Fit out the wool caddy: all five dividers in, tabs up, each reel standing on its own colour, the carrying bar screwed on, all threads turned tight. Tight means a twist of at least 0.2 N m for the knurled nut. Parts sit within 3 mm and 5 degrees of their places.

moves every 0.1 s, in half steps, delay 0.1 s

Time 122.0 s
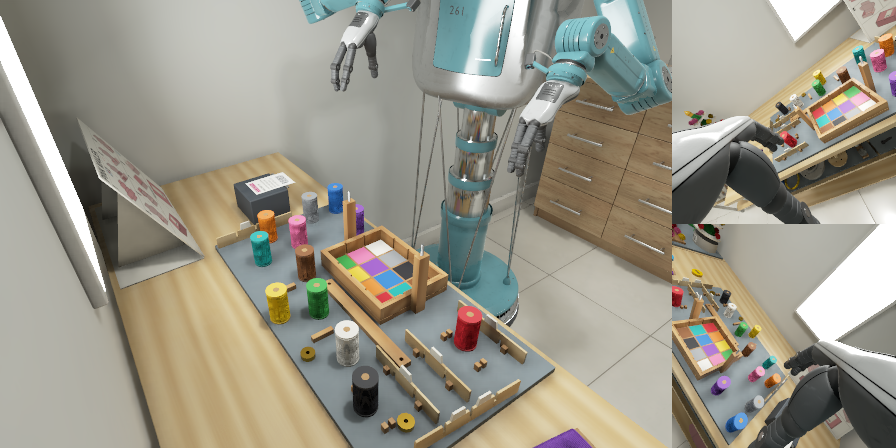C534 R514566505500600500432500427096t515488623i521606624m504606625e491535583 L591589443500600500568500573096t515512623i521394624m504394625e666574488

hold
B502503498
B506510495
B512519489
B518528484
B524536479
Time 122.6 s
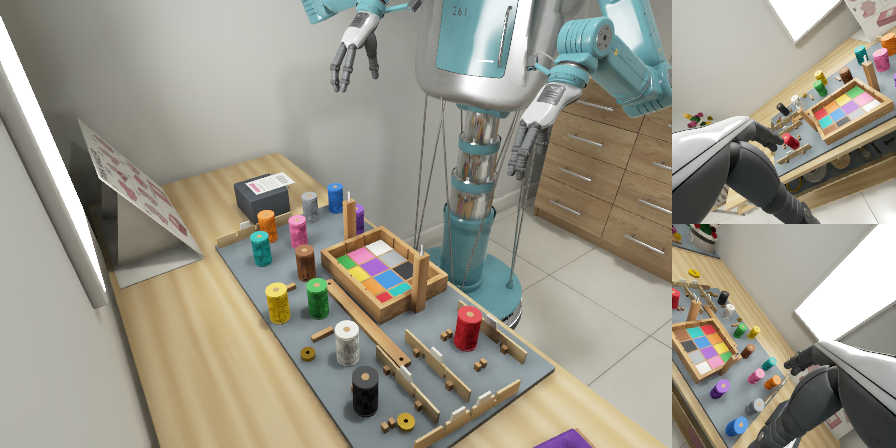C534 R514566501500600500430500428096t515488623i521606624m504606625e493535580 L589589437500600500570500571096t515512623i521394624m504394625e666574482

B528542475
B531548472
B534551470
B536553469
B536554469
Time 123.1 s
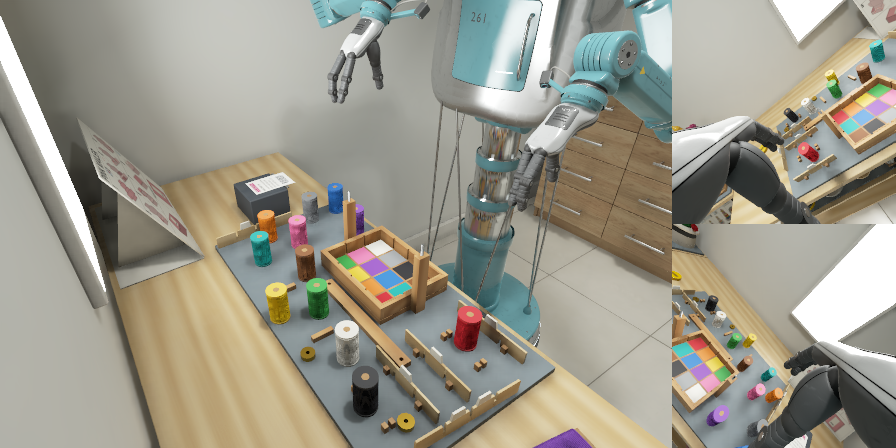C534 R513566481500600500423500436096t515488623i521606624m504606625e500535563 L582589410500600500577500564096t515512623i521394624m504394625e662574448

B535553469
B533550471
B530545474
B526539477
B521532481
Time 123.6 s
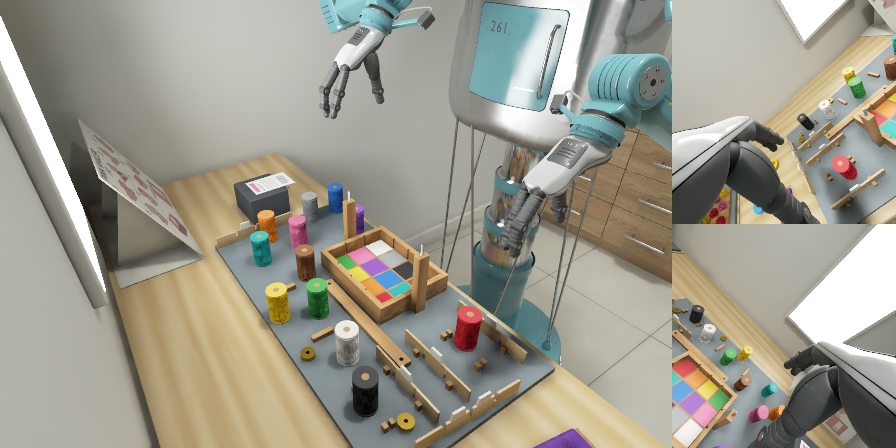C534 R510567459500600500416500445096t515488623i521606624m504606625e506535542 L570590381500600500584500555096t515512623i521394624m504394625e654574410

B516524485
B510516491
B504507496
hold
hold
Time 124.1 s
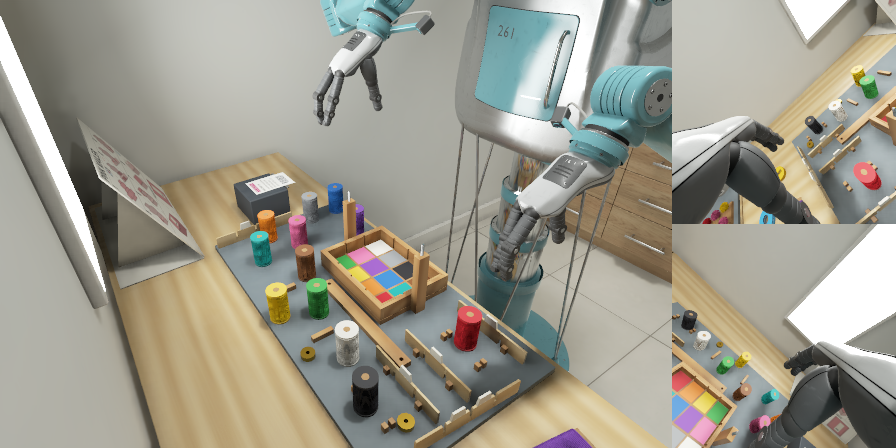C534 R508567452500600500414500448096t515488623i521606624m504606625e508535533 L565590371500600500586500551096t515512623i521394624m504394625e650574394

hold
hold
hold
hold
hold
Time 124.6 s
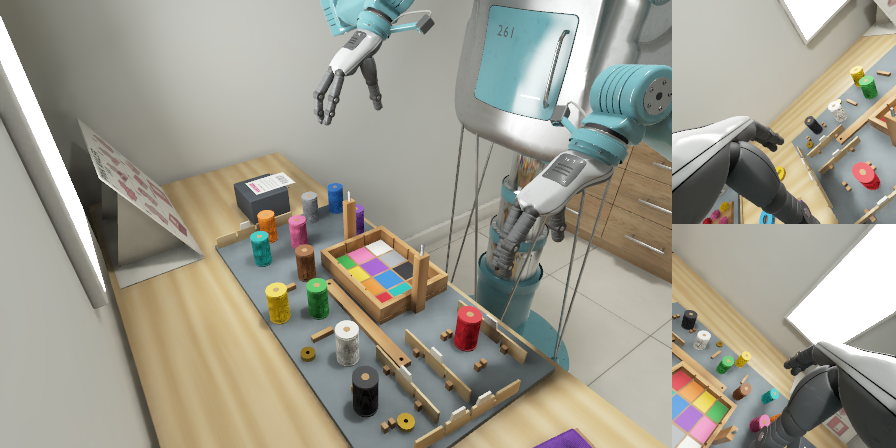C534 R508567453500600500414500448096t515488623i521606624m504606625e508535534 L565589372500600500586500552096t515512623i521394624m504394625e650574394

hold
hold
R500498500e498504498 L500498500e496508494
Re496508494 Le493514492
Re494512494 Le491518491
Re493514492 Le489518489
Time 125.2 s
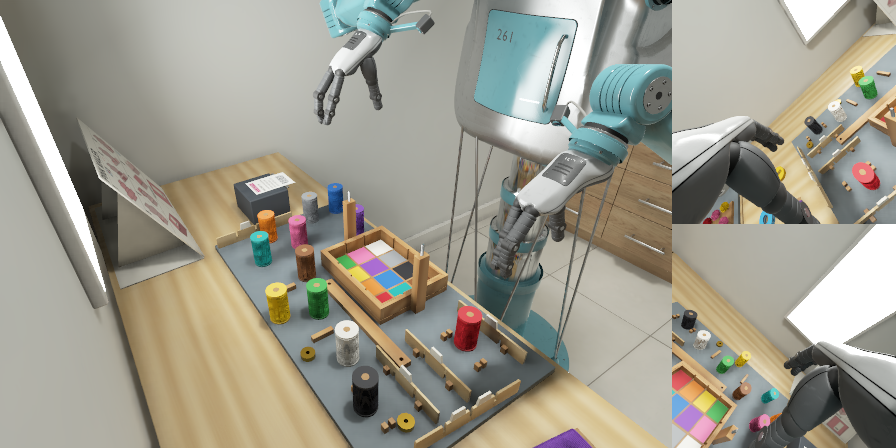C534 R508566453500600500414500448096t515488623i521606624m504606625e507536533 L565589372500600500586500552096t515512623i521394624m504394625e649575393

Re491516491 L500498500e487522485
R500498500e491516491 Le485524483
Re489518489 Le483526483
Re489520487 Le481528481
Re489522485 Le478530480
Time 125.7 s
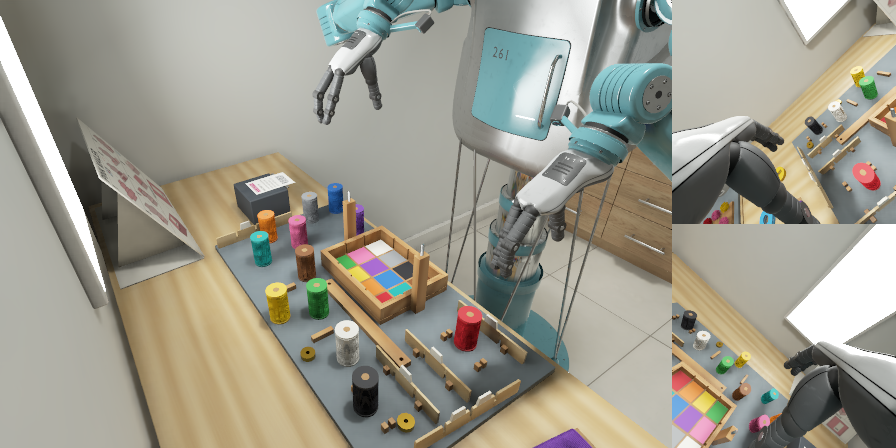C534 R508566453500600500414500448096t515488623i521606624m504606625e505541531 L565589372500600500586500552096t515512623i521394624m504394625e646581390

Re489522485 Le476530478
R500498500e489522485 Le474530478
Re489520485 L500498500e474528478
Re489520485 Le474526478
Re489520483 Le472526478
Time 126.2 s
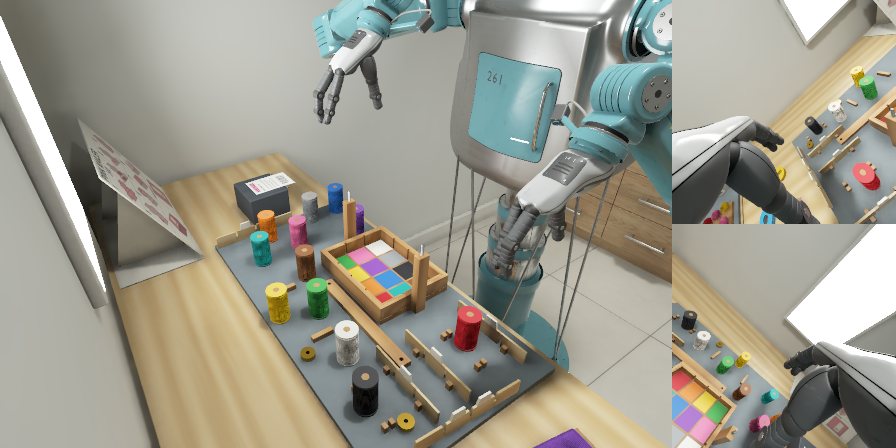C534 R508566453500600500414500448096t515488623i521606624m504606625e502547527 L565589372500600500586500552096t515512623i521394624m504394625e639589384

Re489520483 L500500500e470526478
R500500500e489518483 Le470524478
Re489512487 L500500500e476518474
R500500500e487504491 Le487508465
R500502500e488500495 Le495500460
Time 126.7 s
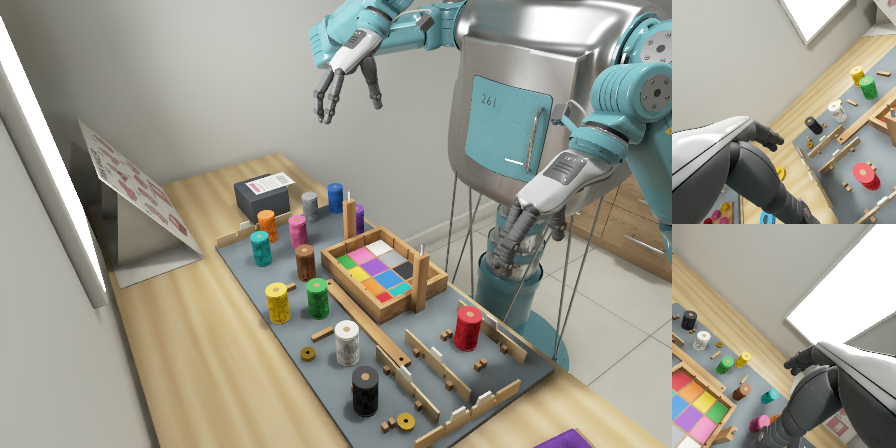C534 R508566453500600500414500448096t515488623i521606624m504606625e499551523 L565589372500600500586500552096t515512623i521394624m504394625e632596378

Re490498497 L500502500e499496466
Re494498498 Le502496474
R500500500e496498498 Le501496482
R500502500
Re498502500 Le502500494
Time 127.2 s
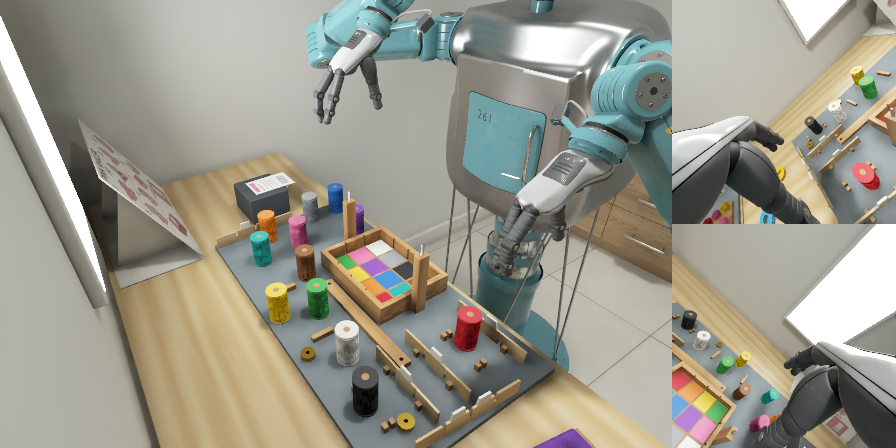C534 R508566453500600500414500448096t515488623i521606624m504606625e497551522 L565589372500600500586500552096t515512623i521394624m504394625e632595370

hold
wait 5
Li501500500m501500500
Li502500500m502500500
Li502500500
hold
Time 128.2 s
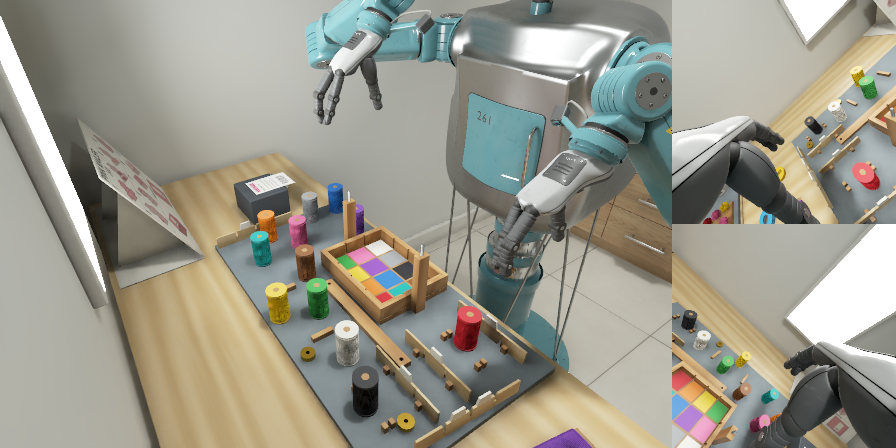C534 R508566453500600500414500448096t515488623i521606624m504606625e496551522 L565589372500600500586500552096t515512623i523395624m505394625e632595369

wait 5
Ri501500500m501500500
Ri502500500m502500500
Ri502500500
hold
hold
hold
hold
R494508504500494500500t500503501i500493501m500496500 L500506498500504500500t500497501i500507501m500504500e512498497
R489516509500490500500t500509501i500488501m500491500e494502531 L498510496500510500500t500491501i500512501m500509500e524494494
R483522513500484500500t500511501i501486501m500488500 L498514494500516500500t500489501i501514501m500512500e536488493
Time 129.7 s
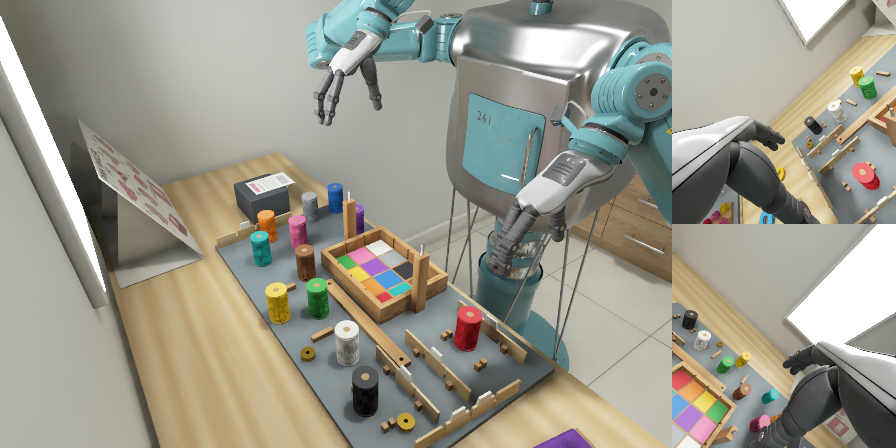C534 R508567453500600500415500447096t515488623i523603625m506605625e496552523 L565590372500600500586500551096t515512623i523396625m506395625e633595369

R479528516500480500500t500512500i501488500m500488500 L498516494500520500500t500488500i501512500m500512500e542484493
R475536520500476500500t500511500i500489500m500488500 L495520492500524500500t500489500i500511500m500512500e544484495
R470540522500472500500t500512500i500489500m501488500 L495526490500528500500t500488500i500511500m500512500e536492499
R466546527500468500500t500513500i500489500m501488500 L495528488500532500500t500487500i500511500m500512500
R464550529500464500500t500512500i500488500m500488500 L493532486500534500500t500488500i500512500m500512500
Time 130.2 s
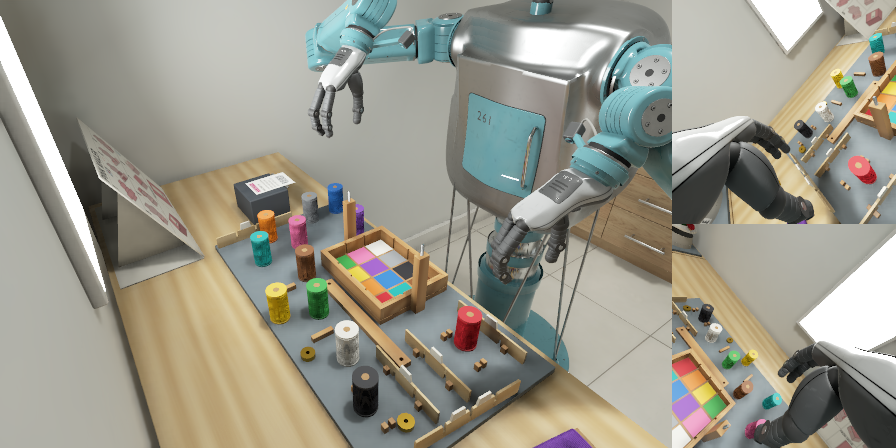C534 R502575457500600500427500431063t515506624i524583626m506587625e495557536 L564595370500600500595500533063t515494624i524417626m506414625e642591367

R462552529500464500500t500511500i500488500m500488500 L493532486500536500500t500489500i500512500m500512500
R462552529500464500500t500510500i500487500m500488500 L493534486500536500500t500490500i500513500m500512500
R462552529500464500500t500509500i500494500m500488500 L493534486500538500500t500491500i500506500m500512500
R462552529500464500500t500510500i500493500m500495500 L493534486500538500500t500490500i500507500m500505500
R462552529500464500500t500509500m500494500 L493534486500538500500t500491500m500505500
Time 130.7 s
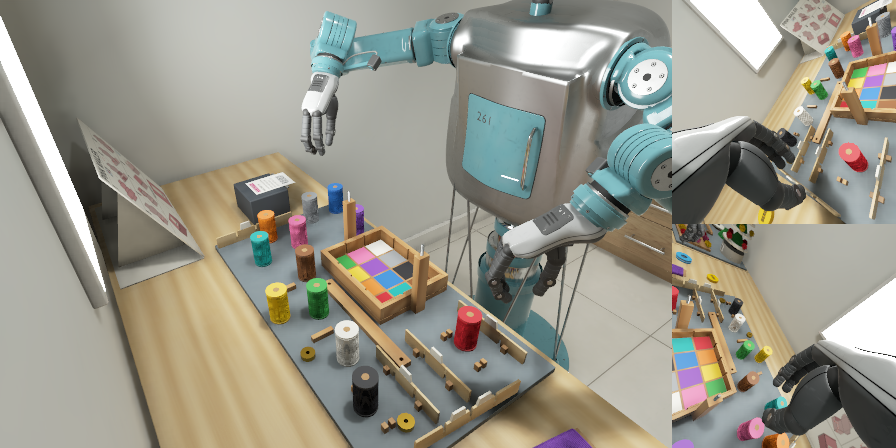C534 R492589465500600500454500411028t515523625i524565626m507568626e499566555 L562604366500600500600500499028t515477625i524435626m506433626e646593369

R462552531500462500500t500504500 L493534486500538500500t500496500m500504500
R462552531500462500500i500498499m500499499 L493534486500538500500i500502499m500501499
R462552529500464500500t500505499i499497499m500497499 L493534486500538500500t500495499i499503499m500503499
R462552527500464500500t500502500i500501500m500499500 L493534486500538500500t500498500i500499500m501501500
R462552529500462500500i500501500 L493534486500538500500i500499500
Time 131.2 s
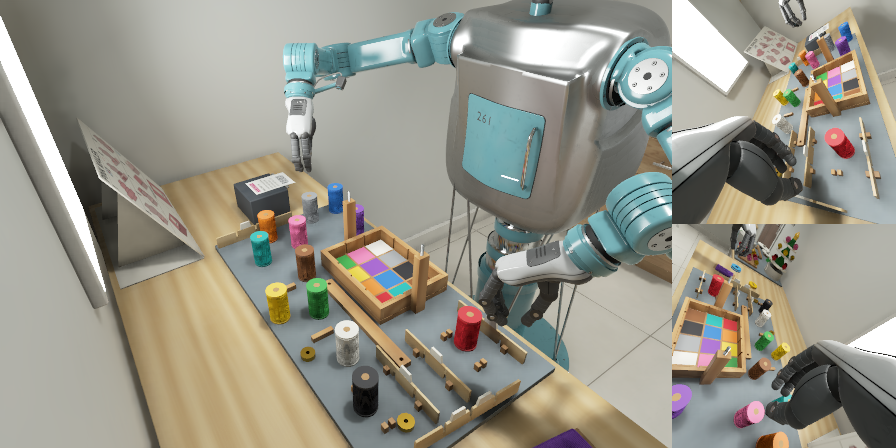C534 R482603473500600500486500401015t515531624i524560625m507562625e503571564 L560613363500600501594500465015t515469624i524440625m506438625e643594369

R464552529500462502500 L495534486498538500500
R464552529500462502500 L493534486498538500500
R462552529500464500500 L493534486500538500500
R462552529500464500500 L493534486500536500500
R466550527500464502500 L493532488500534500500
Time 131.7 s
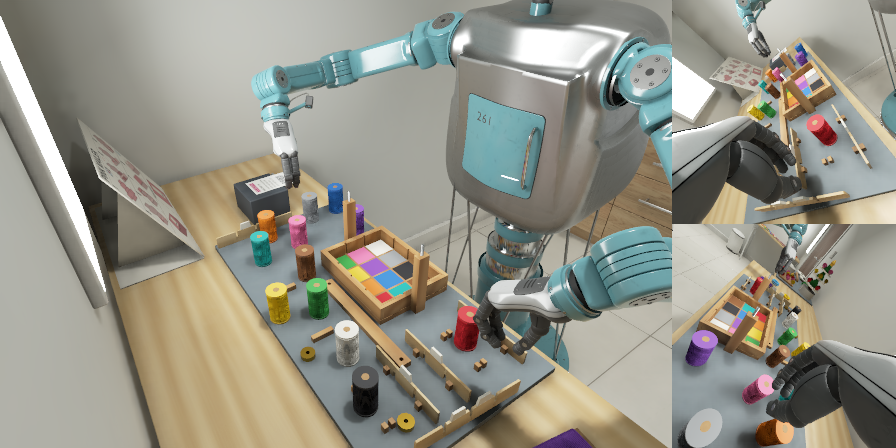C534 R471617481501600500520500402014t515532625i524561625m507561625e504576562 L559622359500600500575500434014t515468625i524439625m507439625e635595369

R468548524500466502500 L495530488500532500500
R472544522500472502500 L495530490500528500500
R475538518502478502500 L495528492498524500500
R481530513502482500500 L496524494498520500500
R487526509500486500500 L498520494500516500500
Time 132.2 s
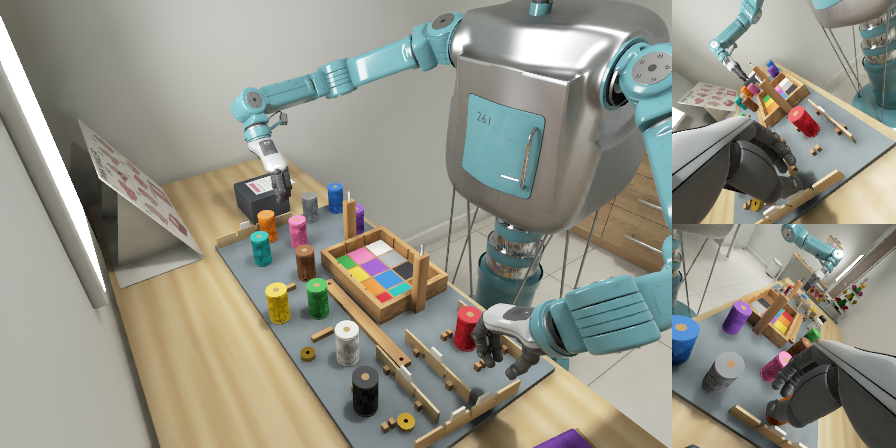C534 R463629487500600500546500411014t515532625i524561625m507561625e502579553 L557630356500600500554500416014t515468625i524439625m507439625e626594369

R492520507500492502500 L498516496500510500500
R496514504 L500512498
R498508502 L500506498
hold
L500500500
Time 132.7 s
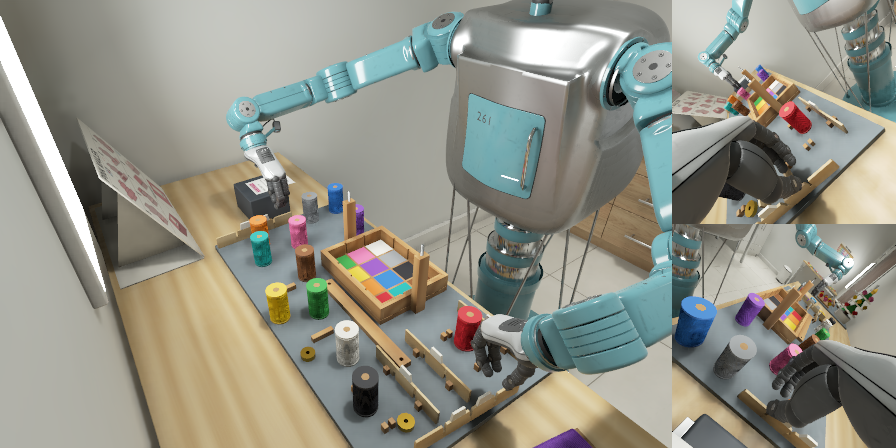C534 R461634489500600500552500415014t515532625i524561625m507561625e502581549 L557634355500600500547500412014t515468625i524439625m507439625e623594369

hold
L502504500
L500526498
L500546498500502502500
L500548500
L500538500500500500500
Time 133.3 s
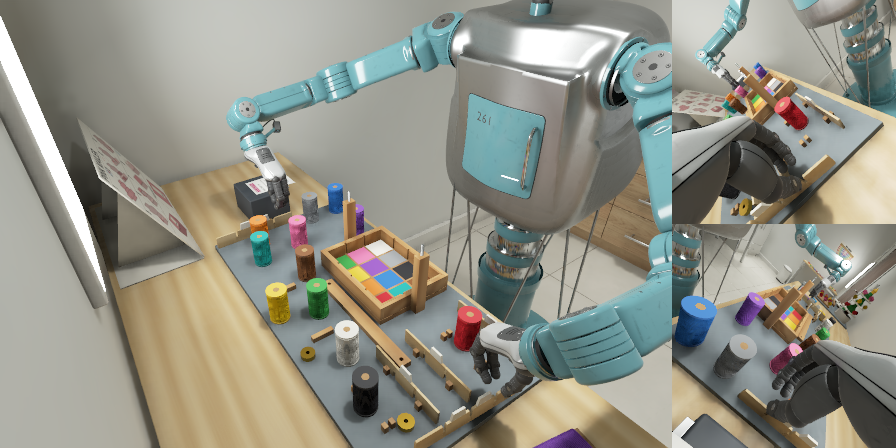C534 R461634488500600500552500415014t515532625i524561625m507561625e502581549 L557639355500600500547500412014t515468625i524439625m507439625e623595370

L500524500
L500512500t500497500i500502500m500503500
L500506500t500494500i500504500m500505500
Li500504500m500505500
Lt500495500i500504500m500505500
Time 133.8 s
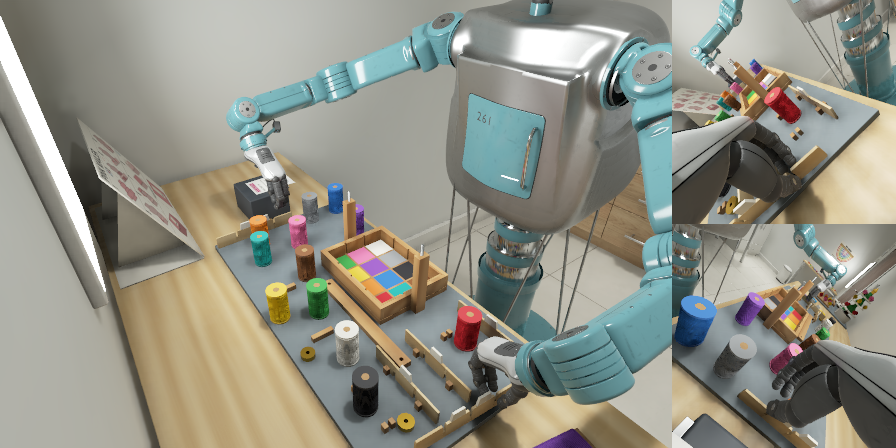C534 R461634488500600500552500415014t515532625i524561625m507561625e502581549 L557645355500600500547500412010t515465625i524441625m507441625e622597371

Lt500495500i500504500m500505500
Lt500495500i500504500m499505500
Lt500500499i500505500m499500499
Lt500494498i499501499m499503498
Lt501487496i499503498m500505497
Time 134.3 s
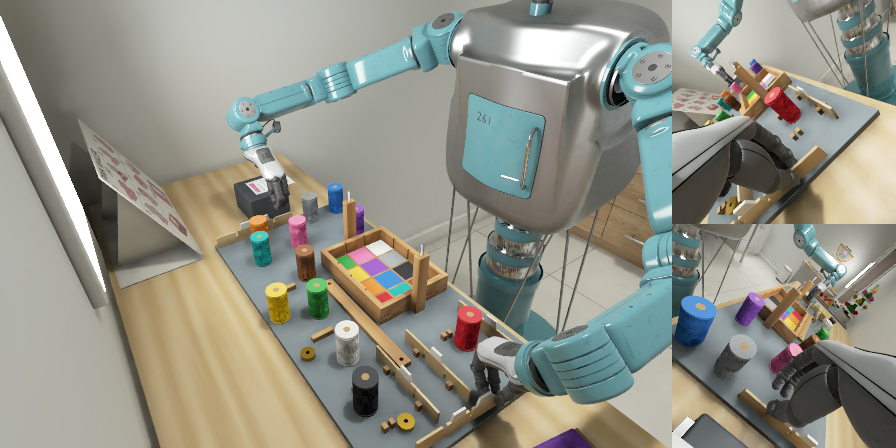C534 R461634489500600500552500415014t515532625i524561625m507561625e502581549 L557645355500600500547500412001t515462625i524446626m506446626e622597371

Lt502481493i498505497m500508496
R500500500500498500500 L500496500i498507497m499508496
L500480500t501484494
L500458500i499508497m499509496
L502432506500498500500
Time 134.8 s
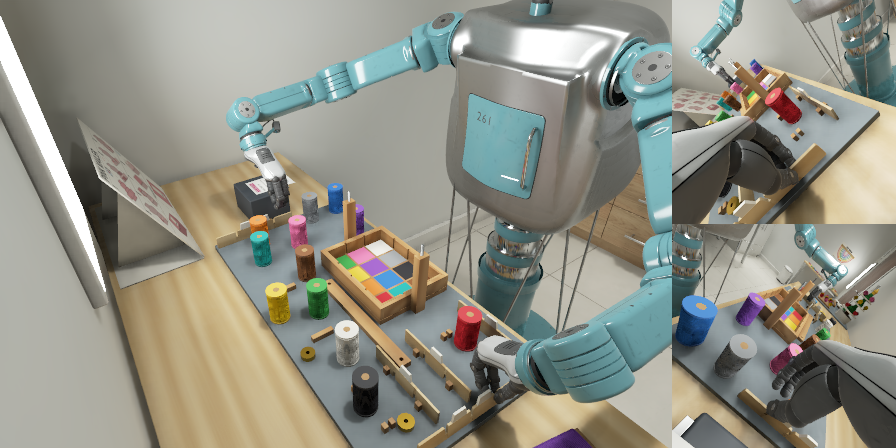C534 R461634488500600500553500415014t515532625i524561625m507561625e501581549 L557644355500600500547500412000t515459624i523445625m506446625e623597371

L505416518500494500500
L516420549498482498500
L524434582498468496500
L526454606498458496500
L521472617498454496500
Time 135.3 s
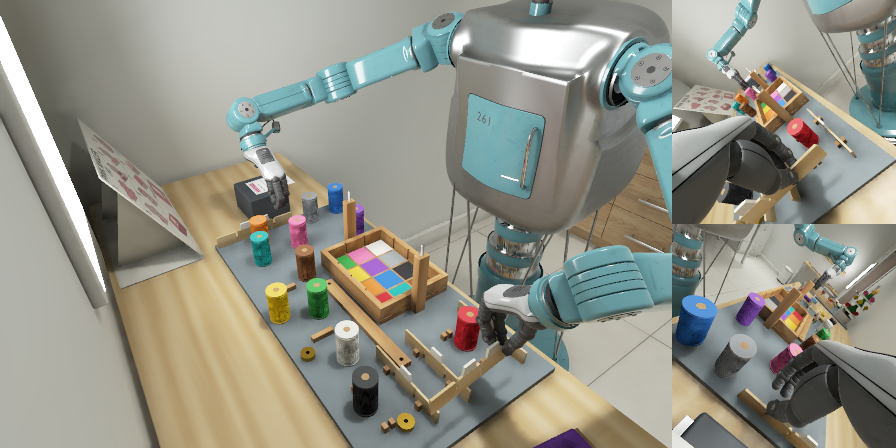C534 R461634488500600500553500415014t515532625i524561625m507561625e501581549 L560625365501600498558498419000t515459624i524446625m507446625e633596369

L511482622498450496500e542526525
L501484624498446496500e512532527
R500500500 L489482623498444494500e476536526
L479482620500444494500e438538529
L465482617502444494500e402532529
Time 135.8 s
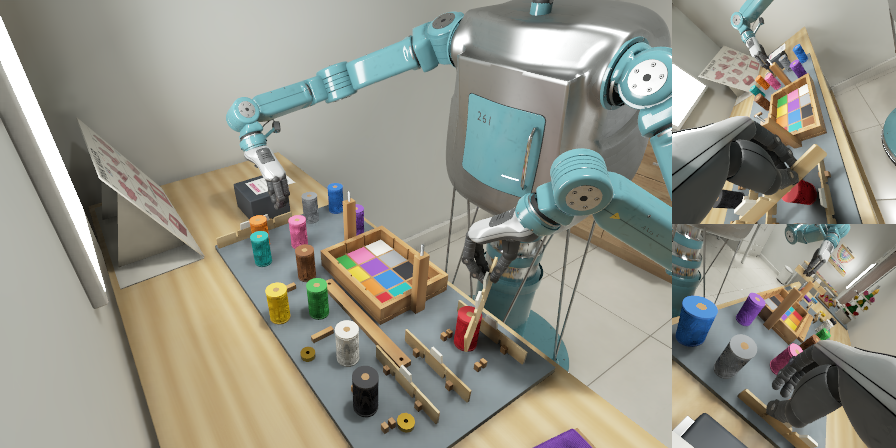C534 R461634488500600500553500415014t515532625i524561625m507561625e501580549 L562619397507600496588492454000t515459624i524446625m507446625e640603375

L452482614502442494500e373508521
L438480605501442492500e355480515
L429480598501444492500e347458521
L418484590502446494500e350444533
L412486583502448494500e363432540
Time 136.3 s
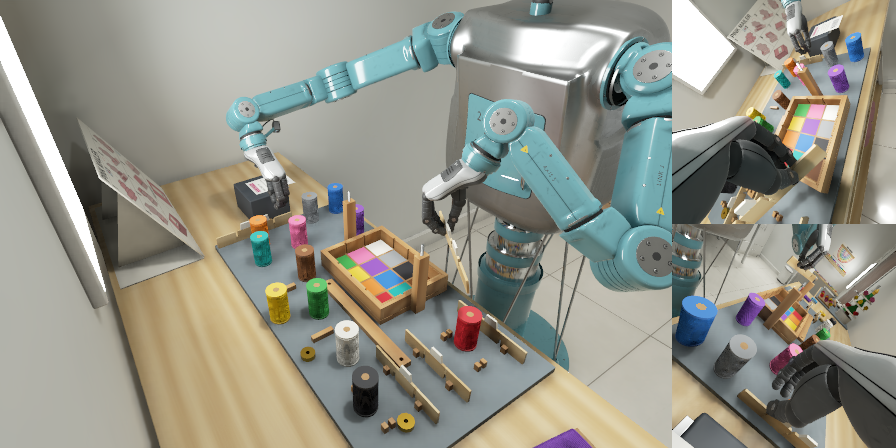C534 R461634488500600500553500415014t515532625i524561625m507561625e501580549 L548613426515599501599485504000t515459624i524446625m507446625e605602381

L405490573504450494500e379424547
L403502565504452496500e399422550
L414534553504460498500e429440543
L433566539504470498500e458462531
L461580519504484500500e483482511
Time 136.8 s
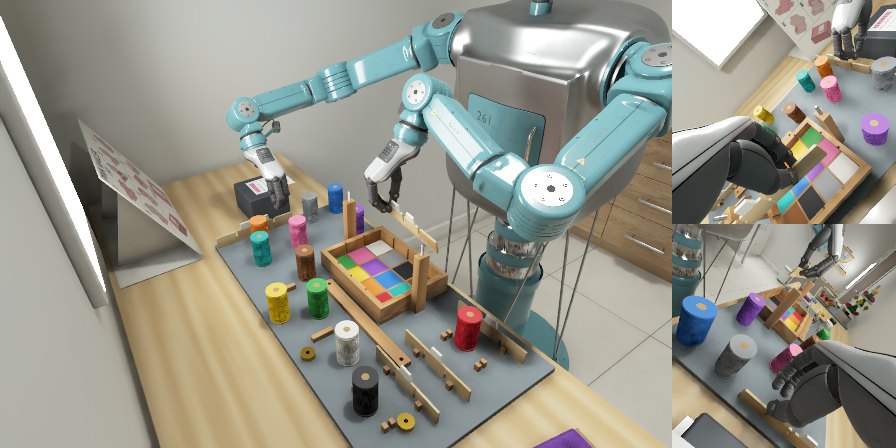C534 R461634489500600500553500415014t515532625i524561625m507561625e502580549 L524614445518598509587480545000t515459624i524446625m507446625e575583393

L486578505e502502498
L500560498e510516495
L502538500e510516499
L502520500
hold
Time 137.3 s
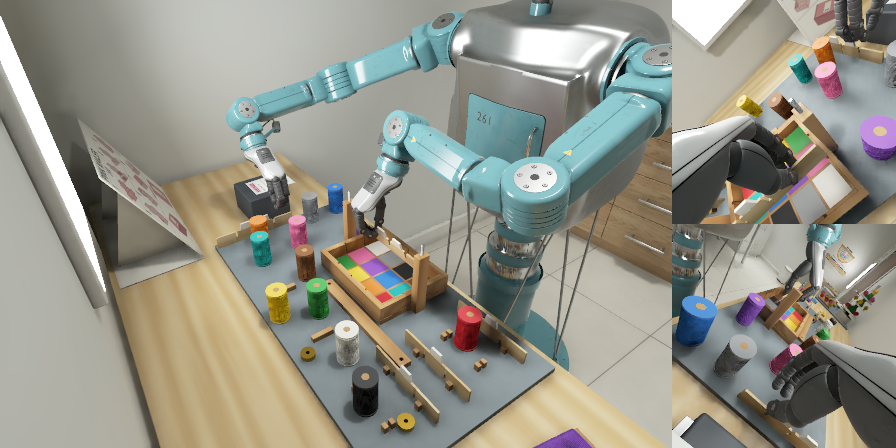C534 R461634488500600500553500415014t515532625i524561625m507561625e501580549 L519631448517598512583479551000t515459624i524446625m507446625e574583395

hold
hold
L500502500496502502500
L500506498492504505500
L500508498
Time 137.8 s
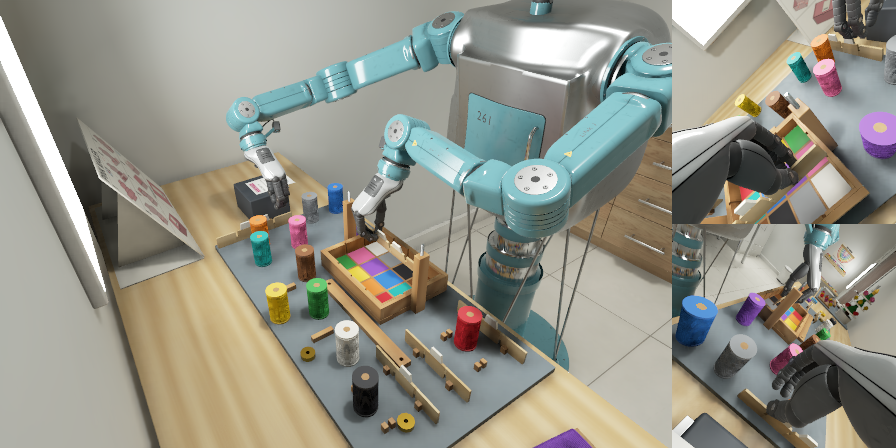C534 R461634488500600500553500415014t515532625i524561625m507561625e502580549 L519633448516598510584481550000t515459624i524446625m507446625e575584395

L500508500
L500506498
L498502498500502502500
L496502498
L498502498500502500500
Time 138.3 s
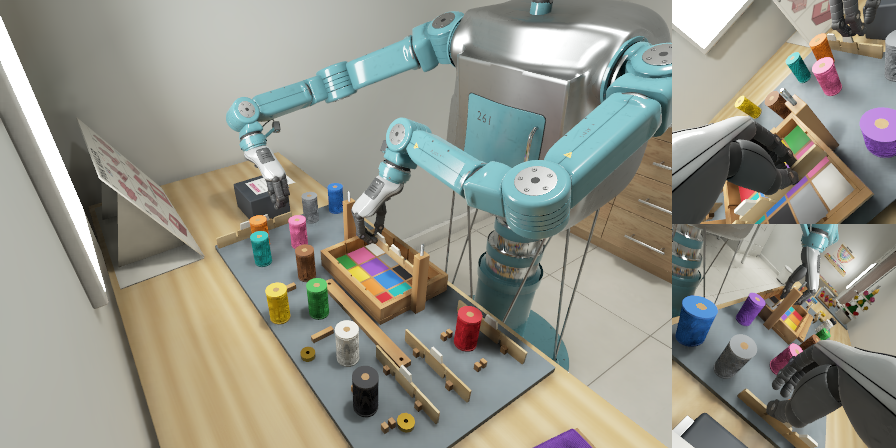C534 R461634488500600500553500415014t515532625i524561625m507561625e502580549 L518634447515599508585483549000t515459624i524446625m507446625e575584395

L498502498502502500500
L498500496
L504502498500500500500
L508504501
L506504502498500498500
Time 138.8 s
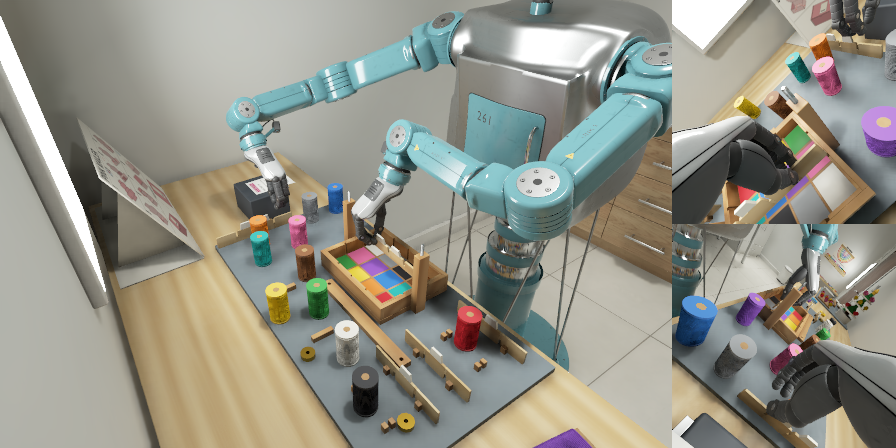C534 R461634488500600500553500415014t515532625i524561625m507561625e502580549 L519635447515599509586483549000t515459624i524446625m507446625e575584394

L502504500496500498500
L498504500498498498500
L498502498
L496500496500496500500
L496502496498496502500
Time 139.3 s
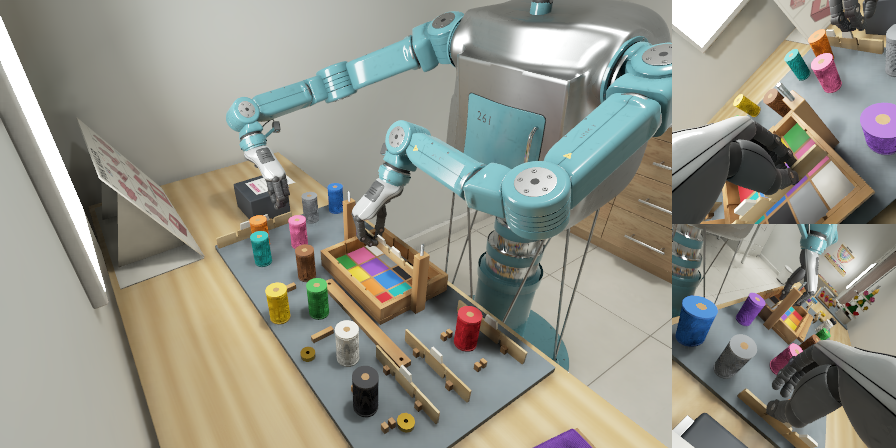C534 R461634488500600500553500415014t515532625i524561625m507561625e502580549 L519635447516598508585482550000t516459624i524446625m507446625e575585395

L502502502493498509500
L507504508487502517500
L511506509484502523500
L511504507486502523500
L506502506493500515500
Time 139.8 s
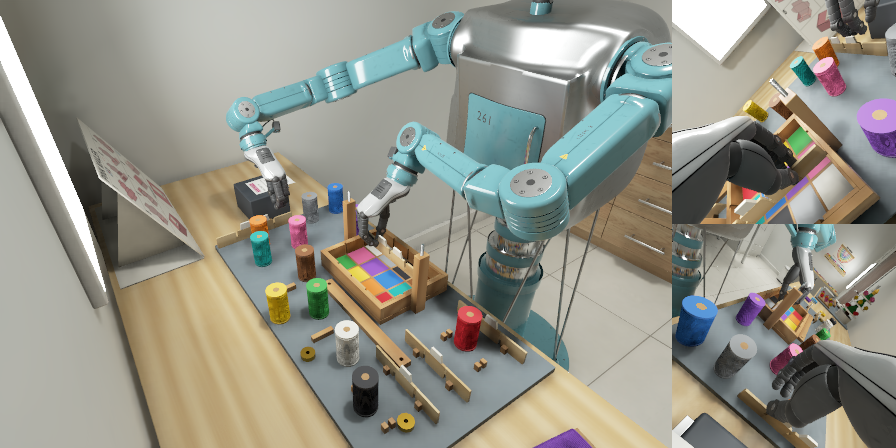C534 R461634488500600500553500415014t515532625i524561625m507561625e502580549 L520636447502600498586499551000t515460625i524446625m507446625e575586396

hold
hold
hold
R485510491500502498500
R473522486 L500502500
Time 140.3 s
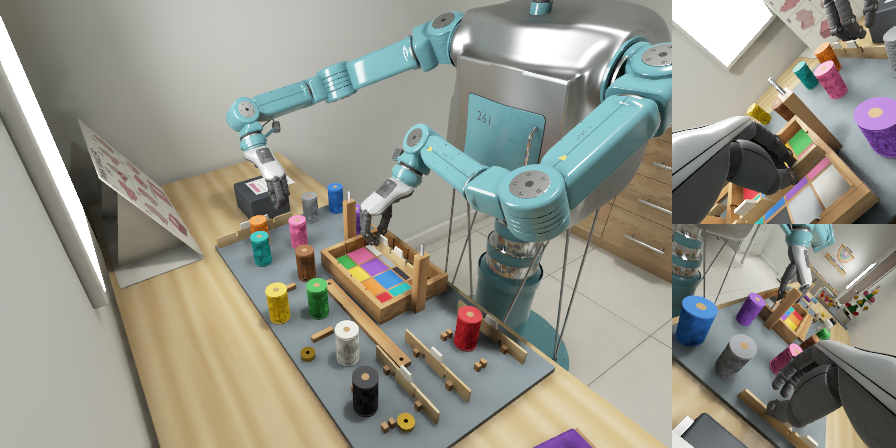C534 R461634488500600500553500415014t515532625i524561625m507561625e502580549 L520636448498600496586503551000t515460625i524446625m507446625e575587397

R481530487 L500510498498500498500e496496502
R494532496 L500518498496500498500
R500534502 L500522500
R500532500 L502524500
R500524498 L500520498
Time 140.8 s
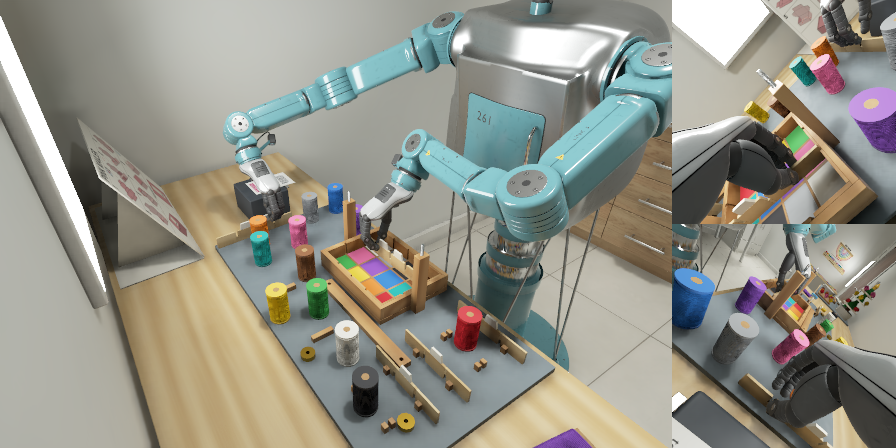C534 R458643487501600500552499415014t515532625i524561625m507561625e501582540 L520640448499600494586504551000t516460625i524446625m507446625e575587397

R500514500t500503500i500498500m500497500 L500514498t500488496i498506498m499506498
R500506500t500506500i500496500m500495500 L502510498500500498500t500496499i499502500m500502500
Ri500496500m500495500 Lt500501500i500499500m500499500
Rt500505500i500496500m500495500 Lt500501500i500499500m500499500
Rt500505500i500496500m500495500 Lt500502500i500498500m500498500
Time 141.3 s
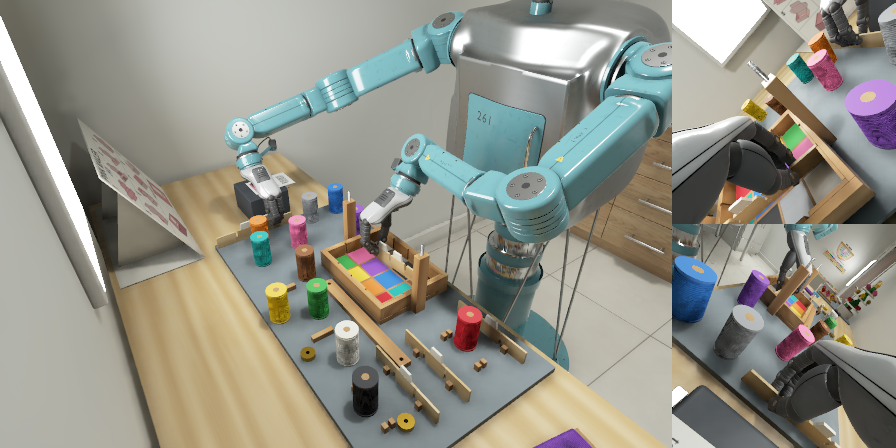C534 R458645486501600500552499415005t515537625i524557625m507557625e501583538 L520642448500600494586503551001t515461625i524445625m507445626e575588398

Rt500505500i500495500m500495500 Lt500502500i500497500m500497500
Rt500500499i500495500m500500499 Lt500506499i500495499m500495499
Rt500506498i499499499m499497498 Lt500505500i500496500
Rt501513495i499497498m499495497 Lt500503500i500498500
Rt502519493i498496497m499492496
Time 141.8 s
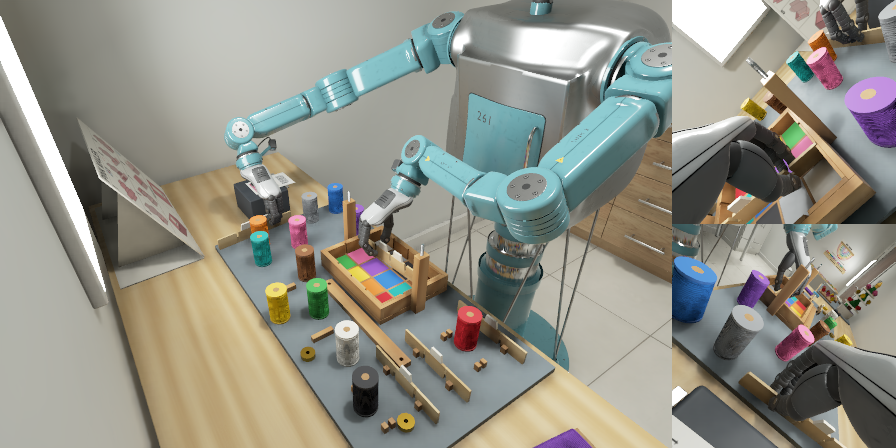C534 R458645486501600500552500415001t515539625i524554625m506554625e501583538 L520643447500600494586503551012t515467625i524440625m507440625e576589398

R500498500i498493497 L500496500
R500482500m499492496 L500478500
R500460500 L500456498
R500432500e490472527 L497432486500504500500e492464479
R502412496500502500500e488464533 L495416466500508500500e499450458
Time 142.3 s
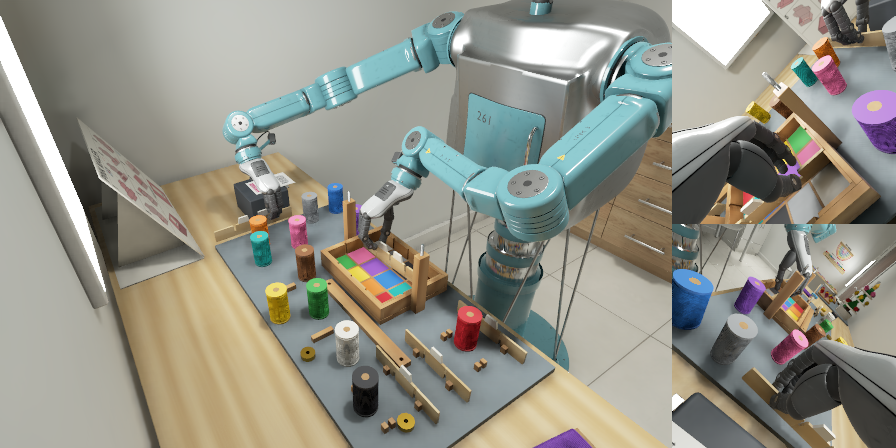C534 R458640486500600500552500415000t515541624i523555625m506554625e501582540 L520636447500600494586503551012t515467625i524440625m507439625e575587397

R518408479502514500500 L495418434502516500500e523446430
R541416455504528502500 L495432404502524500500e551448408
R565444433506544502500 L502446386502528500500e577452400
R580476418506556502500 L511458381502530498500e593458403
R586494409506560500500 L523462380502530498500e606460412
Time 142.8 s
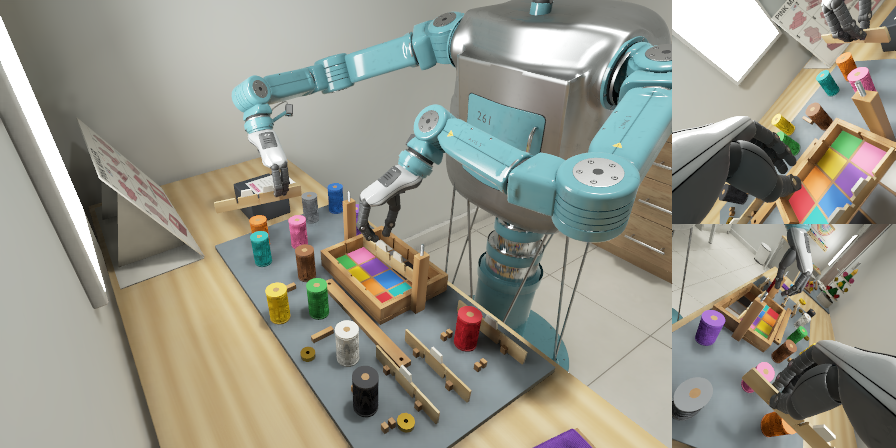C534 R468620476499600504530504405000t515541624i523555625m505554625e500575551 L520618425499600496594502533012t515467625i524440625m507439625e584574378

R585500407506560500500 L533462383502532500500e615462425
R585502407506560500500t501516494 L546460386504532500500e622462439
R586502409506560498500 L554460392504532498500e623464453
R584502410506562496500 L565464397502530498500e624464467
R582502410506562496500 L573468404500530498500
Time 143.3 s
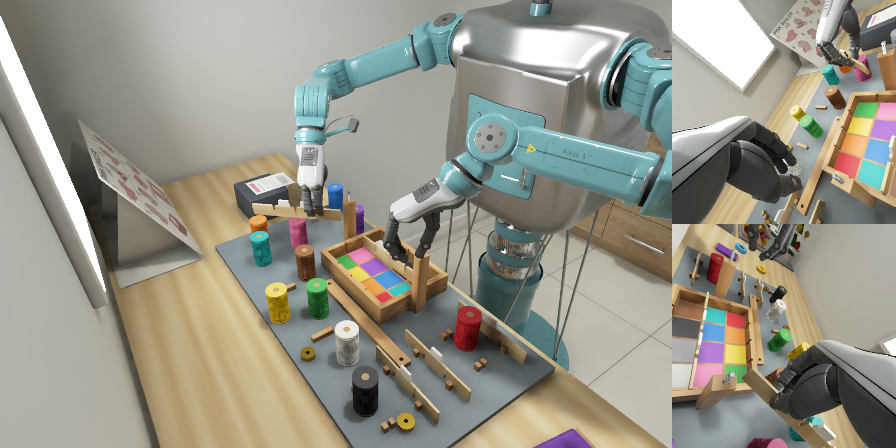C534 R491620452503599511476511404000t515541624i523555625m505554625e500577544 L531607395499600499600501504012t515467625i524440625m507439625e615563359

R582502410506562496500 L574478418502526498500
R582504410508562495500 L565490435502522498500
R580510412506560496500 L545508459500516498500
R578516416504556496500 L524518478
R563532433504546496500 L511514491500504498500
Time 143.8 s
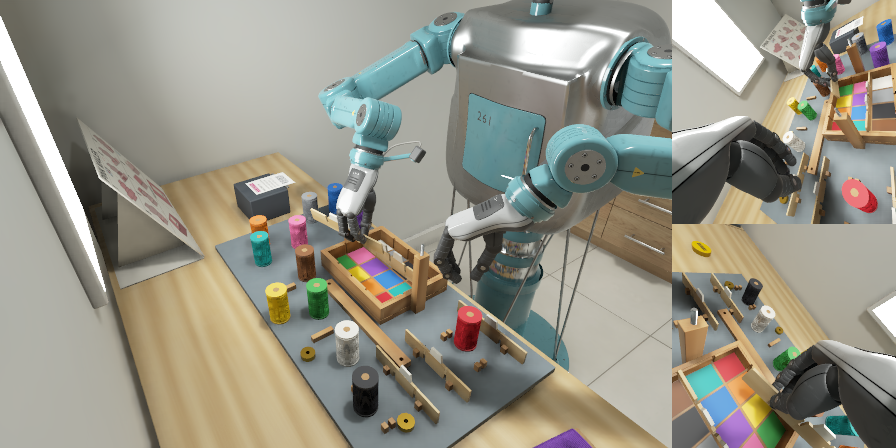C534 R513622428514598512429518432000t515541624i523555625m505554625e504582513 L547605378500600500599500485012t515467625i524440625m507439625e641558357

R545544453502534496500
R524544476500518498500 L500500500500500500500
R509534491500506500500
R502518498500502500500
hold
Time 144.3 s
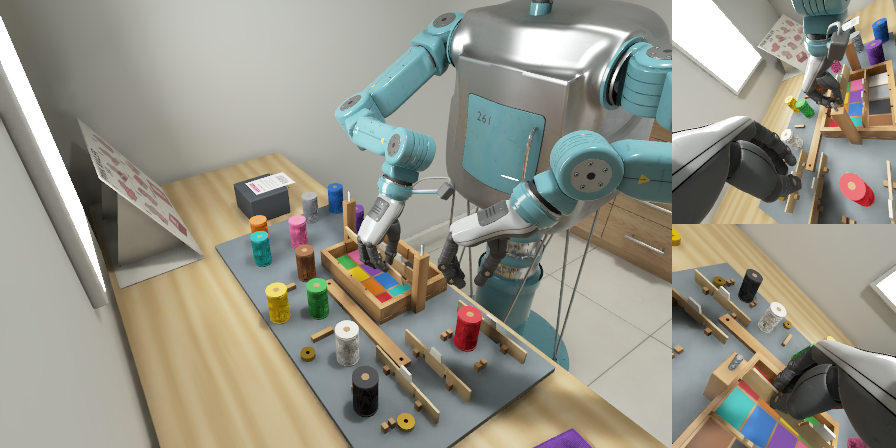C534 R521631419518598510416521449000t515541624i523555625m505554625e514587498 L548606377500600500599500484012t515467625i524440625m507439625e642559357

hold
R500500500
R500500500498498500500t500515494i499492497 L498504500500498500500t500501499i500499500m500499500
R502502500494494506500 L492518499500486500500
R502506502493490511500 L486538495500470500500t500501500
R502508502495492508500 L475562492500450500500
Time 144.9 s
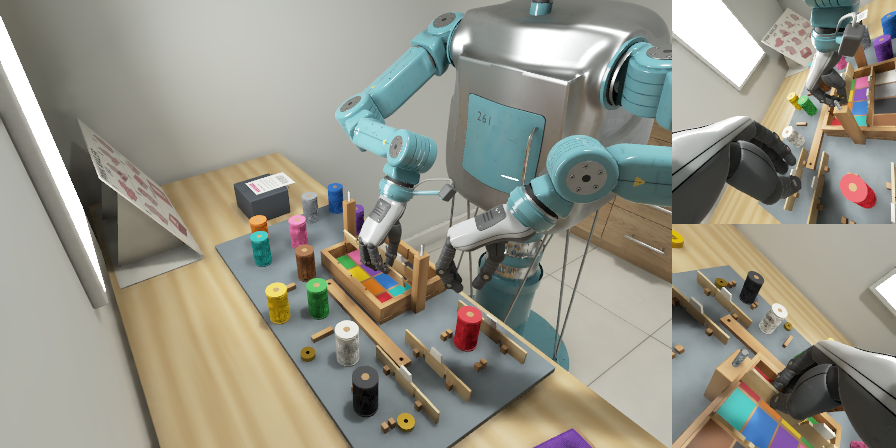C534 R522632419515599508417517446000t515541624i524554625m505554625e514588499 L547608377500600500600500491014t515468624i524439625m507439625e642559357

R500508500 L467578488500436500500
R500510500 L465586487500432500500
R500510500 L469586488500436502500
R498506500 L477570492498454502500
R496502498 L486550495498472500500e469524508
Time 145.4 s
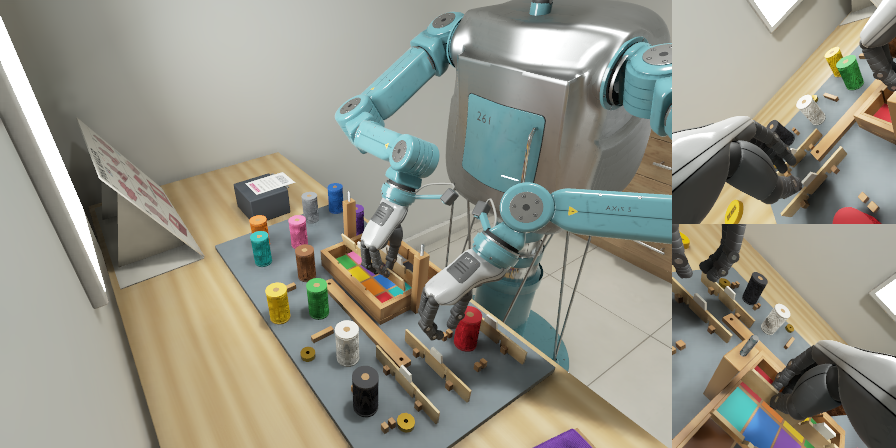C534 R522634419512599507418514444000t515541624i524554625m505554625e514589500 L539629374500600501590500544014t515468624i524439625m507438625e631569358

R496502498498498498500 L494526496498486500500
hold
R498502500
R498500498500498500500
R500502502
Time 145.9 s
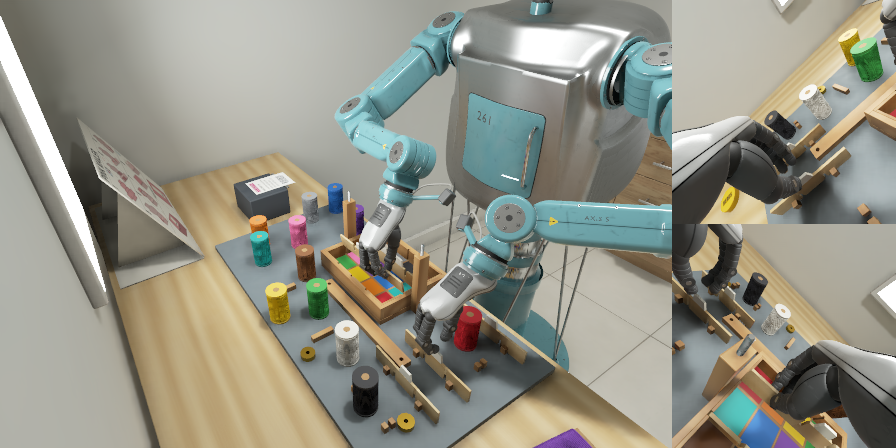C534 R521635419513599506419514443000t515541624i524554625m505554625e514589501 L538634373500600500585500552014t515468624i524439625m507438625e626573359

R503502508500502502500
R504504506502502502500
R502504502
R500504498502500500500
R496502496502502500500
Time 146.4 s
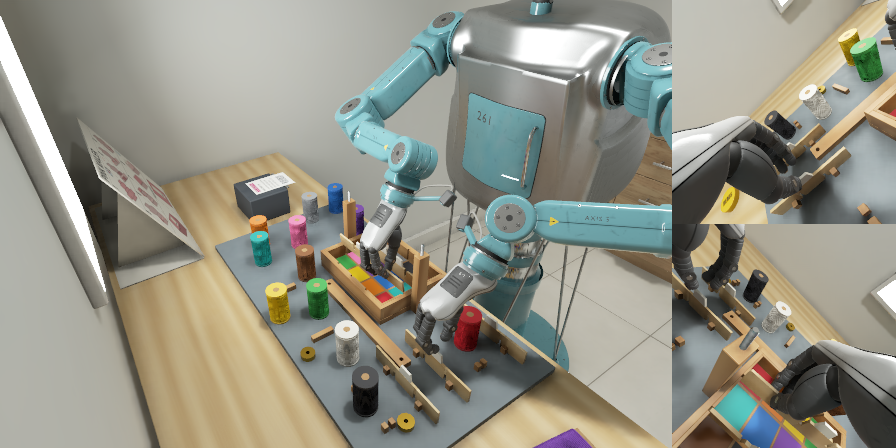C534 R521635420512599507419514443000t514541624i524554625m505554625e514590501 L538634373500600500585500552014t515468624i524439625m507438625e626573359

R496502496500504500500
R496502496498504502500
R502504500495500510500
R510504503490498521500
R512504505488498525500
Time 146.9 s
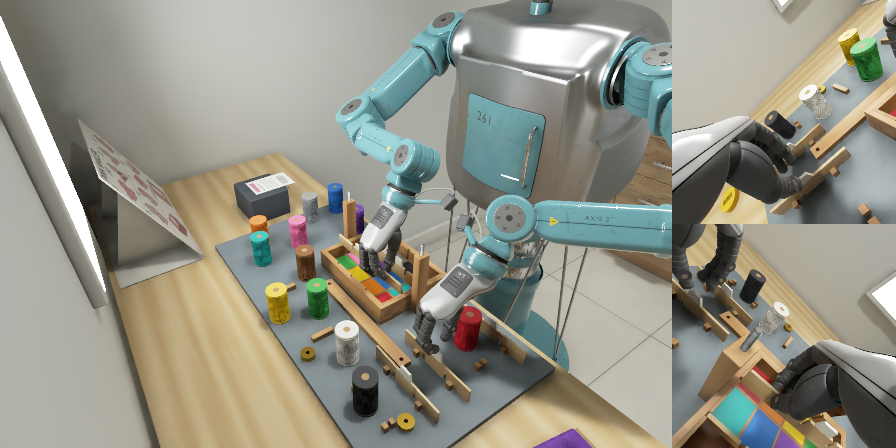C534 R521636419507600505417509444000t514540624i524554625m505554625e515590500 L538634373500600500585500552014t515468624i524439625m507438625e626573359

R512504505488500523500
R508504503491500513500
hold
hold
R500496500e494492498
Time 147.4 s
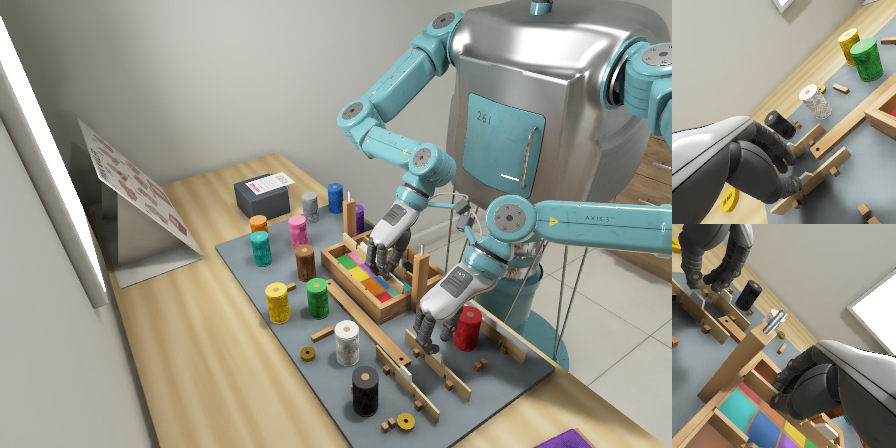C534 R522637420494600497417493444000t514540624i524554625m505554625e515592502 L538634373500600500585500552014t515468624i524439625m507438625e626573359

R500490500
R500484500
R500482500
R500482500i498491496m500493497
R500486500
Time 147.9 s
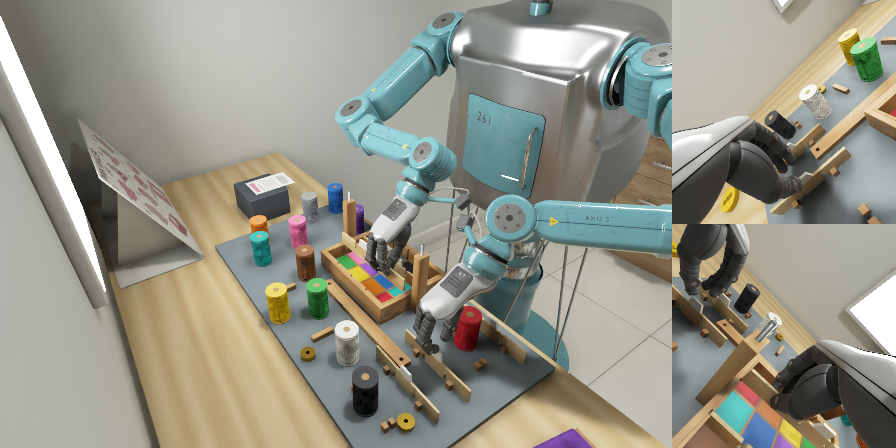C534 R522634420494600497417494444000t514540624i524554625m505554625e514591502 L538634373500600500585500552014t515468624i524439625m507438625e626573359

R500492500
hold
hold
hold
R498500498506502496500
R496500496509506487500
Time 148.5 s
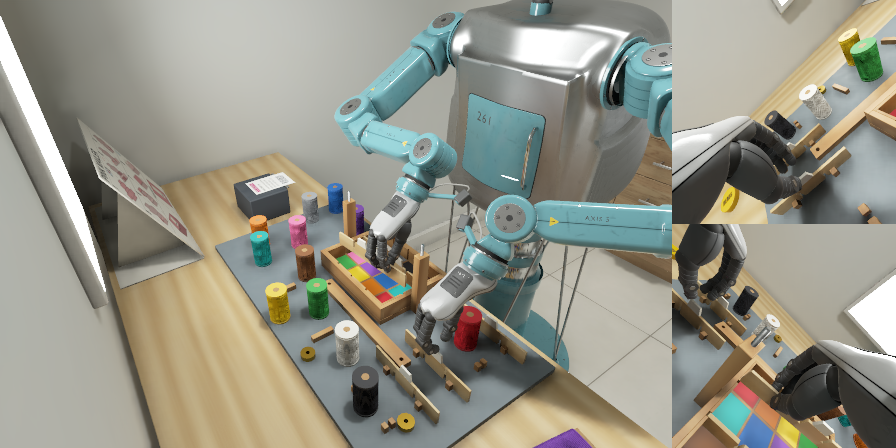C534 R522632420494600497417494444000t514540624i524553624m506554625e514590502 L538634373500600500585500552014t515468624i524439625m507438625e626573359

R496500494513508483500
R496502496515508481500
R494502496513508483500t502516494i498493497m500492496
R494502496509506487500
R498504498506504494500
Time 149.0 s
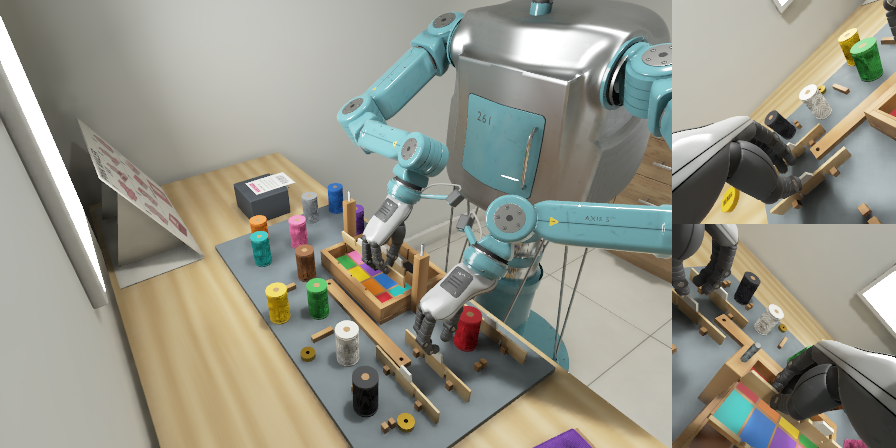C534 R522632419509599508414512450000t514540624i524553624m506554625e516589497 L538634373500600500585500552014t515468624i524439625m507438625e626573359

R500506500
R500508500
R500508500
R498506500498498498500
R498504498
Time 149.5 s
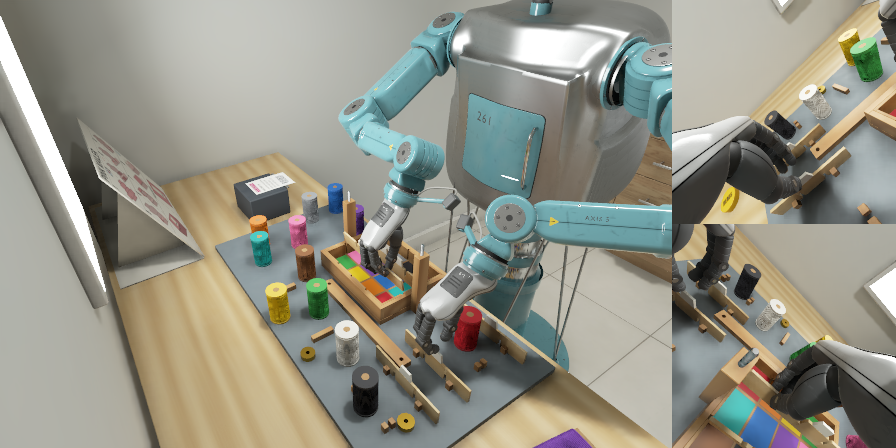C534 R521634419512599510414515452000t515540624i523554625m506554625e516589496 L538634373500600500585500552014t515468624i524439625m507438625e626573359

R496502498
R496502498500498500500
hold
hold
R500502504
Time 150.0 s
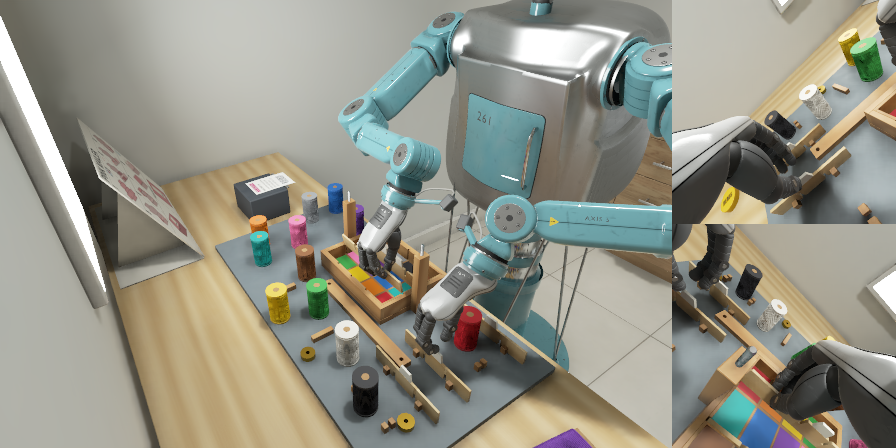C534 R521635419513599510415516450000t515540624i523554625m506554625e516589497 L538634373500600500585500552014t515468624i524439625m507438625e626573359

R502504506
R502504506502500502500
R502504502
R498504500502502502500
R496504498502504500500
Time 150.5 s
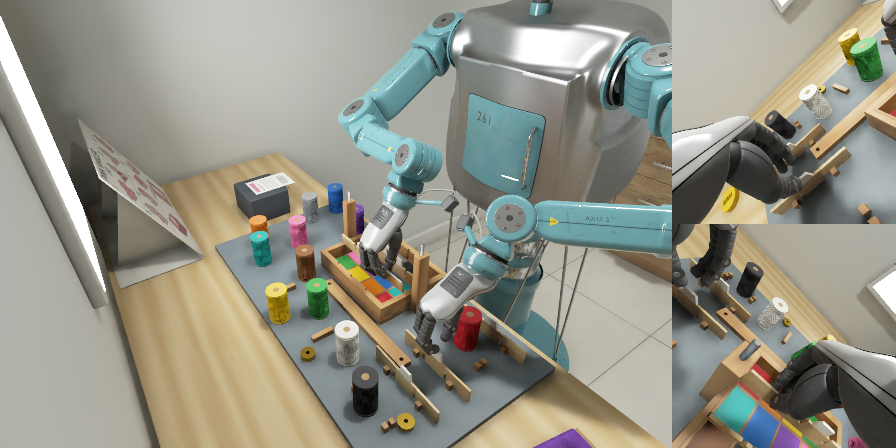C534 R521635419512599510415515450000t515540624i523554625m507554625e516590497 L538634373500600500585500552014t515468624i524439625m507438625e626573359

R494504498502504500500
R496504498500502502500
R502504502495502510500
R508504505490500521500e497504508
R511504507486500525500
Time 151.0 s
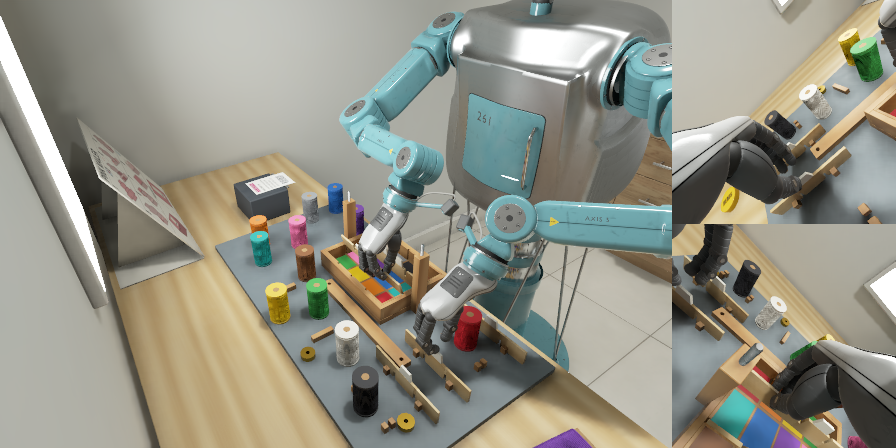C534 R521636419509599510413512452000t515540624i523554625m507554625e517590497 L538634373500600500585500552014t515468624i524439625m507438625e626573359

R510504505488500523500
R506504504493500513500
R502502502496498504500
hold
R500500500500500500500
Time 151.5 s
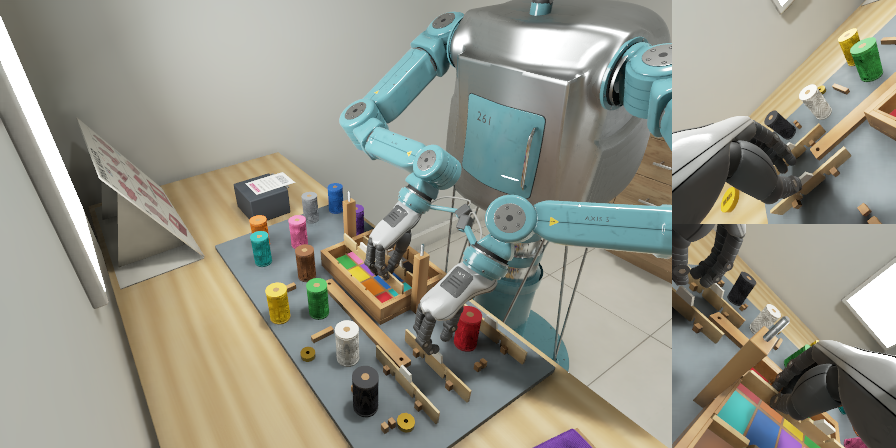C534 R522637420493600501413495451000t515540624i523554625m507554625e516591499 L538634373500600500585500552014t515468624i524439625m507438625e626573359

hold
R500494500
R500490500
R500486500
R500482500
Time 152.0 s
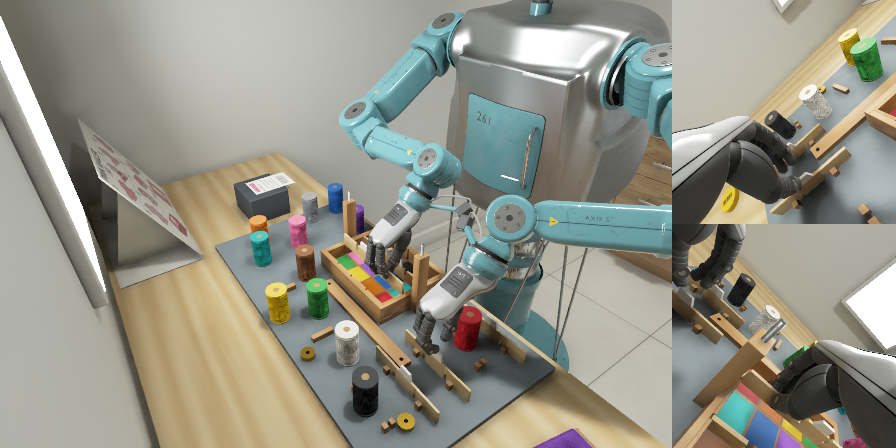C534 R522636420493600501413495451000t515540624i523554625m507554625e516591499 L538634373500600500585500552014t515468624i524439625m507438625e626573359

R500482500
R500486500
R500492500
hold
hold
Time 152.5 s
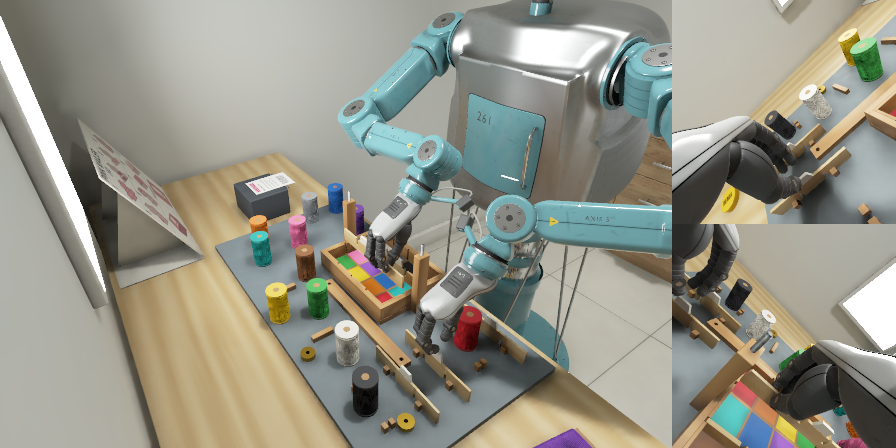C534 R522632420494600501413495451000t515540624i523554625m507554625e516590498 L538634373500600500585500552014t515468624i524439625m507438625e626573359

R498502498505500490500
R496502494510500479500
R496502494512498475500
R496504494510498479500
R496506496507500487500
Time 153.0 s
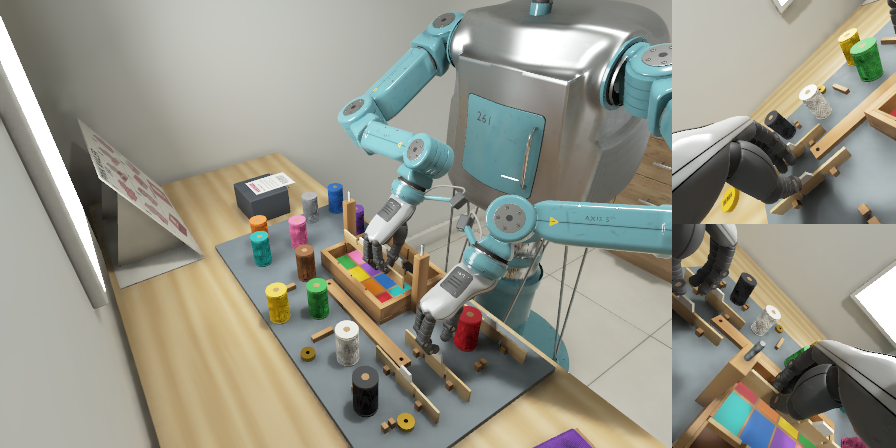C534 R522632419506600507413508451000t515540624i523554625m507554625e516589497 L538634373500600500585500552014t515468624i524439625m507438625e626573359

R498508498
R500508500
R500508500
R498506500498498500500
R498504500
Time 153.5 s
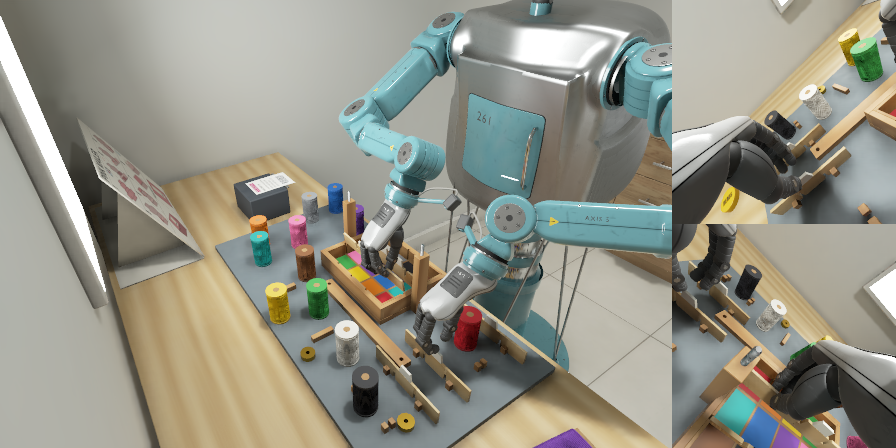C534 R521634419511599510414515451000t515540624i523554625m507554625e516589497 L538634373500600500585500552014t515468624i524439625m507438625e626573359

R498502498
R498502498500498498500
R496500498
R496500500
R500502504t503516495m499491496
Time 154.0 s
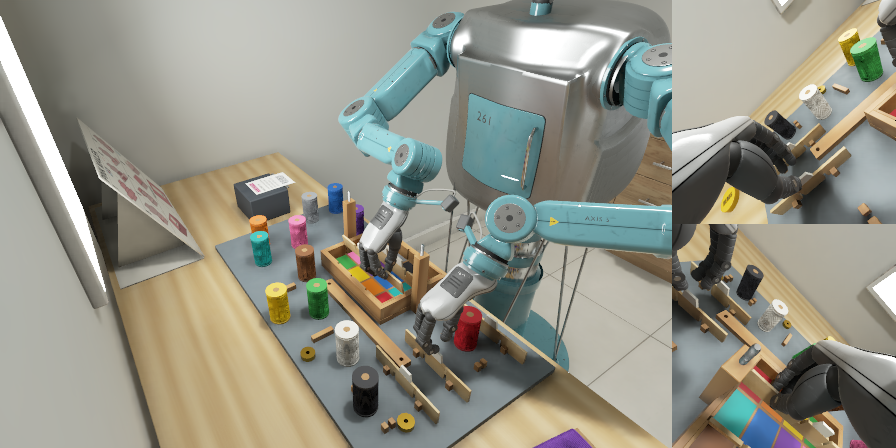C534 R521635419512599509415515449000t515540624i523554625m507554625e516590497 L538634373500600500585500552014t515468624i524439625m507438625e626573359

R505504508500500502500e496496502
R502504506502500502500
R500504502502500502500
R498504498502502502500
R496506498
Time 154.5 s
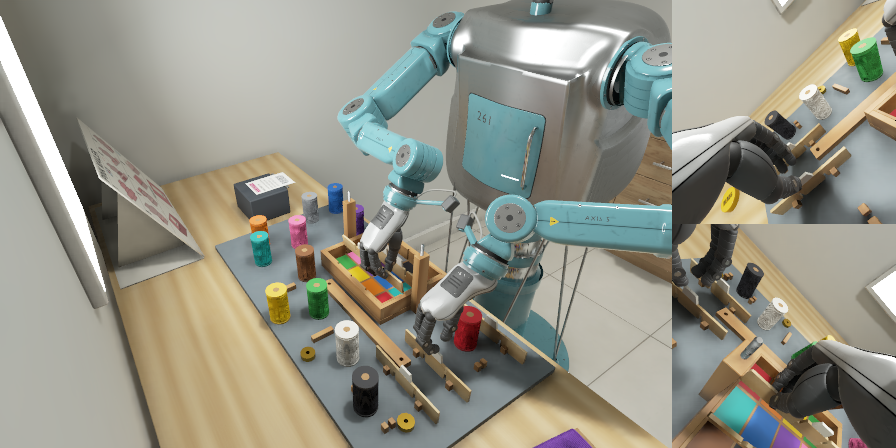C534 R521635419511599510415514450000t515540625i523554625m506554626e516589498 L538634373500600500585500552014t515468624i524439625m507438625e626573359

R496506498502504500500
R496504498500504502500
R500502500495502510500
R506504502489500519500t502517493i499494498
R510506503486498523500
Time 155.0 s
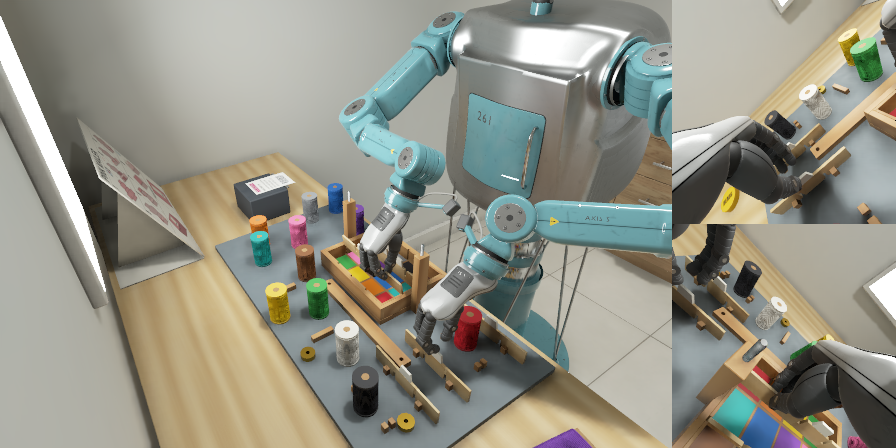C534 R521636419508599509413511451000t515540625i523553624m506554625e516589497 L538634373500600500585500552014t515468624i524439625m507438625e626573359

R510506505486498523500
R506504504491500515500
hold
hold
hold
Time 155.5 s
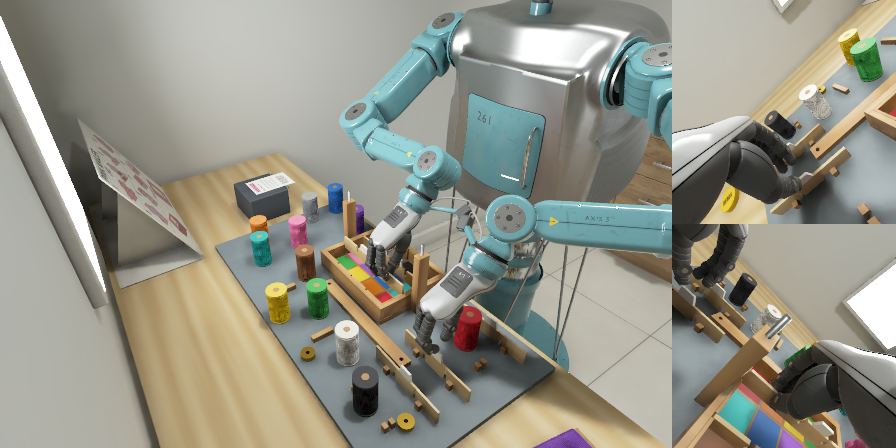C534 R522637420493600500413494450000t515540624i523554625m506554626e517592499 L538634373500600500585500552014t515468624i524439625m507438625e626573359

R502508498502500502500 L500526500
R502518498 L500550502502500500500
R500522498 L500552502
R500520500 L500538500
R500518500 L500524500
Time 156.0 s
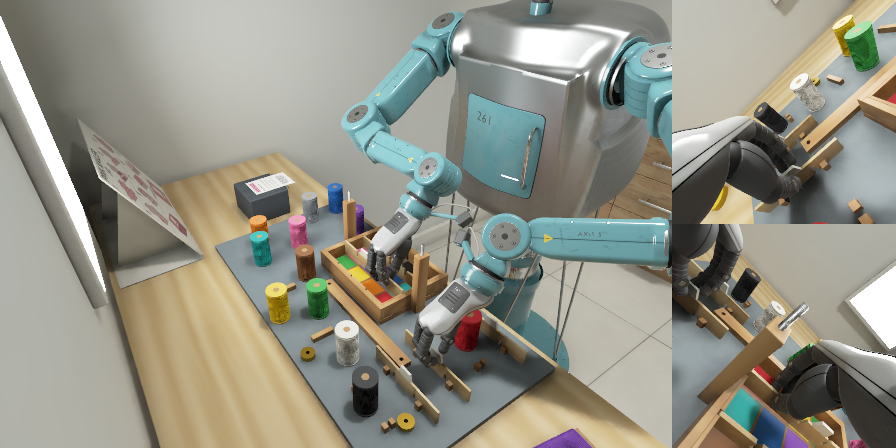C534 R522641419492600501413494450000t515540624i523553625m506554626e518593499 L538642373500600501585500552014t515468624i524439625m507438625e626576360

R500514500t502512496i499495498m500493497 L500516500t500497500i500502500m500502500
Rt501504499i500498500m500498499 Lt500494500i500504500m500504500
R500504500502500500500t500499500i500501500m500501500 L500502500i500504500m500504500
Rt500499500i500501500m499501500 Lt500495500i500505500m500505500
Rt500498500i500502500m500502500 Lt500495500i500505500m500505500
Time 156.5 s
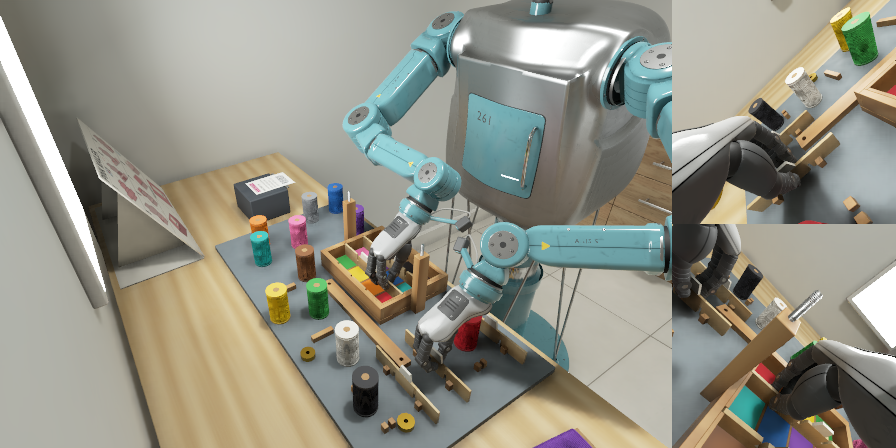C534 R522643419492600502413494450001t515538625i524554625m507555626e518594499 L538645373500600500585500552006t515463625i524443625m507442625e626578361

Rt500498500i500503500m500502500 Lt500495500i500505500m500505500
R500500500t500495500i500505500m500506500 Lt500499499i500501500m500501500
Rm500504500 Lt500493497i499502498m499502498
Lt501487495i498505498m499505497
Lt502483494i498507497m499507496
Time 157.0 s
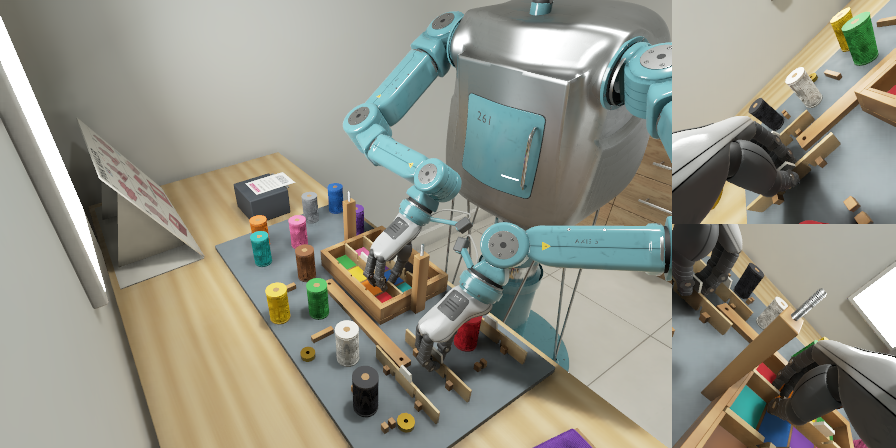C534 R522643419492600502413494450012t514533625i524560625m506560626e519594499 L538645373500600501585500552001t515461624i524445625m506445625e626578361

R500496500m500500499 L500498500t502485494
R500480500 L500482500i498508497
R498460502t501500500e486480499 L498462502500502500500
R487438515e473470510 L489442509500510498500
R468428530500500498500e462468527 L476430522502520498500
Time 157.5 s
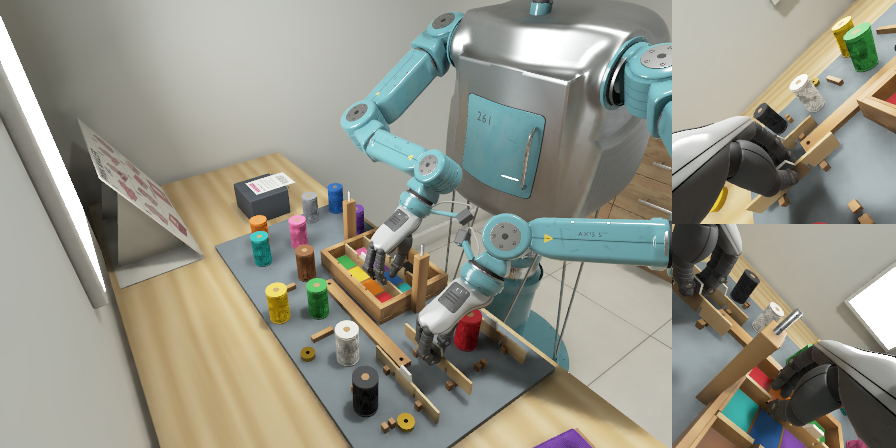C534 R522637420492600502413494450012t515533625i524560625m506560625e517592498 L537640374500600501586500551000t515459624i523445625m506445625e626576360

R446436554500500496500e452472558 L451436546502540496500
R427454574500498496500e448476584 L435450569503558492500
R416470584500498496500e451478600 L432468585503568490500
R414478587500500496500e460480605 L441480591501572492500
R414482587500500496500e470478607 L453486596499572492500
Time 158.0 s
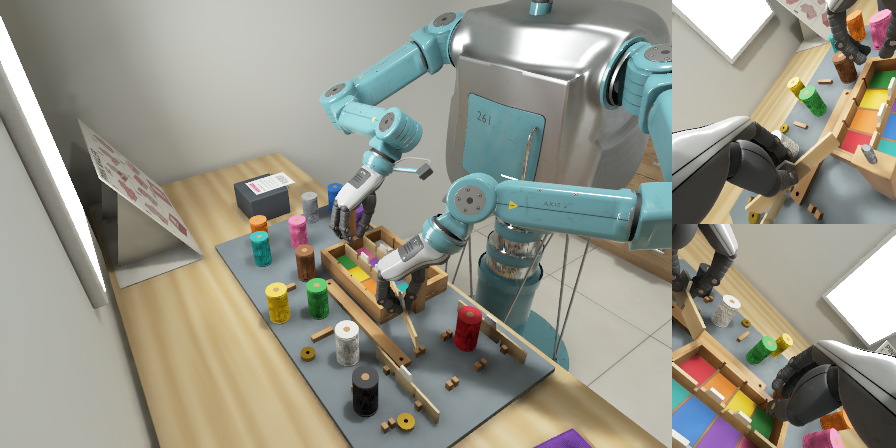C534 R505624437495600501414496449012t515533625i524560625m506560625e505585516 L523627390507600501600493507000t515459624i523445625m506445625e613570361

R414482587500498496500 L465488599499572492500
R412484587500498496500 L478488602497572490500
R416488584500500496500 L490490605497572490500
R427502574500500496500 L504494608495572492500e435492541
R440518561500500496500 L514500605496570494500e441494542
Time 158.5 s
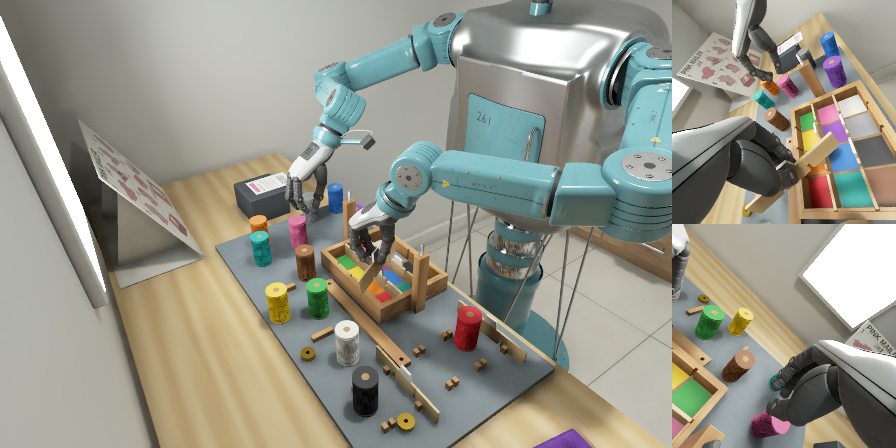C534 R482620460499600500414499449012t515533625i524560625m506560625e500579544 L517624417514599492581484444000t515459624i523445625m506445625e593568369

R463528539 L519520589496558494500
R483530517 L517536567496544496500
R496520504 L513540539498524498500t501486495
L507532518500510498500
L502518504
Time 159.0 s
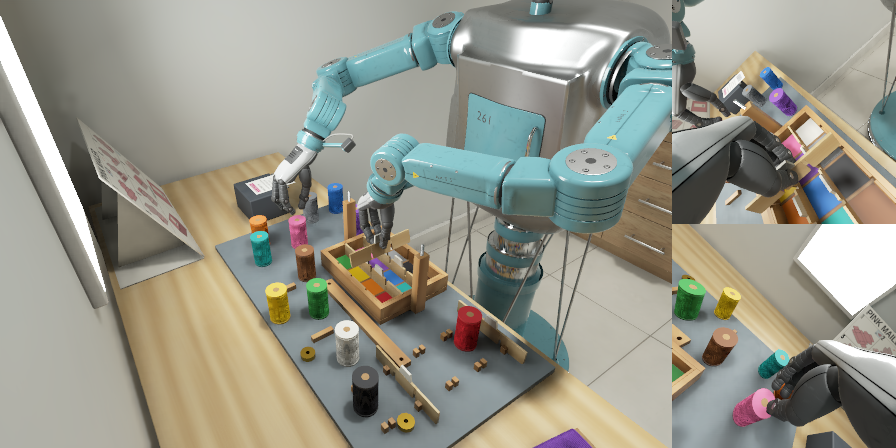C534 R475626467500600500414500449012t515533625i524560625m506560625e502579553 L521630435512598483552479417000t515459624i523445625m506445625e582571379

hold
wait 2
Rt500499500i500503501
Rt500490502i500514503m499494496
Rt500474502i499529503m499482476
Rt500462499i496536499m499485461
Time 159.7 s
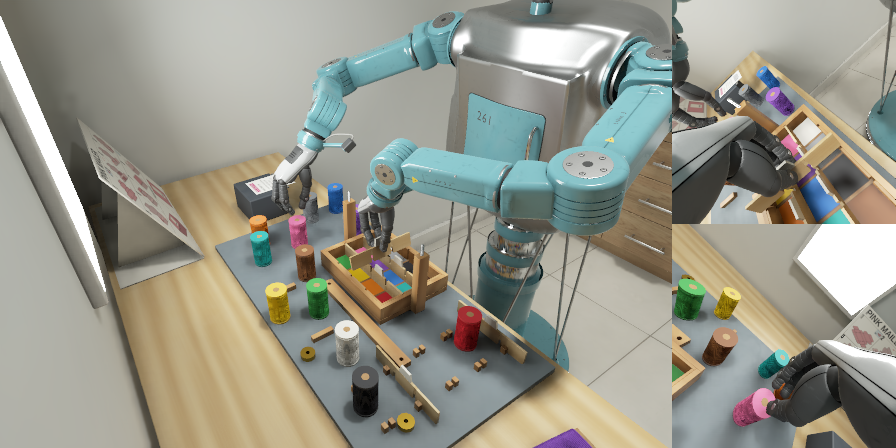C534 R475625467500600500414500449016t515531625i524565627m506559624e502579553 L521632435513598483551479417000t515460624i523446625m506445625e582572379

Rt500465496i492531495m501493460
Ri494518496m501499476
Ri495508497m501499490
Rm500500495
Ri499500500
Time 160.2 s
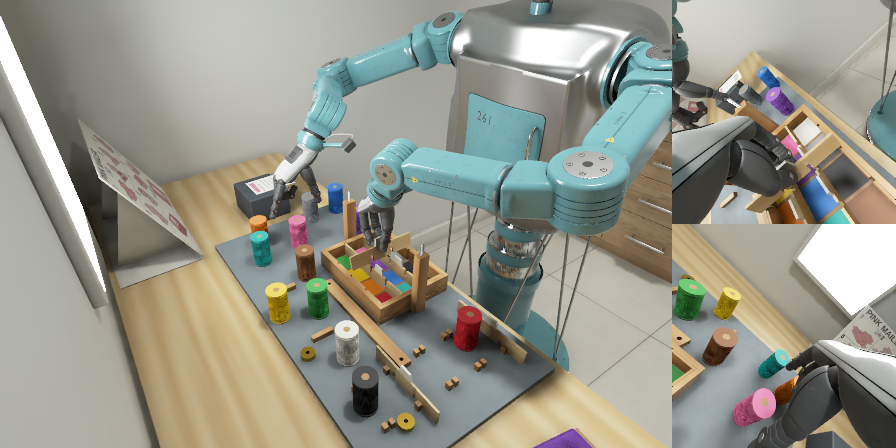C534 R475625467500600500414500449070t515489623i516605624m506543577e502579553 L521632435513598483551479417000t515460624i523446625m506445625e582572379

hold
hold
hold
Rt500502501i500499500 L500502500
Rt500511502i500494502 L500508498506500500500
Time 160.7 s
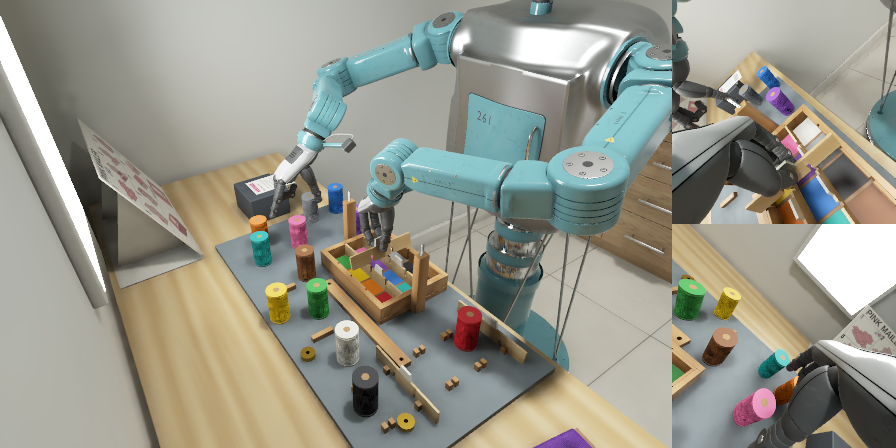C534 R475625467500600500414500449072t515488623i515605624m506544574e502579553 L521632435513598483551479417000t515460624i523446625m506445625e582572379

Rt500517501i500489501 L500512496510498499500
Ri500485501 L500512494508498499500
Rt500510500 L500510498
Rt500510500i500490500 L500508502502502500500
Ri500490500 L498504504
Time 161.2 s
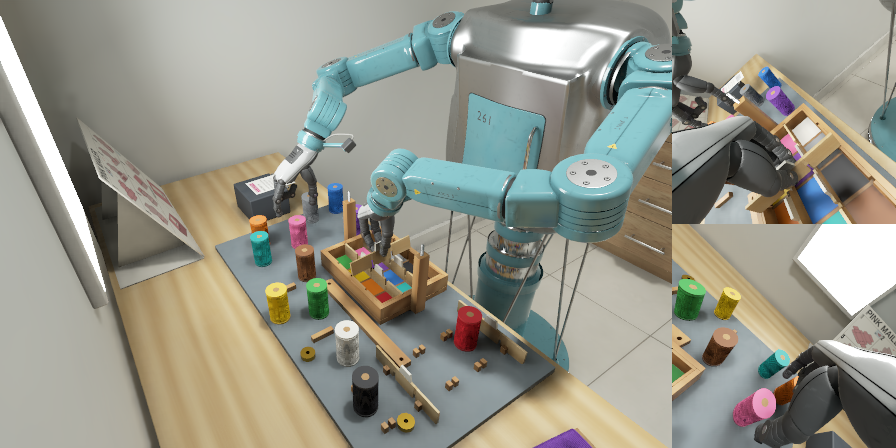C534 R475625467500600500414500449045t515506624i515589626m506544574e502579553 L521634435513598489552483416000t515460624i523446625m506445625e584575379

Ri500496500 L496502504500502498500
Rt500503500i500496500 L496502504500502498500
hold
Rt500507499i500492499m500500498 L498502502500502500500
Rt500499500i500499500m501500500 L498502496
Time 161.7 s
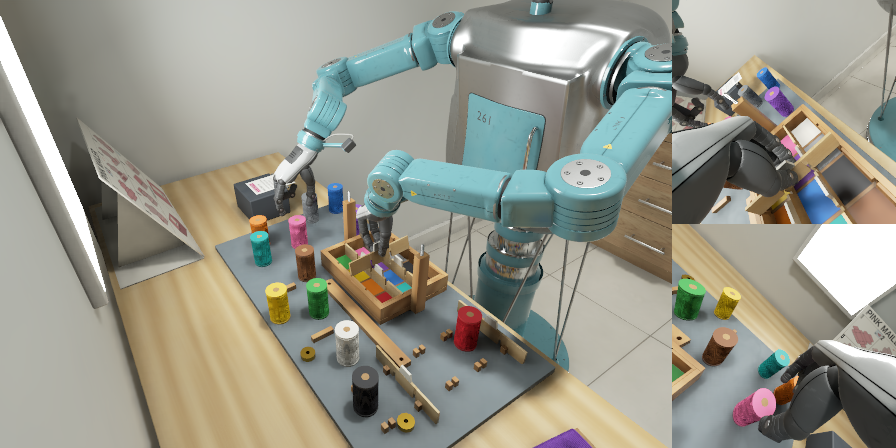C534 R475625467500600500414500449033t515514624i515580626m506544574e502579553 L520635435514598489550483415000t515460624i523445625m506446625e583575380

Rt500499500 L499502492500500502500
Rt500498500m500500501 L501502492498498502500
R500500498 L502502496498498504500
L498504500
L498504502498496502500
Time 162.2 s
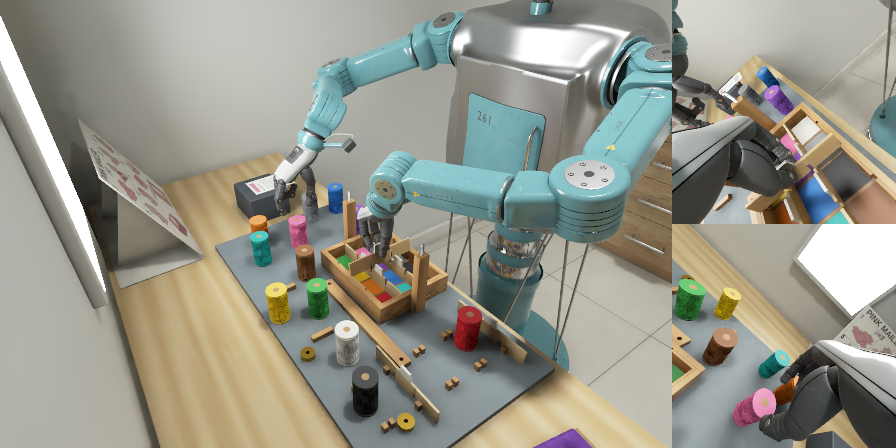C534 R475625467500600500414500449032t515514624i515579626m506544574e502579553 L520635435512599488551484415000t515460624i523446625m506445625e583575379

L496504502t500486495m500506497
L498504500500496502500
L502504496509498507500
L505504492519500513500
L507506487523502514500
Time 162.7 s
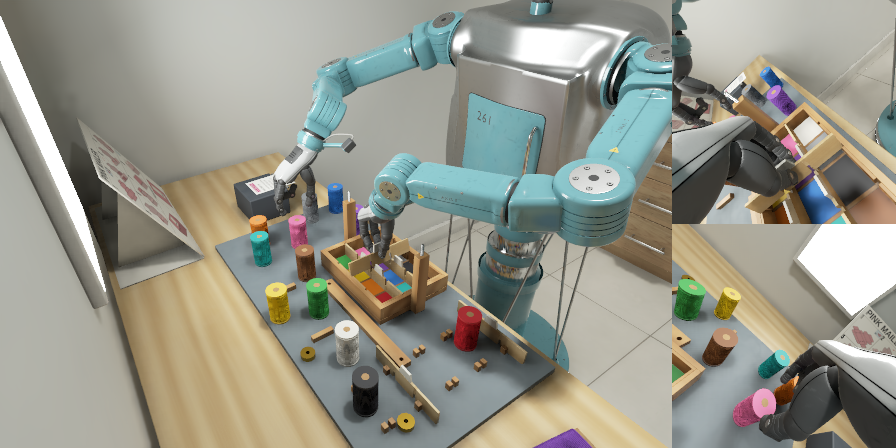C534 R475625467500600500414500449032t515514624i515579626m506544574e502579553 L520636435508599492553489416000t515460624i523446625m506445625e585576378

L507506489523502514500
L504506494515500509500
L500502496
hold
hold
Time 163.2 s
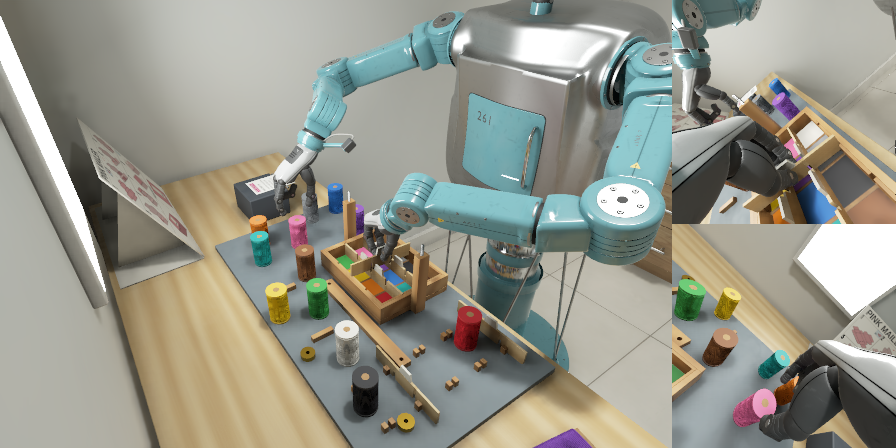C534 R475625467500600500414500449032t515514624i515579626m506544574e502579553 L521637434500600505553504415000t515460624i523446625m506445625e593581374

L500510496506500498500
L500518496510498495500
L498524496
L500524500e498506504
R500498500 L500518500
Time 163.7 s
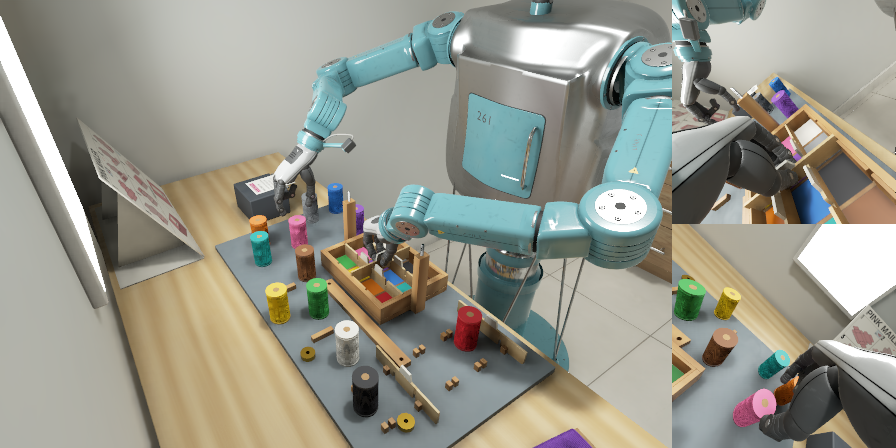C534 R475625467500600500414500449032t515514624i515579626m506544574e502579553 L521641433502600509554507416000t515459624i523446625m506445625e594584375

L500512500502500500500t500490497i499506498m500505498
Lt500497499i500502499m500502499
Lt500501500i500499500m500499500
L500502500t500501500
Lt500502500i500498500m500498500
Lt500502500i500497500m500497500
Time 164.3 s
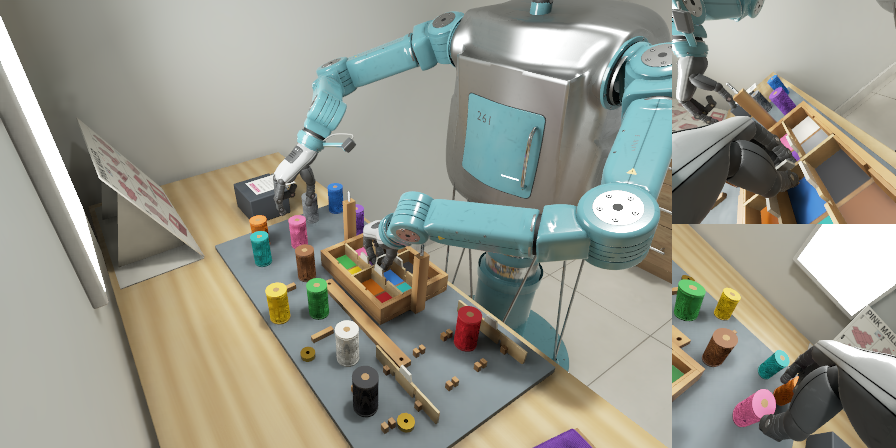C534 R475625467500600500414500449032t515514624i515579626m506544574e502579553 L521643433502599510554507416003t515462624i523444625m507444625e594584376

Lt500503500i500496500m500496500
Lt500504500m500498500
Lm500499500
hold
L500496500
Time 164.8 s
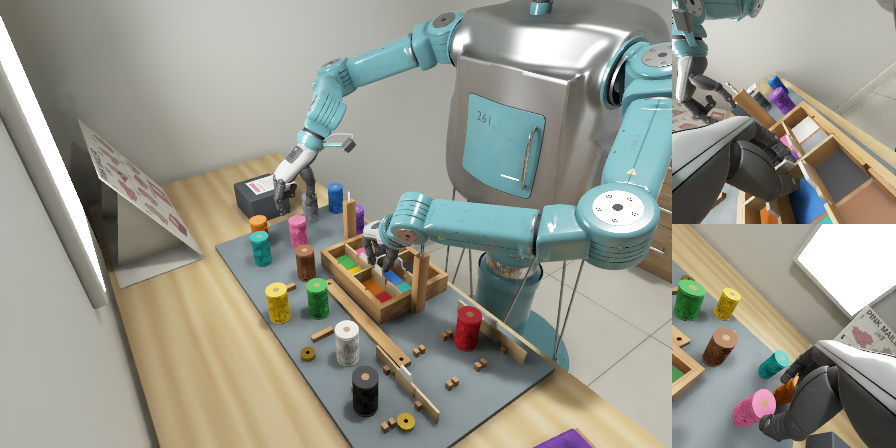C534 R475625467500600500414500449032t515514624i515579626m506544574e502579553 L521643433502599510554507416011t514466624i523440625m507440625e594585376

L500480500m500499500
L498458496500498500500
L493434482498490500500
L485422461498480500500t501502500i500499500m500499500
L477440428498462500500
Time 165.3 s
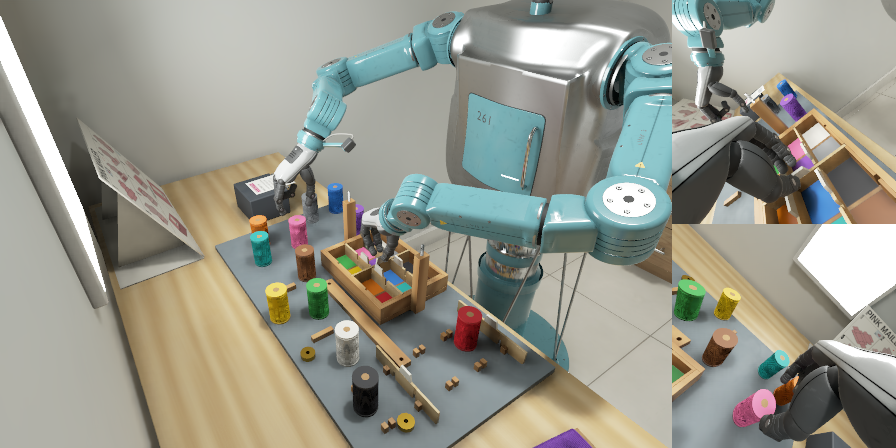C534 R475625467500600500414500449032t515514624i515579626m506544574e502579553 L520632431501600509558507419012t515466624i523440625m507439625e594581373

L472468396496444500500e536464465
L475490380496434498500
L483500375496432498500
L495504376496430498500
L507506375496430498500
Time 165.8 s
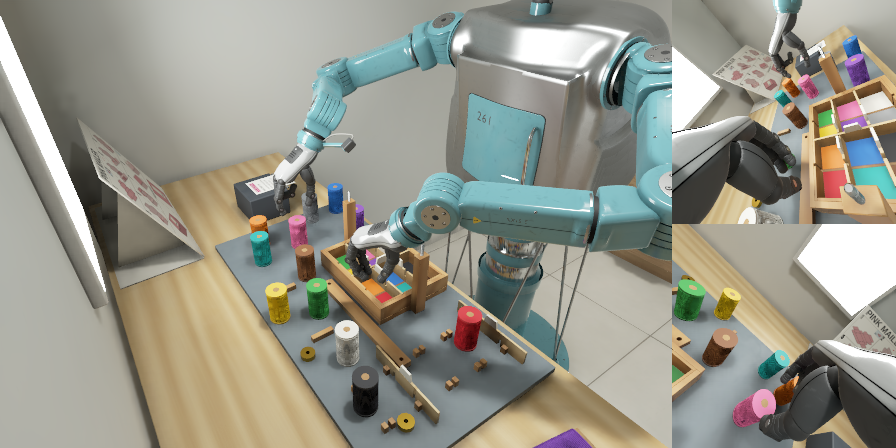C534 R475625467500600500414500449032t515514624i515579626m506544574e502579553 L514626402499600506592504460014t515468624i523439625m507439625e603573365

L519506376496430498500
L529506378496430498500
L539506381496430496500e547492484
L546510388496434496500e543494489
L547516404498442496500e537496491
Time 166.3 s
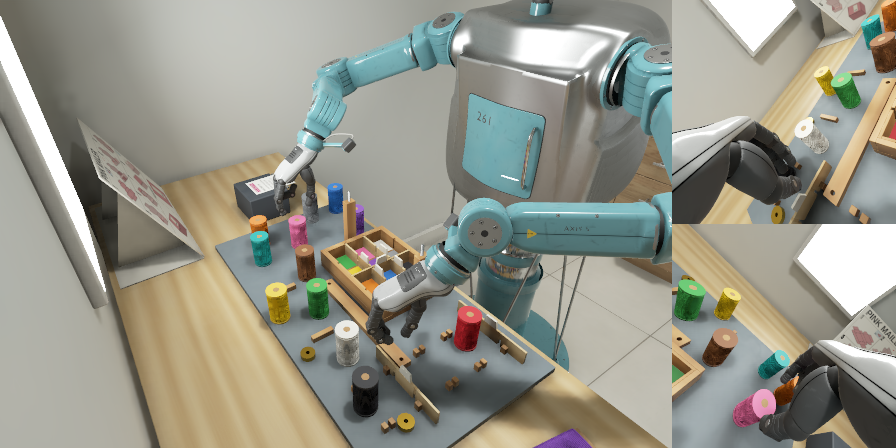C534 R475625467500600500414500449032t515514624i515579626m506544574e502579553 L522628369499600501597501524014t515468624i523439625m507439625e616571360

L545522424498452498500
L532526451498470498500
L516524475500486498500
L507516489500494498500
L502506498
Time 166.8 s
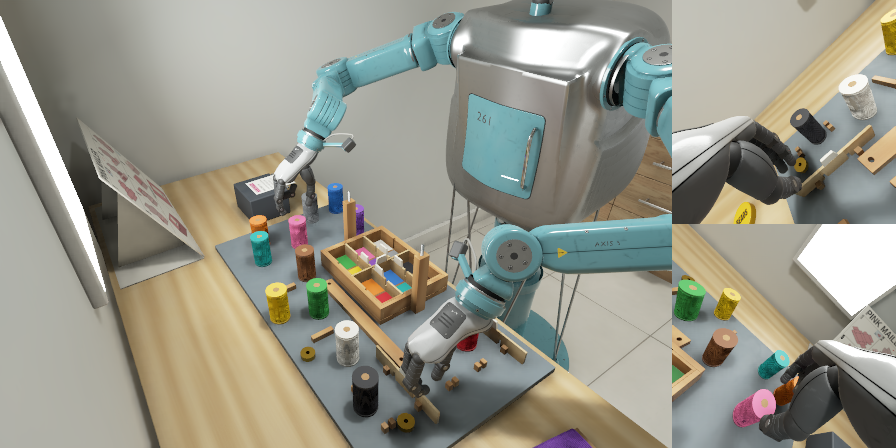C534 R475625467500600500414500449032t515514624i515579626m506544574e502579553 L530634354500600500585500552014t515468624i523439625m507439625e623572359

hold
hold
hold
L498526502500500502500
L496548502
L498550500
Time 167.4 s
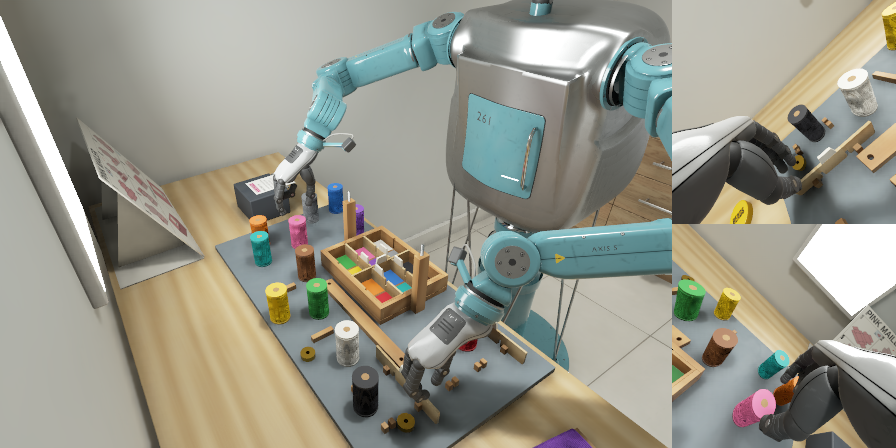C534 R475625467500600500414500449032t515514624i515579626m506544574e502579553 L530638354500600500585500552014t515468624i523439625m507439625e623573360

L500538500
L500524500
L500514500t500497500i500503500m500502500
L500506500t500495500i500505500m500504500
Lt500495500i500505500m500504500
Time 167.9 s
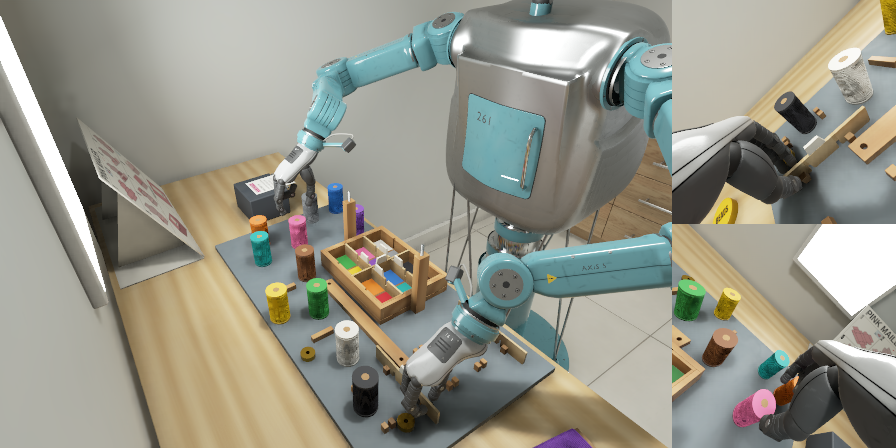C534 R475625467500600500414500449032t515514624i515579626m506544574e502579553 L530645354500600500585500552012t515467624i523440626m507440625e622577361

Lt500495500i500506500m500504500
Lt500496500i500506500m500504500
Lt500496500i500505500m500504500
Lt499500500i500501499m500505500
Lt500496499i499504499m500501500
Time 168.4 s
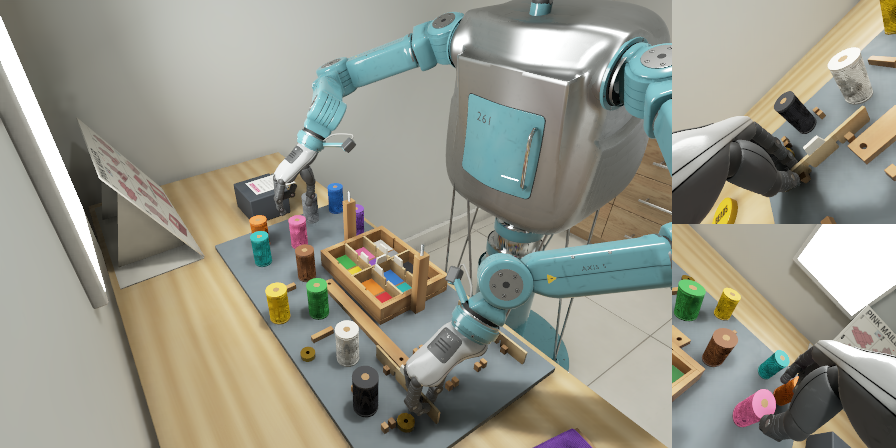C534 R475625467500600500414500449032t515514624i515579626m506544574e502579553 L530645354499600500585500552001t515462625i524446627m507446625e622577361

L500502500t501490496i499507497m499502498
Lt502484494i498509497m499504497
L500498500t502483493i498510496m499506496
L500480500t501484494
L500458500500502500500i497510496
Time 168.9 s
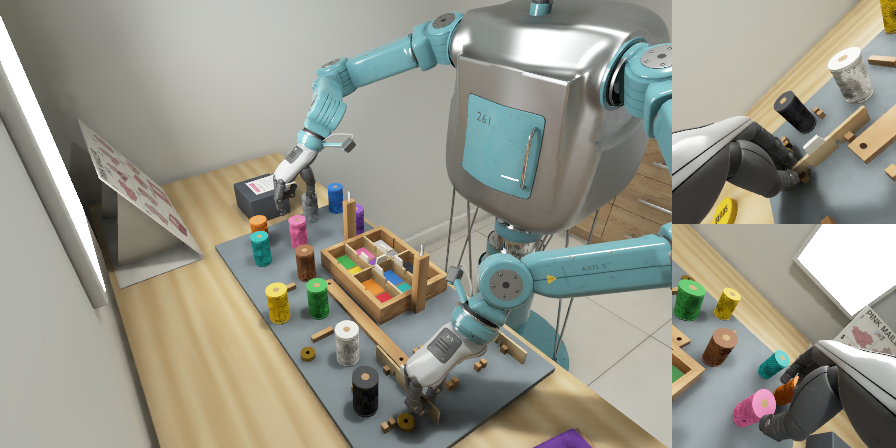C534 R475625467500600500414500449032t515514624i515579626m506544574e502579553 L530645354500600500585500553000t516461624i525447626m506446624e622577361

L496432504500504500500
L487416513500510498500
L463422539502532496500e472462496
L441438567503556492500
L434462585501568490500
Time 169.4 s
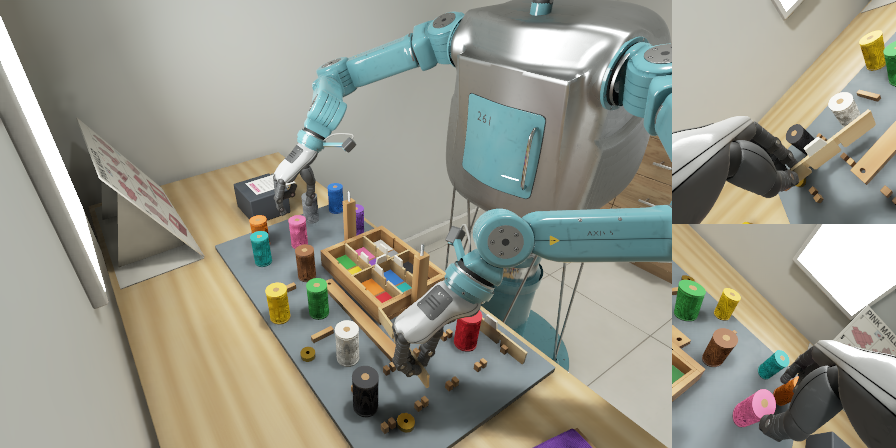C534 R475625467500600500414500449032t515514624i515579626m506544574e502579553 L525627360502600501593498537000t515461624i524447626m506446624e620570359

L439484597501574490500
L451494602499576490500
R500500500 L464494603499576490500
L478494608497576492500
L490496611495576492500
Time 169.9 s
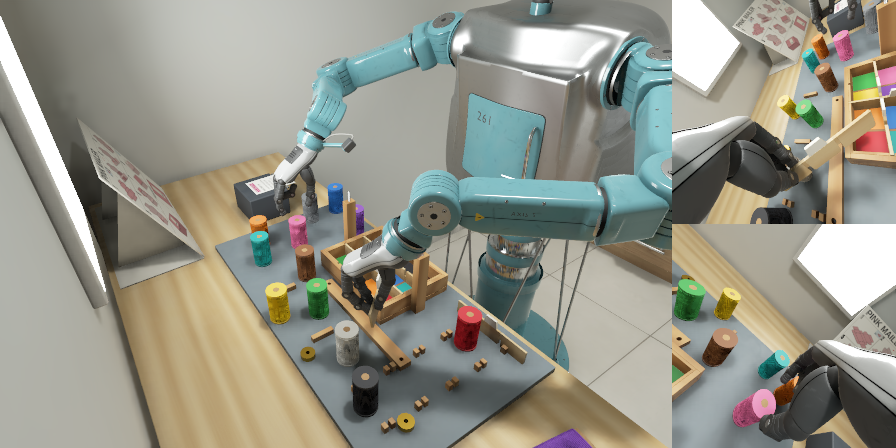C534 R475625467500600500414500449032t515514624i515579626m506544574e502579553 L512622386511599496595488470000t515461624i524447626m506446624e601568365

L506500614493576492500e446498532
L516508611493572492500e452498532
L523526595494562494500
L523540572496546496500
L515542543498526498500
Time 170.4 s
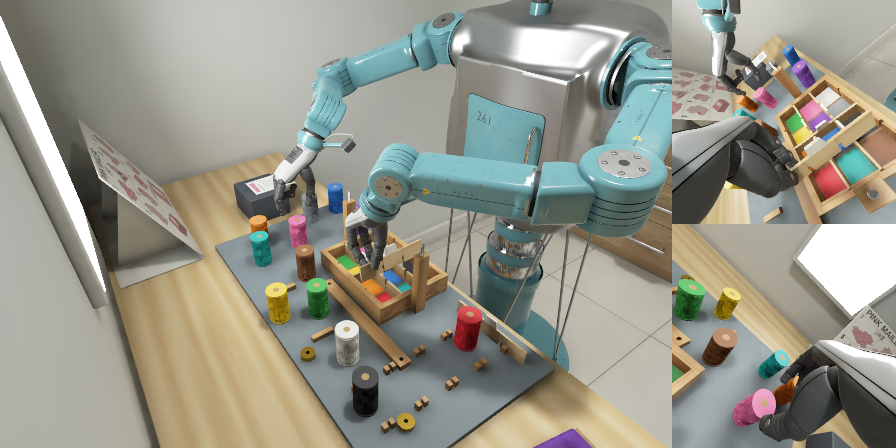C534 R475625467500600500414500449032t515514624i515579626m506544574e502579553 L515626414510598483558480421000t515461624i524447626m506446624e588569373

L507534518500510498500
L502522504
hold
hold
hold
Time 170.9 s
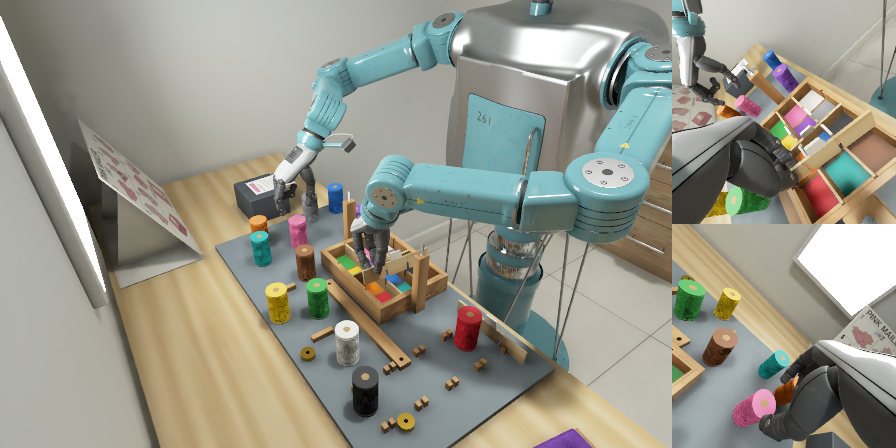C534 R475625467500600500414500449032t515514624i515579626m506544574e502579553 L516632417510598482551479417000t515461624i524447626m506446624e586573376

L502500500504494504500
L502502498509488507500
L502506498506490506500
L500508500
L500508500
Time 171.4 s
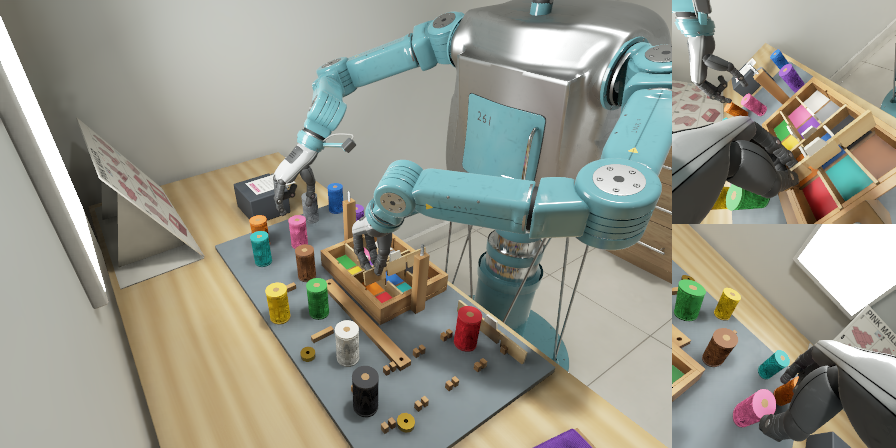C534 R475625467500600500414500449032t515514624i515579626m506544574e502579553 L516633418508599486557484419000t515461624i524447626m506446624e589574374

L500508500
L500506500
L498504502498498502500
L498500504498496502500
L498500504
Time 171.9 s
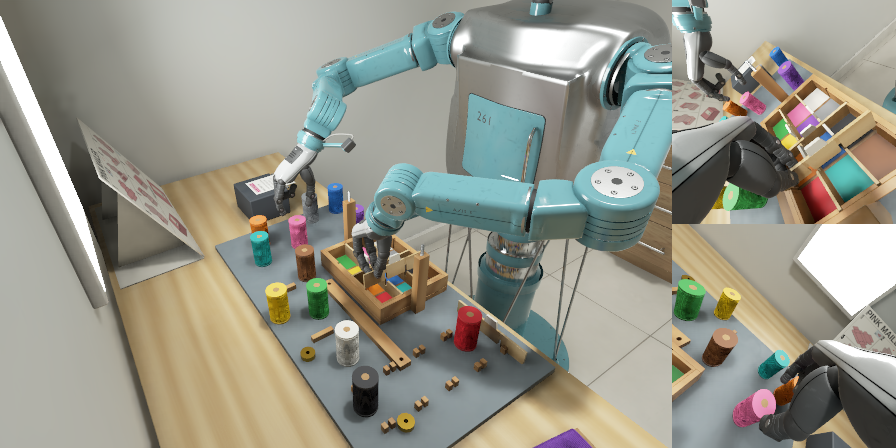C534 R475625467500600500414500449032t515514624i515579626m506544574e502579553 L516634418507599486558484420000t515461624i524448626m506446624e589575375

L500502504500498500500t503485495i497510496m500506498
hold
L504502500
L508502495
L506504496502502498500
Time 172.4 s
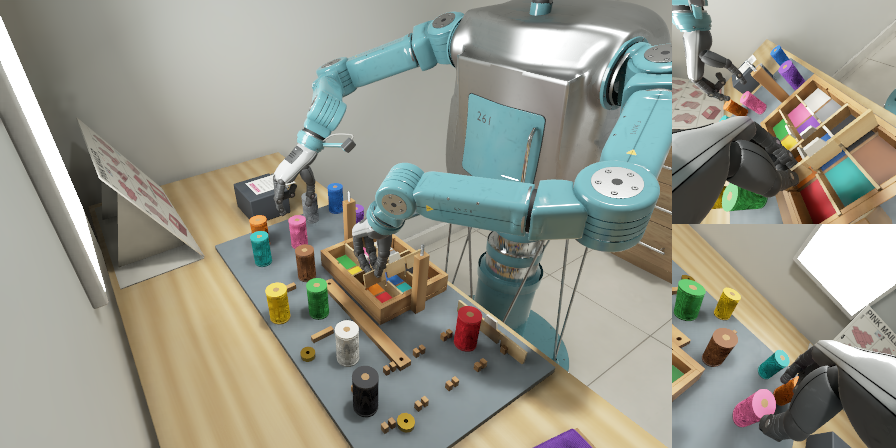C534 R475625467500600500414500449032t515514624i515579626m506544574e502579553 L516634418507599486559484421000t515461624i524448626m507446625e589575375

L500504498502502496500
L498504502502502496500
L496504504
L496504504500504500500
L496504504502504500500
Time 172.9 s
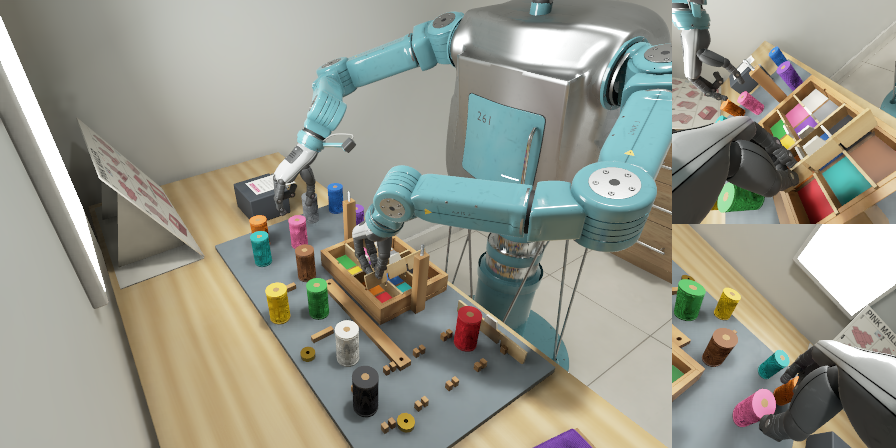C534 R475625467500600500414500449032t515514624i515579626m506544574e502579553 L517635418509599487557484420000t515461624i524448626m507446625e589576375

L500504496510502505500
L503504490521500510500
L505504486525498514500
L505506488523498514500
L503504492513498509500
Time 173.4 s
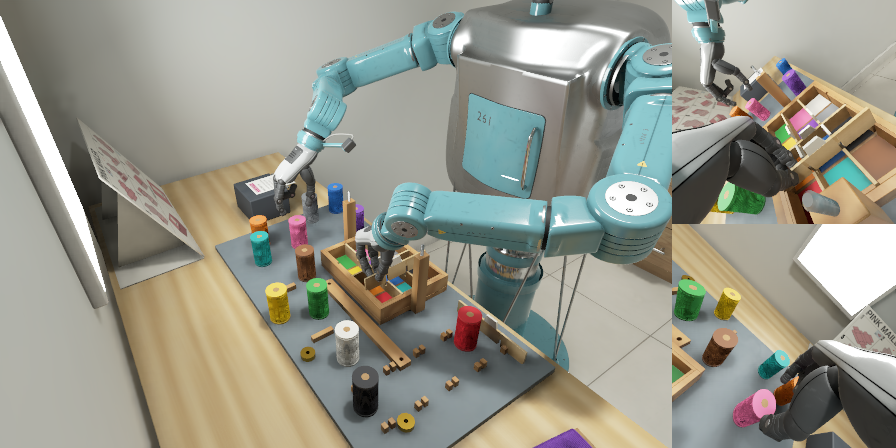C534 R475625467500600500414500449032t515514624i515579626m506544574e502579553 L517636417501600501557500418000t515461624i524447626m507446625e594580373

L502502498504500504500
hold
hold
L500508500500500502500
L498518500502502504500
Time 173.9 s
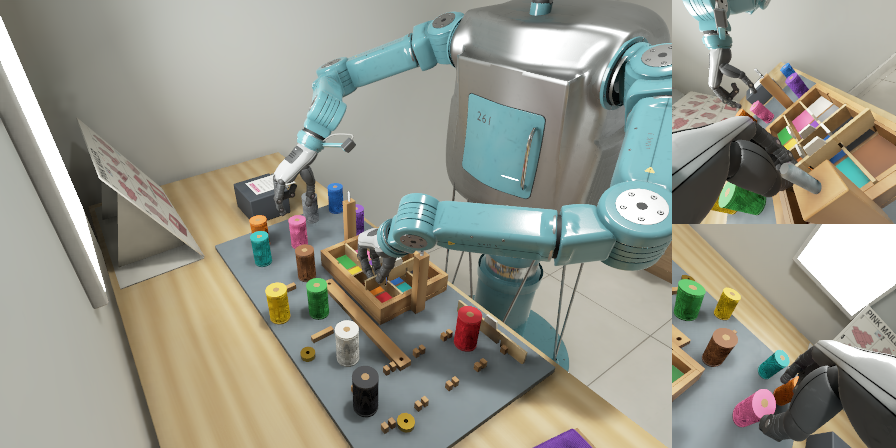C534 R475625467500600500414500449032t515514624i515579626m506544574e502579553 L517637417498600505557505418000t515461624i524447626m507446625e597582372

L498522498e500506502
L500522500
L500518500
L500514500t502488496i498508497m499505497
L500508500t501496499i500503499m500502499
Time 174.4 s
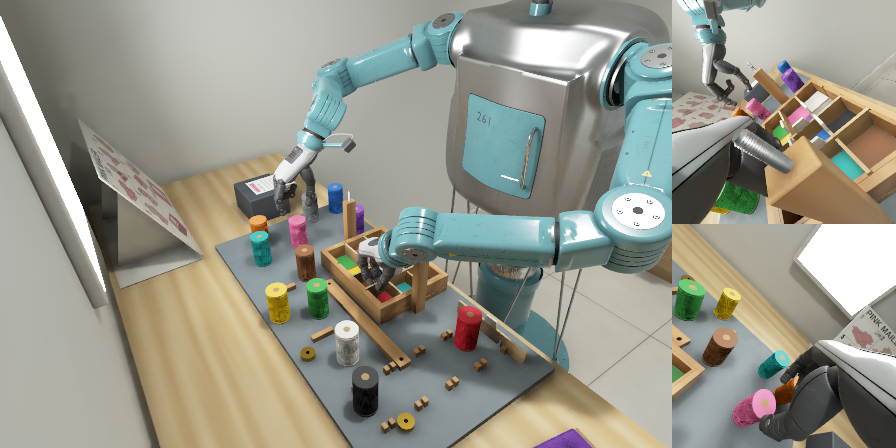C534 R475625467500600500414500449032t515514624i515579626m506544574e502579553 L517642417497600506556507418000t515461624i524447626m507446625e597584373

Lt500501500i500499500m500499500
Lt500501500i500498500m500498500
Lt500502500m500498500
Lt500502500i500498500m500497500
Lt500505500i500494500m500495500
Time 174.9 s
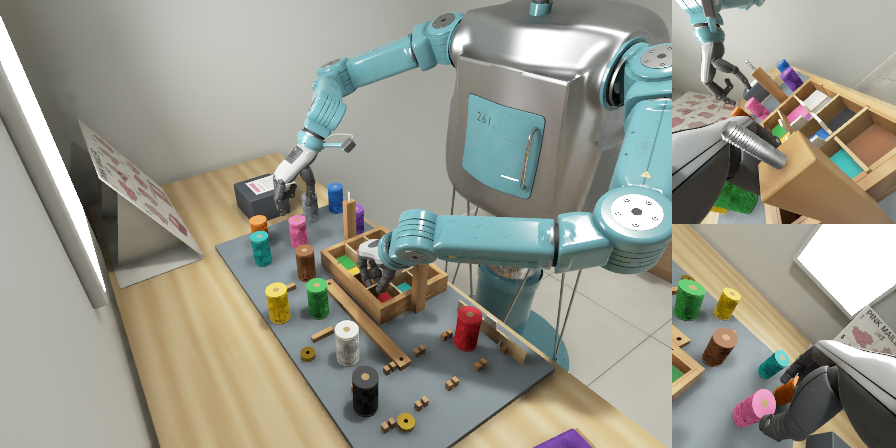C534 R475625467500600500414500449032t515514624i515579626m506544574e502579553 L517643417496600506556507418004t515463625i524445626m507444625e597585373

Lt500504499m500496500
Lt500502499
hold
L500496500
L500478496i500500499
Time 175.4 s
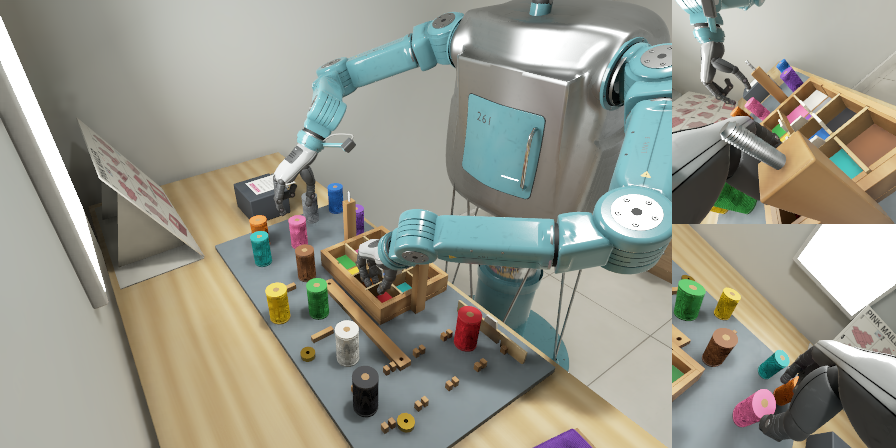C534 R475625467500600500414500449032t515514624i515579626m506544574e502579553 L517643417497600506556507418012t515467624i524440626m507440625e597585373

L499458488500504500500
L501446464500516500500t500500501
L507444433498530498500t500501500i500499500m500499500
L515456403498548498500t500501500
L526470386498560498500t500501500
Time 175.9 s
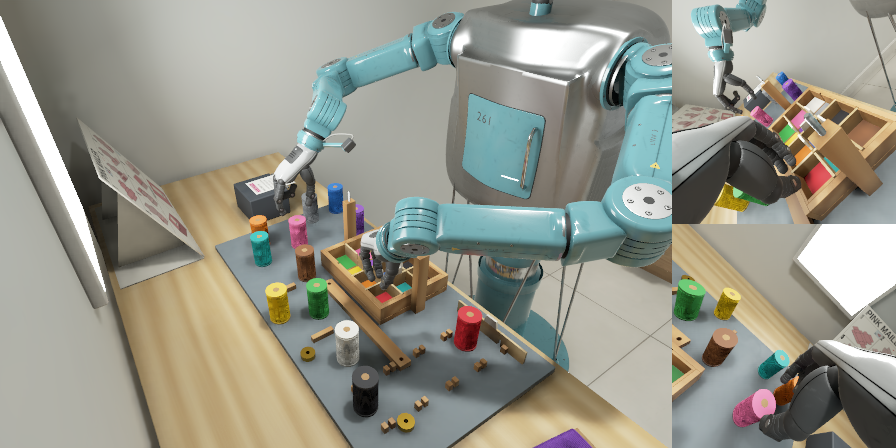C534 R475625467500600500414500449032t515514624i515579626m506544574e502579553 L518631406498600505543506410013t515467624i524439625m507439625e597580371

L542482387498570500500
L557488398496576500500
L574490416496578500500e480468503
L587490433496578498500e507474489
L603490454494578500500e540486469
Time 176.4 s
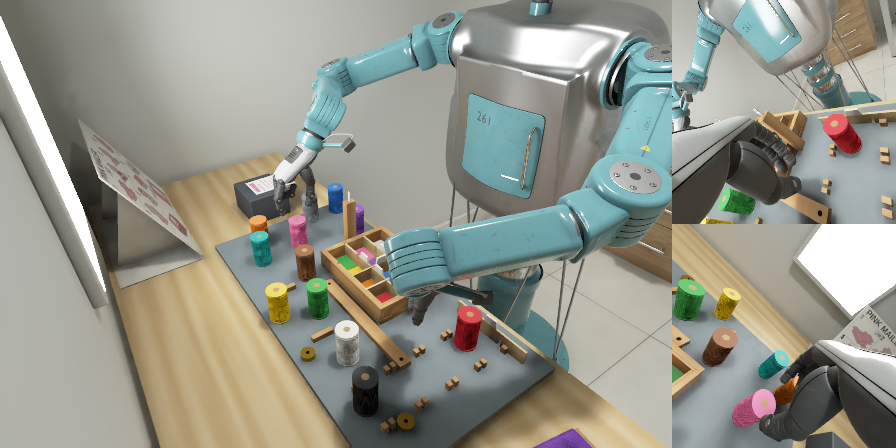C534 R475625467500600500414500449032t515514624i515579626m506544574e502579553 L533626380500600504478504403014t515468624i524439625m507439625e590572373

L614494473494578500500e569486455
L624498495496574500500e582470450
L625508513498566498500e585470456
L608524520498552498500
L582540520500538498500
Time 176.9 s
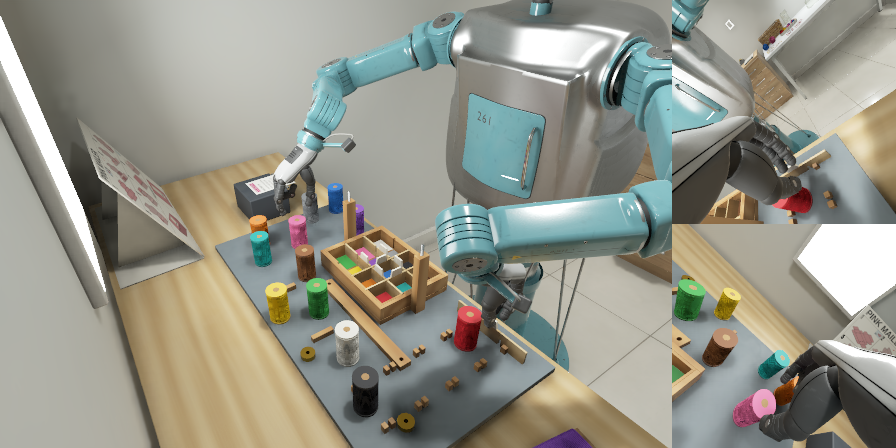C534 R475625467500600500414500449032t515514624i515579626m506544574e502579553 L563626377500600500423500436014t515468624i524439625m507439625e608566362

L547542515500522498500
L521534508500510500500
L508520503
hold
L500502500
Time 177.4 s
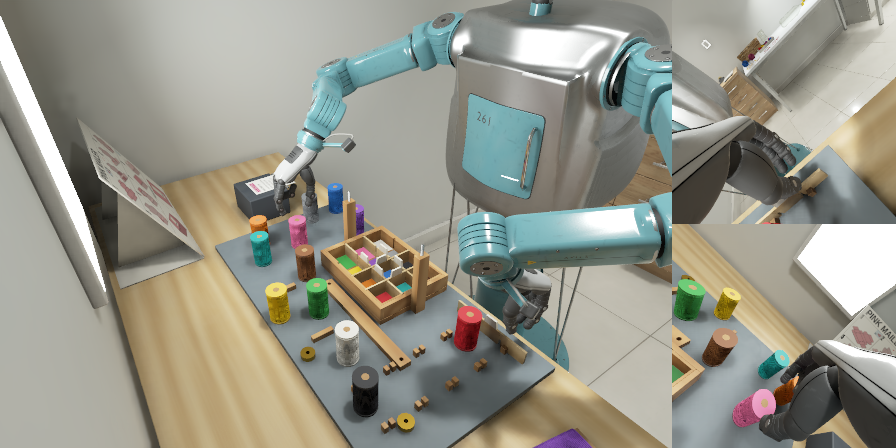C534 R475625467500600500414500449032t515514624i515579626m506544574e502579553 L572634380500600500415500448014t515468624i524439625m507439625e615569360

hold
L500504500
L500526500
L500548500
L500548500500502498500
L500536500
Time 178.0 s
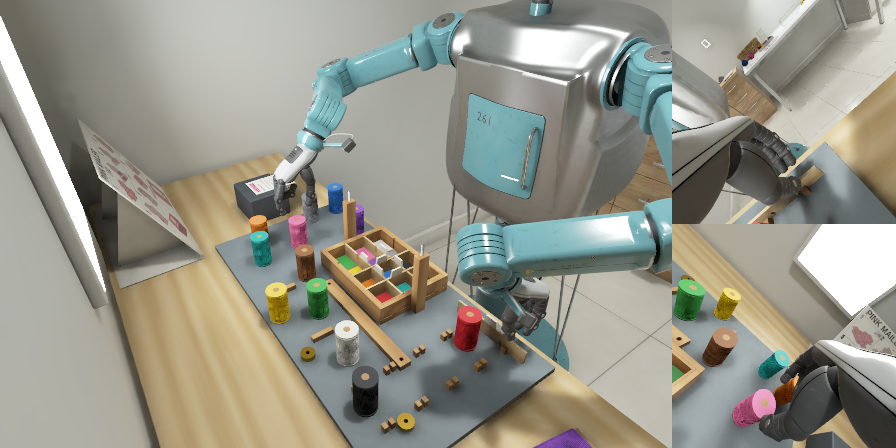C534 R475625467500600500414500449032t515514624i515579626m506544574e502579553 L572639379500600500415500447014t515468624i524439625m507439625e615571361

L500524498500500500500
L500516500t500498500i500502500m499502500
Lt500496500i500504500m499505500
Lt500496500i500504500
Lt500496500i500505500m500505500
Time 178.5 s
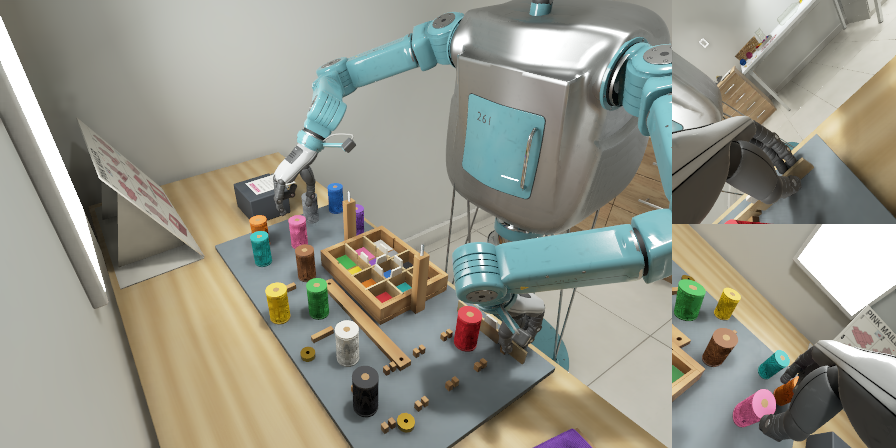C534 R475625467500600500414500449032t515514624i515579626m506544574e502579553 L572645379501600500415501448011t515466624i524441625m506441625e613574362

Lt500496500i500505500m500505500
Lt500496500i500505500m500505500
Lt500498500i500505500m500505500
Lt500495498i499502499m500502498
Lt501489496i498504498m500504497
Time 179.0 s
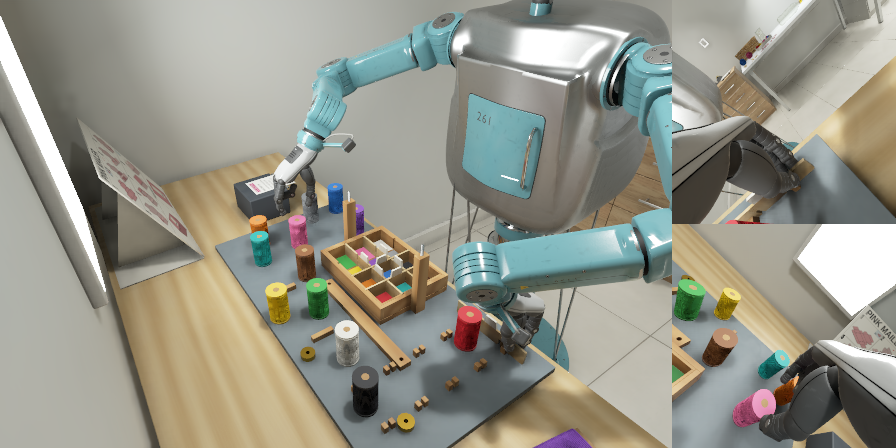C534 R475625467500600500414500449032t515514624i515579626m506544574e502579553 L572645380500600500415501448001t515463625i524446626m506446626e613574362

Lt502484494i498506497m499506496
L500498500
L500480500i499508497m499507497
L500460502e506478494
L499436512500494502500e509466489
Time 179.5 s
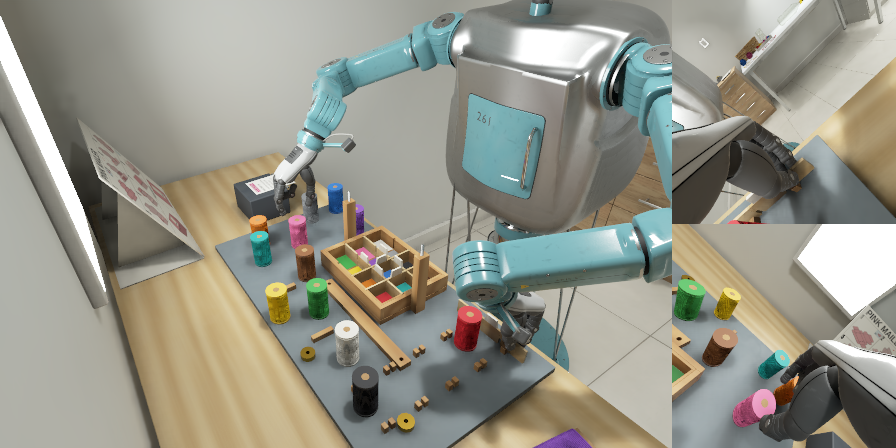C534 R475625467500600500414500449032t515514624i515579626m506544574e502579553 L572644379501600500415501448000t515461624i524447625m506447625e614574362

L496420528498486502500m500507496
L491428563496470502500
L483448596496452504500
L474470614496442504500
L467486621496438504500e480504505
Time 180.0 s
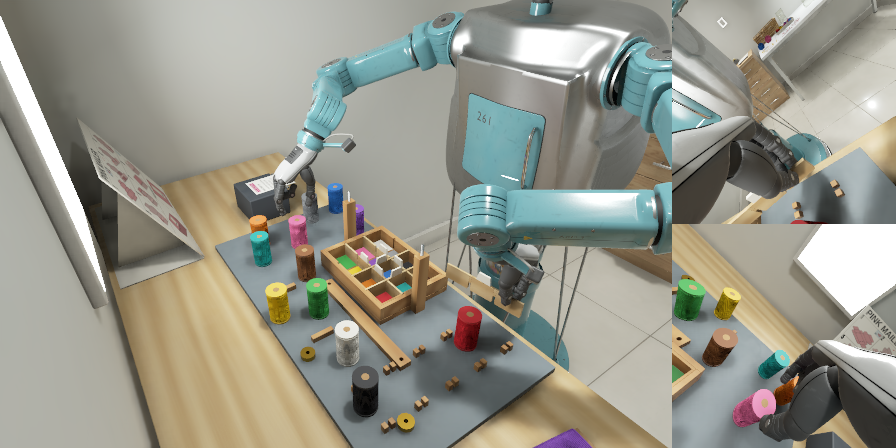C534 R475625467500600500414500449032t515514624i515579626m506544574e502579553 L570627392498600497428496431000t515461624i525447625m506447625e616567360

L455494620494436504500e465504511
L446494616494434502500e453506516
L436494611494432502500e442504522
L428494608492434503500
L419492600492434503500
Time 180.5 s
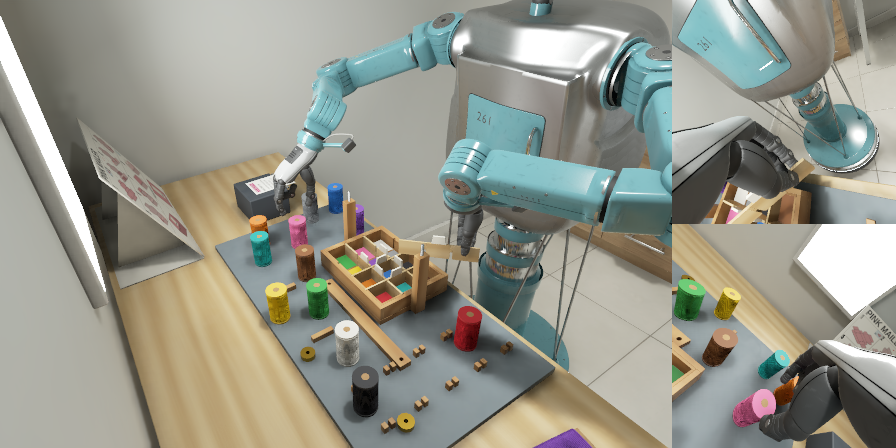C534 R475625467500600500414500449032t515514624i515579626m506544574e502579553 L557624422499599489478489403000t515461624i525447625m506447625e605568363

L411494595492434501500
L404500587494436500500
L402508580494440500500
L414524561494450500500e433502563
L435540543496462500500e452510552
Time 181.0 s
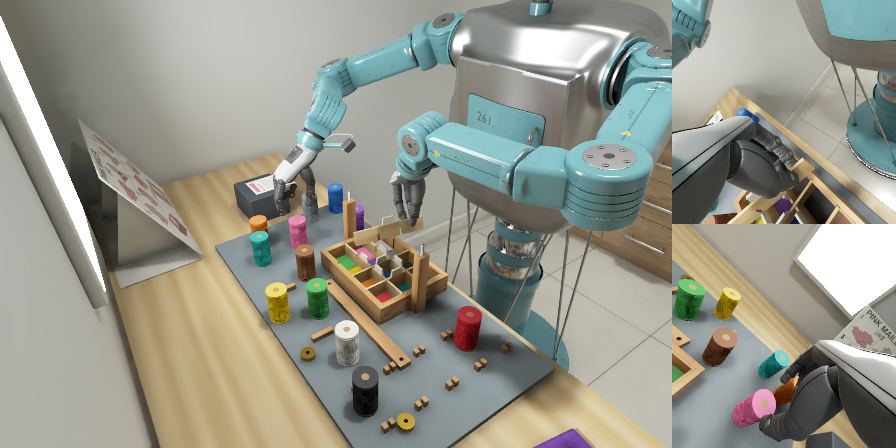C534 R475625467500600500414500449032t515514624i515579626m506544574e502579553 L534623446509598483535481408000t515461624i525447625m506447625e583568377

L462542523498478500500
L483536509
L492522503500498502500
hold
hold
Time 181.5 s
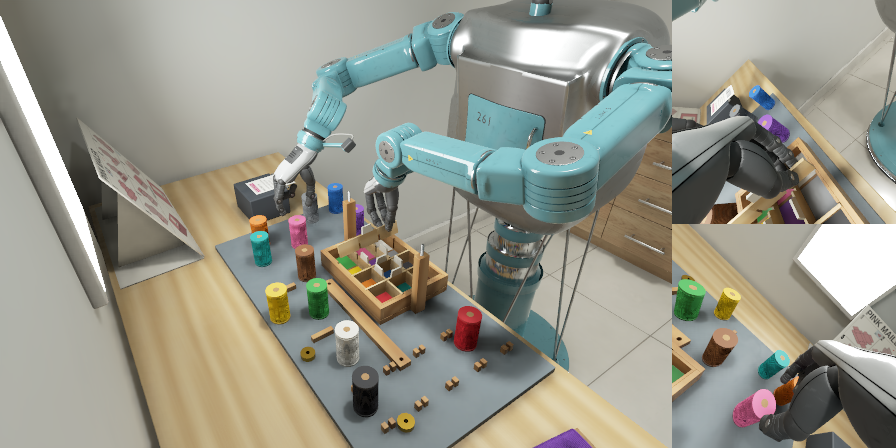C534 R475625467500600500414500449032t515514624i515579626m506544574e502579553 L525631452512598483551479417000t515461624i525447625m506447625e576571385

hold
L500506496504498504500
L500510494508496505500
L500510496508498503500
L498510500504500500500
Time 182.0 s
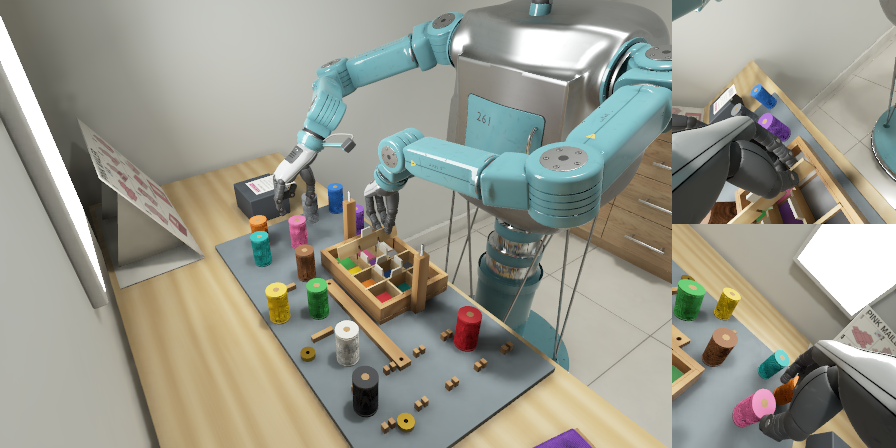C534 R475625467500600500414500449032t515514624i515579626m506544574e502579553 L525633452510599486553483417000t515461624i525447625m506447625e578573384

hold
L498502502500502498500
L498502502
L498502504500502500500
L498502504502504500500
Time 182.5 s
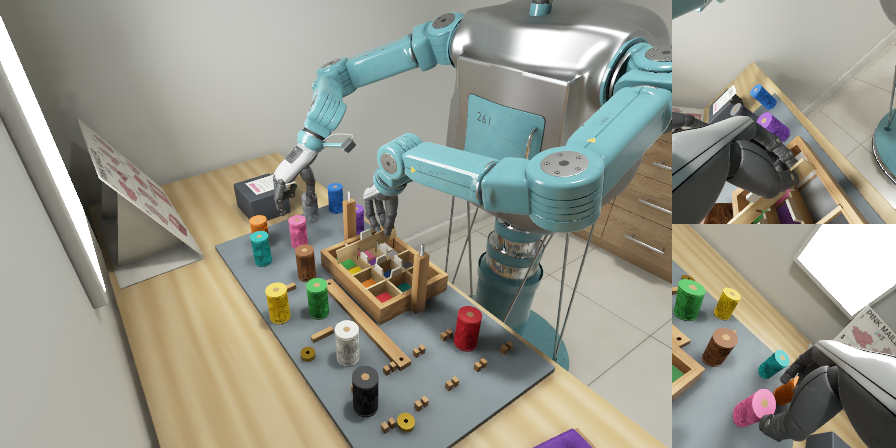C534 R475625467500600500414500449032t515514624i515579626m506544574e502579553 L524634452511599488552484416000t515461624i525447625m506447625e578574384

L496500502
L498502496500500500500
L501504492498498502500
Li497508496m500506497
L502504498498500502500
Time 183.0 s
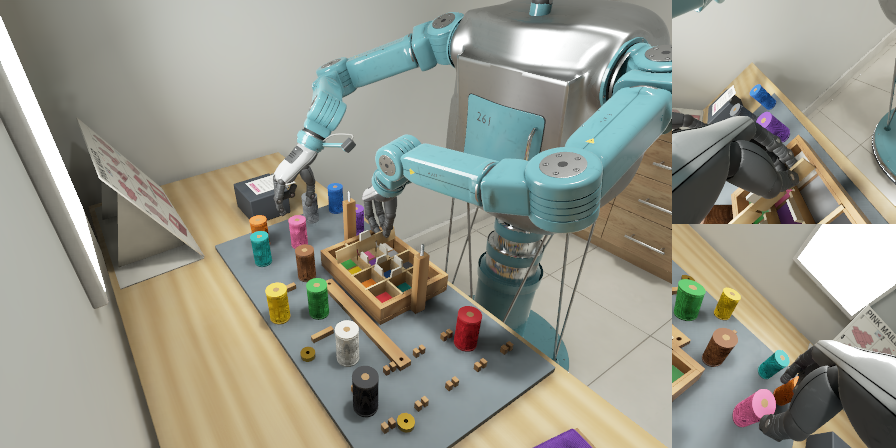C534 R475625467500600500414500449032t515514624i515579626m506544574e502579553 L524635452511599488551484416000t516461624i525447625m506447625e578574384

L498504500498498502500
L498504502498496502500
L496502504
L496502504500496502500
L502504500509498507500
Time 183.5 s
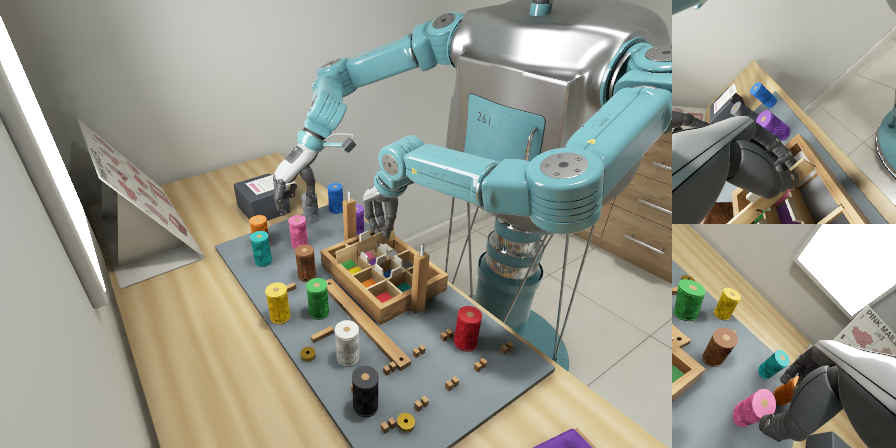C534 R475625467500600500414500449032t515514624i515579626m506544574e502579553 L524636452509599487553484417000t516461624i524447625m507447625e578575384

L508504493519500513500
L509506489525502514500
L507504489523502512500
L506502494515500507500
L502502498506500504500
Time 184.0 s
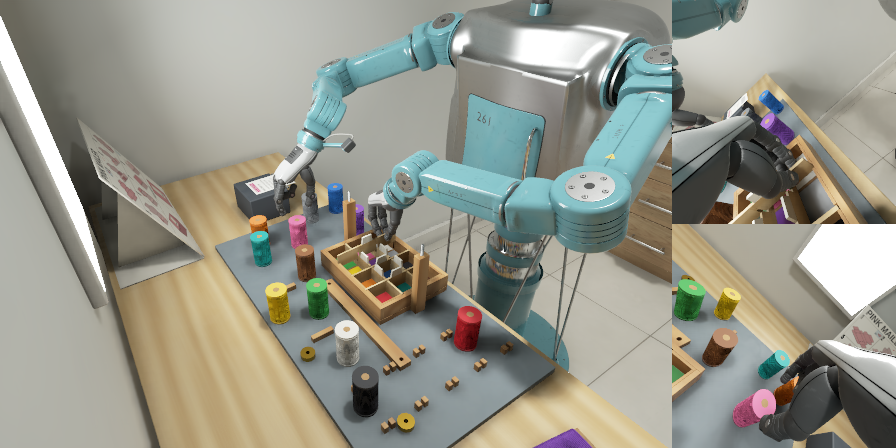C534 R475625467500600500414500449032t515514624i515579626m506544574e502579553 L525637451499600502554502416000t515461624i523447625m507447625e586580378

hold
L500500500
R500504500 L500500500
R500520500 L500508502496502498500
R500538500500498500500e504508502 L502518502494502498500
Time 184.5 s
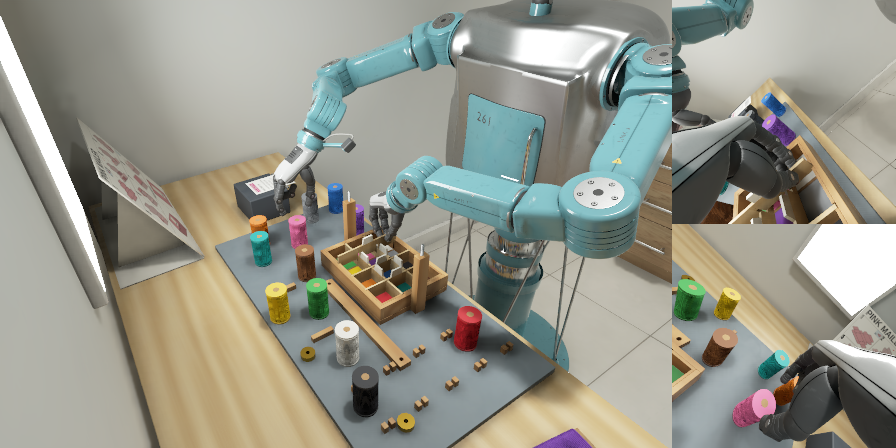C534 R475626467500600500414500449032t515514624i515579626m506544574e502579553 L525637451498600505554505416000t515461624i523447625m507447625e588581377

R500542502 L502522502
R500536502 L502522500i498507498m499507497
R502526500 L502518500
R500514498t500503500i500497499 L500512500t501489496i499506498m499505497
Rt500505500i500495499 L500508500t501496499i500502499m500502499
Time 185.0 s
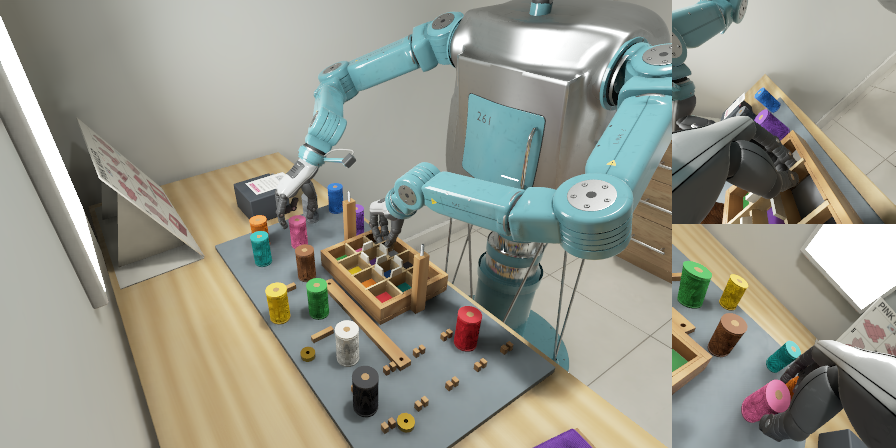C534 R475635467500600500415500448032t515514624i515579626m506544574e503582553 L525642451499600502553503415000t515461624i523447625m507447625e587582379

R500502500t500505500i500495500 Lt500501500i500500499m500499500
Rt500504500i500496500 Lt500501500i500499499
Rt500504500i500496500 Lt500502500i500498500m500498500
Ri500496500 Lt500502500i500498500m500498500
Rt500504500i500499500 Lt500503500i500497500m500496500
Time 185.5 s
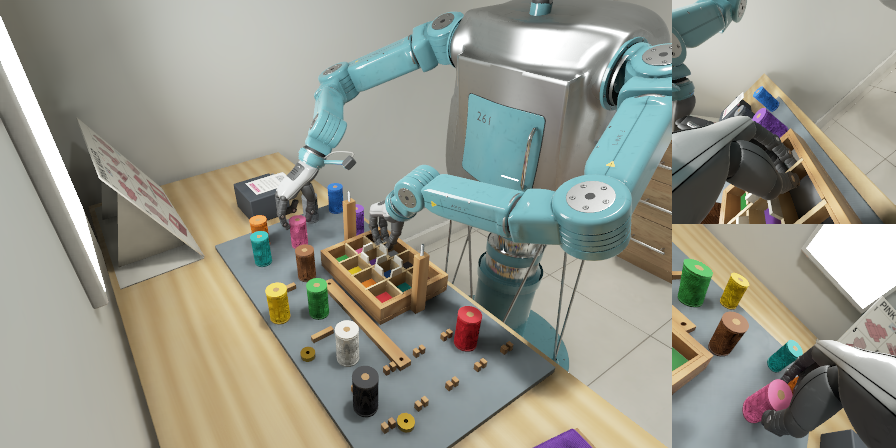C534 R475636467500600500415500448023t515520624i515573625m506544574e503583553 L525643451499600502553503415003t515463624i524445625m507445625e587583379

Ri500496499m500500499 Li500497500m500496500
Rt501510498i501490498m500500497 Li500497500
Rt501514497i502485497 Lt500501500m500498500
R500496500m500500497 L500496500i500498500
R500482500t501515497i502485497m500500497 L502478500
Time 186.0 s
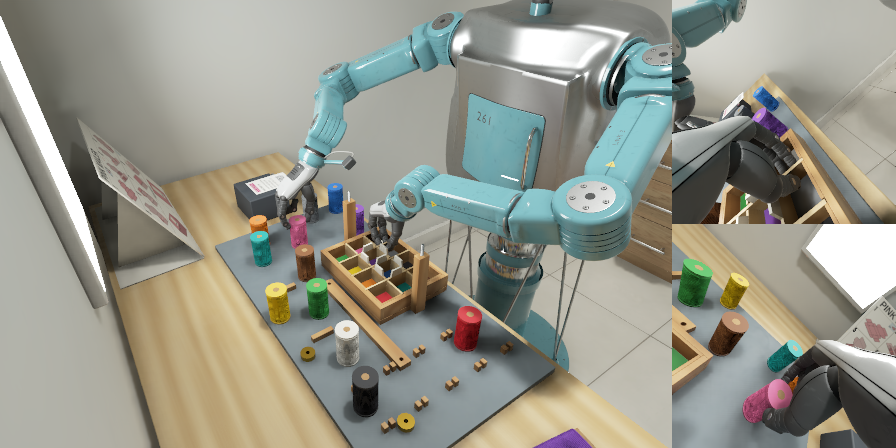C534 R475636467500600500415500448020t515522624i516571625m506544572e503583553 L525643451499600502553503415010t515466624i524441625m507440625e587583379

R500464500i501485497m500500497 L508460495
R502438496m500500497 L527444480e518464469
R505420488m500500497 L549438462e540456451
R517420459 L570452439498502500500
R535432427m500500497 L580470420
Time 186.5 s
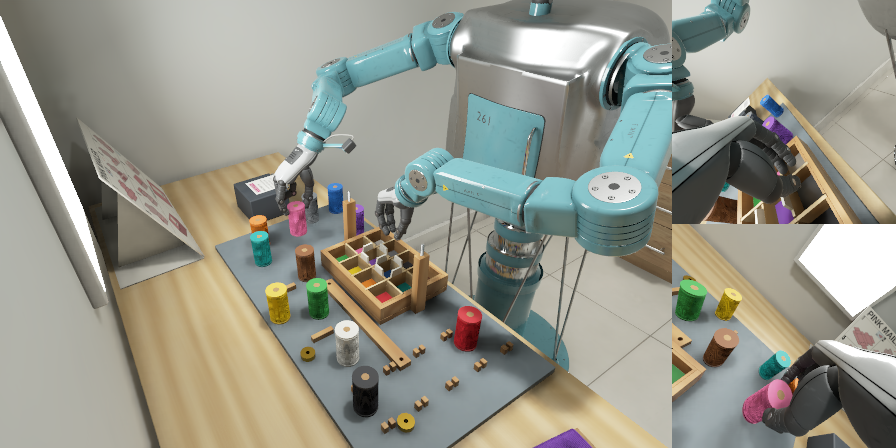C534 R475623466500600500415500448020t515522624i515571625m506544567e501578552 L531632447498600502553503415011t515466624i524440625m507440625e592576373

R560456415e485492411 L579482406500502498500
R580476422e493498412 L573486396
R601490450m500501498e503508432 L558488389
R609498480e507514453 L546488384498500496500
R598514503500498500500 L529490380
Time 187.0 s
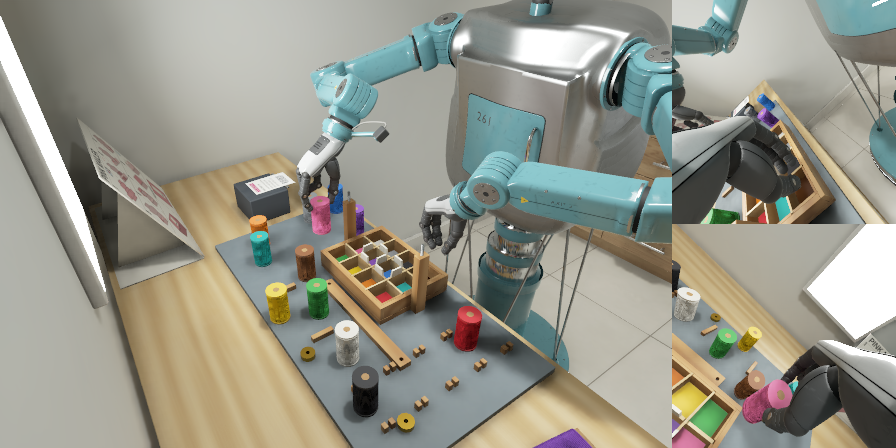C534 R493612448500600500415500448021t515522624i515571625m506544564e499577532 L550626422498600501552502415011t515466624i524440625m507440625e620569359

R579526514 L517492380500502498500
R549530514 L506496389500502498500
R525530508 L499500408
R508520503 L495508436
L495512460
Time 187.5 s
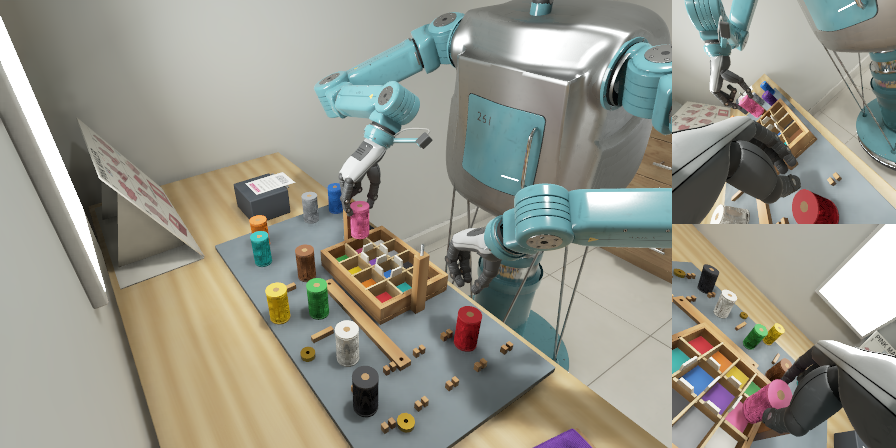C534 R511618450500600500415500447021t515522624i515571625m506545563e501583529 L555624392500600501552501414011t515466624i524440625m507440625e633566357

L497510482498500500500
L498504494
hold
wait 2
Lt500505501i500493502m499503498
Lt500519503i499478504m498514485
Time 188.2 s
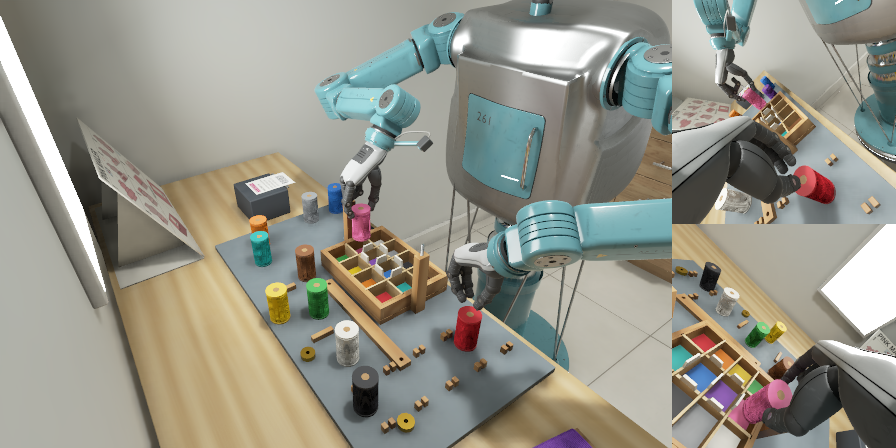C534 R511619450500600500415500447021t515522624i515571625m506545563e501583529 L554626387500600500552500414011t515466624i524440625m507440625e633566357

Lt500534501i496465501m499518467
Lt500537499i492464497m501511459
Lt500529496i493476495m501501467
Lm501499482
Lm500500493
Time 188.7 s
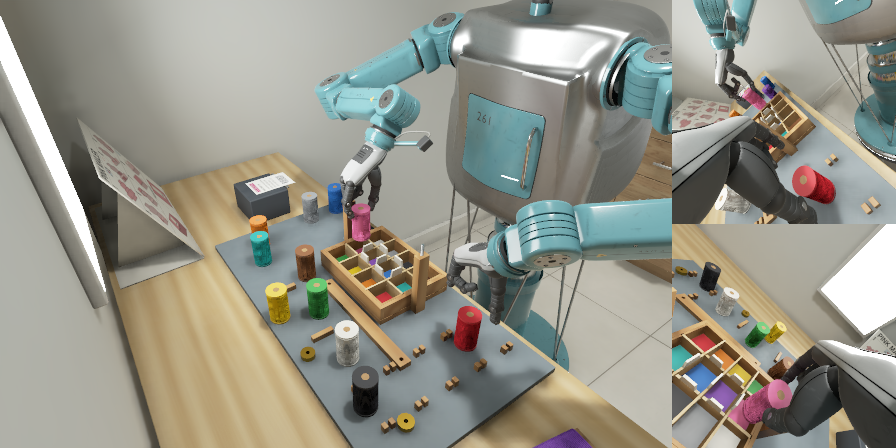C534 R511619450500600500415500447021t515522624i515571625m506545563e501583529 L554626387500600500552500414063t515506625i517398625m506457581e633566357

hold
hold
hold
R498520500 Lt500491502i499510502
R498540498 Lt500485502i499516502
R500552500 Lt500484501i500516501
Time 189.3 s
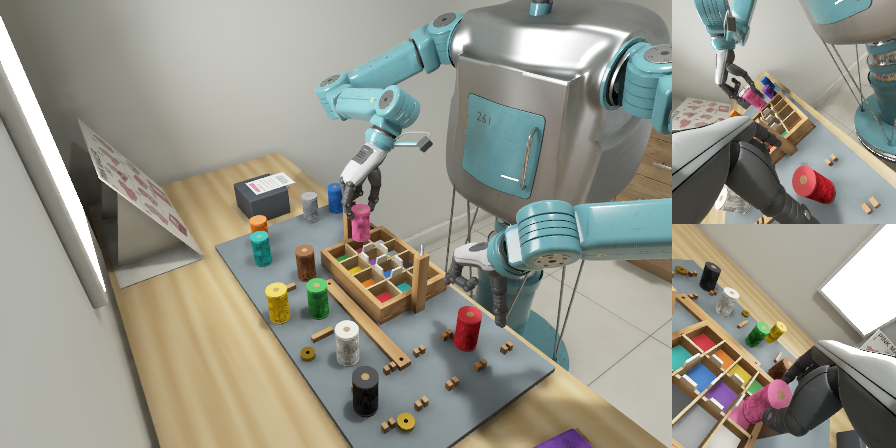C534 R511621450500600500415500447021t515522624i515571625m506545563e502584529 L554626387500600500552500414069t515511623i515397624m506457574e633566357

R500552500 Lt500489500i500511500
R500542500e507512508 Lt500491500i500510500
R500528500t500512498i501489498 Lt500490500i500505500
R500512500t500504499i500496499 Lt500496500i500504500
Rt500499500i500501500 Lt500498500i500503500
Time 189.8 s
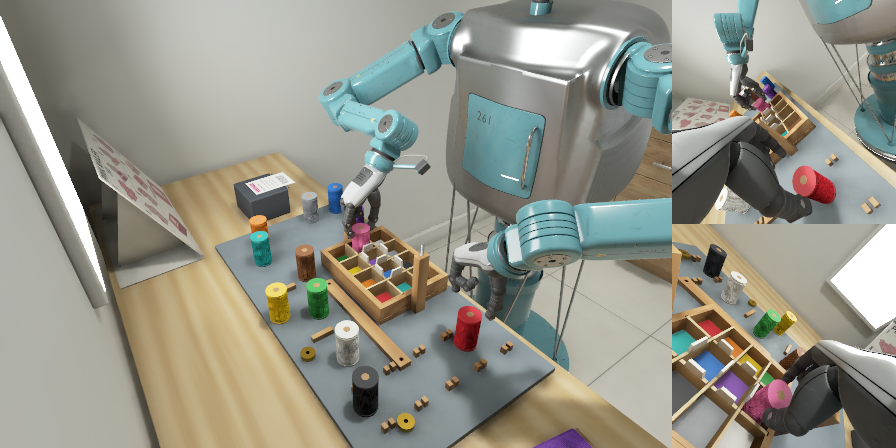C534 R511632450500600500415500447021t515522624i515571625m506545563e504588531 L554626387500600500552500414038t515490625i515418626m506457574e633566357

Rt500499500 Lt500498500
Rt500498500i500502500
Rt500498500i500502500 Lt500500499i500502500
Rt500496500i500504500 Lt501495499i501508499m500500498
Rm500500501 Lt500499500i500502500m501500500
Rm500499505 Li500498500m500500501
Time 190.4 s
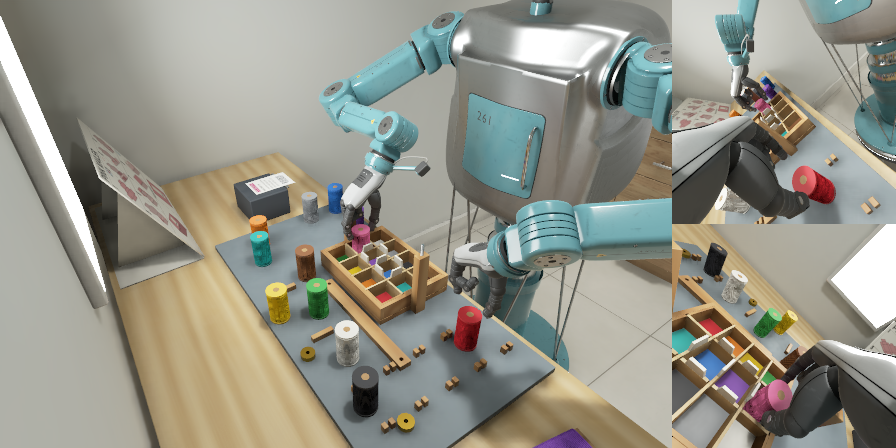C534 R511633450500600500415500447026t515518624i515575625m506545563e504588531 L554626387500600500552500414032t515486624i515423625m506457574e633566358

Rm500498507 Lm500500501
Rm500499507
Rm500500506
R500498500
R500482500m500500503
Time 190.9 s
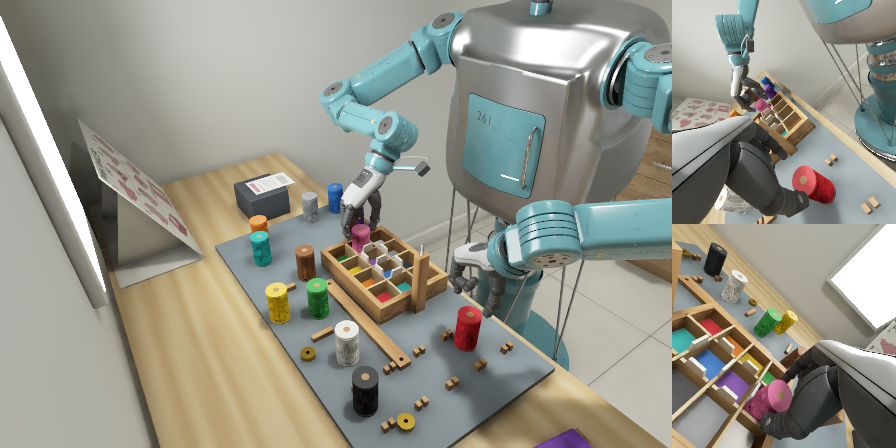C534 R511633450500600500415500447029t515516624i515577625m506543571e504588531 L554626387500600500552500414032t515486625i515421625m506457574e633566358

R500460500
R500434500m500500501
R506414504500504500500t500498500i500503500
R530414522500520498500e484456471
R551428544500536498500i500502500e481440461
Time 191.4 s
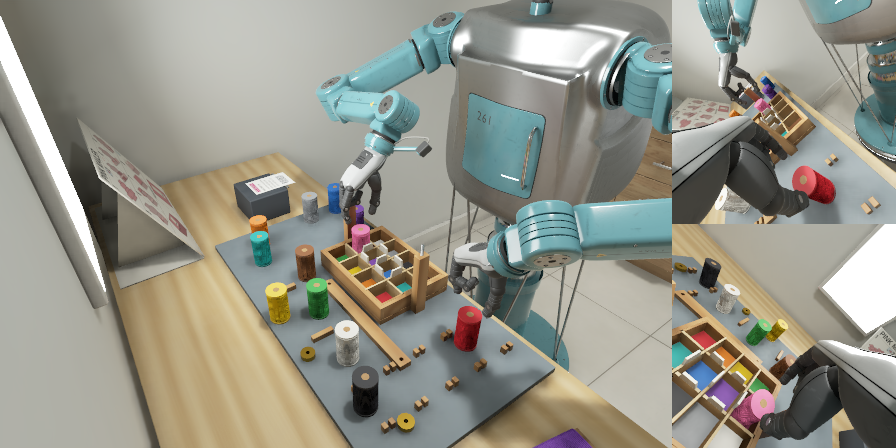C534 R511619450500600500414500448030t515516624i515577625m506543574e502584529 L554626387500600500552500414032t515486625i515421625m506457574e633566358

R551460564502552500500e475406464
R532492578502566500500e476378472
R492518585502572500500e484396501
R456536581502570500500e490438529
R444550562502554500500e493468537
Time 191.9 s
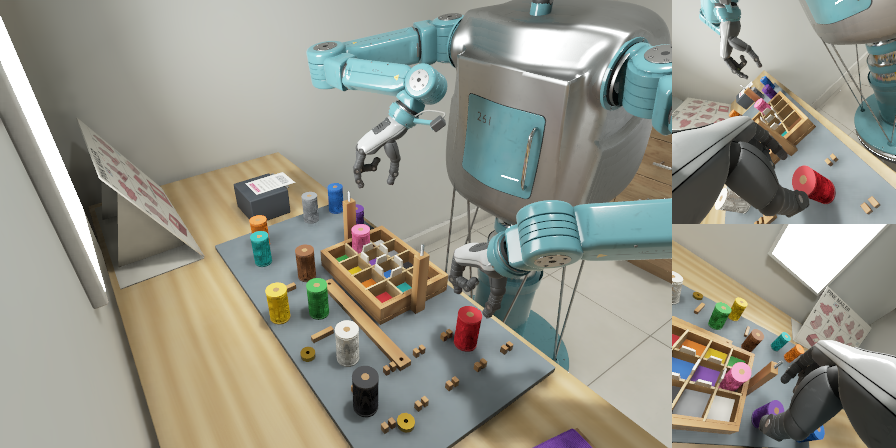C534 R519611467500600499400500494032t515514624i515579625m506543574e497560523 L554626387500600500552500414032t515486625i515421625m506457574e633566357

R453560540502536500500e496480522
R471554518502518500500e498486506
R488540507500506500500e500492496
R498522502e500492494
hold
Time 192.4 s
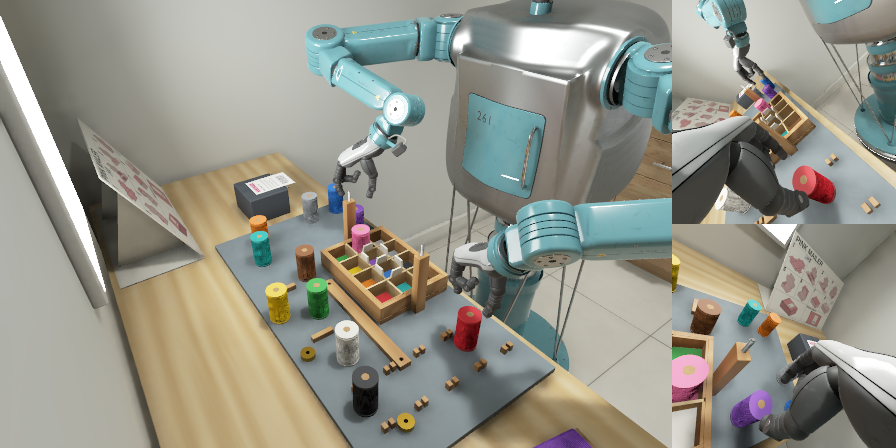C534 R510624477500600500403500524032t515514624i515579625m506543574e496555528 L554626387500600500552500414032t515486625i515421625m506457574e633566357

R500500498
hold
L500502500
L500518500
L500536500
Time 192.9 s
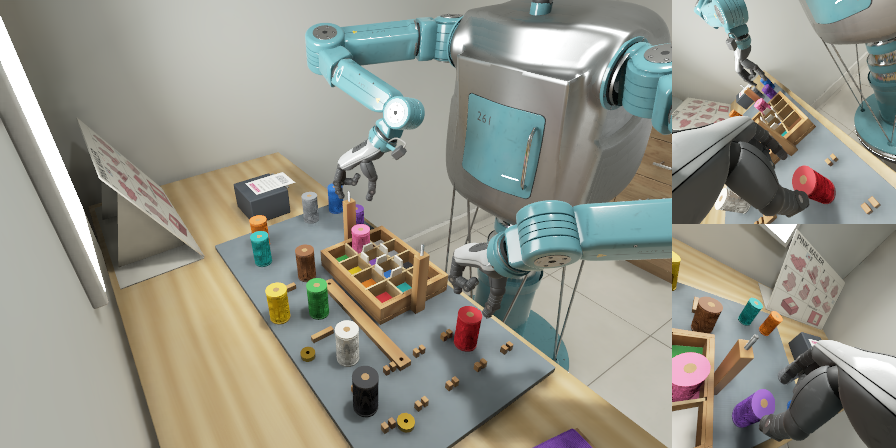C534 R509625476500600500403500524032t515514624i515579625m506543574e496554527 L554626387500600500552500414032t515486625i515421625m506457574e633566357

L500542500
L500536500e494506500
L500524500
L500514500t500497500i500502500
Lt500494500i500505500
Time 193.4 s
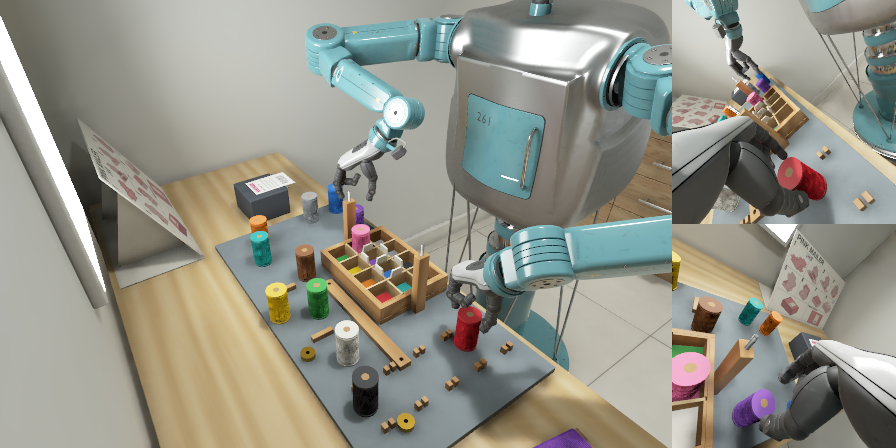C534 R509625476500600500403500524032t515514624i515579625m506543574e496555527 L554635387500600500552500414032t515486625i515421625m506457574e632569358

hold
L500500500t500495500i500505500
Lt500495500i500505500
Li500505500
Lt500498499i500503499
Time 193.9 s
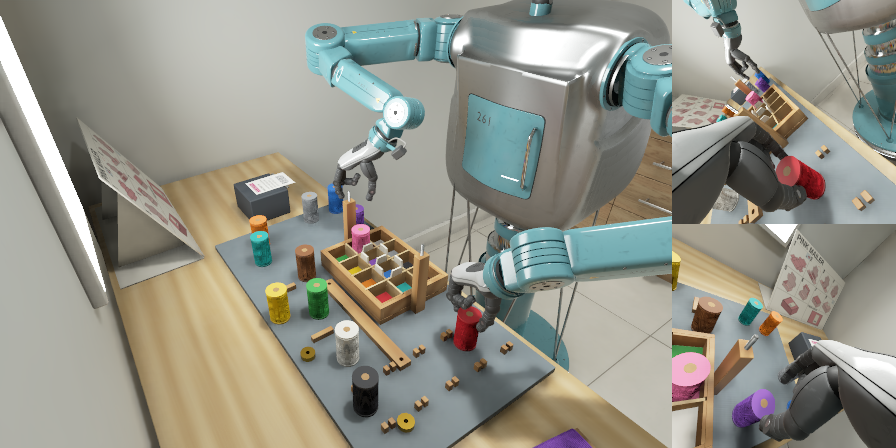C534 R509625476500600500403500524032t515514624i515579625m506543574e496555527 L554635387500600500552500414023t515479625i515427626m506457574e632569358

Lt501492498i501508498m500500498
Lt501486497i502514497m500500497
Lt501484497i502515497m500500497
Lm500500497
L494486498t501484497i501515497m500500497
L482472497m500500497
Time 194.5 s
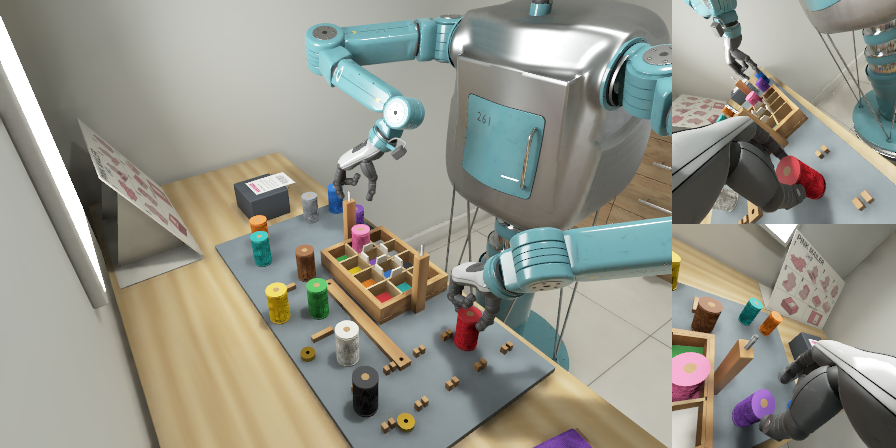C534 R509625476500600500403500524032t515514624i515579625m506543574e496555527 L554635387500600500552500414020t515478624i516429625m506457571e632569358

L456460497m500500497
L430454497
L409454511i502516496m500500497
L396456528
L404456555m500500497e404486525
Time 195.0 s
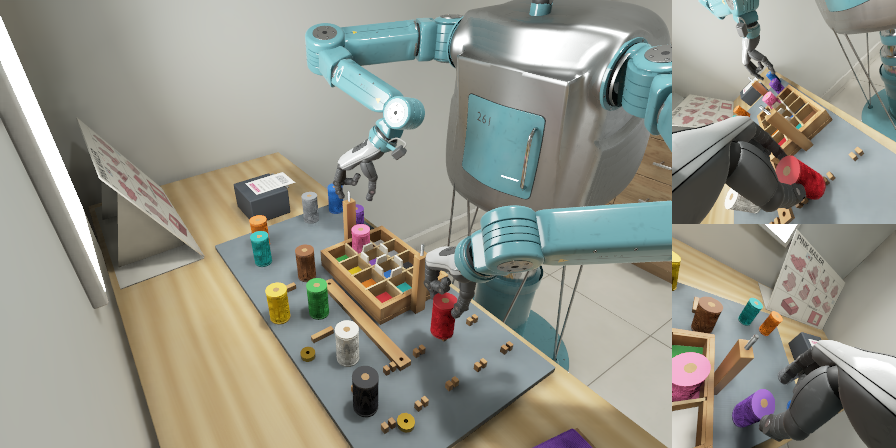C534 R509625476500600500403500524032t515514624i515579625m506543574e496555527 L540625387500600500551500414020t515478624i515429625m506456566e619568359

L420460578498498500500e418480526
L444472588e440484523
L466488587m500499499
L483504565
L493514539
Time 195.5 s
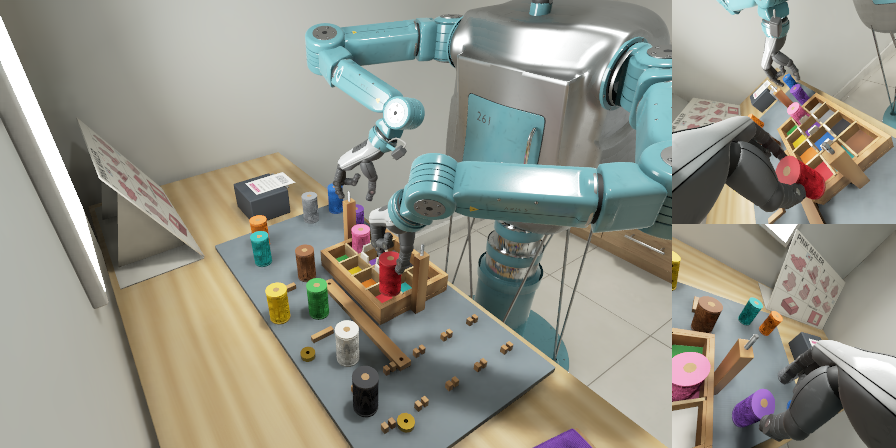C534 R509625476500600500403500524032t515514624i515579625m506543574e496555527 L521617406501600500552499415020t515478624i515429625m506456563e599564365

L499514518
hold
hold
L500500498
R500502500 L500502498
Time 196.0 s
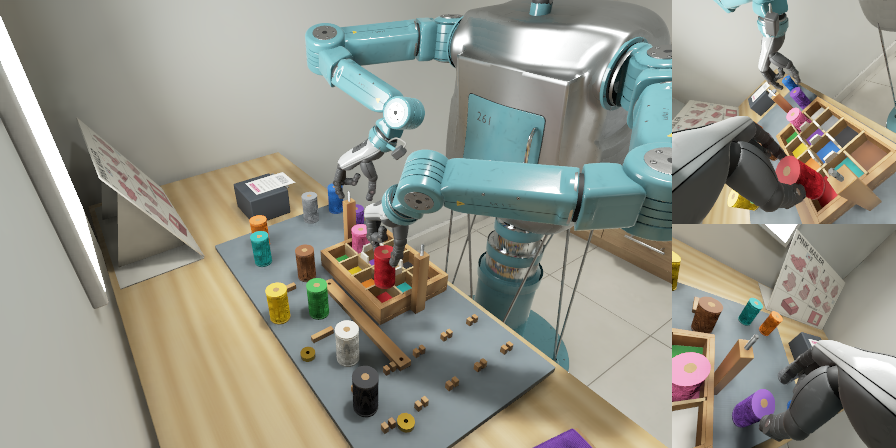C534 R509625476500600500403500524032t515514624i515579625m506543574e496555527 L520619412500600500552500415021t515478624i515429625m506455563e597566367

R500520500 L500518498502500500500
R500538500502502500500 L500536498
R500542500 L500550498
R500536500500500500500 L500556500
R502524500 L500544500
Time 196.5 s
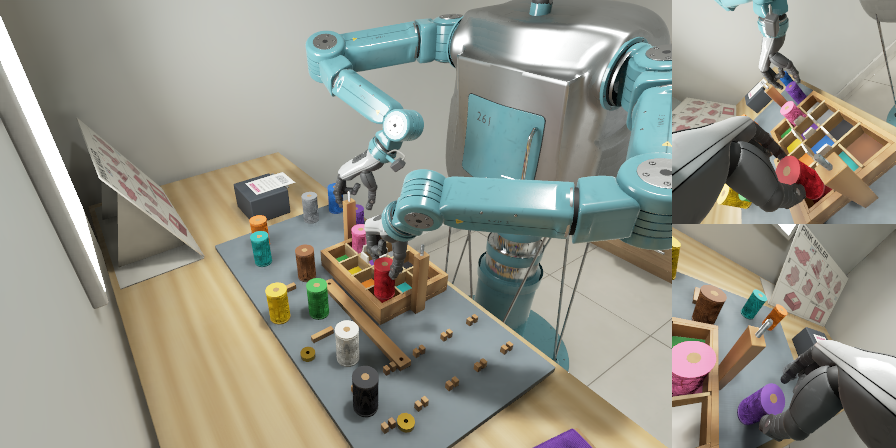C534 R509633477500600501403500525032t515514624i515579625m506543574e496559526 L520628411500600501552500415021t515478624i515429625m506455563e597570367

R500514500t500503500i500498500 L500528500t500488497i502513497
R500508500t500506500i500492500 Lt500495499i501505499
Ri500495500 L500504500t500501500i500499500
Rt500505500i500495500 Lt500501500
Rt500504500i500495500 Lt500502500i500498500
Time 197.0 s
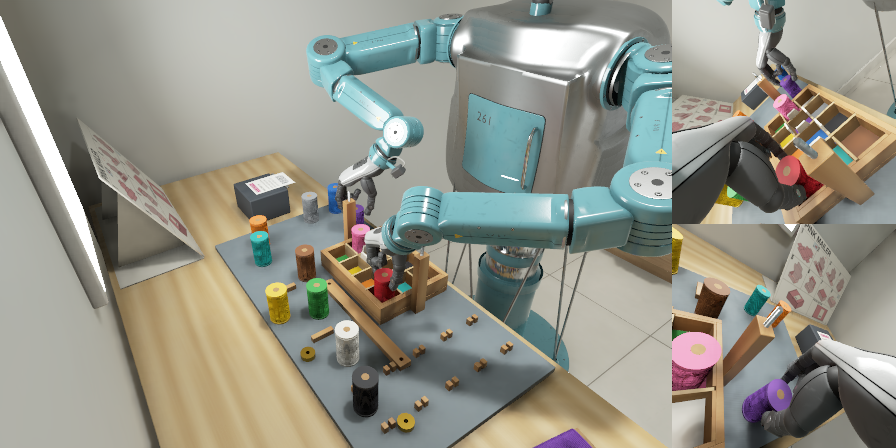C534 R510636476500600500403500524024t515519624i515574625m506543574e496561525 L520633411500600501552500415023t515479624i515428625m506455563e597573368

Rt500504500 Lt500502500i500498500
Rt500502500i500498500 Lt500505500i500495500m500500501
Rt501508498i501492498m500500498 Lt500504500i500497500m500501505
Rt502514497i502486497m500500497 Lt500502500i500498500m500500506
Rt502516496i502485496m500500497 Lm500500506
R500498500t501516496i502484496m500500497 L500498500m500500506
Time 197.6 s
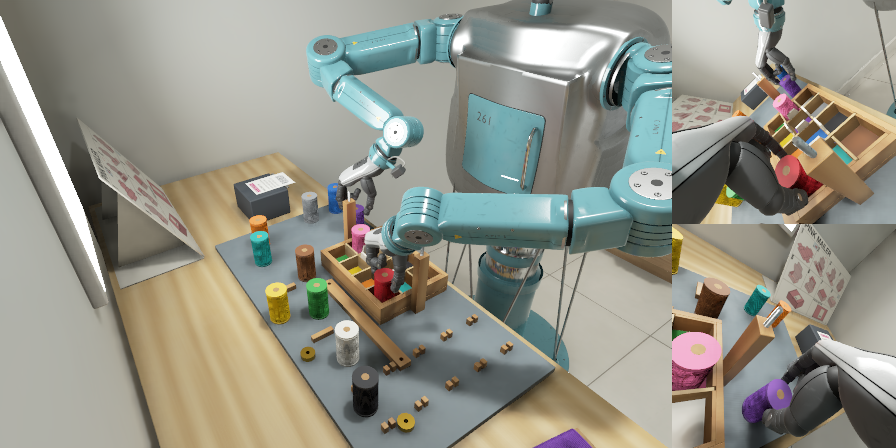C534 R510636476500600500403500524021t515522624i515571625m506543572e496561525 L520633411500600500552500415029t515484624i515423625m506456567e597573368

R500484500m500500497 L500482498m500501505e500484496
R500464500m500500497 L498462494500498500500
R512440493500494500500t501516497m500500497e498460498 L482448473500494500500
R527424482500486500500e501448484 L466448450500488500500t500502500i500498500
R547424460500472500500m500500497e509430455 L450464423500480500500
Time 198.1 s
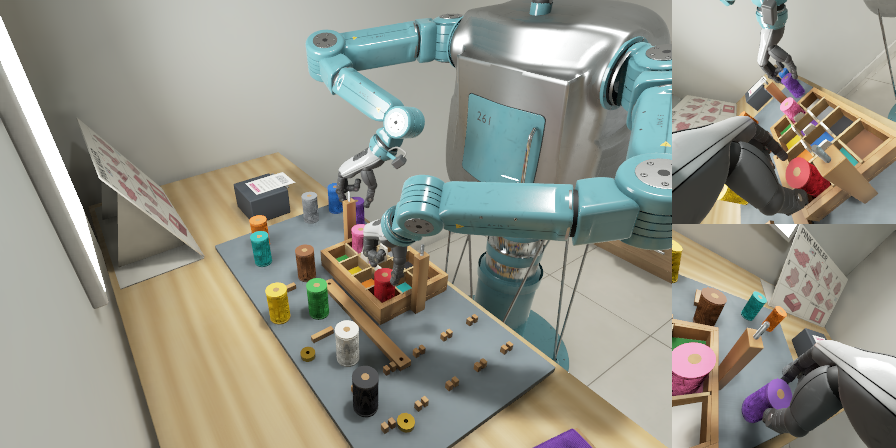C534 R511628476500600500403500523020t515522624i516571625m506543568e496557526 L519626409500600500554500416029t515484624i515423625m506457574e597569367

R566432439500458500500e515432435 L439488404500476500500
R560442417500444500500m500500497e519446438 L441506404498478500500
R539450401500436498500e519456456 L448512418498480500500
R504464391500436498500 L461516441498486502500
R476482391500440500500m500501499e502502494 L475522464498490502500
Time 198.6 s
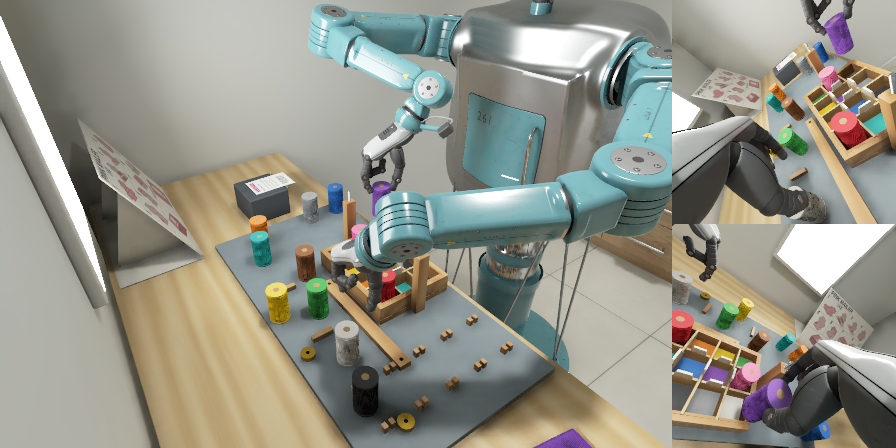C534 R524611458500600500402500481020t515522624i516571625m506543564e500541512 L504623386501600501569500427032t515486624i515421625m506457574e589567372

R464516414500454500500e494526502 L487516481
R466548446498470500500e494538500 L496506494
R480554475498486500500e496534498
R491546493e496528500
R496526498498500500500
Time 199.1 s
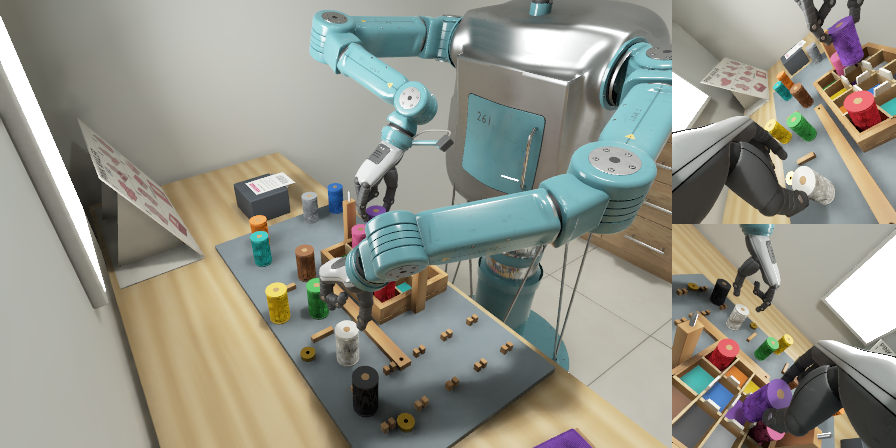C534 R518616439500600501415501448021t515522624i516571625m506544563e500546510 L501626381500600500572500430032t515486624i515421625m506457574e585569375

R498510500
hold
hold
R500520500 L500520500500500498500
R500540500 L500538500
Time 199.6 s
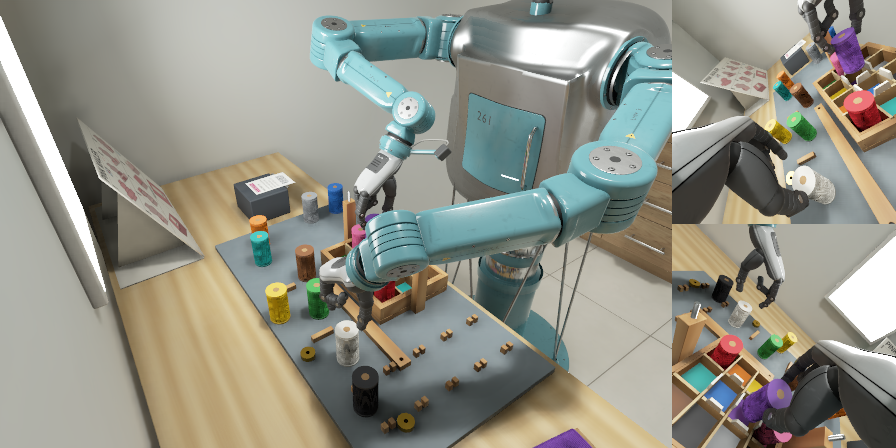C534 R518619439500600500415500448021t515522624i516571625m506544563e500548510 L501626381500600500572500430032t515486624i515421625m506457574e585568375

R498554500 L498542500
R498554500 L500536498
R500542500e503522492 L500524500
R502526500t501512498i501488498 L500514500t500497500i500503500
R500512500t500504499i500496499 L500506500t500494500i500505500
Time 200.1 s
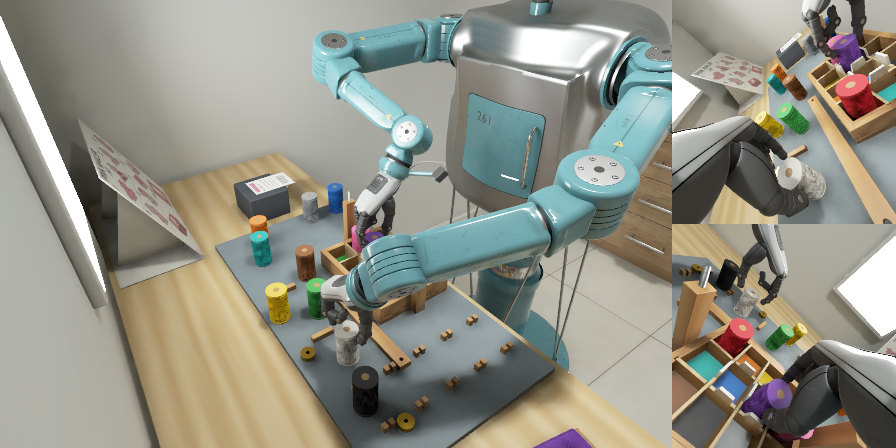C534 R517631439500600500415500448021t515522624i516571625m506544563e500556509 L501635381501600500572500430032t515486624i515421625m506457574e584573378

Rt500499500i500501500 Li500505500
Rt500499500i500501500 Lt500495500i500505500
Rt500498500i500502500 Lt500496500i500505500
Rt500498500i500502500 Lt500496500
Rt500496500i500504500m500500502 Lt500497499
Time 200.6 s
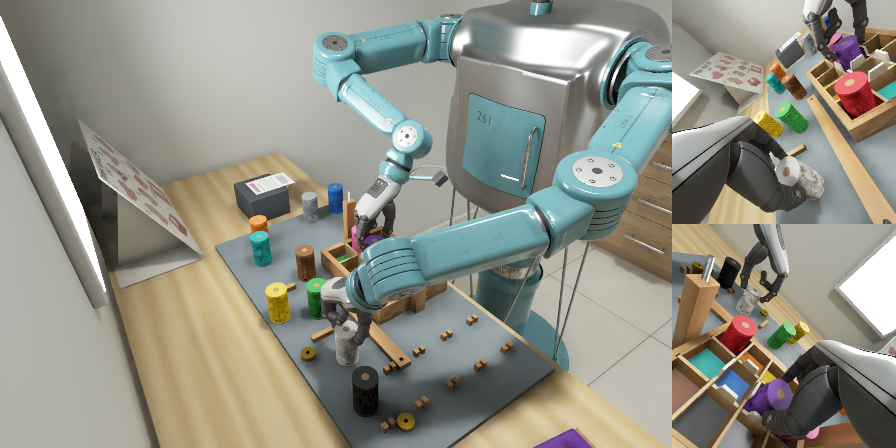C534 R517633439500600500415500448024t515519624i515573625m506544563e500556508 L501635381500600500572500430022t515479625i515428626m506457574e583573379

Rm500499506 Lt501492498i501509498m500500498
Rm500498507 Lt501486497i502515496m500500497
Rm500499507 Lt501485497i502516496m500500497
R500496500m500500505 L500498500t501484497m500500497
R498480500m500501504 L500482500m500500497
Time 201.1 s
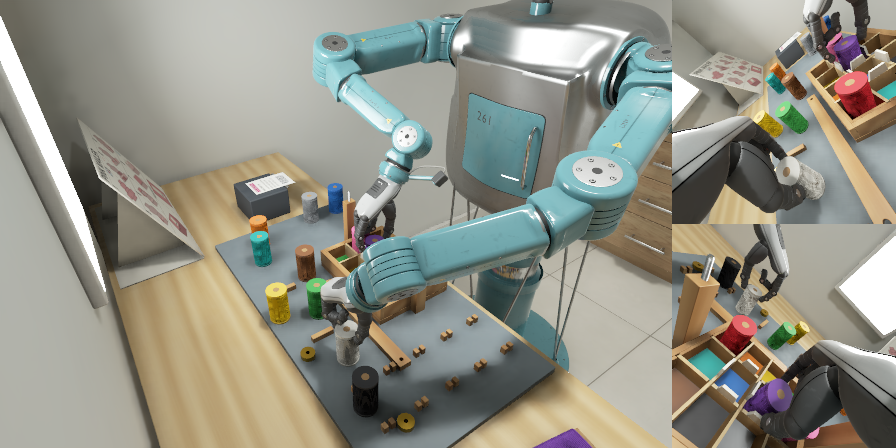C534 R517633439500600500415500448029t515516624i515577625m506543571e500556508 L501635381500600500572499430020t515478624i515429625m506457571e583573379

R490460503 L500460500m500500497
R465446509500496500500 L500432500m500500497
R435446513500492500500t501498500i500503500e484454555 L500412506e510454477
R403464519500488500500e483464571 L506406528m500500497e520450472
R384486525500486500500i500502500e486484577 L516414557e528454470
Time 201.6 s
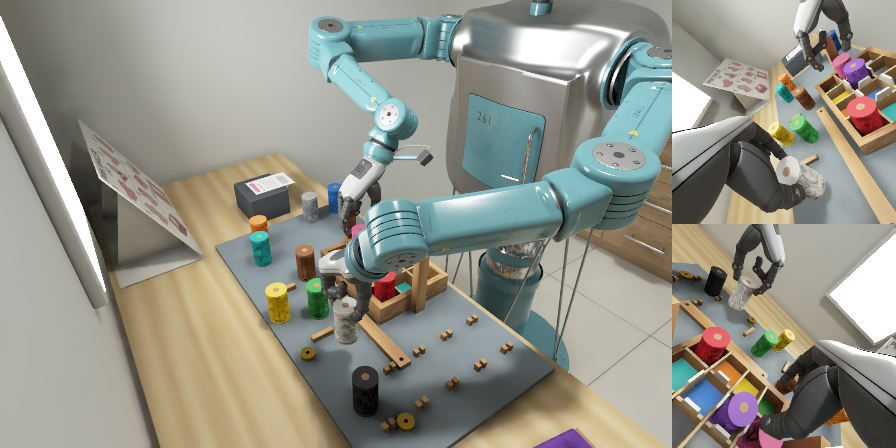C534 R507622441500600500417500444031t515515624i515578625m506544574e498549515 L501619382500600500572499431020t515478624i515429625m506457566e585567375

R374500527500486500500e489498573 L524440586
R374504527500486500500e494500559 L530468606m500499498
R374506525500486500500e497500544 L533486616
R378506525500486500500e498504528 L533492620
R389510524500486500500e499508516 L533496620502500500500
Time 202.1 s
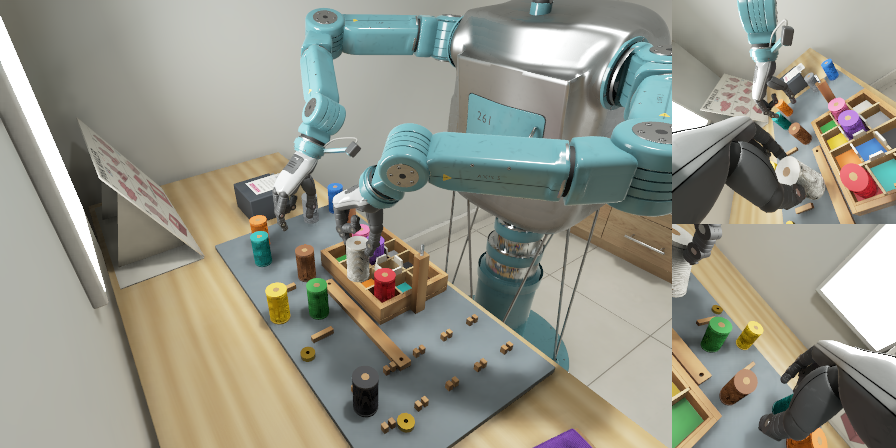C534 R474622448501600500425501434032t515514624i515579625m506544574e496547532 L508608408500600499572499431021t515478624i515429625m506456563e592558369

R405510519498488502500 L533496620
R433514515500492502500 L535494620
R461518509500496502500 L535496620502498500500
R482512503 L533506618
L530516610
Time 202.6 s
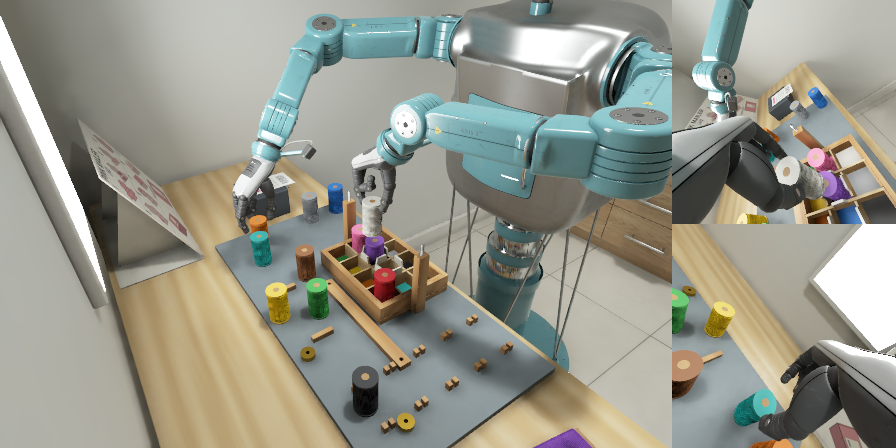C534 R455625452500600500430500428032t515514624i515579625m506544574e495551533 L517607440500600499573500431021t515478624i515429625m506456563e587555372

L524536584
L516554557
L508550527e487524515
L503536508
L500518500
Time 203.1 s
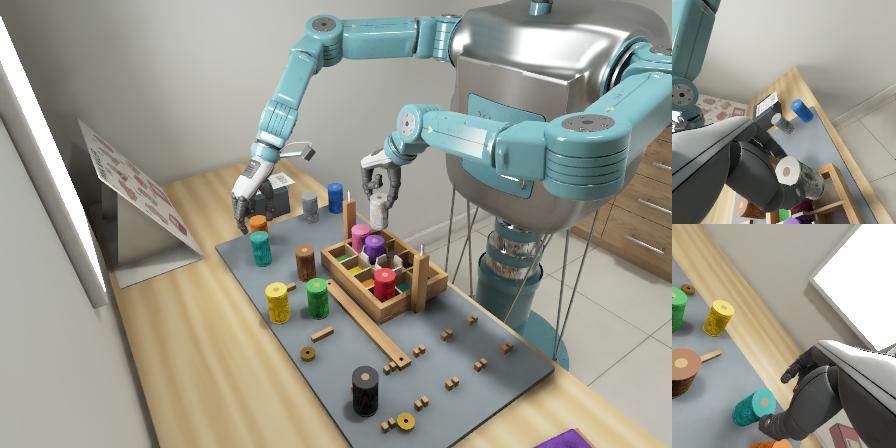C534 R455626452500600500430500428032t515514624i515579625m506544574e495551533 L522618456500600500573500431021t515478624i515429625m506456563e579559380

L500508500
hold
hold
R500520498500498500500 L500518500
R500540498 L500538500
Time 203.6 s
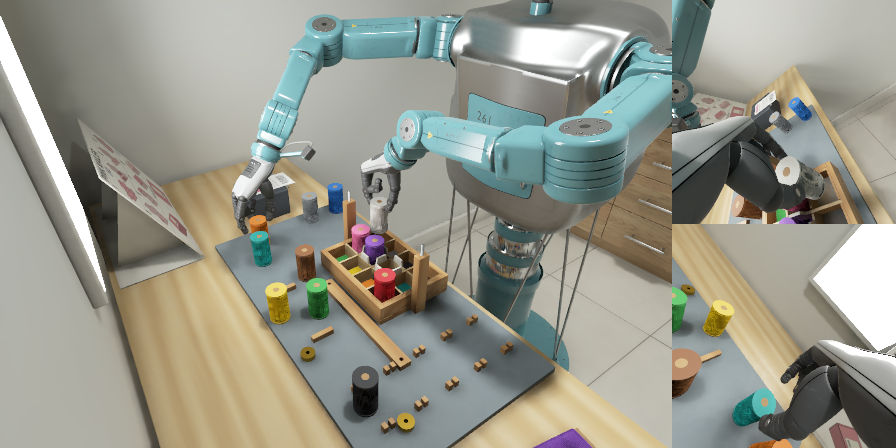C534 R455626452500600500430500428032t515514624i515579625m506544574e495551533 L522620456500600500573500431021t515478624i515429625m506456563e579560380

R500544498 L500552500
R500536500 L500554500
R502524500 L500542500
R500514500t500503500i500497500 L500526500t502488498i501511498m500499500
Rt500506500i500492500 L500512498t500496499i500504499m500499500
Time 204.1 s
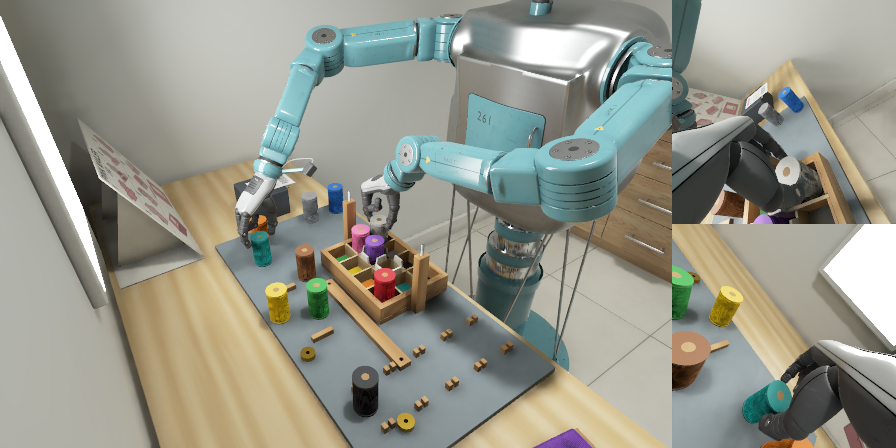C534 R455635452500600500431500428032t515514624i515579625m506544574e495557531 L522632457500600500573500431021t515478624i515429625m506456563e579568381

Ri500495500 Lt500501500i500499500m500501500
Rt500505500i500495500 L500502500i500499500m500501500
Rt500504500i500496500 Lt500502500i501499500
Rt500504500 Lt500502500i500498500
Rt500502499i500497499 Lt500504500i500496500
Rt500508498i501491498m500500498 Li500497500
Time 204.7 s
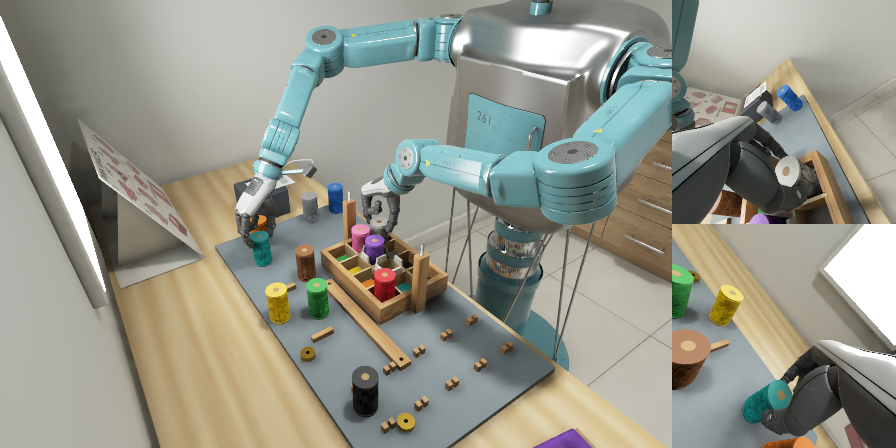C534 R455635452500600500431500428022t516520625i515572626m506544574e495557531 L522633457500600500573500431024t515481624i516427625m506456563e579569381

Rt501514497i502485497m500500497 Lm500500505
Rt501515497i502485497m500500497 Li500499500m500501507
R500498500t501516497m500500497 L500496500m500501507
R500482500i501485496m500500497 L500476500m500500506
R500458500m500500497e498470506 L500452498e497466492
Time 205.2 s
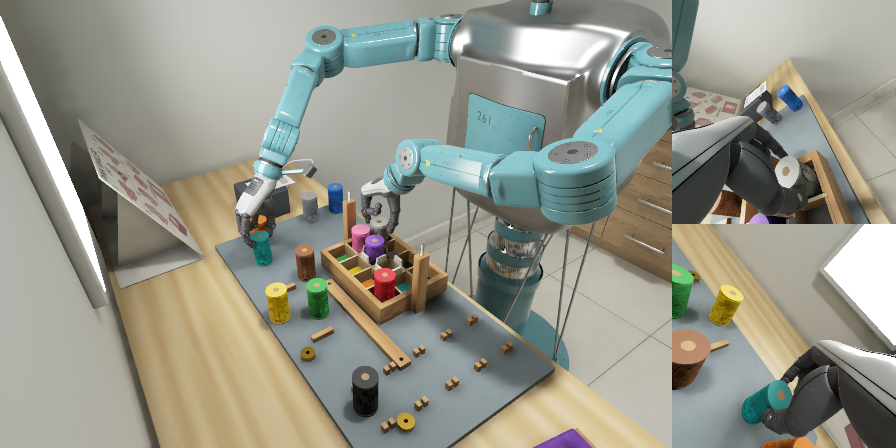C534 R455635452500600500431500428021t516521624i516570625m506544571e495557531 L522633457500600500573500431029t515484624i515423625m506457569e579569381

R502430500m500500497e499454510 L499426486500498500500m500499503e503448486
R508412497500498498500 L496414468500496500500t500502500i499498500
R537410483502492498500m500500497 L489434429500490500500
R570424469502486500500 L484466393500484500500i500498500
R595450455500482500500m500500497 L481494373500480498500
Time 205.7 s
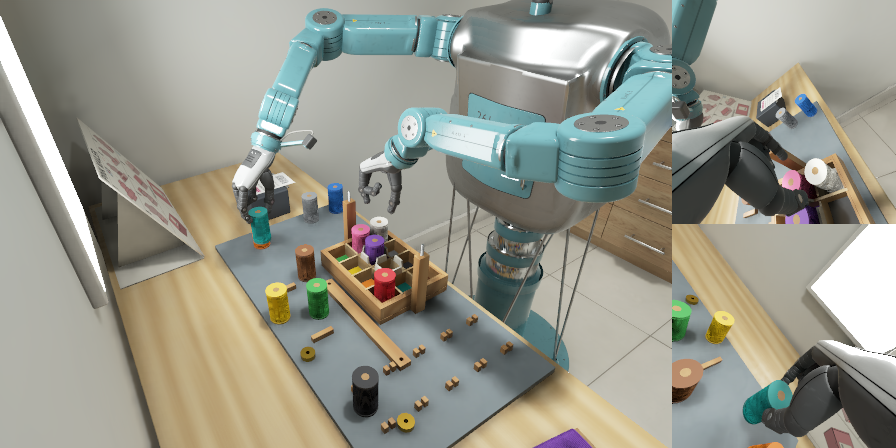C534 R458617451500600500433500426021t516521624i515570625m506544566e496546534 L521615449500600500575500434031t515485624i515422625m506456574e583558376

R609474450500478500500e505472482 L480508371500480500500
R613488450500476500500e504480470 L480514371500480500500
R614492447500476500500m500501499e505486462 L480514369500482500500e548502472
R614492447500478498500e507490455 L480514369500482500500e537502481
R614490447500478498500e508488451 L480514371498480500500
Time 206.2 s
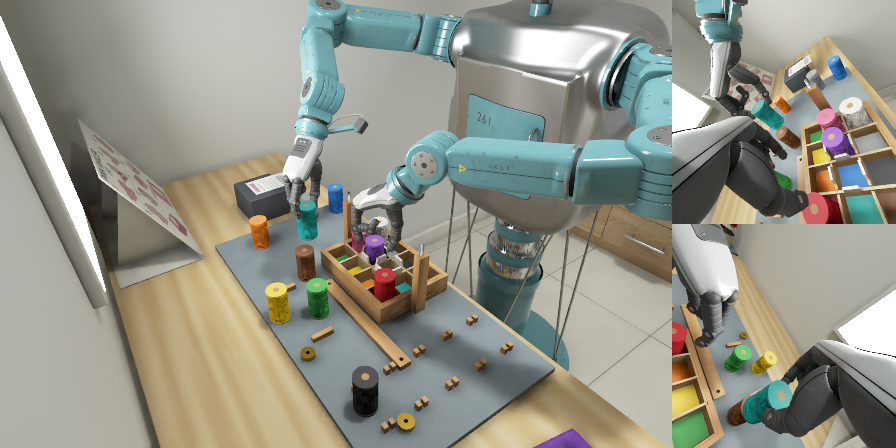C534 R486610438499600500448500414021t516521624i515570625m506544563e497540529 L516617414500600501586500448032t515485624i515421625m506456574e597558365

R615494449500476498500e512492441 L481514373498480500500
R614494447500476500500e515492437 L480514371500480500500
R613500450500476500500e519496432 L480514371500480500500
R607510452500478498500 L481514373498480500500
R583534462500484498500 L484516387498484500500
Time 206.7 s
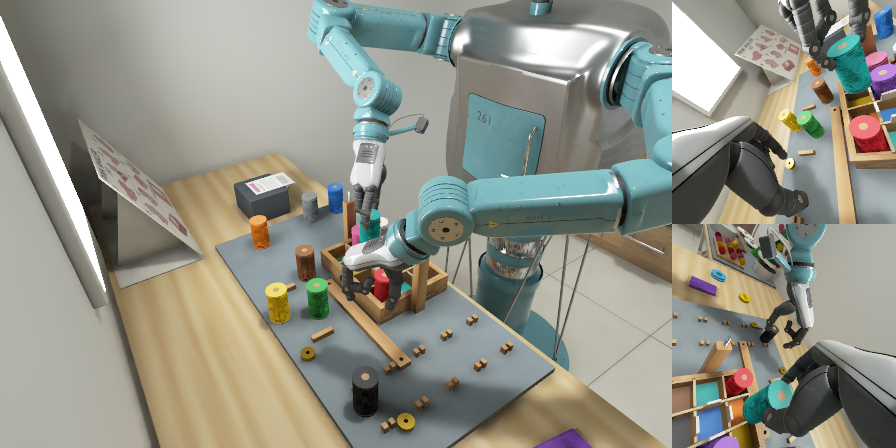C534 R517608424500600500468500405021t516521624i515570625m506545563e500538513 L511620380500600501594500465032t515485624i515421625m506456574e603561363

R556552476500488500500 L485518407498486500500
R529550488 L489520437498490500500
R510536495 L493518464498494500500
R500520500 L497512484
hold
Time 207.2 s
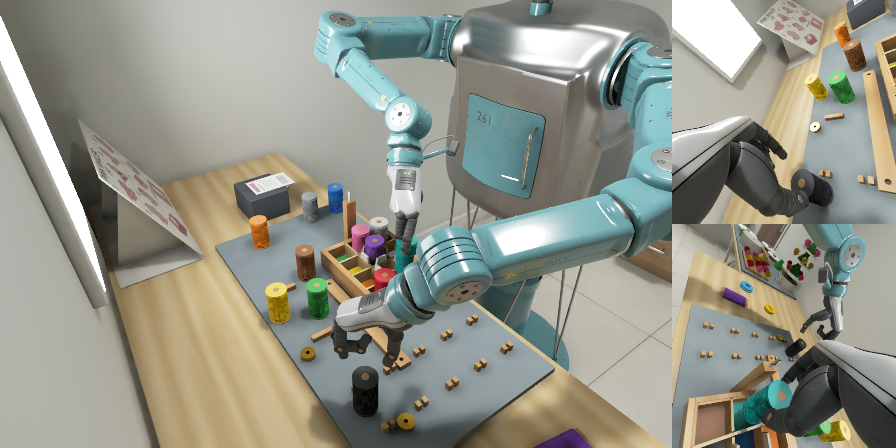C534 R531618418500600501477500403021t516521624i515570625m506545563e503545502 L507625358500600500597500475032t515485624i515421625m506456574e598565366

hold
hold
R500502498
R502506496498500498500 L500502500
R502516498 L500520498
R500530500500500500500 L500538498
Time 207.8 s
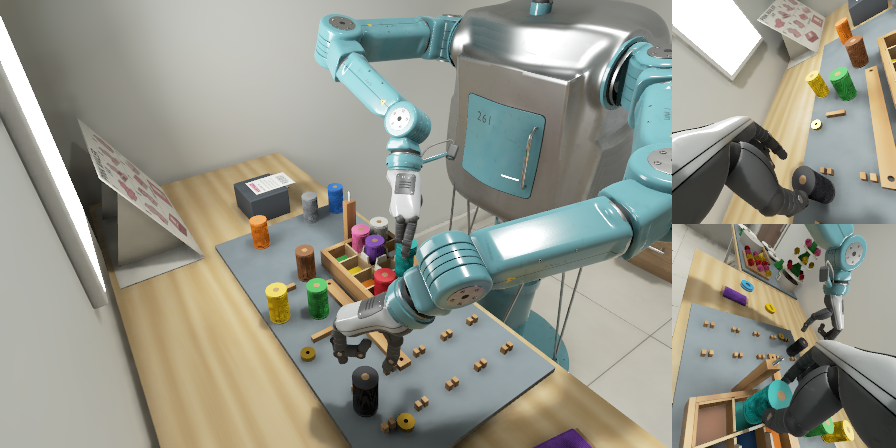C534 R531620418500600500477500403021t516521624i515570625m506545563e503547502 L507626357500600500597500476032t515485624i515421625m506456574e598566366

R500546500e503524490 L498542500
R500552500 L500536500
R500544500 L500524500
R500530500t500512498i502489498 L500514500t500497500i500503500
R500514500t500504499i501496499 Lt500494500i500508500
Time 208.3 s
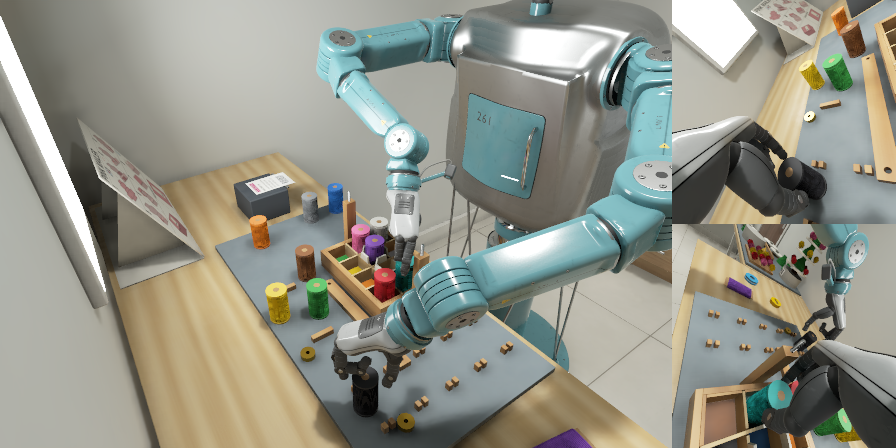C534 R531631418501600500477500403021t516521624i515570625m506545563e504554501 L507635357500600500597500476032t515485624i515421625m506456574e597571368

Rt500499500i500501500 Li500505500
R500500500t500499500 Lt500496500i500505500
Rt500498500i499502500 Lt500496500i500504500
Rt500498500i500502500 Lt500496500
Rt500496500i500505500m500500502 Lt500498500
Rt500497500m500499506 Lt501492498i501508498m500500498
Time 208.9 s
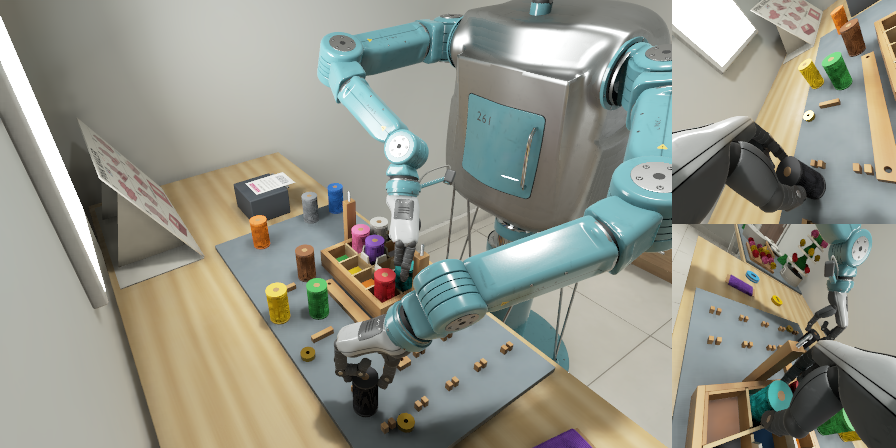C534 R531633418500600500477500403025t515519624i515573625m506545563e504555500 L507635357500600500597500476023t515480625i515428626m506456574e596571368

Lt501486497i501514497m500500497
Rm500500506 Lt501485497i502515497m500500497
R500496500m500500506 L500498500t501484497i502516497m500500497
R498478500 L500480500i502516496m500500497
R490460503m500500503 L500458502m500500497e507472489
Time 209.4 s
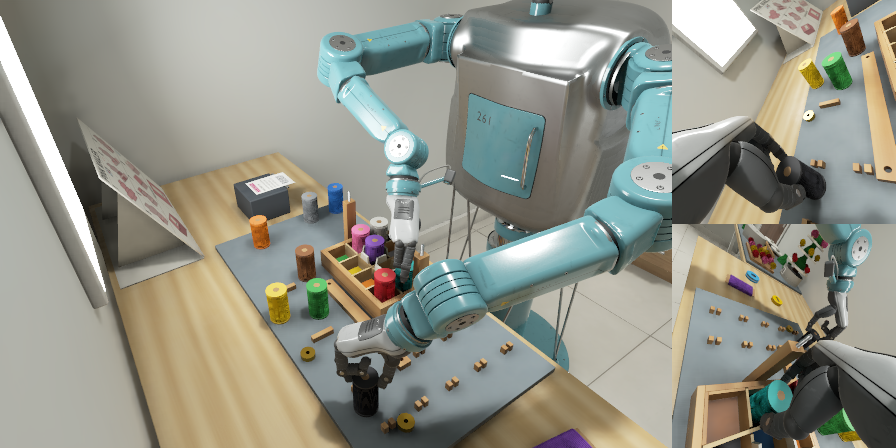C534 R531632417500600500477500403030t515516624i515577625m506544571e504555501 L507635357500600500597500476021t515478624i516429625m506456570e596571368

R461448511 L497430514m500500497e511458485
R429448521t500498500i500502500 L496414532502502500500e513452485
R404464533 L495422567502506500500i502515496m500500497e513456487
R389484544t500499500 L495440601500508500500e507462491
R386496557 L499460620500510500500m500500497e504470496
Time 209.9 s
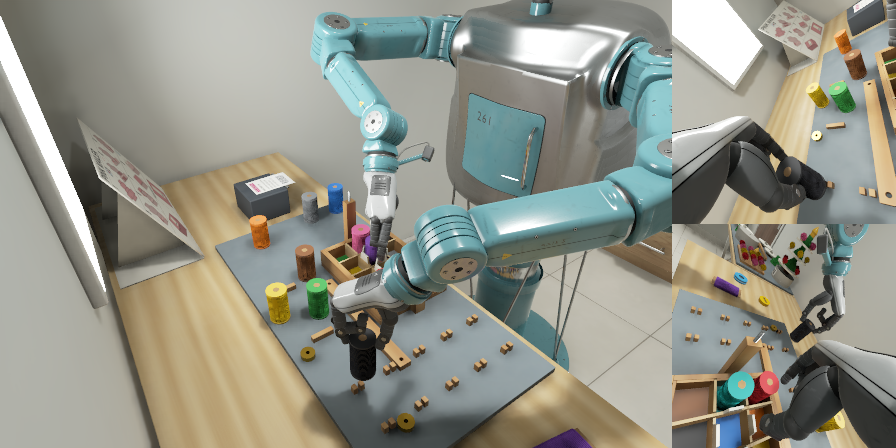C534 R517621422500600500477500403032t515515624i515578625m506544574e500546510 L507618365500600500597500474021t515478624i515430625m507456566e599561365

R393502566 L507470626500510500500e498474500
R402504580 L519476625502512500500e498476500
R412504591 L529474624502512500500
R427504604e497496592 L541476621502512500500
R440502611 L551476617500510500500
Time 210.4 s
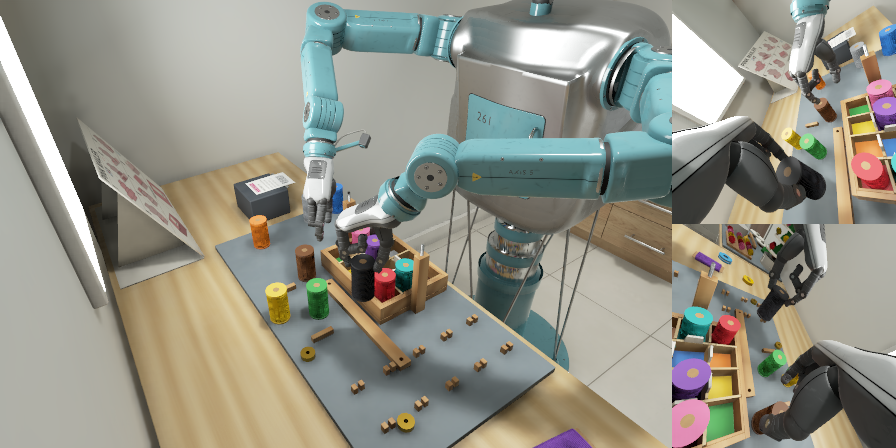C534 R490621441501600500477500403032t515514624i515579625m506544574e496544531 L510609397500600500593500465021t515478624i515430625m507456563e599553364

R457504618 L564478612500510498500
R473506624502502500500 L572482607502512498500
R487506625e531524618 L578496599502512500500
R497504623e541524613 L577516587502510500500
R506508610 L556548558502506498500
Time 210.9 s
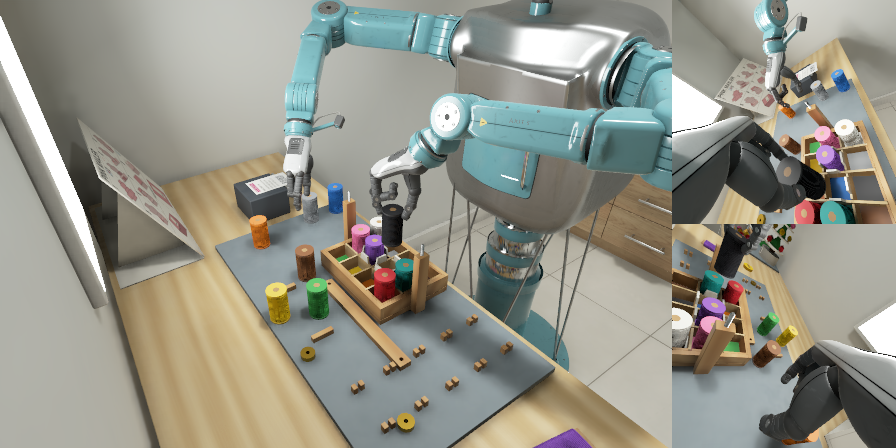C534 R479622473500600499476500403032t515514624i515579625m506544574e500546561 L527605427499600499589500455021t515478624i515430625m507456563e600550364

R511510591 L530570530e492536505
R509516562 L511564511
R505516536 L502542502500502500500
R503512516 L500522498
hold
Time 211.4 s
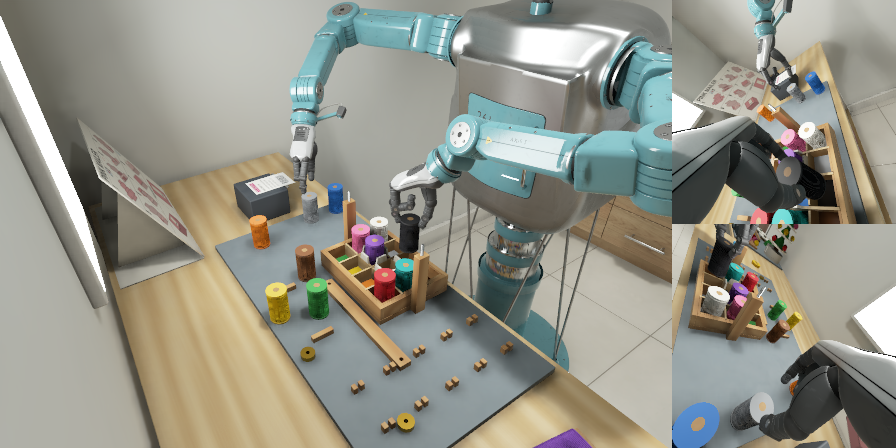C534 R481625494500600500476500403032t515514624i515579625m506544574e510550579 L535618435500600500588500452021t515478624i515430625m507456563e598557365

hold
hold
R500520500 L498520500
R500538500500500502500e496520494 L496540500
R498544500 L498552500
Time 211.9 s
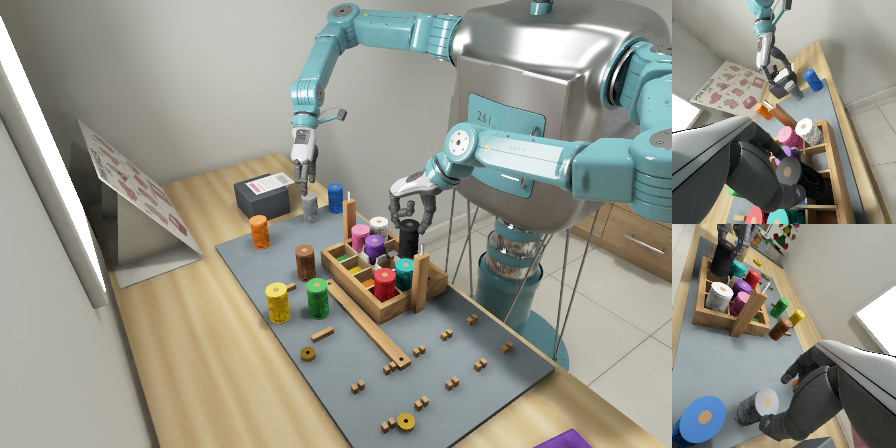C534 R481628494500600500476500403032t515514624i515579625m506544574e510551579 L535622435500600500588500452021t515478624i515430625m507456563e598559365

R498536500 L498552500
R500524500 L500542500
R500514500t500503500i500497500 L500526500t501488498i502511498m500499500
Rt500505500i500495500 L502512500t500496499i500504499
Rt500505500i500495500 Lt500501500i500499500m500501500
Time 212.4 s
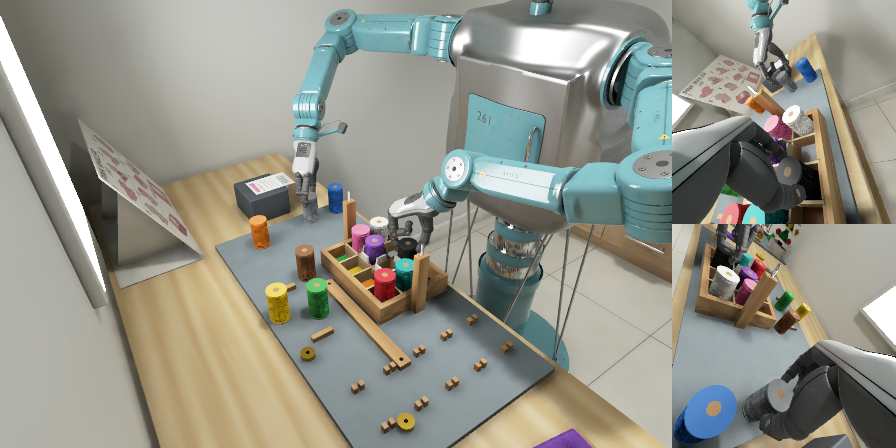C534 R481635494500600500476500403030t515516624i515578625m506544574e508555578 L534632435500600500588500452021t515479624i516430625m507456563e598567366

Rt500504500i500495500 Lt500501500i500499500m500501500
Rt500504500i500495500 L500502500t500502500i500499500
Rt500504500i500495500 Lt500502500i500498500
Rt500499500i500499500 Lt500505500i500495500m500500502
Rt500505499i501494499m500500499 Lt500503500m500500506
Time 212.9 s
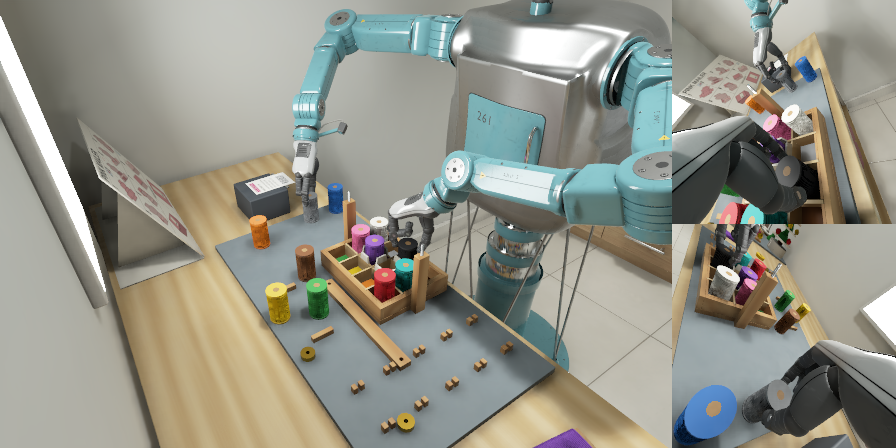C534 R481635494500600500476500403023t515520625i515572626m506544574e508555578 L535633435500600500588500452025t515481624i515426625m507456563e598567366

Rt501512497i502488497m500500497
Rt501516496i502485496 Lm500500506
R502498500t501515497m500500497 L500496500m500500505
R508484497t501516497i501485497m500500497 L498478498m500500504
R518468495i502485497m500500497 L490458495m500500503
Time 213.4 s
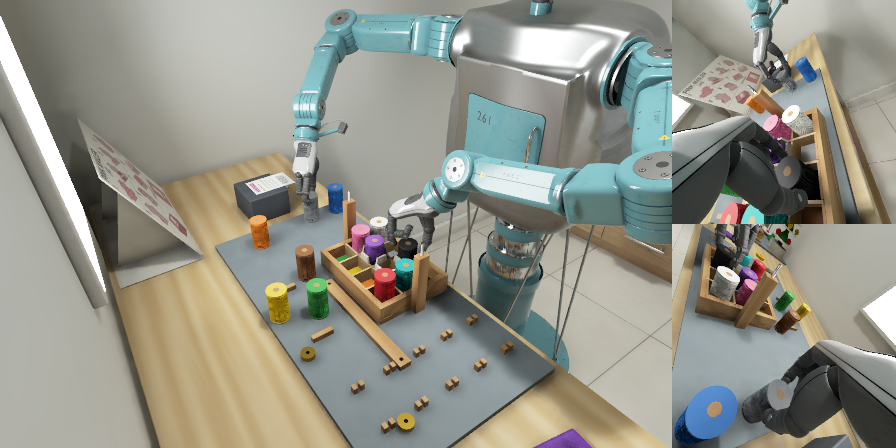C534 R481635494500600500476500403021t515521624i515570625m507544570e508555578 L535632435500600500588500452029t515484624i515423625m507457572e598567366

R541454487m500500497 L464446481e488452499
R567448479 L435448465t501502500i500498500
R588448465m500500497 L408466451
R597448455 L389488440
R596450443m500500497 L383502437
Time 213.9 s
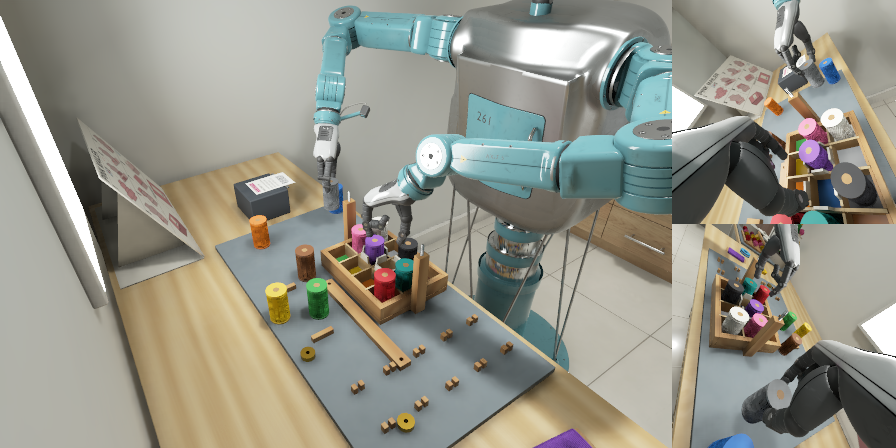C534 R497622488499600500476500403020t515522624i516571625m507544566e510553581 L519621427500600500588500452032t515485624i515421625m507457574e594557367

R591450433e461476439 L385506436
R582450422e452466415 L395512442
R572450412500498498500t502515497m500501499 L410514451
R563452405 L435520465
R553458400 L460520479
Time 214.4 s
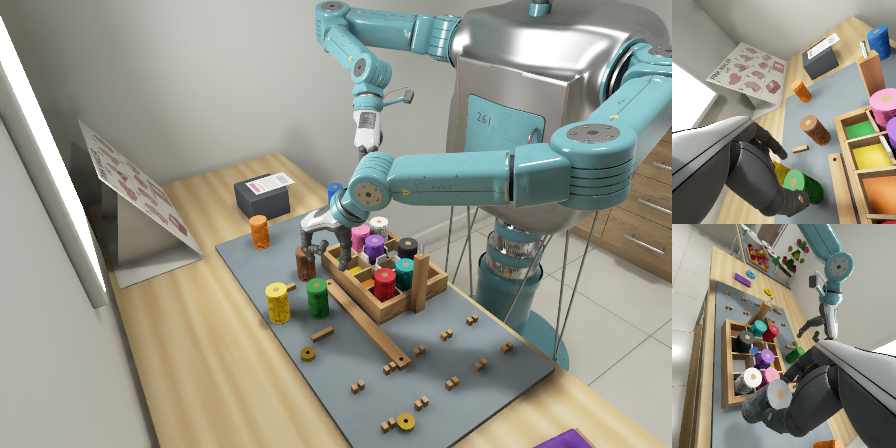C534 R519609468499600500477500403021t515522624i516571625m507544563e501546562 L491623411500600501588500452032t515486624i515421625m507457574e580562378

R542482395e480482369 L483514489
R533512399e489500380 L496506496
R519548434e496530418
R506572475e497550462 L500502500500502500500
R500566498
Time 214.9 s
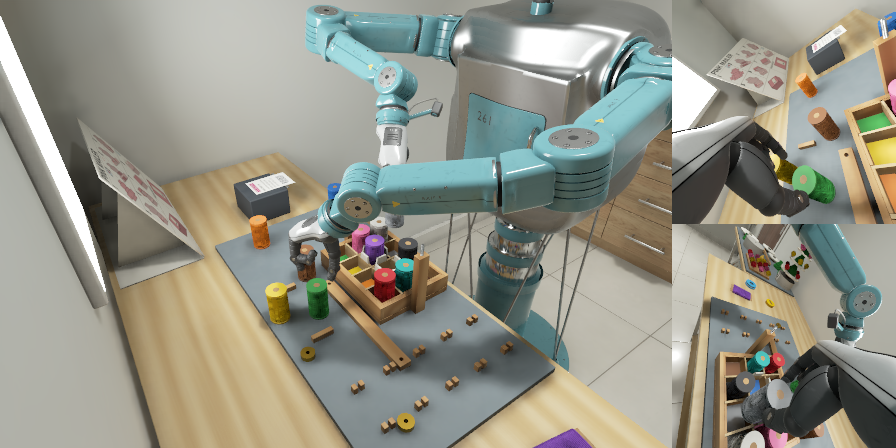C534 R528611446500600501477501403021t516522624i516571625m507545563e496544531 L488625409500600500588500452032t515486624i515421625m507457574e577565383

R498544500
R500520500 L502500500
L502500500
hold
hold
R498504500
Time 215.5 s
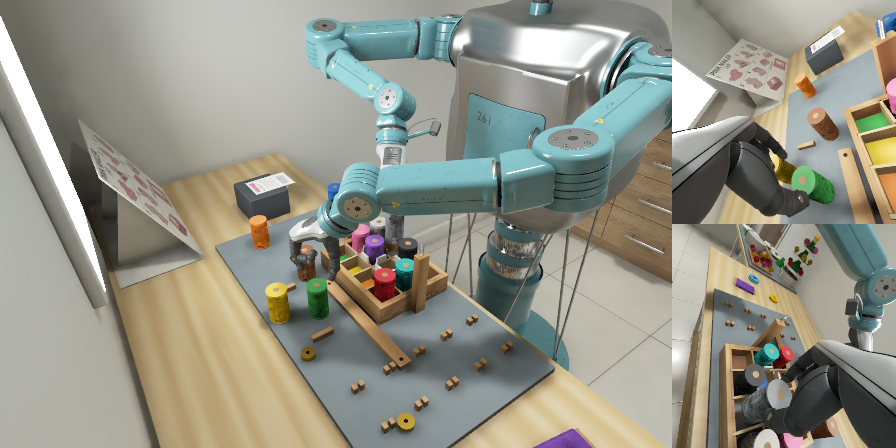C534 R528619446500600500477500403021t516522624i516571625m507545563e495552529 L488625410500600500587500451032t515486624i515421625m507457574e577565382

R496506500
R498518500
R500530500
R500546498
R500552500
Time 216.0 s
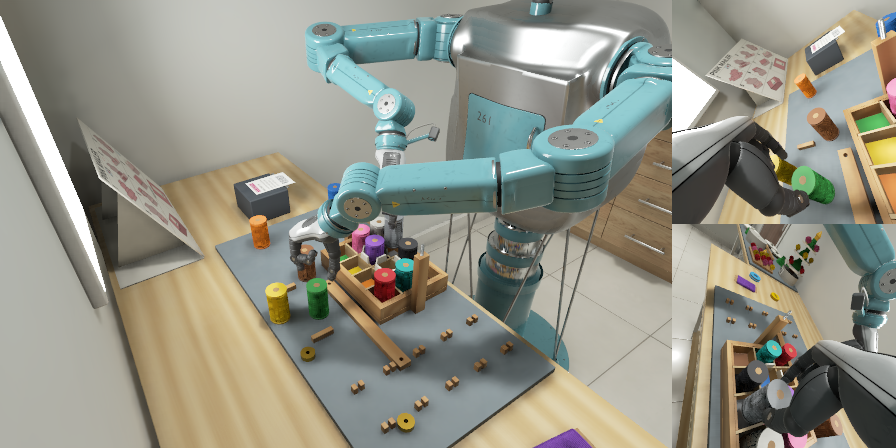C534 R528623446500600500477500403021t516522624i516571625m507545563e495555529 L488625410500600500587500451032t515486624i515421625m507457574e577565382

R500544500
R500530500t502511498i501488497e502516496 L500502500
R500516500t500504499i500496499 L498520500
Rt500499500i500501500 L498538500
Ri500502500 L500542500
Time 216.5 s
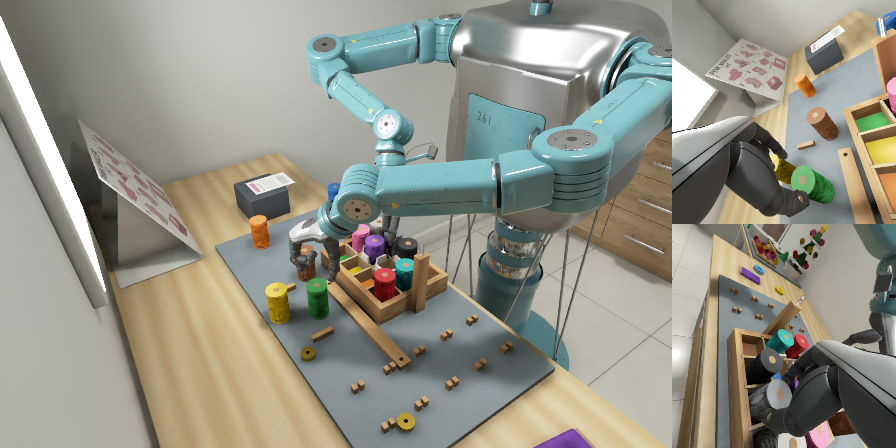C534 R528633446500600500477500403022t516521624i515571625m507545563e496561528 L488627410500600500587500451032t515486624i515421625m507457574e577566383

R500498500t500499500i501502500 L500536500
R498480498t500498500i501502500 L500524500
R490458495t500496500i500505500m500500502 L500514500t500497500i500503500
R462446481m500499505 Lt500494500i500505500
R433446465t499498500i499503500m500500506 L500502500i500505500
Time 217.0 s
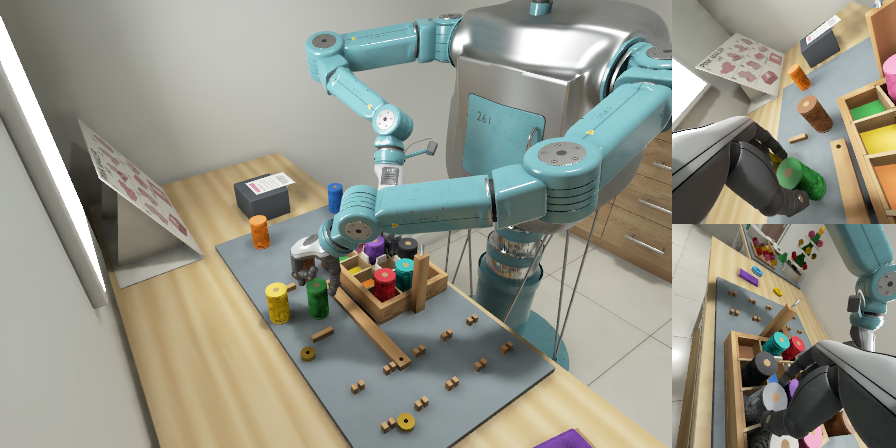C534 R527628445500600500477500403027t516518624i516575625m507545563e496558529 L488635409500600500587500451031t516485624i515421625m507457574e576571385

R404464455t499497500i499503500m500500506e500456496 Lt500495500i500505500
R386484456m500500506e501468490 Lt500496500i500505500
R375496467m500499505e501484490 Lt500496500i500504500e498490498
R372502483e502496494 L500496500t500498500
R372504508 L500480500498500500500t500492498i501508498m500500498
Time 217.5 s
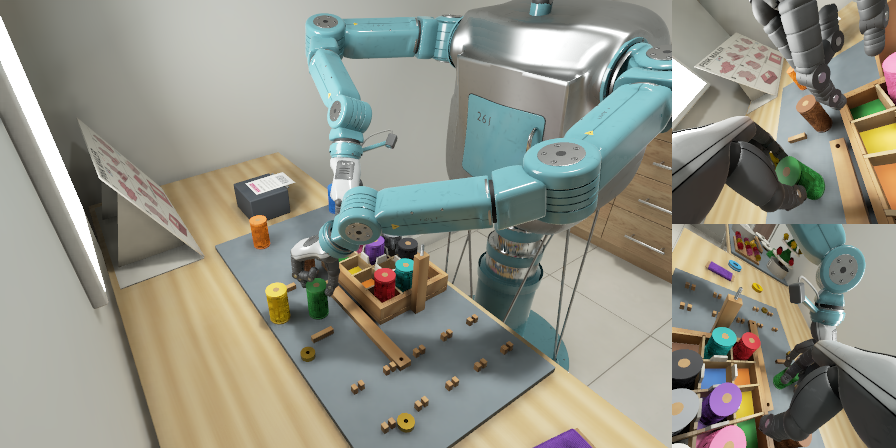C534 R501621435500600500477501403032t515514624i515579625m507544573e496549527 L488635409500600500587500451022t516479625i515428626m507457574e576570385

R374506529 L502460506t501487497i502514497m500500497
R381506551500502500500 L510438527500498500500t501485496i502515496m500500497
R393504570 L520426555t501484496i502516496m500500497
R406504589500500502500 L532434586m500500497
R417506598e503518562 L542454609m500500497
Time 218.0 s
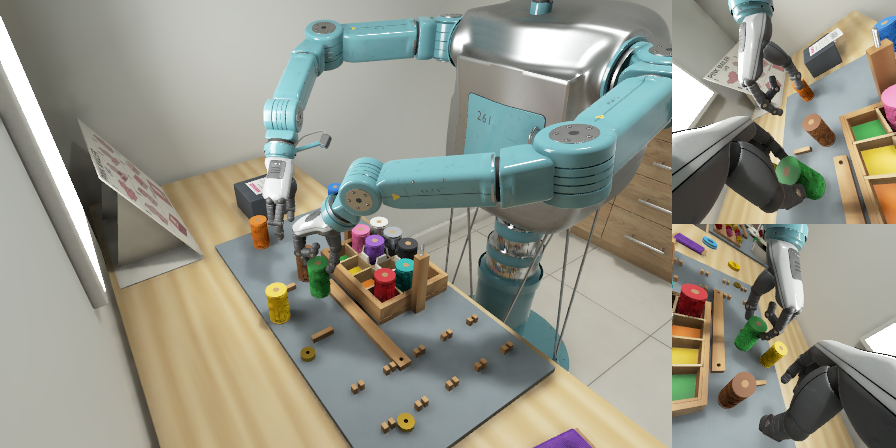C534 R469622444501600500476500403032t515514624i515579625m507543574e495554533 L490623415500600500588500452020t516478624i516429625m507457571e577562381

R433508595e504512556 L543472613t501485497m500500497
R450512582 L538488601
R470514558 L527508570m500500497
R483516535 L515520539
R491510515 L507516518m500500497
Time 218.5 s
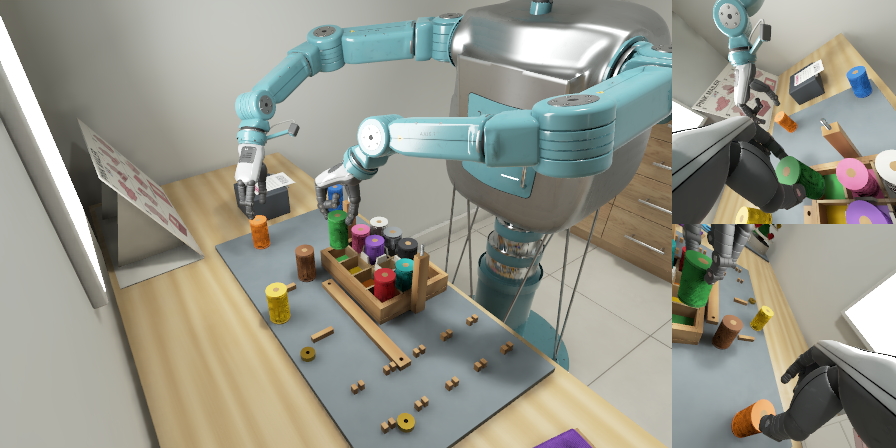C534 R453624467500600500476500403033t515514624i515579625m507543574e496558547 L499617441500600499588500452020t515478624i516429625m507456566e575554384

hold
hold
Lm500499499
R500504500 L500504500
R500520500 L500520500
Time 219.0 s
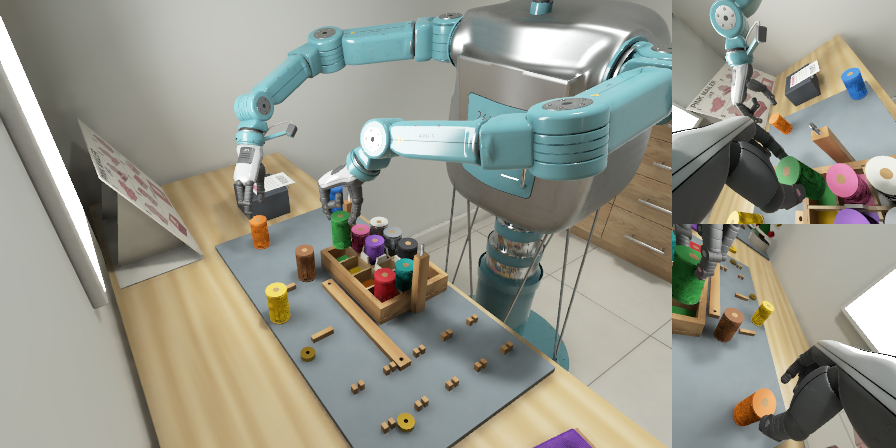C534 R452626469500600500476500403033t515514624i515579625m507543574e497559548 L500619443500600500588500452020t515478624i516429625m507456563e574555384

R502538500 L500538500e496516504
R502542498 L500552500e496522506
R500536498 L500554500
R500524500 L500542500
R500514500t500503500i500497500 L500526500t502488498i501512498
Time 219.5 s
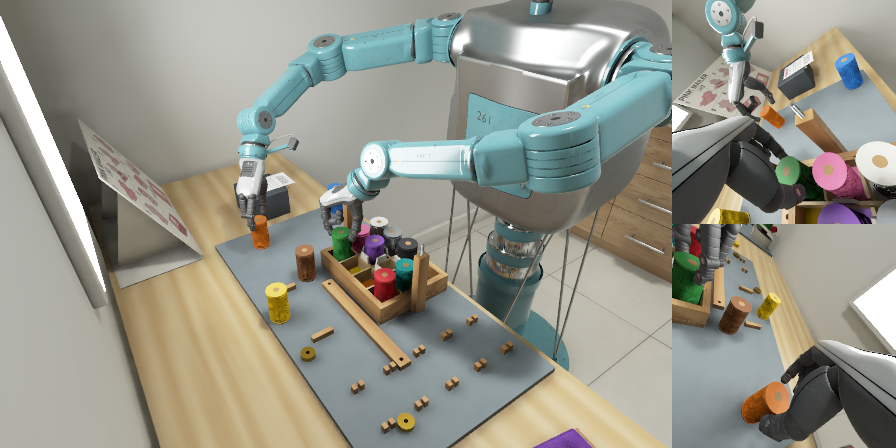C534 R452634468500600500476500403033t515514624i515579625m507543574e497563546 L500630443500600500588500452021t515478624i516429625m507455563e574560386

R500506500t500506500i500491500 L500512500t500496499i500504499
Ri500495500 Lt500501500i500499500
Rt500504500i500495500 Li500499500
Rt500504500i500496500 Lt500502500i501498500
Lt500502500i500498500
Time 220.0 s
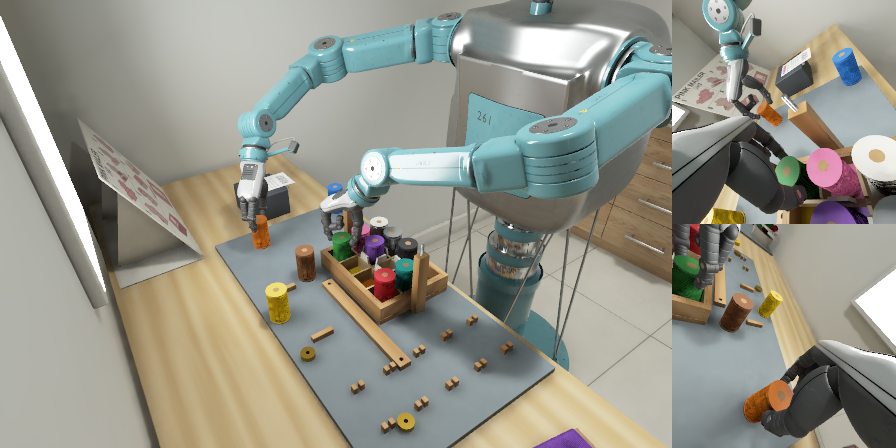C534 R452636468500600500476500403024t515519624i515573626m507543574e497565546 L500633443500600500588500452023t516480624i516427625m507455563e574562386

Rt500502500 Lt500504500i500496500
Rt500507499i501491498m500500498 Lt500503500i500497500m500500502
Rt501513497i502486496m500500497 Li500498500m500501506
Rt501515497i502485496m500500497 Lm500502507
R500498498t502517496i502485496m500500497 L500496500i499499500m500501507
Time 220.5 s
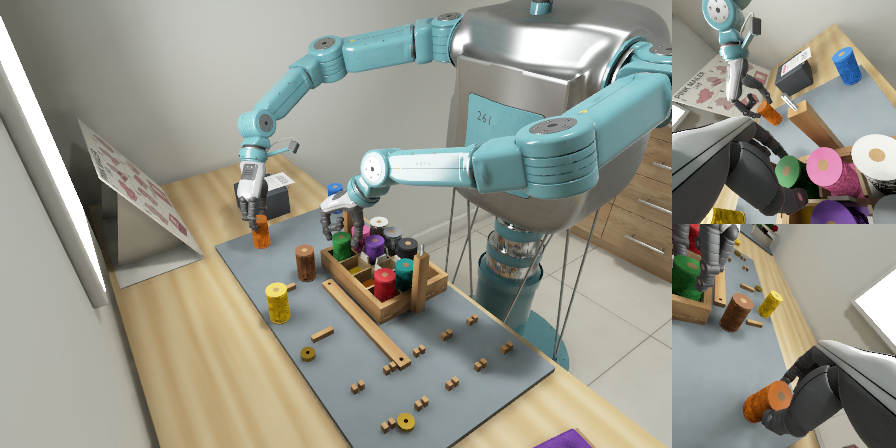C534 R452636469500600500476500403021t515520624i515570625m507543572e497565546 L500633443500600500588500452028t515483624i516424625m507456567e574562386

R499486490m500500497 L500480498m500500505
R502470476m500500497 L501460492500498500500m500499504
R506464447t501516497m500500497e493478464 L504440470500496500500
R512466419e491478438 L510432443500494500500
R522474396m500500497e496484420 L518442414502490500500e548460448
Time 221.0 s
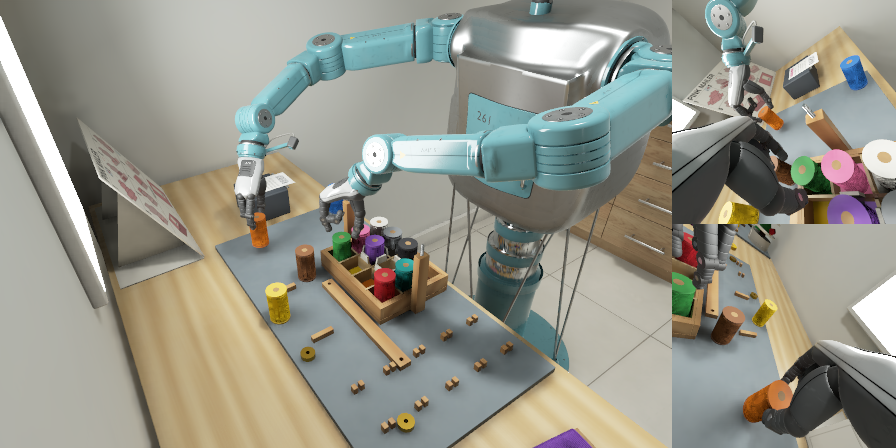C534 R453630461500600500476500403021t515521624i515570625m507544567e496562542 L501623439500600500589500454029t516484624i515423625m507456574e575558383

R534478385e501488412 L526458396502488500500e562468441
R548480386m500500497e506486415 L538468387500486500500
R560480393e510482425 L548474388500486498500
R577478408e512470443 L556474392500486498500
R593478423m500501499e511464453 L565474397500486500500
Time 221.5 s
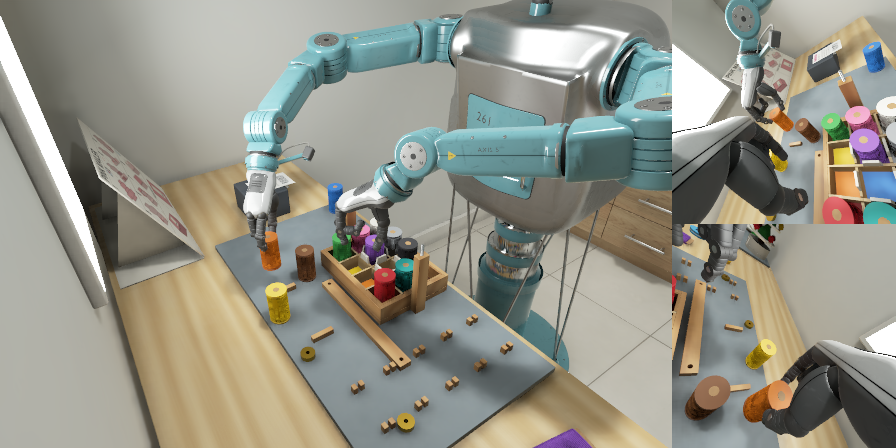C534 R465624431500600501476501403021t515521624i515570625m507544564e497558520 L511613411500600501594500465029t516484624i515423625m507456574e593550368

R606480442e508460467 L575476404498486500500
R615482459e508452477 L582476412498486498500
R621482479e509448483 L588474419500486498500
R622482493 L591476427500486500500
R611492504500500498500 L586484439500488498500
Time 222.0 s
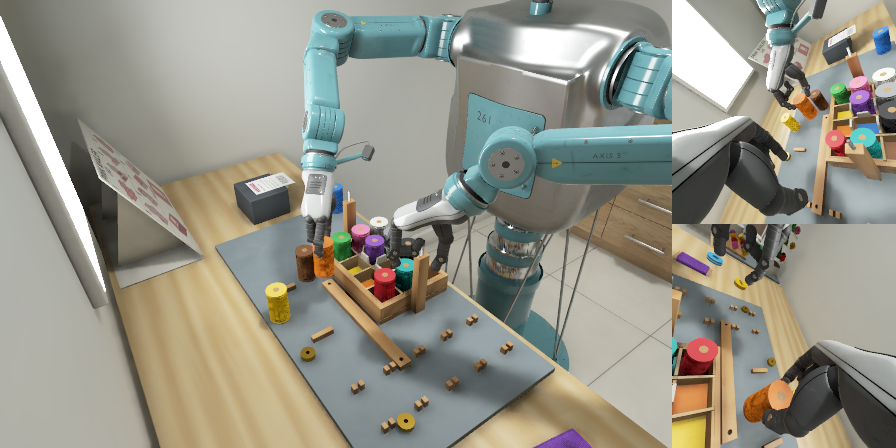C534 R495619420499600500477500403021t515521624i515570625m507545563e499546512 L532606387499600500597501477029t516484624i515423625m507456574e620547358

R589498509 L575490452500490498500
R561506510500500498500 L554502470
R539508507 L533508484500496500500
R518508503 L514508493
hold
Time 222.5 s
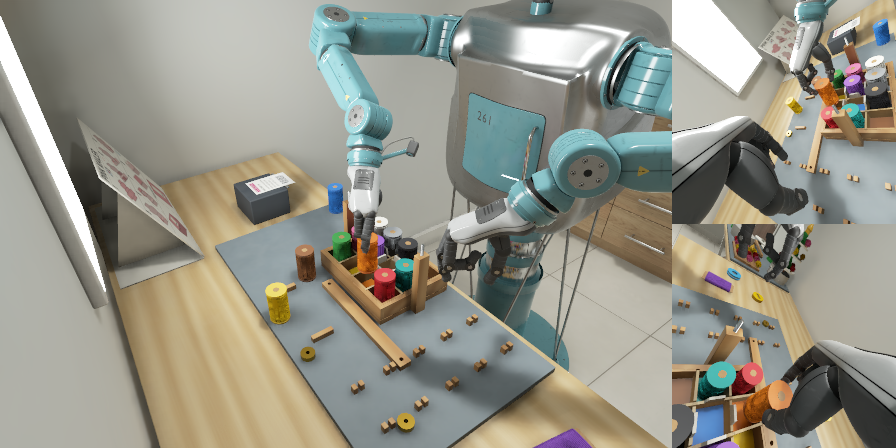C534 R513619422500600500477500403021t515521624i515570625m507545563e500543511 L548605377499600500599501484029t516484624i515423625m507456574e641549357

hold
L500500500
hold
Lt499503501i501496501m499500504
Lt499512502i503487502m498495523
Lt500521501i505477500m498472544
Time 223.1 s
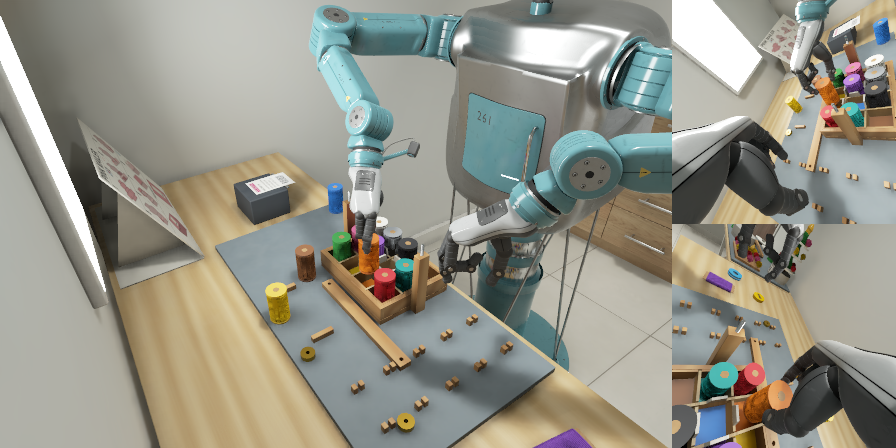C534 R513619422500600500477500403021t515521624i515570625m507545563e500543510 L548606377500600500599500484032t515486625i516420626m506457577e642550357

Lt500523498i507478498m501448544
Lt501517497m502448527
Li503494498m501463507
Lt500504499m500482500
Lm500492499
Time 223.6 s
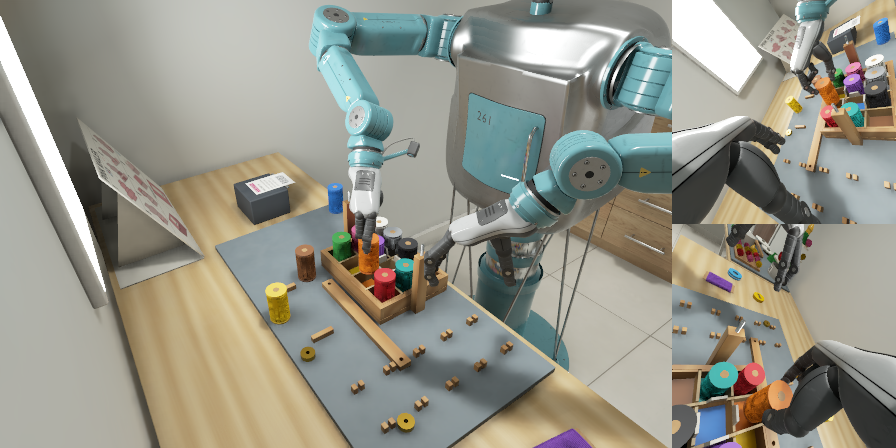C534 R513619422500600500477500403021t515521624i515570625m507545563e500543510 L548606377500600500599500484096t516512623i523395625m507399626e642550357

R500504500t503516497i502485497 Lt500498501i501506501m500503500
R502520500e501508492 Lt500492501i500512501m500511500
R502538498e501520490 Lt500488501i500515501m500512500
R502550498e499532492 Lt500487501i500512500m500512500
R500554500e499536492 Li500512500m500512500
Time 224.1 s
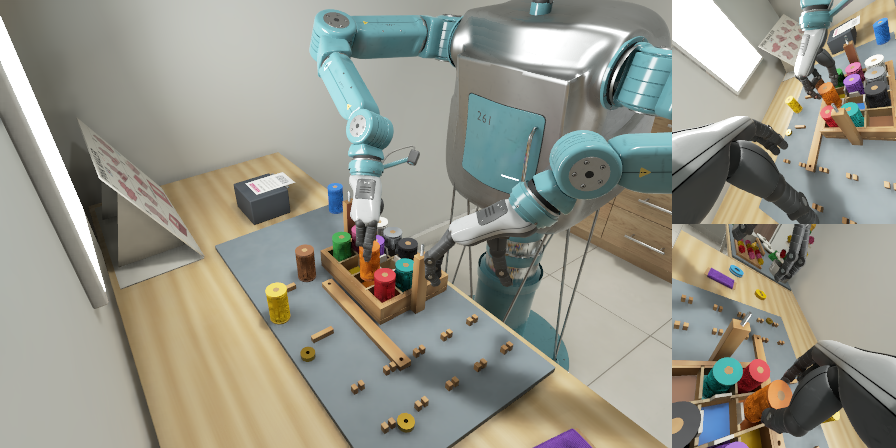C534 R514625422500600500477500403021t516521624i515570625m507545563e500545509 L548605377500600500599500484082t515504624i524409625m506406625e642550357

R500542500 Li500512500m500512500
R500524500t500512498i501488498 Lt500497498i500512500m500512500
R500512500t500504499i500496499 Lt500493499i500510500m500512500
R500504500t500499500i500501500 Lt500490500i500505500m500505500
Rt500499500 Lt500489500i500503500m500505500
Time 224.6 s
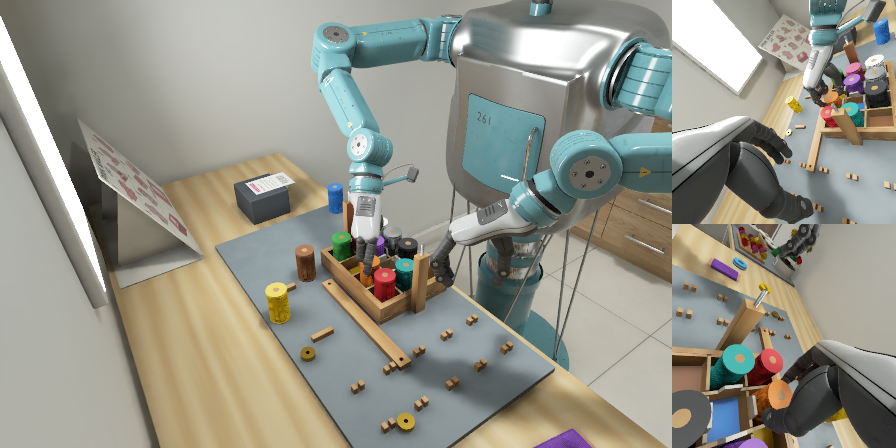C534 R514633422500600500477500403022t516521624i515571626m507545563e500552508 L548605377500600500599500484052t515492624i524426625m506424625e642550357

Rt500498500i500502500 Lt500488500
Rt500498500i500502500 Lt500499500i500502500
Rt500495500i500505500m500500502 Lt500495499i500504499m500505499
Rt499497500m500499506 Lt500497500i501500500m500501500
Lt500494499i500501499m500502499
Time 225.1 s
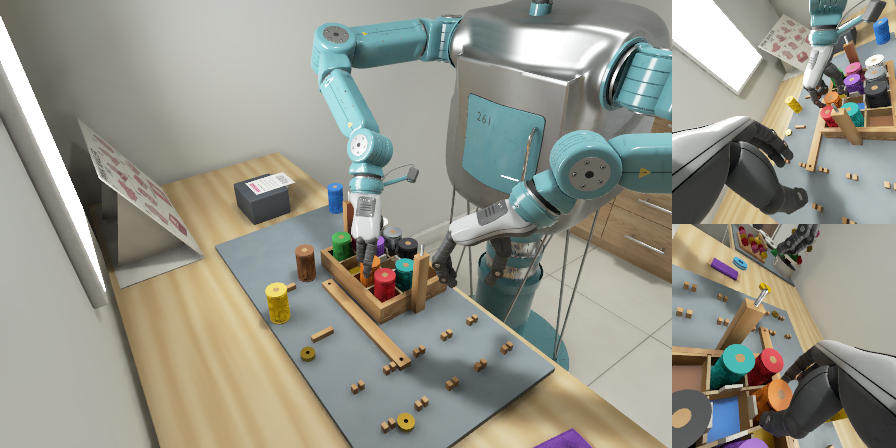C534 R514633422500600500477500403029t516517624i515576626m507544564e500552508 L548606377500600500599500484037t515481624i524430625m506429625e642550357

Rm500500506 Lt500498500i500498500m500498500
Rm500500506
hold
R500496500
R498482500
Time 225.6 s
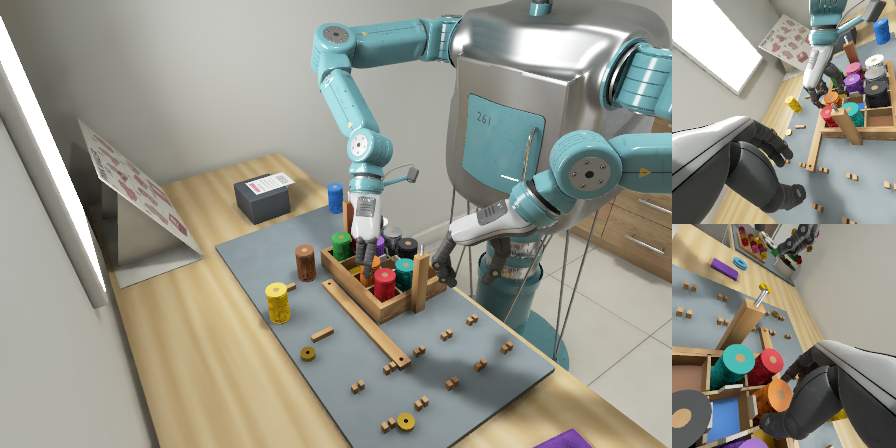C534 R514633422500600500477500403030t515516624i515578626m507543573e500552508 L548606377500600500599500484035t516478624i524428625m506428625e642550357

R492462497500502500500
R469448490500510500500m499500501
R443448482500520500500t500498500i500502500
R412466472500530500500e507484487
R393486466500536500500t500499500e512500471
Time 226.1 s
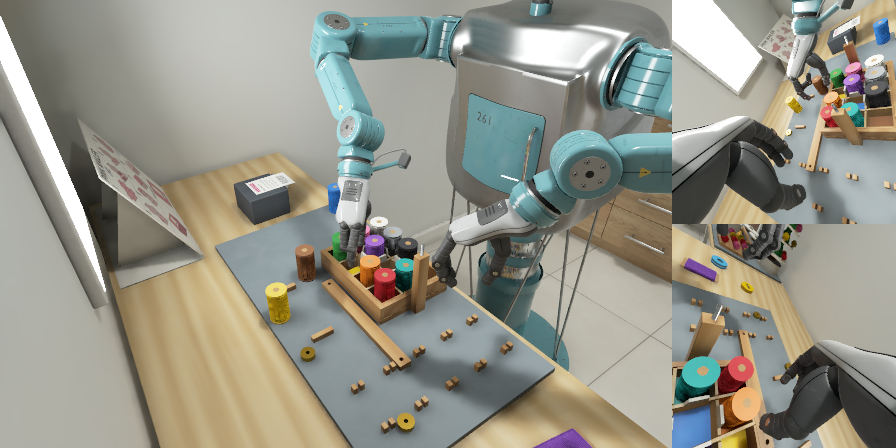C534 R505622419500600500467500406031t515515624i515578626m506543574e500546509 L548605377500600500599500484036t516479624i524428625m506428625e642550357

R385500462500540500500e515518461
R385508464500540500500e519534454
R395510468500536502500e524538450
R412514472500530502500e530540448
R438518481500522502500
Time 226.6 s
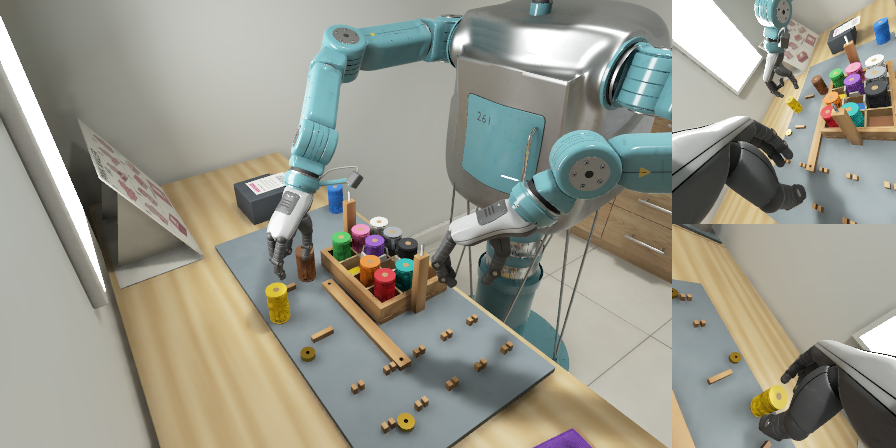C534 R476622410501600500437501422032t515514624i515579626m506543574e505551498 L548605377500600500599500484036t516479624i524428625m506428625e642550357

R463520489500514502500
R484514495
hold
hold
hold
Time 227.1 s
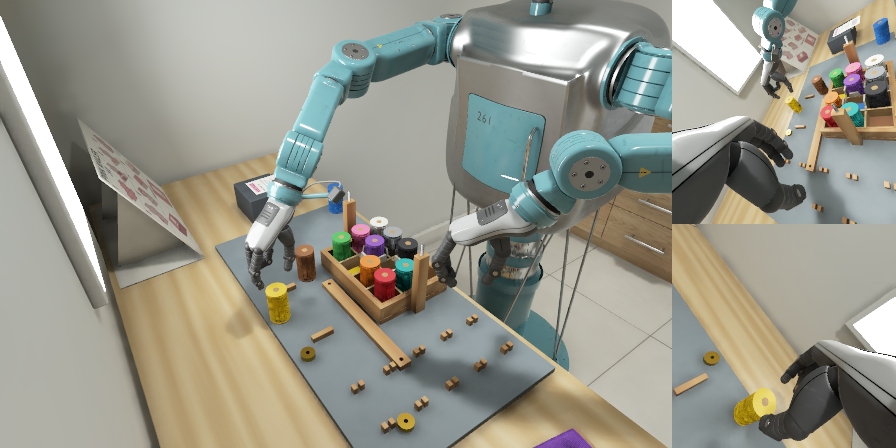C534 R469626408500600500430501428032t515514624i515579626m506543574e510558491 L548606377500600500599500484036t516479624i524428625m506428625e642550357

R498520498498500502500
R498540498
R500546500
R500536500
R500524500
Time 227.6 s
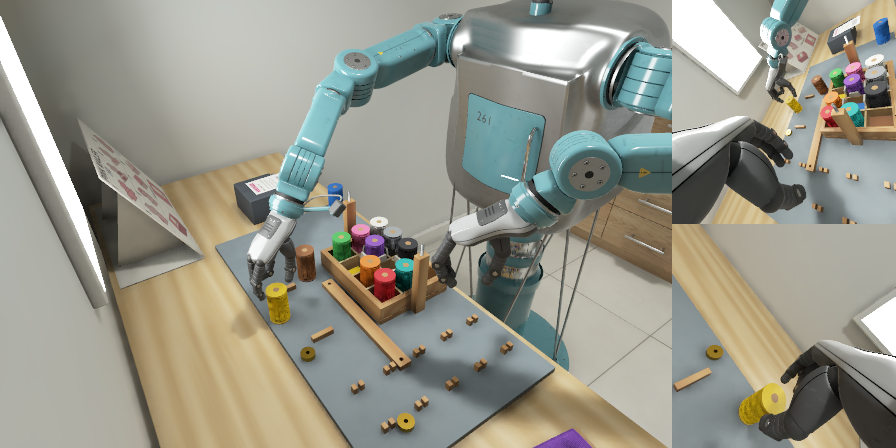C534 R469633407500600500431499428032t515514624i515579626m506543574e511562490 L548606377500600500599500484036t516479624i524428625m506428625e642550357

R500514500t500503500i500497500
Rt500505500i500495500
Rt500505500i500495500
Rt500504500i500494500
Rt500504500i500494500
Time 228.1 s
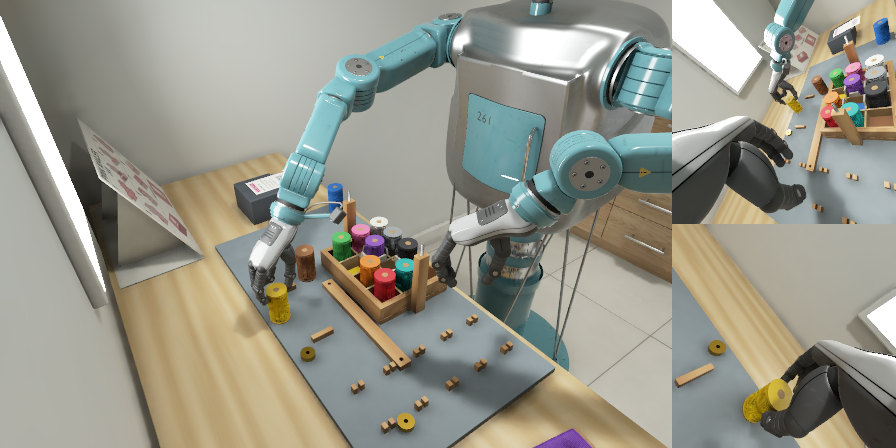C534 R469636407499600500430499428026t515519624i515575626m506543574e512565489 L548606377500600500599500484036t516479624i524428625m506428625e642550357

Rt500504500
Rt500501500
Rt500507499i501491498m501500498
Rt501513497i502485496m501500497
Rt501516497i502484496m500500497
R500498500t501517496i501484496m500500497
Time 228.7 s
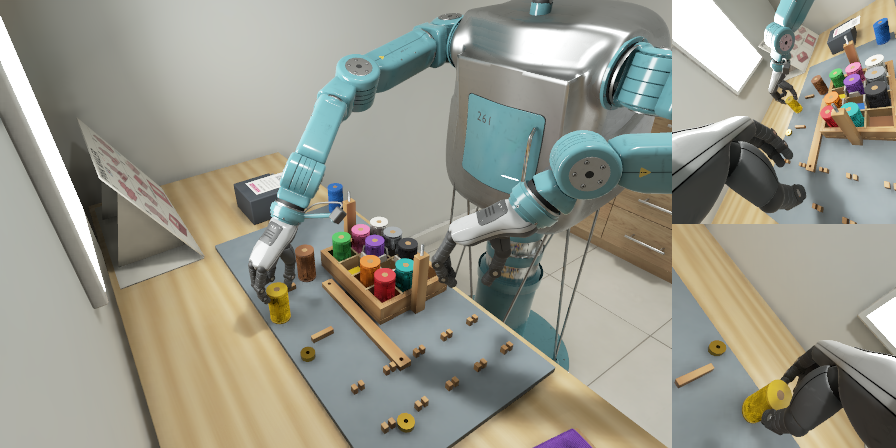C534 R469636407499600500431499428022t515521624i516570625m506543573e512565489 L548606377500600500599500484036t516479624i524428625m506428625e642550357

R504486504500498500500m500500497
R513470509500494500500m500500497
R532458522500486500500m500500497
R555454536500478500500
R576454551500470500500i503484496m500500497
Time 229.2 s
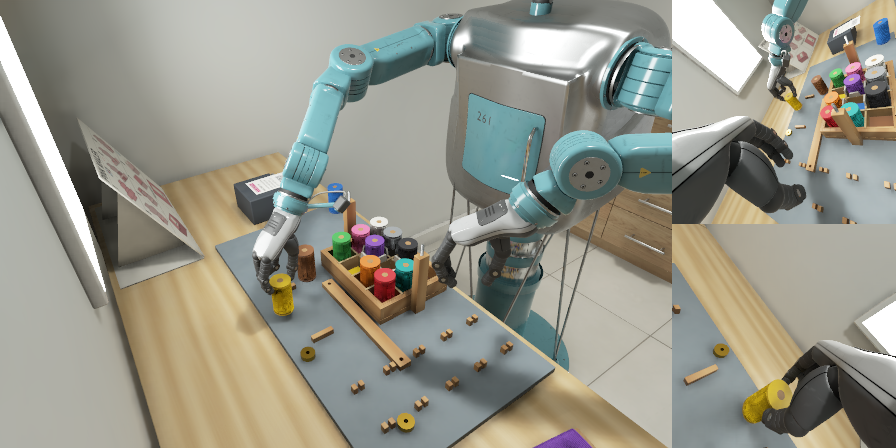C534 R472630409499600499434499425021t515521624i514570625m506544568e507559495 L548606377500600500599500484036t516479624i524428625m506428625e642550357

R591458559502464498500
R595460563502462498500m500500497e474448578
R595464563502462498500e481456572
R589474558502466498500e488466559
R576486549502470498500m500501499e493480543
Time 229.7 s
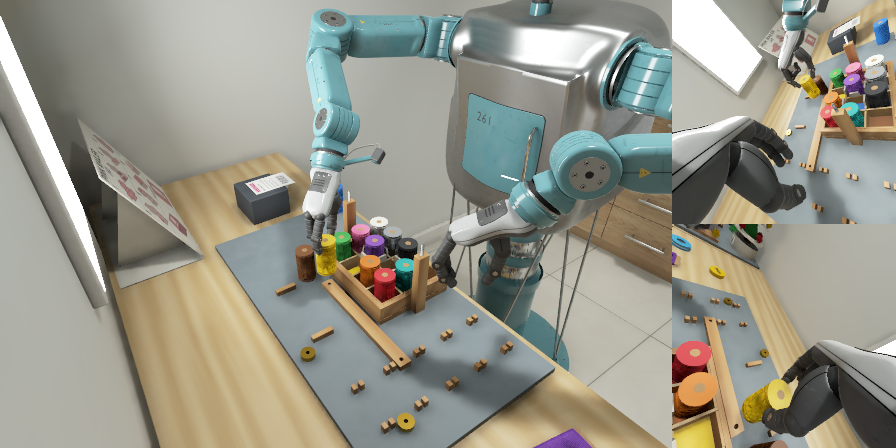C534 R495619425499600499461499408021t515521624i515570625m506544564e498544515 L548606377500600500599500484036t516479624i524428625m506428625e642550357

R551504534502478498500e496494526
R530516520502488498500
R513516507
R504506502500498500500
hold
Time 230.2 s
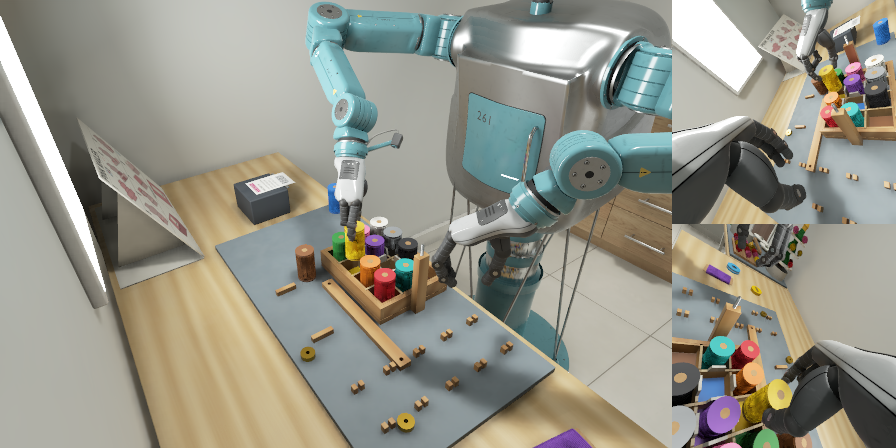C534 R507619433500600500476500403021t515521624i515570625m506544563e497543522 L548606377500600500599500484036t516479624i524428625m506428625e642549357

R500500500
R500504500
R500520500
R498538500502500498500
R498550500
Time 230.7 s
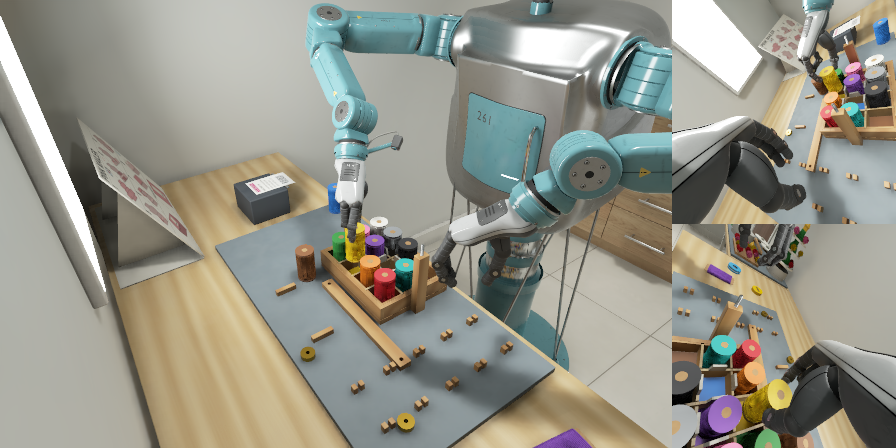C534 R507621433500600500477500403021t515521624i515570625m506545563e497544522 L548606377500600500599500484036t516479624i524428625m506428625e642549357

R500554500
R500542500498500500500
R500526500t501512498i502488498
R498512500t500504499i500496499
R500504500t500499500i500501500
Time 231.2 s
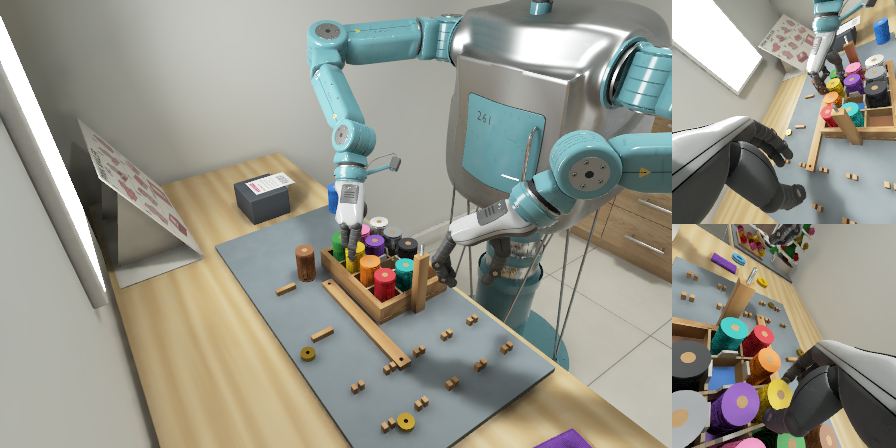C534 R507632433501600500477500403021t515521624i516571625m506545563e497553520 L548606377500600500599500484036t516479624i524428625m506428625e642549357

Rt500499500
Rt500498500i500502500
Rt500498500i500502500
Rt500496500i500504500
Rt500497500i500504500m500500502
Rt500499500m500499506
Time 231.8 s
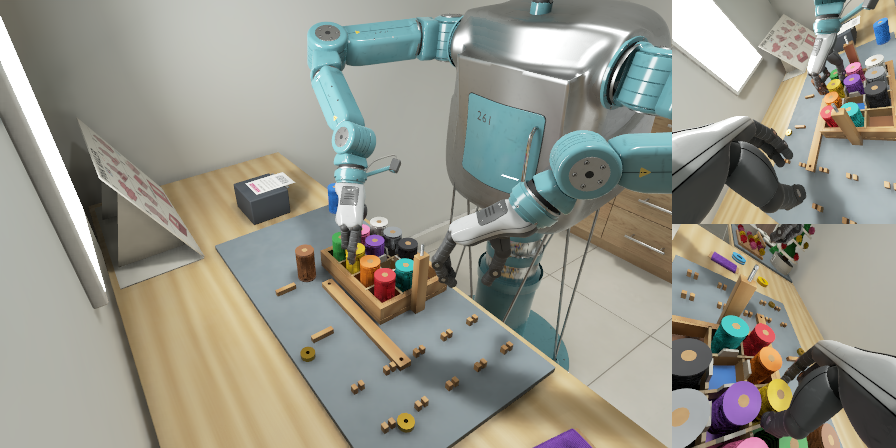C534 R507633433501600500477500403028t515517624i515575625m506545563e497553520 L548606377500600500599500484036t516479624i524428625m506428625e642549357

Rm500498507
R500496500m500499507
R500480500m500500505e500478498
R500456500m500501504
R498430502
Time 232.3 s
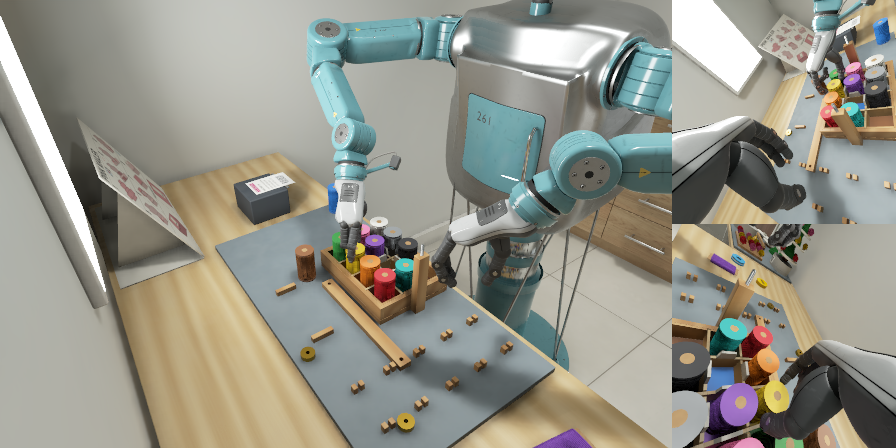C534 R507630433501600500477500403029t515516624i515577625m506543572e497551520 L548606377500600500599500484036t516479624i524428625m506428625e642550357

R491412511500498500500t500498500i500502500
R471422542500494500500 L500500500
R450448578502492500500e500460586
R441480601502490500500e502482606
R448502610500488500500e506504610
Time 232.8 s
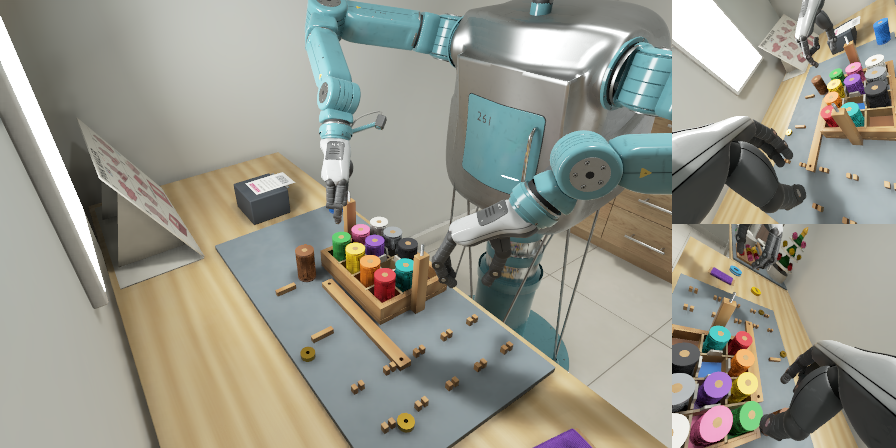C534 R499612444500600500481500402032t515515624i515579625m506544574e497538533 L548605377500600500599500484036t516479624i524428625m506428625e642550357

R458516615500488500500e512516611
R471518619500488500500e522520613 Le500496500
R485518621502488500500e533540618
R499518624502488500500
R511522626502488500500
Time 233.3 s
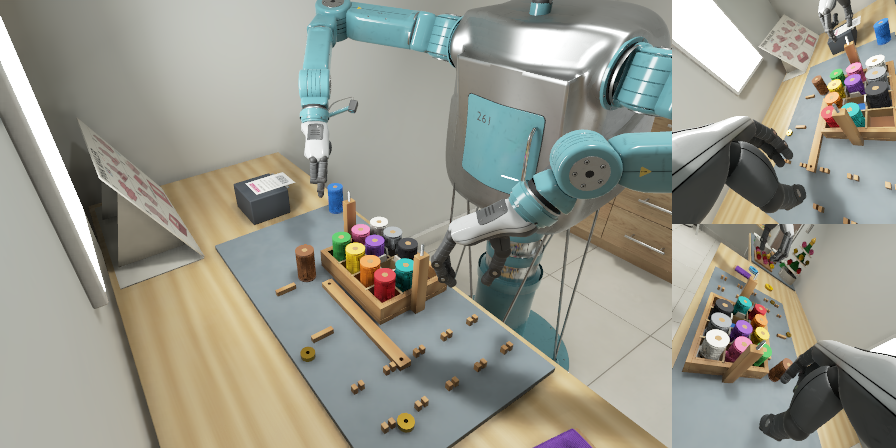C534 R491616476500600500492500400032t515515624i515579625m506544574e501543564 L548605377499600500599501484036t516479624i524428625m506428625e642549357

R519520617500488500500
R526524600500488500500
R528530580502490500500
R520532551
R510528527502498500500
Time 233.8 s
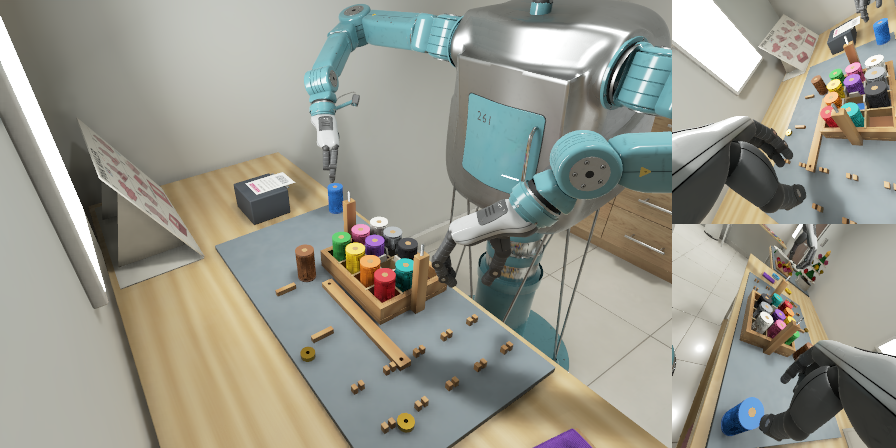C534 R497623502500600499501499400032t515515624i515579625m506544574e518553589 L548605377500600500599500484036t516478624i524428625m506428625e641549357

R503516510
R500506502
hold
R500500500
R500504500
R500520500
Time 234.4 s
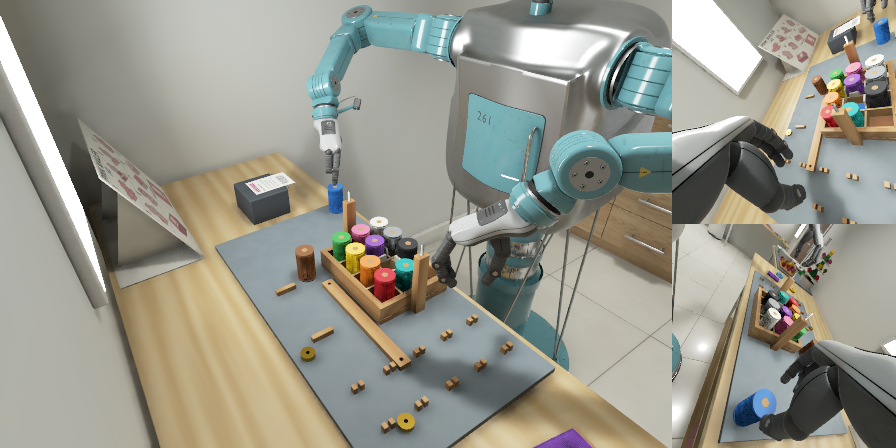C534 R497626505500600500502500400032t515515624i515579625m506544574e520554591 L548606377500600500599500484036t516478624i524428625m506428625e641549357

R500538500
R500540500
R500534500
R500524500
R500514500t500503500i500497500
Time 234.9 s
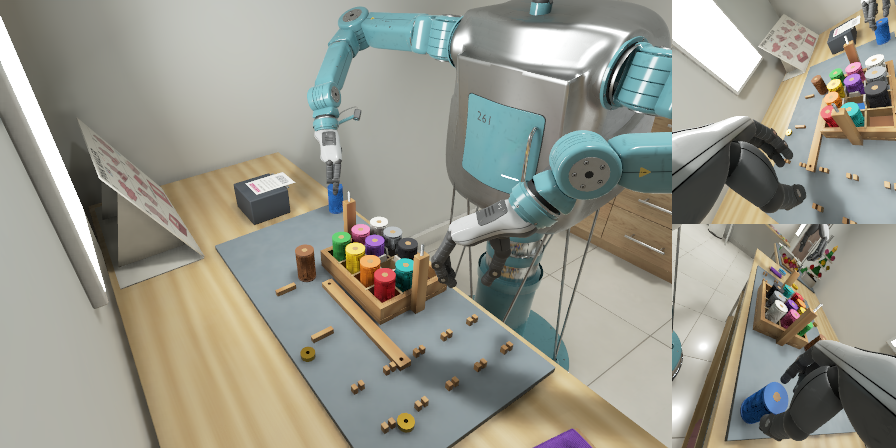C534 R497634505500600500502500400032t515515624i515579625m506544574e518555589 L548606377500600500599500484036t516478624i524428625m506428625e641549357

R500506500t500506500i500495500
Rt500505500i500495500
Rt500504500i500495500
Rt500504500i500495500
hold
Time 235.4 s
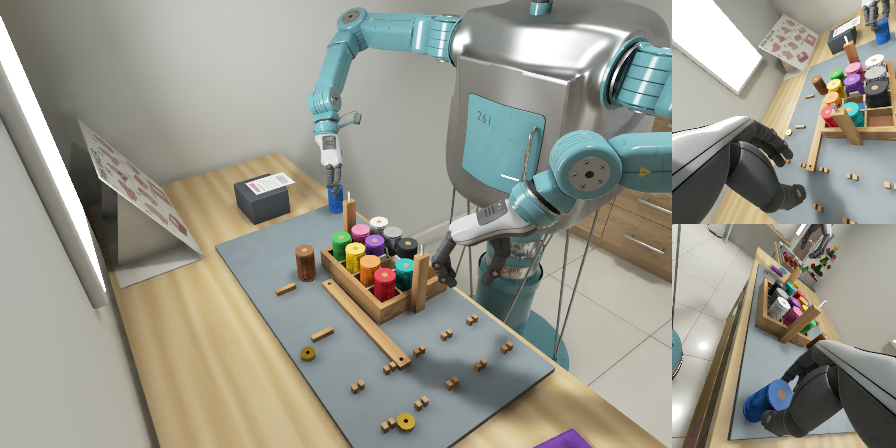C534 R497636505500600500502500400024t515520624i515573626m506544574e517555588 L548606377500600500599500484036t516478624i524428625m506428625e641549357

Rt500502500
Rt501507498i501492498m500500498
Rt501513497i502486496m500500497
Rt501515497i502485496m500500497
R500498500t501516497i502485497m500500497
R500480500i501486497m500500497
R500458500m500500497
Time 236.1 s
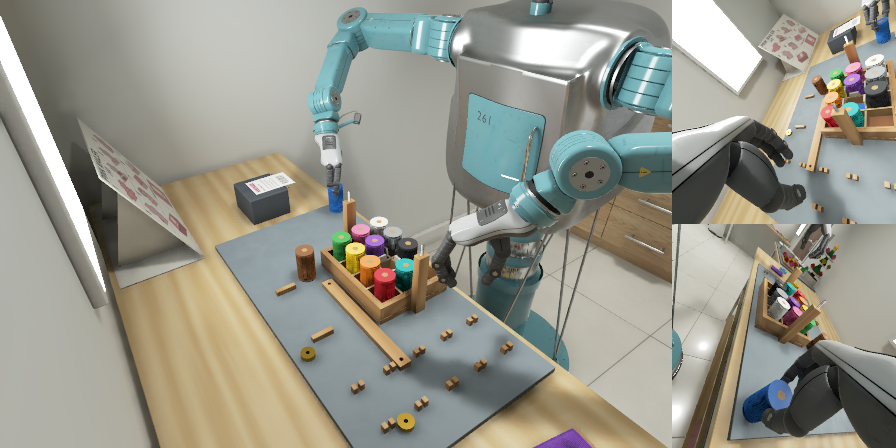C534 R497635505500600500502500400021t515522624i516571625m507544570e517555588 L548606377500600500599500484036t516479624i524428625m506428625e641549357

R500428500m500500497
R504408496500496500500
R528406474500484500500m500500497
R552416448500470500500
R566444423502456500500m500500497
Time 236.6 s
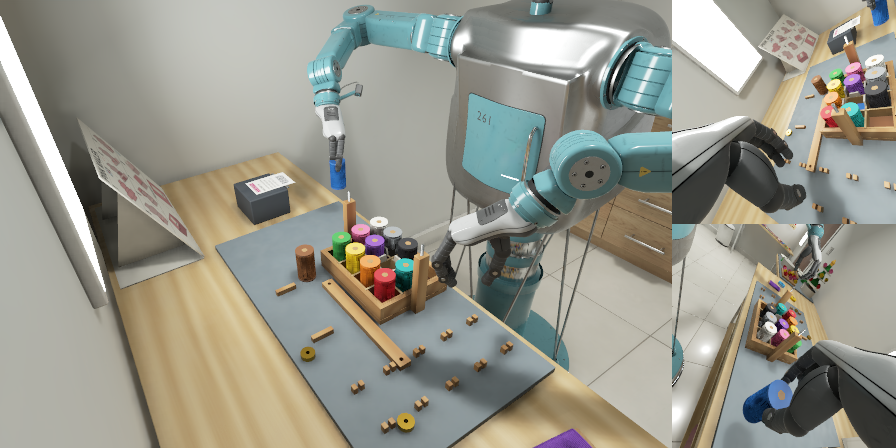C534 R501614501500600500509500400021t515522624i515571625m507544566e520553592 L548605377500600500599500484036t516479624i524428625m506428625e641549357

R573474406502446498500
R570490394500442498500
R564496389498442498500m500501499e426474365
R554496384498440500500
R541496379500440500500
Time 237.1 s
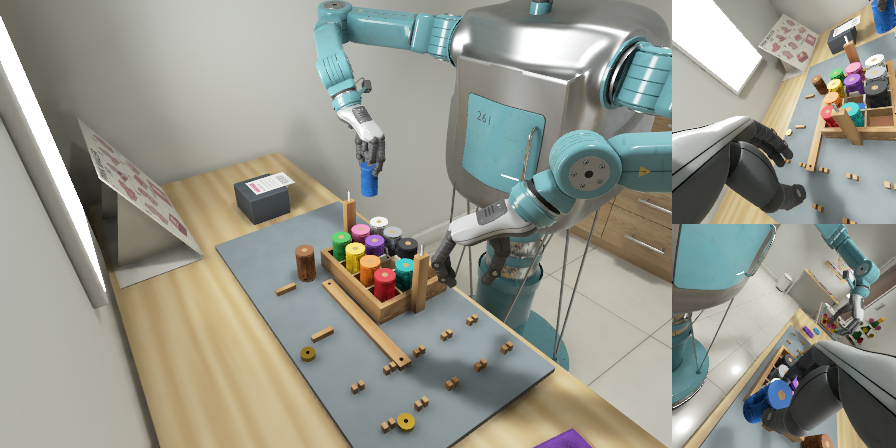C534 R519608474500600501557500418021t515522624i515571625m507544563e502546566 L548605377500600500599500484036t516478624i524428625m506428625e641549357

R531496375500440500500
R521496372498440500500e490520334
R509502373498442500500e510524333
R499514378498446500500e530530337
R495536402498458500500e538538369
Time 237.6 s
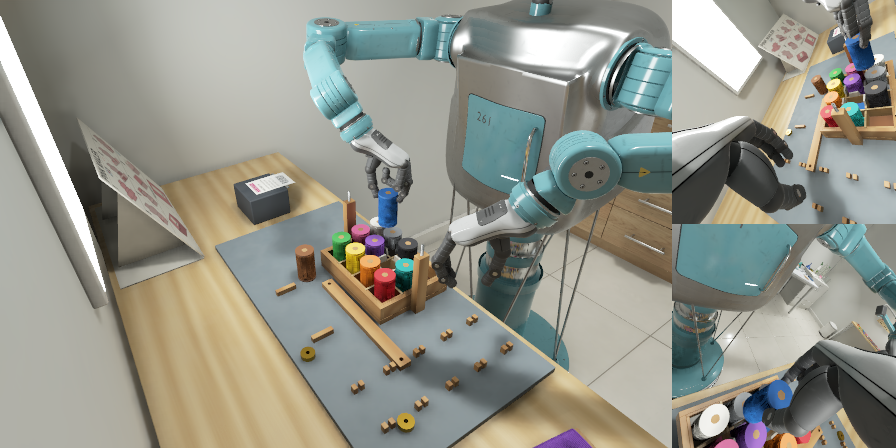C534 R525608441500600501592500460021t515522624i515571625m507545563e497549522 L548606377500600500599500484036t516478624i524428625m506428625e641549357

R493554432498472502500e539540403
R493554466498486502500
R495540488
R498522498
R498506500
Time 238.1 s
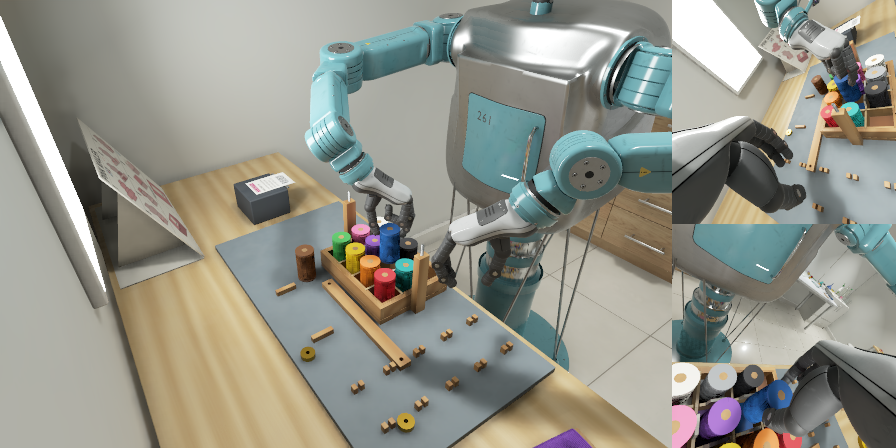C534 R524619428500600500597500477021t515522624i515571625m507545563e504559500 L548606377500600500599500484036t516478624i524428625m506428625e641549357

hold
hold
Rt499515497i502485497
hold
R500510500
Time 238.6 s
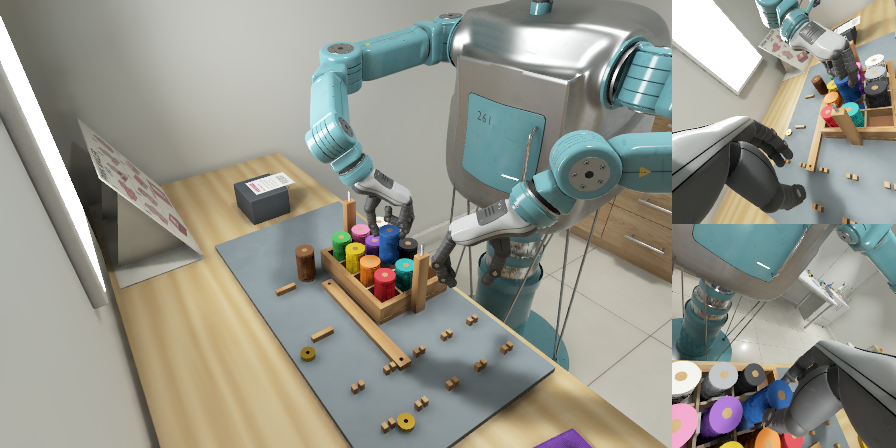C534 R524619428500600500597500477021t515522624i515571625m507545563e504559500 L548606377500600500599500484036t516479624i524428625m506428625e641549357

R500528500502500500500
R500546500
R500554500
R500548500t502515497i502485496
R500534500e504512496
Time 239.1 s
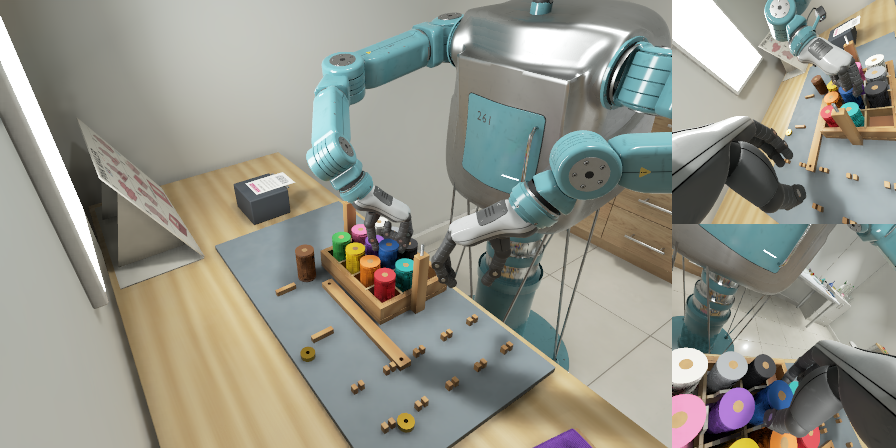C534 R524629429500600501597500477021t514522624i515571625m507545563e506564499 L548606377500600500599500484036t516479624i524428625m506428625e641549357

R500518500t501508499i501492499
R500506500t499500500i500501500
Rt499499500
Rt500499500i500502500
R500502500t500498500i500502500
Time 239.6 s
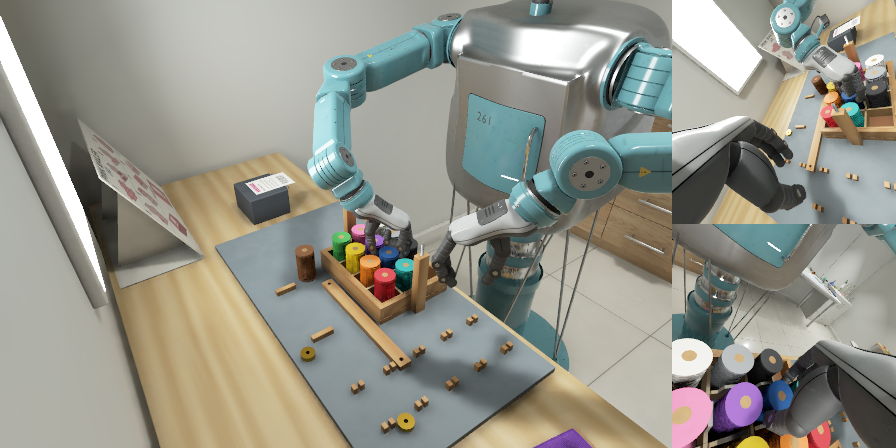C534 R524633429500600500597500477024t514520624i515572625m507545563e506566498 L548605377500600500599500484036t516479624i524428625m506428625e641549357

Rt500498500i500503500
Rt500496500i500504500m500499504
Rt501497500m500499506
Rm500500507
Rm500500506
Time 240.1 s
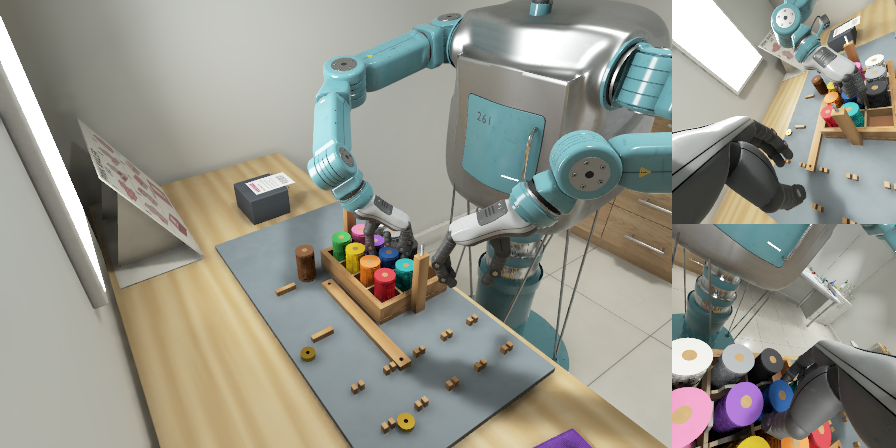C534 R524633429500600500597500477029t514516624i515577626m507544567e506566498 L548606377500600500599500484036t516478624i524428625m506428625e641549357

R500490500t501500500m500500505
R498472500
R484456503500508500500m500500502
R461446509500522500500
R431454515500538500500t500498500i500502500
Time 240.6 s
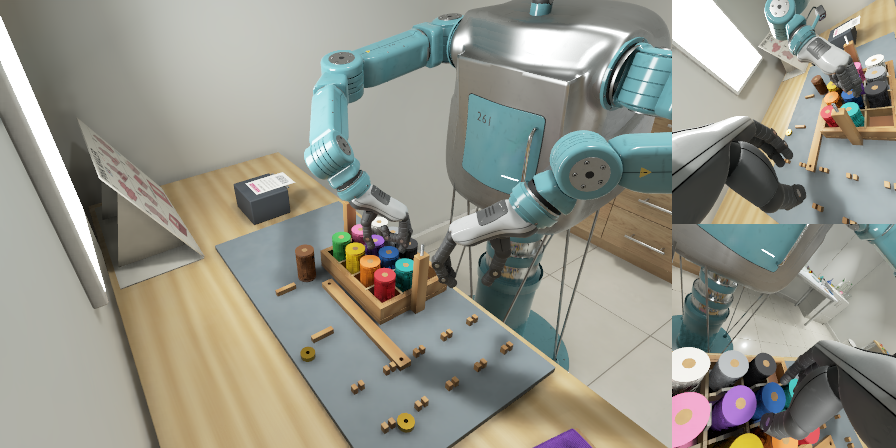C534 R522626429500600501596500473029t515516624i515577626m507544574e505564499 L548606377500600500599500484036t516478624i524428625m506428625e641549357

R403474519500550500500e476480554
R387492522500558500500e478488554
R384504525500560500500e484496553
R393510522498556500500e487502541
R407512519498550500500
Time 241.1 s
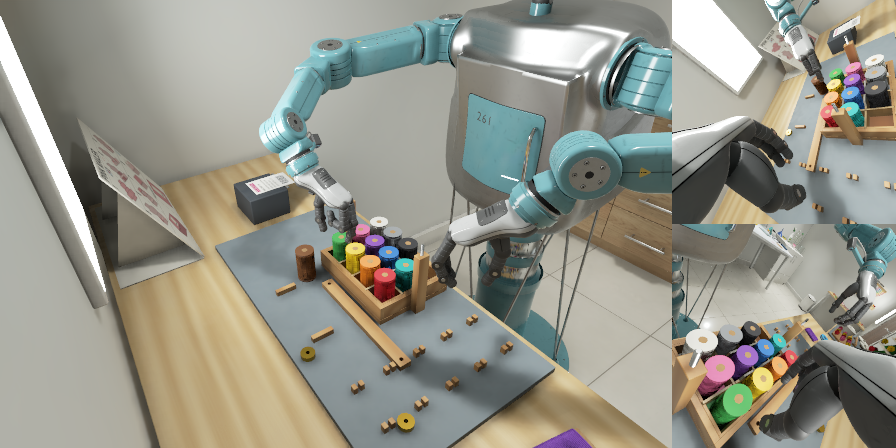C534 R495622434500600500572500430032t515515624i515579626m507544574e499559512 L548605377500600500599500484036t516478624i524428625m506428625e641549357

R429516515500538500500
R453518510500524502500
R474514504500514502500
hold
R498502500
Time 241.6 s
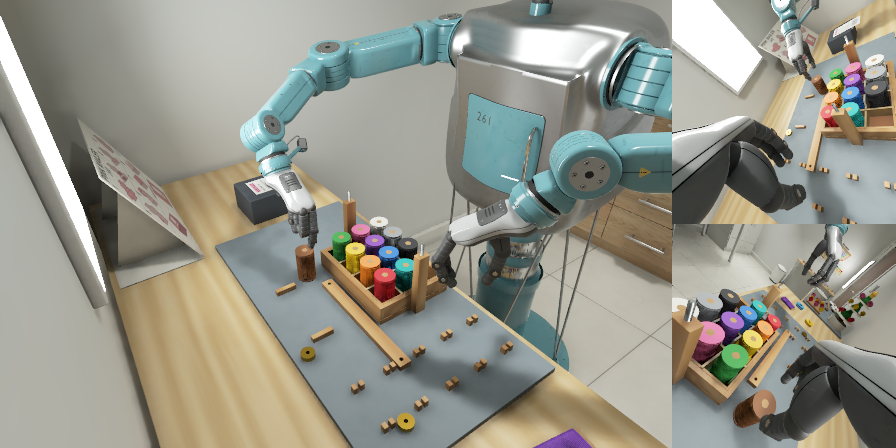C534 R481625437500600500551500414032t515515624i515579626m507544574e498561517 L548606377500600500599500484036t516478624i524428625m506428625e641549357

hold
hold
R502522500
R502540500
R502544500
R500534500
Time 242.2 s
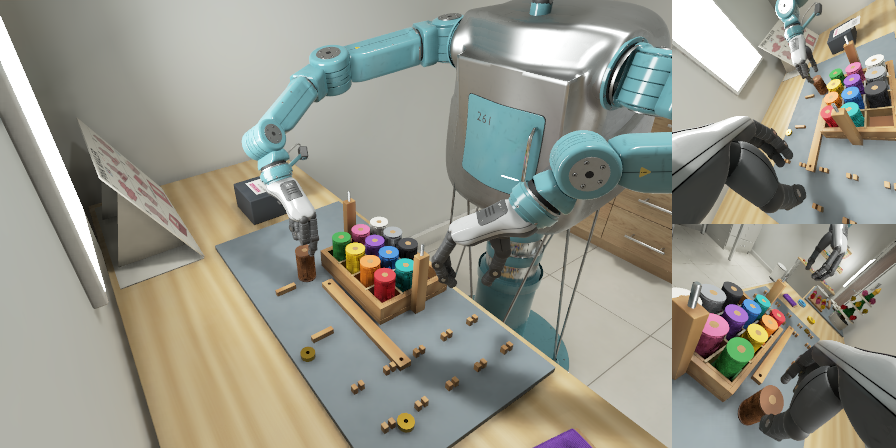C534 R481631437500600500551500414032t515515624i515579626m507544574e498564516 L548606377500600500599500484036t516478624i524428625m506428625e641549357

R500524500
R500516500t500503500i500497500
Rt500506500i500495500
Ri500495500
Rt500505500i500494500
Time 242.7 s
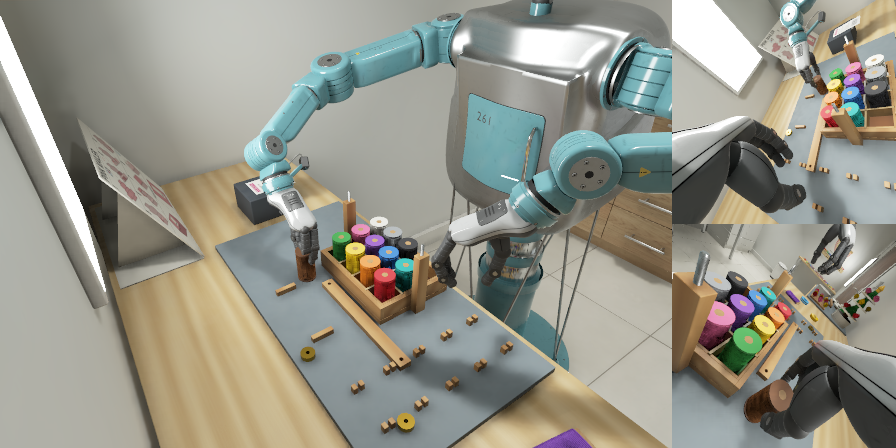C534 R481636437500600500551500414027t515518624i515576626m507544574e499568515 L548606377500600500599500484036t516479624i524428625m506428625e641549357

Rt500504500i500494500
Rt500504500
Ri501496499
Rt501509498i502490498m500500498
Rt501515496i502485496m500500497
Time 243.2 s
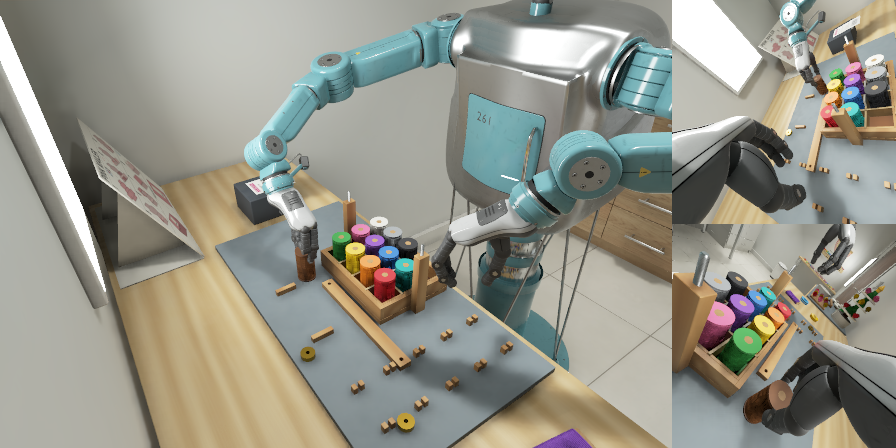C534 R481636437500600500551500414022t515521625i515572626m507544574e499568515 L548606377500600500599500484036t516478624i524428625m506428625e641549357

Rt501516496i501485496m500500497
R500498500t501516497i501484496m500500497
R500482500m500500497
R500460500m500500497e492472505
R500434500m500500497e491456511
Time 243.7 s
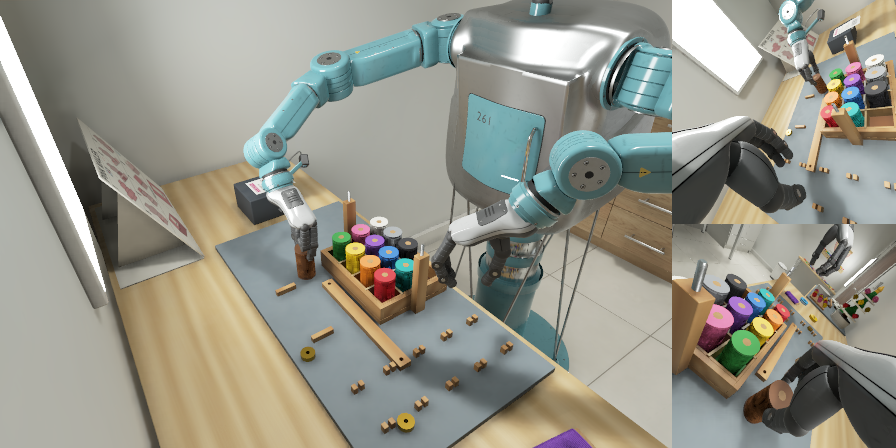C534 R481633437500600500551500414021t515522624i515571625m507544569e499567516 L548606377500600500599500484036t516478624i524428625m506428625e641549357

R504416500500498500500e491450513
R520402495500492500500t501516496m500500497e493446513
R539402491500484500500e496446506
R573428485500472500500m500500497e500460494
R603460478500462498500e505476482
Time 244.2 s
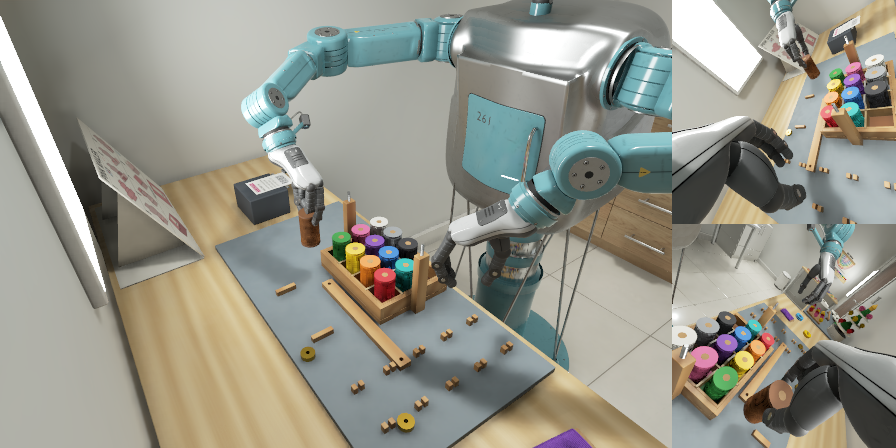C534 R487610436499600500558500419020t515522624i514571625m507544565e497554518 L548605377500600500599500484036t516478624i524428625m506428625e641549357

R616484475502456498500
R618494473500454500500m500501499
R620500473500454500500
R620502473500456498500e518502449
R618508475500456498500e524502440
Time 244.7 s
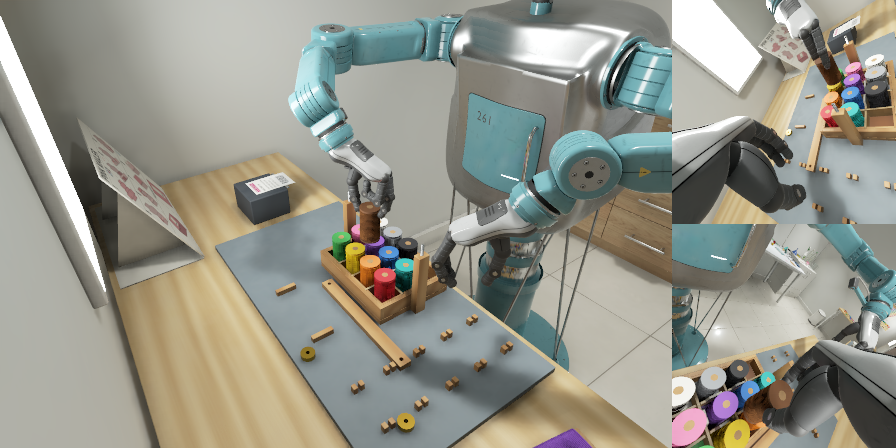C534 R518607429499600500586500449021t515522624i514571625m507545563e500551510 L548606377500600500599500484036t516479624i524428625m506428625e641549357

R611520476500458500500e528510440
R587538482500468500500e526524448
R557554488500478500500e521532462
R528550494e512530479
R508538497e505522492
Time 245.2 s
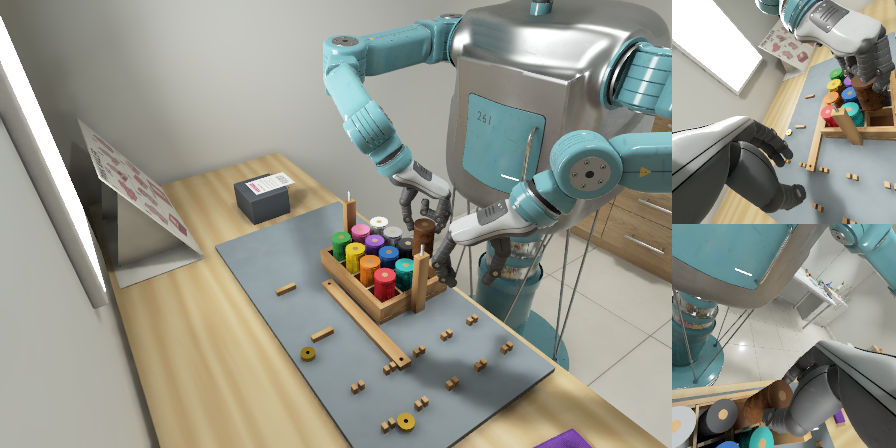C534 R541616425499600500597501477021t515522624i514571625m507545563e506555496 L548605377500600500599500484036t516478624i524428625m506428625e641549357

R500520500500500498500
hold
R500500500500500500500
hold
R500502500
R500520502
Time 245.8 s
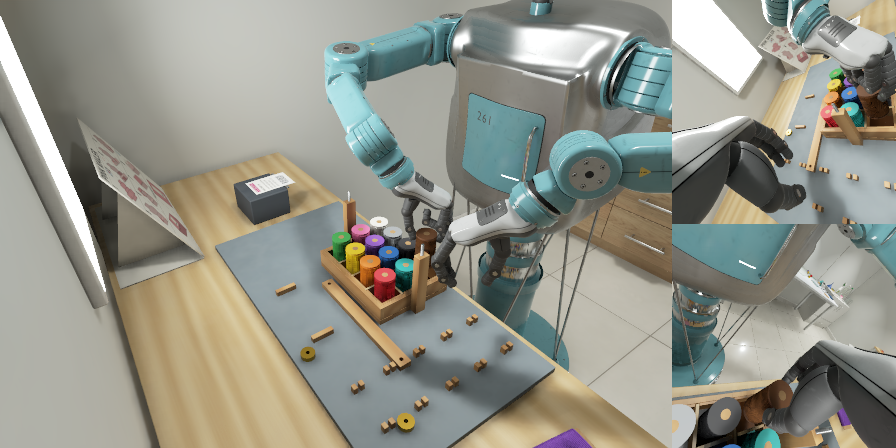C534 R541619424500600500597500477021t515522624i514571625m507545563e507558495 L548606377500600500599500484036t516478624i524428625m506428625e641549357

R500538502
R500550500
R500554500
R500544500500500502500
R500526500t500512498i502488498e504508496 L498502500
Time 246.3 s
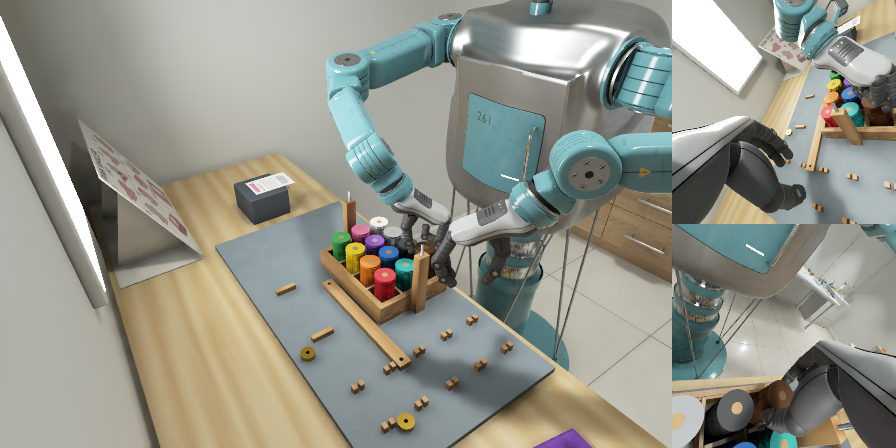C534 R542629425500600500597500477021t515522624i514571625m507545563e508564495 L548606377500600500599500484036t516479624i524428625m506428625e641549357

R500512500t500504499i501496499e502498496 L484516505500490498500
Rt500499500i500501500 L467532512500478498500
Rt500499500 L445552522498464500500
R500498500t500498500i499502500 L430568529498454500500
R498480502t500498500i500502500 L418580534498446500500
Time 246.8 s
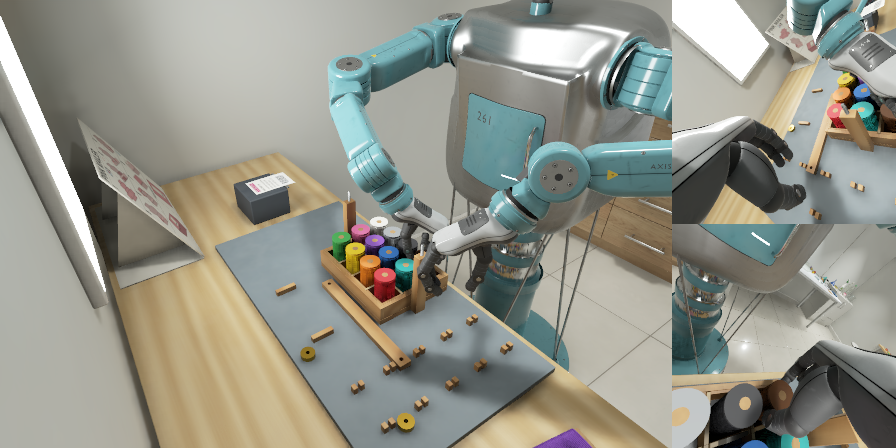C534 R541633425499600500597501477024t515520624i515572625m507545563e509565494 L541612380501600499600499500036t516478624i524428625m506428625e633550356

R497458508500504500500t500496500i500505500m500500502 L412584535498442502500
R490440531500518500500m500499506 L418580534498446502500
R480434558500532500500t500498500m500498507e452444584 L432572529498454502500
R466442585500548500500i501500500m500499507e447438622 L453556522498468502500
R453458602500560498500i501500500m500500506e457442644 L473540512498482500500
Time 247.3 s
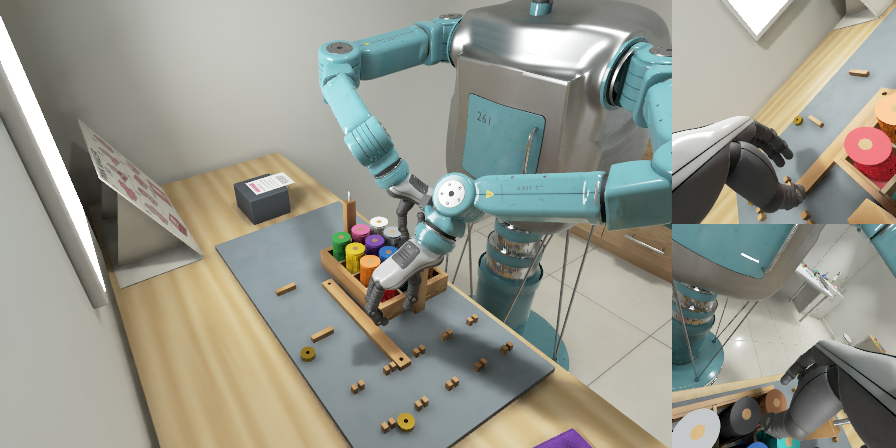C534 R539621431499600500594501465029t515516624i514577625m507544568e502557504 L520633388501600499589499545036t516478624i524428625m506428625e602562364

R446468608500566498500e473444654 L488520505
R440472607500568498500e492452657 L498508502500498500500
R429474600500570498500e509460650
R421476592502570498500e523468641
R412476585502570498500e533474622
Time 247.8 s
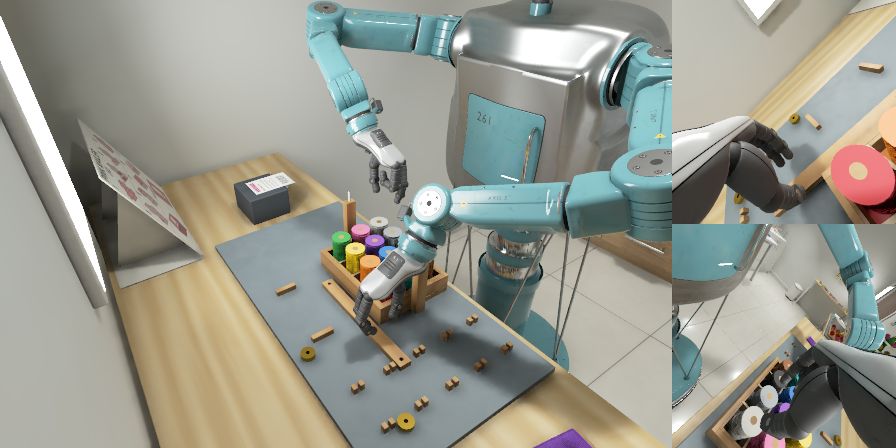C534 R523612458499600499557500418029t515516624i515577625m507544574e496543544 L517639390501600499585499553036t516478624i524428625m506428625e597566367

R406476579502570500500e538488611
R399474570500570500500e539498591
R396478560502568500500e535502572 L500502500
R401482547502560500500
R416492536502548500500e514516529 Le502502498
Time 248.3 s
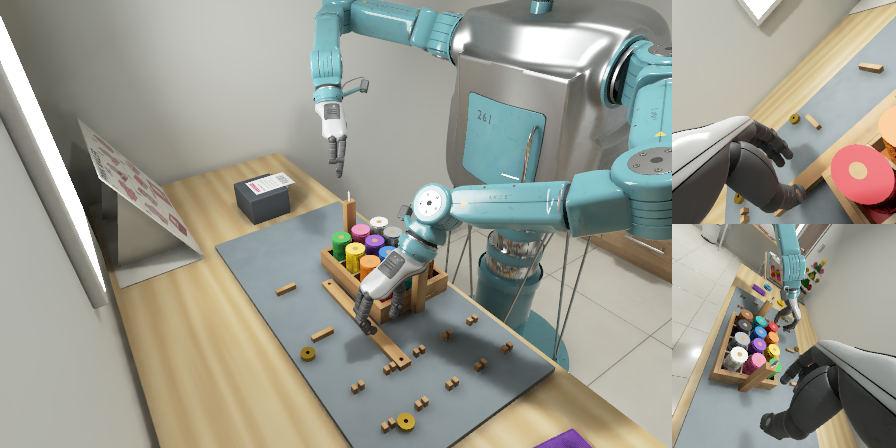C534 R498606478500600499495499400029t515516624i515577625m507544574e506540572 L517638390501600499585500553036t516478624i524428625m506428625e597566367

R440500525500534502500
R463508515500520502500
R482508505500510500500
R494504500
hold
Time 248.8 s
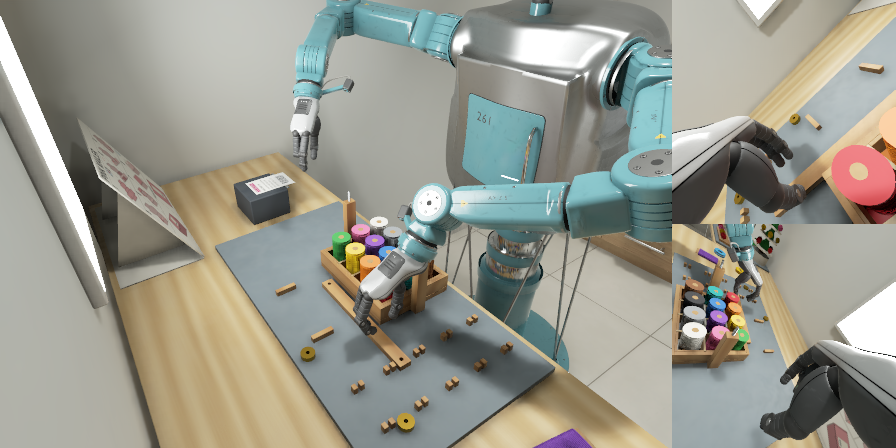C534 R483606484500600500468500405029t515516624i515577625m507544574e508543576 L517638390501600499585500553036t516478624i524428625m506428625e597566367

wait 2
Rt500497501i500504501m499500505
Rt500489502i503513502m498504523
Rt500479500i505522500m498527543
Rt501477498i507521498m500552544
Rt501483497i504513498m501552527
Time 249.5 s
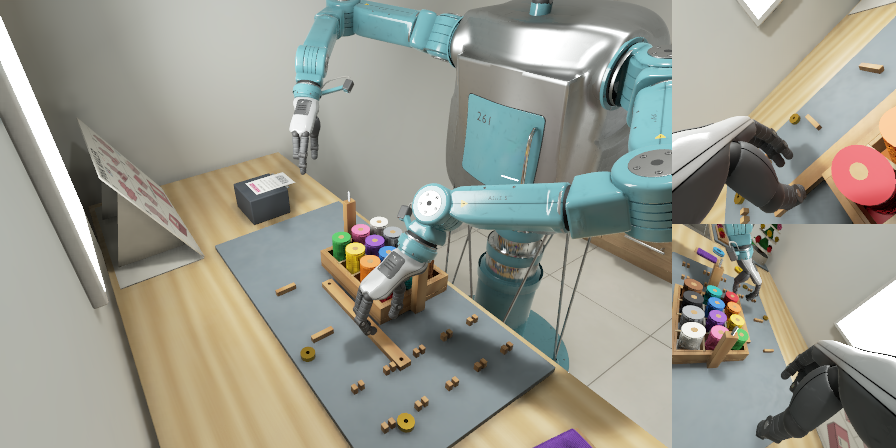C534 R483606484500600500468500405050t515505626i518591627m505548599e508543576 L517638390501600499585500553036t516478624i524428625m506428625e597566367

Ri504507498m501537508
Rt500496499i502503499m501518500
hold
hold
hold
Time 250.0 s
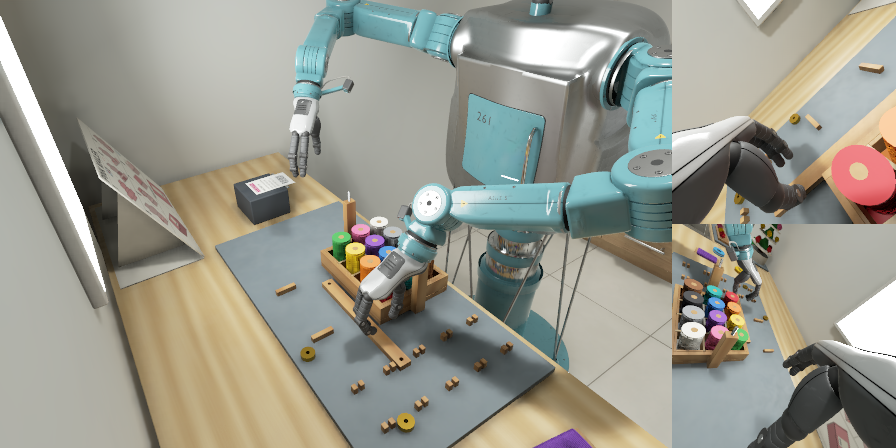C534 R483606484500600500468500405096t515488623i524605624m506606625e508543576 L517638390501600499585500553036t516478624i524428625m506428625e597566367

hold
Rt500505501i500497501m500499500 L498522500
Rt500511501i500489501m500494500 L496542502498498500500
Rt500516501i500485501m500488500 L496546502e489520511
Rt500513500i500488500m500488500 L498536500e493514509
Rt500512500i500489500m500488500 L500524500e498510504
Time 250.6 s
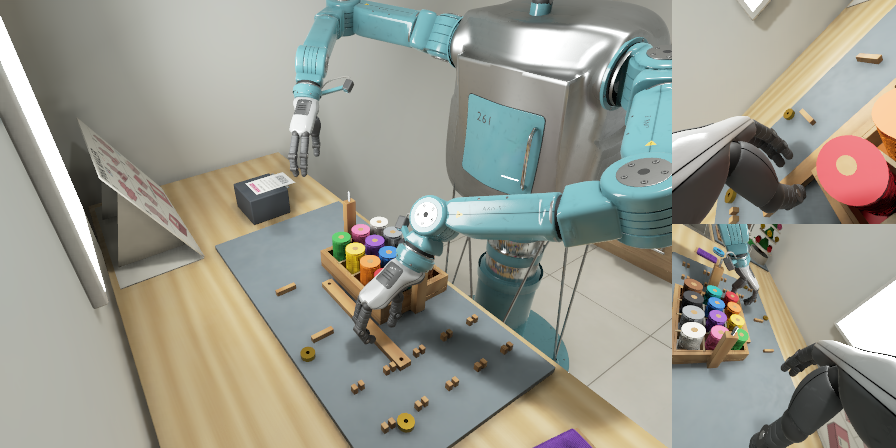C534 R483606484500600500468500405084t515498624i524595626m506600625e508543576 L516645390501600498585500553036t516478624i524428625m506428625e595570368

Rt500513500i500488500m500488500 L502516502t500498500i500501500m500502500
Rt500514500i500488500m500488500 Lt500496500i500507500m500504500
Ri500489500m500488500 Li500509500m500504500
Rt500503500i500495500m500489500 Lt499496500i500504500m500504500
Rt500502500i500496500m500495500 Lt499497500i500503500m500504500
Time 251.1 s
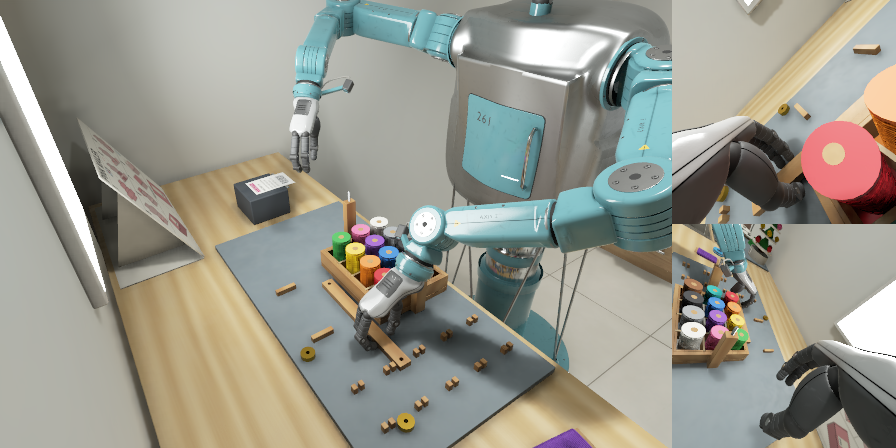C534 R483606484500600500468500405046t515518624i524577625m506581625e508543576 L516649390501600498585500553028t516475624i524434625m506431625e595572369

Lt500497500m500504500
Rt501513497i499492498m500495498 Lt500496500
Rt500501500i500499500m500498500 Lt501494498i499502499m500502499
Rt500510498i500496499m500494498 Lt502480493i498509497m500508496
Rt499495501i501504501m500501501 Lt503469487i498516494m499514493
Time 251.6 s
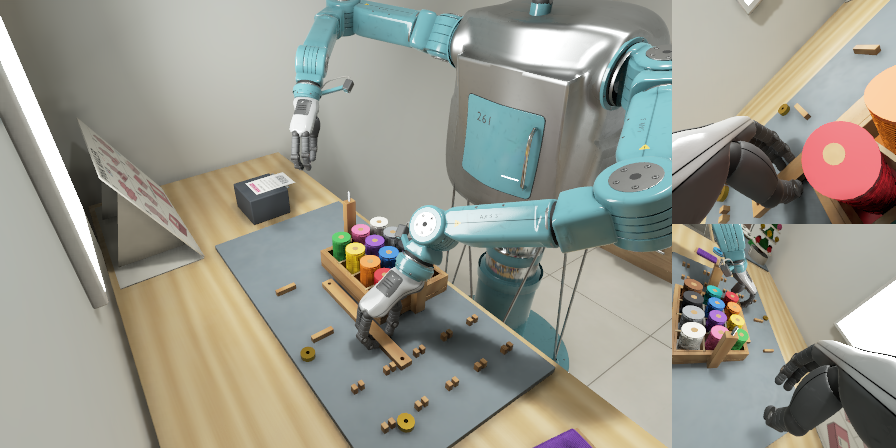C534 R483606484500600500468500405030t516525623i523569624m506572624e508543576 L516649390501600498585500553021t515472624i524436625m506435625e595572369

Lm499514494
Lt503470488i498517494m499515494
Ri500501500 Lt503471489
Lt503474490i497515495m499513494
Lt503477491i498512496m500511495
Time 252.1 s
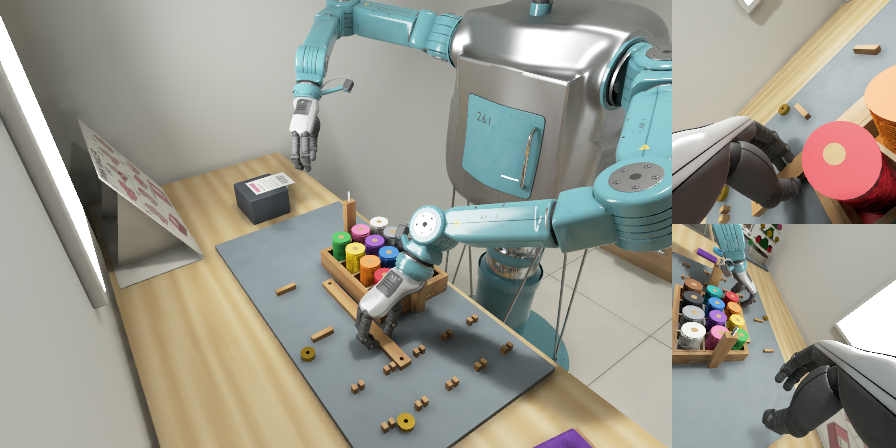C534 R483606484500600500468500405037t515521624i524573625m506573625e508543576 L516649390501600498585500553018t515470623i524437625m506437624e595572369

Lt502480493i498510497m500509496
L500498500t502483494i499509497m500508497
L500482500t501485496i499508498m499507498
L500462500t501486496
L500436500
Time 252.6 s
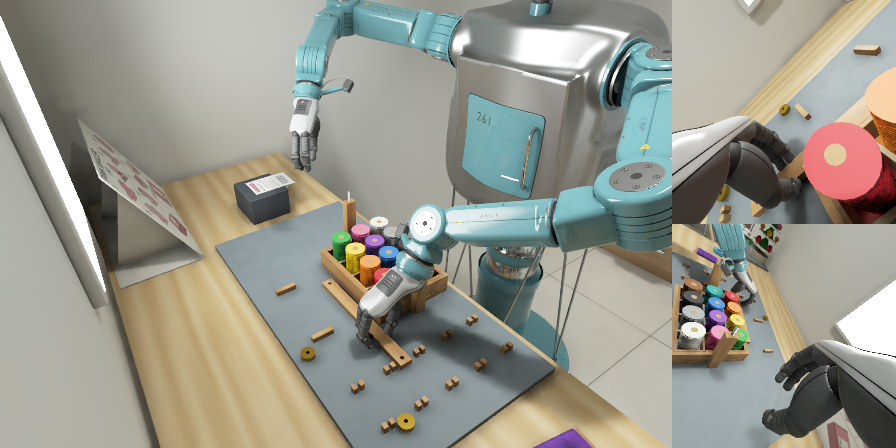C534 R483606484500600500468500405037t515521624i524573625m506573625e508543576 L516648390501600498585500553019t515470624i524437625m506436625e595571369

L500416504t501486496i499507498m500506498e507454487
L505400520t501487497e505444488
L515394539502500500500e503444492
L524400558t501487496e498450496
L529408572502502500500t501487496m500505498e488454505
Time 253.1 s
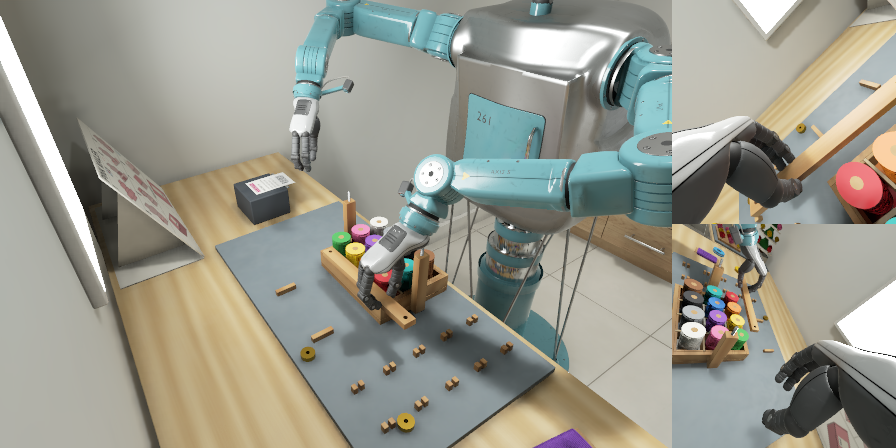C534 R483606484500600500468500405037t515521624i524573625m506573625e508543576 L518625394501600498585500553019t515471624i524437625m506436625e597559366

L534418584e479460512
L534426586e471462518
L534454582502500500500e468476522
L529480572t501486496m499506498e469490520
L518508547e477504514
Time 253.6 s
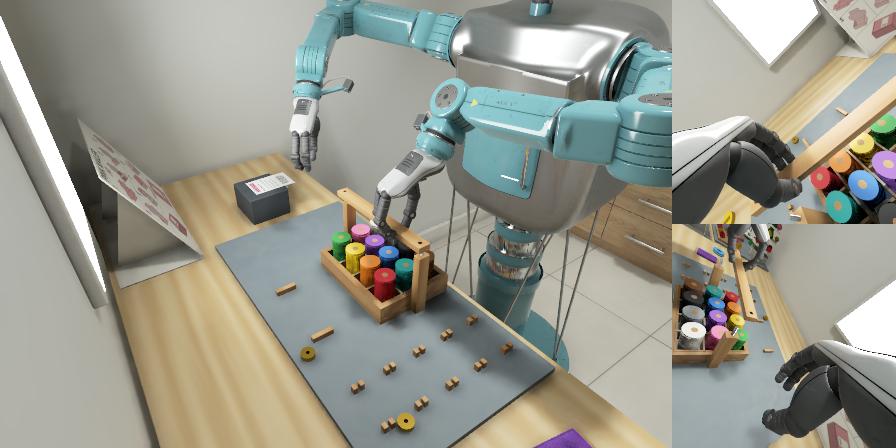C534 R483606484500600500468500405037t515521624i524573625m506573625e508543576 L526605415500600499585500553019t515471624i524437625m507436625e591549369

L507524519e488512507
L502520506
L500508502502502500500
hold
hold
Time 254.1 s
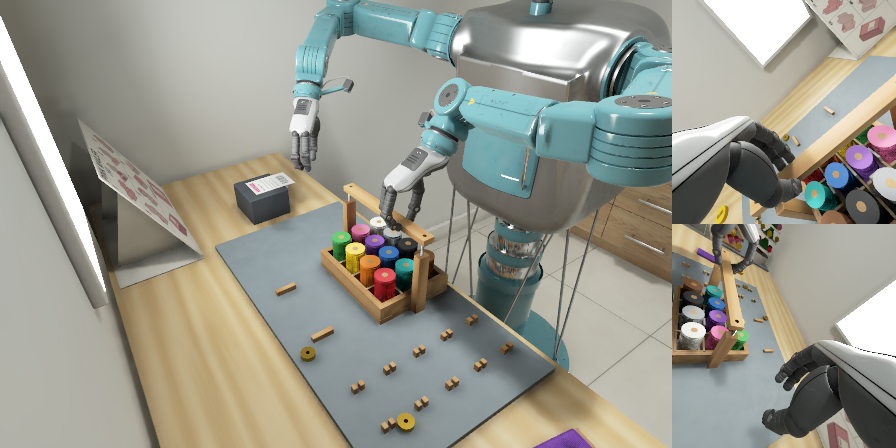C534 R483606484500600500468500405037t515521624i524573625m506573625e508543576 L529608421500600500585500552019t515471624i524437625m506436625e588551371

L498504500502498504500
L496508500504496506500
L498508500
L500506500
L498506502500500502500
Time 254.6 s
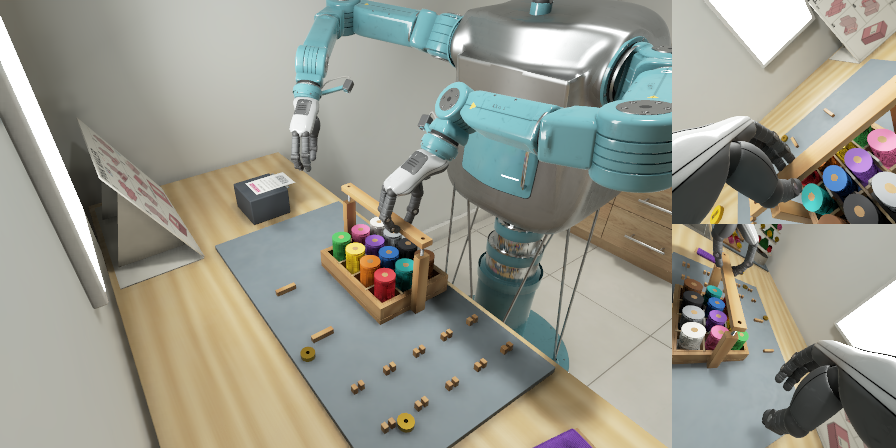C534 R483606484500600500468500405037t515521624i524573625m506573625e508543576 L528609421498600502585501553019t515471624i524437625m506436625e588552371

hold
L498502500
L500500496
L502500496
L504500496
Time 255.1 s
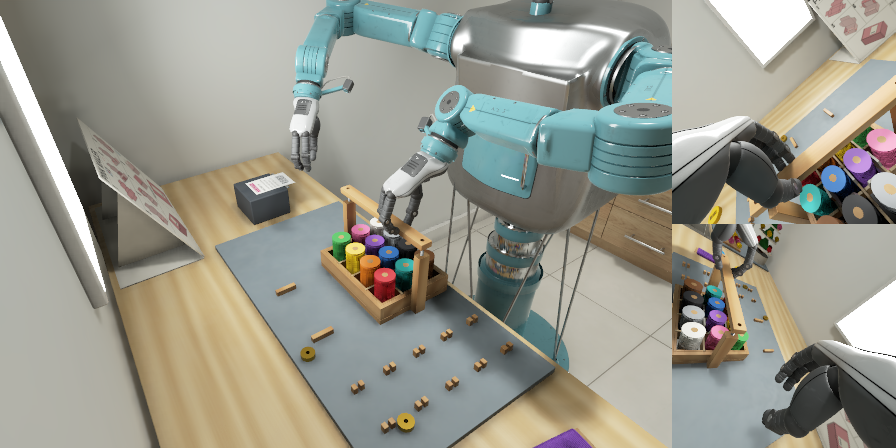C534 R483606484500600500468500405037t515521624i524573625m506573625e508543576 L528610421497600502585501553019t515471624i524437625m506436625e588553371

L502502500
L502502502
L500502502
L498502502
L498504500
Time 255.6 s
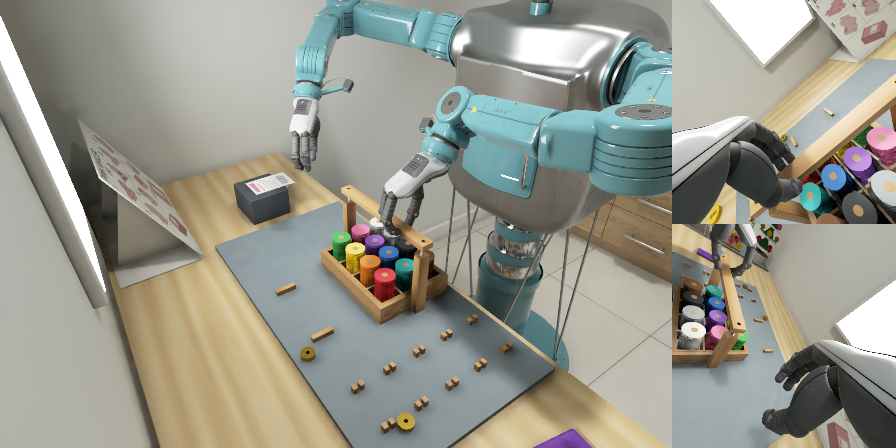C534 R483606484500600500468500405037t515521624i524573625m506573625e508543576 L528610421497600502584501553019t515471624i524437625m506436625e589553371

L500506500
hold
L500502500
hold
hold
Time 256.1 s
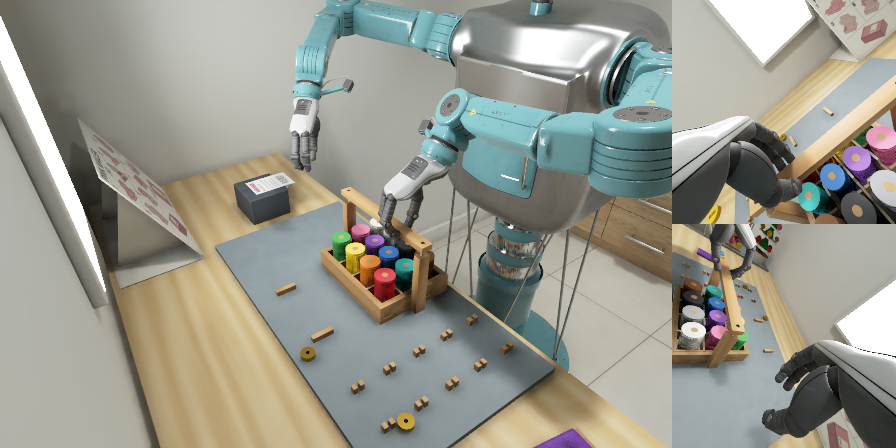C534 R483606484500600500468500405037t515521624i524573625m506573625e508543576 L528611421497600502584501553019t515471624i524437625m506436625e588554371

L500508500
L500514500
L500516500
L500514500
L500510500
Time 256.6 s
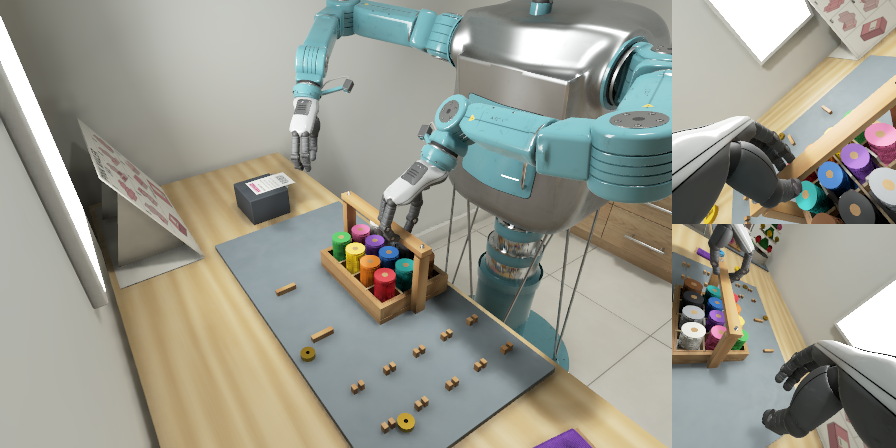C534 R483606484500600500468500405037t515521624i524573625m506573625e508543576 L528614421497600502585501553019t515471624i524437625m506436625e588556371

L500506500t501489497i499506498m500505498
Lt500496499i500502499m500502499
L500502500t500501500i500499500m500499500
Lt500501500i500499500m500499500
Lt500502500i500498500m500498500
Lt500502500i500497500m500497500
Lt500506500i500494500m500494500
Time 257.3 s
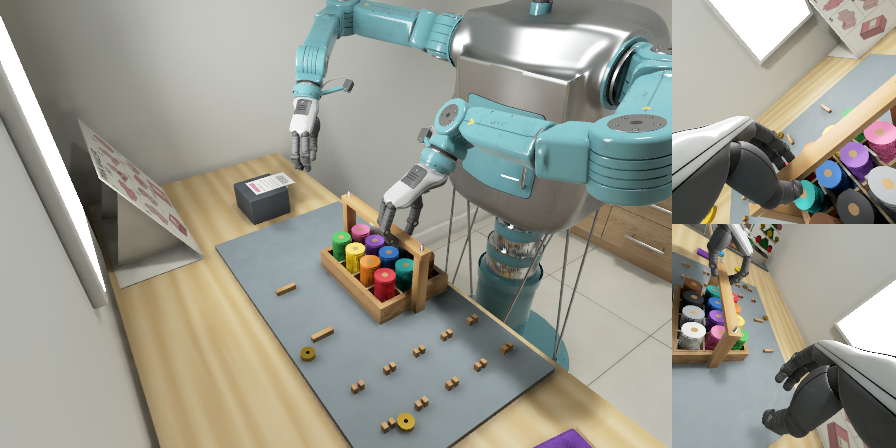C534 R483606484500600500468500405037t515521624i524573625m506573625e508543576 L528615421497600502585501553024t515473624i524435625m506434625e588557371

Li500494500
Lm500496500
hold
L500496500
L500482500
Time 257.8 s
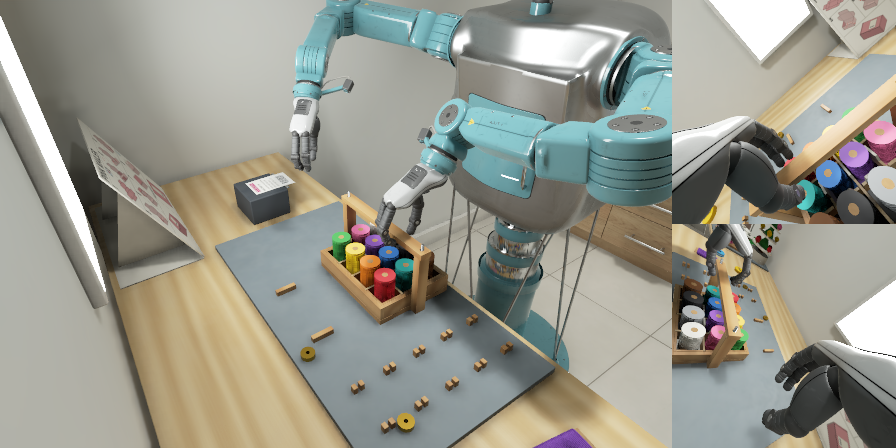C534 R483606484500600500468500405037t515521624i524573625m506573625e508543576 L528615421497600502584501553035t515478624i524428625m506428625e588557371

L498464498
L481452483e502464500
L461454467500500498500t500501500i500499500m500499500
L440488448
L425528435498502498500
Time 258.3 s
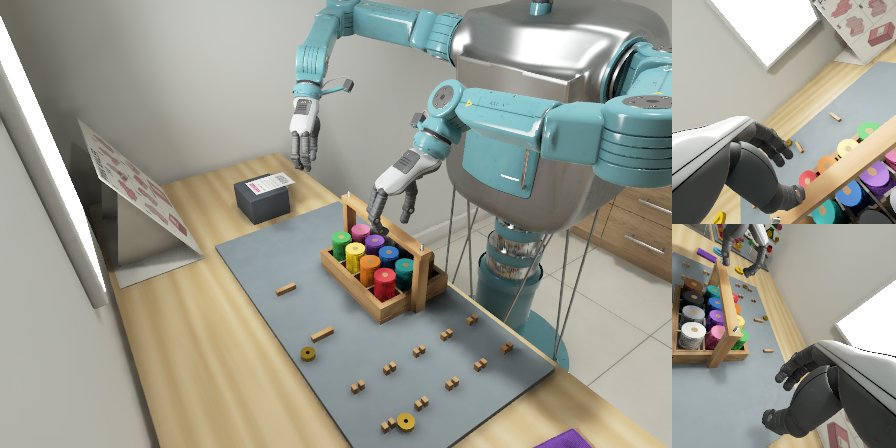C534 R483606484500600500468500405037t515521624i524573625m506573625e508543576 L522606417498600502584501554036t515479624i524428625m506428625e589551371

L419552430
L419558430e485528511
L421560432498502500500e479526518
L421560432e472530524
L421562432498502500500
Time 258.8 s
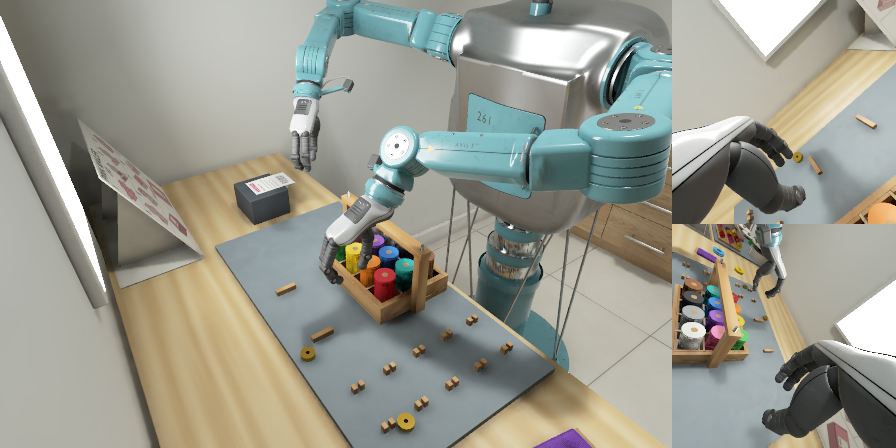C534 R483606484500600500468500405037t515521624i524573625m506573625e508543576 L501619398500600501585500552037t514479624i524427625m506427625e586557373

L425562435
L438560446
L451556458
L468548474498502500500
L483538487
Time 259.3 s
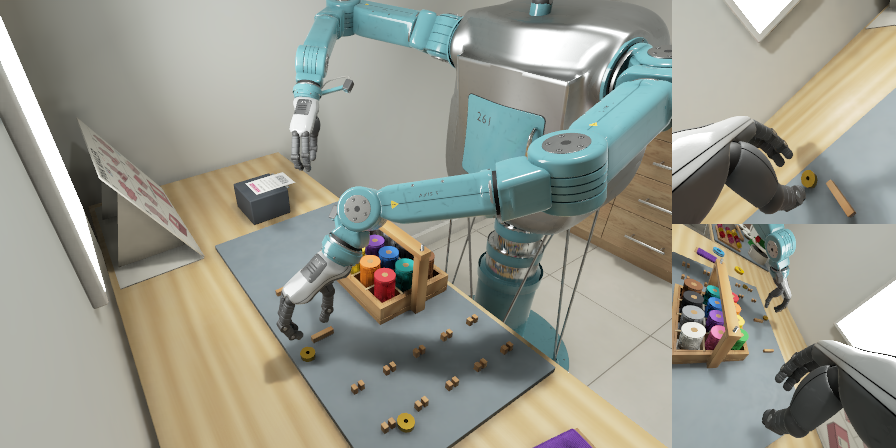C534 R483606484500600500468500405037t515521624i524573625m506573625e508543576 L485635383500600501586499552037t514479624i524427625m506427625e577567383

L494520496
hold
L500502500
hold
L500504500
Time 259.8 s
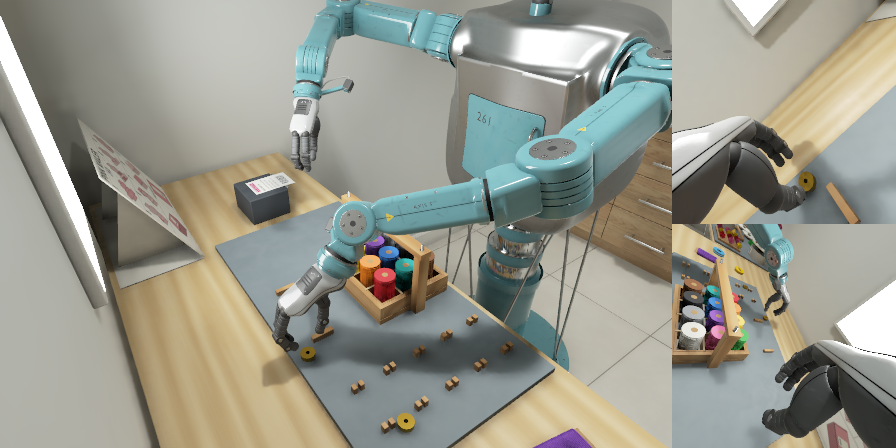C534 R483606484500600500468500405037t515521624i524573625m506573625e508543576 L484638382500600500586500551037t514479624i524427625m506427625e575570386

L500522500
L500542500500498502500
L500546500
L500536500
L500524500
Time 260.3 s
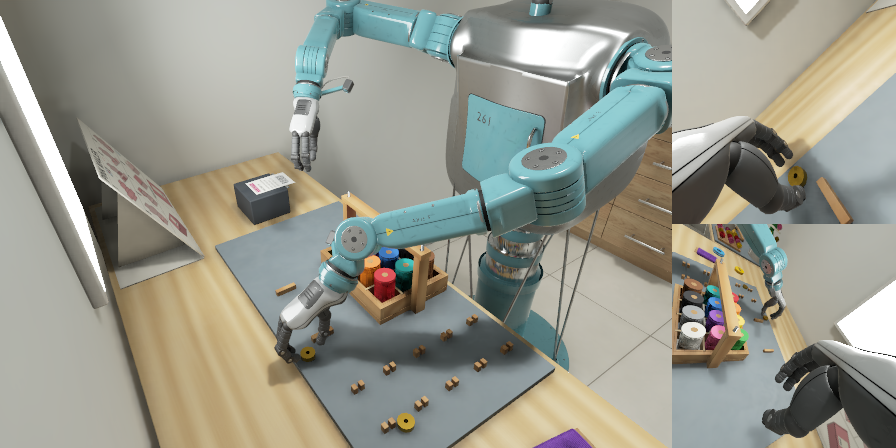C534 R483606484500600500468500405037t515521624i524573625m506573625e508543576 L484646382500600500585500552037t514479624i524427625m506427625e574574389

L500514500t501498500i500502500m500502500e495502508
Lt501496500i500504500m500504500
Li500504500
Lt500496500i500504500m500504500
Li500504500m500504500
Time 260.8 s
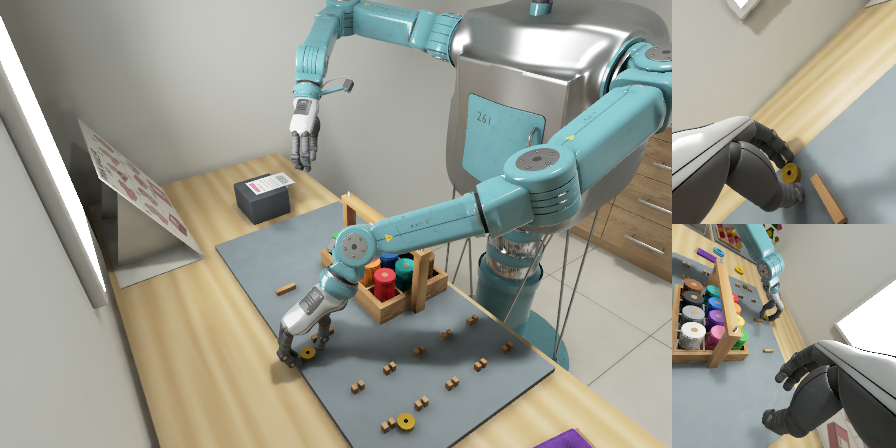C534 R483606484500600500468500405037t515521624i524573625m506573625e508543576 L484649382500600500586500552030t515476624i524431625m506431625e573575391

Lt500497500i500504500m500504500
Lt500497500i500504500m500504500
Lt500497500i500504500m500504500
Lt500497500i500504500m500504500
Lt500502500i500504500m500499500
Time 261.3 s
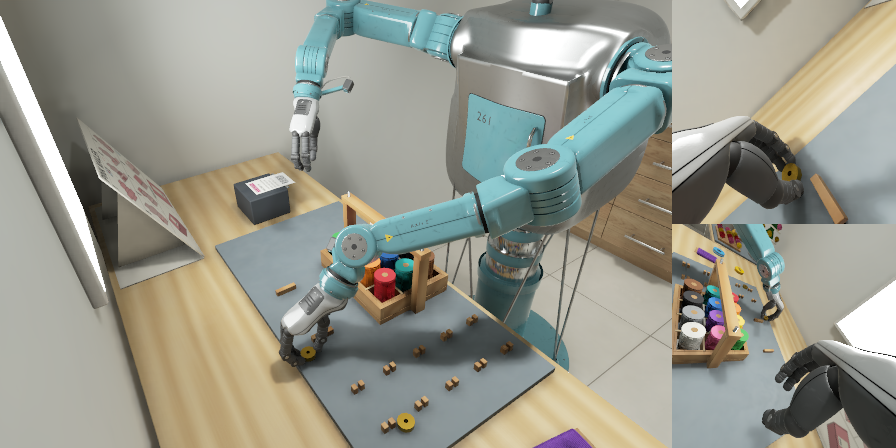C534 R483606484500600500468500405037t515521624i524573625m506573625e508543576 L484649382500600500586500552022t515473624i524437625m506436625e574575391

Lt500499500i499500500m500501500
L500502500t500492498i499502499m500503499
Lt501487497i499504499m500506498
Lt501490498i500503499m500504499
L500498500t501490498i500504499m500505498
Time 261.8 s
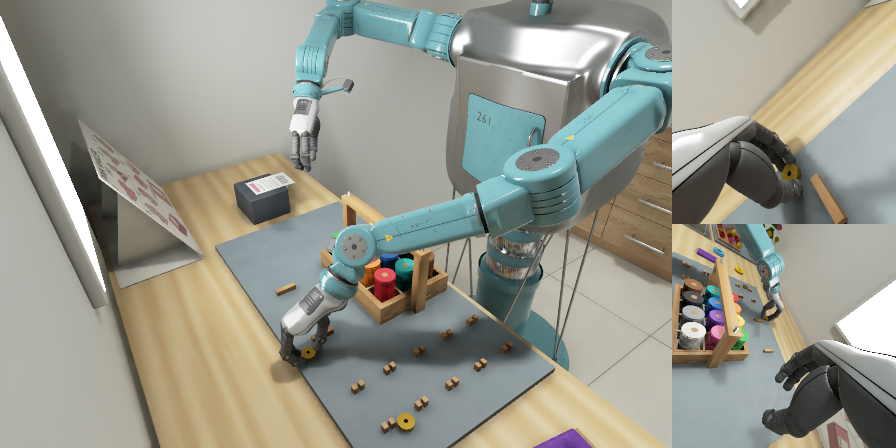C534 R483606484500600500468500405037t515521624i524573625m506573625e508543576 L484649382500600500586500552019t516471624i524438625m506436625e573575391

L502482502
L503460510t500489497i499506498m500507497
L508438529500504500500
L514426551500506500500t500488497
L522426577500508500500t501487497e508452475
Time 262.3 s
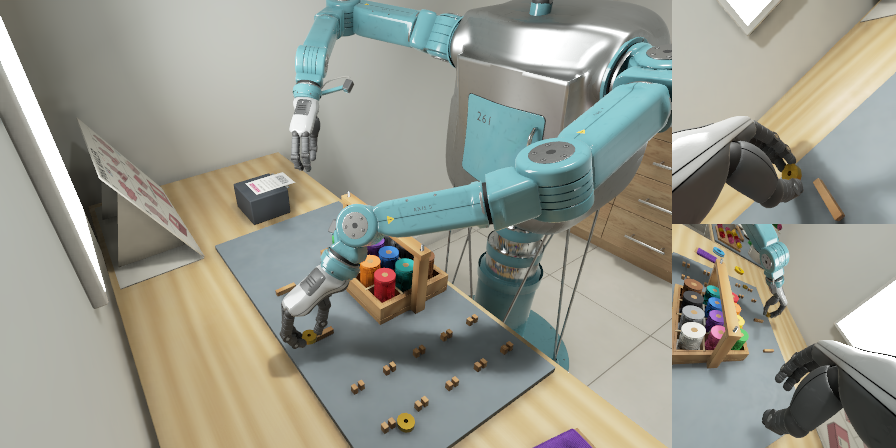C534 R483606484500600500468500405037t515521624i524573625m506573625e508543576 L485639387499600500586501550019t516471624i524438625m507437625e575571387

L527434596500508498500t501485496i499506498m499508497e503456486
L532440608500510498500i499507498e498464496
L532444612502510498500e492468505
L532444612502512500500e485468513
L533446614500512498500e481470519
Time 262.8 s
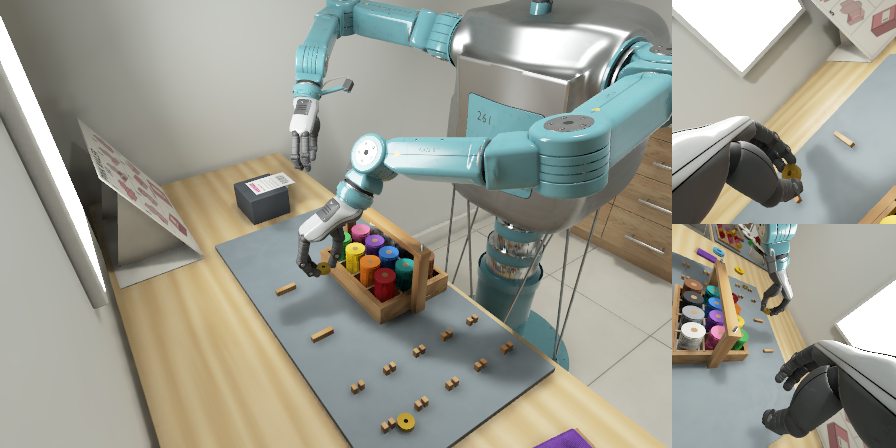C534 R483606484500600500468500405037t515521624i524573625m506573625e508543576 L492622413499600500590501543018t516471624i524439625m506437625e576560383

L532446612500510498500e476470528
L532446612500510498500e473470536
L530446610502510500500e471470542
L530450610502510500500
L530466600500510498500
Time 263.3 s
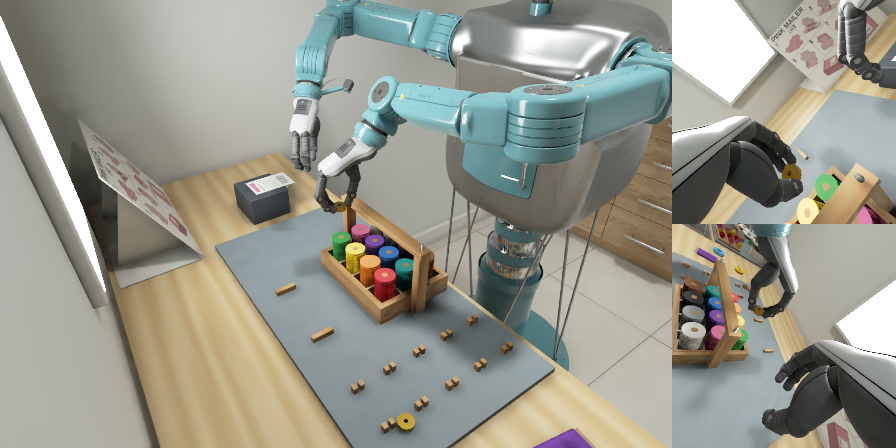C534 R483606484500600500468500405037t515521624i524573625m506573625e508543576 L501608443499600500594501534018t516471624i524439625m506437625e569552391

L524486584500510498500
L516508553
L508522525
L503518508
L500508502
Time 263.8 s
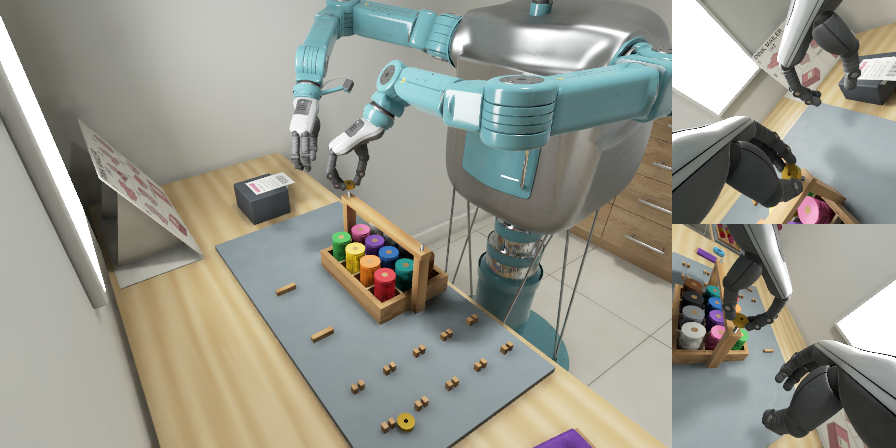C534 R483606484500600500468500405037t515521624i524573625m506573625e508543576 L506607459500600500596500529018t516471624i524439625m506437625e564552401

hold
hold
L498504500498502502500
L498506500
L500506500
L500506500
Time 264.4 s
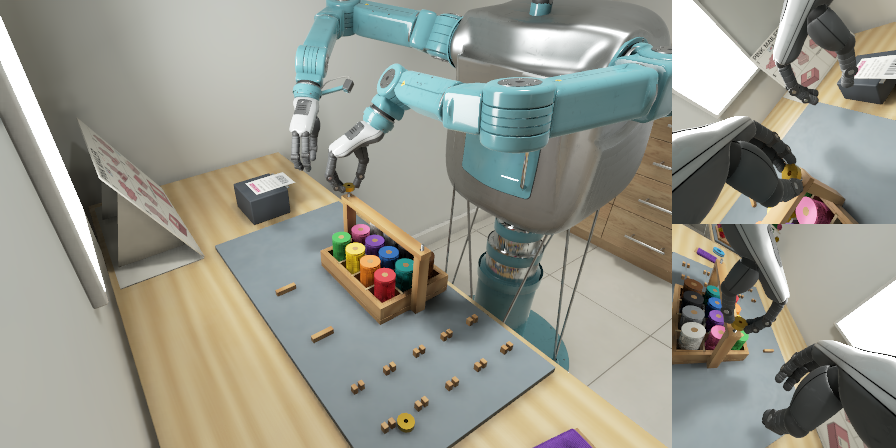C534 R483606484500600500468500405037t515521624i524573625m506573625e508543576 L505609459499600499596501528018t516471624i524439625m506437625e564553401

hold
L498502500
Le500516500
L500500498
L502502498
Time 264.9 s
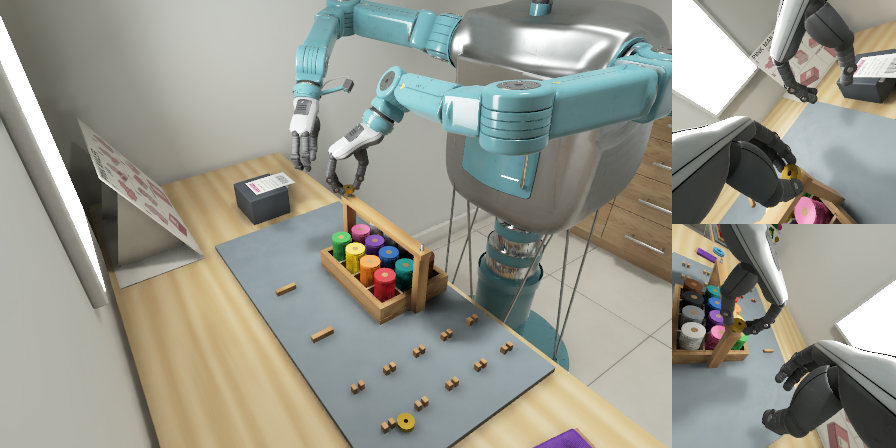C534 R483606484500600500468500405037t515521624i524573625m506573625e508543576 L505610459499600499596501528018t516471624i524439625m506437625e564554401

L502502502
hold
L500504500
L498506498
L498508498
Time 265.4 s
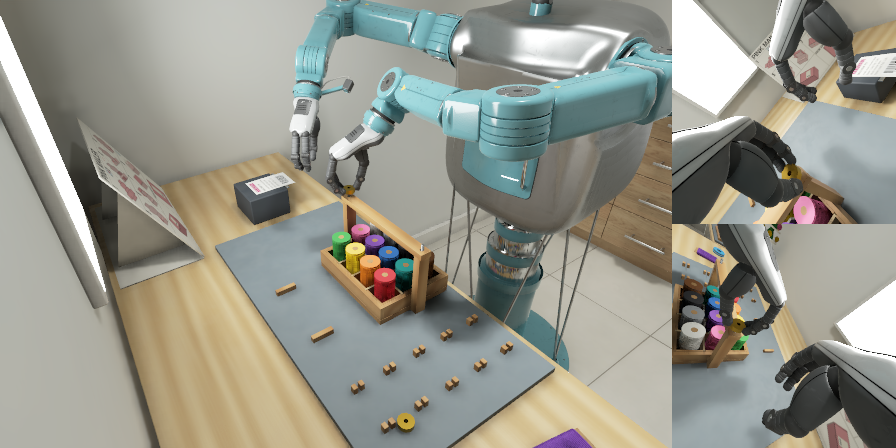C534 R483606484500600500468500405037t515521624i524573625m506573625e508543576 L505610459499600499596501528018t516471624i524439625m506437625e564556401

L500504500
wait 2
Lt500488497i499505499m500506498
Lt500496499i500502499m500502499
Lt500501500i500499500m500499500
Lt500501500m500499500
Lt500502500i500498500m500498500
Lt500502500i500497500m500498500
Lt500505500i500493500m500494500
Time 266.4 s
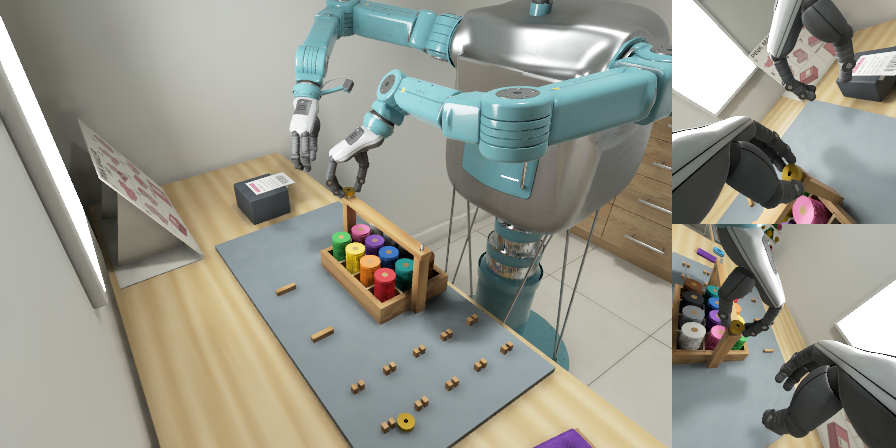C534 R483606484500600500468500405037t515521624i524573625m506573625e508543576 L505611459499600499596501528022t516473624i525437625m506435625e564556401

Li500493500
Lt500503500i499495500
Li499497500
L500498500
L500482494500498500500
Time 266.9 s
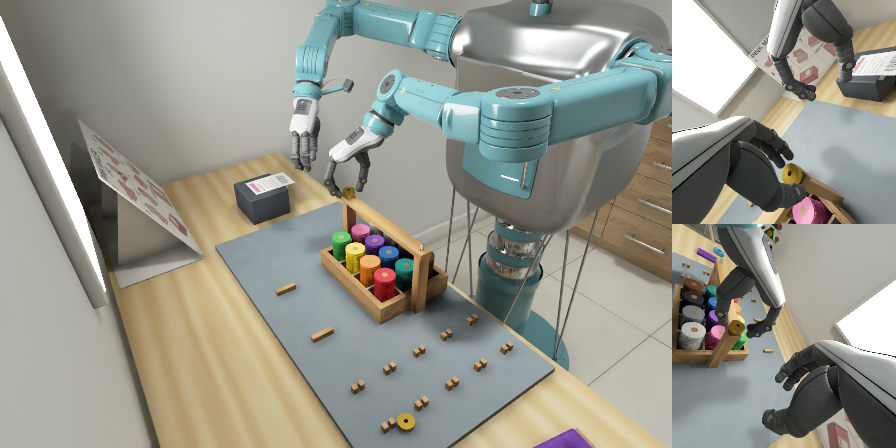C534 R483606484500600500468500405037t515521624i524573625m506573625e508543576 L505611459499600499596501528033t515478624i524429625m506429625e564556401

L497464480500494500500m501499500
L488466449500484500500
L484482415500472500500t500502500i500498500m500497500
L482506393500464500500m500498500
L485526383500462500500
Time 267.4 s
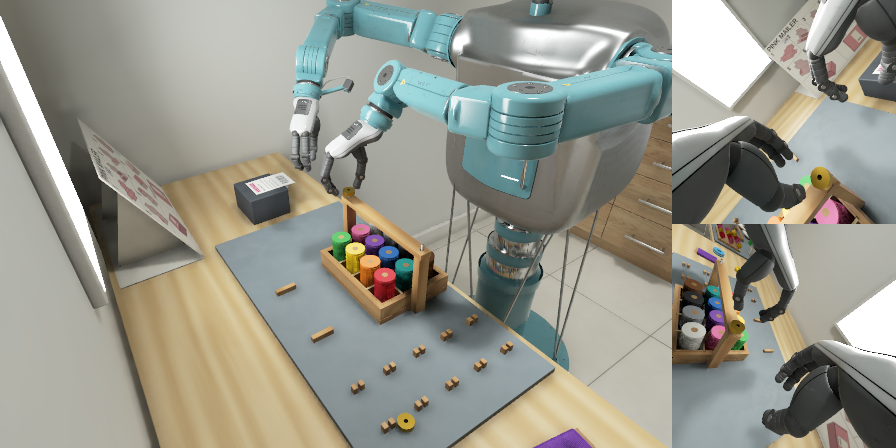C534 R483606484500600500468500405037t515521624i524573625m506573625e508543576 L503605449499600499592501539035t515478624i524428625m507428625e566553396

L489536378500460500500
L495536378500460500500e529516460
L501538380500460500500e529514462
L505538379500460500500e530516466
L511538379500460500500e530518468
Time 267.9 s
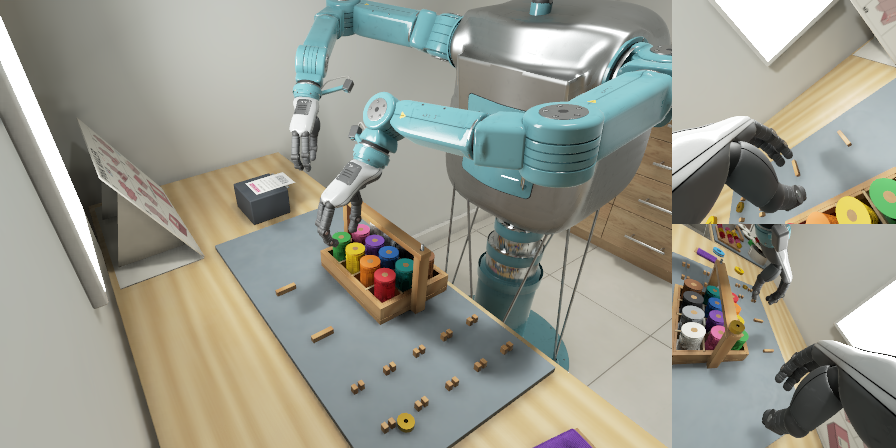C534 R483606484500600500468500405037t515521624i524573625m506573625e508543576 L501614416500600500572500569038t515480624i524427625m507427625e574558385

L517536380498460500500e530518470
L523538382498460500500e532518470
L527538384500460500500e532518472
L534536385500460500500e532518474
L538536387500460500500e530516478
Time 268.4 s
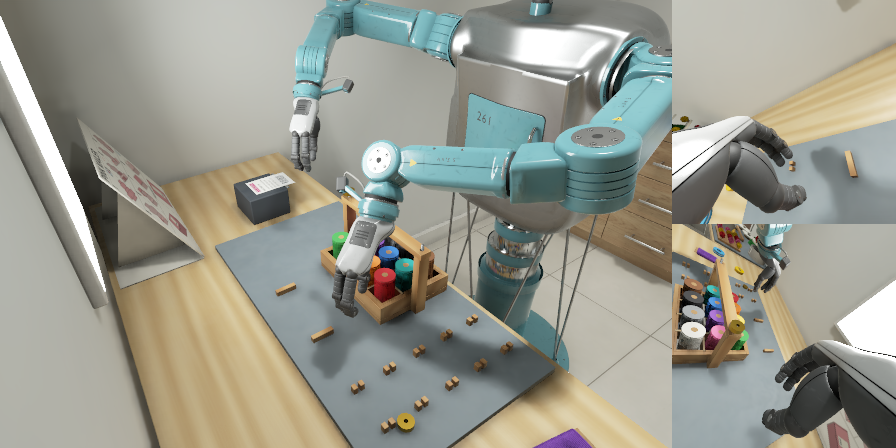C534 R483606484500600500468500405037t515521624i524573625m506573625e508543576 L506624384500600500541500591038t515480624i524427625m507427625e583563376

L544536388500460500500e531516480
L546536392500462500500e531516480
L543536409500468500500e525516484
L537534427500474500500e519514491
L527528452498482500500
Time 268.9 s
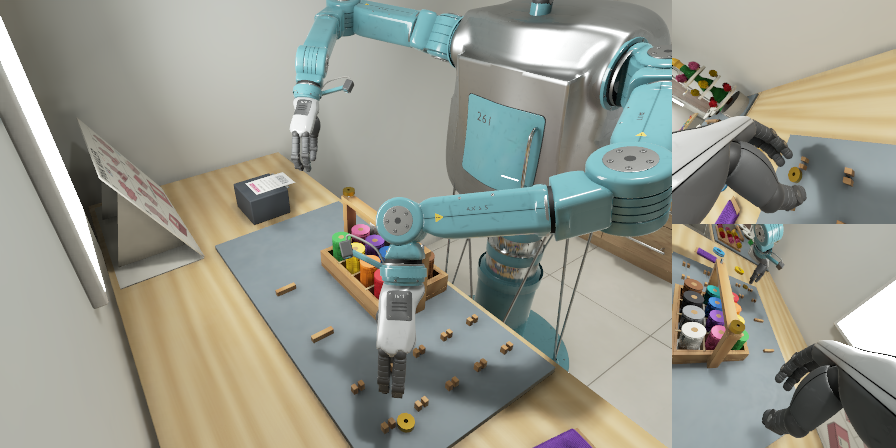C534 R483606484500600500468500405037t515521624i524573625m506573625e508543576 L518634356500600501507499600038t515480624i524427625m507427625e591567371

L516522473498490500500
L507514487
hold
hold
hold
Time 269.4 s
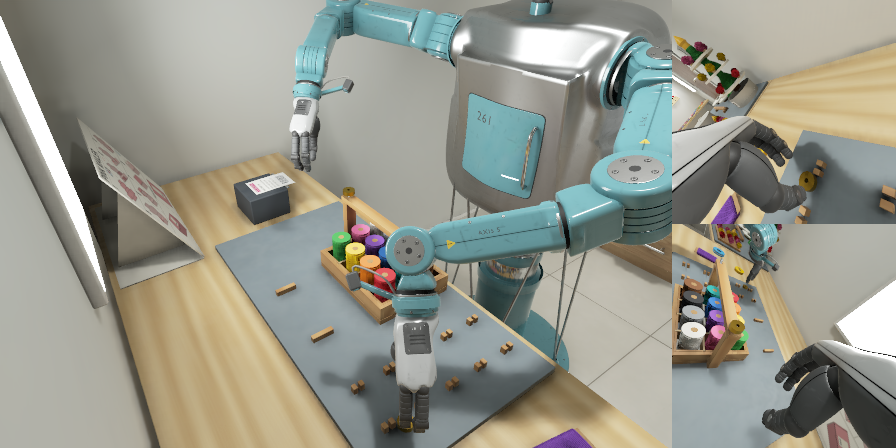C534 R483606484500600500468500405037t515521624i524573625m506573625e508543576 L522639348500600500499500600038t515480624i524427625m507427625e592570370

hold
hold
L498498502
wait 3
L500522500
L500544500500498500500
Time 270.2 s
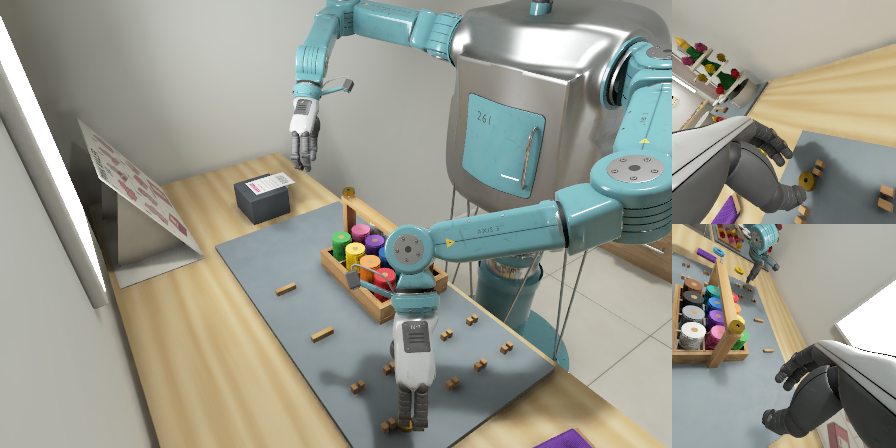C534 R483606484500600500468500405037t515521624i524573625m506573625e508543576 L522638349500600500499500600038t515480624i524427625m507427625e592570371

L500548500
L500536500
L500524500
L500514500t500497500i500502500m500503500
L498506500t500494500i500504500m500505500
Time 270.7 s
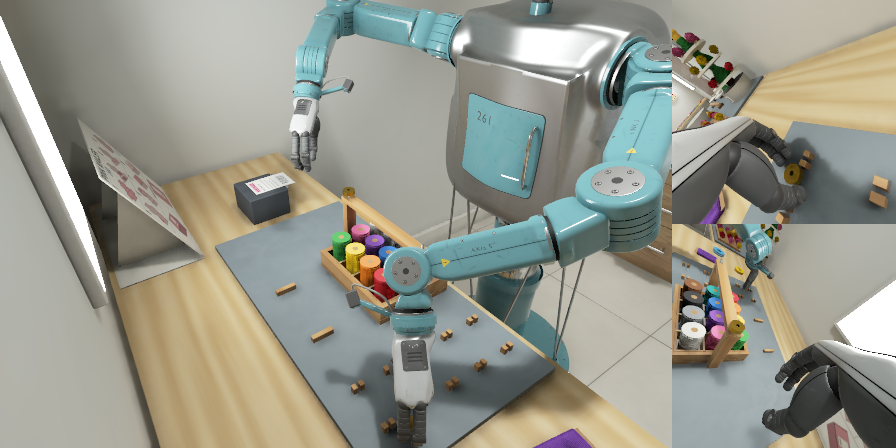C534 R483606484500600500468500405037t515521624i524573625m506573625e508543576 L522648348500600500498500600038t515480624i524427625m507427625e591575373

Li500504500m500505500
L500500500t500495500i500504500m500505500
Lt500496500i500504500m500505500
Lt500496500i500504500m500505500
Lt500496500i500504500m500505500
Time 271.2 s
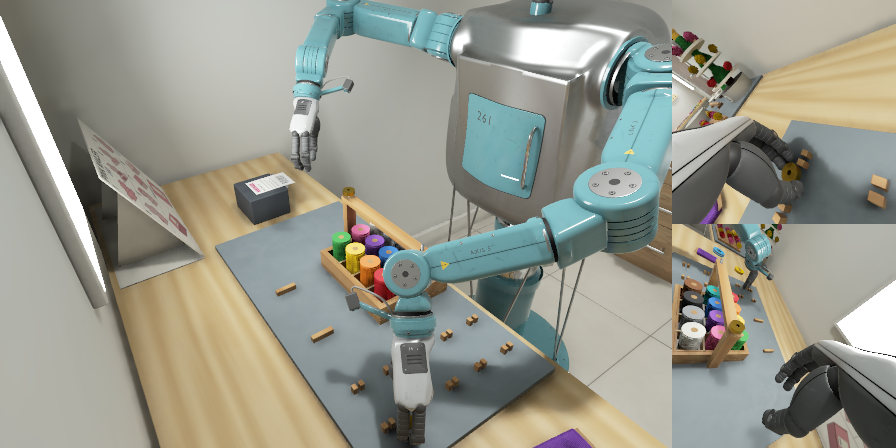C534 R483606484500600500468500405037t515521624i524573625m506573625e508543576 L522649348500600500498500600025t515473624i524432625m507434625e590575374

Lt500501500i500504500m500500499
Li500504500m500499499
Li500502500
Lt500492498m500504499
Lt501486497i499503499m500507499
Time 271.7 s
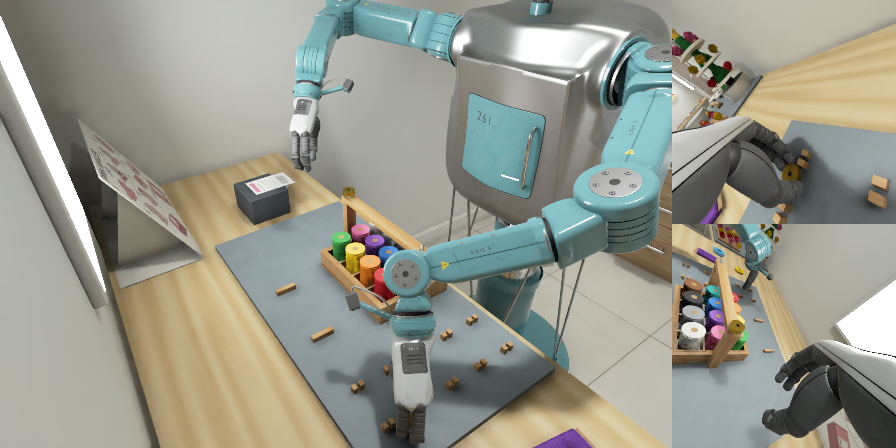C534 R483606484500600500468500405037t515521624i524573625m506573625e508543576 L522649348500600500498500600023t515474625i524437625m507435625e590575374

L500498500t501491498i500501499m500505499
L502484504500502500500t500491498i499503499m499505499
L503464510500506500500t500490498i499504499m499507498
L506442528500518500500t500489497e526464470
L512430549500532500500i500505498m500507497e537456463
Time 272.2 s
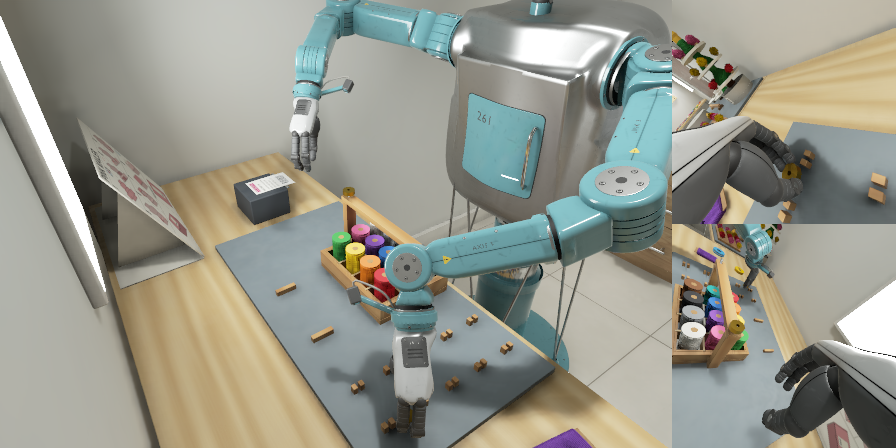C534 R483606484500600500468500405037t515521624i524573625m506573625e508543576 L522645349500600500500500600019t516470624i523437625m506436626e592574372

L519426573502546500500t500488497m500508497e547456462
L523426591502556500500t500486496i499506498e550458466
L525430598500560500500t500485495m500509496e544462473
L526432602500562498500e537464479
L526432602502564498500e529466486
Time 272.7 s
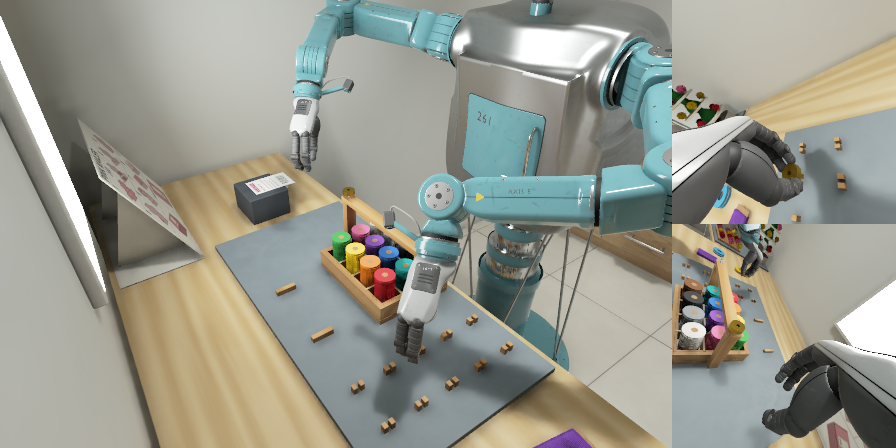C534 R483606484500600500468500405037t515521624i524573625m506573625e508543576 L527626369499600500541501591018t516470624i524437625m506436626e603563363

L524432603502564500500e525466488
L524432603502564500500
L524436603500564498500
L523454595500558498500
L520474581502550500500
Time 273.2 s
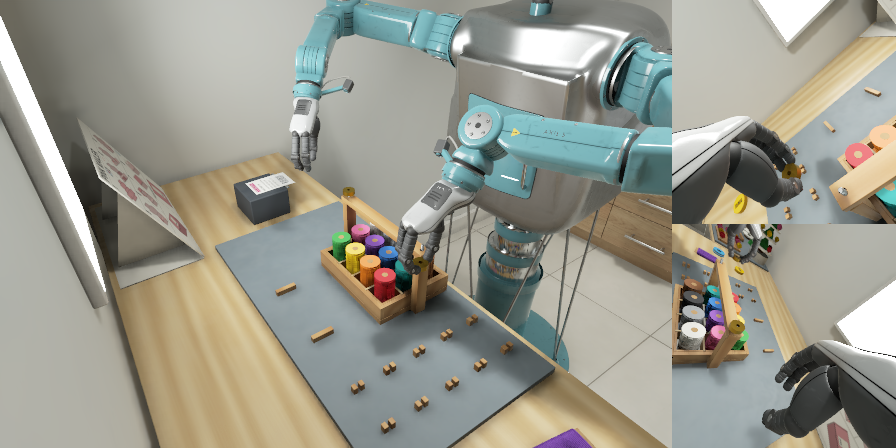C534 R483606484500600500468500405037t515521624i524573625m506573625e508543576 L533608396500600499585501553018t516470624i524437625m506436625e609554360

L512500553502534500500
L506518526500518500500
L503518510
hold
L500500502502500500500
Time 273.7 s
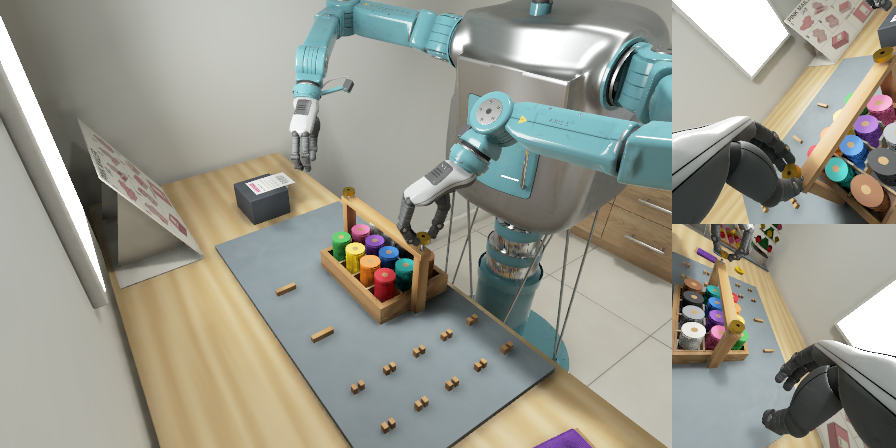C534 R483606484500600500468500405037t515521624i524573625m506573625e508543576 L536608409500600499596501529018t516470624i524437625m506436625e609554360

hold
hold
L498504498500500498500
L498508500498500496500
L500508500e494494502
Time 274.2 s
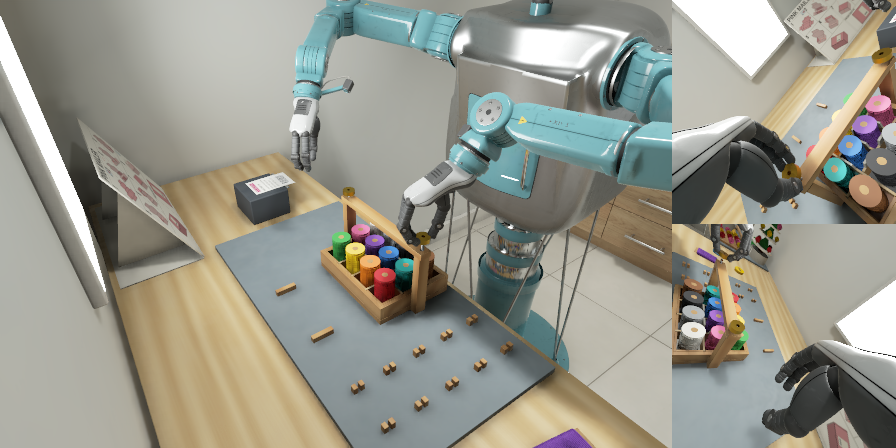C534 R483606484500600500468500405037t515521624i524573625m506573625e508543576 L536608409500600500596500528018t516470624i524437625m506436625e609554360

L500506500
L500504502
hold
L498502500
hold
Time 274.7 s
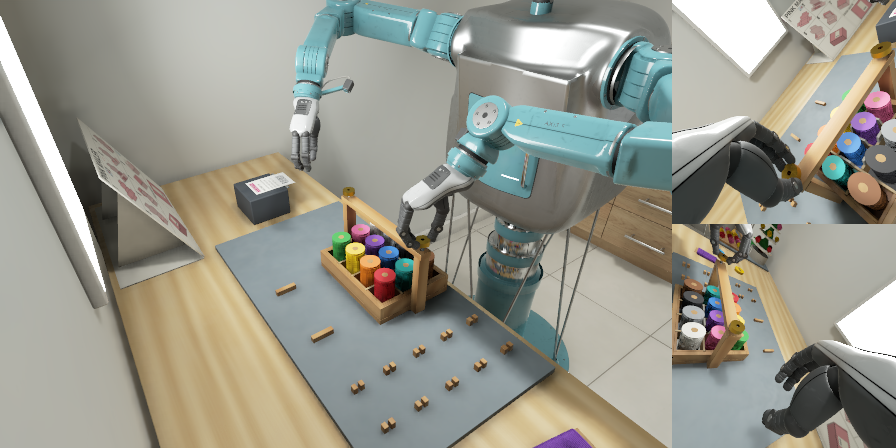C534 R483606484500600500468500405037t515521624i524573625m506573625e508543576 L536610409501600499596499529018t516470624i523437625m506436625e608554361

L500502498
L502502498
L502504500
L500504502
L498506502
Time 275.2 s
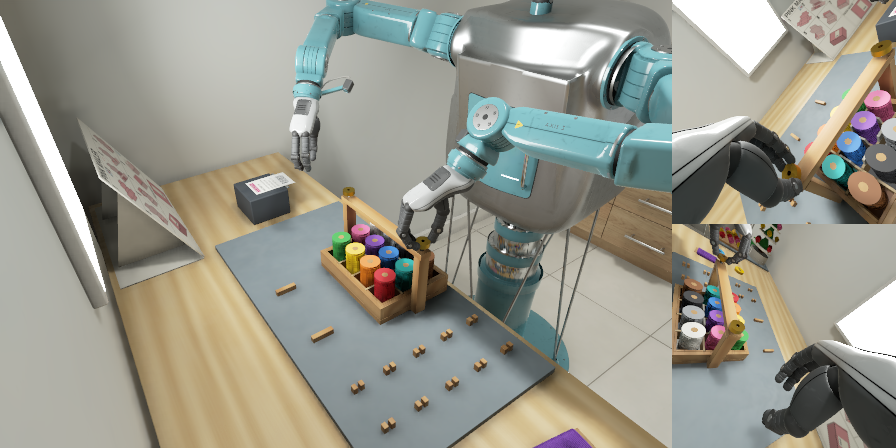C534 R483606484500600500468500405037t515521624i524573625m506573625e508543576 L536610409501600499596499528018t516470624i523438625m506436625e608554361

L498506500
L500504500t500485496m499510496
hold
hold
R504498494500484500500t500501500m500499500 Lt500492498i500502499m500505498
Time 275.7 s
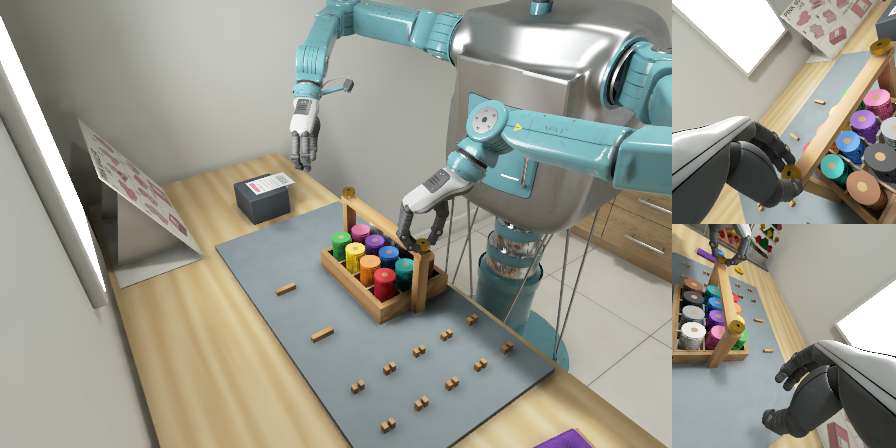C534 R483606484500600500468500405037t515521624i524573625m506573625e508543576 L536611409501600499596499528018t515471624i523438625m506437625e608555361

R509498489500468500500t501507499i500497499m500497499 Lt501500500i500499500m501500500
R513498483500452500500t500501500i500499500m500499500 Lt500501500m501499500
R519498481502438500500t501506499i500497500m500497499 L500502500500492500500
R520496476500426500500t500498501i500500501m500500501 L500500500502454500500i500499500m500499500
R520494474500422500500t500502500i500499500m500498500 L500500500502412502500t500501500i500498500m500499500e426510534
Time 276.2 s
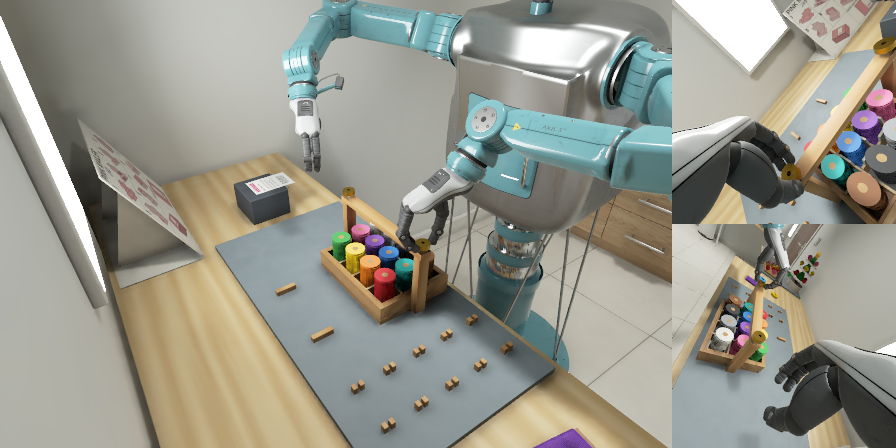C534 R487605481500600501507501400030t516525624i524571625m506570625e505543572 L536611409501600499594499535022t515473624i524437625m507435625e607555361

R520494474500420500500t500497500m500501500 L500500500500392502500t500505500i500494500m500494500e405506549
R522496474500420500500t500498500 L500500500498388500500t500506500i500493501m500494500e402480559
R524496474500422500500 L500500500498388500500t500504500e409448565
R522494474500422500500 L500498500498388500500t500501500i500498500m500499500e421430570
R522496474500420500500 L500498500498388500500e437430569
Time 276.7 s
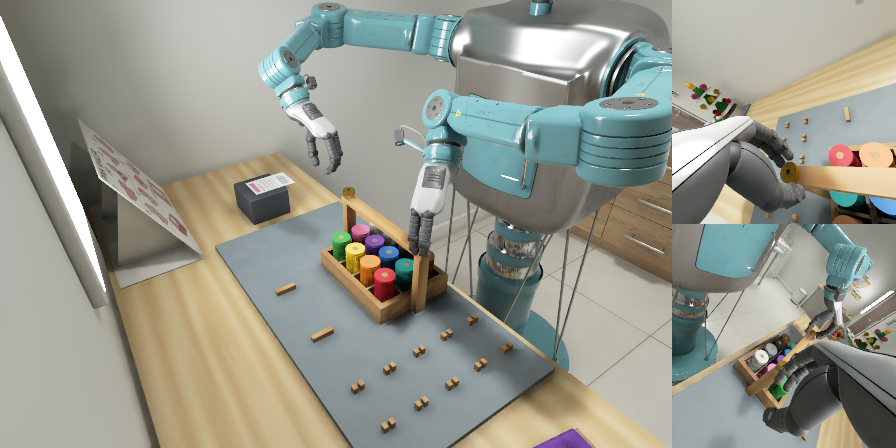C534 R493604474500600501572500431033t515523624i524570625m506571625e498546555 L536612409500600501523499597034t515478624i524429626m506429625e585552373

R522496474500420500500 L500496500498396500500e452442562
R522496474500422500500 L500498500500434500500e475464538
R520494474500422500500 L500498500500474500500
R522494474500422502500 L500500500
R524498474500422502500e510496413
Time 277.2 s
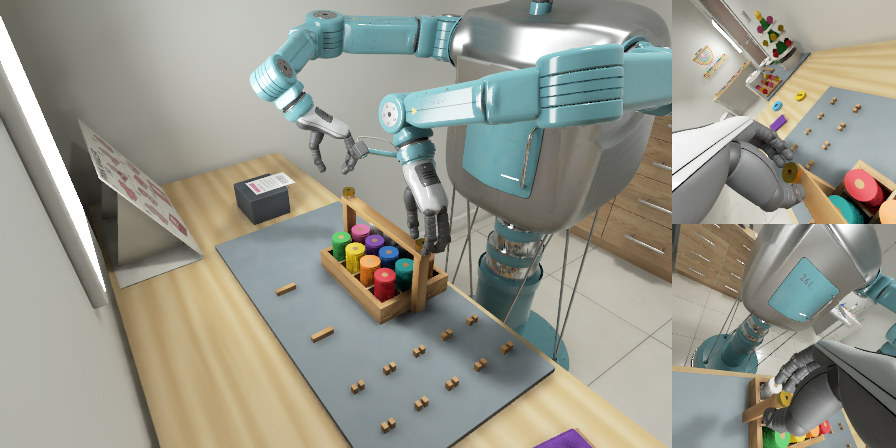C534 R499602467500600500600500497033t515523624i524570625m506571625e496547532 L536611409500600500462500593033t515478624i524430625m506429625e575540386

R522498474500422500500e516490419
R520496474500424500500e518494422
R518500479500432500500e517500435
R517506481500444500500e518490449
R511510487500460500500e515486463
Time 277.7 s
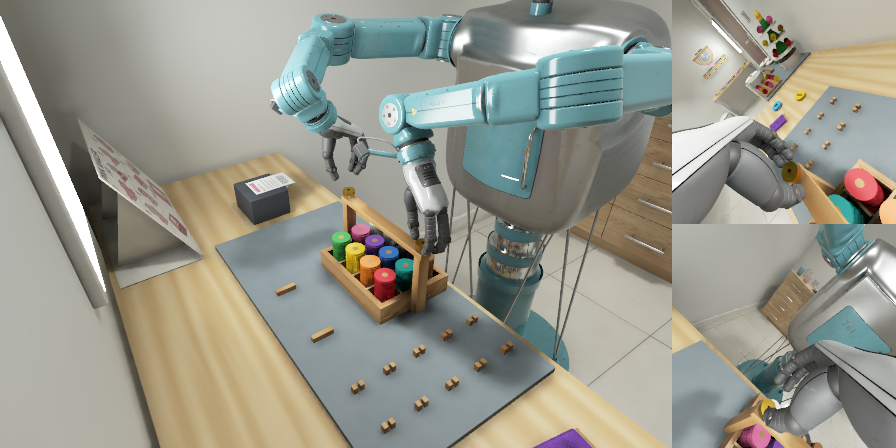C534 R504602460500600500579500561033t515523624i524570625m506571625e500546511 L536611409500600500463500593033t515478624i524430625m506429625e575540386

R508510493500476502500e508494477
R504508498500488502500e503500490 L500500500
Re502496494
hold
hold
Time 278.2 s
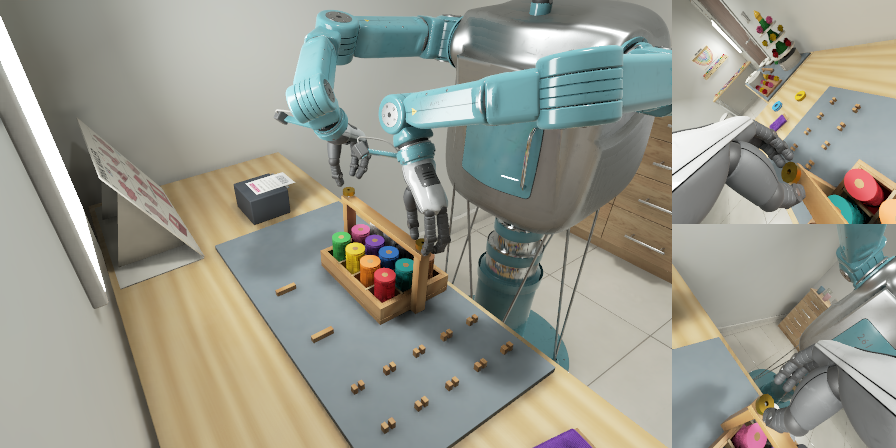C534 R505604459500600500568500573033t515523624i524570625m506571625e502544505 L536611409500600500463500593033t515478624i524430625m506429625e575540386

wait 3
L502502498
hold
L500500500
hold
hold
R500518500 Le500492502
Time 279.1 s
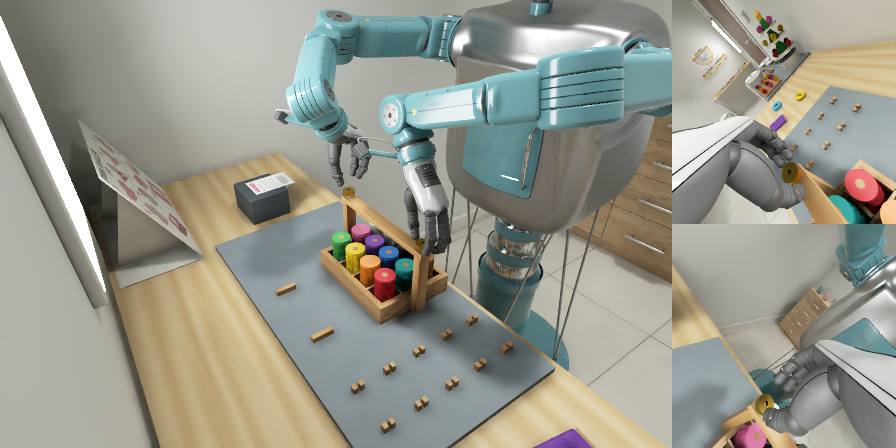C534 R506604459500600500569500573033t515523624i524570625m506571625e502544506 L536611409500600500463500593033t515478624i524430625m506429625e575540386

R498534500
R498534500 Le498486506
R500524500
R502516500 Le500488504
R500508500t500502500i500498500m500498500 Lt500497500i500501500m500503500
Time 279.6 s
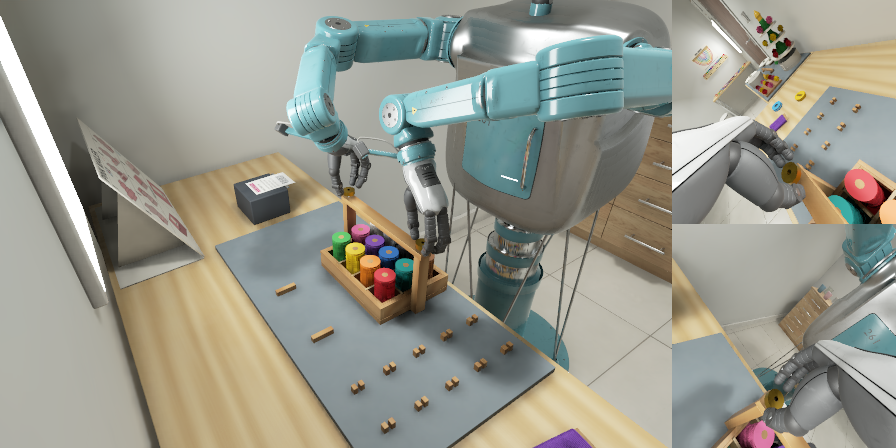C534 R505610459500600500569500573033t515523624i524570625m506571625e502548505 L536611409500600500463500593033t515478624i524430625m506429625e575538387

Rt500504500i500496500m500496500 Lt500494500i500503500m500505500
Lm500505500
Rt500504500i500496500m500496500 Lt500495500i500504500m500505500
Rt500503500i500497500m500496500 Li500503500m500503500
Rt500502500i500499500m500499500 Li500504500m500501500
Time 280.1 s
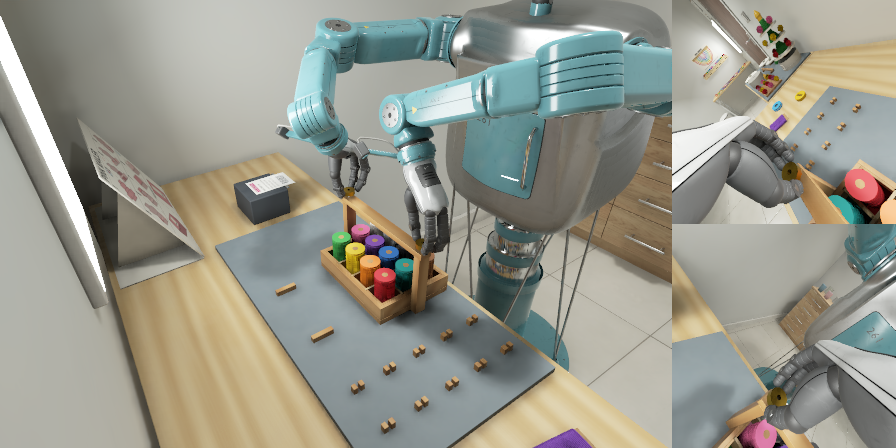C534 R505611459500600500569500573026t515526624i524566625m506567625e502548505 L536611409500600500463500593024t515472624i524433625m506434625e575537387

Rt501513496i499495498m500495498 Lt501491497i500502499m500504498
Rt502525491i498489496m500490495 Lt501484495i499505499m500508497
R502500500500508500500t503528489i498488496m500489495 L500500500500508500500t501484495
R502500500500548500500t503529489i498487496m499487495 L500500500500550500500t501484495i499506498m499509497
R502500502500592500500t502530488i498487496e480504556 L500500498500592500500t501486496i499506498e532474468
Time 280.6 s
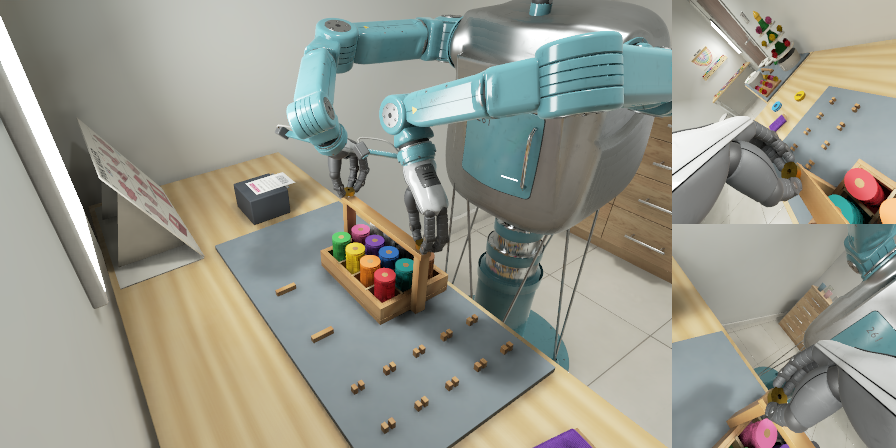C534 R505611459499600500570500571018t516530623i523563624m506563624e502548505 L536611409500600500465500594019t515469624i523435625m507435625e575537387

R502500500500614500500t502526490 L500498500500612500500
R502500498498618500500t500518494i499492498m500491497e477494598 L500500500500618500500t501484495e562474449
R500500498498618500500t500513496i500495499m501494498 L498500500502618500500
R500500498498618500500t499512496e490484607 L498500500502618500500e588488437
R498502498500618500500t499511497m500495498 L498500500500618500500
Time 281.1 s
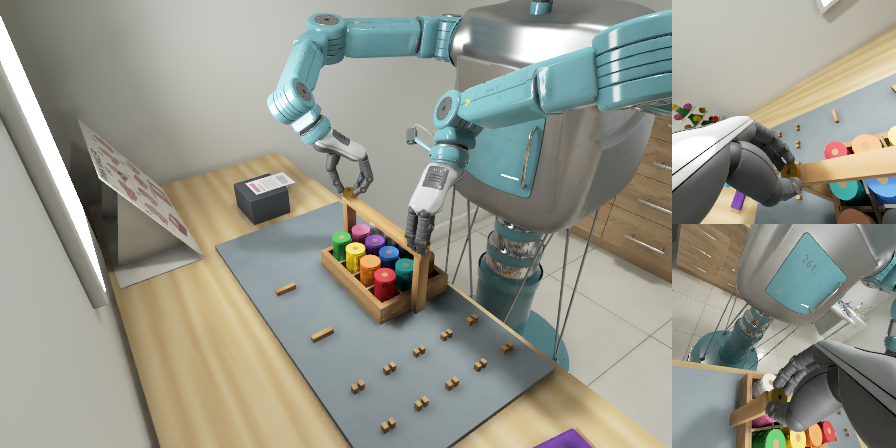C534 R505611459499600501598501482018t516530624i524562625m506564625e496548526 L536611409500600500558500581018t516469624i523436624m505436625e588531375

R498502498498616500500i499496499e507464590 L498498500500614502500t500485496e591498451
R498500498498602500500t500509498 L498500500500600502500t500486496
R496500498498586500500i499497499e515442535 L498500500502586500500i500504499m501507497
R496502498498576500500 L498500502502576498500t500487496
R496502498498560500500 L498500502500560500500t500488496i500503499
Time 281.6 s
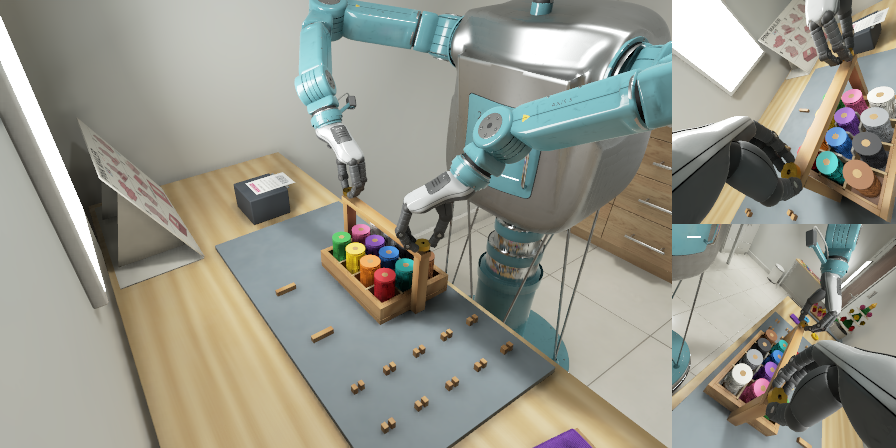C534 R506611459500600501540501408019t515530624i524562625m506564625e498537546 L537611409500600500600500498019t516470624i523436624m506436625e609529365

R496500498500542500500e520430474 L498500502500542502500t500488497m500507498
R494500498500532500500 L498500502502534500500m500506498
R494500500500530502500t501511497i499496499m500494498e525438460 L500500502502532500500m500507498
R496502502502530502500e514468479 L498500502500530500500t500487496e494494504
R496502500502530500500 L496500502498530500500
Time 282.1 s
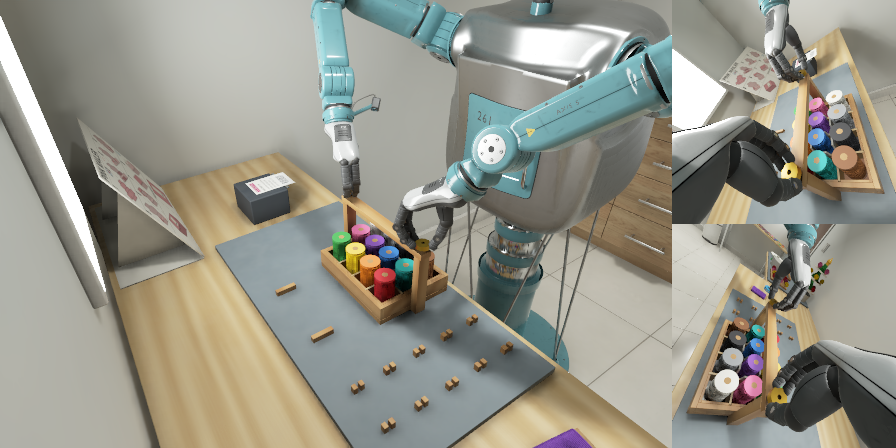C534 R506611459500600500500500400019t515530624i524562625m506564625e503520540 L537611409500600501591500458019t515470624i524436624m507436625e608520369

R496502500500532500500 L498500502500532500500t500489497i499502500m499506498
R496502500500540502500e480552528 L498500502500540500500t499489497i499501500m499505498e519584462
R496502500502558502500t501509498 L498500502500558500500m500504498
R494500500500576500500t501510498 L498500500500574500500t499490497
R494502500500590500500e489518457 L498500500500588500500i500501500
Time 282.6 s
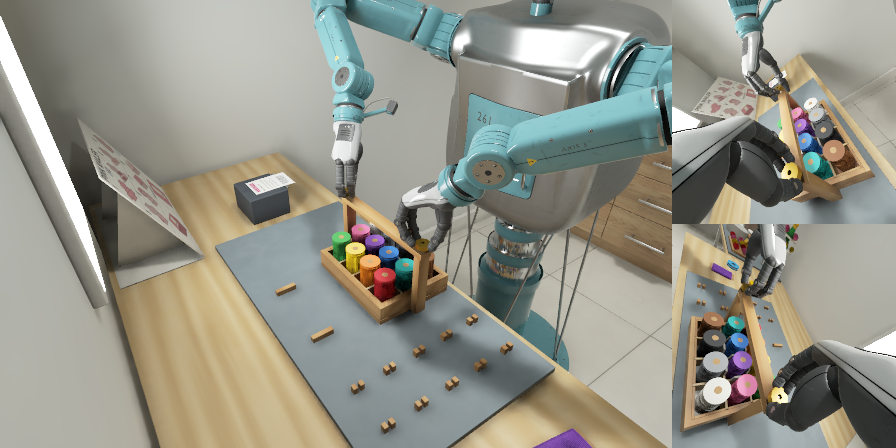C534 R506611459500600501465501406019t515530624i524562625m507565625e500528544 L536611409500600500570500428019t516471624i523436625m506437625e611536362

R496502502500604502500t501509497 L500500502500604500500t499489497
R496502500500614502500i499496499m499494498e500502398 L500500502500616500500t499488497i500503499m500506498e414534534
R496502502500618500500t500508498i499497499m499495499 L500502502500620498500
R496500504502618500500t500509498i499497499e514510393 L500500502500620498500e402514559
R498502504502618502500t500512497i499496499m500495498 L500500502500620498500
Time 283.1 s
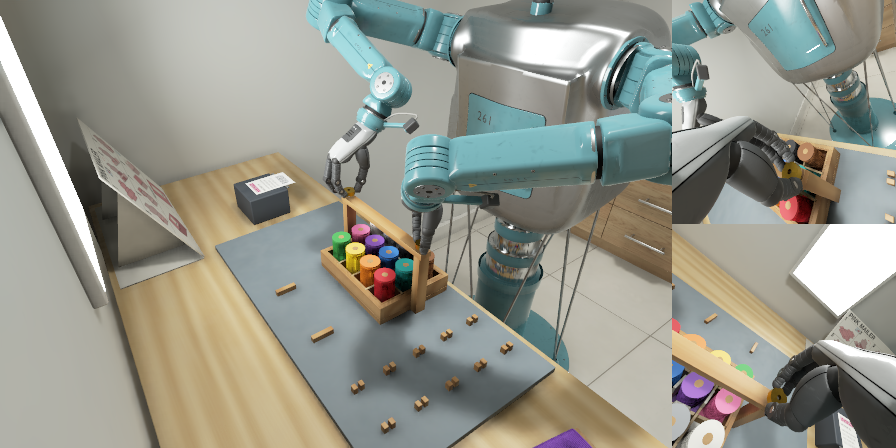C534 R506611459501600499403501475019t516529624i524562625m506563625e499531524 L536611408499600500482500402019t516470624i524436625m507436625e595548367

R498500502502618502500e520522416 L500500502498620500500e421504566
R498500504500618502500t500511497i500497499 L500500504498620500500
R500500504500596502500t500510498m500496499 L500500502498598498500e456494549
R500500502502550500500 L500500502498552498500
Rt500509498i499498500 Lt498490497
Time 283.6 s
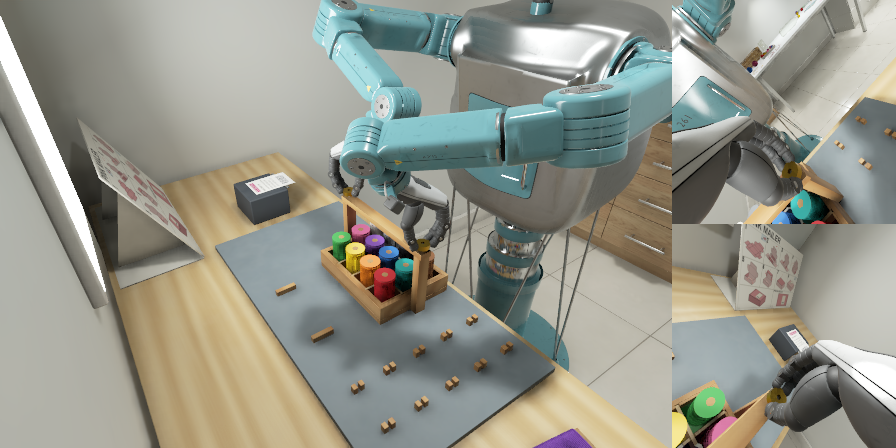C534 R505611459500600500429500571019t516529624i524562625m506563625e504537504 L536611409500600502406500465019t516470624i524435625m507436625e576549382

R500500502500500500500t500508498m500497499
Rt499507499i499498500
Rt500504499i500499499m500498499 Lt499495499i500502500m500503499
Rt500501500i500500499m500499500 Lt500499500i500501500m500501500
Rt500499500i500501500m500501500 Lt500501500i500499500m500499500
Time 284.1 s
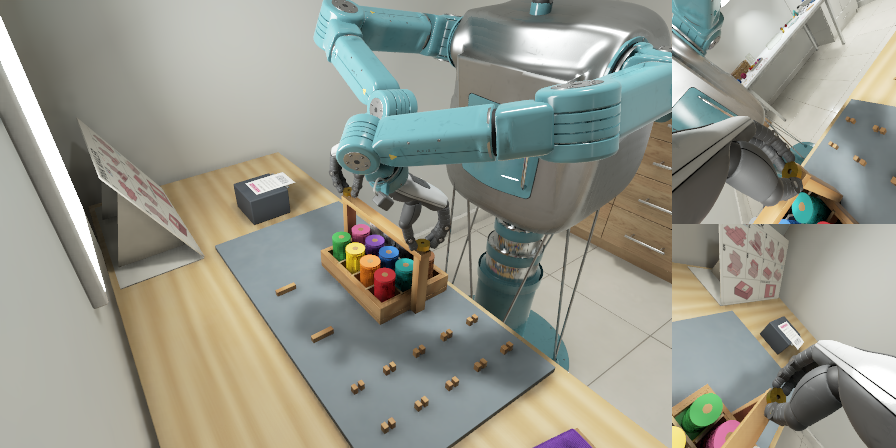C534 R505611459500600501434500575020t516528625i524563625m507564625e504538503 L536611409500600501404500471020t516470624i524435625m507436625e575549383

Rt500499500i500502500m500502500 Lt500501500i500498500m500498500
Rt500498500i500502501m500503500 Lt500502500i500497500m500497500
Rt500498500i500503500m500503500 Lt500502500i500497500m500497500
Rt499495499i500505500m500505500 Lt499505500i500496500m500496500
R500500500i500505500
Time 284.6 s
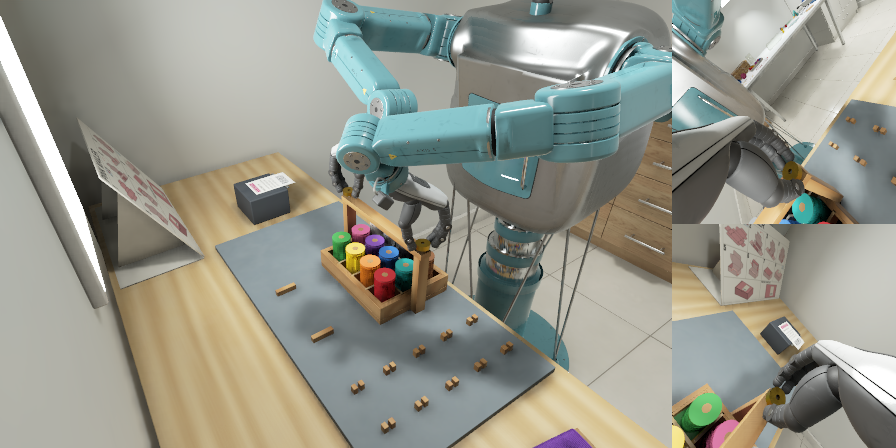C534 R505611459500600501434500575026t516525625i524566625m507567625e504538504 L536611409500600500404500471026t517473625i524432625m507432626e575549383

Rt499498500
hold
R500500500500478500500i500501500 L500500500500480500500
R500500500500432500500e494478527 L502498500500434500500t499500500
R500500500500398500500 L502498500500396500500e548500448
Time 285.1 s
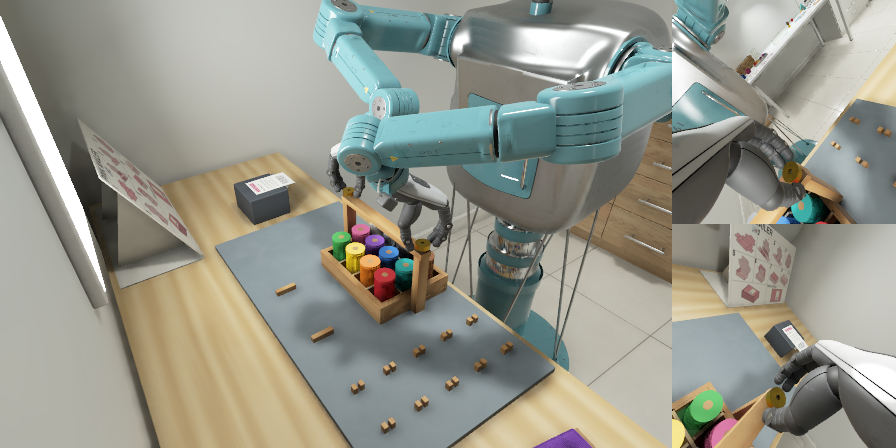C534 R505611459500600500425500566033t515522625i524570625m507570625e504538504 L536612409500600500408500460033t516477625i524429625m507430626e576549383

R500498500500384500500 L500498498500382500500
R500498500500382500500e482476586 L500500500500382500500e579496436
R500500502500384498500 L500500500502382500500
R502500502500384498500e488490609 L500498500502382500500e596484445
R500500500500382498500 L500498500500382502500
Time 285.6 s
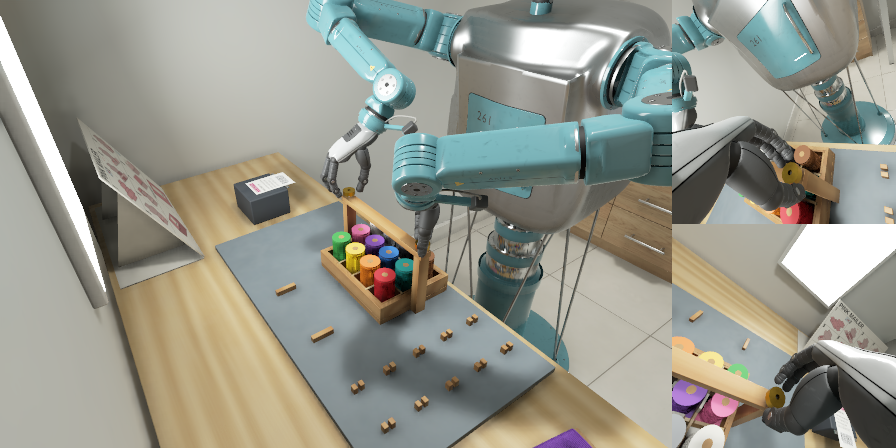C534 R505611459500600501406501466033t515522625i524571625m507571625e499531523 L536611409500600499491499400033t515477625i524429625m507430626e594549368

R500500500500390500500e501498598 L500498500500390502500e576460472
R498500502498408500500 L500498502502406502500
R498500500500422498500e511480537 L500500500502420502500
R498500500500432498500 L500500500502430500500e515432513
R498498498498446500500 L500498500502446500500
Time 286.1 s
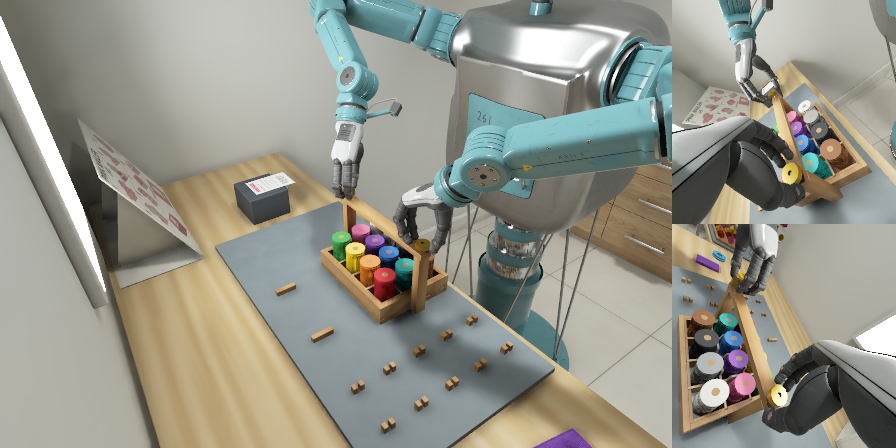C534 R506611459500600501467501406033t515522625i524571625m507571625e500529544 L536612409500600499572500430033t515477625i524429625m507430626e611538361

R500500500498458500500e516454477 L500498502500460500500
R500500500500464500500e516456469 L502502502500464500500e495468514
R496498496500468500500e503490490 L502500500502466500500e504498500
R498500496500466500500 L500500500502466500500e509522489
R500502500500464500500e477570536 L498500500500464500500e509532485
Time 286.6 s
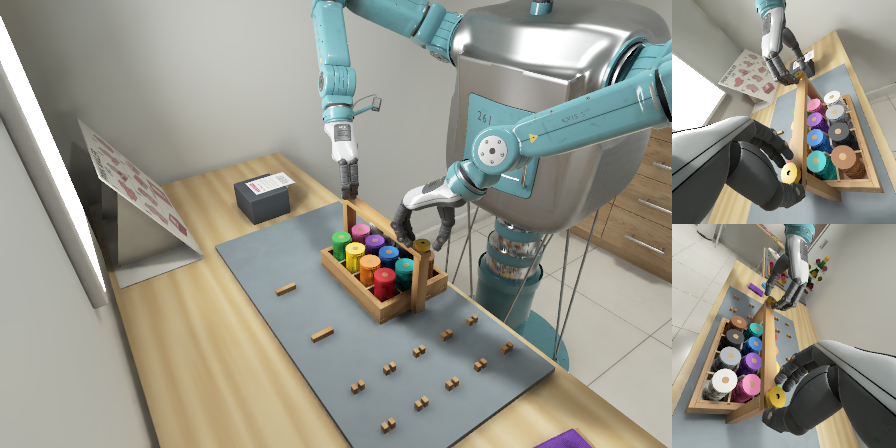C534 R505611459500600500503500400033t515522625i524571625m507571625e503521541 L537611409500600500592500461033t515477625i524429625m507430626e611527365

R500502502500456500500e475590536 L498500500500456500500e507552481
R500498500500438500500e476608524 L500500500500438500500e499568482
R500500502500424500500e480602499 L500500498500424500500e481566491
R498502502500412500500 L498500498500410500500
R500500500500396500500 L498500498500396500500
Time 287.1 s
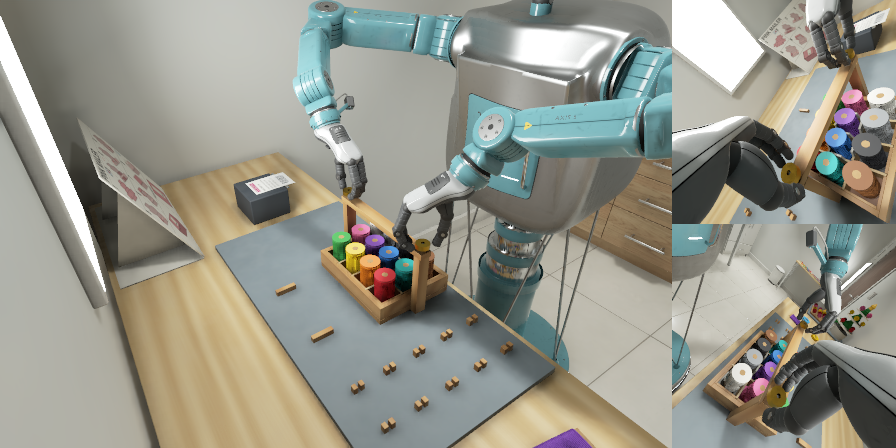C534 R505611459500600501554501416033t515522625i524571625m507571625e497544547 L536611409500600500599500514033t515477625i524429625m507430626e611540361

R502500500500384500500e493528404 L500500500500386500500e401504545
R500500498500380500500 L500500500500382500500e396492560
R500500498500380500500 L500500500498382498500
R500500500500382502500e518498390 L502502500498382498500e413494571
R500500500500382504500 L502504500500382496500e426462578
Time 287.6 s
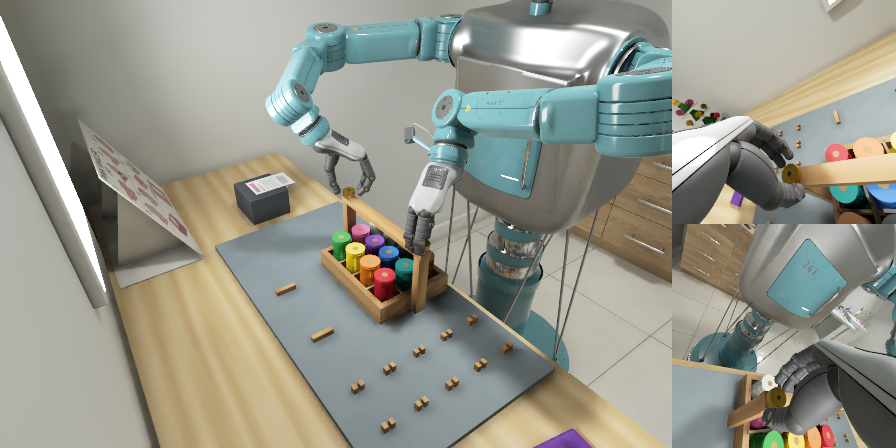C534 R506611459501600499600499506033t515522625i524571625m507571625e496552524 L536611409500600501537499593033t515477625i524429625m507430626e588543372

R498500500500382504500e528486412 L500500500498380498500e439460571
R498500500502406504500t500506500i500495500m500495500 L500498500498406500500t500494500i499504501m500506500
R498498498502454504500 L500498500498456500500
R498500500502488502500t500506500i500495500m500495500 L500500500500490500500t500494500i500505500m500505500
Rt500504499i500499500m500499499 Lt500496499i500503499m500502499
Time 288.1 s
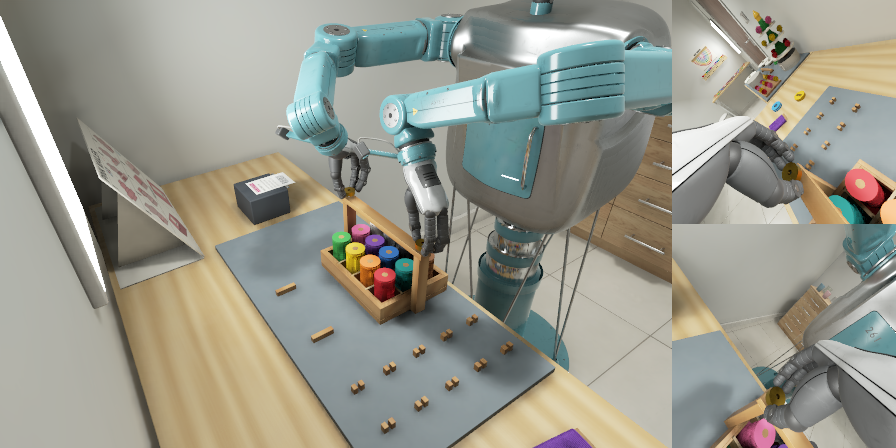C534 R506611459501600500569500572025t515527625i524566625m507566625e501551506 L536611409500600500463500593024t515472625i524432626m507434626e575539386

R500502500500500502500t501514496i499495499m499495498 Lt501488496i499506498m499506497
Rt502523492i499491497m499491496 L500500500500500500500t501489497
R500500502500526502500t502524492i499491497m499491497 L500500500500526500500t501489497m500506498
R500500502500572500500t502523492i499490497m500490496e483502543 L500500500500572500500t501486496i499506499m500508498e525476482
R502500502500606500500i498491497 L500500500500606500500
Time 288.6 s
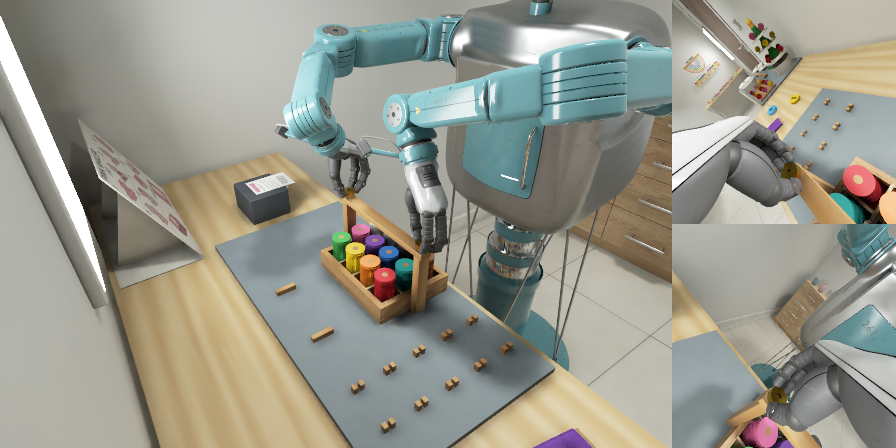C534 R505611459500600500578500562018t515530624i524563624m506564624e501551506 L536612409500600500477500597019t515470624i523435625m506435625e575538385

R502500502500618500500t503521493i498493498m500491497e475498592 L500500500500616500500t501485495i500506498m500508497e555470452
R502500500500620500500t503519494i499494498 L500500500500618500500
R500500500500620500500t503517495i499495499m499493498e486490609 L500500500500618500500e582484438
R500500500498618500500t502510498i500498500m499496499 L498500500502618500500
R500500500498618500500t502511497e504474602 L498500500502618500500e600498444
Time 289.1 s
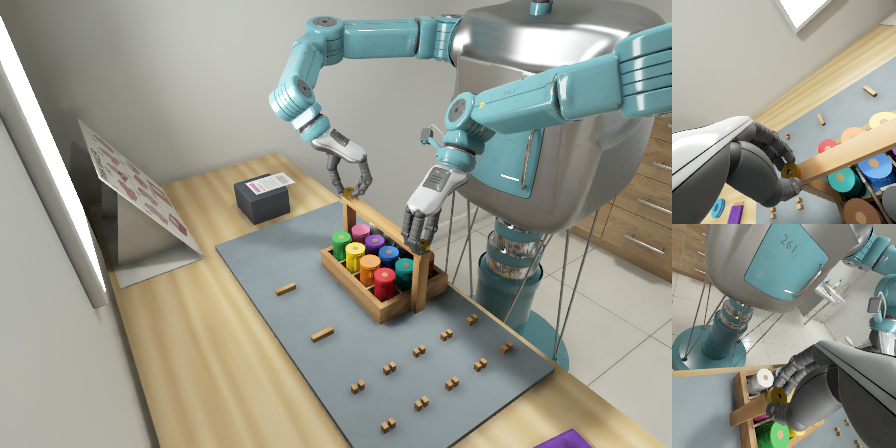C534 R505611459499600501592501460019t515530624i524563625m506564625e496550530 L536612409501600500575499566018t515469624i524436624m506436625e591532373

R500500500498608500500t501511497m500495498 L498498500500608502500
R500500498498590498500t501510497 L500498500500590502500e564492475
R498500498498578498500t501509498i499497499e514438525 L500500502502578500500t500484495m500508497
R498500498500570500500t501508498m500496499 L498500502502568500500
R500500498500554500500 L498500502500554502500e497462516
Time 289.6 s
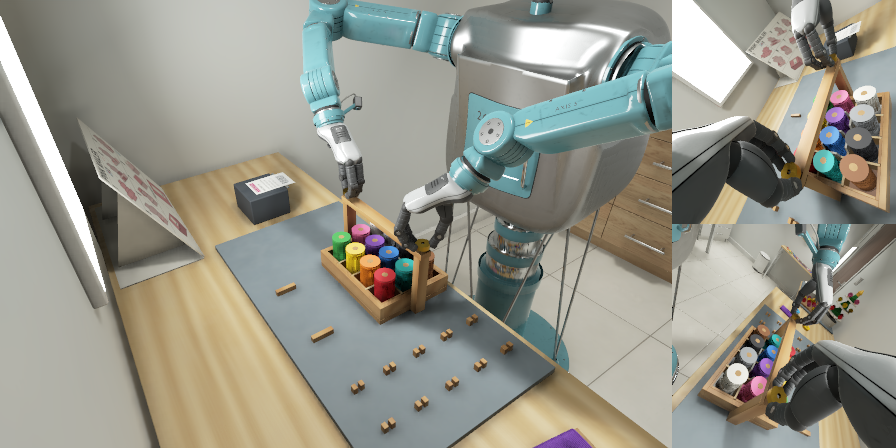C534 R505611459499600501529501404020t515530624i524564625m506564625e498540548 L537612409501600500599499486018t515469624i524436624m506436625e610530364

R498500500498542498500t501509498 L498500502500542500500
R498500500500536498500e506480498 L498498502500536500500t500486496i499504499e482458527
R500500500500536500500t501508498i500498499e500504504 L498498500500534500500t501485496i499505499e494492506
R500500500500536500500t500506499m500497499e495526510 L496500502500536500500
R498500500500538500500i500498500e493532511 L498500502500538500500t500486496m500507497e519574462
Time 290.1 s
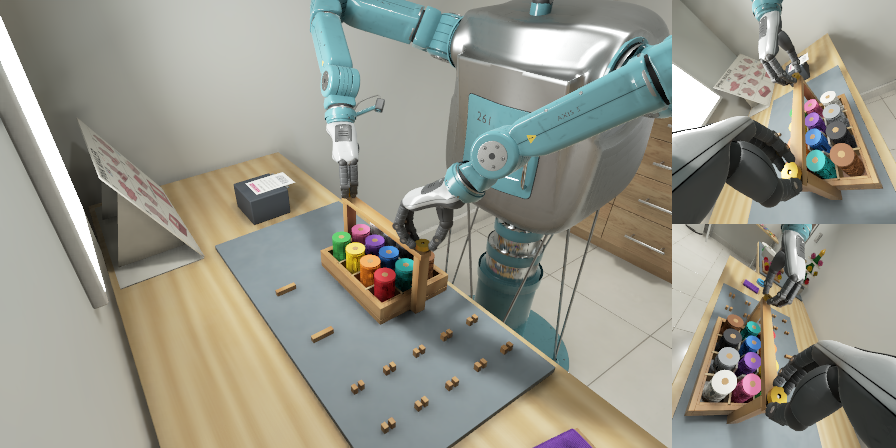C534 R506611459500600500492500400020t515530624i524564625m506565625e500530547 L536612408500600500587500451019t516470624i524437625m506436625e608521368

R498502500500550500500t501507498 L498500502500550500500t499487496i499503499m500505498
R498500500500568500500m500496499e486566499 L500500500500568500500t499488496e500598474
R498500500500580500500t501506498i499498499 L500500500502580500500t499489497i499502500
R496502500500594500500 L500500502502594498500
R498502498500608502500t501507498i499497499 L500500502500610500500t498487497i499504499e424542526
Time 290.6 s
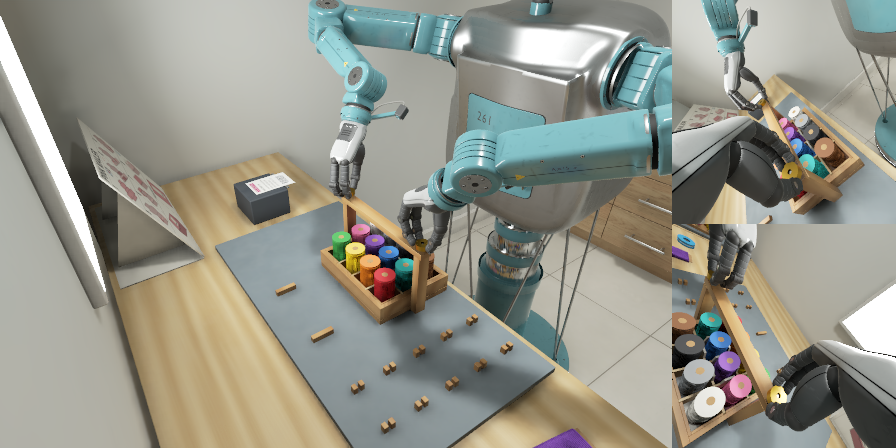C534 R506611459500600501439501421020t515530624i524564625m507565625e497543547 L536612408500600500546500411019t516470624i524436625m507436625e610542361

R498500500500618500500t501510498i499496499m499495498e498500388 L500500502500618500500t498488497
R498500502500620500500t501515496i499495499m499493497e507496383 L500500502500620498500t498489497
R498500502502618502500e516500389 L500500502500620498500t498490497i500503499m500505498
R498500502502618502500e528474394 L500500502500620498500t498491497
R498500502502618502500t501513497m500494498e537454403 L500500502500620498500
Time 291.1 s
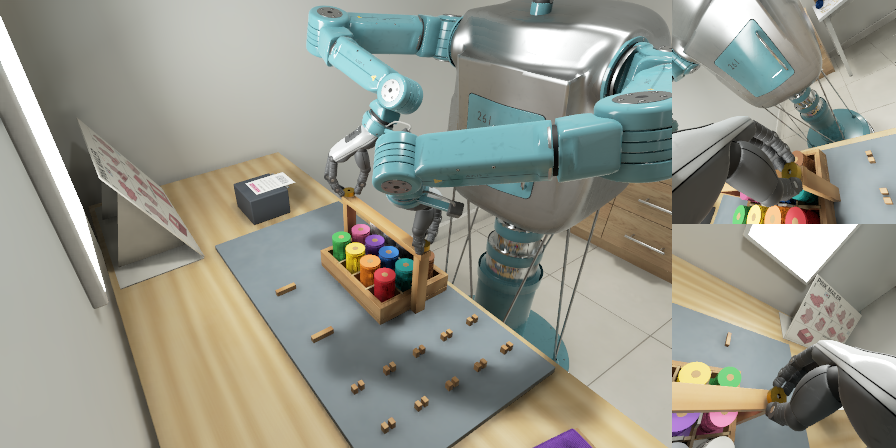C534 R506612459501600500401501516019t515530624i523563625m506564625e498544519 L536612408499600500444500417019t516470624i524436625m507435625e588549371

R498500502500616502500t501512497 L502500502498616498500
R498500502500580502500t501511497i500496499e515506461 L502498502498580498500t498489497i499504499m499507498
R500500504500532500500t501510497i500497499m500495498 L500498502498534498500t499486496i499505499
Rt501509498i500498500m500496499 Lm500508497
Rt501508498i500499500 Lt499488497
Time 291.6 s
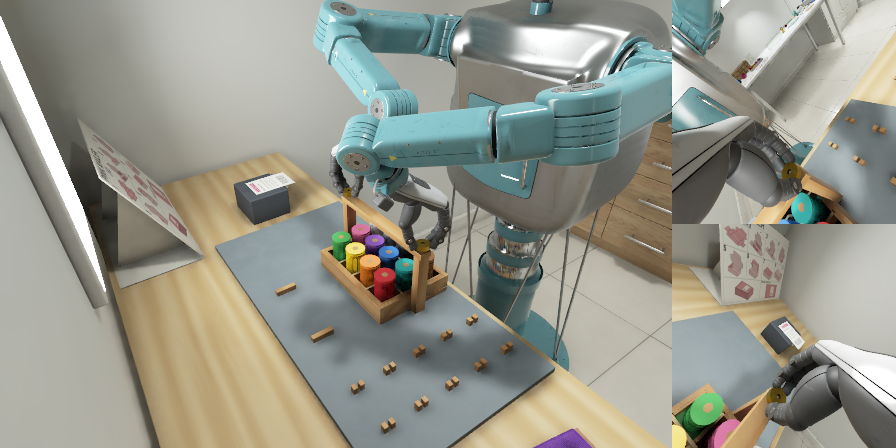C534 R506611459500600500434500575019t515529624i524563625m506564625e503540504 L536612408500600501404500471019t515469624i524436625m506436625e575550383

Rm500497499 Lt499492498i499503499m500505498
Rt500506499 Lt498493498i499502499
Rt500505499i499500500 Lm500504499
Rm500498499 L502498504t499493499i500501500
Rt500504499 Li500502500
Lt499491498m500505498
Rt500505499 Lt498491497m500504498
Rt500507498 Lt498493498i500501500m500503499
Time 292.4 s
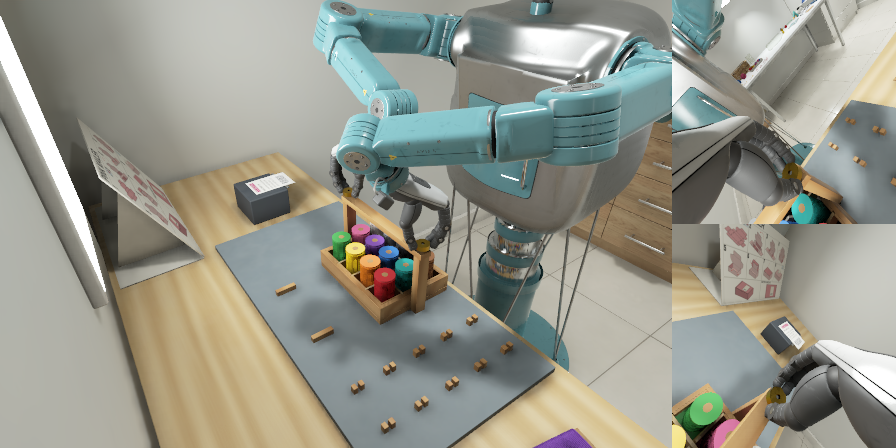C534 R506611459500600500434500575021t515528625i523564625m507564625e503540504 L536611409500600500404500471020t515471625i524436625m507436625e575550383

Rt500504499 Lt499496499m500502499
Rt500501500m500499500 Lt500499500i500501500m500501500
Rt500499500i500501500m500501500 Lt500501500i500499500m500499500
Rt500498500i500502500m500502500 Lt500501500i500498500m500498500
R500500500t500498500i500503500m500503500 Lt499502500i500497500m500497500
Rt500497500i500503500m500503500 Lt499502500i500497500m500497500
Rt500496500i500505500m500504500 Lt499505500i500495500m500495500
Rt500497500m500504500
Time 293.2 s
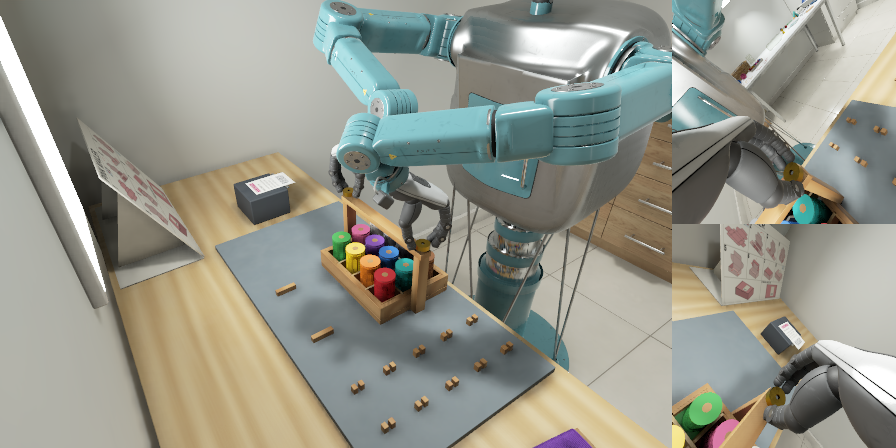C534 R506611459500600500434500575028t515524625i523567625m507567625e503540504 L536611409500600500404500471027t515474625i524433625m507432625e575550383

Rt500499500 Lt500502500
hold
R500500500500482500500 L500500500500482500500
R498500500500438500500 L500500500500438500500e526498472
R498498500500400500500 L500498498500400500500
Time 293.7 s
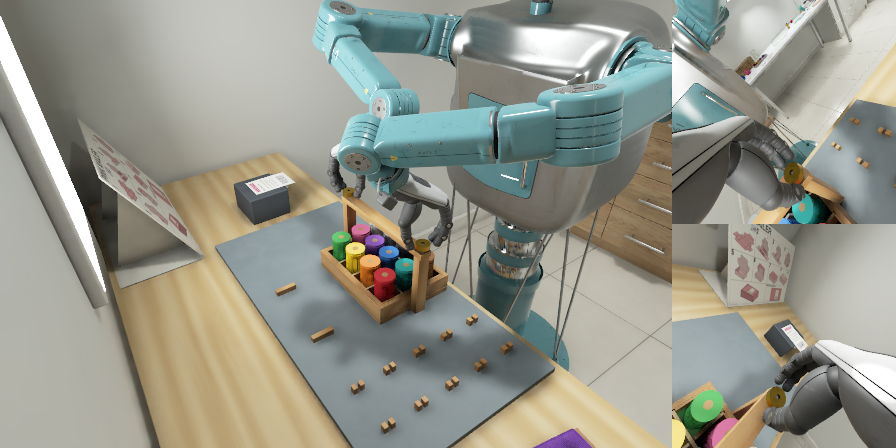C534 R505612459500600500426500567033t515523625i523571625m507571625e503539505 L536611409500600500408500461033t515477625i524429625m507429625e576550383

R500498500500384500500i501500500e483470569 L500498498500384500500
R502498500500382500500 L502500500500382500500e581496434
R502500502500384500500 L502498500500382500500
R502500502500384498500e488490609 L500498500500380500500e594482445
R500500500500382498500 L500500500502380502500
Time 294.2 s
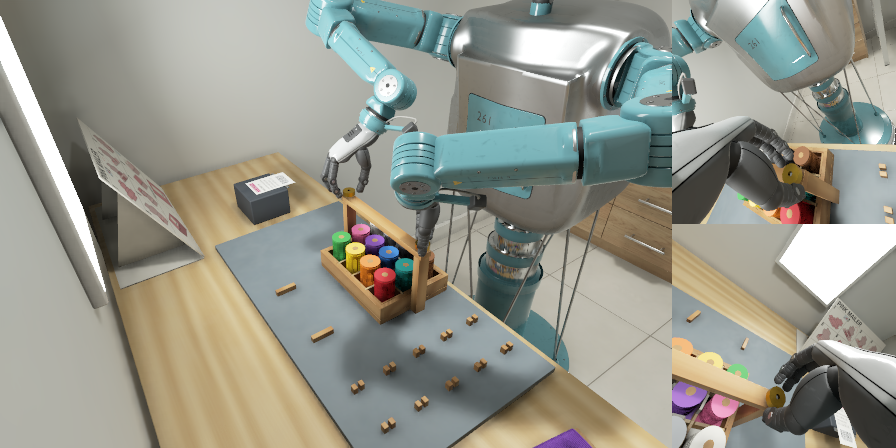C534 R506611459500600500405500468033t515523625i524571625m507571625e499534524 L536611409501600499489499401033t515477625i524429625m507429625e593549368

R500500500500390500500e501496600 L500498500502388502500e584464468
R498500502500408500500 L500498500502408502500
R496500500500422500500 L500498500500422502500
R498500500500430498500e511474519 L500500500500430500500e519438507
R500500500500442498500e516452493 L500500502502440500500
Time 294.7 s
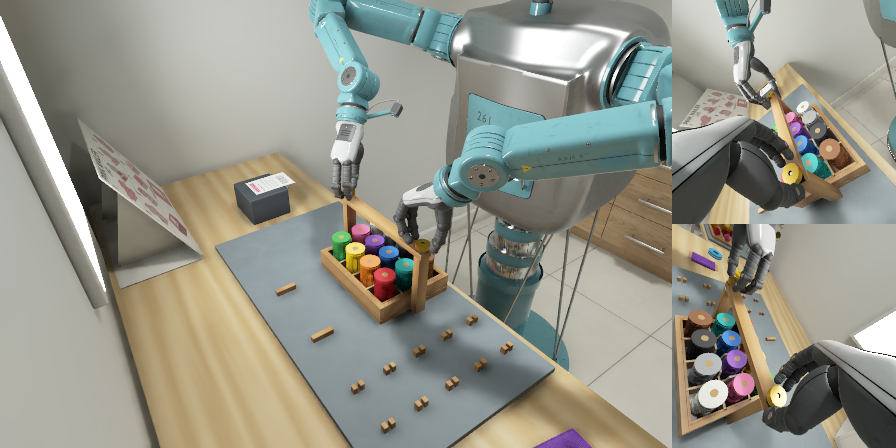C534 R506612459500600501465501406033t515523625i524571625m507571625e499532545 L536611409500600499570499429033t515477625i524429625m507429625e611539361

R500498498498452500500 L500500502502452500500
R498498498500458500500e509476485 L502500500502458500500e500476506
R496500498500458500500e494518506 L502500500502458500500e508512493
R498500498500458500500e482558523 L500500500500456500500e509536487
R500502500500452500500 L498500500500452500500e505550482
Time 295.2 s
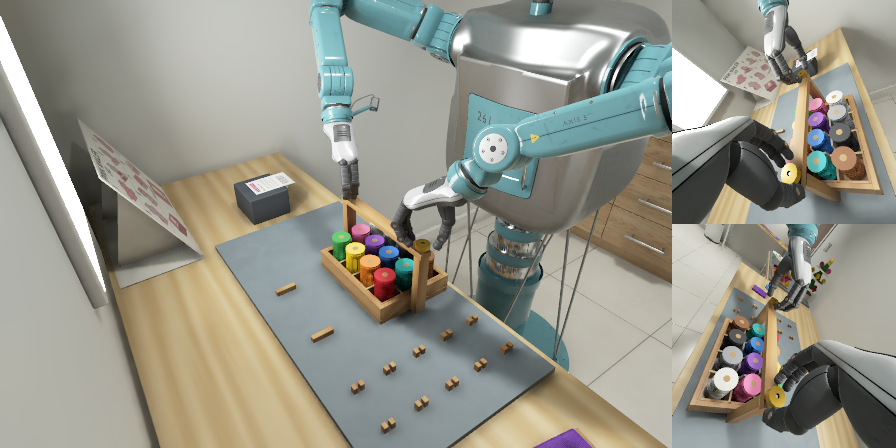C534 R505611459500600501508501400033t515523625i524571625m507571625e501525544 L537611409500600500594500465033t515477625i524429625m507429625e612530363

R500500502500440500500 L498500500500440500500e499566486
R502500500500428500500 L498500498500430500500
R502500500500420500500 L498498498500420500500
R500502500500404500500 L498500500500404500500
R500500500500388500500e492538416 L500500500500388500500
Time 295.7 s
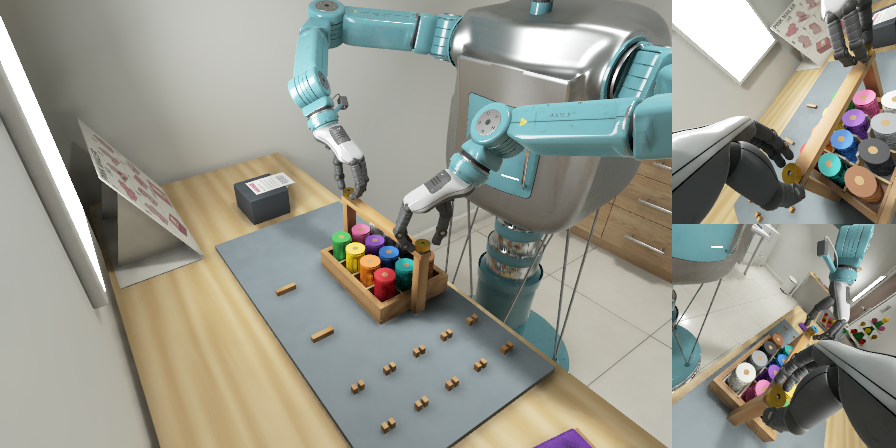C534 R505611459499600501565501424033t515523625i524571625m507571625e497543545 L536611409501600501596499527033t515477625i524429625m507429625e609542361

R500500500500382498500 L500500500500382500500
R500500500500382500500e506512391 L500500500498382500500e400512562
R500502500500382502500 L502502502498382498500e409490569
R500500500502380502500 L502502500500382498500e422456578
R500500500502380502500 L502500500500382498500e436442581
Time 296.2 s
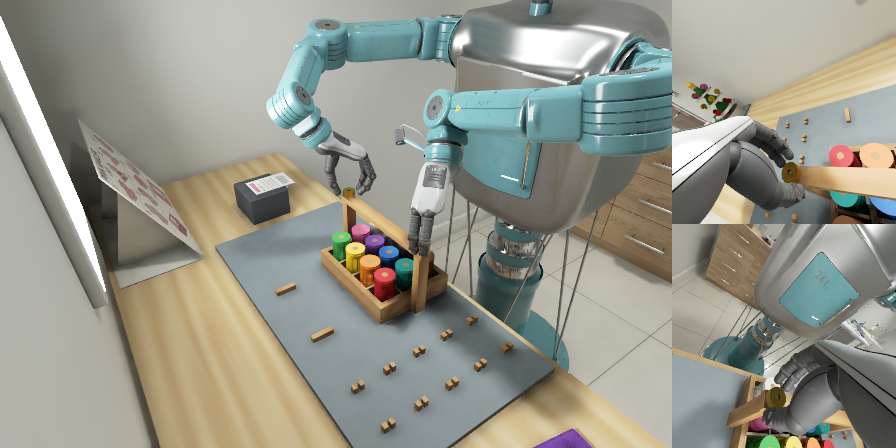C534 R506611459501600499598499521033t515523625i524571625m507571625e497550520 L536611409500600501522499597033t515477625i524429625m507429625e584543375

R498500500502396502500t500505500i500496500m500497500 L500498500498396498500t500494500i500504500m500504500
R498500500502440504500t500506500i500494500m500496500 L500498500498438500500t500493500i500505500m500505500
R498502500500480504500t500506500m500496500 L500502500i500505500m500505500
Rt500501500i500496500m500496501 Lt500497499i499501500m500501500
Rt500506498i499498499m499499499 Lt501490497i499504499m499504498
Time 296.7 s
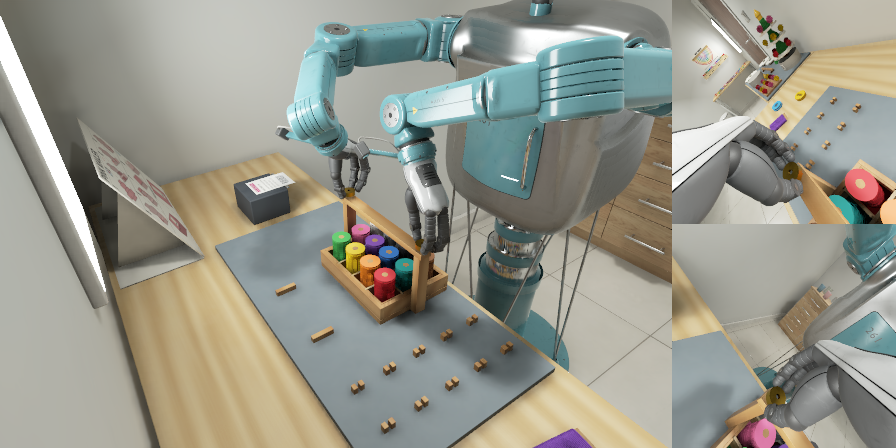C534 R506611459500600500569500573024t515527625i524565626m507567625e501550505 L536611409500600500463500593023t515471625i524434625m507434625e575538386

Rt501514496i499495498m499496498 Lt502484495i499507498m499507497
R500500500500514500500 L500500500500514500500t502481494i499510497m499509497
R500500502500558500500t501516495i499494498m500495498e488500531 L500500498500558500500t502481493i499510497m500508497e519478485
R502500502500598500500t502523492i498490497m500492497 L500498498500598500500t502482494
R502500502500616500500e474498584 L500498498500616500500
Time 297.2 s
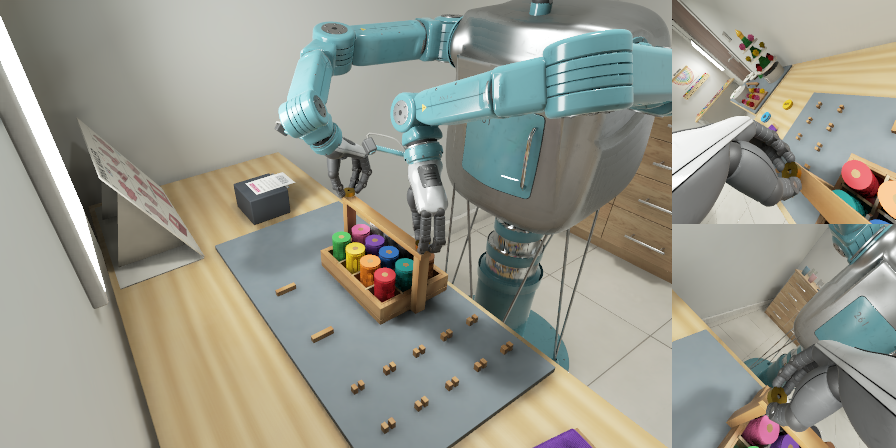C534 R505612459500600500586500551019t514530624i524563624m506565624e500550508 L536611409500600500490500600018t515468624i524435625m506436624e576536385

R502500500500620500500t504523492i498489497m500490497 L500500498500618500500t501484495i498508498m500507498e564476445
R500498500500620500500t504522493i499490497m500491497 L500498500500618500500t501485495m500506498
R500498498498618500500t504520493i499491497m499492497 L498498500500618500500i498507498m500505498e592488437
R500500498498618500500t503517495i499492498m499493498 L498500500502618500500t501487496i499507498m500505498
R500500500498612500500t502514496i499494498m499495498e509466588 L500500502502612500500t501488497i499506499e593496455
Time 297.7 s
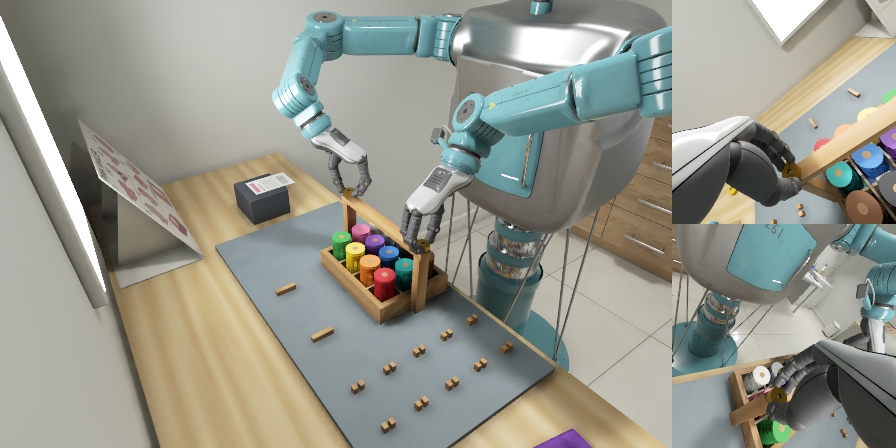C534 R505612459499600501585502447018t515531624i524563625m506564624e495548534 L537611409501600500584500555018t515469624i524435625m506436625e594531371

R500500498498596498500t502512497i499495499 L500500502500596502500m500504499
R498500498498582498500t502510498i499496499m500496499 L498500502500582500500t501489497
R498500498500574500500t502509498m500497499e515434511 L500500502502574500500t501490497i499505498e520472504
R498500498500560500500t501508498m500498499 L500500504502560500500t501492498i499504499m501503499
R498500498498544500500t500507498i499497499 L500500504500544500500t501493498i499503499m501502499
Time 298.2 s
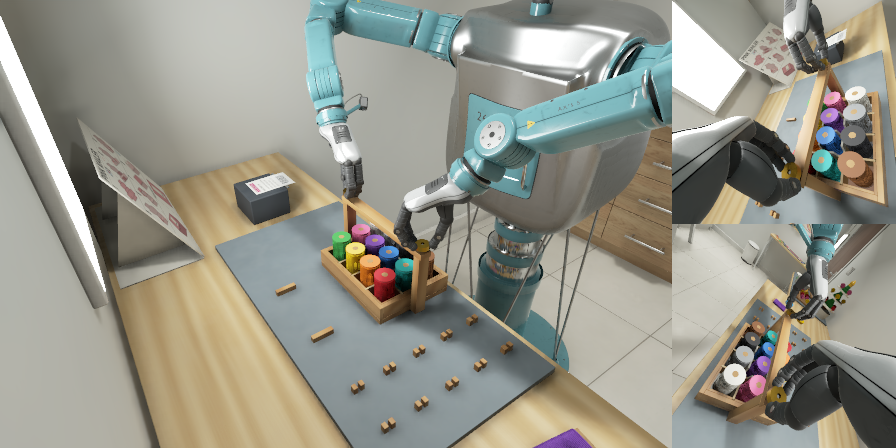C534 R506611459499600501521501402019t516530624i524563625m506565624e498536548 L537611409500600500597500477019t514469624i524435625m506435625e610528365

R498500500498538498500t500506498e510466493 L500500504500538500500
R498500500500536498500m500499500e504490500 L498500502500536500500e487484513
R498500500502536500500t501509498i499496499m500497500e496514506 L496500502500536500500t502492498i500504499m500504499
R498500498500538500500t501512496i499494498m500495498e491534513 L498500504500536500500t502489498i500505499e519566464
R498502498500548500500t502514496i499493498m500494498 L498500504500546500500t502488497
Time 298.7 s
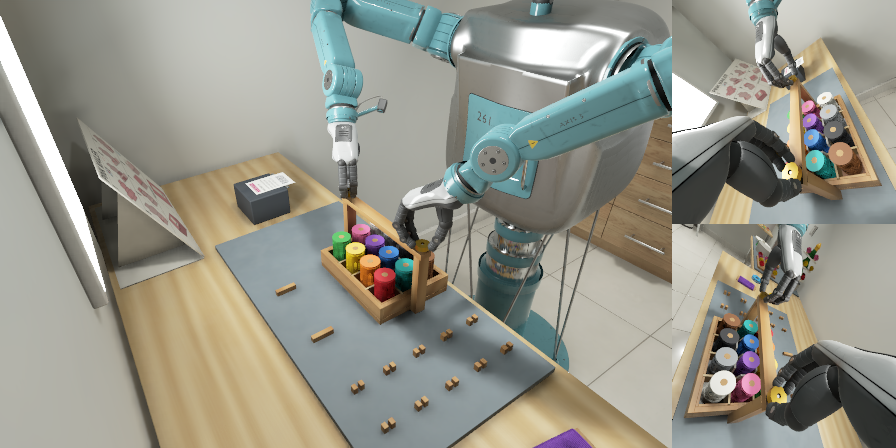C534 R506612459500600501487501401019t515530624i524563625m506565625e500530547 L536611408500600500584500446020t514470624i524435625m506436625e609523367

R498500500500564500500e484568505 L500500504500564498500t501488497e506552477
R498500500500576502500m500494498e483574489 L500500504502578498500t501490497i499503499m500501499e483582485
R496500500498592502500 L498500504502594498500t500494498i499502499m500501499
R498500498500606500500 L502502500500606500500t500494498i499501499m500499500e435560517
R498500498500616500500e496504390 L500500502500616500500t499494499i499503499m500501500
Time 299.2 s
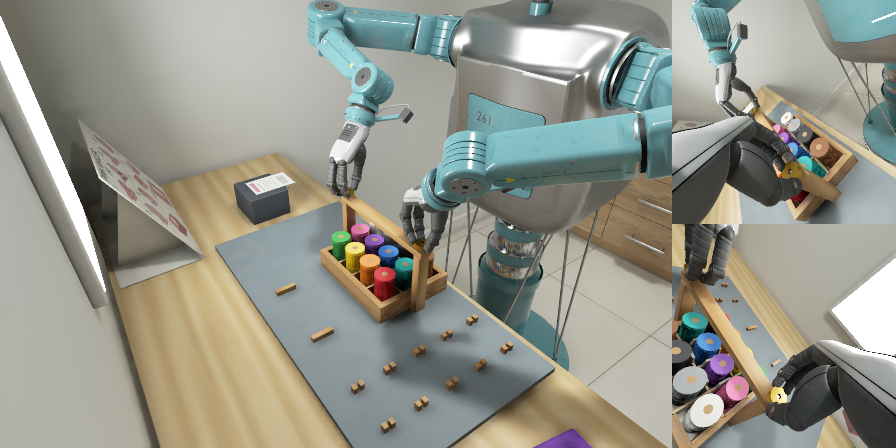C534 R506612459500600501427500432018t515530624i524562625m506564624e496543544 L536611409500600500531500405020t515469624i524434625m506435625e607544362

R498500500500618500500t502512497i499495499m500495498e507496379 L500500502500620500500t500491498i499506499m500504499
R500500500500620502500e513500385 L500500502500620500500t501484496i499509498m500507498
R500500500502618502500t502511497i499496499m500496499e524482392 L502500502500620500500t501484495
R500500500502618500500t502510498e535456401 L502500502498620498500t500486496
R500500500502620500500t502509498m500497499e534472417 L502500500498618498500t500489497i499505499m500504499
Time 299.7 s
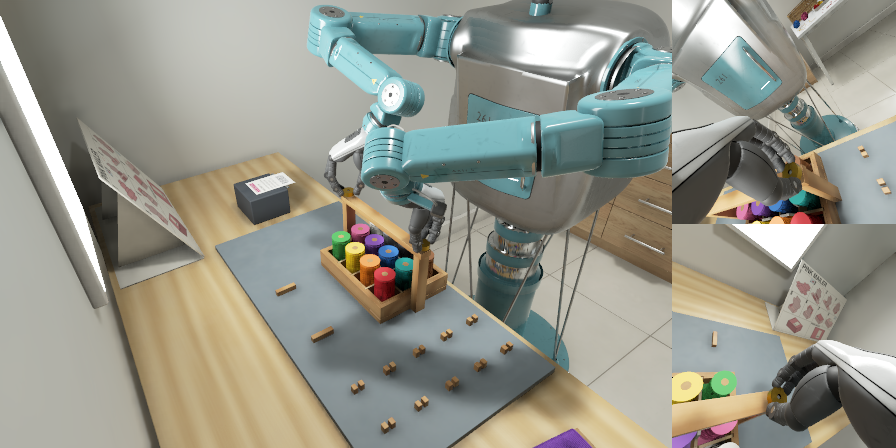C534 R505612459500600500405500532019t515530624i524562625m506564625e499543515 L536611409499600501430500428018t515469624i524436625m506436625e584549374

R500500502502590500500i499497499 L502500500498588498500t500492498i499504499m501502499
R502500502502542500500t503508498 L502500500498542498500t500494498i499502499m501501499
Rt502507498i499498499m500497499 L502500500498512500500t499495499m501500500
Rt502506498m500498499 Lt499496499i500501499
Rt501506499 Lt500494499i500502500m500501500
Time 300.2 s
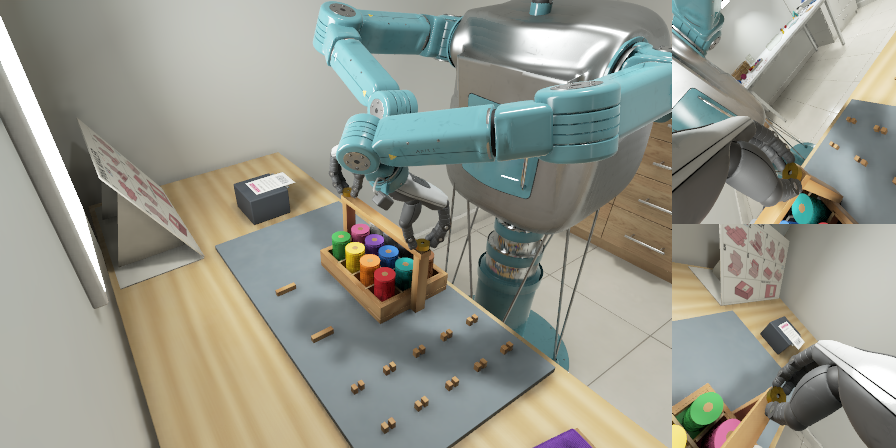C534 R505612459500600501434500575020t516530624i524563625m506565625e503540504 L536611409500600501404500472020t514471624i524435625m507435625e575549383

Rt500503500i500498500m500499500 Lt500497499i500501500m500501500
Rt499500500i500500501m500500501 Lt501500500i499500500m500500499
Rt500499500i500501500m500501500 Lt500501500i500499500m500499500
R500500500t500498500i500502500m500502500 Lt500501500i500498500m500498500
Rt500498500m500503500 Lt500502500i500497500m500498500
Rt500497500i500503500m500504500 Lt500503500i500496500m500497500
Rt500496500i500505500 Lt500505500m500496500
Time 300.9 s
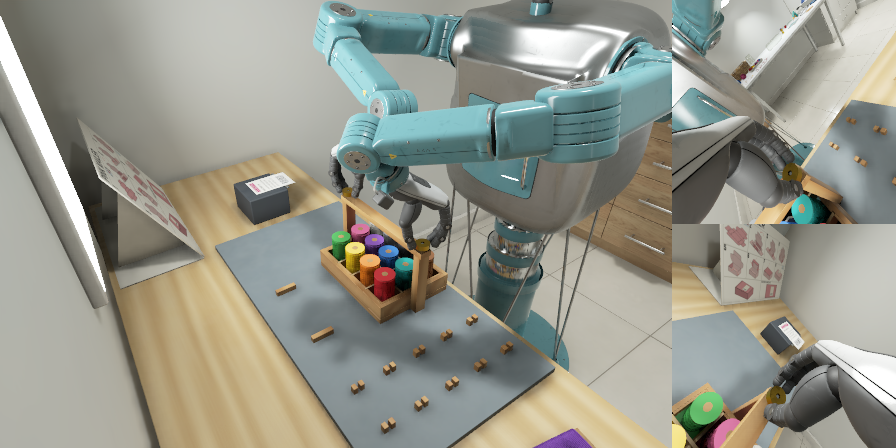C534 R505612459500600501434500575025t516527625i524566626m507568625e503540504 L536611409500600500404500472026t514473625i524433625m507433625e575549383

Rm500502500 Lt501504500i500498500
Rt499498500
Rm500501500 Li500499500
R500500500498470500500 L500500500500470500500
R498498502498422500500e491474537 L500498504500422500500e530500466
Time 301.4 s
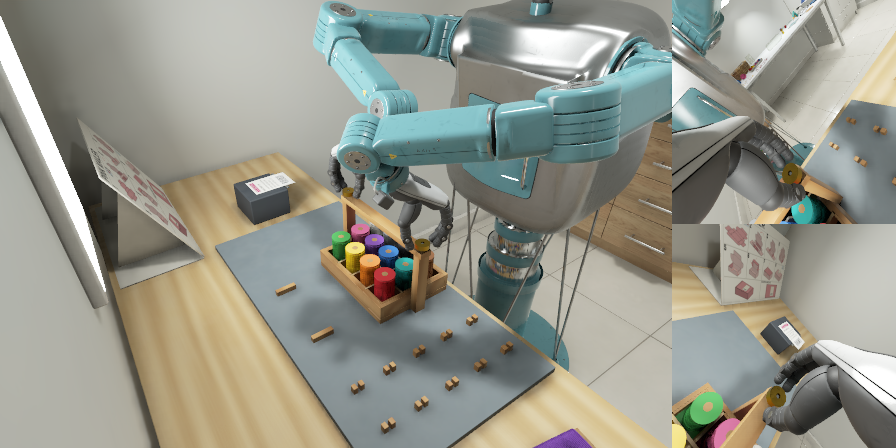C534 R505612459500600500432500573032t515523625i524571626m507570625e503540504 L536611409500600500405500469033t515477625i524430625m507429625e575549383

R498498504500392500500 L502498504500392500500
R500498502500384500500 L502498502500384500500e571498437
R500498500500384500500 L500500500500382500500
R500498500500382500500e485484601 L500498500500380500500e592488439
R500500502500382500500 L500498500502380500500
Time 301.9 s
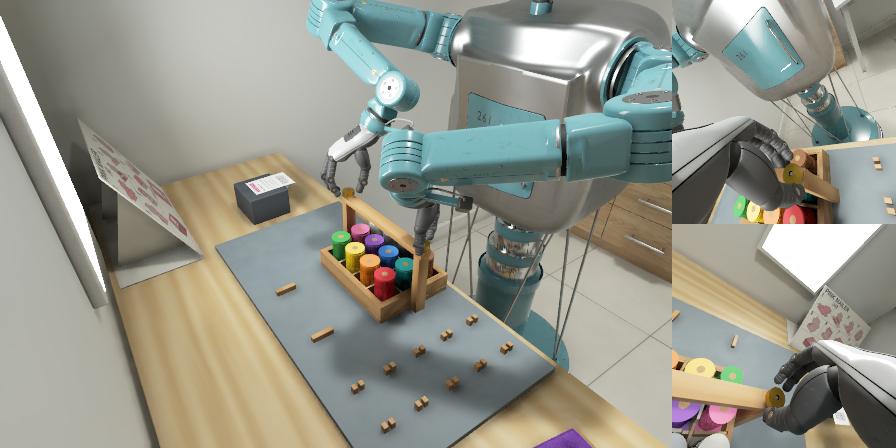C534 R505611459500600500402500483033t515523625i524571626m507571625e499534520 L536611409500600499474499404033t515477625i524429625m507429625e590549370

R500500502500382500500e498496612 L500498500502382502500e589470459
R500500502500396500500 L500500500502394502500
R498500500500414498500 L502498502502412502500e551454488
R498500500500424498500 L500500500500424502500
R498500500500432498500e513466511 L500500500500432500500e509428515
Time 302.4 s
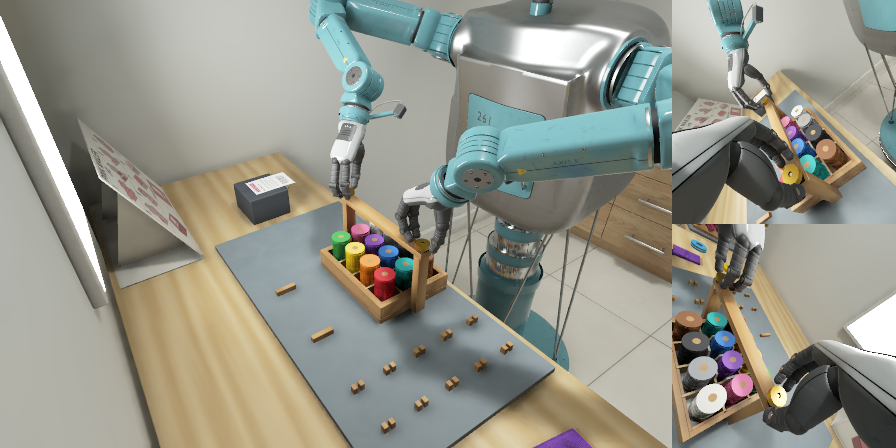C534 R505611460500600501457501410033t515523625i524571626m507571625e499532545 L536611409500600499564499423033t515477625i524429625m507429625e610541361

R498500500500444500500e515452487 L500498502502444500500
R498498498500454500500 L502498502502454500500e492444523
R498498498500458500500e503488492 L502500502502458500500e499480508
R498500496498460500500e489536515 L500502502502458500500e507518489
R500502500500458500500e480568528 L498500500500456500500e511544481
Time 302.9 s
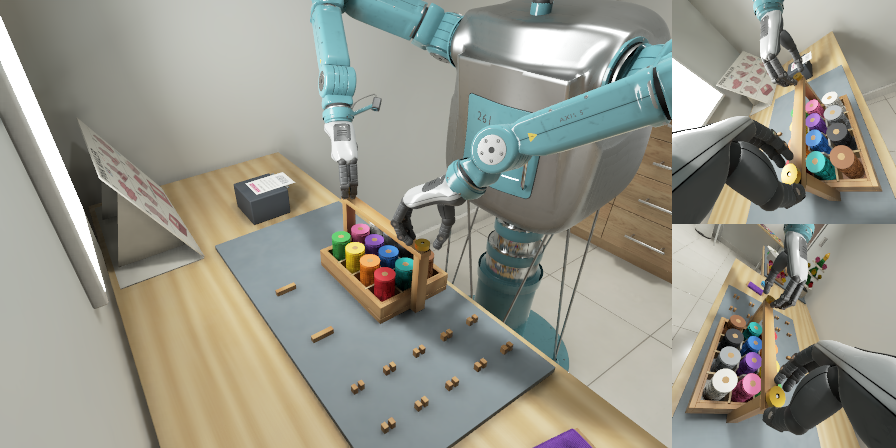C534 R505611459500600501503501400033t515523625i524571626m507571625e502524544 L537611410500600500592500460033t515477625i524429625m507429625e610526365

R500500502500448500500 L498500498500448500500e508560477
R500500502500436500500 L498500498500436500500
R502500500500428500500 L498498498500428500500e478548496
R500500500500414500500 L498498500500416500500
R500500500500398500500 L500502498500398500500
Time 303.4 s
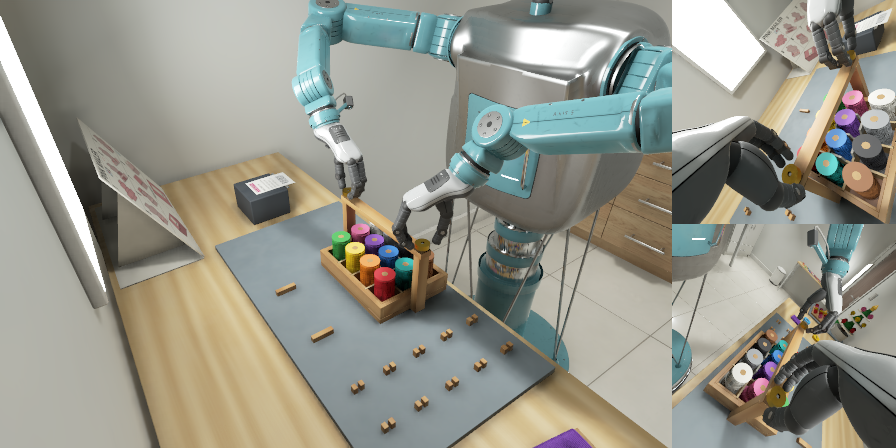C534 R505611460500600501555501417033t515523625i524571626m507571625e497542547 L536611410501600501599499515033t515477625i524429625m507429625e610539362

R500502500500386500500e493532408 L500502498498386500500e399502548
R500502500500382500500 L500500500498382500500
R500500500500380500500e510510389 L500500500498382500500e404510563
R500500500502380502500 L502502500500382498500e415488572
R500500500502382502500 L502502500500382498500e428462578
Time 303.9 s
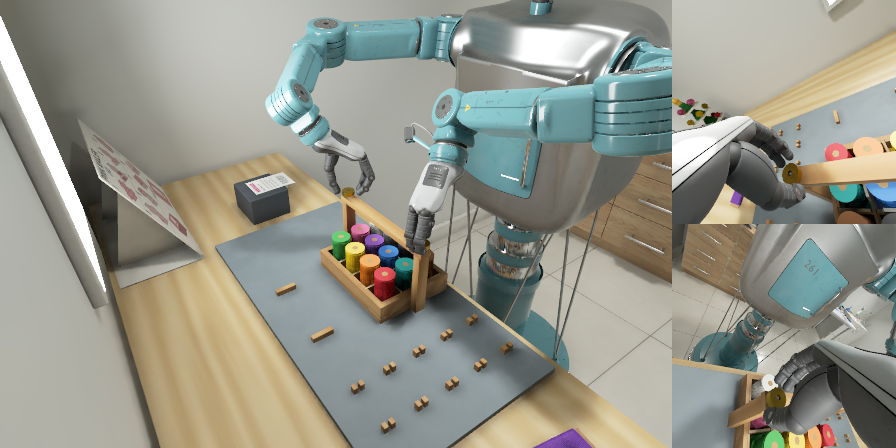C534 R505611460501600499600499507033t515523625i524571626m507571625e496550524 L536611410499600501537499593033t515477625i524429625m507429625e587543373

R500502500500382502500 L500500500498380498500e443470568
R498502500500406502500t500506500i500494500m500495500 L500498500500406498500t500494500i500505500m500505500
R498500500502454504500 L500500500500454500500
R498500500502488504500t500506500i500494500 Lt500494500i500505500m500505500
Rt500504499i499498499m500499500 Lt500496499i500502500m500502500
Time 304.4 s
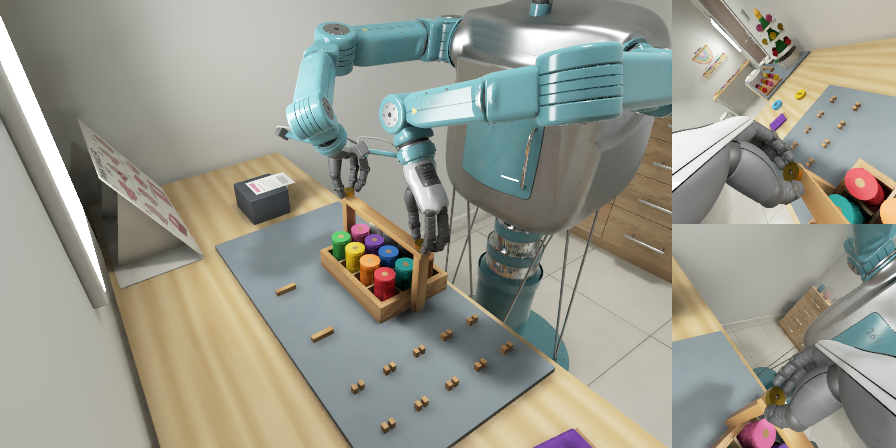C534 R505611459500600500569500573024t515527625i524566626m507566625e501550506 L536611409500600500462500593024t515473625i524433625m507433625e575539386

R500500502t501512496i499496498m500496498 Lt501486496i499506498m499506498
Rt501515495i499495498m499495498 L500500500t502479493i499510497m499509496
R500500502500526500500t502519494i499493498m499494497 L500500500500526500500
R502498502500572500500t502523492i499490497m499492497e485500541 L500498500500572500500i499510497m500508497e523474480
R502498502500606500500t503524492m500491497 L500498500500606500500t502482494
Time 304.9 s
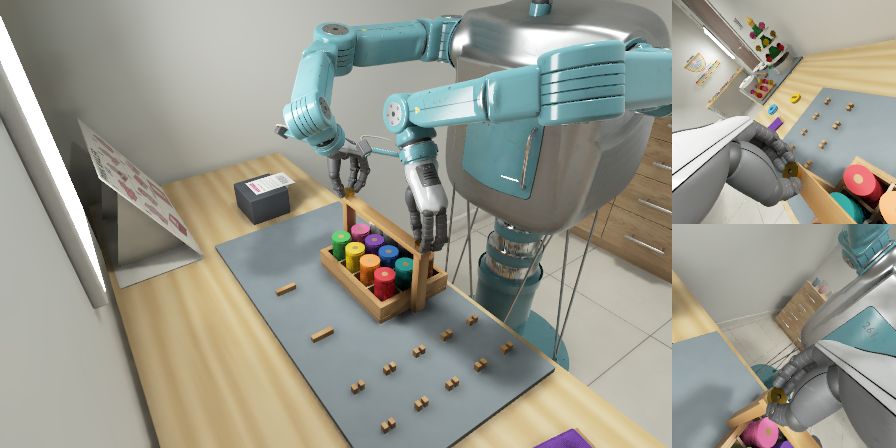C534 R505612459500600500578500563019t515530624i524563624m506564624e501550506 L536612410500600500476500597018t515469624i524435625m506437624e575539386

R502498500500618500500i498489497m500490497e477496590 L500498500500618500500t502483495m500507498e557470454
R500498500498620500500 L500498500500618500500t501485495i498509498m500506498
R500500500498618500500t503520493i498491497m500491497e486488609 L500500500500616502500t501486496i498508498e580484440
R500500498500618500500t502516495i499493498m500493498 L498500500500618500500t501488496i498507498m500505498
R498500498500618500500t502513496i499494498m500495498e503474600 L498500502500618500500t501489497i499506498m500504498e596498441
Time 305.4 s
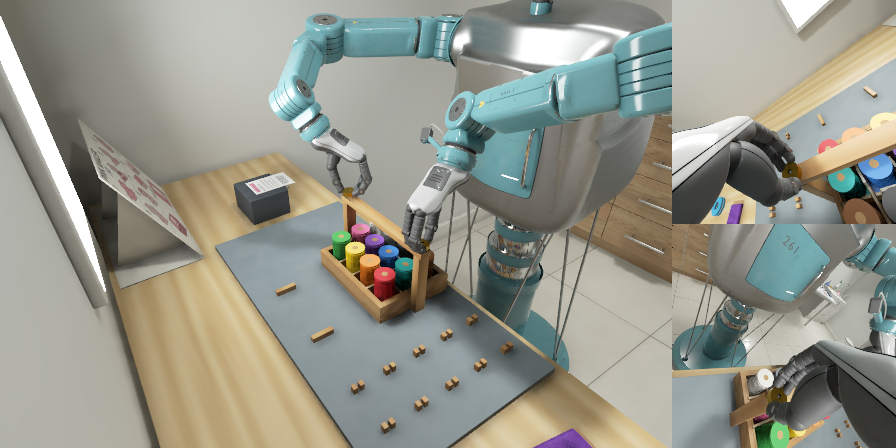C534 R505612460499600501592501461018t515531624i524563625m506564624e496549530 L537611409500600500574500567018t515469624i524435625m506436625e590532373

R498500498498608500500t501510497i499496499m500496499 L500500502502608500500t502491498
R498500498498592500500t501508498i499496499m500497499e512456555 L500498502502592500500m500503499e564492475
R498500498498580500500 L498500502502580500500t502490497m500504498
R498500498498570500500 L500500504500570500500e516472505
R498500498500556500500 L500500504500556500500
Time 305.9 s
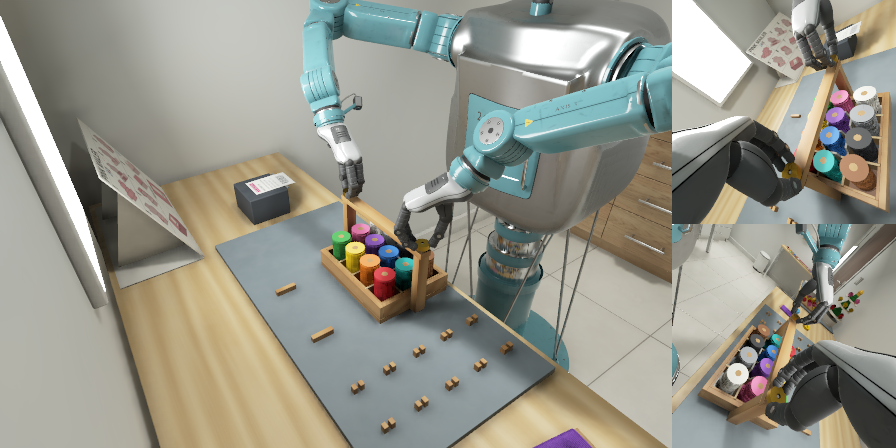C534 R506612460500600501529501404020t515529624i524563625m507565625e498539548 L537612409501600500599499486019t515469624i524435625m506436624e610530364

R498500500500546500500 L500500504502546500500t502487496i499507498m500505498
R498500500500542500500e508474493 L498500502502542500500t502485495i499508498m500506498e491476513
R498500500500542500500e499512508 L498498502500542500500t502484495e500514494
R498500500500544500500e491536515 L496498504500544500500i499509498e510554475
R498500500500554500500e489556515 L498500504500552500500t502485495i499508498e511586465
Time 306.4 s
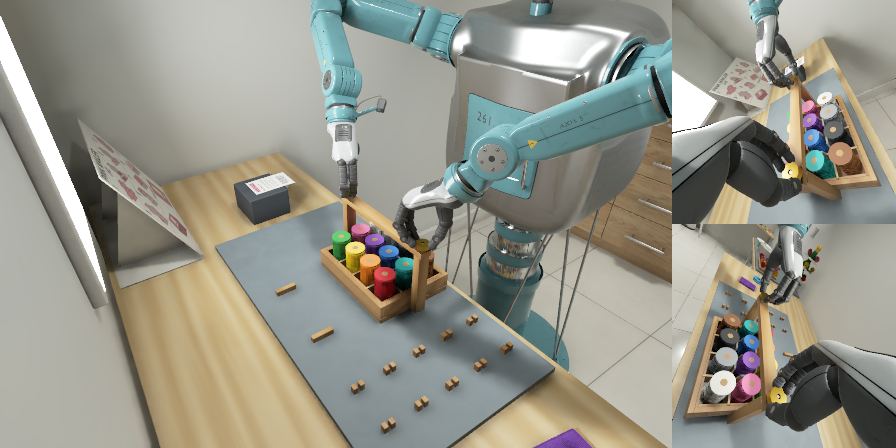C534 R506612460500600500487500401019t515529624i524563625m507565625e500530548 L537611409500600500584500446018t515469624i524436625m506437624e610525366

R498500498500566500500e484570505 L500500502500566500500t502485496i499507498
R496500498500574500500e485558485 L500500504500576500500t501487496i499506498m501503499
R496500500500588500500 L500500504500588500500i498505498
R498500500500606502500 L500500502500606500500t501489497
R498500500500616502500e496504390 L500500502500616500500m500503499e414532534
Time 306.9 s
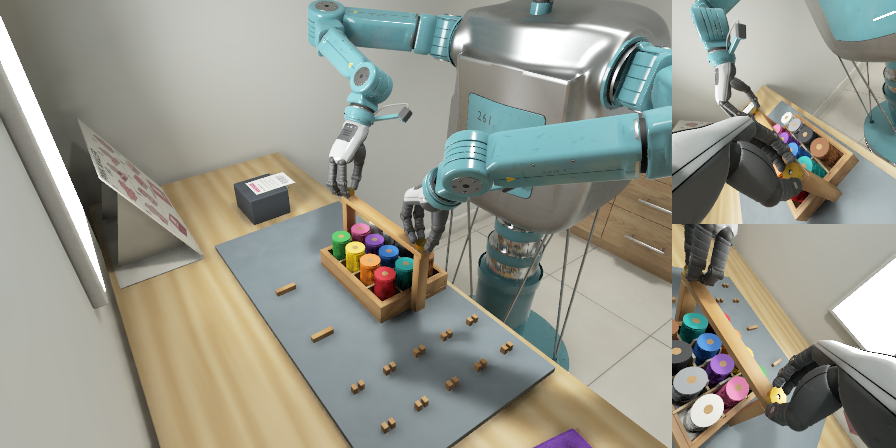C534 R506612460501600501427501431020t515529624i524563625m507564625e496544545 L536611409500600499532500405019t515469624i524435625m506436625e607544362

R498500500500618502500e505494379 L500500502500620500500t500489497
R498500500500618502500i499497499e513498385 L500500502500620498500t500487496i499508498m500505498
R498500502502618500500e526480390 L500500502500620498500t500486496
R498500502502618500500t502508498e535452401 L502500502498620500500
R498500502502620502500t502509498e540450413 L502500502498618500500
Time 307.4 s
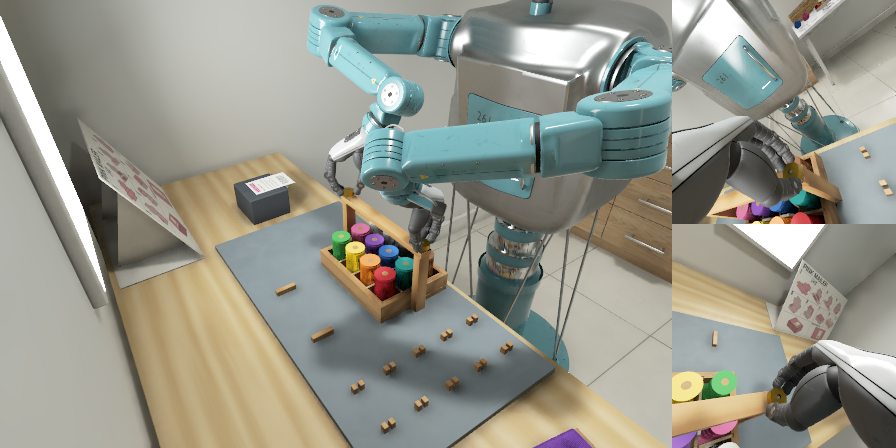C534 R505612459501600500405501532019t515529624i523563625m507564625e498543516 L536612409499600501431501428019t516469624i524435625m506437624e584550374

R500498502500590502500 L502498500496588498500
R500498502500542500500 L500498500496542498500
Rt502511497i500496499m499496498
L502498500498502500500t501487497m500504499
Li499507499
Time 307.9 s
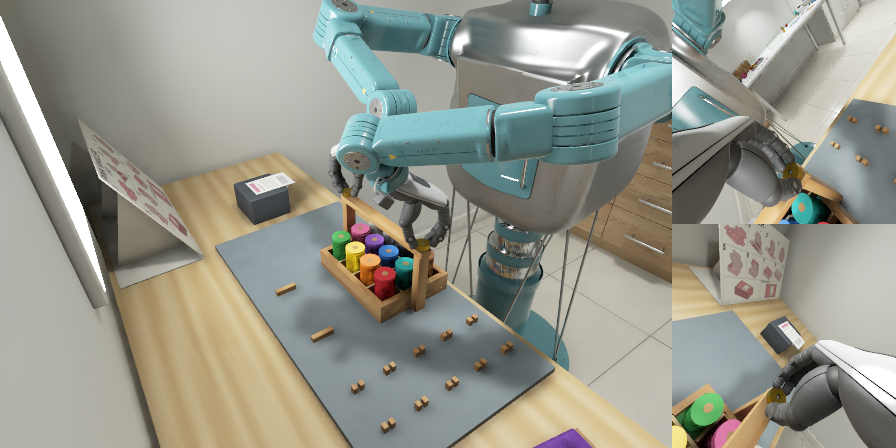C534 R505612459500600500434500575019t515529624i524563625m506564624e504538504 L536612410500600501404500471019t515470624i523435625m506437624e575549383

Rt501510498m500496499 Lt501488497i499506499m500503499
Rt500505499i499498500m500498500 Lt500494498i500503499m500502499
Rt500499500i500501500m500501500 Lt500500499i500500499m500500499
Lt500501500i500499500m500499500
Rt500499500i500502500m500502500 Lt500501500i500498500m500498500
Rt500499500i500503500m500503500 Lt500502500i500497500m500497500
Rt500497500i500504500m500504500 Lt500503500i500496500m500496500
Rt500495499i500505500 Lt500504500i500498500m500496500
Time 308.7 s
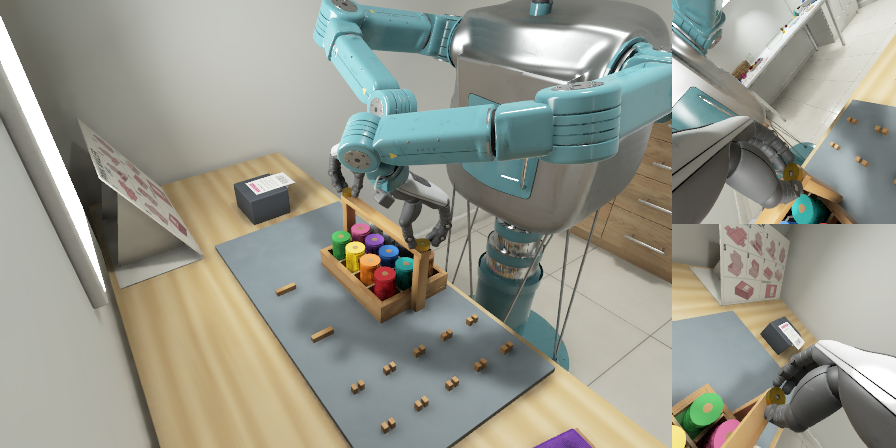C534 R505611460500600500434500575025t515526625i524566625m506567625e504538504 L537611410500600500404500471025t515473624i524432625m506434625e575549383

Rt500496499m500503500 Li500499500
Rt500498500m500502501 Li500499500
Ri500501500 Lm500499500
R500500500500470500500e501484508 L500500500500470500500i500499500
R500498502500422500500i500501500 L500500502500422500500t500501500
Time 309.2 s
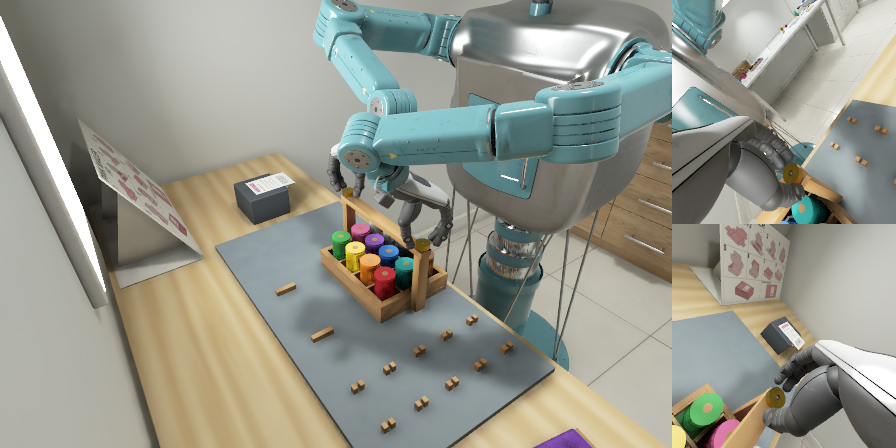C534 R505612460500600500432500573033t515522624i524570625m506571625e504538504 L536611410500600500405500469031t515476624i524430625m506430625e575549383

R500498502500392500500 L502498502500392500500e556502444
R500500500500384500500 L502498502502384500500
R500500500500382500500e484476587 L500498500502382500500e583492436
R500498500500382500500 L500500500500382500500
R502498502500384498500e490492611 L500500500500382500500e594478449
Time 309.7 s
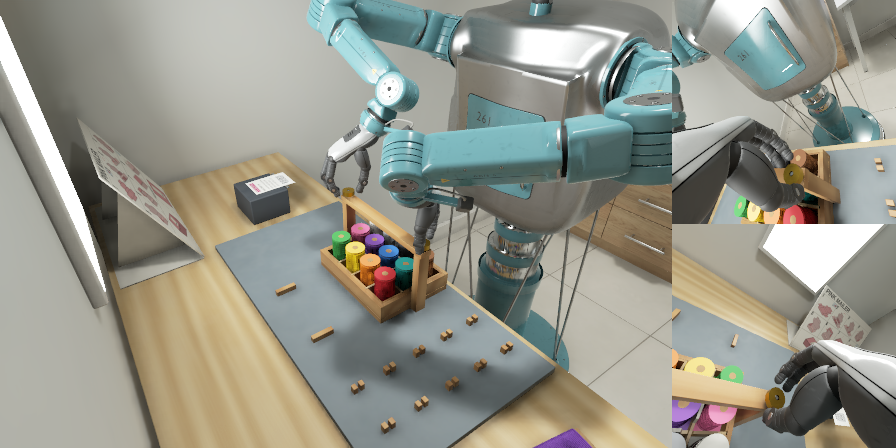C534 R505611460500600500402500481034t515522624i524571625m506571625e500531519 L536611410500600499474499403032t515477624i524430625m506430625e590549370

R500500502500384498500 L500500500502382502500
R498500500500394500500e503498592 L500498500502394502500e576464472
R498500500498414500500 L502498502502414502500
R498500500500428498500e510480531 L500500500500426500500e526444500
R498500500500436498500 L500500500500434500500
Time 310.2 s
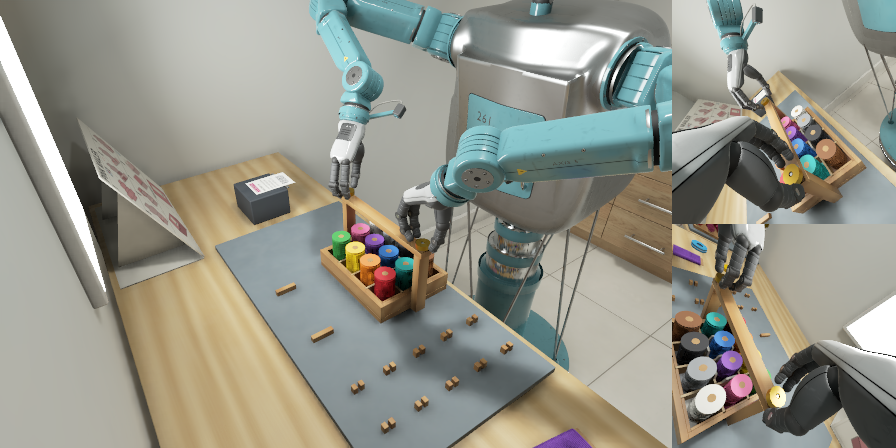C534 R506611460500600501457500410034t515522624i524571625m506571625e500530544 L537611410500600500563500422032t515477624i524430625m506430625e610541361

R500498500500448500500 L500498502502448500500
R500500500500460500500e514460479 L502500502502460500500
R498500498500466500500 L500500500500466500500e502484504
R498500498500468500500e503492490 L500500500500466500500e508512493
R500500498500466500500 L500500500500466500500e507528489
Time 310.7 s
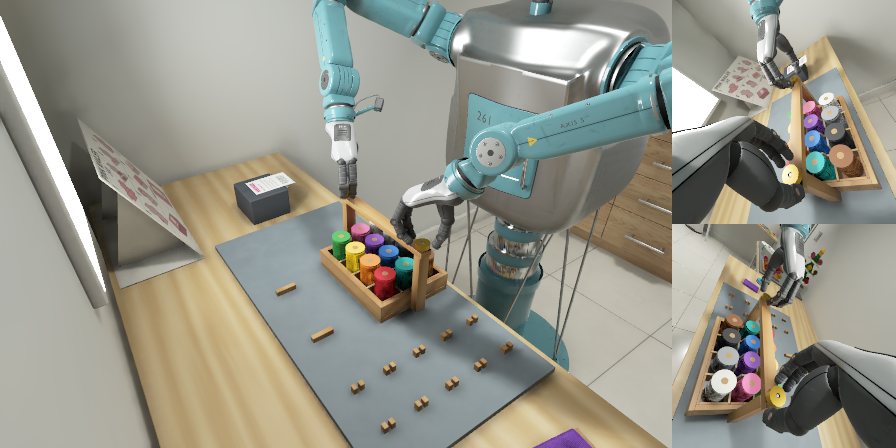C534 R505611460500600501498501400034t515522624i524571625m506571625e503520541 L537611410500600500589500455032t515477624i524430625m506430625e611529364

R500500500500466500500e475572538 L498500500500466500500e509532489
R500500500500460500500e484546525 L498500500500460500500e505542488
R500502502500442500500e479588518 L500502500500442500500e495562488
R502500500500422500500 L500500498500424500500
R496502504500410498500 L498500498500408500500
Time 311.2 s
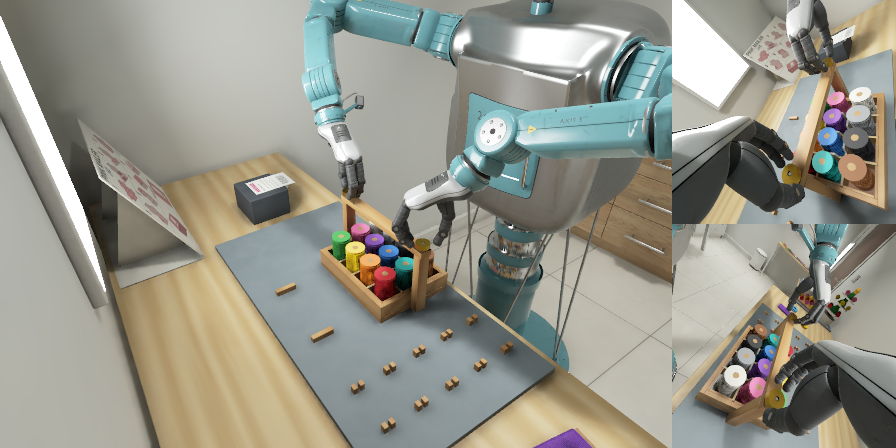C534 R506611460500600501539501408034t515522624i524571625m506571625e498535547 L537611410501600500600499497032t515477624i524430625m506430625e612540361

R498498500500396500500e487544435 L498498500500396500500
R502500500500386500500 L500500500500386500500
R502500498500380500500e500520394 L500500500500382500500e396504558
R500502500500380500500 L500502500498382500500e403502565
R500500500500382502500 L502500500498382498500e413474575
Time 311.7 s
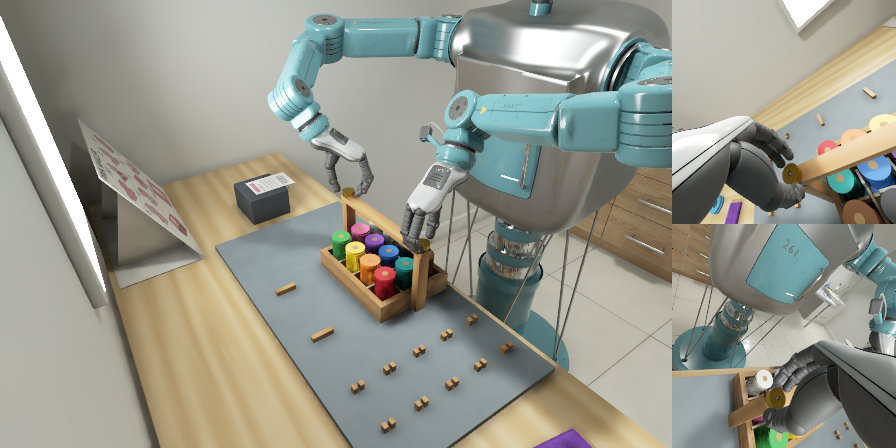C534 R505611460501600500599499483034t515522624i524571625m506571625e495549530 L536611410500600501557499582032t515477624i524430625m506430625e592544369

R500502500502382502500 L502502502500382498500e424448584
R498502500502380502500 L500500500498380498500e442448577
R498502500502402504500t500505500i500496500m500495500 L500500500498402498500t500495500i500504500m500504500
R498500500500448504500 L500498500500450500500
R498500500t500505500i500496500m500495500 Li500504500
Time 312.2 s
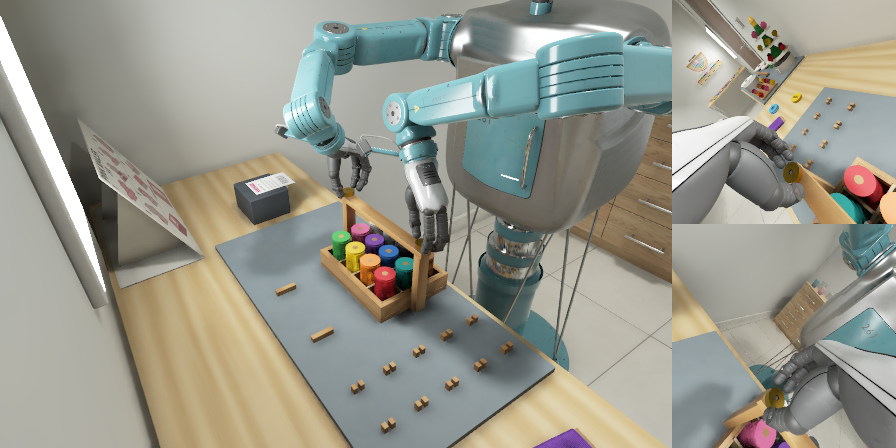C534 R506611460501600500570499572029t515525624i524569625m506568626e501550507 L537611410500600500464500593028t515475624i524432625m506432625e575537387

Rt500499500i500496500m500497500 Lt501500500i500499500m500499500
Rt501508498i499498499m500497498 L500500502500500500500t501492498i499504499m500503499
Rt502520494i499493498m500492496 Lt502479493i499510497m499510497
Rt503532488i498487496m499486494 L500500500t504467487i498517495m499516494
Rt503532487i498486496m499485494 Lt504467485i498518494m499514494
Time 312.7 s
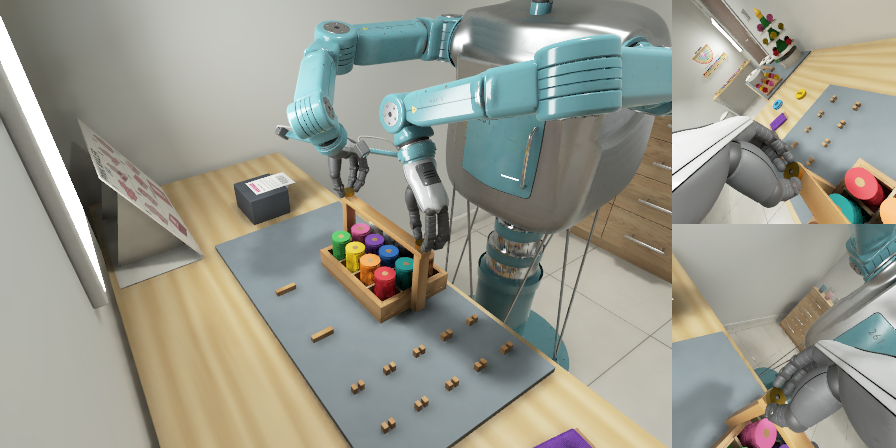C534 R505611460500600500568500573019t516529624i523563624m506563624e501549506 L537611410500600500462500593017t515468623i524435625m506437624e574538387

R502500502502522500500t503530488i498488496 L500502498500522500500t504470487
R502500502500568500500t502527490m500487495e485502537 L498506498500568500500t503478490i498514495m500511495e519480485
R502502500500604500500t501523492i499492497m500490496 L498506498500604500500t502485494i498510497m500508497
R500502500500616500500t501518494i500494498m500492497e476498588 L498506500500618500500t502491497i498506498m501505498
R500502500500618500500t500514496i500497499m500494498 L498506500500620500500t502496499i499503499m501502499e562478445
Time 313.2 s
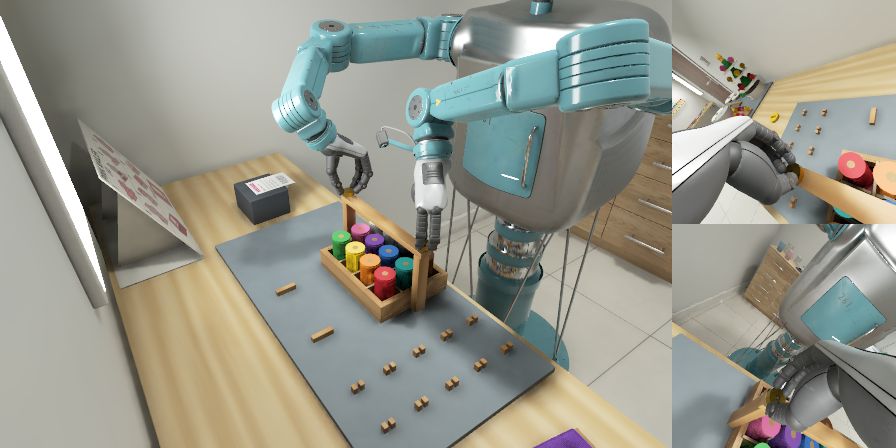C534 R505611460499600500596501528018t515530624i523562624m506563625e499550513 L537611410500600500515500599009t514462622i524437624m505438624e579534383

R500502500500620500500t500510497i500498499m500496498 L498506502500620500500t502500500i499502500m501500500
R500502500498620498500t500508498i499499500m500496499e494486611 L498506502500620500500t501502500i500501500m501499500e590494439
R498502500498618498500m500495498 L500506502500620500500t501503501i500501500
R498500500500610498500t501510498i499498500m500494498 L502506504500614500500e589500453
R498500498500594500500t501511497i499496499m500493497 L502506504500598500500t502499500i500502499m500501500
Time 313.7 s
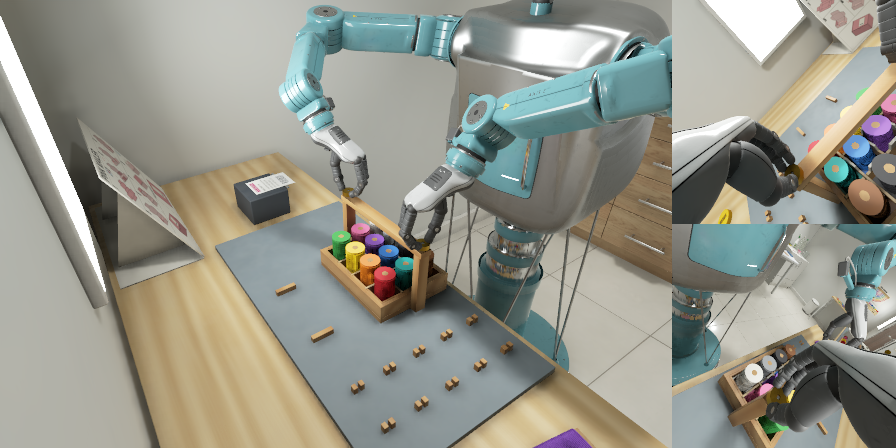C534 R505611460499600501569501428019t515530624i523564625m506564625e496546540 L537611410500600500594500534012t514464622i523437625m507437624e600530368

R498502498498582500500t501512497e514444531 L502506502502584500500t502496499i500504499m500503499e543484489
R498502498498570500500t501510497i500496499 L502506502502572500500
R498500500498554500500m500493498 L502506502500556500500t503495499i499504499
R498500500500542500500 L502506504500544500500
R498502500500536498500i499497499m500494498e509466489 L502506504502538500500t503496499
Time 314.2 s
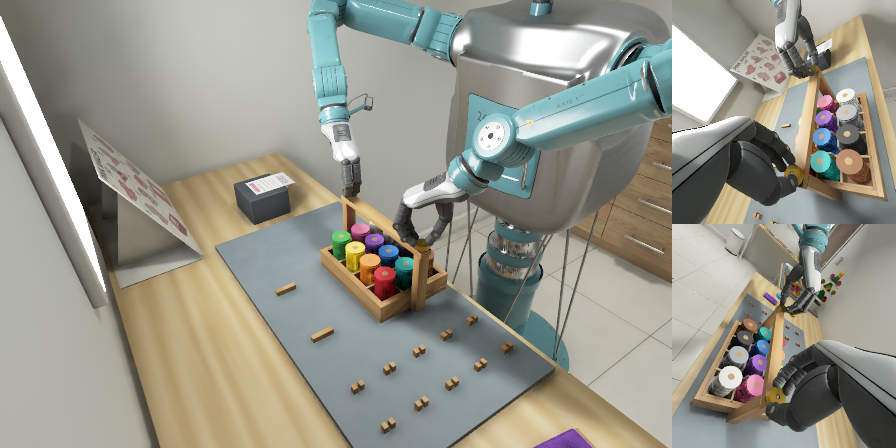C534 R505611460499600500512500401019t515530624i524563625m507564625e499532548 L537611410500600500595500469012t513464622i524438624m507437624e610525366

R498502500500534498500t500507498i499498499m500495498e502496500 L500506502502534500500i500502499e485482515
R498502500500534500500e495518512 L500506502500534500500t503497500i500502500
R498502500500536500500t501509498i499497499m499493498e491534517 L500506502500536500500m500502500
R500502500500544500500t501514497i499494499m499491497e489548515 L500508500500546500500e521590456
R498502500502560500500t502517495i499493498m499490496e486566507 L500508500500560500500t502498500i499500500m500501500e513606463
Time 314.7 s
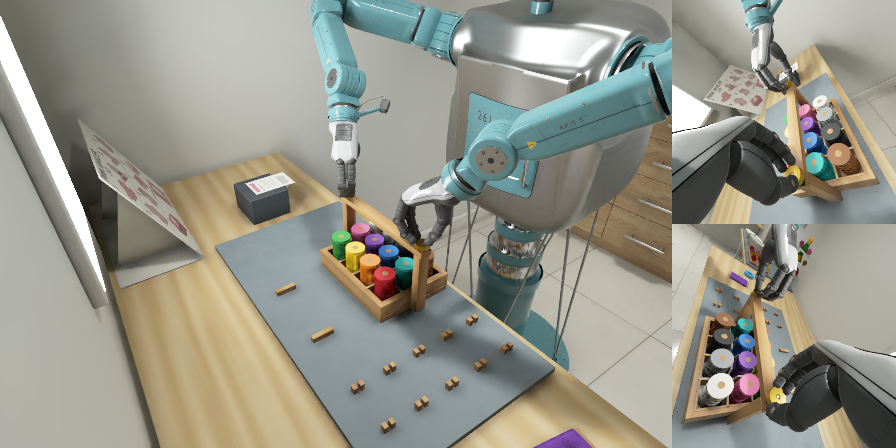C534 R506611460500600500480500402019t515530624i523564624m506564625e500531548 L536610410500600500580500440012t514465623i523439625m507438624e609525366

R496502500500574500500i499492498m500489496e485564489 L502508500502572500500t502500500i500499500m500499500e491586481
R496502500500586500500t501512496i499494498m500492497 L502508500502586500500t502503500i500498500m500498500
R498502500500600500500t500511497i499495499 L500508500500602500500t501504501
R498502500500614500500t500510498m499493498 L500508500500614500500i500498501m500498501e422542530
R498502500500618502500t500509498i499496499e503500381 L500508500502620500500t500501500i500501500m500501500e409526545
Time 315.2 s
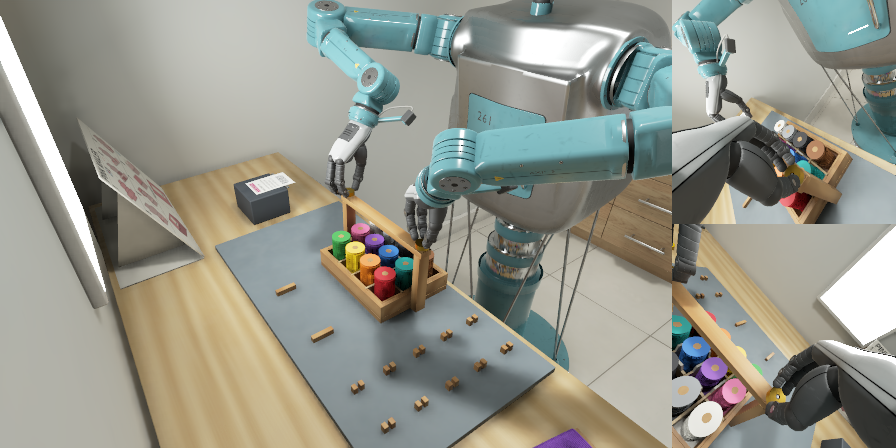C534 R506611460501600500417501444019t516530624i523563625m507564625e496543541 L537610410500600499516499401014t516466623i523437625m507436624e604545363

R498502502502618502500i500497499e511498383 L500508500502622500500t500496499i500503499m500503499e406518557
R498502502502618502500t500507498i500498499m500496498e522486392 L500508502500620500500t499505502i501500500m500500501e410514563
R498502504502618500500t499506499i500499500m500496499e533464399 L500508502500620500500t499507502m500499501e419508566
R498502502500618502500t499505499m500497499e534468415 L500508502500620500500i500498501e433502563
R500500502500598502500t499506499m500496499 L498508502500598498500t498508502e452500552
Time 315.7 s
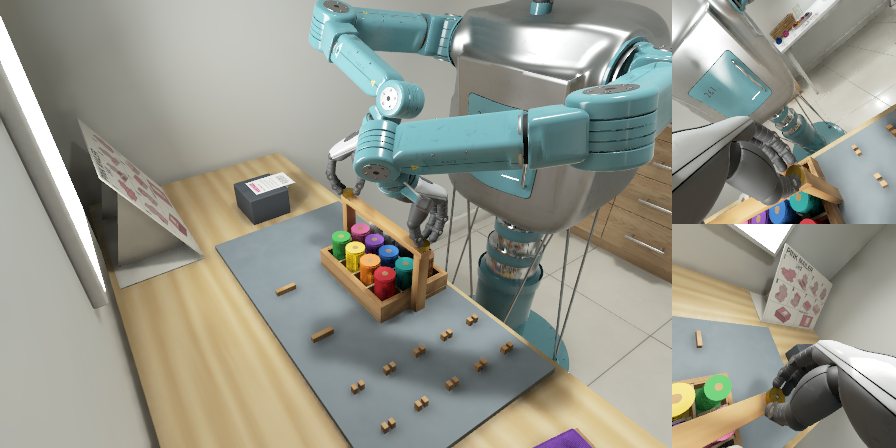C534 R505611460501600500412500548020t515529625i524563625m506564625e500540512 L537610410499600500420500441015t516466623i524437625m507436625e582549377

R500500502500552500500t500505499i500499500m500497499 L498508500500552498500t498508502
Rt500504499 L498508500
Rt500503499i500501500m500498499 Lt497510502
hold
R498502500500498500500t500501500m500499500 Lt497516502i500495500m500495500
Rt500501500i500499500m500499500 Lt496520502i500493500m500493500
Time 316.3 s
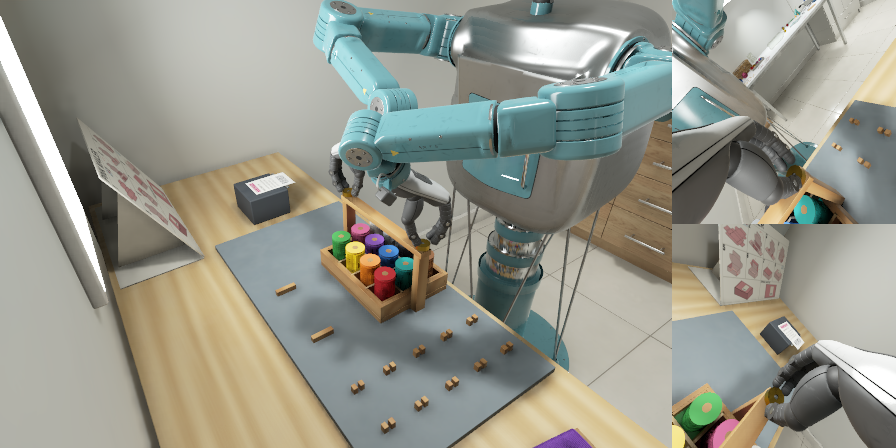C534 R505611460500600500434500575021t515528624i524564625m507564625e503539505 L537610410500600500405500470016t516467624i524436625m507436625e576548383

Rt500499500i501500500m500501500 Lt496522502
Rt500499500i500501500m500502500 Lt499510500
Rt500498500i500503500m500503500 Lt501496499
Rt500498500i500503500m500503500 Lt502491499
Rt500495500i500505500m500505500
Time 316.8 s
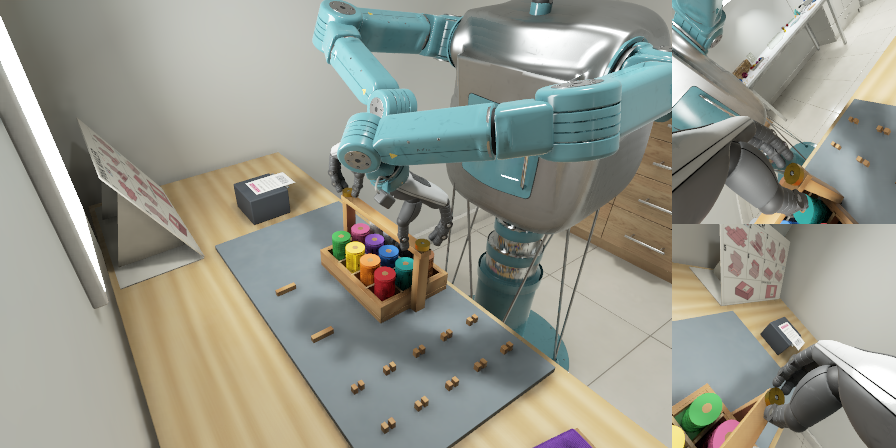C534 R505611460500600500433500574025t515526625i524565625m507566625e503539505 L537611410500600500405500470041t513485625i524429625m507429625e575549383

Rt500497500
hold
hold
R500500500500480500500 L500500500500482500500
R500500500500440500500 L500500500500440500500
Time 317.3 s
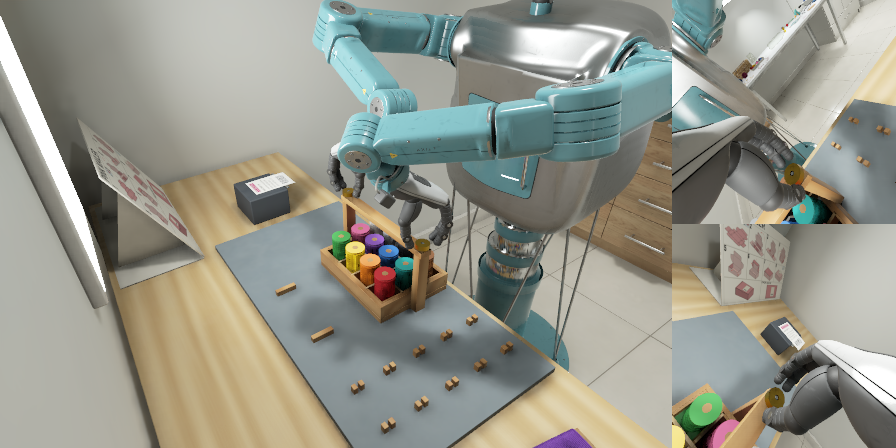C534 R505611460500600500433500574033t515522625i524570625m507571625e503539505 L537611410500600500404500470034t515478625i524429626m507429625e575549383

R500498500500408500500e489470545 L500498500500408500500e543500455
R500498500500396500500 L500498500500396500500
R500498500500394500500 L500498500500394500500
R500500500500396500500e486482583 L500500500500394500500e578494442
R502500500500396500500 L500500498500394500500
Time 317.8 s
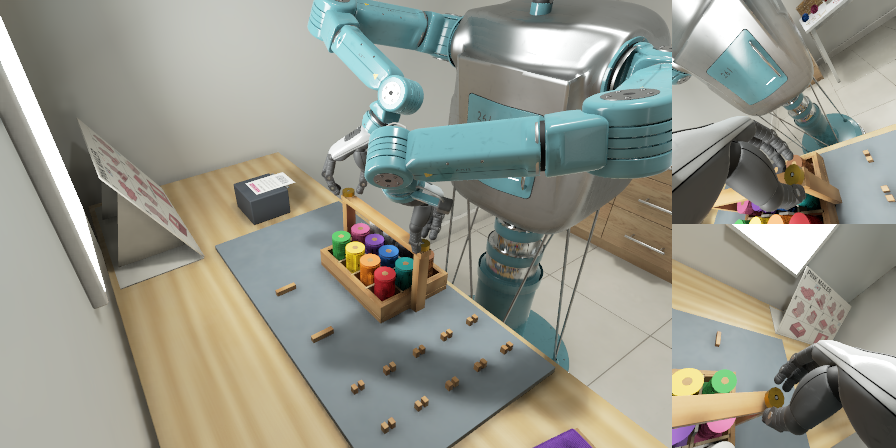C534 R505611460500600500400500505033t515522625i524570625m507571625e500534517 L537611410500600500452500412034t515478625i524429626m507429625e587549372

R502500502500396498500e493494601 L500500500502394502500e583478456
R500500502500396498500 L500500500502396502500
R498500502500398500500e507498588 L500500500500398500500
R498500500500414500500t500507500i500496500m500495500 L500500500502416500500t500495500i500505500m500505500
R498500498498454500500i500495500 L500498502502454502500
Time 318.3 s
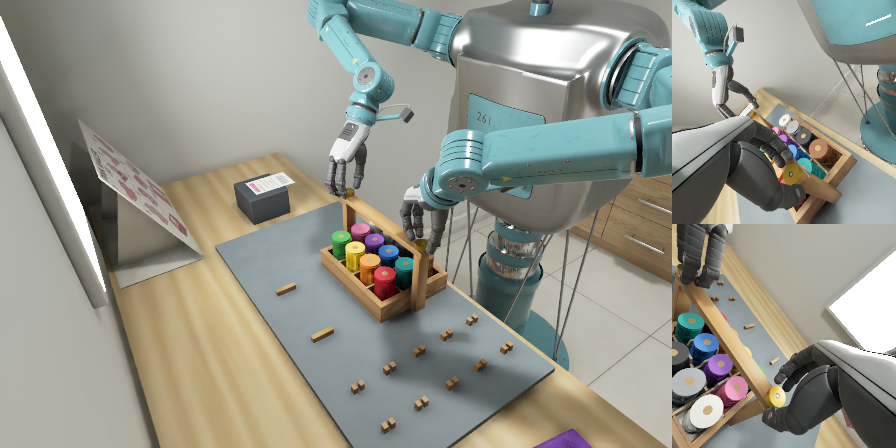C534 R506611460500600501439500421033t515522625i524570625m507571625e499532542 L537611410501600499546499411034t515478625i524429626m507429625e608542362

Rm500494500 Lt500495500i500505500m500505500
Rt500504499i499499500m500498499 Li500501500m500501500
R498500500t501510497i499497499m500496498 L500500500t501488497i499505499m500505498
Rt501512497i499496499m499496498 Lt502477493i499510497m499509496
R498500500502516500500t500508498i500497499m499497499 L500500500500516500500t503474490i499512496m499511495
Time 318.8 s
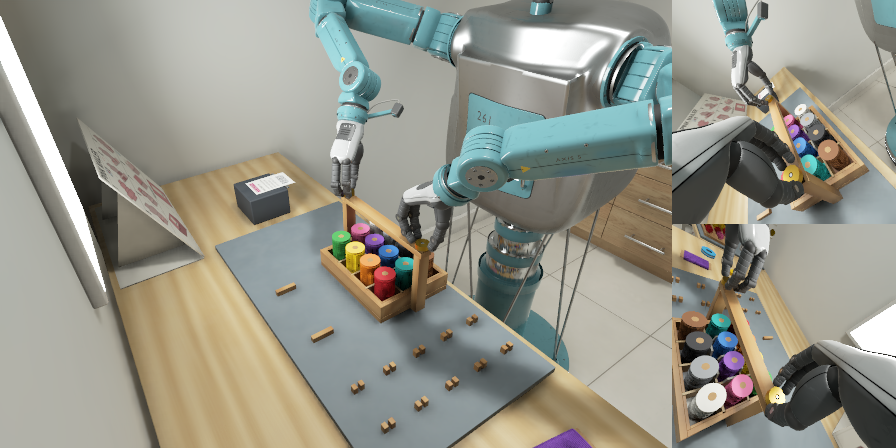C534 R505611460499600500456500410021t515529624i524566625m507565625e499532546 L537611410500600500563500422023t515473625i523435625m507435625e611539361

R500502500502556500500t501511497i500496499m500496499 L498502500500556500500t502481494i499506498m499506498
R500502498500590500500t501512497i499495499m500495499e491506432 L498504500500590498500t501488497i499504499
R498500498498604500500 L498506500500604500500t500490497
R498500498500606500500t502512496i499494498m500495498 L498506502500608500500t499492498
R498502500500606500500i499495498e510502395 L498506502500608500500t499496498i501500500m501503499e415524546
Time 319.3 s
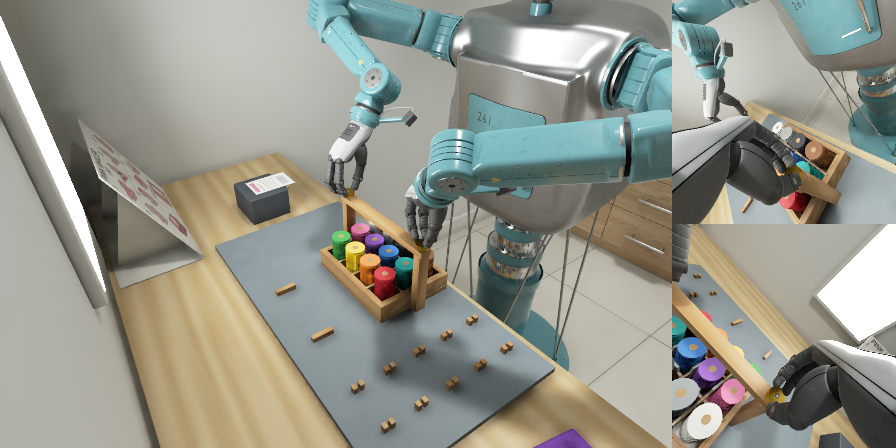C534 R506611460500600500415500447019t515530624i524565625m506564625e498533534 L537610410500600499513499401011t517465623i523441624m505438624e602547363

R498502500500606502500t502512497i499495499 L498506502502608500500t498499500i501498501m501501500
R498500500502608502500t502513497i499495499 L498506502502608500500t498500500m501500500e420502560
R498500500502608500500t502515496i499494499m500495499 L498506502500608500500t498501500i500497501e425490564
R498502502500606500500t502514496m500496499e523502434 L498508504500608500500t498503501i500497501m500499501
R498502502500590500500t502512497i499496499 L498506504500592498500i500497501
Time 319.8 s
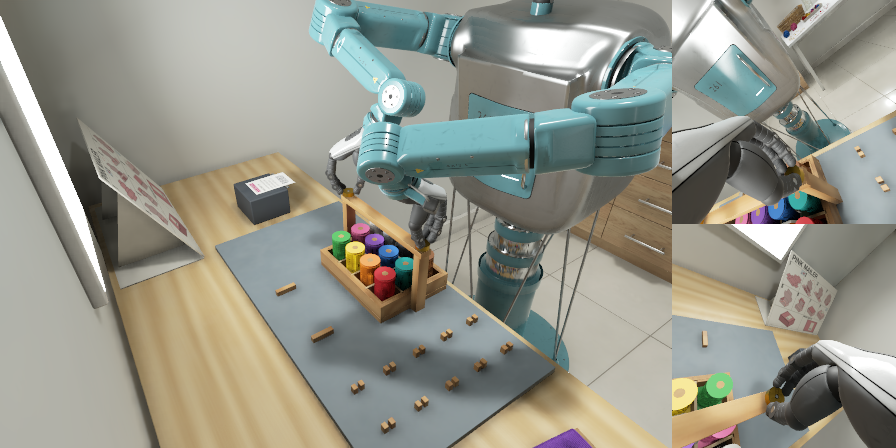C534 R506611460500600500409500541019t515530624i524564625m506563624e501537511 L537610410499600500425500434011t518466623i523440624m507438624e581549377

R498500500502550502500t502509497i500497499m500498499 L500506502500552498500
R498502502502516500500t502507499i500498500m500499500 Lt497503501
Rt502506499 Lt497504501i500499500m500499500
hold
Rt501504499i500499500m500499500 L498506504t497510501i500494500m500495500
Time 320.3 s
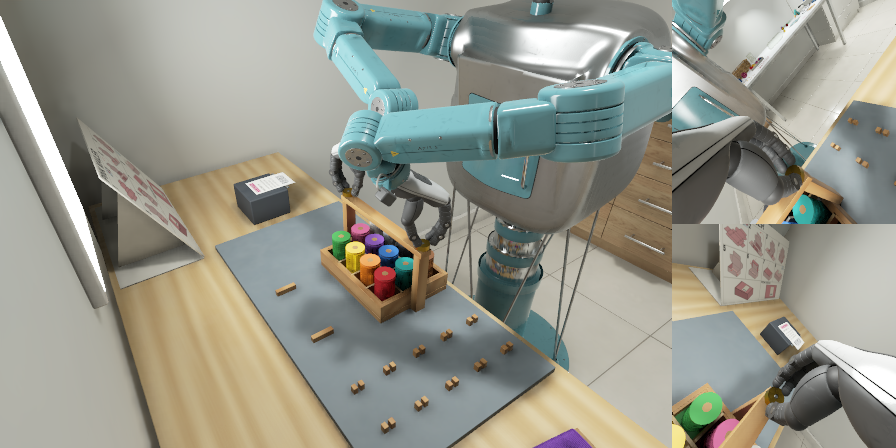C534 R506611460500600500433500575020t515529625i524564625m507563625e504537504 L537610409500600500404500470014t518466623i523437625m506437625e576549383

Rt500501500 Lt496515501i500492500m500493500
Rt500499500i500501500m500501500 Lt495516501
R498502500t500499500i500502500m500502500 Lt495516502
Rt500499500i500503500m500503500 Lt499504501
Rt500498500i500503500m500503500 Lt501497500
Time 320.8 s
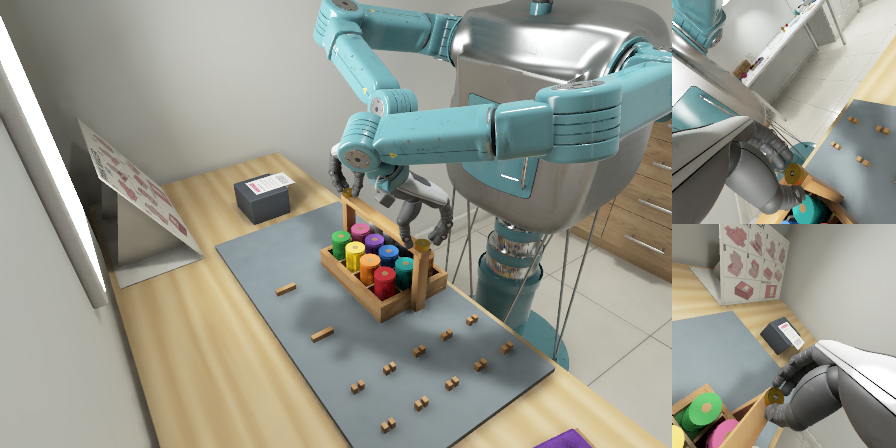C534 R505611460500600500433500574023t515527625i524565626m507564625e504537504 L537611410500600500404500471036t514481624i523429625m506430625e575549383

Rt500495499i500504500m500505500 L500500500
Ri500504500 Lt501496500
Rt500498500m500503500 Lt501498500
hold
R500492500500496500500m500501500 L500500500500484500500
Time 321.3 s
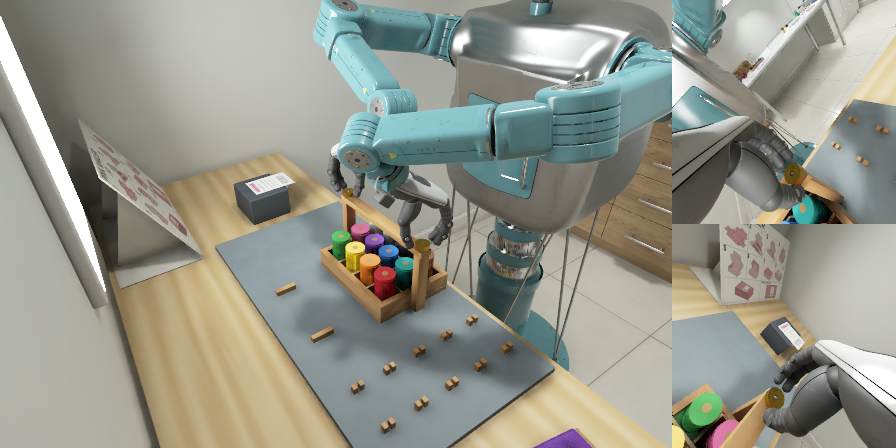C534 R505611460500600500433500574033t514522624i524570626m507570625e504537504 L537611410500600500404500471033t515478624i524429625m506430625e575549383

R502470498500488500500 L500500500500440500500e526500472
R503456492498474498500 L500500500500404500500
R507458487498452498500e502462522 L502500498500390500500e562498441
R509472483498434496500 L500500498500388500500
R511484481498426496500 L500498500500388500500e584492440
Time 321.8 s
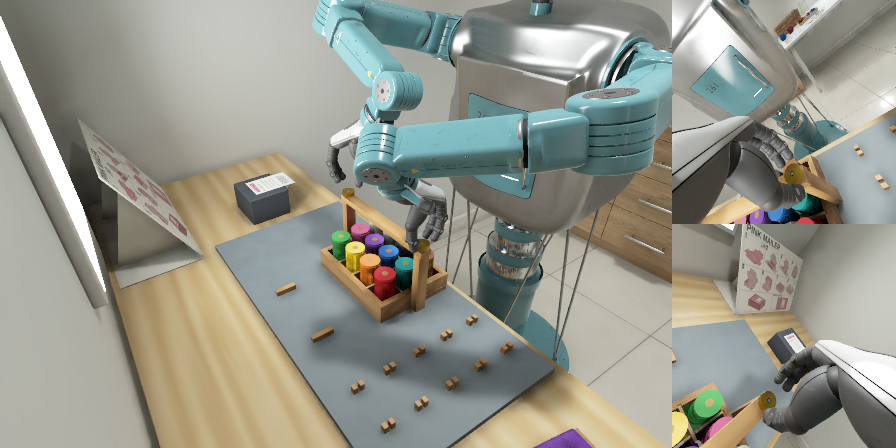C534 R506604458501600499419501559033t515523625i524571626m507571625e504532507 L537611410500600500437500422033t515477624i523429625m506430625e584549375

R513494481500422496500 L500500500502388502500
R513498481500420496500e491490539 L500500500502388502500e591478453
R512502479500422494500e489494543 L500498500502404502500
R511502481500422494500e487502547 L500498502502448500500
R511504481502420494500e487506547 L500500502502484500500
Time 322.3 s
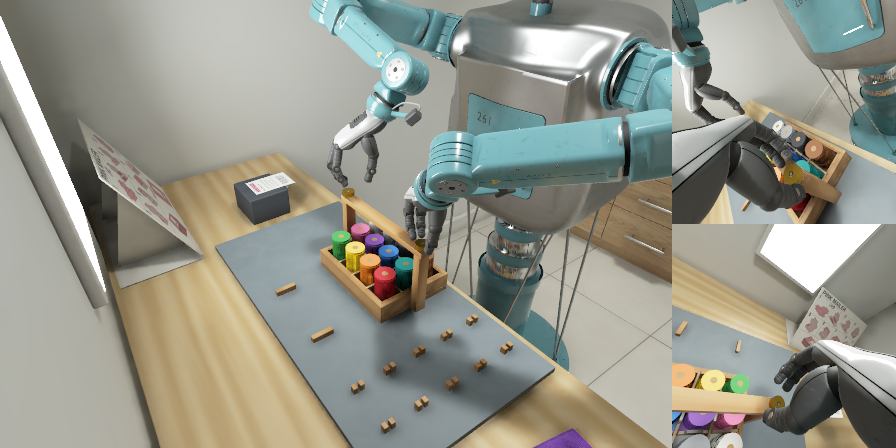C534 R510602453505600501400505492033t515523625i524571626m507571625e502528517 L537611410500600500531500405033t515477624i523429625m506430625e605545362

R510504479502420494500e489508545 L500502500
R510502479502422496500e491508541
R513502481502422496500
R512502479504420496500
R510502479504420498500
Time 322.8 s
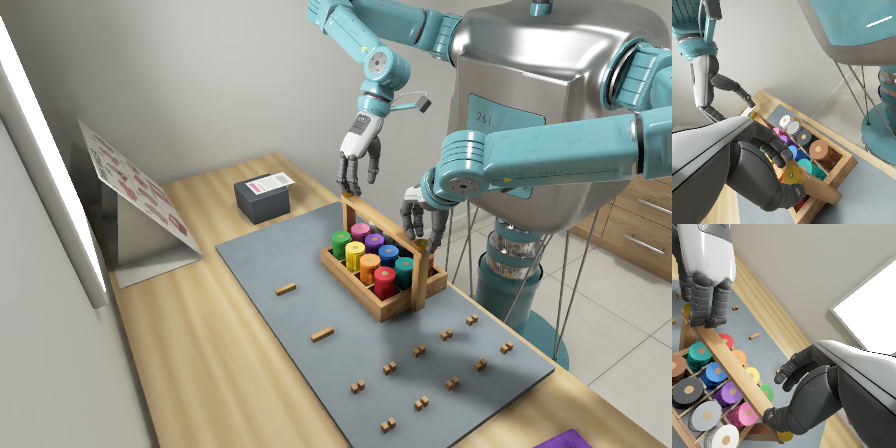C534 R513603448507599508432510427033t515523625i524571626m507571625e499530527 L537611410500600500537500407033t515477624i523429625m506430625e607544362

R512504479504420498500e496510502
R514504479504420498500
R514504479504420500500
R513506481504420500500
R513510481504424502500
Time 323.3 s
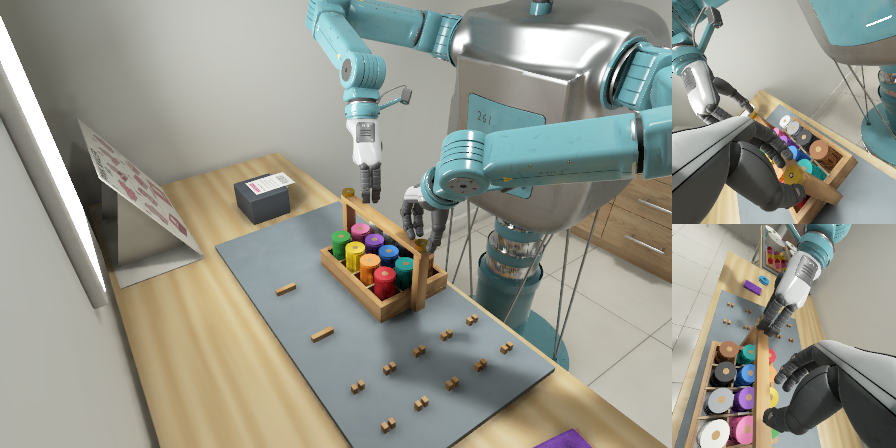C534 R516604442500599514499514401033t515523625i524571626m507571625e498535528 L537611410500600500537500407033t515477624i523429625m506430625e607544362

R511516483504434502500
R509520487502448502500
R506524494502466500500
R504522498502480500500
hold
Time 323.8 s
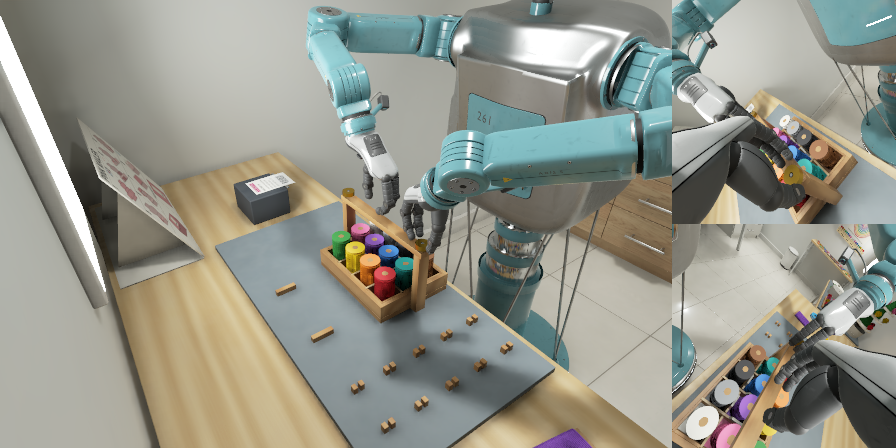C534 R518608439492598515549517415033t515523625i524571626m507571625e497544520 L537611410500600500537500407033t515477624i523429625m506430625e606544362

R500504500
hold
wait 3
L500502498
hold
hold
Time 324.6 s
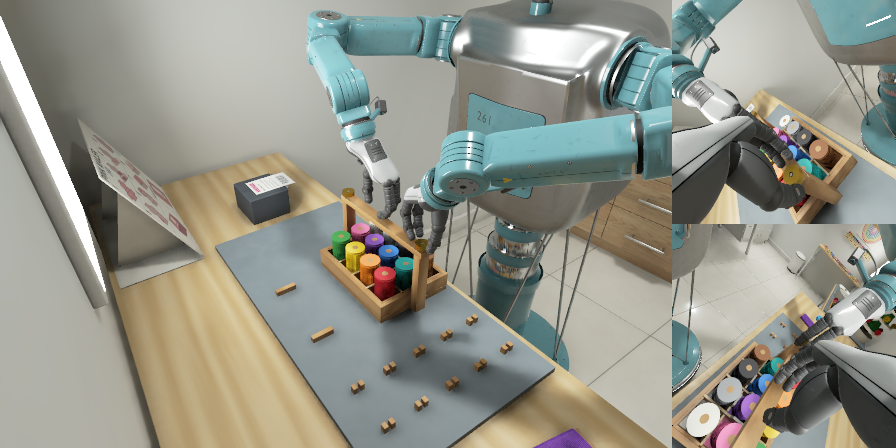C534 R519610439491598515552518417033t515523625i524571626m507571625e497546519 L537611410500600500537500407033t515477624i523429625m506430625e607544362

hold
R500506500
R500512500 L498502500
R500516500e500500500
R500516500 L500502500
R498518500500500502500
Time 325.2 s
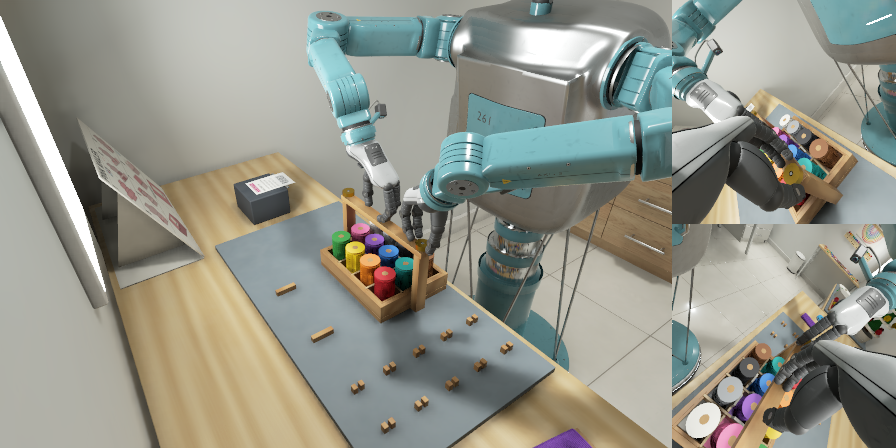C534 R519611438491599515552517416033t515523625i524570625m507571625e497546519 L536612410500600500537500407033t515477624i523429625m506430625e606545362

R498522500 L500502500
hold
Ri500504501 Lt500497500i500501500m500503500
Ri500506501m500503501 Lt500495500i500504500m500505500
Ri500507502 Lt500495500m500505500
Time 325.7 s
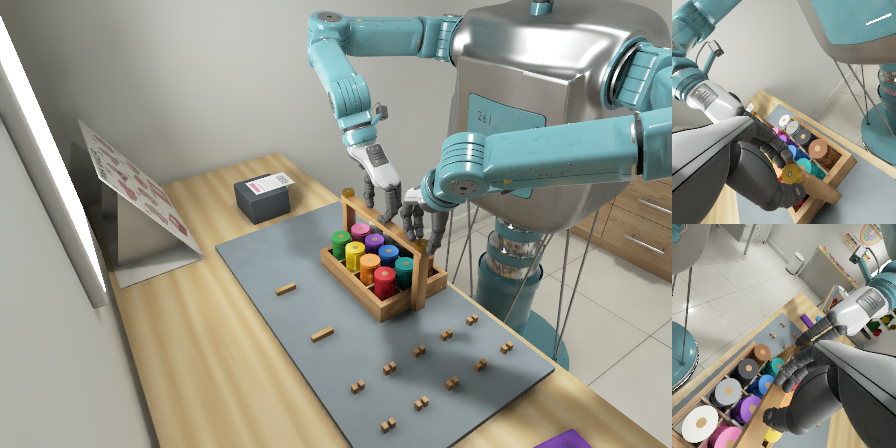C534 R519612438491599514552516416030t515523625i524567624m507569624e497546519 L537612410500600500537500407031t515476624i523430625m506431625e606545362

Rm500503502 Lt500495500i500504500m500505500
Ri499508502m500504502 Lt500501500i500504500m500505500
R494520504i500509502 Li500504500m500505500
Li500504501m500501500
Ri500510502m500504502 Li500504501m500499500
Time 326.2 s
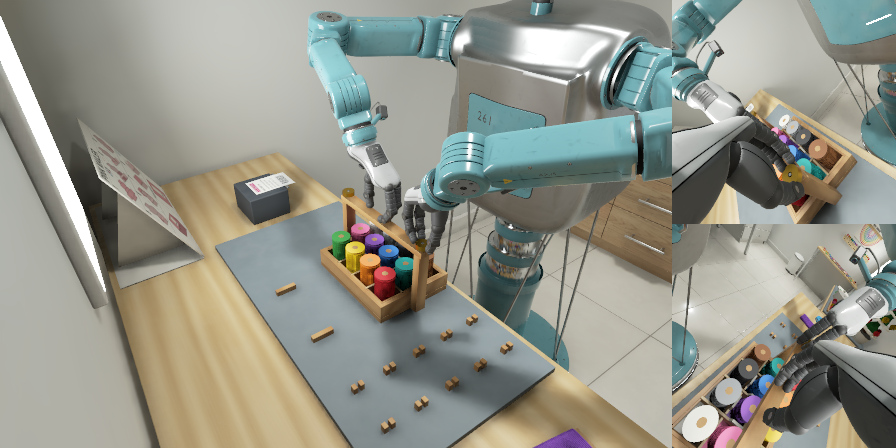C534 R519612438491599513552516416031t515523625i523568624m506570625e497546519 L537612410500600500537500407023t515475625i523436625m506437626e606545362

Rm500504502 Li500505500
Ri500511502m500505502 Li500507500
Lt501492498i500505498m500504498
Ri501511502m500505502 Lt501482495i498509496m499509496
Lt502474492i497512494m499512495
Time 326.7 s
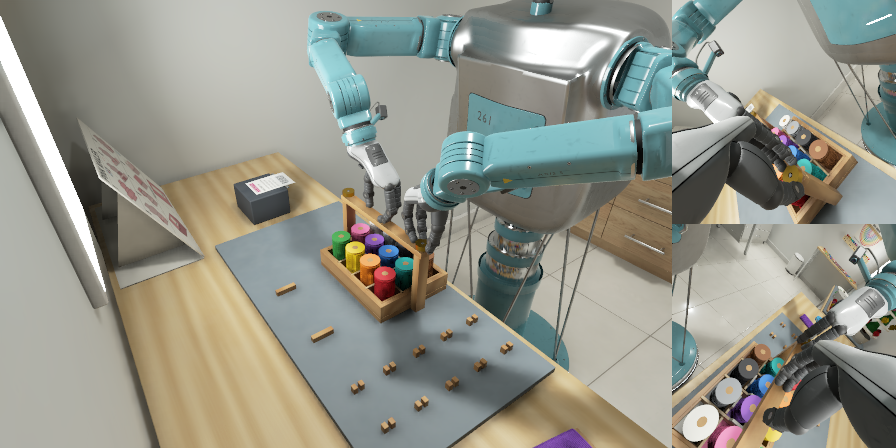C534 R519612438491599513552516416032t515523625i523569625m506570625e497546519 L537612410500600500537500407020t515474624i524440626m506438625e606545362

Ri502512502 Lt502472490i497515494m499513495
Rm500505502 Lt502471490i498516494
L496500498500502500500t503468487i497517493m500515493
Ri502513502m500505502 L498500498500504500500t503465485i496519492m500516492
L498502498500506500500t503463483i496520491m499517491
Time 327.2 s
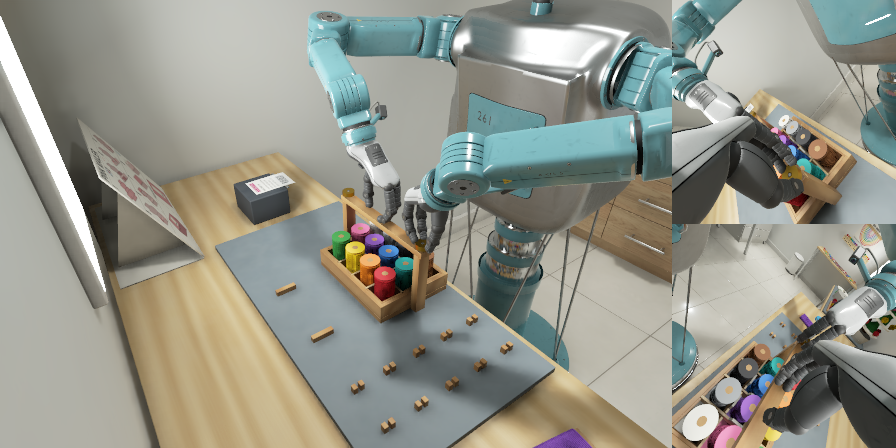C534 R519612438491599513552516416032t515523625i523569625m506571625e497546519 L537612410500600500537500407017t517472624i523440625m507439625e606545362

L498502498500510500500
Ri502513502m500505502 L498500498500516500500t502464483
Ri502514502 L496500498500522500500
L496500498500530500500
L496500498500538500500
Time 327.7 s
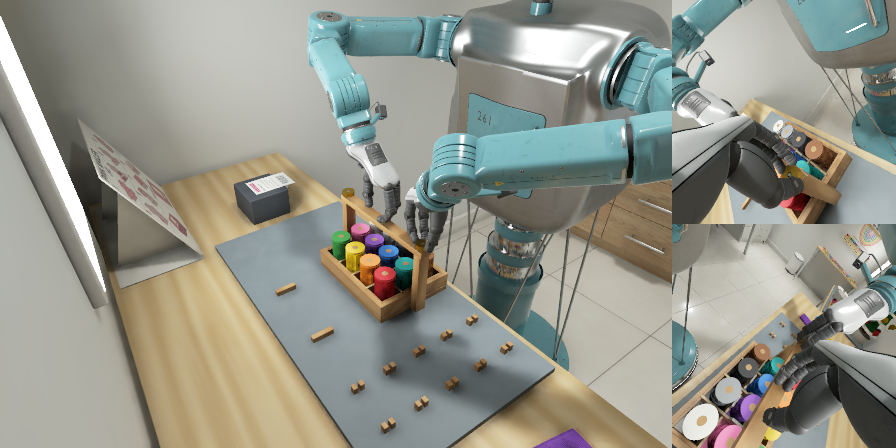C534 R519612438491599513552516416033t515523625i524570625m507571625e497546519 L537612410500600500523500403016t518471624i524440625m505439625e604546362

Ri502514502 L496500498500542500500e463504517
L496500498500542500500t499465484
Ri502515502 L496500498500542500500
L496500500500542500500
L496500500498544500500
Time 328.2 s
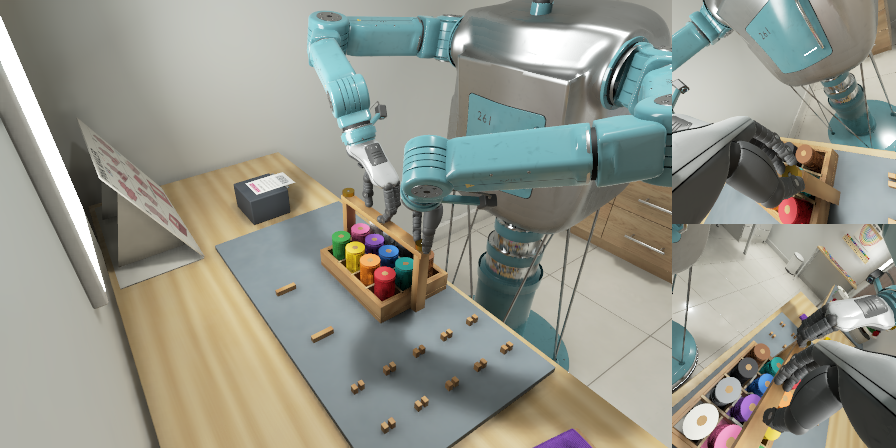C534 R519612438491599513552516416033t515523625i524570625m507571626e497546519 L537612410500600501486501401016t519470624i524440625m505439624e596549366

L496500500498544500500
Ri502516502 L496500500500542500500t495466484e464498525
L496500500500540500500
L496500500500526500500
Ri502516501m499503501 Lt493466484
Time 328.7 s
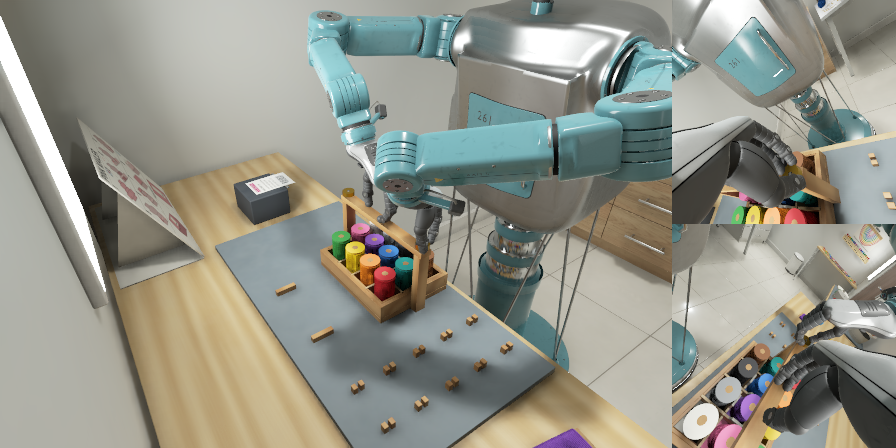C534 R519611438491599513552516416033t515523625i524570626m506572626e497546520 L537612410500600500452500412015t521470624i525440625m504440624e588550371

L498500500500504500500
Ri502517501 Lt492466484m501517491
Rm500503501 L498500500500504498500
L498502500500516498500
Rm500502501 L500502500500530500500
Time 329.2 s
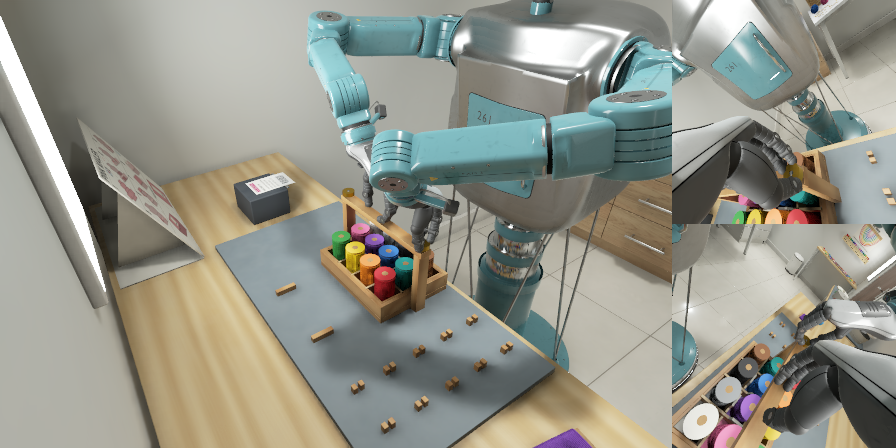C534 R519611438491599513552516416033t515523625i524570626m506572626e497546520 L536612410500600500449500414016t516470623i525439626m506439625e587550372

Ri502517501 L502502500500538500500
L500502500500538498500
L500502500500538498500e474496524
Ri502518501m501501501 L502502498500540498500
L502502498500540498500
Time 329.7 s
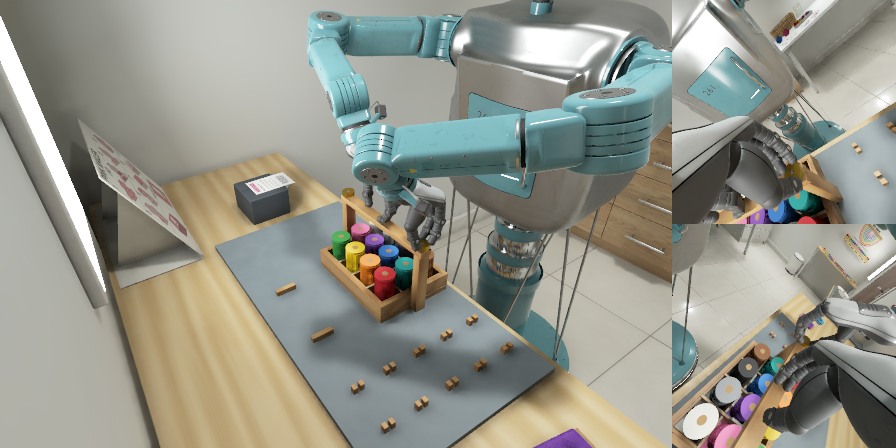C534 R519612438491599513552516416033t515523625i524570625m506572626e497546519 L536612410499600500425500434016t516470623i525439626m506440625e581550377

L502502498500536498500
Ri501517501 L502502498500524498500
Rm500501500 Lt497475491i496518494m500512494
R500520502i501515501 L502502496500500498500t497491497i499506498m500504498
R500516502 L502502496500492498500t499500500i500499500m500499500
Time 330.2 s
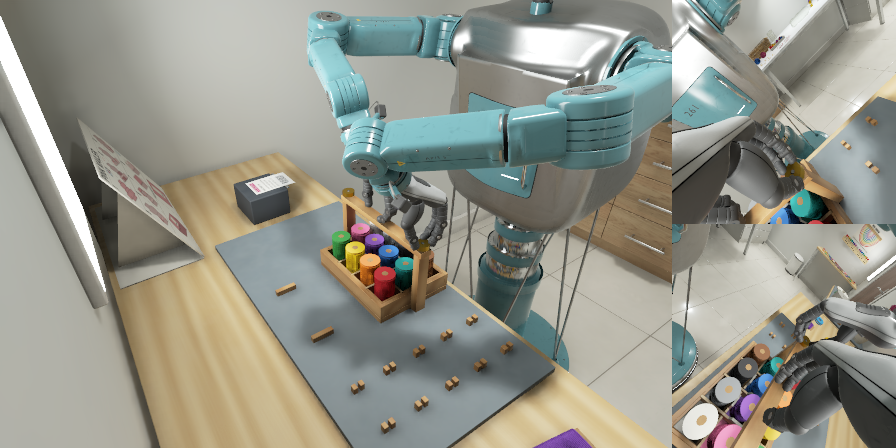C534 R519611438491599513552516416034t515523625i524572625m507572626e497546520 L536612410499600500413500450016t519470624i525438626m506441625e578550381

R500510502 L502502496500488498500t498501500m500498500
R500502502i501513501 L502502496500488500500t499501500i500498500m500497500
R500498500m500499500 Lt499502500i500498500m500497500
R500494500i501508500 L500500498498496500500t499505500i499494499m500493500
R495482508500504500500i500502500 L498484504498490500500t498507500i499493499m501490500e504484498
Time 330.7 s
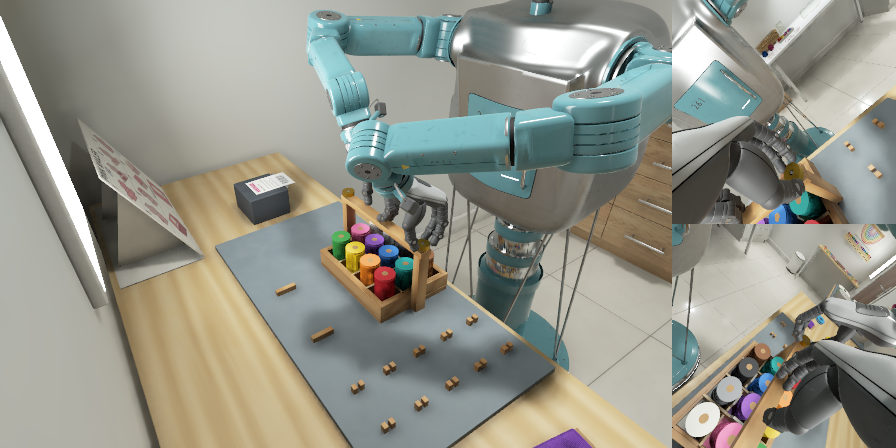C534 R519611439491599515552517416040t515523625i525583627m507572626e497546519 L536612410500600500418500443023t518473624i526435626m506437625e579550379

R486468523496512498500i499492500 L493466513498478502500t498504501m501490500e506474496
R470466550490524495500i499488499 L488462523496458504500i499498500m501496500e513476489
R455474574485532493500i499489499 L482470531496440504500t499499500e519480485
R450490582483536493500 L479480538494428504500t499499500m500502500e521482482
R453504576483534493500 L477488538492422505500e527480480
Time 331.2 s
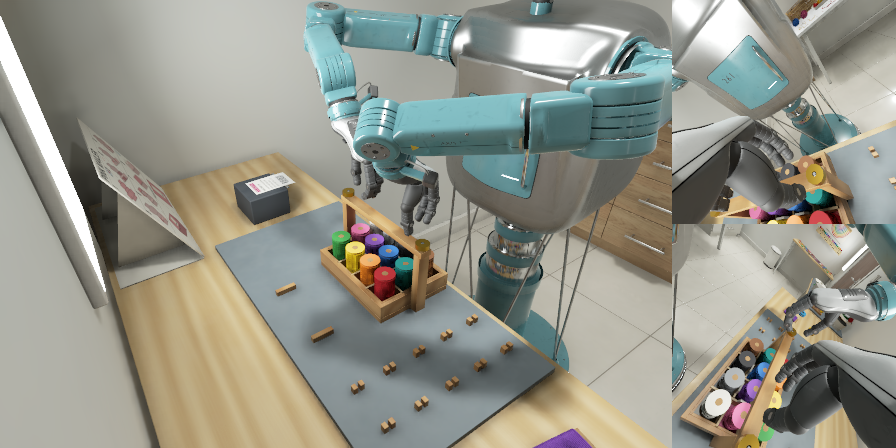C534 R511604450497600507536508407034t514523625i524573626m507571626e496543535 L533604415498600496443495418034t516478624i524429625m507428625e582545377

R468516553488524497500i500499500 L477494540492420503500e525476484
R482524529494514498500 L475496540492420503500e519472491
R493520511 L475498538492420501500e512464499
L475504538492420501500e505458508
L477512536494428498500e497458516
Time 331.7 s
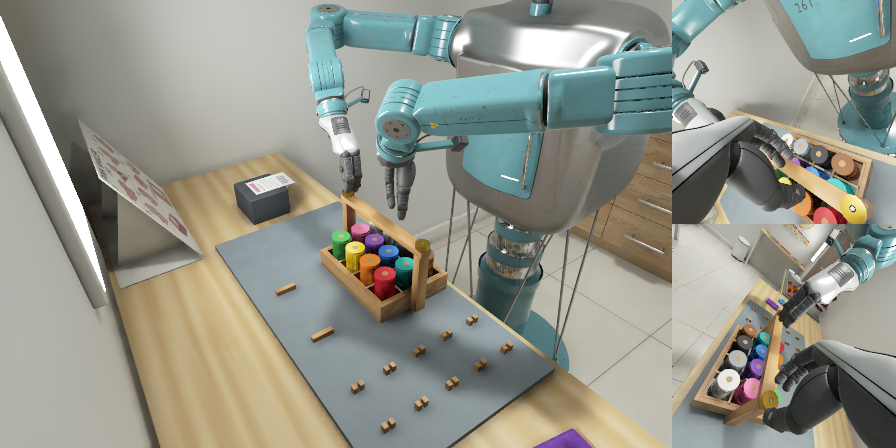C534 R505608460500600500520500402034t515523625i524571626m507571626e498547554 L527603425502599487514487402034t515478624i524429625m507429625e587538374

L480520530496438498500e490464521
L488530521496458498500e489478519
R500502500 L493534511498476500500e485492517
L496522504500490500500e492500507
hold
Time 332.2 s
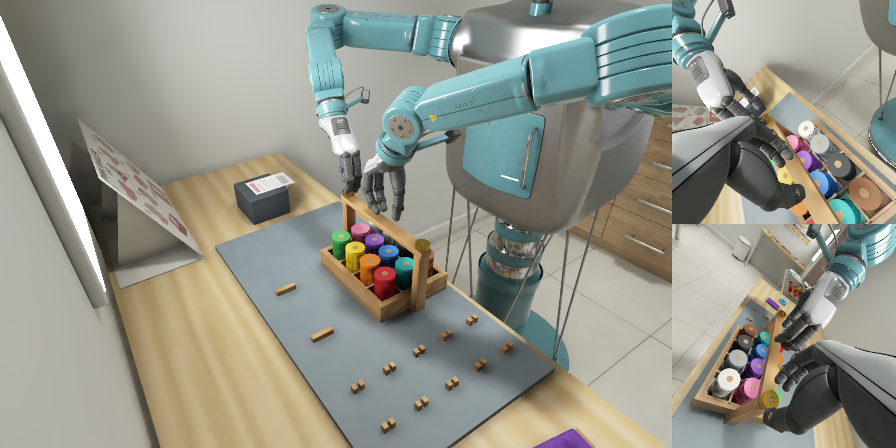C534 R505608460500600500521500402034t515523625i524571626m507571626e498547553 L523609431509598485552483416034t515478624i524429625m507429625e584530379

hold
hold
R500510500 L500508498
R500520500 L500514500
R500520500 L500516500
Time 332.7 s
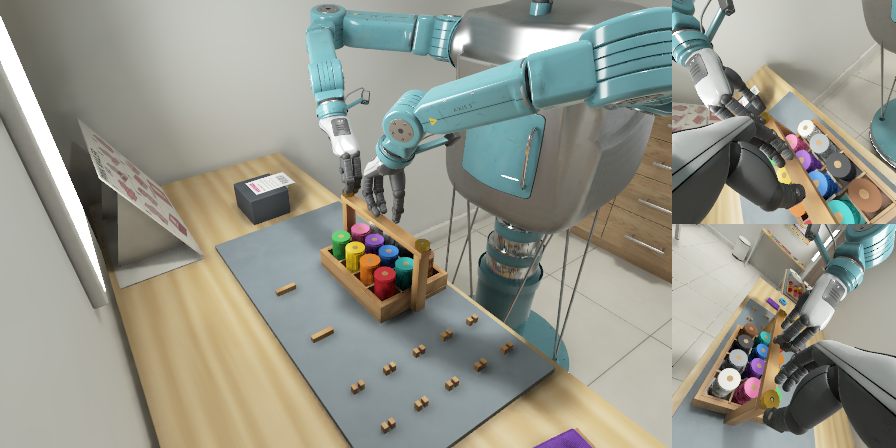C534 R505609460500600500521500402034t515523625i524571626m507571626e498547553 L523610431509599486552483416034t515478624i524429625m507429625e584531379

R500516500 L500516500
R500510500 L500516500
L500520498
R498502498 L502520496
R498502498 Li500496501m500498501
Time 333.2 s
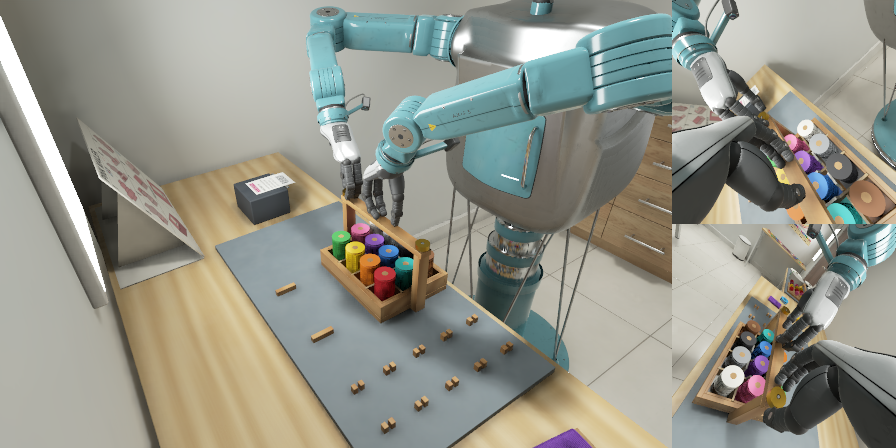C534 R506612460500600500521500402034t515523625i524571626m507571626e498548553 L523612432508599487552484416031t515478624i524432624m506431624e583532379

L502520494496500498500i500495502
Rt501504500i500497500m500496500 Lm500497502
Rt501506500i500494500m500494500 Li500494502m500496502
Rt500506500m500494500 Li500493502
Rt500506500i500494500m500494500 Li500492502m500495502
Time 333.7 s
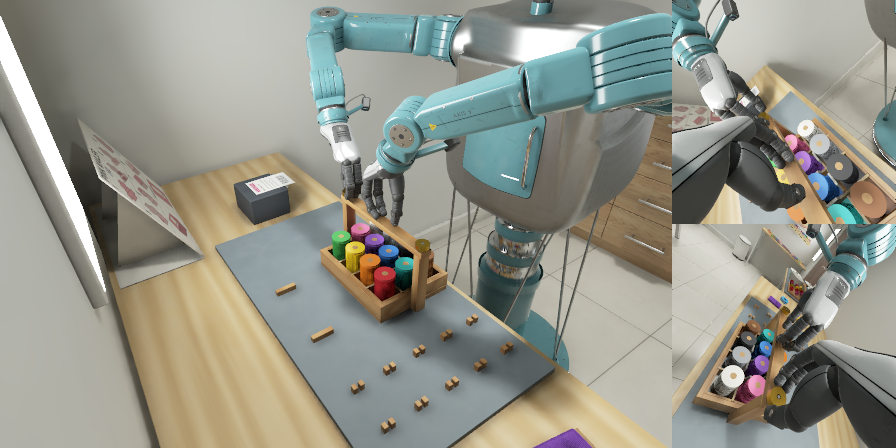C534 R506612460500600500521500402025t515527625i524567626m507567626e497548553 L523612432508599487552485416030t515478624i524433624m506431625e583532379

Rt500505500i500494500m500499500 Li500491502
Rt500500499i500494500m500499499 Lm500495502
Rt501509497i499496498m500494497 Li501490502m500494502
Rt502524491i498490496m499486494 L502520494i501489502
Rt503530489i498487495m499484494
Rm499485494 L502520494i501489502m500494502
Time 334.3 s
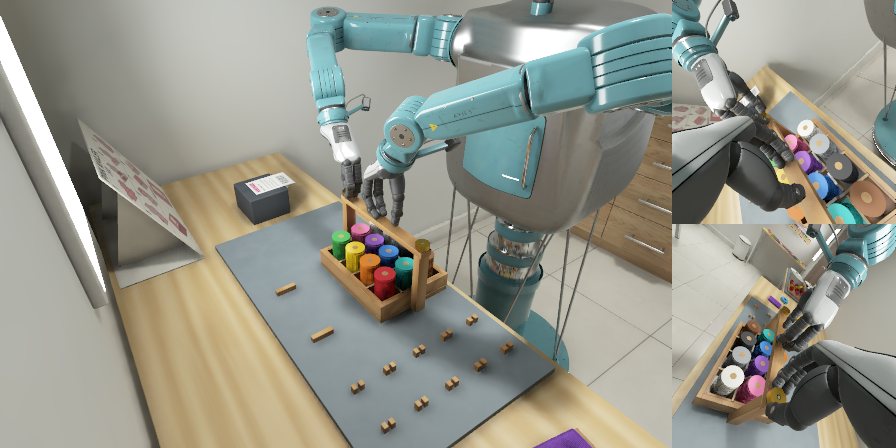C534 R506612460500600500521500402018t515531624i524562625m506564625e497549553 L523612432508599487552485416032t515478624i524432625m506430625e583532379

Rt503528489 Li501488502
R498500498500502500500t503528488i497487495m499485493
R498500498500504500500t503529488m499484493 Li501488502
R498500498500506500500t503530488i497486495 Li501487502m501494502
R498500498500510500500t504530487
R498500498500516500500t504531487m500484493 Li501487502
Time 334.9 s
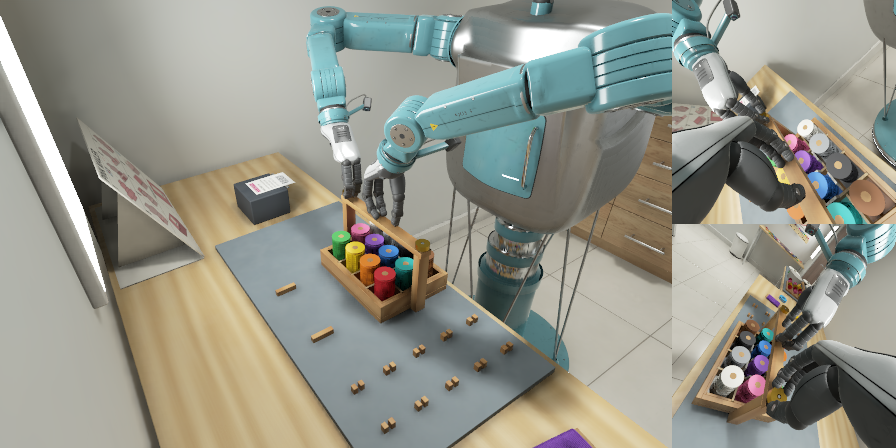C534 R506612460500600500518500402017t515531624i524562625m505564625e498548553 L523612432508599486552484416032t515478624i524431625m506429625e583532379

R498500498500522500500t504532486i497485494 Li501487502
R498500498500530498500m500483492e502488500 Li501486502
R496500498500538500500t504533485i497484494
R496500498500540500500t505534484m500482492 Lm500495501
R496500498500542500500 Li500486502
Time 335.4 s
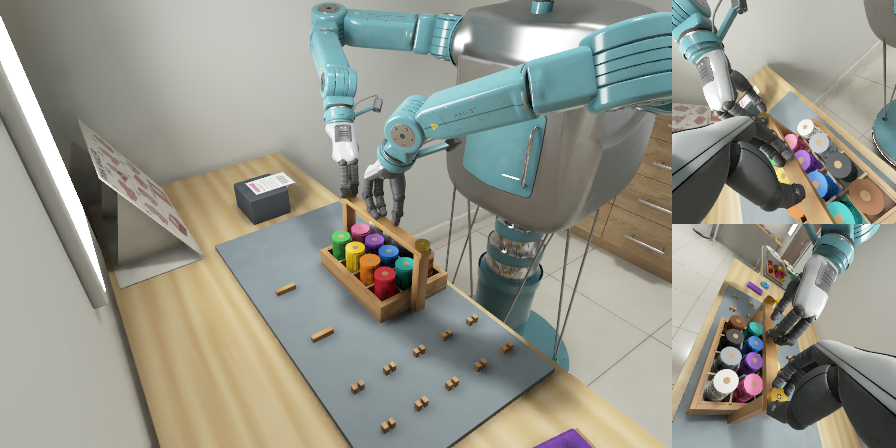C534 R506612460500600500495500400016t514532624i524562625m505564625e498546554 L523612431508599486552484416033t515477624i524430625m507428626e583532379

R496500498500542500500t506536482i497482493m500481491
R496500498500542500500
R496500498500542500500t506536482 Li501485501m500497501
R496500498500542500500m501481491
R496500498500544500500e494500472 Lm500498501
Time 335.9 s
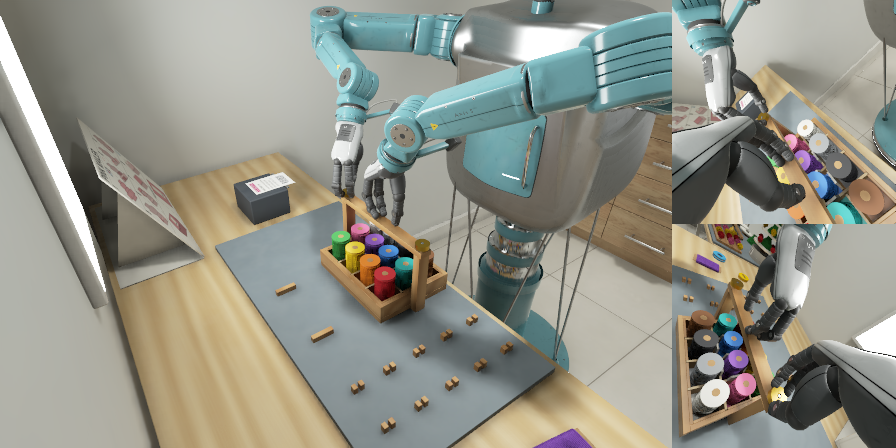C534 R506612460499600500458500409015t513533624i526561625m504564625e497548551 L523612432508599487552485416034t515478624i523431626m506427626e583532379

R496500498500540500500 Li501484501
R496500500500526500500 Lm500499501
Rt511536482
R494500500
Rt513536482i494483492m498479490 Li501486501m500500501
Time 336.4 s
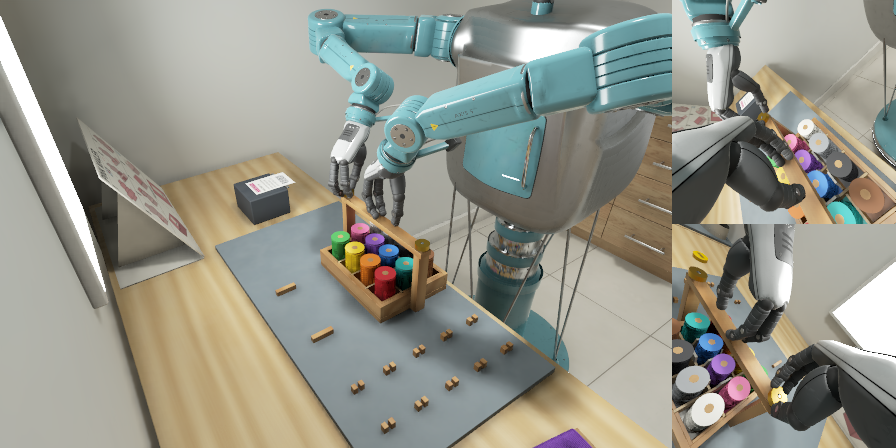C534 R506612460499600500436499423015t510533623i526560625m507565626e496549547 L523612432507599487552485416035t515478624i524428625m507427625e583532379

hold
R494500500500506498500 Li501488501
R494500500500520498500 Lm500501501
R494500500500532500500t512536482i496481492 Li501489502
R494500500502538500500
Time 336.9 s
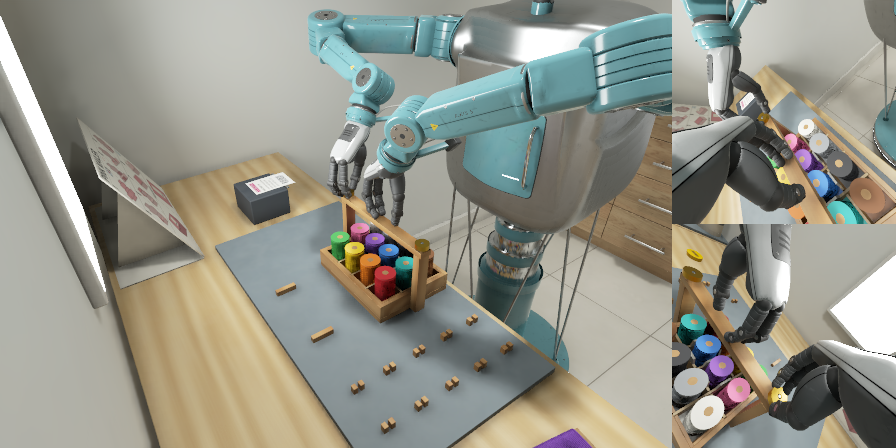C534 R506612460500600499431500427016t512532624i524562625m506565626e496549545 L523612432507599487552485416035t515478624i524427625m507428626e583532379

R494500500502538500500e497496462 Li501489502m500501500
R494500502502538500500 Li501490501
R494500502500540500500t514537482
R494502502500540500500 Lm500500499
R498502500502532500500 Li501490501
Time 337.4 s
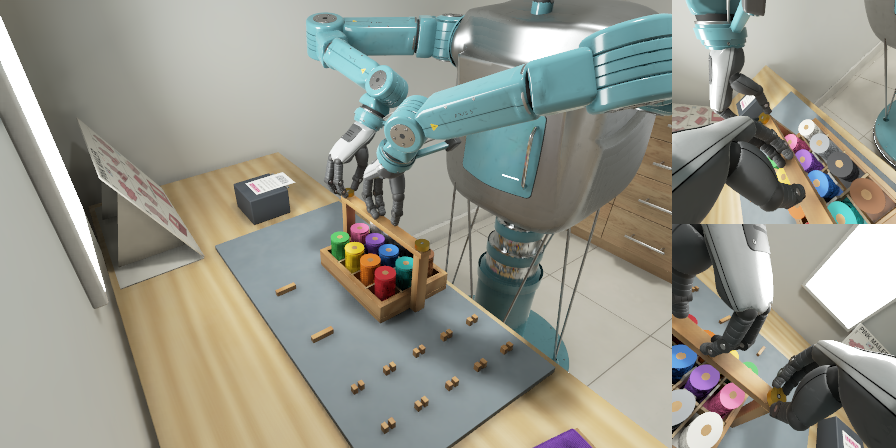C534 R506612460499600499411499454016t511532624i524563625m507564625e495550536 L523612432507599487552485416034t515478624i524428626m507429626e583532379

R498502500502518500500 Li501490501
Rt511524491i498487496m499488495 Li501491501
R498502500500496498500t502504499i500498499m500498499 L502518496
R498502500502488498500t500499500i500501500m500501500 L502512496
R498502500502486500500t501499500i499502500m500501500 L502506496i501492501
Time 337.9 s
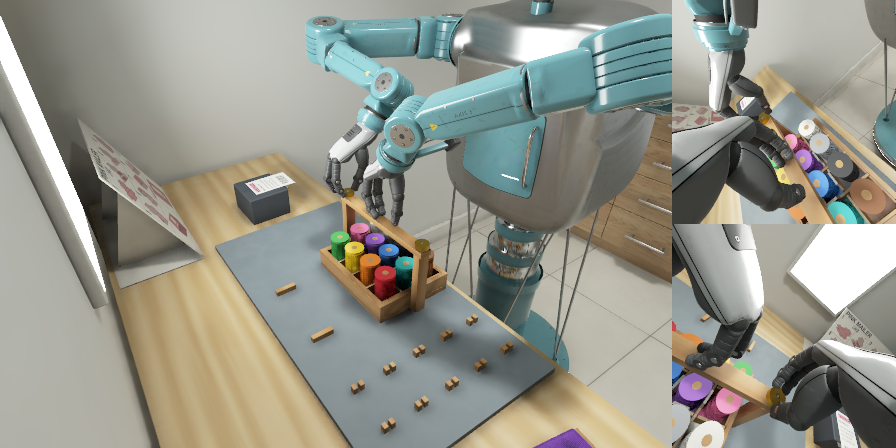C534 R505612460500600500406499465017t510531624i524563625m507564626e495551533 L523612432508599487552485416034t515478624i524428625m506429625e583532379

R498502502500490500500t501499500i499502500m500502500 L502500498
Rt501498500i500502500m500502500 L502496498i500495501
R498494504500498500500t501495500i500505500m500505500e500488506 L504488498t500505500i500491500m500495500
R497480514500492500500t503489500i500511500m499509500 L507472489500498500500t500508500i499492499m500492500
R492460529500482500500t504486500i500514500m499513500 L518458475504494502500i499499499
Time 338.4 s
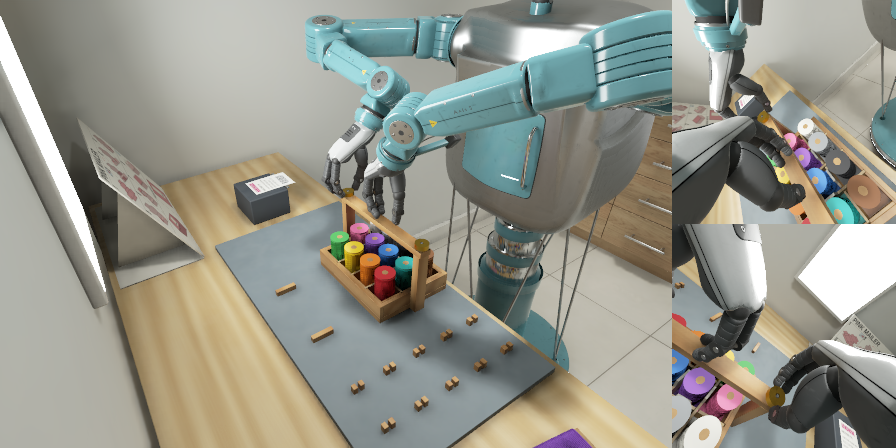C534 R505611460500600500409500458025t510527624i524567625m507568626e495550535 L523610431509599485552483416040t515478624i525420627m507428625e584531379

R487440543500470500500t503490500i500510500m499509500 L536450451506488504500i500504499m500496500e567474459
R484430551500464500500t502495500i500504500 L551446430508482505500e594476447
R484428553500462500500 L562444417511480507500i500503500e616488441
R486440549500466498500 L564450415513480509500e624500447
R487460539500474500500 L558458419511482509500
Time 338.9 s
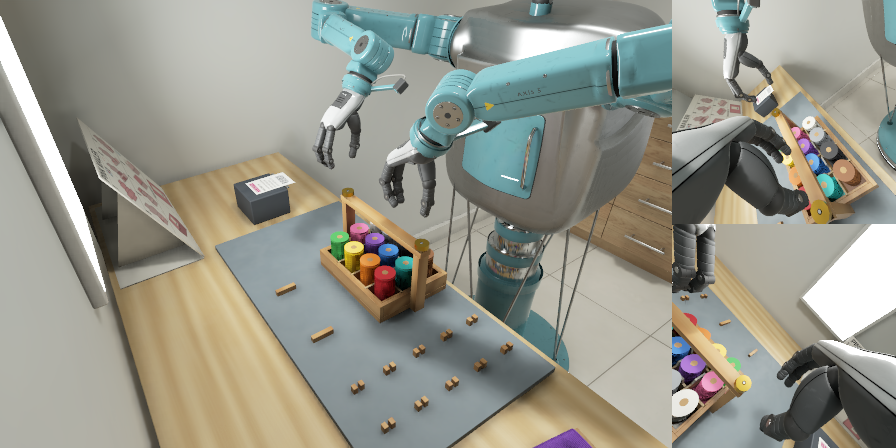C534 R502596472500600500423499436050t514514624i524580625m506580626e500543558 L534597417505600493563491423050t515485624i524420625m507421625e604526368

R490482527502482500500 L549472434508484505500
Rt501500500 L534488451504488504500
L520500470502492502500
R500502500500500500500 L509504487
hold
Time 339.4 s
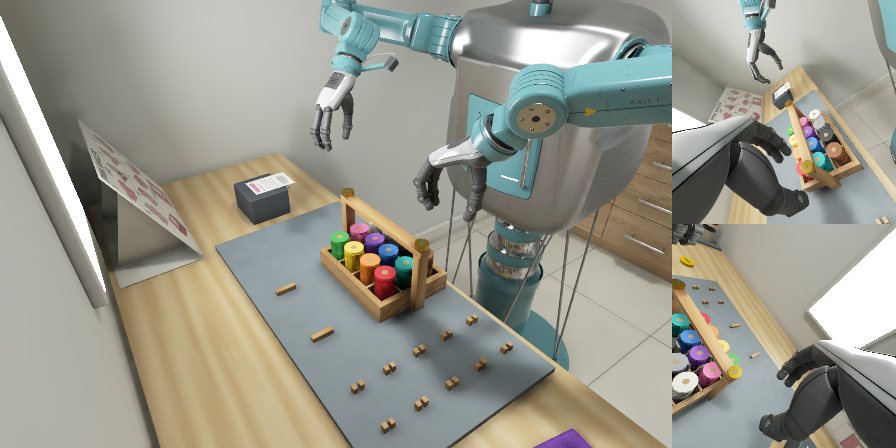C534 R500590477500600500433500425050t515514624i524579625m506580626e504542568 L545590402499600500572500431050t515485624i524421626m507421625e627530360

hold
hold
L494506506502514500500
L487512515502530498500
L480520524502548496500e438514505
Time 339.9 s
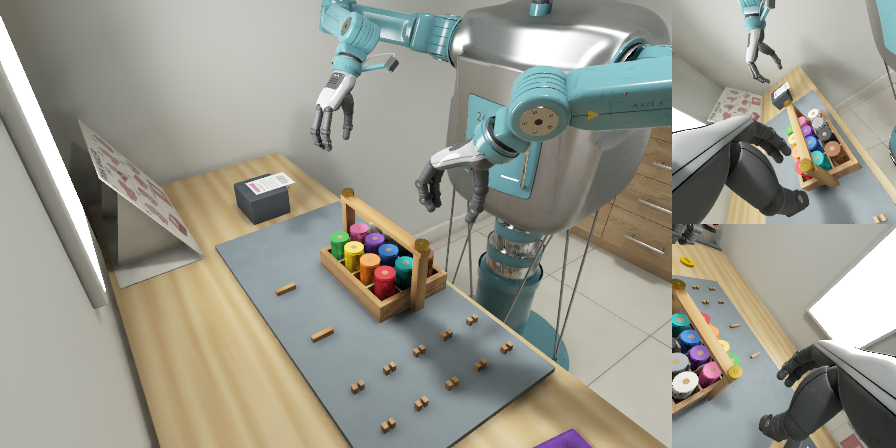C534 R500590477500600500433500425050t515514624i524579625m506580626e504542569 L545591402500600500570500429050t515485624i524421626m507421625e627531360

L474526530502560496500e417516512
L470530534502570494500
L469532538502576494500
L469532540502578494500
L469534540502576494500e390530556
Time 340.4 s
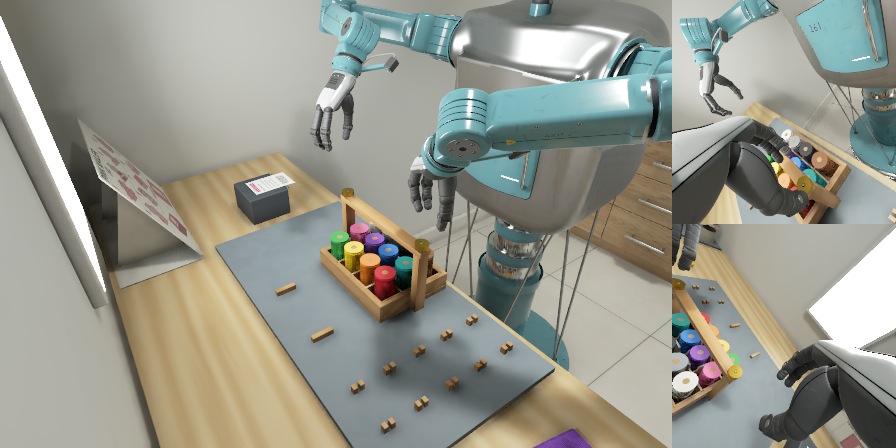C534 R500591477500600500433500425050t515514624i524579625m506580626e504542569 L538598410505600501520499402050t515485624i524421626m507421625e604538364

L473534536500570494500e404524561
L476534530498560496500e420524560
L482532521498542498500e443524546
L489524513498526498500e464516533
L496514506500514500500
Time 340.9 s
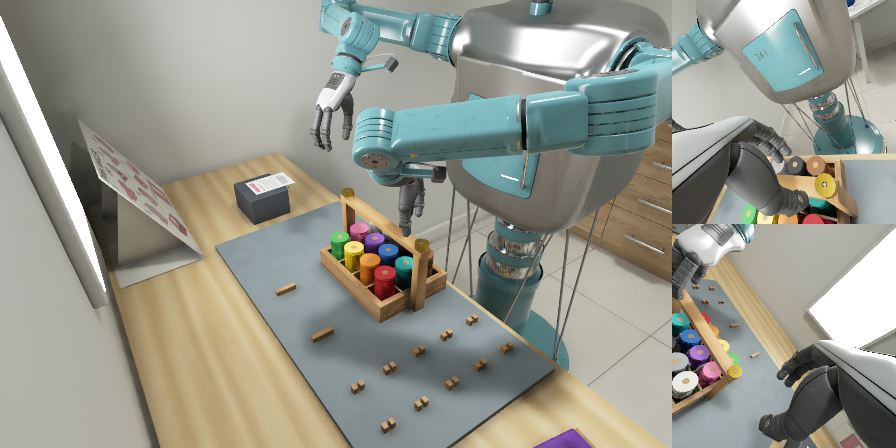C534 R500591477500600500433500425050t515514624i524579625m506580626e504542569 L532607419509599496463500407050t515485624i524421626m507421625e580545379

hold
L500502500
hold
L500502500
L500514498498498500500
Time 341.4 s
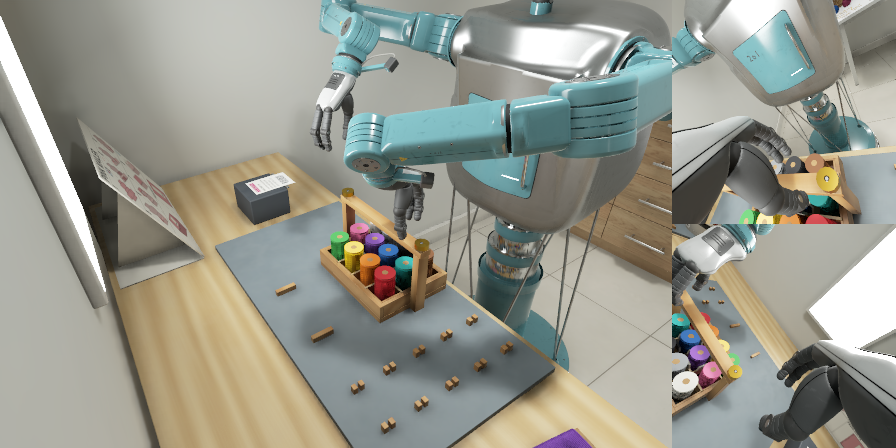C534 R500591477500600500433500425050t515514624i524579625m506580626e504542569 L531609419509599496457500410050t515485624i524421626m507421625e578546381

L498528498
L498540500
L500546500
L500550500e494524504
L500550500e492522507
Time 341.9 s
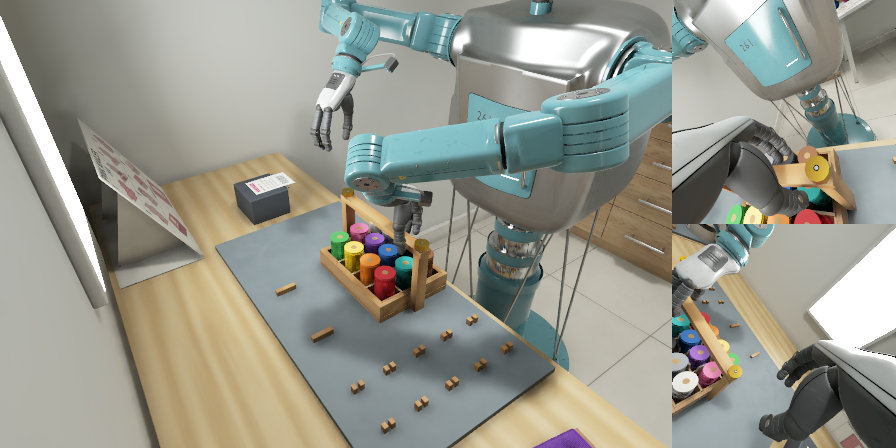C534 R500591477500600500433500425050t515514624i524579625m506580626e504542569 L531618419509599495458500409050t515485624i524421626m507421625e577551381

L500542500
L500534500
L500520500
L500510500t500497500i500503500m500503500
L500504500i500502500m500501500
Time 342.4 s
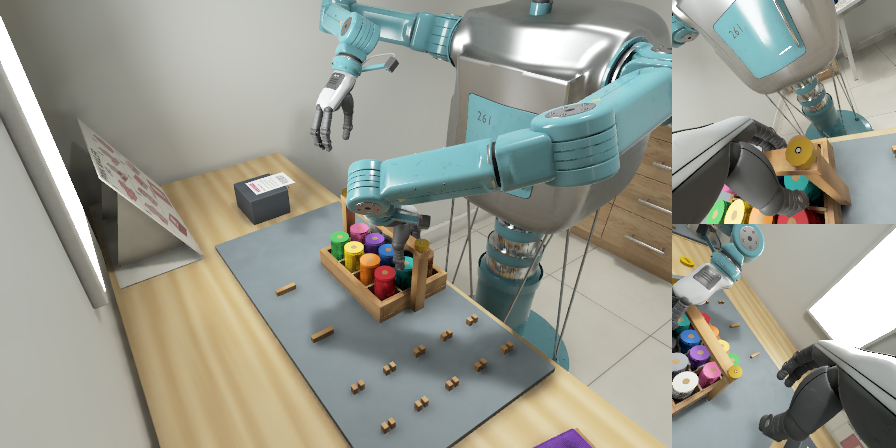C534 R500591477500600500433500425050t515514624i524579625m506580626e504542569 L531627419509599495458500409050t515485624i524421626m507421625e576556382

Lt500493499i500503499m500503499
Lt500499500i500501500m500501500
Lt500497500i500503500m500502500
Lt500501500i500501500
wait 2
L500506500
L500512500
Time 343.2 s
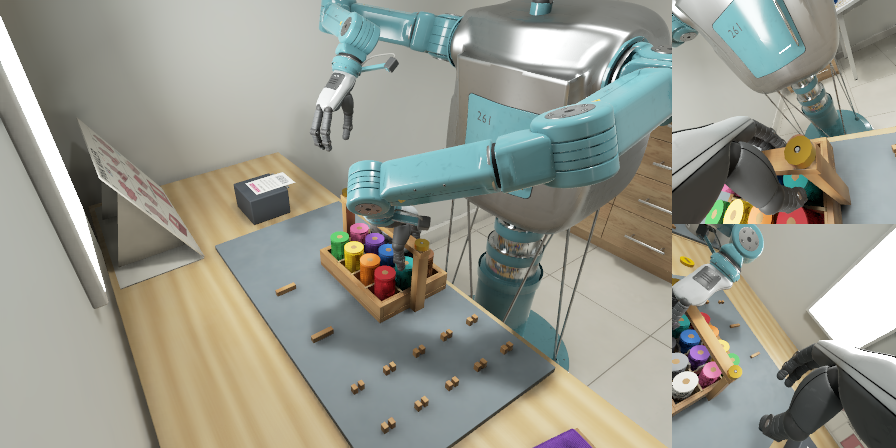C534 R500591477500600500433500425050t515514624i524579625m506580626e504542569 L531627419509599495458499409042t515481624i524425625m506425625e576556382

L500514500
L500512500
L500512500
Lt500498500i500501500m500502500
L502512500500502500500t500496500i500503501m500504500
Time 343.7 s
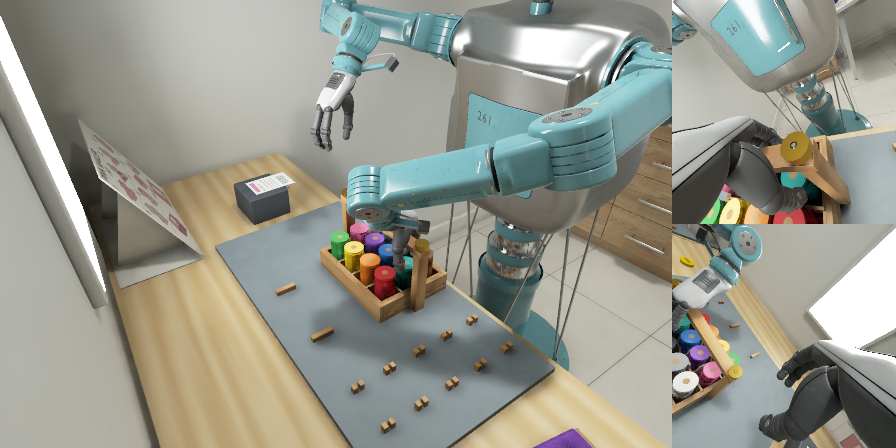C534 R500591478500600500433500425050t515514624i524579625m506580626e504542569 L531629419509599496458500409041t515482624i524427624m506425625e576558383

L502512500t500496500m500504500
Lt500496500i500502501m500504500
L502512498498500500500t500496500i500500501m500504500
Lt500499500i500498501m500501500
Lt500495499i500499500m500502499
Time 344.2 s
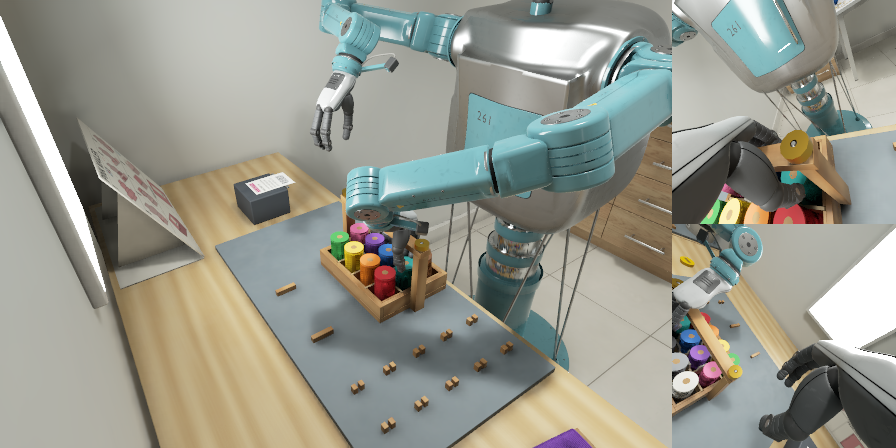C534 R500591477500600500433500425050t515514624i524579625m506580626e504542569 L531629420510599496458501409029t515476624i523435624m506431625e576558383

Lt500495499i500499501
Lt500494499i500500501m500502500
L502508498m500502500
L502508498t500495499m500502500
L500508496t500496499i500501500
L498508494i500501500
L498510496t500498499i500499500
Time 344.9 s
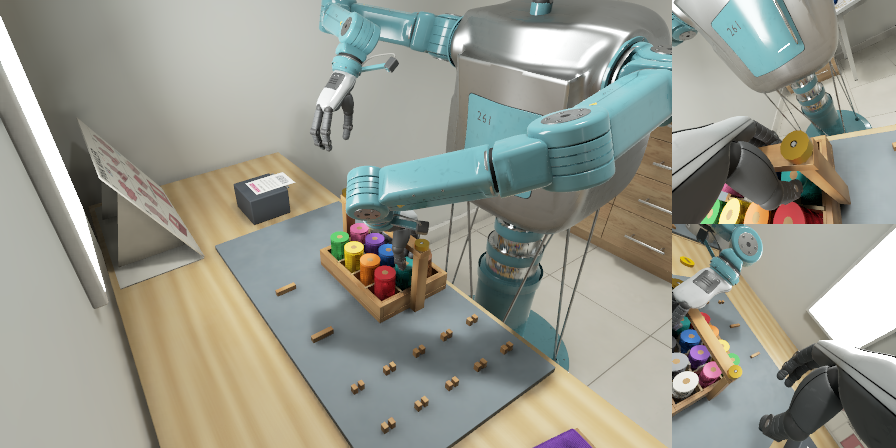C534 R500591478500600500433500425050t515514624i524579625m506580626e504542569 L531629419510599496458500409023t515472623i523435624m506432625e576558383

L498512496t500499500
Lt500502501i500497501m500499500
Lt500507501i500493501m500496500
Lt499510501i500491501m500494500
Lt499511501i500491501m500494501
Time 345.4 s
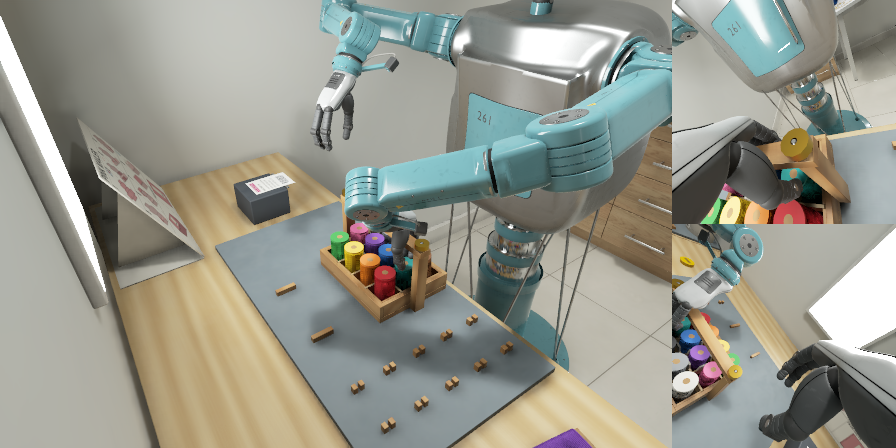C534 R500591478500600500433500425050t515514624i524579625m506580626e504542569 L530629419510599496458501409025t516472623i523433625m506430625e575559383

Li501491501
Lt500502500i501491501
Li501492501
Li500493501
L502506498
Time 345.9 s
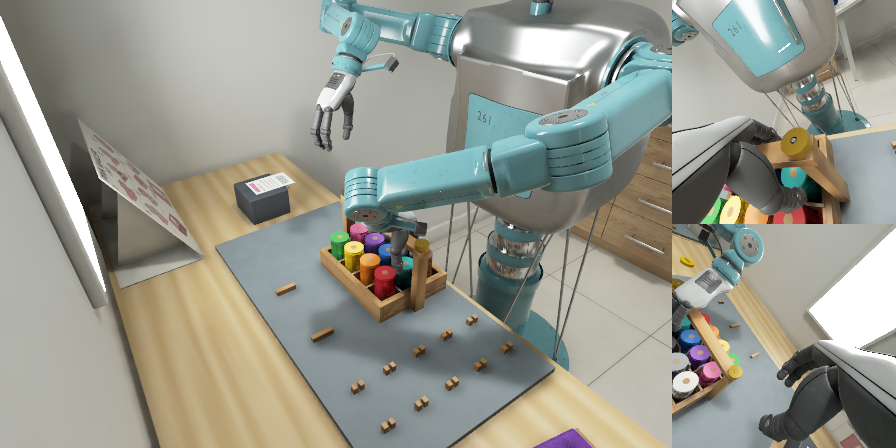C534 R500591478500600500433500425050t515514624i524579625m506580626e504542569 L530629419510599496458501409042t515482624i524424625m507425626e575559383

L502502500i499496501
L500494500i499498501
L500488500t500504501i500495501m500497500
L500488500t500504500i500498500m500496499
Li500501499
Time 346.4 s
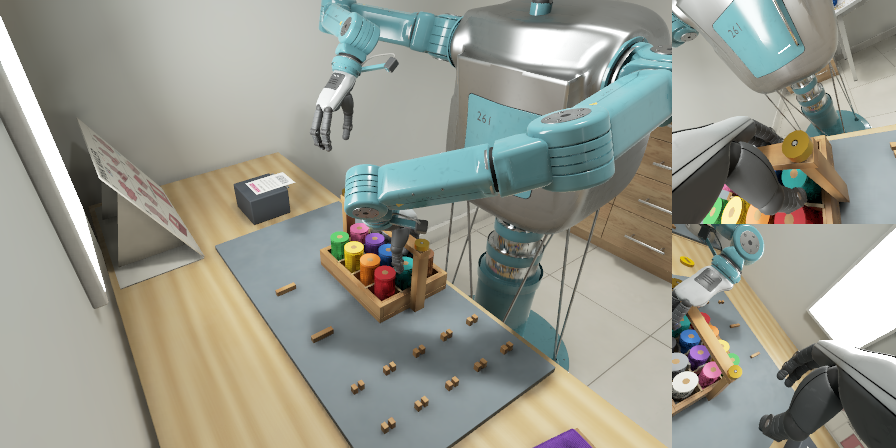C534 R500591477500600500433500425050t515514624i524579625m506580626e504542569 L530628419510599496458500409046t515482624i524419626m507424626e576558383

hold
L500498500i500502500
L500490500e498488500
L500480500e500482498
L500466500e502478496
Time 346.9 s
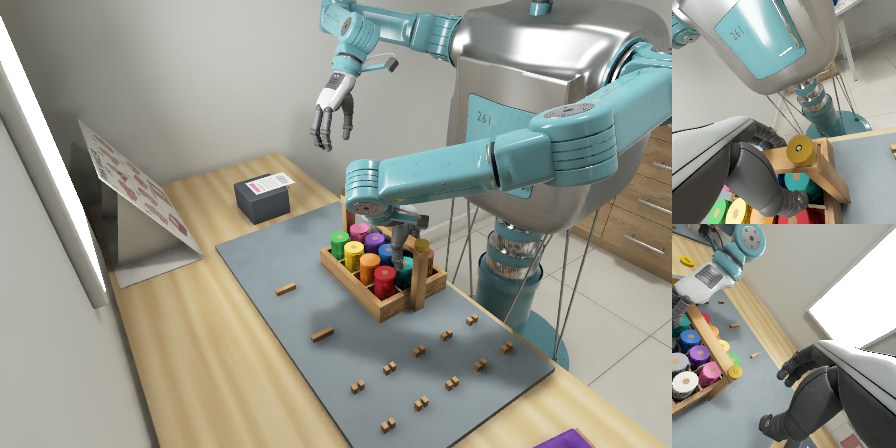C534 R500591477500600500433500425050t515514624i524579625m506580626e504542569 L530625419510599495458500409050t515485624i524421626m507421625e576556383

L500454500e504474496
L500446500e506470496
L500444500e506470496
L500450500e504474498
L500460500
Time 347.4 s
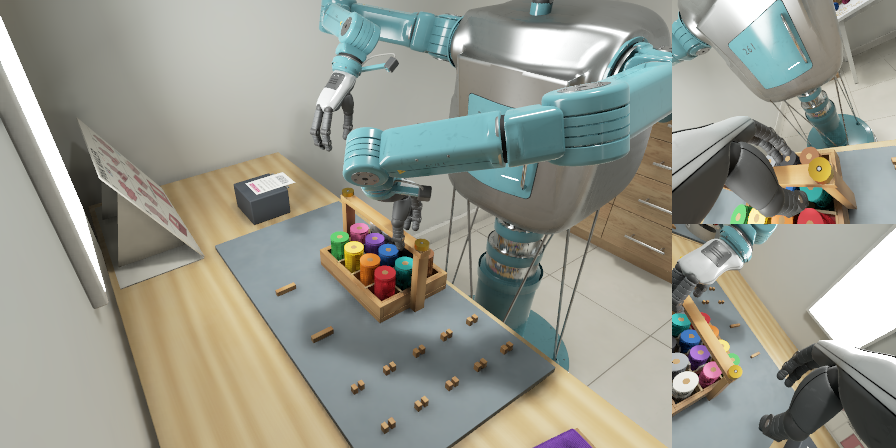C534 R500591477500600500433500425050t515514624i524579625m506580626e504542569 L530612419509599495458500409050t515485624i524421626m507421625e577549381

L500478500
hold
hold
R486510507500492500500 L495494484500486500500
R473520514500482500500 L490486469500470502500
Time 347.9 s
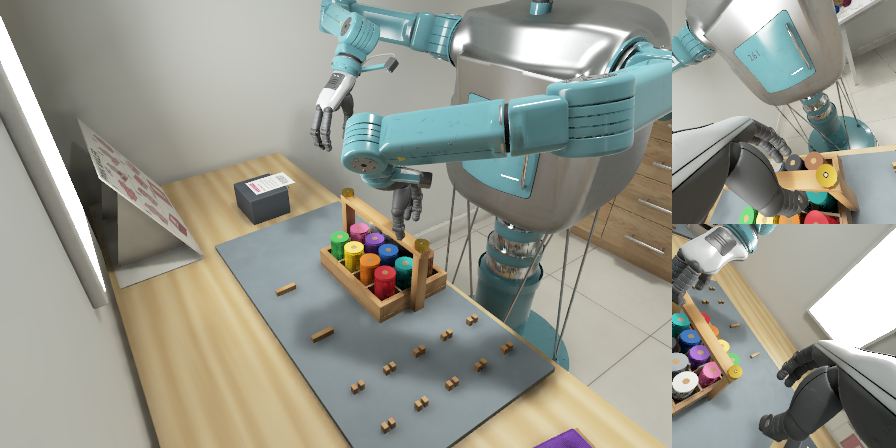C534 R499591477500600500434500425050t515514624i524579625m506580626e504542569 L530608418510599496458500409050t515485624i524421626m507421625e577546381

R457532521500470500500 L484484449502452504500
R446540524500462500500 L483488437502438504500e551488456
R444544526500462500500 L489492431500428504500e566488449
R450544526500466500500 L497494428498424504500e576484448
R465538519500476500500 L509494431498422504500e586482449
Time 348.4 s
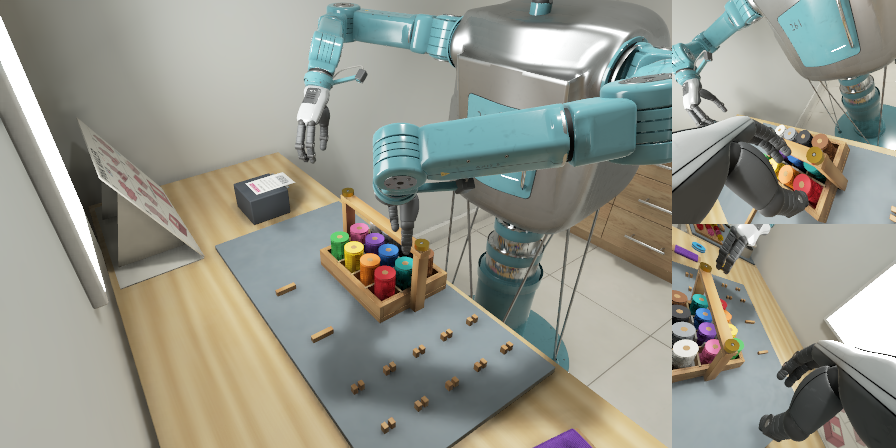C534 R487600483500600500458500409050t515514624i524579625m506580626e508548577 L527605403508600501511500401050t515485624i524421626m507421625e589544371

R481530509500486500500 L517494435498422504500e593478455
R492516503500492502500 L528496440498422506500e601478460
L536496443498422504500e602470470
L546496448496422502500e607478478
L555498454496422502500e609496482
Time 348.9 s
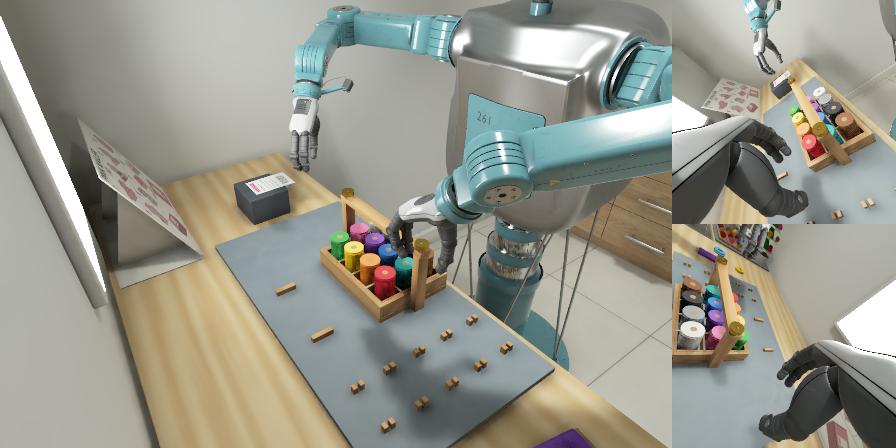C534 R483606485500600500468500405050t515514624i524579625m506580626e508550578 L534604387503600502574499433050t515485624i524421626m507421625e614538360

L555502464498430502500e601518484
L550504470498440502500e584526492
L539508479498456500500e560522496
L527512488498472500500
L514508493498486500500
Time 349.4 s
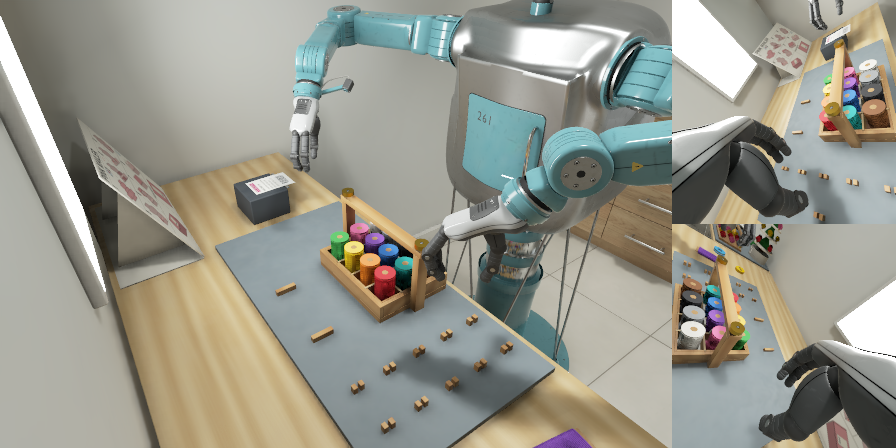C534 R483606485500600500468500405050t515514624i524579625m506580626e508550578 L546605379500600501598500480050t515485624i524421626m507421625e638542357

hold
hold
hold
R507488489500490498500
R518476477500476498500
R529478460500460498500
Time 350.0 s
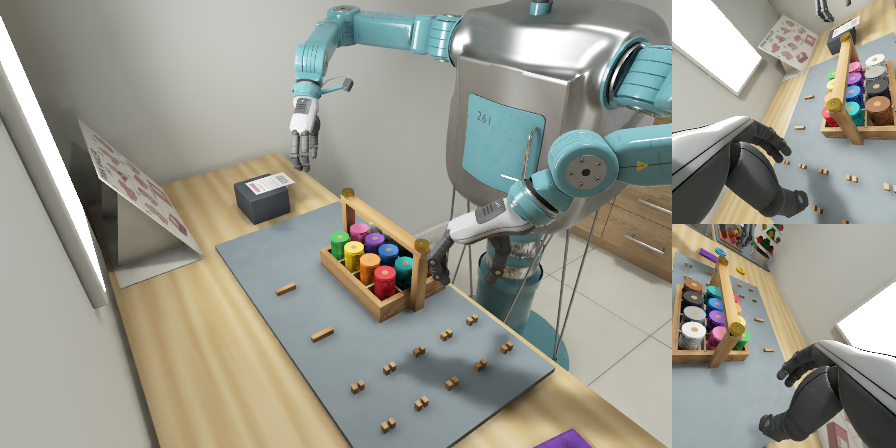C534 R484605485500600500470500405050t515514624i524579625m506580626e508550577 L547606378500600500599500484050t515485624i524421626m507421625e640542358

R538486445500446496500
R547494434500434496500
R551500428500428496500e461502413
R553504426502426496500e465500404
R553502426502426496500
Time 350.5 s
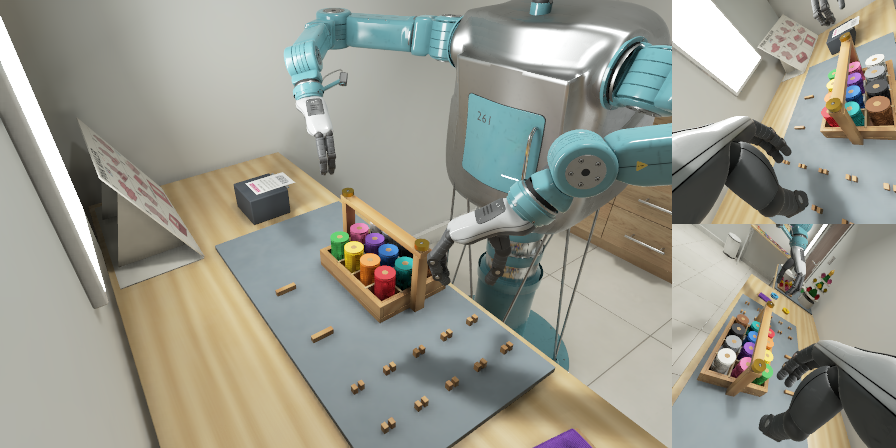C534 R495601470503600501521500402050t515514624i524579625m506580626e500550562 L547606378500600500599500484050t515485624i524421626m507421625e640542358

R555504426502426496500
R555504428502426496500
R553504428502426498500
R553504426502428498500e512506363
R555506426502428500500e526504358
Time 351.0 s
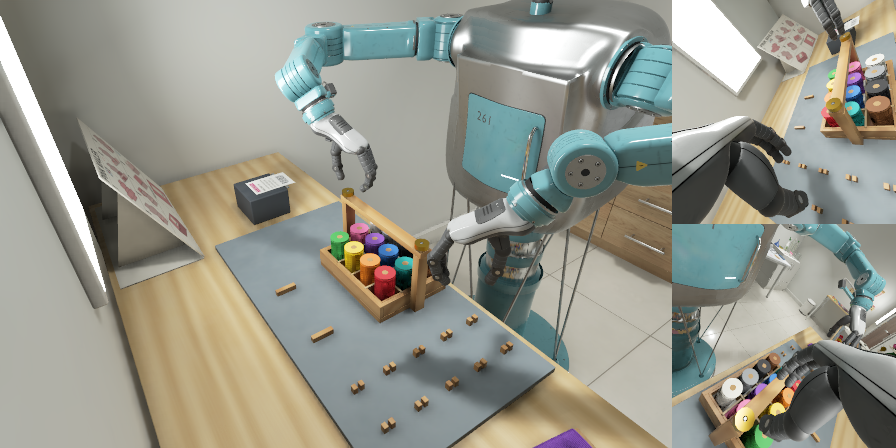C534 R509602450505600506579500438050t515514624i524579625m506580626e495553530 L547606378500600500599500484050t515485624i524421626m507421625e640542358

R553508428502428500500e543506356 L500500500
R547514436504436500500e554508370
R538520447502448500500
R525526464502466500500
R513524481500482502500
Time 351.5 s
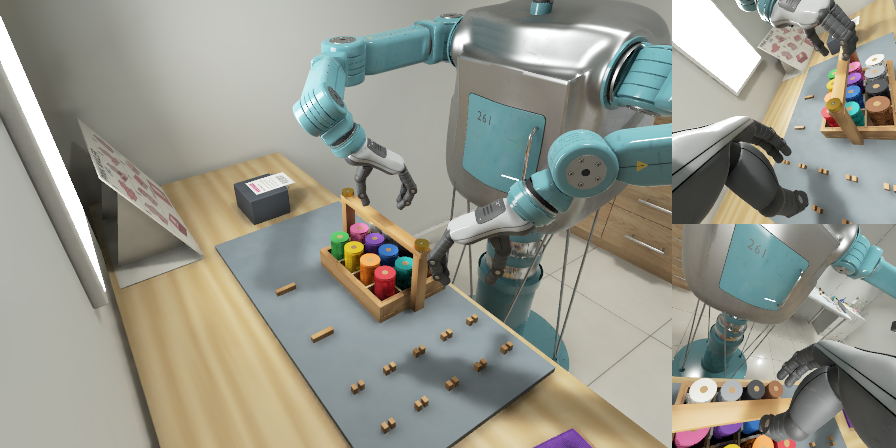C534 R522605433501599510600499494050t515514624i524579625m506580626e507555495 L547606378500600500599500484050t515485624i524421626m507421625e640542358

R506516494500492502500
hold
hold
hold
R498512500
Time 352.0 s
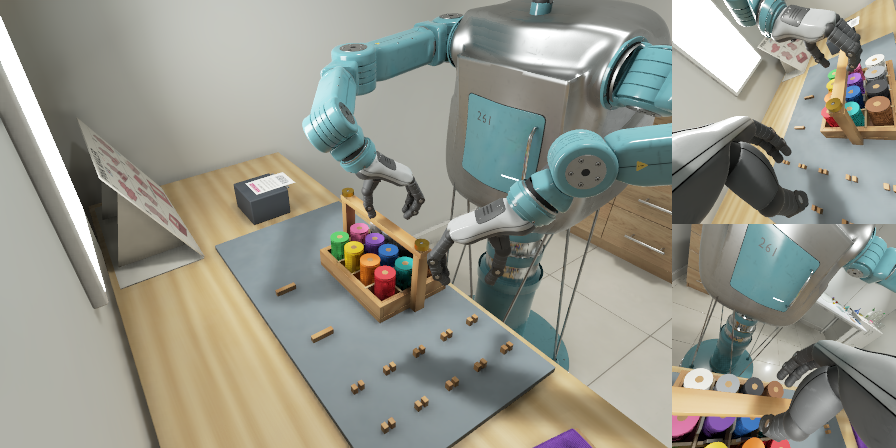C534 R524609430500599511600500503050t515514624i524579625m506580626e511557489 L547606378500600500599500484050t515485624i524421626m507421625e640542358

R498526500498502500500
R500540500
R500548500
R500552500
R500550500
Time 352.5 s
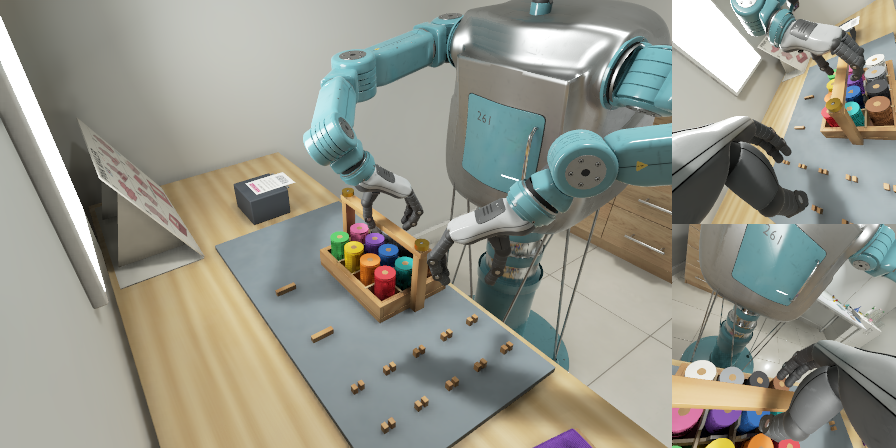C534 R524616430500599510600500502050t515514624i524579625m506580626e511561489 L547606378500600500599500484050t515485624i524421626m507421625e640542358

R500542500e506514494
R500532500
R500518498
R500510500t500503500i500497500m500497499
R500504500i500499500m500498499
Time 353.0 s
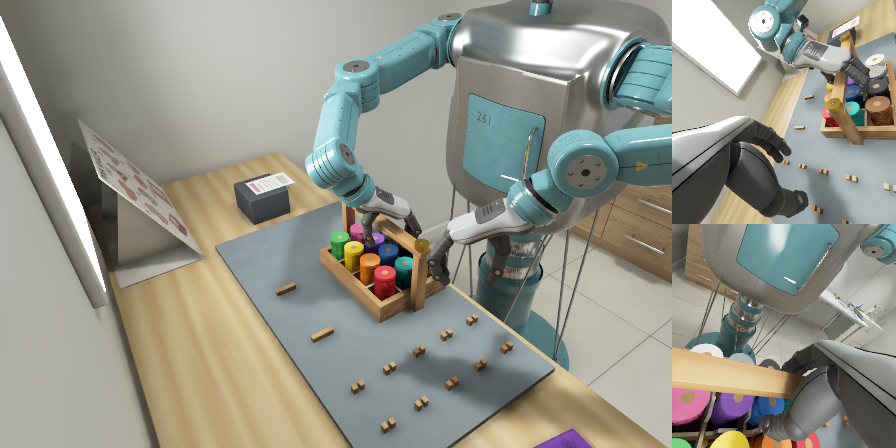C534 R524626430500599510600500502050t515514624i524579625m506580626e513566488 L547606378500600500599500484050t515485624i524421626m507421625e640543358

R500502500t500507500i500497500m500496499
Rt500500501i500499500m500500501
Rt500503500i500497500m500498500
Rt500499500i500498500m500499500
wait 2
R500506500500498500500
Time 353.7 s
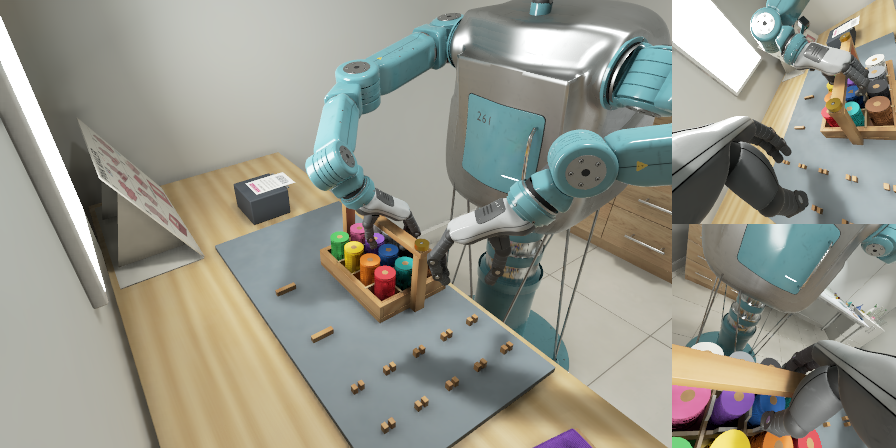C534 R524627430500599510600500502042t515518624i523575625m506576625e513566488 L547606378500600500599500484050t515485624i524421626m507421625e640543358

R500514502
R502516502
R500512500
R500510500i501502500
Rt500502500i501499500m500498500
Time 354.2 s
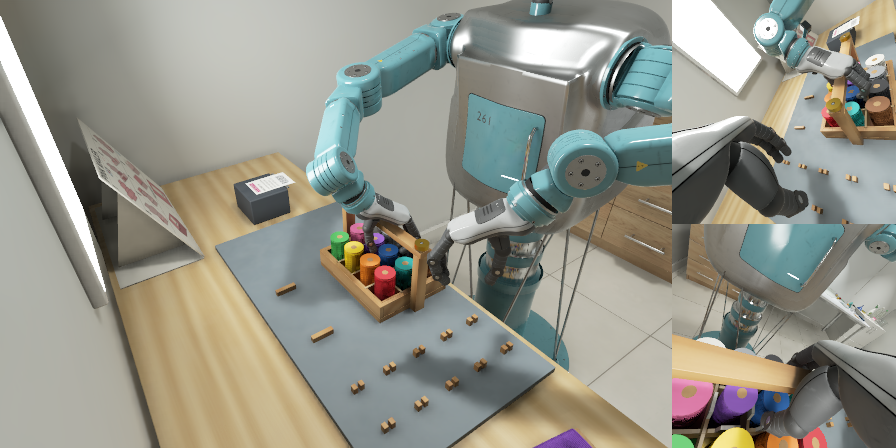C534 R524630430500599510600500503041t515518624i523572625m506576625e514568488 L547606378500600500599500484050t515485624i524421626m507421625e640543358

R502504500t500505500i501497500m500496500
Ri500497501m500496500
Rt500505500i500502501m500496500
Rt500501500i500501500m500501500
Rt500505499i500499500m500499500
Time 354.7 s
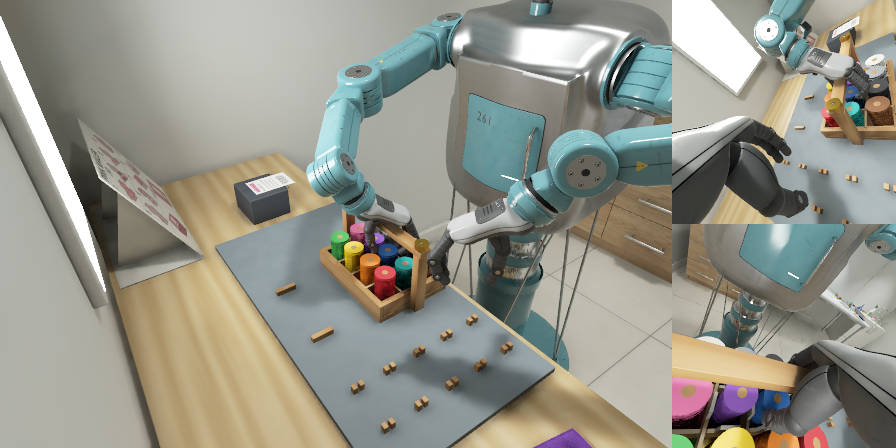C534 R524630430500599510600500503035t515521625i524570625m506572625e514568487 L547606378500600500599500484050t515485624i524421626m507421625e640543358

Rt500509498i500497499m500497499
Rt501510498i500496499m500496499
Rm500496499
Rt501510498i499495499m500495499
R500500500
R500500498
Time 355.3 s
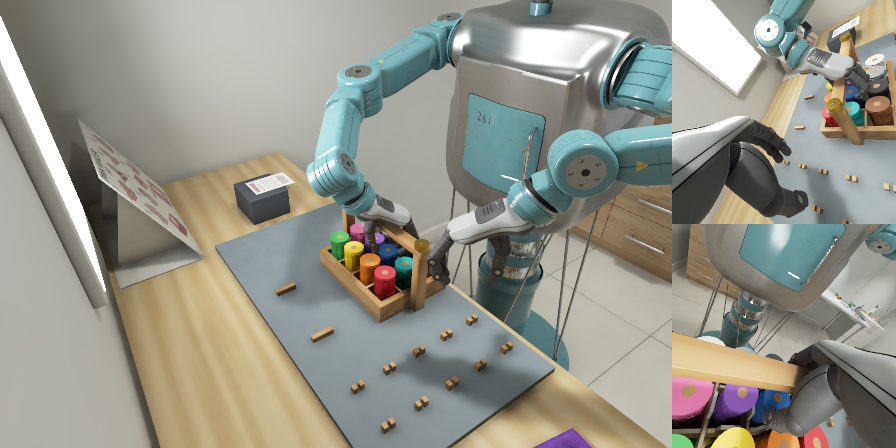C534 R524630430500599510600500503033t515522624i524569625m506571625e514568487 L547606378500600500599500484050t515485624i524421626m507421625e640543358

R500500494
R500502494
Rt500507499i500496500m500497499
R498504500t500503500i500499500m500499500
Rt500499500i500501500m500501500
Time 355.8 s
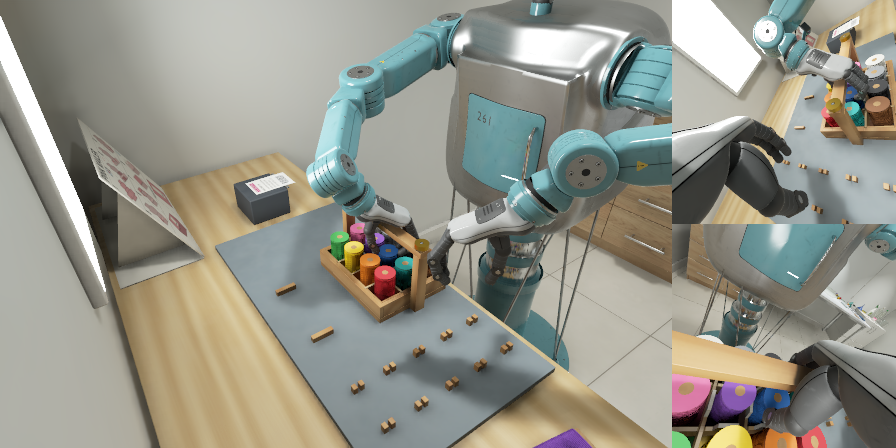C534 R524630430500599510600500503034t515522624i524570625m506571625e515568486 L547606378500600500599500484050t515485624i524421626m507421625e640543358

Rt500499500m500501500
Rt500498500i500502500m500502500
Rt500498500i500502500m500503500
Rm500502500
Ri500502500
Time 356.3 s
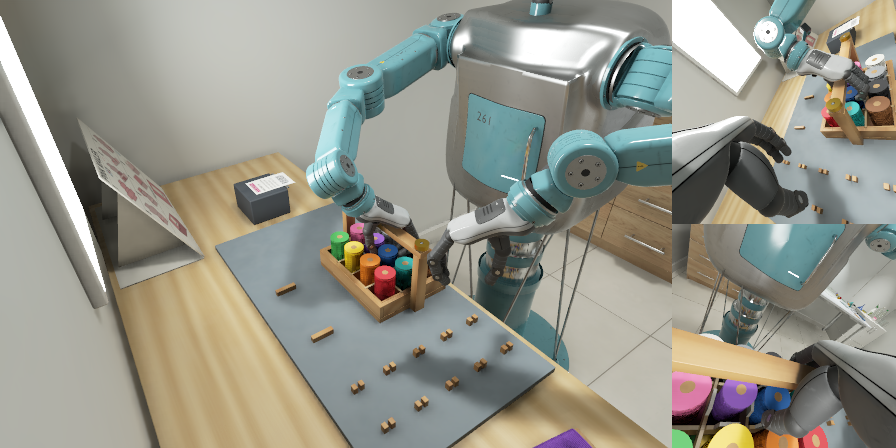C534 R524631430500599510600500503039t515519624i524572625m506574625e515568486 L547606378500600500599500484050t515485624i524421626m507421625e640543358

hold
R500494500
R500490500i499500500
R500484500
R500482500t500498500i500502500m500502500
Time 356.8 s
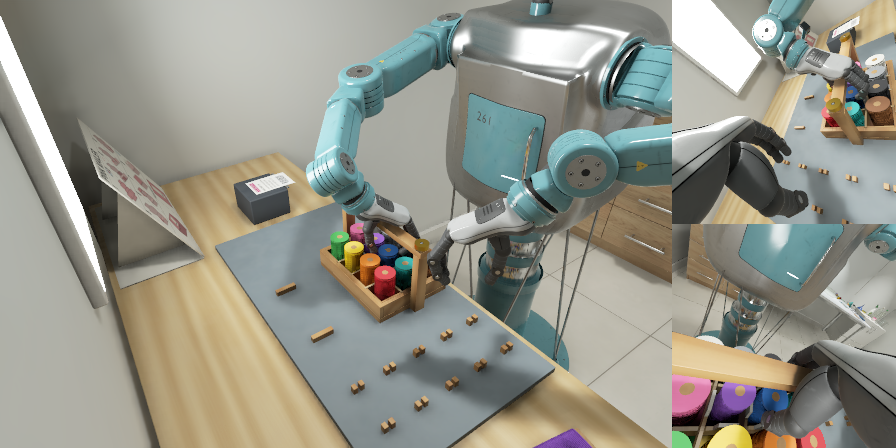C534 R524629430500599510600500503040t515519624i524574625m506575625e515568487 L547606378500600500599500484050t515485624i524421626m507421625e640543358

R500488500t500496500i500505500m500504500
Rt500496500m500504500
Ri500503500
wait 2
R500498500
R500490500
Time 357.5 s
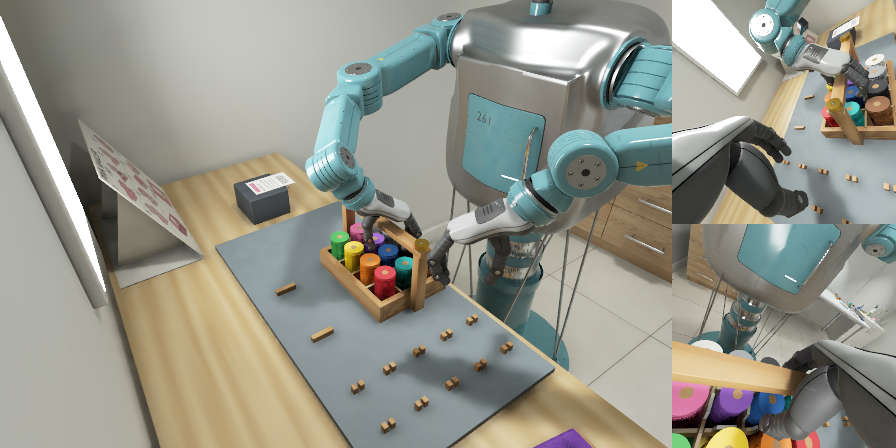C534 R524627430500599510600500503049t515515624i523579625m506579625e514567487 L547606378500600500599500484050t515485624i524421626m507421625e640543358

R500478500i500501500
R500466500
R500454500
R500446500
R500444500502500500500e496464500
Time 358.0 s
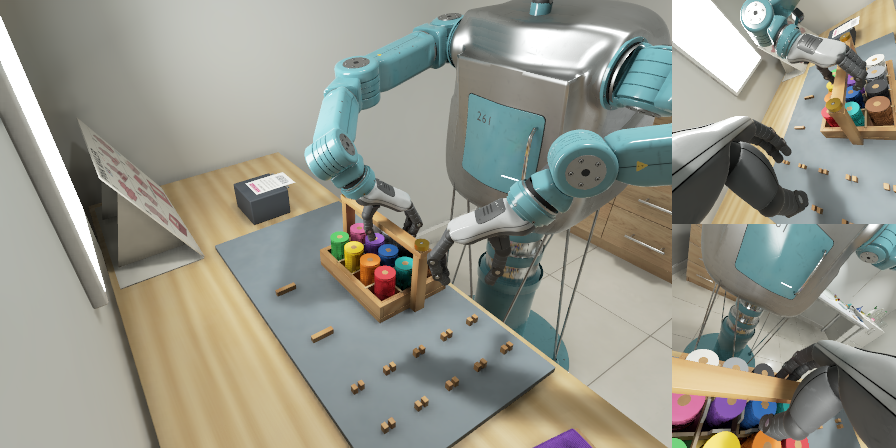C534 R524620430499599510600500503050t515515624i523579625m506579625e513563488 L547606378500600500599500484050t515485624i524421626m507421625e640543358

R500450500
R500460500
R500478500
hold
hold
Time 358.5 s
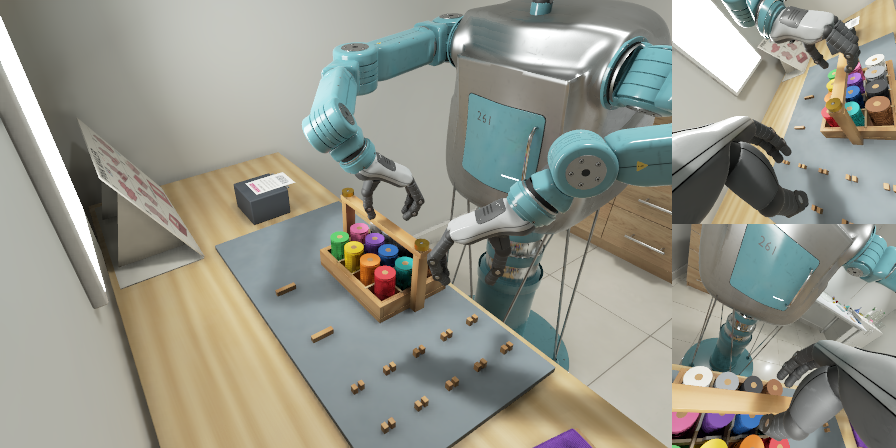C534 R524609430499599511600500503050t515515624i523579625m506579625e512557488 L547606378500600500599500484050t515485624i524421626m507421625e640542358

hold
R498492502500514500500t500494500i500505500m500506500
R496486506500530500500t500490500i500510500m500510500
R493486511500550500500
R491490515500564500500e454492580
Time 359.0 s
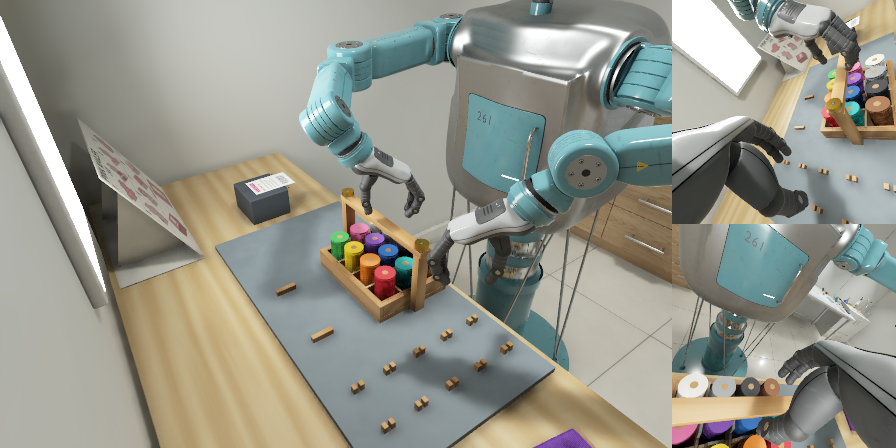C534 R523607430501599511599501488063t515508624i524586625m506586625e509556492 L547606378500600500599500484050t515485624i524421626m507421625e640542358

R491492517498574500500e453486592
R491494517498578500500t500499500e459484597
R489496519500580498500e469480593
R489496519500582498500
R491496519500582500500
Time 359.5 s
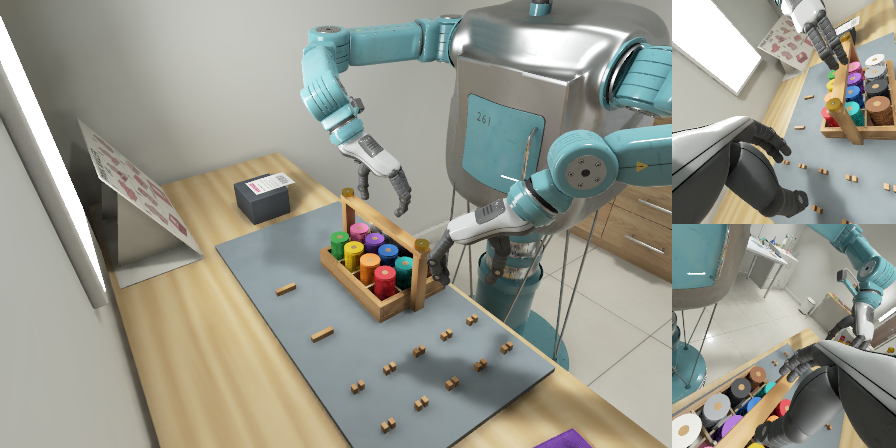C534 R521605435507599508568501427070t515504624i524589625m506589625e498552515 L547606378500600500599500484050t515485624i524421626m507421625e640543358

R493496517500580500500
R493498517498576498500e502442548
R493500517498572498500
R495504514500568498500
R495510512500562500500
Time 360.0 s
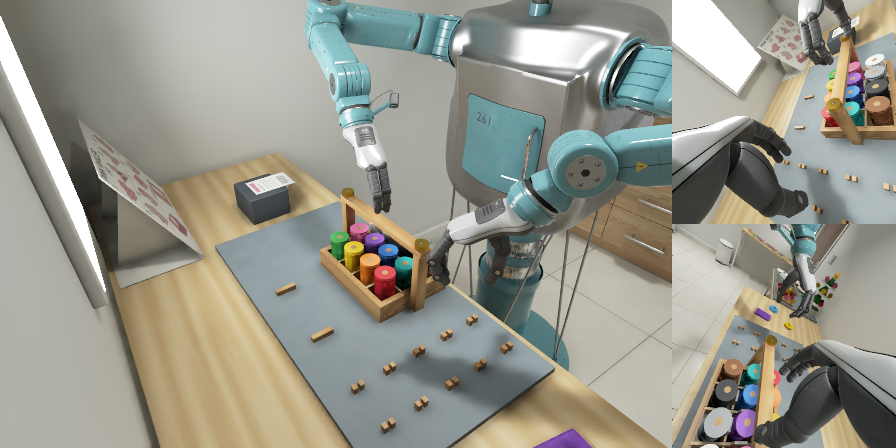C534 R519605439510599501504500400070t515504624i524589625m506589625e497539531 L547606378500600500599500484050t515485624i524421626m507421625e640543357

R495516508500548500500
R494520506500534500500
R496516504500518500500
hold
hold
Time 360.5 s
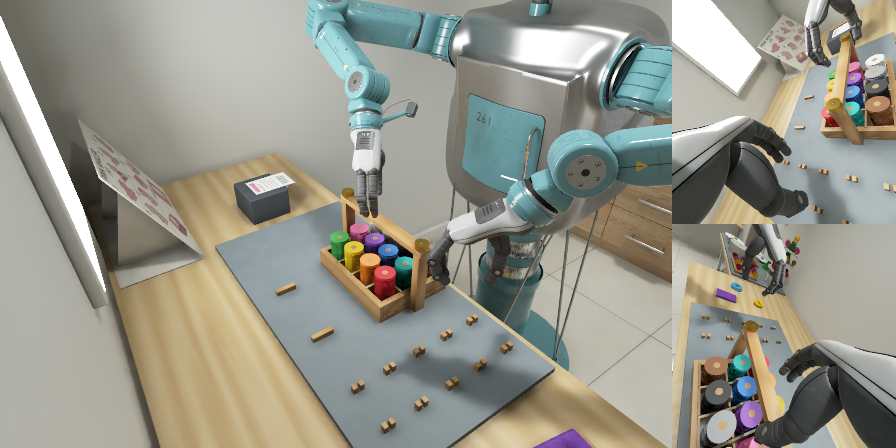C534 R518609441510599497472500404070t515504624i524589625m506589625e497537532 L547606378500600500599500484050t515485624i524421626m507421625e640543358

R502514498
R502530498
R502542500
R500548500
R500550500
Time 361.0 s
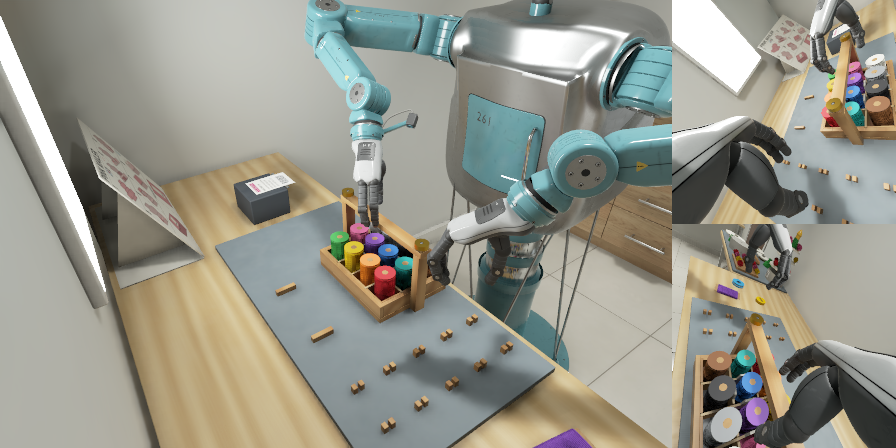C534 R518615441510599497472500404070t515504624i524589625m506589625e496541530 L547606378500600500599500484050t515485624i524421626m507421625e640543358

R500548500e497532492
R500542500e499526490
R500532500
R500522500500502500500
R500512500t500503500i500496500m500497500
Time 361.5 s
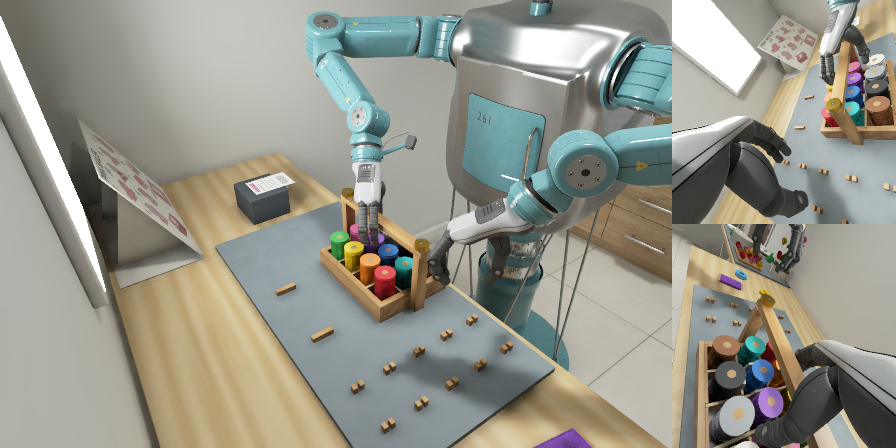C534 R518626441510599497472500404070t515504624i524589625m506589625e496549528 L547606378500600500599500484050t515485624i524421626m507421625e640542358

Rt500509500i500491500m500492500
Rt500512500i500487500m500488500
Rt500501500i500498500m500496500
Rt500504500i500498500m500498500
Rt500501500i500498500m500498500
Rt500504500i500495500m500495500
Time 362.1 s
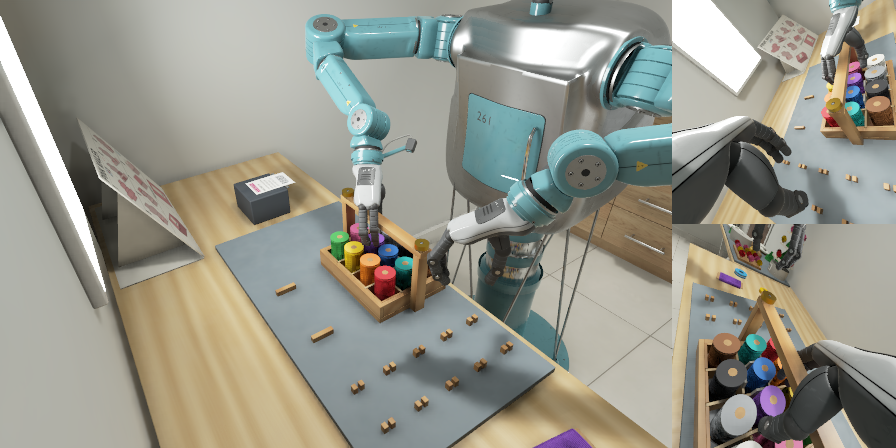C534 R518627441510599497472500404053t515512624i524580625m506580625e496550528 L547606378500600500599500484050t515485624i524421626m507421625e640542358

Rt500504500
Rt500502500i500499500m500499500
Rt500505499i500499500m500499499
Rt501508499i500497500m500498499
Rt501508499m500497499
Rt500498500i501500500m500500501
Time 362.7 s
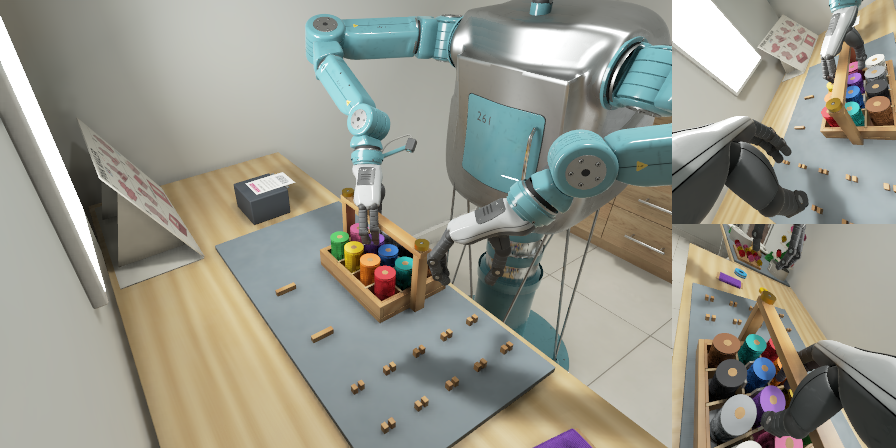C534 R518627441510599497472500404040t515520624i523576625m506575625e496550528 L547606378500600500599500484050t515485624i524421626m507421625e640542358

hold
Rt499495501
R500502500
R500508502
R500514504498498498500i499500500
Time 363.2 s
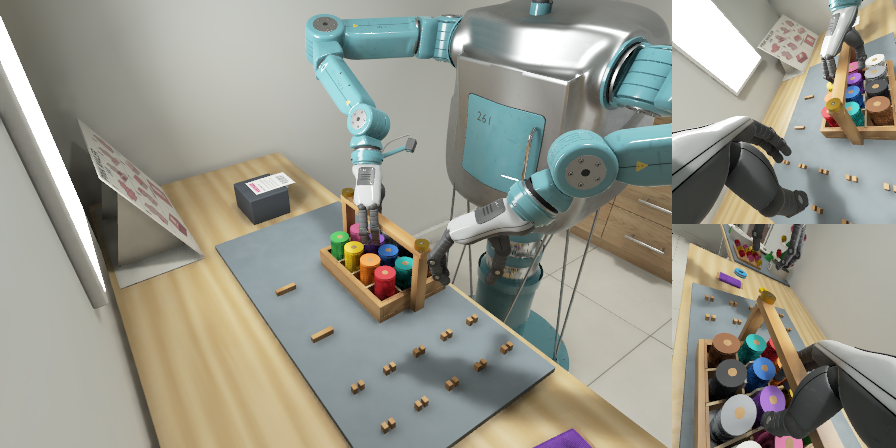C534 R518627441510599497472500404042t515518624i524576625m506575626e496550528 L547606378500600500599500484050t515485624i524421626m507421625e640542358

R500514504
R500514502
R500510500i500499500
R502508500t500503500i501500500m500497500
Rt500506500m500494500
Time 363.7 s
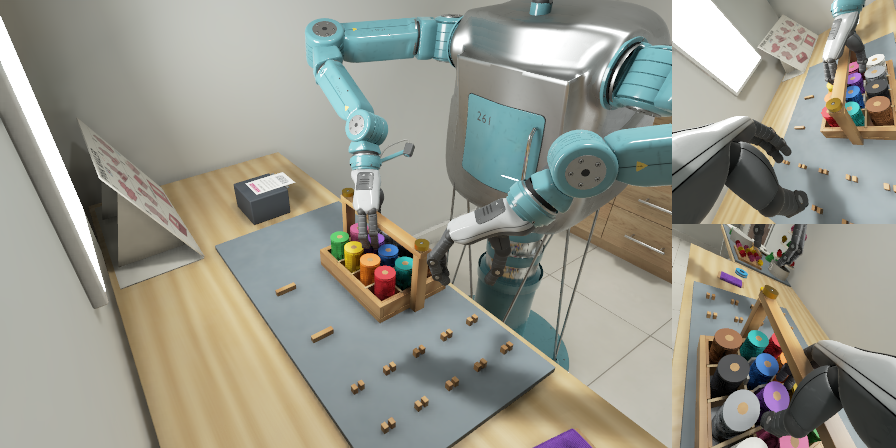C534 R518630441511599497472500404043t515518625i523576625m506575626e495552529 L547606378500600500599500484050t515485624i524421626m507421625e640542358

hold
R502502502t500505500m500496500
Rt500503499i500498500m500498499
Rt500507498i499496499m500496498
Rt501510498i499494500m500494498
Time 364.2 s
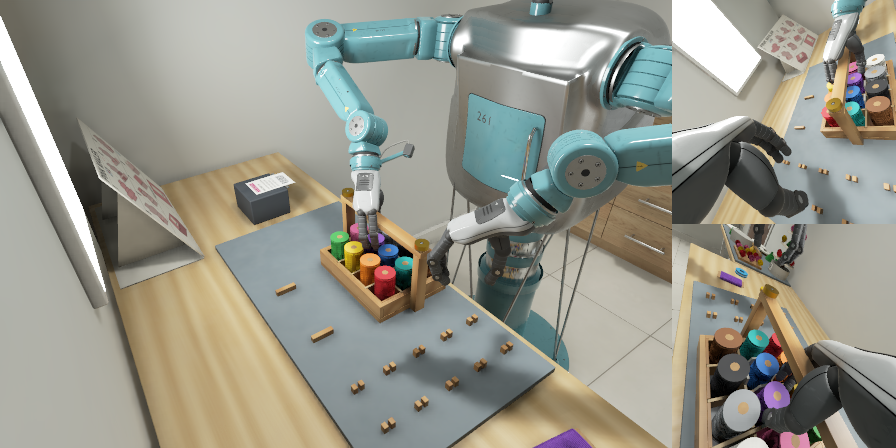C534 R518630441511599496472500404037t515522625i524577625m506572626e495553529 L547606378500600500599500484050t515485624i524421626m507421625e640542358

R502500502m500494498
Rt500508498i500498500
R500500500
R496500498
R496502498
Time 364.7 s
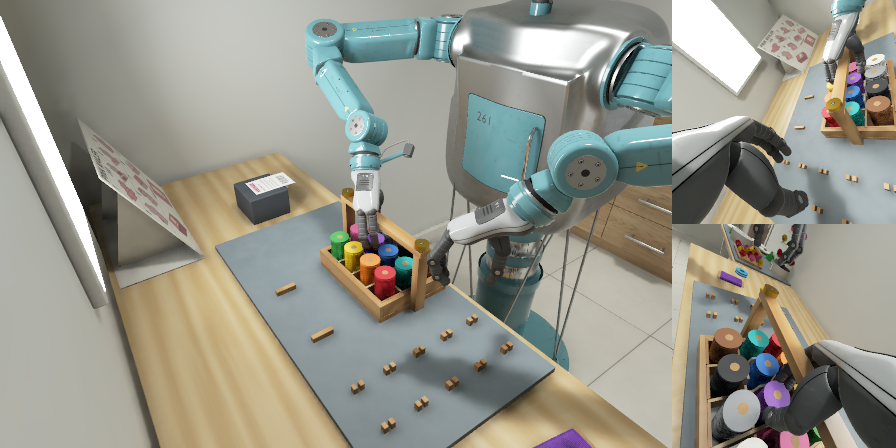C534 R518630441511599497472500404034t516524624i523574625m506572626e495553529 L547606378500600500599500484050t515485624i524421626m507421625e640543358

Rt499506499m500495498
R500502500t500502500i500499500m500498500
Rt500499500i500501500m500501500
Rt500499500i500502500m500502500
Rt500499500i500503500m500502500
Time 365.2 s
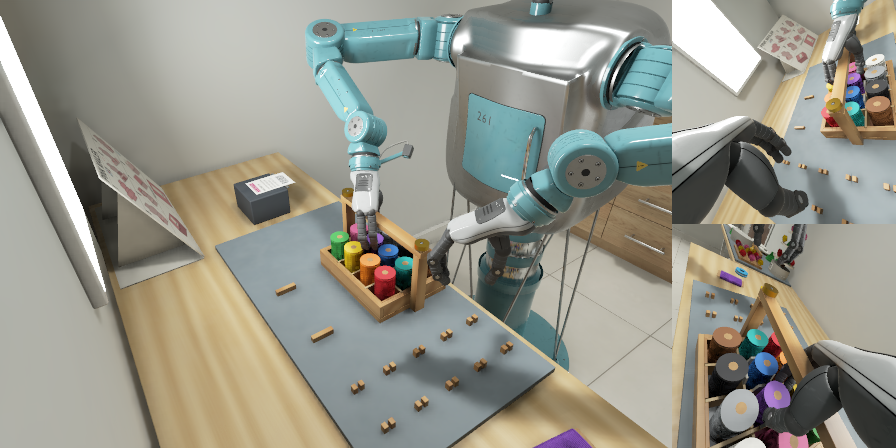C534 R517631441511599497472500404035t515523624i523574625m506572626e496553529 L547606378500600500599500484050t515485624i524421626m507421625e640542358

Rt500499500m500502500
hold
R500494498i500499500
R500490498i500498500
R500484500t500498500m500501500
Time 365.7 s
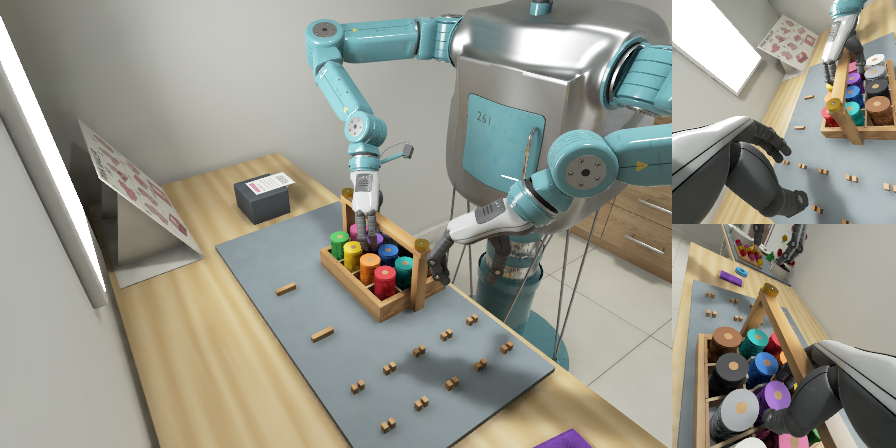C534 R517630441511599497472500404039t515521624i523576625m506575626e496553529 L547606378500600500599500484050t515485624i524421626m507421625e640543358

R500482500t500496500i500501500m500503500
R500488500t500490500i500508500m500508499
R500496500t500486500i500513500m500513499
Rt500487500i500512500m500511500
hold
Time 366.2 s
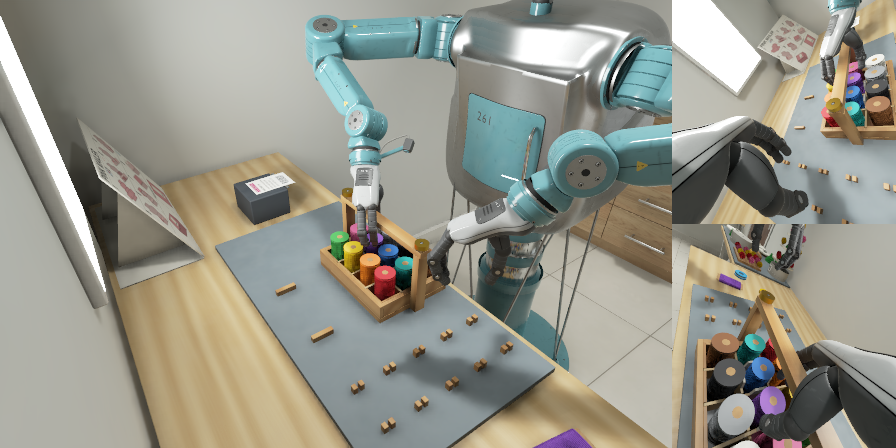C534 R517627441511599497472500404055t515512624i524582625m506583625e496551529 L547606378500600500599500484050t515485624i524421626m507421625e640542358

hold
hold
hold
R500498500
R500490500
R500480500
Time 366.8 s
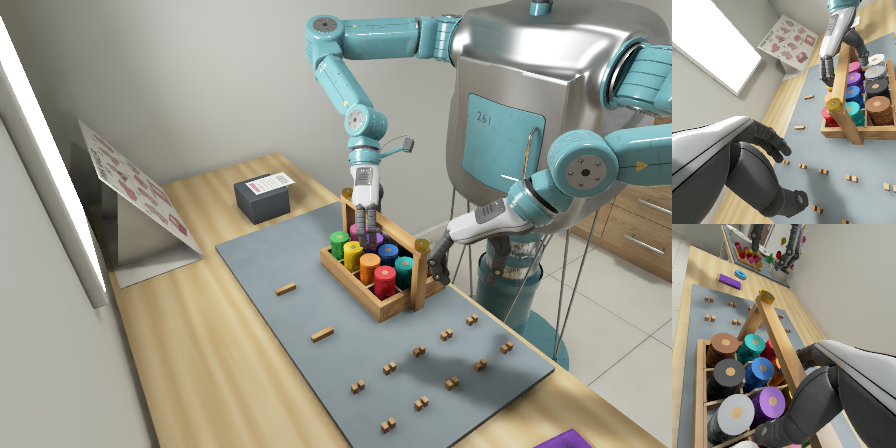C534 R517627441511599497472500404070t515504624i524589625m507589625e496550529 L547606378500600500599500484050t515485624i524421626m507421625e640542358

R500466500e502468502
R500452500
R500444500
R500444500
R500450500
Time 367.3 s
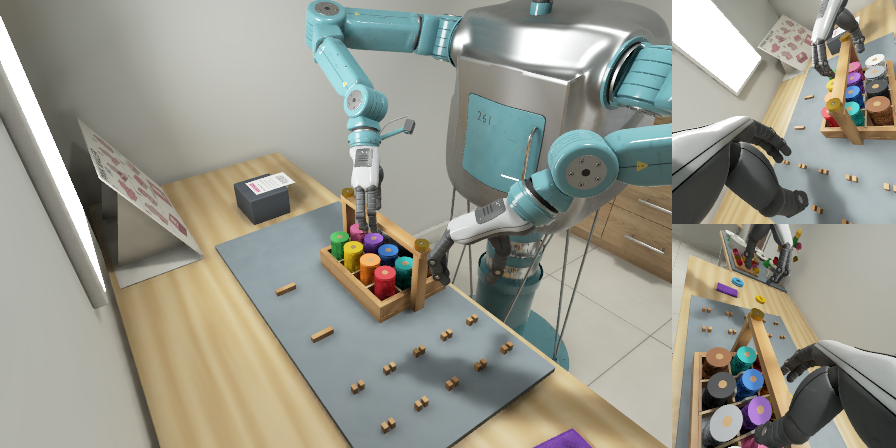C534 R517616441511599496472500404070t515504624i524589625m506589625e496543530 L547606378500600500599500484050t515485624i524421626m507421625e640542358

R500460500
R500478500
hold
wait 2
Rt505503501i500504500m500501500
Rt531520500i501512498m500510500
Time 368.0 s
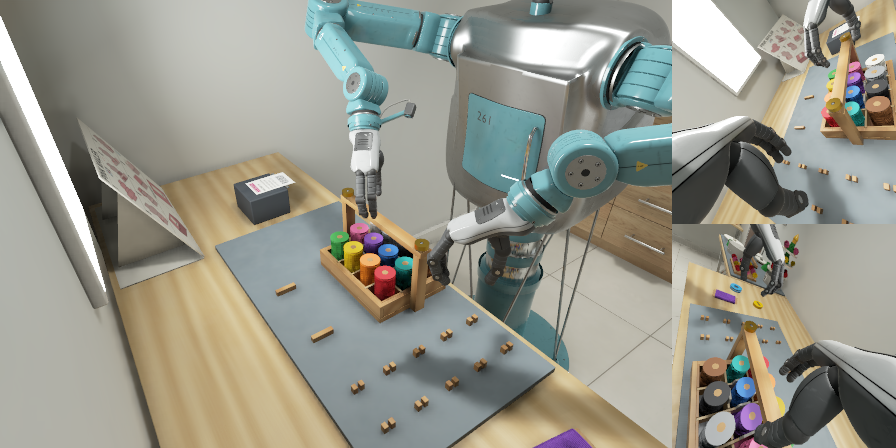C534 R517609441511599497472500404070t515504624i524589625m506589625e497537532 L547606378500600500599500484050t515485624i524421626m507421625e640542358

Rt552545487i502535488m499527499
Rt549567468i503545477m498549488
Rt517575455i502536477m498550479
Rt489560460m499534479
Ri500508492
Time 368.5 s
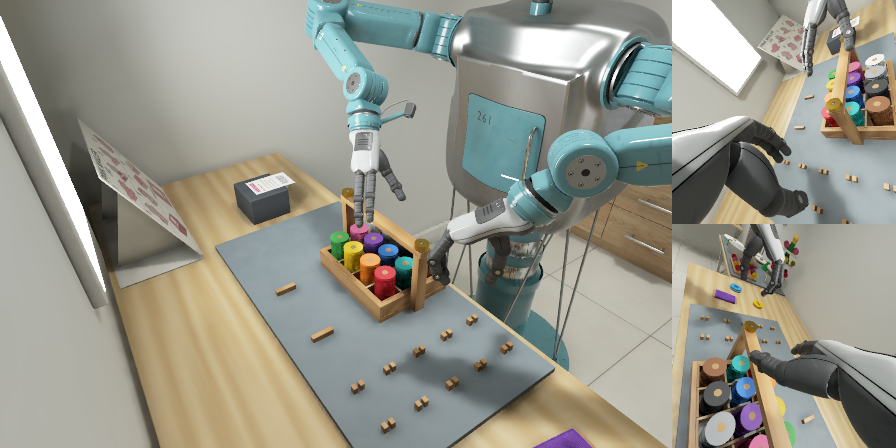C534 R517609441511599497472500404052t575570597i526635606m505638616e497537532 L547606378500600500599500484050t515485624i524421626m507421625e640542358

Rt489512492i500502498m500503496
Rt497497506i501495506m500480514
Rt494489514i502481516m500424520
Rt485482517i502475518m500394483
Rt477481513i502481512m501416447
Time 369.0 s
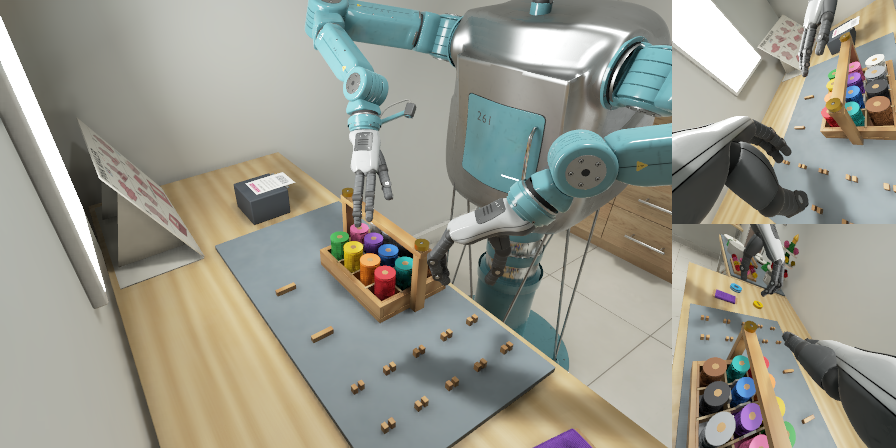C534 R517609441511599497472500404016t557598582i528635606m505623622e497537532 L547606378500600500599500484050t515485624i524421626m507421625e640542358

Rt482487506i501490506
Rt489494503i500493504
Rt496497500i499494503m500499493
Rt499497501m500501494
Rt500498500 Lt501501500i500499500m500501500
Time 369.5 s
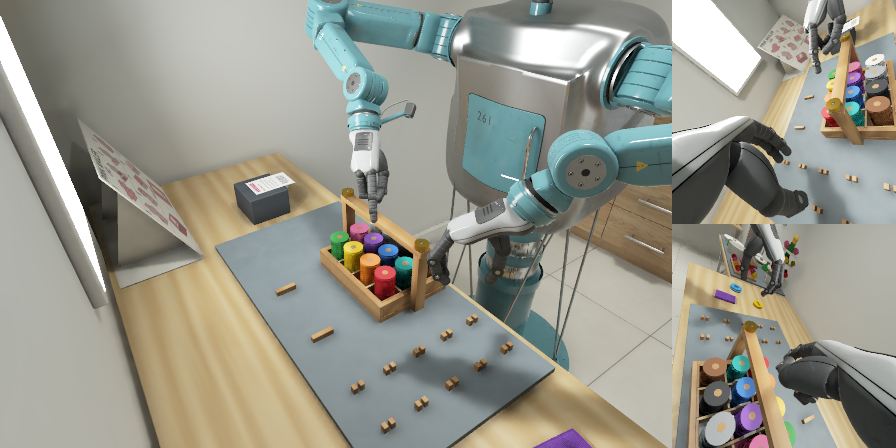C534 R517609441511599497472500404000t533580594i529612620m506539569e497537532 L547606378500600500599500484050t515485624i524421626m507421625e640542358

Lt500507501i498492501m499510497
Lt500516501i495483500m498528479
Lt500522500i495479499m499533460
Lt501520498i494483497m501521461
Li496490498m501509475
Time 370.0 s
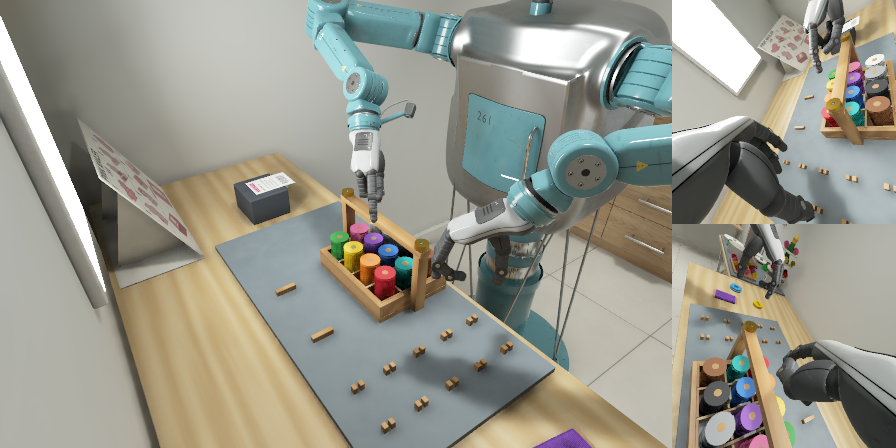C534 R517609441511599497472500404000t533578594i528610621m506540564e497537532 L547606378500600500599500484059t515501625i520404626m505449603e640542358

Lm501501489
Lm500501494
Lm500500496
hold
hold
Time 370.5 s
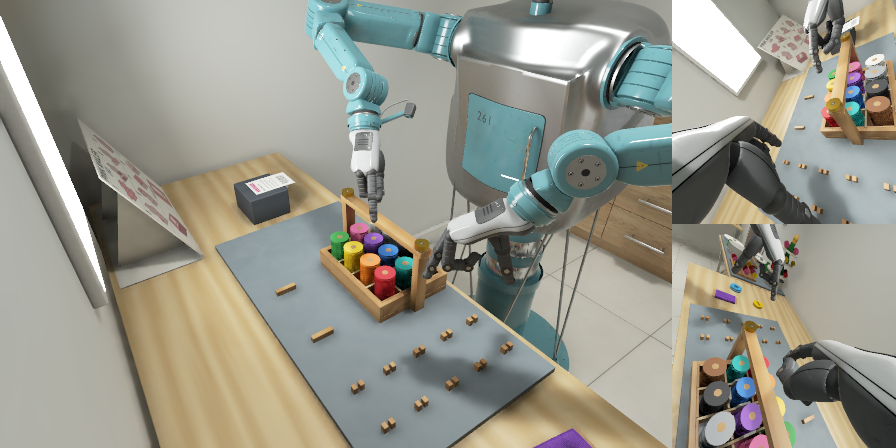C534 R517609441511599497472500404000t533578594i528610621m506540564e497537532 L547606378500600500599500484072t516512623i516394624m506456575e640542358

hold
R487498517500500502500 L496498522498502498500
R473494536e503488538 L490498549496502496500
R454492560502502504500 L482494578492504495500
R444490576502504506500 L479492598489504493500e424464508
R434488589502504506500 L476492614489504493500e399454520
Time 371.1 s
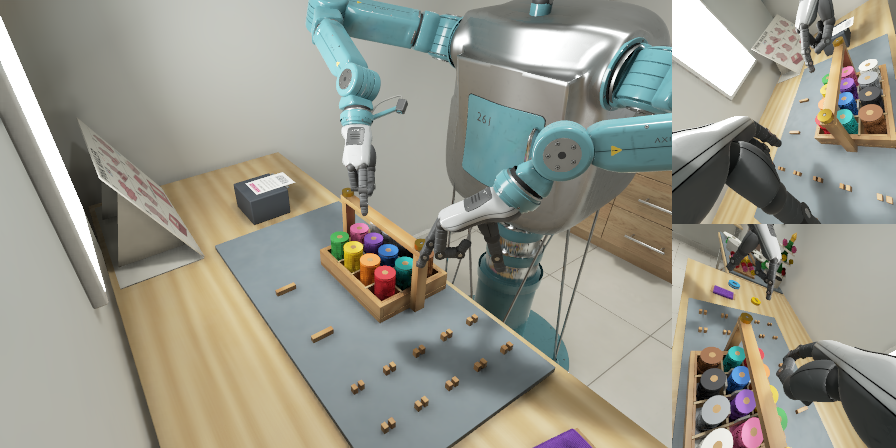C534 R512608448509600497472500404000t533578594i528610621m506540564e497535540 L545605387502600497598497483072t516513623i516394624m506456575e633540358

R429486596502502506500 L475492622489506491500
R425486598502502506500 L473492624487506491500
R427488596504504506500 L473492626487506493500
R436494587504504506500 L473494626487506493500e373464578
R445498574502502506500e529528564 L475500624489504493500e381466593
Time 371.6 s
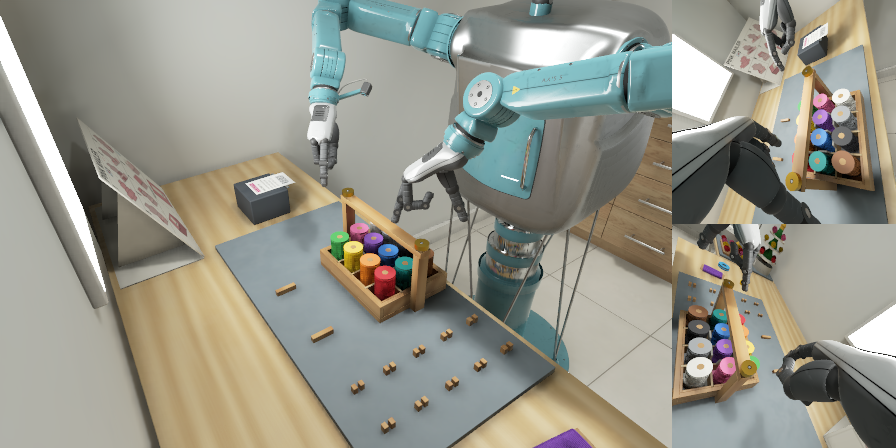C534 R493604473504600499469500405000t533578594i528610621m506540564e504537566 L539603419509598485597487479072t516513623i516394624m506456575e602529367

R460506553 L477522616489504493500
R474512532502500504500 L479546602489506493500
R489508513 L487568563
L496578524
L500566504500500500500e479538510
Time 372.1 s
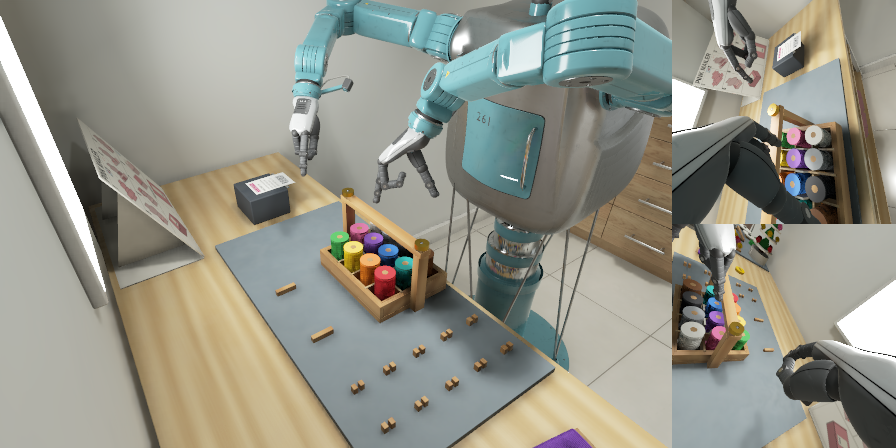C534 R483606486500600500468500405000t533578594i528610621m506540564e508542577 L533611446515596475595479476072t516513623i516394624m506456575e575529390

L500544500
L500522500
hold
R500500500
hold
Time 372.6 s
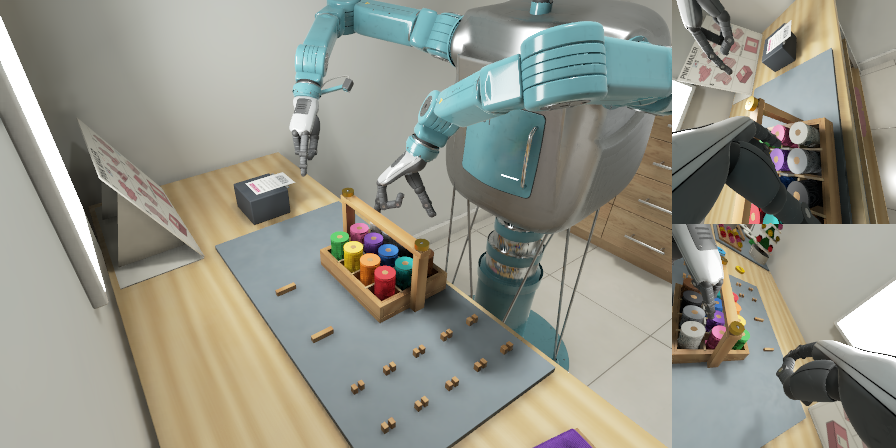C534 R483606485500600500468500405000t533578594i528610621m506540564e508542576 L533622446515596475595479476072t516513623i516394624m506456575e572535392

hold
hold
L498520496e499528488
L497538492e499554482
L497546492
L498544496e499546490
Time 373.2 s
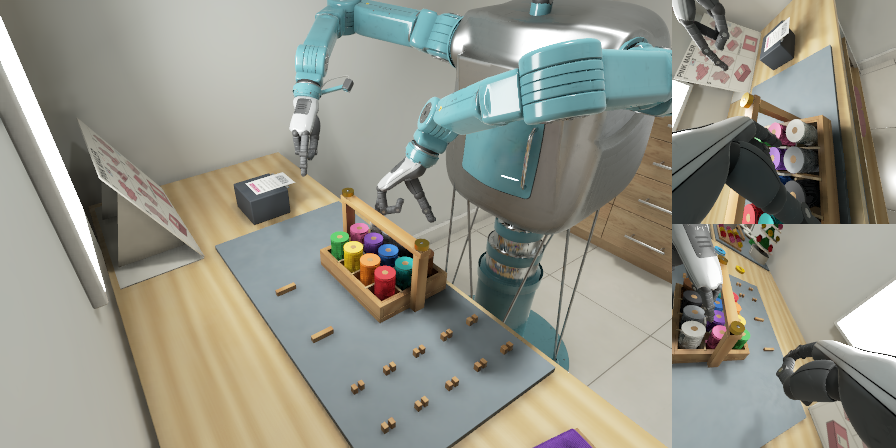C534 R483606486500600500468500405000t533578594i528610621m506540564e509542577 L533626446515596475595479476072t516513623i516394624m506456575e571541390

L500538498e501546490
L500528496e503538490
L500516496
L498506494
L497500492
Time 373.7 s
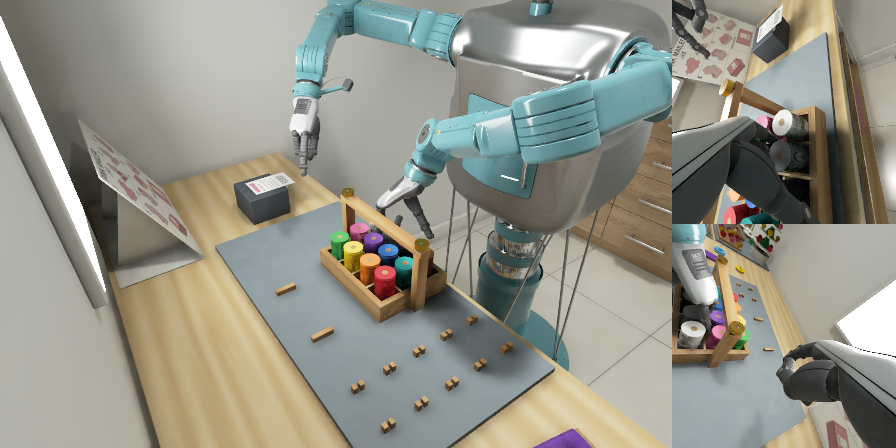C534 R483606485500600500468500405000t533578594i528610621m506540564e508542577 L532634445515596475595479476072t516513623i516394624m506456575e571551388

hold
L500500496
hold
L500500502
L500500506
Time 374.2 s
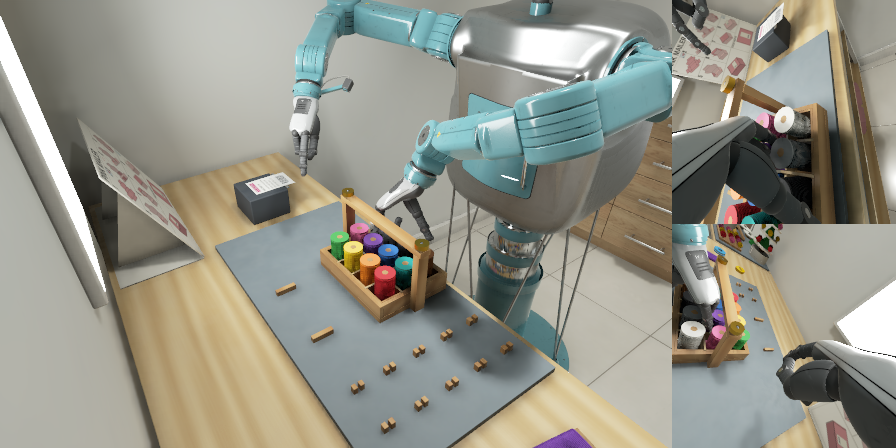C534 R483606485500600500468500405000t533578594i528610621m506540564e509542577 L532634443515596475595479476072t516513623i516394624m506456575e572551387

hold
hold
hold
L504498504502500502500
L505498508
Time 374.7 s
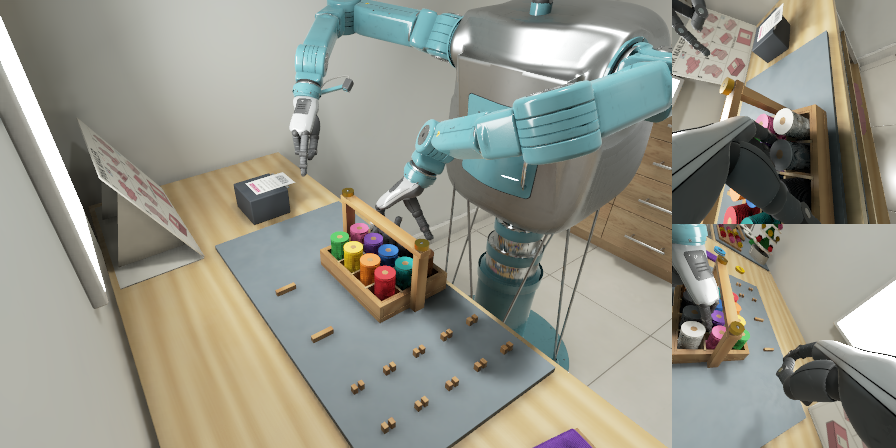C534 R483606485500600500468500405000t533578594i528610621m506540564e509542577 L532634444515596475595479476072t516513623i516394624m506456575e572551388

hold
hold
hold
L495500488490532495500e505500492
L488500477481562489500e509490487
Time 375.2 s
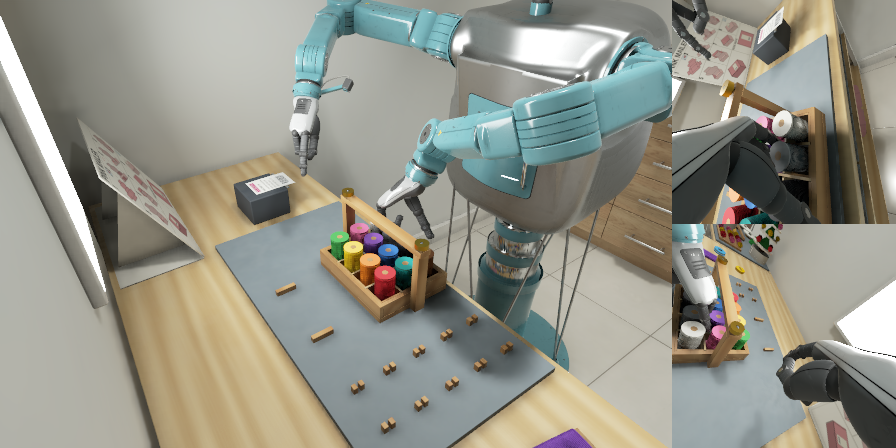C534 R483606485500600500468500405000t533578594i528610621m506540564e508542577 L533634445514596476595480476072t516513623i516394624m506456575e572552388

L484498473479574490500e507486491
L482498477479570492500e506494494
L487498485486544495500
L495500492496516498500
Lt499498500
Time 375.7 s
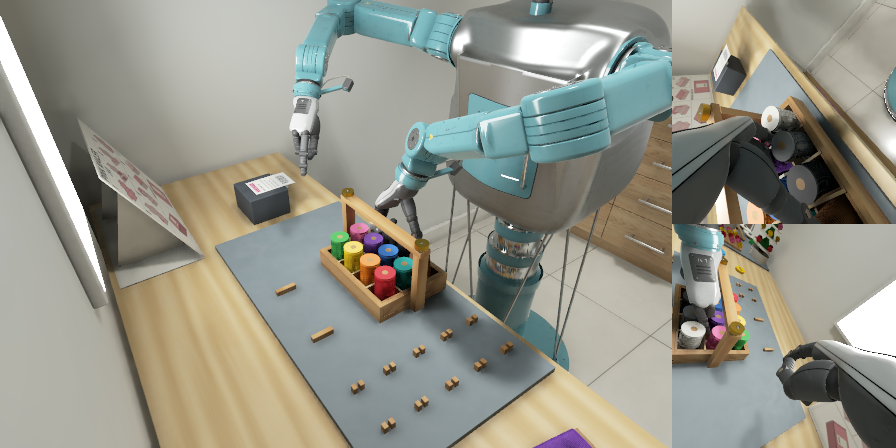C534 R483606485500600500468500405000t533578594i528610621m506540564e509542577 L529633439502589455568466435073t516514623i516394624m506456575e573550386

L500502496t499498501
L498502494
L498502494t499497501
Lt498497501
Lt498496501
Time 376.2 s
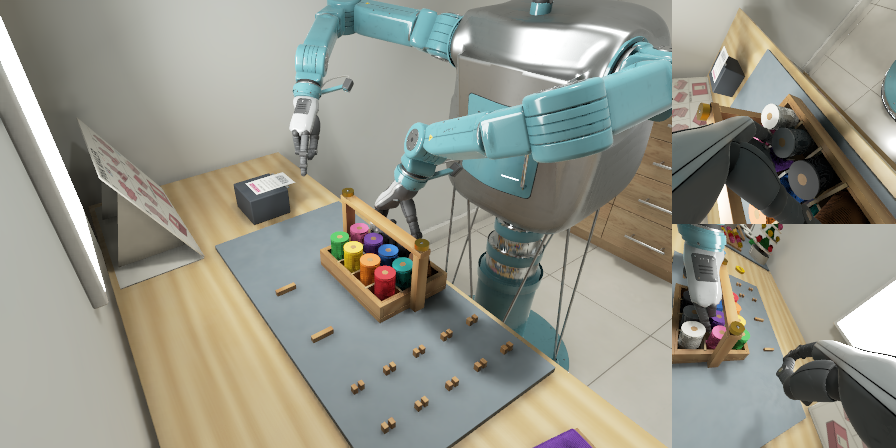C534 R483606486500600500468500405000t533578594i528610621m506540564e508542577 L528633438502589455567466435074t517514622i516394624m506456575e573550385

L500502498t497496501
L500502502
L500500504t497496501
L500500504
hold
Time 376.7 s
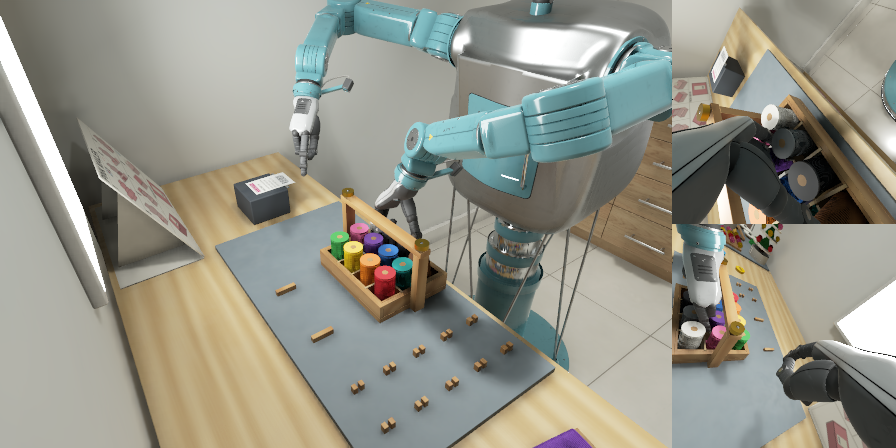C534 R483606485500600500468500405000t533578594i528610621m506540564e508542577 L529633438502589455567465435072t515513623i516394624m506456575e573550386

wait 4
Lt500499500
hold
Lt501499500
Lt501499500
hold
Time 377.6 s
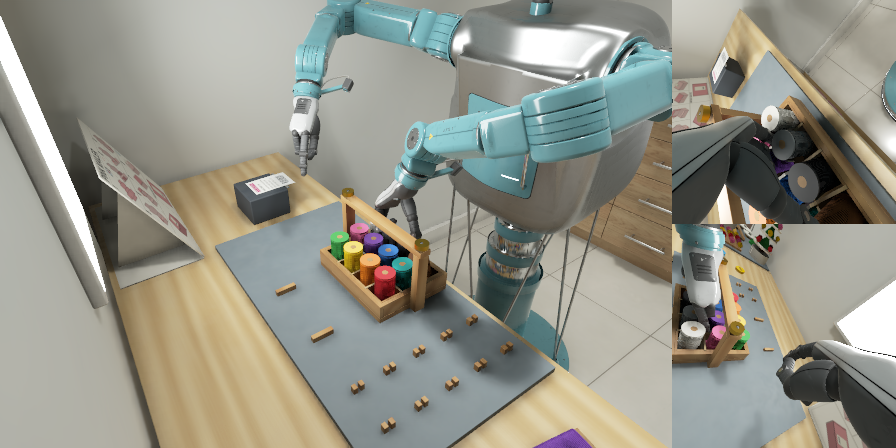C534 R483606485500600500468500405000t533578594i528610621m506540564e508542577 L529633439502589455567466434071t514511623i516394624m506456575e573550386

Lt501499499
Lt501498500
Lt501497500
Lt501496501
hold
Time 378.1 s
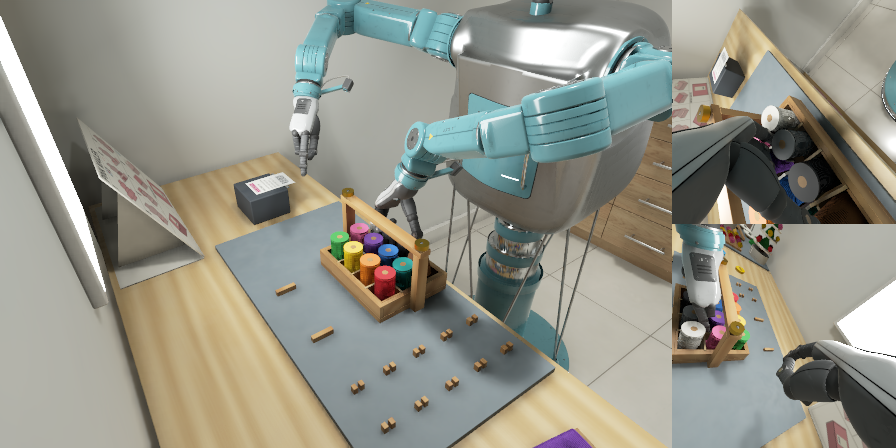C534 R483606485500600500468500405000t533578594i528610621m506540564e508542577 L529633439502589455567466434070t515510622i516394624m506456575e573550386

hold
hold
hold
hold
hold
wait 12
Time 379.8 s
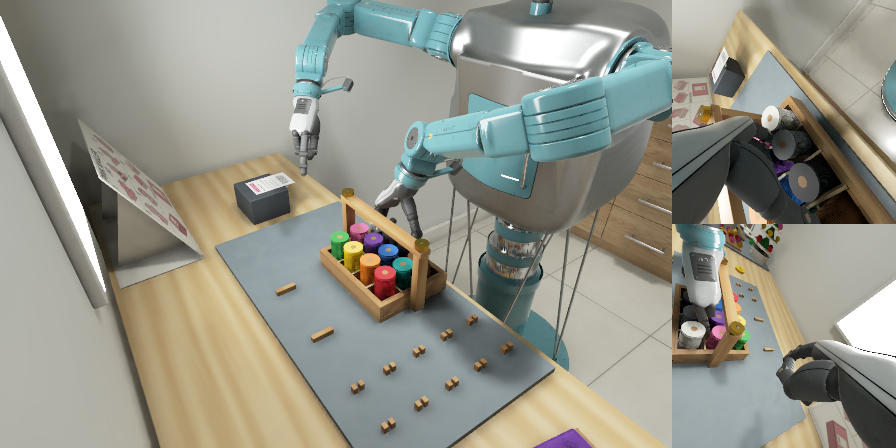C534 R483606485500600500468500405000t533578594i528610621m506540564e508542577 L529633439502589455567465435069t516509623i516394624m506456575e573550386

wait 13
R505498482502490496500 L502498502500498502500
R513498463506476494500 L502492504502492502500
R522508440511460491500 L505488508504482504500t500500501
R528520420515446489500 L507488512504470506500t500503500
R535530405519438487500 L509490515504462506500t499505500
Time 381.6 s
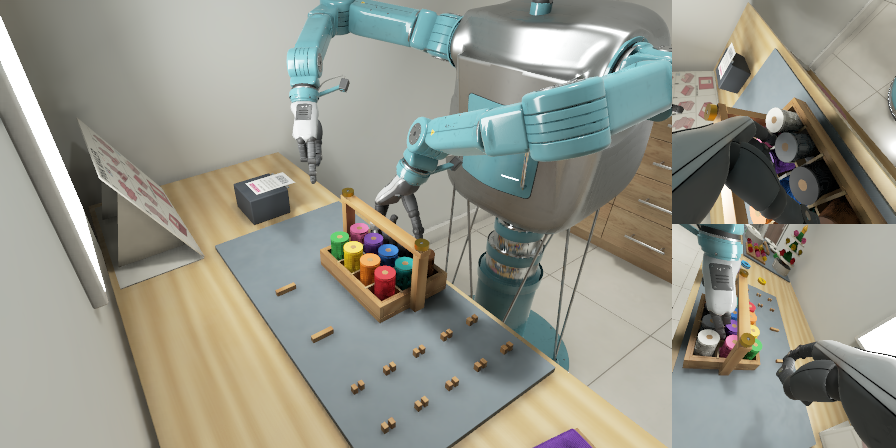C534 R487607476504600507489507401000t533578594i528610621m506540564e504540568 L530631440505590457574468441068t516508624i516394624m506456575e573550386

R538534397519432489500 L509494517504456506500
R542536393521430492500e477526331 L509496519503454508500
R544536396522430494500e499526326 L509498519503452508500
R541536407520438499500 L507500519503454508500
R534534421516448501500 L503502518501456508500
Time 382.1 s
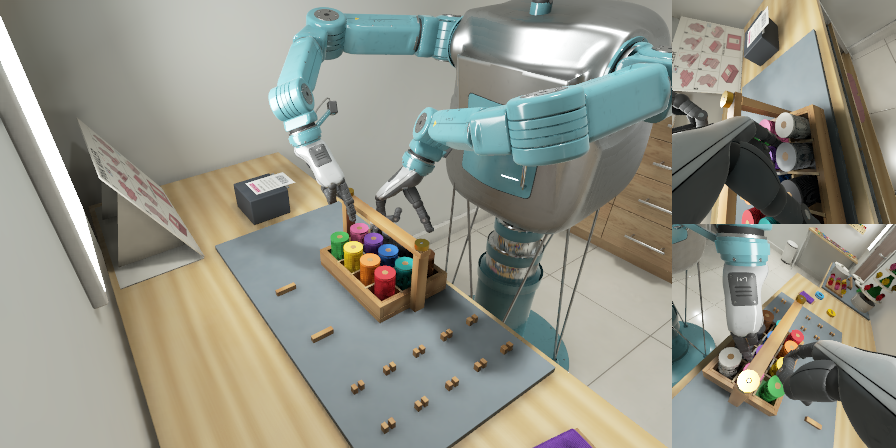C534 R498615450502596529550524417000t533578594i528610621m506540564e496546526 L532630445516592464594475476072t515512623i516394624m506456575e570553390

R522532444512464501500 L503504518500462506500
R514526467506478502500 L501504516500470506500e486508523
R505516486502490502500 L501502510500482504500
hold
hold
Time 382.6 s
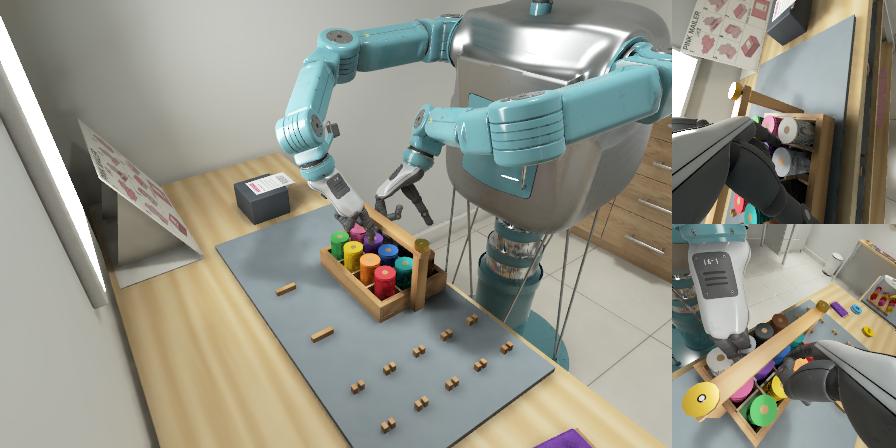C534 R502622440493593536568531434000t533578594i528610621m506540564e503553503 L533630449520593469598480502072t515512623i516394624m506456575e566556397

hold
hold
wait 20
R502514504 L498500498
R502528506500500502500 L498500498500500498500
R503534508
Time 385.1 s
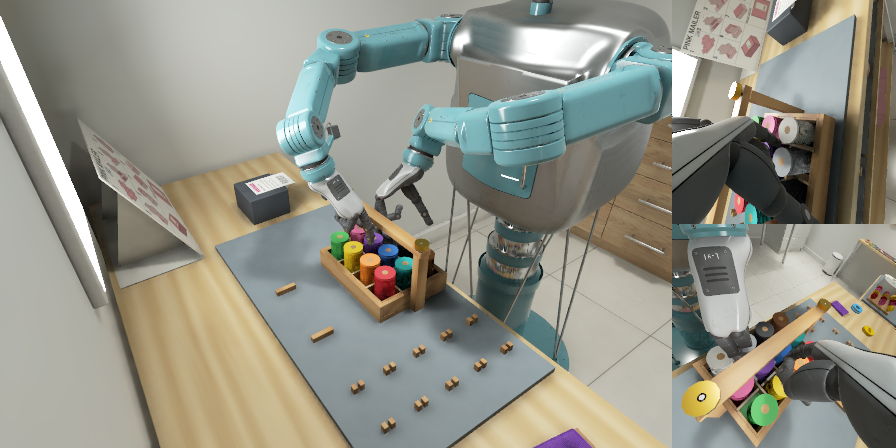C534 R502624440493593536568531434000t533578594i528610621m506540564e502553503 L533631449520593469598479501072t515512623i516394624m506456575e566556397

R501530508
R500522506e500504500
R502514504
R502504504 L500500498
R502502506 L500502494
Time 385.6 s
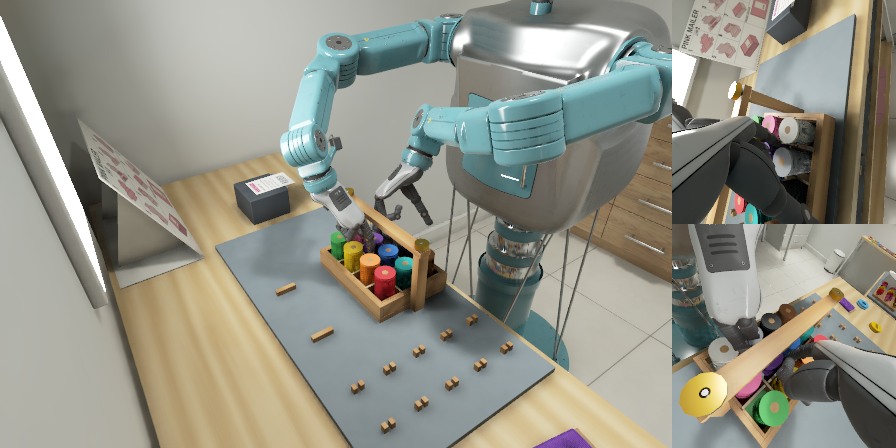C534 R502630442492593536568531434000t533578594i528610621m506540564e502556504 L533630449521593469598479501072t515512623i516394624m506456575e566556397

R500500506 L498500494
R500500504 L498500494
hold
L500500498
R500496500 L500498500i499500500
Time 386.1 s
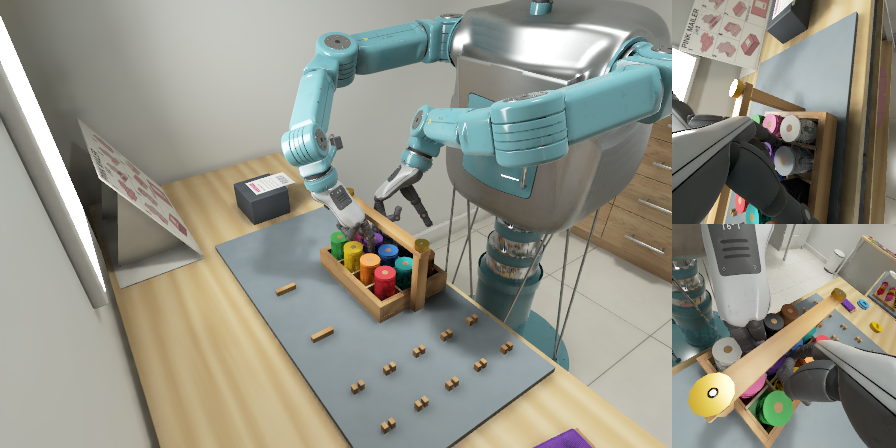C534 R503630443492593536568531433000t533578594i528611621m506540564e502556505 L532631448521593469598479501072t515512623i516394624m506456575e567556396

Ri501499501 L500496498
R500496498 L500496496
R500498496 L500498494
R500500496i501499500 L500500496
R500504498i501498500 L500502498
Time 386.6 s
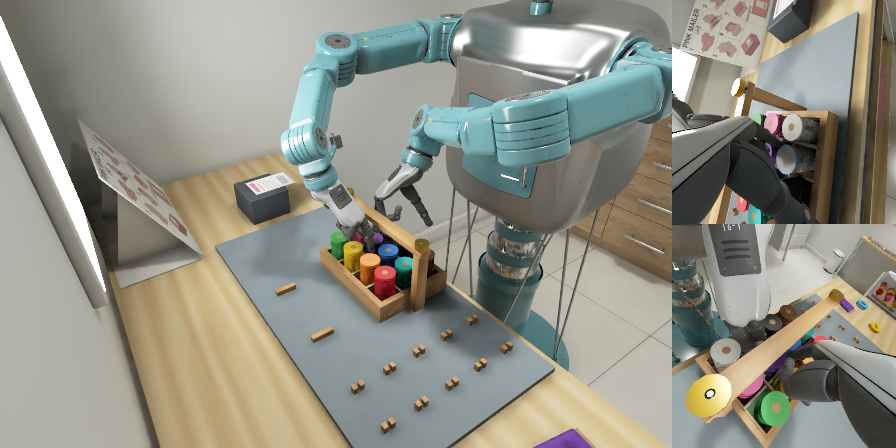C534 R502629442492593536568531433000t533578594i528611621m506540564e502555504 L532630447521593469598479501072t515512623i516394624m506456575e567556395

R500504500 L500504500
R500504500 L500504500i499500500
hold
R500502498 L500502502
R500500496i501499501 L502502506
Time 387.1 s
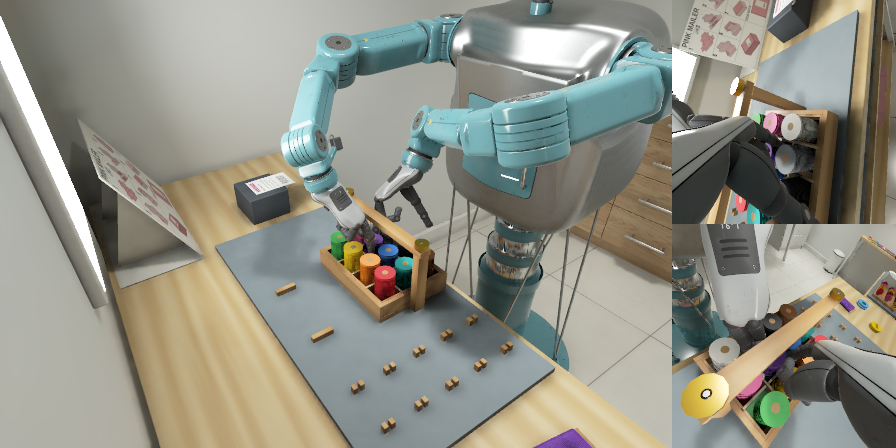C534 R503630442492593536568531433000t533578594i529610621m506540564e502556504 L532631447521593469598479501072t515512623i515394624m506456575e567556395

R498500494 L502500506i499500500
L502500504
R500500498i499500500 L500500502i501500500
Li501500500
hold
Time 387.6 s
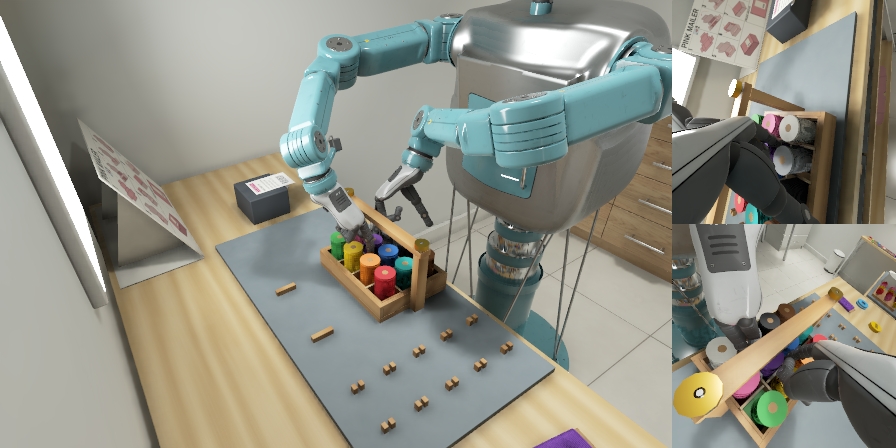C534 R502630441492593536568531434000t533578594i529609622m506540564e503556503 L533631448521593469598479501072t515512623i515395624m506456575e567556396

hold
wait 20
R500492498500498500500 L500490502
R500482496 L500480504
R500472494 L502472506
R501468492 L502468506
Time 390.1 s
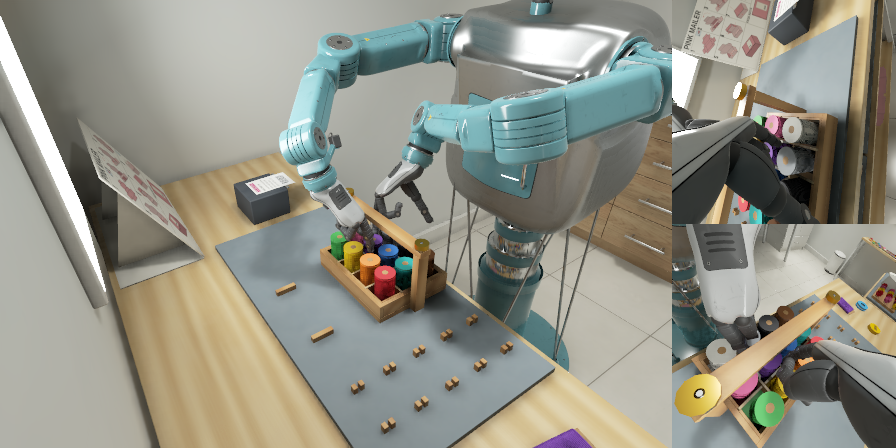C534 R502627440492593536568531434000t533578594i528609622m506540564e503556503 L533628448521593469598479501072t515512623i515395624m506456575e567555396

R505472486 L506472496
R510478479 L513478485
R522490466 L522490468e518484469
R529498458 L527498458e525488460
R525506462 L525506460e524496466
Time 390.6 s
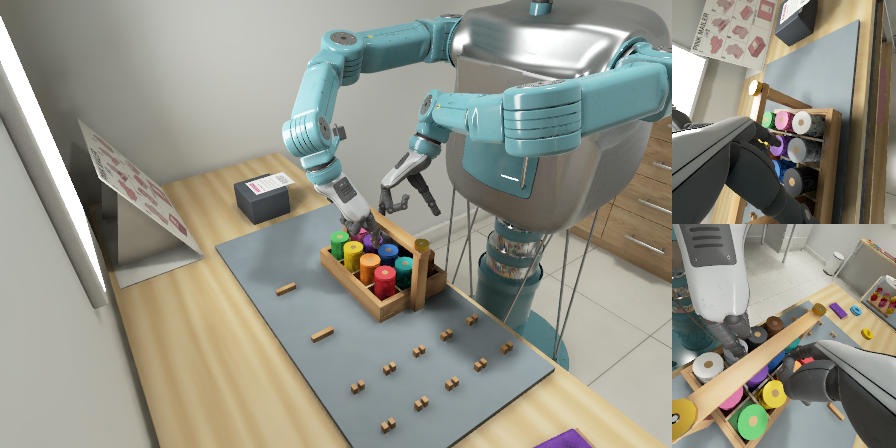C534 R505622434492593536568531434000t533578594i528609622m506540564e505553499 L536623444520593469598479501072t515512623i515395624m506456575e569551392

R518512473 L518512473
R509522489 L509520485
R502526500 L501528492
R500526504 L500528494
R500524506 L500524496
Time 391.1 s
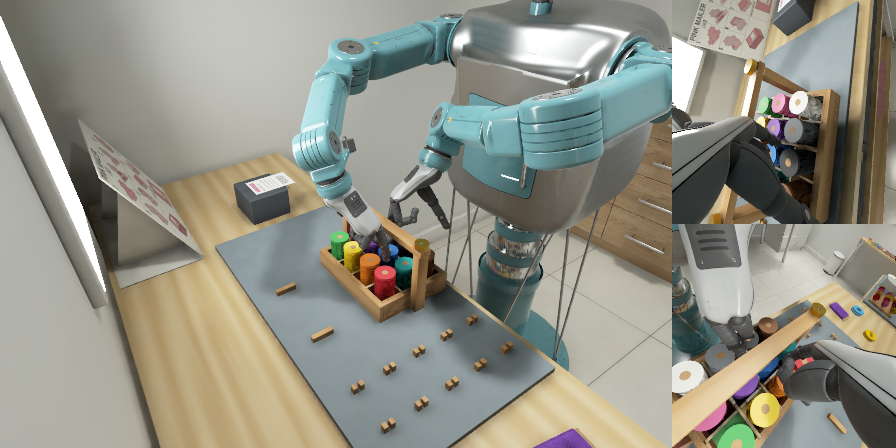C534 R509627430492593536568531434000t533578594i528609622m506540564e508557493 L540627439521593469598479501072t515512623i515395624m506456575e573553386

R500518504 L498516496
R500510504 L498508498
R500504504e498494500 L500504496500500502500
R500502506 L500502494
R502500506 L500500494
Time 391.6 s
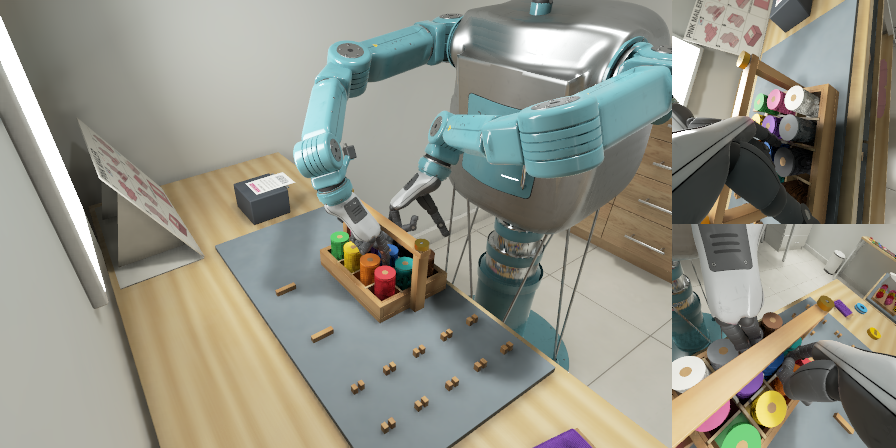C534 R509630431492593536568531434000t533578594i528609622m506540564e508558494 L539631438520593469598479501072t515512623i515395624m506456575e573555386

L498500494
R500498502
L500498498
R500498502i501500500
R500496502 L500496500i499500500
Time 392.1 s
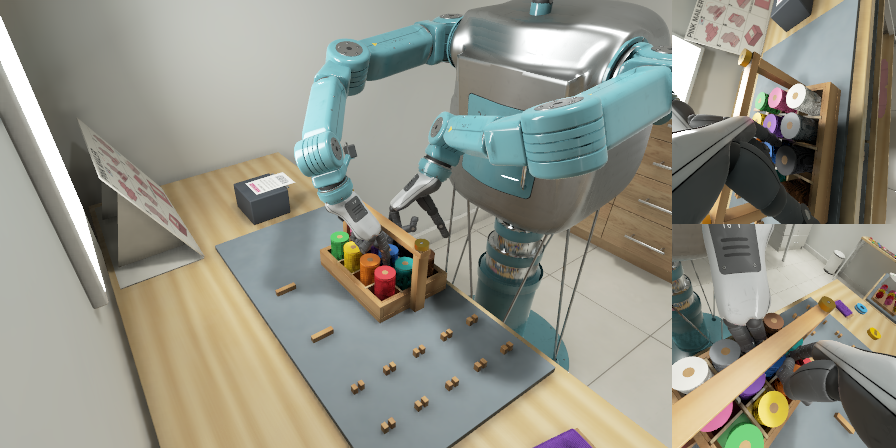C534 R509630432492593536568531434000t533578594i528610622m506540564e507557495 L539630437520593469598479501072t515512623i516395624m506456575e574555385

R500496498 L500496498
R500498496i501500500 L500498496
R502502496 L500500496
Ri502499499 L500502498
R500504500 L500504500i498500499
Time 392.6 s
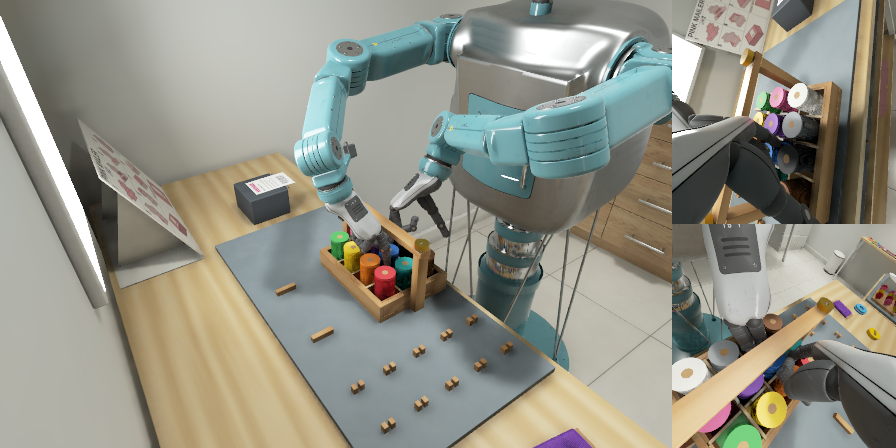C534 R509629431492593536568531434000t533578594i528611621m506540564e507557494 L539630436520593469598479501072t515512623i516395624m506456575e574555385

L500504500
R500504500i501498501 L500504500
R500502498 L500502502i499499499
R498500496 L500500506
R498500494i500498501 L500500506
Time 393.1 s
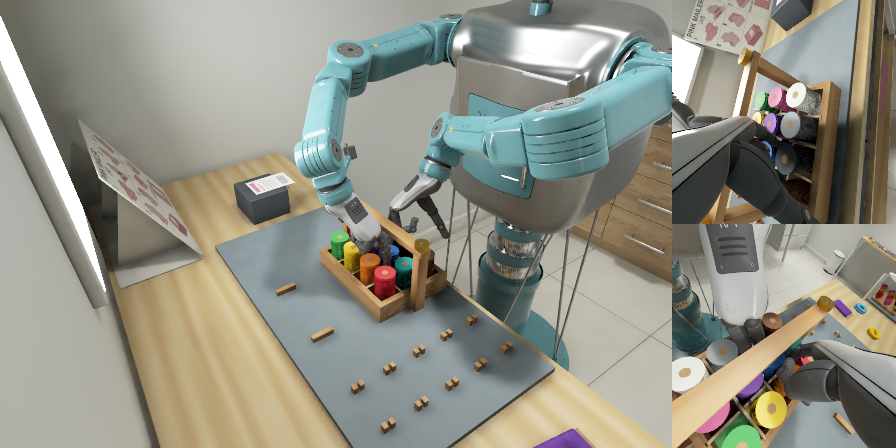C534 R509630431492593536568531434000t533578594i530610621m506540564e508558494 L539631437520593469598479501072t515512623i515395623m506456575e574555385

Ri499500500 L500500504i500501501
Li501500501
hold
hold
hold
hold
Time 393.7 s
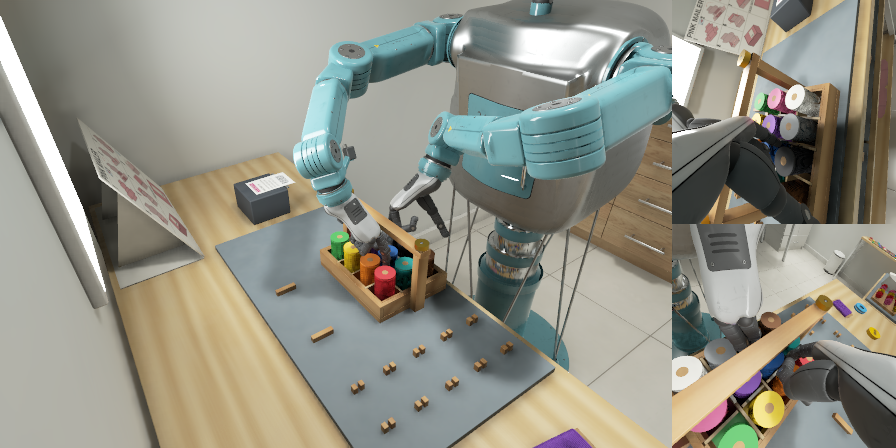C534 R509630430492593536568531434000t533578594i529609621m506540564e508558493 L539631437520593469598479501072t515512623i515394624m506456575e573555386

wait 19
R500498500500500498500 L502498502
R500492498 L502492502
R500484496 L502484504500498498500t500492502i500509502
R500472494 L500474506t500487502i500514502
R499464492 L501466508t500485501i500516501e498476502
R497458486 L503460512t500489500i500512500e496470506
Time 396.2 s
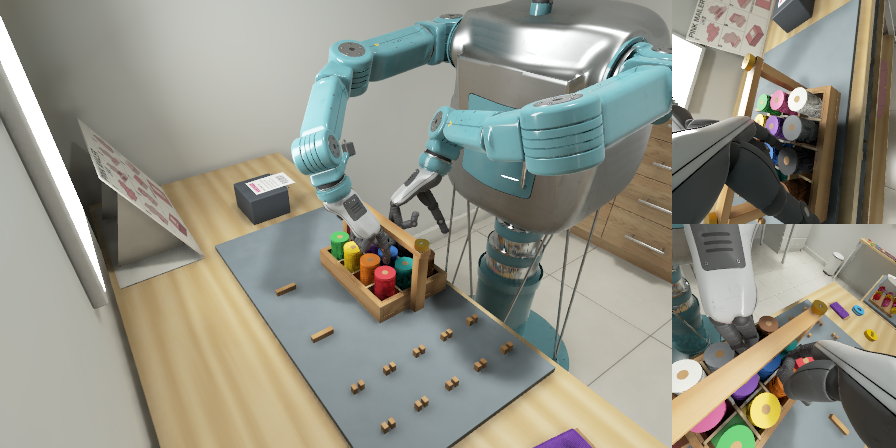C534 R509627429493593536569531434000t533578594i529609621m506540564e509557492 L540627438521593470598479502061t515506625i515403625m506456575e573554386

R495458488500502500500 L505458516500502500500t500491500i500511500e496470506
R488470507498510498500 L501470514502514502500t500489500i500510500
R480480534494520498500 L495482508504528504500t500489500i500505500
R471482562488532499500e444470604 L492486507504546504500t500501500i500501500
R462478583484542499500e444458635 L490482507506560506500t500498500i500506500m500500499
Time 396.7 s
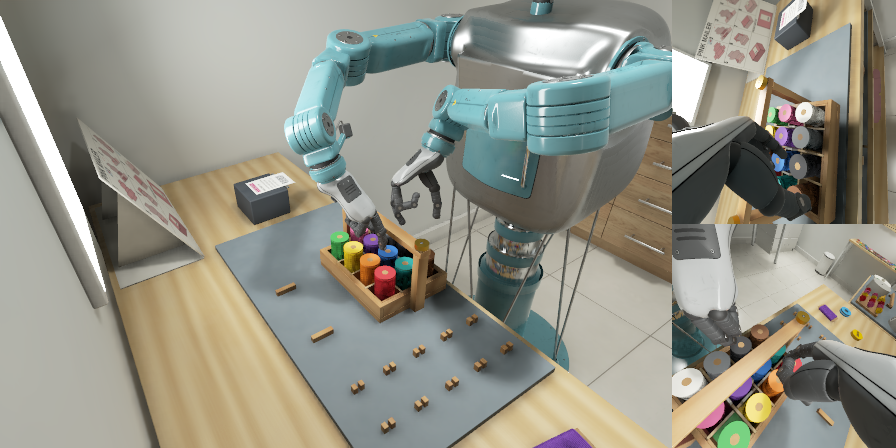C534 R507618431496594534564529429000t533578594i529609621m506540564e506552497 L540619441516594469598480492034t515488625i515420625m506456575e574548385

R459474599484552501500 L489480509508568505500t500501500i500502500
R456472606482556503500 L489480509510572503500t500497500
R456470610482556503500 L488478507512574503500t500499500i500501500
R456470610482556505500e512470656 L486478505512576501500t500493499i500507499m500500499e538478471
R460472603484554507500e527474642 L486480505512574499500t500498500i500499500m500500501
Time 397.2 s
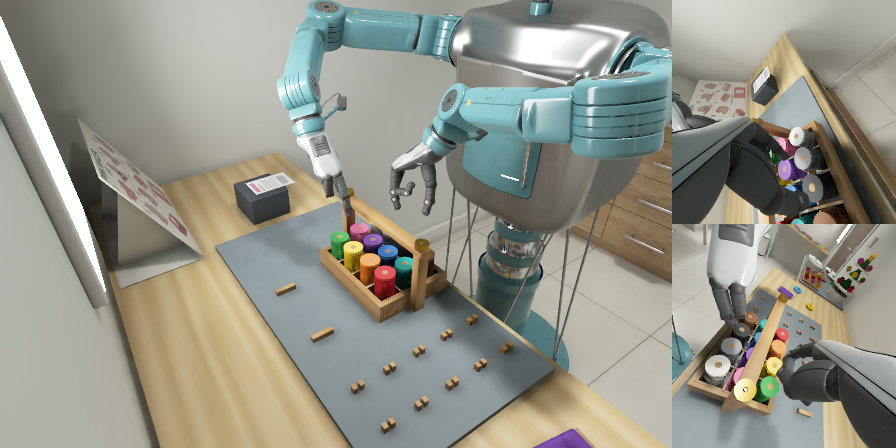C534 R495611456506598518523516404000t533578594i529609621m506540564e496542537 L536614444494596474575487435032t515487625i515423626m506456574e584544375

R461474599485552509500e536486630 L484480505510570499500t500499500m500500501
R466480589489546509500 L482482505510568499500i500496500e503530492
R472486576491540509500 L484486507510570497500e492566497
R476498556494532506500e531524568 L486500505510572493500e492546499
R483504539496522504500 L484516507510574493500e464562529
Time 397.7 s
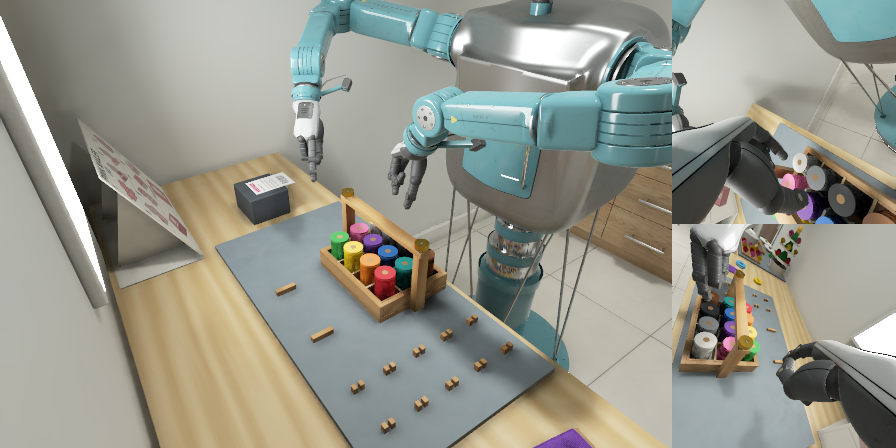C534 R486605480502600502478503403000t533578594i529609621m506540564e505540570 L531609446484598491519494402030t515484625i515422625m506456574e587548372

R492508525498512502500 L486544507508560493500
L492572505504534496500
L496568500500512500500
L500552500
R500500500 L500528500
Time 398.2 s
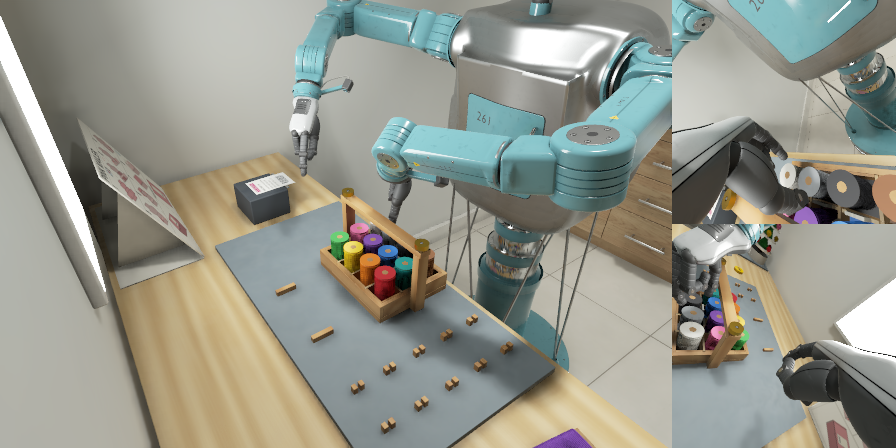C534 R483606485500600500467500406000t533578594i529609621m506540564e508543577 L529621447487599503477500403030t515484625i515422625m506456574e580563378

L500512500
hold
hold
L500502500
L498516500
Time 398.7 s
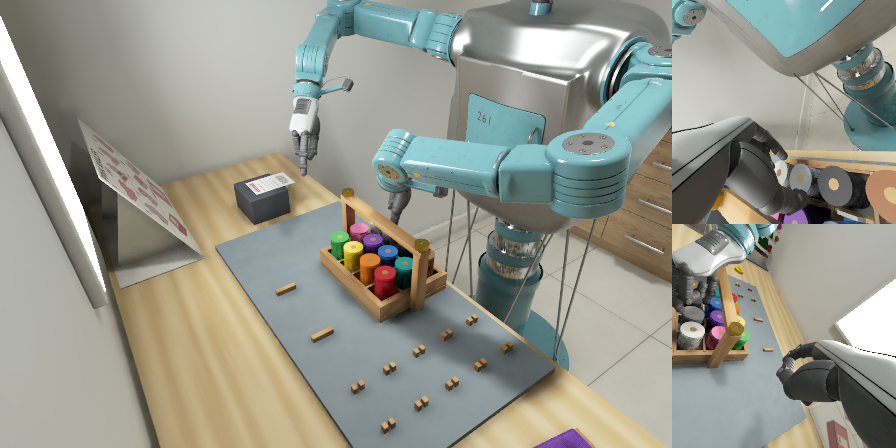C534 R483606485500600500467500405000t533578594i529609621m506540564e508543577 L529625447487599503477500403030t515484625i515422625m506456574e580565379

L498532500e498512504
L496536500e496514506
L496528500t500496500i500502500e498514506
L498516500t500494500i500504500e500508504
Li500504500
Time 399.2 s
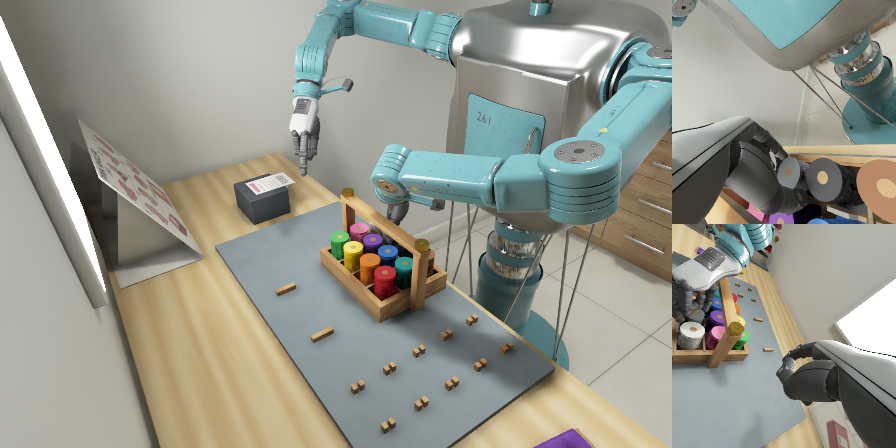C534 R483606485500600500467500405000t533578594i529609621m506540564e508543577 L528632447487599503477500403028t515483625i515423625m506456574e580568380

Lt500495499i500504500
Lt500496499i500504500
Lt500500499i500499500
Lt500495499i500505499m500500499
Lt501489498i501511498m500500497
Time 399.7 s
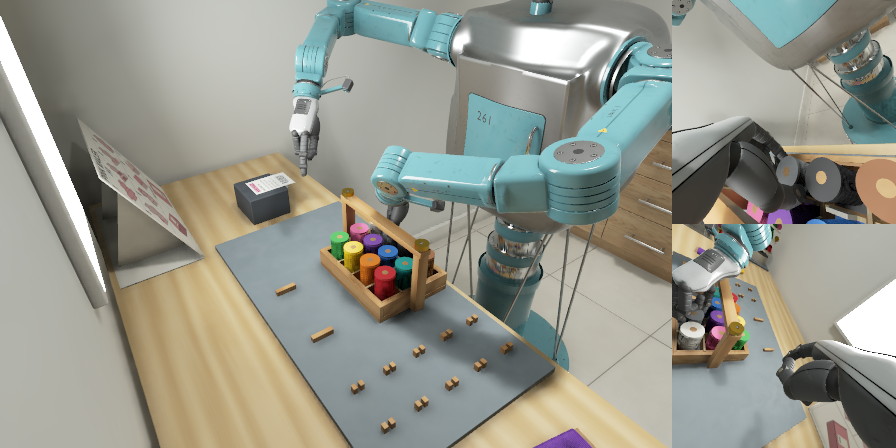C534 R483606485500600500467500405000t533578594i529609621m506540564e508543577 L528632447487599503477500403022t515478624i515426625m506456574e580569380

Lt501485497i501516497
L500498500m500500497
L500496500t501485497m500500497
L500496498i502514497m500500497
L502500496m500500497
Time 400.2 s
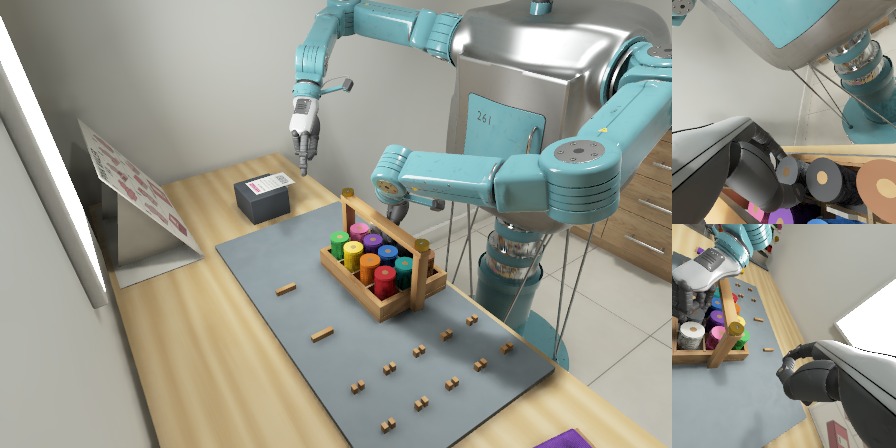C534 R483606485500600500467500405000t533578594i529609621m506540564e508543577 L528632447487599503477500403020t515477624i515428625m506456570e580568380

L502502496m500500497
L502504498t501489498i501511498
Lt500496499i500504499m500500501
Lt500501500i500499500m500500502
Lt500501500i500499500
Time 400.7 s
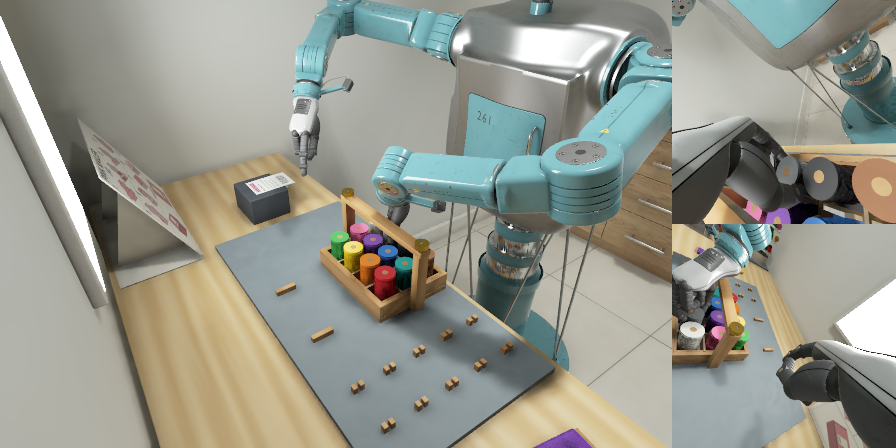C534 R483606485500600500467500405000t533578594i529609621m506540564e508543577 L528632447487599503477500403021t515478624i515427625m506456567e580569380

Lt500502500i500498500
Lt500502500i500498500
Lt500503500i500497500
Lt500504500i500498500m500500501
Lm500500503
Lm500500504
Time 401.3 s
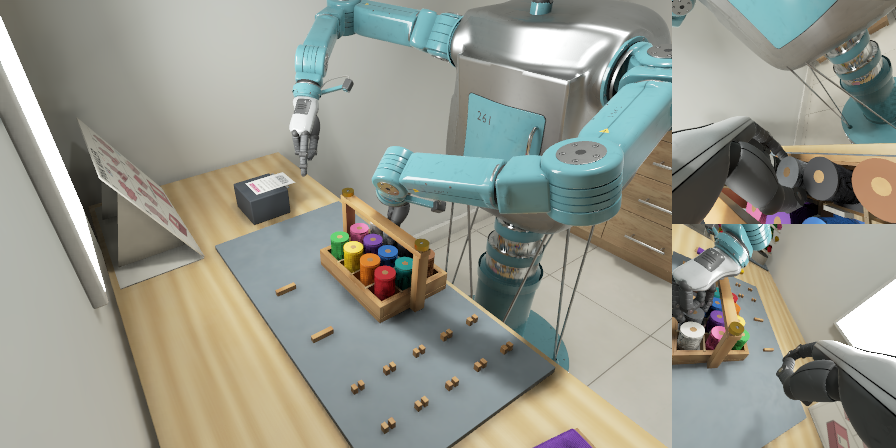C534 R483606485500600500467500405000t533578594i529609621m506540564e508543577 L528632447487599503477500403027t515482624i515423625m506456569e580569380

L500498500m500500504
L502488500
L504476500
L504468498m500500501
L506464496t500501500i500499500
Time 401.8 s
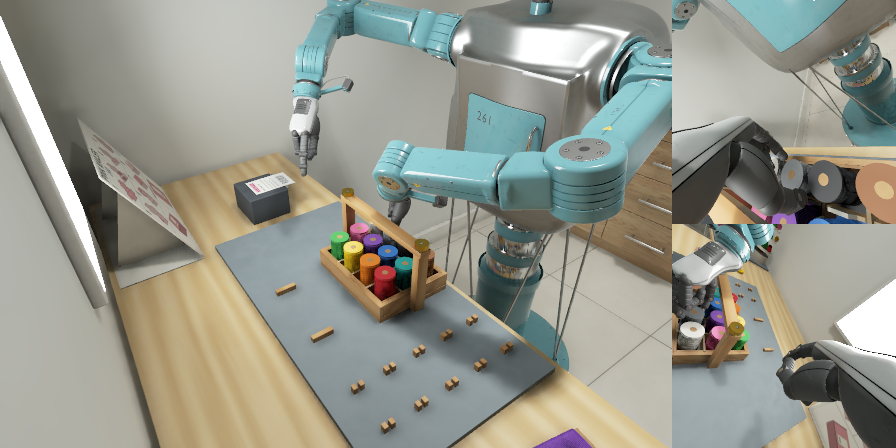C534 R483606485500600500467500405000t533578594i529609621m506540564e508543577 L529629447487599503477500403029t515483624i515423625m506456574e581567379

L509468491
L515476481502496500500
L522488466502492500500e532486470
L527498458500492500500
L523510464500494500500
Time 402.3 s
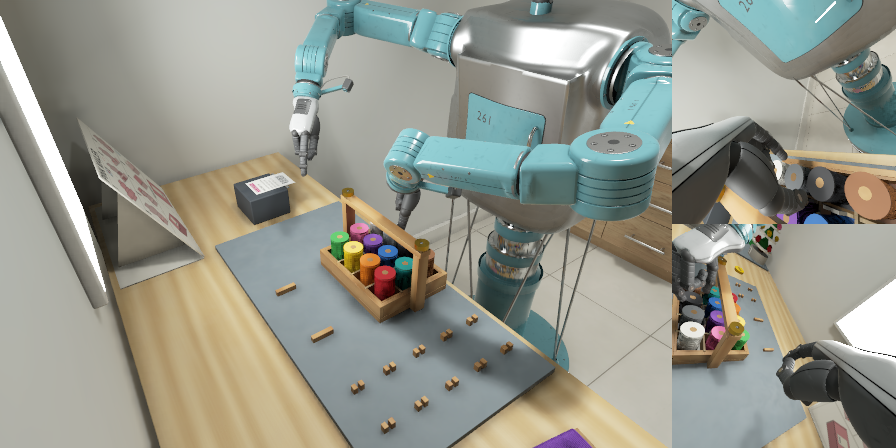C534 R483606485500600500467500405000t533578594i529609621m506540564e508543577 L533622441486599503481500402030t515484624i515422625m506456574e585563374

L516516479500496500500
L507512491
L502504498
hold
hold
L498516498500498500500
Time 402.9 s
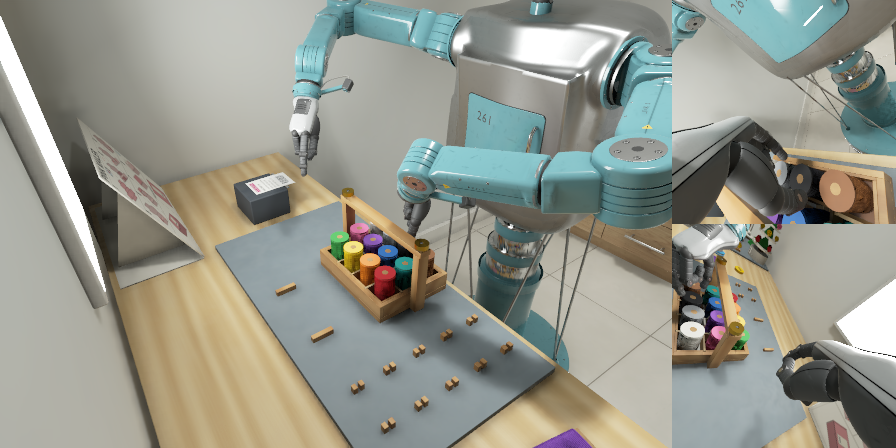C534 R483606485500600500467500405000t533578594i529609621m506540564e508543577 L536625437486599503483500401030t515484624i515422625m506456574e591564370

L496532498
L496536498
L496528500t500497500i500502500
L498516502t500495500i500504500
Li500504500
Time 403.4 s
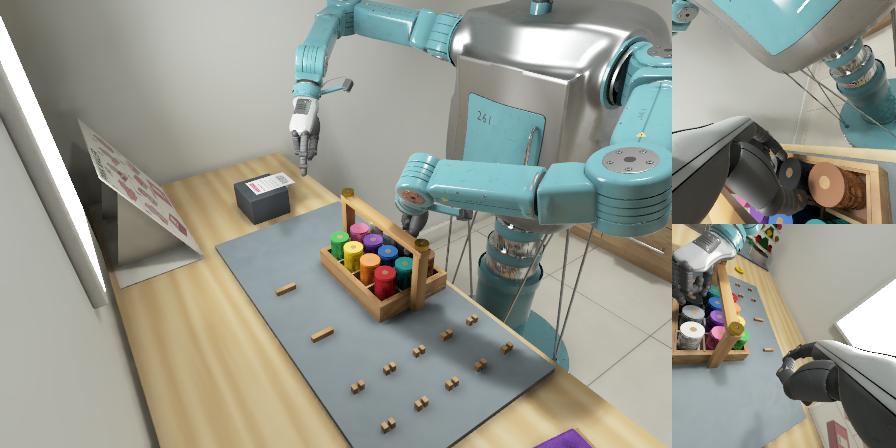C534 R483606485500600500467500405000t533578594i529609621m506540564e508543577 L535631437486599503484500401029t515484624i515423625m506456574e590568371

Lt500496500i500505500
Lt500496500i500504500
Li500504500
Lt500496499i500504499m500500499
Lt501490498i501510498m500500497
Lt502485497i502515497
L500498500t501486497m500500497
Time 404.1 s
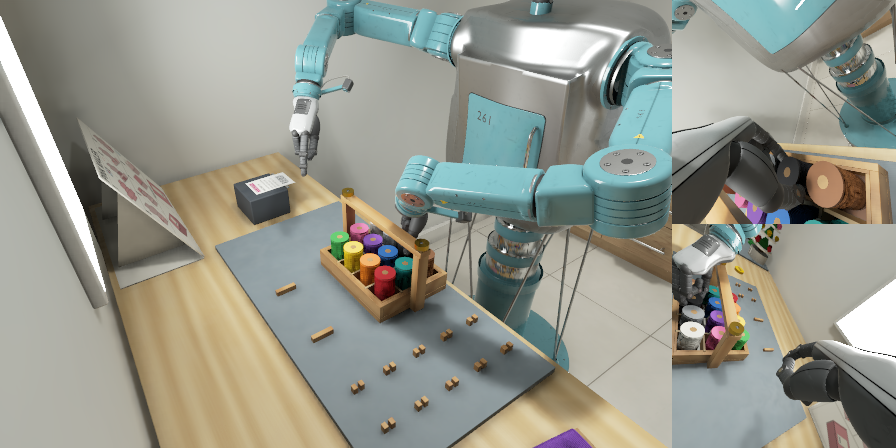C534 R483606485500600500467500405000t533578594i529609621m506540564e508543577 L535632437486599502484500401021t515478624i515428625m506456572e590568372

L500496498t501484497i502515497m500500497
L500496496m500500497
L500500494500500498500m500500497
Lm500500497
L500504498t501489498i501512498
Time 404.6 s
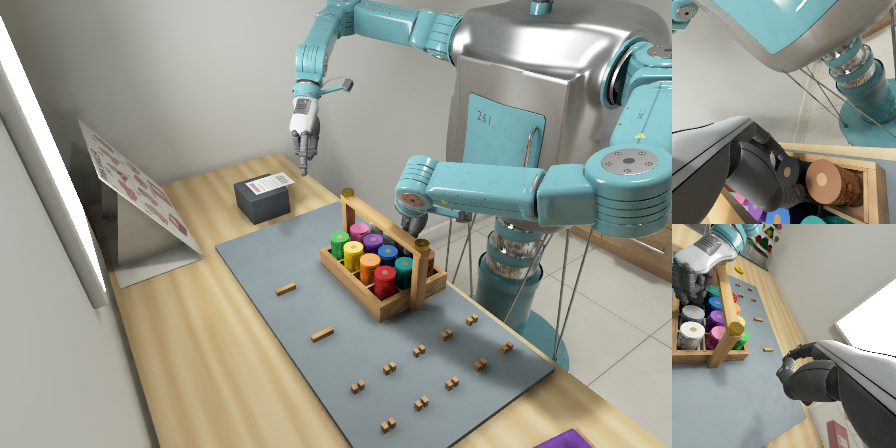C534 R483606485500600500467500405000t533578594i529609621m506540564e508543577 L535631436487599502484500401020t515477624i516428625m506456568e590568371

Lt500496499i500504499m500500501
Lt500501500i500499500m500500502
Lt500501500i500499500
Lt500502500i500498500
Lt500502500i500498500
Lt500504500i500496500
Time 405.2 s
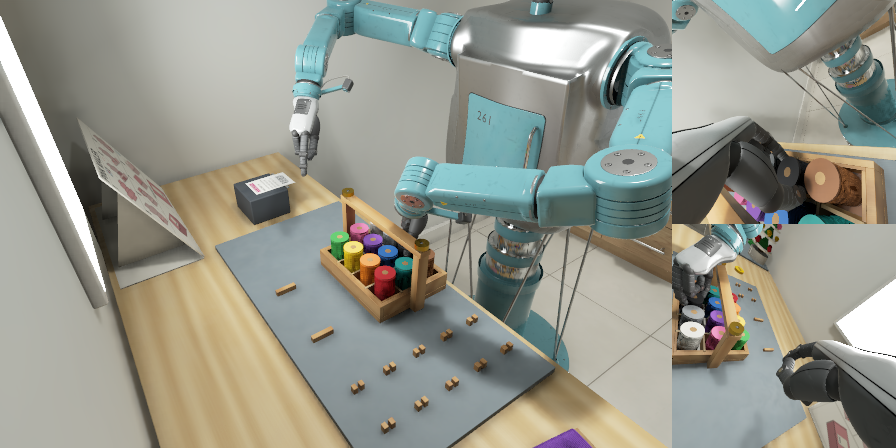C534 R483606485500600500467500405000t533578594i529609621m506540564e508543577 L535632436487599502484500401024t515480624i516426626m506456568e590568371

Li500498500
Lm500500503
Li500499500m500500504
L500498500m500500504
L502488500m500500503
L502476500e502480494
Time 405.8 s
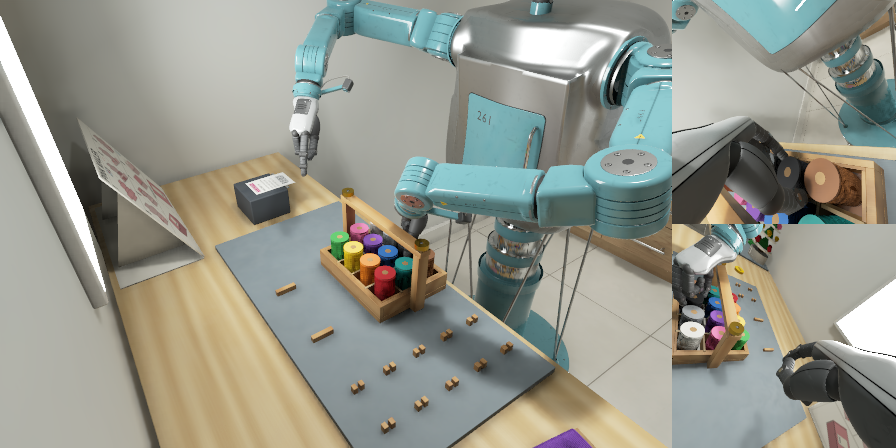C534 R483606485500600500467500405000t533578594i529609621m506540564e508543577 L535632436487599502484500401029t515483624i516423625m506456572e590568371

L504466500
L506464498t500501500m500500501
L511468491500498500500
L514476479500496500500
L524488466500492500500
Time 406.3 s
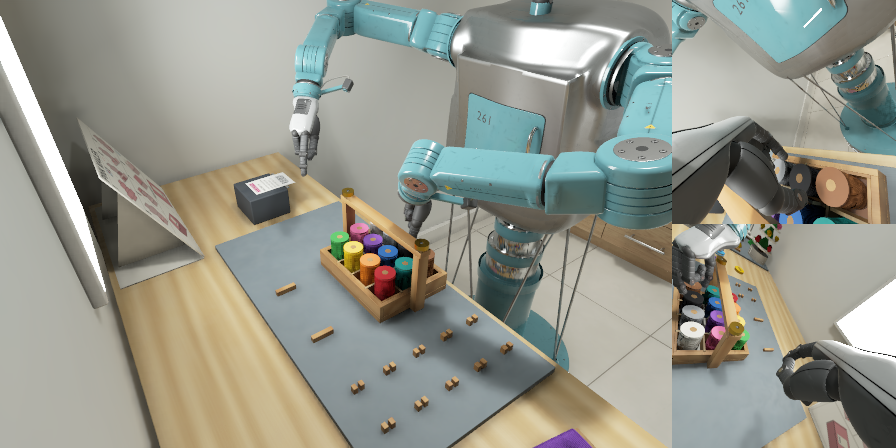C534 R483606485500600500467500405000t533578594i529609621m506540564e508543577 L536624435487599502485500401029t515484624i516423625m506456574e592563369

L531500458500492500500
L527510464500494500500
L516516477500496500500
L507512491
L502504498
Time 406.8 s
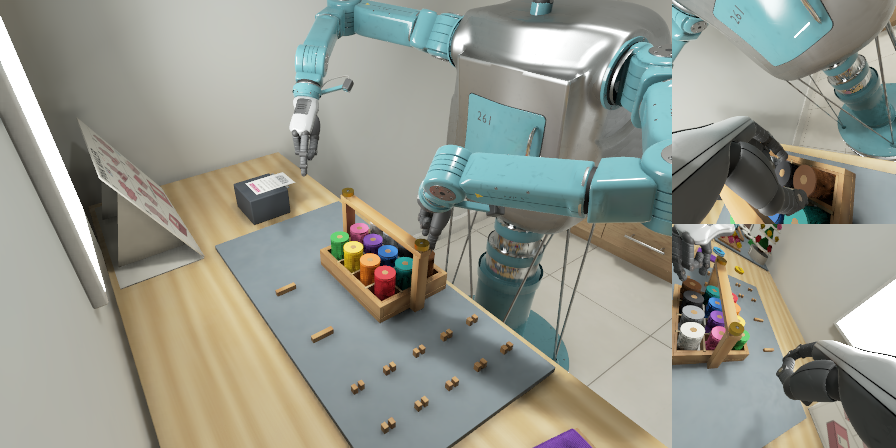C534 R483606485500600500467500405000t533578594i529609621m506540564e508543577 L543624426486599501490500400029t515484624i516423625m506456574e602563364

hold
hold
L496518500e494502502
L494534500
L496536500
L496530500500498500500t500497500i499503500
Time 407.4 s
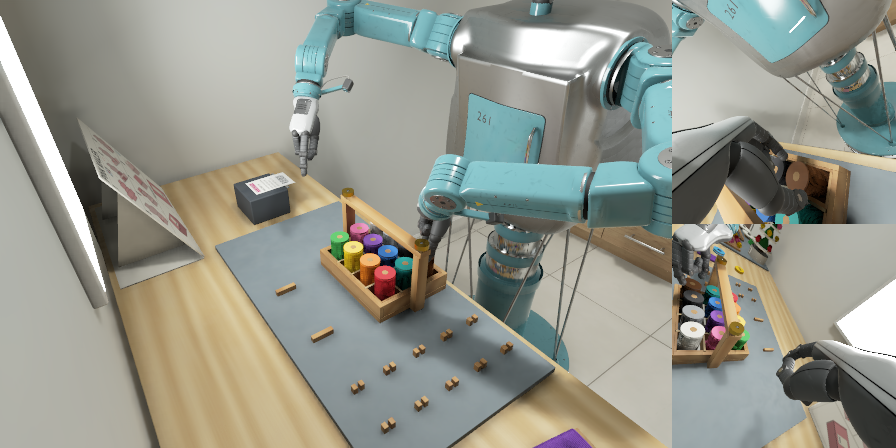C534 R483606485500600500467500405000t533578594i529609621m506540564e508543577 L542628426486599501491500400029t515484624i516423625m506456574e601564364

L498518500t500495500i499505500
Li500505500
Lt500495500i500506500
Lt500496500
Lt500497499i500504499
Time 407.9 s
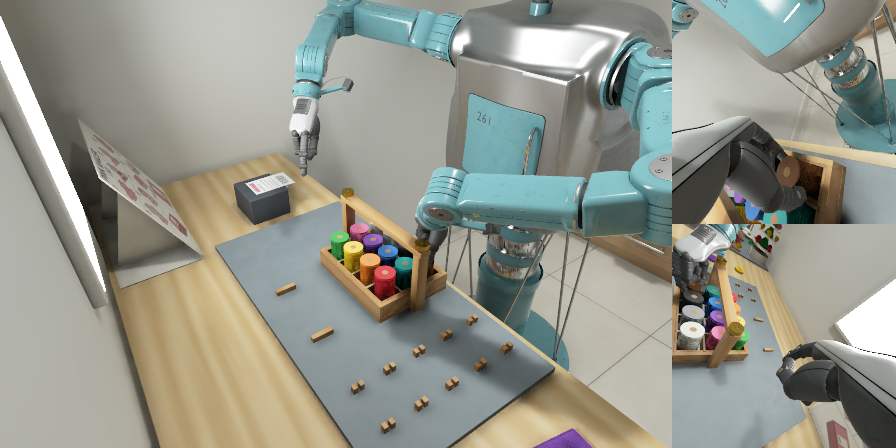C534 R483606485500600500467500405000t533578594i529609621m506540564e508543577 L542632426486599501491500400023t515480624i515427626m506457574e601567365

Lt501492498i501509498m500500497
Lt501486497i502515496
Lt501485497m500500497
L500498500t501484497i502515497m500500497
L500496500m500500497
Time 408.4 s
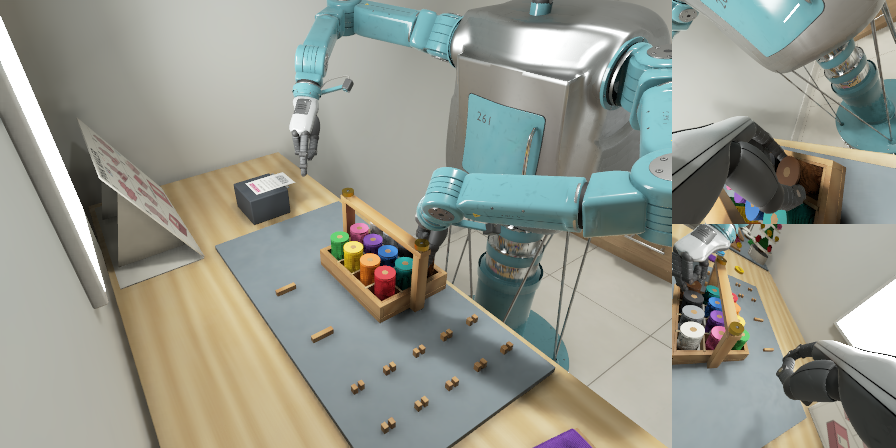C534 R483606485500600500467500405000t533578594i529609621m506540564e508543577 L542632426486599501491500400021t515479624i515429625m506456571e601567365

L498496498m500500497
L496498496i502516496m500500497
L496502496
L500504498t501489498i501512498m500500498
Lt500496499i500504499m500500501
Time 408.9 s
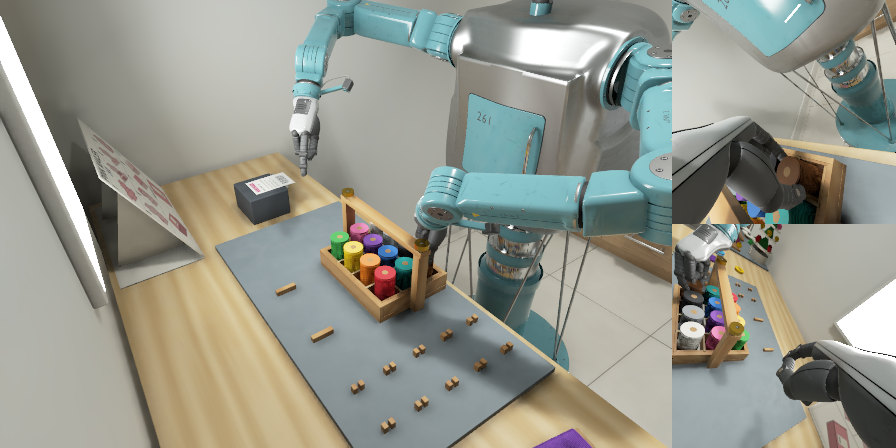C534 R483606485500600500467500405000t533578594i529609621m506540564e508543577 L541632425486599501491500400021t515478624i515429625m506456567e601567365

Lt500501500i500499500
Lt500501500i500499500
Lt500502500i500498500
Lt500502500i500498500
Lt500504500i500496500
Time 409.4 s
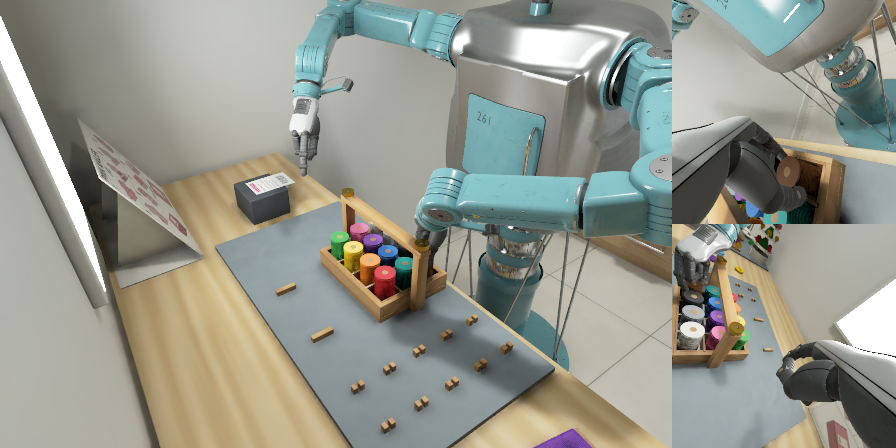C534 R483606485500600500467500405000t533578594i529609621m506540564e508543577 L541632425486599501491500400024t515481624i515426626m506456568e601567365

Lt500503500m500500502
Lm500500504
Lm500500505
L500498500m500500504
L500488500
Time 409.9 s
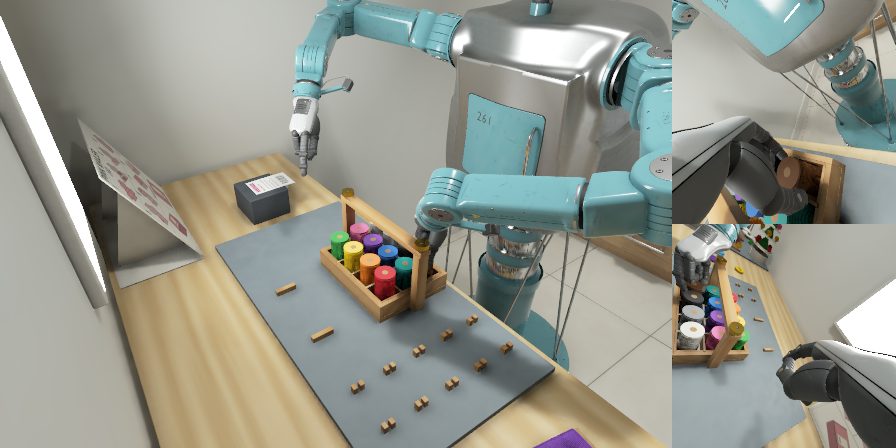C534 R483606485500600500467500405000t533578594i529609621m506540564e508543577 L541632425486599501491500400029t515484624i515423626m506457572e601567365

L502476500
L504468500m500500501
L506462500i500499500
L504454500e506472494
L498446500e500468496
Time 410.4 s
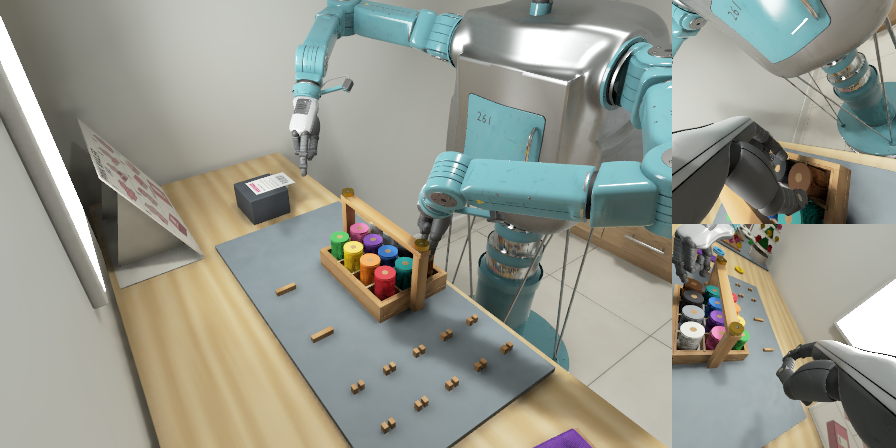C534 R483606485500600500467500405000t533578594i529609621m506540564e508543577 L542624425486599501491500400029t515484624i515422626m506457574e602564364

L486430505500490496500e492462501
L473420510499478490500e479456508
L453432516503458482500e465458517
L435456515504442474500e458468523
L432478505508434471500e460478523
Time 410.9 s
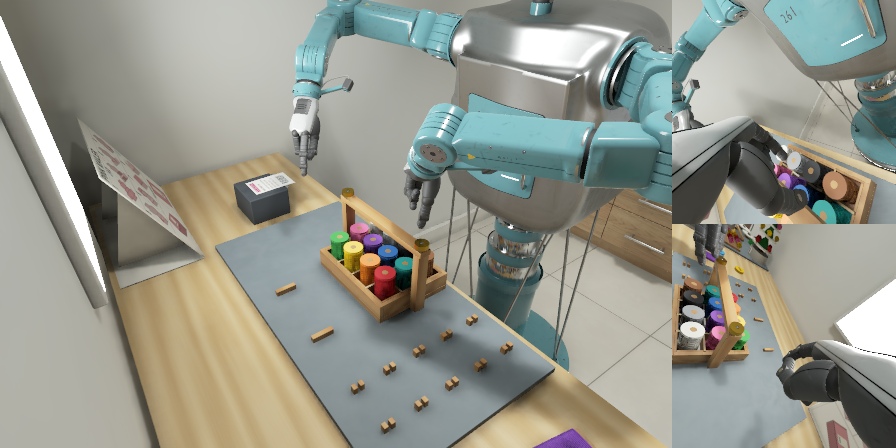C534 R483606485500600500467500405000t533578594i529609621m506540564e508543577 L535607428496600500514500401029t515484624i515422626m506457574e598553365

L439490492510432471500
L450498478514430475500
L459502467516430477500
L468508452520432478500e523502486
L476514442523432480500e533504482
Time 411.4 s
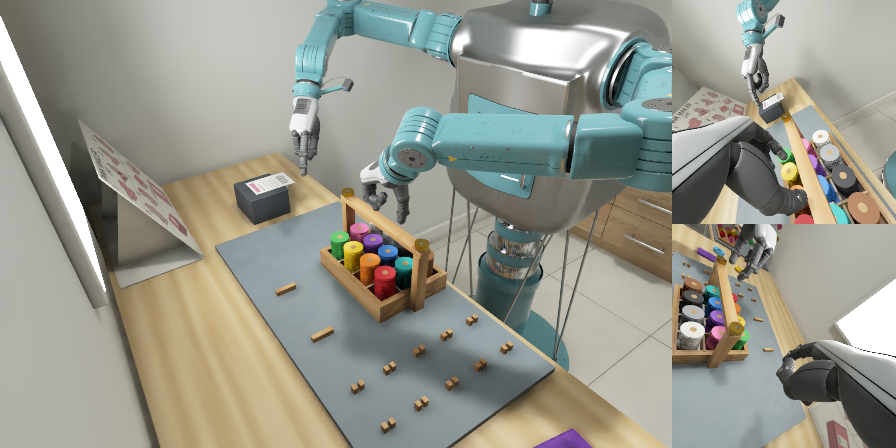C534 R483606485500600500467500405000t533578594i529609621m506540564e508543577 L522605423517597517570500429029t515484624i515422626m506457574e593551368

L487534431523434484500e546516474
L497554430523440488500e544530477
L500572452516462493500
L500576478506484498500
L500564496
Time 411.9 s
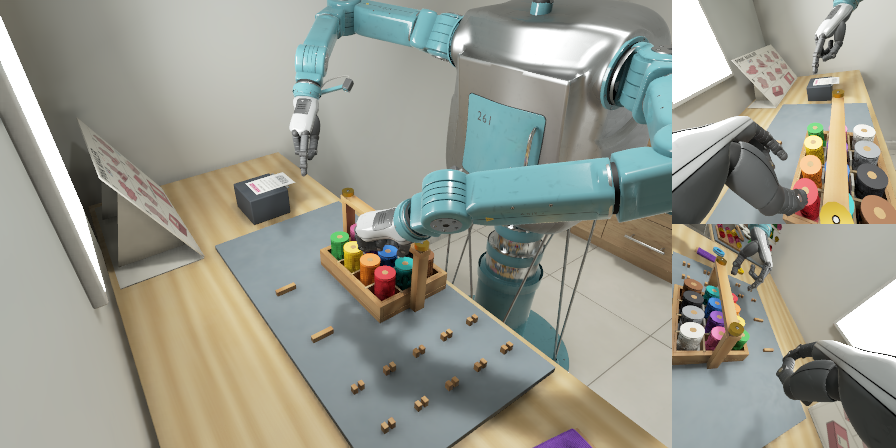C534 R483606485500600500467500405000t533578594i529609621m506540564e508543577 L519618409514590542595500470029t515484624i515422626m506457574e602556363

L498542500
L500520502
hold
hold
hold
hold
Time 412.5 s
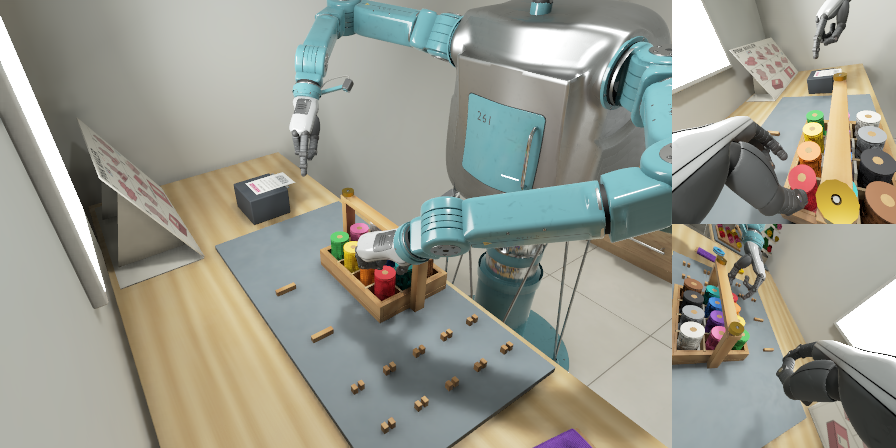C534 R483606485500600500467500405000t533578594i529609621m506540564e508543577 L519625409513590542595500470029t515484624i515422626m506457574e602562364

Rt500493508i498500501
Rt497473523i493499502m500501503
Rt491439531i491497502m500502507
Rt486428522i491496502m501501507
Rt486439507i493497501m501501505
Rt490462497m500502504
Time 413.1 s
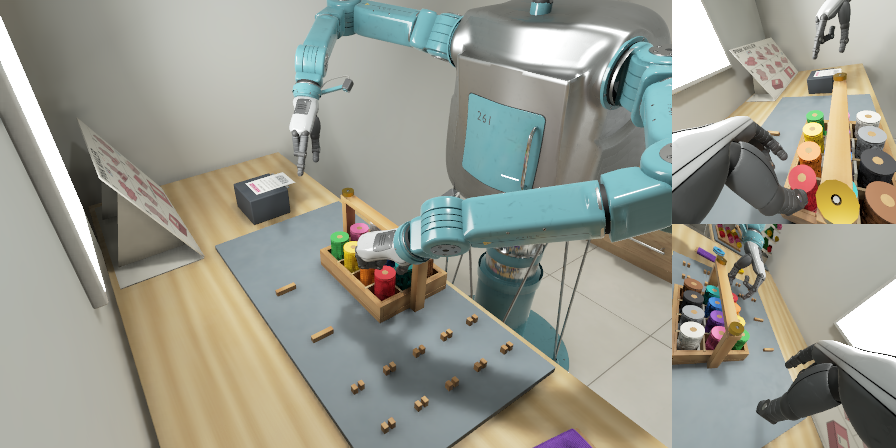C534 R483606485500600500467500405045t523515627i519607623m506541571e508543577 L519625409513590542595500470029t515484624i515422626m506457574e602562364

Rm500502503
hold
Rt499504501i499497501 L500502500
Rt499511501i499492502 L502514506
Rt500514501i500489502 L505528514
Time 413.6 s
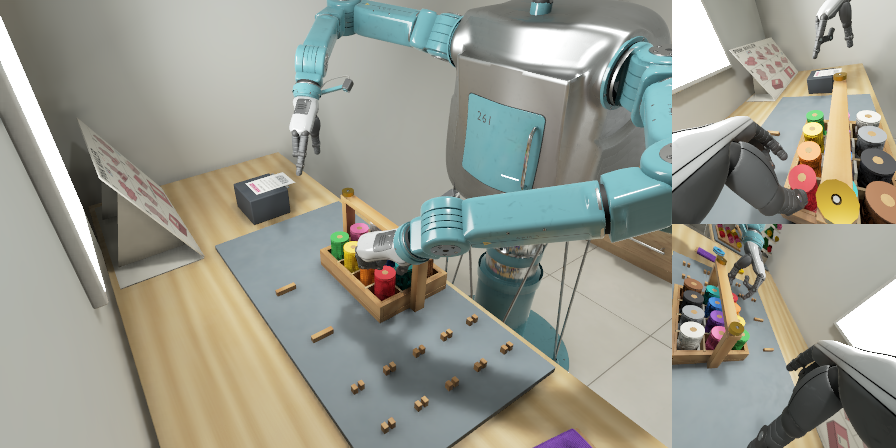C534 R483606485500600500467500405068t515491624i515604624m506543574e508543577 L519626409513590542595500470029t515484624i515422626m506457574e602562364

Rt500511500i500488501 L505532516
Rt500509500i500489500 L505526512t500497500i500503500
Rt500510499i500491499 L502514506t500495500i500505500e498498500
Rt500511500i500491500 Li500505500
Rt500500499i500499500 Lt500496500i500506500
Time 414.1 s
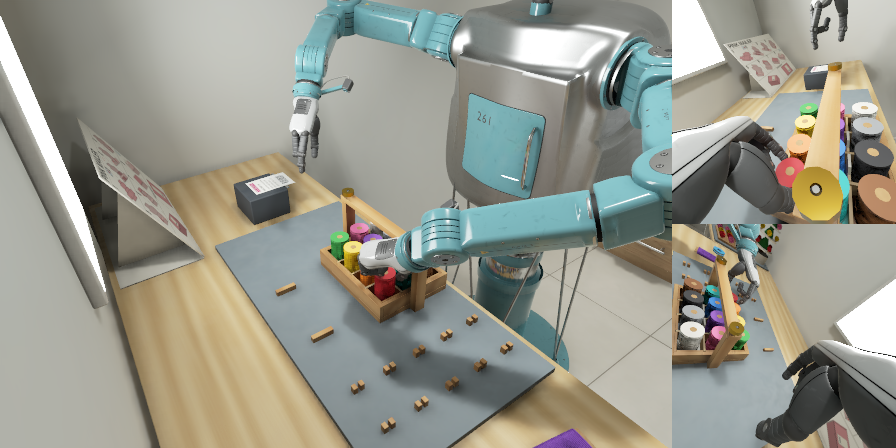C534 R483606485500600500467500405040t515510624i515586625m506543574e508543577 L520632412513590542595500470025t515481624i515425626m506457574e601565364

Rt500504500i500495500m500500499 Lt500496500
Rt499500500i500498500m500501500 L500500500t501500500i500502500
Rt500504500i500496500m500501500 Lt501494499i501507499m500500499
Rt500501500m500500501 Lt501488498i502513497m500500497
Rt501508499i501492499m500499498 Lt501484497i502516496
Rt501500500i500499500m500499500 L500498500m500500497
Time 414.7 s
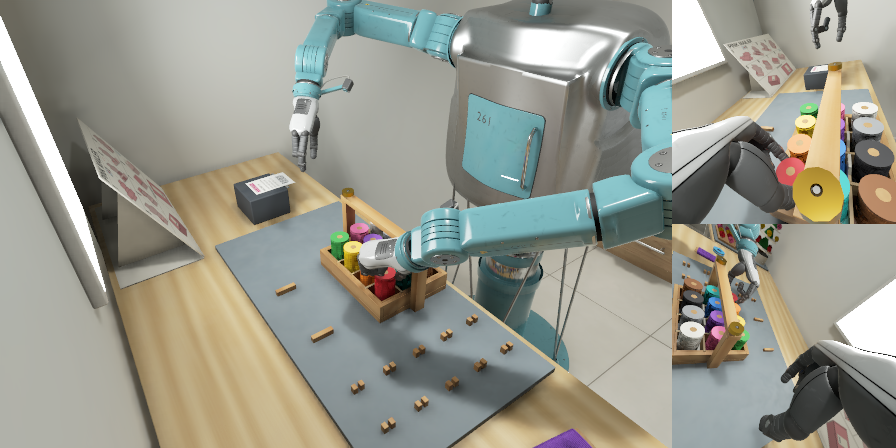C534 R483606485500600500467500405033t515514624i515580626m506544574e508543577 L520632412513590542595500470021t515479624i516429625m506456572e601564364

Rt500507499i500493499m500500499 L500496500t501483496i501516496m500500497
Rt500498500i500502500m500500501 L498496498m500500497
Ri500501500 L496500496m500500497
Rt500497501
L498504498t501488498i502512498m500500498
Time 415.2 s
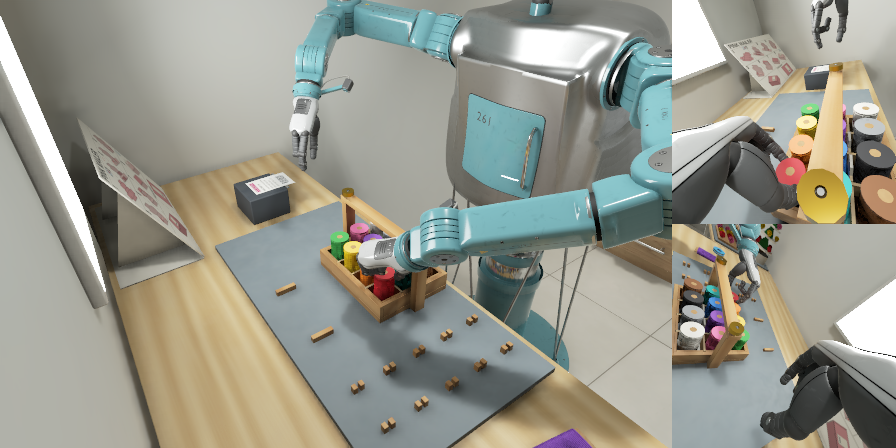C534 R483606485500600500467500405029t515517624i515577625m506543574e508543577 L520631412513590542595500470020t515478624i514430625m506456568e601564364

Lt500496499i501504499m500500501
Lt500501500i500499500
Lt500501500
Lt500502500i500499500
Lt500502500i500498500
Lt500504500i500495500m500500501
Lm500500503
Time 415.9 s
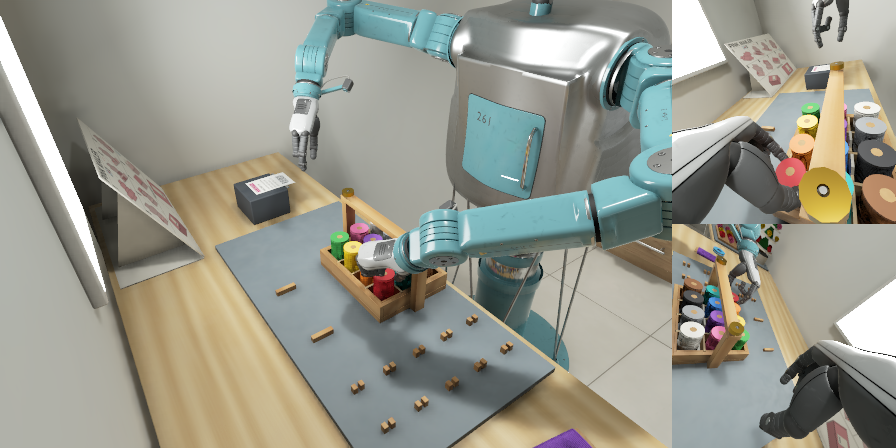C534 R483606485500600500467500405029t515516625i515577625m506543574e508543577 L520632412513590542595500470024t515481624i515427625m506456568e601565365

Lt500502500m500500504
Lm500500504
L500498500m500500503
L500488496
L497478490
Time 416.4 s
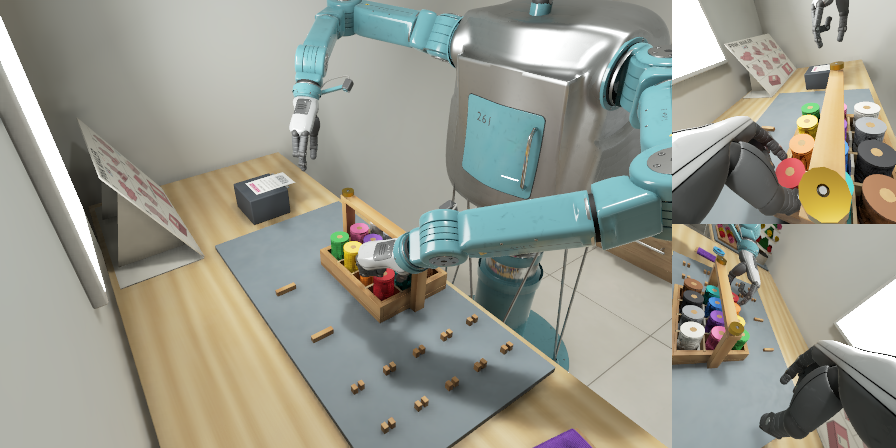C534 R483606485500600500467500405029t515516625i515577625m506543574e508543577 L520632412513590542595500470029t515484624i515423625m506457573e600565365

L495470486
R500500496 L497468482498498500500
R496506478500500496500 L510468475494496502500
R492510452497498492500 L530468466488496505500
R492516422495496488500 L548462450480494505500
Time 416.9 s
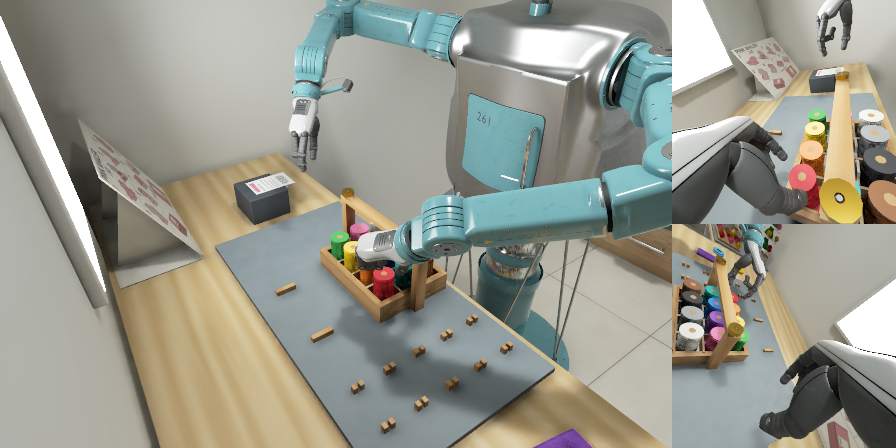C534 R483606483501600500467500405029t515516625i515577625m506543574e507543575 L520624407512591540596500472029t515484624i515423625m506457574e603560363

R497522400495496484500e459496405 L564452437472492506500e580436474
R506528387495496480500e460504391 L573444428469490508500e593434479
R517530380492496479500e466522388 L577440424466490507500
R535532381492496479500e476532395 L573448428468490504500
R548532386492494479500e485538401 L564458437472492504500
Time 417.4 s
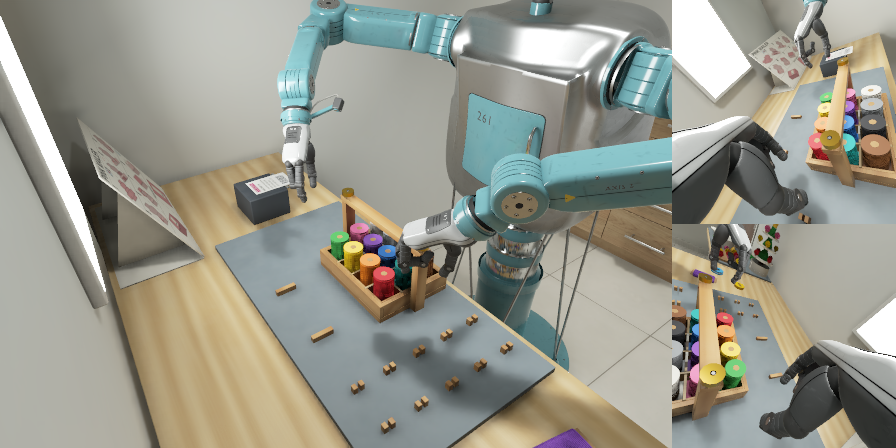C534 R484612457517598496471501404029t515516625i515577625m506543574e497544549 L536611390503599517598501479029t515484624i515423625m506457574e625546357

R564532395492494477500e493538410 L549476454480494503500
R575534406492496477500e500538420 L532494470486496501500
R574530422493496481500 L513500485
R568530441495496484500 L504500496
R549528460497498490500
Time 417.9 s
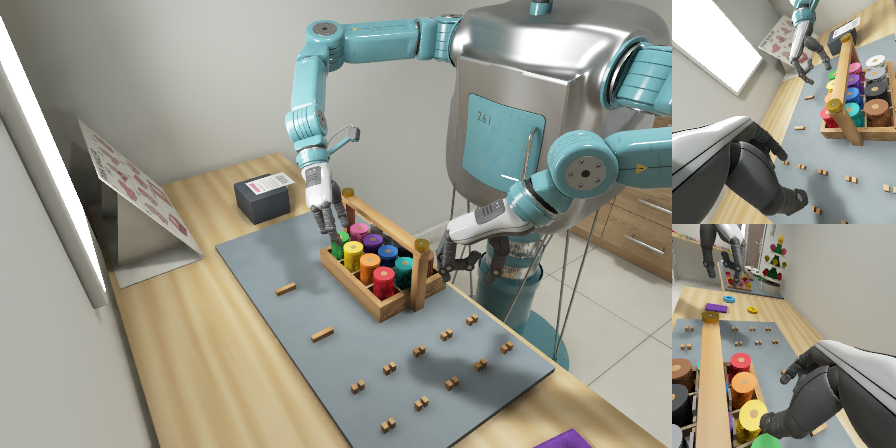C534 R502621430538592492476501403029t515516625i515577625m506543574e496554526 L547606378500600500599500484029t515484624i515423625m506457574e640545357

R530524478498500494500
R513514491 L500500500
hold
hold
hold
R500500500
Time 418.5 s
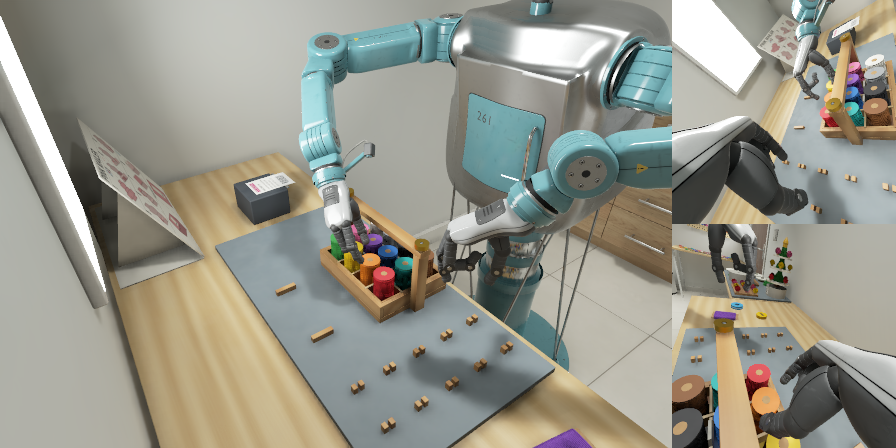C534 R510625424542590490477500403029t515516625i515577625m506543574e497558520 L547606378500600500599500484029t515484624i515423625m506457574e640545357

R504508500
R512524497
R516532497
R514530497
R510520497t500506500i500496500e501506492
Re502500494
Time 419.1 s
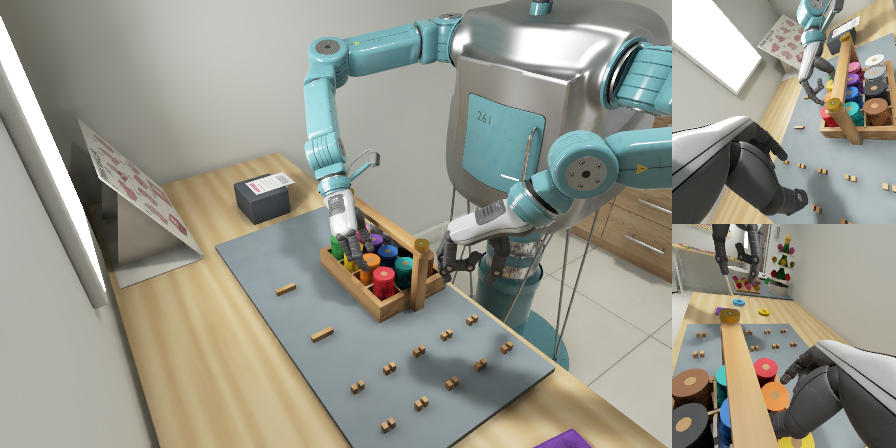C534 R513631424543590490477500403029t515516625i515577625m506543574e497561519 L547606378500600500599500484029t515484624i515423625m506457574e640545357

Rt500506500i500495500
R500500500t500504500i500496500
Ri500498500
Rt500508498i500493499m500500498
Rt501514496i501487497m500500497
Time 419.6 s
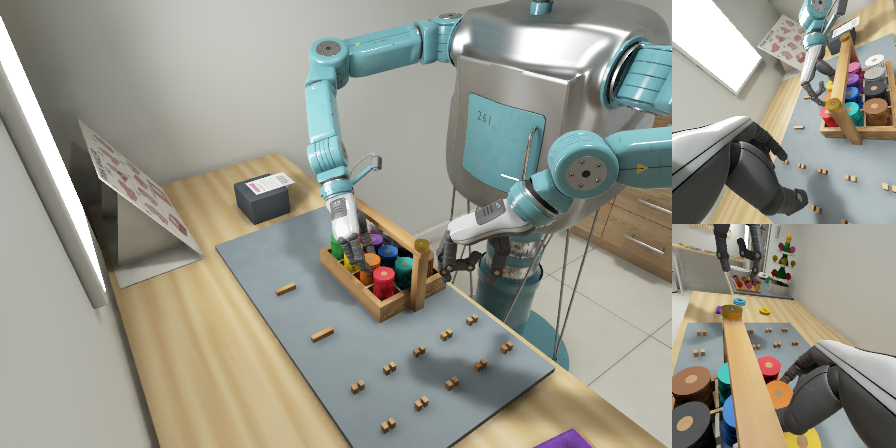C534 R513632423542590490477500403022t515521625i515574626m506543574e498561518 L547606378500600500599500484029t515484624i515423625m506457574e640545357

Rt501515496i502484496m500500497
Rt501515496i502483496m500500497
R500498500t501515497m500500497
R498496500m500500497
R494496500m500500497
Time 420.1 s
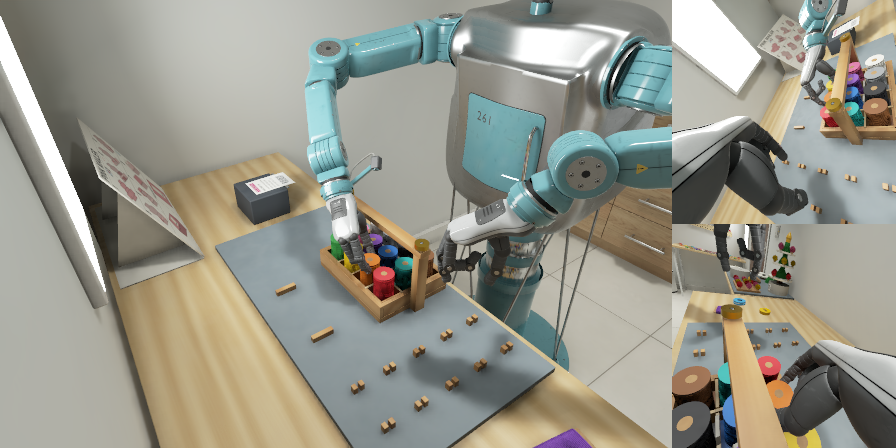C534 R514632423542590490477500403020t515523624i515572625m506543570e498561518 L547606378500600500599500484029t515484624i515423625m506457574e640545357

R494500498
R498504500i502485497m500500497
R500504500t501508499i501492499m500500499
Rt500499500i500499500m500500501
Ri500501500m500500502
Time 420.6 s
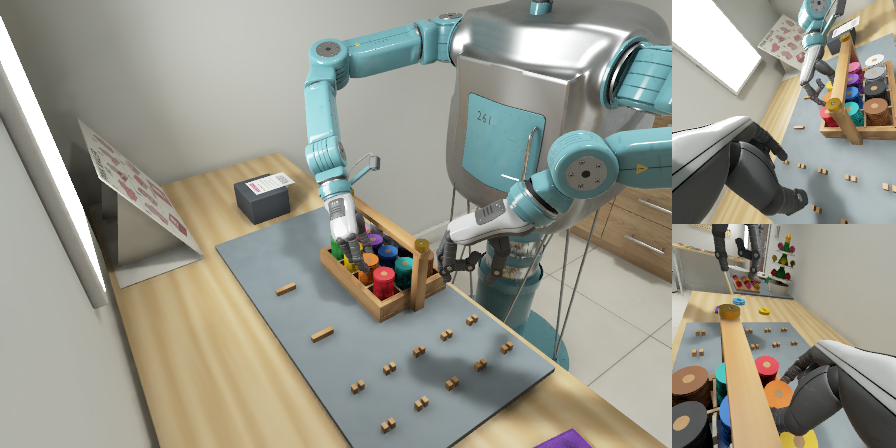C534 R513632423542590490477500403020t515523624i515572625m506543566e498562518 L547606378500600500599500484029t515484624i515423625m506457574e640545357

Rt500499500i500502500
Rt500499500i500502500
Rt500498500i500502500
Rt500497500i500503500
Ri500501500
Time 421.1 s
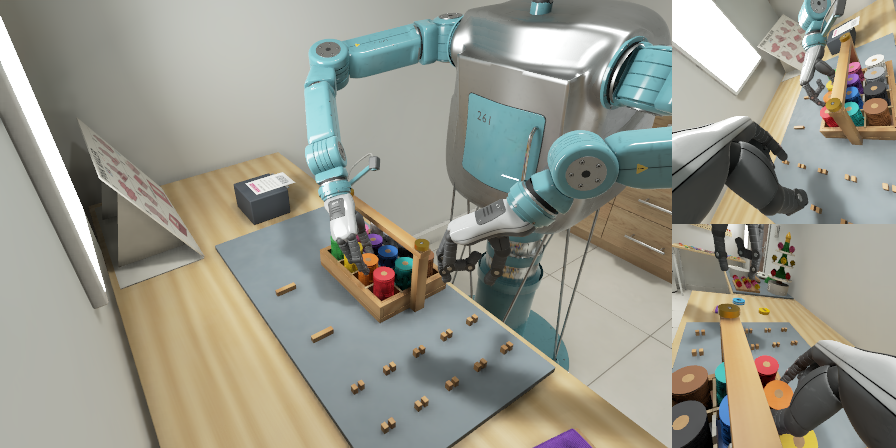C534 R513632423542590490477500403024t515520624i515575625m506543568e498562518 L547606378500600500599500484029t515484624i515423625m506457574e640545357

Rt500497500m500500503
Ri500501500m500500505
R498494500i500501500m500500505
R492484501
R488472503m500500502
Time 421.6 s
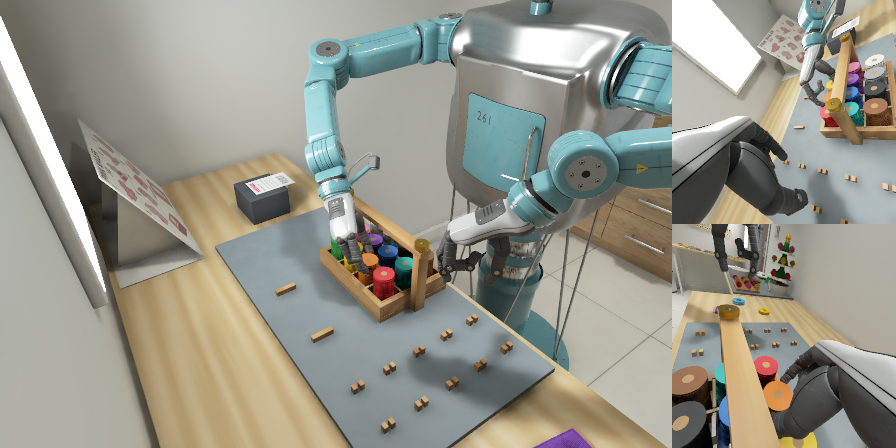C534 R512631423542590490477500403029t515517624i515577625m506543573e498562518 L547606378500600500599500484029t515484624i515423625m506457574e640545357

R484466503
R483468509t500499500
R483474519500502500500
R480482534500506500500e493480535
R472494548500508500500e493482547
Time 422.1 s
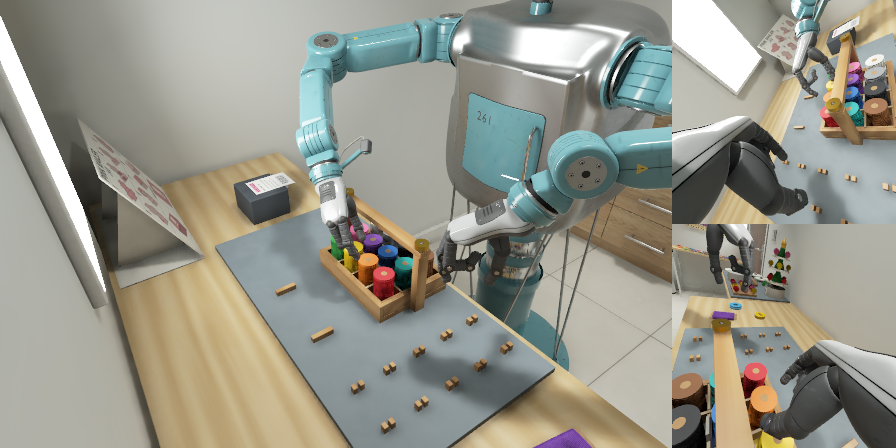C534 R508624426542590490476500403029t515516624i515577625m506543574e497558522 L547606378500600500599500484029t515484624i515423625m506457574e640545357

R472504548500508500500
R479514536500506500500
R487514519
R496508506
hold
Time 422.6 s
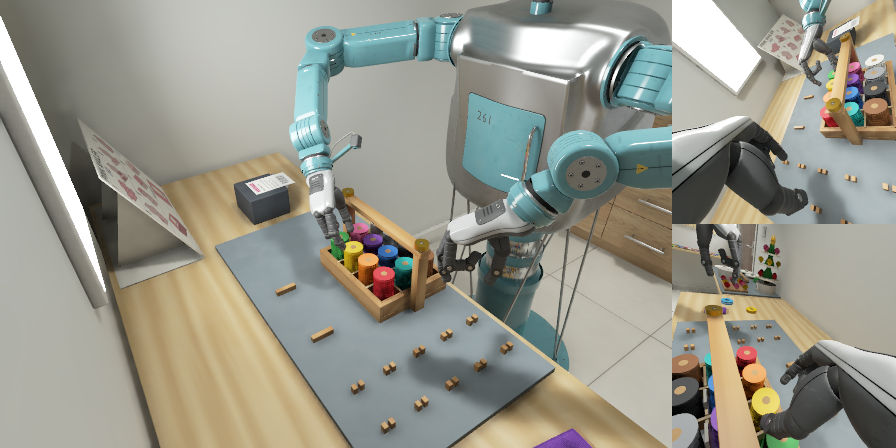C534 R502625435542590487471500404029t515516624i515577625m506543574e495557532 L547606378500600500599500484029t515484624i515423625m506457574e640544357

R500500500
hold
R504508498500502498500
R512522497
R516530497
R514530497
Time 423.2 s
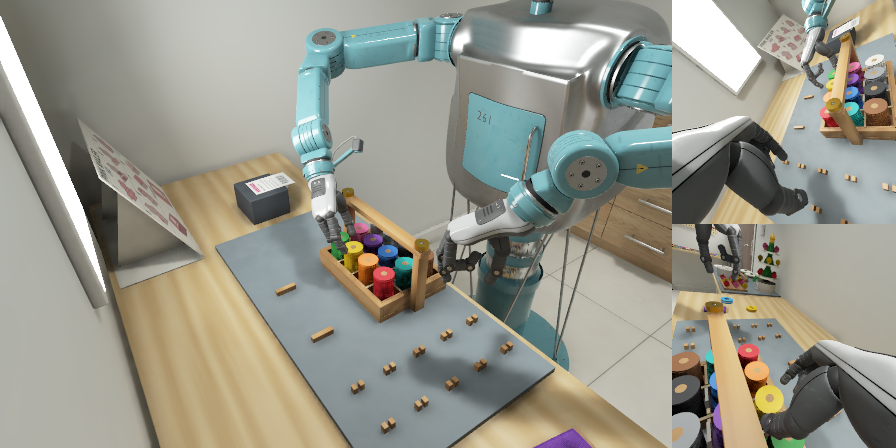C534 R504628435542590487470500405029t515516624i515577625m506543574e496558531 L547606378500600500599500484029t515484624i515423625m506457574e640544357

R510522497t500505500i500495500
hold
Rt500505500i500495500
Rt500504500i500495500
Rt501500500i500499500
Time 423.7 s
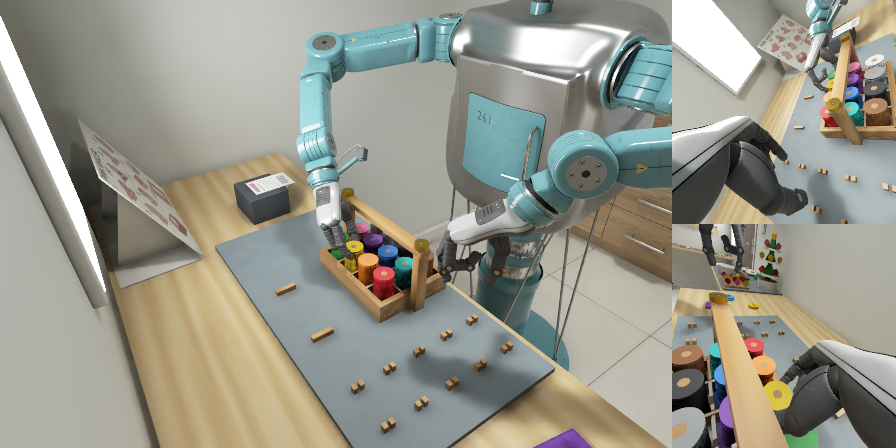C534 R506632435542590487470500405023t515520624i515573625m506543574e496560530 L547606378500600500599500484029t515484624i515423625m506457574e640544357

Rt501506499i501494499m500500499
Rt501512497i501488497m500500497
Rt501516496i502485496
Rm500500497
R500498500t501515497i502485497m500500497
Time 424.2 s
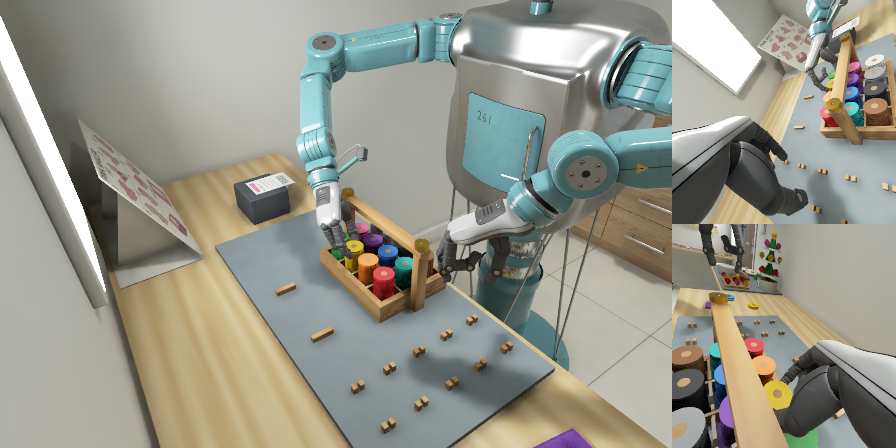C534 R506632435542590487470500405020t515522624i515571625m506543571e496560530 L547606378500600500599500484029t515484624i515423625m506457574e640544357

R502496498m500500497
R502498496m500500497
R502500496
R502502498m500500497
R500504500t500508499i500492499m500500499
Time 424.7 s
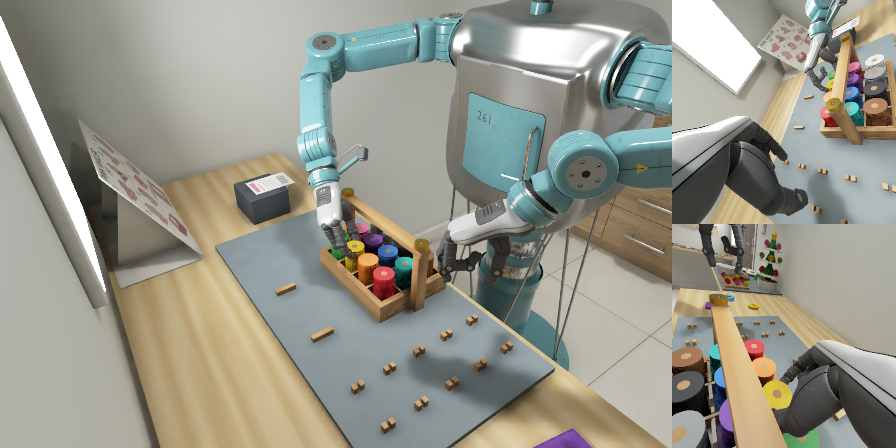C534 R506632434542590487470500405020t515522624i516571625m506543567e496560529 L547606378500600500599500484029t515484624i515423625m506457574e640544357

R500502500t500501500i500499500m500500501
Rt500499500i500501500
Rt500499500i500502500
Rt500498500i500502500
Rt500497500i500502500
Rt500497500i500503500
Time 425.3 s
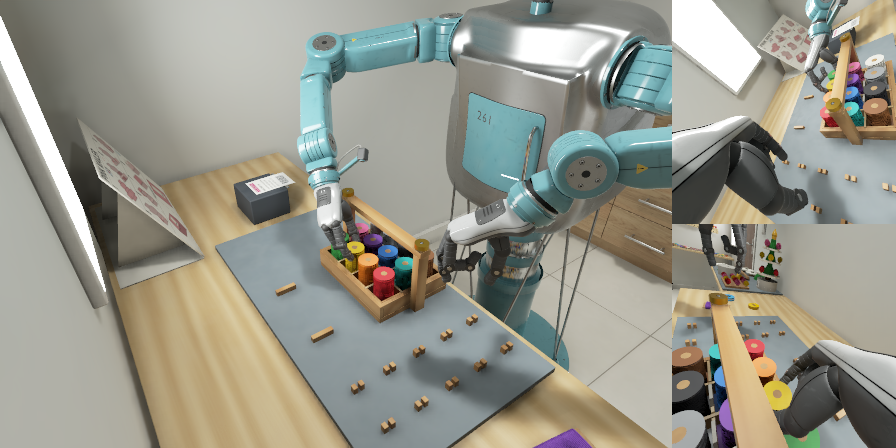C534 R506632434542590487470500405024t515520624i515574626m506543567e496560529 L547606378500600500599500484029t515484624i515423625m506457574e640544357

Rm500500503
Rm500500505
Rm500500505
R498494502
R492484503m500500502
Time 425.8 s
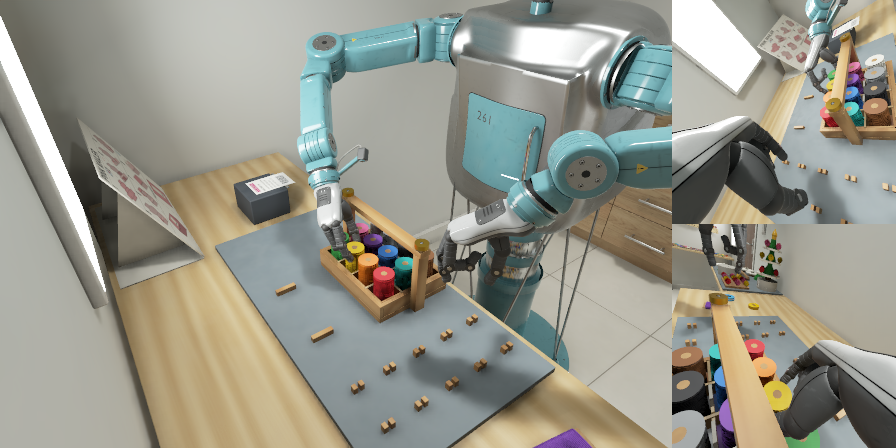C534 R506632434542590487470500405028t515517624i515577626m506543572e496560529 L547606378500600500599500484029t515484624i515423625m506457574e640544357

R488474503
R484466505
R483468509500498500500t500499500i500501500e497484514
R483474515500496500500
R478484528500494500500
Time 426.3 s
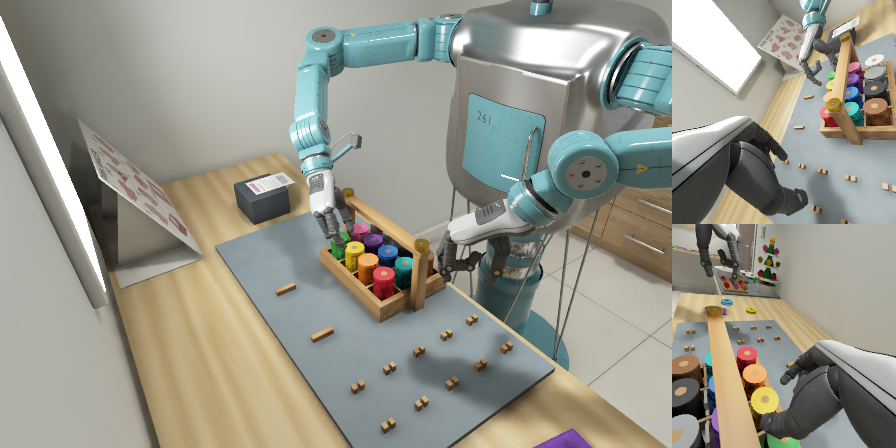C534 R502625436542590487471500404029t515517624i515577626m506543574e495557532 L548606378500600500599500484029t515484624i515423625m506457574e640545357

R471492540500492500500
R469504542500492500500
R478514530500494500500
R487516517
hold
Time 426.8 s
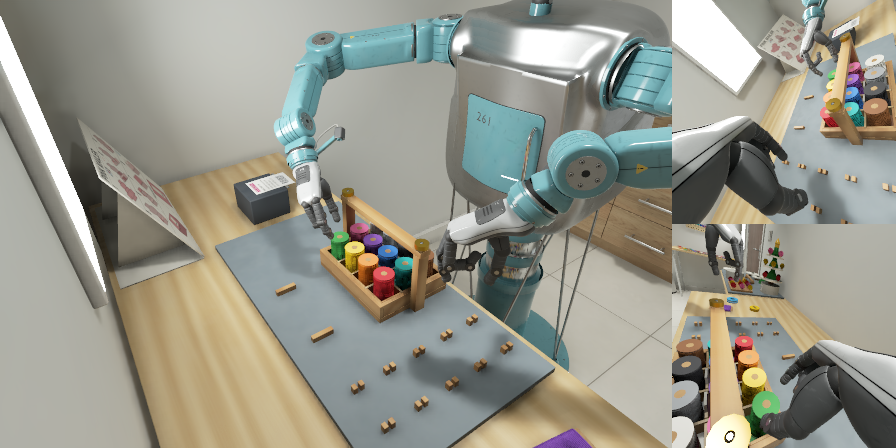C534 R496625444543590490476500403029t515516624i515578626m506543574e496561540 L547606378500600500599500484029t515484624i515423625m506457574e640545357

hold
hold
R508516497500498500500
R516530495
R518532495
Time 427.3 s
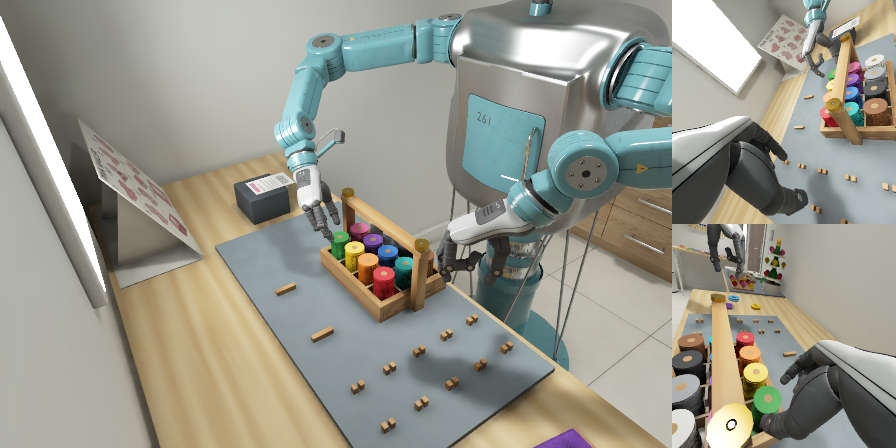C534 R497628445543590490477500403029t515516624i515578626m506543574e496562540 L547606378500600500599500484029t515484624i515423625m506457574e640545357

R514524495t500503500i500497500
R508516499t500505500i500494500
Ri500494500
Rt500504500i500494500
Rt501500500i500499500
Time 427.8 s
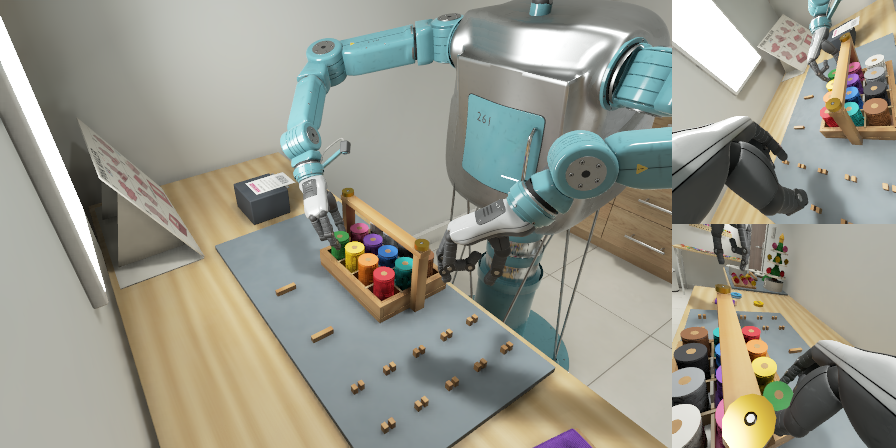C534 R499632444543590490477500403023t515520624i515573626m506543574e496565539 L547606378500600500599500484029t515484624i515423625m506457574e640545357

Rt501505499i501493498
Rt501511498i502488497m500500497
Rt501516497i502484496
Rm500500497
R500498500t501516497m500500497e500490496
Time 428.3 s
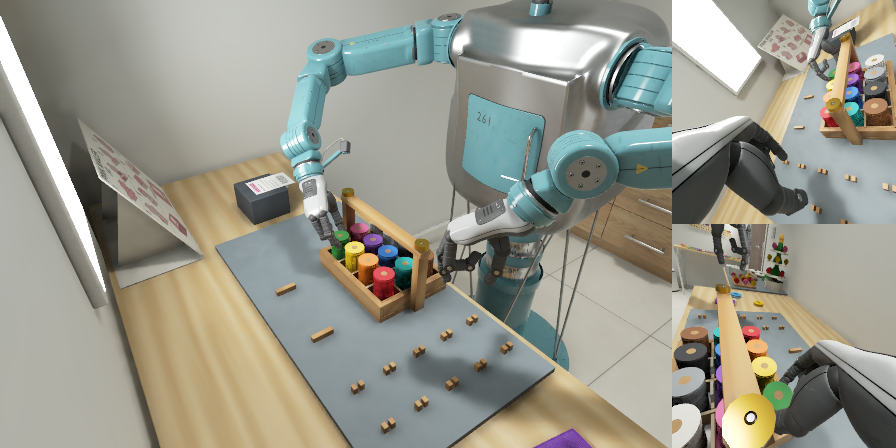C534 R499632444543590490477500403021t515521624i516570625m507543571e496565539 L547606378500600500599500484029t515484624i515423625m506457574e640545357

R500496500m500500497e500490498
R502496500m500500497
R504500504
R502502504m500500497
R500504502t500512498i501489498m500500498
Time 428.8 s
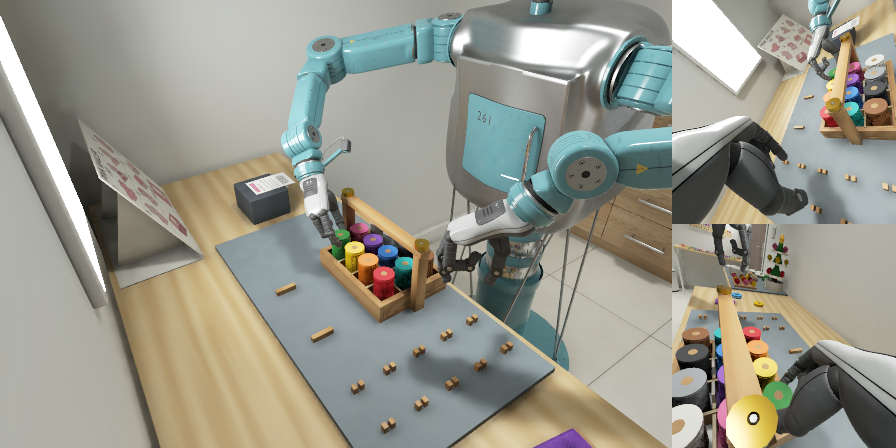C534 R499631444543590490477500403021t515521624i515570625m507543567e496564539 L547606378500600500599500484029t515484624i515423625m506457574e640545357

Rt500504499i500496499m500500501
Rt500499500i500501500
Rt500498500
Rt500498500i500502500
Rt500498500i500502500
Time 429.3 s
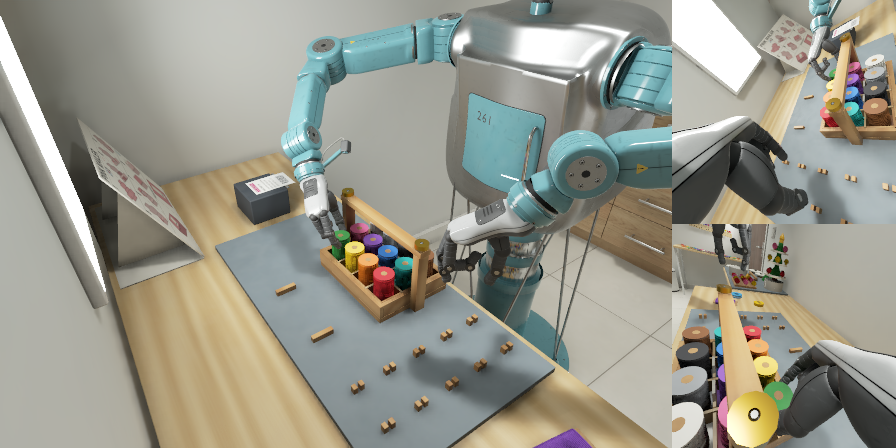C534 R499632445543590490477500403024t515519624i515572625m507543568e496564539 L547606378500600500599500484029t515484624i515423625m506457574e640545357

Rt500497500i500503500
Ri500503500m500500501
Ri500503500m500500504
Rm500500505
R500498500m500500504
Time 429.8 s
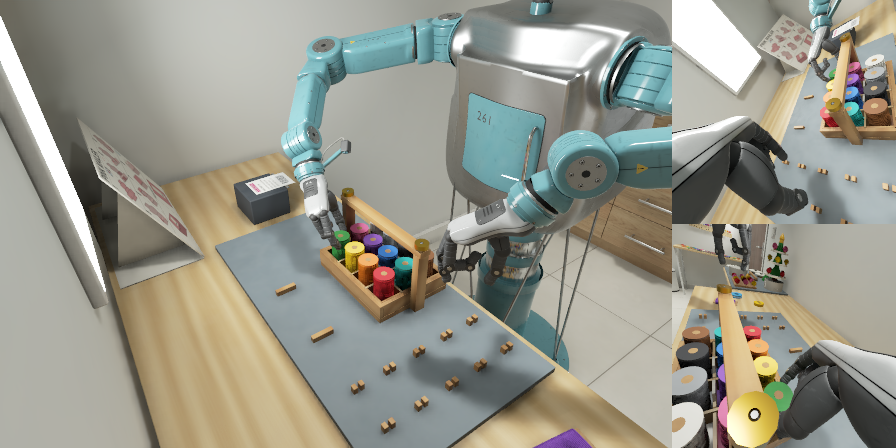C534 R499632444543590490477500403029t515516624i515576625m507543570e496564539 L547606378500600500599500484029t515484624i515423625m506457574e640545357

R496488500m500500503
R490478503
R486470503
R484464503
R488458505
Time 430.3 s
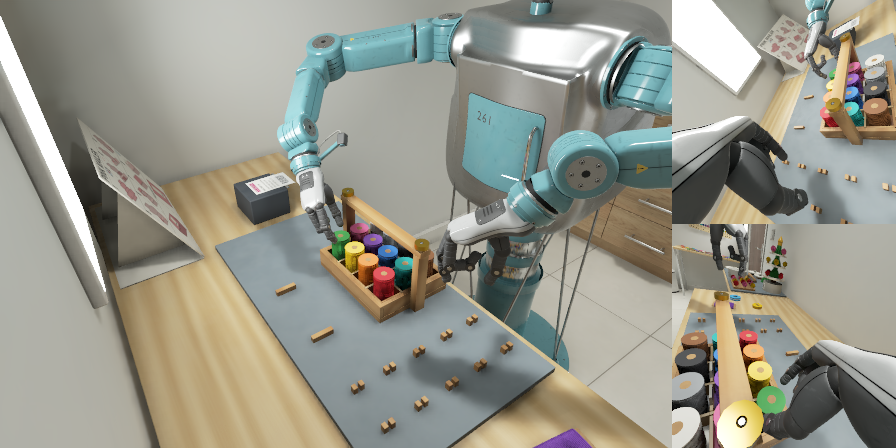C534 R497627445543590490477500403029t515516624i515577625m507543574e496562540 L547606378500600500599500484029t515484624i515423625m506457574e640545357

R495454508502500502500
R492442527503502508500e500450530
R486432549505504516500
R480436576506506524500
R473448594508506529500
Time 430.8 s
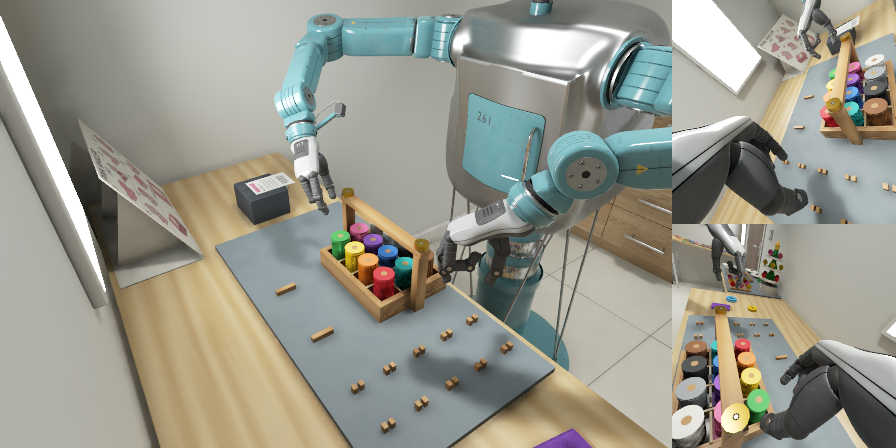C534 R494612453535593491475500403029t515516624i515577625m507543574e496552547 L547606378500600500599500484029t515484624i515423625m506457574e640545357

R470458605510506531500
R470466605511506533500
R473480594510506529500e538486577
R478492580510506525500
R486508553507504518500
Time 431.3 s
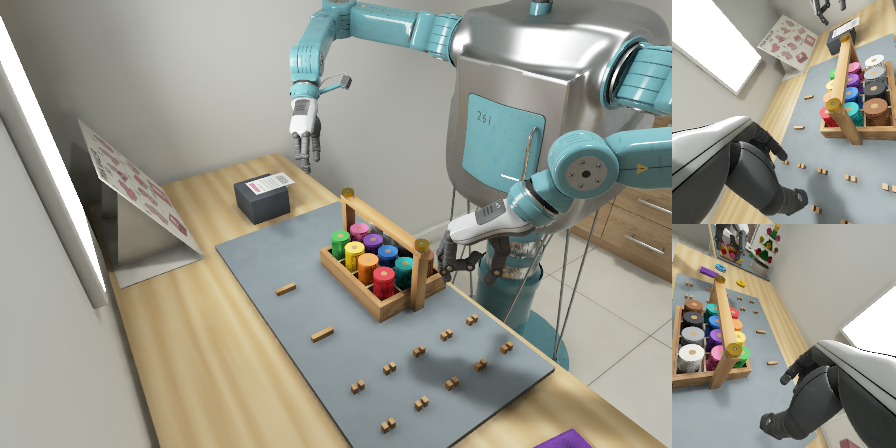C534 R485603479506600498469500405029t515516624i515577625m507543574e505544571 L547606378500600500599500484029t515484624i515423625m506457574e640545357

R492518531505502508500
R495514512
R498504502500500502500
hold
R500500500
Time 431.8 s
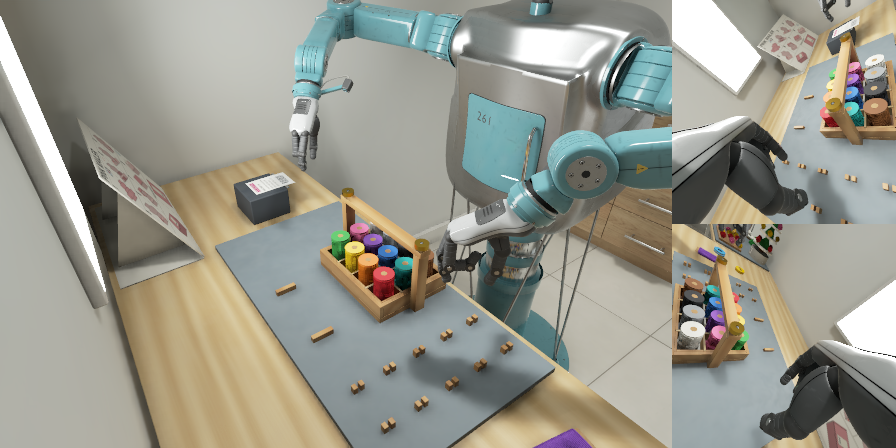C534 R483606485500600500468500405029t515516624i515577625m507543574e508545577 L547606378500600500599500484029t515484624i515423625m506457574e640545357

hold
hold
hold
hold
hold
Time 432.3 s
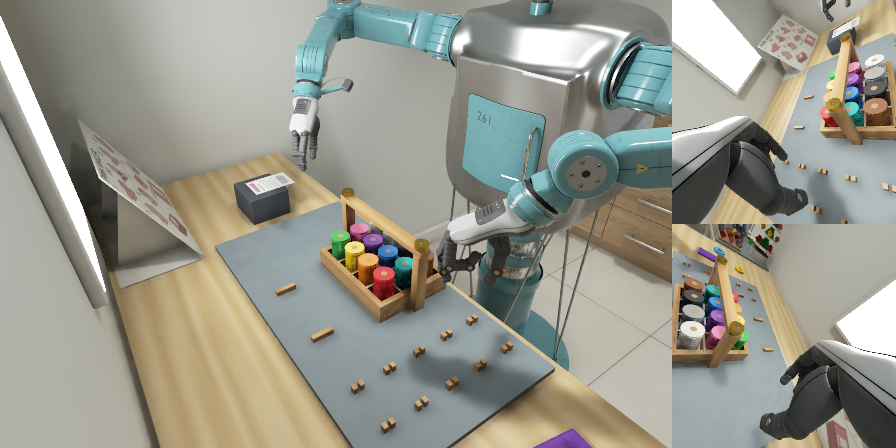C534 R483606485500600500468500405029t515516624i515577625m507543574e508545577 L547606378500600500599500484029t515484624i515423625m506457574e640545357

hold
hold
hold
hold
hold
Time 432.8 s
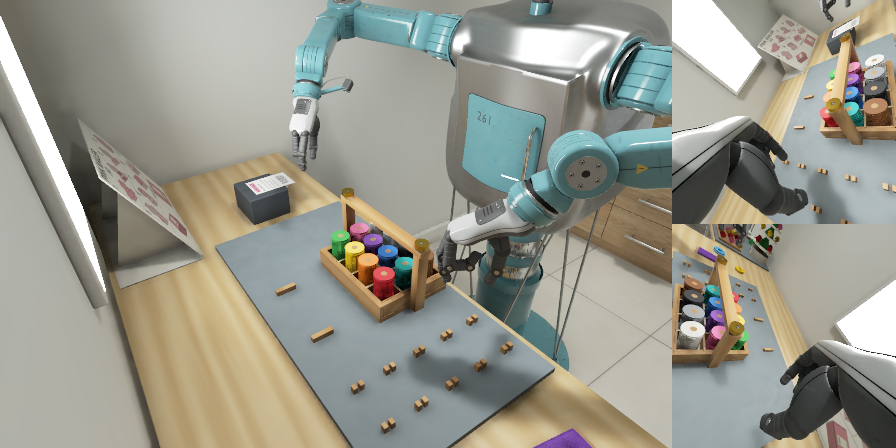C534 R483606485500600500468500405029t515516624i515577625m507543574e508545577 L547606378500600500599500484029t515484624i515423625m506457574e640545357

done
